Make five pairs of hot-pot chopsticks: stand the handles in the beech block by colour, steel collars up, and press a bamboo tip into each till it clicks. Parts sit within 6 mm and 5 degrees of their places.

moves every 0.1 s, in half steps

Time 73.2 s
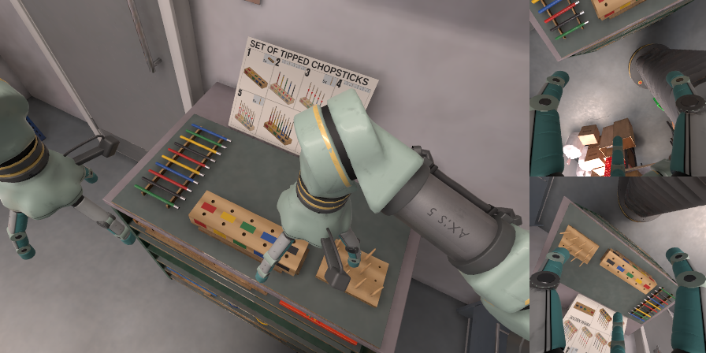C556 R522610294500600500406500534142t500418647i571541647m429541647e573569248 L436609300500600500594500466142t500582647i571459647m429459647e373577288

R501498496 L501498498
R501492496 L501492498
R501478496e499482502 L501478496e502482501
R501460498e499464502 L501460496e502462501
R501446498e499450502 L503446495e503448503
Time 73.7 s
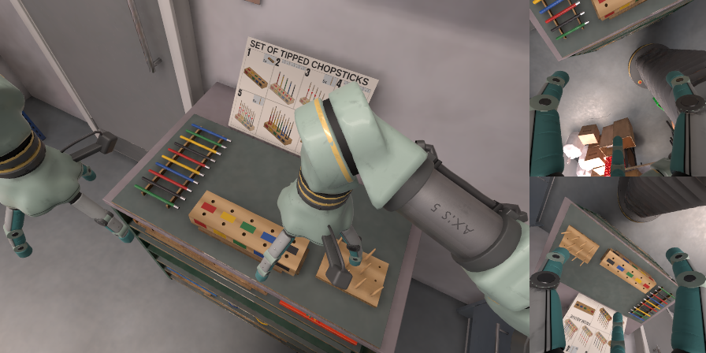C556 R522607294500600500406500534142t500418647i571541647m429541647e573566248 L435606300500600499594500466142t500582647i571459647m429459647e373575288

R501448496e501450504 L503446495e503448503
R501460496e501464504 L501458496e503462503
Re501482504
hold
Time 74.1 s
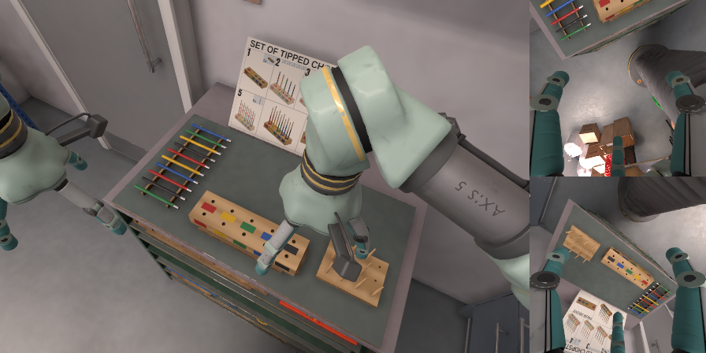C556 R522599293500600500406500535142t500418647i571541647m429541647e573558248 L435599300500600500594500466142t500582647i571459647m429459647e372567288

hold
hold
hold
hold
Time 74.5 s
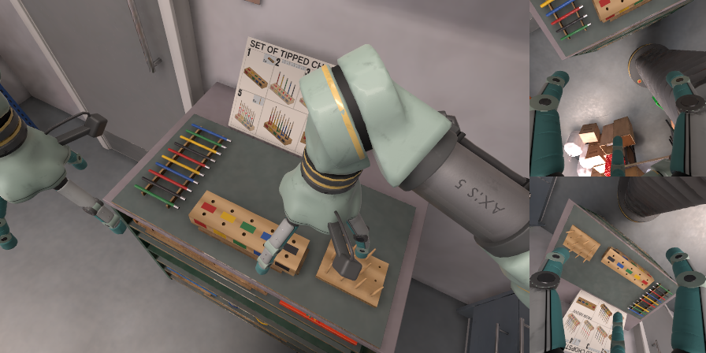C556 R522599294500600500406500534142t500418647i571541647m429541647e573559248 L435599300500600500594500466142t500582647i571459647m429459647e372567288

B502503499
B507511497
B513522494
R494500508 B518532492
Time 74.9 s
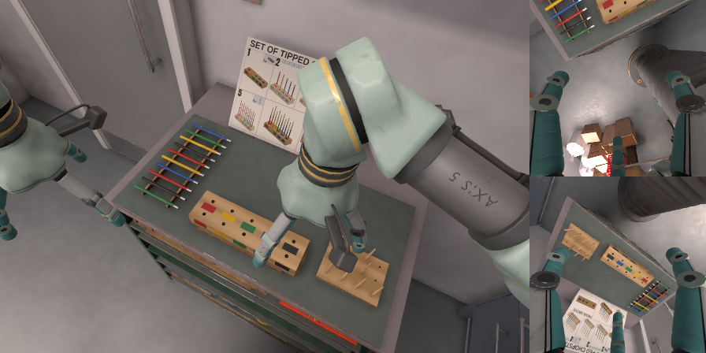C556 R520599297499600501407499536142t500418647i571541647m429541647e570559252 L434598305499600500594501465142t500582647i571459647m429459647e370567293

L489504511 B523540490
B528547488
B531552486
B533555485
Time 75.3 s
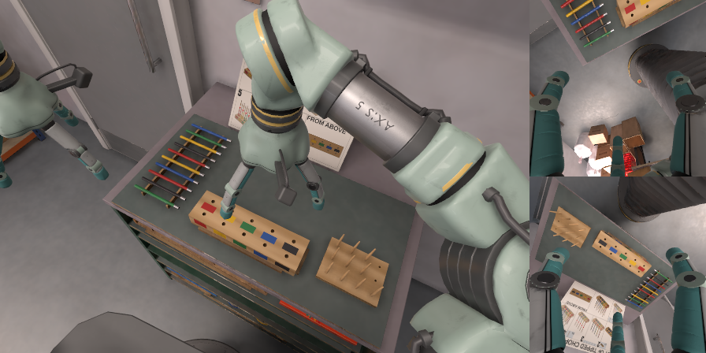C556 R507600316500600500408500539142t500418647i571541647m429541647e558559266 L421599327500600499592500462142t500582647i571459647m429459647e359567314

B533556485
B533555485
B531552486
B528548487
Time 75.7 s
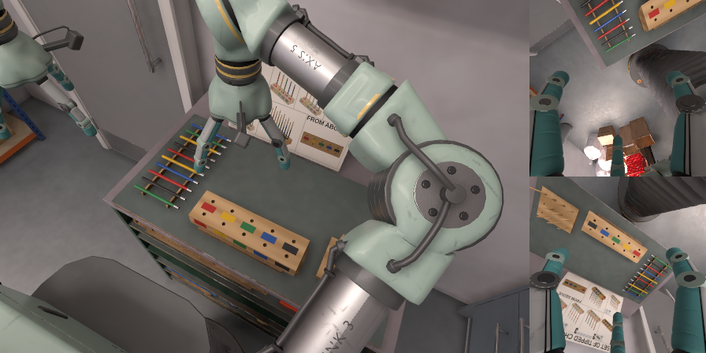C556 R495599335500600500410500543142t500418647i571541647m429541647e544558283 L410599350500600499591500458142t500582647i571459647m429459647e347567340

B525542489
B520534491
B514524493
B508514496
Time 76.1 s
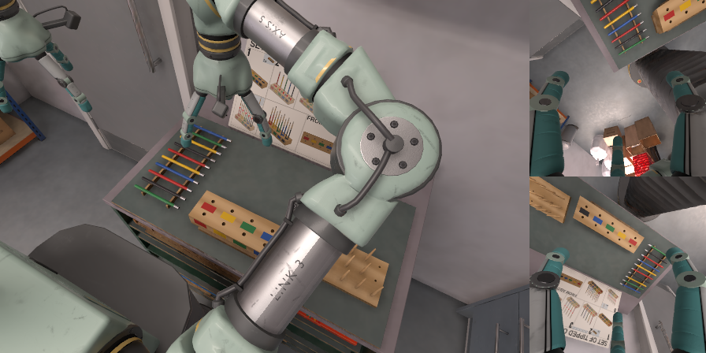C556 R489600347500600500411500545142t500418647i571541647m429541647e536558294 L404599364500600499589500455142t500582647i571459647m429459647e341567357

hold
hold
hold
hold
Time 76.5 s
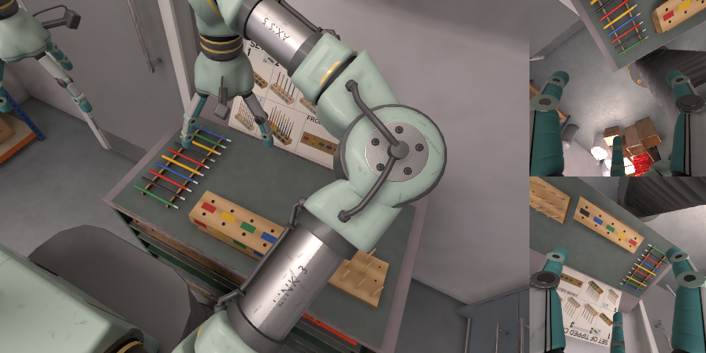C556 R490599345500600500411500546142t500418647i571541647m429541647e535558295 L405598362500600500589500455142t500582647i571459647m429459647e340567359

hold
hold
hold
hold
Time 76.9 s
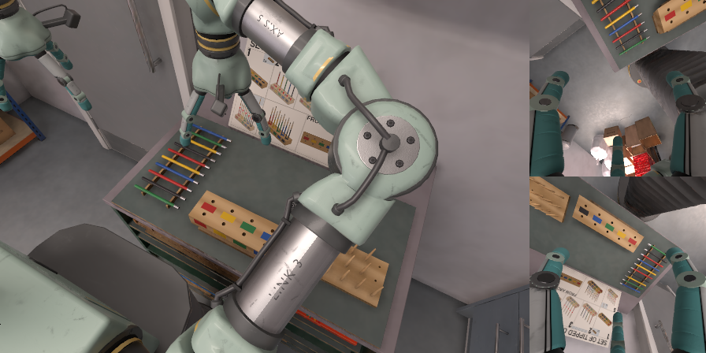C556 R489600347500600500411500545142t500418647i571541647m429541647e534558296 L404599364500600499589500455142t500582647i571459647m429459647e340567359

hold
hold
hold
hold
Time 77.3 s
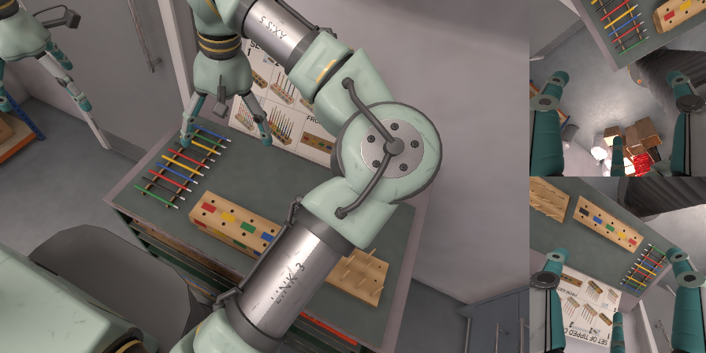C556 R489599346500600500411500545142t500418647i571541647m429541647e535558295 L404599363500600500589500455142t500582647i571459647m429459647e340567359

hold
hold
L504500494
L508502493497502499500
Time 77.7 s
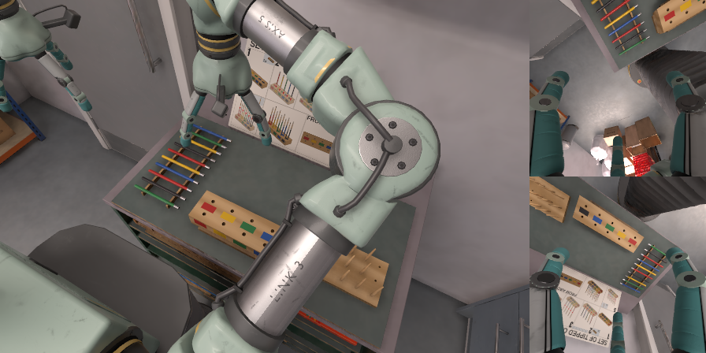C556 R489599347500600500411500545142t500418647i571541647m429541647e534558295 L404599363500600500589500455142t500582647i571459647m429459647e340567359

L510506492495502498500
L512510493491502495500e504506505
L516514491491502493500e502508506
L519516488488502492500e502508506
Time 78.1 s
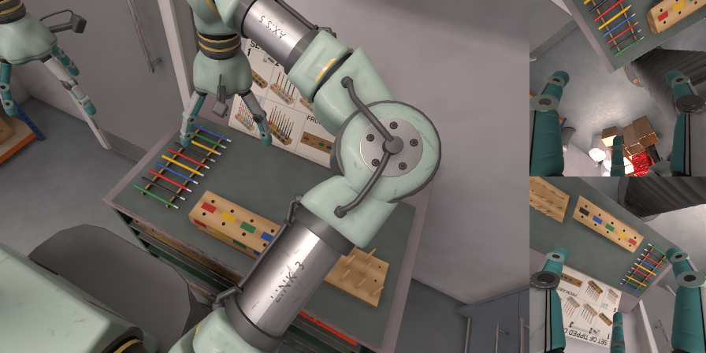C556 R489599346500600500411500545142t500418647i571541647m429541647e535558295 L406601363503600495589495454142t500582647i571459647m429459647e340568359

L524520484485502491500e506514509
L529522480483500490500e506516510
L534524478480500487500e507520512
L539524474474498484500e507520512
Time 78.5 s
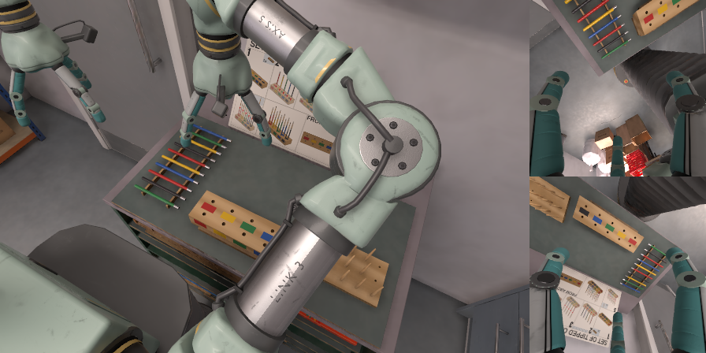C556 R489599346500600500411500545142t500418647i571541647m429541647e535558295 L412605359509598484588485455142t500582647i571459647m429459647e341571361

L544526469471496482500e507524512
L549524465468494480500e505528513
L552520462464490480500e505528513
L557516460461486477500e505530513
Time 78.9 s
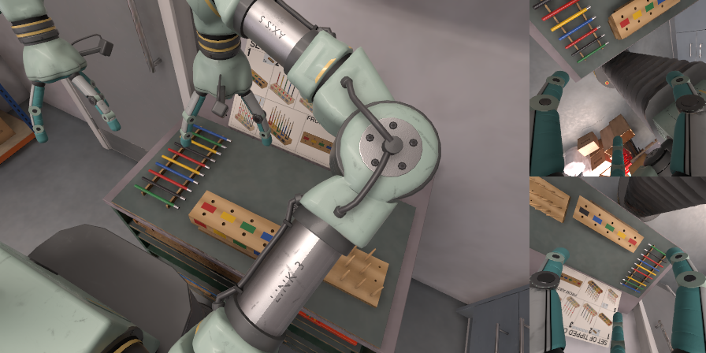C556 R489599346500600500411500545142t500418647i571541647m429541647e535558295 L420610353521592466587467463142t500582647i571459647m429459647e341575363

L563510457455482475500e505532513
L566504456451478475500e503534512
L570498459445472477500e505536513
L574490464439466477500e504534511
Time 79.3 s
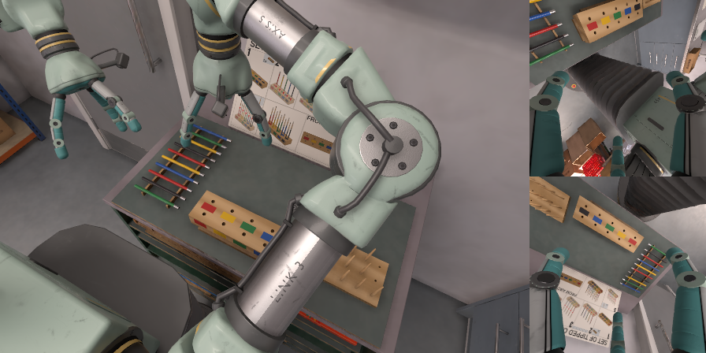C556 R489599346500600500411500545142t500418647i571541647m429541647e535558295 L432610346538575445584448488142t500582647i571459647m429459647e342580365

L577482471435462479500e504536511
L579476483430456481500e500544511
L579472498427450484500e502544510
L580470515422444488500e501544508
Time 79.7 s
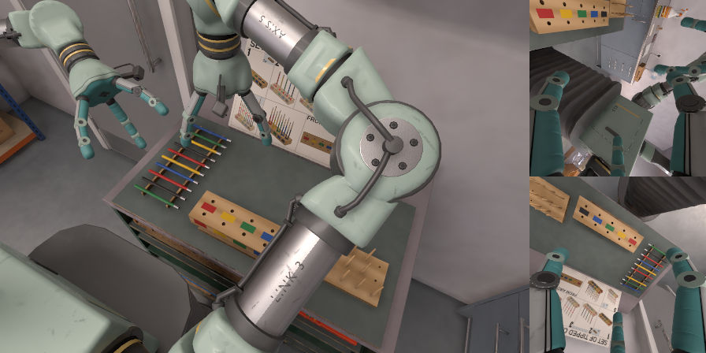C556 R489599346500600500411500545142t500418647i571541647m429541647e535558295 L446606344561544434576443532142t500582647i571459647m429459647e342586366

L577474536417440492500e499548507
L574482556413436498500e503548507
L570494577409432504500e498550505
L562512596407430510500e497546503
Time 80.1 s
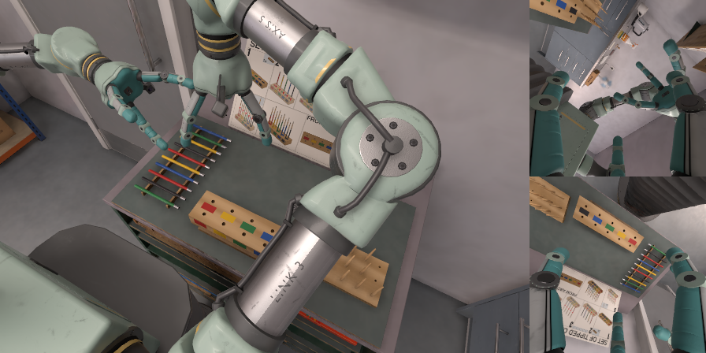C556 R489599346500600500411500545142t500418647i571541647m429541647e535558295 L459602354584513447554473580142t500582647i571459647m429459647e342594367

L553536610404428513500e496546501
L540560620402428518500
L530582622400428525500
L519596617400428530500
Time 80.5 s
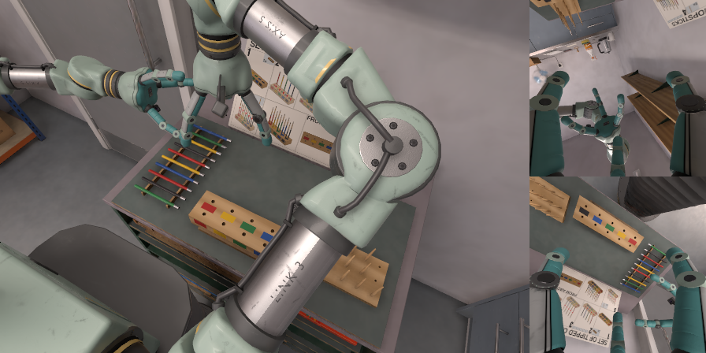C556 R489599347500600500411500545142t500418647i571541647m429541647e535558295 L467612376598503483516530594142t500582647i571459647m429459647e341601367

L514598604401432532500
L513594585402436531500
L515582563402440529500
L515570543406444529500
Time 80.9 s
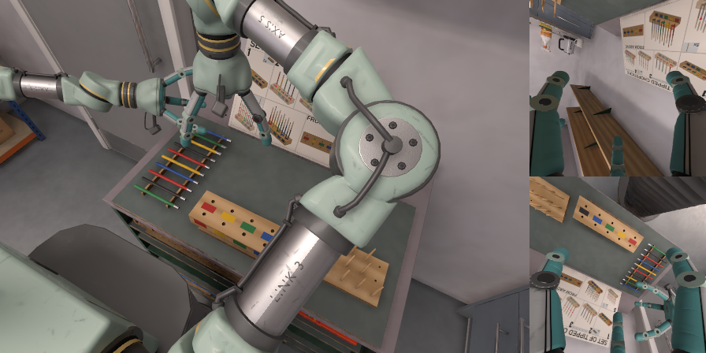C556 R489599346500600500411500545142t500418647i571541647m429541647e535558295 L469629392597520513476576560142t500582647i571459647m429459647e343604368

L514562524408448529500e541484520
Re498502505 L510560509413450531500e546478518
L502560495418450531500e548476517
L493560483424450535500e545468516
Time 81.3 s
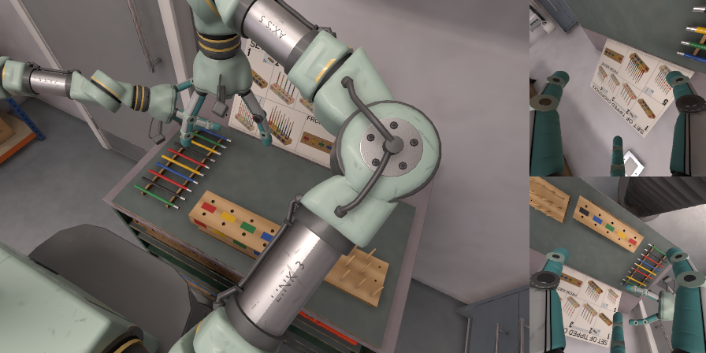C556 R489599346500600500411500545142t500418647i571541647m429541647e535558295 L470641394585546524451587505142t500582647i571459647m429459647e350601371

L485560474429452537500e547468515
L477556464433454538500e548464513
L470550458440456539500e546470512
L463548452446456541500e545472510
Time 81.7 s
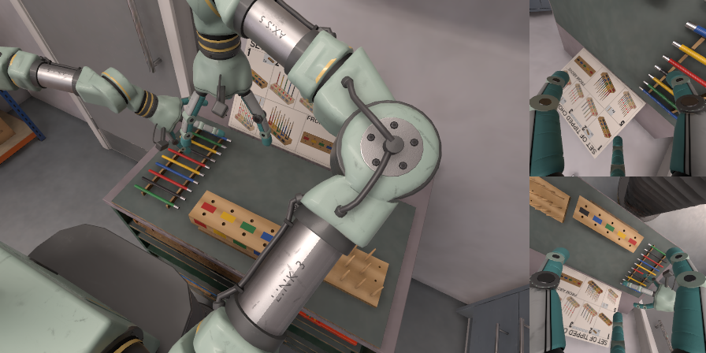C556 R489599346500600500411500545142t500418647i571541647m429541647e535558296 L465651389565573521439567459142t500582647i571459647m429459647e357596373

L458540450452458541500e544472508
L455532447458460541500e537472507
L453524448463464541500e535472505
L451518449469468541500e536474505
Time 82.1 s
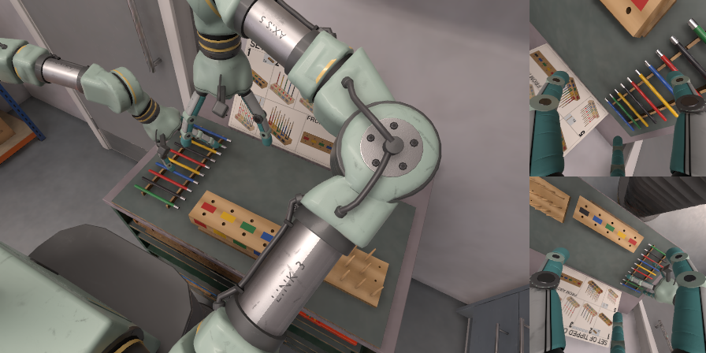C556 R489599346500600500411500545142t500418647i571541647m429541647e535559295 L457658380542590514439539431142t500582647i571459647m429459647e362591374

L450514451473470539500e534476504
L453508454478472537500e529480503
L456502460481476533500e527484502
L459500463484480530500e524484501
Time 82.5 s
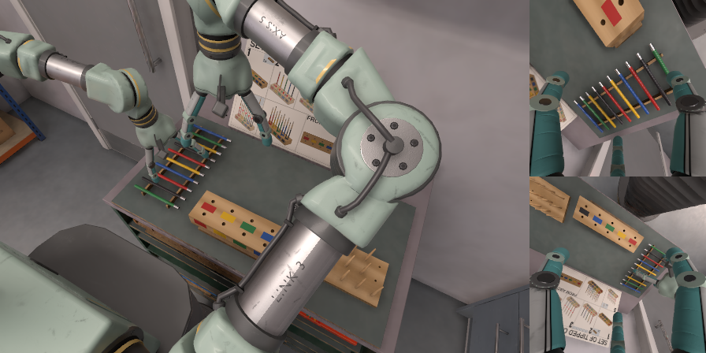C556 R489599346500600500411500545142t500418647i571541647m429541647e535559295 L448660373521598506446517418142t500582647i571459647m429459647e367587375

L463496467488482529500e524484501
L466494470491484525500e520484501
L471494475494486522500e520488501
L475494480494490517500e515492500
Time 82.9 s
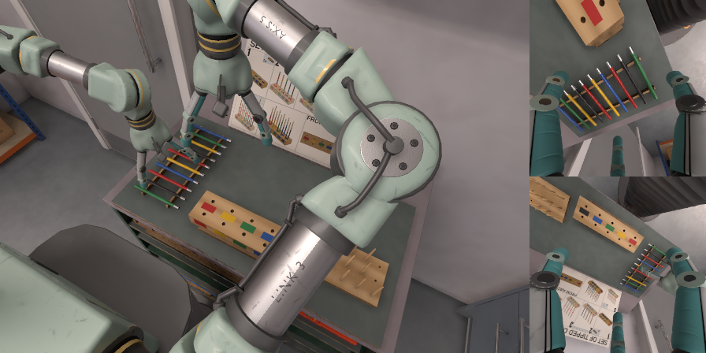C556 R490599346500600500411500545142t500418647i571541647m429541647e535559295 L442659368506600502452505412142t500582647i571459647m429459647e370584374

L481494484495492515500e513494501
L486494486e511498500
L492494490499496507500e509500501
Le507502501
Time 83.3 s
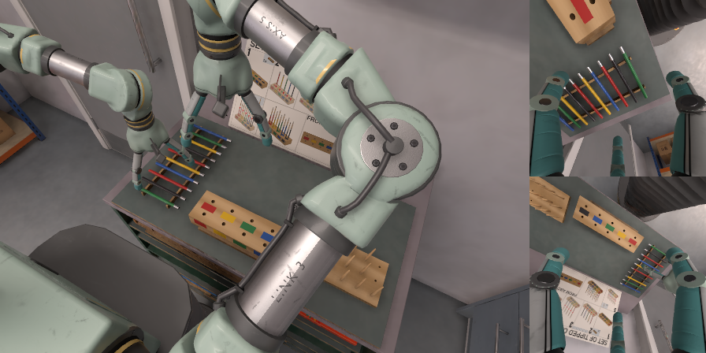C556 R489599346500600500411500545142t500418647i571541647m429541647e535559295 L439659366500600500455500411142t500582647i571459647m429459647e371583374

hold
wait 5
L500496496
hold
hold
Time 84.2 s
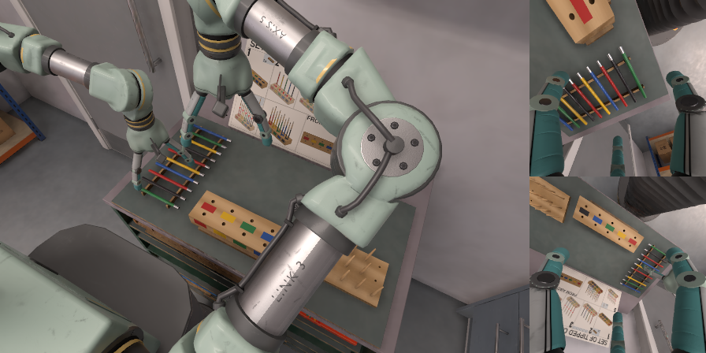C556 R489599346500600500411500545142t500418647i571541647m429541647e535558295 L439659366500600500455500411142t500582647i571459647m429459647e372582374

R525498481t500508500i493496500m507496500 L500518496t500492500i493504500m507504500
R555498465t500512500i490494500m510494500 L500542496t500488500i490506500m511506500
R589498443t500511500i490494500m510494500 L500572496t500489500i490506500m510506500
R613498428t500509499i491495499m509495499 L500586496t500491500i491505500m509505500
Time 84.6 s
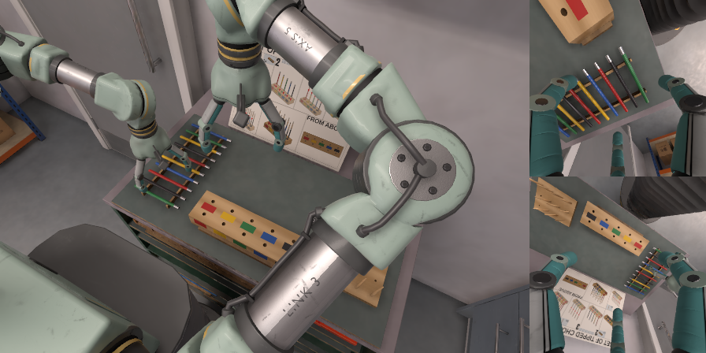C556 R499599341500600500411500545124t500430647i560535647m440535647e540559290 L439667366500600500455500411124t500570647i561465647m440465647e372587375

R628498421t500506500i491495500m509495500 L500582496t500494500i490505500m510506500
R630496417t500505500i491495500m510495500 L500564496t500495500i490506500m510506500
R630496417t500505500i490494500m510494500 L499538496t500495500i491506500m509505500
R629498418t500507500i490494500m510494500 L497520497t500493500i491506500m510506500
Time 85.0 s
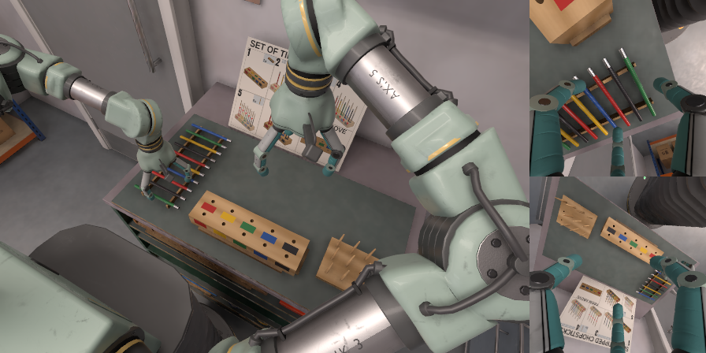C556 R522599327500600500411499545102t500437647i550529647m451529647e554561271 L439677366500600500455500411103t500563647i550471647m450471647e374595377

R628506421t500508500i490494500m510494500 Lt500492500i490506500m510506500
R626516421t500508500i490494500m510494500 Lt500492500i490505500m510506500
R621532425t500508500i490494500m510494500 Lt500492500i490506500m510506500
R613550428t500508500i490494500m510494500 Lt500492500i490506500m510506500
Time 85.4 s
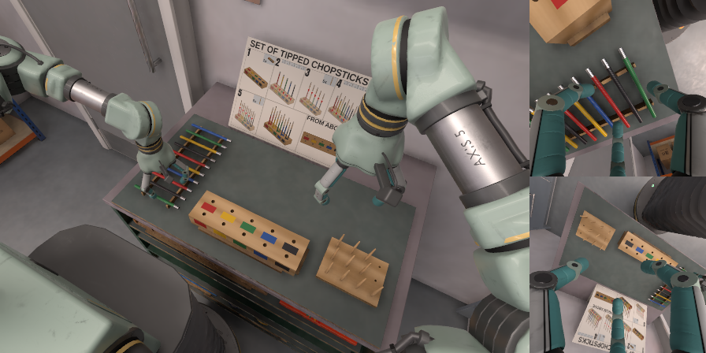C556 R544603314499600500411499545078t500447647i538522647m462522647e562565251 L439678365500600500455500411079t500553647i539478647m462478647e374596377

R601572435t500509500i489494500m511494500 Lt500492500i490506500m511506500
R591588442t500510500i489494500m511494500 Lt500491500i489506500m511506500
R580602448t500512500i489494500m511494500 Lt500489500i489506500m511506500
R572608454t500512500i489494500m511494500 Lt500488500i489506500m511506500
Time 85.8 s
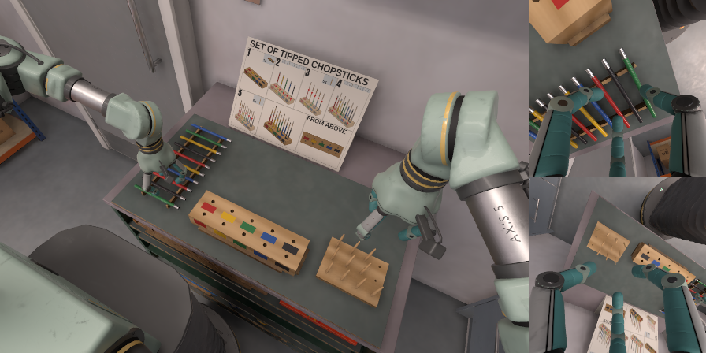C556 R560619304500600500411500545051t500459647i526515647m474515647e567575238 L439678365500600500455500411052t500542647i527485647m474485647e374596377

R564612457t500512500i489494500m511493500 Lt500487500i489506500m511506500
R563614459t500513500i490494500m510494500 Lt500487500i495503500m505503500
R563614459t500513500i495497500m505497500 Lt500487499i494503499m505503499
R562610460t500513500i496498500m504498500 Lt500487499
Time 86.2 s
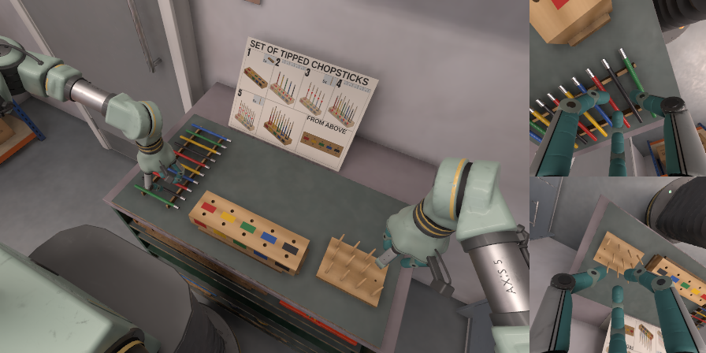C556 R571639298500600500411500545026t500475647i516509647m484509647e569587229 L439678365500600500455500411030t500526647i519489647m482489647e374596377

R552596464t500503499i495497498m505497498 Lt500494498i489506496m510506496
R540576471t500509496i486492493m514492493 Lt500498500i499501500m501501500
R525544481t500502499i498499499m502499499 Lt500497499i496503498m504503498
Rt500509497i493496496m507496496 Lt500489496i490506494m510506494
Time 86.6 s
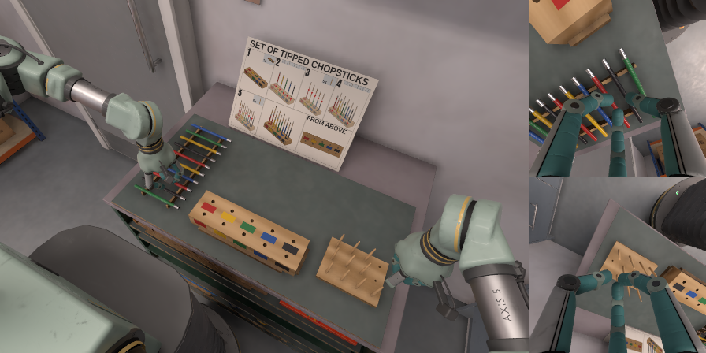C556 R578651293500600500411500545009t500482645i508505644m492505644e570594223 L439678365500600500455500411018t500520646i513492645m487493645e374596377

R501502497t500512495i490494493m510494493 Lt500501500i501499500m499499500
Rt500497501i504502502m496503502 Lt500497499i496502498m504502498
Rt500499501i500500501m500501500 Lt500504503i508495504m492495504
Rt500494504i508506504m492506504
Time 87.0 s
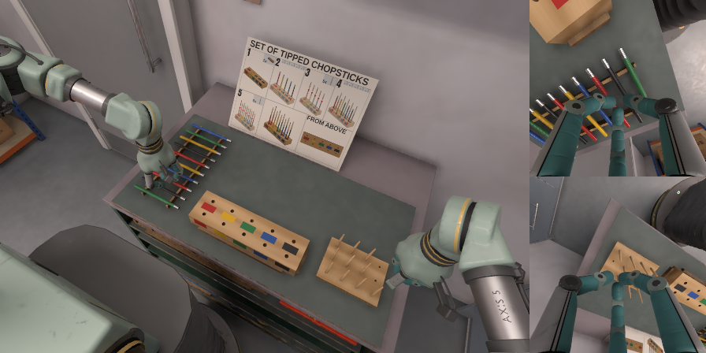C556 R579652293500600500411500545007t500484644i509504644m492505644e570594223 L439678365500600500455500411014t500518645i512493644m488493644e374596377

Ri506504503m494504503
hold
R493494499
L496498500
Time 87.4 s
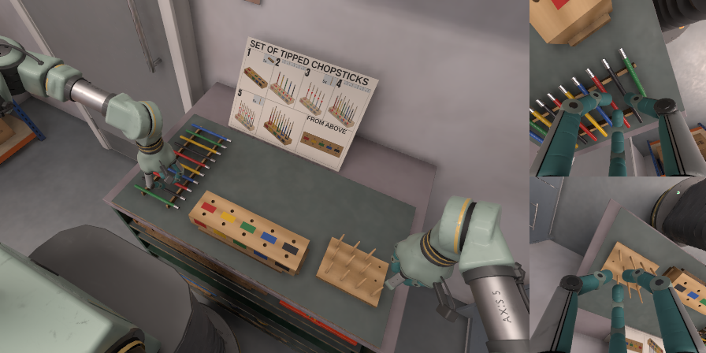C556 R578651293500600500411500545017t500483646i514508647m486508646e569594223 L439678365500600500455500411021t500519647i516491646m484491646e374596377

hold
hold
hold
R497496499 L494520500499502498500
L491540504
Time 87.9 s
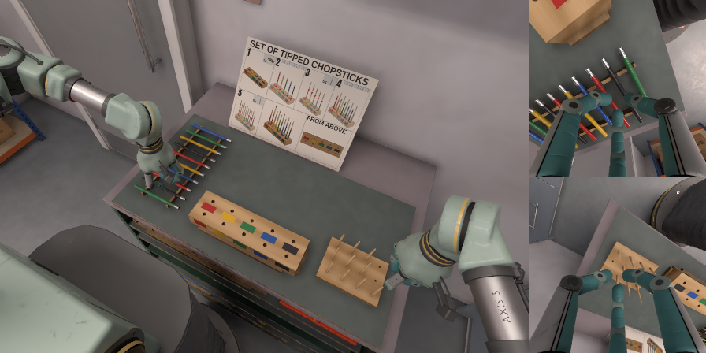C556 R578651293500600500411500545018t500483646i514508647m486508647e569594223 L439679366500600500455500411021t500519647i516491646m484491646e373597377

L490556502
L493554503
L496536500
L497516499
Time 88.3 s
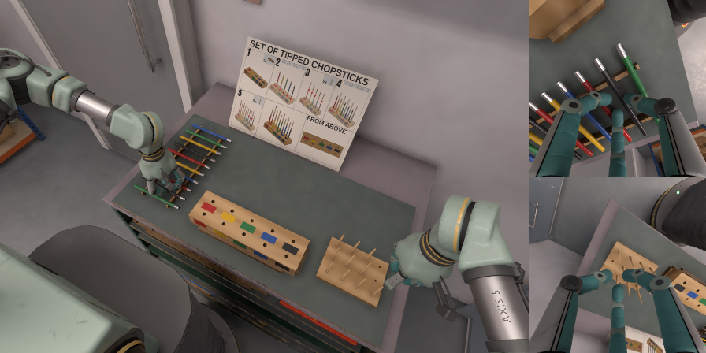C556 R578651293500600500411500545018t500483646i514508647m486508647e570594223 L438688366500600499454500411021t500519647i516491646m484491646e373603377

hold
L497500499i498502501m502501501
Li497502501m503502501
Li496502500
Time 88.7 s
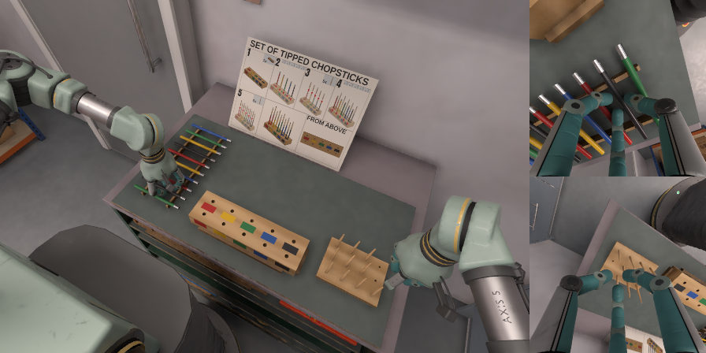C556 R578651293500600500411500545018t500483646i514508647m486508647e569594223 L438689366500600500454500411019t500519647i514492647m486492647e373604377

Li495503500m505503500
Li495503500m505503500
Li495503500m505503500
Li495503500m505503500
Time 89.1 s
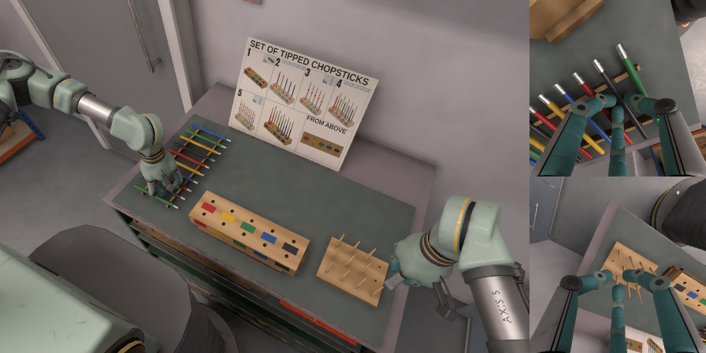C556 R578651293500600500411500545018t500483646i514508647m486508647e569594223 L438689366500600500454500411011t500519647i509495647m491495647e373604377

Li495503500m505503500
Li497502499m504502499
Lt500496499i496502497m505503497
Lt500493497i492504494m508505494
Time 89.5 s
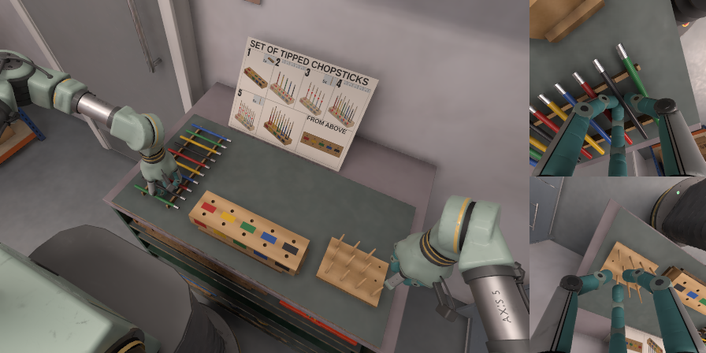C556 R578651293500600500411500545018t500483646i514508647m486508647e569594223 L438689366500600500454500411006t500519647i507496647m494497647e373604377

Lt500490496i489506492m511506492
L497496499
L497490499
L497484499
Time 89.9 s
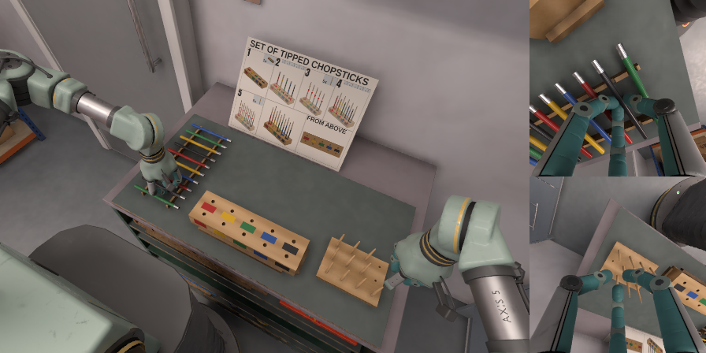C556 R578651293500600500411500545018t500483646i514508647m486508647e569594223 L438688366500600500454500411004t500517646i506497646m494497646e373604377

L497478499
L497476499
L497474499
L497476499
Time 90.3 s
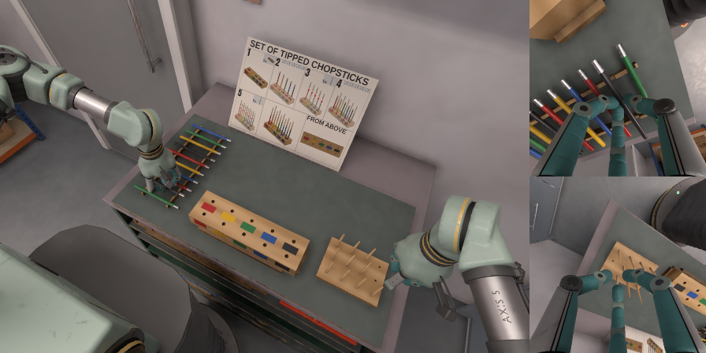C556 R578651293500600500411500545018t500483646i514508647m486508647e570594223 L438684366500600500454500411004t500517646i506497646m494497646e372601377

L497482499
hold
hold
hold
L510476492500498494500t500490495i488507492m512507492
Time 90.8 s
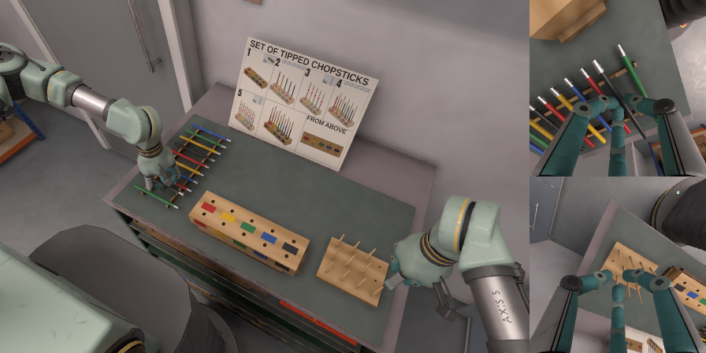C556 R578651293500600500411500545018t500483646i514508647m486508647e569594223 L438683366500600500454500411004t500517646i506497646m494497646e372600377

L526454485498496486500t500486493i483509488m517510488
L552438473498490473500t500485493i482510488
L573434462496486463500m518510487
L587434454494484457500
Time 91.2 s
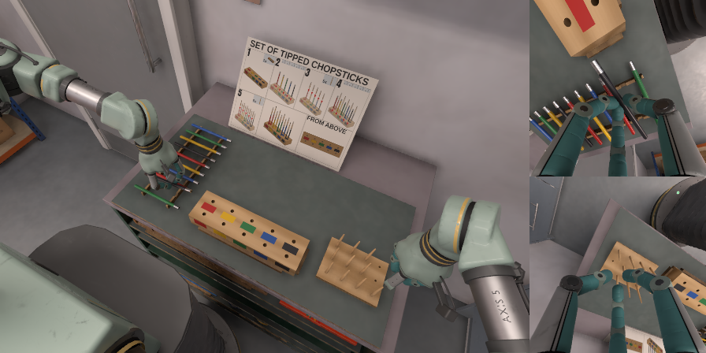C556 R578651293500600500411500545018t500483646i514508647m486508647e569594223 L446674362513599499459504409003t500516646i505497646m495497646e372597376

L593434452495484455500
R497496499 L595436451494484453500
L595436451494484453500
L592440450494484453500
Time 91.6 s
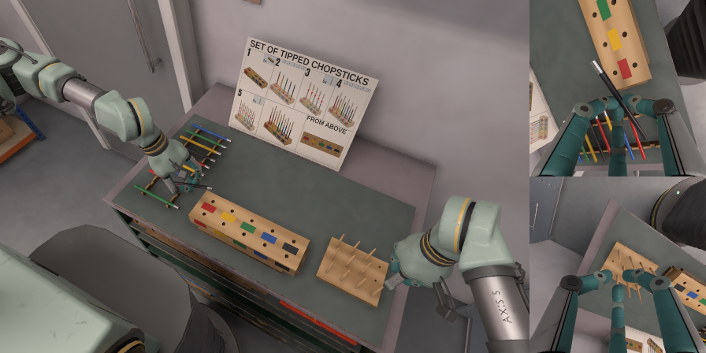C556 R578651293500600500411500545018t500483646i514508647m486508647e570594223 L463664355539592498470511405003t500516646i505497646m495497646e374597377

L590442451494484453500
L587452450493484451500
L584458451493484451500
L577468451494486453500
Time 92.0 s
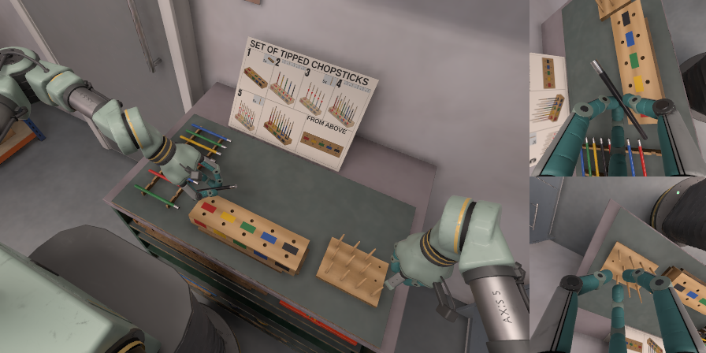C556 R578651293500600500411500545018t500483646i514508647m486508647e570594223 L480655346563578500483514402003t500516646i505497646m495497646e380603377

L575476455494484453500
L570484454496484452500
L568492455495484450500e543640472
L566496454495484450500e540666454
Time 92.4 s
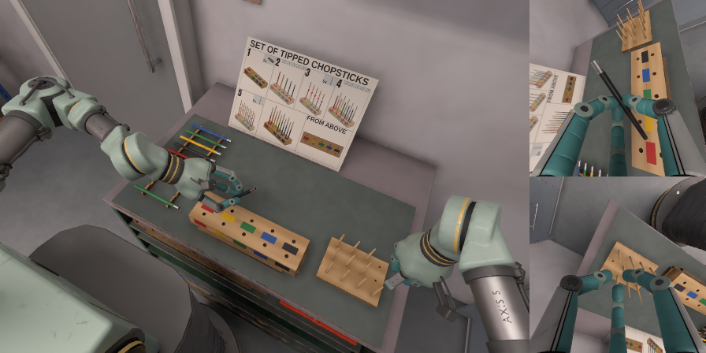C556 R578651293500600500411500545018t500483646i514508647m486508647e569594223 L493651339581558505496514401003t500516646i505497646m495497646e388621375

L564498455493484451500e541688430
L562498456494482453500e541698404
L563500457496482452500e539696378
L564500457496482452500e537682358
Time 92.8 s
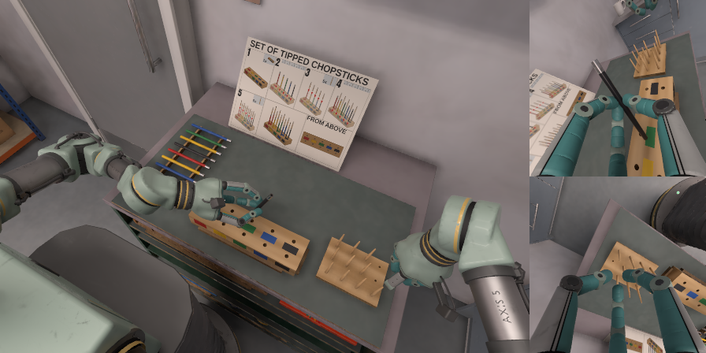C556 R578651293500600500411500545018t500483646i514508647m486508647e569594223 L505651331593534511508509401003t500516646i505497646m495497646e395653361

L565502459496482452500e537654351
L571506463495482455500e541626350
L575510467496484458500e543600351
L572514480498490468500
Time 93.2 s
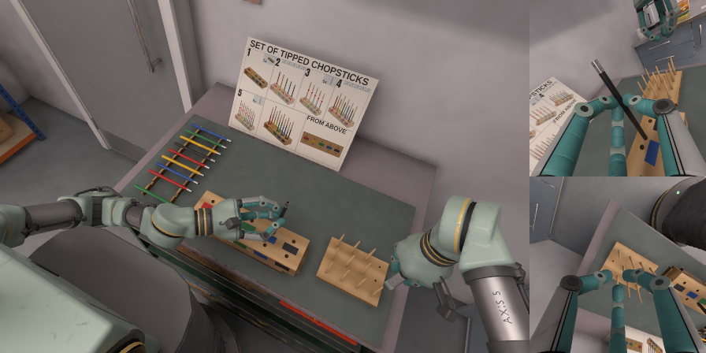C556 R578651293500600500411500545018t500483646i514508647m486508647e570594223 L518651325598509520520502402003t500516646i505497646m495497646e402676336

L561516491
L539512500501498493500
L520506503
hold
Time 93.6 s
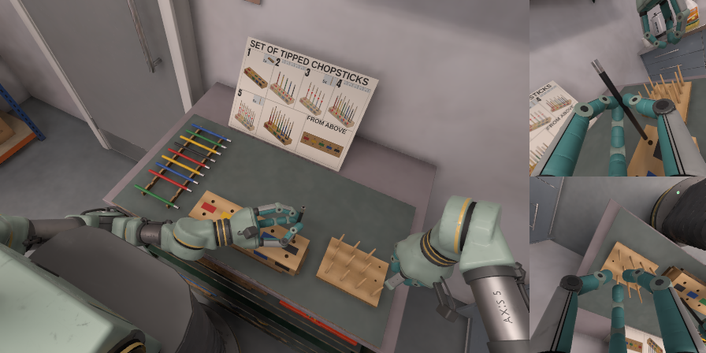C556 R578651293500600500411500545018t500483646i514508647m486508647e570594223 L527653324597502522522500403003t500516646i505497646m495497646e407680327

hold
hold
hold
hold
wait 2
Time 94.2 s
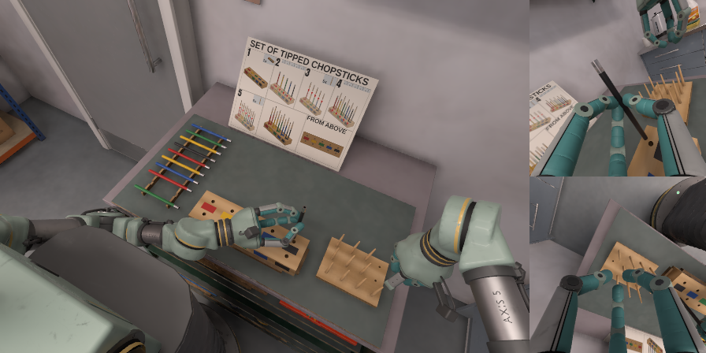C556 R578651293500600500411500545018t500483646i514508647m486508647e570594223 L527654324597502522522500403003t500516646i505497646m495497646e407680327

L499510496500500496500
L499522496
L498530494500500496500
L499526496
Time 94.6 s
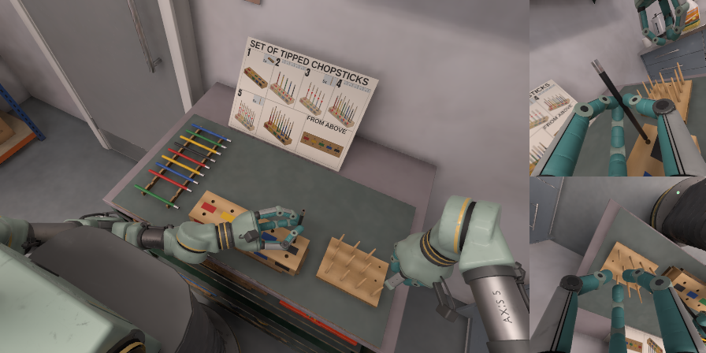C556 R578651293500600500411500545018t500483646i514508647m486508647e570594223 L527657324598500522522500402003t500516646i505497646m495497646e406682324

L497524497
L497522499
hold
hold
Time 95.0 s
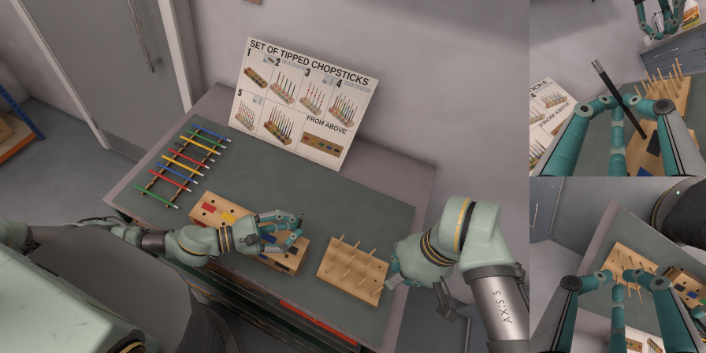C556 R578651293500600500411500545018t500483646i514508647m486508647e570594223 L527661324597500522522500403003t500516646i505497646m495497646e404683322

hold
hold
L497514499e499502498
L497530499e494508490
L497542499e490510485
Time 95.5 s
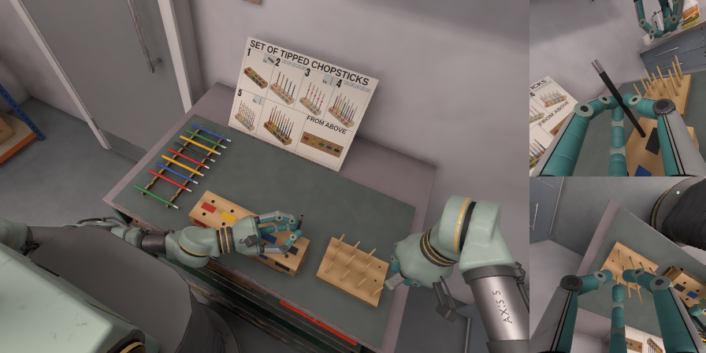C556 R578651293500600500411500545018t500483646i514508647m486508647e570594223 L528663324597500522522500403003t500516646i505497646m495497646e403684321

L497542499t500490495i487508491m513508491e491508489
L497528499t500496498i495503497m505503497e496504495
Lt500501500i501500500m499500500e498500501
L497502499t500502500i502499500m498499500
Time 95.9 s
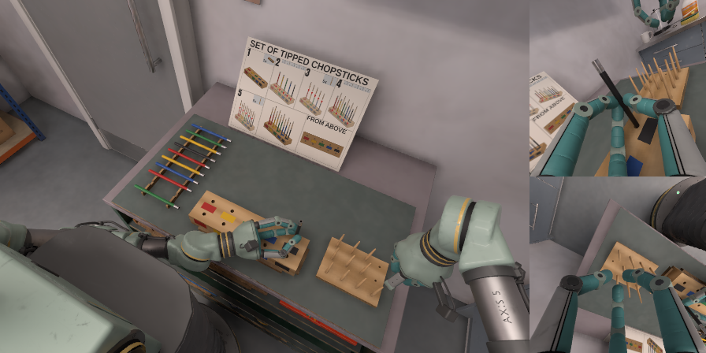C556 R578651293500600500411500545018t500483646i514508647m486508647e570594223 L528669324597499522522500403005t500518646i506496646m494496646e402685320

Lt500503500i503498500m497498500
Lt500504500i503498500m497498500
Lt500505500i508495500m492495500
Lt500502500m492496500
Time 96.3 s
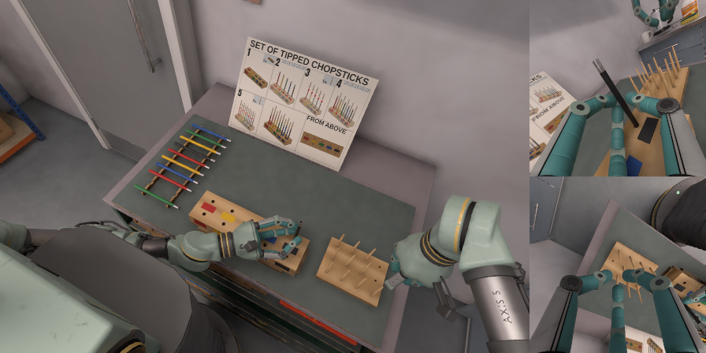C556 R578651293500600500411500545018t500483646i514508647m486508647e570594223 L528669324597500522522500403014t500522646i510494646m490494646e402685320

Lt500499500
Lt500496501i504498501
Lm498499501
Lt500498500
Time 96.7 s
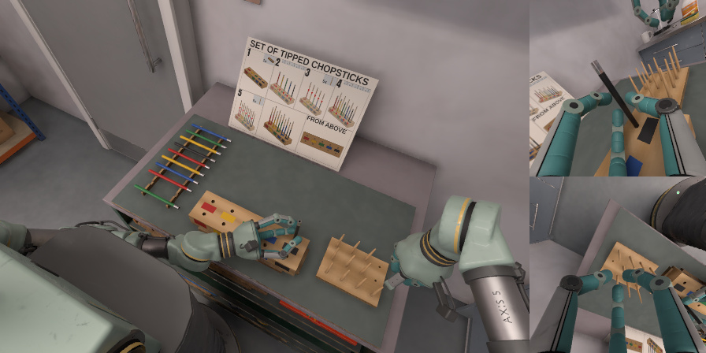C556 R578651293500600500411500545018t500483646i514508647m486508647e570594223 L528669324597500522522500403022t500520647i516491646m485491646e402685320

Lm498499501
hold
hold
L469490497501500502500e478506498
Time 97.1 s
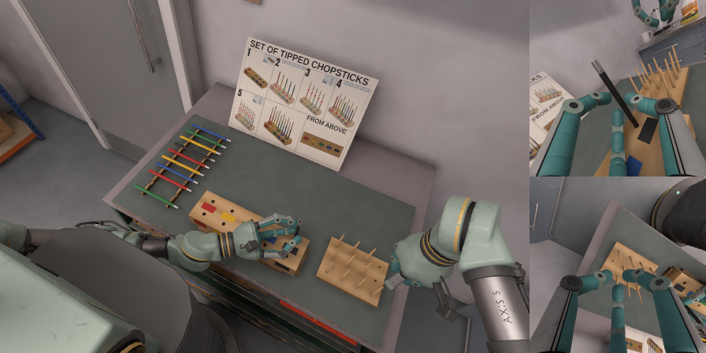C556 R578651293500600500411500545018t500483646i514508647m486508647e570594223 L528669324597500522522500403022t500519646i517490647m484491647e402685320

L440482501500502506500
L422472525504506520500
L418466554506514536500
L423462581508518551500m501500500e458374696
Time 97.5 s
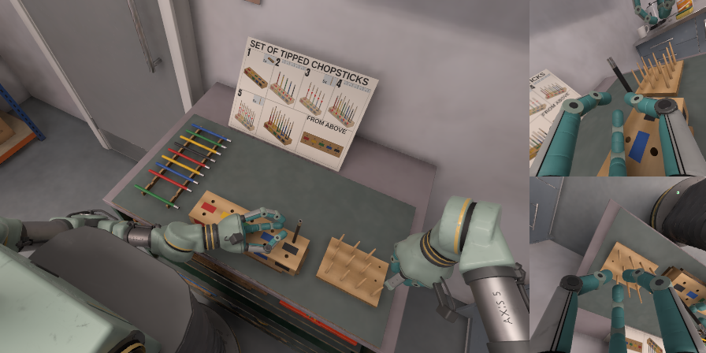C556 R578651293500600500411500545018t500483646i514508647m486508647e570594223 L517666327598509520519503402023t500519646i517490647m483490647e394681331

L424464595508522562500e463326709
L426462605508524568500e466288699
L422464611510524572500e464262672
L418466617508524574500e466254635
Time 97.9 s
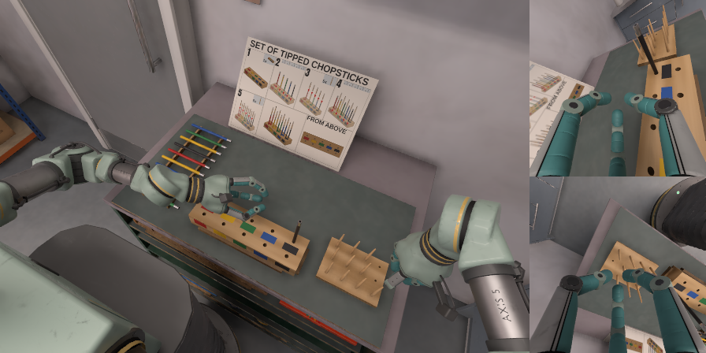C556 R578651293500600500411500545018t500483646i514508647m486508647e570594223 L504662344590544508503513401022t500519646i517490647m484490647e387650364

L411474622508524574500
L406486631507524577500
L401502633507524575500
L396520633508524572500
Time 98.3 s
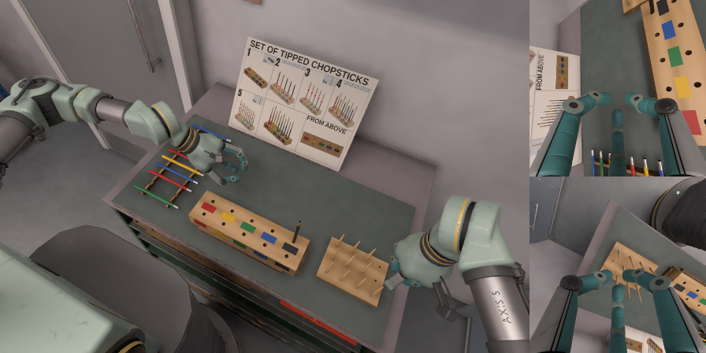C556 R578651293500600500411500545018t500483646i514508647m486508647e569594223 L488662365563578501483515403022t500519646i517490647m484490647e382615376

L394538627506524569500
L393550621505524567500
L396556615507522564500
L399560612508522563500
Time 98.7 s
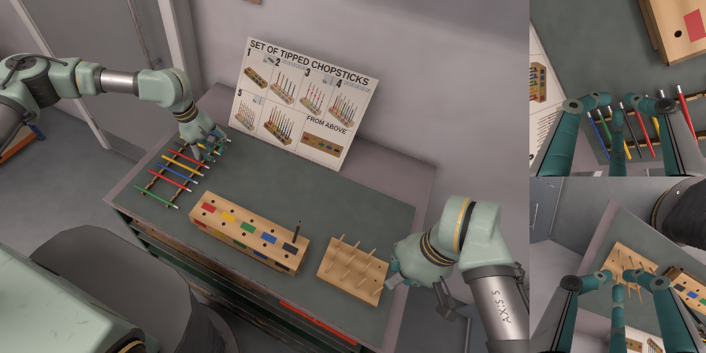C556 R578651293500600500411500545018t500483646i514508647m486508647e569594223 L470670387528596498465508407022t500519646i517490647m484490647e383605377

L413558595506518553500
L437556569505512539500
L462544539503506523500
L479530517503504512500
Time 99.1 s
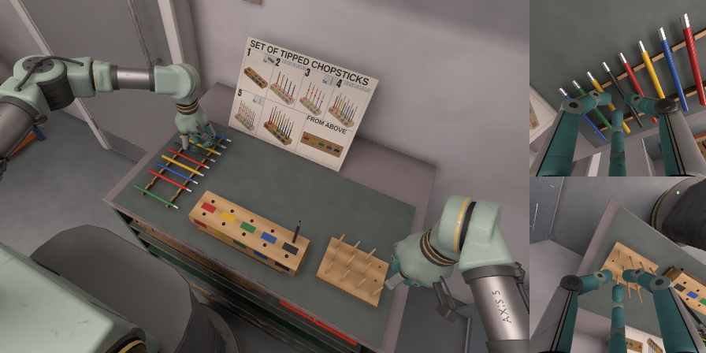C556 R578651293500600500411500545018t500483646i514508647m486508647e569594223 L457680401503600499455500411022t500519646i517490647m484490647e390606377

L490514506
hold
hold
hold
hold
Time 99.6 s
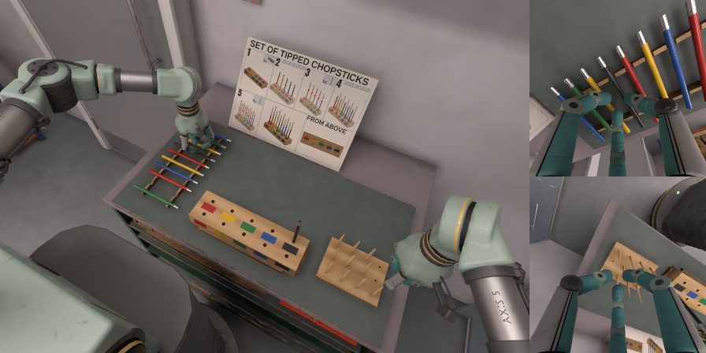C556 R578651293500600500411500545018t500483646i514508647m486508647e569594223 L456682402501600500454500411022t500519646i517490647m484490647e391608377

hold
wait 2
L497510499
L499522498500498500500
L499532498
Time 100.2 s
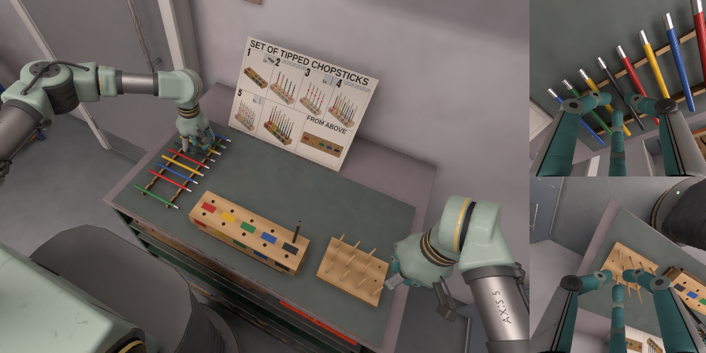C556 R578651293500600500411500545018t500483646i514508647m486508647e569594223 L456685402501600500455500411022t500519646i517490647m484490647e391609377

L499530498501498502500
L499520496
hold
L497502497
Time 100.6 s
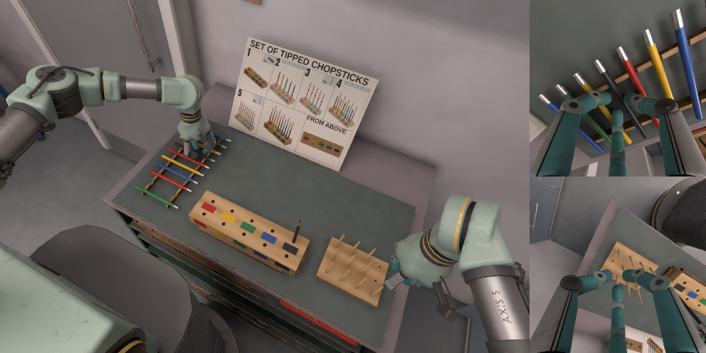C556 R578651293500600500411500545018t500483646i514508647m486508647e569594223 L456688401500600500456500410022t500520646i517490647m484490647e393611376

Li496502500m504503500
Li495503500
Lm505503500
Li495503499m505503499
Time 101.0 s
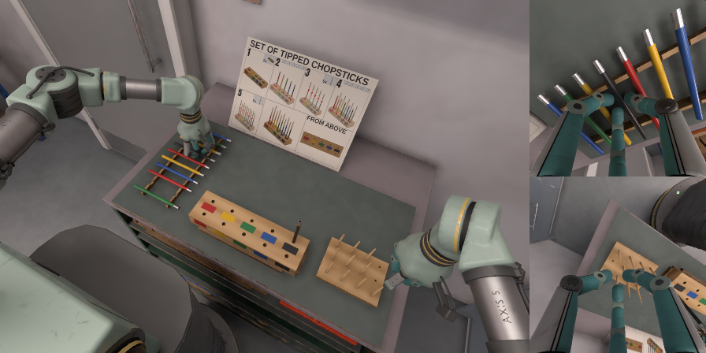C556 R578651293500600500411500545018t500483646i514508647m486508647e569594223 L456689401500600500455500410016t500520646i512493647m488493647e393611376

Li495503500m505503500
Lm505503500
Li496502500m504502500
Li495503500m505503500
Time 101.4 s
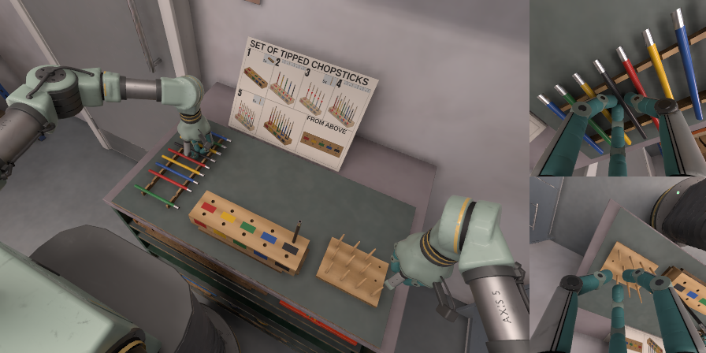C556 R578651293500600500411500545018t500483646i514508647m486508647e569594223 L456689401500600500456500410009t500520646i508495647m493496647e393611376

Li498501499m502501499
Lt500496499i495503497m506503497
Lt500492497i491505493m510505493
Lt500490496i489506493m512507492
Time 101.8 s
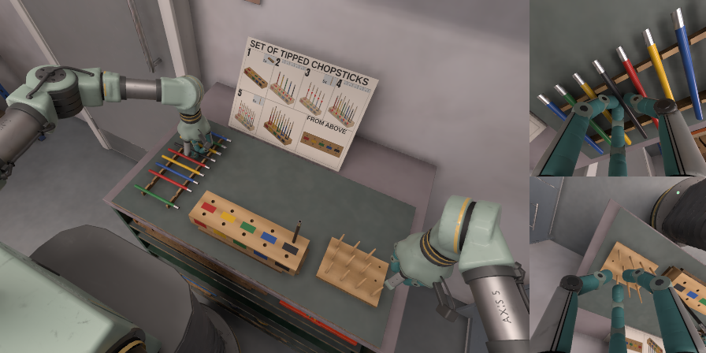C556 R578651293500600500411500545018t500483646i514508647m486508647e569594223 L456689401500600500456500410005t500518646i506497646m494497646e392611376

L497496499
L497490499
L497484499
L497478499
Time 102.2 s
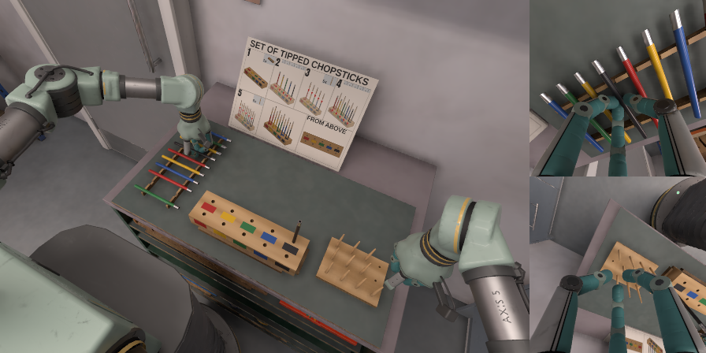C556 R578651293500600500411500545018t500483646i514508647m486508647e569594223 L456687401500600500456500410004t500518646i506497646m494497646e392611376

L497474499
L497474499
L497474499
hold
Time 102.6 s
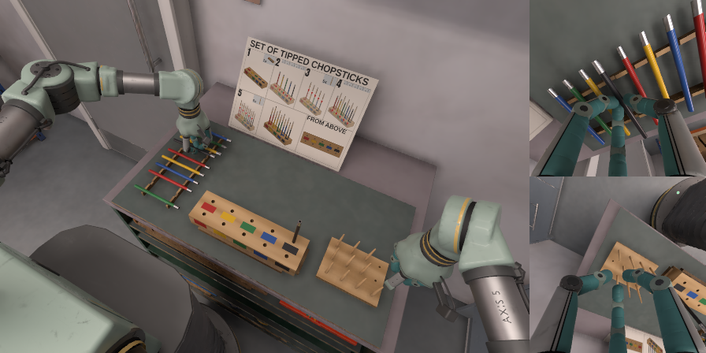C556 R578651293500600500411500545018t500483646i514508647m486508647e569594223 L456683401500600500456500410004t500518646i506497646m494497646e392608377

hold
hold
L497496499
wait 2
L506476487500498494500t500488494i485508490m516509489
L516454470498496486500t500486493i482510488m518510487
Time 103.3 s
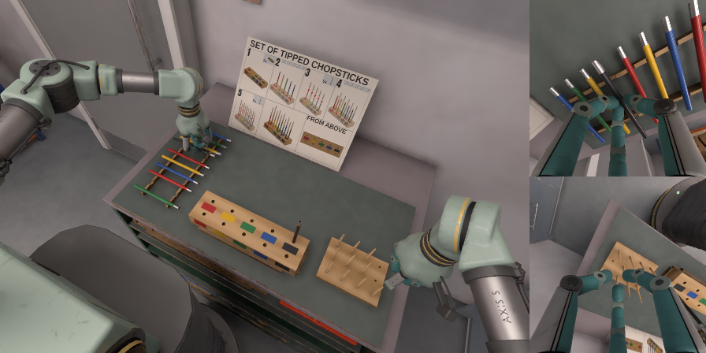C556 R578651293500600500411500545018t500483646i514508647m486508647e569594223 L457682401500600500456500410004t500517646i506497646m495497646e392607377

L536438445498492473500
L550434421497488465500m518510487
L563434405495486457500
L565434400495484455500
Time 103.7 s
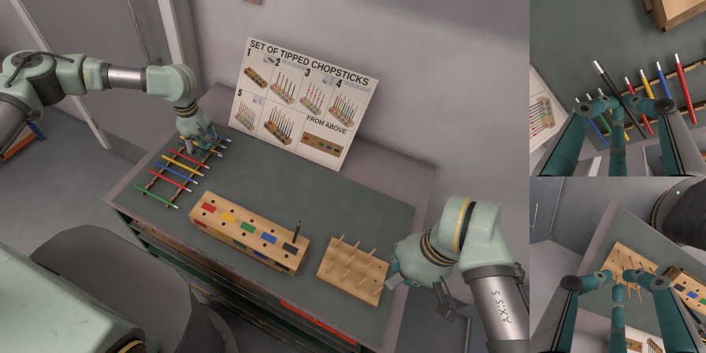C556 R578651293500600500411500545018t500483646i514508647m486508647e569594223 L465672390519598499462507408003t500517646i506497646m495497646e385603377

L567434398494484453500
L567436398492484454500
L567438398492486454500
L563444399494486453500
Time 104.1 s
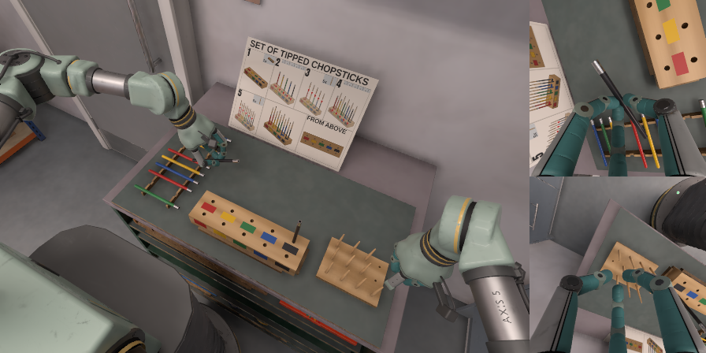C556 R578651293500600500411500545018t500483646i514508647m486508647e569594223 L478661373544590499474512404003t500517646i506497646m495497646e382603377

L562452402493484451500
L558458403493484451500
L554468405494484453500e519572494
L551476406494486453500e526590490
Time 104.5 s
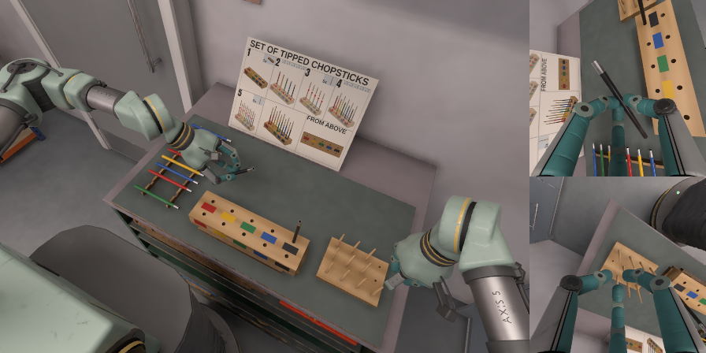C556 R578651293500600500411500545018t500483646i514508647m486508647e569594223 L490654356567574502486515402003t500517646i506497646m495497646e383610377

L548484410494484453500
L546492410493484451500
L544494411495484450500
L542496412495484450500e545666435
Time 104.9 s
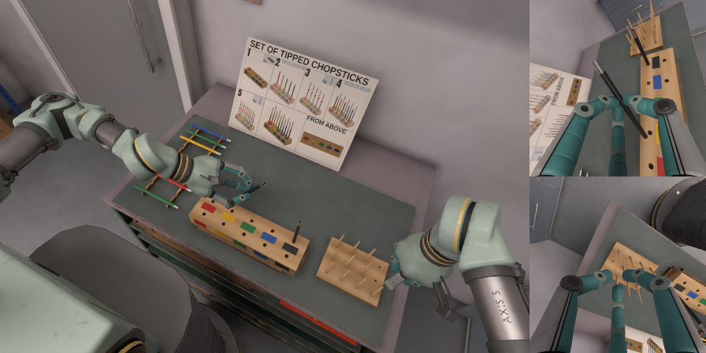C556 R578651293500600500411500545018t500483646i514508647m486508647e569594223 L499652341584553506499513401003t500517646i506497646m495497646e389630373

L543496414495484450500e545686404
L543498414493484451500e543700371
L543500414494482453500e539696340
L544502416496482452500e534678316
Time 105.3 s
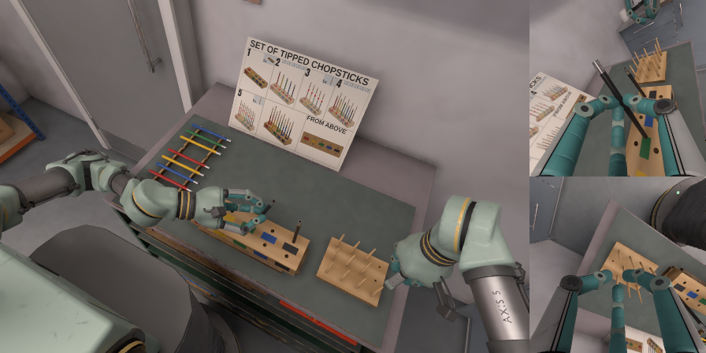C556 R578651293500600500411500545018t500483646i514508647m486508647e569594223 L507651326595528513511507401003t500517646i506497646m495497646e397662354

L550504421497482454500e530646313
L556508430496484458500
L557514453499488470500
L553516476500494483500
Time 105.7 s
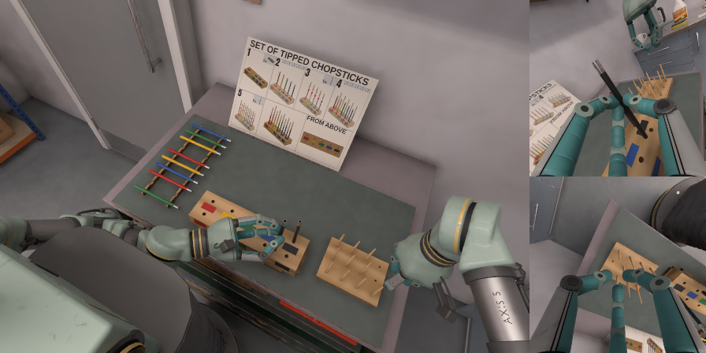C556 R578651293500600500411500545018t500483646i514508647m486508647e570594223 L517652314598506521521501402003t500517646i506497646m495497646e403682325

L536514494
L520506501
hold
hold
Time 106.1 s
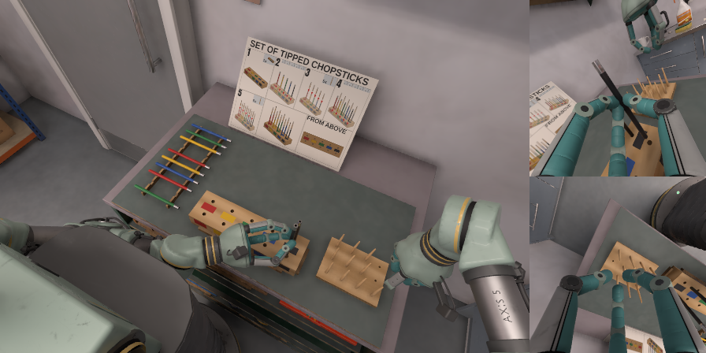C556 R578651293500600500411500545018t500483646i514508647m486508647e570594223 L522654314597503522522500403003t500517646i506497646m495497646e405683322

hold
hold
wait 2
L497498499
hold
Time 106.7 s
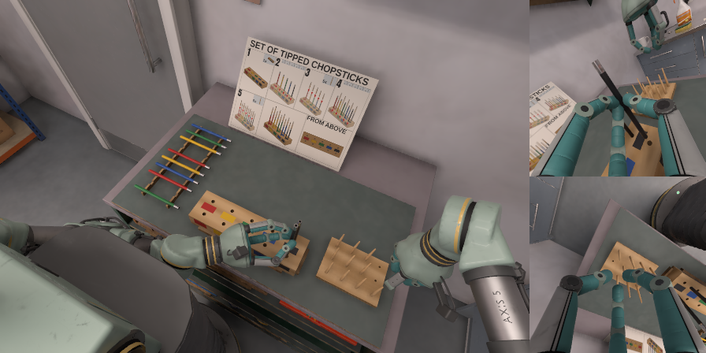C556 R578651293500600500411500545018t500483646i514508647m486508647e570594223 L522654314597503522522500402003t500517646i506497646m495497646e405683322

hold
L497510499501500497500
L498522501
L498528501e487506494
L498526501e490504497
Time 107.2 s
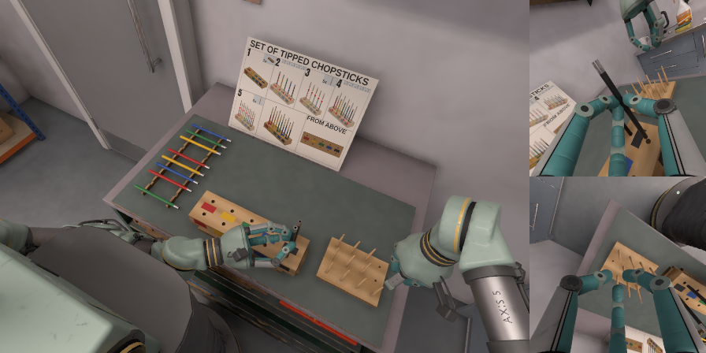C556 R578651293500600500411500545018t500483646i514508647m486508647e570594223 L522657314597502522522500403003t500517646i506497646m495497646e404684321

L497524499499500498500e492504497
L497522499
L497514499
hold
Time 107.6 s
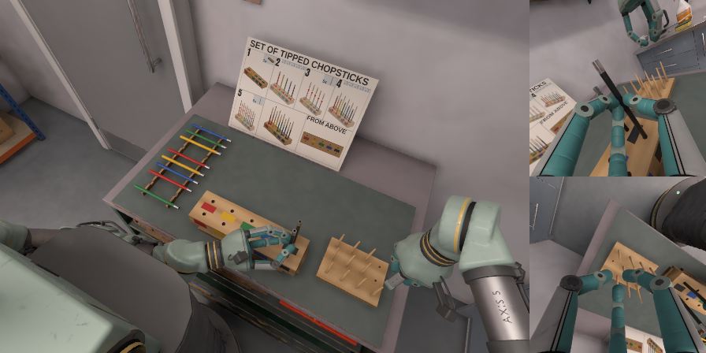C556 R578651293500600500411500545018t500483646i514508647m486508647e570594223 L522661314597501522522500403003t500517646i506497646m495497646e402685320

hold
hold
L497514499
L497530499
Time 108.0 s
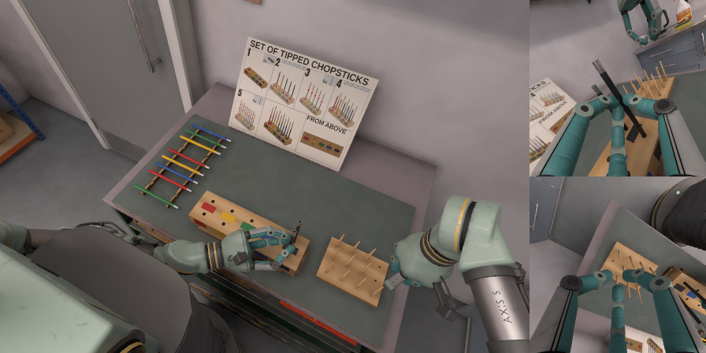C556 R578651293500600500411500545018t500483646i514508647m486508647e570594223 L522662314597501522522500403003t500517646i506497646m495497646e401685319

L496542500
L496540500i483509488e488504496
L497530499t500490496i489506492m511506492e494500502
Lt500497499i501499498m499499498
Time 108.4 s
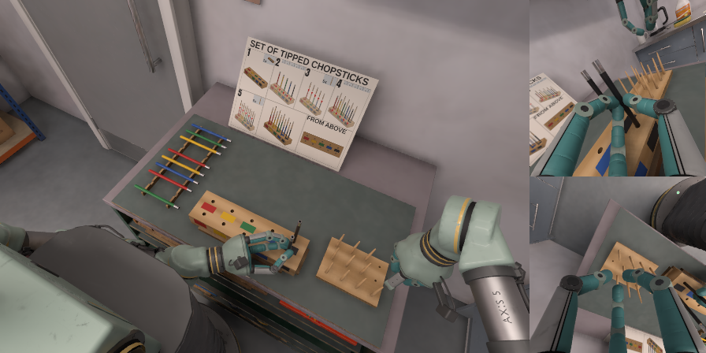C556 R578651293500600500411500545018t500483646i514508647m486508647e570594223 L522669314597501522522500403004t500517646i506497646m494497646e399687318

Lt500501501i510494501m490494501
Lt500502501i511494501m489494501
Li510495502
Li505497501m495497501
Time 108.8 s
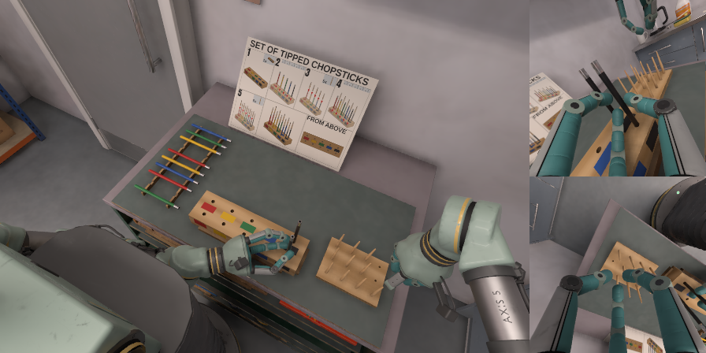C556 R578651293500600500411500545018t500483646i514508647m486508647e570594223 L522669314597501522522500403020t500519647i516491646m485491647e399686318

hold
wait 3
L471490497501500502500
L443482497500502506500
L424474515503506518500e451484554
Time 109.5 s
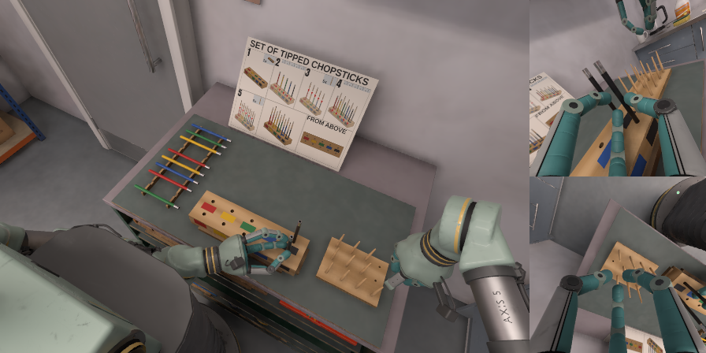C556 R578651293500600500411500545018t500483646i514508647m486508647e570594223 L519668314597502522522500402022t500519647i517490647m484491647e396687319

L421470540505512533500
L424466559506516543500
L425466571506520553500e479390666
L424466578507522560500e482356675
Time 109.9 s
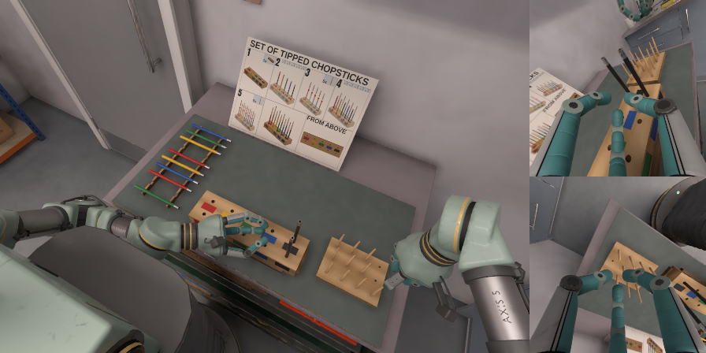C556 R578651293500600500411500545018t500483646i514508647m486508647e570594223 L506664322596523515514507401022t500519647i517490647m484490647e389677339

L419466589509524565500e478322675
L413468595509524570500e470294661
L406472603508524574500e461282634
L396484611508526579500
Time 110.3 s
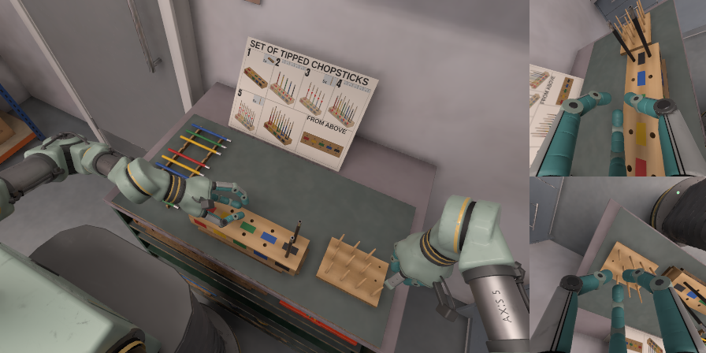C556 R578651293500600500411500545018t500483646i514508647m486508647e570594223 L492661338581558505495515401022t500519647i517490647m484490647e384645366

L389500616508526579500
L385518615507526577500
L383536612506524573500
L382550608507522571500
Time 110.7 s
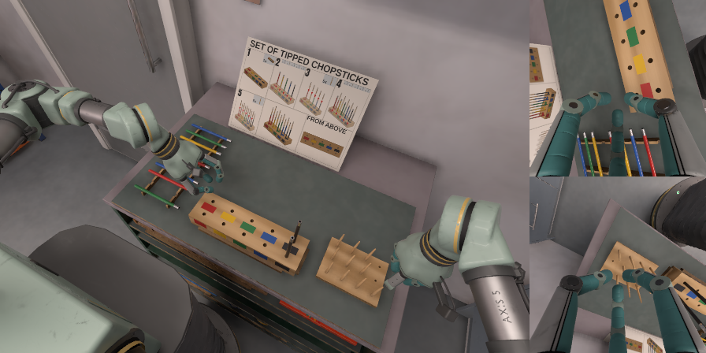C556 R578651293500600500411500545018t500483646i514508647m486508647e570594223 L472664357548588499473513405022t500519647i517490647m484490647e375618376

L385558605507522566500e491458506
L387562599507520564500e501474504
L401562587505518556500e512494502
L427558564504512542500e513502501
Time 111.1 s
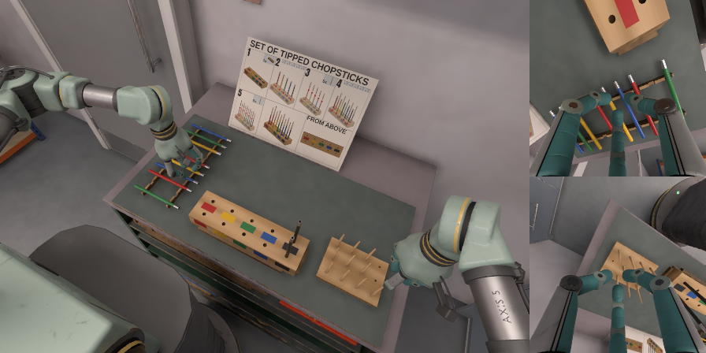C556 R578651293500600500411500545018t500483646i514508647m486508647e569594223 L452675374513599499458504409022t500519647i517490647m484490647e374612376

L455548538504508526500e517516500
L475532519e513514499
L488518507502502506500
L494506502
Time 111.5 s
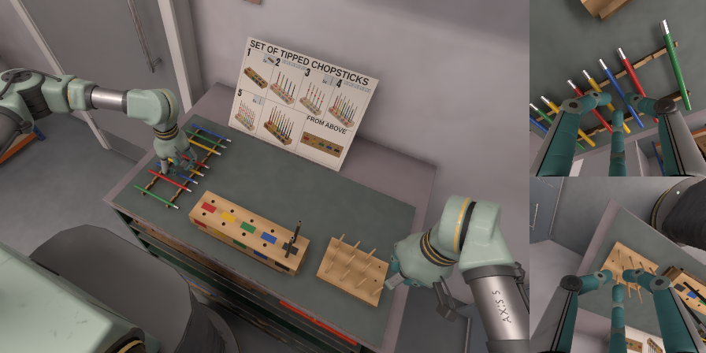C556 R578651293500600500411500545018t500483646i514508647m486508647e569594223 L446682380501600500455500411022t500519647i517490647m484490647e375614376

hold
hold
hold
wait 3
L497510499
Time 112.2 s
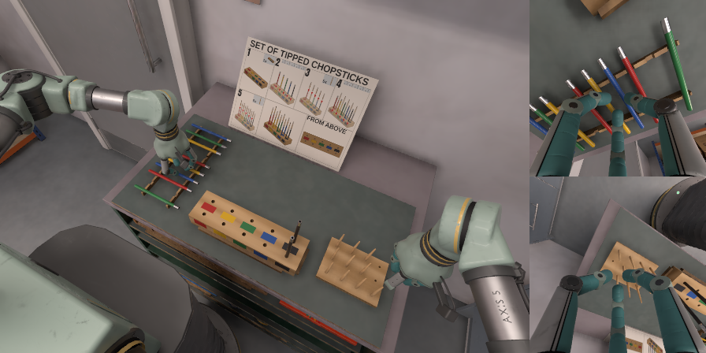C556 R578651293500600500411500545018t500483646i514508647m486508647e569594223 L446682380501600500455500411022t500519647i517490647m484490647e375614376

L497522499
L497532499501500502500
L496530500
L496522500
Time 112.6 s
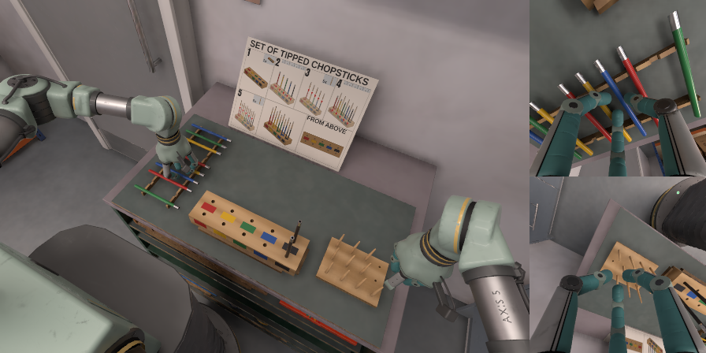C556 R578651293500600500411500545018t500483646i514508647m486508647e569594223 L446688380500600500455500411022t500519647i517490647m484490647e376617376

L497510497
hold
Lt500495500i496502500m504503500
Lt500494500i496503500m505503500
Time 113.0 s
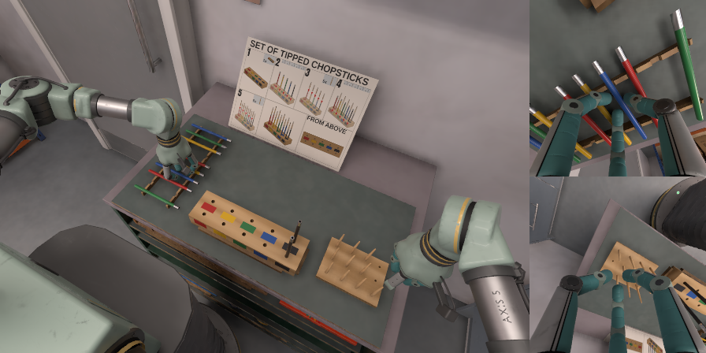C556 R578651293500600500411500545018t500483646i514508647m486508647e569594223 L446689380500600500455500411019t500517647i515491647m485491647e376618376

Lt500494500i495503500
Lt500500499i495503500m505503500
Li495503500m505503500
Li495503500m505503500
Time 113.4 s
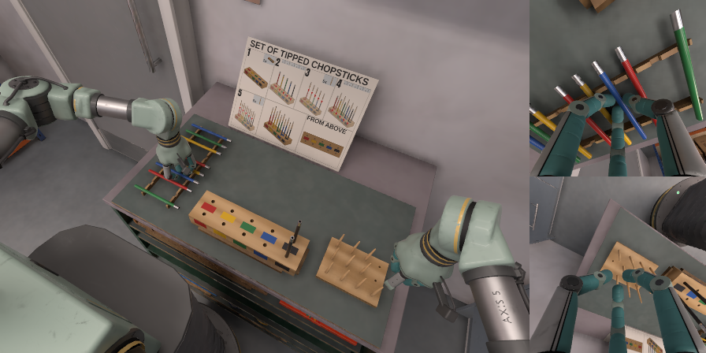C556 R578651293500600500411500545018t500483646i514508647m486508647e569594223 L446689380500600500455500411011t500517647i510494647m490494648e376618376

Li495503499m506504499
Li494503499m506504499
Lt500496498i496502497m504503497
Lt500492497i494504496m507504495
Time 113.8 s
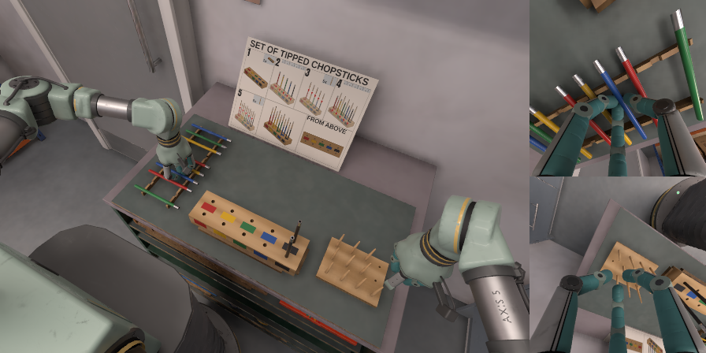C556 R578651293500600500411500545018t500483646i514508647m486508647e569594223 L446689380500600500455500411006t500518647i507496647m493496647e376618376

Lt500489495i490506492m510506492
L497490499t500490496i490506494
L497484499m509507494
L497478499
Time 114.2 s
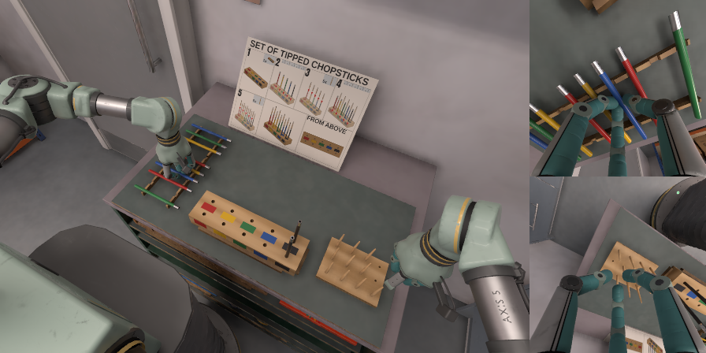C556 R578651293500600500411500545018t500483646i514508647m486508647e569594223 L446687380500600500455500411004t500516646i506496646m494496646e376617376

L497476499
L497474499
L496476500
L496482500
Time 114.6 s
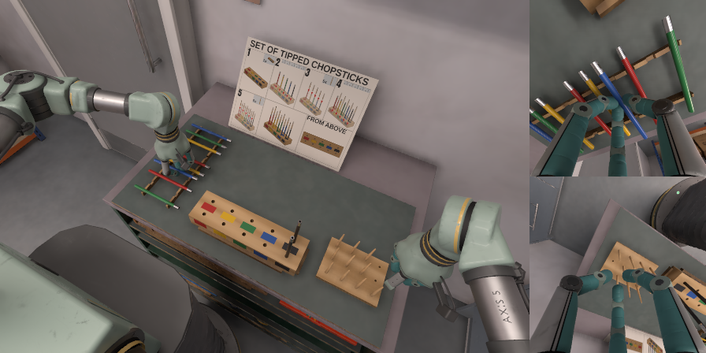C556 R578651293500600500411500545018t500483646i514508647m486508647e569594223 L445683380500600500455500411005t500516646i506496646m494496646e376615376

hold
hold
Li491507494m508507495
hold
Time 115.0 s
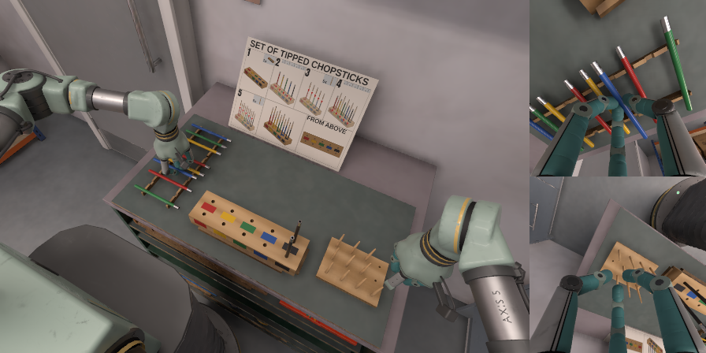C556 R578651293500600500411500545018t500483646i514508647m486508647e569594223 L445683380500600500455500411005t500516646i506496646m493496646e375614376

hold
L508476493498498494500t500487494i487510490m514509491
L519454484497496486500t500485492i484511488m516511489
L539436469496492474500t500484492i484512488
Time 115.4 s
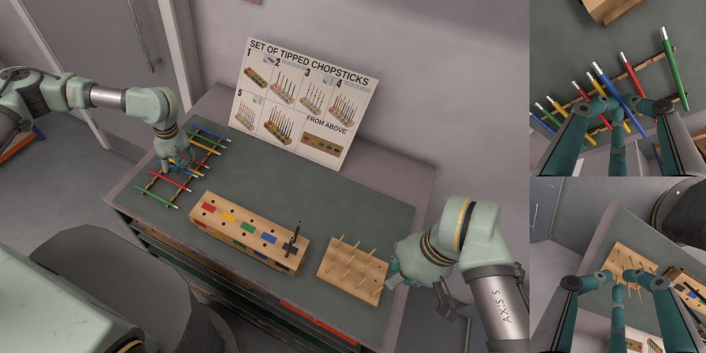C556 R578651293500600500411500545018t500483646i514508647m486508647e569594223 L448679378504600499456501410004t500516646i505497645m494497646e375613376

L556434456496488463500
L564434446495484457500
L568434444495484455500
L570434444494484453500
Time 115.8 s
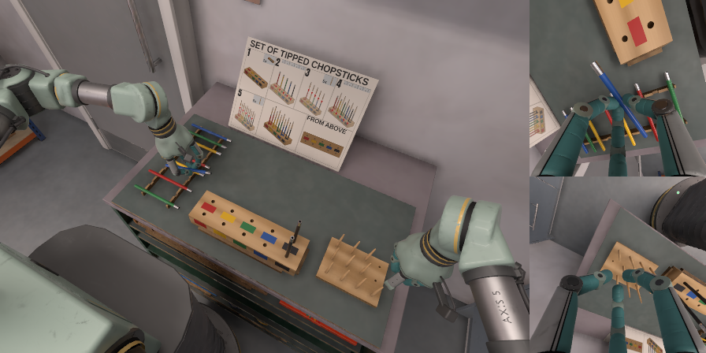C556 R578651293500600500411500545018t500483646i514508647m486508647e569594223 L460667370529596498465509407003t500516646i505497645m494497646e373611376

L570436444494484453500
L568440444494484453500e503530497
L566444443494484453500e507540495
L564450444494484453500
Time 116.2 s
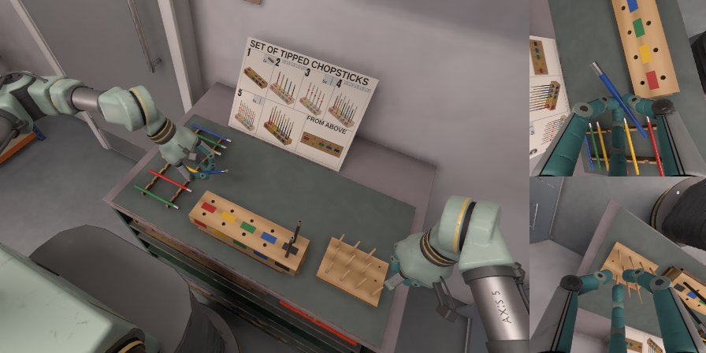C556 R578651293500600500411500545018t500483646i514508647m486508647e569594223 L473658360554584499478513403003t500516646i505497645m494497646e373615376

L562458445493486451500
L558468446493486451500
L554476446494484453500
L550484447494484453500i485512488m514510490
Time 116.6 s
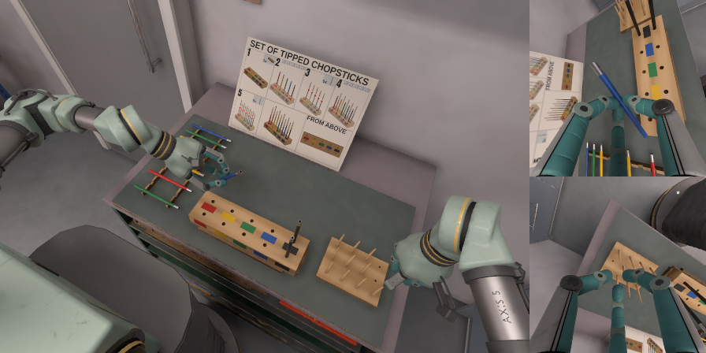C556 R578651293500600500411500545018t500483646i514508647m486508647e569594223 L484652351574567502491514401003t500516646i505497645m494497646e375626374

L548490448494484453500
L546496449494484453500
L544498450496484452500
L544500448496484452500
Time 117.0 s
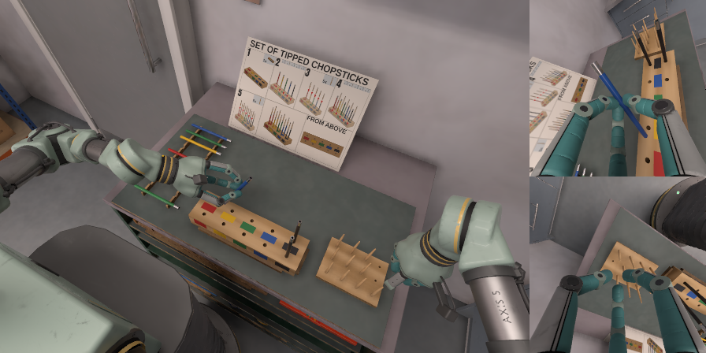C556 R578651293500600500411500545018t500483646i514508647m486508647e569594223 L493651343589544508503511401003t500516646i505497645m494497646e379645367

L544500450495484450500
L544500450493484451500i485513487
L545500452494482453500
L552502453495482455500
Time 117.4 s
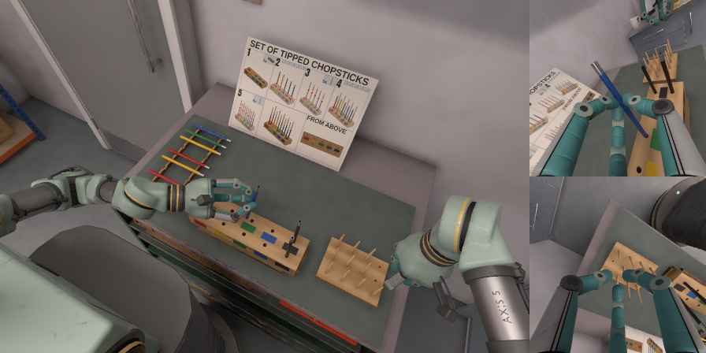C556 R578651293500600500411500545018t500483646i514508647m486508647e569594223 L502651335597519515515505401003t500516646i505497645m494497646e384668350

L559508459496484458500e544594374
L560514473498488468500e542560407
L555516491e538530446
L537512500
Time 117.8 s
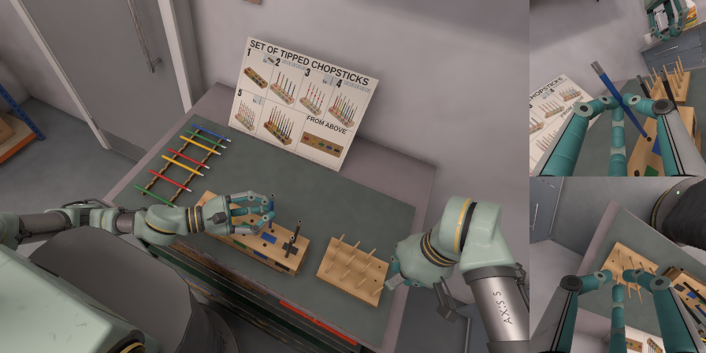C556 R578651293500600500411500545018t500483646i514508647m486508647e570594223 L512653331598503522522500402003t500516646i505497645m494497646e391680333

L519506503m513510491
hold
L500498500
hold
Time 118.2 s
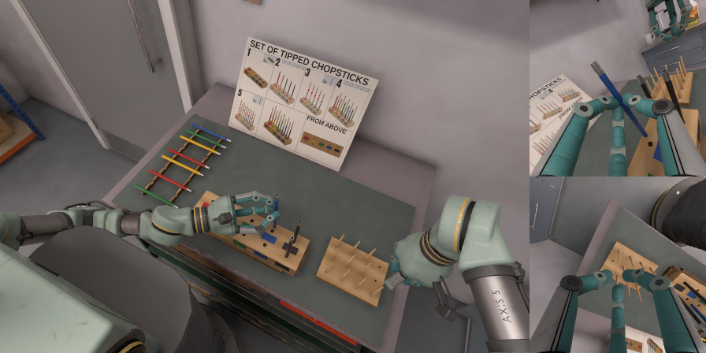C556 R578651293500600500411500545018t500483646i514508647m486508647e570594223 L514654331598502522522500402003t500516646i505497645m494497646e393681331

hold
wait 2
Li486514487
hold
hold
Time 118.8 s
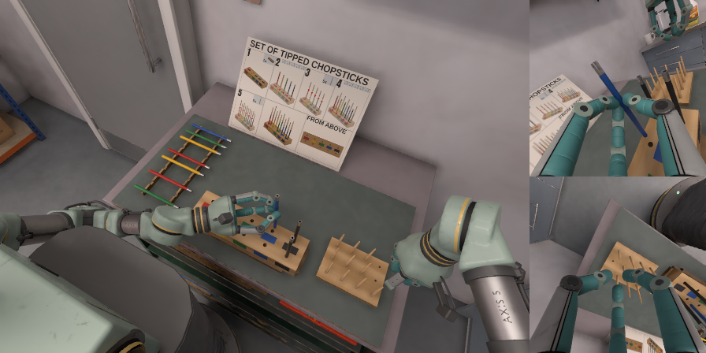C556 R578651293500600500411500545018t500483646i514508647m486508647e570594223 L514653331598503522522500402003t500516646i505497645m494497646e394681331

hold
L495508498501500502500
L494520496502500506500m512510492
L494526496
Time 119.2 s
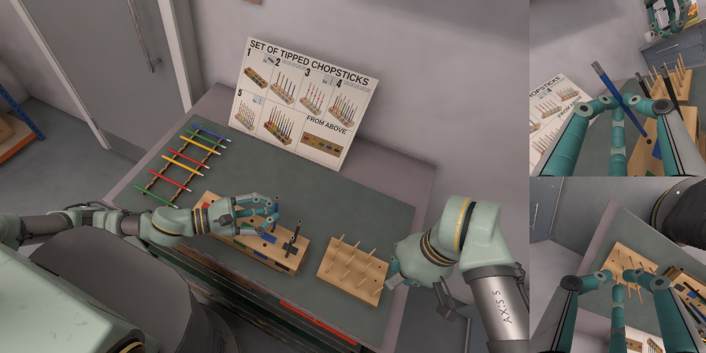C556 R578651293500600500411500545018t500483646i514508647m486508647e570594223 L514656331598504522522501402003t500516646i505498645m494497646e393681331

L495526498
L496524500
L496522500
hold
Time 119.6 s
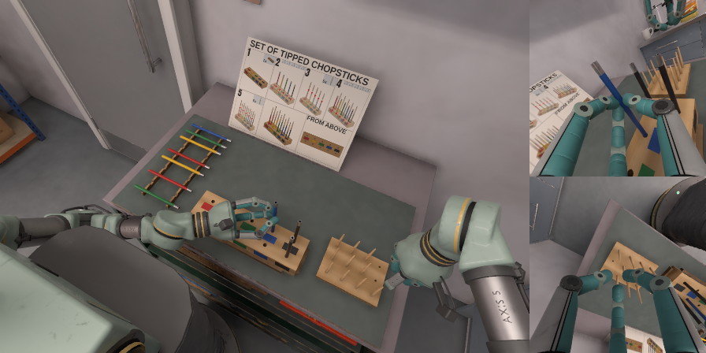C556 R578651293500600500411500545018t500483646i514508647m486508647e570594223 L513660331597505522522502402003t500517647i505498645m494497646e391682329

L497504499
L497500499
hold
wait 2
L497514499
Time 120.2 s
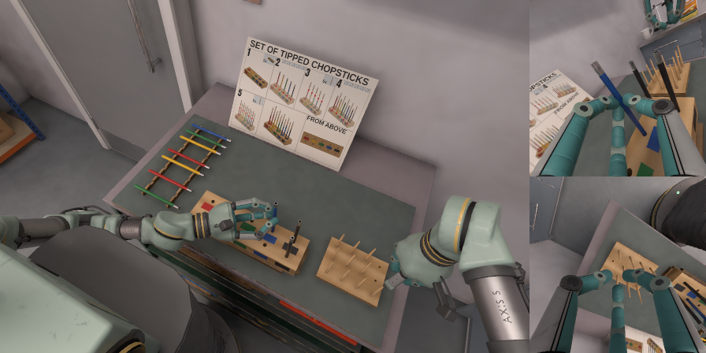C556 R578651293500600500411500545018t500483646i514508647m486508647e570594223 L513661331597505522522502402003t500517647i505498645m494497646e391683329

L497530499t500483491m511510492e491504495
L497542499
L497540499t500487493i489510491m508507494
L497528499t500495498i496504497m503502498
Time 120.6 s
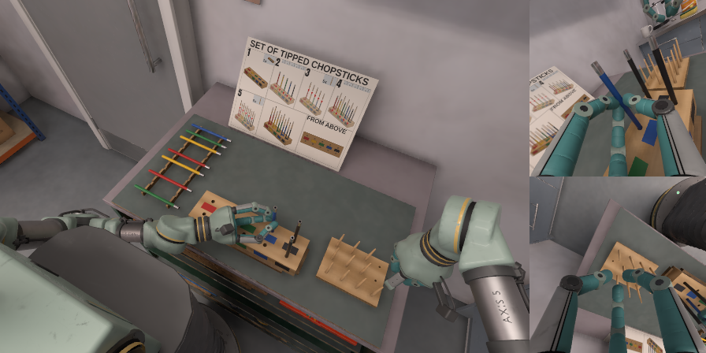C556 R578651293500600500411500545018t500483646i514508647m486508647e570594223 L513667331597505522522502402003t500517646i505497645m493497646e389684327

L497514499t500501500i501500500m499500500
Lt500502500i502499500m498499500
Lt500503500i503499500m497499500
Lt500503500i504498500m496498500
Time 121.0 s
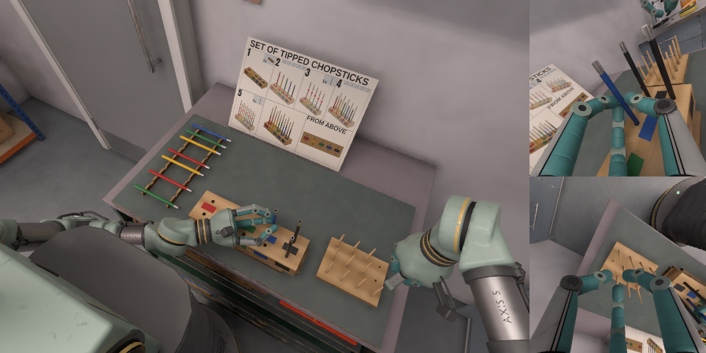C556 R578651293500600500411500545018t500483646i514508647m486508647e570594223 L513669331597505522522502402009t500520647i507496645m492496647e388684326

Lt500504500i509495501m491495500
Lt500502500m493495500
Lt500499499
Lt500496500i503498501
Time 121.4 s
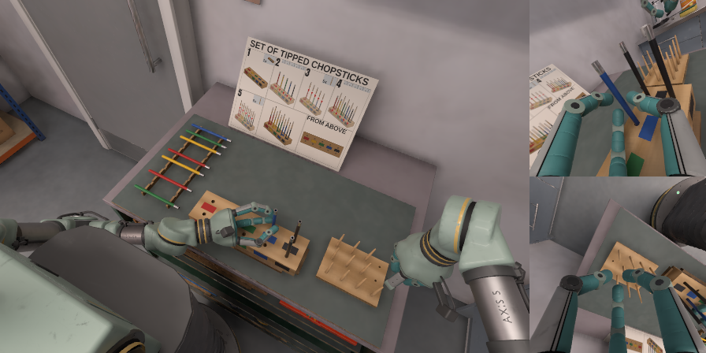C556 R578651293500600500411500545018t500483646i514508647m486508647e570594223 L513669331597505522522502402022t500523647i515492646m484492646e388684326

hold
Lt500498500
hold
hold
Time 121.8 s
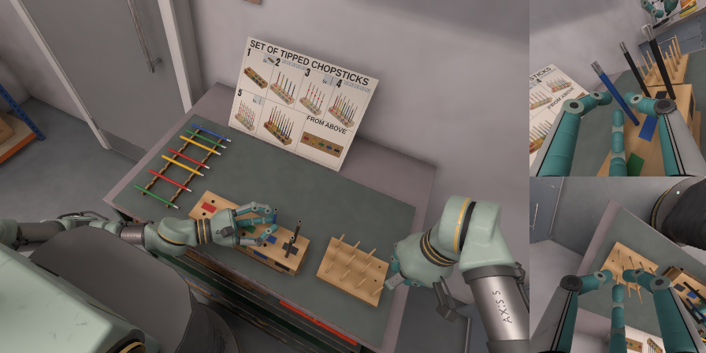C556 R578651293500600500411500545018t500483646i514508647m486508647e570594223 L513669331597505522522502402021t500519647i516491646m484491647e388684326

L471488497501500502500
L445480503500502506500
L430468539506506526500
L430460584512512545500e459376676
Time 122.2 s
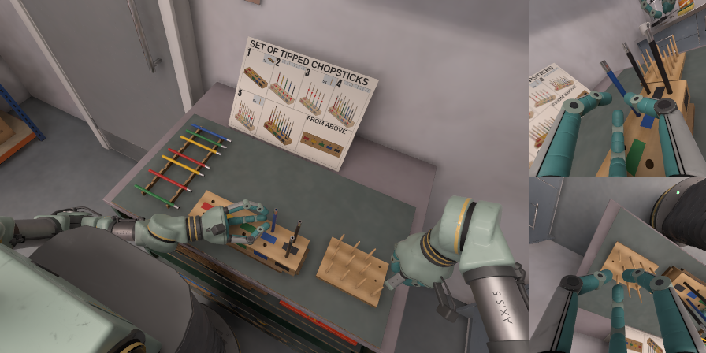C556 R578651293500600500411500545018t500483646i514508647m486508647e570594223 L507667332597509521521503402021t500519646i516491647m484491647e383682331

L439458617516516560500e471318712
L446460634517518569500e479280700
L449464641518518572500e487262665
L449468646519516574500e493260628
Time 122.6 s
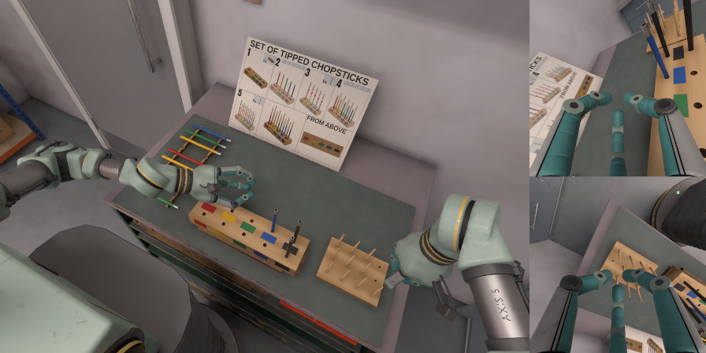C556 R578651293500600500411500545018t500483646i514508647m486508647e570594223 L497662353589543514507519402022t500519646i516491647m484491647e378649364

L444476650517516575500e501278588
L438488652517516575500
L434504652516516571500
L432524646515516569500
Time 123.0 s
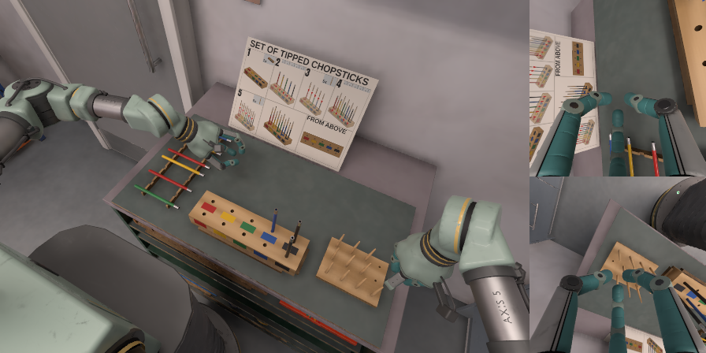C556 R578651293500600500411500545018t500483646i514508647m486508647e569594223 L487661380565575514487529405022t500519646i516491647m484491647e379616376

L431542640514516566500
L430552636515516563500
L430558632514516561500
L432560625514514557500
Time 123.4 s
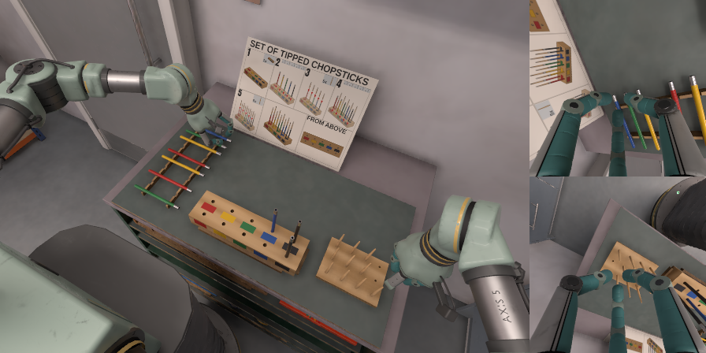C556 R578651293500600500411500545018t500483646i514508647m486508647e569594223 L475671404534593516467528410022t500519646i516491647m484491647e386608377

L443558605512512547500
L460554577509508533500
L477544546506504521500
L489528522
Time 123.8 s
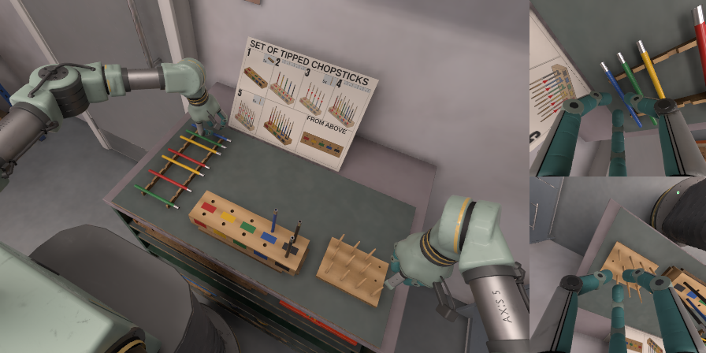C556 R578651293500600500411500545018t500483646i514508647m486508647e569594223 L467680420513597520456524413022t500519646i516491647m484491647e396611376

L494514507
hold
hold
hold
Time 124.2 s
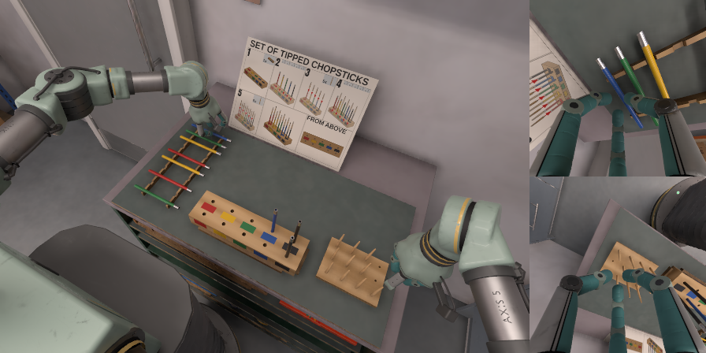C556 R578651293500600500411500545018t500483646i514508647m486508647e569594223 L466682421511597521456524414022t500519646i516491647m484491647e398612375

hold
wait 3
L498508501
L500520504
L502528506
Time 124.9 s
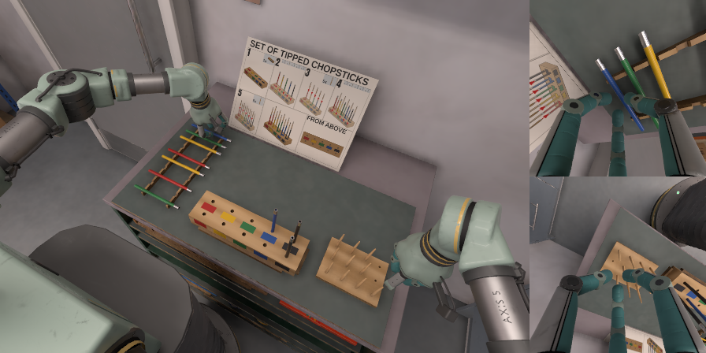C556 R578651293500600500411500545018t500483646i514508647m486508647e569594223 L467684421511597521456524414022t500519646i516491647m484491647e398613375

L502530506503500501500
hold
L498508501
hold
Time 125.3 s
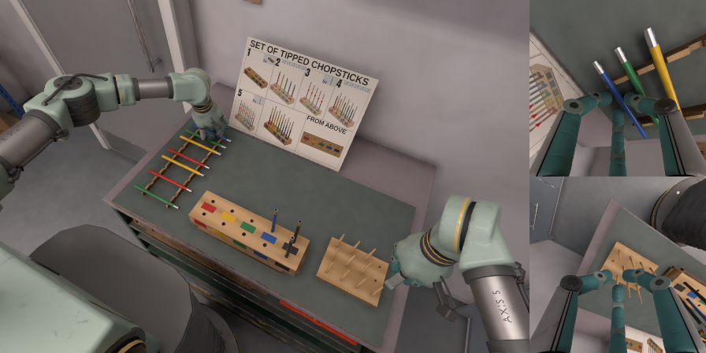C556 R578651293500600500411500545018t500483646i514508647m486508647e569594223 L467688422511597522456524414022t500519646i516491647m484491647e400616374

Lt500496500i496502500m504502500
L497498497t500495500
Li496502500m504502500
Lt500501500i495503500m505502500
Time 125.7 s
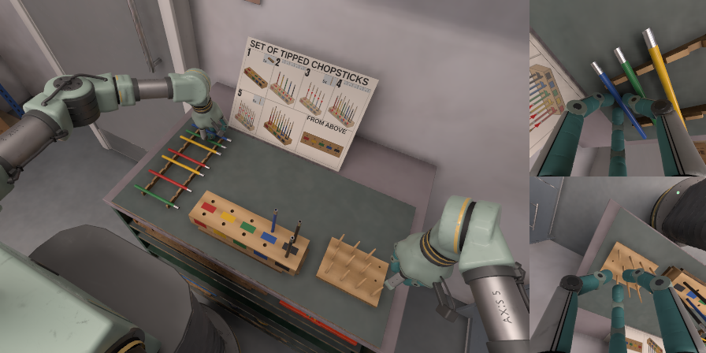C556 R578651293500600500411500545018t500483646i514508647m486508647e569594223 L467688422511597522456524414014t500516647i512493647m487493647e400616374

Lm504502500
Li495503500m504503500
Li495503500m505503500
Li495503500
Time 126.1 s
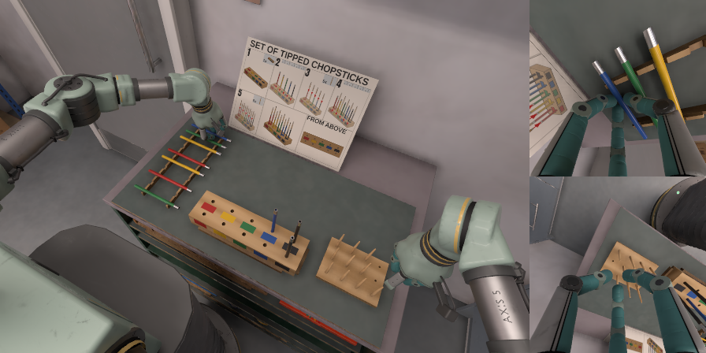C556 R578651293500600500411500545018t500483646i514508647m486508647e569594223 L467688422511597522456525414009t500518647i508495647m492495647e400616374

Li495503500m505503500
Lt500497499i496502498m503502498
Lt500493497i493504494m507504495
Lt500490496i489507492m511506492
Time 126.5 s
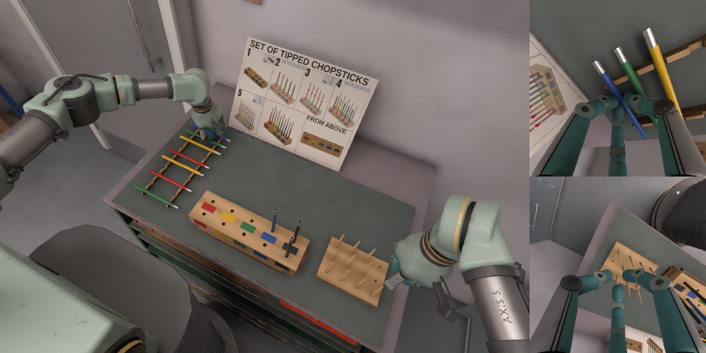C556 R578651293500600500411500545018t500483646i514508647m486508647e569594223 L467688422511597522456525414005t500517647i506496647m493496647e400616374

L497496499i489507492
L497490499t500491496
L497484499
L497476499
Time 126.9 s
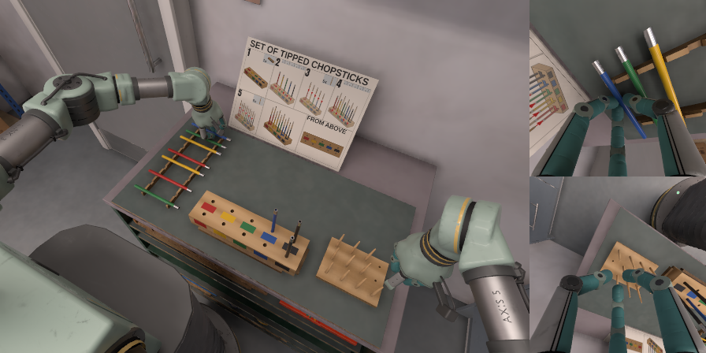C556 R578651293500600500411500545018t500483646i514508647m486508647e569594223 L467687422511597522456525414004t500517646i506497646m494496646e400615375

L497474497
L497472497
L497474497
L497482499
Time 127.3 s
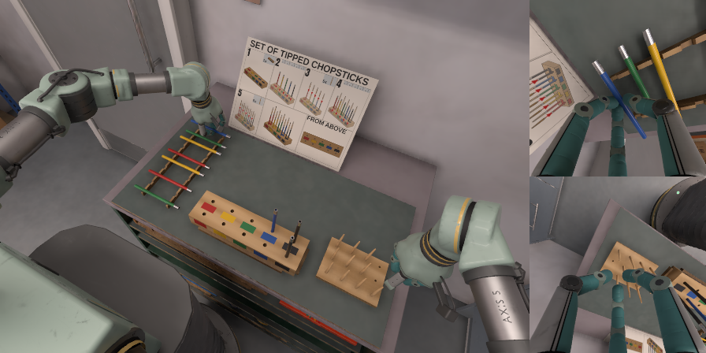C556 R578651293500600500411500545018t500483646i514508647m486508647e569594223 L467683422511597522456525414004t500517646i506497646m494496646e400613375

hold
hold
hold
L502476484498500494500t500487494i484509489m515509490
L508454467497498488500t500485493i482510487m517510488
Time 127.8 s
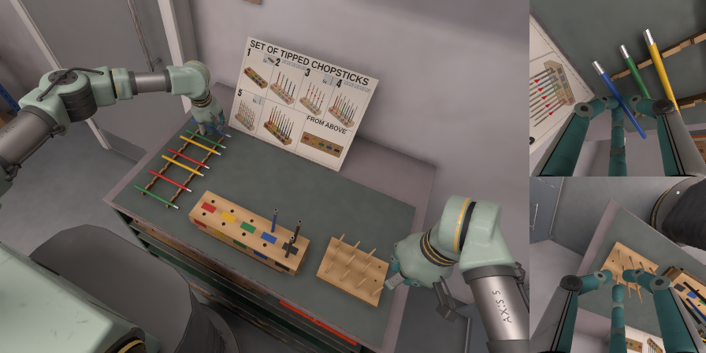C556 R578651293500600500411500545018t500483646i514508647m486508647e569594223 L468682422511597522456524414004t500517646i506497646m494496646e399612375

L518438439495494476500i482511487m518510487
L529434411490492465500
L535436393488490460500
L538436385486490456500
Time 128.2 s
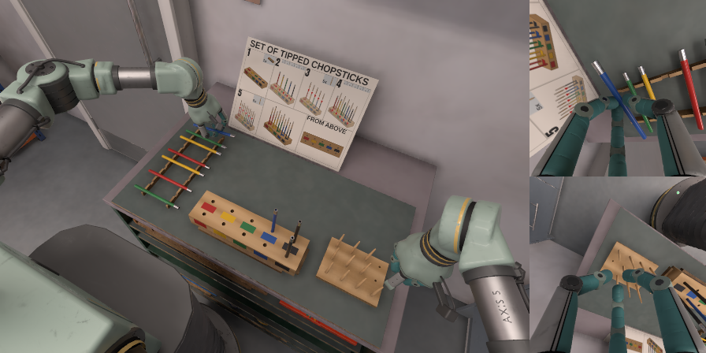C556 R578651293500600500411500545018t500483646i514508647m486508647e569594223 L473672409527594519464528411003t500516646i505497646m494496646e389608377

L540436385488490455500
L540436385488490455500
L538440385488490455500
L537444384486490454500
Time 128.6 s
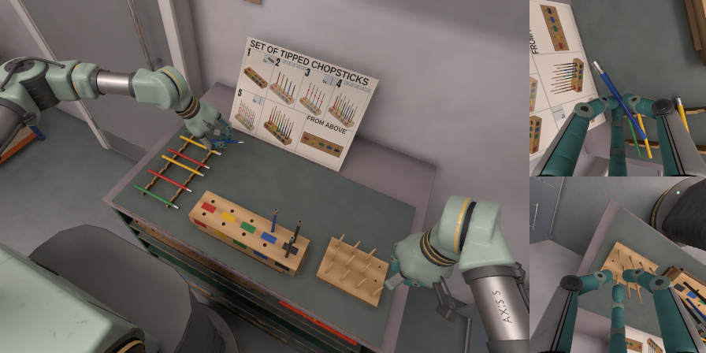C556 R578651293500600500411500545018t500483646i514508647m486508647e569594223 L481661389550585515477530407003t500516646i505497646m494496646e381608377

L533452385486490454500
L532458388488490453500
L529466391488490453500
L528474392488490453500
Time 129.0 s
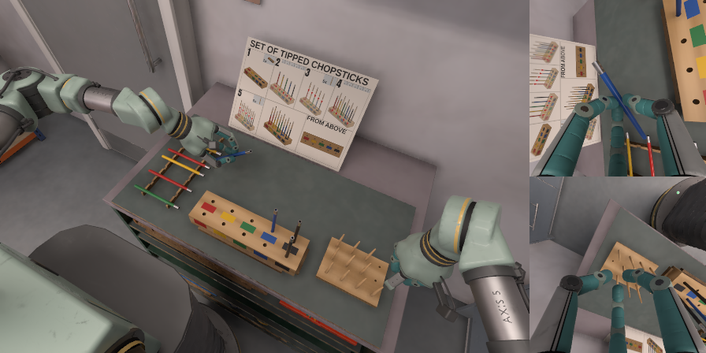C556 R578651293500600500411500545018t500483646i514508647m486508647e570594223 L487653370570570514491527404003t500516646i505497646m494496646e377614376

L525484395488490453500
L523490396488490455500
L522496399488490455500
L520498399488490453500
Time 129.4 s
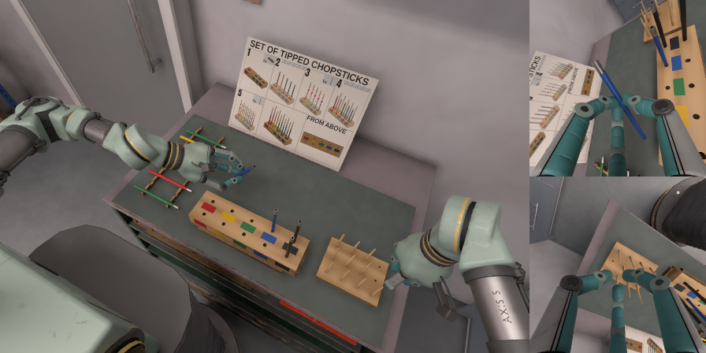C556 R578651293500600500411500545018t500483646i514508647m486508647e569594223 L492651352585551514503521402003t500516646i505497646m494496646e379632372

L520498399488490453500
L520498401489490452500e528666403
L520498401489490452500e530672376
L523500402489488452500e527672347
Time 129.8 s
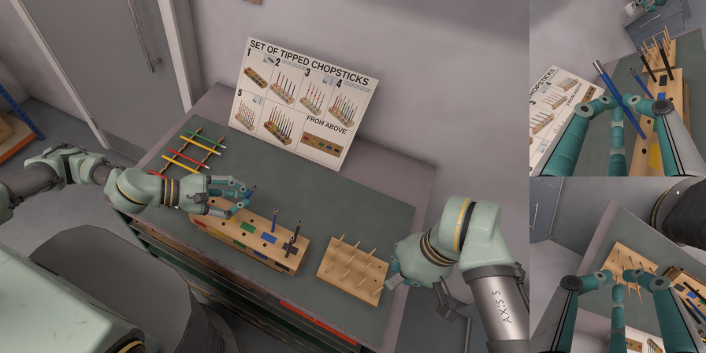C556 R578651293500600500411500545018t500483646i514508647m486508647e569594223 L497651335595527516513511402003t500516646i505497646m494496646e383659357

L529504406488488455500e528648340
L538508418490488459500e529616348
L543514446492492471500
L545516473498496484500
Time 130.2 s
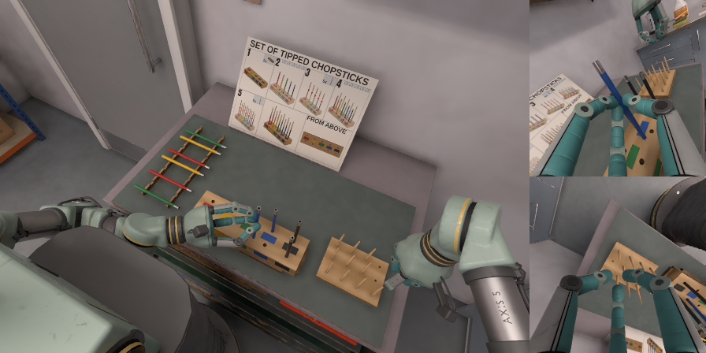C556 R578651293500600500411500545018t500483646i514508647m486508647e570594223 L503651321598505521521501402003t500516646i505497646m494496646e388681332

L532512494
L518508501
L504502500
hold
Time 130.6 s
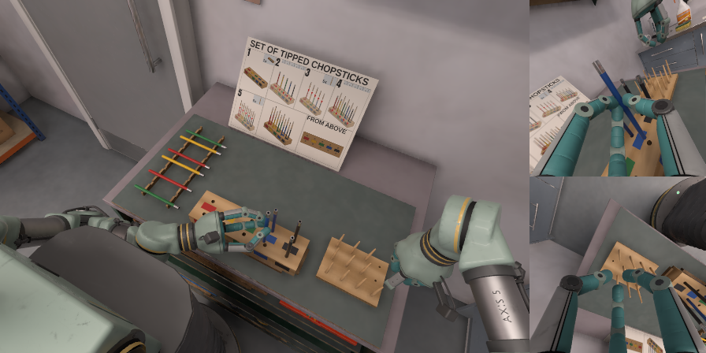C556 R578651293500600500411500545018t500483646i514508647m486508647e570594223 L508653321598503522522500402003t500516646i505497646m494496646e391683329

hold
hold
hold
hold
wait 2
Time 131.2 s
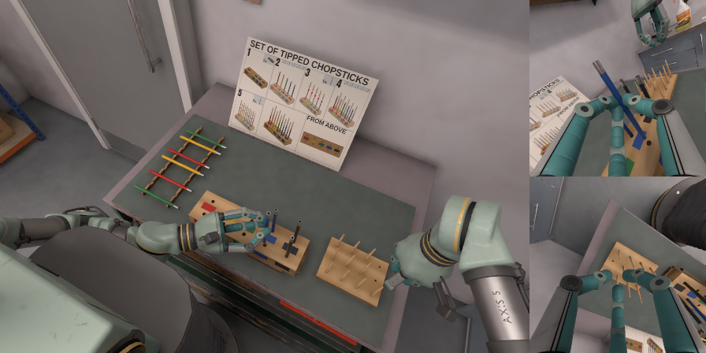C556 R578651293500600500411500545018t500483646i514508647m486508647e570594223 L508653321598503522522500402003t500516646i505497646m494496646e391683329

L497496499
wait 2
L496508501499500496500
L497522503496500495500
L497530503e481516469
L498528501e487518467
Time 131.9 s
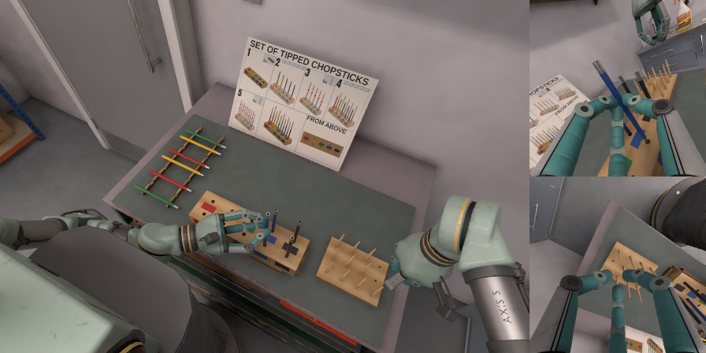C556 R578651293500600500411500545018t500483646i514508647m486508647e570594223 L508656321598501521522498402003t500516646i505497646m494496646e389684327

L497522499e489514472
L497520499e491508484
L497514499e494504491
Le499500496
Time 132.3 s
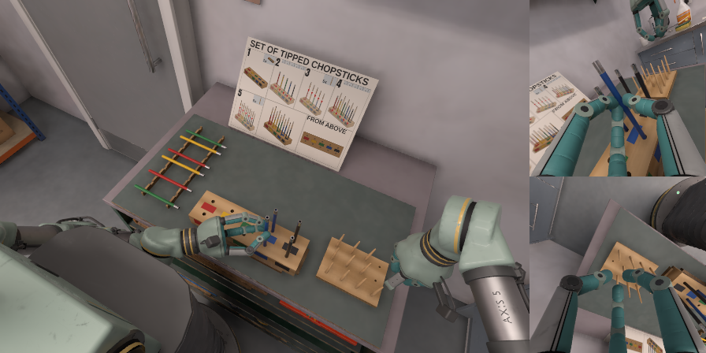C556 R578651293500600500411500545018t500483646i514508647m486508647e570594223 L508660321598501521521498402003t500516646i505497646m494496646e387686323

hold
hold
hold
L497514499
L497530499
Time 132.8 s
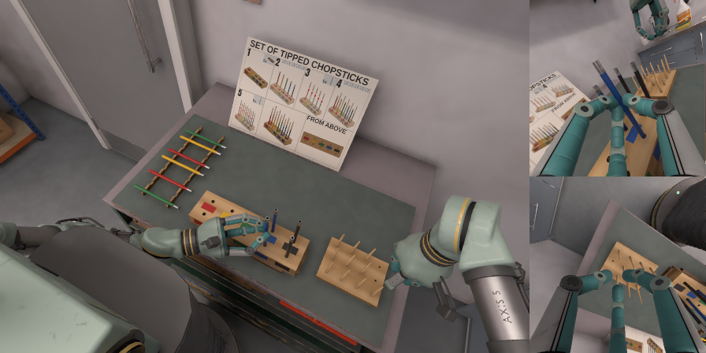C556 R578651293500600500411500545018t500483646i514508647m486508647e570594223 L508661321598501521522498402003t500516646i505497646m494496646e387686322

L497542499e484510483
L497542499t500489495i486508491m513508491e487508484
L497528499t500496498i495503497m505503497e491506489
L497514499t500501500i501500500m499500500e496502495
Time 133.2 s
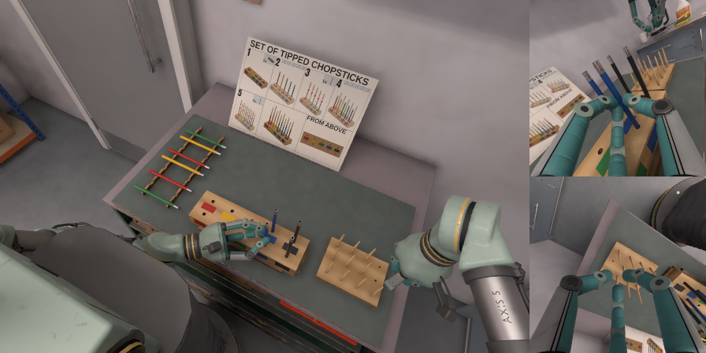C556 R578651293500600500411500545018t500483646i514508647m486508647e570594223 L508668321598501521521498402004t500516646i506496646m494496646e384688319

Lt500502500i502499500m498499500
Lt500503500i503499500m497498500
Lt500504500i504498500m497498500
Lt500505500i509495500m492496500
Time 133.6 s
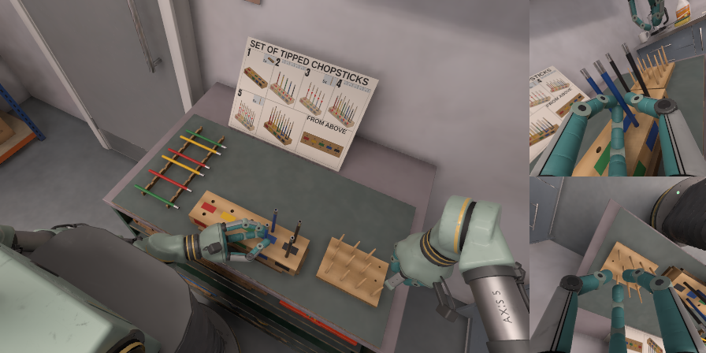C556 R578651293500600500411500545018t500483646i514508647m486508647e570594223 L508669321598501521521498402011t500520647i508495646m491495646e384688319

Lt500502500
Lt500499500
Lt500496500m497498501
hold
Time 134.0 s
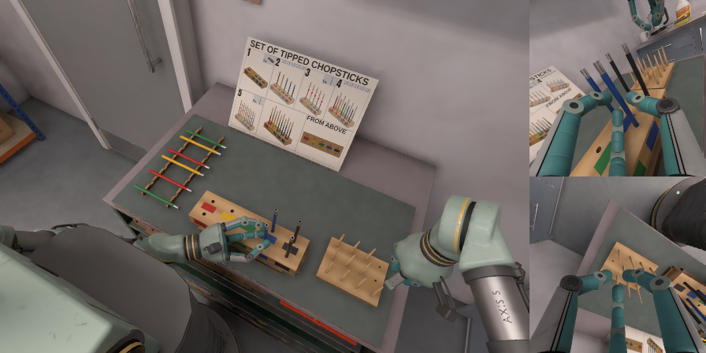C556 R578651293500600500411500545018t500483646i514508647m486508647e570594223 L508669321598501521521498402022t500521647i516491646m485491646e384688319

hold
Lm499500500
hold
hold
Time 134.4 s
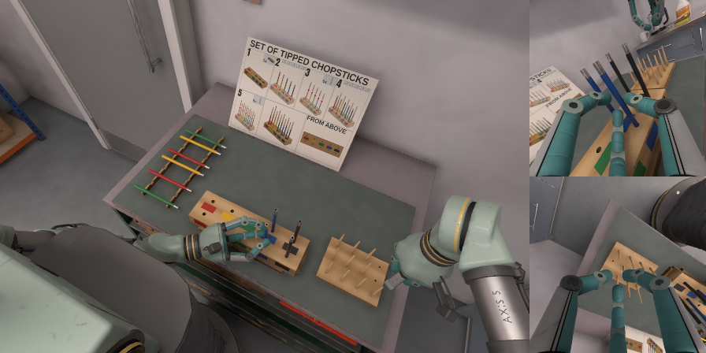C556 R578651293500600500411500545018t500483646i514508647m486508647e570594223 L508669321598501521521498402022t500519647i516490646m484491647e384688319

L472490494
L446482494501502504500
L419472509503508523500e446460586
L408464528506514543500e452418649
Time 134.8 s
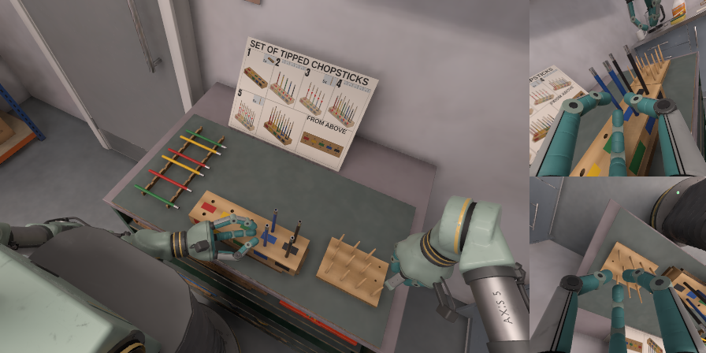C556 R578651293500600500411500545018t500483646i514508647m486508647e570594223 L500666321598508519519500402022t500519647i516490646m483491647e378686322

L408460546508520557500e470378687
L415462552509524565500e483350688
L418464554511526569500e492324678
L417466555512526573500e493302660
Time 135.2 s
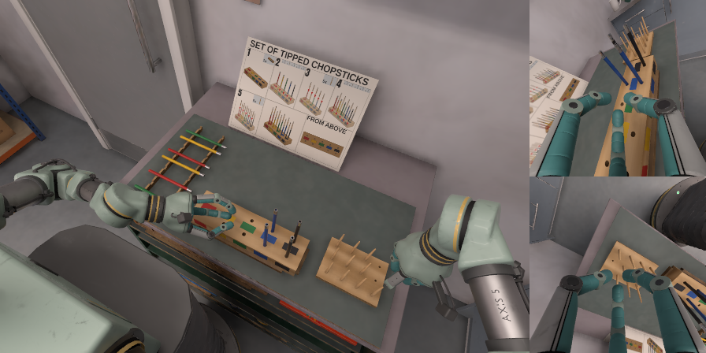C556 R578651293500600500411500545018t500483646i514508647m486508647e570594223 L485661330590542508504510401022t500519647i516490646m483491647e374664353

L410474560511526575500
L403484563510526578500
L393500567510526578500
L386516570510528578500
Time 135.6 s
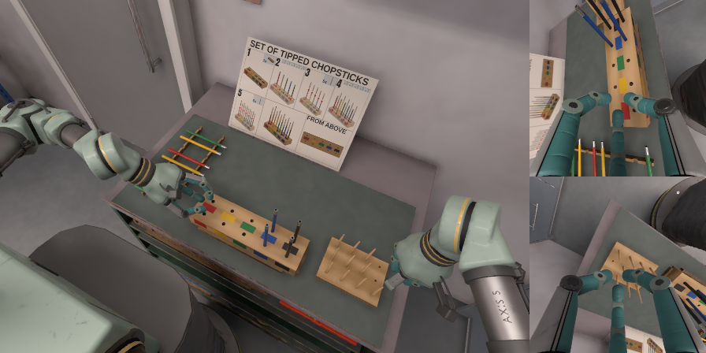C556 R578651293500600500411500545018t500483646i514508647m486508647e570594223 L468661341564577500483514402022t500519647i517490646m483491647e370631372

L379534568510528578500
L376550567507526577500
L377562565508524574500
L383566562509524570500
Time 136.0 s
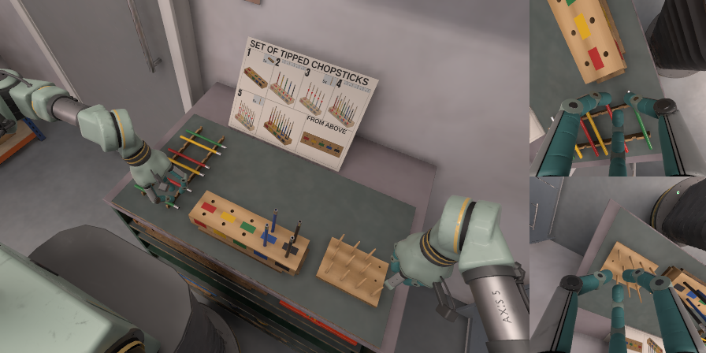C556 R578651293500600500411500545018t500483646i514508647m486508647e569594223 L447671352525597498463508407022t500519647i517490646m483491647e365614375

L402564552507520560500e512486504
L431558537506514543500
L459546521503508525500
L478530509503504512500
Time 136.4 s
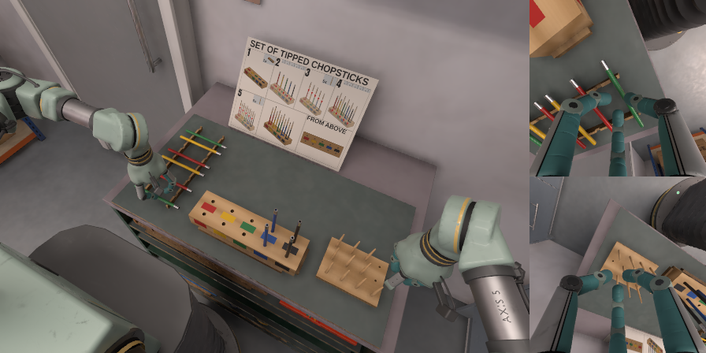C556 R578651293500600500411500545018t500483646i514508647m486508647e569594223 L435681358502600500455501411022t500519647i517490646m483491647e366613375

hold
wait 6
L497498499
hold
hold
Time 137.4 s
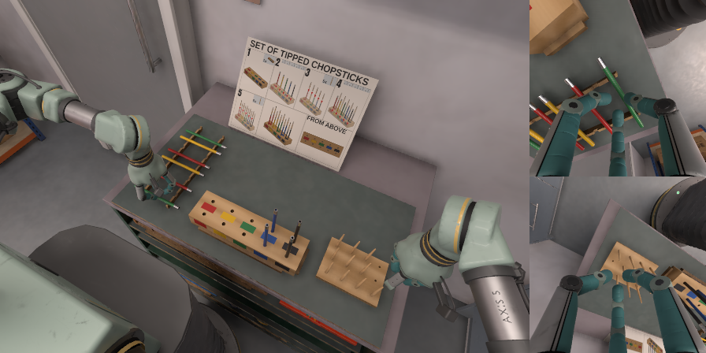C556 R578651293500600500411500545018t500483646i514508647m486508647e569594223 L434682359501600500454500411022t500519647i517490646m483491647e366613375

L497510499
L497524499
L499532498499500503500
L499532498
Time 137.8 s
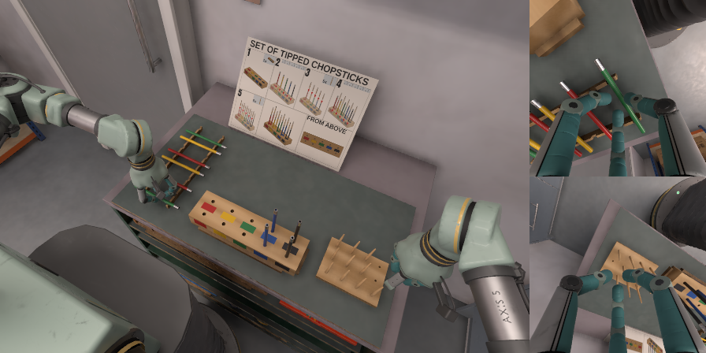C556 R578651293500600500411500545018t500483646i514508647m486508647e570594223 L434686358500600500455500411022t500519647i517490646m483491647e366616375

L499522498
hold
hold
Lt500496500i497502500m504502500
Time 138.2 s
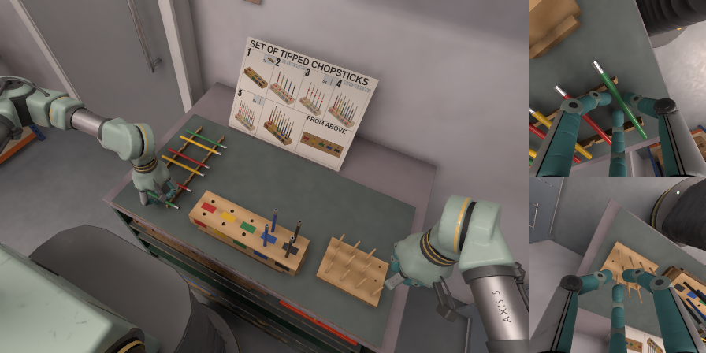C556 R578651293500600500411500545018t500483646i514508647m486508647e570594223 L434688358499600500454499411022t500519647i516490646m483491647e367618375

Lt500495500i496502500
Lt500495500i496502500m505502500
Lt500500499i496502500m505502500
Lt500501499i496503500m505503500
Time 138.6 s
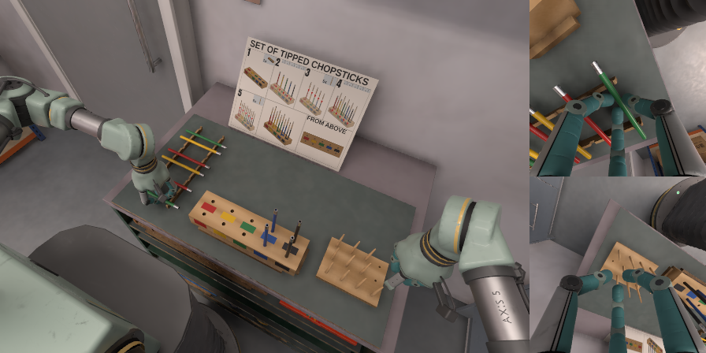C556 R578651293500600500411500545018t500483646i514508647m486508647e570594223 L434688358500600500454499411013t500516647i512493647m488493647e367618375

Li496503500m505503500
Li496503500m505503500
Li495503500m505504499
Li495503500m505504499
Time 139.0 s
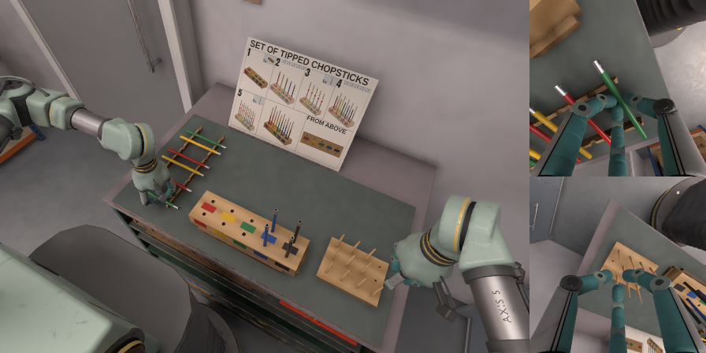C556 R578651293500600500411500545018t500483646i514508647m486508647e569594223 L434688358500600500454499411008t500518647i508495647m493495647e367618375

Li498501499m502502499
Lt500495498i496503496m505503496
Lt500492497i491505494m509506494
Lt500490496i489506493m511507493
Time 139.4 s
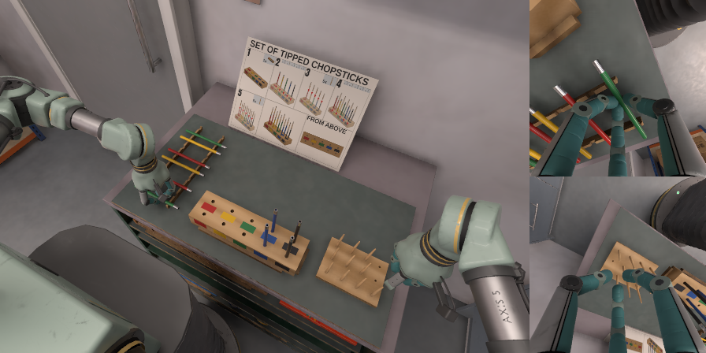C556 R578651293500600500411500545018t500483646i514508647m486508647e569594223 L434688358500600500454499411005t500517646i507496646m494496646e367618375

L497492499
L497484499m511507493
L497478499
L497474499
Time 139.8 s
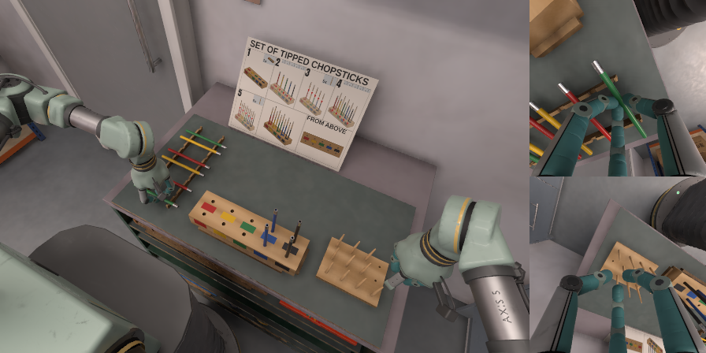C556 R578651293500600500411500545018t500483646i514508647m486508647e569594223 L434686358500600500455500411004t500517646i506496646m494496646e367616375

L497474499
L497476499
L497482499
L497490499
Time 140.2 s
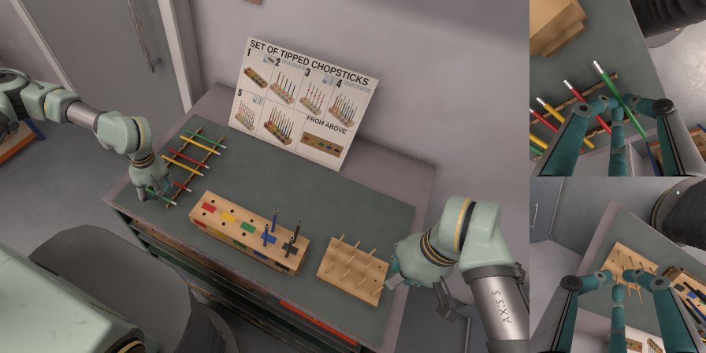C556 R578651293500600500411500545018t500483646i514508647m486508647e569594223 L434683358500600500454499411004t500517646i506496646m494496646e367614375

hold
hold
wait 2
L507476495500498494500t500488494i485509490m516510489
L519454493498496486500t500486493i483510488m518511487
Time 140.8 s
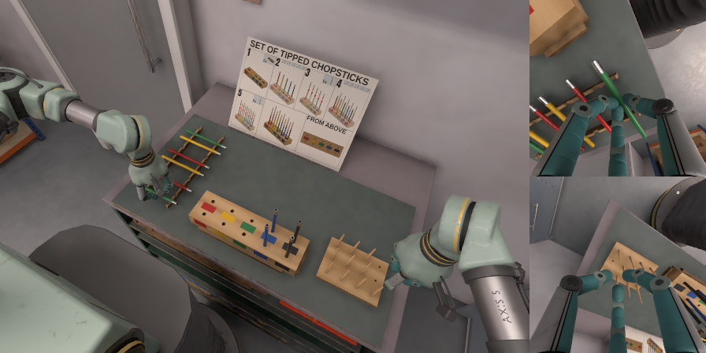C556 R578651293500600500411500545018t500483646i514508647m486508647e569594223 L435681358501600499455500411004t500516646i506497646m495497646e367613375

L536438488498492473500t500485493m519511487
L553436481497488465500i483510488
L562436477494484459500
L566436476495484455500e490516496
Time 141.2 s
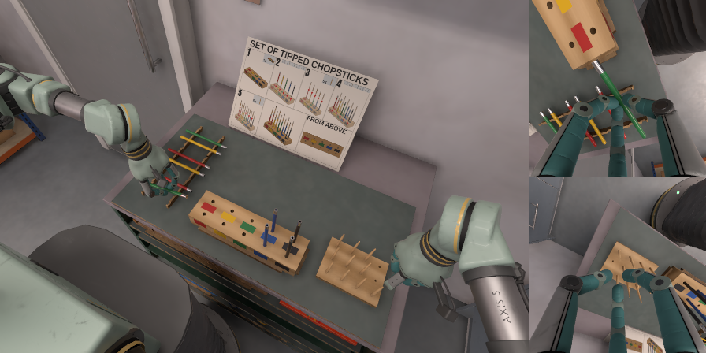C556 R578651293500600500411500545018t500483646i514508647m486508647e569594223 L445670355521598498462506408003t500516646i506497646m495496646e365610375

L566436476494484453500
L566438476494484453500
L566438476494484453500
L566444476494484453500
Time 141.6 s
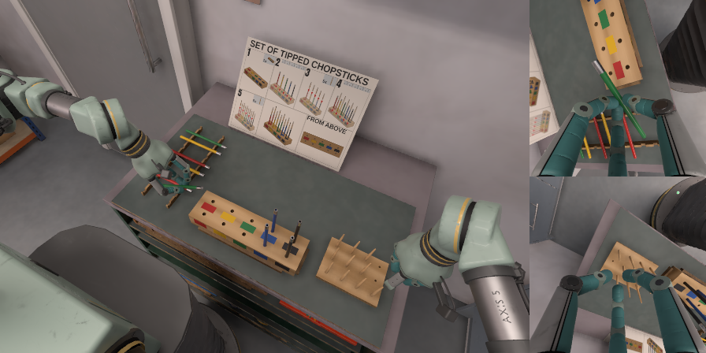C556 R578651293500600500411500545018t500483646i514508647m486508647e570594223 L458660351547588498474512404003t500516646i506497646m495496646e364614375

L563452475494484453500
L559460474494484453500
L552468475494484453500
L550476475494484453500
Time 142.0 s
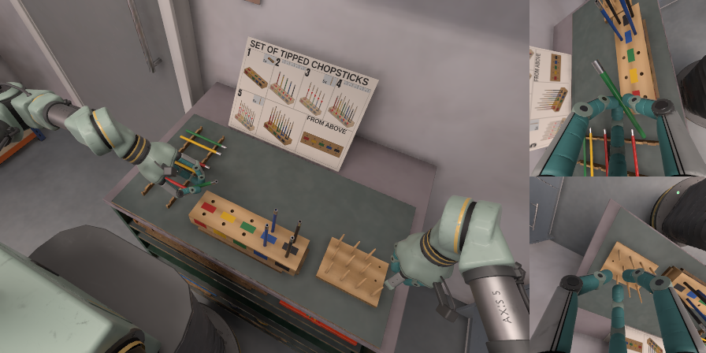C556 R578651293500600500411500545018t500483646i514508647m486508647e569594223 L469653347569572501487514402003t500516646i506497646m495496646e364621373

L547484477494482453500
L544490476495482455500
L542496476495484455500
L542498476496484452500
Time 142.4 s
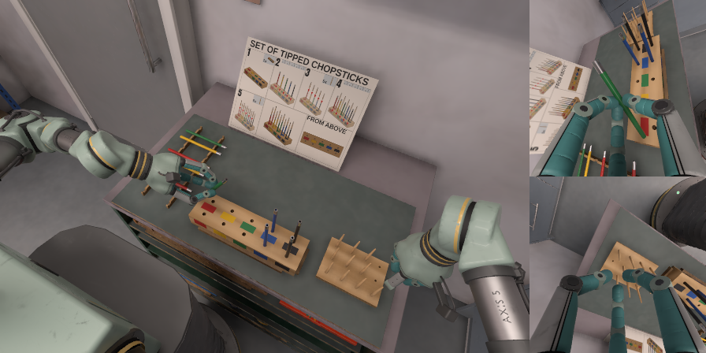C556 R578651293500600500411500545018t500483646i514508647m486508647e569594223 L478651344585552507500512401003t500516646i506497646m495496646e366637369

L542500476496484452500
L542500475496482452500
L542500475494482453500
L544500476495482455500
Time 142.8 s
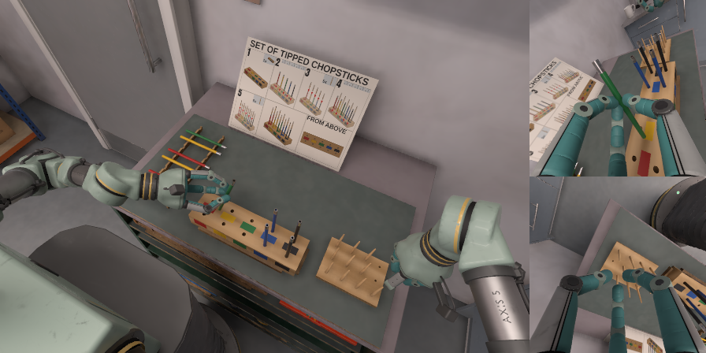C556 R578651293500600500411500545018t500483646i514508647m486508647e570594223 L486651340595527514513506401003t500516646i506497646m495496646e369659357

L552504479495484455500
L559508485496484458500
L559516491499488470500
L552518501500494483500
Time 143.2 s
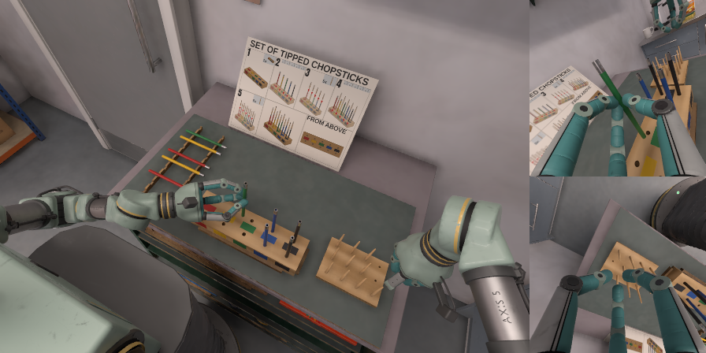C556 R578651293500600500411500545018t500483646i514508647m486508647e570594223 L496652338597507522522500402003t500516646i506497646m495496646e375676339

L536512503
L519506503
Le510498503
hold
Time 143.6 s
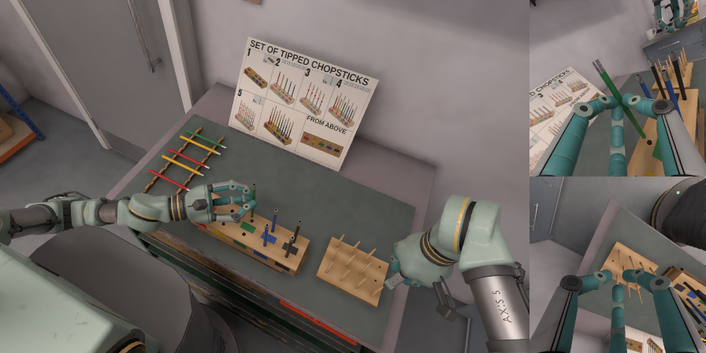C556 R578651293500600500411500545018t500483646i514508647m486508647e570594223 L500654338597505522522500402003t500516646i506497646m495496646e379678336

hold
L497498499
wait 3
L496508500499498496500
L493520499497498493500
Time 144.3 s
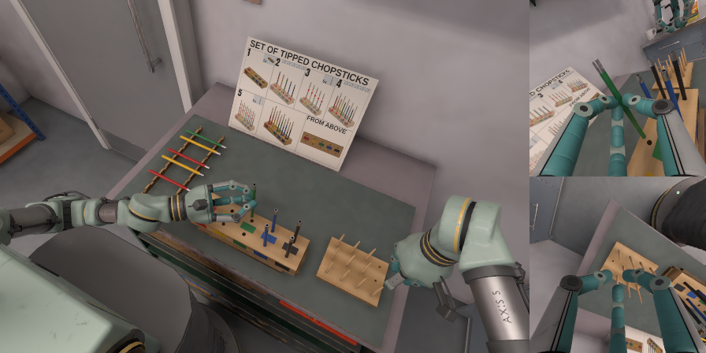C556 R578651293500600500411500545018t500483646i514508647m486508647e570594223 L500654338597505522522500402003t500516646i506497646m495496646e379679336

L492526497
L494526496
L495522498
L497522499
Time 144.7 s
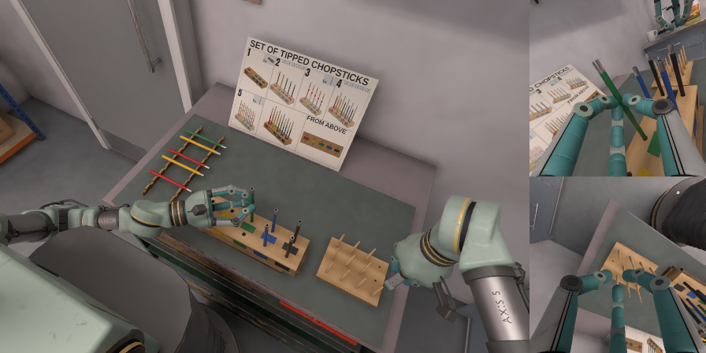C556 R578651293500600500411500545018t500483646i514508647m486508647e570594223 L499659338597502523523498403003t500516646i506497646m495496646e376681331

hold
L497506499
hold
hold
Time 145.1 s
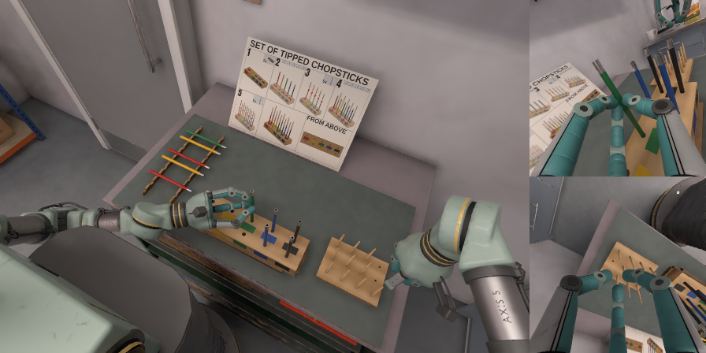C556 R578651293500600500411500545018t500483646i514508647m486508647e570594223 L499661338597502523523498403003t500516646i506497646m495496646e376682330

hold
L497514499e496498501
L497530499
L497542499
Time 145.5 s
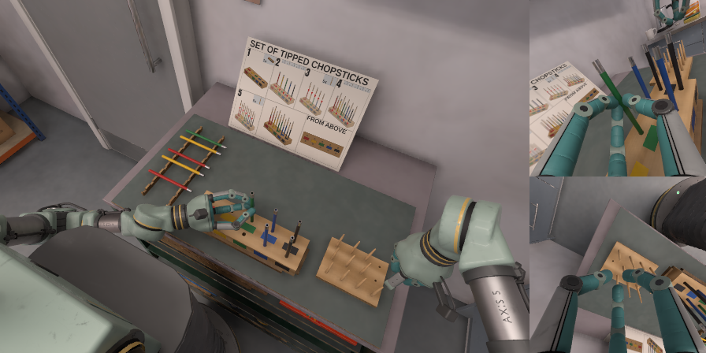C556 R578651293500600500411500545018t500483646i514508647m486508647e570594223 L499664338597502523523498403003t500516646i506497646m495496646e375682330

L497542499t500489494i487508491m514509490
L497528499t500496498i495503497m505503497
L497514499t500501500i501500500m499500500
Lt500502500i502499500m498499500
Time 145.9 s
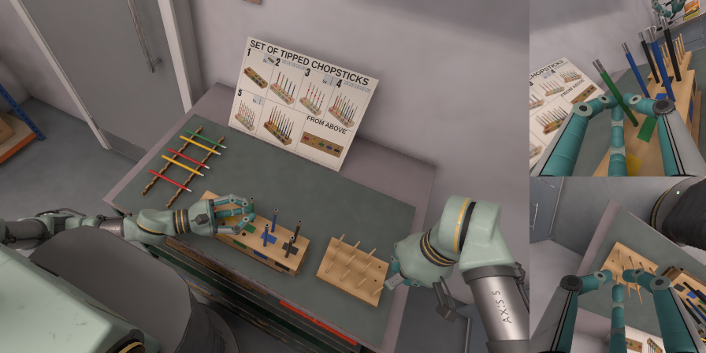C556 R578651293500600500411500545018t500483646i514508647m486508647e570594223 L499669338597502523523498403006t500518647i507496646m494496647e373684326

Lt500503500i503498500m497498500
Lt500504500i503498500m497498500
Lt500505500i508496500m490495500
Lt500502500m492496500
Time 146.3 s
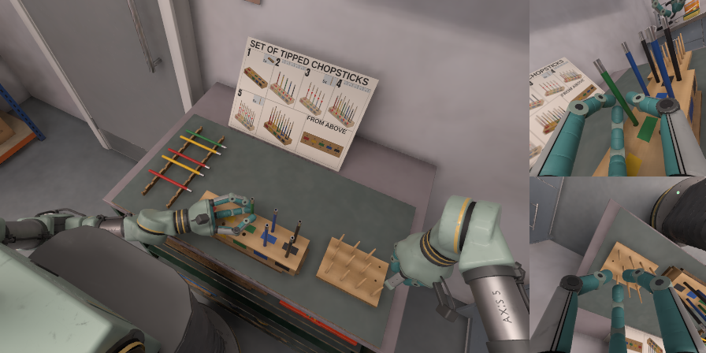C556 R578651293500600500411500545018t500483646i514508647m486508647e570594223 L499669338597502523523498403017t500523647i512493646m488493647e373684326

Lt500499500i506497501
Lt500496500i503498501
hold
hold
hold
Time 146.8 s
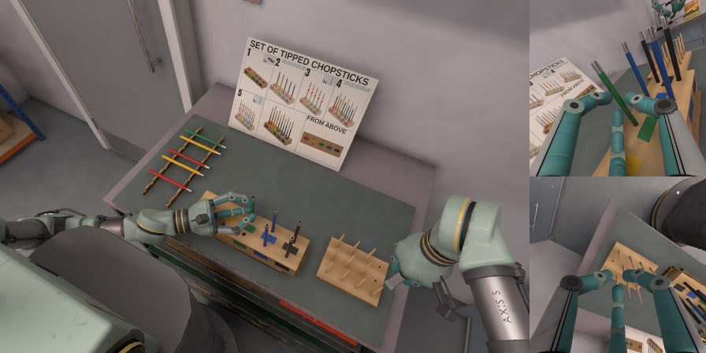C556 R578651293500600500411500545018t500483646i514508647m486508647e570594223 L499669338597502523523498403021t500519647i516491647m484491647e373684326

L473490496501502502500
L451482501502502506500
L438472527505508522500
L442464560508514540500
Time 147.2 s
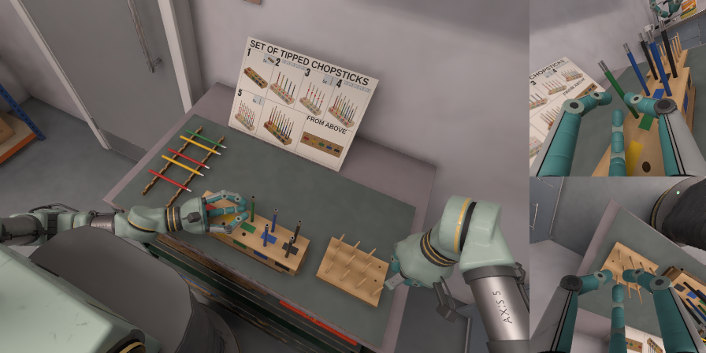C556 R578651293500600500411500545018t500483646i514508647m486508647e570594223 L494667338598506521521500402021t500519647i516491647m484491647e368680331

L452460590512518556500
L464462603512518562500e492316673
L470466607512520566500e504314643
L471468604512520566500e514310615
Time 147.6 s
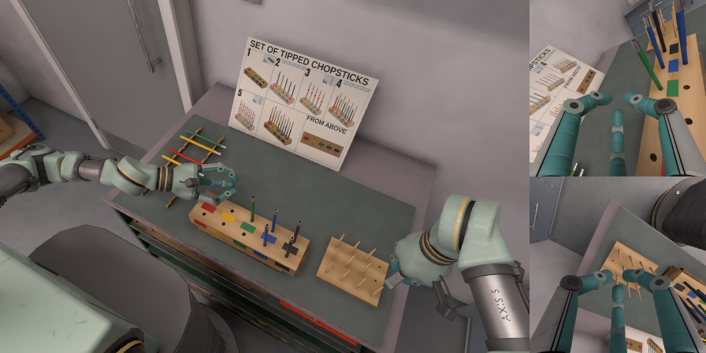C556 R578651293500600500411500545018t500483646i514508647m486508647e570594223 L487663355592537513509512401021t500519647i516491647m484491647e365652360

L470470607512522568500e519306596
L465480616511522571500e532310573
L458492627512522573500e549336551
L454510631513522575500
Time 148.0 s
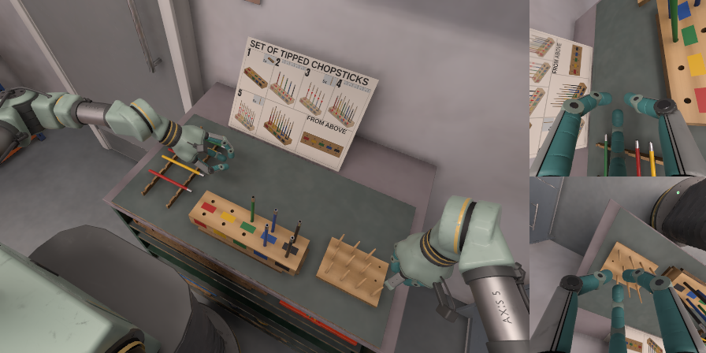C556 R578651293500600500411500545018t500483646i514508647m486508647e569594223 L481661375570571507490520403021t500519647i516491647m484491647e369621374

L449526631513524575500
L445544630510524574500
L443556626511522571500
L445562619512520566500
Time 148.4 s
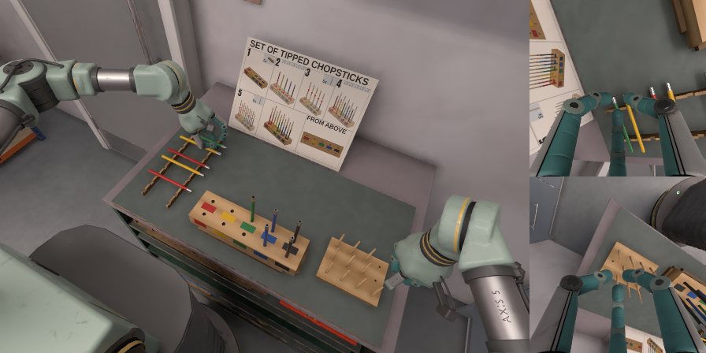C556 R578651293500600500411500545018t500483646i514508647m486508647e569594223 L471669398535593506468518407021t500519647i516491647m484491647e382608377

L450564606511518560500
L462558578509512544500
L476552548507508527500
L486536523503504514500
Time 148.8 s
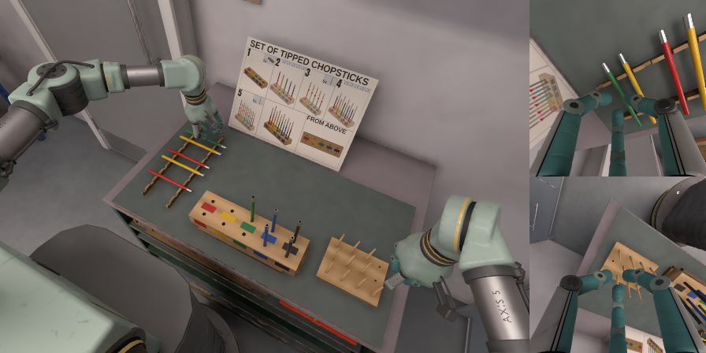C556 R578651293500600500411500545018t500483646i514508647m486508647e569594223 L464679413508599509456511411021t500519647i516491647m484491647e397609376

L491520510503502507500
hold
hold
hold
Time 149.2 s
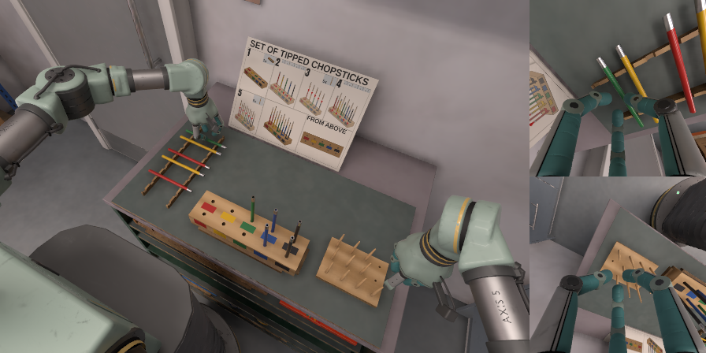C556 R578651293500600500411500545018t500483646i514508647m486508647e569594223 L463682415505599510455511411021t500519647i516491647m484491647e399611375

hold
hold
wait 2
L497510499
L499522498
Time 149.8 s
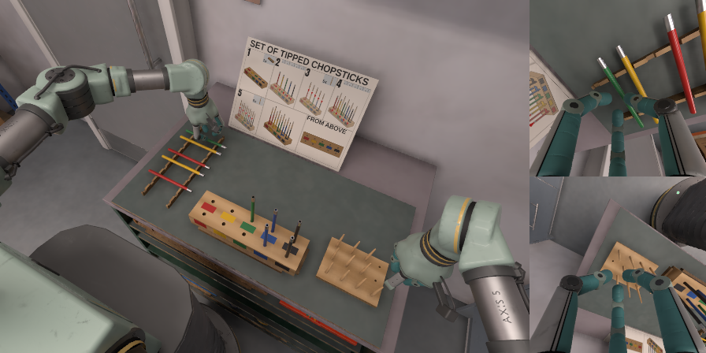C556 R578651293500600500411500545018t500483646i514508647m486508647e569594223 L463682415505599510455511411021t500519647i516491647m484491647e399611375

L499530498
L500530500
L497520499
hold
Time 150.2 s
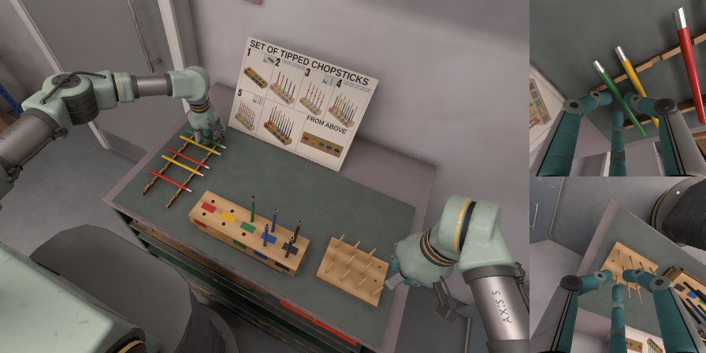C556 R578651293500600500411500545018t500483646i514508647m486508647e569594223 L464688415505599510455511411021t500519647i516491647m484491647e400615375

hold
Lt500496500i496502500m504502500
Lt500495500i495503500m504503500
L497498499t500495500m504503500
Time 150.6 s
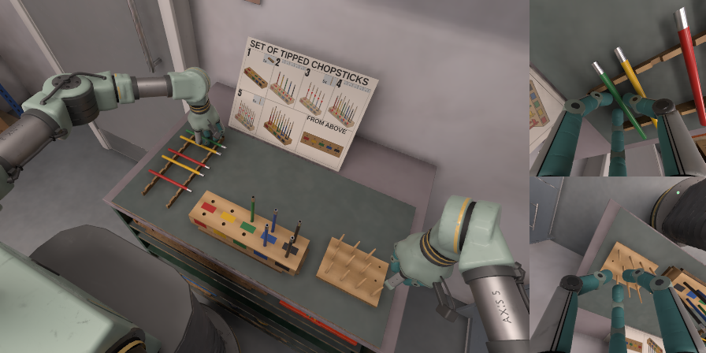C556 R578651293500600500411500545018t500483646i514508647m486508647e569594223 L464688415505599510455511411016t500516647i514492647m486492647e400615375

Li495503500m505503500
Lt500500499i495503500m505503500
Li495503500m505503500
Lt500500499i494504499m506503499
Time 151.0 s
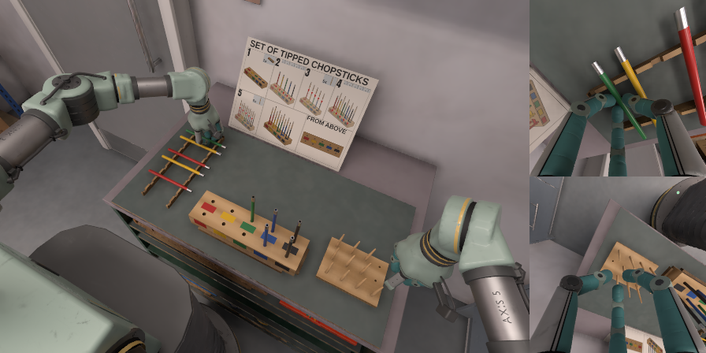C556 R578651293500600500411500545018t500483646i514508647m486508647e569594223 L464688415505599510455511411010t500516647i510494648m490494648e400615375

Li494504499m506504499
Lt500498499i496503497m504503497
Lt500494498i493505495m506504496
Lt500491496i489507492m510506493
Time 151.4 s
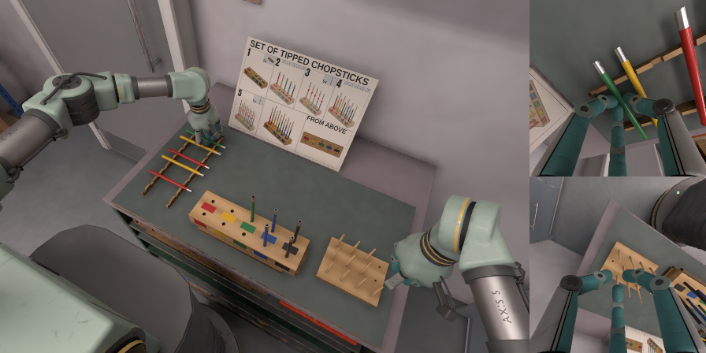C556 R578651293500600500411500545018t500483646i514508647m486508647e569594223 L464688415505599510455511411006t500517647i507496647m493496647e400615375

Lt500490495
L497496499t500490496m510506494
L497490499i489507493m510507493
L497482499
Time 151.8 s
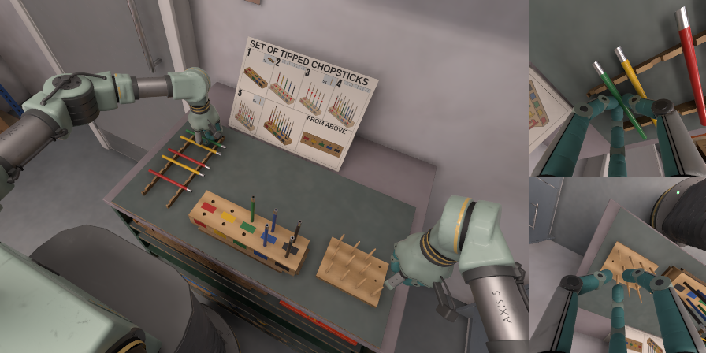C556 R578651293500600500411500545018t500483646i514508647m486508647e569594223 L464688415505599510455511411004t500516646i506496646m494496646e400615375

L497476499
L497474497
L497474497
L497476497
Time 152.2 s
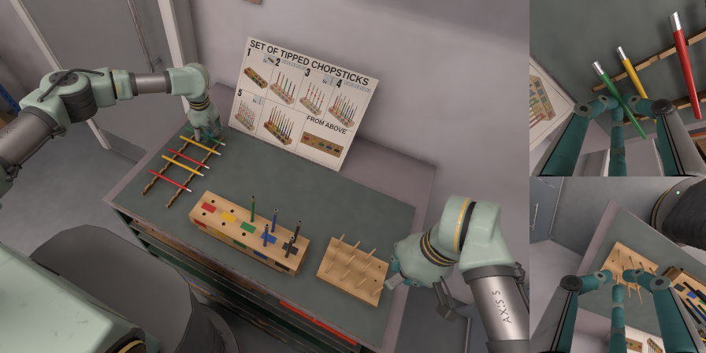C556 R578651293500600500411500545018t500483646i514508647m486508647e569594223 L464684415505599510455511411004t500516647i506496646m494496646e400613375

L496482500
hold
hold
L497496499
hold
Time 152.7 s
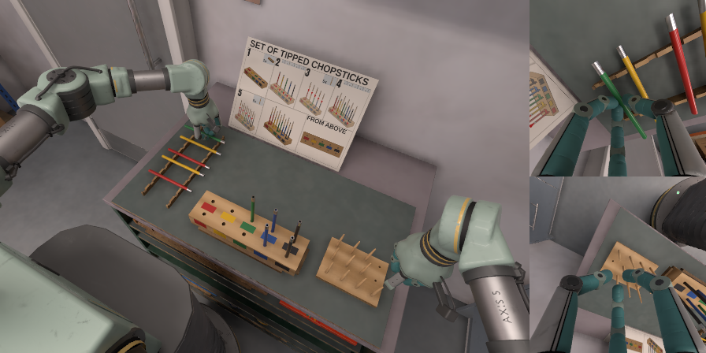C556 R578651293500600500411500545018t500483646i514508647m486508647e569594223 L464682415505599510455511411004t500516647i506496646m494496646e399612375

hold
hold
L500476485498498494500t500489495i487508492m512508492
L505454470497496486500t500485492i483511487m517510488
L514438445494492474500i482511487m517511488
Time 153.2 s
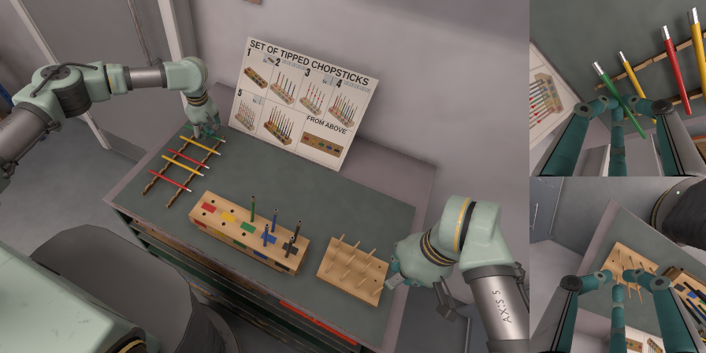C556 R578651293500600500411500545018t500483646i514508647m486508647e569594223 L465678412509599509457512411003t500515646i506496646m494496646e397610376

L520434421494490464500t500485492m518511487
L525434406492488458500
L527434401491488456500
L529436400490488454500
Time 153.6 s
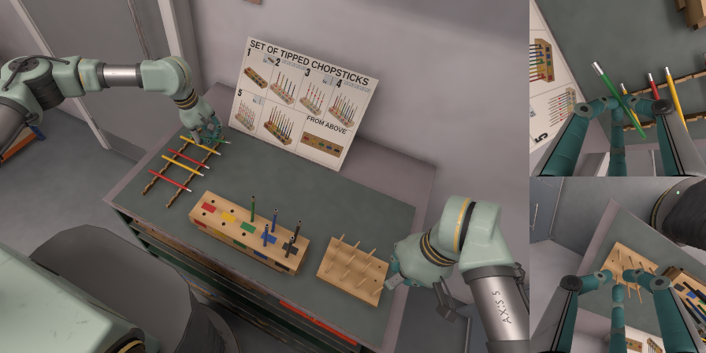C556 R578651293500600500411500545018t500483646i514508647m486508647e569594223 L470667397532594506467517407003t500515646i506496646m495496646e384607377

L529436400490486454500
L526440399490486454500
L524444400490486454500
L523452402490488454500
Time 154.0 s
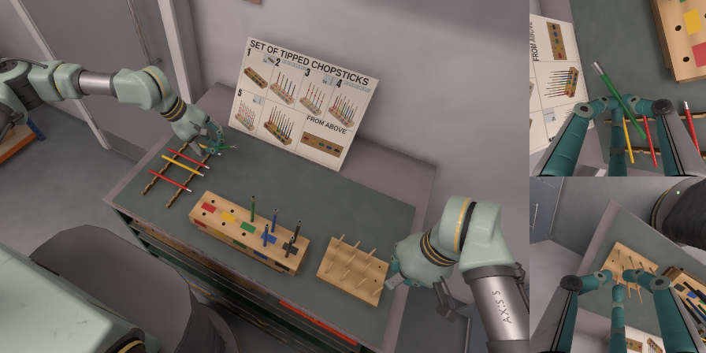C556 R578651293500600500411500545018t500483646i514508647m486508647e569594223 L476657380555583506480520404003t500515646i506496646m495496646e373608377

L521460403492488454500
L518470406492488454500
L516476407492488454500
L515484410490488454500
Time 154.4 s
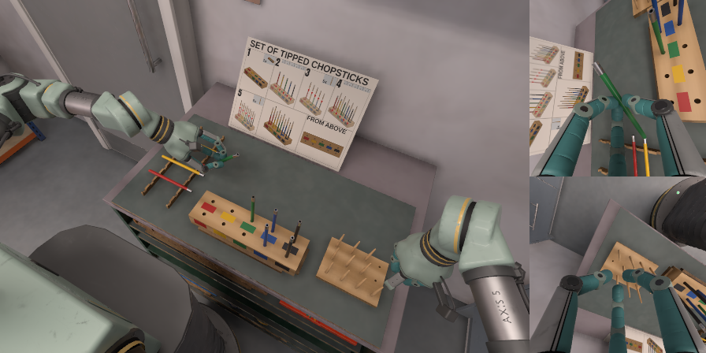C556 R578651293500600500411500545018t500483646i514508647m486508647e569594223 L480652364575566507492519402003t500515646i506496646m495496646e368616375

L512490411489486452500
L510494412489486452500
L510498412491486452500
L511498414492486454500
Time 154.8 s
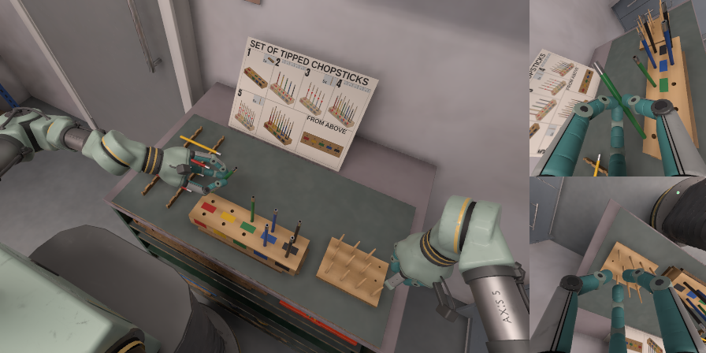C556 R578651293500600500411500545018t500483646i514508647m486508647e570594223 L483651349589544511505514401003t500515646i506496646m495496646e366635369

L511500414492486454500
L511498414492486454500
L513500415492486454500e517648387
L519502419492486454500e522644368
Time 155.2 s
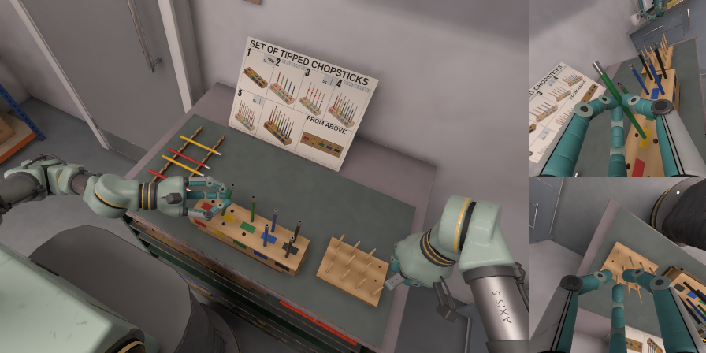C556 R578651293500600500411500545018t500483646i514508647m486508647e570594223 L486651335597519516515506401003t500515646i506496646m495496646e369661354

L529506428494486457500e527634353
L537514453496490469500e531600380
L543516478e535556426
L533514495e526524468
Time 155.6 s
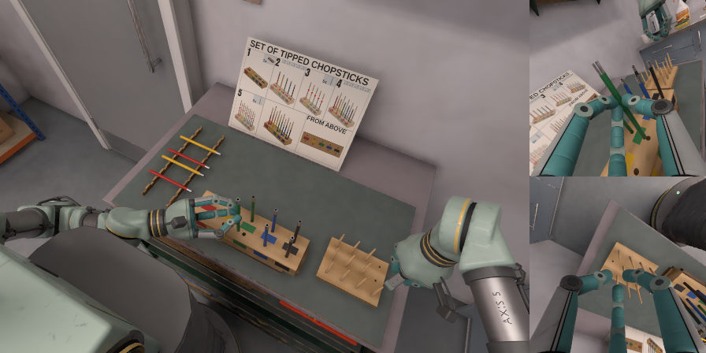C556 R578651293500600500411500545018t500483646i514508647m486508647e570594223 L493653327598504521521500402003t500515646i506496646m495496646e373680334

L520508501500498496500e518508491
Le507502497
hold
L497496499500500500500
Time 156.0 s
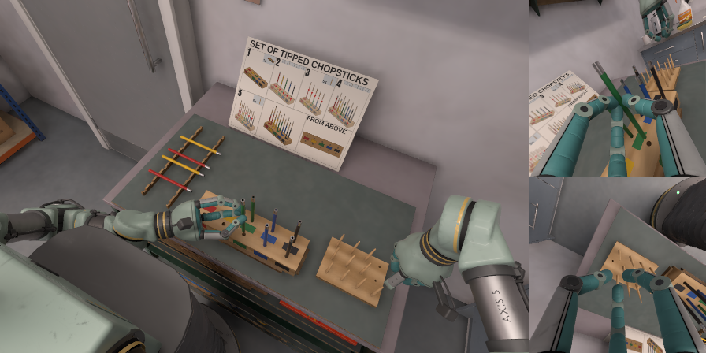C556 R578651293500600500411500545018t500483646i514508647m486508647e570594223 L494653328598502522522500402003t500515646i506496646m495496646e375681332

hold
hold
hold
hold
L496510500499500498500
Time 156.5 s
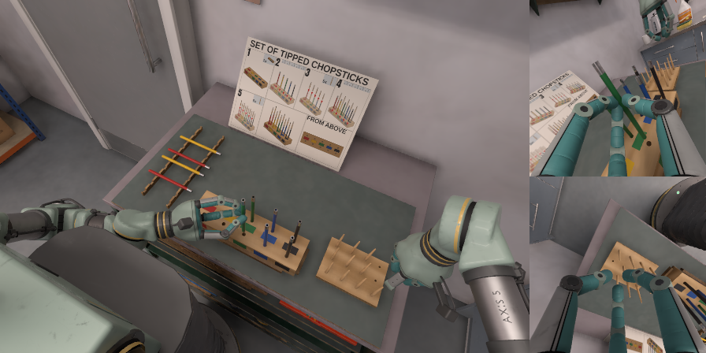C556 R578651293500600500411500545018t500483646i514508647m486508647e570594223 L495653328598503522522500402003t500515646i506496646m495496646e376681333

L496522501
L496528501499500498500
L496526500
L496524500
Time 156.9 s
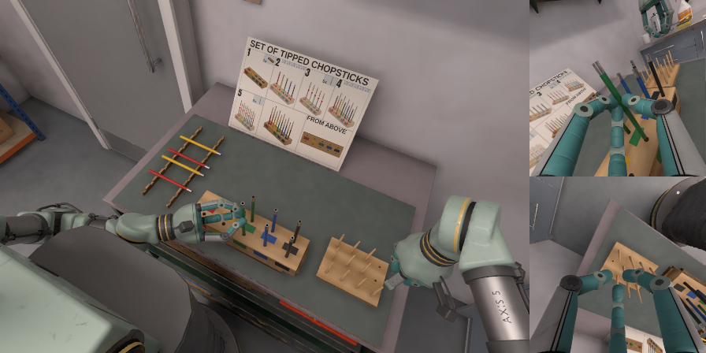C556 R578651293500600500411500545018t500483646i514508647m486508647e570594223 L494658328598502522522499402003t500515646i506496646m495496646e373682330

L497522499
L497514499
hold
hold
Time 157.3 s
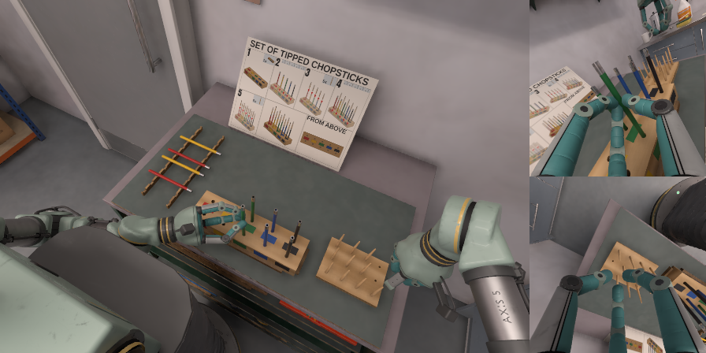C556 R578651293500600500411500545018t500483646i514508647m486508647e570594223 L494661328598502522522499402003t500515646i506496646m495496646e372683328

hold
L497514499
L497530499
L497542499
L497542499m517511488
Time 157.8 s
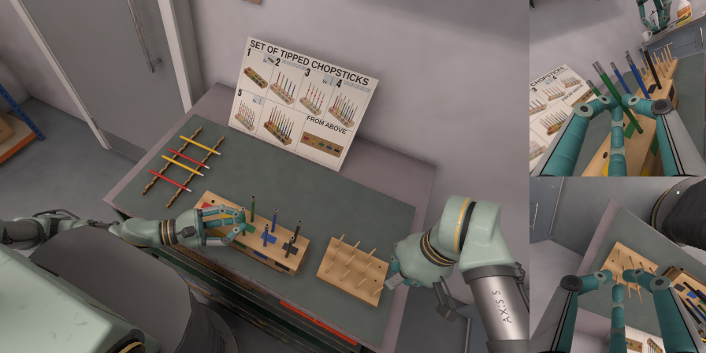C556 R578651293500600500411500545018t500483646i514508647m486508647e570594223 L494665328598502522522499402003t500515646i506496646m495496646e370684325

L497528499t500490495i489507492m511507492
Lt500498499i501500498m499500498
L497502499t500503500i510495500m490495500
Lt500504501i510495501m489495501
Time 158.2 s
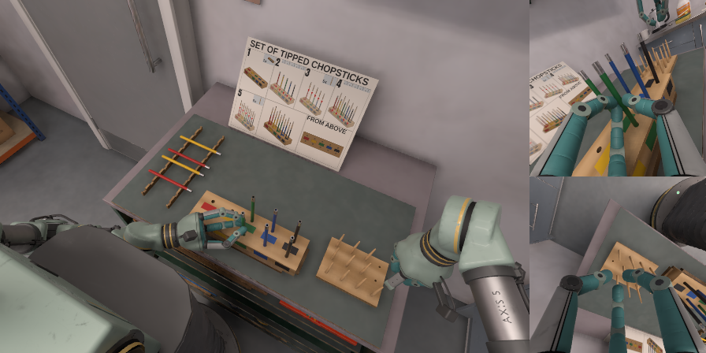C556 R578651293500600500411500545018t500483646i514508647m486508647e570594223 L494669328598502522522499402007t500516646i507494645m493494645e369685323

Li511495502m489496502
Li506498501m495498501
Li502499500
hold
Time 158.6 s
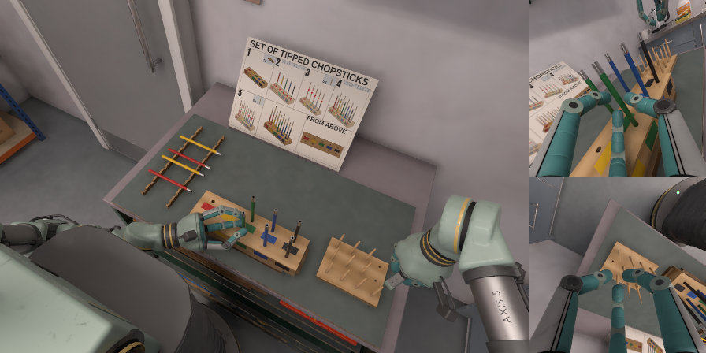C556 R578651293500600500411500545018t500483646i514508647m486508647e570594223 L494669328598502522522499402023t500519647i517490647m483491646e369685323

hold
hold
L473490498e479490513
L450482499500502504500e458478530
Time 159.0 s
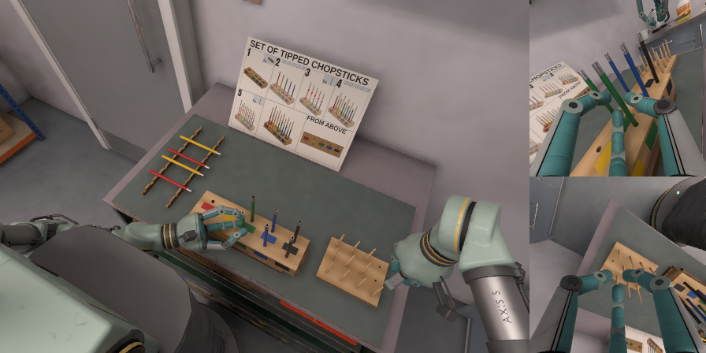C556 R578651293500600500411500545018t500483646i514508647m486508647e570594223 L494669328598502522522499402022t500519647i517490646m483491646e368685323

L433472521503508523500
L432464545506516541500
L443462566508522557500
L453466575508524563500
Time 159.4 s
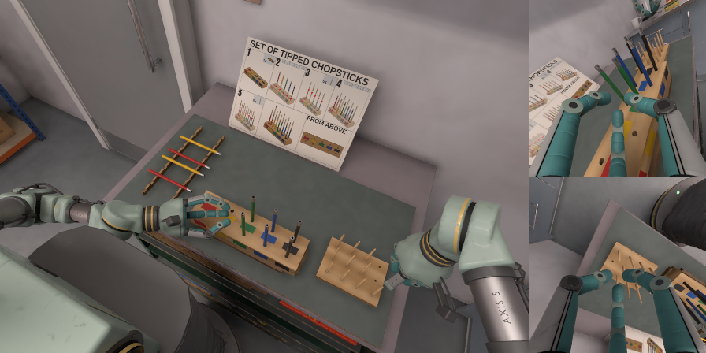C556 R578651293500600500411500545018t500483646i514508647m486508647e570594223 L483664334597520515514505401022t500519647i517490646m483491646e361669344

L461468578509524565500
L461468580509522565500e509284634
L458472584510522567500
L452482589510524572500
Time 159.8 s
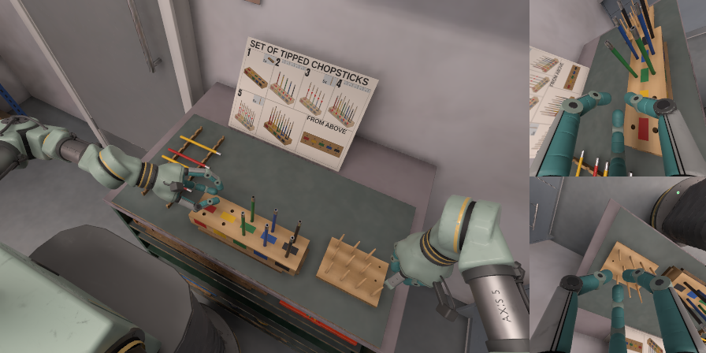C556 R578651293500600500411500545018t500483646i514508647m486508647e570594223 L477661347584554505497514401022t500519647i517490646m483491646e361635369

L446494597508524574500
L440508602507524577500
L435524602507526575500
L431544601507526575500
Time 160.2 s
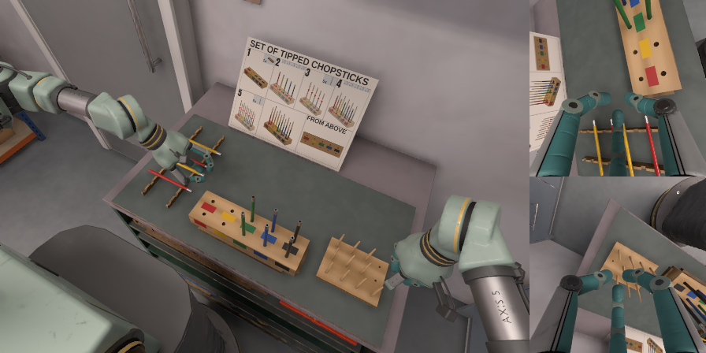C556 R578651293500600500411500545018t500483646i514508647m486508647e569594223 L466664365553585499477514404022t500519647i517490646m483491646e365607375

L426558601508526574500
L427566596508526572500
L434568587507524566500
L452562563506516547500
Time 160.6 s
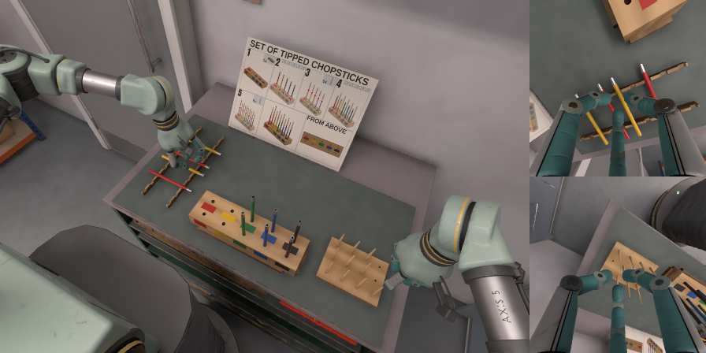C556 R578651293500600500411500545018t500483646i514508647m486508647e569594223 L453675382513599498459504409022t500519647i517490646m483491646e376601377

L469552536506510530500
L483534516
L491516506502502506500
L494506502501500502500
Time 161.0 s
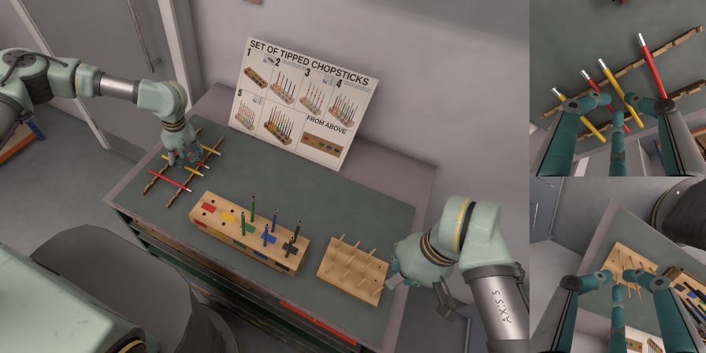C556 R578651293500600500411500545018t500483646i514508647m486508647e569594223 L449682387500600500454500411022t500519647i517490646m483491646e381603377

hold
hold
hold
hold
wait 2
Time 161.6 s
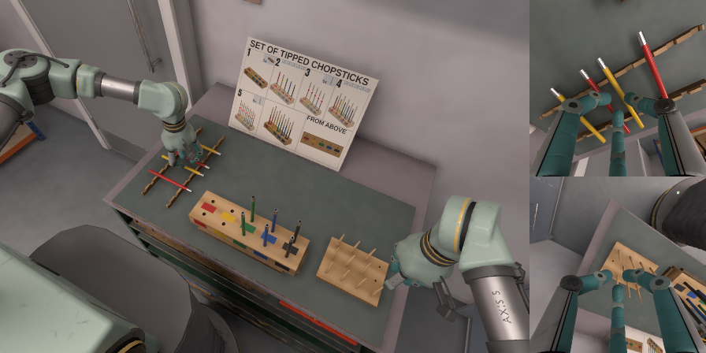C556 R578651293500600500411500545018t500483646i514508647m486508647e569594223 L449682387500600500454500411022t500519647i517490646m483491646e382603377

L497508497
L497520497
L499530496
L499530498
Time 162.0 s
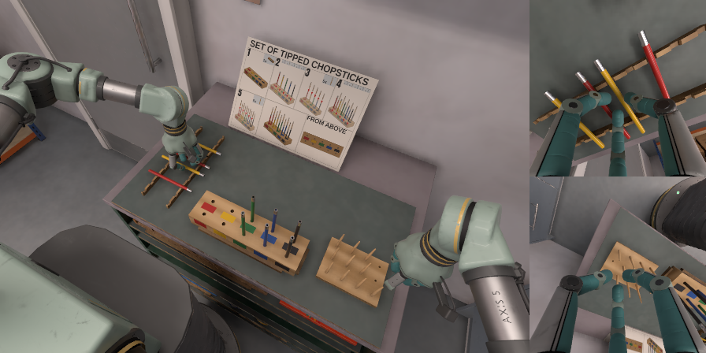C556 R578651293500600500411500545018t500483646i514508647m486508647e569594223 L449686387500600500454500411022t500519647i517490646m483491646e382605377

L499520498
hold
hold
Lt500494499i497502500m503502500
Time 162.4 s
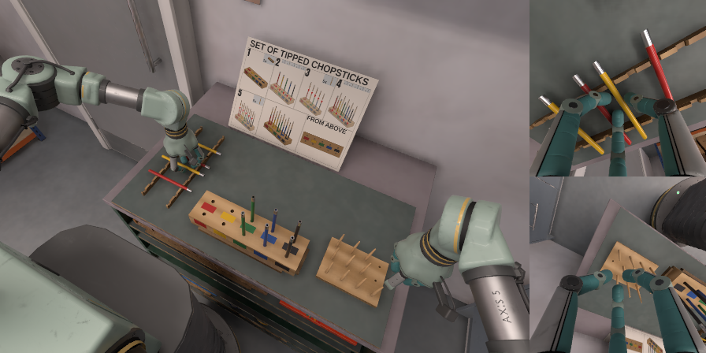C556 R578651293500600500411500545018t500483646i514508647m486508647e569594223 L449688387500600500455500411022t500519647i517490646m483491646e382607377

Li496502500m504502500
Lt500494499i496502500
Lt500501500i496503500m504502500
Lt500501500i496503500m504502500
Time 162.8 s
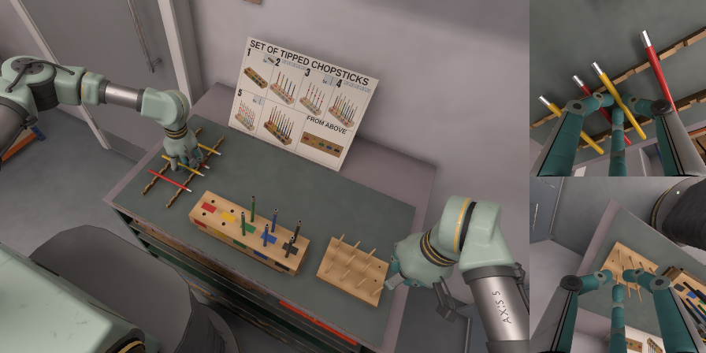C556 R578651293500600500411500545018t500483646i514508647m486508647e569594223 L449688387500600500455500411014t500516647i512493647m487493647e382607377

Li496503500m504502500
Li495503500m504503500
Li495503500m504503500
Li495503500m505503500
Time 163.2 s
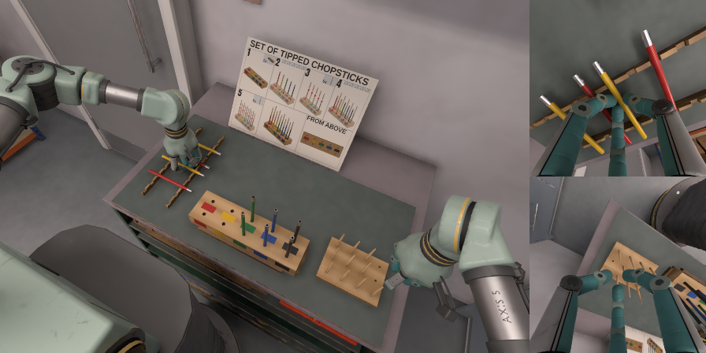C556 R578651293500600500411500545018t500483646i514508647m486508647e569594223 L449688387500600500455500411009t500517647i508495648m491495647e382607377

Li495503499m505503499
Lt500497499i496503498m503502498
Lt500493497i493505495m507504495
Lt500490495i489507492m510506492
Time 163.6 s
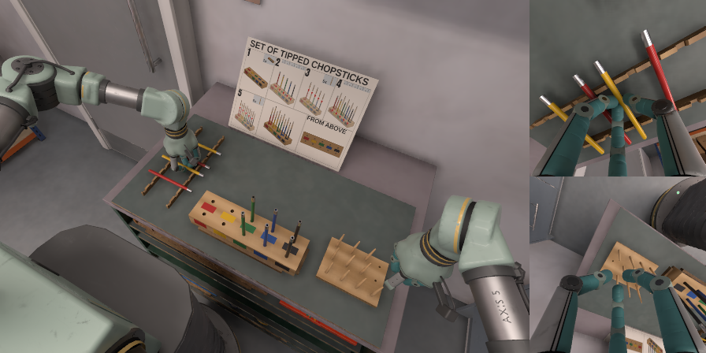C556 R578651293500600500411500545018t500483646i514508647m486508647e569594223 L449688387500600500455500411005t500517647i506496647m493496646e382607377

Lt500490495i489507492m511506493
L497496499t500490496i489507493
L497490499m510506494
L497484499
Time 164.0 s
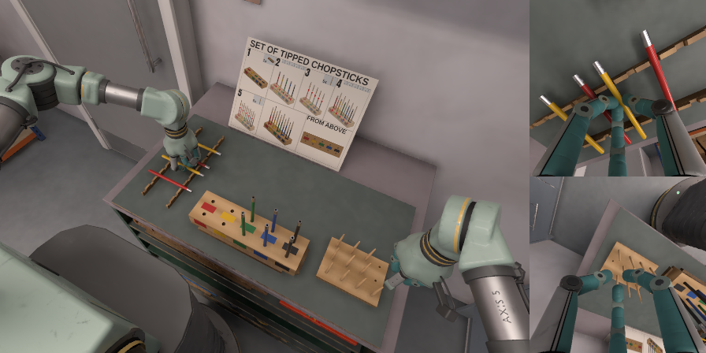C556 R578651293500600500411500545018t500483646i514508647m486508647e569594223 L449688387500600500455500411004t500516647i506496647m494496646e382607377

L497478499
L497476499
L497474499
L497474499
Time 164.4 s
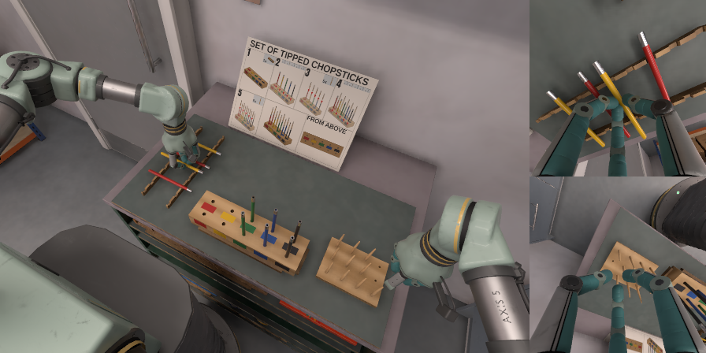C556 R578651293500600500411500545018t500483646i514508647m486508647e569594223 L449684387500600500455500411004t500516647i506496647m494496646e382605377

hold
hold
hold
hold
L501474493500498494500t500487493i484510489m515509490
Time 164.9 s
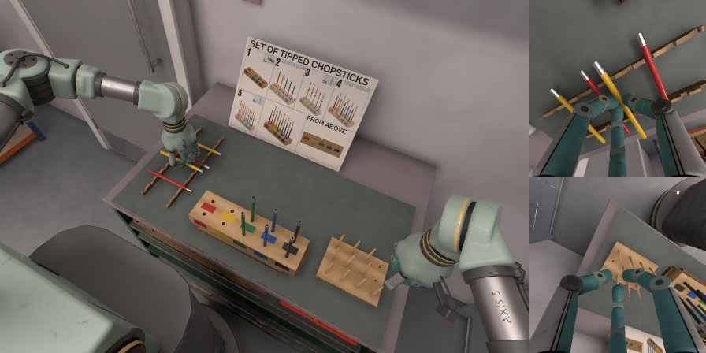C556 R578651293500600500411500545018t500483646i514508647m486508647e569594223 L449683387500600500455500411004t500516647i506496647m494496646e382603377

L507452486498496486500t500485492i482511487m517510488
L517436474496490474500t500484492
L526434462495488465500
L531436455494484457500m517511488
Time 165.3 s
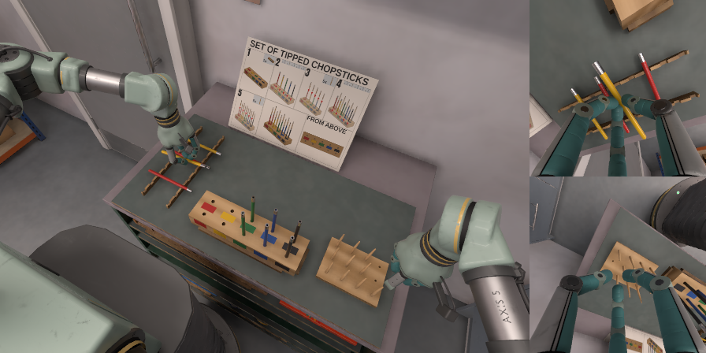C556 R578651293500600500411500545018t500483646i514508647m486508647e569594223 L453673382515599498460505409003t500514646i505496646m494496646e376600377

L534434452495484455500
L534436452494484453500
L534436452494484453500
L534440452494484453500
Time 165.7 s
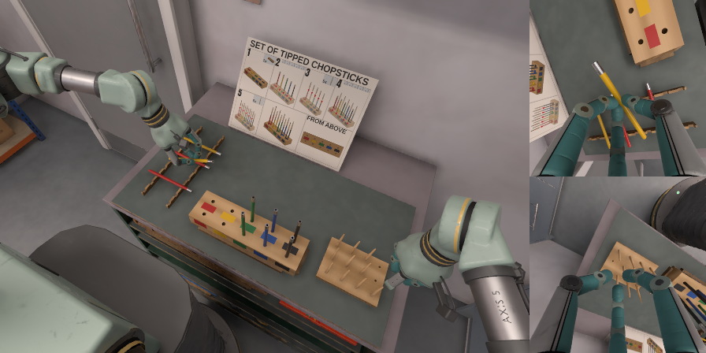C556 R578651293500600500411500545018t500483646i514508647m486508647e569594223 L460662374542591498472511405003t500514646i505496646m494496646e367600376

L532444451494484453500
L530452451494484453500
L528460452494486453500
L524468454495486455500
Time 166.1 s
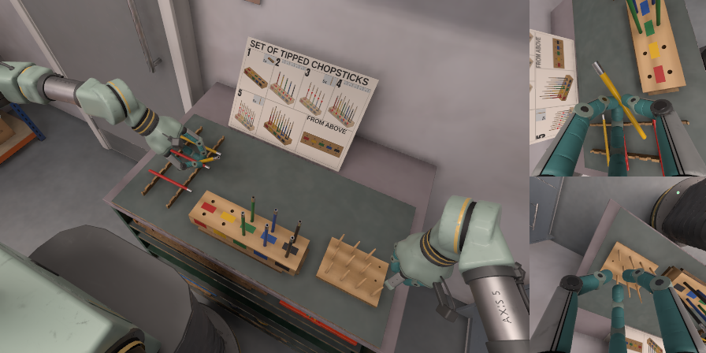C556 R578651293500600500411500545018t500483646i514508647m486508647e569594223 L467654366565576501484514402003t500514646i505496646m494496646e359605374

L523476454495484455500
L520484453494484453500
L518492454494484453500
L516496455494484453500
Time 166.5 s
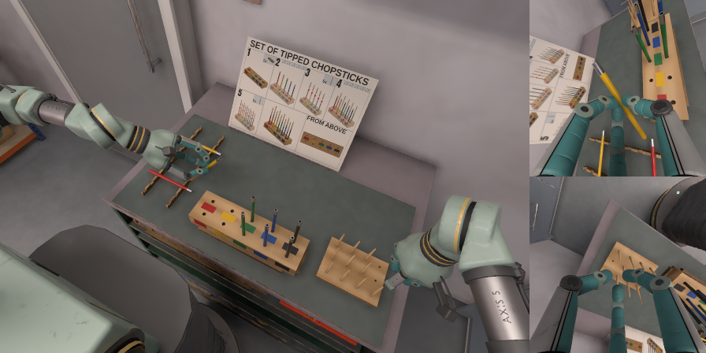C556 R578651293500600500411500545018t500483646i514508647m486508647e569594223 L471651359582557505497513401003t500514646i505496646m494496646e355617372

L516498455494484453500
L516498455494484453500
L516500455494484453500
L517500456496484452500
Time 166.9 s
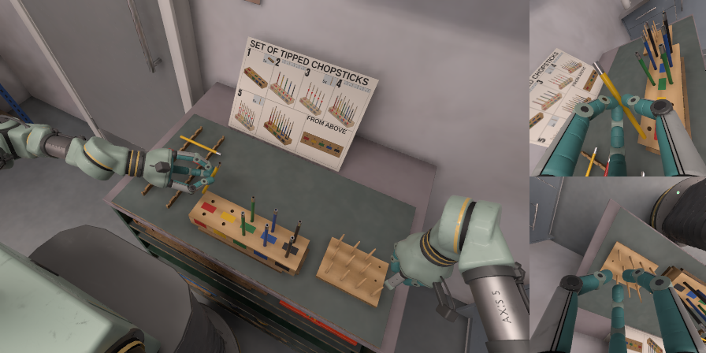C556 R578651293500600500411500545018t500483646i514508647m486508647e569594223 L475651351594533512509508401003t500514646i505496646m494496646e353638365

L517500456496484452500
L525502460497484454500
L533508465495484457500
L541514479496488469500
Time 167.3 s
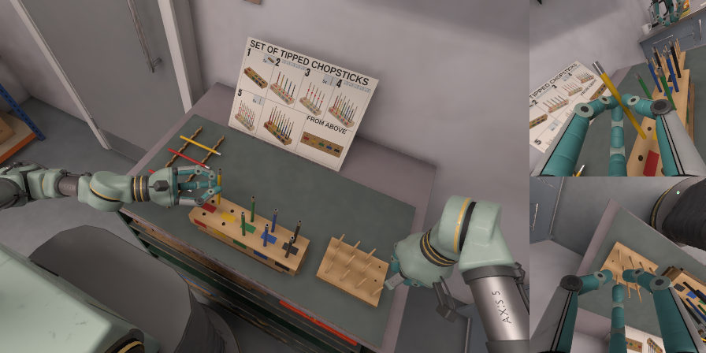C556 R578651293500600500411500545018t500483646i514508647m486508647e570594223 L480651345598508519519501402003t500514646i505496646m494496646e356662349

L545518493
L533512502500496494500
L519508503500498496500
hold
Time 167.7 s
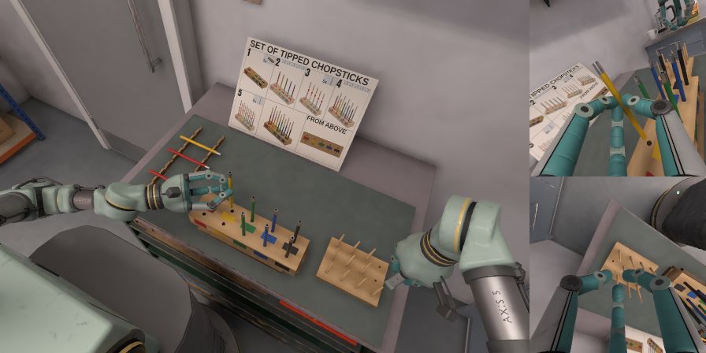C556 R578651293500600500411500545018t500483646i514508647m486508647e570594223 L486653345598504522522500402003t500514646i505496646m494496646e362671342

hold
hold
L499498498
hold
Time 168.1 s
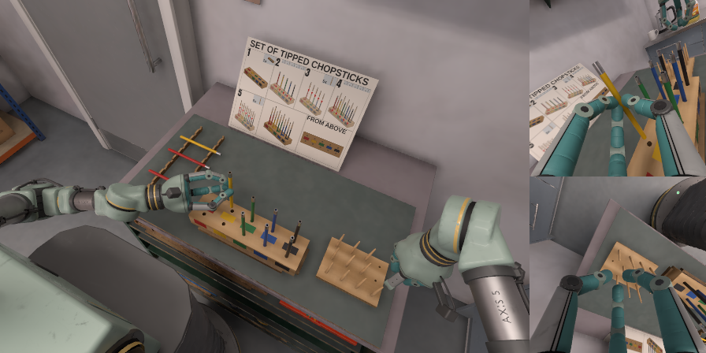C556 R578651293500600500411500545018t500483646i514508647m486508647e570594223 L486653345598503522522500402003t500514646i505496646m494496646e362672342

hold
hold
hold
L495508498
L492520497501500497500
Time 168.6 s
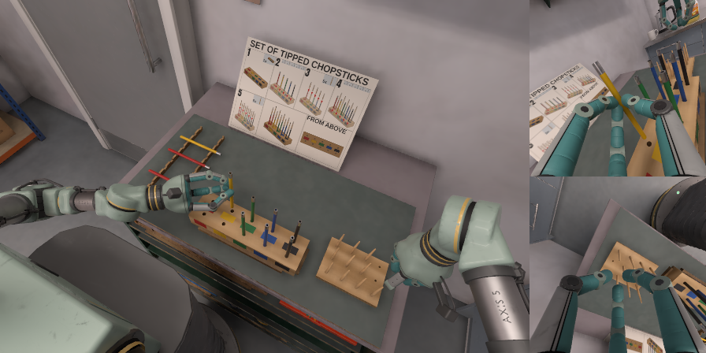C556 R578651293500600500411500545018t500483646i514508647m486508647e570594223 L486654345598503522522500402003t500514646i505496646m494496646e362672342

L493528499
L495528498499500496500
L497524499499500498500
L497522499
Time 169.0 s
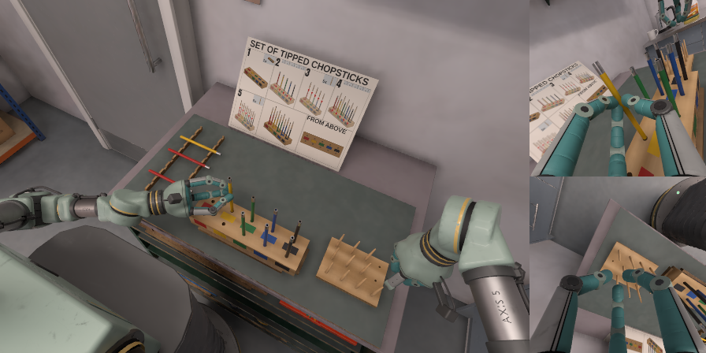C556 R578651293500600500411500545018t500483646i514508647m486508647e570594223 L486659345598502522522499402003t500514646i505496646m494496646e360675337

hold
L497506499
hold
hold
L497514499
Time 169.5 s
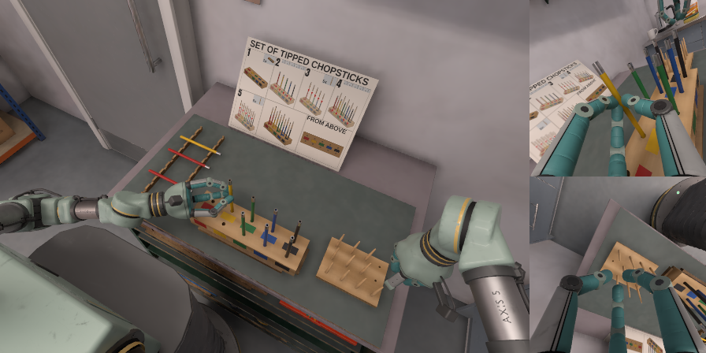C556 R578651293500600500411500545018t500483646i514508647m486508647e570594223 L486661345598502522522499402003t500514646i505496646m494496646e360675336

L497530499
L497542499
L497542499t500486493m517510488
L497528499t500490495i489508491m511507492
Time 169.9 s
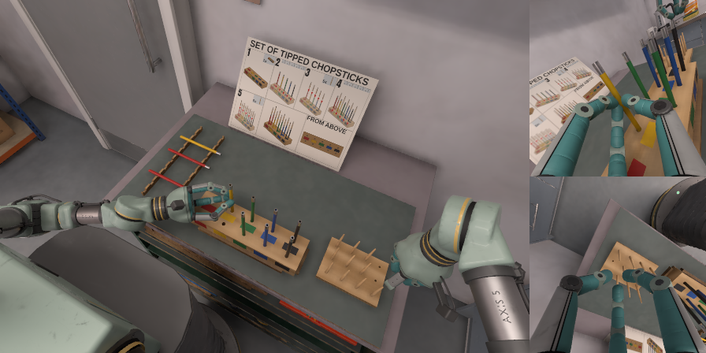C556 R578651293500600500411500545018t500483646i514508647m486508647e570594223 L486667345598502522522499402003t500514646i505496646m494496646e359678332

L497514499t500498498i501500497m499500498
Lt500504500i510495500m490495501
Lt500504500i510495500m489495501
Lt500504501i510496502m490496502
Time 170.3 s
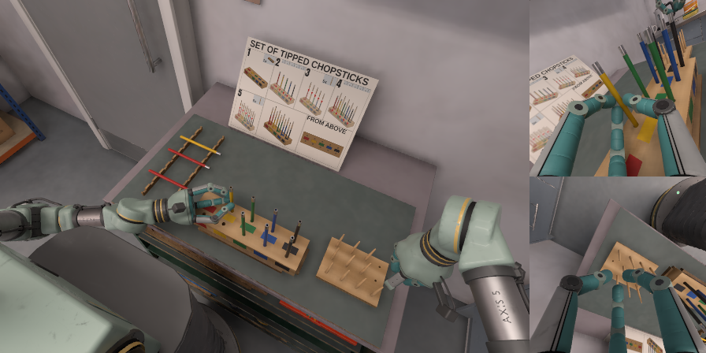C556 R578651293500600500411500545018t500483646i514508647m486508647e570594223 L486669345598502522522499402014t500517646i512493646m488493646e359678331

hold
Lt500501500i502499500m498499500
hold
hold
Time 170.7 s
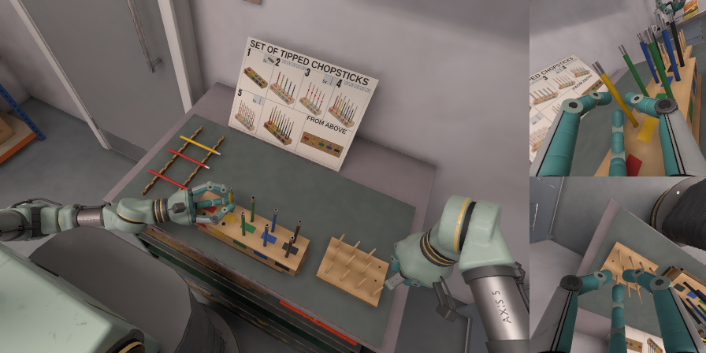C556 R578651293500600500411500545018t500483646i514508647m486508647e570594223 L486669345598502522522499402022t500520646i516491646m483491646e359678331

hold
hold
L473490496e476484510
L452482498500502506500e454466525
L444472521503508523500e447420582
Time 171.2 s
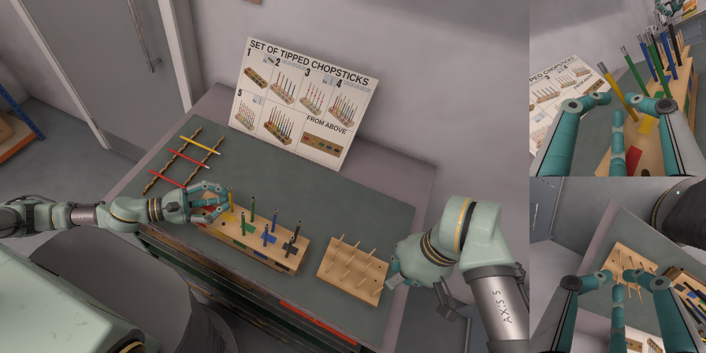C556 R578651293500600500411500545018t500483646i514508647m486508647e570594223 L481667344598504521521500402023t500520646i516491646m483491646e355676332

L450466548506516541500e461374632
L465464573507520555500e482340658
L476466581508522562500e503326647
L483466580508522562500e517330623
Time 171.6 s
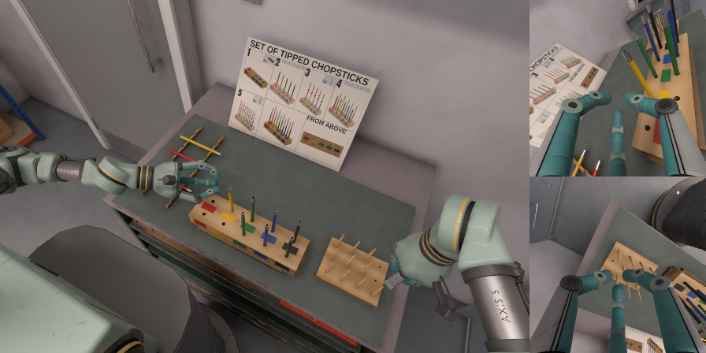C556 R578651293500600500411500545018t500483646i514508647m486508647e570594223 L476663356594533512509509401023t500520646i517490646m483490646e351654355

L485468580508522562500e530336600
L486470579508522562500e540344583
L485478586507522564500
L482488596506524569500
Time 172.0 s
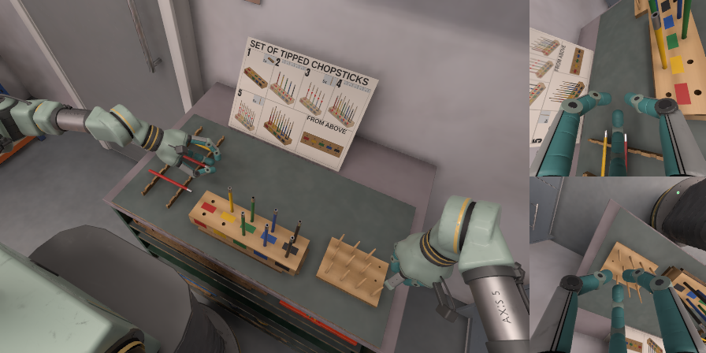C556 R578651293500600500411500545018t500483646i514508647m486508647e570594223 L473661371577564503492515401023t500520646i517490646m483490646e356627370

L477504602508524572500
L472518606507526575500
L465536607507526577500
L462552610509528576500
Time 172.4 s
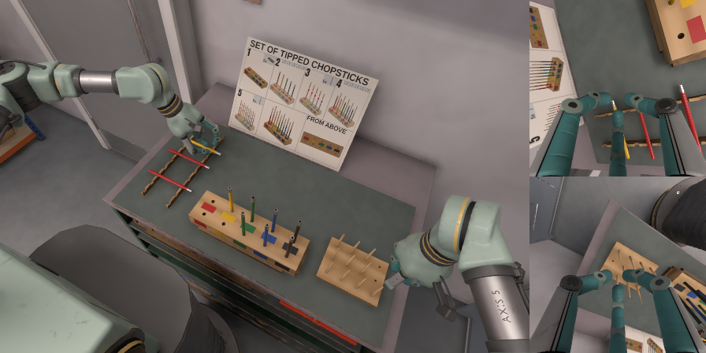C556 R578651293500600500411500545018t500483646i514508647m486508647e569594223 L468666390542591498471511405023t500520646i517490646m483490646e371609376

L461564606508526572500
L461568602508524568500
L469564577506518553500
L477556550506512536500
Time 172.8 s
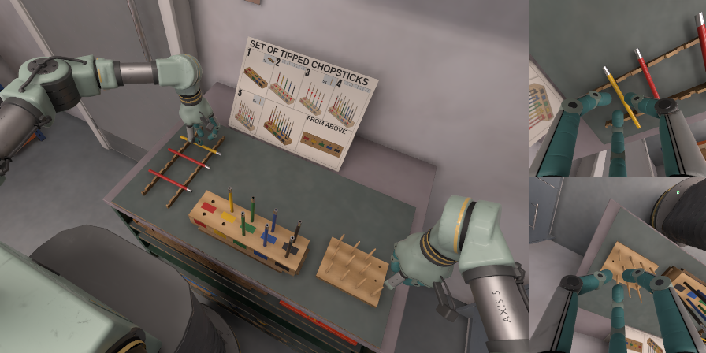C556 R578651293500600500411500545018t500483646i514508647m486508647e569594223 L461677406506600498456501410023t500520646i517490646m483490646e392607377

L486542525504506520500
L491526510
hold
hold
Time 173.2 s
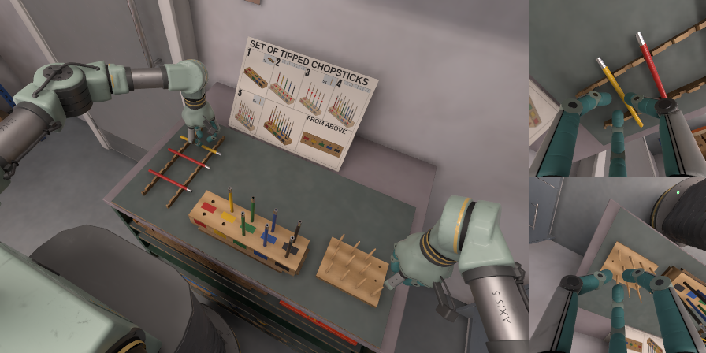C556 R578651293500600500411500545018t500483646i514508647m486508647e569594223 L460682409500600499454499411023t500520646i517490646m483490646e398609376

hold
hold
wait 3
L497510497
L499522496502500499500
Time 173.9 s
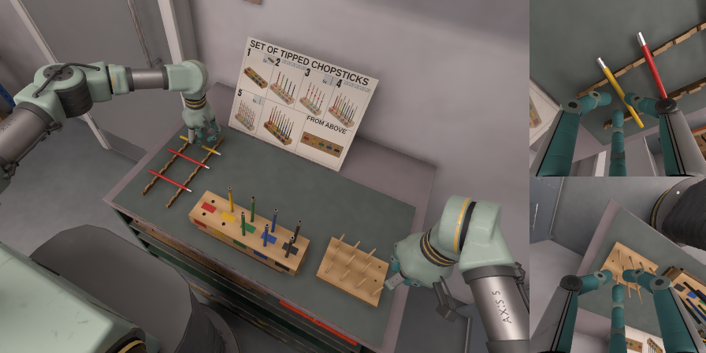C556 R578651293500600500411500545018t500483646i514508647m486508647e569594223 L460683408500600500455500411023t500520646i517490646m483490646e398610376

L499530496
L499530498
L499520498
hold
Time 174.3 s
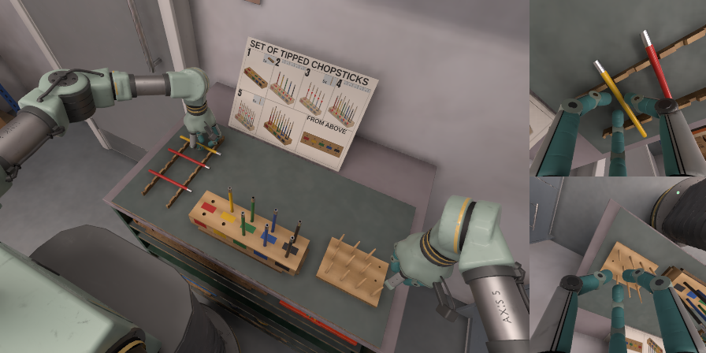C556 R578651293500600500411500545018t500483646i514508647m486508647e569594223 L460688408500600500455500411023t500520646i517490646m483490646e399613375

L497500497
Lt500497500i498501500m503502500
Lt500496500i497502500m504502500
Lt500496500
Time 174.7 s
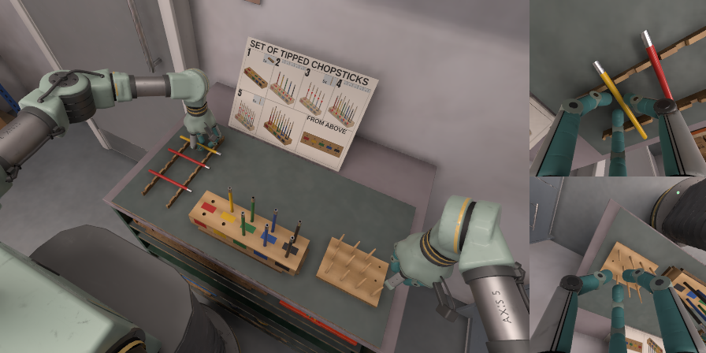C556 R578651293500600500411500545018t500483646i514508647m486508647e569594223 L460688408500600500455500411019t500517646i515491646m485491646e399613375

L497498499t500496500i497502500m504502500
Lt500501500i497502500m504502500
Li497502500m504502500
Li497502501m504502500
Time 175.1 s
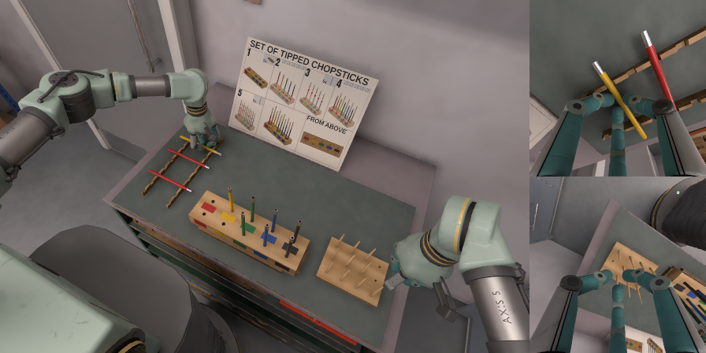C556 R578651293500600500411500545018t500483646i514508647m486508647e569594223 L460688408500600500455500411013t500517647i512493646m489494647e399613375

Li496502500m504502500
Li496502500m504503500
Li495503500m504503500
Lm505503500
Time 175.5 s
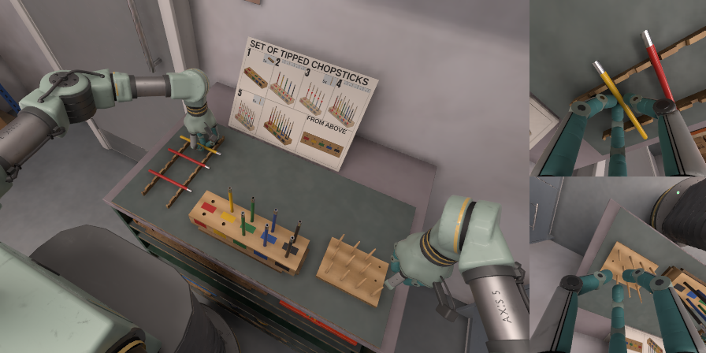C556 R578651293500600500411500545018t500483646i514508647m486508647e569594223 L460688408500600500455500411008t500518647i508495647m493495647e399613375

Li495503500
Lt500497499i496502497m504503497
Lt500493497i492504494m508505494
Lt500490496i489506492m512507491
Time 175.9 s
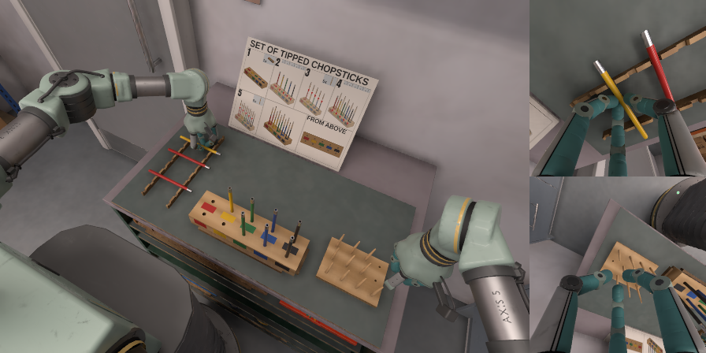C556 R578651293500600500411500545018t500483646i514508647m486508647e569594223 L460688408500600500455500411006t500518647i507496647m494497647e399613375

hold
hold
L497490499
L497484499
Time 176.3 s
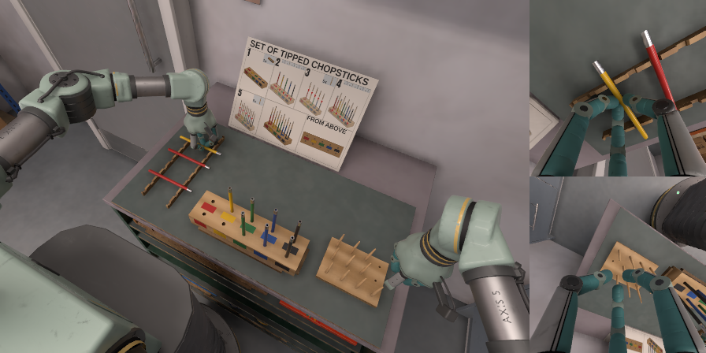C556 R578651293500600500411500545018t500483646i514508647m486508647e569594223 L460688408500600500455500411004t500517646i506497646m495497646e399613375

L497476499
L497474497
L497474499
L497476499
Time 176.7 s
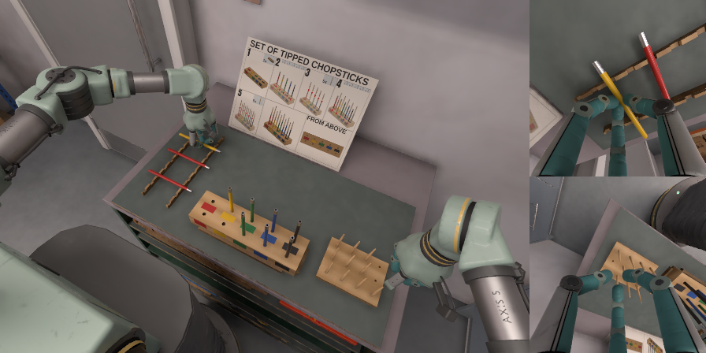C556 R578651293500600500411500545018t500483646i514508647m486508647e569594223 L460684408500600500454500411004t500517646i506497646m495497646e398611375

L497482499
hold
hold
hold
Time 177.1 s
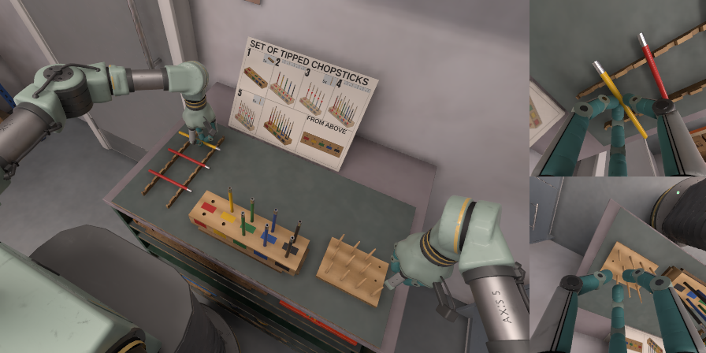C556 R578651293500600500411500545018t500483646i514508647m486508647e569594223 L460683408500600500455500411004t500517646i506497646m495497646e398610376

L499476487500498496500t500490495i487507492m513507491
L503454475499496487500t500486493i483509488m518510487
L507438454497492475500t500485493i482510488
L511436435495488465500
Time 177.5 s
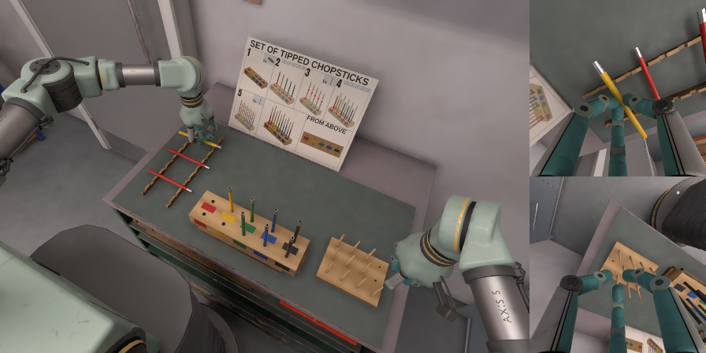C556 R578651293500600500411500545018t500483646i514508647m486508647e569594223 L462676404509600500457503410003t500516646i506497646m495497646e393607377

L512436424494484459500i482510488
L515436419493484455500m518511487
L516436416493484455500
L516438416492484454500
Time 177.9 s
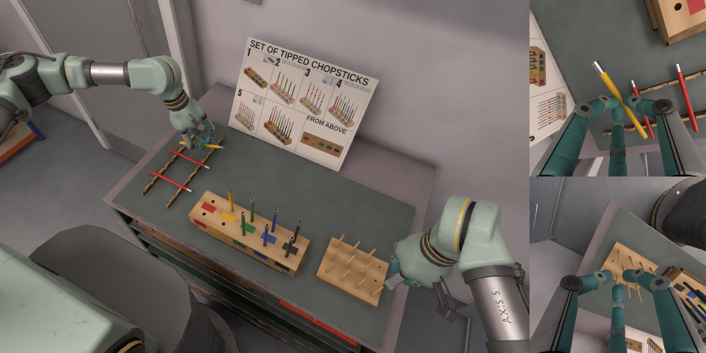C556 R578651293500600500411500545018t500483646i514508647m486508647e569594223 L465665390534594499468510406003t500516646i506497646m495497646e378605377

L516440416495484455500
L515446419495486455500
L515450420495486455500
L514458421492486454500
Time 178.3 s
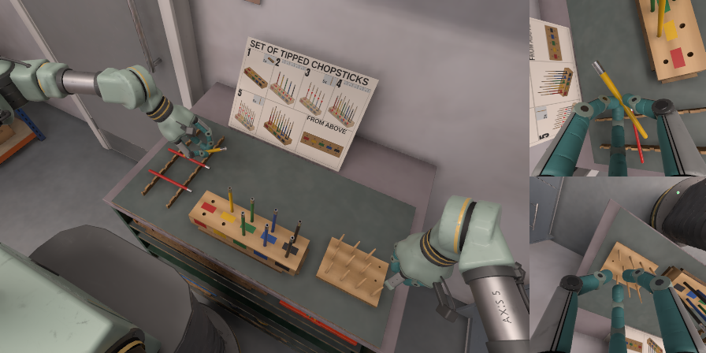C556 R578651293500600500411500545018t500483646i514508647m486508647e569594223 L469656376557582500480514403003t500516646i506497646m495497646e366607376

L512468422492484454500
L511476425492484454500
L511484426495486455500
L511490426495486455500
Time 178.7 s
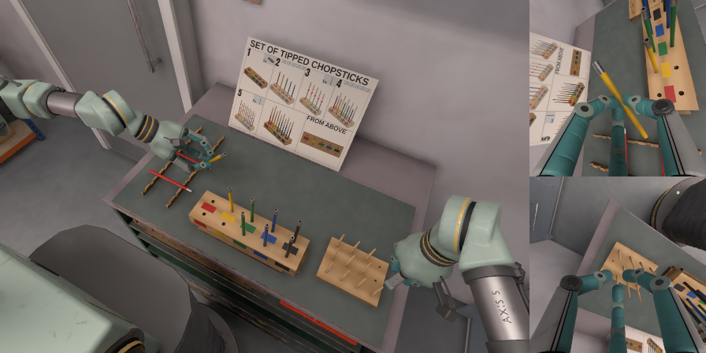C556 R578651293500600500411500545018t500483646i514508647m486508647e569594223 L472652364577564504493514401003t500516646i506497646m495497646e358616373

L509494427495486455500
L510496429494484453500
L508498430494484453500
L510500429494484453500
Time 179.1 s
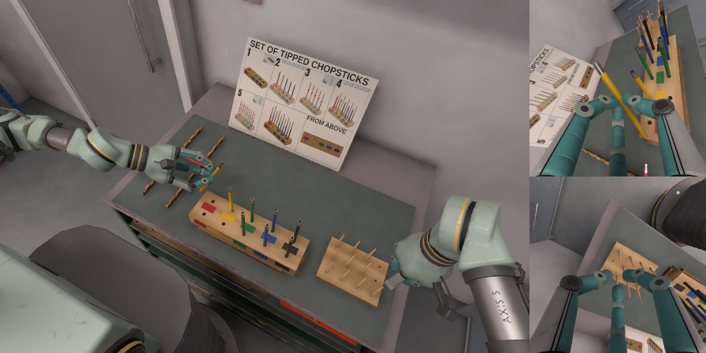C556 R578651293500600500411500545018t500483646i514508647m486508647e569594223 L475651352590542509505510401003t500516646i506497646m495497646e355634367

L511500431495484455500
L511500431495484455500
L512500433495484455500
L511502437495484457500
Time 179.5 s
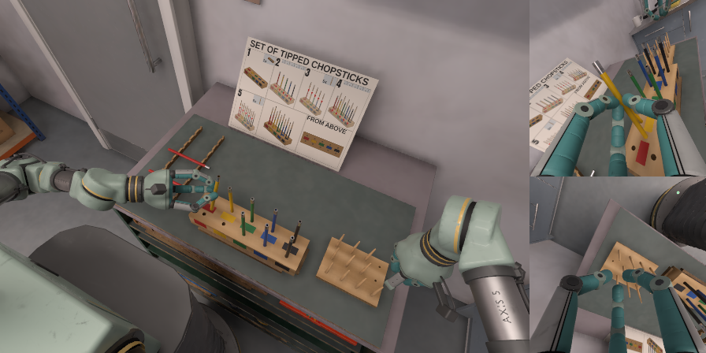C556 R578651293500600500411500545018t500483646i514508647m486508647e570594223 L478651340597518517516504401003t500516646i506497646m495497646e356659353

L514510454497486467500
L518518469499490477500
L516516485
L509512494500498494500
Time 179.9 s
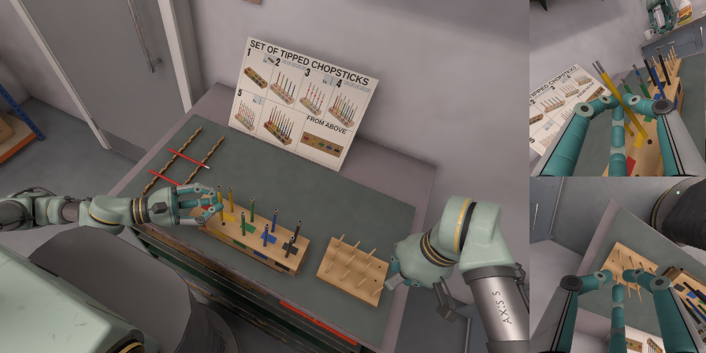C556 R578651293500600500411500545018t500483646i514508647m486508647e570594223 L481653335597505522522500402003t500516646i506497646m495497646e359674337

hold
hold
hold
hold
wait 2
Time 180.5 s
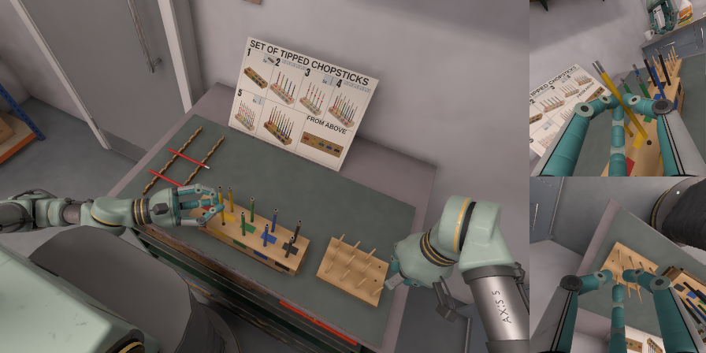C556 R578651293500600500411500545018t500483646i514508647m486508647e570594223 L481654335597504522522500402003t500516646i506497646m495497646e359675336

hold
L497508499502500495500
L495520498503500492500
L492528497504500494500e482510473
L492526497e485506480
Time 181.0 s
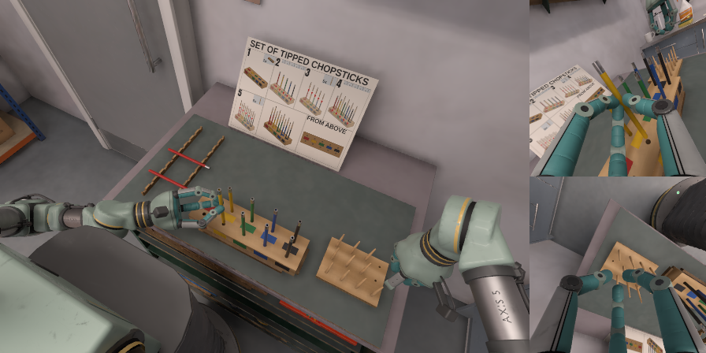C556 R578651293500600500411500545018t500483646i514508647m486508647e570594223 L481656335598501522522500402003t500516646i506497646m495497646e357677332

L495524498e490504487
L497522499e495506487
L498514501e497504493
Le499502498
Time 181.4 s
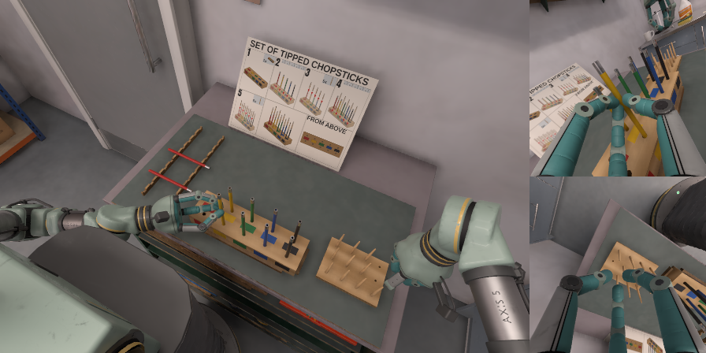C556 R578651293500600500411500545018t500483646i514508647m486508647e570594223 L480660335598501522522501402003t500516646i506497646m495497646e355678330

hold
hold
L497514499
L497530499
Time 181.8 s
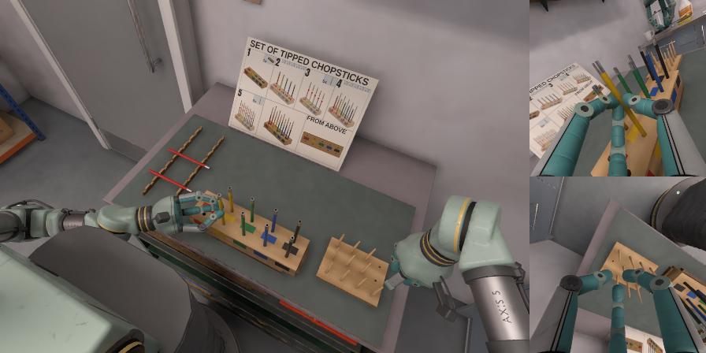C556 R578651293500600500411500545018t500483646i514508647m486508647e570594223 L481662335598501522522501402003t500516646i506497646m495497646e355678329

L497542499
L497542497i483509488m518510487
L497530497t500490495i489506492m512506491
Lt500497499i501499498m499499498
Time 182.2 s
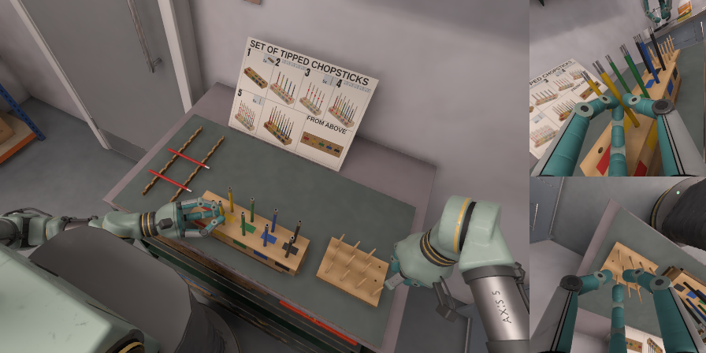C556 R578651293500600500411500545018t500483646i514508647m486508647e570594223 L480669335598501522522501402003t500516646i506497646m495497646e354680324

Lt500502500i510494500m490494500
Lt500503500i510494501m489494501
Lt500503501i510495502
Lt500502500i505497501m494497501
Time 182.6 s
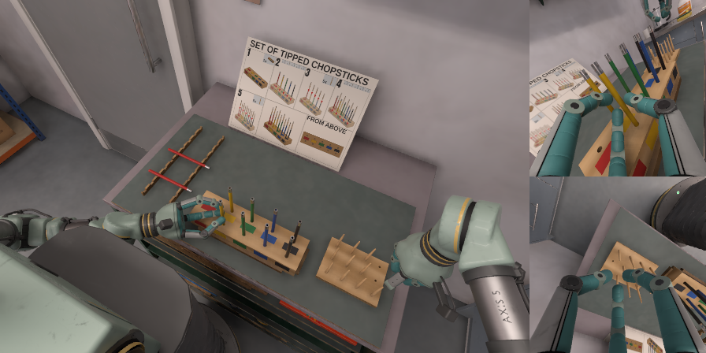C556 R578651293500600500411500545018t500483646i514508647m486508647e570594223 L480669335598501522522501402020t500519647i515491646m485491647e354680324

Lm498499500
hold
hold
hold
L474492495e477488507
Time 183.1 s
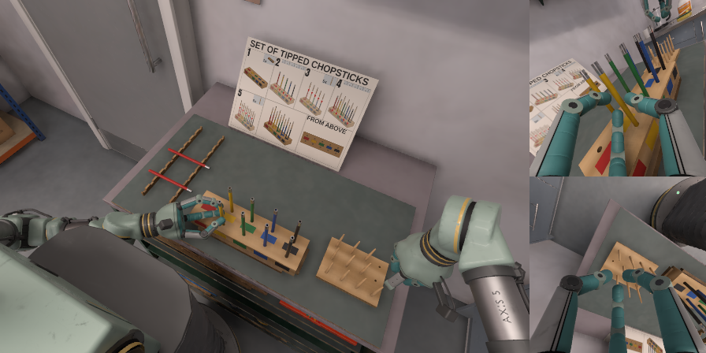C556 R578651293500600500411500545018t500483646i514508647m486508647e570594223 L480669335598501522522501402022t500519646i517490646m484490646e354680324

L451484496501502504500e454470521
L438472508502508521500
L440464527506514541500
L450462542506518553500e478352664
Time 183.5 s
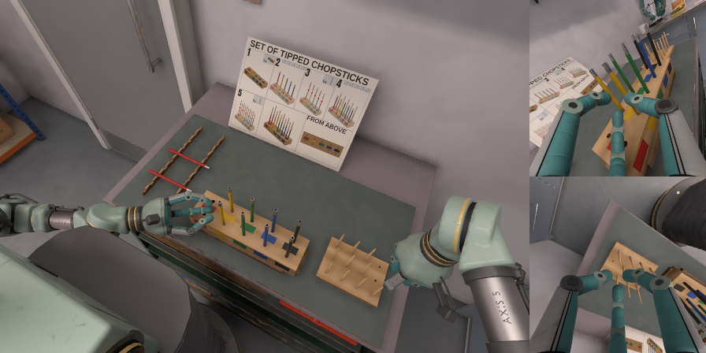C556 R578651293500600500411500545018t500483646i514508647m486508647e570594223 L472665336598510518518504402022t500519646i517490646m484490646e346670335

L461468548507520560500e497344652
L469470547507520560500e513340633
L473470545507522560500
L472472548508520562500
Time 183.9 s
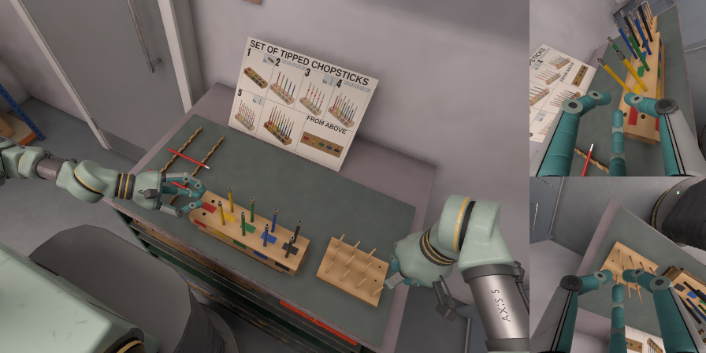C556 R578651293500600500411500545018t500483646i514508647m486508647e570594223 L467662344590542509504513401023t500519646i517490646m484490646e347644359

L467478552507522566500
L461488559507524571500
L456502563506524573500
L451518565507524575500
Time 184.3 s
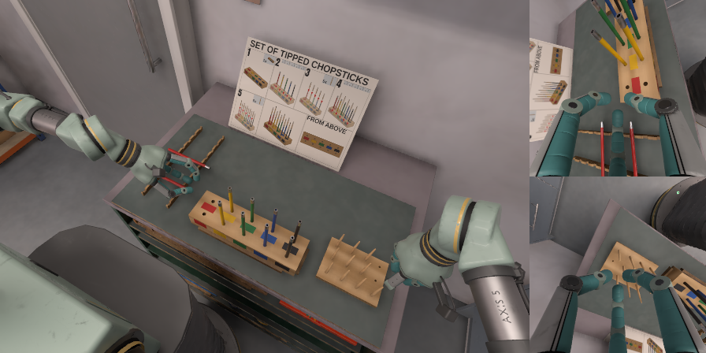C556 R578651293500600500411500545018t500483646i514508647m486508647e570594223 L460661354567574501485515402023t500519646i517490646m484490646e352617371

L446534563507526577500
L439550563507526577500
L439562561508526574500
L440568561507524571500
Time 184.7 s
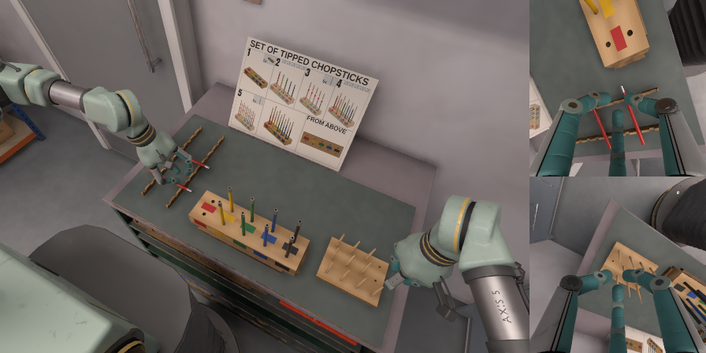C556 R578651293500600500411500545018t500483646i514508647m486508647e569594223 L450670365529596498465509407023t500519646i517490646m484490646e363604375

L452566547505518556500
L466560533505512539500
L479544517505506522500
L488526507
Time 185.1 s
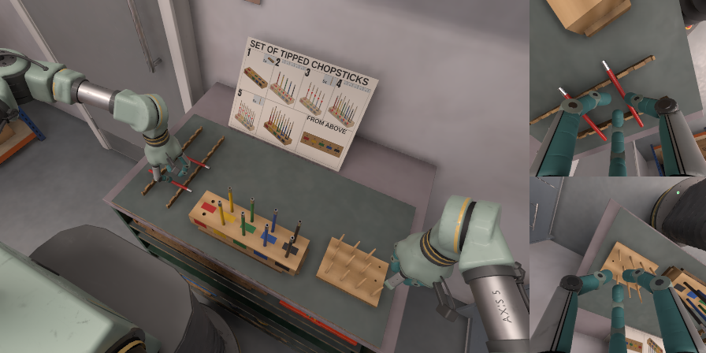C556 R578651293500600500411500545018t500483646i514508647m486508647e569594223 L442681372502600499455500411023t500519646i517490646m484490646e373603377

L494510500501502504500
hold
hold
hold
hold
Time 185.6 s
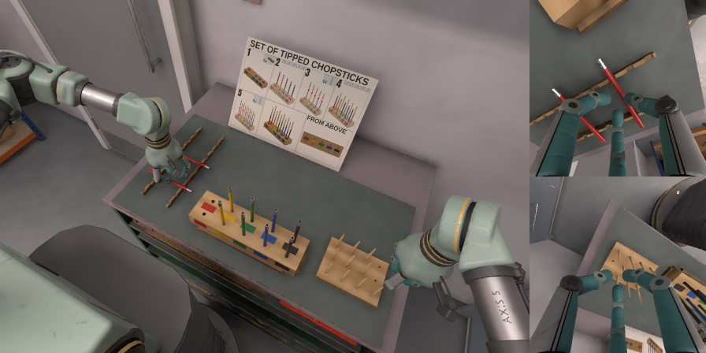C556 R578651293500600500411500545018t500483646i514508647m486508647e569594223 L442682373500600500454500411023t500519646i517490646m484490646e374604377

hold
hold
L497510499
L497522499
L497532499
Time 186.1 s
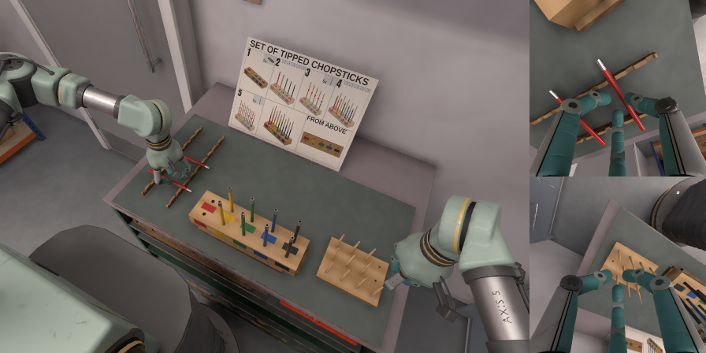C556 R578651293500600500411500545018t500483646i514508647m486508647e569594223 L442684373500600500454500411023t500519646i517490646m484490646e374605377

L497530499
L497520499
hold
L497502499
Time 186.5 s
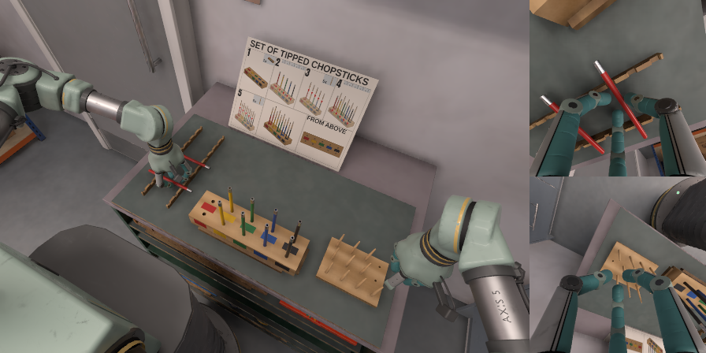C556 R578651293500600500411500545018t500483646i514508647m486508647e569594223 L442688373500600500454500411023t500519646i517490646m484490646e374608377

Lt500497500i497502500m503502500
Lt500496500i496503500m504502500
Lt500496500m504502500
Lt500501500i496503500m504502500
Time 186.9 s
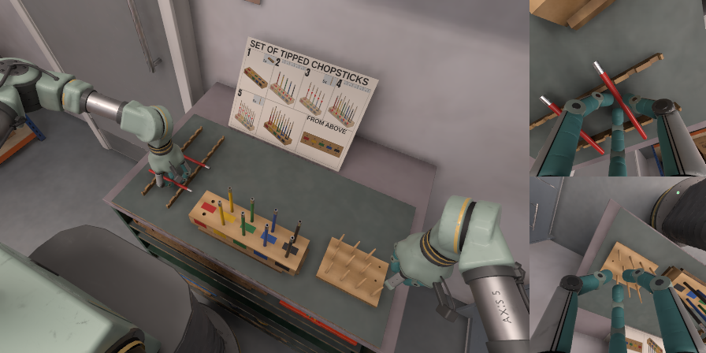C556 R578651293500600500411500545018t500483646i514508647m486508647e569594223 L442688373500600500454500411015t500517647i513492646m487492646e374608377

Lt500501500i496502500m504502500
Li496502500m504503500
Li496502500m504503500
Li496502500m504503500
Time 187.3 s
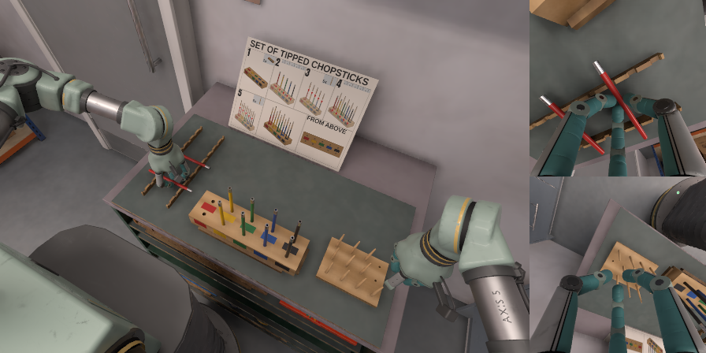C556 R578651293500600500411500545018t500483646i514508647m486508647e569594223 L442688373500600500454500411010t500518647i509495647m491495647e374608377

Li496503500m505503500
Li495503500m505503500
Lt500498500i498501499m502501499
Lt500495498i494503496m506503496
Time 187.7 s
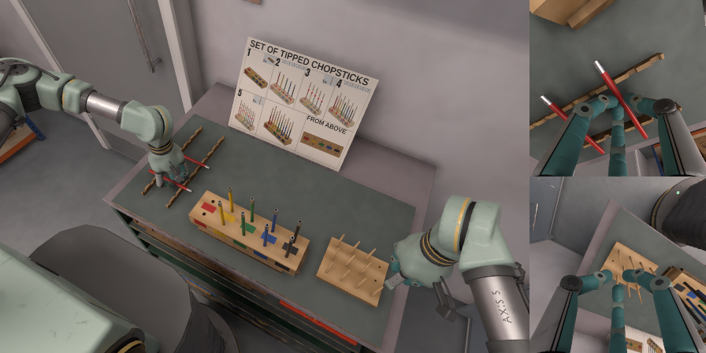C556 R578651293500600500411500545018t500483646i514508647m486508647e569594223 L442688373500600500454500411007t500518647i507496647m493496648e374608377

Lt500491496i491505493m510506493
Lt500490495i489506492m511506492
L497496499i489506493m511506493
L497490499
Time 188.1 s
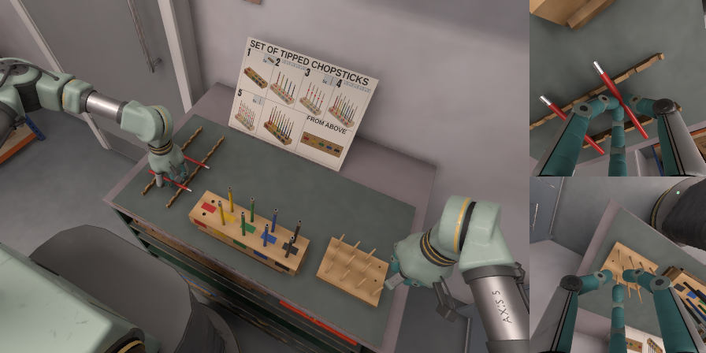C556 R578651293500600500411500545018t500483646i514508647m486508647e569594223 L442688373500600500454500411004t500517646i506497646m494497646e374608377

L497484499t500491497
L497478499
L497476499
L497474499t500491496
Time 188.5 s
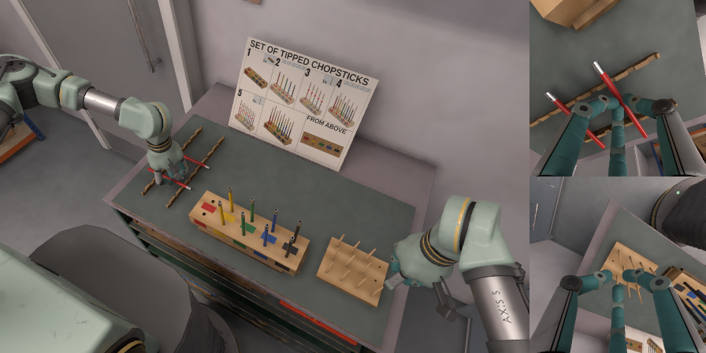C556 R578651293500600500411500545018t500483646i514508647m486508647e569594223 L442685373500600500454500411004t500516647i506497646m494497646e374606377

L497476499
L497482499
hold
L497494499i490506494
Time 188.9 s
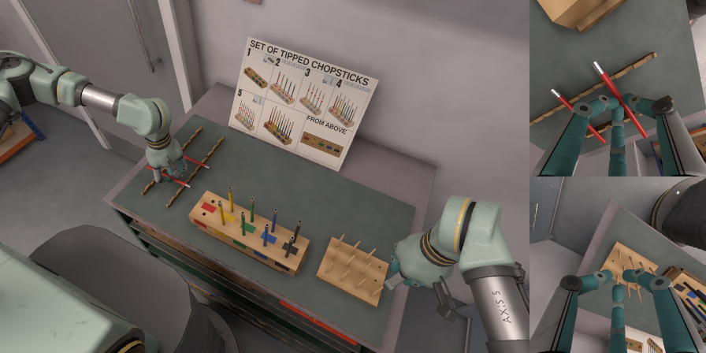C556 R578651293500600500411500545018t500483646i514508647m486508647e569594223 L442682373500600500454500411004t500516647i506497646m494497646e374604377

hold
hold
hold
L500476496500498494500t500487494i485509490m515509490
L505454491499494487500t500485492i483510488m518510487
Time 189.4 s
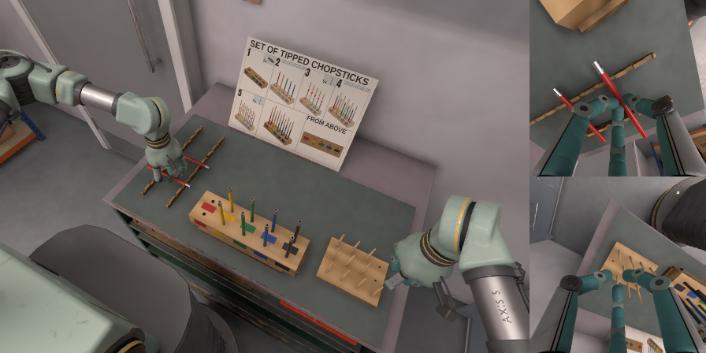C556 R578651293500600500411500545018t500483646i514508647m486508647e569594223 L442681372502600500455501411003t500516647i506497646m494497646e373604377

L514438486497490475500i482510488
L520434481495486465500t500485492m518510487
L523436478494486457500
L527436476495484455500
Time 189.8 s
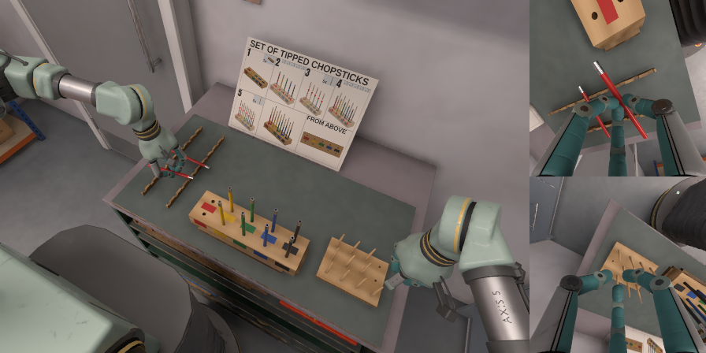C556 R578651293500600500411500545018t500483646i514508647m486508647e569594223 L447670369522598498463506407003t500516646i505497646m495497646e365601376

L527438476494484453500
L527438476494484453500
L527440476494484453500
L524444475495484455500
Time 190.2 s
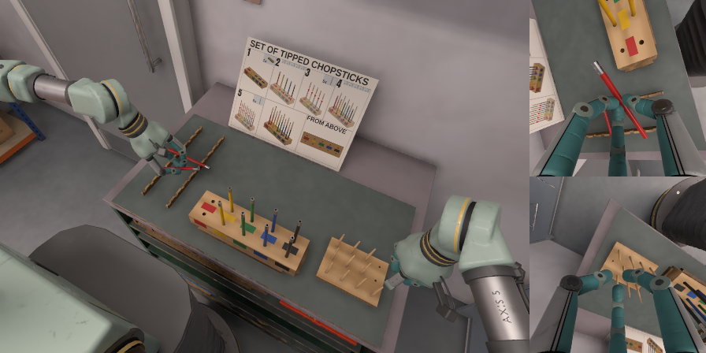C556 R578651293500600500411500545018t500483646i514508647m486508647e569594223 L453660365548588498475512404003t500516646i505497646m495497646e355603373

L523452476495484455500
L520460475494484453500
L518468475494484453500
L516476474494484453500
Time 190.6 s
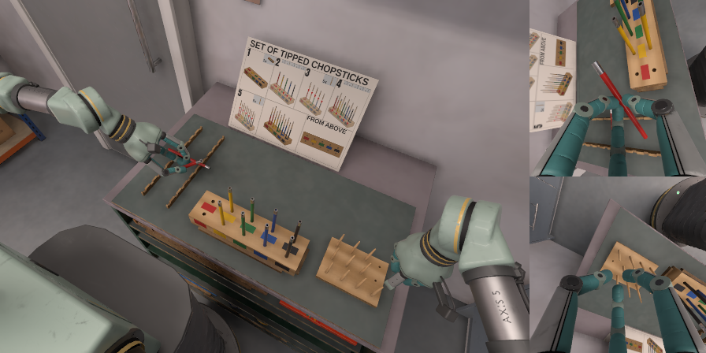C556 R578651293500600500411500545018t500483646i514508647m486508647e570594223 L457653362569572502488514402003t500516646i505497646m495497646e347609370

L514484475494484453500
L512492476494484453500
L510496477494484453500
L509498475495484455500
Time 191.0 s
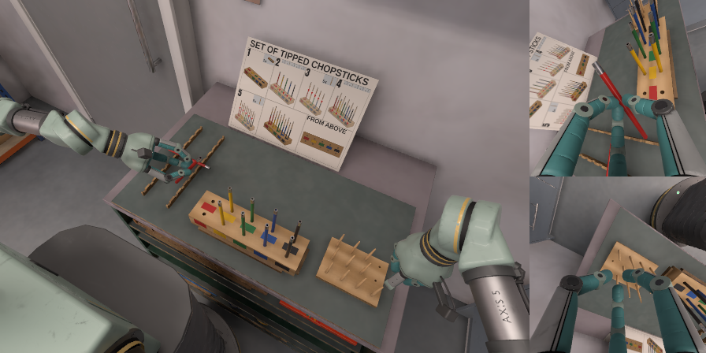C556 R578651293500600500411500545018t500483646i514508647m486508647e569594223 L460651358586551507501512401003t500516646i505497646m495497646e341621365

L509498475495484455500
L511500474497484454500
L511500474496484452500
L512500476496484452500
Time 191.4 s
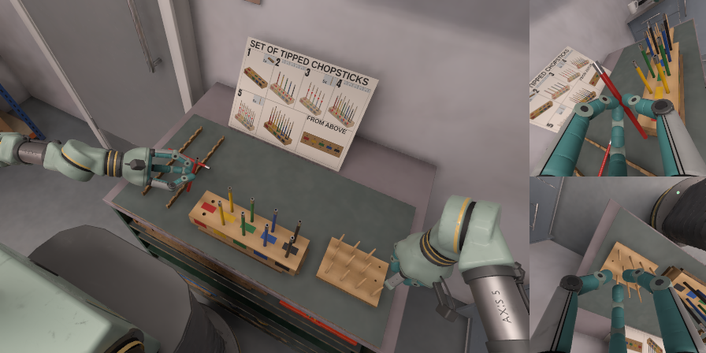C556 R578651293500600500411500545018t500483646i514508647m486508647e570594223 L463651354595527514513506401003t500516646i505497646m495497646e337639356

L520504479495484455500
L527510482496484458500
L537516491496488469500
L541518501
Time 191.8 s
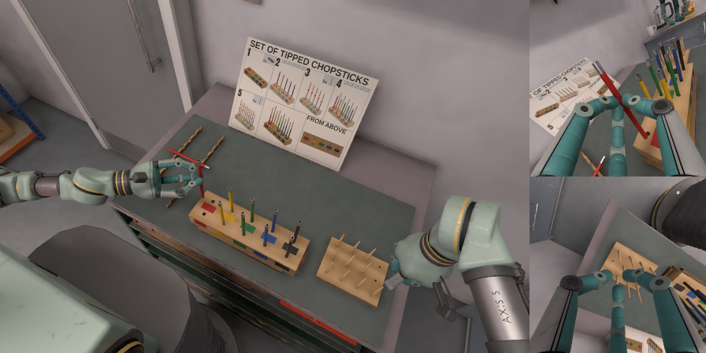C556 R578651293500600500411500545018t500483646i514508647m486508647e570594223 L468652352598506521521500402003t500516646i505497646m495497646e341660343

L534512504
L520506503501498497500
L507502501
hold
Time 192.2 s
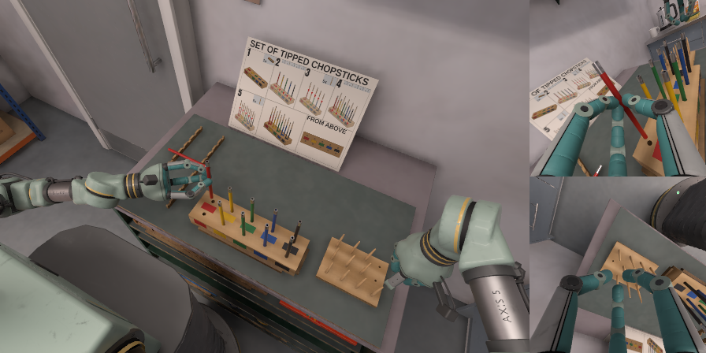C556 R578651293500600500411500545018t500483646i514508647m486508647e570594223 L472653352597504522522500402003t500516646i505497646m495497646e346665341

hold
hold
hold
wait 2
L495508498502500495500
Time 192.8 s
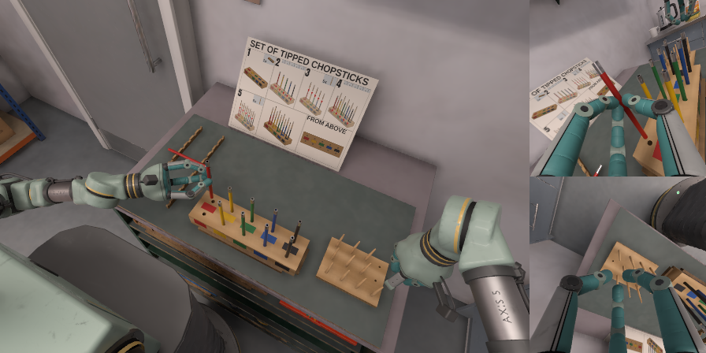C556 R578651293500600500411500545018t500483646i514508647m486508647e570594223 L472654352597504522522500402003t500516646i505497646m495497646e346666341

L492520497503500492500
L492528497
L494528496
L497524497501500497500
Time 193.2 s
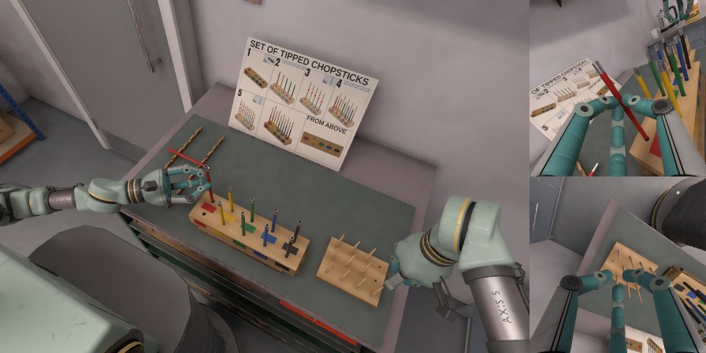C556 R578651293500600500411500545018t500483646i514508647m486508647e570594223 L471658352598501522522500402003t500516646i505497646m495497646e345669336

L497520499
L497514499
L497506499
hold
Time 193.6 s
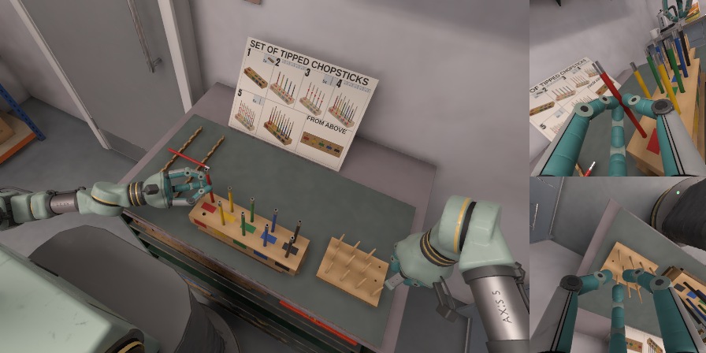C556 R578651293500600500411500545018t500483646i514508647m486508647e570594223 L472661352598500522522501402003t500516646i505497646m495497646e345670333

hold
hold
L497514499
L497530499
L497542499
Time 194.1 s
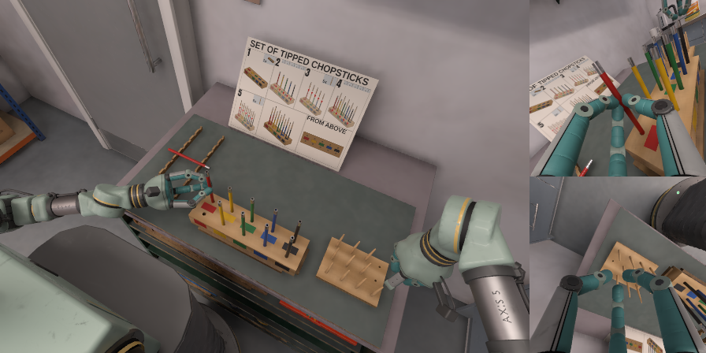C556 R578651293500600500411500545018t500483646i514508647m486508647e570594223 L472664352598500522522500402003t500516646i505497646m495497646e344671332

L497542499
L497530499t500490495i489506492m512507492
Lt500497498i501499498m499499498
Lt500503500i510494500m490494500
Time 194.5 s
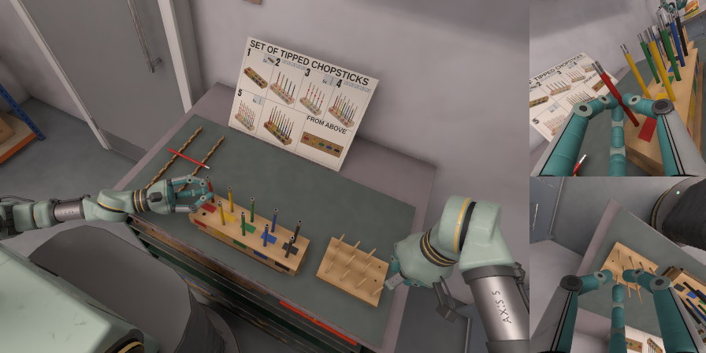C556 R578651293500600500411500545018t500483646i514508647m486508647e570594223 L472669352598500522522501402005t500516646i506495645m494496646e345674329

Lt500503500i511494501m489494501
Lt500504501
Lt500502500
hold
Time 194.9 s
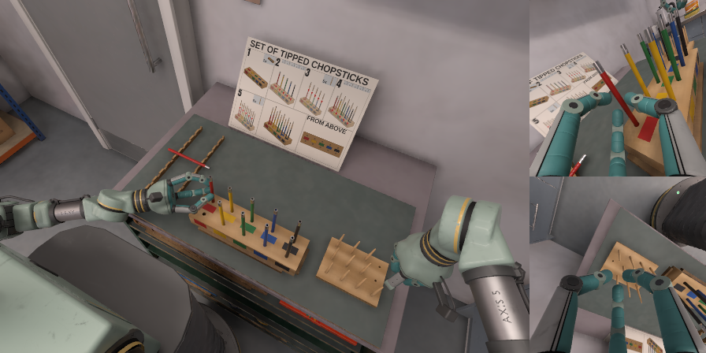C556 R578651293500600500411500545018t500483646i514508647m486508647e570594223 L472669352598500522522501402022t500520646i516490646m484491647e345674329

hold
hold
L473492496501500502500
L453484495500502506500
L447474508502508521500
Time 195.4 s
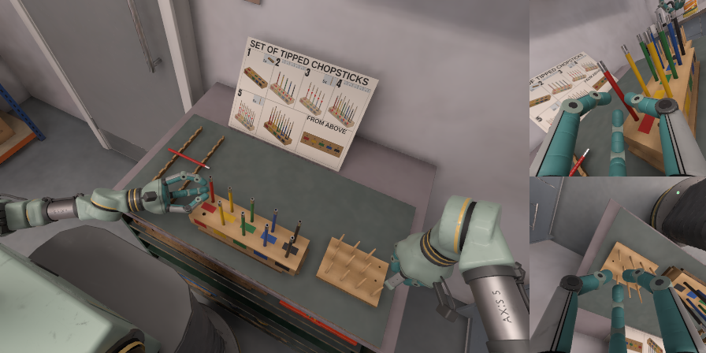C556 R578651293500600500411500545018t500483646i514508647m486508647e570594223 L467668351598502521521501402023t500520646i517490646m483490647e341672329

L459466527504514537500e460372620
L472464544507518549500e480346644
L483468550506518553500e502344633
L490472549507518555500e518354614
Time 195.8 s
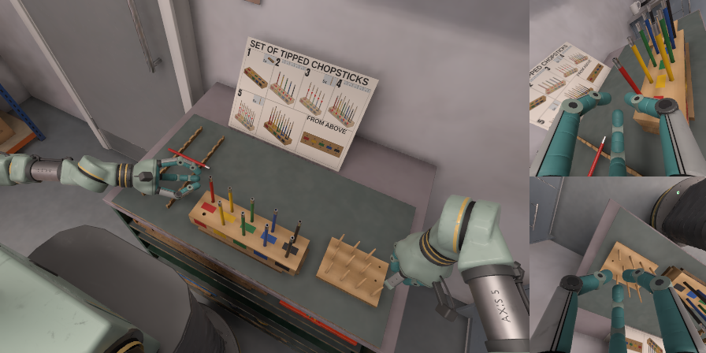C556 R578651293500600500411500545018t500483646i514508647m486508647e570594223 L463663358595528513511509401023t500520646i517490646m483490647e336650349

L493472548507518555500e532364595
L494472550506520558500e544372583
L495474552505522561500e559376576
L493482559505524567500
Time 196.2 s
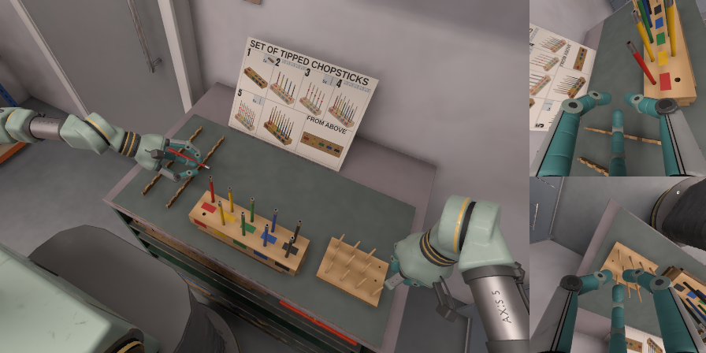C556 R578651293500600500411500545018t500483646i514508647m486508647e570594223 L462661367581558505495515401023t500520646i517490646m483490647e342628364

L491494564508524572500
L486508568508526574500
L483526570509526576500
L477544572507526577500
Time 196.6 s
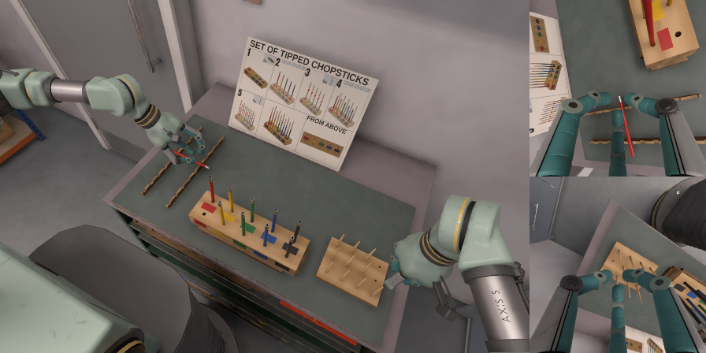C556 R578651293500600500411500545018t500483646i514508647m486508647e569594223 L459665380549587499474513404023t500520646i517490646m483490647e357611373

L475558571508524574500
L472564570508524572500
L473566562508522563500
L480560547506516547500
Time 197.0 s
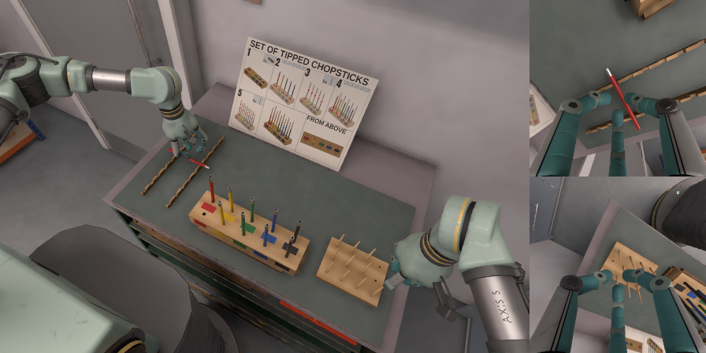C556 R578651293500600500411500545018t500483646i514508647m486508647e569594223 L454676391510599498457503410023t500520646i517490646m483490647e377605377

L485552528504510531500
L490534513
L493518505503502507500
hold
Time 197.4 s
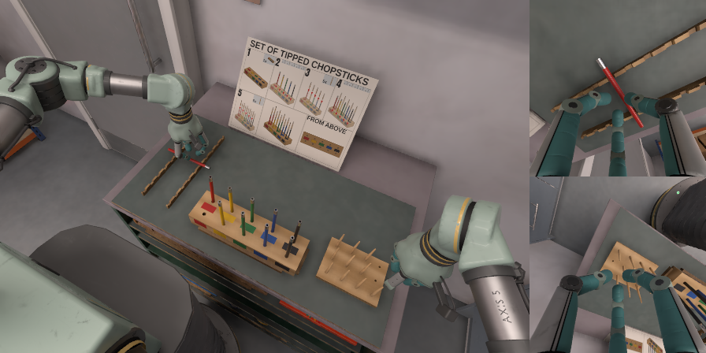C556 R578651293500600500411500545018t500483646i514508647m486508647e569594223 L452682394500600499454500411023t500520646i517490646m483490647e385607377

hold
L499498498
hold
hold
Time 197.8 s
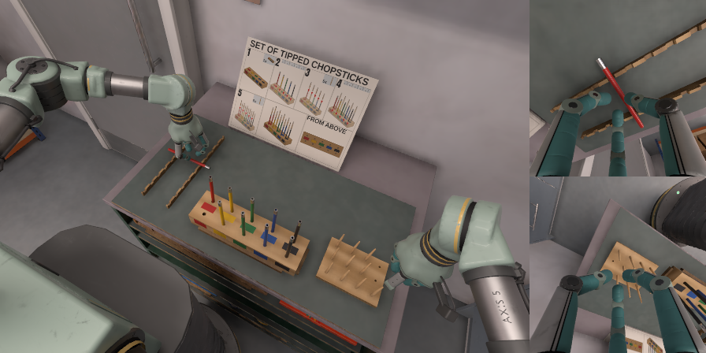C556 R578651293500600500411500545018t500483646i514508647m486508647e569594223 L453682394500600500454500411023t500520646i517490646m483490647e386607377

hold
hold
L497508499
L497520499
L497530499
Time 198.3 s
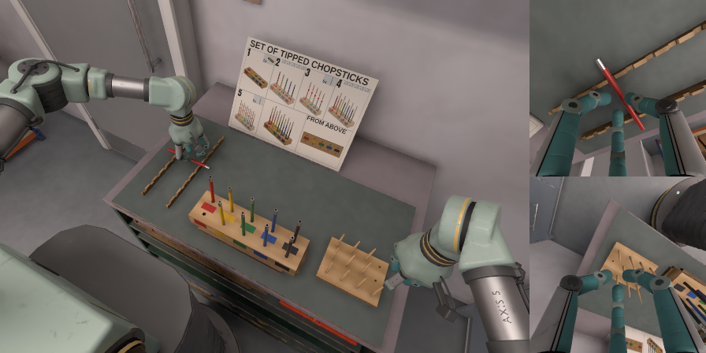C556 R578651293500600500411500545018t500483646i514508647m486508647e569594223 L453684394500600500454500411023t500520646i517490646m483490647e386608377

L497530499
L497520497
hold
hold
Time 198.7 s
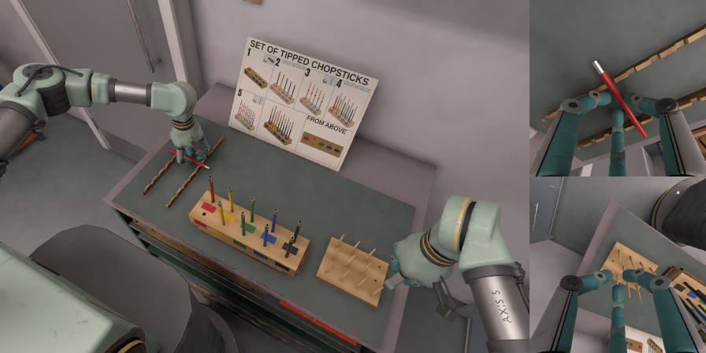C556 R578651293500600500411500545018t500483646i514508647m486508647e569594223 L453688394500600500454500411023t500520646i517490646m483490647e386611377

L497500499t500497501i497502500m504502500
Lt500496501i496502500m505503500
Lt500496500i496502500
Lt500497500i496502500m505503500
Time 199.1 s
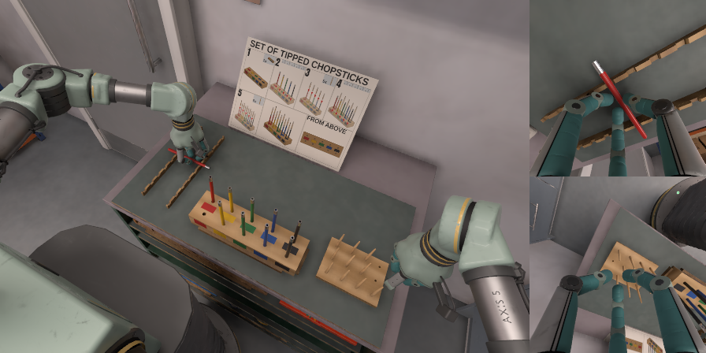C556 R578651293500600500411500545018t500483646i514508647m486508647e569594223 L452688394500600500454500411015t500517647i513492647m488493647e386611377

Lt500500499i496503500m505503499
Li496503500m505503500
Li496503500m505503500
Li495502500m505503500
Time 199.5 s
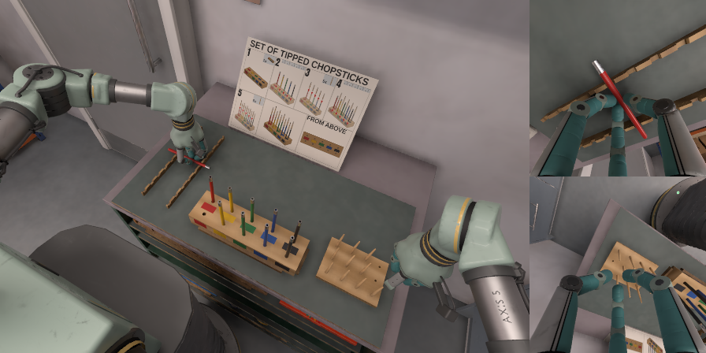C556 R578651293500600500411500545018t500483646i514508647m486508647e569594223 L453688394500600500454500411009t500518647i509495647m492495647e386611377

Li495502500m505503499
Li495503500
Lt500497499i497502498m504503497
Lt500494498i493504495m508505495
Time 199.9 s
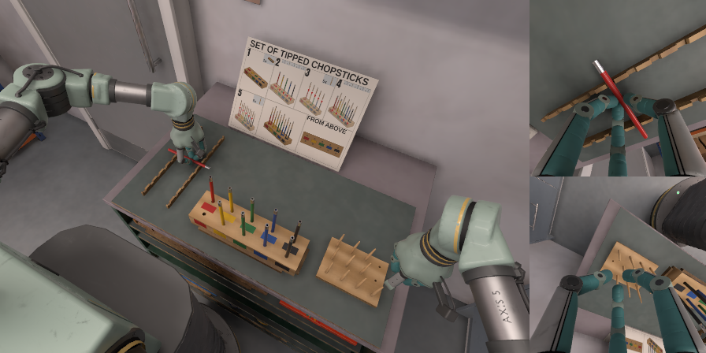C556 R578651293500600500411500545018t500483646i514508647m486508647e569594223 L453688394500600500454500411006t500518647i507496647m494497647e386611377

Lt500491496i489506492m513507492
Lt500491496
L497496499t500491496
L497490499
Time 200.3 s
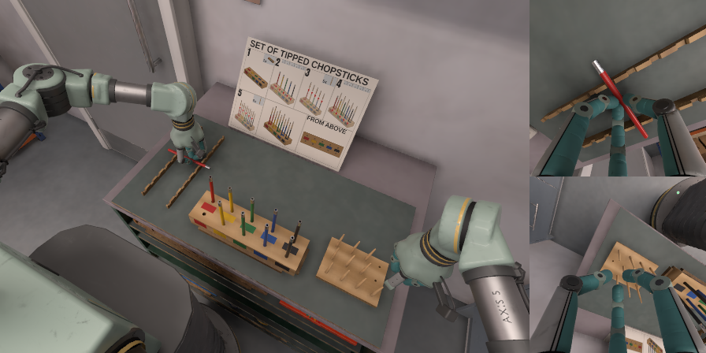C556 R578651293500600500411500545018t500483646i514508647m486508647e569594223 L453688394500600500454500411004t500517646i506497646m495497647e386611377

L497484499
L497478499
L497474499
L497472499
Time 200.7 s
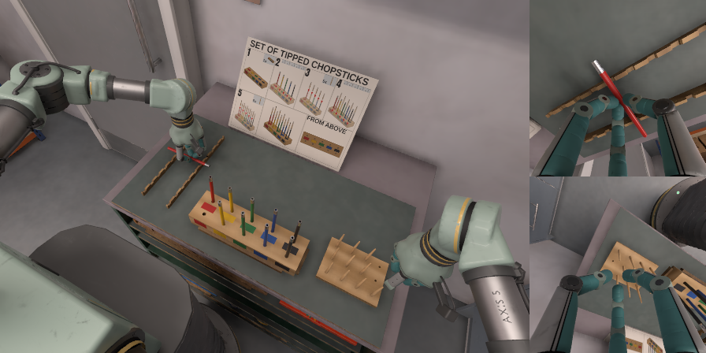C556 R578651293500600500411500545018t500483646i514508647m486508647e569594223 L453685394500600500454500411004t500517646i506497646m495497647e386609377

L497474499
hold
L497490499
hold
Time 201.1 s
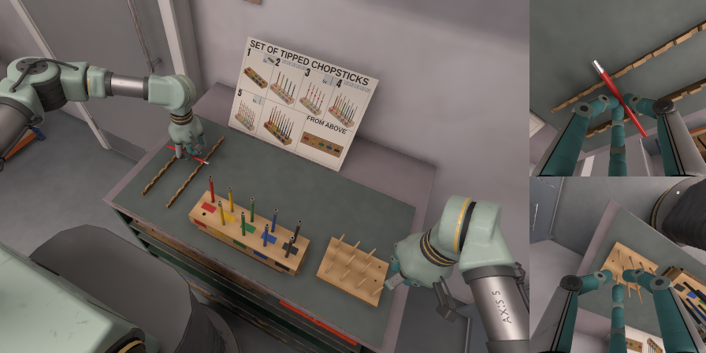C556 R578651293500600500411500545018t500483646i514508647m486508647e569594223 L453682394500600500454500411004t500517646i506497646m495497647e386607377

L497496499
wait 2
L499476492500498494500t500487494i485508489m517510488
L501454482497496486500t500485493i482510487m519511486
L504438466496492474500
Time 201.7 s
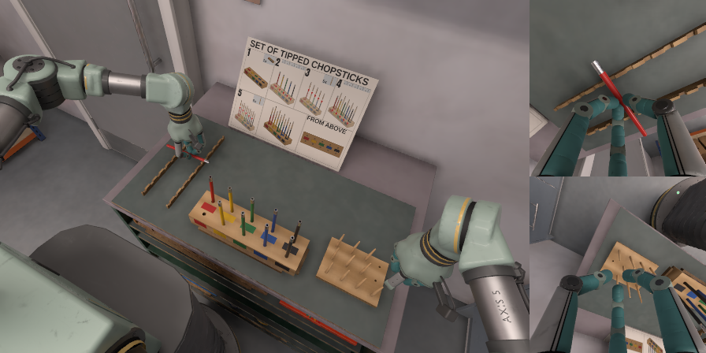C556 R578651293500600500411500545018t500483646i514508647m486508647e569594223 L453679393503600500455501411003t500516646i506497646m495497647e384606377

L505436453492490464500m519511486
L505436444492488458500
L507436443491486456500
L508436441491486456500
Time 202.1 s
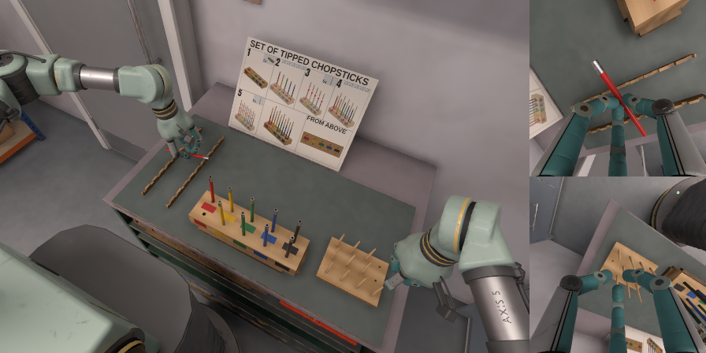C556 R578651293500600500411500545018t500483646i514508647m486508647e569594223 L455669385525597496462506408003t500516646i506497646m495497646e371604376

L510438440490488454500
L508440441490488454500
L507446441490488454500
L505452444490488454500
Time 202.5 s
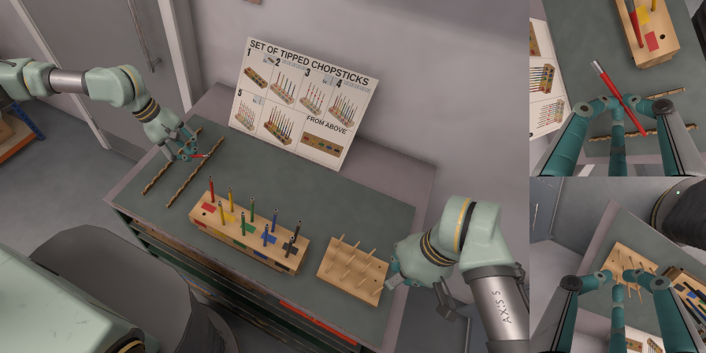C556 R578651293500600500411500545018t500483646i514508647m486508647e569594223 L458659375550586495472510405003t500516646i506497646m495497646e358606374

L503460443490488454500
L502468445490486454500
L500476446490486454500
L498486447490488454500
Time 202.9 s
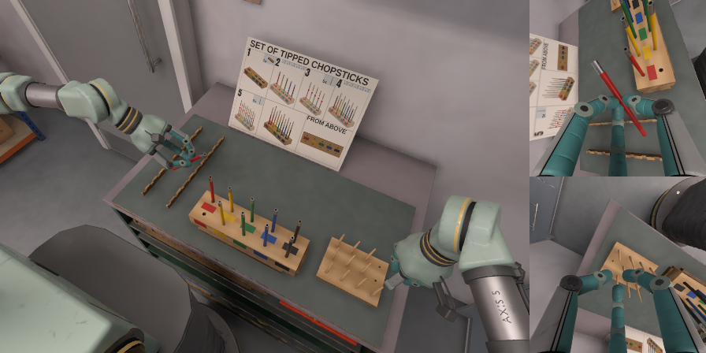C556 R578651293500600500411500545018t500483646i514508647m486508647e569594223 L460653365571570495483511402003t500516646i506497646m495497646e347612369

L496492448490488454500
L494496448490488454500
L494498448492488454500
L494498447492488454500
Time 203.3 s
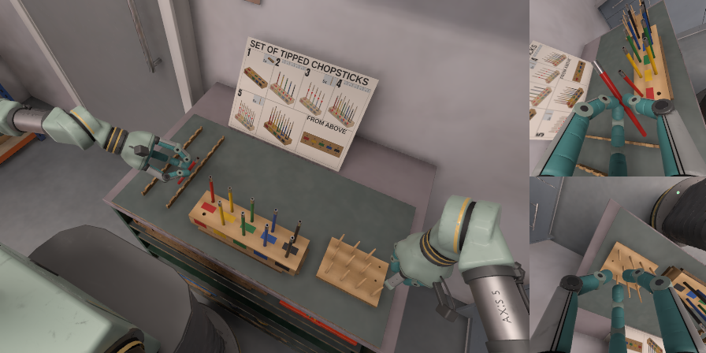C556 R578651293500600500411500545018t500483646i514508647m486508647e569594223 L460651357587549498493509401003t500516646i506497646m495497646e338624363

L495500446492488454500
L495500446492486454500
L498500447492486454500
L506504450491488456500
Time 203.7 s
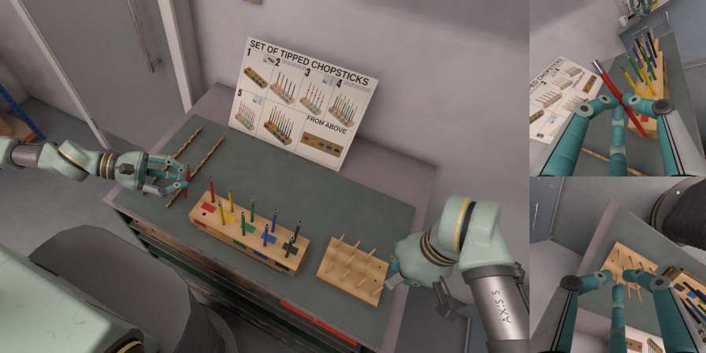C556 R578651293500600500411500545018t500483646i514508647m486508647e570594223 L460651348597523503502505400003t500516646i506497646m495497646e333642351

L515510457492488460500
L529516471494490470500
L537518485
L531514496
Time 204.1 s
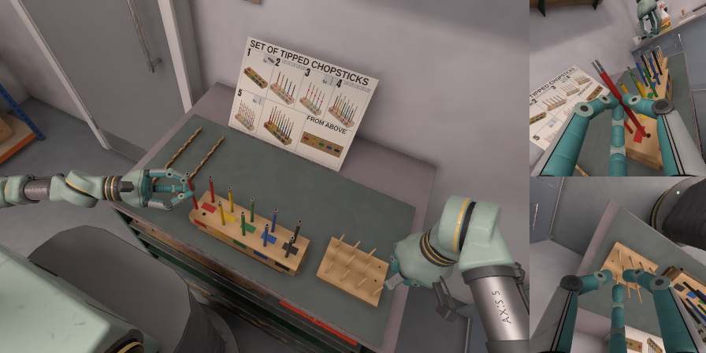C556 R578651293500600500411500545018t500483646i514508647m486508647e570594223 L464652343600505508508500400003t500516646i506497646m495497646e336661338

L519508499
hold
hold
hold
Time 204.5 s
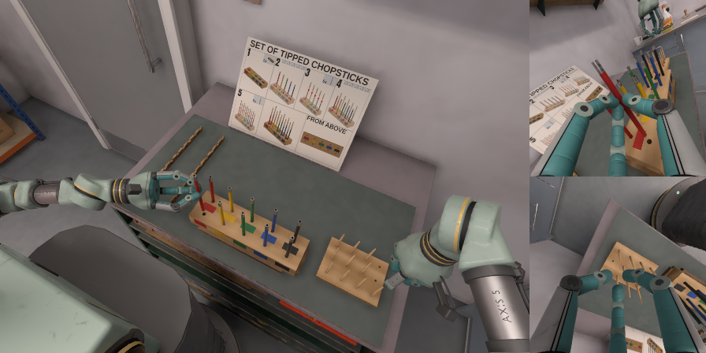C556 R578651293500600500411500545018t500483646i514508647m486508647e570594223 L467654343600504509509500400003t500516646i506497646m495497646e339664338

hold
hold
hold
hold
L497510499501500497500
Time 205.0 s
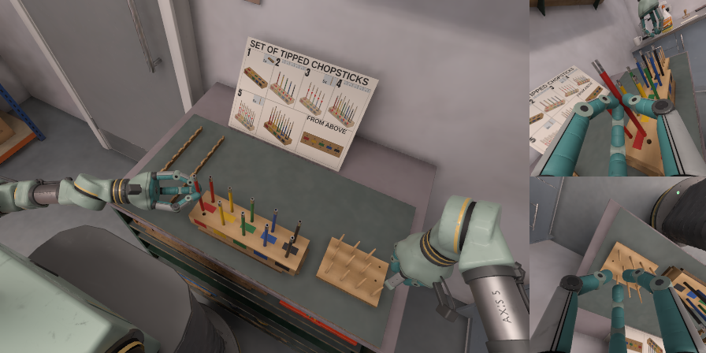C556 R578651293500600500411500545018t500483646i514508647m486508647e570594223 L467654343600504508509500400003t500516646i506497646m495497646e339664338

L497522497
L497528497
L495526498
L496524500
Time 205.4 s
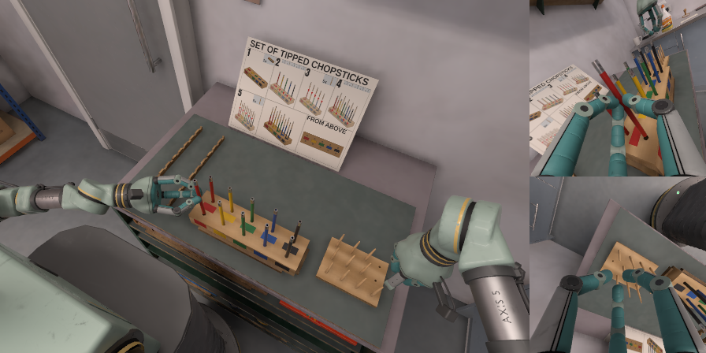C556 R578651293500600500411500545018t500483646i514508647m486508647e570594223 L467658342600503508508500400003t500516646i506497646m495497646e338665335

L497520499
L497514499
hold
hold
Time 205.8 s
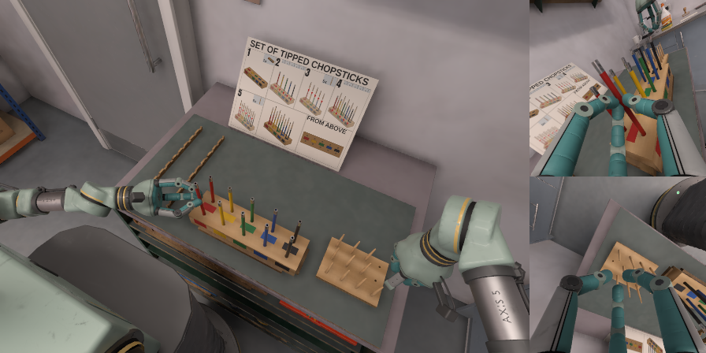C556 R578651293500600500411500545018t500483646i514508647m486508647e570594223 L467661342600503509509500400003t500516646i506497646m495497646e338666334

hold
L497514499
L497530499
L497542499
L497542499
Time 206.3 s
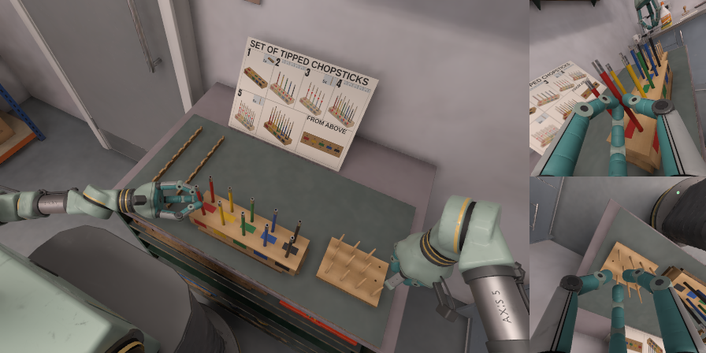C556 R578651293500600500411500545018t500483646i514508647m486508647e570594223 L467665342600503508508500400003t500516646i506497646m495497646e338667332

L497530499t500490495i489506492m512507491
Lt500497498i501499498m499499497
Lt500502500i510494501m490494500
Lt500503500i510494501m489494500
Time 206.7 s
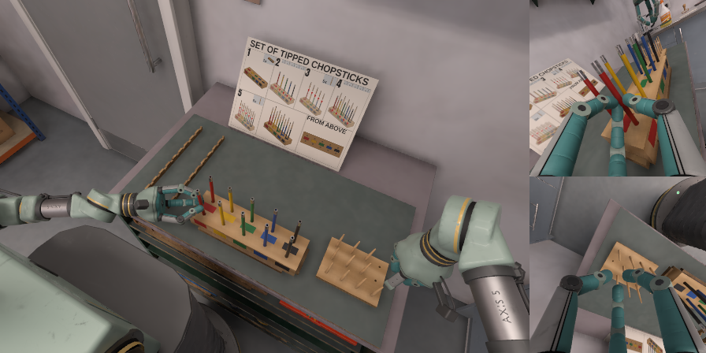C556 R578651293500600500411500545018t500483646i514508647m486508647e570594223 L467669342600503509509500400007t500517646i508495645m493495645e338668331

Lt500503501i510495502m490495502
L497498499i505497501m494497501
hold
Lm499500500
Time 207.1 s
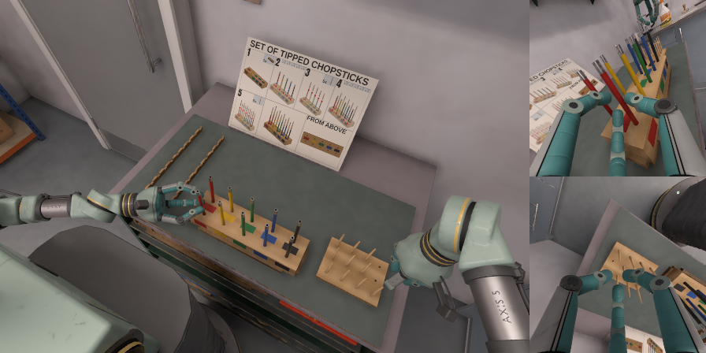C556 R578651293500600500411500545018t500483646i514508647m486508647e570594223 L467669342600503509509500400023t500520647i517490647m483490647e338668331

Lt500499500
L497498499
hold
hold
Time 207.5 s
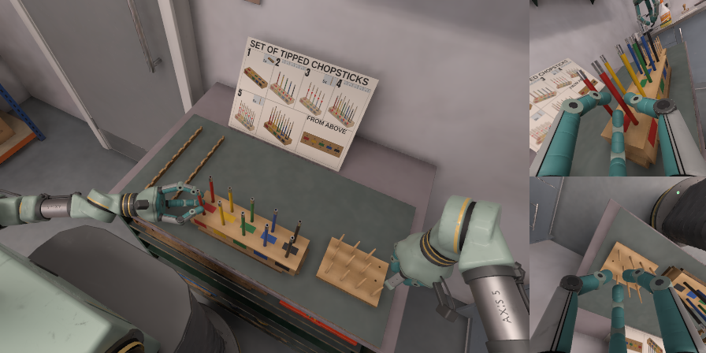C556 R578651293500600500411500545018t500483646i514508647m486508647e570594223 L467669342600503509509500400022t500519647i517490647m483491647e338668331

hold
R491526495 L473490498
R486554493 L451482501502502506500
R485568491 L439472514504506520500
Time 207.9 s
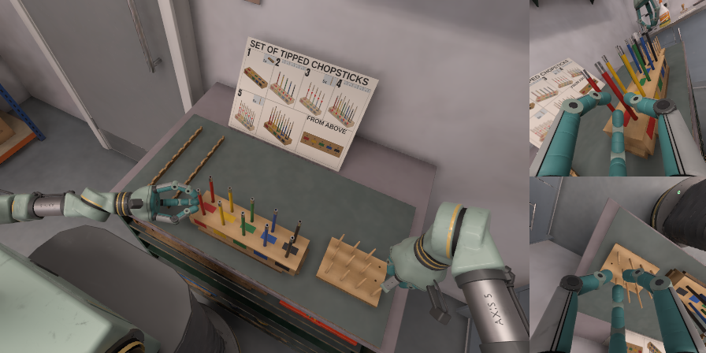C556 R577657292500600500411500545018t500483646i514508647m486508647e570596223 L462668342600505508508501400022t500519647i517490647m483491647e335666331

R491564493 L442466532508512536500
R494548496 L451464545511514548500e469342616
R497530499 L460468551510514552500e486344605
R497514499 L467470548510514552500e502362585
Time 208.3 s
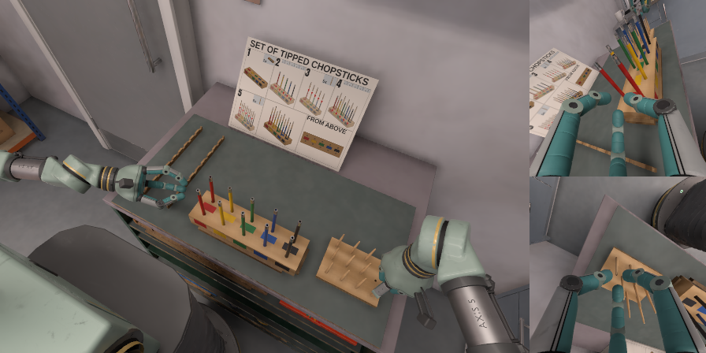C556 R577665292500600500411500545018t500483646i514508647m486508647e570599222 L454663350595531502499507400022t500519647i517490647m483491647e328643347

L469472547510514552500e511380569
R499500496502500499500 L470472549509516555500e520394561
L469472551510518556500t500503500i502499500m498498500
L465476557510520563500t500512500i509495500m491494500
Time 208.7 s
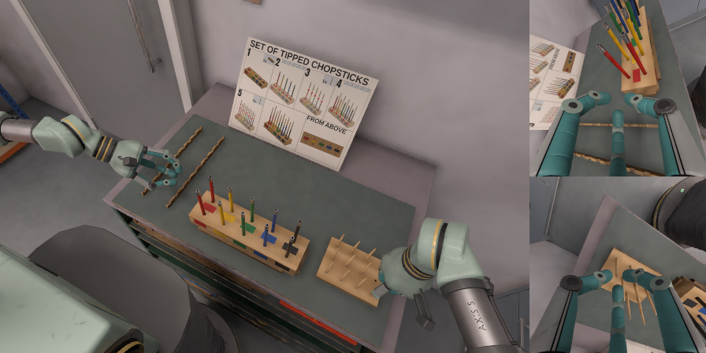C556 R577666292500600500411500545018t500483646i514508647m486508647e570599222 L449660359580560497487512401024t500520647i518490647m482490646e331624358

L460482561512520566500t500515500i512493500m488493500
L455492564512520568500
L451500565512520568500
R497496499 L446510565512520566500m497498500
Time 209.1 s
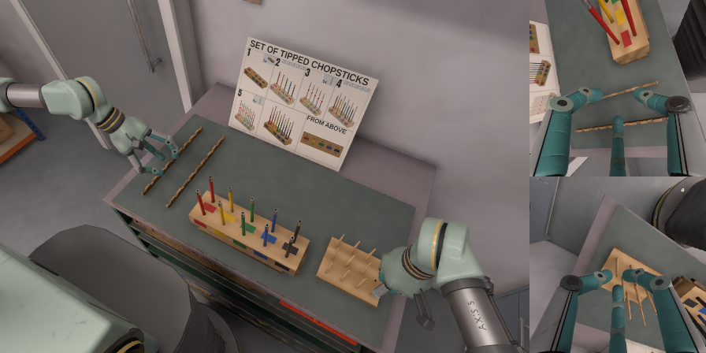C556 R577666292500600500411500545018t500483646i514508647m486508647e570599222 L440661370550586494471511405050t500534647i529483647m471484647e339611366

L444518566511518565500
L444524566512518562500
L444528564511516560500
L452524556511514554500
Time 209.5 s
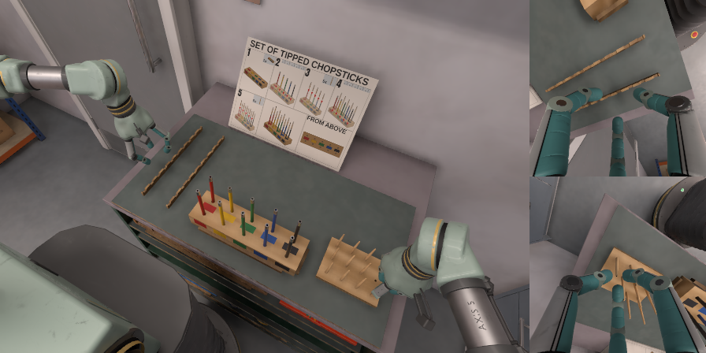C556 R577666292500600500411500545018t500483646i514508647m486508647e570599222 L430665382516599497458504409052t500534647i529483647m470483647e350603371

L460520544509512544500
L474510528507508527500
hold
L494500502
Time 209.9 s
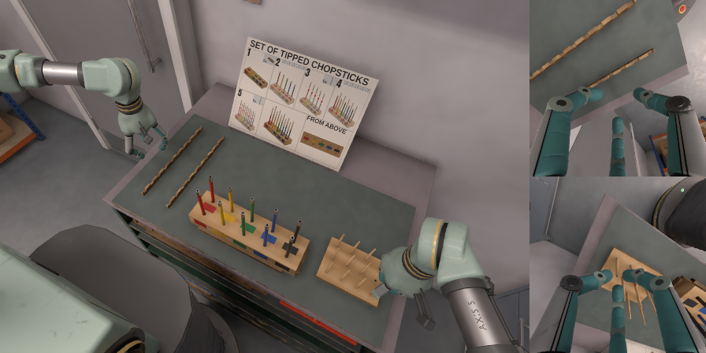C556 R577666292500600500411500545018t500483646i514508647m486508647e570599222 L426667387501600500454500411052t500534647i529483647m470483647e356601373

hold
hold
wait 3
L499500498
hold
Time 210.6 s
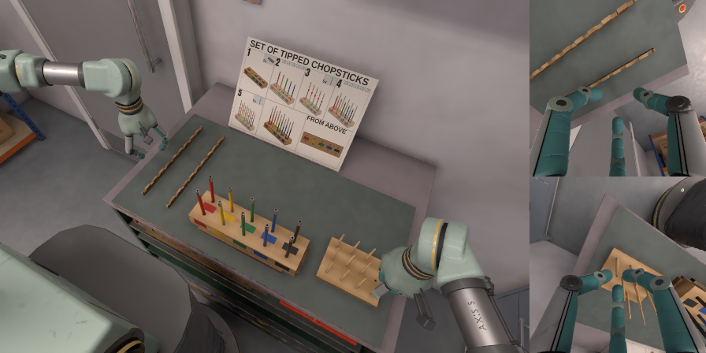C556 R577666292500600500411500545018t500483646i514508647m486508647e570599222 L426668387500600500454500411052t500534647i529483647m470483647e356601373

hold
hold
R497522499
R498546501e502506514
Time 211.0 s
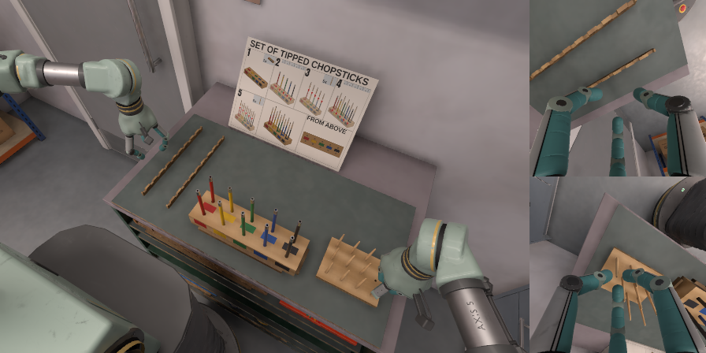C556 R577668292500600500411500545018t500483646i514508647m486508647e570599222 L426668386500600500454500411052t500534647i529483647m470483647e357601373

R500570500e504512520
R500578500500502500500
R499578498
R499568498t500504500i496498500m503498500
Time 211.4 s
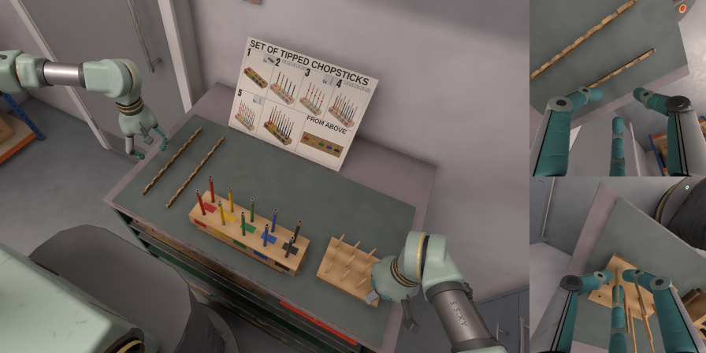C556 R577681292500600500411500546018t500483646i514508647m486508647e570602224 L426668387500600500454500411052t500534647i529483647m470483647e357601373

R499544498i495498500m504497500
Rt500504500i495497500m504497500
R497504499t500505500i495497500m505497500 L497498497
Ri495497500m505498500
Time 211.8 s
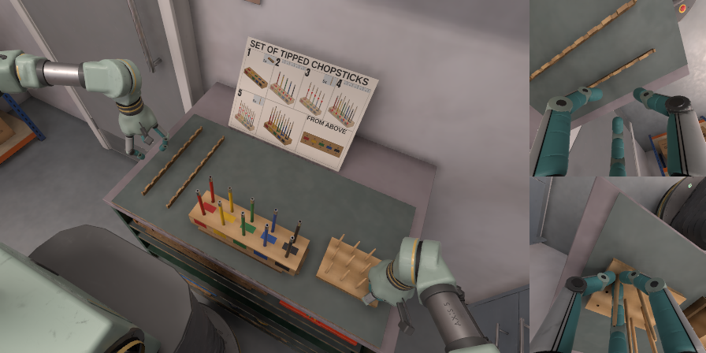C556 R577685292500600500411500546006t500488646i509505647m490505647e570604225 L426668386500600500454500411052t500534647i529483647m470483647e356601373

Rt500504500i495497500m505497500
Rt500501499i497498498m503498498
Rt500506497i491495494m508495494
Rt500510494i486492490m514492490
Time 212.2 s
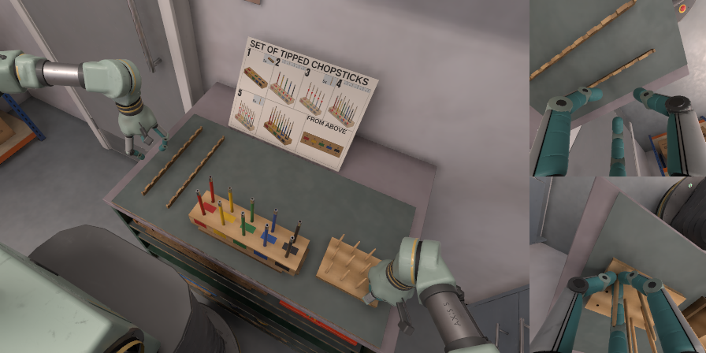C556 R577685292500600500411500546003t500489646i507504647m492504646e570604225 L426668386500600500454500411052t500534647i529483647m470483647e356601373

Rt500512494i485491490m515492490
R497492499
R497472499i486492491
R497444499
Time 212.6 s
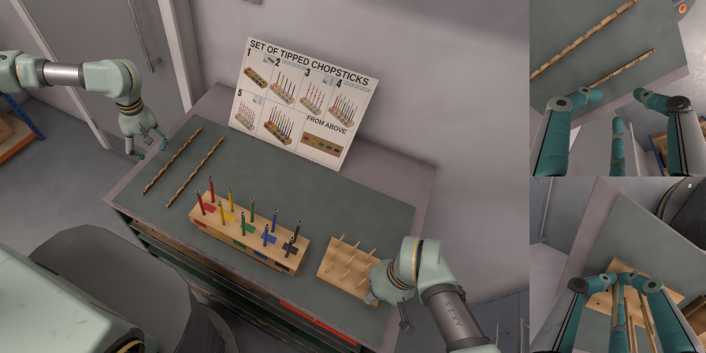C556 R577683292500600500411500546002t500490646i507504646m493505646e570603225 L426668386500600500454500411052t500534647i529483647m470483647e356601373

R497408499m513491491
R496378500
R491358504
R478352509
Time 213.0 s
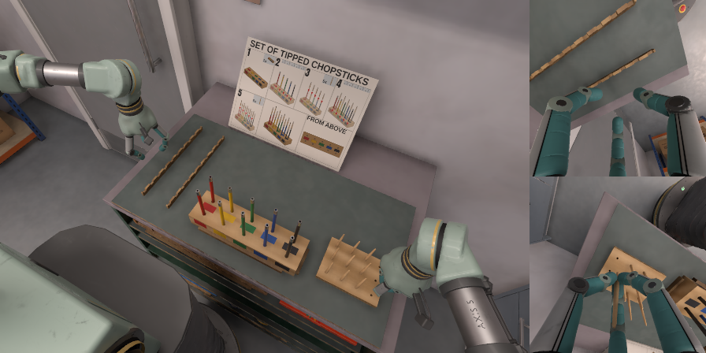C556 R576663293500600501411500546002t500490646i507504646m492504646e570599222 L426668386500600500454500411052t500534647i529483647m470483647e356601373

R441370524e500452528
R404396541
R373422553
R361438561
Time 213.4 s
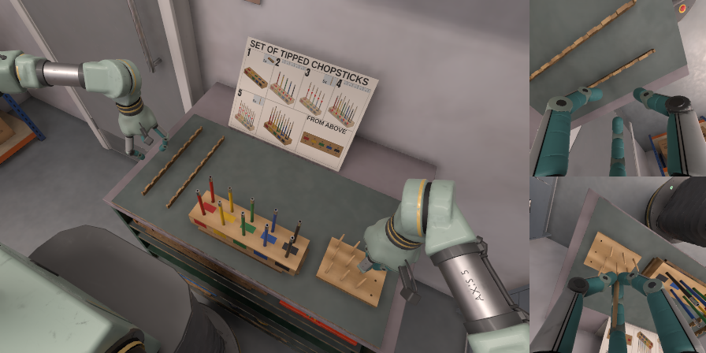C556 R561646300501600500411500546002t500490646i507504646m492504646e570591228 L426668386500600500454500411052t500534647i529483647m470483647e356601373

R353446564
R352450562
R351456562e482458626
R351464564
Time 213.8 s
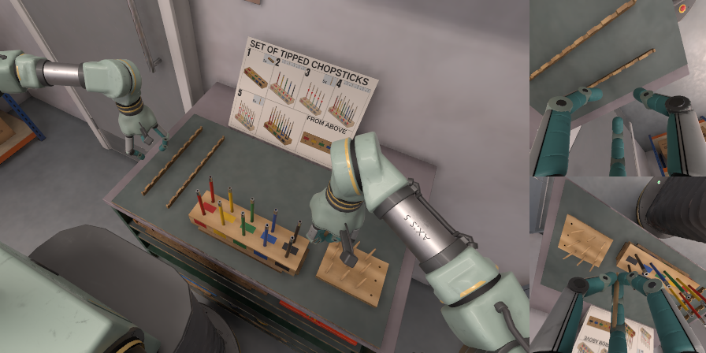C556 R536638311501600500411501546002t500490646i507504646m492504646e569585246 L426668386500600500454500411052t500534647i529483647m470483647e356601373

R348476566
R346488567
R346494567
R348498566
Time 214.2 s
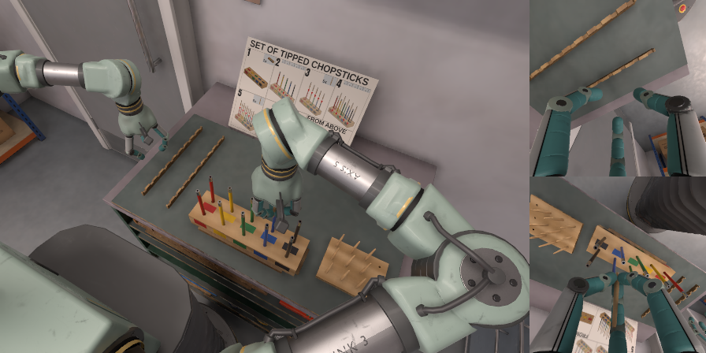C556 R510636323501600500411501546002t500490646i507504646m492504646e561580271 L426668386500600500454500411052t500534647i529483647m470483647e356601373

R348498566
R349498563
R354498561
R365498556t500511494i487491491
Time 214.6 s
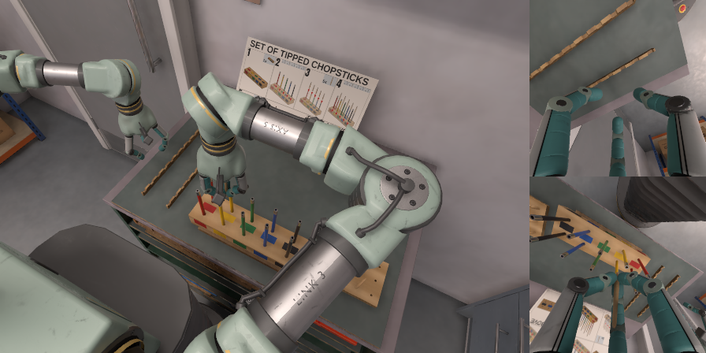C556 R484636334500600500411501546002t500490646i507504646m492504646e546580295 L425668387500600500454500411052t500534647i529483647m470483647e356601373

R386504548
R407512537
R440522522
R468528511 L503496497
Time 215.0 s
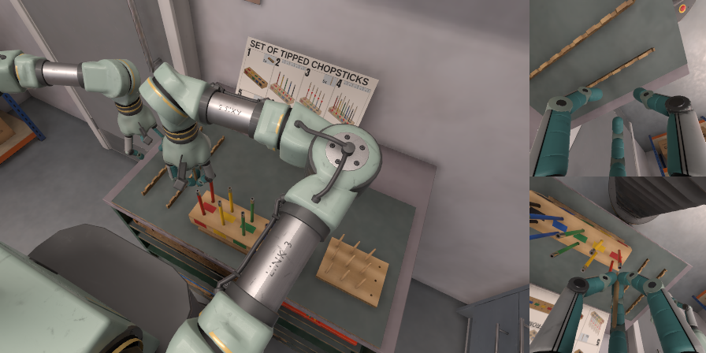C556 R469639341500600500411500546002t500490646i507504646m492504646e532581309 L425668387501600500454500411052t500534647i529483647m470483647e356601373

R488524503
R497514499m512491492
hold
hold
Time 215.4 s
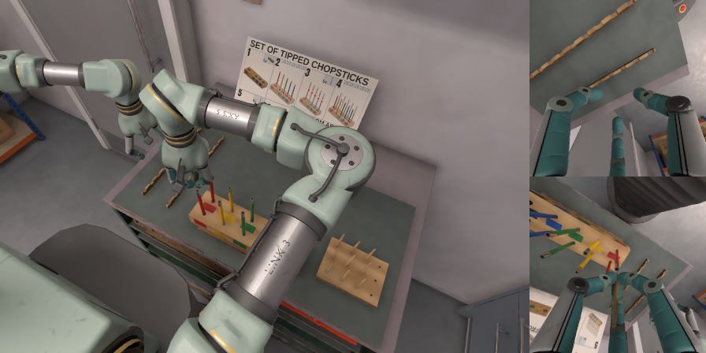C556 R468642341500600500411500546002t500490646i507504646m492504646e531583310 L426668387500600500454500411052t500534647i529483647m470483647e357601373

hold
hold
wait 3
R503498497
R504500494
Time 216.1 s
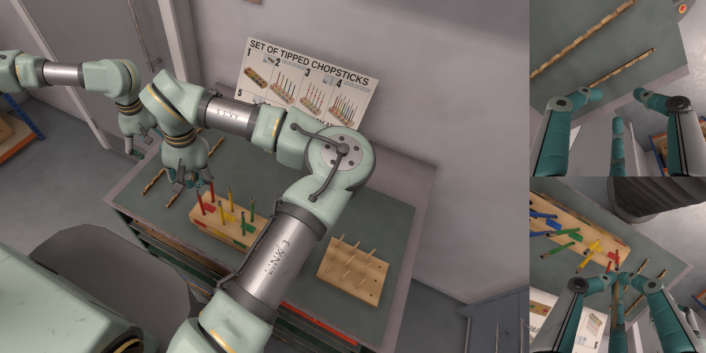C556 R468642341500600500411500546002t500490646i507504646m492504646e531583310 L426668387501600500454500411052t500534647i529483647m470483647e356601373

hold
R504498494
hold
hold
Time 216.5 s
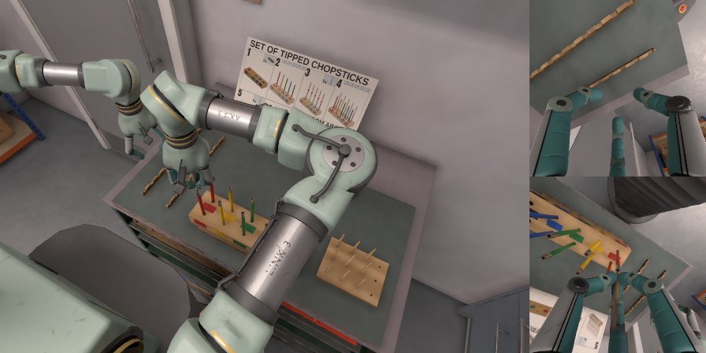C556 R469642341500600500411500546002t500490646i507504646m492504646e532584310 L426668387501600500454500411052t500534647i529483647m470483647e356601373

R501498497
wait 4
R499502498497500497500
R497508499496500495500
R497512499
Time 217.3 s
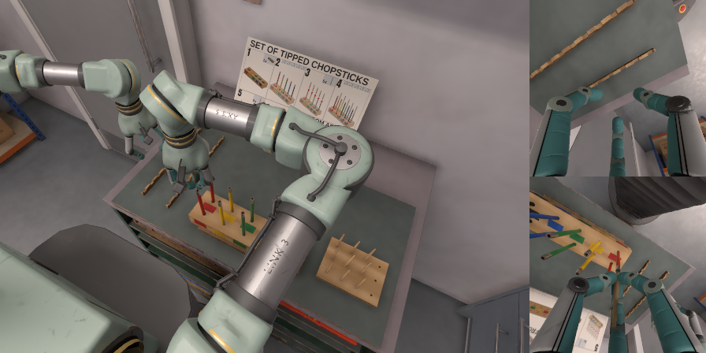C556 R469643341502600498411502546002t500490646i507504646m492504646e531584310 L426668387501600500454500411052t500534647i529483647m470483647e356601373

R497514499
R499514498
R501512497
R502508495
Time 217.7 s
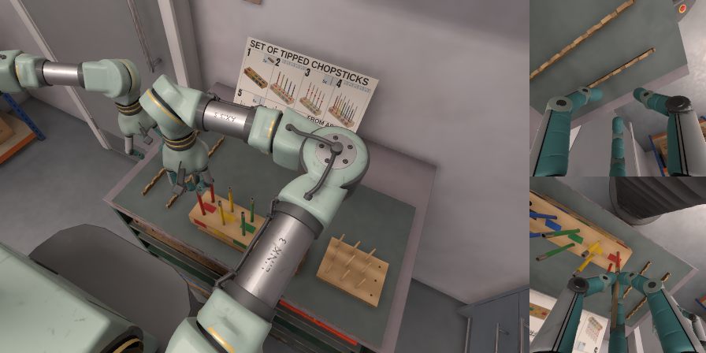C556 R468645342502600498411503546002t500490646i507504646m492504646e530585311 L425668387501600500454500411052t500534647i529483647m470483647e356601373

hold
hold
R501502497
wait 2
R503504497
R503508497
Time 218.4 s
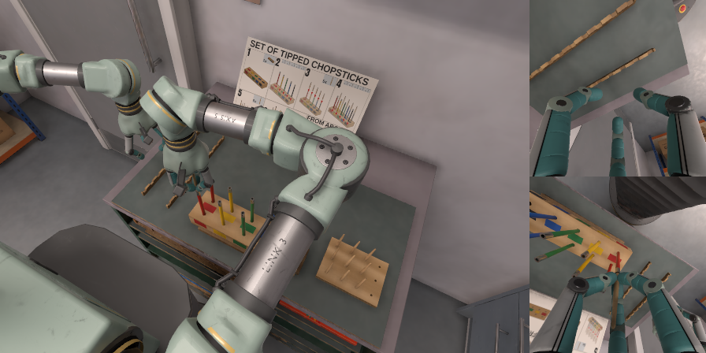C556 R469646341502600498411503546002t500490646i507504646m492504646e530585311 L425668387501600500454500411052t500534647i529483647m470483647e357601373

R503510497
R503512497t500512493i488491492m512490492
hold
Rt500509495i491493494m509493494
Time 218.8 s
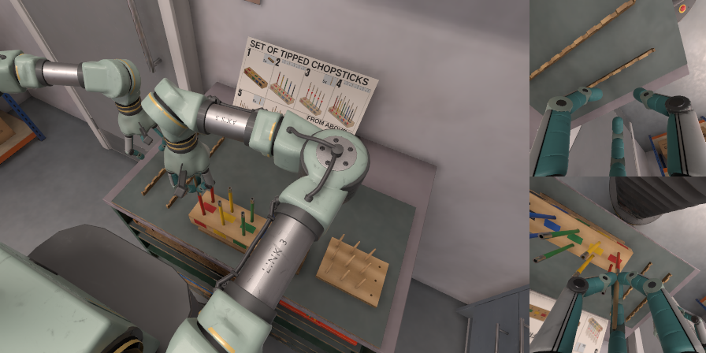C556 R469647341502600498411503546002t500490646i507503646m492504646e530586311 L425668386501600500454500411052t500534647i529483647m470483647e357601373

R501502497t500503499i497498498m503498498
R501500497t500499500i500501500m500501500
Rt500499500i501501500m499501500
hold
R500510496
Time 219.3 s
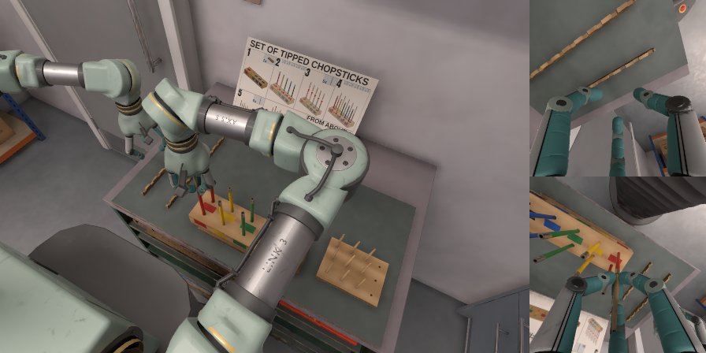C556 R469647342502600498411503546006t500488646i508505646m491505646e530586311 L426668387501600500454500411052t500534647i529483647m470483647e357601373

R500518496501500502500
R503528497503500503500
R503532497504500505500
R503532497
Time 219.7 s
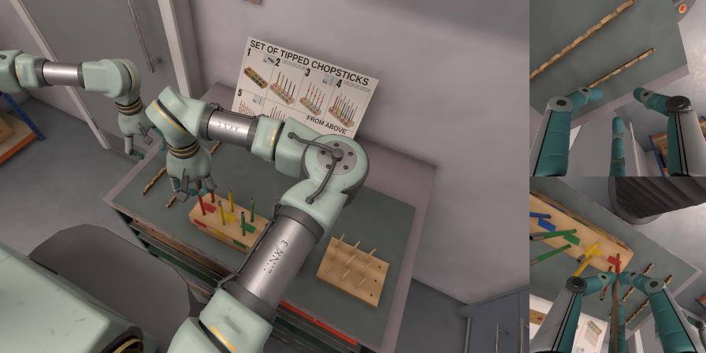C556 R469651341501600499411501546006t500488646i509505646m490505646e532590311 L425668387501600500454500411052t500534647i529483647m470483647e356601373

R501530497
R501528497m501499500
R501526497
Ri498499499
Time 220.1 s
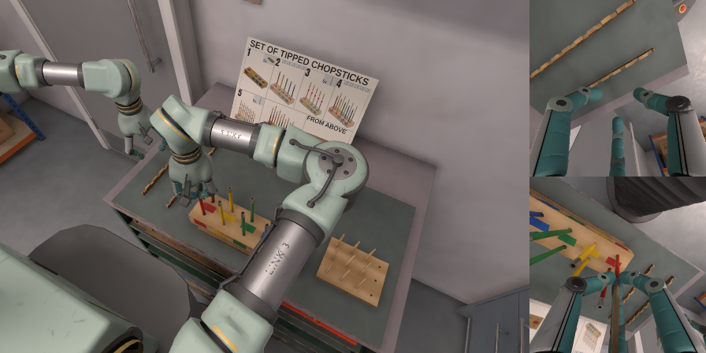C556 R469655342500600500411500546007t500488646i509505646m490505647e532593311 L425668386501600500454500411052t500534647i529483647m470483647e356601373

R503518497
Rm502498499
Rt500501500
Ri498498499
Rm502498498
Rt500502499m503498498
hold
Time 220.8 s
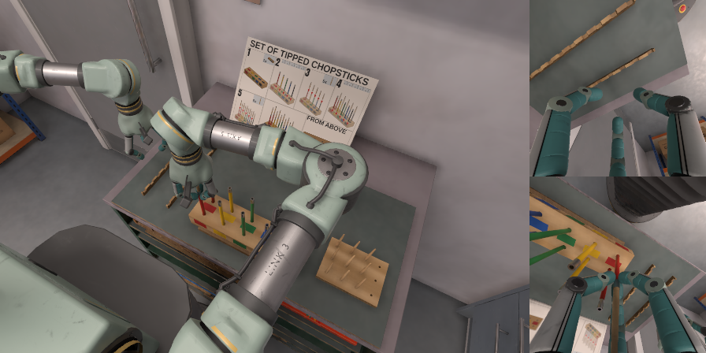C556 R469655342500600501411500546006t500488646i509505646m490505646e532593311 L425668386501600500454500411052t500534647i529483647m470483647e357601373

R502512495t500496499i504502499m497502499
R502506495t500495499i506503499m496503499
R502498495t500494500i507504500m495503500
R500492496t500498501i504503501
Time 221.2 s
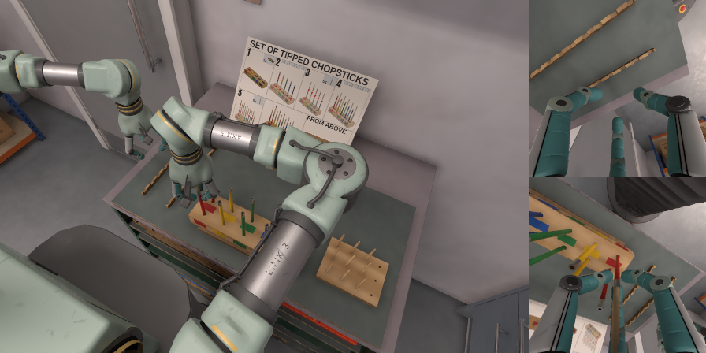C556 R469655342500600500411500546017t500483646i514507645m486507645e532593311 L426668387501600500454500411052t500534647i529483647m470483647e357601373

R501474497
R500450496
R500418496
R500390496m500500501
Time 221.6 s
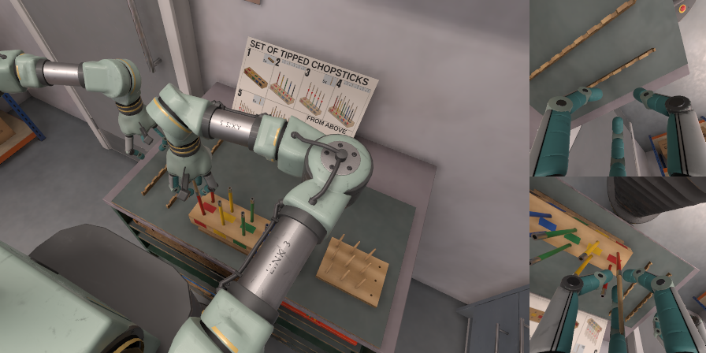C556 R469646342500600500411500546018t500483647i515509646m485508646e532588311 L426668387501600500454500411052t500534647i529483647m470483647e356601373

R509376494
R522376491
R555404482
R600446470
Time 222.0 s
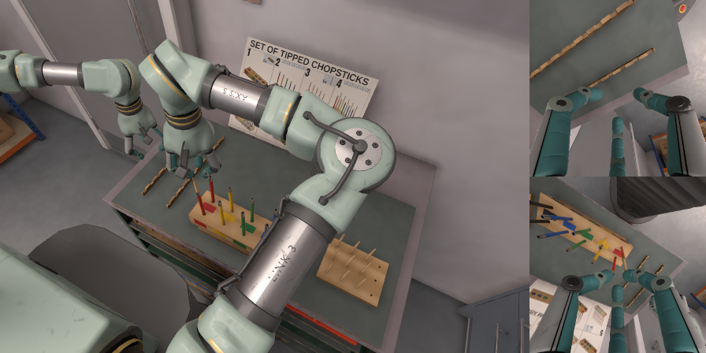C556 R474627340500600500411500546018t500483647i515509646m485508647e533575306 L425668387501600500454500411052t500534647i529483647m470483647e356601373

R639480459
R658498453
R664504451
R662504452
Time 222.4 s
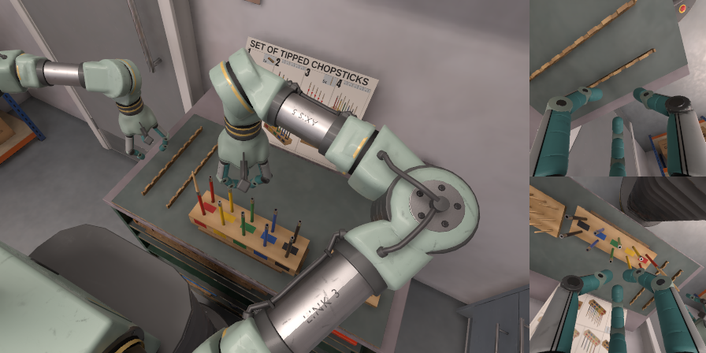C556 R501627333499600500411499546018t500483647i515509646m485508647e550574288 L426668386500600500454500411052t500534647i529483647m470483647e357601373

R660506453
R660506453
R659514455
R659526455e541518397
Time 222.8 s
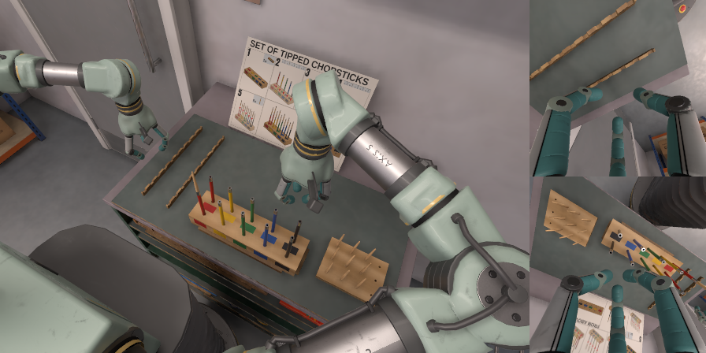C556 R528629326499600500411499546018t500483647i515509646m485508647e562577267 L426668386501600500454500411052t500534647i529483647m470483647e356601373

R654540455
R653552456
R648560455
R647566458
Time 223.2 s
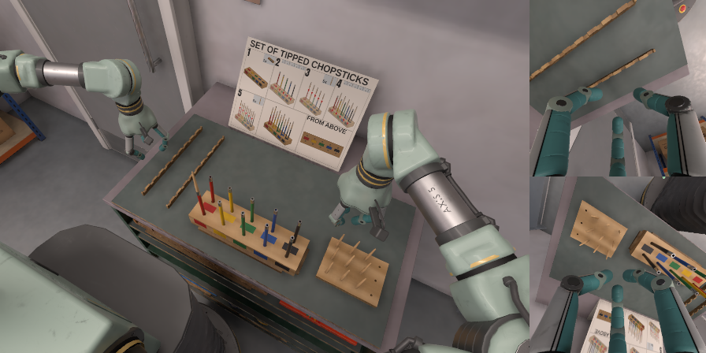C556 R555638318499600500411499546018t500483647i515509646m485508647e568582250 L426668386500600500454500411052t500534647i529483647m470483647e356601373

R645566459
R645568459
R631574460
R608584467
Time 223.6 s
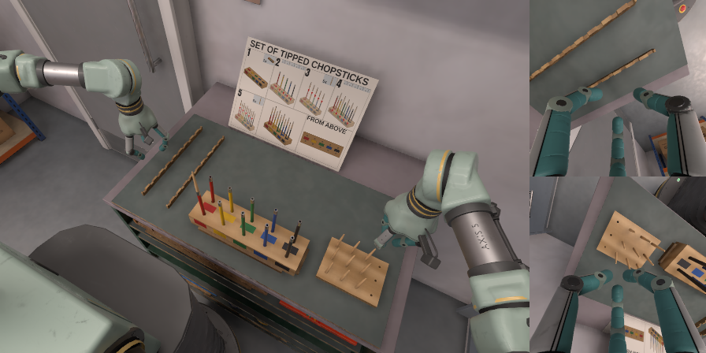C556 R579651312499600500411499546018t500483647i515509646m485508647e570589242 L426668386500600500454500411052t500534647i529483647m470483647e356601373

R573586477
R540580486
R515558494
R501534497
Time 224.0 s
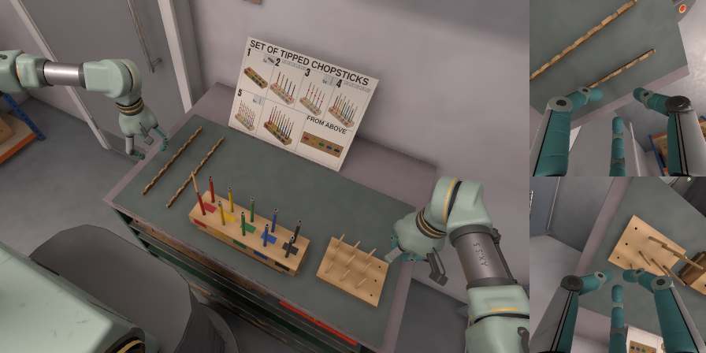C556 R587664310500600500411500546018t500483647i515509646m485508647e571596241 L426668386500600500454500411052t500534647i529483647m470483647e356601373

hold
R497502499
hold
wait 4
R496496500
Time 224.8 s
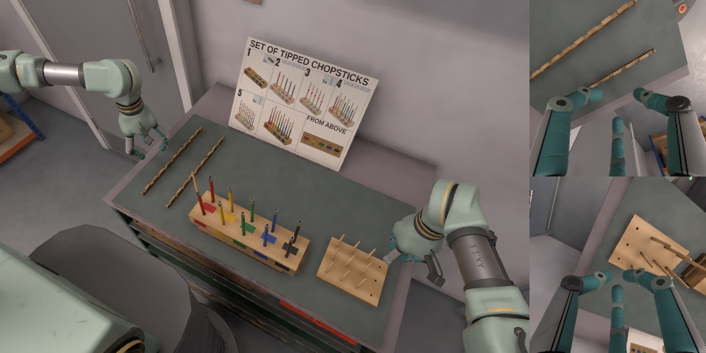C556 R587665310500600500411500546018t500483647i515509646m485508647e571597241 L426668386500600500454500411052t500534647i529483647m470483647e356601373

R494496500
R492496501
hold
hold
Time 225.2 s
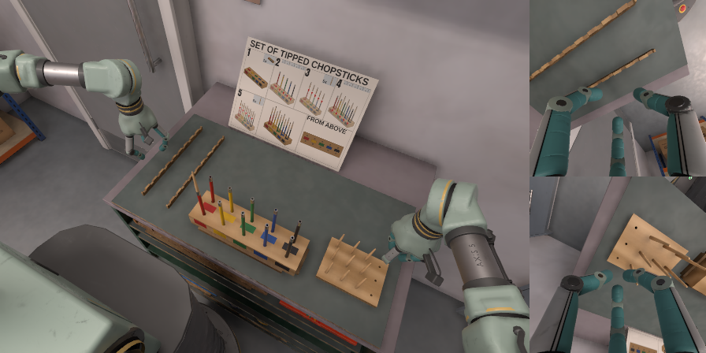C556 R586665310500600500411500546018t500483647i515509646m485508647e571597241 L426668386500600500454500411052t500534647i529483647m470483647e356601373

hold
R475490482
R452484466
R424480445
R412482436e498496436
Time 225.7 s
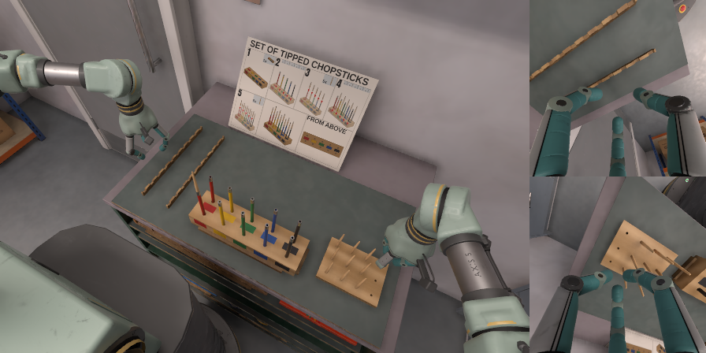C556 R580663306500600500411500546018t500483647i515509646m485508647e571596235 L426668386500600500454500411052t500534647i529483647m470483647e356601373

R420496442e497500445
R440510457
R464516476
R482512488
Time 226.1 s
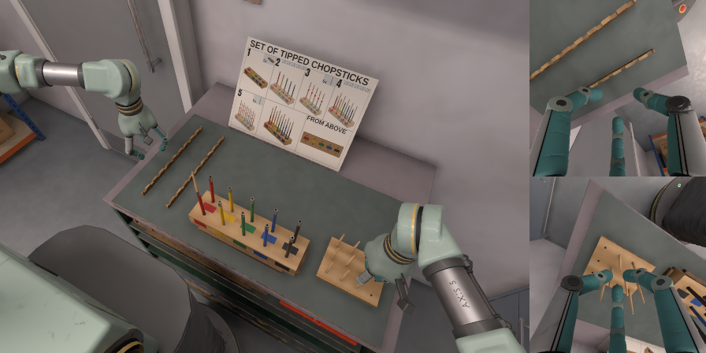C556 R569664297500600500411500546018t500483647i515509646m485508647e570597227 L426668386500600500454500411052t500534647i529483647m470483647e357601373

hold
hold
hold
hold
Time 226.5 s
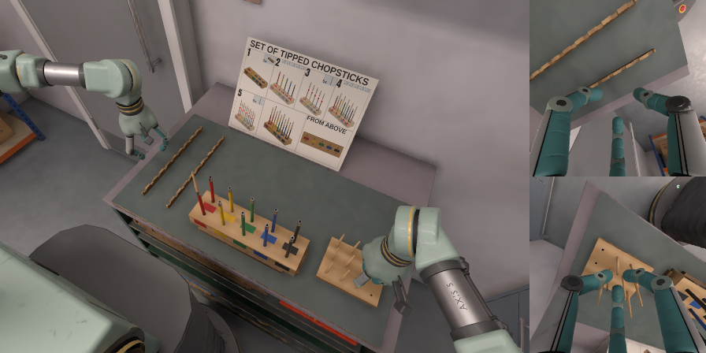C556 R568665297500600500411500546018t500483647i515509646m485508647e570597227 L426668386500600500454500411052t500534647i529483647m470483647e357601373

hold
hold
hold
R497522499
R499548498
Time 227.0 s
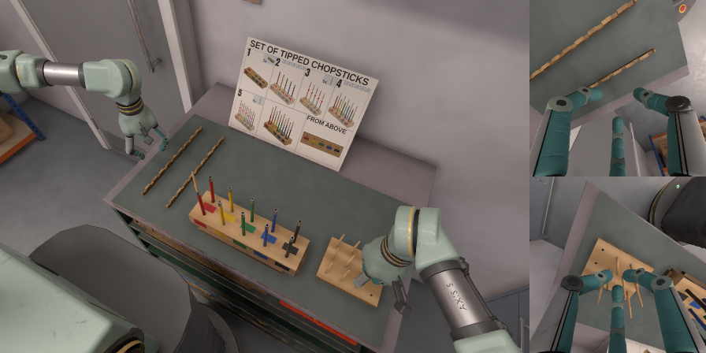C556 R568666297500600500411500546018t500483647i515509646m485508647e570598227 L426668386500600500454500411052t500534647i529483647m470483647e357601373

R499572498
R499580498
R499578498
R499570496t500504500i497498500m504498500
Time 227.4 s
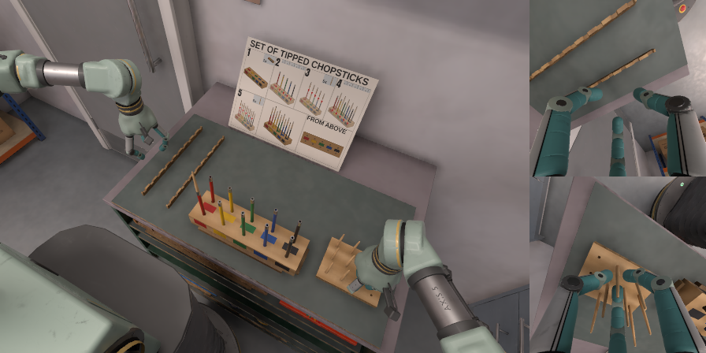C556 R568679297500600500411500546018t500483647i515509646m485508647e571602229 L426668386500600500454500411052t500534647i529483647m470483647e357601373

R499546496t500505500i496498500m505498500
Rt500505500m505497500
Rt500505500i496498500m505497499
Rt500505500i496498500m505497499
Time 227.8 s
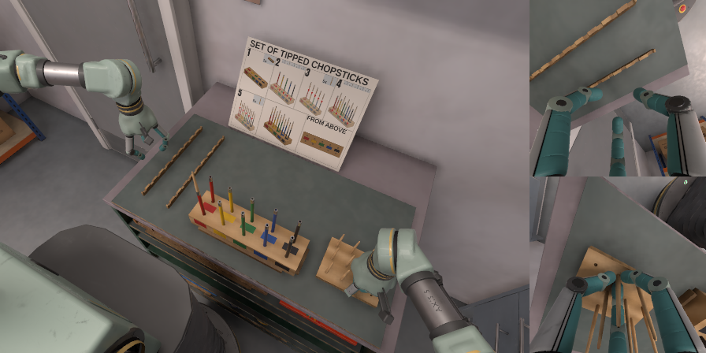C556 R568685297500600500411500546008t500489647i511507646m490505647e571604229 L426668386500600500454500411052t500534647i529483647m470483647e357601373

R497496499t500505500i496498500m505497500
Rt500501500i499499500m501500500
Rt500504497i494496496m507496496
Rt500509494i488493492m512493491
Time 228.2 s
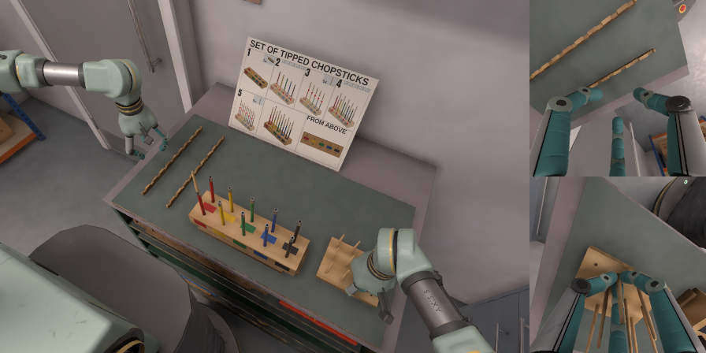C556 R568685297500600500411500546004t500490647i510506647m492505647e571604229 L426668386500600500454500411052t500534647i529483647m470483647e357601373

Rt500512493i485491490m515491489
R497494499i486492491m514492491
R497472499m513493491
R497442499m513494492
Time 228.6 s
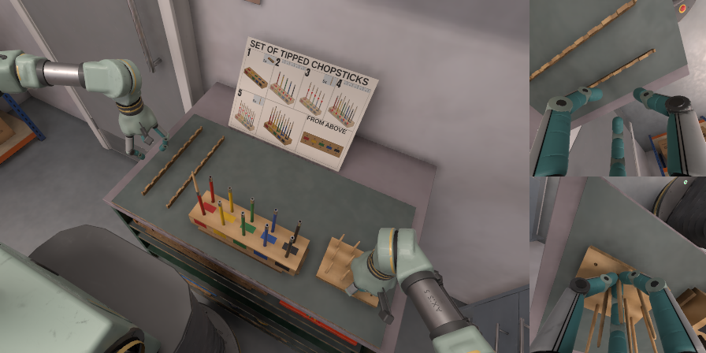C556 R568684297500600500411500546002t500491646i509505646m493503646e571604229 L426668386500600500454500411052t500534647i529483647m470483647e357601373

R498400501
R496370500e497452493
R488350507
R476346520
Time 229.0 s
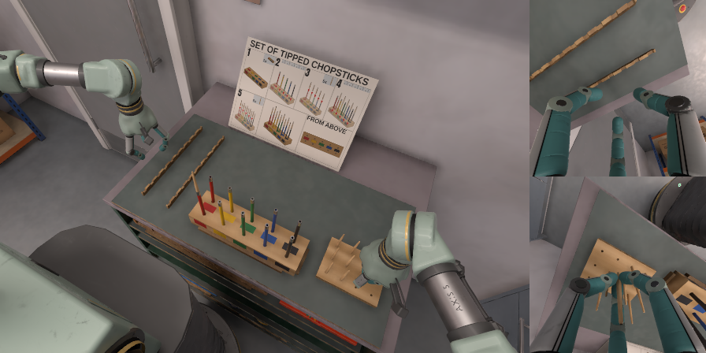C556 R568665297500600500411500546002t500492646i509505646m493504646e570597227 L426668386500600500454500411052t500534647i529483647m470483647e357601373

R447364550
R419386578
R398410599
R386422608
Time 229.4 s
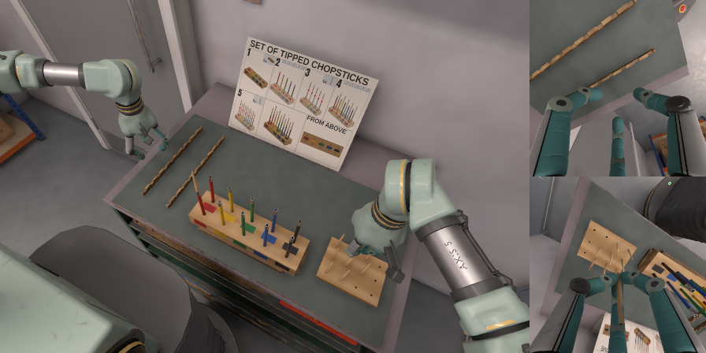C556 R557645308500600500411500546002t500492646i509505646m493504646e570588239 L426668386500600500454500411052t500534647i529483647m470483647e357601373

R375440607
R365454600
R355474589
R348486583
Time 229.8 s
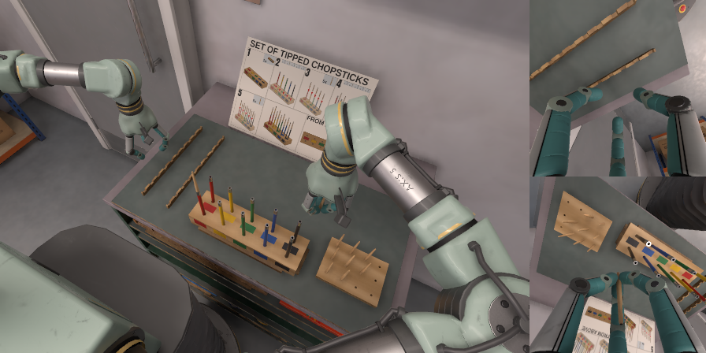C556 R535636326501600500411501546002t500492646i509505646m493504646e565581263 L426668386500600500454500411052t500534647i529483647m470483647e357601373

R344496578e438486639
R344498578e427492639
R344498578e416494635
R343498576
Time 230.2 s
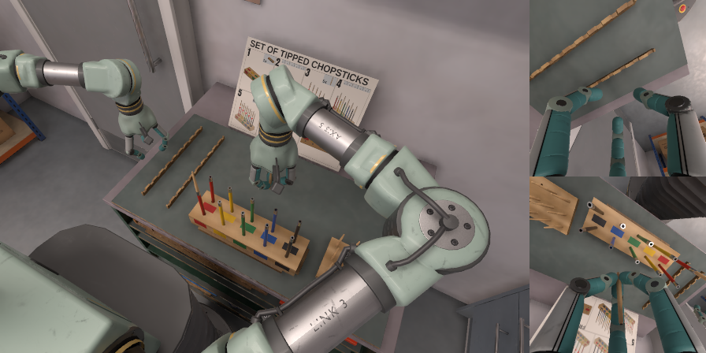C556 R508636340501600499411501546002t500492646i509505646m493504646e553579286 L426668386500600500454500411052t500534647i529483647m470483647e356601373

R348498572
R356498560
R372502536
R395508512i486491490
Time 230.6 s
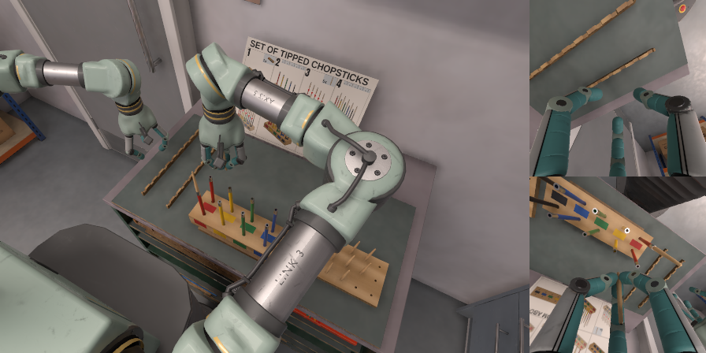C556 R483636352500600499411501546002t500492646i509505646m493504646e536579305 L425668387500600500454500411052t500534647i529483647m470483647e356601373

R430520498
R463530493
R487526494
R498516494
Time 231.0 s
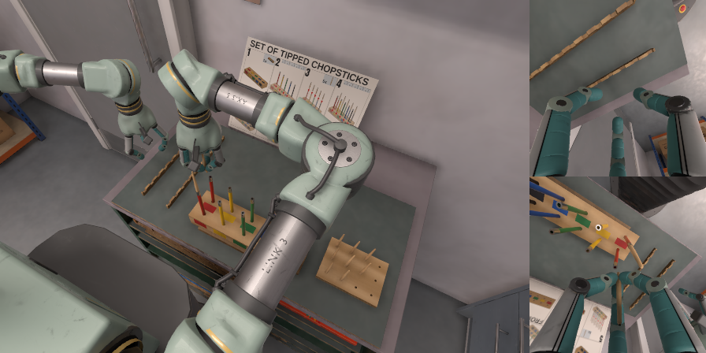C556 R474640352500600500411500546002t500492646i509505646m493504646e531582310 L425668386501600500454500411052t500534647i529483647m470483647e357601373

hold
hold
hold
hold
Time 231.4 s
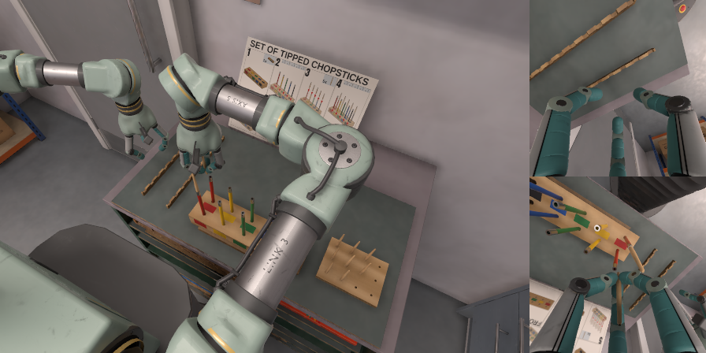C556 R474641352500600500411500546002t500492646i509505646m493503646e531583310 L425668387501600500454500411052t500534647i529483647m470483647e356601373

R501498497
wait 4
R502498495
R504498494
hold
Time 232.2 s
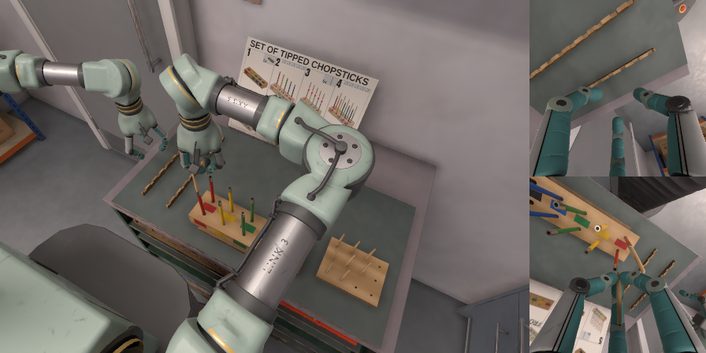C556 R474641351500600500411500546002t500492646i509505646m493503646e531583310 L425668387501600500454500411052t500534647i529483647m470483647e356601373

hold
hold
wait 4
R506504500498498501500
R511508500494498502500
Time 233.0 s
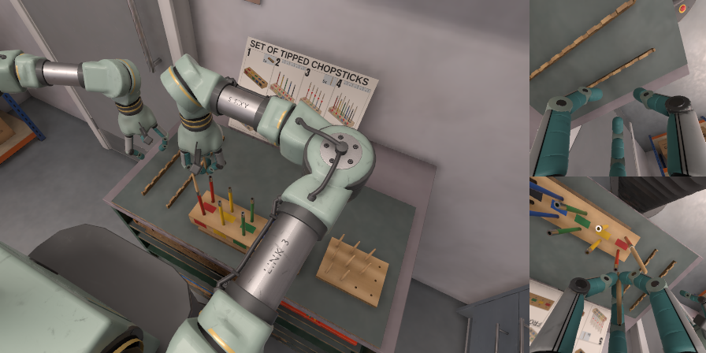C556 R475642352500600499411500546002t500492646i509505646m493503646e531583310 L425668387501600500454500411052t500534647i529483647m470483647e356601373

R511514500494500500500
R508514499
R503514497
R501514497
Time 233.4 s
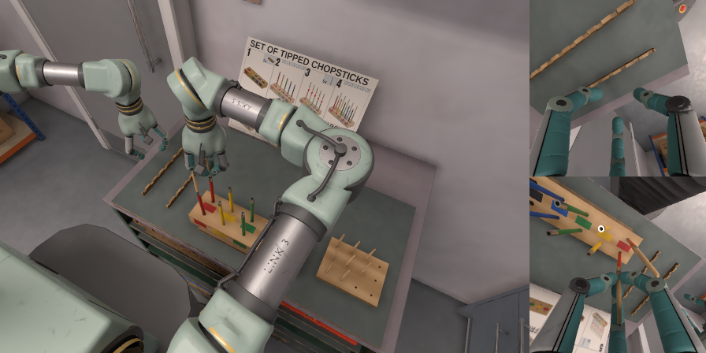C556 R476645352500600497411501546002t500492646i509505646m493503646e531585310 L426668387501600500454500411052t500534647i529483647m470483647e356601373

hold
hold
hold
R496506495
R493508492
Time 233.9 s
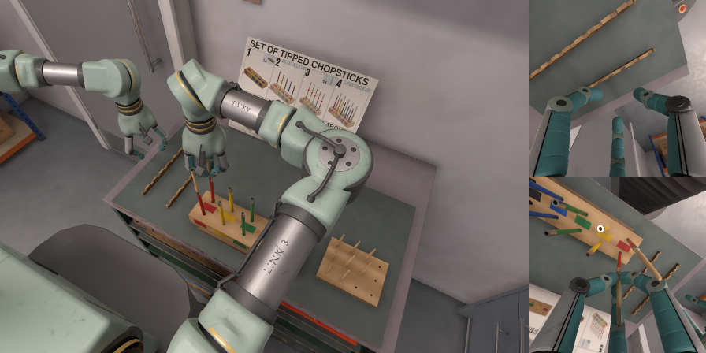C556 R476645352500600497411501546002t500492646i509505645m493503646e531585310 L425668387501600500454500411052t500534647i529483647m470483647e356601373

R493510492
R496512495
Rt501511494i487491492m512495493
Rt501508496i490493494m509496495
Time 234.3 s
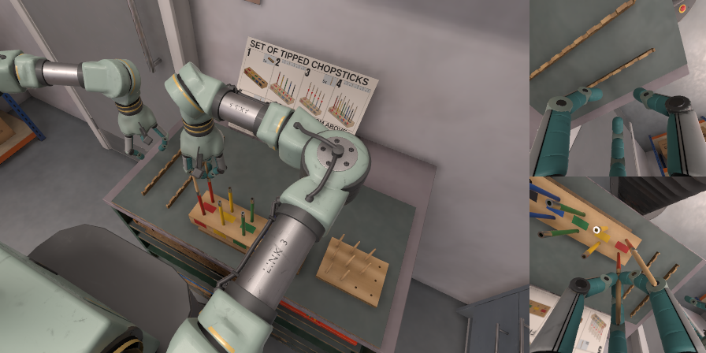C556 R474646351500600497411501546002t500492646i509505645m494503645e531586311 L425668386501600500454500411052t500534647i529483647m470483647e356601373

R500502496t500503499i496498499m503499499
R500500496t500499500i500501500m499500500
Rt500499500i501501500m499500500
hold
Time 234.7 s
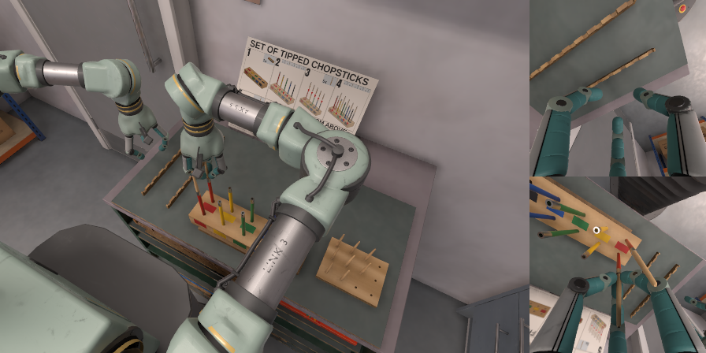C556 R474647351500600497411501546005t500490646i511507646m492504646e531586311 L426668387501600500454500411052t500534647i529483647m470483647e357601373

R500510496503500501500
R499518496504500500500
R498528494504500500500
R499534496506500498500i499499499
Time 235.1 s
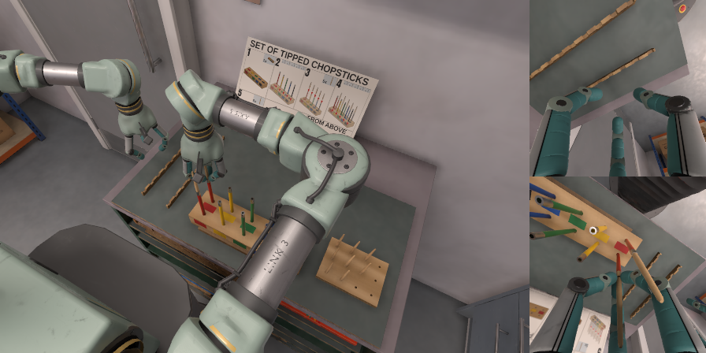C556 R474650351500600499411500546006t500490646i511507646m492504646e531588311 L426668386501600500454500411052t500534647i529483647m470483647e356601373

R500532496i498498499
R501530497
R500526496
R500526496m501500499
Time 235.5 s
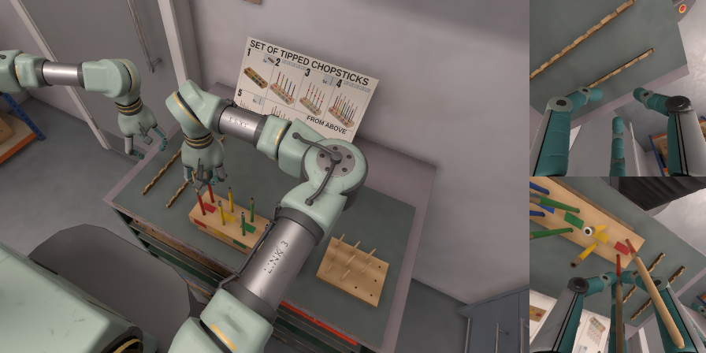C556 R474654351500600501411500546006t500490646i511506646m491504646e532591311 L425668386501600500454500411052t500534647i529483647m470483647e356601373

Rm502500499
R503522497t500501499
Ri498498499
hold
Ri497498499m503500499
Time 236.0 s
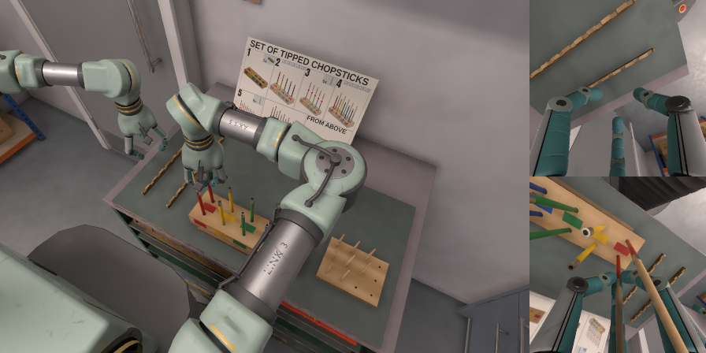C556 R474655351500600501411500546006t500489646i511506646m491504646e532592311 L425668386501600500454500411052t500534647i529483647m470483647e357601373

hold
hold
R503508497t500495500i502502500m497503500
R503502497t500493500i504503500m495504500
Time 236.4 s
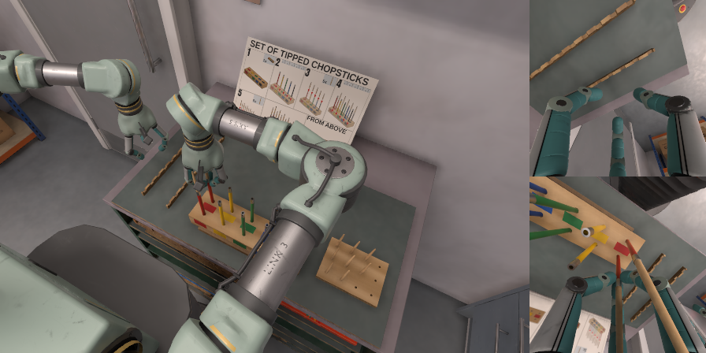C556 R474655351500600501411500546009t500488646i512506646m490505646e532592311 L425668386501600500454500411052t500534647i529483647m470483647e357601373

R503496497t500493500i505503500m494505500
R501484497t500497501m495503501
R500460496i501500501m498501501
R500432496
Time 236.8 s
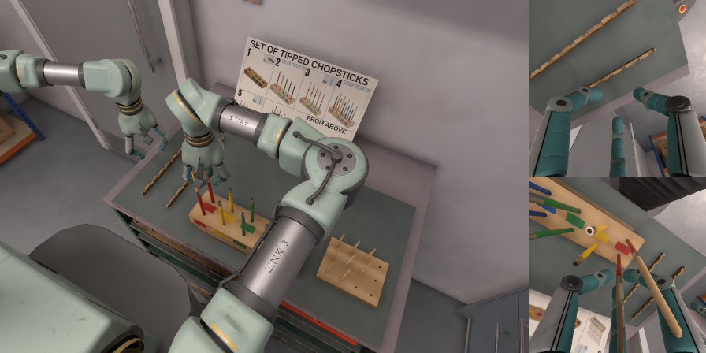C556 R474652351500600500411500546019t500483647i516509646m485509646e532591311 L426668387500600500454500411052t500534647i529483647m470483647e357601373

R500400496
R502380495i499500500
R515376490
R537388479
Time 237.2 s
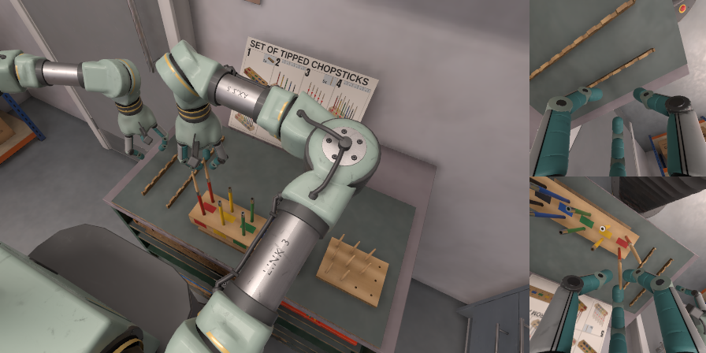C556 R475633351501600500411500546018t500483647i515509647m486509646e531578309 L425668387501600500454500411052t500534647i529483647m470483647e356601373

R580428459
R619466441
R646494430
R656502426
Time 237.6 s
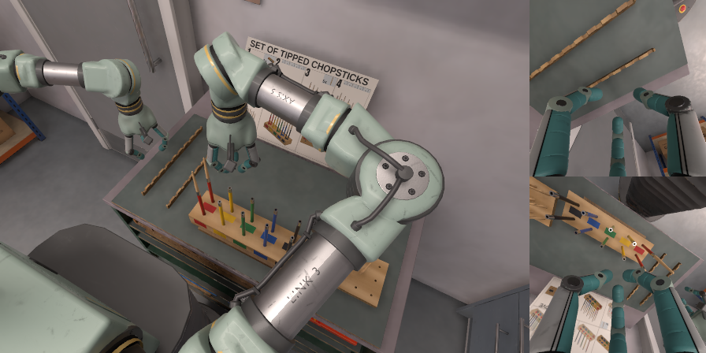C556 R495627342500600501411500546018t500483647i515509647m486509646e544573295 L426668387501600500454500411052t500534647i529483647m470483647e357601373

R655504425
R652506423
R652508423
R653516425
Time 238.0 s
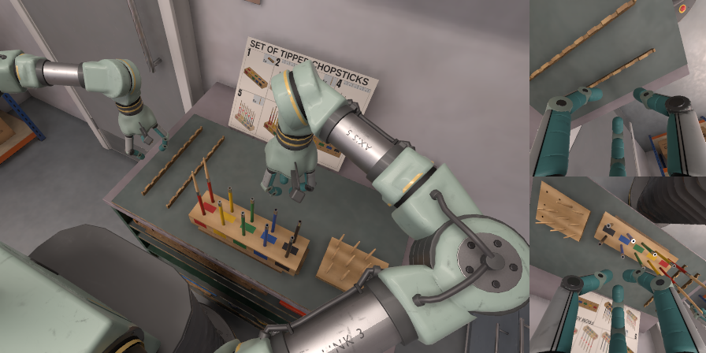C556 R522628329500600501411500546018t500483647i515509647m486509646e559575273 L426668386501600500454500411052t500534647i529483647m470483647e356601373

R649532427
R647548430
R641564432500500500500
R637574434
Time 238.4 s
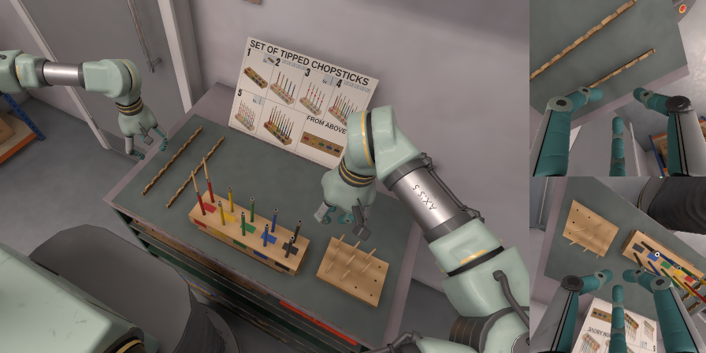C556 R547637318499600500411499546018t500483647i515509647m486509646e567582252 L426668386500600500454500411052t500534647i529483647m470483647e356601373

R634580435
R628584438
R608590446
R582596458
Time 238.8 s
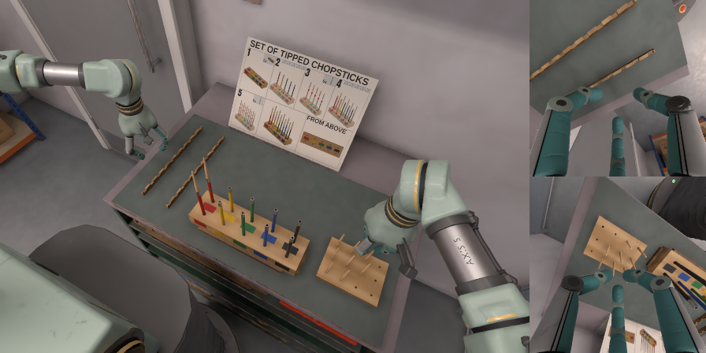C556 R568652308499600500411499546018t500483647i515509647m486509646e570591238 L426668386500600500454500411052t500534647i529483647m470483647e356601373

R550590473
R524574486
R507548495
R499524498
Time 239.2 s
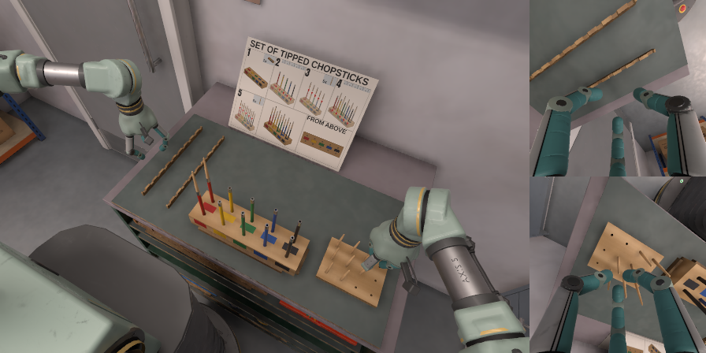C556 R573665305500600500411500546018t500483647i515509647m486509646e571597235 L426668386500600500454500411052t500534647i529483647m470483647e357601373

R497508499
hold
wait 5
R496496500
R494496500
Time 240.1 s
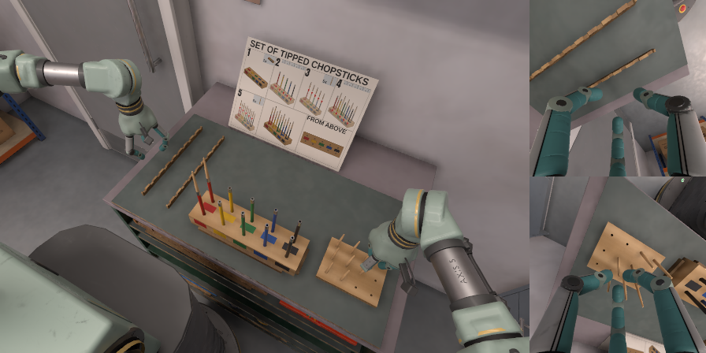C556 R573665305500600500411500546018t500483647i515509647m486509646e571598235 L426668386500600500454500411052t500534647i529483647m470483647e357601373

hold
hold
hold
R497522499e500502511
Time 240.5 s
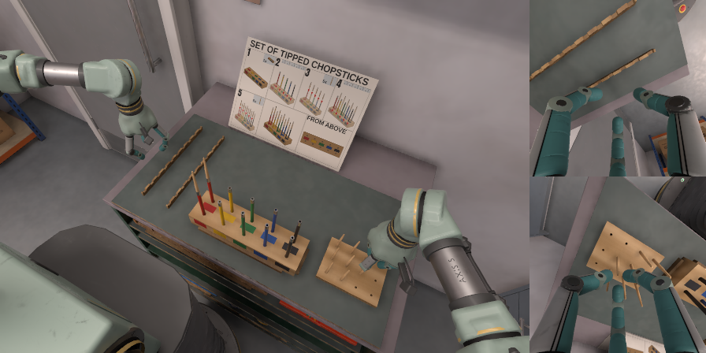C556 R573665306500600500411500546018t500483647i515509647m486509646e571598235 L426668386500600500454500411052t500534647i529483647m470483647e357601373

R497548499
R497570499
R497580499
R497578499
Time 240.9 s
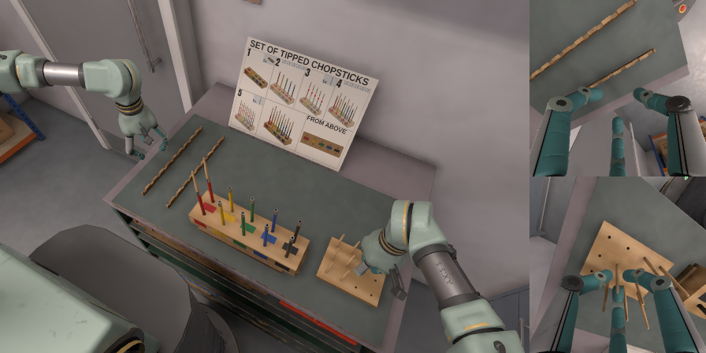C556 R573677306500600500411500546018t500483647i515509647m486509646e571601237 L426668386500600500454500411052t500534647i529483647m470483647e357601373

R497570499500500500500t500505500i497498500m503498500
R497546499i496497500m504497500
Rt500505500
Rt500505500i496497500m504497500
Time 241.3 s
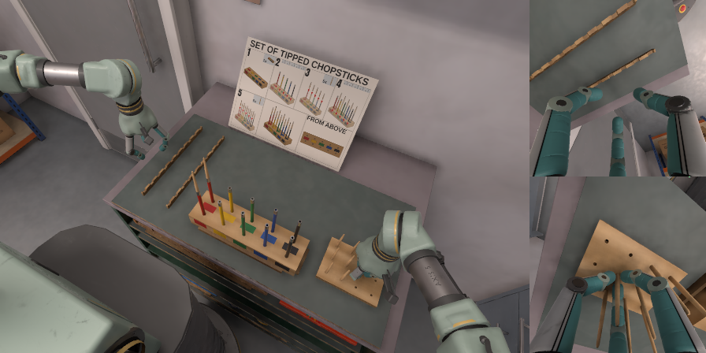C556 R572685306500600500411500546009t500488647i511506647m489506647e571605238 L426668386500600500454500411052t500534647i529483647m470483647e357601373

Rt500505500i495498500m504497500
Rt500505500i495498500m504498500
Rt500501499i498499499m501499499
Rt500505497i493496496m507496496
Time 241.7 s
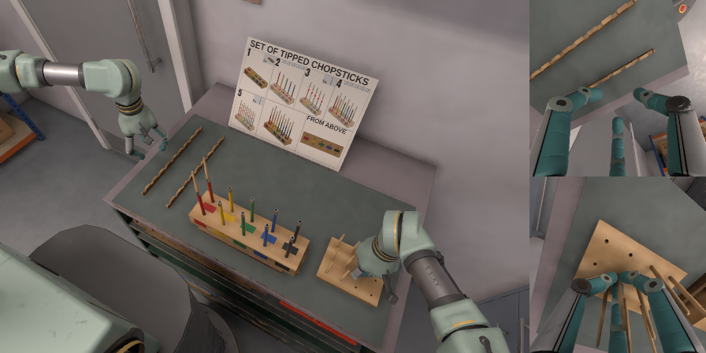C556 R572685306500600500411500546005t500490647i509505647m490505647e571605238 L426668386500600500454500411052t500534647i529483647m470483647e356601373

Rt500510494i488493492m513493492
Rt500513493i485491490m516492490
R497492499
R497472499t500511494
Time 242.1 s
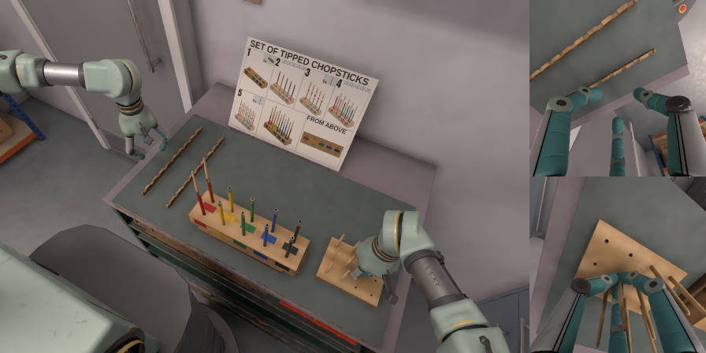C556 R572685306500600500411500546002t500492646i508505646m492504646e571605238 L426668386500600500454500411052t500534647i529483647m470483647e356601373

R497444499
R497404499
R497372499
R487352501
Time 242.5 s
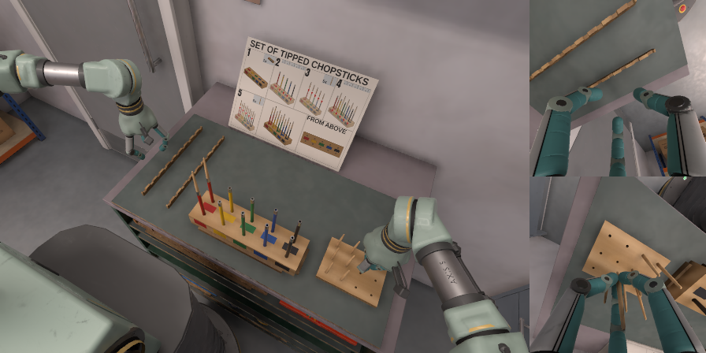C556 R573669306500600500411500546002t500492646i508505646m492504646e571600236 L426668386500600500454500411052t500534647i529483647m470483647e356601373

R471348508e496436510
R432366519
R396390531
R365414539
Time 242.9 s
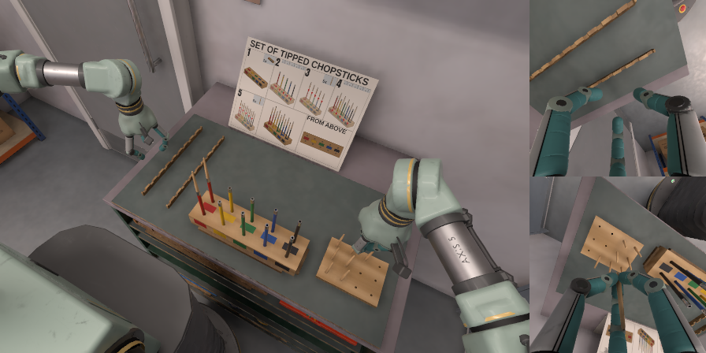C556 R561647310500600500411500546002t500492646i508505646m492504646e570590238 L426668386500600500454500411052t500534647i529483647m470483647e357601373

R352428545
R346438547
R342450547
R338466548e465468622
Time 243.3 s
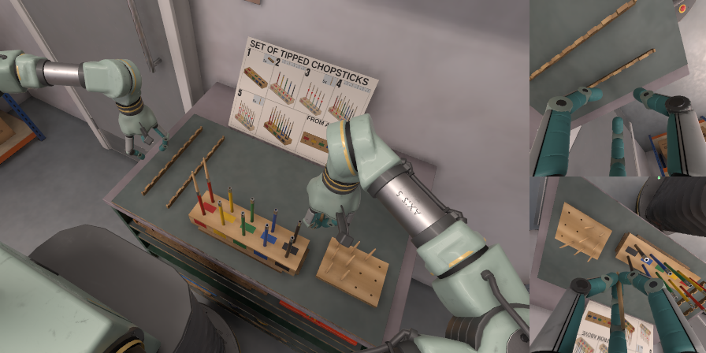C556 R535637318500600500411500546002t500492646i508505646m492504646e568583253 L426668386500600500454500411052t500534647i529483647m470483647e357601373

R336480549
R336490549
R336496549
R342498547
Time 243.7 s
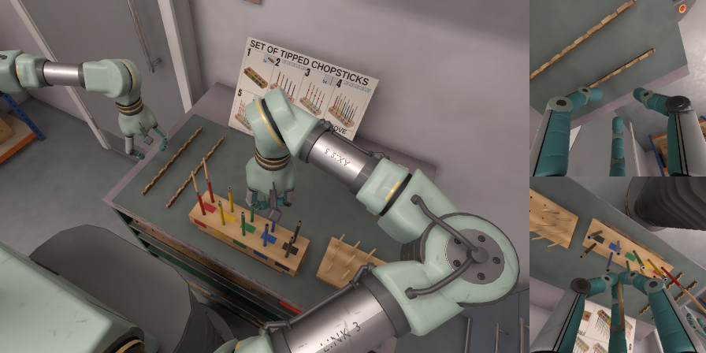C556 R507636327500600500411500546002t500492646i508505646m492504646e559580276 L426668386500600500454500411052t500534647i529483647m470483647e357601373

R353500542
R372504536
R397510529
R432522519
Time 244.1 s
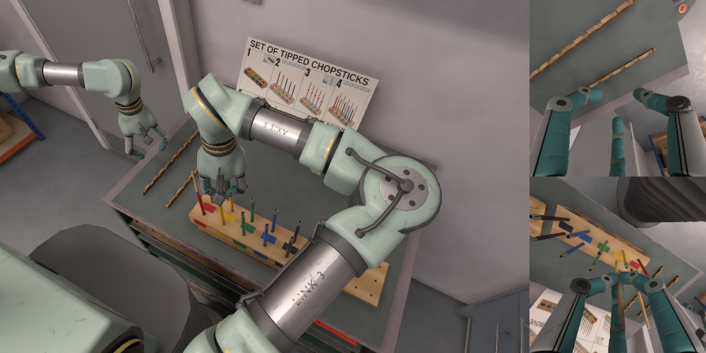C556 R485637334500600500411500546002t500492646i508505646m492504646e546580295 L425668387500600500454500411052t500534647i529483647m470483647e356601373

R464528508500500500500
R487526501
R497514497
hold
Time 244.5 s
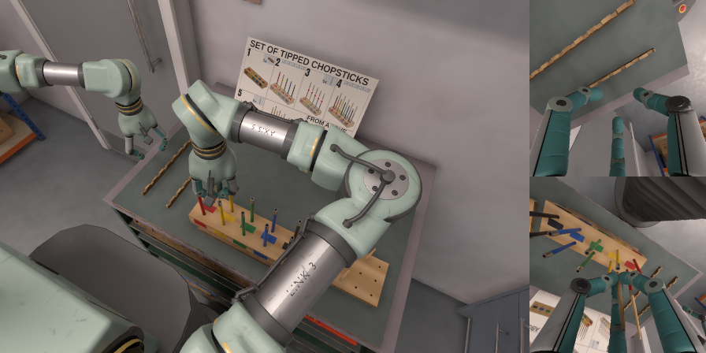C556 R482641334500600499411501546002t500492646i508505646m492504646e543583300 L426668387500600500454500411052t500534647i529483647m470483647e356601373

hold
hold
hold
R501498497
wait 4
R503498497t500510494i486490490m515494491
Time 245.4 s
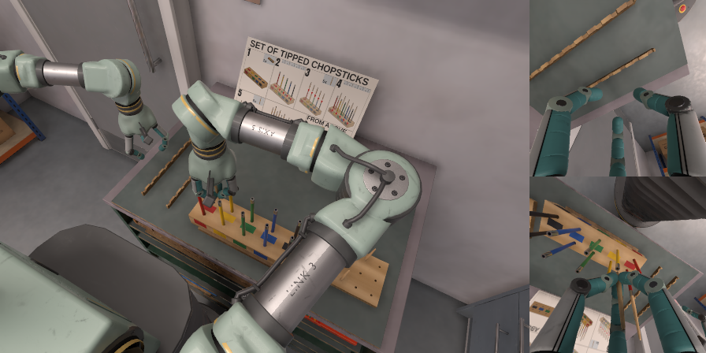C556 R482641334500600500411500546002t500492646i508505646m492504646e543583300 L426668387501600500454500411052t500534647i529483647m470483647e356601373

hold
R502500495
hold
hold
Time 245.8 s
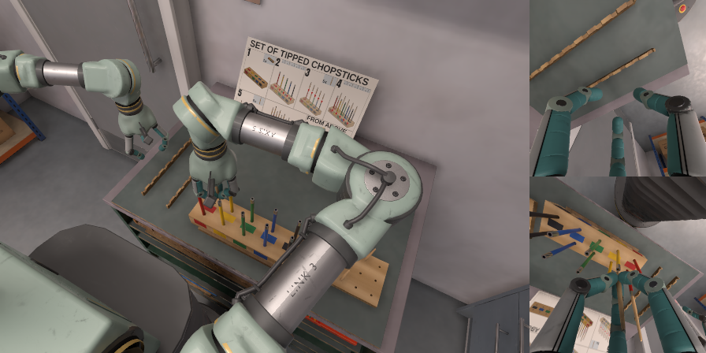C556 R483642334500600500411500546002t500492646i508504646m492505646e543583300 L426668387501600500454500411052t500534647i529483647m470483647e356601373

R501498497
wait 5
R500500496503500503500
R500502496505500507500
R502504495506500509500
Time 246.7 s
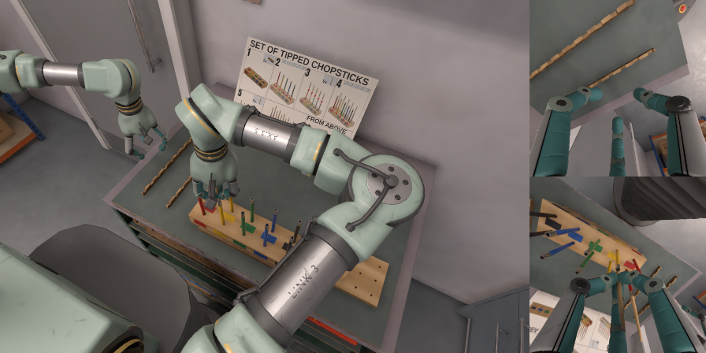C556 R483642334498600501411498546002t500492646i508504646m492505646e544584299 L425668387501600500454500411052t500534647i529483647m470483647e356601373

R502504495506500509500
R503508497505500507500
R500512496502500506500t500510495i485492490m515493491
R499516496
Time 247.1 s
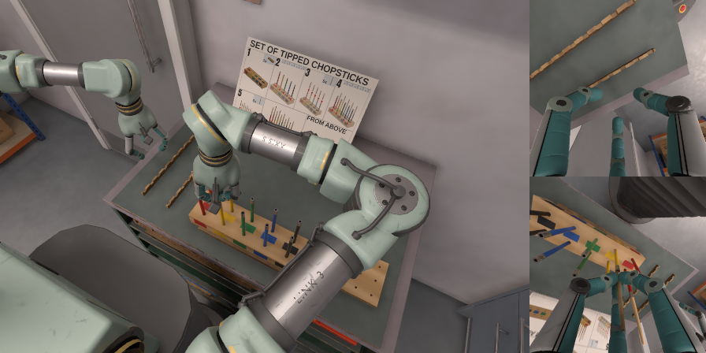C556 R483644334494600503411493546002t500492646i508504646m492505646e547587297 L426668386501600500454500411052t500534647i529483647m470483647e356601373

R499514498
R501510497
hold
hold
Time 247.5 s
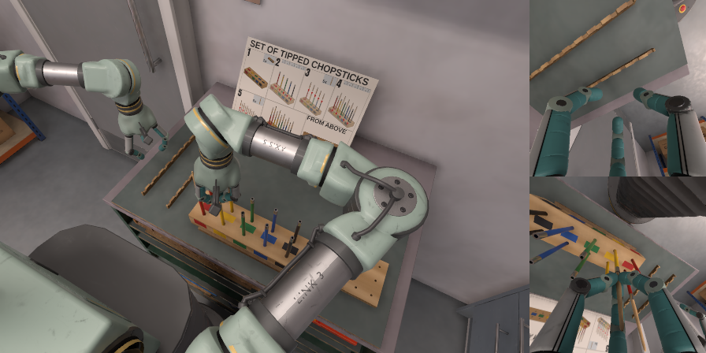C556 R483645334494600503411493546002t500492646i508504646m492505646e547589297 L425668386501600500454500411052t500534647i529483647m470483647e356601373

hold
R501504497
R503508497
R503510497
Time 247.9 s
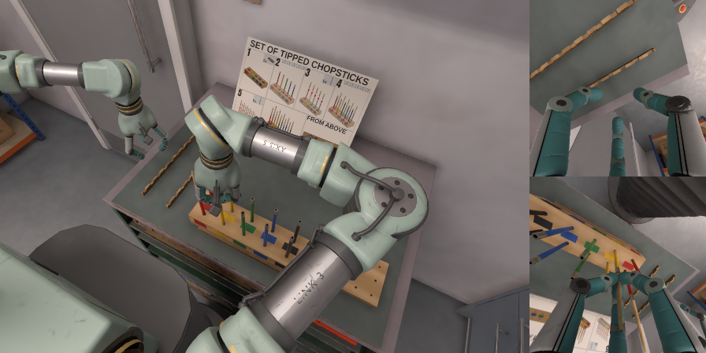C556 R483646334494600503411493546002t500492646i508504646m492505646e547589297 L426668387501600500454500411052t500534647i529483647m470483647e356601373

R503512497
hold
Rt500508496i489494493m511494493
R501502497t500503499i496498498m504498498
R501500497t500499500i501500500m499500500
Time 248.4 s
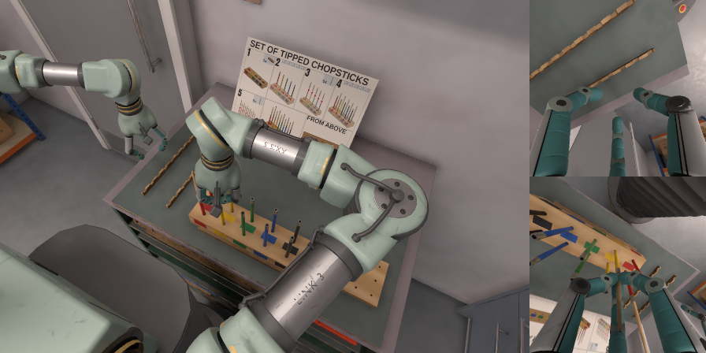C556 R483646334494600503411493546002t500492646i509505646m492505646e547590297 L425668386501600500454500411052t500534647i529483647m470483647e356601373

R501498497t500498500i501501500m499501500
R499500498m499501500
R499510498499500496500
R499520498498500494500
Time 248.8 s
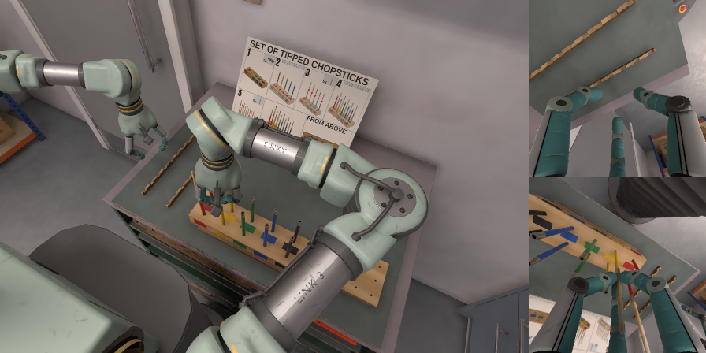C556 R483647334494600503411493546006t500490646i510506646m490506646e547590297 L426668387500600500454500411052t500534647i529483647m470483647e356601373

R497530497496500491500
R497532497496500491500
R497532497497500493500i500499500
R499530498
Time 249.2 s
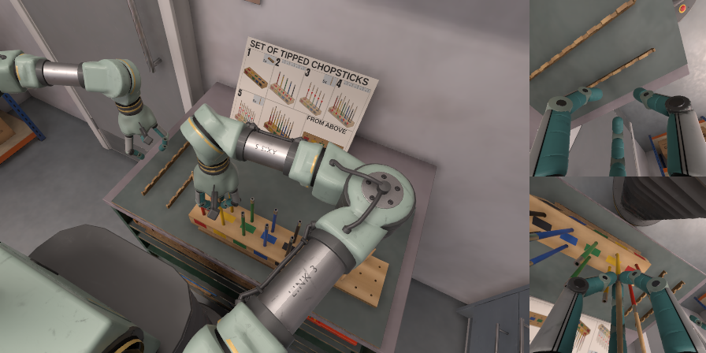C556 R483652334499600501411499546007t500489646i510506646m490506646e545591300 L425668387501600500454500411052t500534647i529483647m470483647e356601373

R501526497
R501524497
R502524495
Ri499500499m501499499
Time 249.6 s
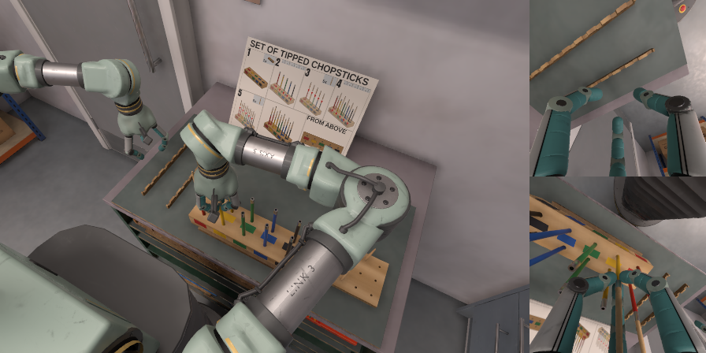C556 R483655334500600501411499546007t500489646i511505646m490506646e545593301 L425668386501600500454500411052t500534647i529483647m470483647e356601373

Rm502499499
Ri498500499
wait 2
R500508496t500494500i503503500m497502500
R500502496t500493500i504504500m496503500
R501494497t500493500i505504500m495503500
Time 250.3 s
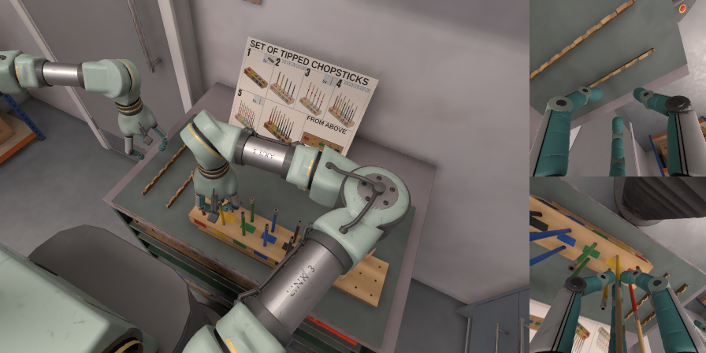C556 R483655334500600501411499546012t500485646i512507646m488507646e545593301 L425668386501600500454500411052t500534647i529483647m470483647e357601373

R501484497t500498500i503501501
R501460497i501500501m499500501
R500432496
R500398496
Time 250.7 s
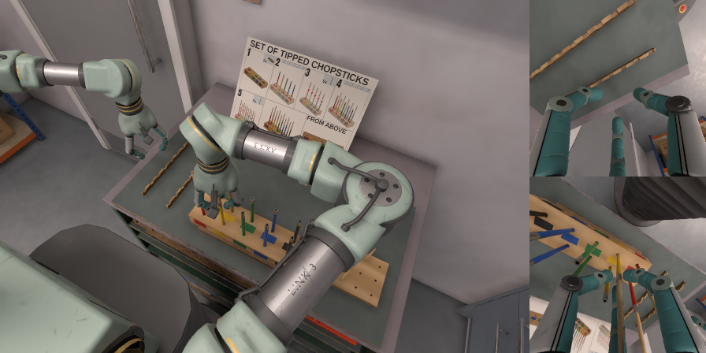C556 R483650334500600500411500546018t500483646i515509647m485509647e544589300 L426668387500600500454500411052t500534647i529483647m470483647e356601373

R502378495
R519376493
R544392486
R591430479
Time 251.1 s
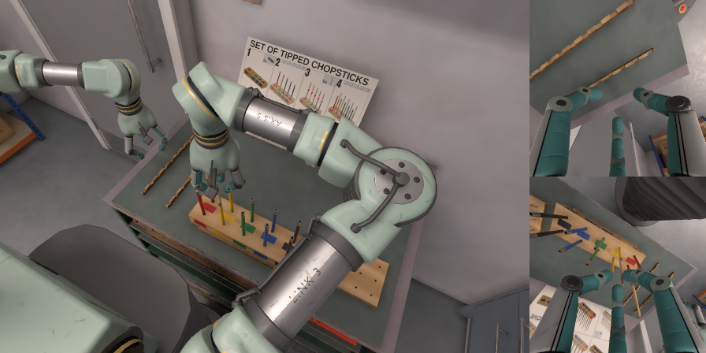C556 R486630334500600501411500546018t500483646i515509647m486508647e545576295 L425668387501600500454500411052t500534647i529483647m470483647e356601373

R632468470
R660494463
R669504460
R669512460
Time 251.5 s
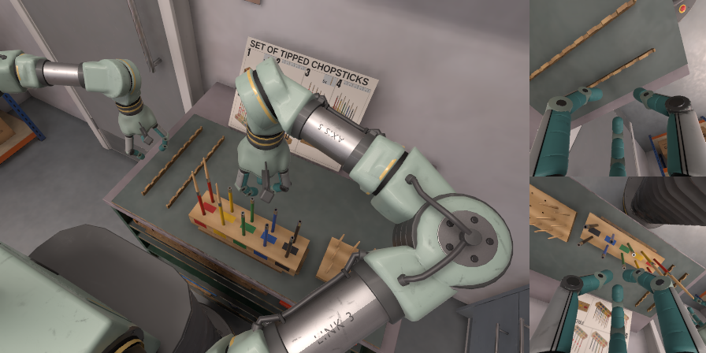C556 R510627329499600501411499546018t500483646i515509647m486508647e557575277 L426668386500600500454500411052t500534647i529483647m470483647e356601373

R666518461
R662534463
R658548464e533530411
R654564466
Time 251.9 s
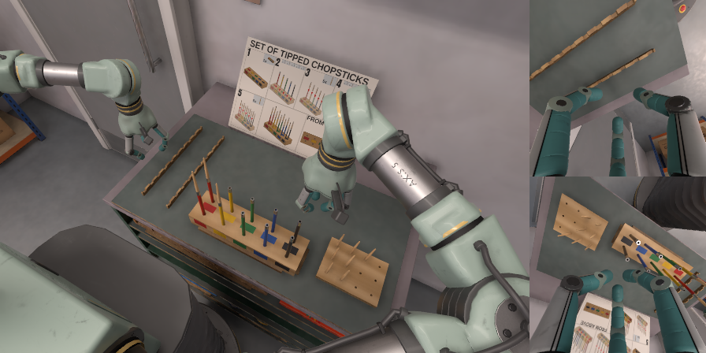C556 R538632323499600500411499546018t500483646i515509647m486508647e566580257 L426668386501600500454500411052t500534647i529483647m470483647e356601373

R652574465
R648580466
R642584467
R620590471
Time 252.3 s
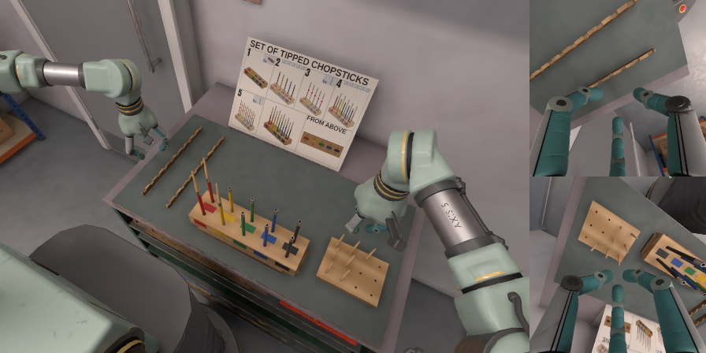C556 R564646317499600500411499546018t500483646i515509647m486508647e569588246 L426668386500600500454500411052t500534647i529483647m470483647e356601373

R594596477
R557590486
R527576491
R507548497
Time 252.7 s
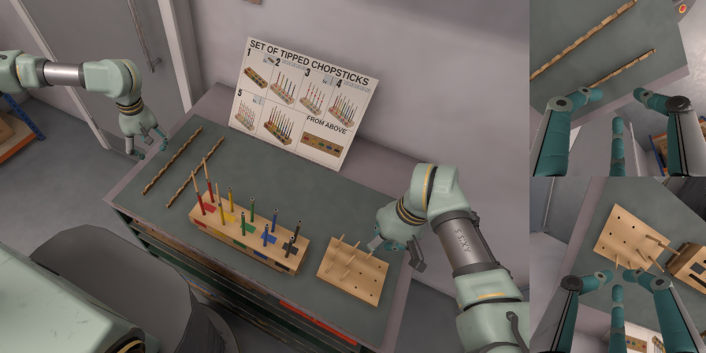C556 R577662314499600500411499546018t500483646i515509647m486508647e570595244 L426668386500600500454500411052t500534647i529483647m470483647e356601373

R499524498
hold
R497500499
hold
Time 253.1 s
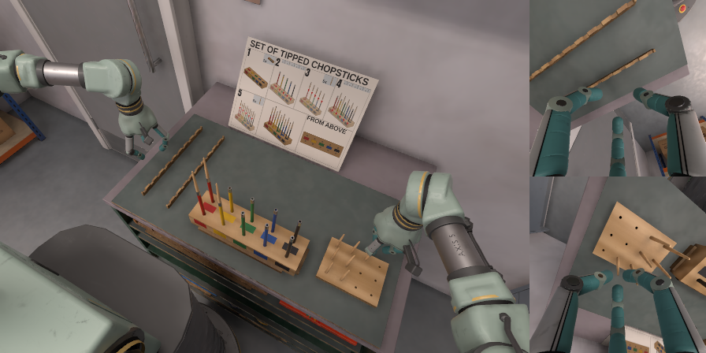C556 R577665314500600500411500546018t500483646i515509647m486508647e570597244 L426668386500600500454500411052t500534647i529483647m470483647e356601373

hold
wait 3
R494496500
hold
hold
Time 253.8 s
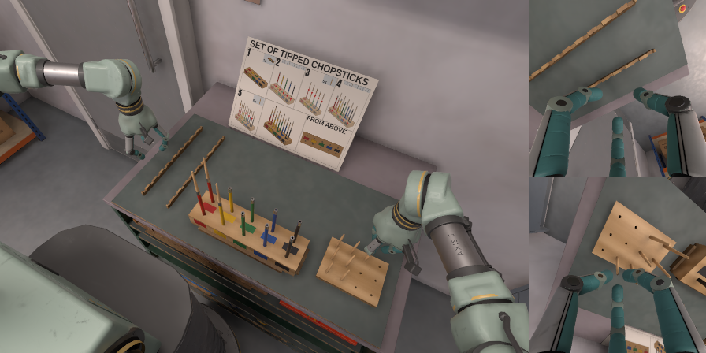C556 R577665315500600500411500546018t500483646i515509647m486508647e570597244 L426668386500600500454500411052t500534647i529483647m470483647e356601373

hold
hold
R497522499
R497548499
R497572499
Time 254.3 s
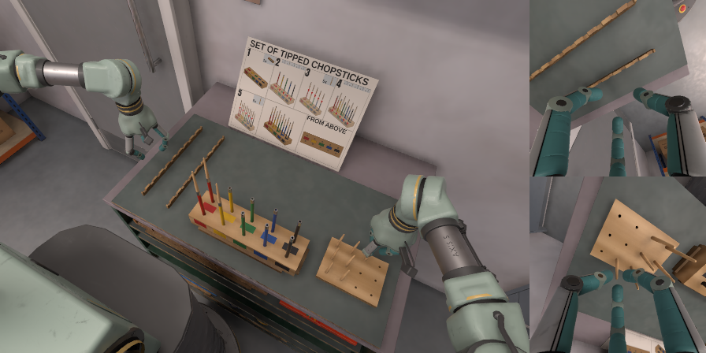C556 R577670315500600500411500546018t500483646i515509647m486508647e571598245 L426668386500600500454500411052t500534647i529483647m470483647e356601373

R499582498e501532519
R499580498
R499570498t500503501i496498500m504498500
R497546499t500504501m505497500
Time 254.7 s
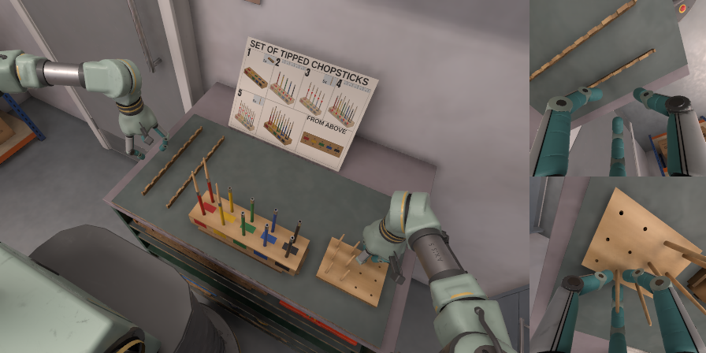C556 R577684315500600500411500546015t500484647i513508647m487507647e570604247 L426668386500600500454500411052t500534647i529483647m470483647e356601373

Rt500505500i496497500m505497500
Rt500506500i495497500m505497500
Rt500506500i495497500m505497500
Rt500505500i495497500m505497500
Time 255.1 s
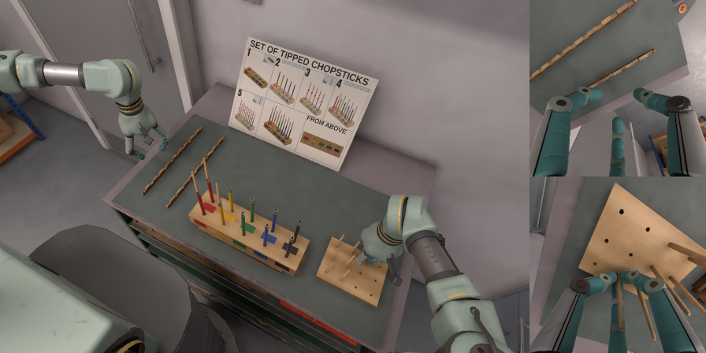C556 R577685315500600500411500546005t500490648i509505648m491505648e570605247 L426668386500600500454500411052t500534647i529483647m470483647e356601373

Rt500503498i496498497m505497497
Rt500507495i490494493m510494493
Rt500511493i485491490m515491489
Rt500512493i485491490m516491489
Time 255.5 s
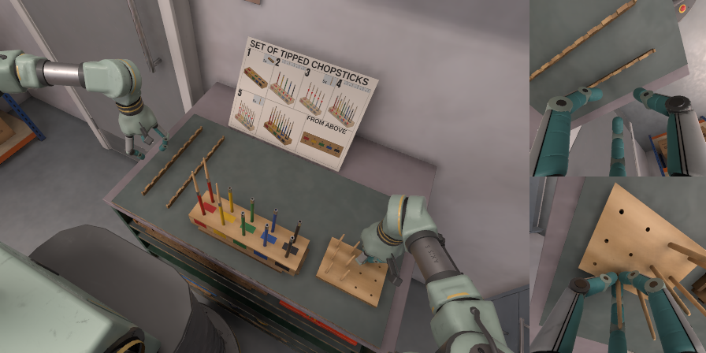C556 R577685315500600500411500546002t500491646i509505646m493504647e570605247 L426668386500600500454500411052t500534647i529483647m470483647e356601373

R497492497m515492490
R497472497
R497444499
R499404498t500510495i487493492m512494492
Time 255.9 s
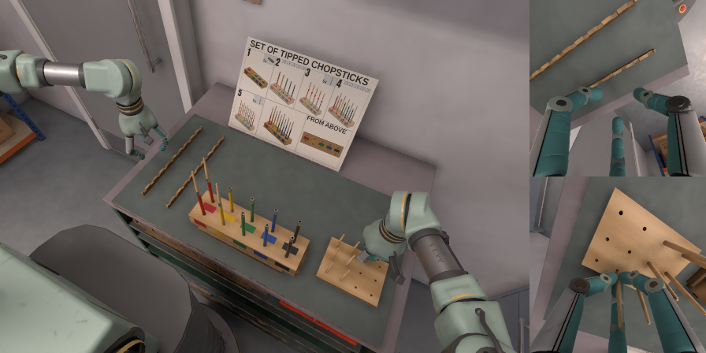C556 R577680315500600500411500546002t500491646i509505646m493504646e570604246 L426668386500600500454500411052t500534647i529483647m470483647e356601373

R497372499t500508496i490494494m510495494
R487352501
R471348508498500501500t500509496i488492493m512494493
R435366520t500510495i487492492m513493492
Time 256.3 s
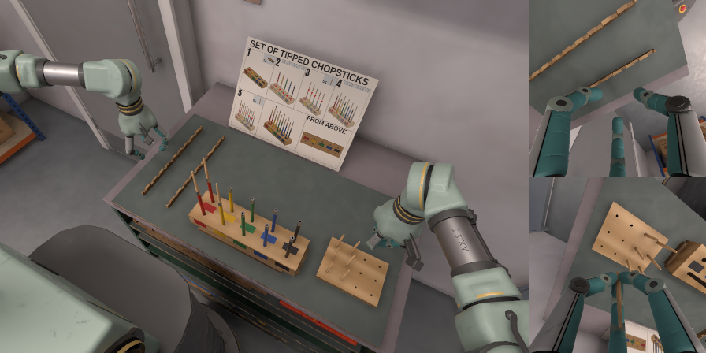C556 R574656316500600501411500546002t500491646i509505647m493504646e570594244 L426668386500600500454500411052t500534647i529483647m470483647e356601373

R397390533t500511493i485491490m515492490
R368414542e485450558
R353426546t500511494
R346436547m514493491
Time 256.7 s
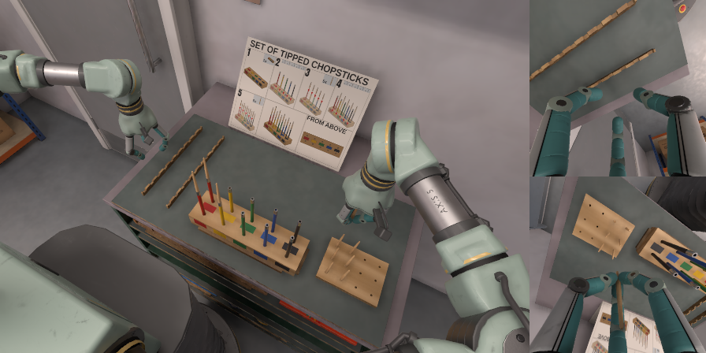C556 R553641323500600500411500546002t500491646i508505646m493504646e568585252 L426668386500600500454500411052t500534647i529483647m470483647e357601373

R343448548
R340466547
R337480551
R337492551
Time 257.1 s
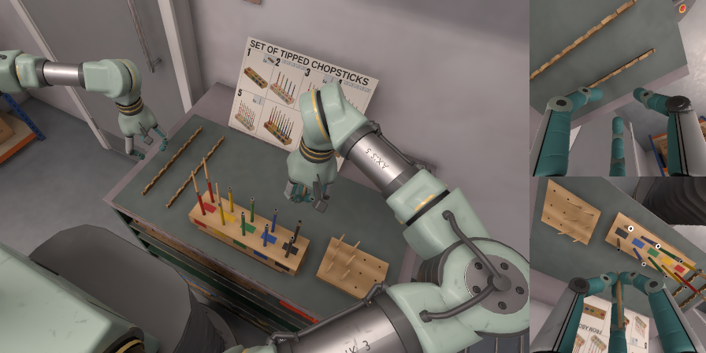C556 R526636332500600500411500546002t500491646i508505646m493504646e562580269 L426668386500600500454500411052t500534647i529483647m470483647e357601373

R337496551
R343498548
R352498545
R373504538
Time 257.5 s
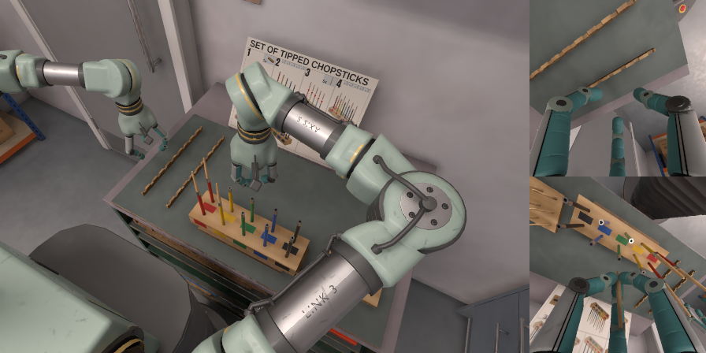C556 R499636341500600500411500546002t500491646i508505646m493504646e551580289 L426668387500600500454500411052t500534647i529483647m470483647e356601373

R397510529
R434522518
R464530508
R487526501
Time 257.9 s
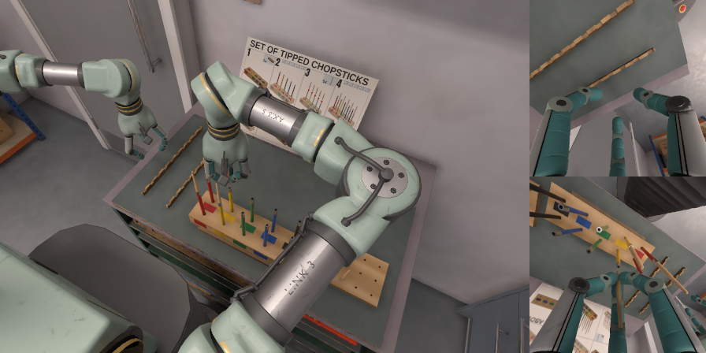C556 R488640344500600500411500546002t500491646i508505646m493504646e543582300 L425668387501600500454500411052t500534647i529483647m470483647e356601373

R497514499i486490490
hold
hold
hold
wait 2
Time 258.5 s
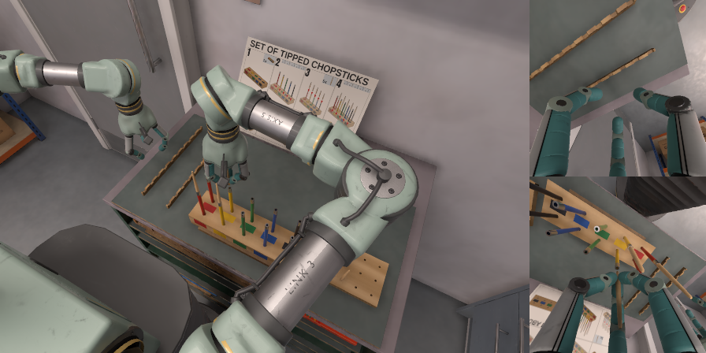C556 R488641344499600500411500546002t500491646i509504646m493504646e543584300 L426668387501600500454500411052t500534647i529483647m470483647e356601373

R500498496
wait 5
R501498497
R503498497
R505498496
hold
hold
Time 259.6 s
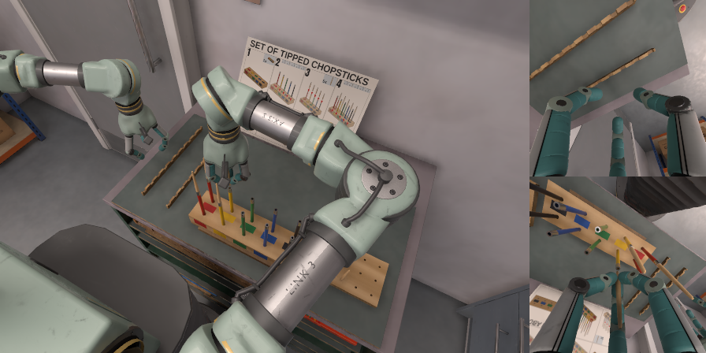C556 R488641344499600500411500546002t500491646i509504646m493504646e543584300 L426668387501600500454500411052t500534647i529483647m470483647e356601373

hold
hold
R500506496501500502500
R500512496501500504500
R500516496
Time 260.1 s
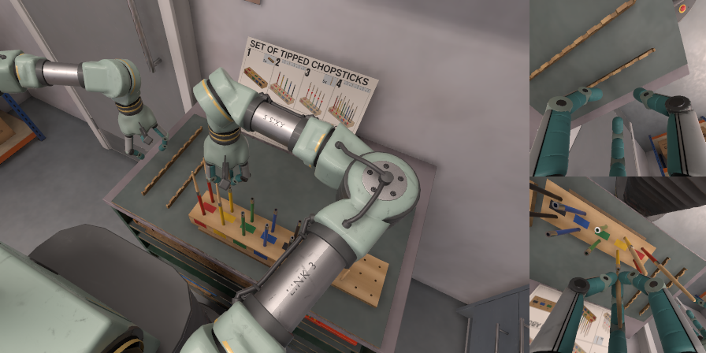C556 R488642344499600500411499546002t500491646i509504646m493504646e544585300 L425668387501600500454500411052t500534647i529483647m470483647e356601373

R500516496
R499514496501500502500
R499514498
hold
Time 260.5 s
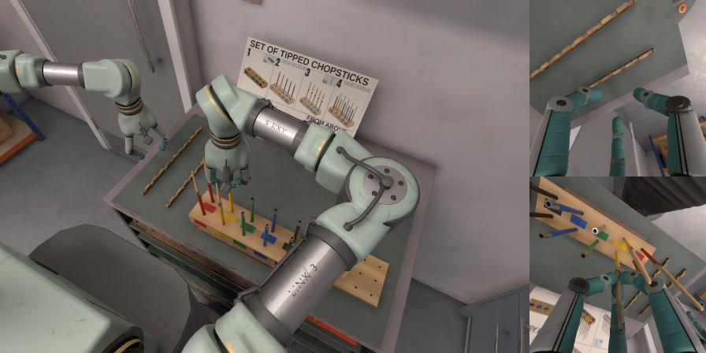C556 R488645344497600501411497546002t500491646i509504646m493504646e544587300 L426668386501600500454500411052t500534647i529483647m470483647e356601373

hold
R503508497
hold
hold
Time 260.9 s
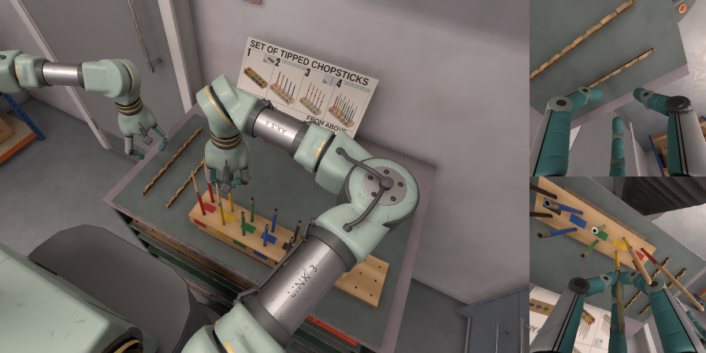C556 R488645344497600501411497546002t500491646i509504646m493504646e544587300 L425668386501600500454500411052t500534647i529483647m470483647e357601373

R501494497
R501482497
R501480497
R500482496
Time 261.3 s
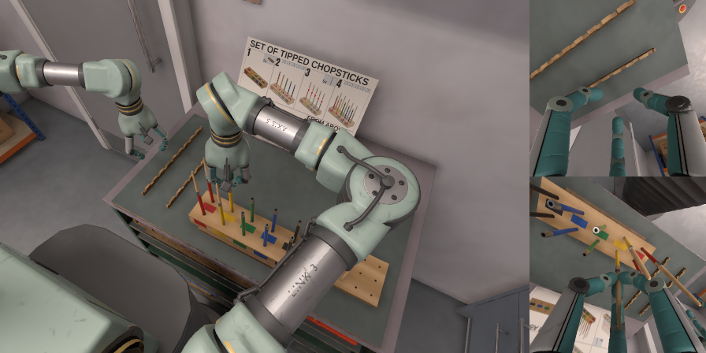C556 R488643344497600500411497546002t500491646i509504646m493504646e544586299 L426668387500600500454500411052t500534647i529483647m470483647e357601373

Rt501512494m513494493
R499494496
hold
Rt501512494m514493492
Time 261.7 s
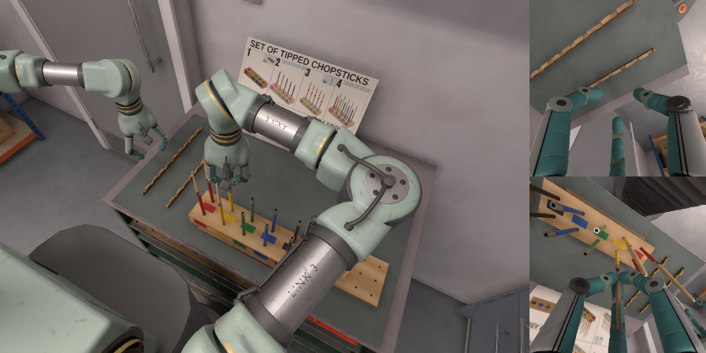C556 R488642344497600501411497546002t500491646i509504646m493504647e544585299 L426668386501600500454500411052t500534647i529483647m470483647e356601373

hold
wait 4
R500502496504500499500
R501506497506500498500
R501510497
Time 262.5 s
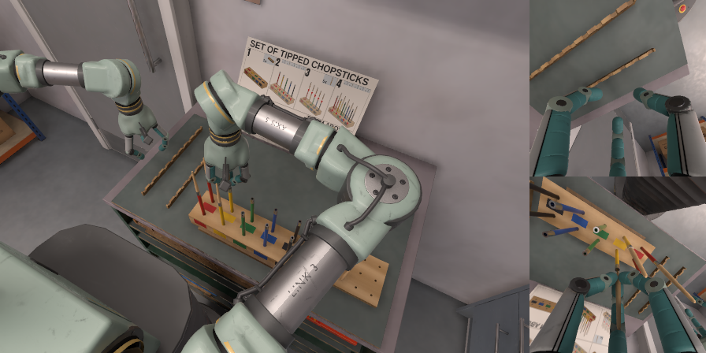C556 R488643344498600502411497546002t500491646i509504646m493504647e544586299 L426668387501600500454500411052t500534647i529483647m470483647e356601373

R501512497
R501514497
R500514496
hold
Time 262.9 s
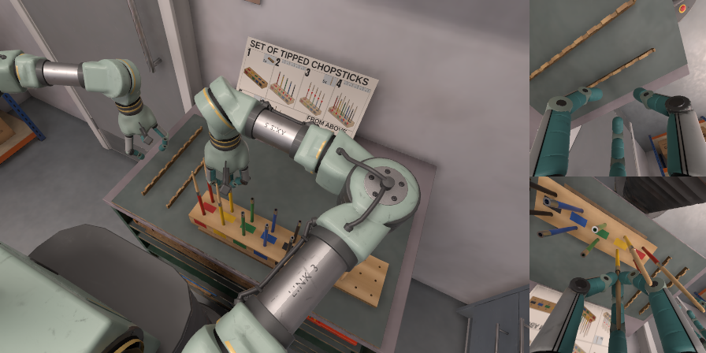C556 R488645344498600503411497546002t500491646i509504646m493504647e545587299 L426668387501600500454500411052t500534647i529483647m470483647e356601373

hold
R501502497
hold
hold
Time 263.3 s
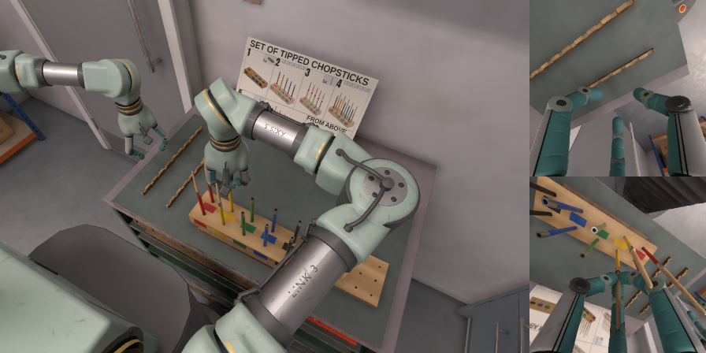C556 R488645344498600503411497546002t500491646i509504646m493504647e545587299 L426668386501600500454500411052t500534647i529483647m470483647e356601373

R501504497
R503508497
R503512497
R503512497
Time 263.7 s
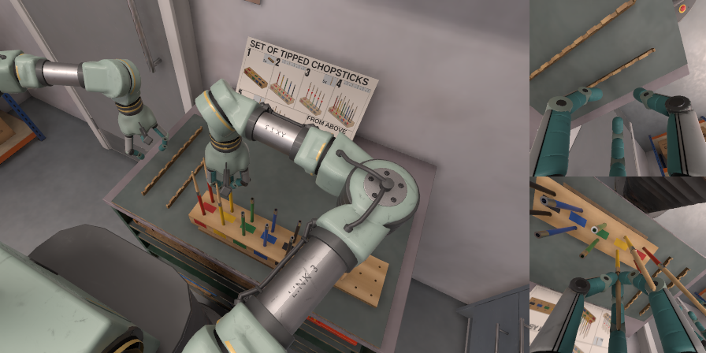C556 R488646344498600503411497546002t500491646i509504646m493504647e545588299 L426668386501600500454500411052t500534647i529483647m470483647e356601373

R501510497
Rt501509495i489493494m510494494
R501504497t500503498i496498498m504498498
R501500497t500499500i501500500m499500500
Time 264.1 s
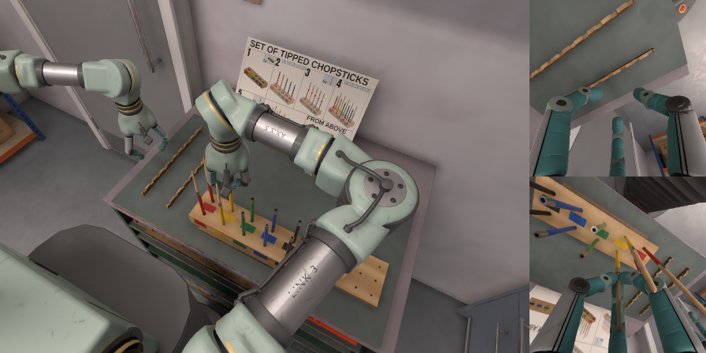C556 R488646344498600503411497546003t500491646i509505646m493504647e545588299 L425668386501600500454500411052t500534647i529483647m470483647e356601373

Rt500498500i502501500m498501500
hold
R500510496499500498500
R499518496
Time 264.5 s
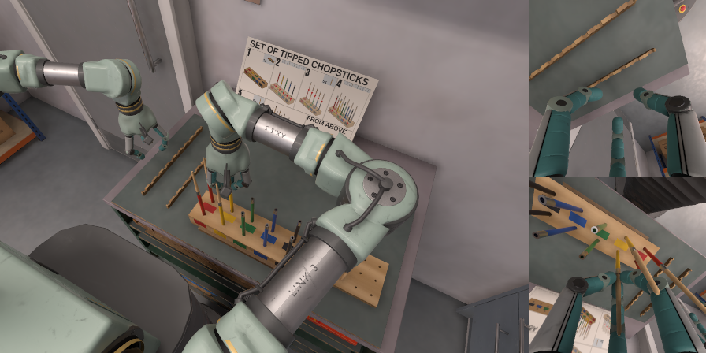C556 R488648344499600502411498546007t500489646i511506646m491505647e545588300 L426668387500600500454500411052t500534647i529483647m470483647e356601373

R499528496497500497500
R499532496495500498500
R499532496
R500530496
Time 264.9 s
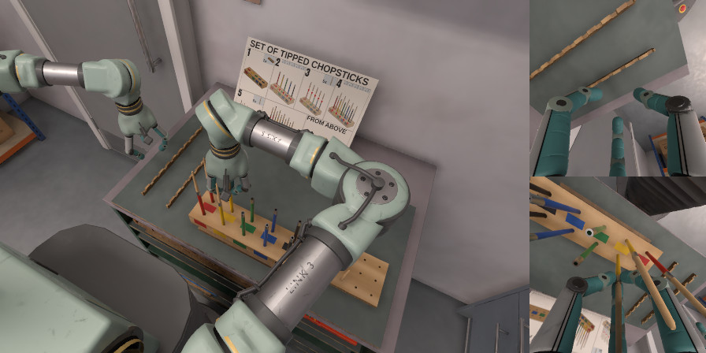C556 R488653344500600500411500546007t500489646i511506646m490505647e544591301 L426668387501600500454500411052t500534647i529483647m470483647e356601373

R501526497
R501524497
R502524495m501500500
Ri499499499
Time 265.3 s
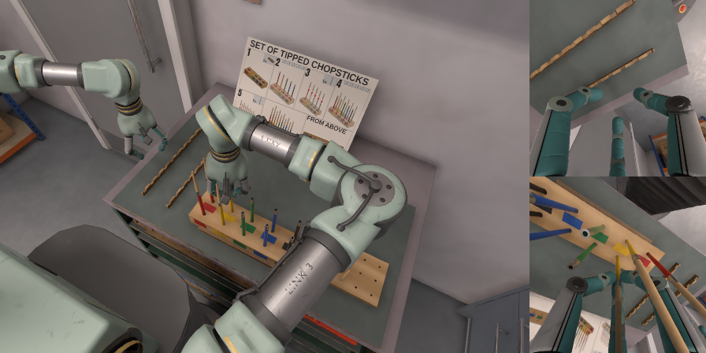C556 R488655344500600501411500546007t500489646i511506646m491505647e544593301 L425668386501600500454500411052t500534647i529483647m470483647e356601373

R503514497
Rm501500499
hold
hold
R502508495t500496500i503501500m497502500
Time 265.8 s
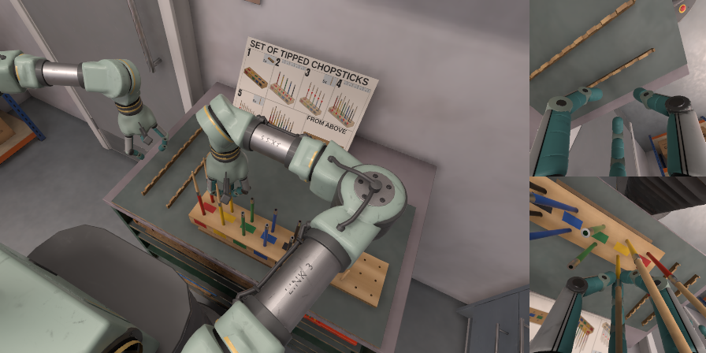C556 R488655344500600501411500546007t500488646i511506646m491505646e544593301 L425668386501600500454500411052t500534647i529483647m470483647e357601373

R502502495t500494500i504503500m494504500
R502494495t500494500i505503500
R500484496t500497500i502502500m496502500
R500462496i500501501
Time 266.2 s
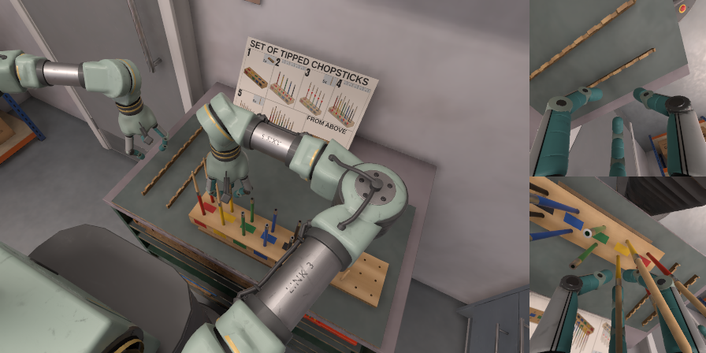C556 R488654344500600500411500546019t500483646i515509646m485509646e544593301 L426668387500600500454500411052t500534647i529483647m470483647e357601373

R500438496
R500408496
R500388496
R506376493
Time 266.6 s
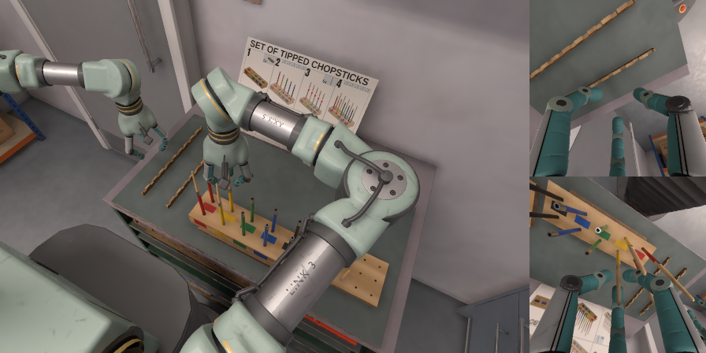C556 R488639344500600500411500546019t500483646i514509647m485509646e543584300 L426668386501600500454500411052t500534647i529483647m470483647e356601373

R520382485
R559418463
R598460439
R628492421
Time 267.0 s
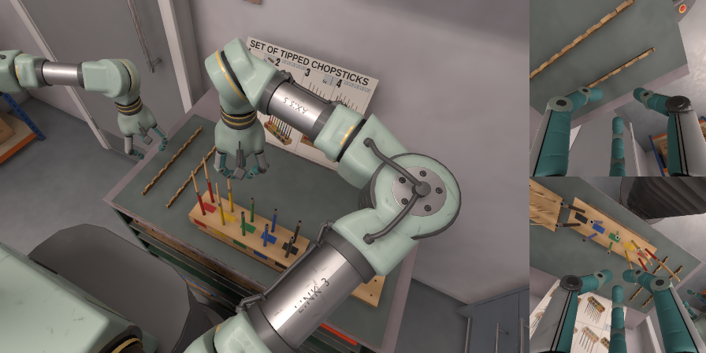C556 R499626338500600500411500546019t500483646i514509647m485509646e547574291 L425668387501600500454500411052t500534647i529483647m470483647e356601373

R640504413e584506371
R640508413
R636514415
R630526417
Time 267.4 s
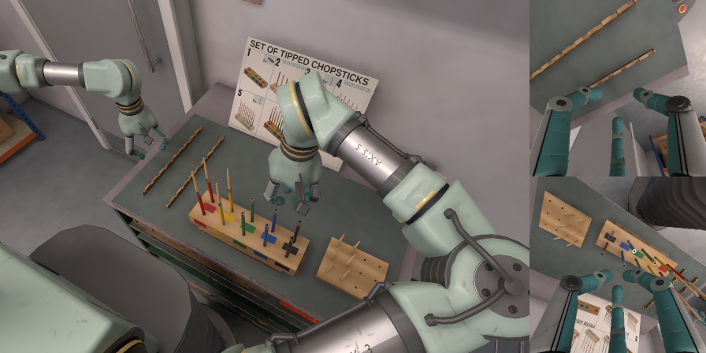C556 R523628323500600501411499546019t500483646i514509647m485509646e561576268 L426668386500600500454500411052t500534647i529483647m470483647e356601373

R627544419
R622564423
R617580427
R610588432
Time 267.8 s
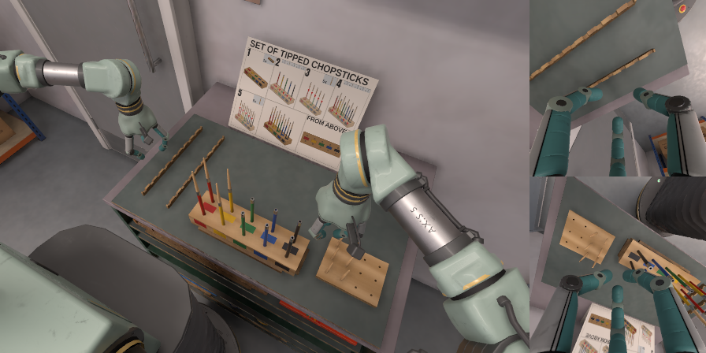C556 R544640311499600500411499546019t500483646i514509647m485509646e569584247 L426668386500600500454500411052t500534647i529483647m470483647e356601373

R601594435
R584598447
R562600460
R535588475
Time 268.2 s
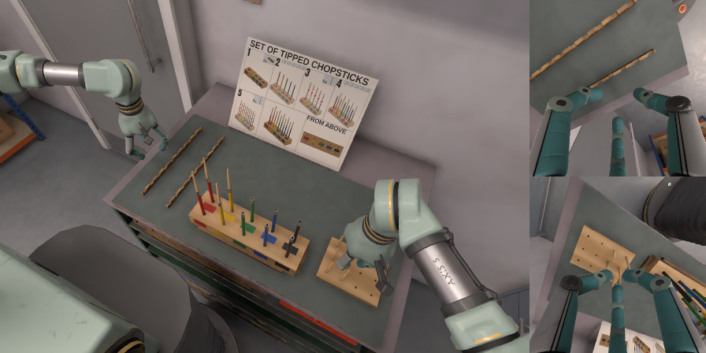C556 R558657302500600500411500546019t500483646i514509647m485509646e570594233 L426668386500600500454500411052t500534647i529483647m470483647e356601373

R516572487
R504544494
R499522498
R497506499
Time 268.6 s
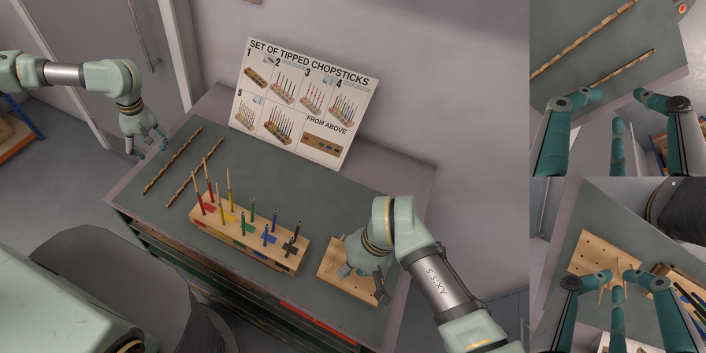C556 R559665301500600500411500546019t500483646i514509647m485509646e571598232 L426668386500600500454500411052t500534647i529483647m470483647e357601373

hold
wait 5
R496496500e500494506
R494496500e500492506
hold
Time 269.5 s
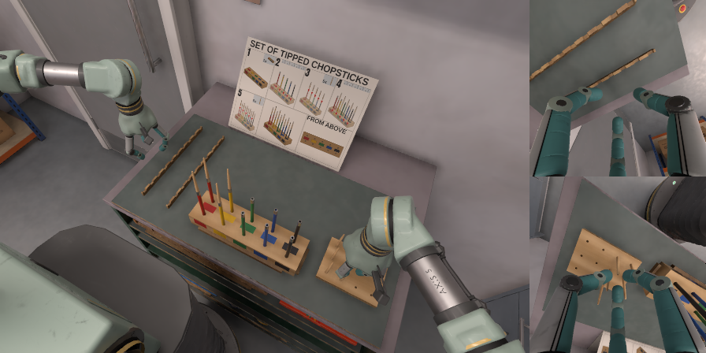C556 R559665302500600500411500546019t500483646i514509647m485509646e571597232 L426668386500600500454500411052t500534647i529483647m470483647e357601373

hold
hold
hold
R499522498
R499548498
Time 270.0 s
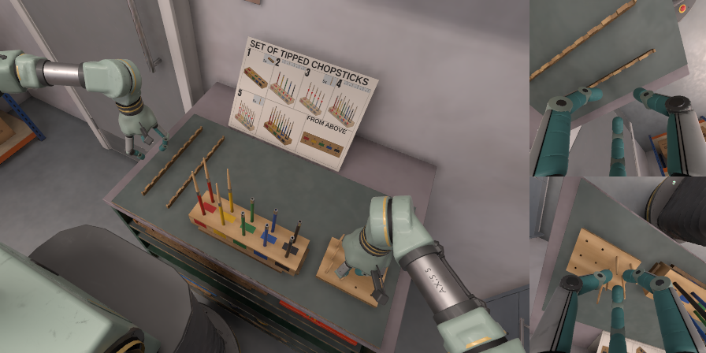C556 R559666302500600500411500546019t500483646i514509647m485509646e571597232 L426668386500600500454500411052t500534647i529483647m470483647e357601373

R499574498
R499582498
R499580498
R499570496t500504500i496497500m503498500
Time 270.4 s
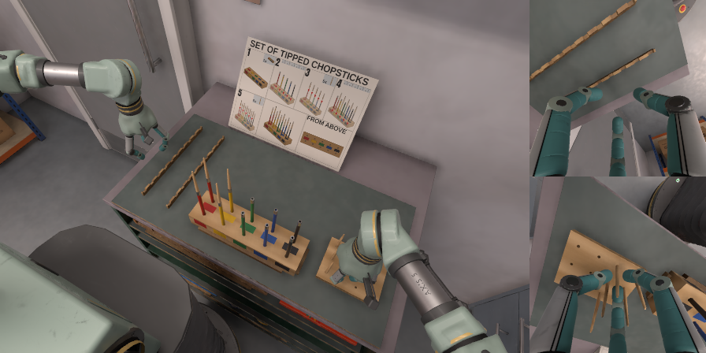C556 R559679302500600500411500546019t500483646i514509647m485509646e571603234 L426668386500600500454500411052t500534647i529483647m470483647e357601373

R499546496m504498500
R497522497t500504500i495497500m504498500
Rt500504500i495497500m504498500
Rt500504500i495497500m504498500
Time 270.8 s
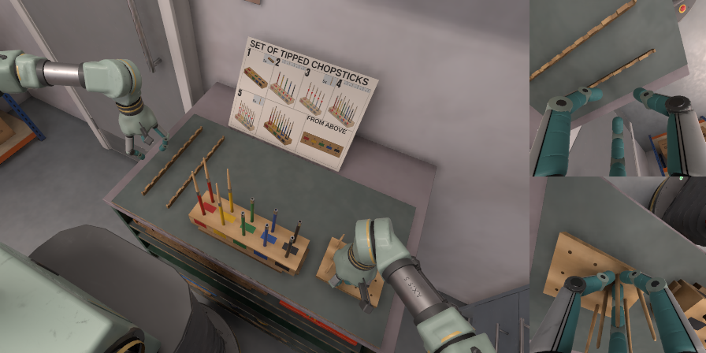C556 R559685301500600500411500546009t500487646i510506647m489507647e571605235 L426668386500600500454500411052t500534647i529483647m470483647e357601373

Rt500504500i495497499m504498500
Rt500505500i495497499m504497500
Rt500503499i495497497m504497498
Rt500507496i490494494m510494494
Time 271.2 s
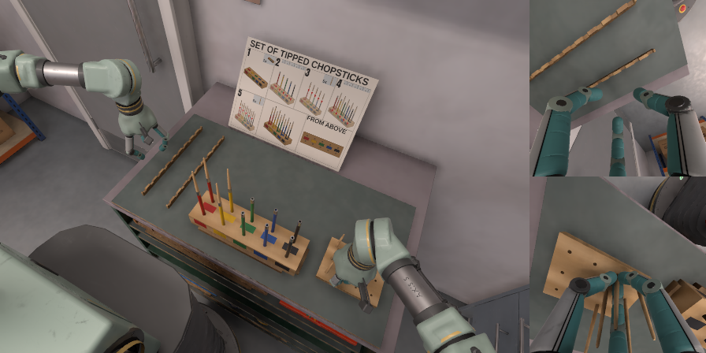C556 R559685301500600500411500546004t500490647i507504648m490506648e571605235 L426668386500600500454500411052t500534647i529483647m470483647e357601373

Rt500511493i484491489m515491489
R499494498
R499470498
R497440499i486492491
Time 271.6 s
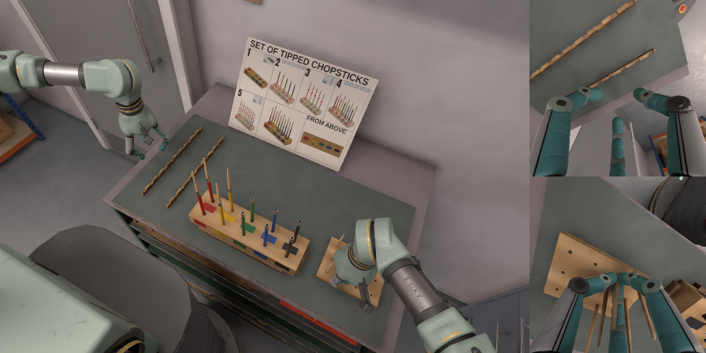C556 R559684301500600500411500546002t500490646i506503646m492505646e571605235 L426668386500600500454500411052t500534647i529483647m470483647e357601373

R498400501
R496368500e499450492
R486348503e497436499
R470344510e496434517
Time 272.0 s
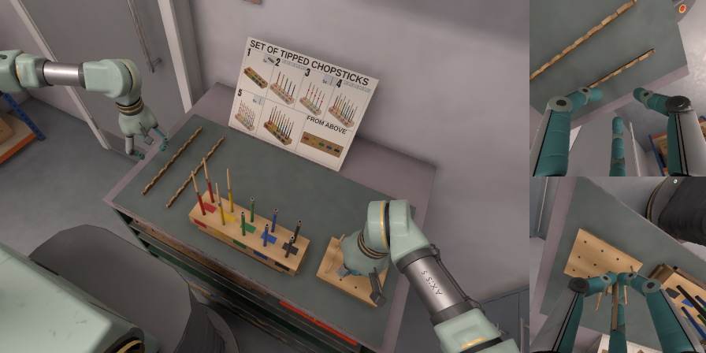C556 R559665302500600501411500546002t500490646i506503646m492505646e571597232 L426668386500600500454500411052t500534647i529483647m470483647e357601373

R432360525
R398380541
R370402552
R355420556
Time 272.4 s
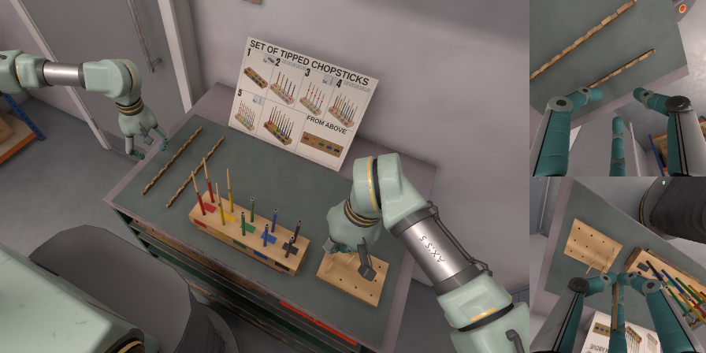C556 R545643308500600500411500546002t500490646i506503646m492505646e570587242 L426668386500600500454500411052t500534647i529483647m470483647e357601373

R345444560
R340466562
R342484562e450476649
R351494558
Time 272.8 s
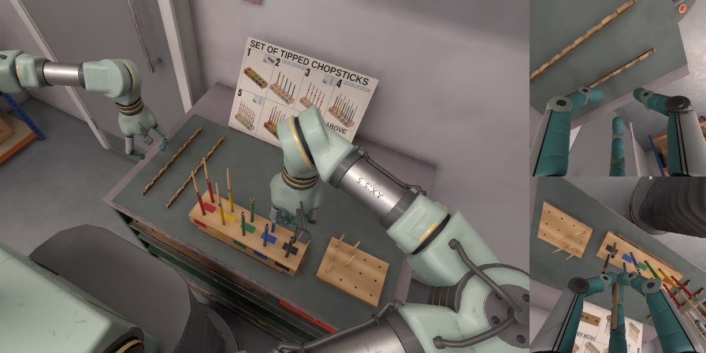C556 R518636319501600500411501546002t500490646i506503646m492505646e564581266 L426668386500600500454500411052t500534647i529483647m470483647e357601373

R369502549
R393510539
R428522525
R460528514
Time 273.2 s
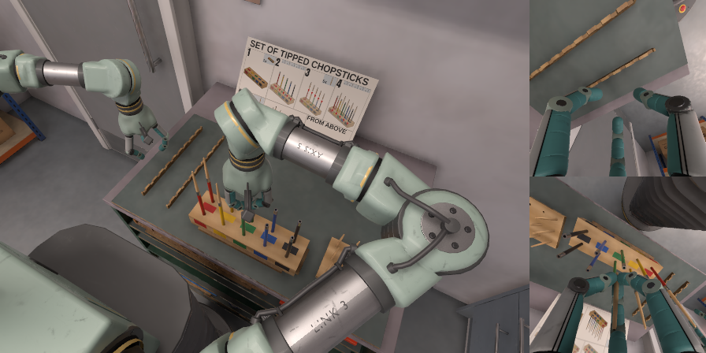C556 R498638327501600500411501546002t500490646i506503646m492505646e554581285 L425668387500600500454500411052t500534647i529483647m470483647e357601373

R484526504
hold
R501506497
Rt500511494m513491491
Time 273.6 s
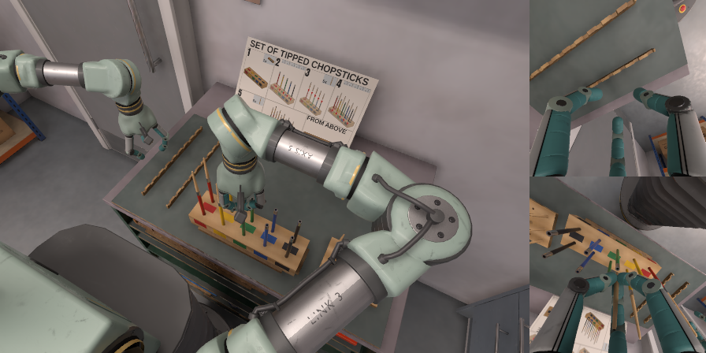C556 R496641327500600500411500546002t500490646i506503646m492505646e554583287 L426668386500600500454500411052t500534647i529483647m470483647e356601373

hold
hold
hold
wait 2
R502498495
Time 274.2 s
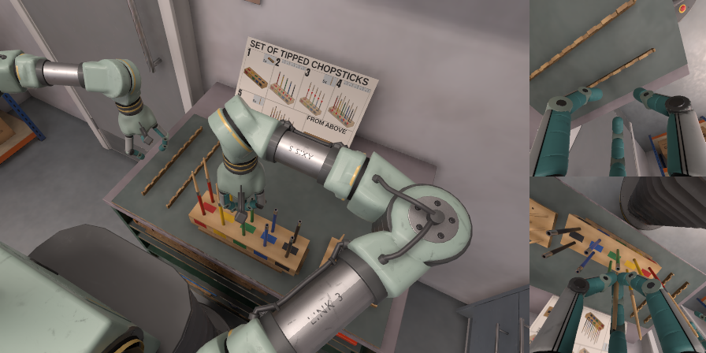C556 R496641328500600500411500546002t500490646i506503646m491505646e554583287 L426668386500600500454500411052t500534647i529483647m470483647e356601373

hold
hold
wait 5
R497504497502500499500
R494512496504500499500
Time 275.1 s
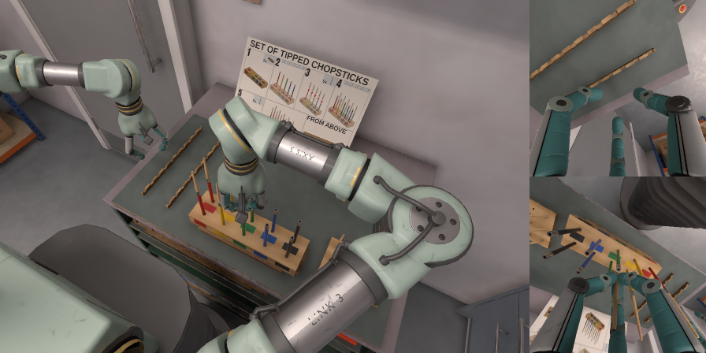C556 R497642327500600500411500546002t500490646i506503646m491505646e554583287 L426668386500600500454500411052t500534647i529483647m470483647e356601373

R494516496
R497516497
R499514496
R499512498
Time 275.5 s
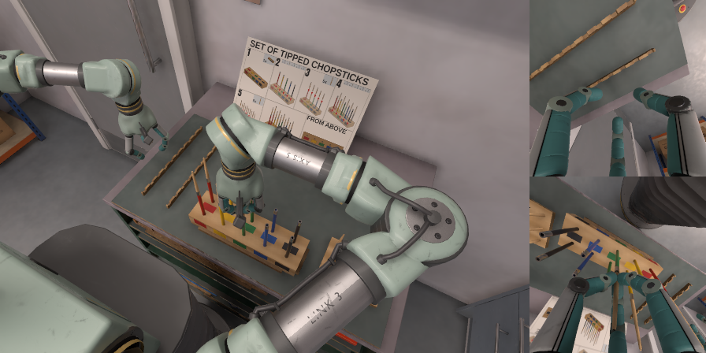C556 R496645327501600501411500546002t500490646i506503646m491505646e554585287 L426668386500600500454500411052t500534647i529483647m470483647e356601373

R501508497
hold
hold
hold
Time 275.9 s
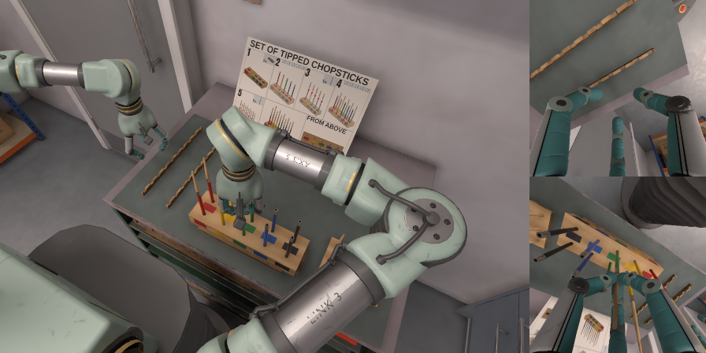C556 R496645327501600502411500546002t500490646i506503646m491505646e554586287 L426668386501600500454500411052t500534647i529483647m470483647e356601373

R501504497t500511493i487493491m513490491
R503508497
R502508495
R500510496
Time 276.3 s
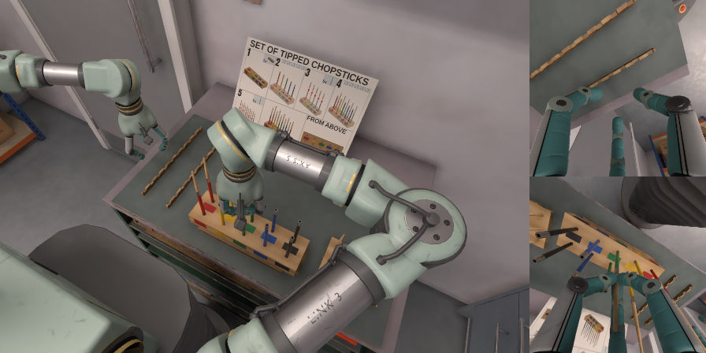C556 R496646327501600502411500546001t500490645i506503646m491504646e554586287 L426668386500600500454500411052t500534647i529483647m470483647e356601373

Rt500511494i488493492
Rt500508496i491495495m510493494
R501502497t500503499i497498499m503498499
R501500497t500499500i501500500m499500500
hold
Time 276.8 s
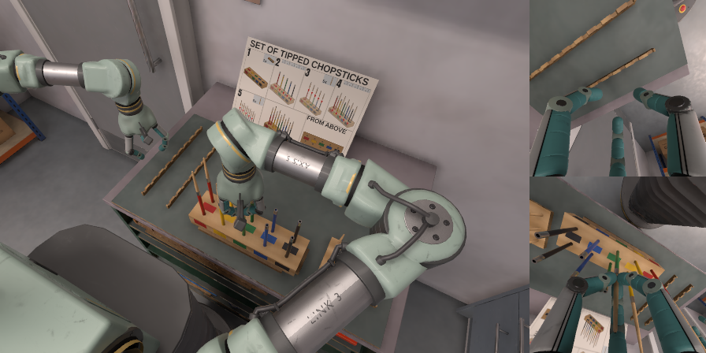C556 R496646327501600502411500546004t500489646i507504646m490505646e554586287 L426668387501600500454500411052t500534647i529483647m470483647e357601373

hold
R500510496
R501520497498500501500i499500500
R501530497
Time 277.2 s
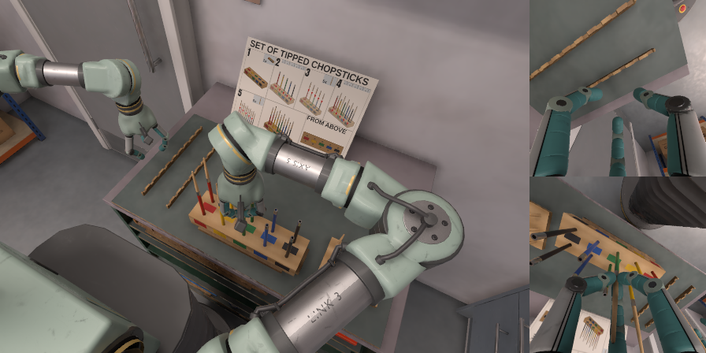C556 R496649327500600501411500546005t500489646i507504646m489505646e554588287 L426668386500600500454500411052t500534647i529483647m470483647e356601373

R502534499498500501500m502499499
R502532499
R502530499t500502499
R501528497i498499499
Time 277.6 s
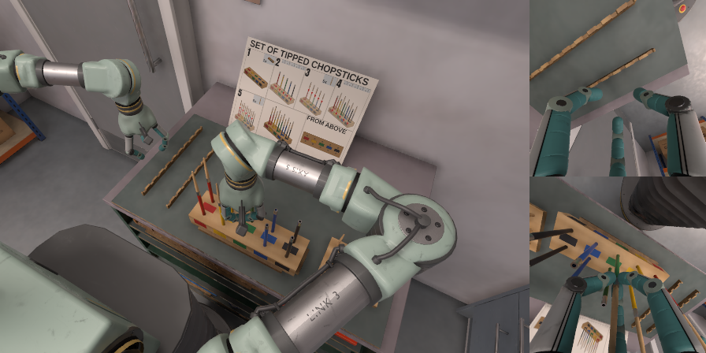C556 R497654327500600500411500546005t500488646i507504647m489505646e555591288 L426668386501600500454500411052t500534647i529483647m470483647e356601373

R501526497m503499499
Rm503498499
Ri497499498
R501514497
hold
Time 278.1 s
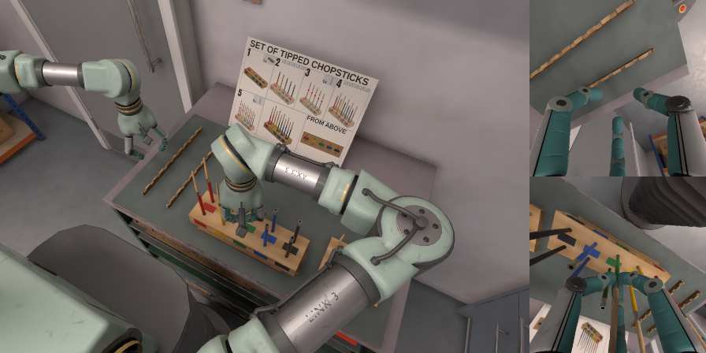C556 R496655328500600501411500546005t500489645i508504646m490506646e555593288 L425668386501600500454500411052t500534647i529483647m470483647e357601373

hold
R500508496t500497500i501501498m499500499
R502502495t500496500m498500499
R502494495t500496500i502502499m497501499
R500484496t500498500
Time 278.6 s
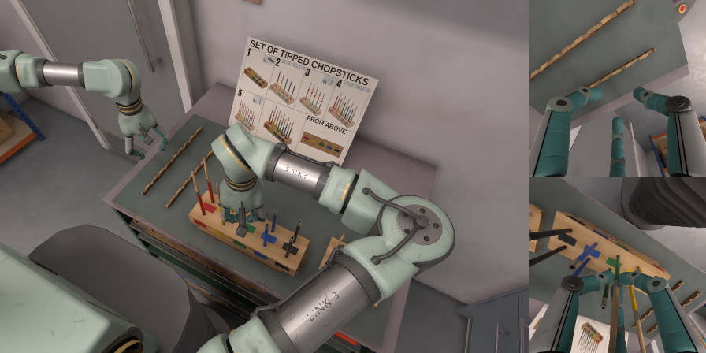C556 R497655327500600500411500546011t500485645i509506645m488506645e555592288 L426668387500600500454500411052t500534647i529483647m470483647e357601373

R500462496t500501500m498501500
R499434496t500500501i504502502m499501501
R499402498500500500500t500499501i504502501m499501501
R501382497i504502501m499501501
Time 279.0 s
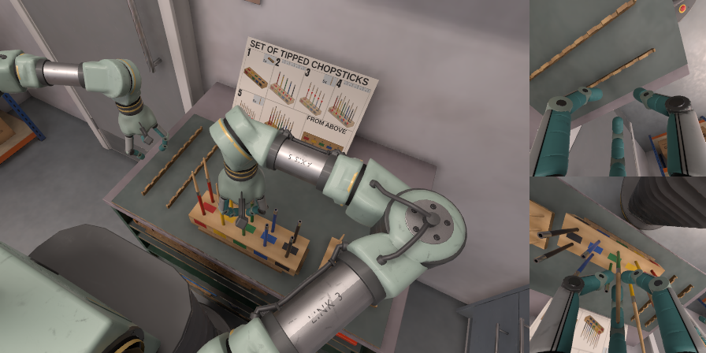C556 R497643327500600500411500546015t500485646i512508646m486507646e554587287 L426668386500600500454500411052t500534647i529483647m470483647e356601373

R512378493m499501501
R532388483
R575426467t500499500
R616468451
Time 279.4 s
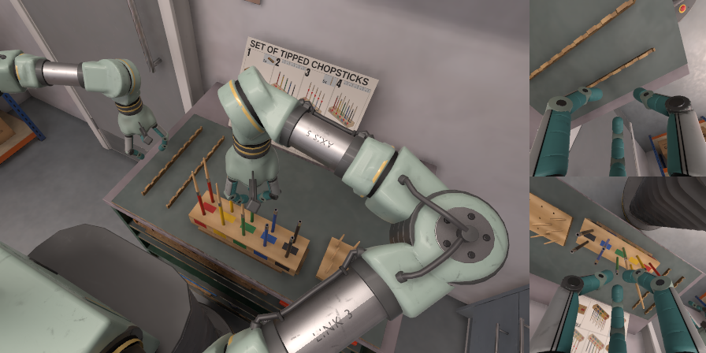C556 R504627325500600500411500546017t500484646i514509646m485508647e555575280 L425668387501600500454500411052t500534647i529483647m470483647e356601373

R644506440
R651526435
R643552438
R633576444e537550388
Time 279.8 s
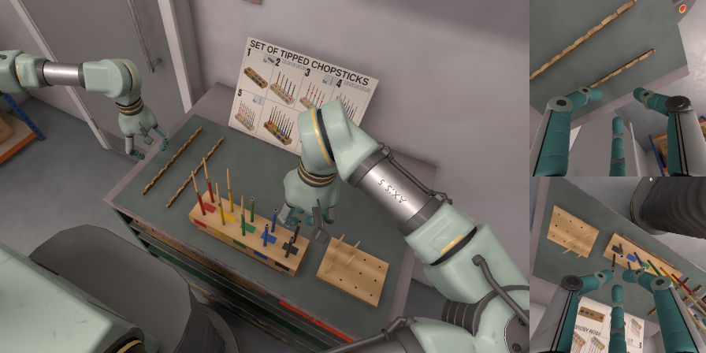C556 R529632314500600500411499546018t500483646i514509646m485508647e566579257 L426668386500600500454500411052t500534647i529483647m470483647e356601373

R618598450
R605610455
R582616463
R560614472
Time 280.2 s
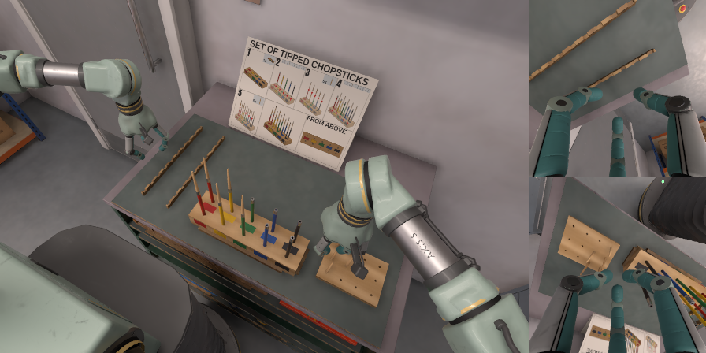C556 R547652307500600500411500546018t500483646i514509646m485508647e570590242 L426668386500600500454500411052t500534647i529483647m470483647e356601373

R536598481
R516576491
R505548496
R499524498
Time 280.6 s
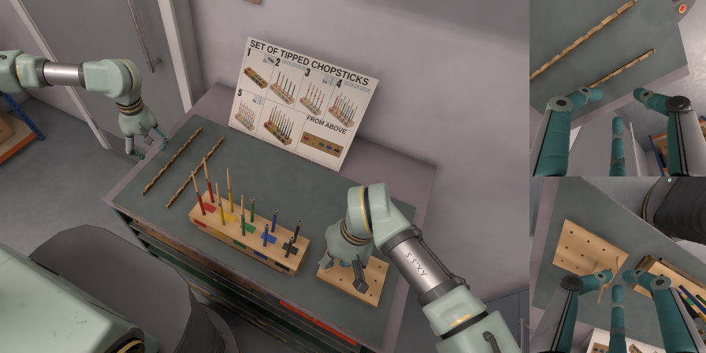C556 R550664306500600500411500546018t500483646i514509646m485508647e571597239 L426668386500600500454500411052t500534647i529483647m470483647e356601373

R497508499
hold
hold
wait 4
R496496500
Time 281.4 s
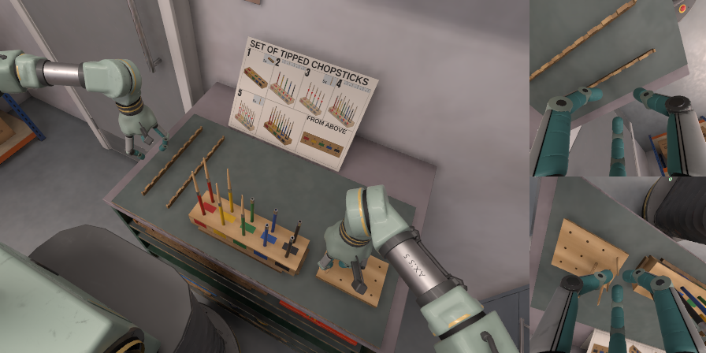C556 R550665306500600500411500546018t500483646i514509646m485508647e571598239 L426668386500600500454500411052t500534647i529483647m470483647e357601373

hold
hold
hold
R497522499
R499548498
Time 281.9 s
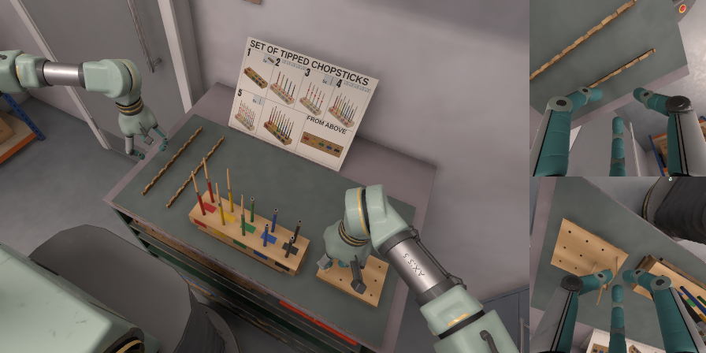C556 R550666306500600500411500546018t500483646i514509646m485508647e571598239 L426668386500600500454500411052t500534647i529483647m470483647e357601373

R499572498
R499580498e502528514
R499580498
R499570498t500503501i497498501m504498500
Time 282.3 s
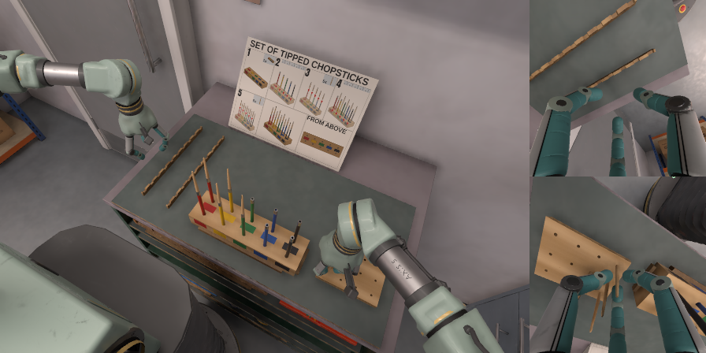C556 R550679306500600500411500546018t500483646i514509646m485508647e571603241 L426668386500600500454500411052t500534647i529483647m470483647e357601373

R499546498t500504501m505498500
Rt500505500i496497500
Rt500506500i495497500m505497500
Rt500506500i495497500m505497500
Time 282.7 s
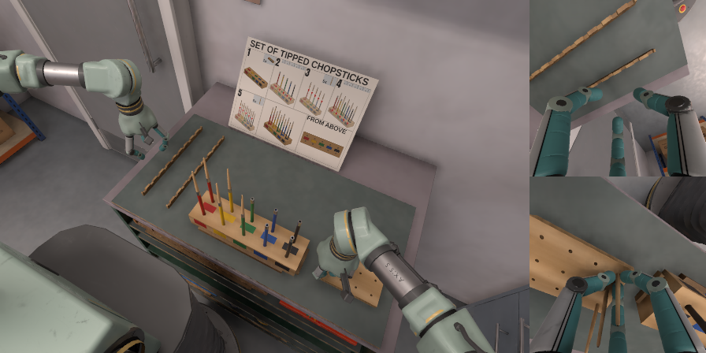C556 R550685306500600500411500546008t500488647i510506647m490506647e571605242 L426668386500600500454500411052t500534647i529483647m470483647e356601373

Rt500505500i495497500m505497500
R497498499t500503499i497498498m504498498
Rt500507496i491495494m509495494
Rt500511493i486492490m514492490
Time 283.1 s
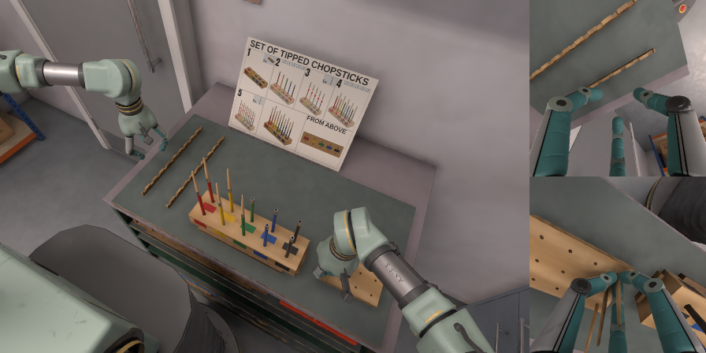C556 R550685306500600500411500546004t500490647i509505647m492505647e571605242 L426668386500600500454500411052t500534647i529483647m470483647e356601373

Rt500512492i484491489m516491489
R497492499t500512493m515491490
R497472499i485491490
R497442499t500511494
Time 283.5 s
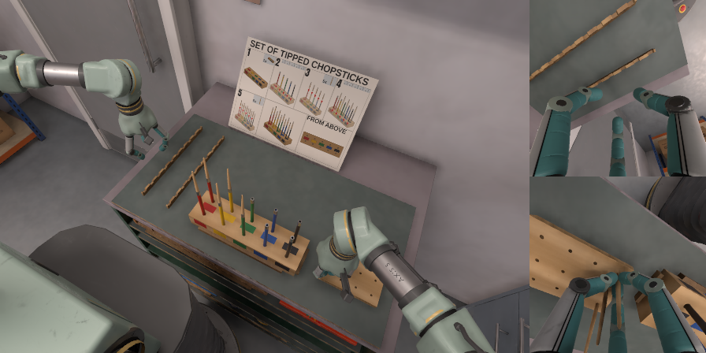C556 R550684306500600500411500546002t500491646i508505646m492504647e571605242 L426668386500600500454500411052t500534647i529483647m470483647e357601373

R499404498m515492490
R497372499
R496350506
R490342517
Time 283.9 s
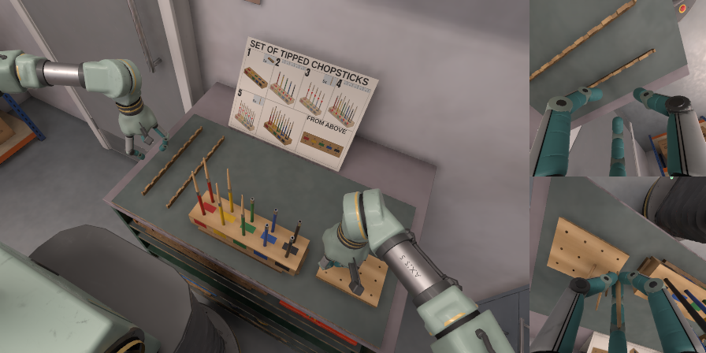C556 R550665306500600501411500546002t500491646i508505646m493504646e571598239 L426668386500600500454500411052t500534647i529483647m470483647e356601373

R477348546e489422552
R461364574e481422587
R431390597498500501500
R404418604
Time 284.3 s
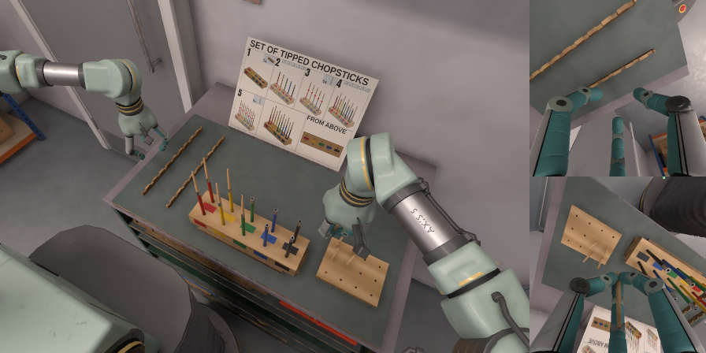C556 R545642317500600500411500546002t500491646i508505646m493504646e568585251 L426668386500600500454500411052t500534647i529483647m470483647e357601373

R375450598
R358474585
R354490572
R358498559
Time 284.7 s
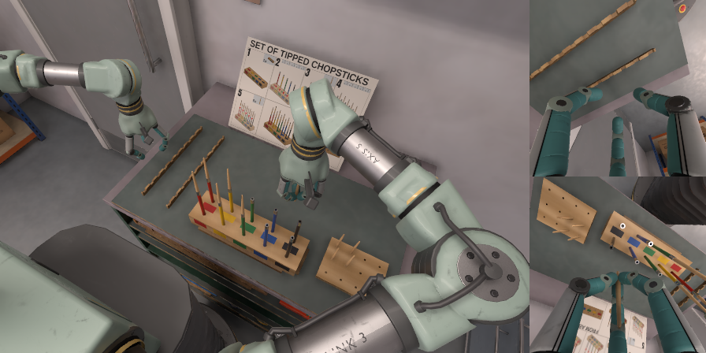C556 R522636333500600499411501546002t500491646i508505646m493504646e560580274 L426668387500600500454500411052t500534647i529483647m470483647e356601373

R374504536
R395510512
R430522498
R463530493
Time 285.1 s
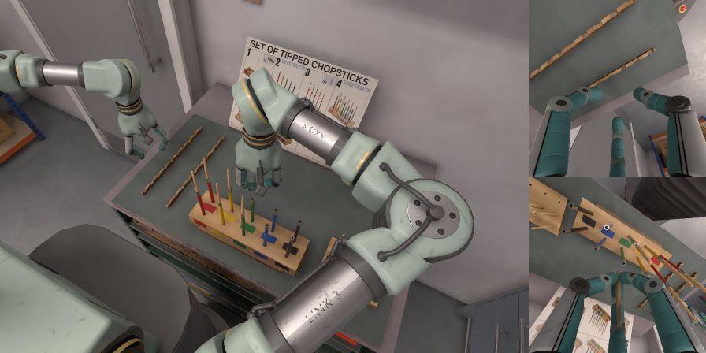C556 R503637338500600500411501546002t500491646i508505646m493504646e553581288 L425668387501600500454500411052t500534647i529483647m470483647e356601373

R486526493
R496516495
hold
hold
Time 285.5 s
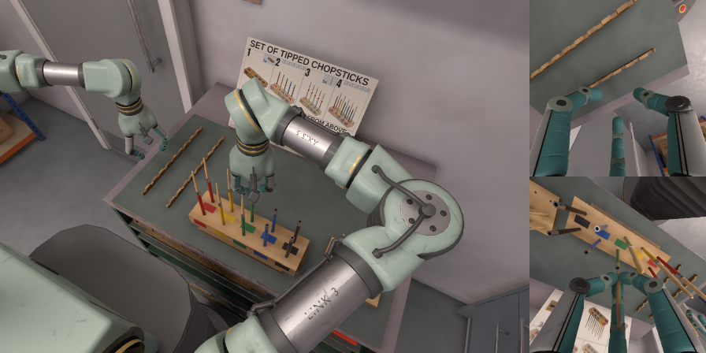C556 R501641337500600500411500546002t500491646i508505646m493504646e552584289 L426668386500600500454500411052t500534647i529483647m470483647e356601373

hold
hold
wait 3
R503498497
hold
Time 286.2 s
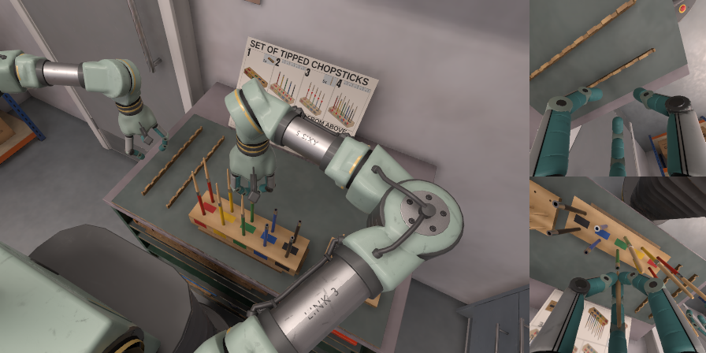C556 R502641337500600500411500546002t500491646i508505646m493504646e552584289 L426668387500600500454500411052t500534647i529483647m470483647e356601373

R502498495
hold
hold
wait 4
R499504498503500501500
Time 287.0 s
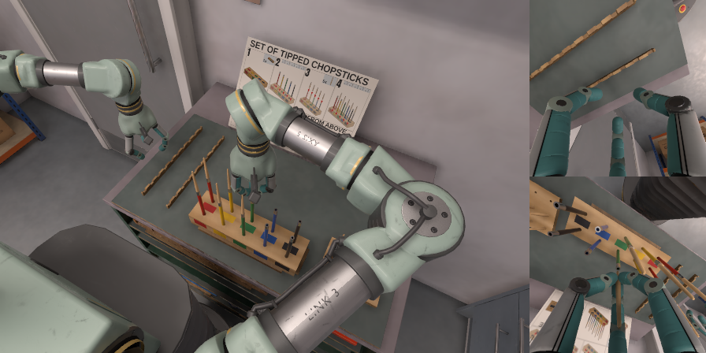C556 R502641337500600500411500546002t500491646i508505646m493504646e553584288 L426668387500600500454500411052t500534647i529483647m470483647e356601373

R499512496503500503500
R500516496
R500516496
R501514497
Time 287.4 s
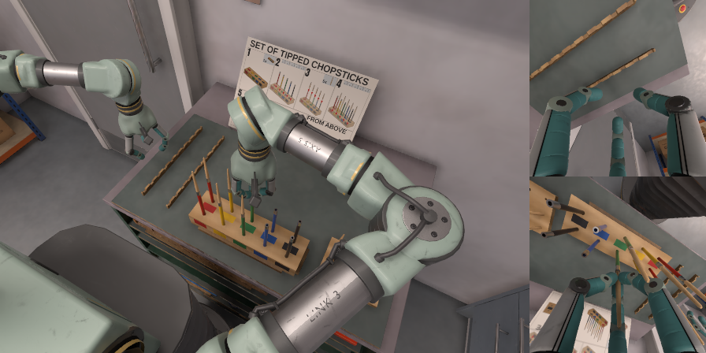C556 R502644337498600501411498546002t500491646i508505646m493504646e554586288 L426668386500600500454500411052t500534647i529483647m470483647e356601373

R499512498
hold
hold
hold
R501506497
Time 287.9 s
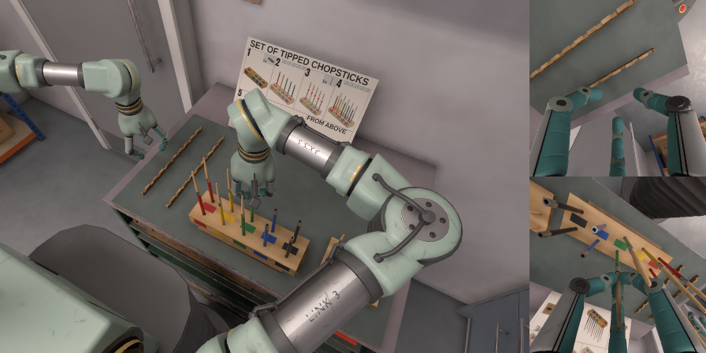C556 R502645337499600501411498546002t500491646i508505646m493504646e554587288 L426668386501600500454500411052t500534647i529483647m470483647e356601373

R502510499
R502512499
R501512497
hold
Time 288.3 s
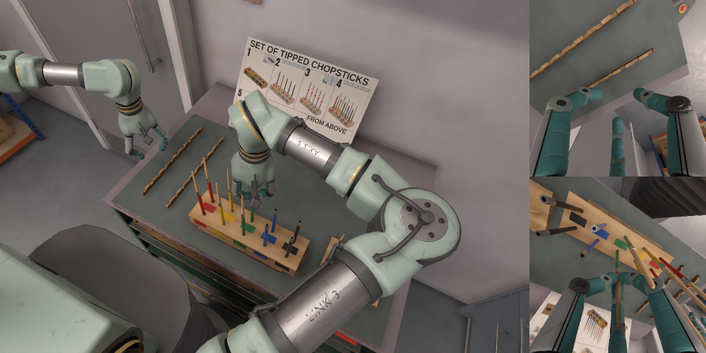C556 R502646338498600502411498546002t500491646i508505646m493504646e554588288 L426668386501600500454500411052t500534647i529483647m470483647e356601373

Rt500508496i489493493m511495494
R500504496t500503499i496497498m504498498
R500500496t500499500i501500500m499500500
Rt500498500i502501500m498501500
R500502496i501501500
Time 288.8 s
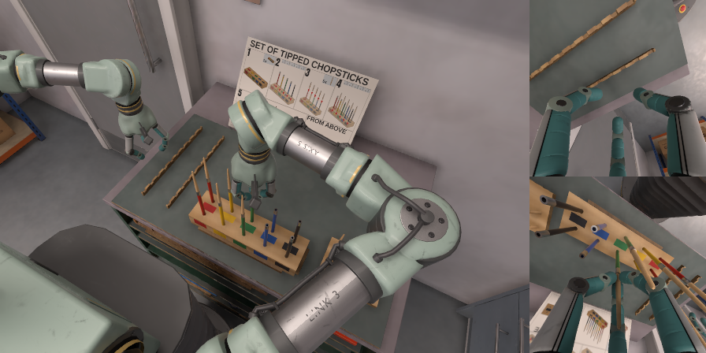C556 R502646337498600501411498546006t500489646i510506647m491505646e554588288 L426668387500600500454500411052t500534647i529483647m470483647e357601373

R500512496
R499520496499500498500
R499530496
R499534496499500496500
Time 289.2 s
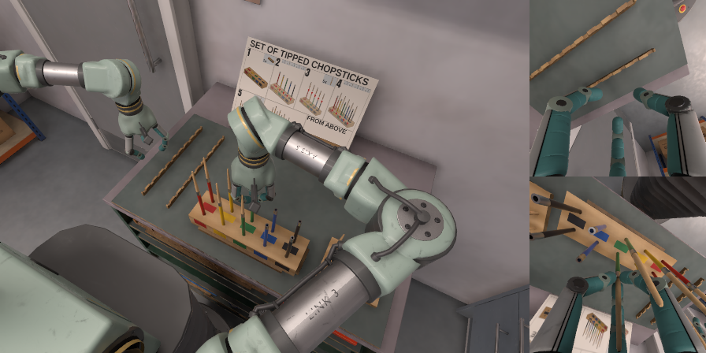C556 R502650337499600501411499546007t500489646i510506647m490505646e554590289 L426668386500600500454500411052t500534647i529483647m470483647e356601373

R499532498
R499528498
R499526498
R501526497m501499500
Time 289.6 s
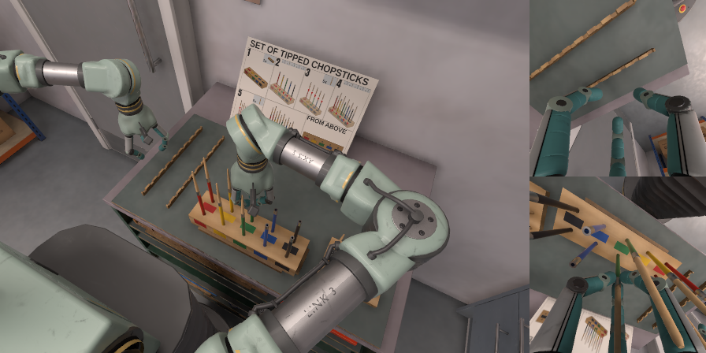C556 R502654337500600501411500546007t500489646i510506647m490506646e553592290 L425668386501600500454500411052t500534647i529483647m470483647e356601373

R500524496
hold
Ri499499499
hold
Rm501499499
Rt500501499
hold
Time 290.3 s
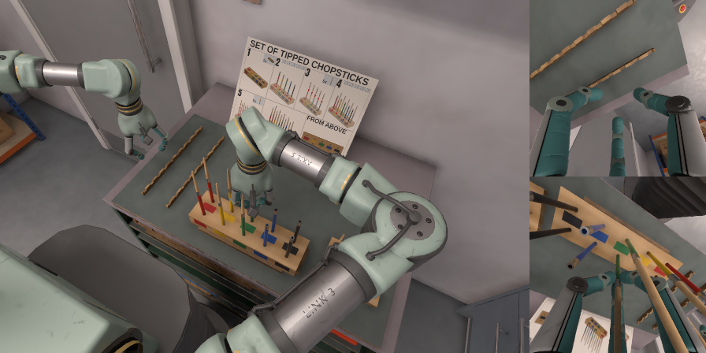C556 R501655338500600501411500546007t500488646i510506646m490505646e553593290 L425668386501600500454500411052t500534647i529483647m470483647e357601373

Rm502500499
R502512495t500495500i504502500m496503500
R502506495t500494500i505503500m495504500
R502498495t500494500i505503500m494504500
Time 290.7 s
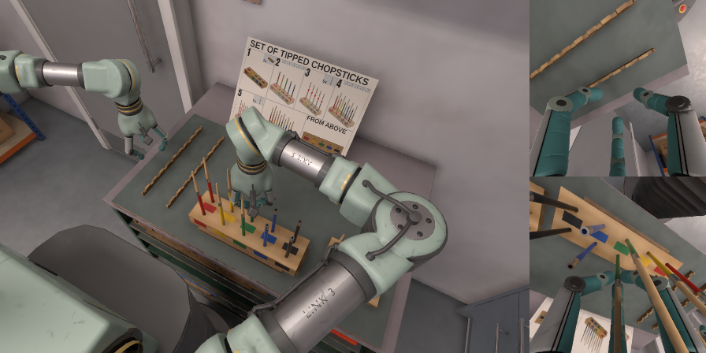C556 R501655337500600501411500546013t500485646i513507646m488507646e553593290 L425668386501600500454500411052t500534647i529483647m470483647e357601373

R502492495t500498500i502502500m497502500
R500474496
R500446496
R499412496t500500501
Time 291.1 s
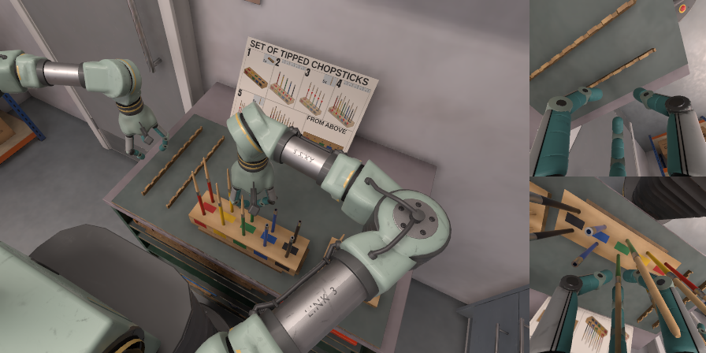C556 R502652337500600500411500546018t500483646i515509646m485509646e553591290 L426668387500600500454500411052t500534647i529483647m470483647e356601373

R499382498
R510374492
R532382483
R569414468
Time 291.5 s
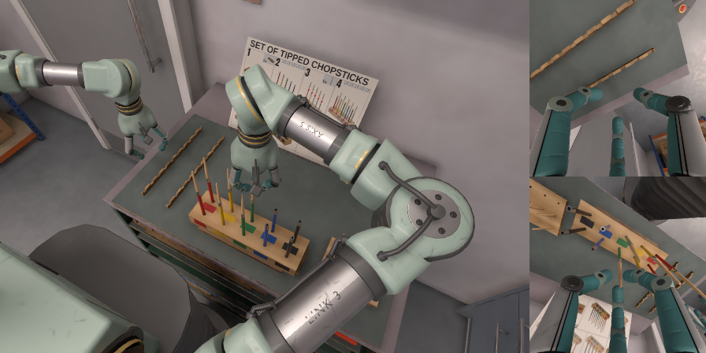C556 R503632337500600500411500546019t500483647i515509646m485509646e553578286 L425668387501600500454500411052t500534647i529483647m470483647e356601373

R611456449
R642496434e560500381
R657522428
R655544429
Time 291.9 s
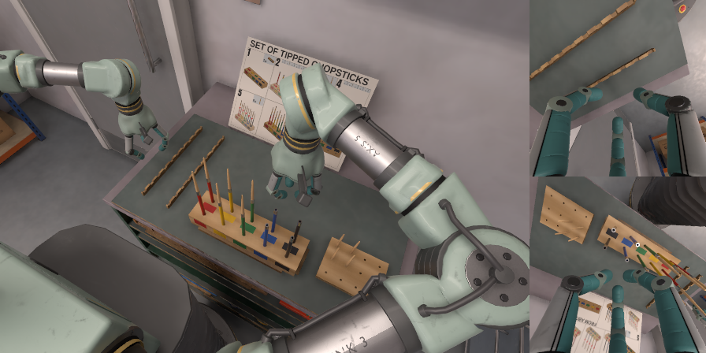C556 R525628327500600500411500546019t500483647i515509646m485509646e562576267 L426668386501600500454500411052t500534647i529483647m470483647e356601373

R647566432500500500500
R639584438
R631596441
R616604447
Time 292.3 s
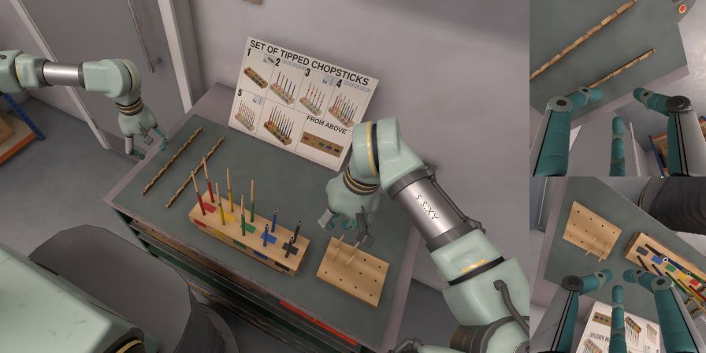C556 R549642317499600500411499546019t500483647i515509646m485509646e569586248 L426668386500600500454500411052t500534647i529483647m470483647e356601373

R596610455
R566604467
R537590479
R513566490
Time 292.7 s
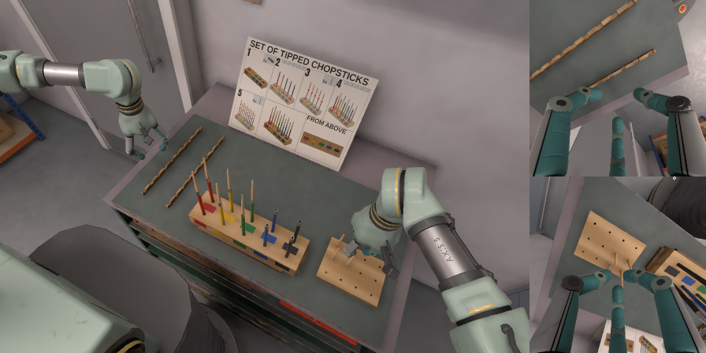C556 R563660310499600500411499546019t500483647i515509646m485509646e571595240 L426668386500600500454500411052t500534647i529483647m470483647e356601373

R503538497
hold
R497502499
hold
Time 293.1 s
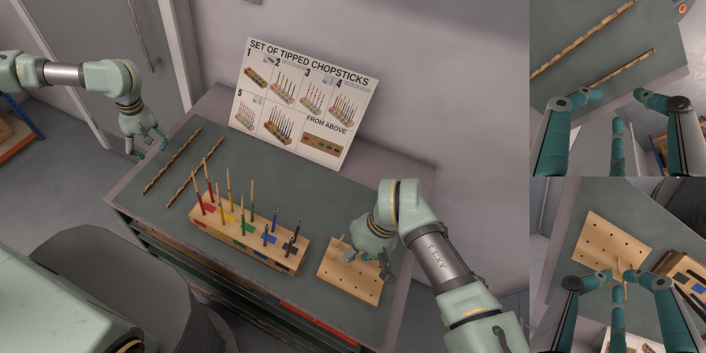C556 R564665310500600500411500546019t500483647i515509646m485509646e571597240 L426668386500600500454500411052t500534647i529483647m470483647e356601373

R497498499
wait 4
R496496500
hold
R496496500
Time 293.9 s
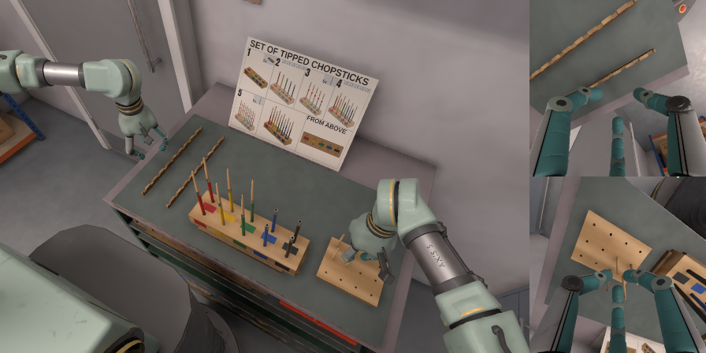C556 R564665310500600500411500546019t500483647i515509646m485509646e571597240 L426668386500600500454500411052t500534647i529483647m470483647e357601373

hold
hold
R497522499
R497548499
R499572498e500526515
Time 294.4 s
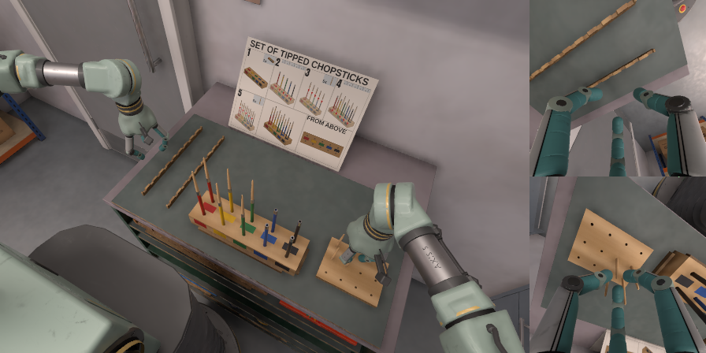C556 R563670310500600500411500546019t500483647i515509646m485509646e571599241 L426668386500600500454500411052t500534647i529483647m470483647e356601373

R499582498
R499580498
R497570497t500505500i498498501m502498501
R497544497t500506500i497498501m503498501
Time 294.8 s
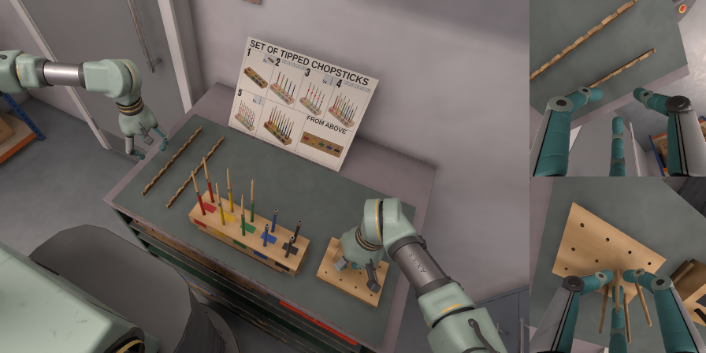C556 R564684310500600500411500546016t500485647i514508647m486508647e571604243 L426668386500600500454500411052t500534647i529483647m470483647e357601373

R497520499i496497500m504498500
R497504499t500506500i495497500m505497500
Rt500506500i495497500m505497500
Rt500506500i495497500m505497500
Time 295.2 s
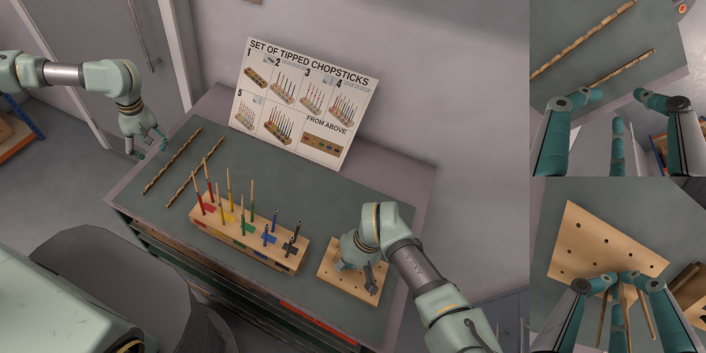C556 R563685310500600500411500546005t500491648i510506647m490506647e571605243 L426668386500600500454500411052t500534647i529483647m470483647e356601373

Rt500501499i497498499m501499499
Rt500506497i494496496m506496496
Rt500510494i488493492m512493492
Rt500514492i485491489m516491489
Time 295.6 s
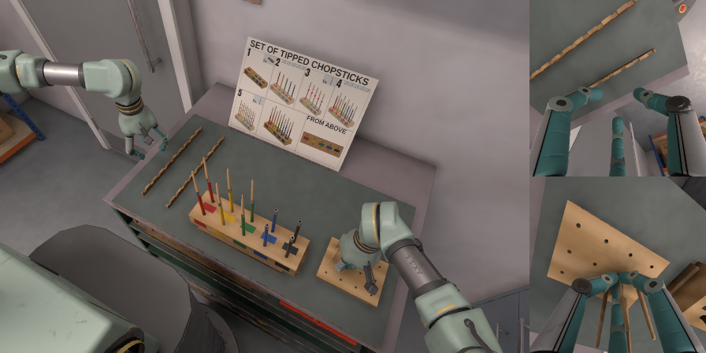C556 R563685310500600500411500546002t500492647i508505647m491505647e571605243 L426668386500600500454500411052t500534647i529483647m470483647e356601373

R499494498t500513493i485492490
R497474499t500512493m516492490
R497448499m515492491
R497412499
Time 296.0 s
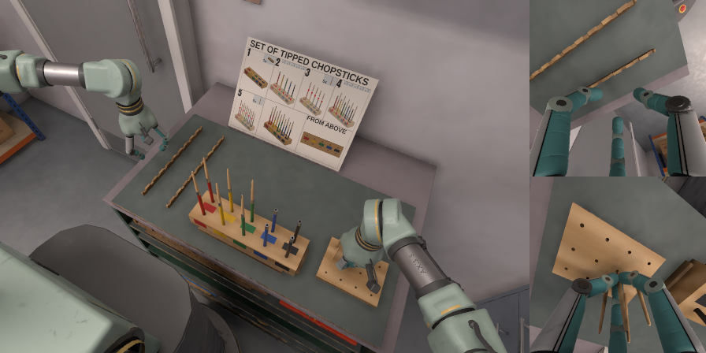C556 R563680310500600500411500546002t500493646i508505646m491505646e571604242 L426668386500600500454500411052t500534647i529483647m470483647e356601373

R497384499
R494364500
R486358502e496438506
R455366507e493436520
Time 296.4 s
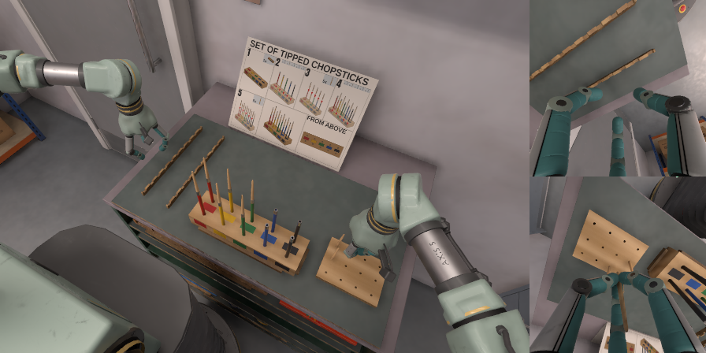C556 R562658311500600501411500546002t500493646i508505646m491505646e571596240 L426668386500600500454500411052t500534647i529483647m470483647e356601373

R421380512
R388398517
R371414522
R359430525
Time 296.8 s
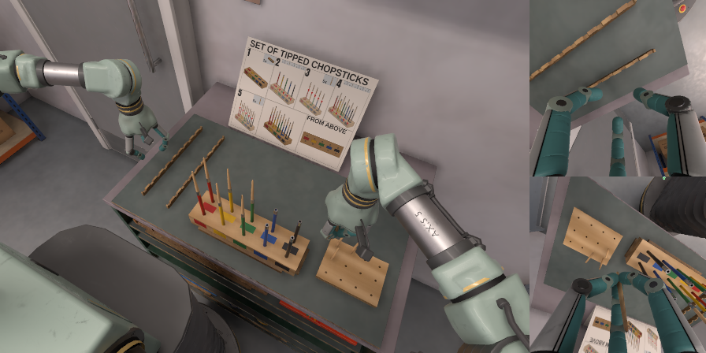C556 R544641314500600501411500546002t500493646i508505646m491505646e569586246 L426668386500600500454500411052t500534647i529483647m470483647e357601373

R354446524
R358466523
R366482522
R385500519
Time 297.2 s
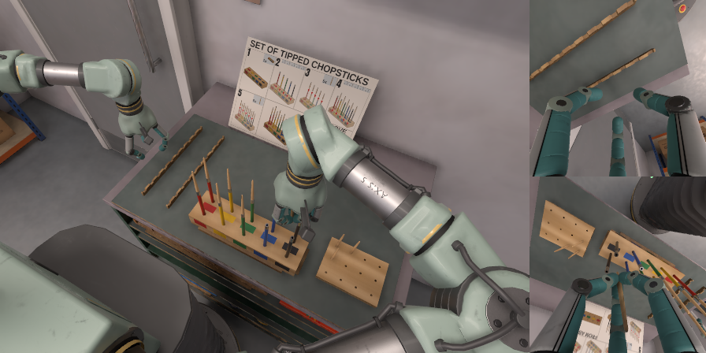C556 R520636319501600500411500546002t500493646i508505646m491505646e565581262 L426668386500600500454500411052t500534647i529483647m470483647e357601373

R406512514
R440522507
R468528502
R487522499
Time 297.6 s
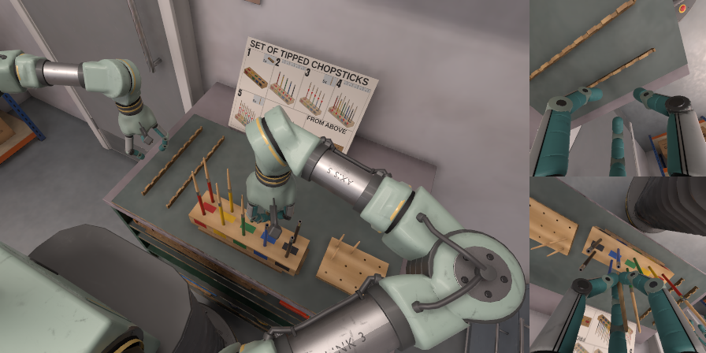C556 R510640320500600500411500546002t500493646i508505646m491505646e562583272 L426668387500600500454500411052t500534647i529483647m470483647e357601373

R497514497
R499504498
hold
hold
Rt500511494m516493491
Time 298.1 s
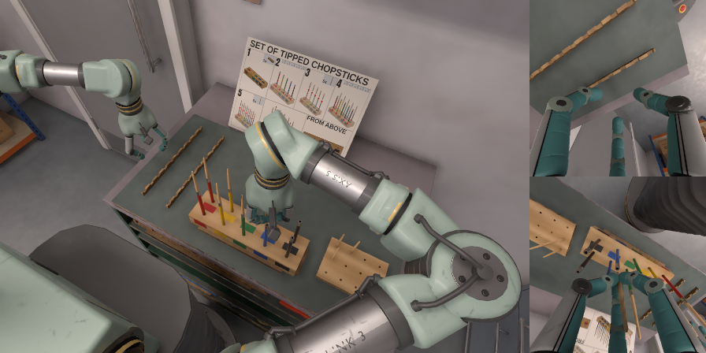C556 R510641320500600500411500546002t500493646i508505646m491505646e562584273 L426668386500600500454500411052t500534647i529483647m470483647e356601373

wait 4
R500498496
hold
hold
hold
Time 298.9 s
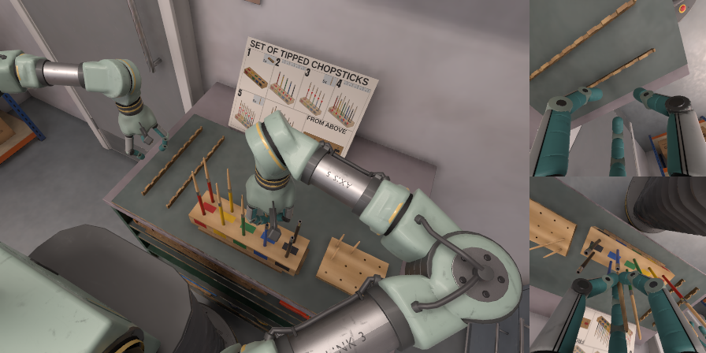C556 R510641320500600500411500546002t500493646i508505646m491505646e562585272 L426668386500600500454500411052t500534647i529483647m470483647e356601373

hold
R499498498
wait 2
R501500497501500502500
R501502497502500506500i484493490m516492490
R503504497506500509500
R502504495506500509500
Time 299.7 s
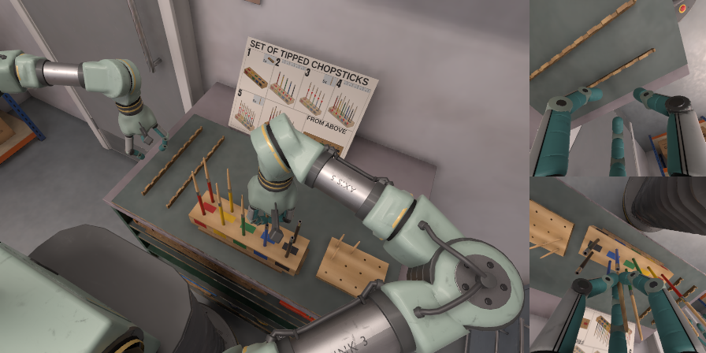C556 R511642320497600502411496546002t500493646i508505646m491505646e563586271 L426668386500600500454500411052t500534647i529483647m470483647e356601373

R502504495506500509500
R502504495506500509500e508510482
R501508497
R499512498
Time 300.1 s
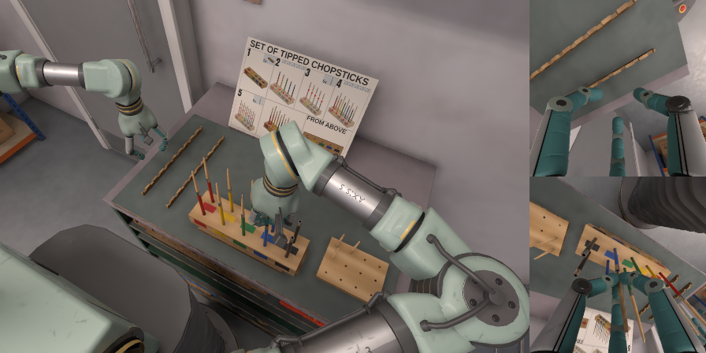C556 R511643320493600505412491546002t500493646i508505646m491505646e565588267 L426668386500600500454500411052t500534647i529483647m470483647e356601373

R499514498501500502500
R499514498
hold
R499506496
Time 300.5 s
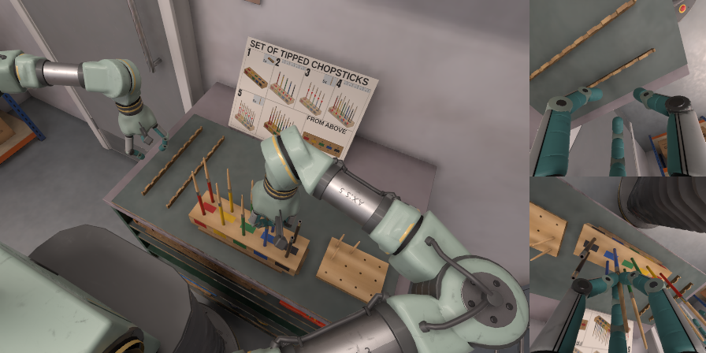C556 R511645320492600505412490546002t500493646i508505646m491505646e565589267 L426668386500600500454500411052t500534647i529483647m470483647e356601373

hold
hold
hold
R501504497
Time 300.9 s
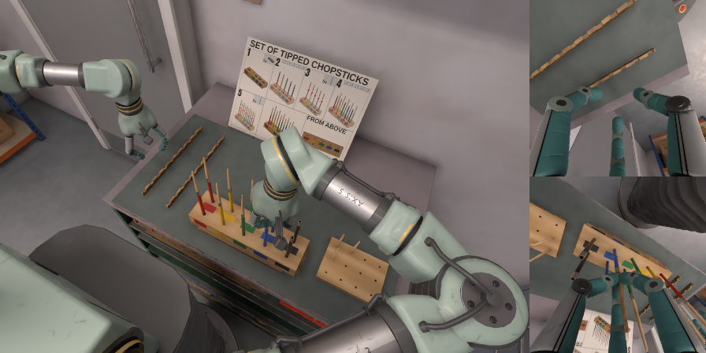C556 R511646320492600505412490546002t500493646i508505646m491505646e565590267 L426668386500600500454500411052t500534647i529483647m470483647e357601373

R501506497
R501510497
R500510496
R500510496
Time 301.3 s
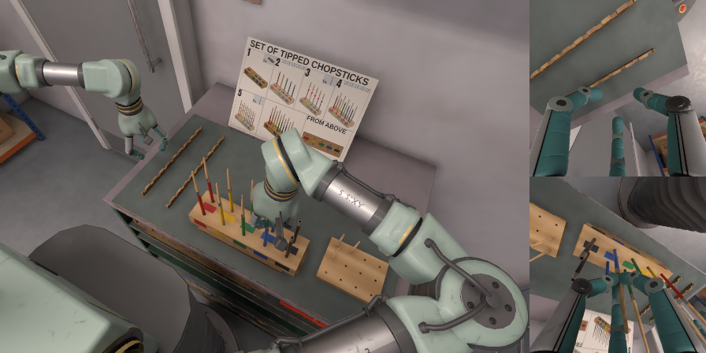C556 R511646320492600505412490546001t500494646i508505646m491505646e565590267 L426668386501600500454500411052t500534647i529483647m470483647e357601373

Rt500507496i488494493m512494493
R499504498t500502499i496498498m504498498
R499500498t500499500i501500500m499500500
Rt500498500i502501500m498501500
Rt500498500
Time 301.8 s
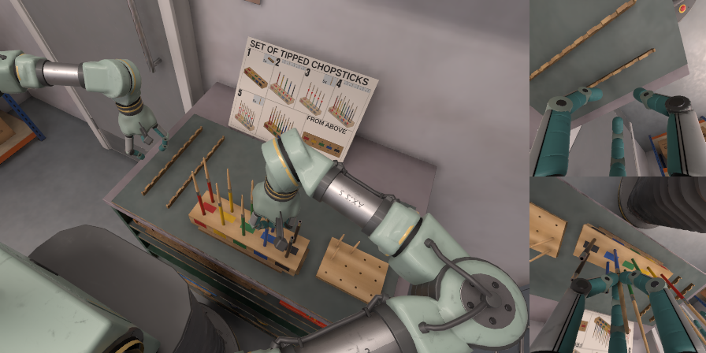C556 R511647320492600505412490546005t500492646i510506646m489506647e565590267 L426668386500600500454500411052t500534647i529483647m470483647e357601373

R497510497498500494500
R495520498494498491500
R494528500493498488500
R494532500492500486500
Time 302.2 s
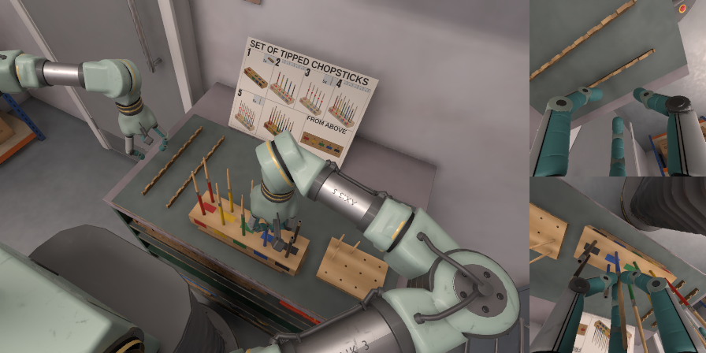C556 R511650320496600502411495546007t500491646i510506646m489506646e564591270 L426668386500600500454500411052t500534647i529483647m470483647e356601373

R496530501
R497528499
R499526498499500498500
R499526496
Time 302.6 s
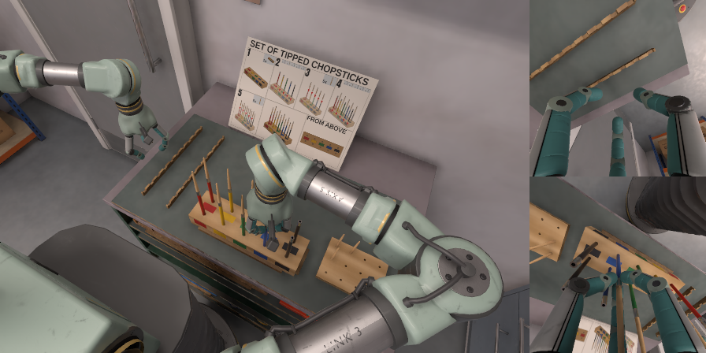C556 R510654321500600500411500546007t500491646i511506646m489506646e563592273 L426668386501600500454500411052t500534647i529483647m470483647e356601373

R500524496
R501518497
hold
hold
hold
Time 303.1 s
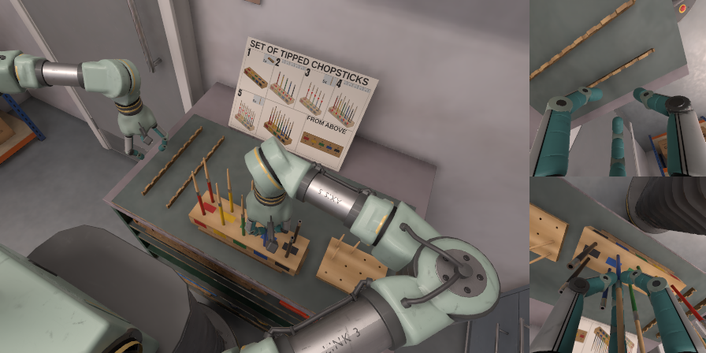C556 R510655321500600501411500546008t500490646i511506646m489506646e563593274 L425668386501600500454500411052t500534647i529483647m470483647e357601373

R500510496t500495500i503502500m497502500
R500502496t500492500i505503500m496503500
R500496496t500492500
R500486496t500496500i502501500m499501500
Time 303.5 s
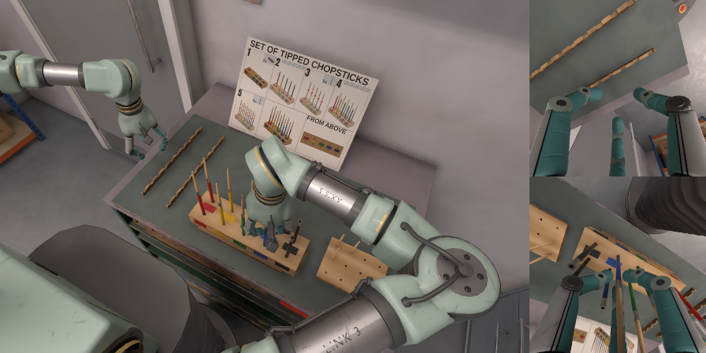C556 R510655320500600500411500546018t500483646i515509646m485509646e563592274 L426668387500600500454500411052t500534647i529483647m470483647e357601373

R500462496
R500434496t500501500
R499400496
R501380497
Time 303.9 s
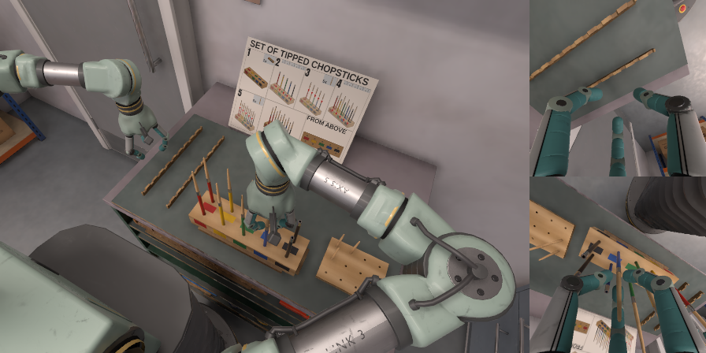C556 R511643320500600500411500546018t500483646i515509646m486509646e562587273 L426668386500600500454500411052t500534647i529483647m470483647e356601373

R516374496
R539388495
R584434488
R624484482e526492414
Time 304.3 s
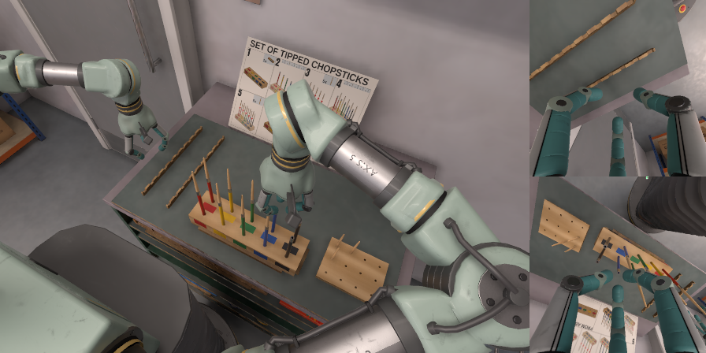C556 R519627320500600500411500546018t500483646i515509646m486509646e562576266 L425668387501600500454500411052t500534647i529483647m470483647e356601373

R644540478
R643576479
R628604481
R614616484
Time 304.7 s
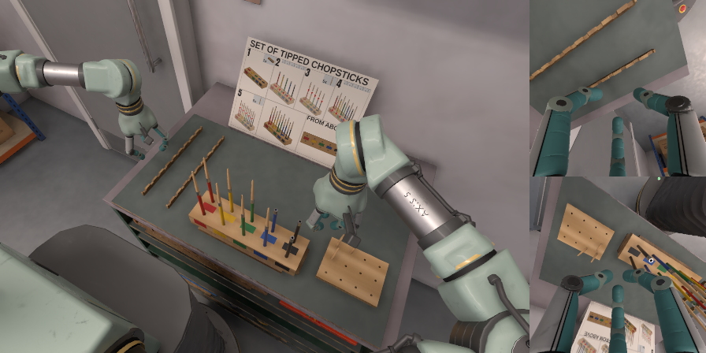C556 R543640316500600500411500546018t500483646i515509646m486509646e568583252 L426668386500600500454500411052t500534647i529483647m470483647e356601373

R590622487
R567618490
R540602492
R519580494
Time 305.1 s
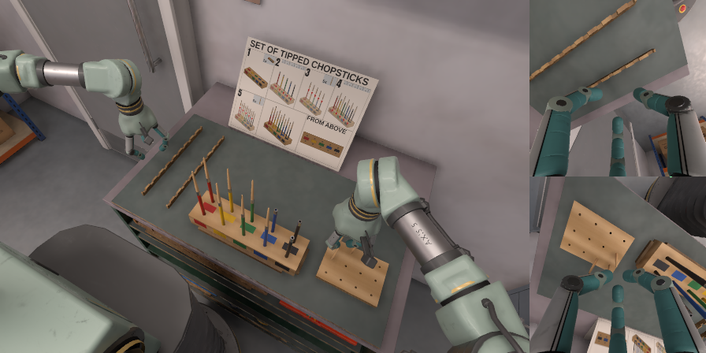C556 R555660315500600499411500546018t500483646i515509646m486509646e570593247 L426668386500600500454500411052t500534647i529483647m470483647e356601373

R505550496
R499524498
R497508499
R497500499
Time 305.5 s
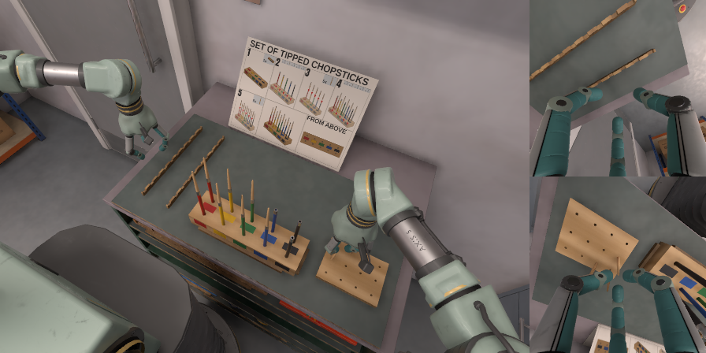C556 R555665315500600500411500546018t500483646i515509646m486509646e570597247 L426668386500600500454500411052t500534647i529483647m470483647e356601373

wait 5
R496496500
hold
hold
hold
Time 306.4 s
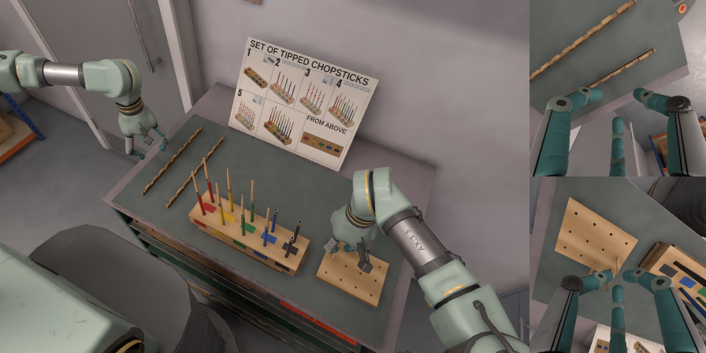C556 R555665315500600500411500546018t500483646i515509646m486509646e570597247 L426668386500600500454500411052t500534647i529483647m470483647e356601373

hold
R499522498
R499548498
R499572498
R499580498
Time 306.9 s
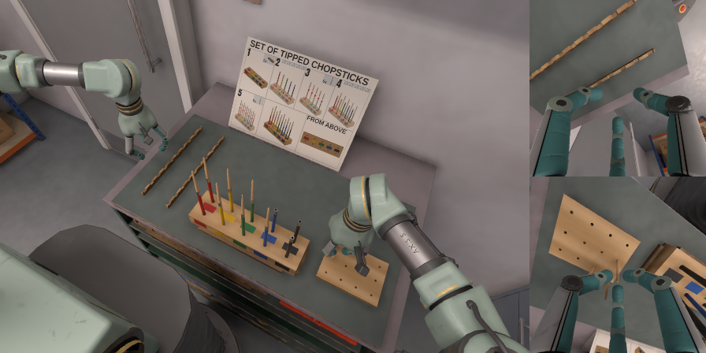C556 R555672315500600500411500546018t500483646i515509646m486509646e570600247 L426668386500600500454500411052t500534647i529483647m470483647e356601373

R499580496
R499570496t500504500i497498500m503498500e498530512
R499546496
Rt500504500i497498500m503498500
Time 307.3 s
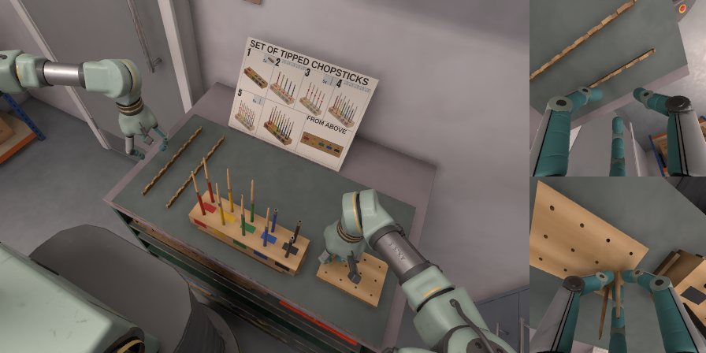C556 R555684315500600500411500546013t500486646i513508646m487508646e570605249 L426668386500600500454500411052t500534647i529483647m470483647e356601373

Rt500504500i496498500m504498500
R497498499t500504500i496498500m504498500
Rt500504500i496498500m504498500
Rt500504500i496498500m504497500
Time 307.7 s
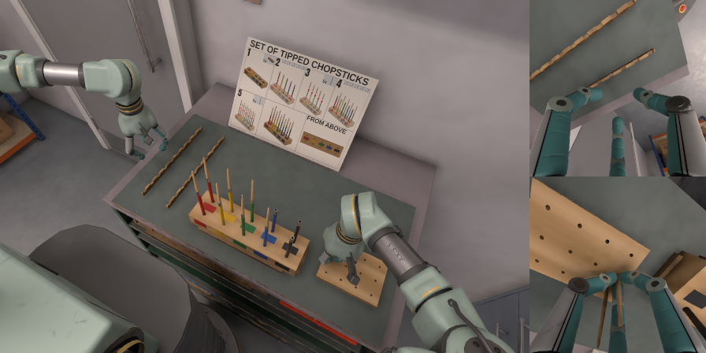C556 R555685315500600500411500546006t500490647i510506647m491506647e570606249 L426668386500600500454500411052t500534647i529483647m470483647e356601373

Rt500502499i497498498m503498498
Rt500506496i491495494m509495494
Rt500511493i486492490m514492490
R499494498i486492491
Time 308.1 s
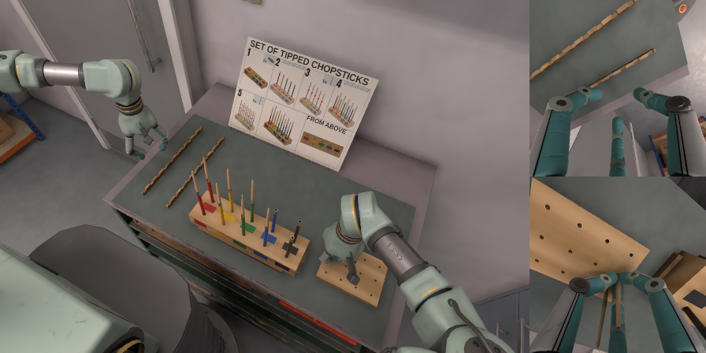C556 R555685315500600500411500546003t500491646i508505646m492505646e570606249 L426668386500600500454500411052t500534647i529483647m470483647e356601373

R499474498
R499448498
R497410499i487492492
R497380499
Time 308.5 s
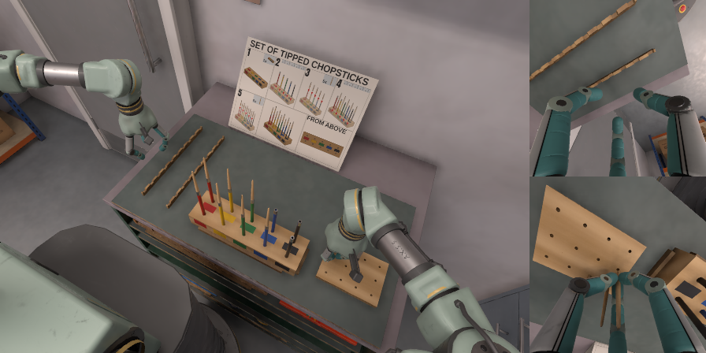C556 R555678315500600500411500546002t500491646i508505646m492504646e570603248 L426668386500600500454500411052t500534647i529483647m470483647e356601373

R492358501
R483350505
R458356515e490428523
R430366524
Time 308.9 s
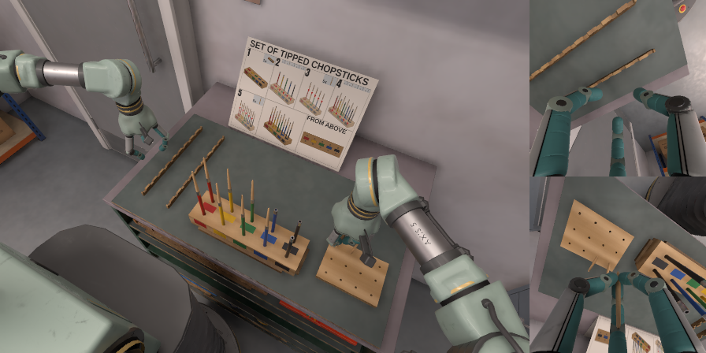C556 R552654316500600500411500546002t500491646i508505646m492504646e570592247 L426668386500600500454500411052t500534647i529483647m470483647e356601373

R400386536
R380406544
R370438546
R372466545
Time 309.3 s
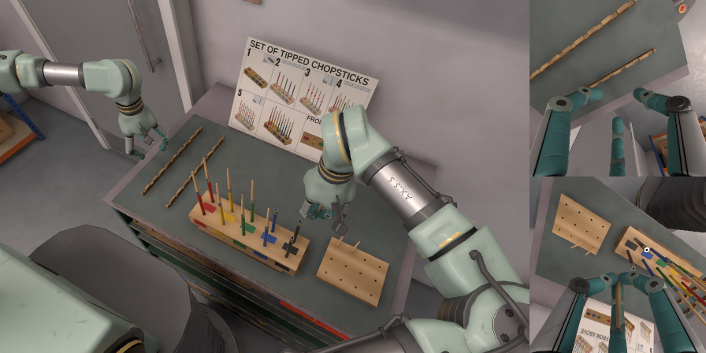C556 R534637323501600500411501546002t500491646i508505646m492504646e566582260 L426668386500600500454500411052t500534647i529483647m470483647e357601373

R386492539
R408508533
R439522520501500502500
R465530510
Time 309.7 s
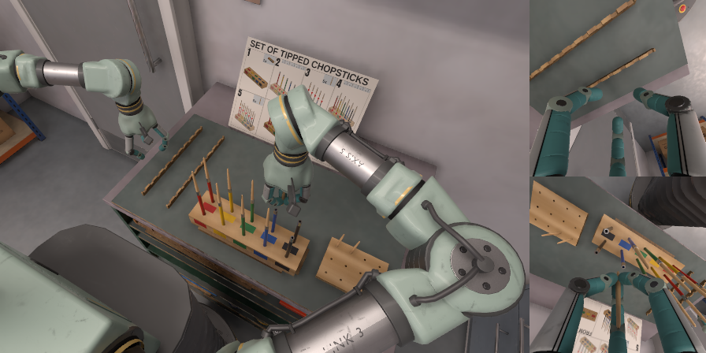C556 R517638330501600500411501546002t500491646i508505646m492504646e560582274 L426668387500600500454500411052t500534647i529483647m470483647e357601373

R486524503
R496514500
R499504498
hold
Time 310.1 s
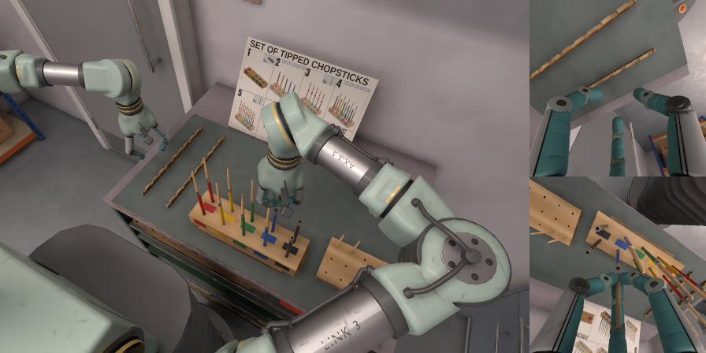C556 R516641330500600500411500546002t500491646i508505646m492504646e560584276 L426668386500600500454500411052t500534647i529483647m470483647e356601373

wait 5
R500498496
hold
Ri488491492m514494492
hold
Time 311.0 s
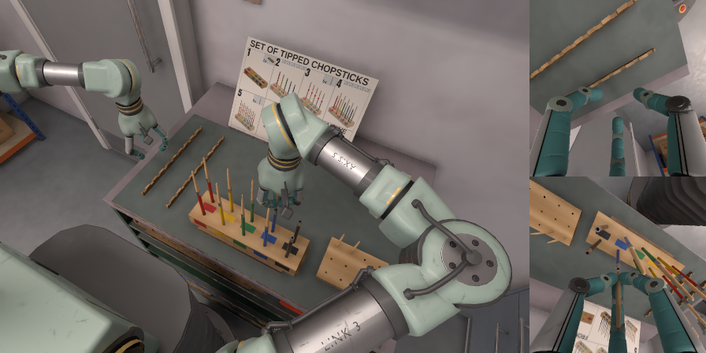C556 R516641330500600500411500546002t500491646i508505646m492504646e560584276 L426668386500600500454500411052t500534647i529483647m470483647e356601373

hold
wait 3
R499506498
R499514498501500502500
R499518498
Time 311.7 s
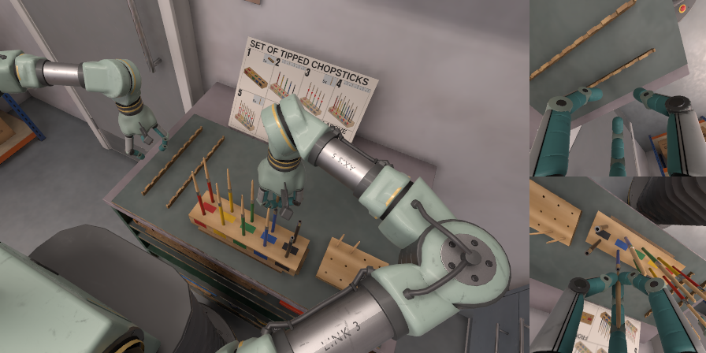C556 R516642330500600500411500546002t500491646i508505646m492505646e560585276 L426668386500600500454500411052t500534647i529483647m470483647e356601373

R501516497
R501512497
R499510498
R499508496
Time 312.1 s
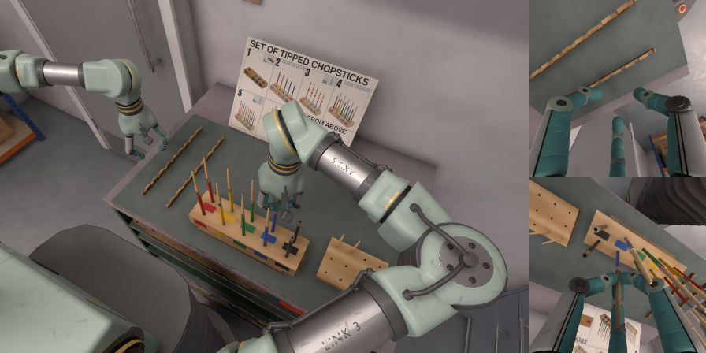C556 R516645330499600500411499546002t500491646i508505646m492505646e561587275 L426668386500600500454500411052t500534647i529483647m470483647e356601373

hold
hold
hold
R502504499
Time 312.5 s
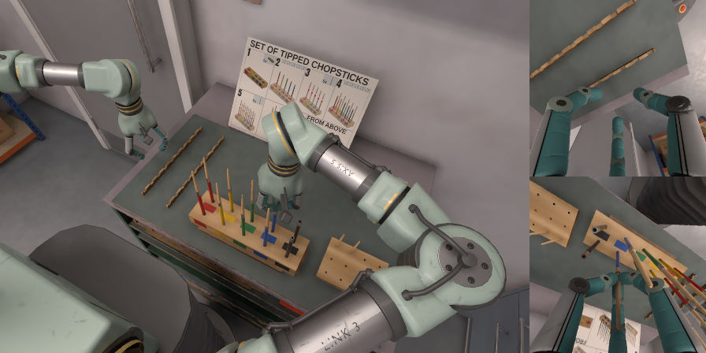C556 R516646330499600500411499546002t500492646i508505646m492505646e561587276 L426668386500600500454500411052t500534647i529483647m470483647e356601373

R502506499
R499510498
R499512498
hold
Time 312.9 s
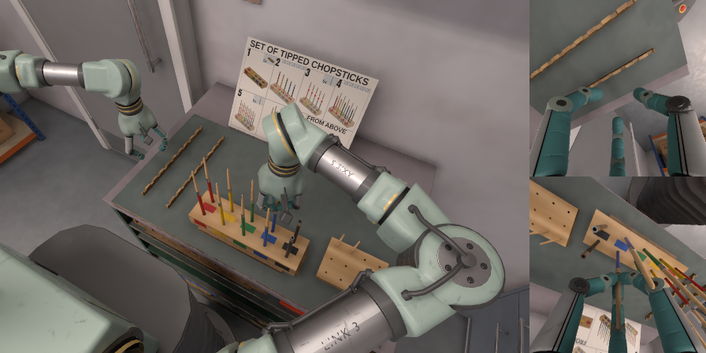C556 R516646330499600501411499546002t500492646i508505645m493505646e561587276 L426668386501600500454500411052t500534647i529483647m470483647e356601373

Rt500508496i491494494m510495494
R500504496t500503499i497498498m503498498
R500500496t500499500i501500500m499500500
hold
R501502497
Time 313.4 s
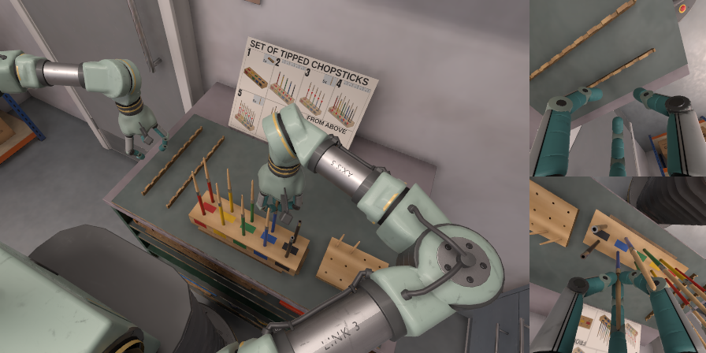C556 R516647330499600500411499546005t500490646i510505646m491505646e561588276 L426668387500600500454500411052t500534647i529483647m470483647e357601373

R499510496
R499520496i499500500m501500500
R499530496
R499534498499502498500e500516506
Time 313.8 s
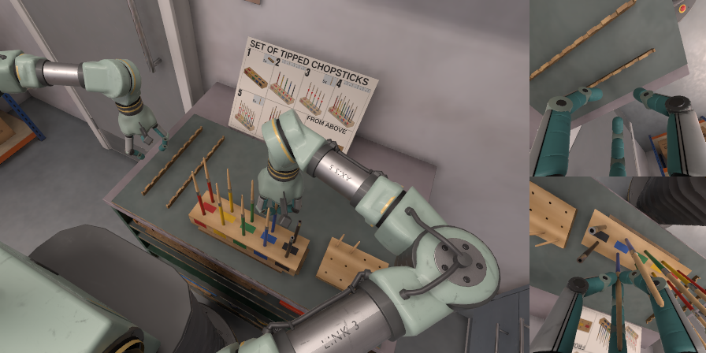C556 R516650330499600500411499546006t500490646i510505646m491506646e561589276 L426668386500600500454500411052t500534647i529483647m470483647e356601373

R499532498e497514510
R499530498i498499499
R499528498m502499499
R499526496
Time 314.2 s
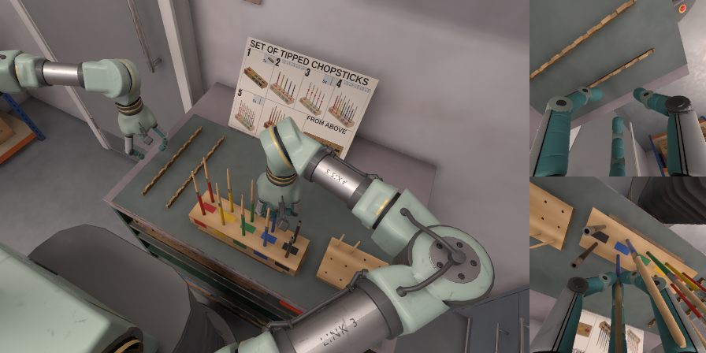C556 R516654330500600500412500547006t500490646i510506646m491506646e561591277 L425668386501600500454500411052t500534647i529483647m470483647e356601373

R499526496i498499499
Rt500502499
Ri497498499m503499499
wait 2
Rm503499498
R502514495t500497499i501501498m499501498
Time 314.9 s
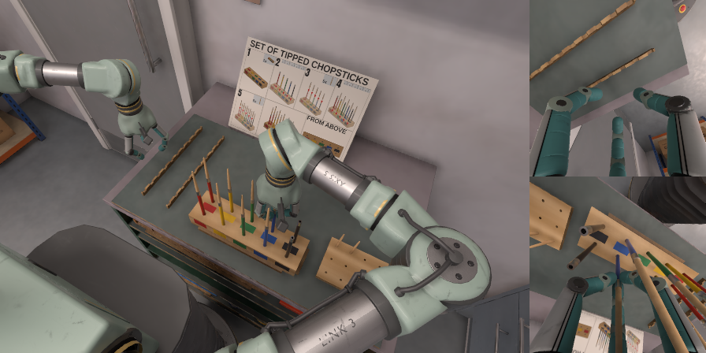C556 R515655330500600500412500547006t500490646i510506646m491506646e561592277 L425668386501600500454500411052t500534647i529483647m470483647e357601373

R502508495i502501498m498502498
R502502495t500496499m497502499
R500494496t500498500i502501500
R501482497t500498501i502501501m498501501
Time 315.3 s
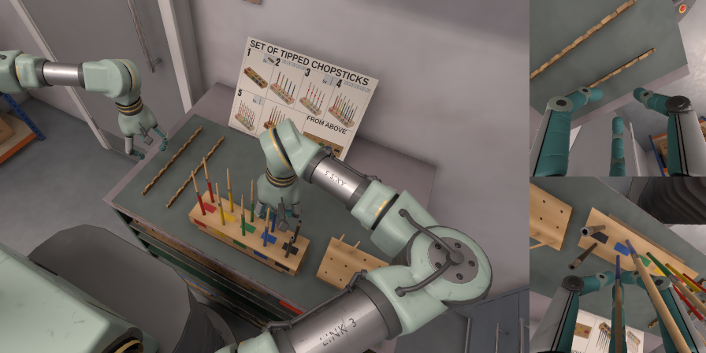C556 R516655330500600500412500547012t500486645i512507644m488507644e561592277 L426668387500600500454500411052t500534647i529483647m470483647e357601373

R499460498t500498502i502501502m498501502
R499432498i502501502m498501502
R499402496
R500384496t500499500
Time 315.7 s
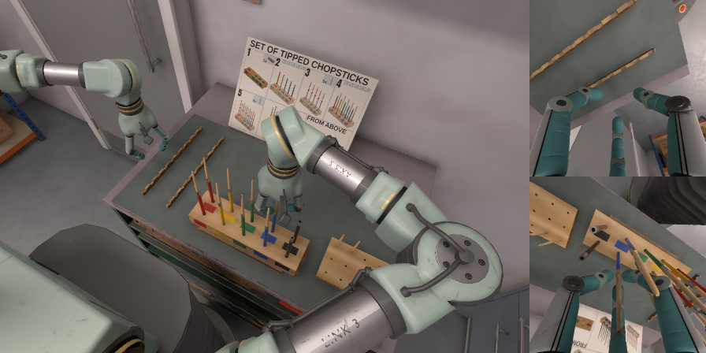C556 R516646330500600500412500547017t500484647i514508646m486509646e561586276 L426668386500600500454500411052t500534647i529483647m470483647e356601373

R507374495m499500500
R527388491
R573428483
R614478473
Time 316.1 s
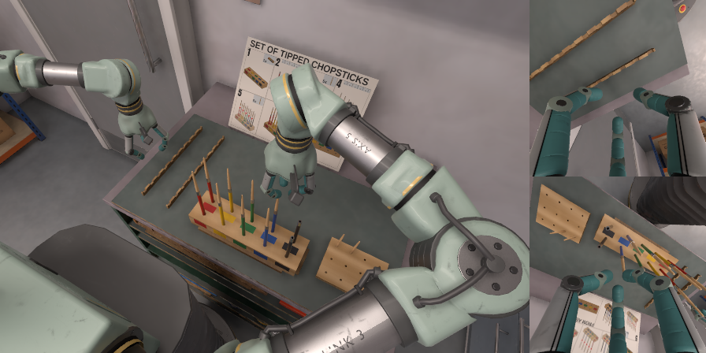C556 R520627329500600500411500546018t500483646i514508647m486509646e560575271 L425668387501600500454500411052t500534647i529483647m470483647e356601373

R640522467
R644552466
R638574468
R629588472
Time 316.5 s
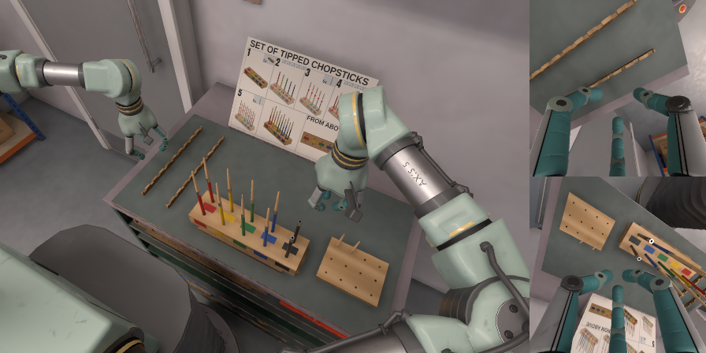C556 R544634324499600500412499547018t500483646i514508647m485509646e566581257 L426668386500600500454500411052t500534647i529483647m470483647e356601373

R621596473
R609598476
R588602477e511548474
R564600483
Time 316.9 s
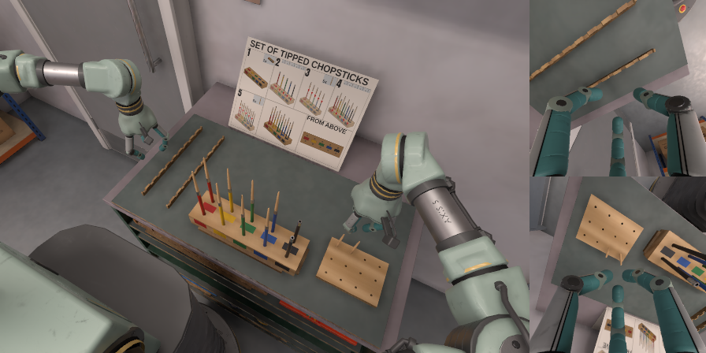C556 R563651320499600499411500546018t500483646i514508647m485509646e569590250 L426668386500600500454500411052t500534647i529483647m470483647e356601373

R537586489
R515566494
R501538497
R497518499
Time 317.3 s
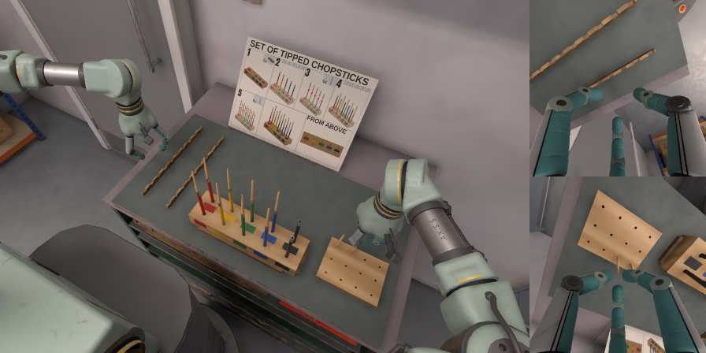C556 R569664319500600499411500547018t500483646i514508647m485509646e570596249 L426668386500600500454500411052t500534647i529483647m470483647e356601373

hold
hold
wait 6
R496496500
hold
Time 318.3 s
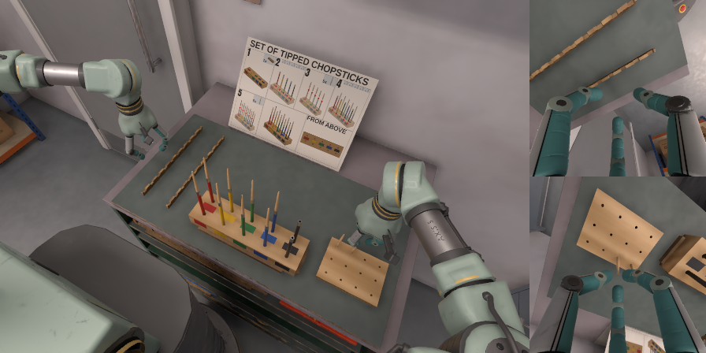C556 R568665319500600500412500547018t500483646i514508647m485509646e570596249 L426668386500600500454500411052t500534647i529483647m470483647e356601373

hold
hold
R499522496
R499548496
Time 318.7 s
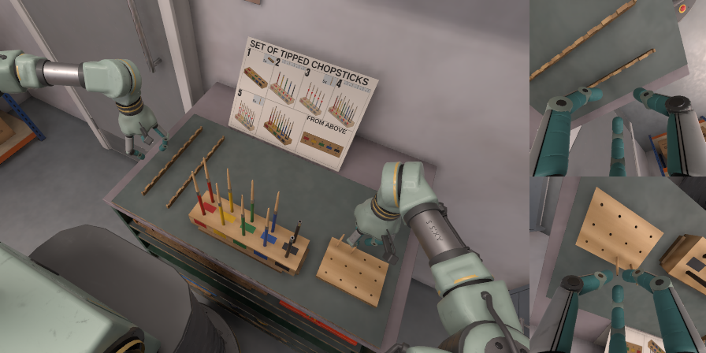C556 R568667319500600500411500547018t500483646i514508647m485509646e570596249 L426668386500600500454500411052t500534647i529483647m470483647e356601373

R499574496
R497582499
R497580499503498501500
R497570499t500504500i496498500m503498500
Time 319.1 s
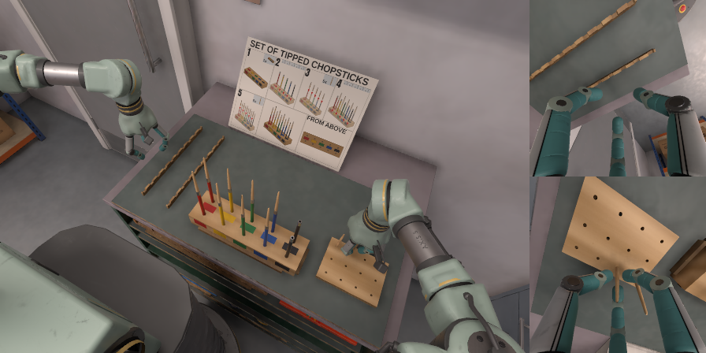C556 R568681319500600500411500546018t500483646i514508647m485509646e570603251 L426668386500600500454500411052t500534647i529483647m470483647e356601373

R499546496t500505500m504497500
Ri495498500
Rt500505500i495497500m504497500
Rt500505500i495497500m504498500
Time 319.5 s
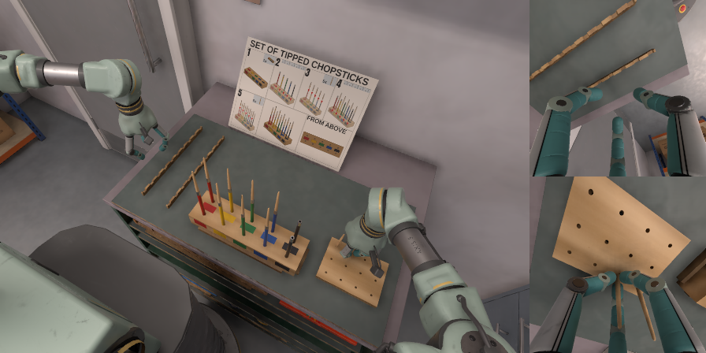C556 R568685319499600501411499546006t500489647i509505647m490506647e570606251 L426668386500600500454500411052t500534647i529483647m470483647e356601373

Rt500505500i495497500m504498500
Rt500501499i498499499m502499499
Rt500505497i493496495m507496495
Rt500509494i487492491m513493491
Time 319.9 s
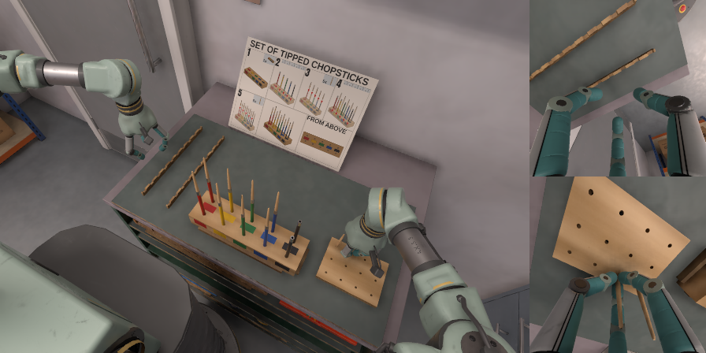C556 R568685319499600501411499546004t500490646i508505647m491505646e570606251 L426668386500600500454500411052t500534647i529483647m470483647e356601373

Rt500512493i485491489m515491490
R497494499i485492490m514492491
R497476499
R497450499
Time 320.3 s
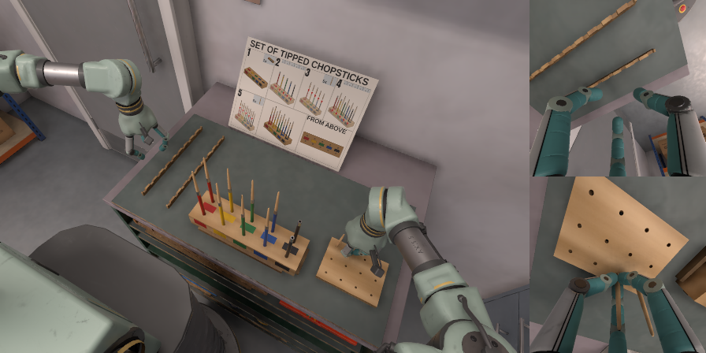C556 R568684319500600501411499546002t500491646i507504646m491505646e570606250 L426668386500600500454500411052t500534647i529483647m470483647e356601373

R497414499
R497386499e499442498
R496366500
R485358500
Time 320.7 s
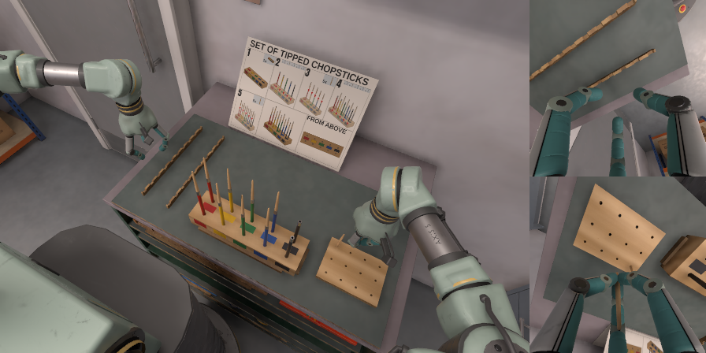C556 R568665319500600501411499546002t500491646i507504646m491505646e570597249 L426668386500600500454500411052t500534647i529483647m470483647e356601373

R456366503
R422380505
R391400507
R374414510
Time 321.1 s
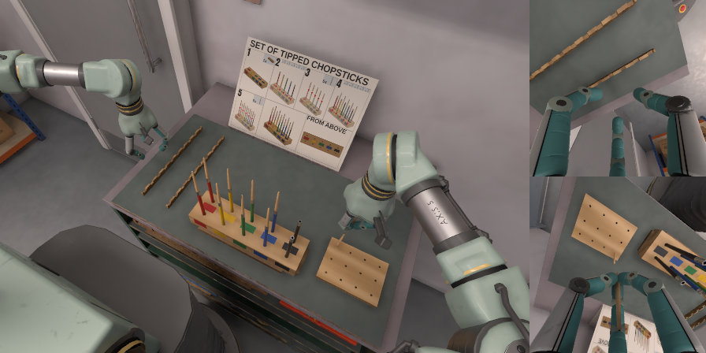C556 R555645321500600501411499546002t500491646i507504646m491505646e569588250 L426668386500600500454500411052t500534647i529483647m470483647e356601373

R370430509
R376444509
R393470508498500501500
R413494505
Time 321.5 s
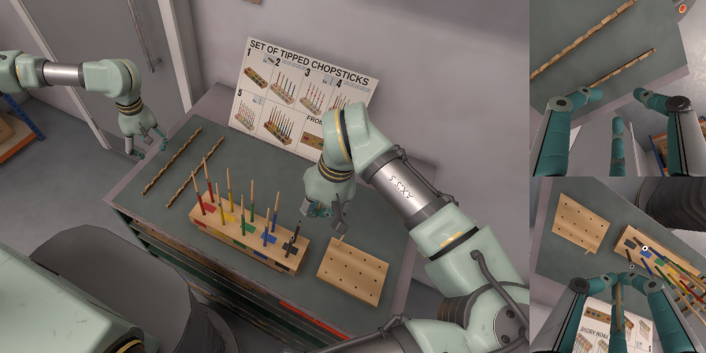C556 R535637322500600500411500546002t500491646i507504646m491505646e566582258 L426668386500600500454500411052t500534647i529483647m470483647e356601373

R443516504
R470526499
R488522498
R497514497
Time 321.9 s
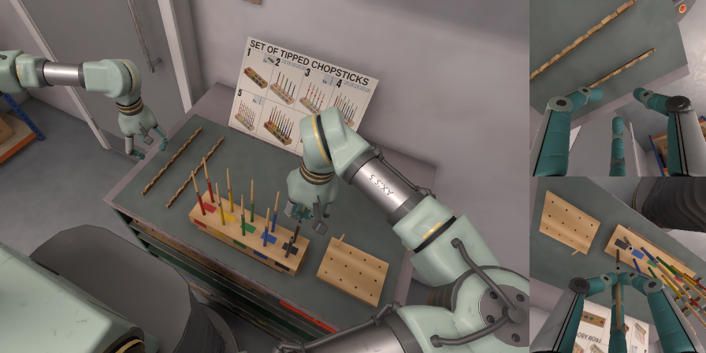C556 R529641323500600500411500546002t500491646i507504646m491505646e565584262 L426668386500600500454500411052t500534647i529483647m470483647e356601373

hold
hold
hold
Ri486493491m514491491
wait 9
R499504496503500501500
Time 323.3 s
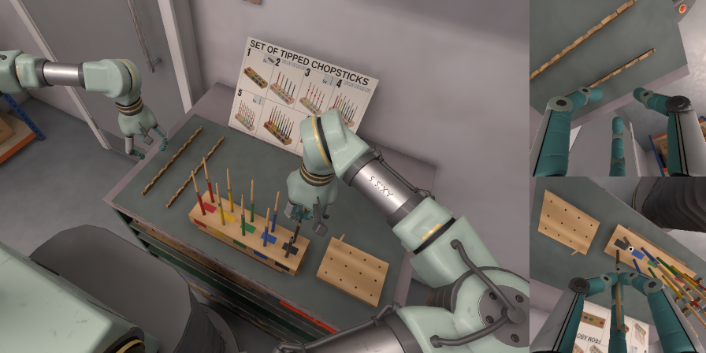C556 R529642323500600500411500546002t500491646i507504646m491505646e566585262 L426668386500600500454500411052t500534647i529483647m470483647e356601373

R498508494504500505500
R500514494504500505500
R500516496
R499516498
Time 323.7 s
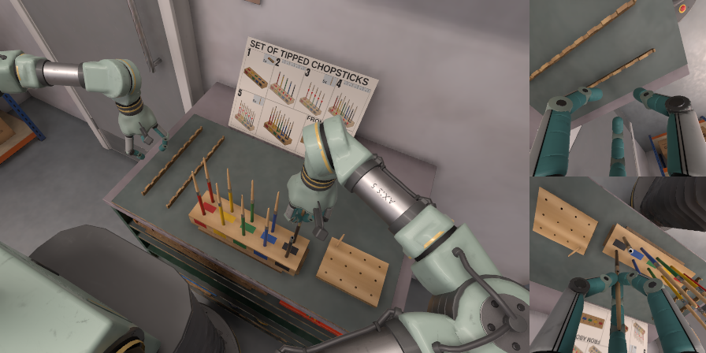C556 R529644322497600502411497546002t500491646i507504646m491505646e566587260 L426668386500600500454500411052t500534647i529483647m470483647e356601373

R497514499
hold
hold
hold
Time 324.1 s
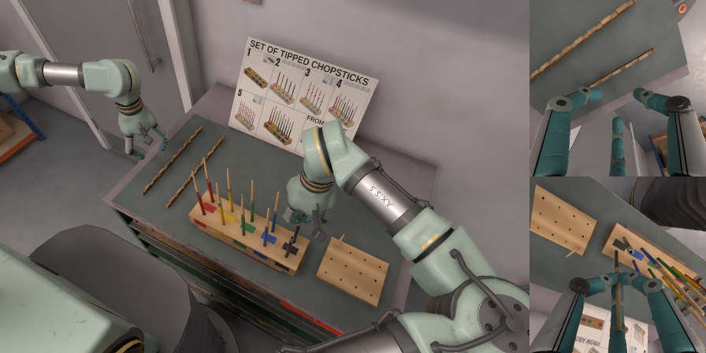C556 R529645323497600502411497546002t500492646i507504646m491505646e567588261 L426668386500600500454500411052t500534647i529483647m470483647e356601373

hold
R501506497
R501508497
R501512497
R501512497
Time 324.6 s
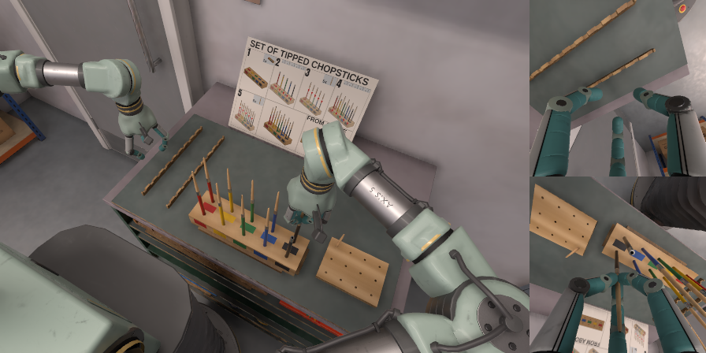C556 R529646323497600502411496546002t500492646i507504646m491505646e567588260 L426668386500600500454500411052t500534647i529483647m470483647e357601373

hold
Rt500508496i489495494m511493494
R501504497t500503499i496498498m504498498
R501500497t500499500i501500500m499500500
Rt500499500i501500500m499500500
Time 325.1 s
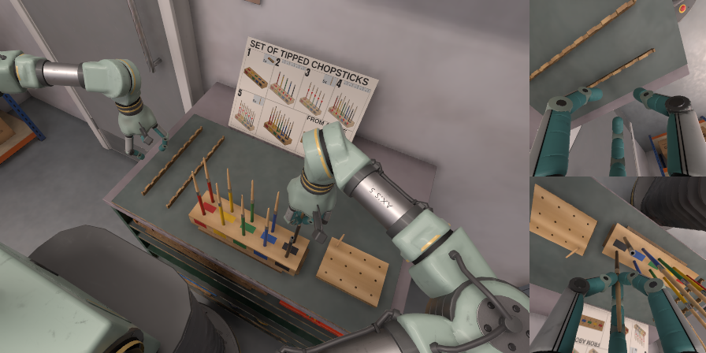C556 R529646323497600502411497546004t500490646i508505646m490506646e567588260 L426668386500600500454500411052t500534647i529483647m470483647e357601373

R499502498
R499510498499500498500
R497520499499500496500
R497528499498500494500
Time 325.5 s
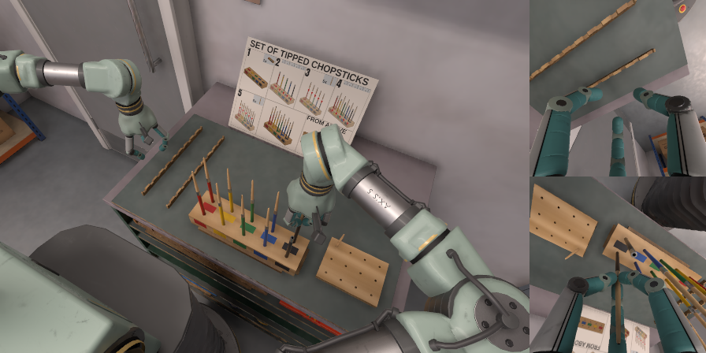C556 R530649323498600502411498546006t500490646i509505646m489505646e567589261 L426668386500600500454500411052t500534647i529483647m470483647e356601373

R498532501496500495500m502500499
R498532501i499500499
R499530498e498510512
R499528498t500501499i498500499
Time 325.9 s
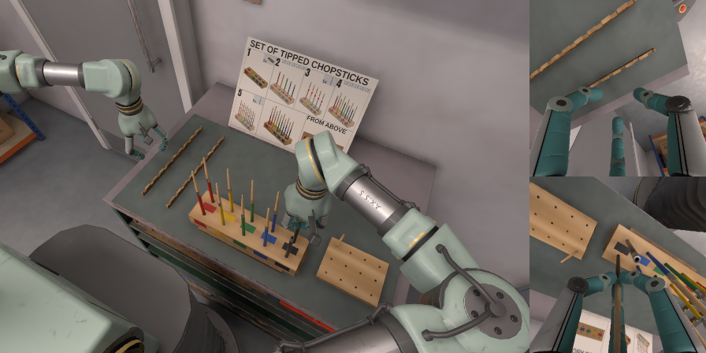C556 R529654323500600500411500546006t500490646i509505646m489506646e566591263 L426668386500600500454500411052t500534647i529483647m470483647e356601373

R499526496
R499526496i497500499m502499499
R500522496i497499499
hold
hold
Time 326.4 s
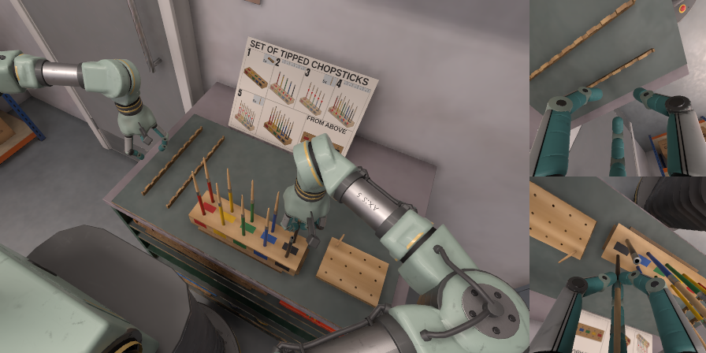C556 R529655323500600501411500546006t500490645i509505646m489506646e566592263 L425668386501600500454500411052t500534647i529483647m470483647e357601373

R502510495t500495500i504502500m497502500
R502502495t500493500i505503500m496502500
R502496495t500492501i506504500m496503500
R500486496t500497501i504502501
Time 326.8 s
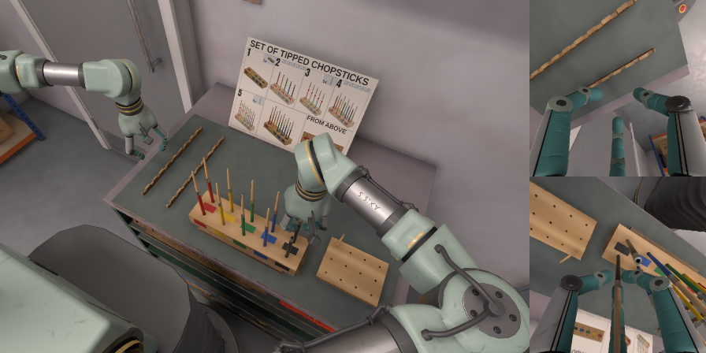C556 R530655323500600500411500546017t500483646i513508646m486508646e566591263 L426668387500600500454500411052t500534647i529483647m470483647e357601373

R499462496m499501501
R499432496
R497398497
R501378497
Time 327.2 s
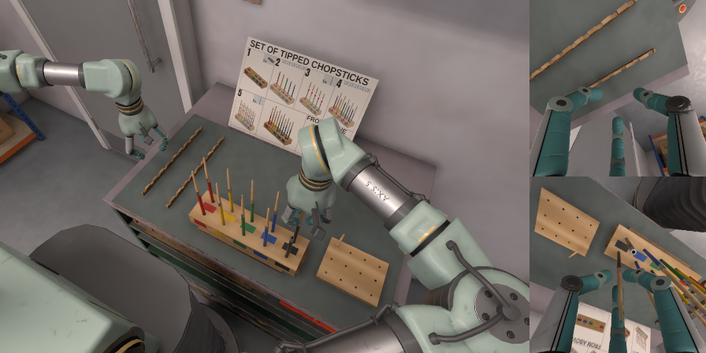C556 R530643323500600500411500546018t500483646i515509647m485509647e566587262 L426668386500600500454500411052t500534647i529483647m470483647e356601373

R514378498
R536402498
R569472500
R598544502
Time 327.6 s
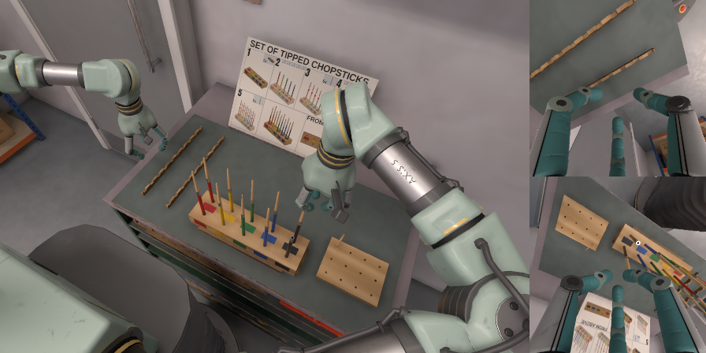C556 R537631323500600500411500546018t500483646i515509647m485509647e565578259 L425668386501600500454500411052t500534647i529483647m470483647e356601373

R615598501
R615620501
R596624498
R570620498e510560494
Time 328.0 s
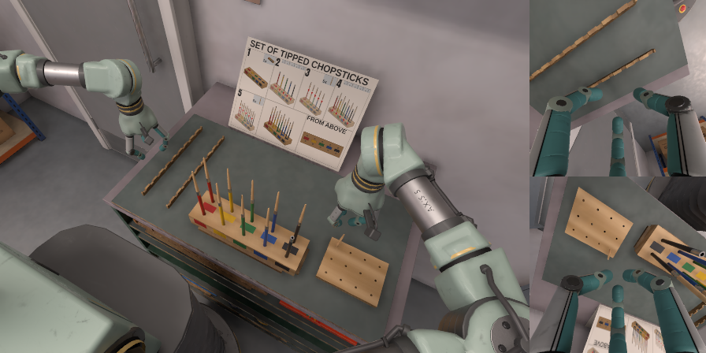C556 R556651324499600499411500546018t500483646i515509647m485509647e568588255 L426668386500600500454500411052t500534647i529483647m470483647e356601373

R540602497e506550500
R519580499e502536506
R506550498
R499526498
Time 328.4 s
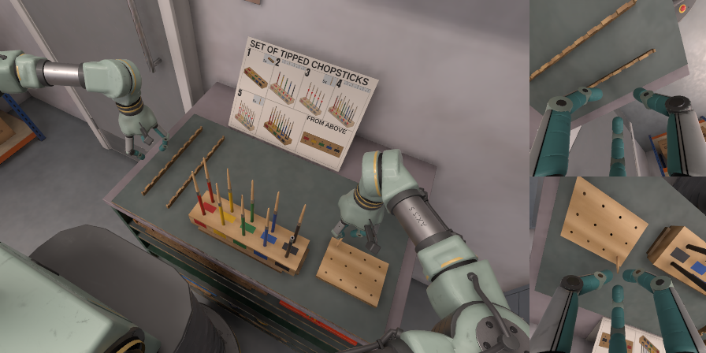C556 R559664324500600500411500546018t500483646i515509647m485509647e569595254 L426668386500600500454500411052t500534647i529483647m470483647e356601373

hold
R499502498
hold
hold
hold
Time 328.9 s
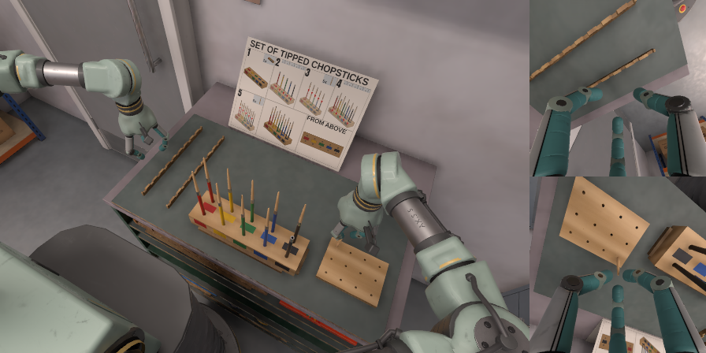C556 R560665324500600500411500546018t500483646i515509647m485509647e569596254 L426668386500600500454500411052t500534647i529483647m470483647e356601373

R497522499
R497548499
R497572499
R499580496502502499500
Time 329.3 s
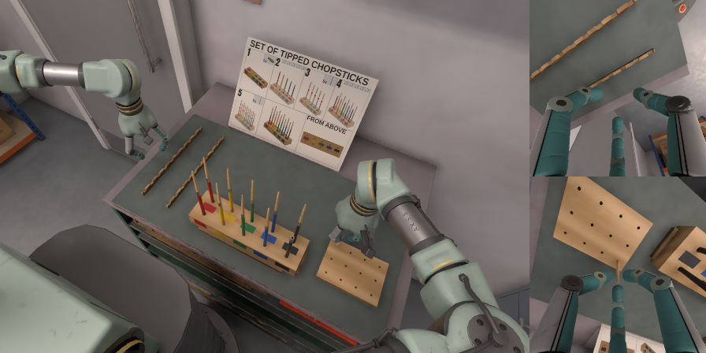C556 R559672324500600500411500546018t500483646i515509647m485509647e569599255 L426668386500600500454500411052t500534647i529483647m470483647e356601373

R499578496
R499570496t500504500i496498500m504497500
R497546499i496497500m505497500
Rt500505500i495497500
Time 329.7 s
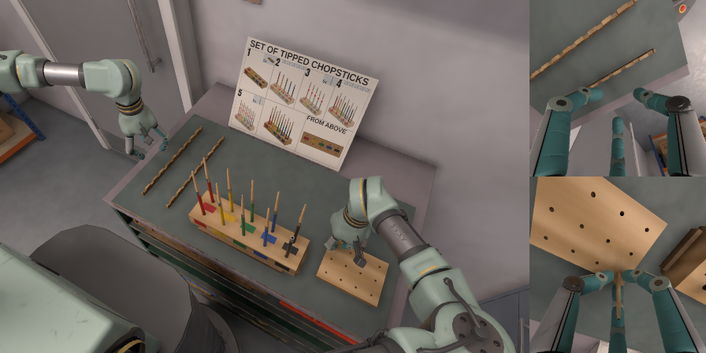C556 R560684324500600500412500547013t500486646i513507647m487507647e569606256 L426668386500600500454500411052t500534647i529483647m470483647e356601373

Rt500505500i495497499m505497499
Ri495497500m505497500
Rt500505500i495497500m505497500
Rt500502499i497499498m503498498
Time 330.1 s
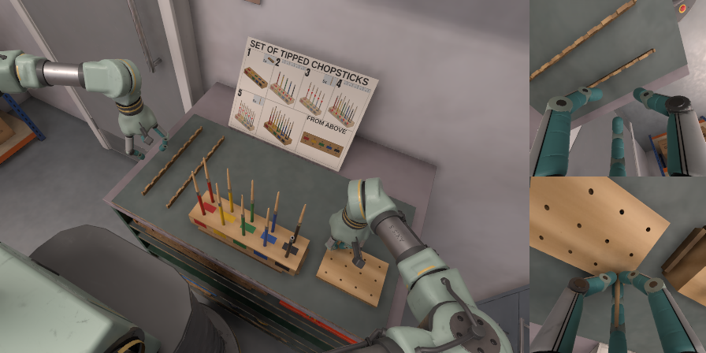C556 R559685324500600501412500547005t500490647i509505648m491505648e569606256 L426668386500600500454500411052t500534647i529483647m470483647e356601373

Rt500506496i492495494m508495494
Rt500510494i486492490m514492490
Rt500511493i485492490m515492490
R499492498t500511494m514492491
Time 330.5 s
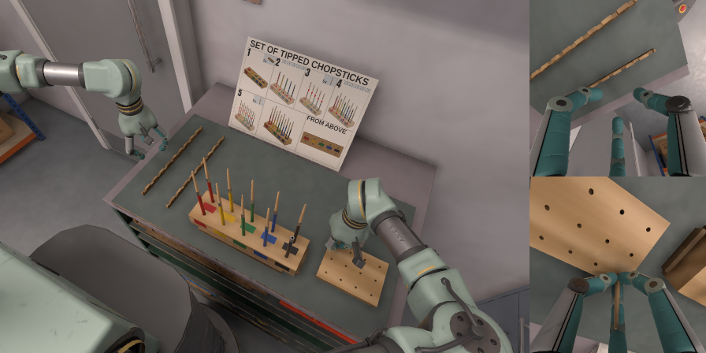C556 R559685324500600501412500547002t500491646i508504646m492504646e569606256 L426668386500600500454500411052t500534647i529483647m470483647e356601373

R499472498i486493491
R499444498t500510495
R497406499i487492491
R497374497
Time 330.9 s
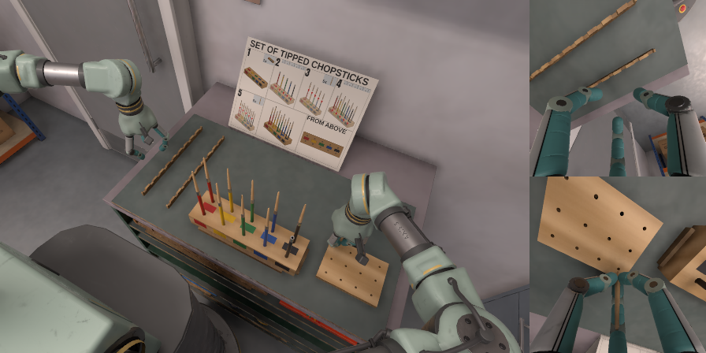C556 R560678324500600501411500547002t500491646i508504646m492504646e569603255 L426668386500600500454500411052t500534647i529483647m470483647e356601373

R491354493
R480350482
R449364460e498432473
R420386435e498444464
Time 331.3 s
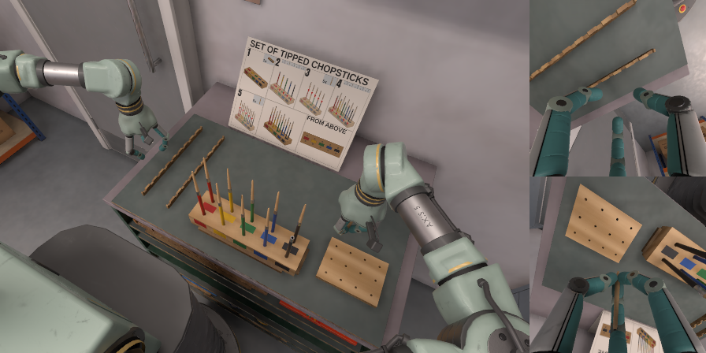C556 R557654322501600501412500547002t500491646i508504646m493504646e569591251 L426668386500600500454500411052t500534647i529483647m470483647e356601373

R395406415e499458460
R383422409498500501500e498468464
R379438430e495470493
R383454461
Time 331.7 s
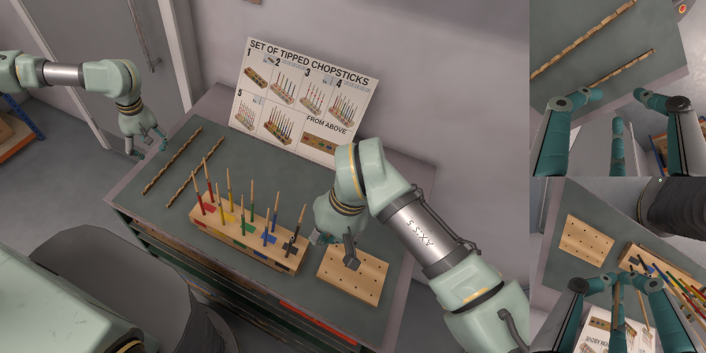C556 R538639308501600501412500547002t500491646i508504646m493505646e569585244 L426668386500600500454500411052t500534647i529483647m470483647e356601373

R404478508
R431498543
R460520546
R480528530
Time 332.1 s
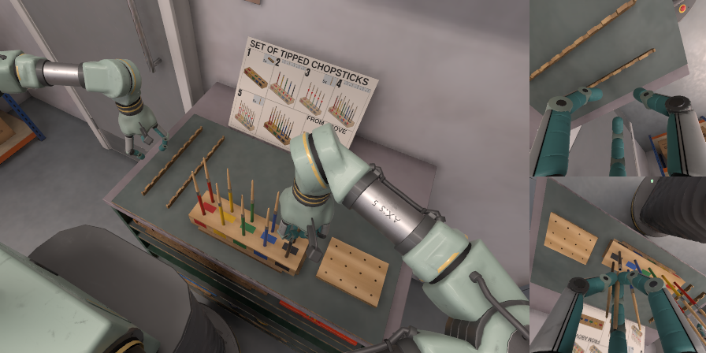C556 R525638312501600500412501547002t500491646i508504646m493505646e567582255 L426668387500600500454500411052t500534647i529483647m470483647e357601373

R494524511
R497514499
Ri486494492m513491491
hold
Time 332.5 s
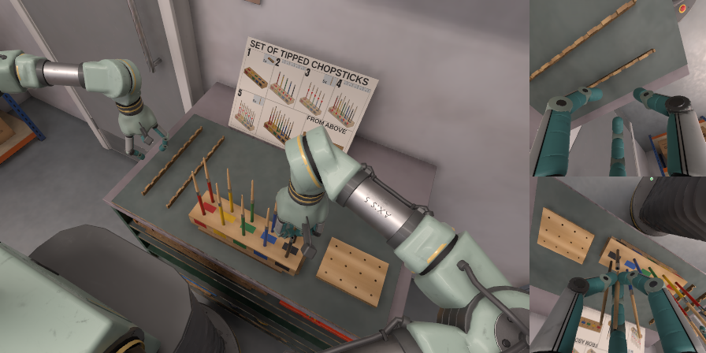C556 R524641313500600500412500547002t500491646i508504646m493504646e567584257 L426668386500600500454500411052t500534647i529483647m470483647e356601373

R498500501
hold
hold
hold
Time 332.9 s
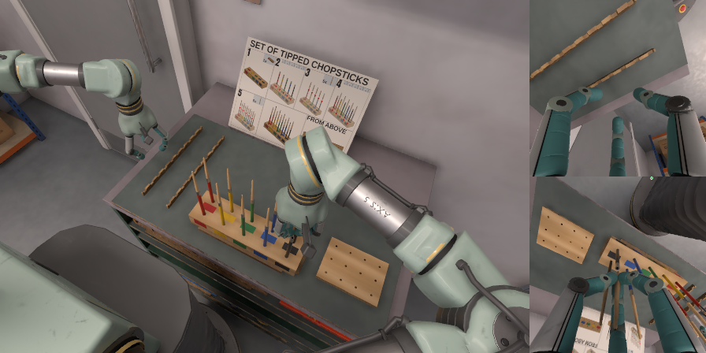C556 R524641314500600500412500547002t500491646i508504646m493504646e567584257 L426668386500600500454500411052t500534647i529483647m470483647e356601373

hold
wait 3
R500504496502500499500
R500510494505500496500
R500514494
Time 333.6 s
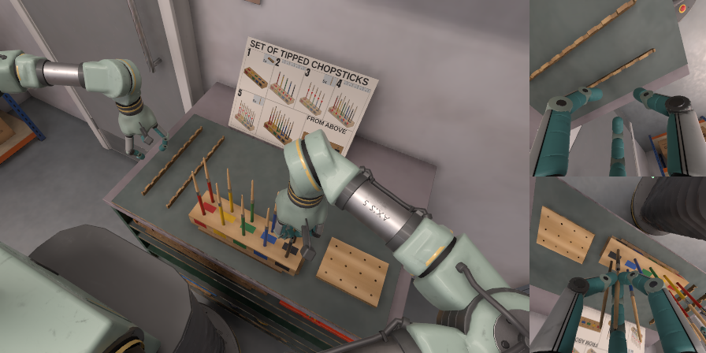C556 R524643313501600502412500547002t500491646i508504646m493504646e567585257 L426668386500600500454500411052t500534647i529483647m470483647e356601373

R499514496
R499514496
R499512498
R499508498
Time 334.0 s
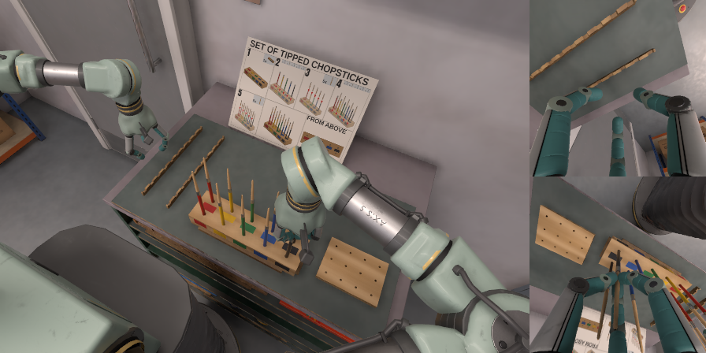C556 R524645313502600503411501547002t500491646i508504646m493504646e567586257 L426668386500600500454500411052t500534647i529483647m470483647e356601373

hold
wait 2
R499504498
R499508498
R499510498
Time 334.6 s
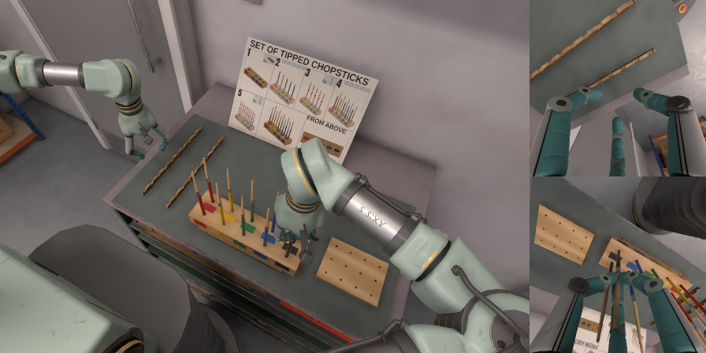C556 R524646313502600503411501547002t500491646i508504646m493504646e567587257 L426668386500600500454500411052t500534647i529483647m470483647e357601373

R499510498
hold
Rt500508496i489495494m509493494
R499504496t500503499i496498498m503498498
R499500496t500499500i501500500m499500500
Ri501501500m499500500
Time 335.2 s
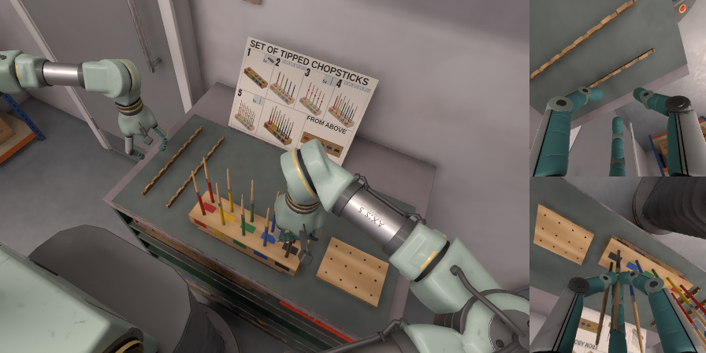C556 R524646313502600503412501547004t500490646i509504646m492505646e567587257 L426668386500600500454500411052t500534647i529483647m470483647e357601373

hold
R499510498498500501500
R499520498
R499530498497498503500i499499500m501500500
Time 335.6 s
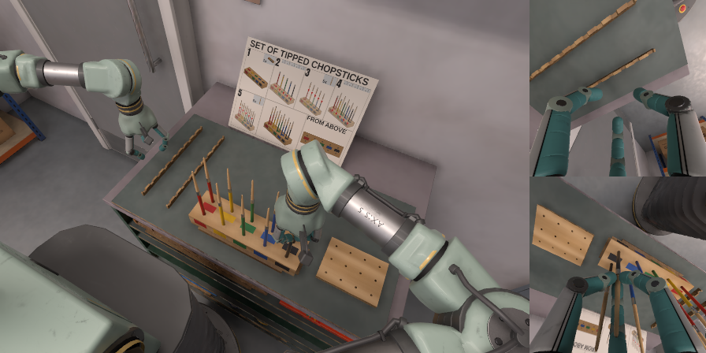C556 R524648313502600502411501547006t500489646i510505646m491505646e567588257 L426668386500600500454500411052t500534647i529483647m470483647e357601373

R499534498497498503500
R501532497m502500499
R501530497498500501500i499499499
R499528498
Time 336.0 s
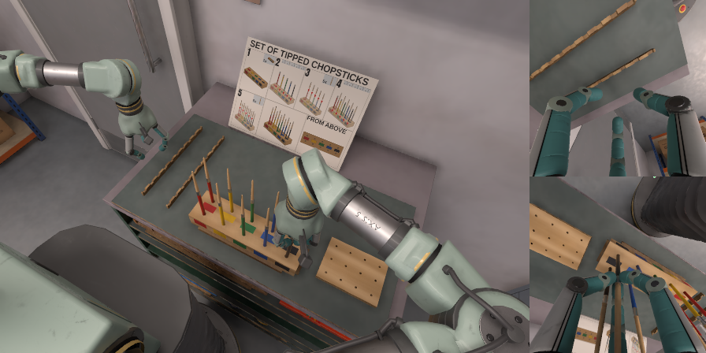C556 R524654313500600500411500546006t500489646i510505647m491505646e568591258 L426668386500600500454500411052t500534647i529483647m470483647e356601373

R499524498i498498498
R499524496t500501499
Rm502499499
Ri497499499
hold
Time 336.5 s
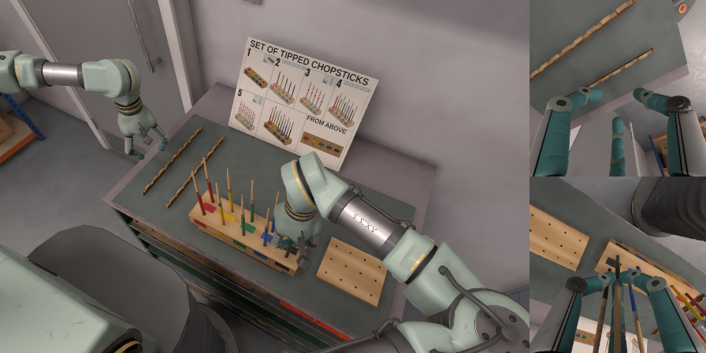C556 R524655313500600501411500546006t500488646i510505646m491505646e568592258 L425668386501600500454500411052t500534647i529483647m470483647e357601373

Rt500502499
hold
Ri497498499
Rm503498499
R500510496t500496500i502502500m497502500
R500504496t500495500i503503500m495503500
R500498496t500494500i504503500m494503500
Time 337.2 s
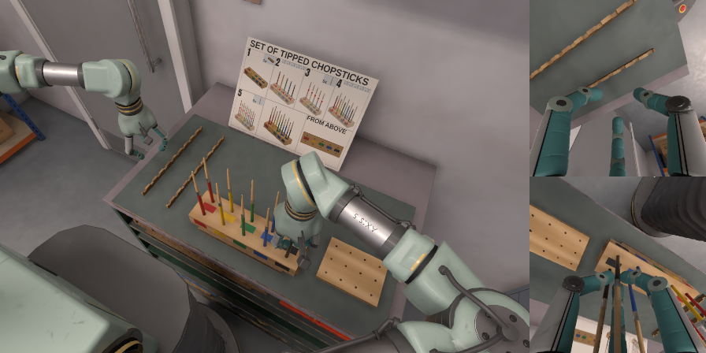C556 R524655313500600500411500546012t500485646i511507646m488507646e568592258 L426668386501600500454500411052t500534647i529483647m470483647e357601373

R501490497t500497501i504503501
R499474498t500499501m498501501
R499448498
R497418497
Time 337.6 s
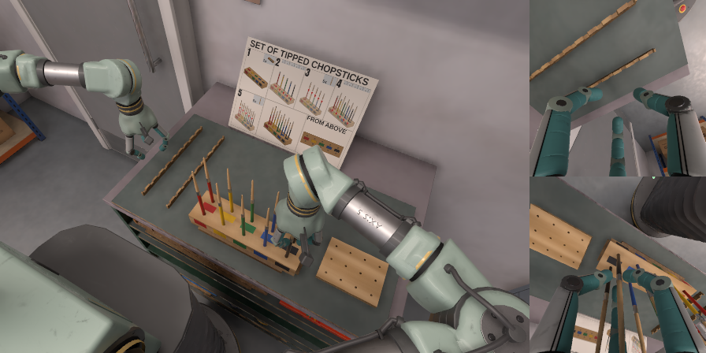C556 R525650313500600500411500546018t500483647i515509646m485508647e568590258 L426668386500600500454500411052t500534647i529483647m470483647e357601373

R497390497e490436496
R503376497
R514374497
R542396496
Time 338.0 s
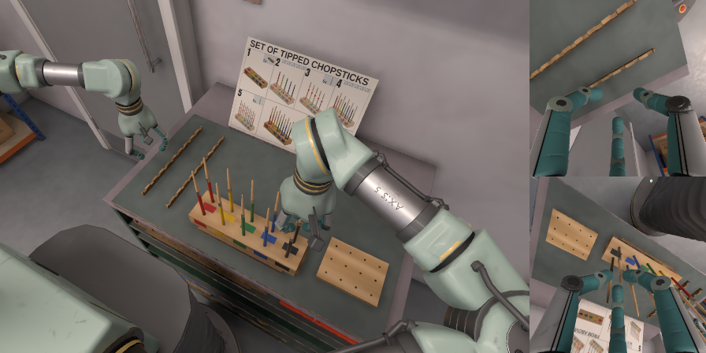C556 R526630313500600500411500546018t500483647i515509647m485508647e566579256 L426668386500600500454500411052t500534647i529483647m470483647e356601373

R579430494
R611460492t500492500i507504500m493504500
R628474491t500491500i508504500m492505500
R633478492m493504500
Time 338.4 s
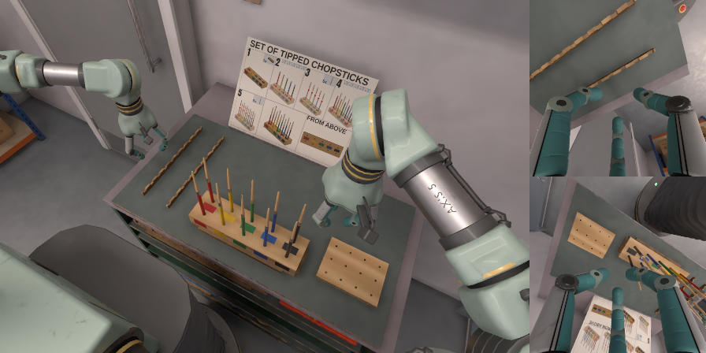C556 R544623312499600500411500546031t500476647i520512646m480512647e566576247 L426668386500600500454500411052t500534647i529483647m470483647e356601373

R633480492
R617482491
R596484492
R564488493
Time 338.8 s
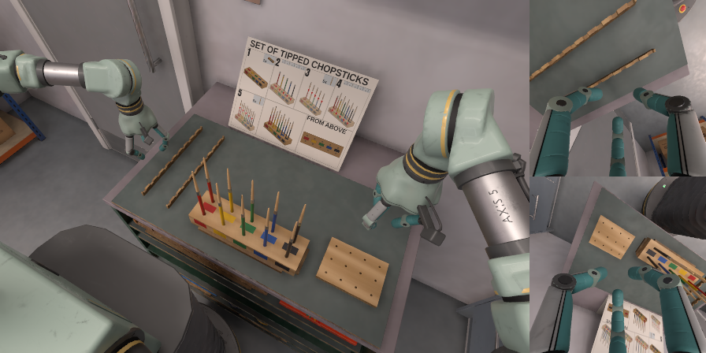C556 R564620311499600500411499546036t500474647i522513647m478513647e567575242 L426668386500600500454500411052t500534647i529483647m470483647e356601373

R537492496
hold
hold
hold
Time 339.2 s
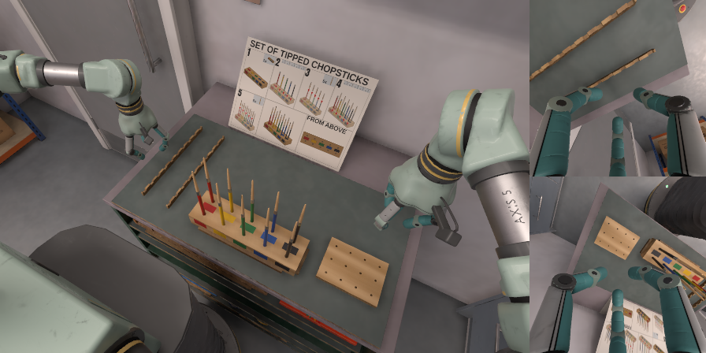C556 R567620311500600500411500546036t500474647i522513647m478513647e567575242 L426668386500600500454500411052t500534647i529483647m470483647e356601373

hold
hold
hold
hold
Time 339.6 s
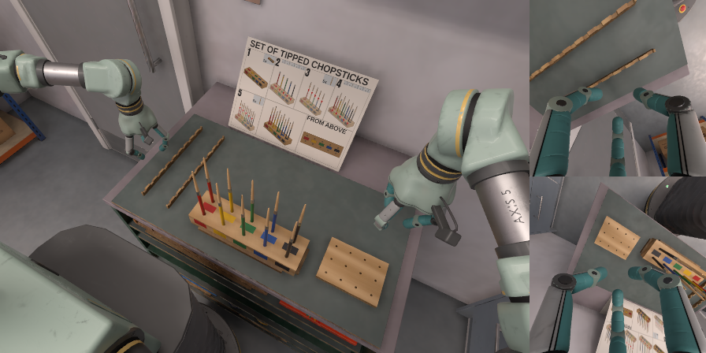C556 R567620311500600500411500546036t500474647i522513647m478513647e567575242 L426668386500600500454500411052t500534647i529483647m470483647e356601373

hold
hold
hold
hold
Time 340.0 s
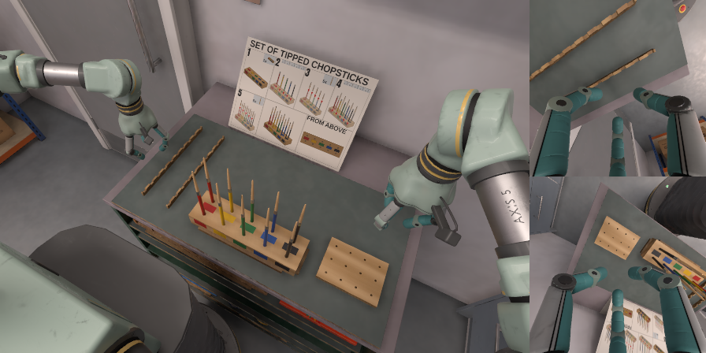C556 R567620311500600500411500546036t500474647i522513647m478513647e567575242 L426668386500600500454500411052t500534647i529483647m470483647e356601373

done
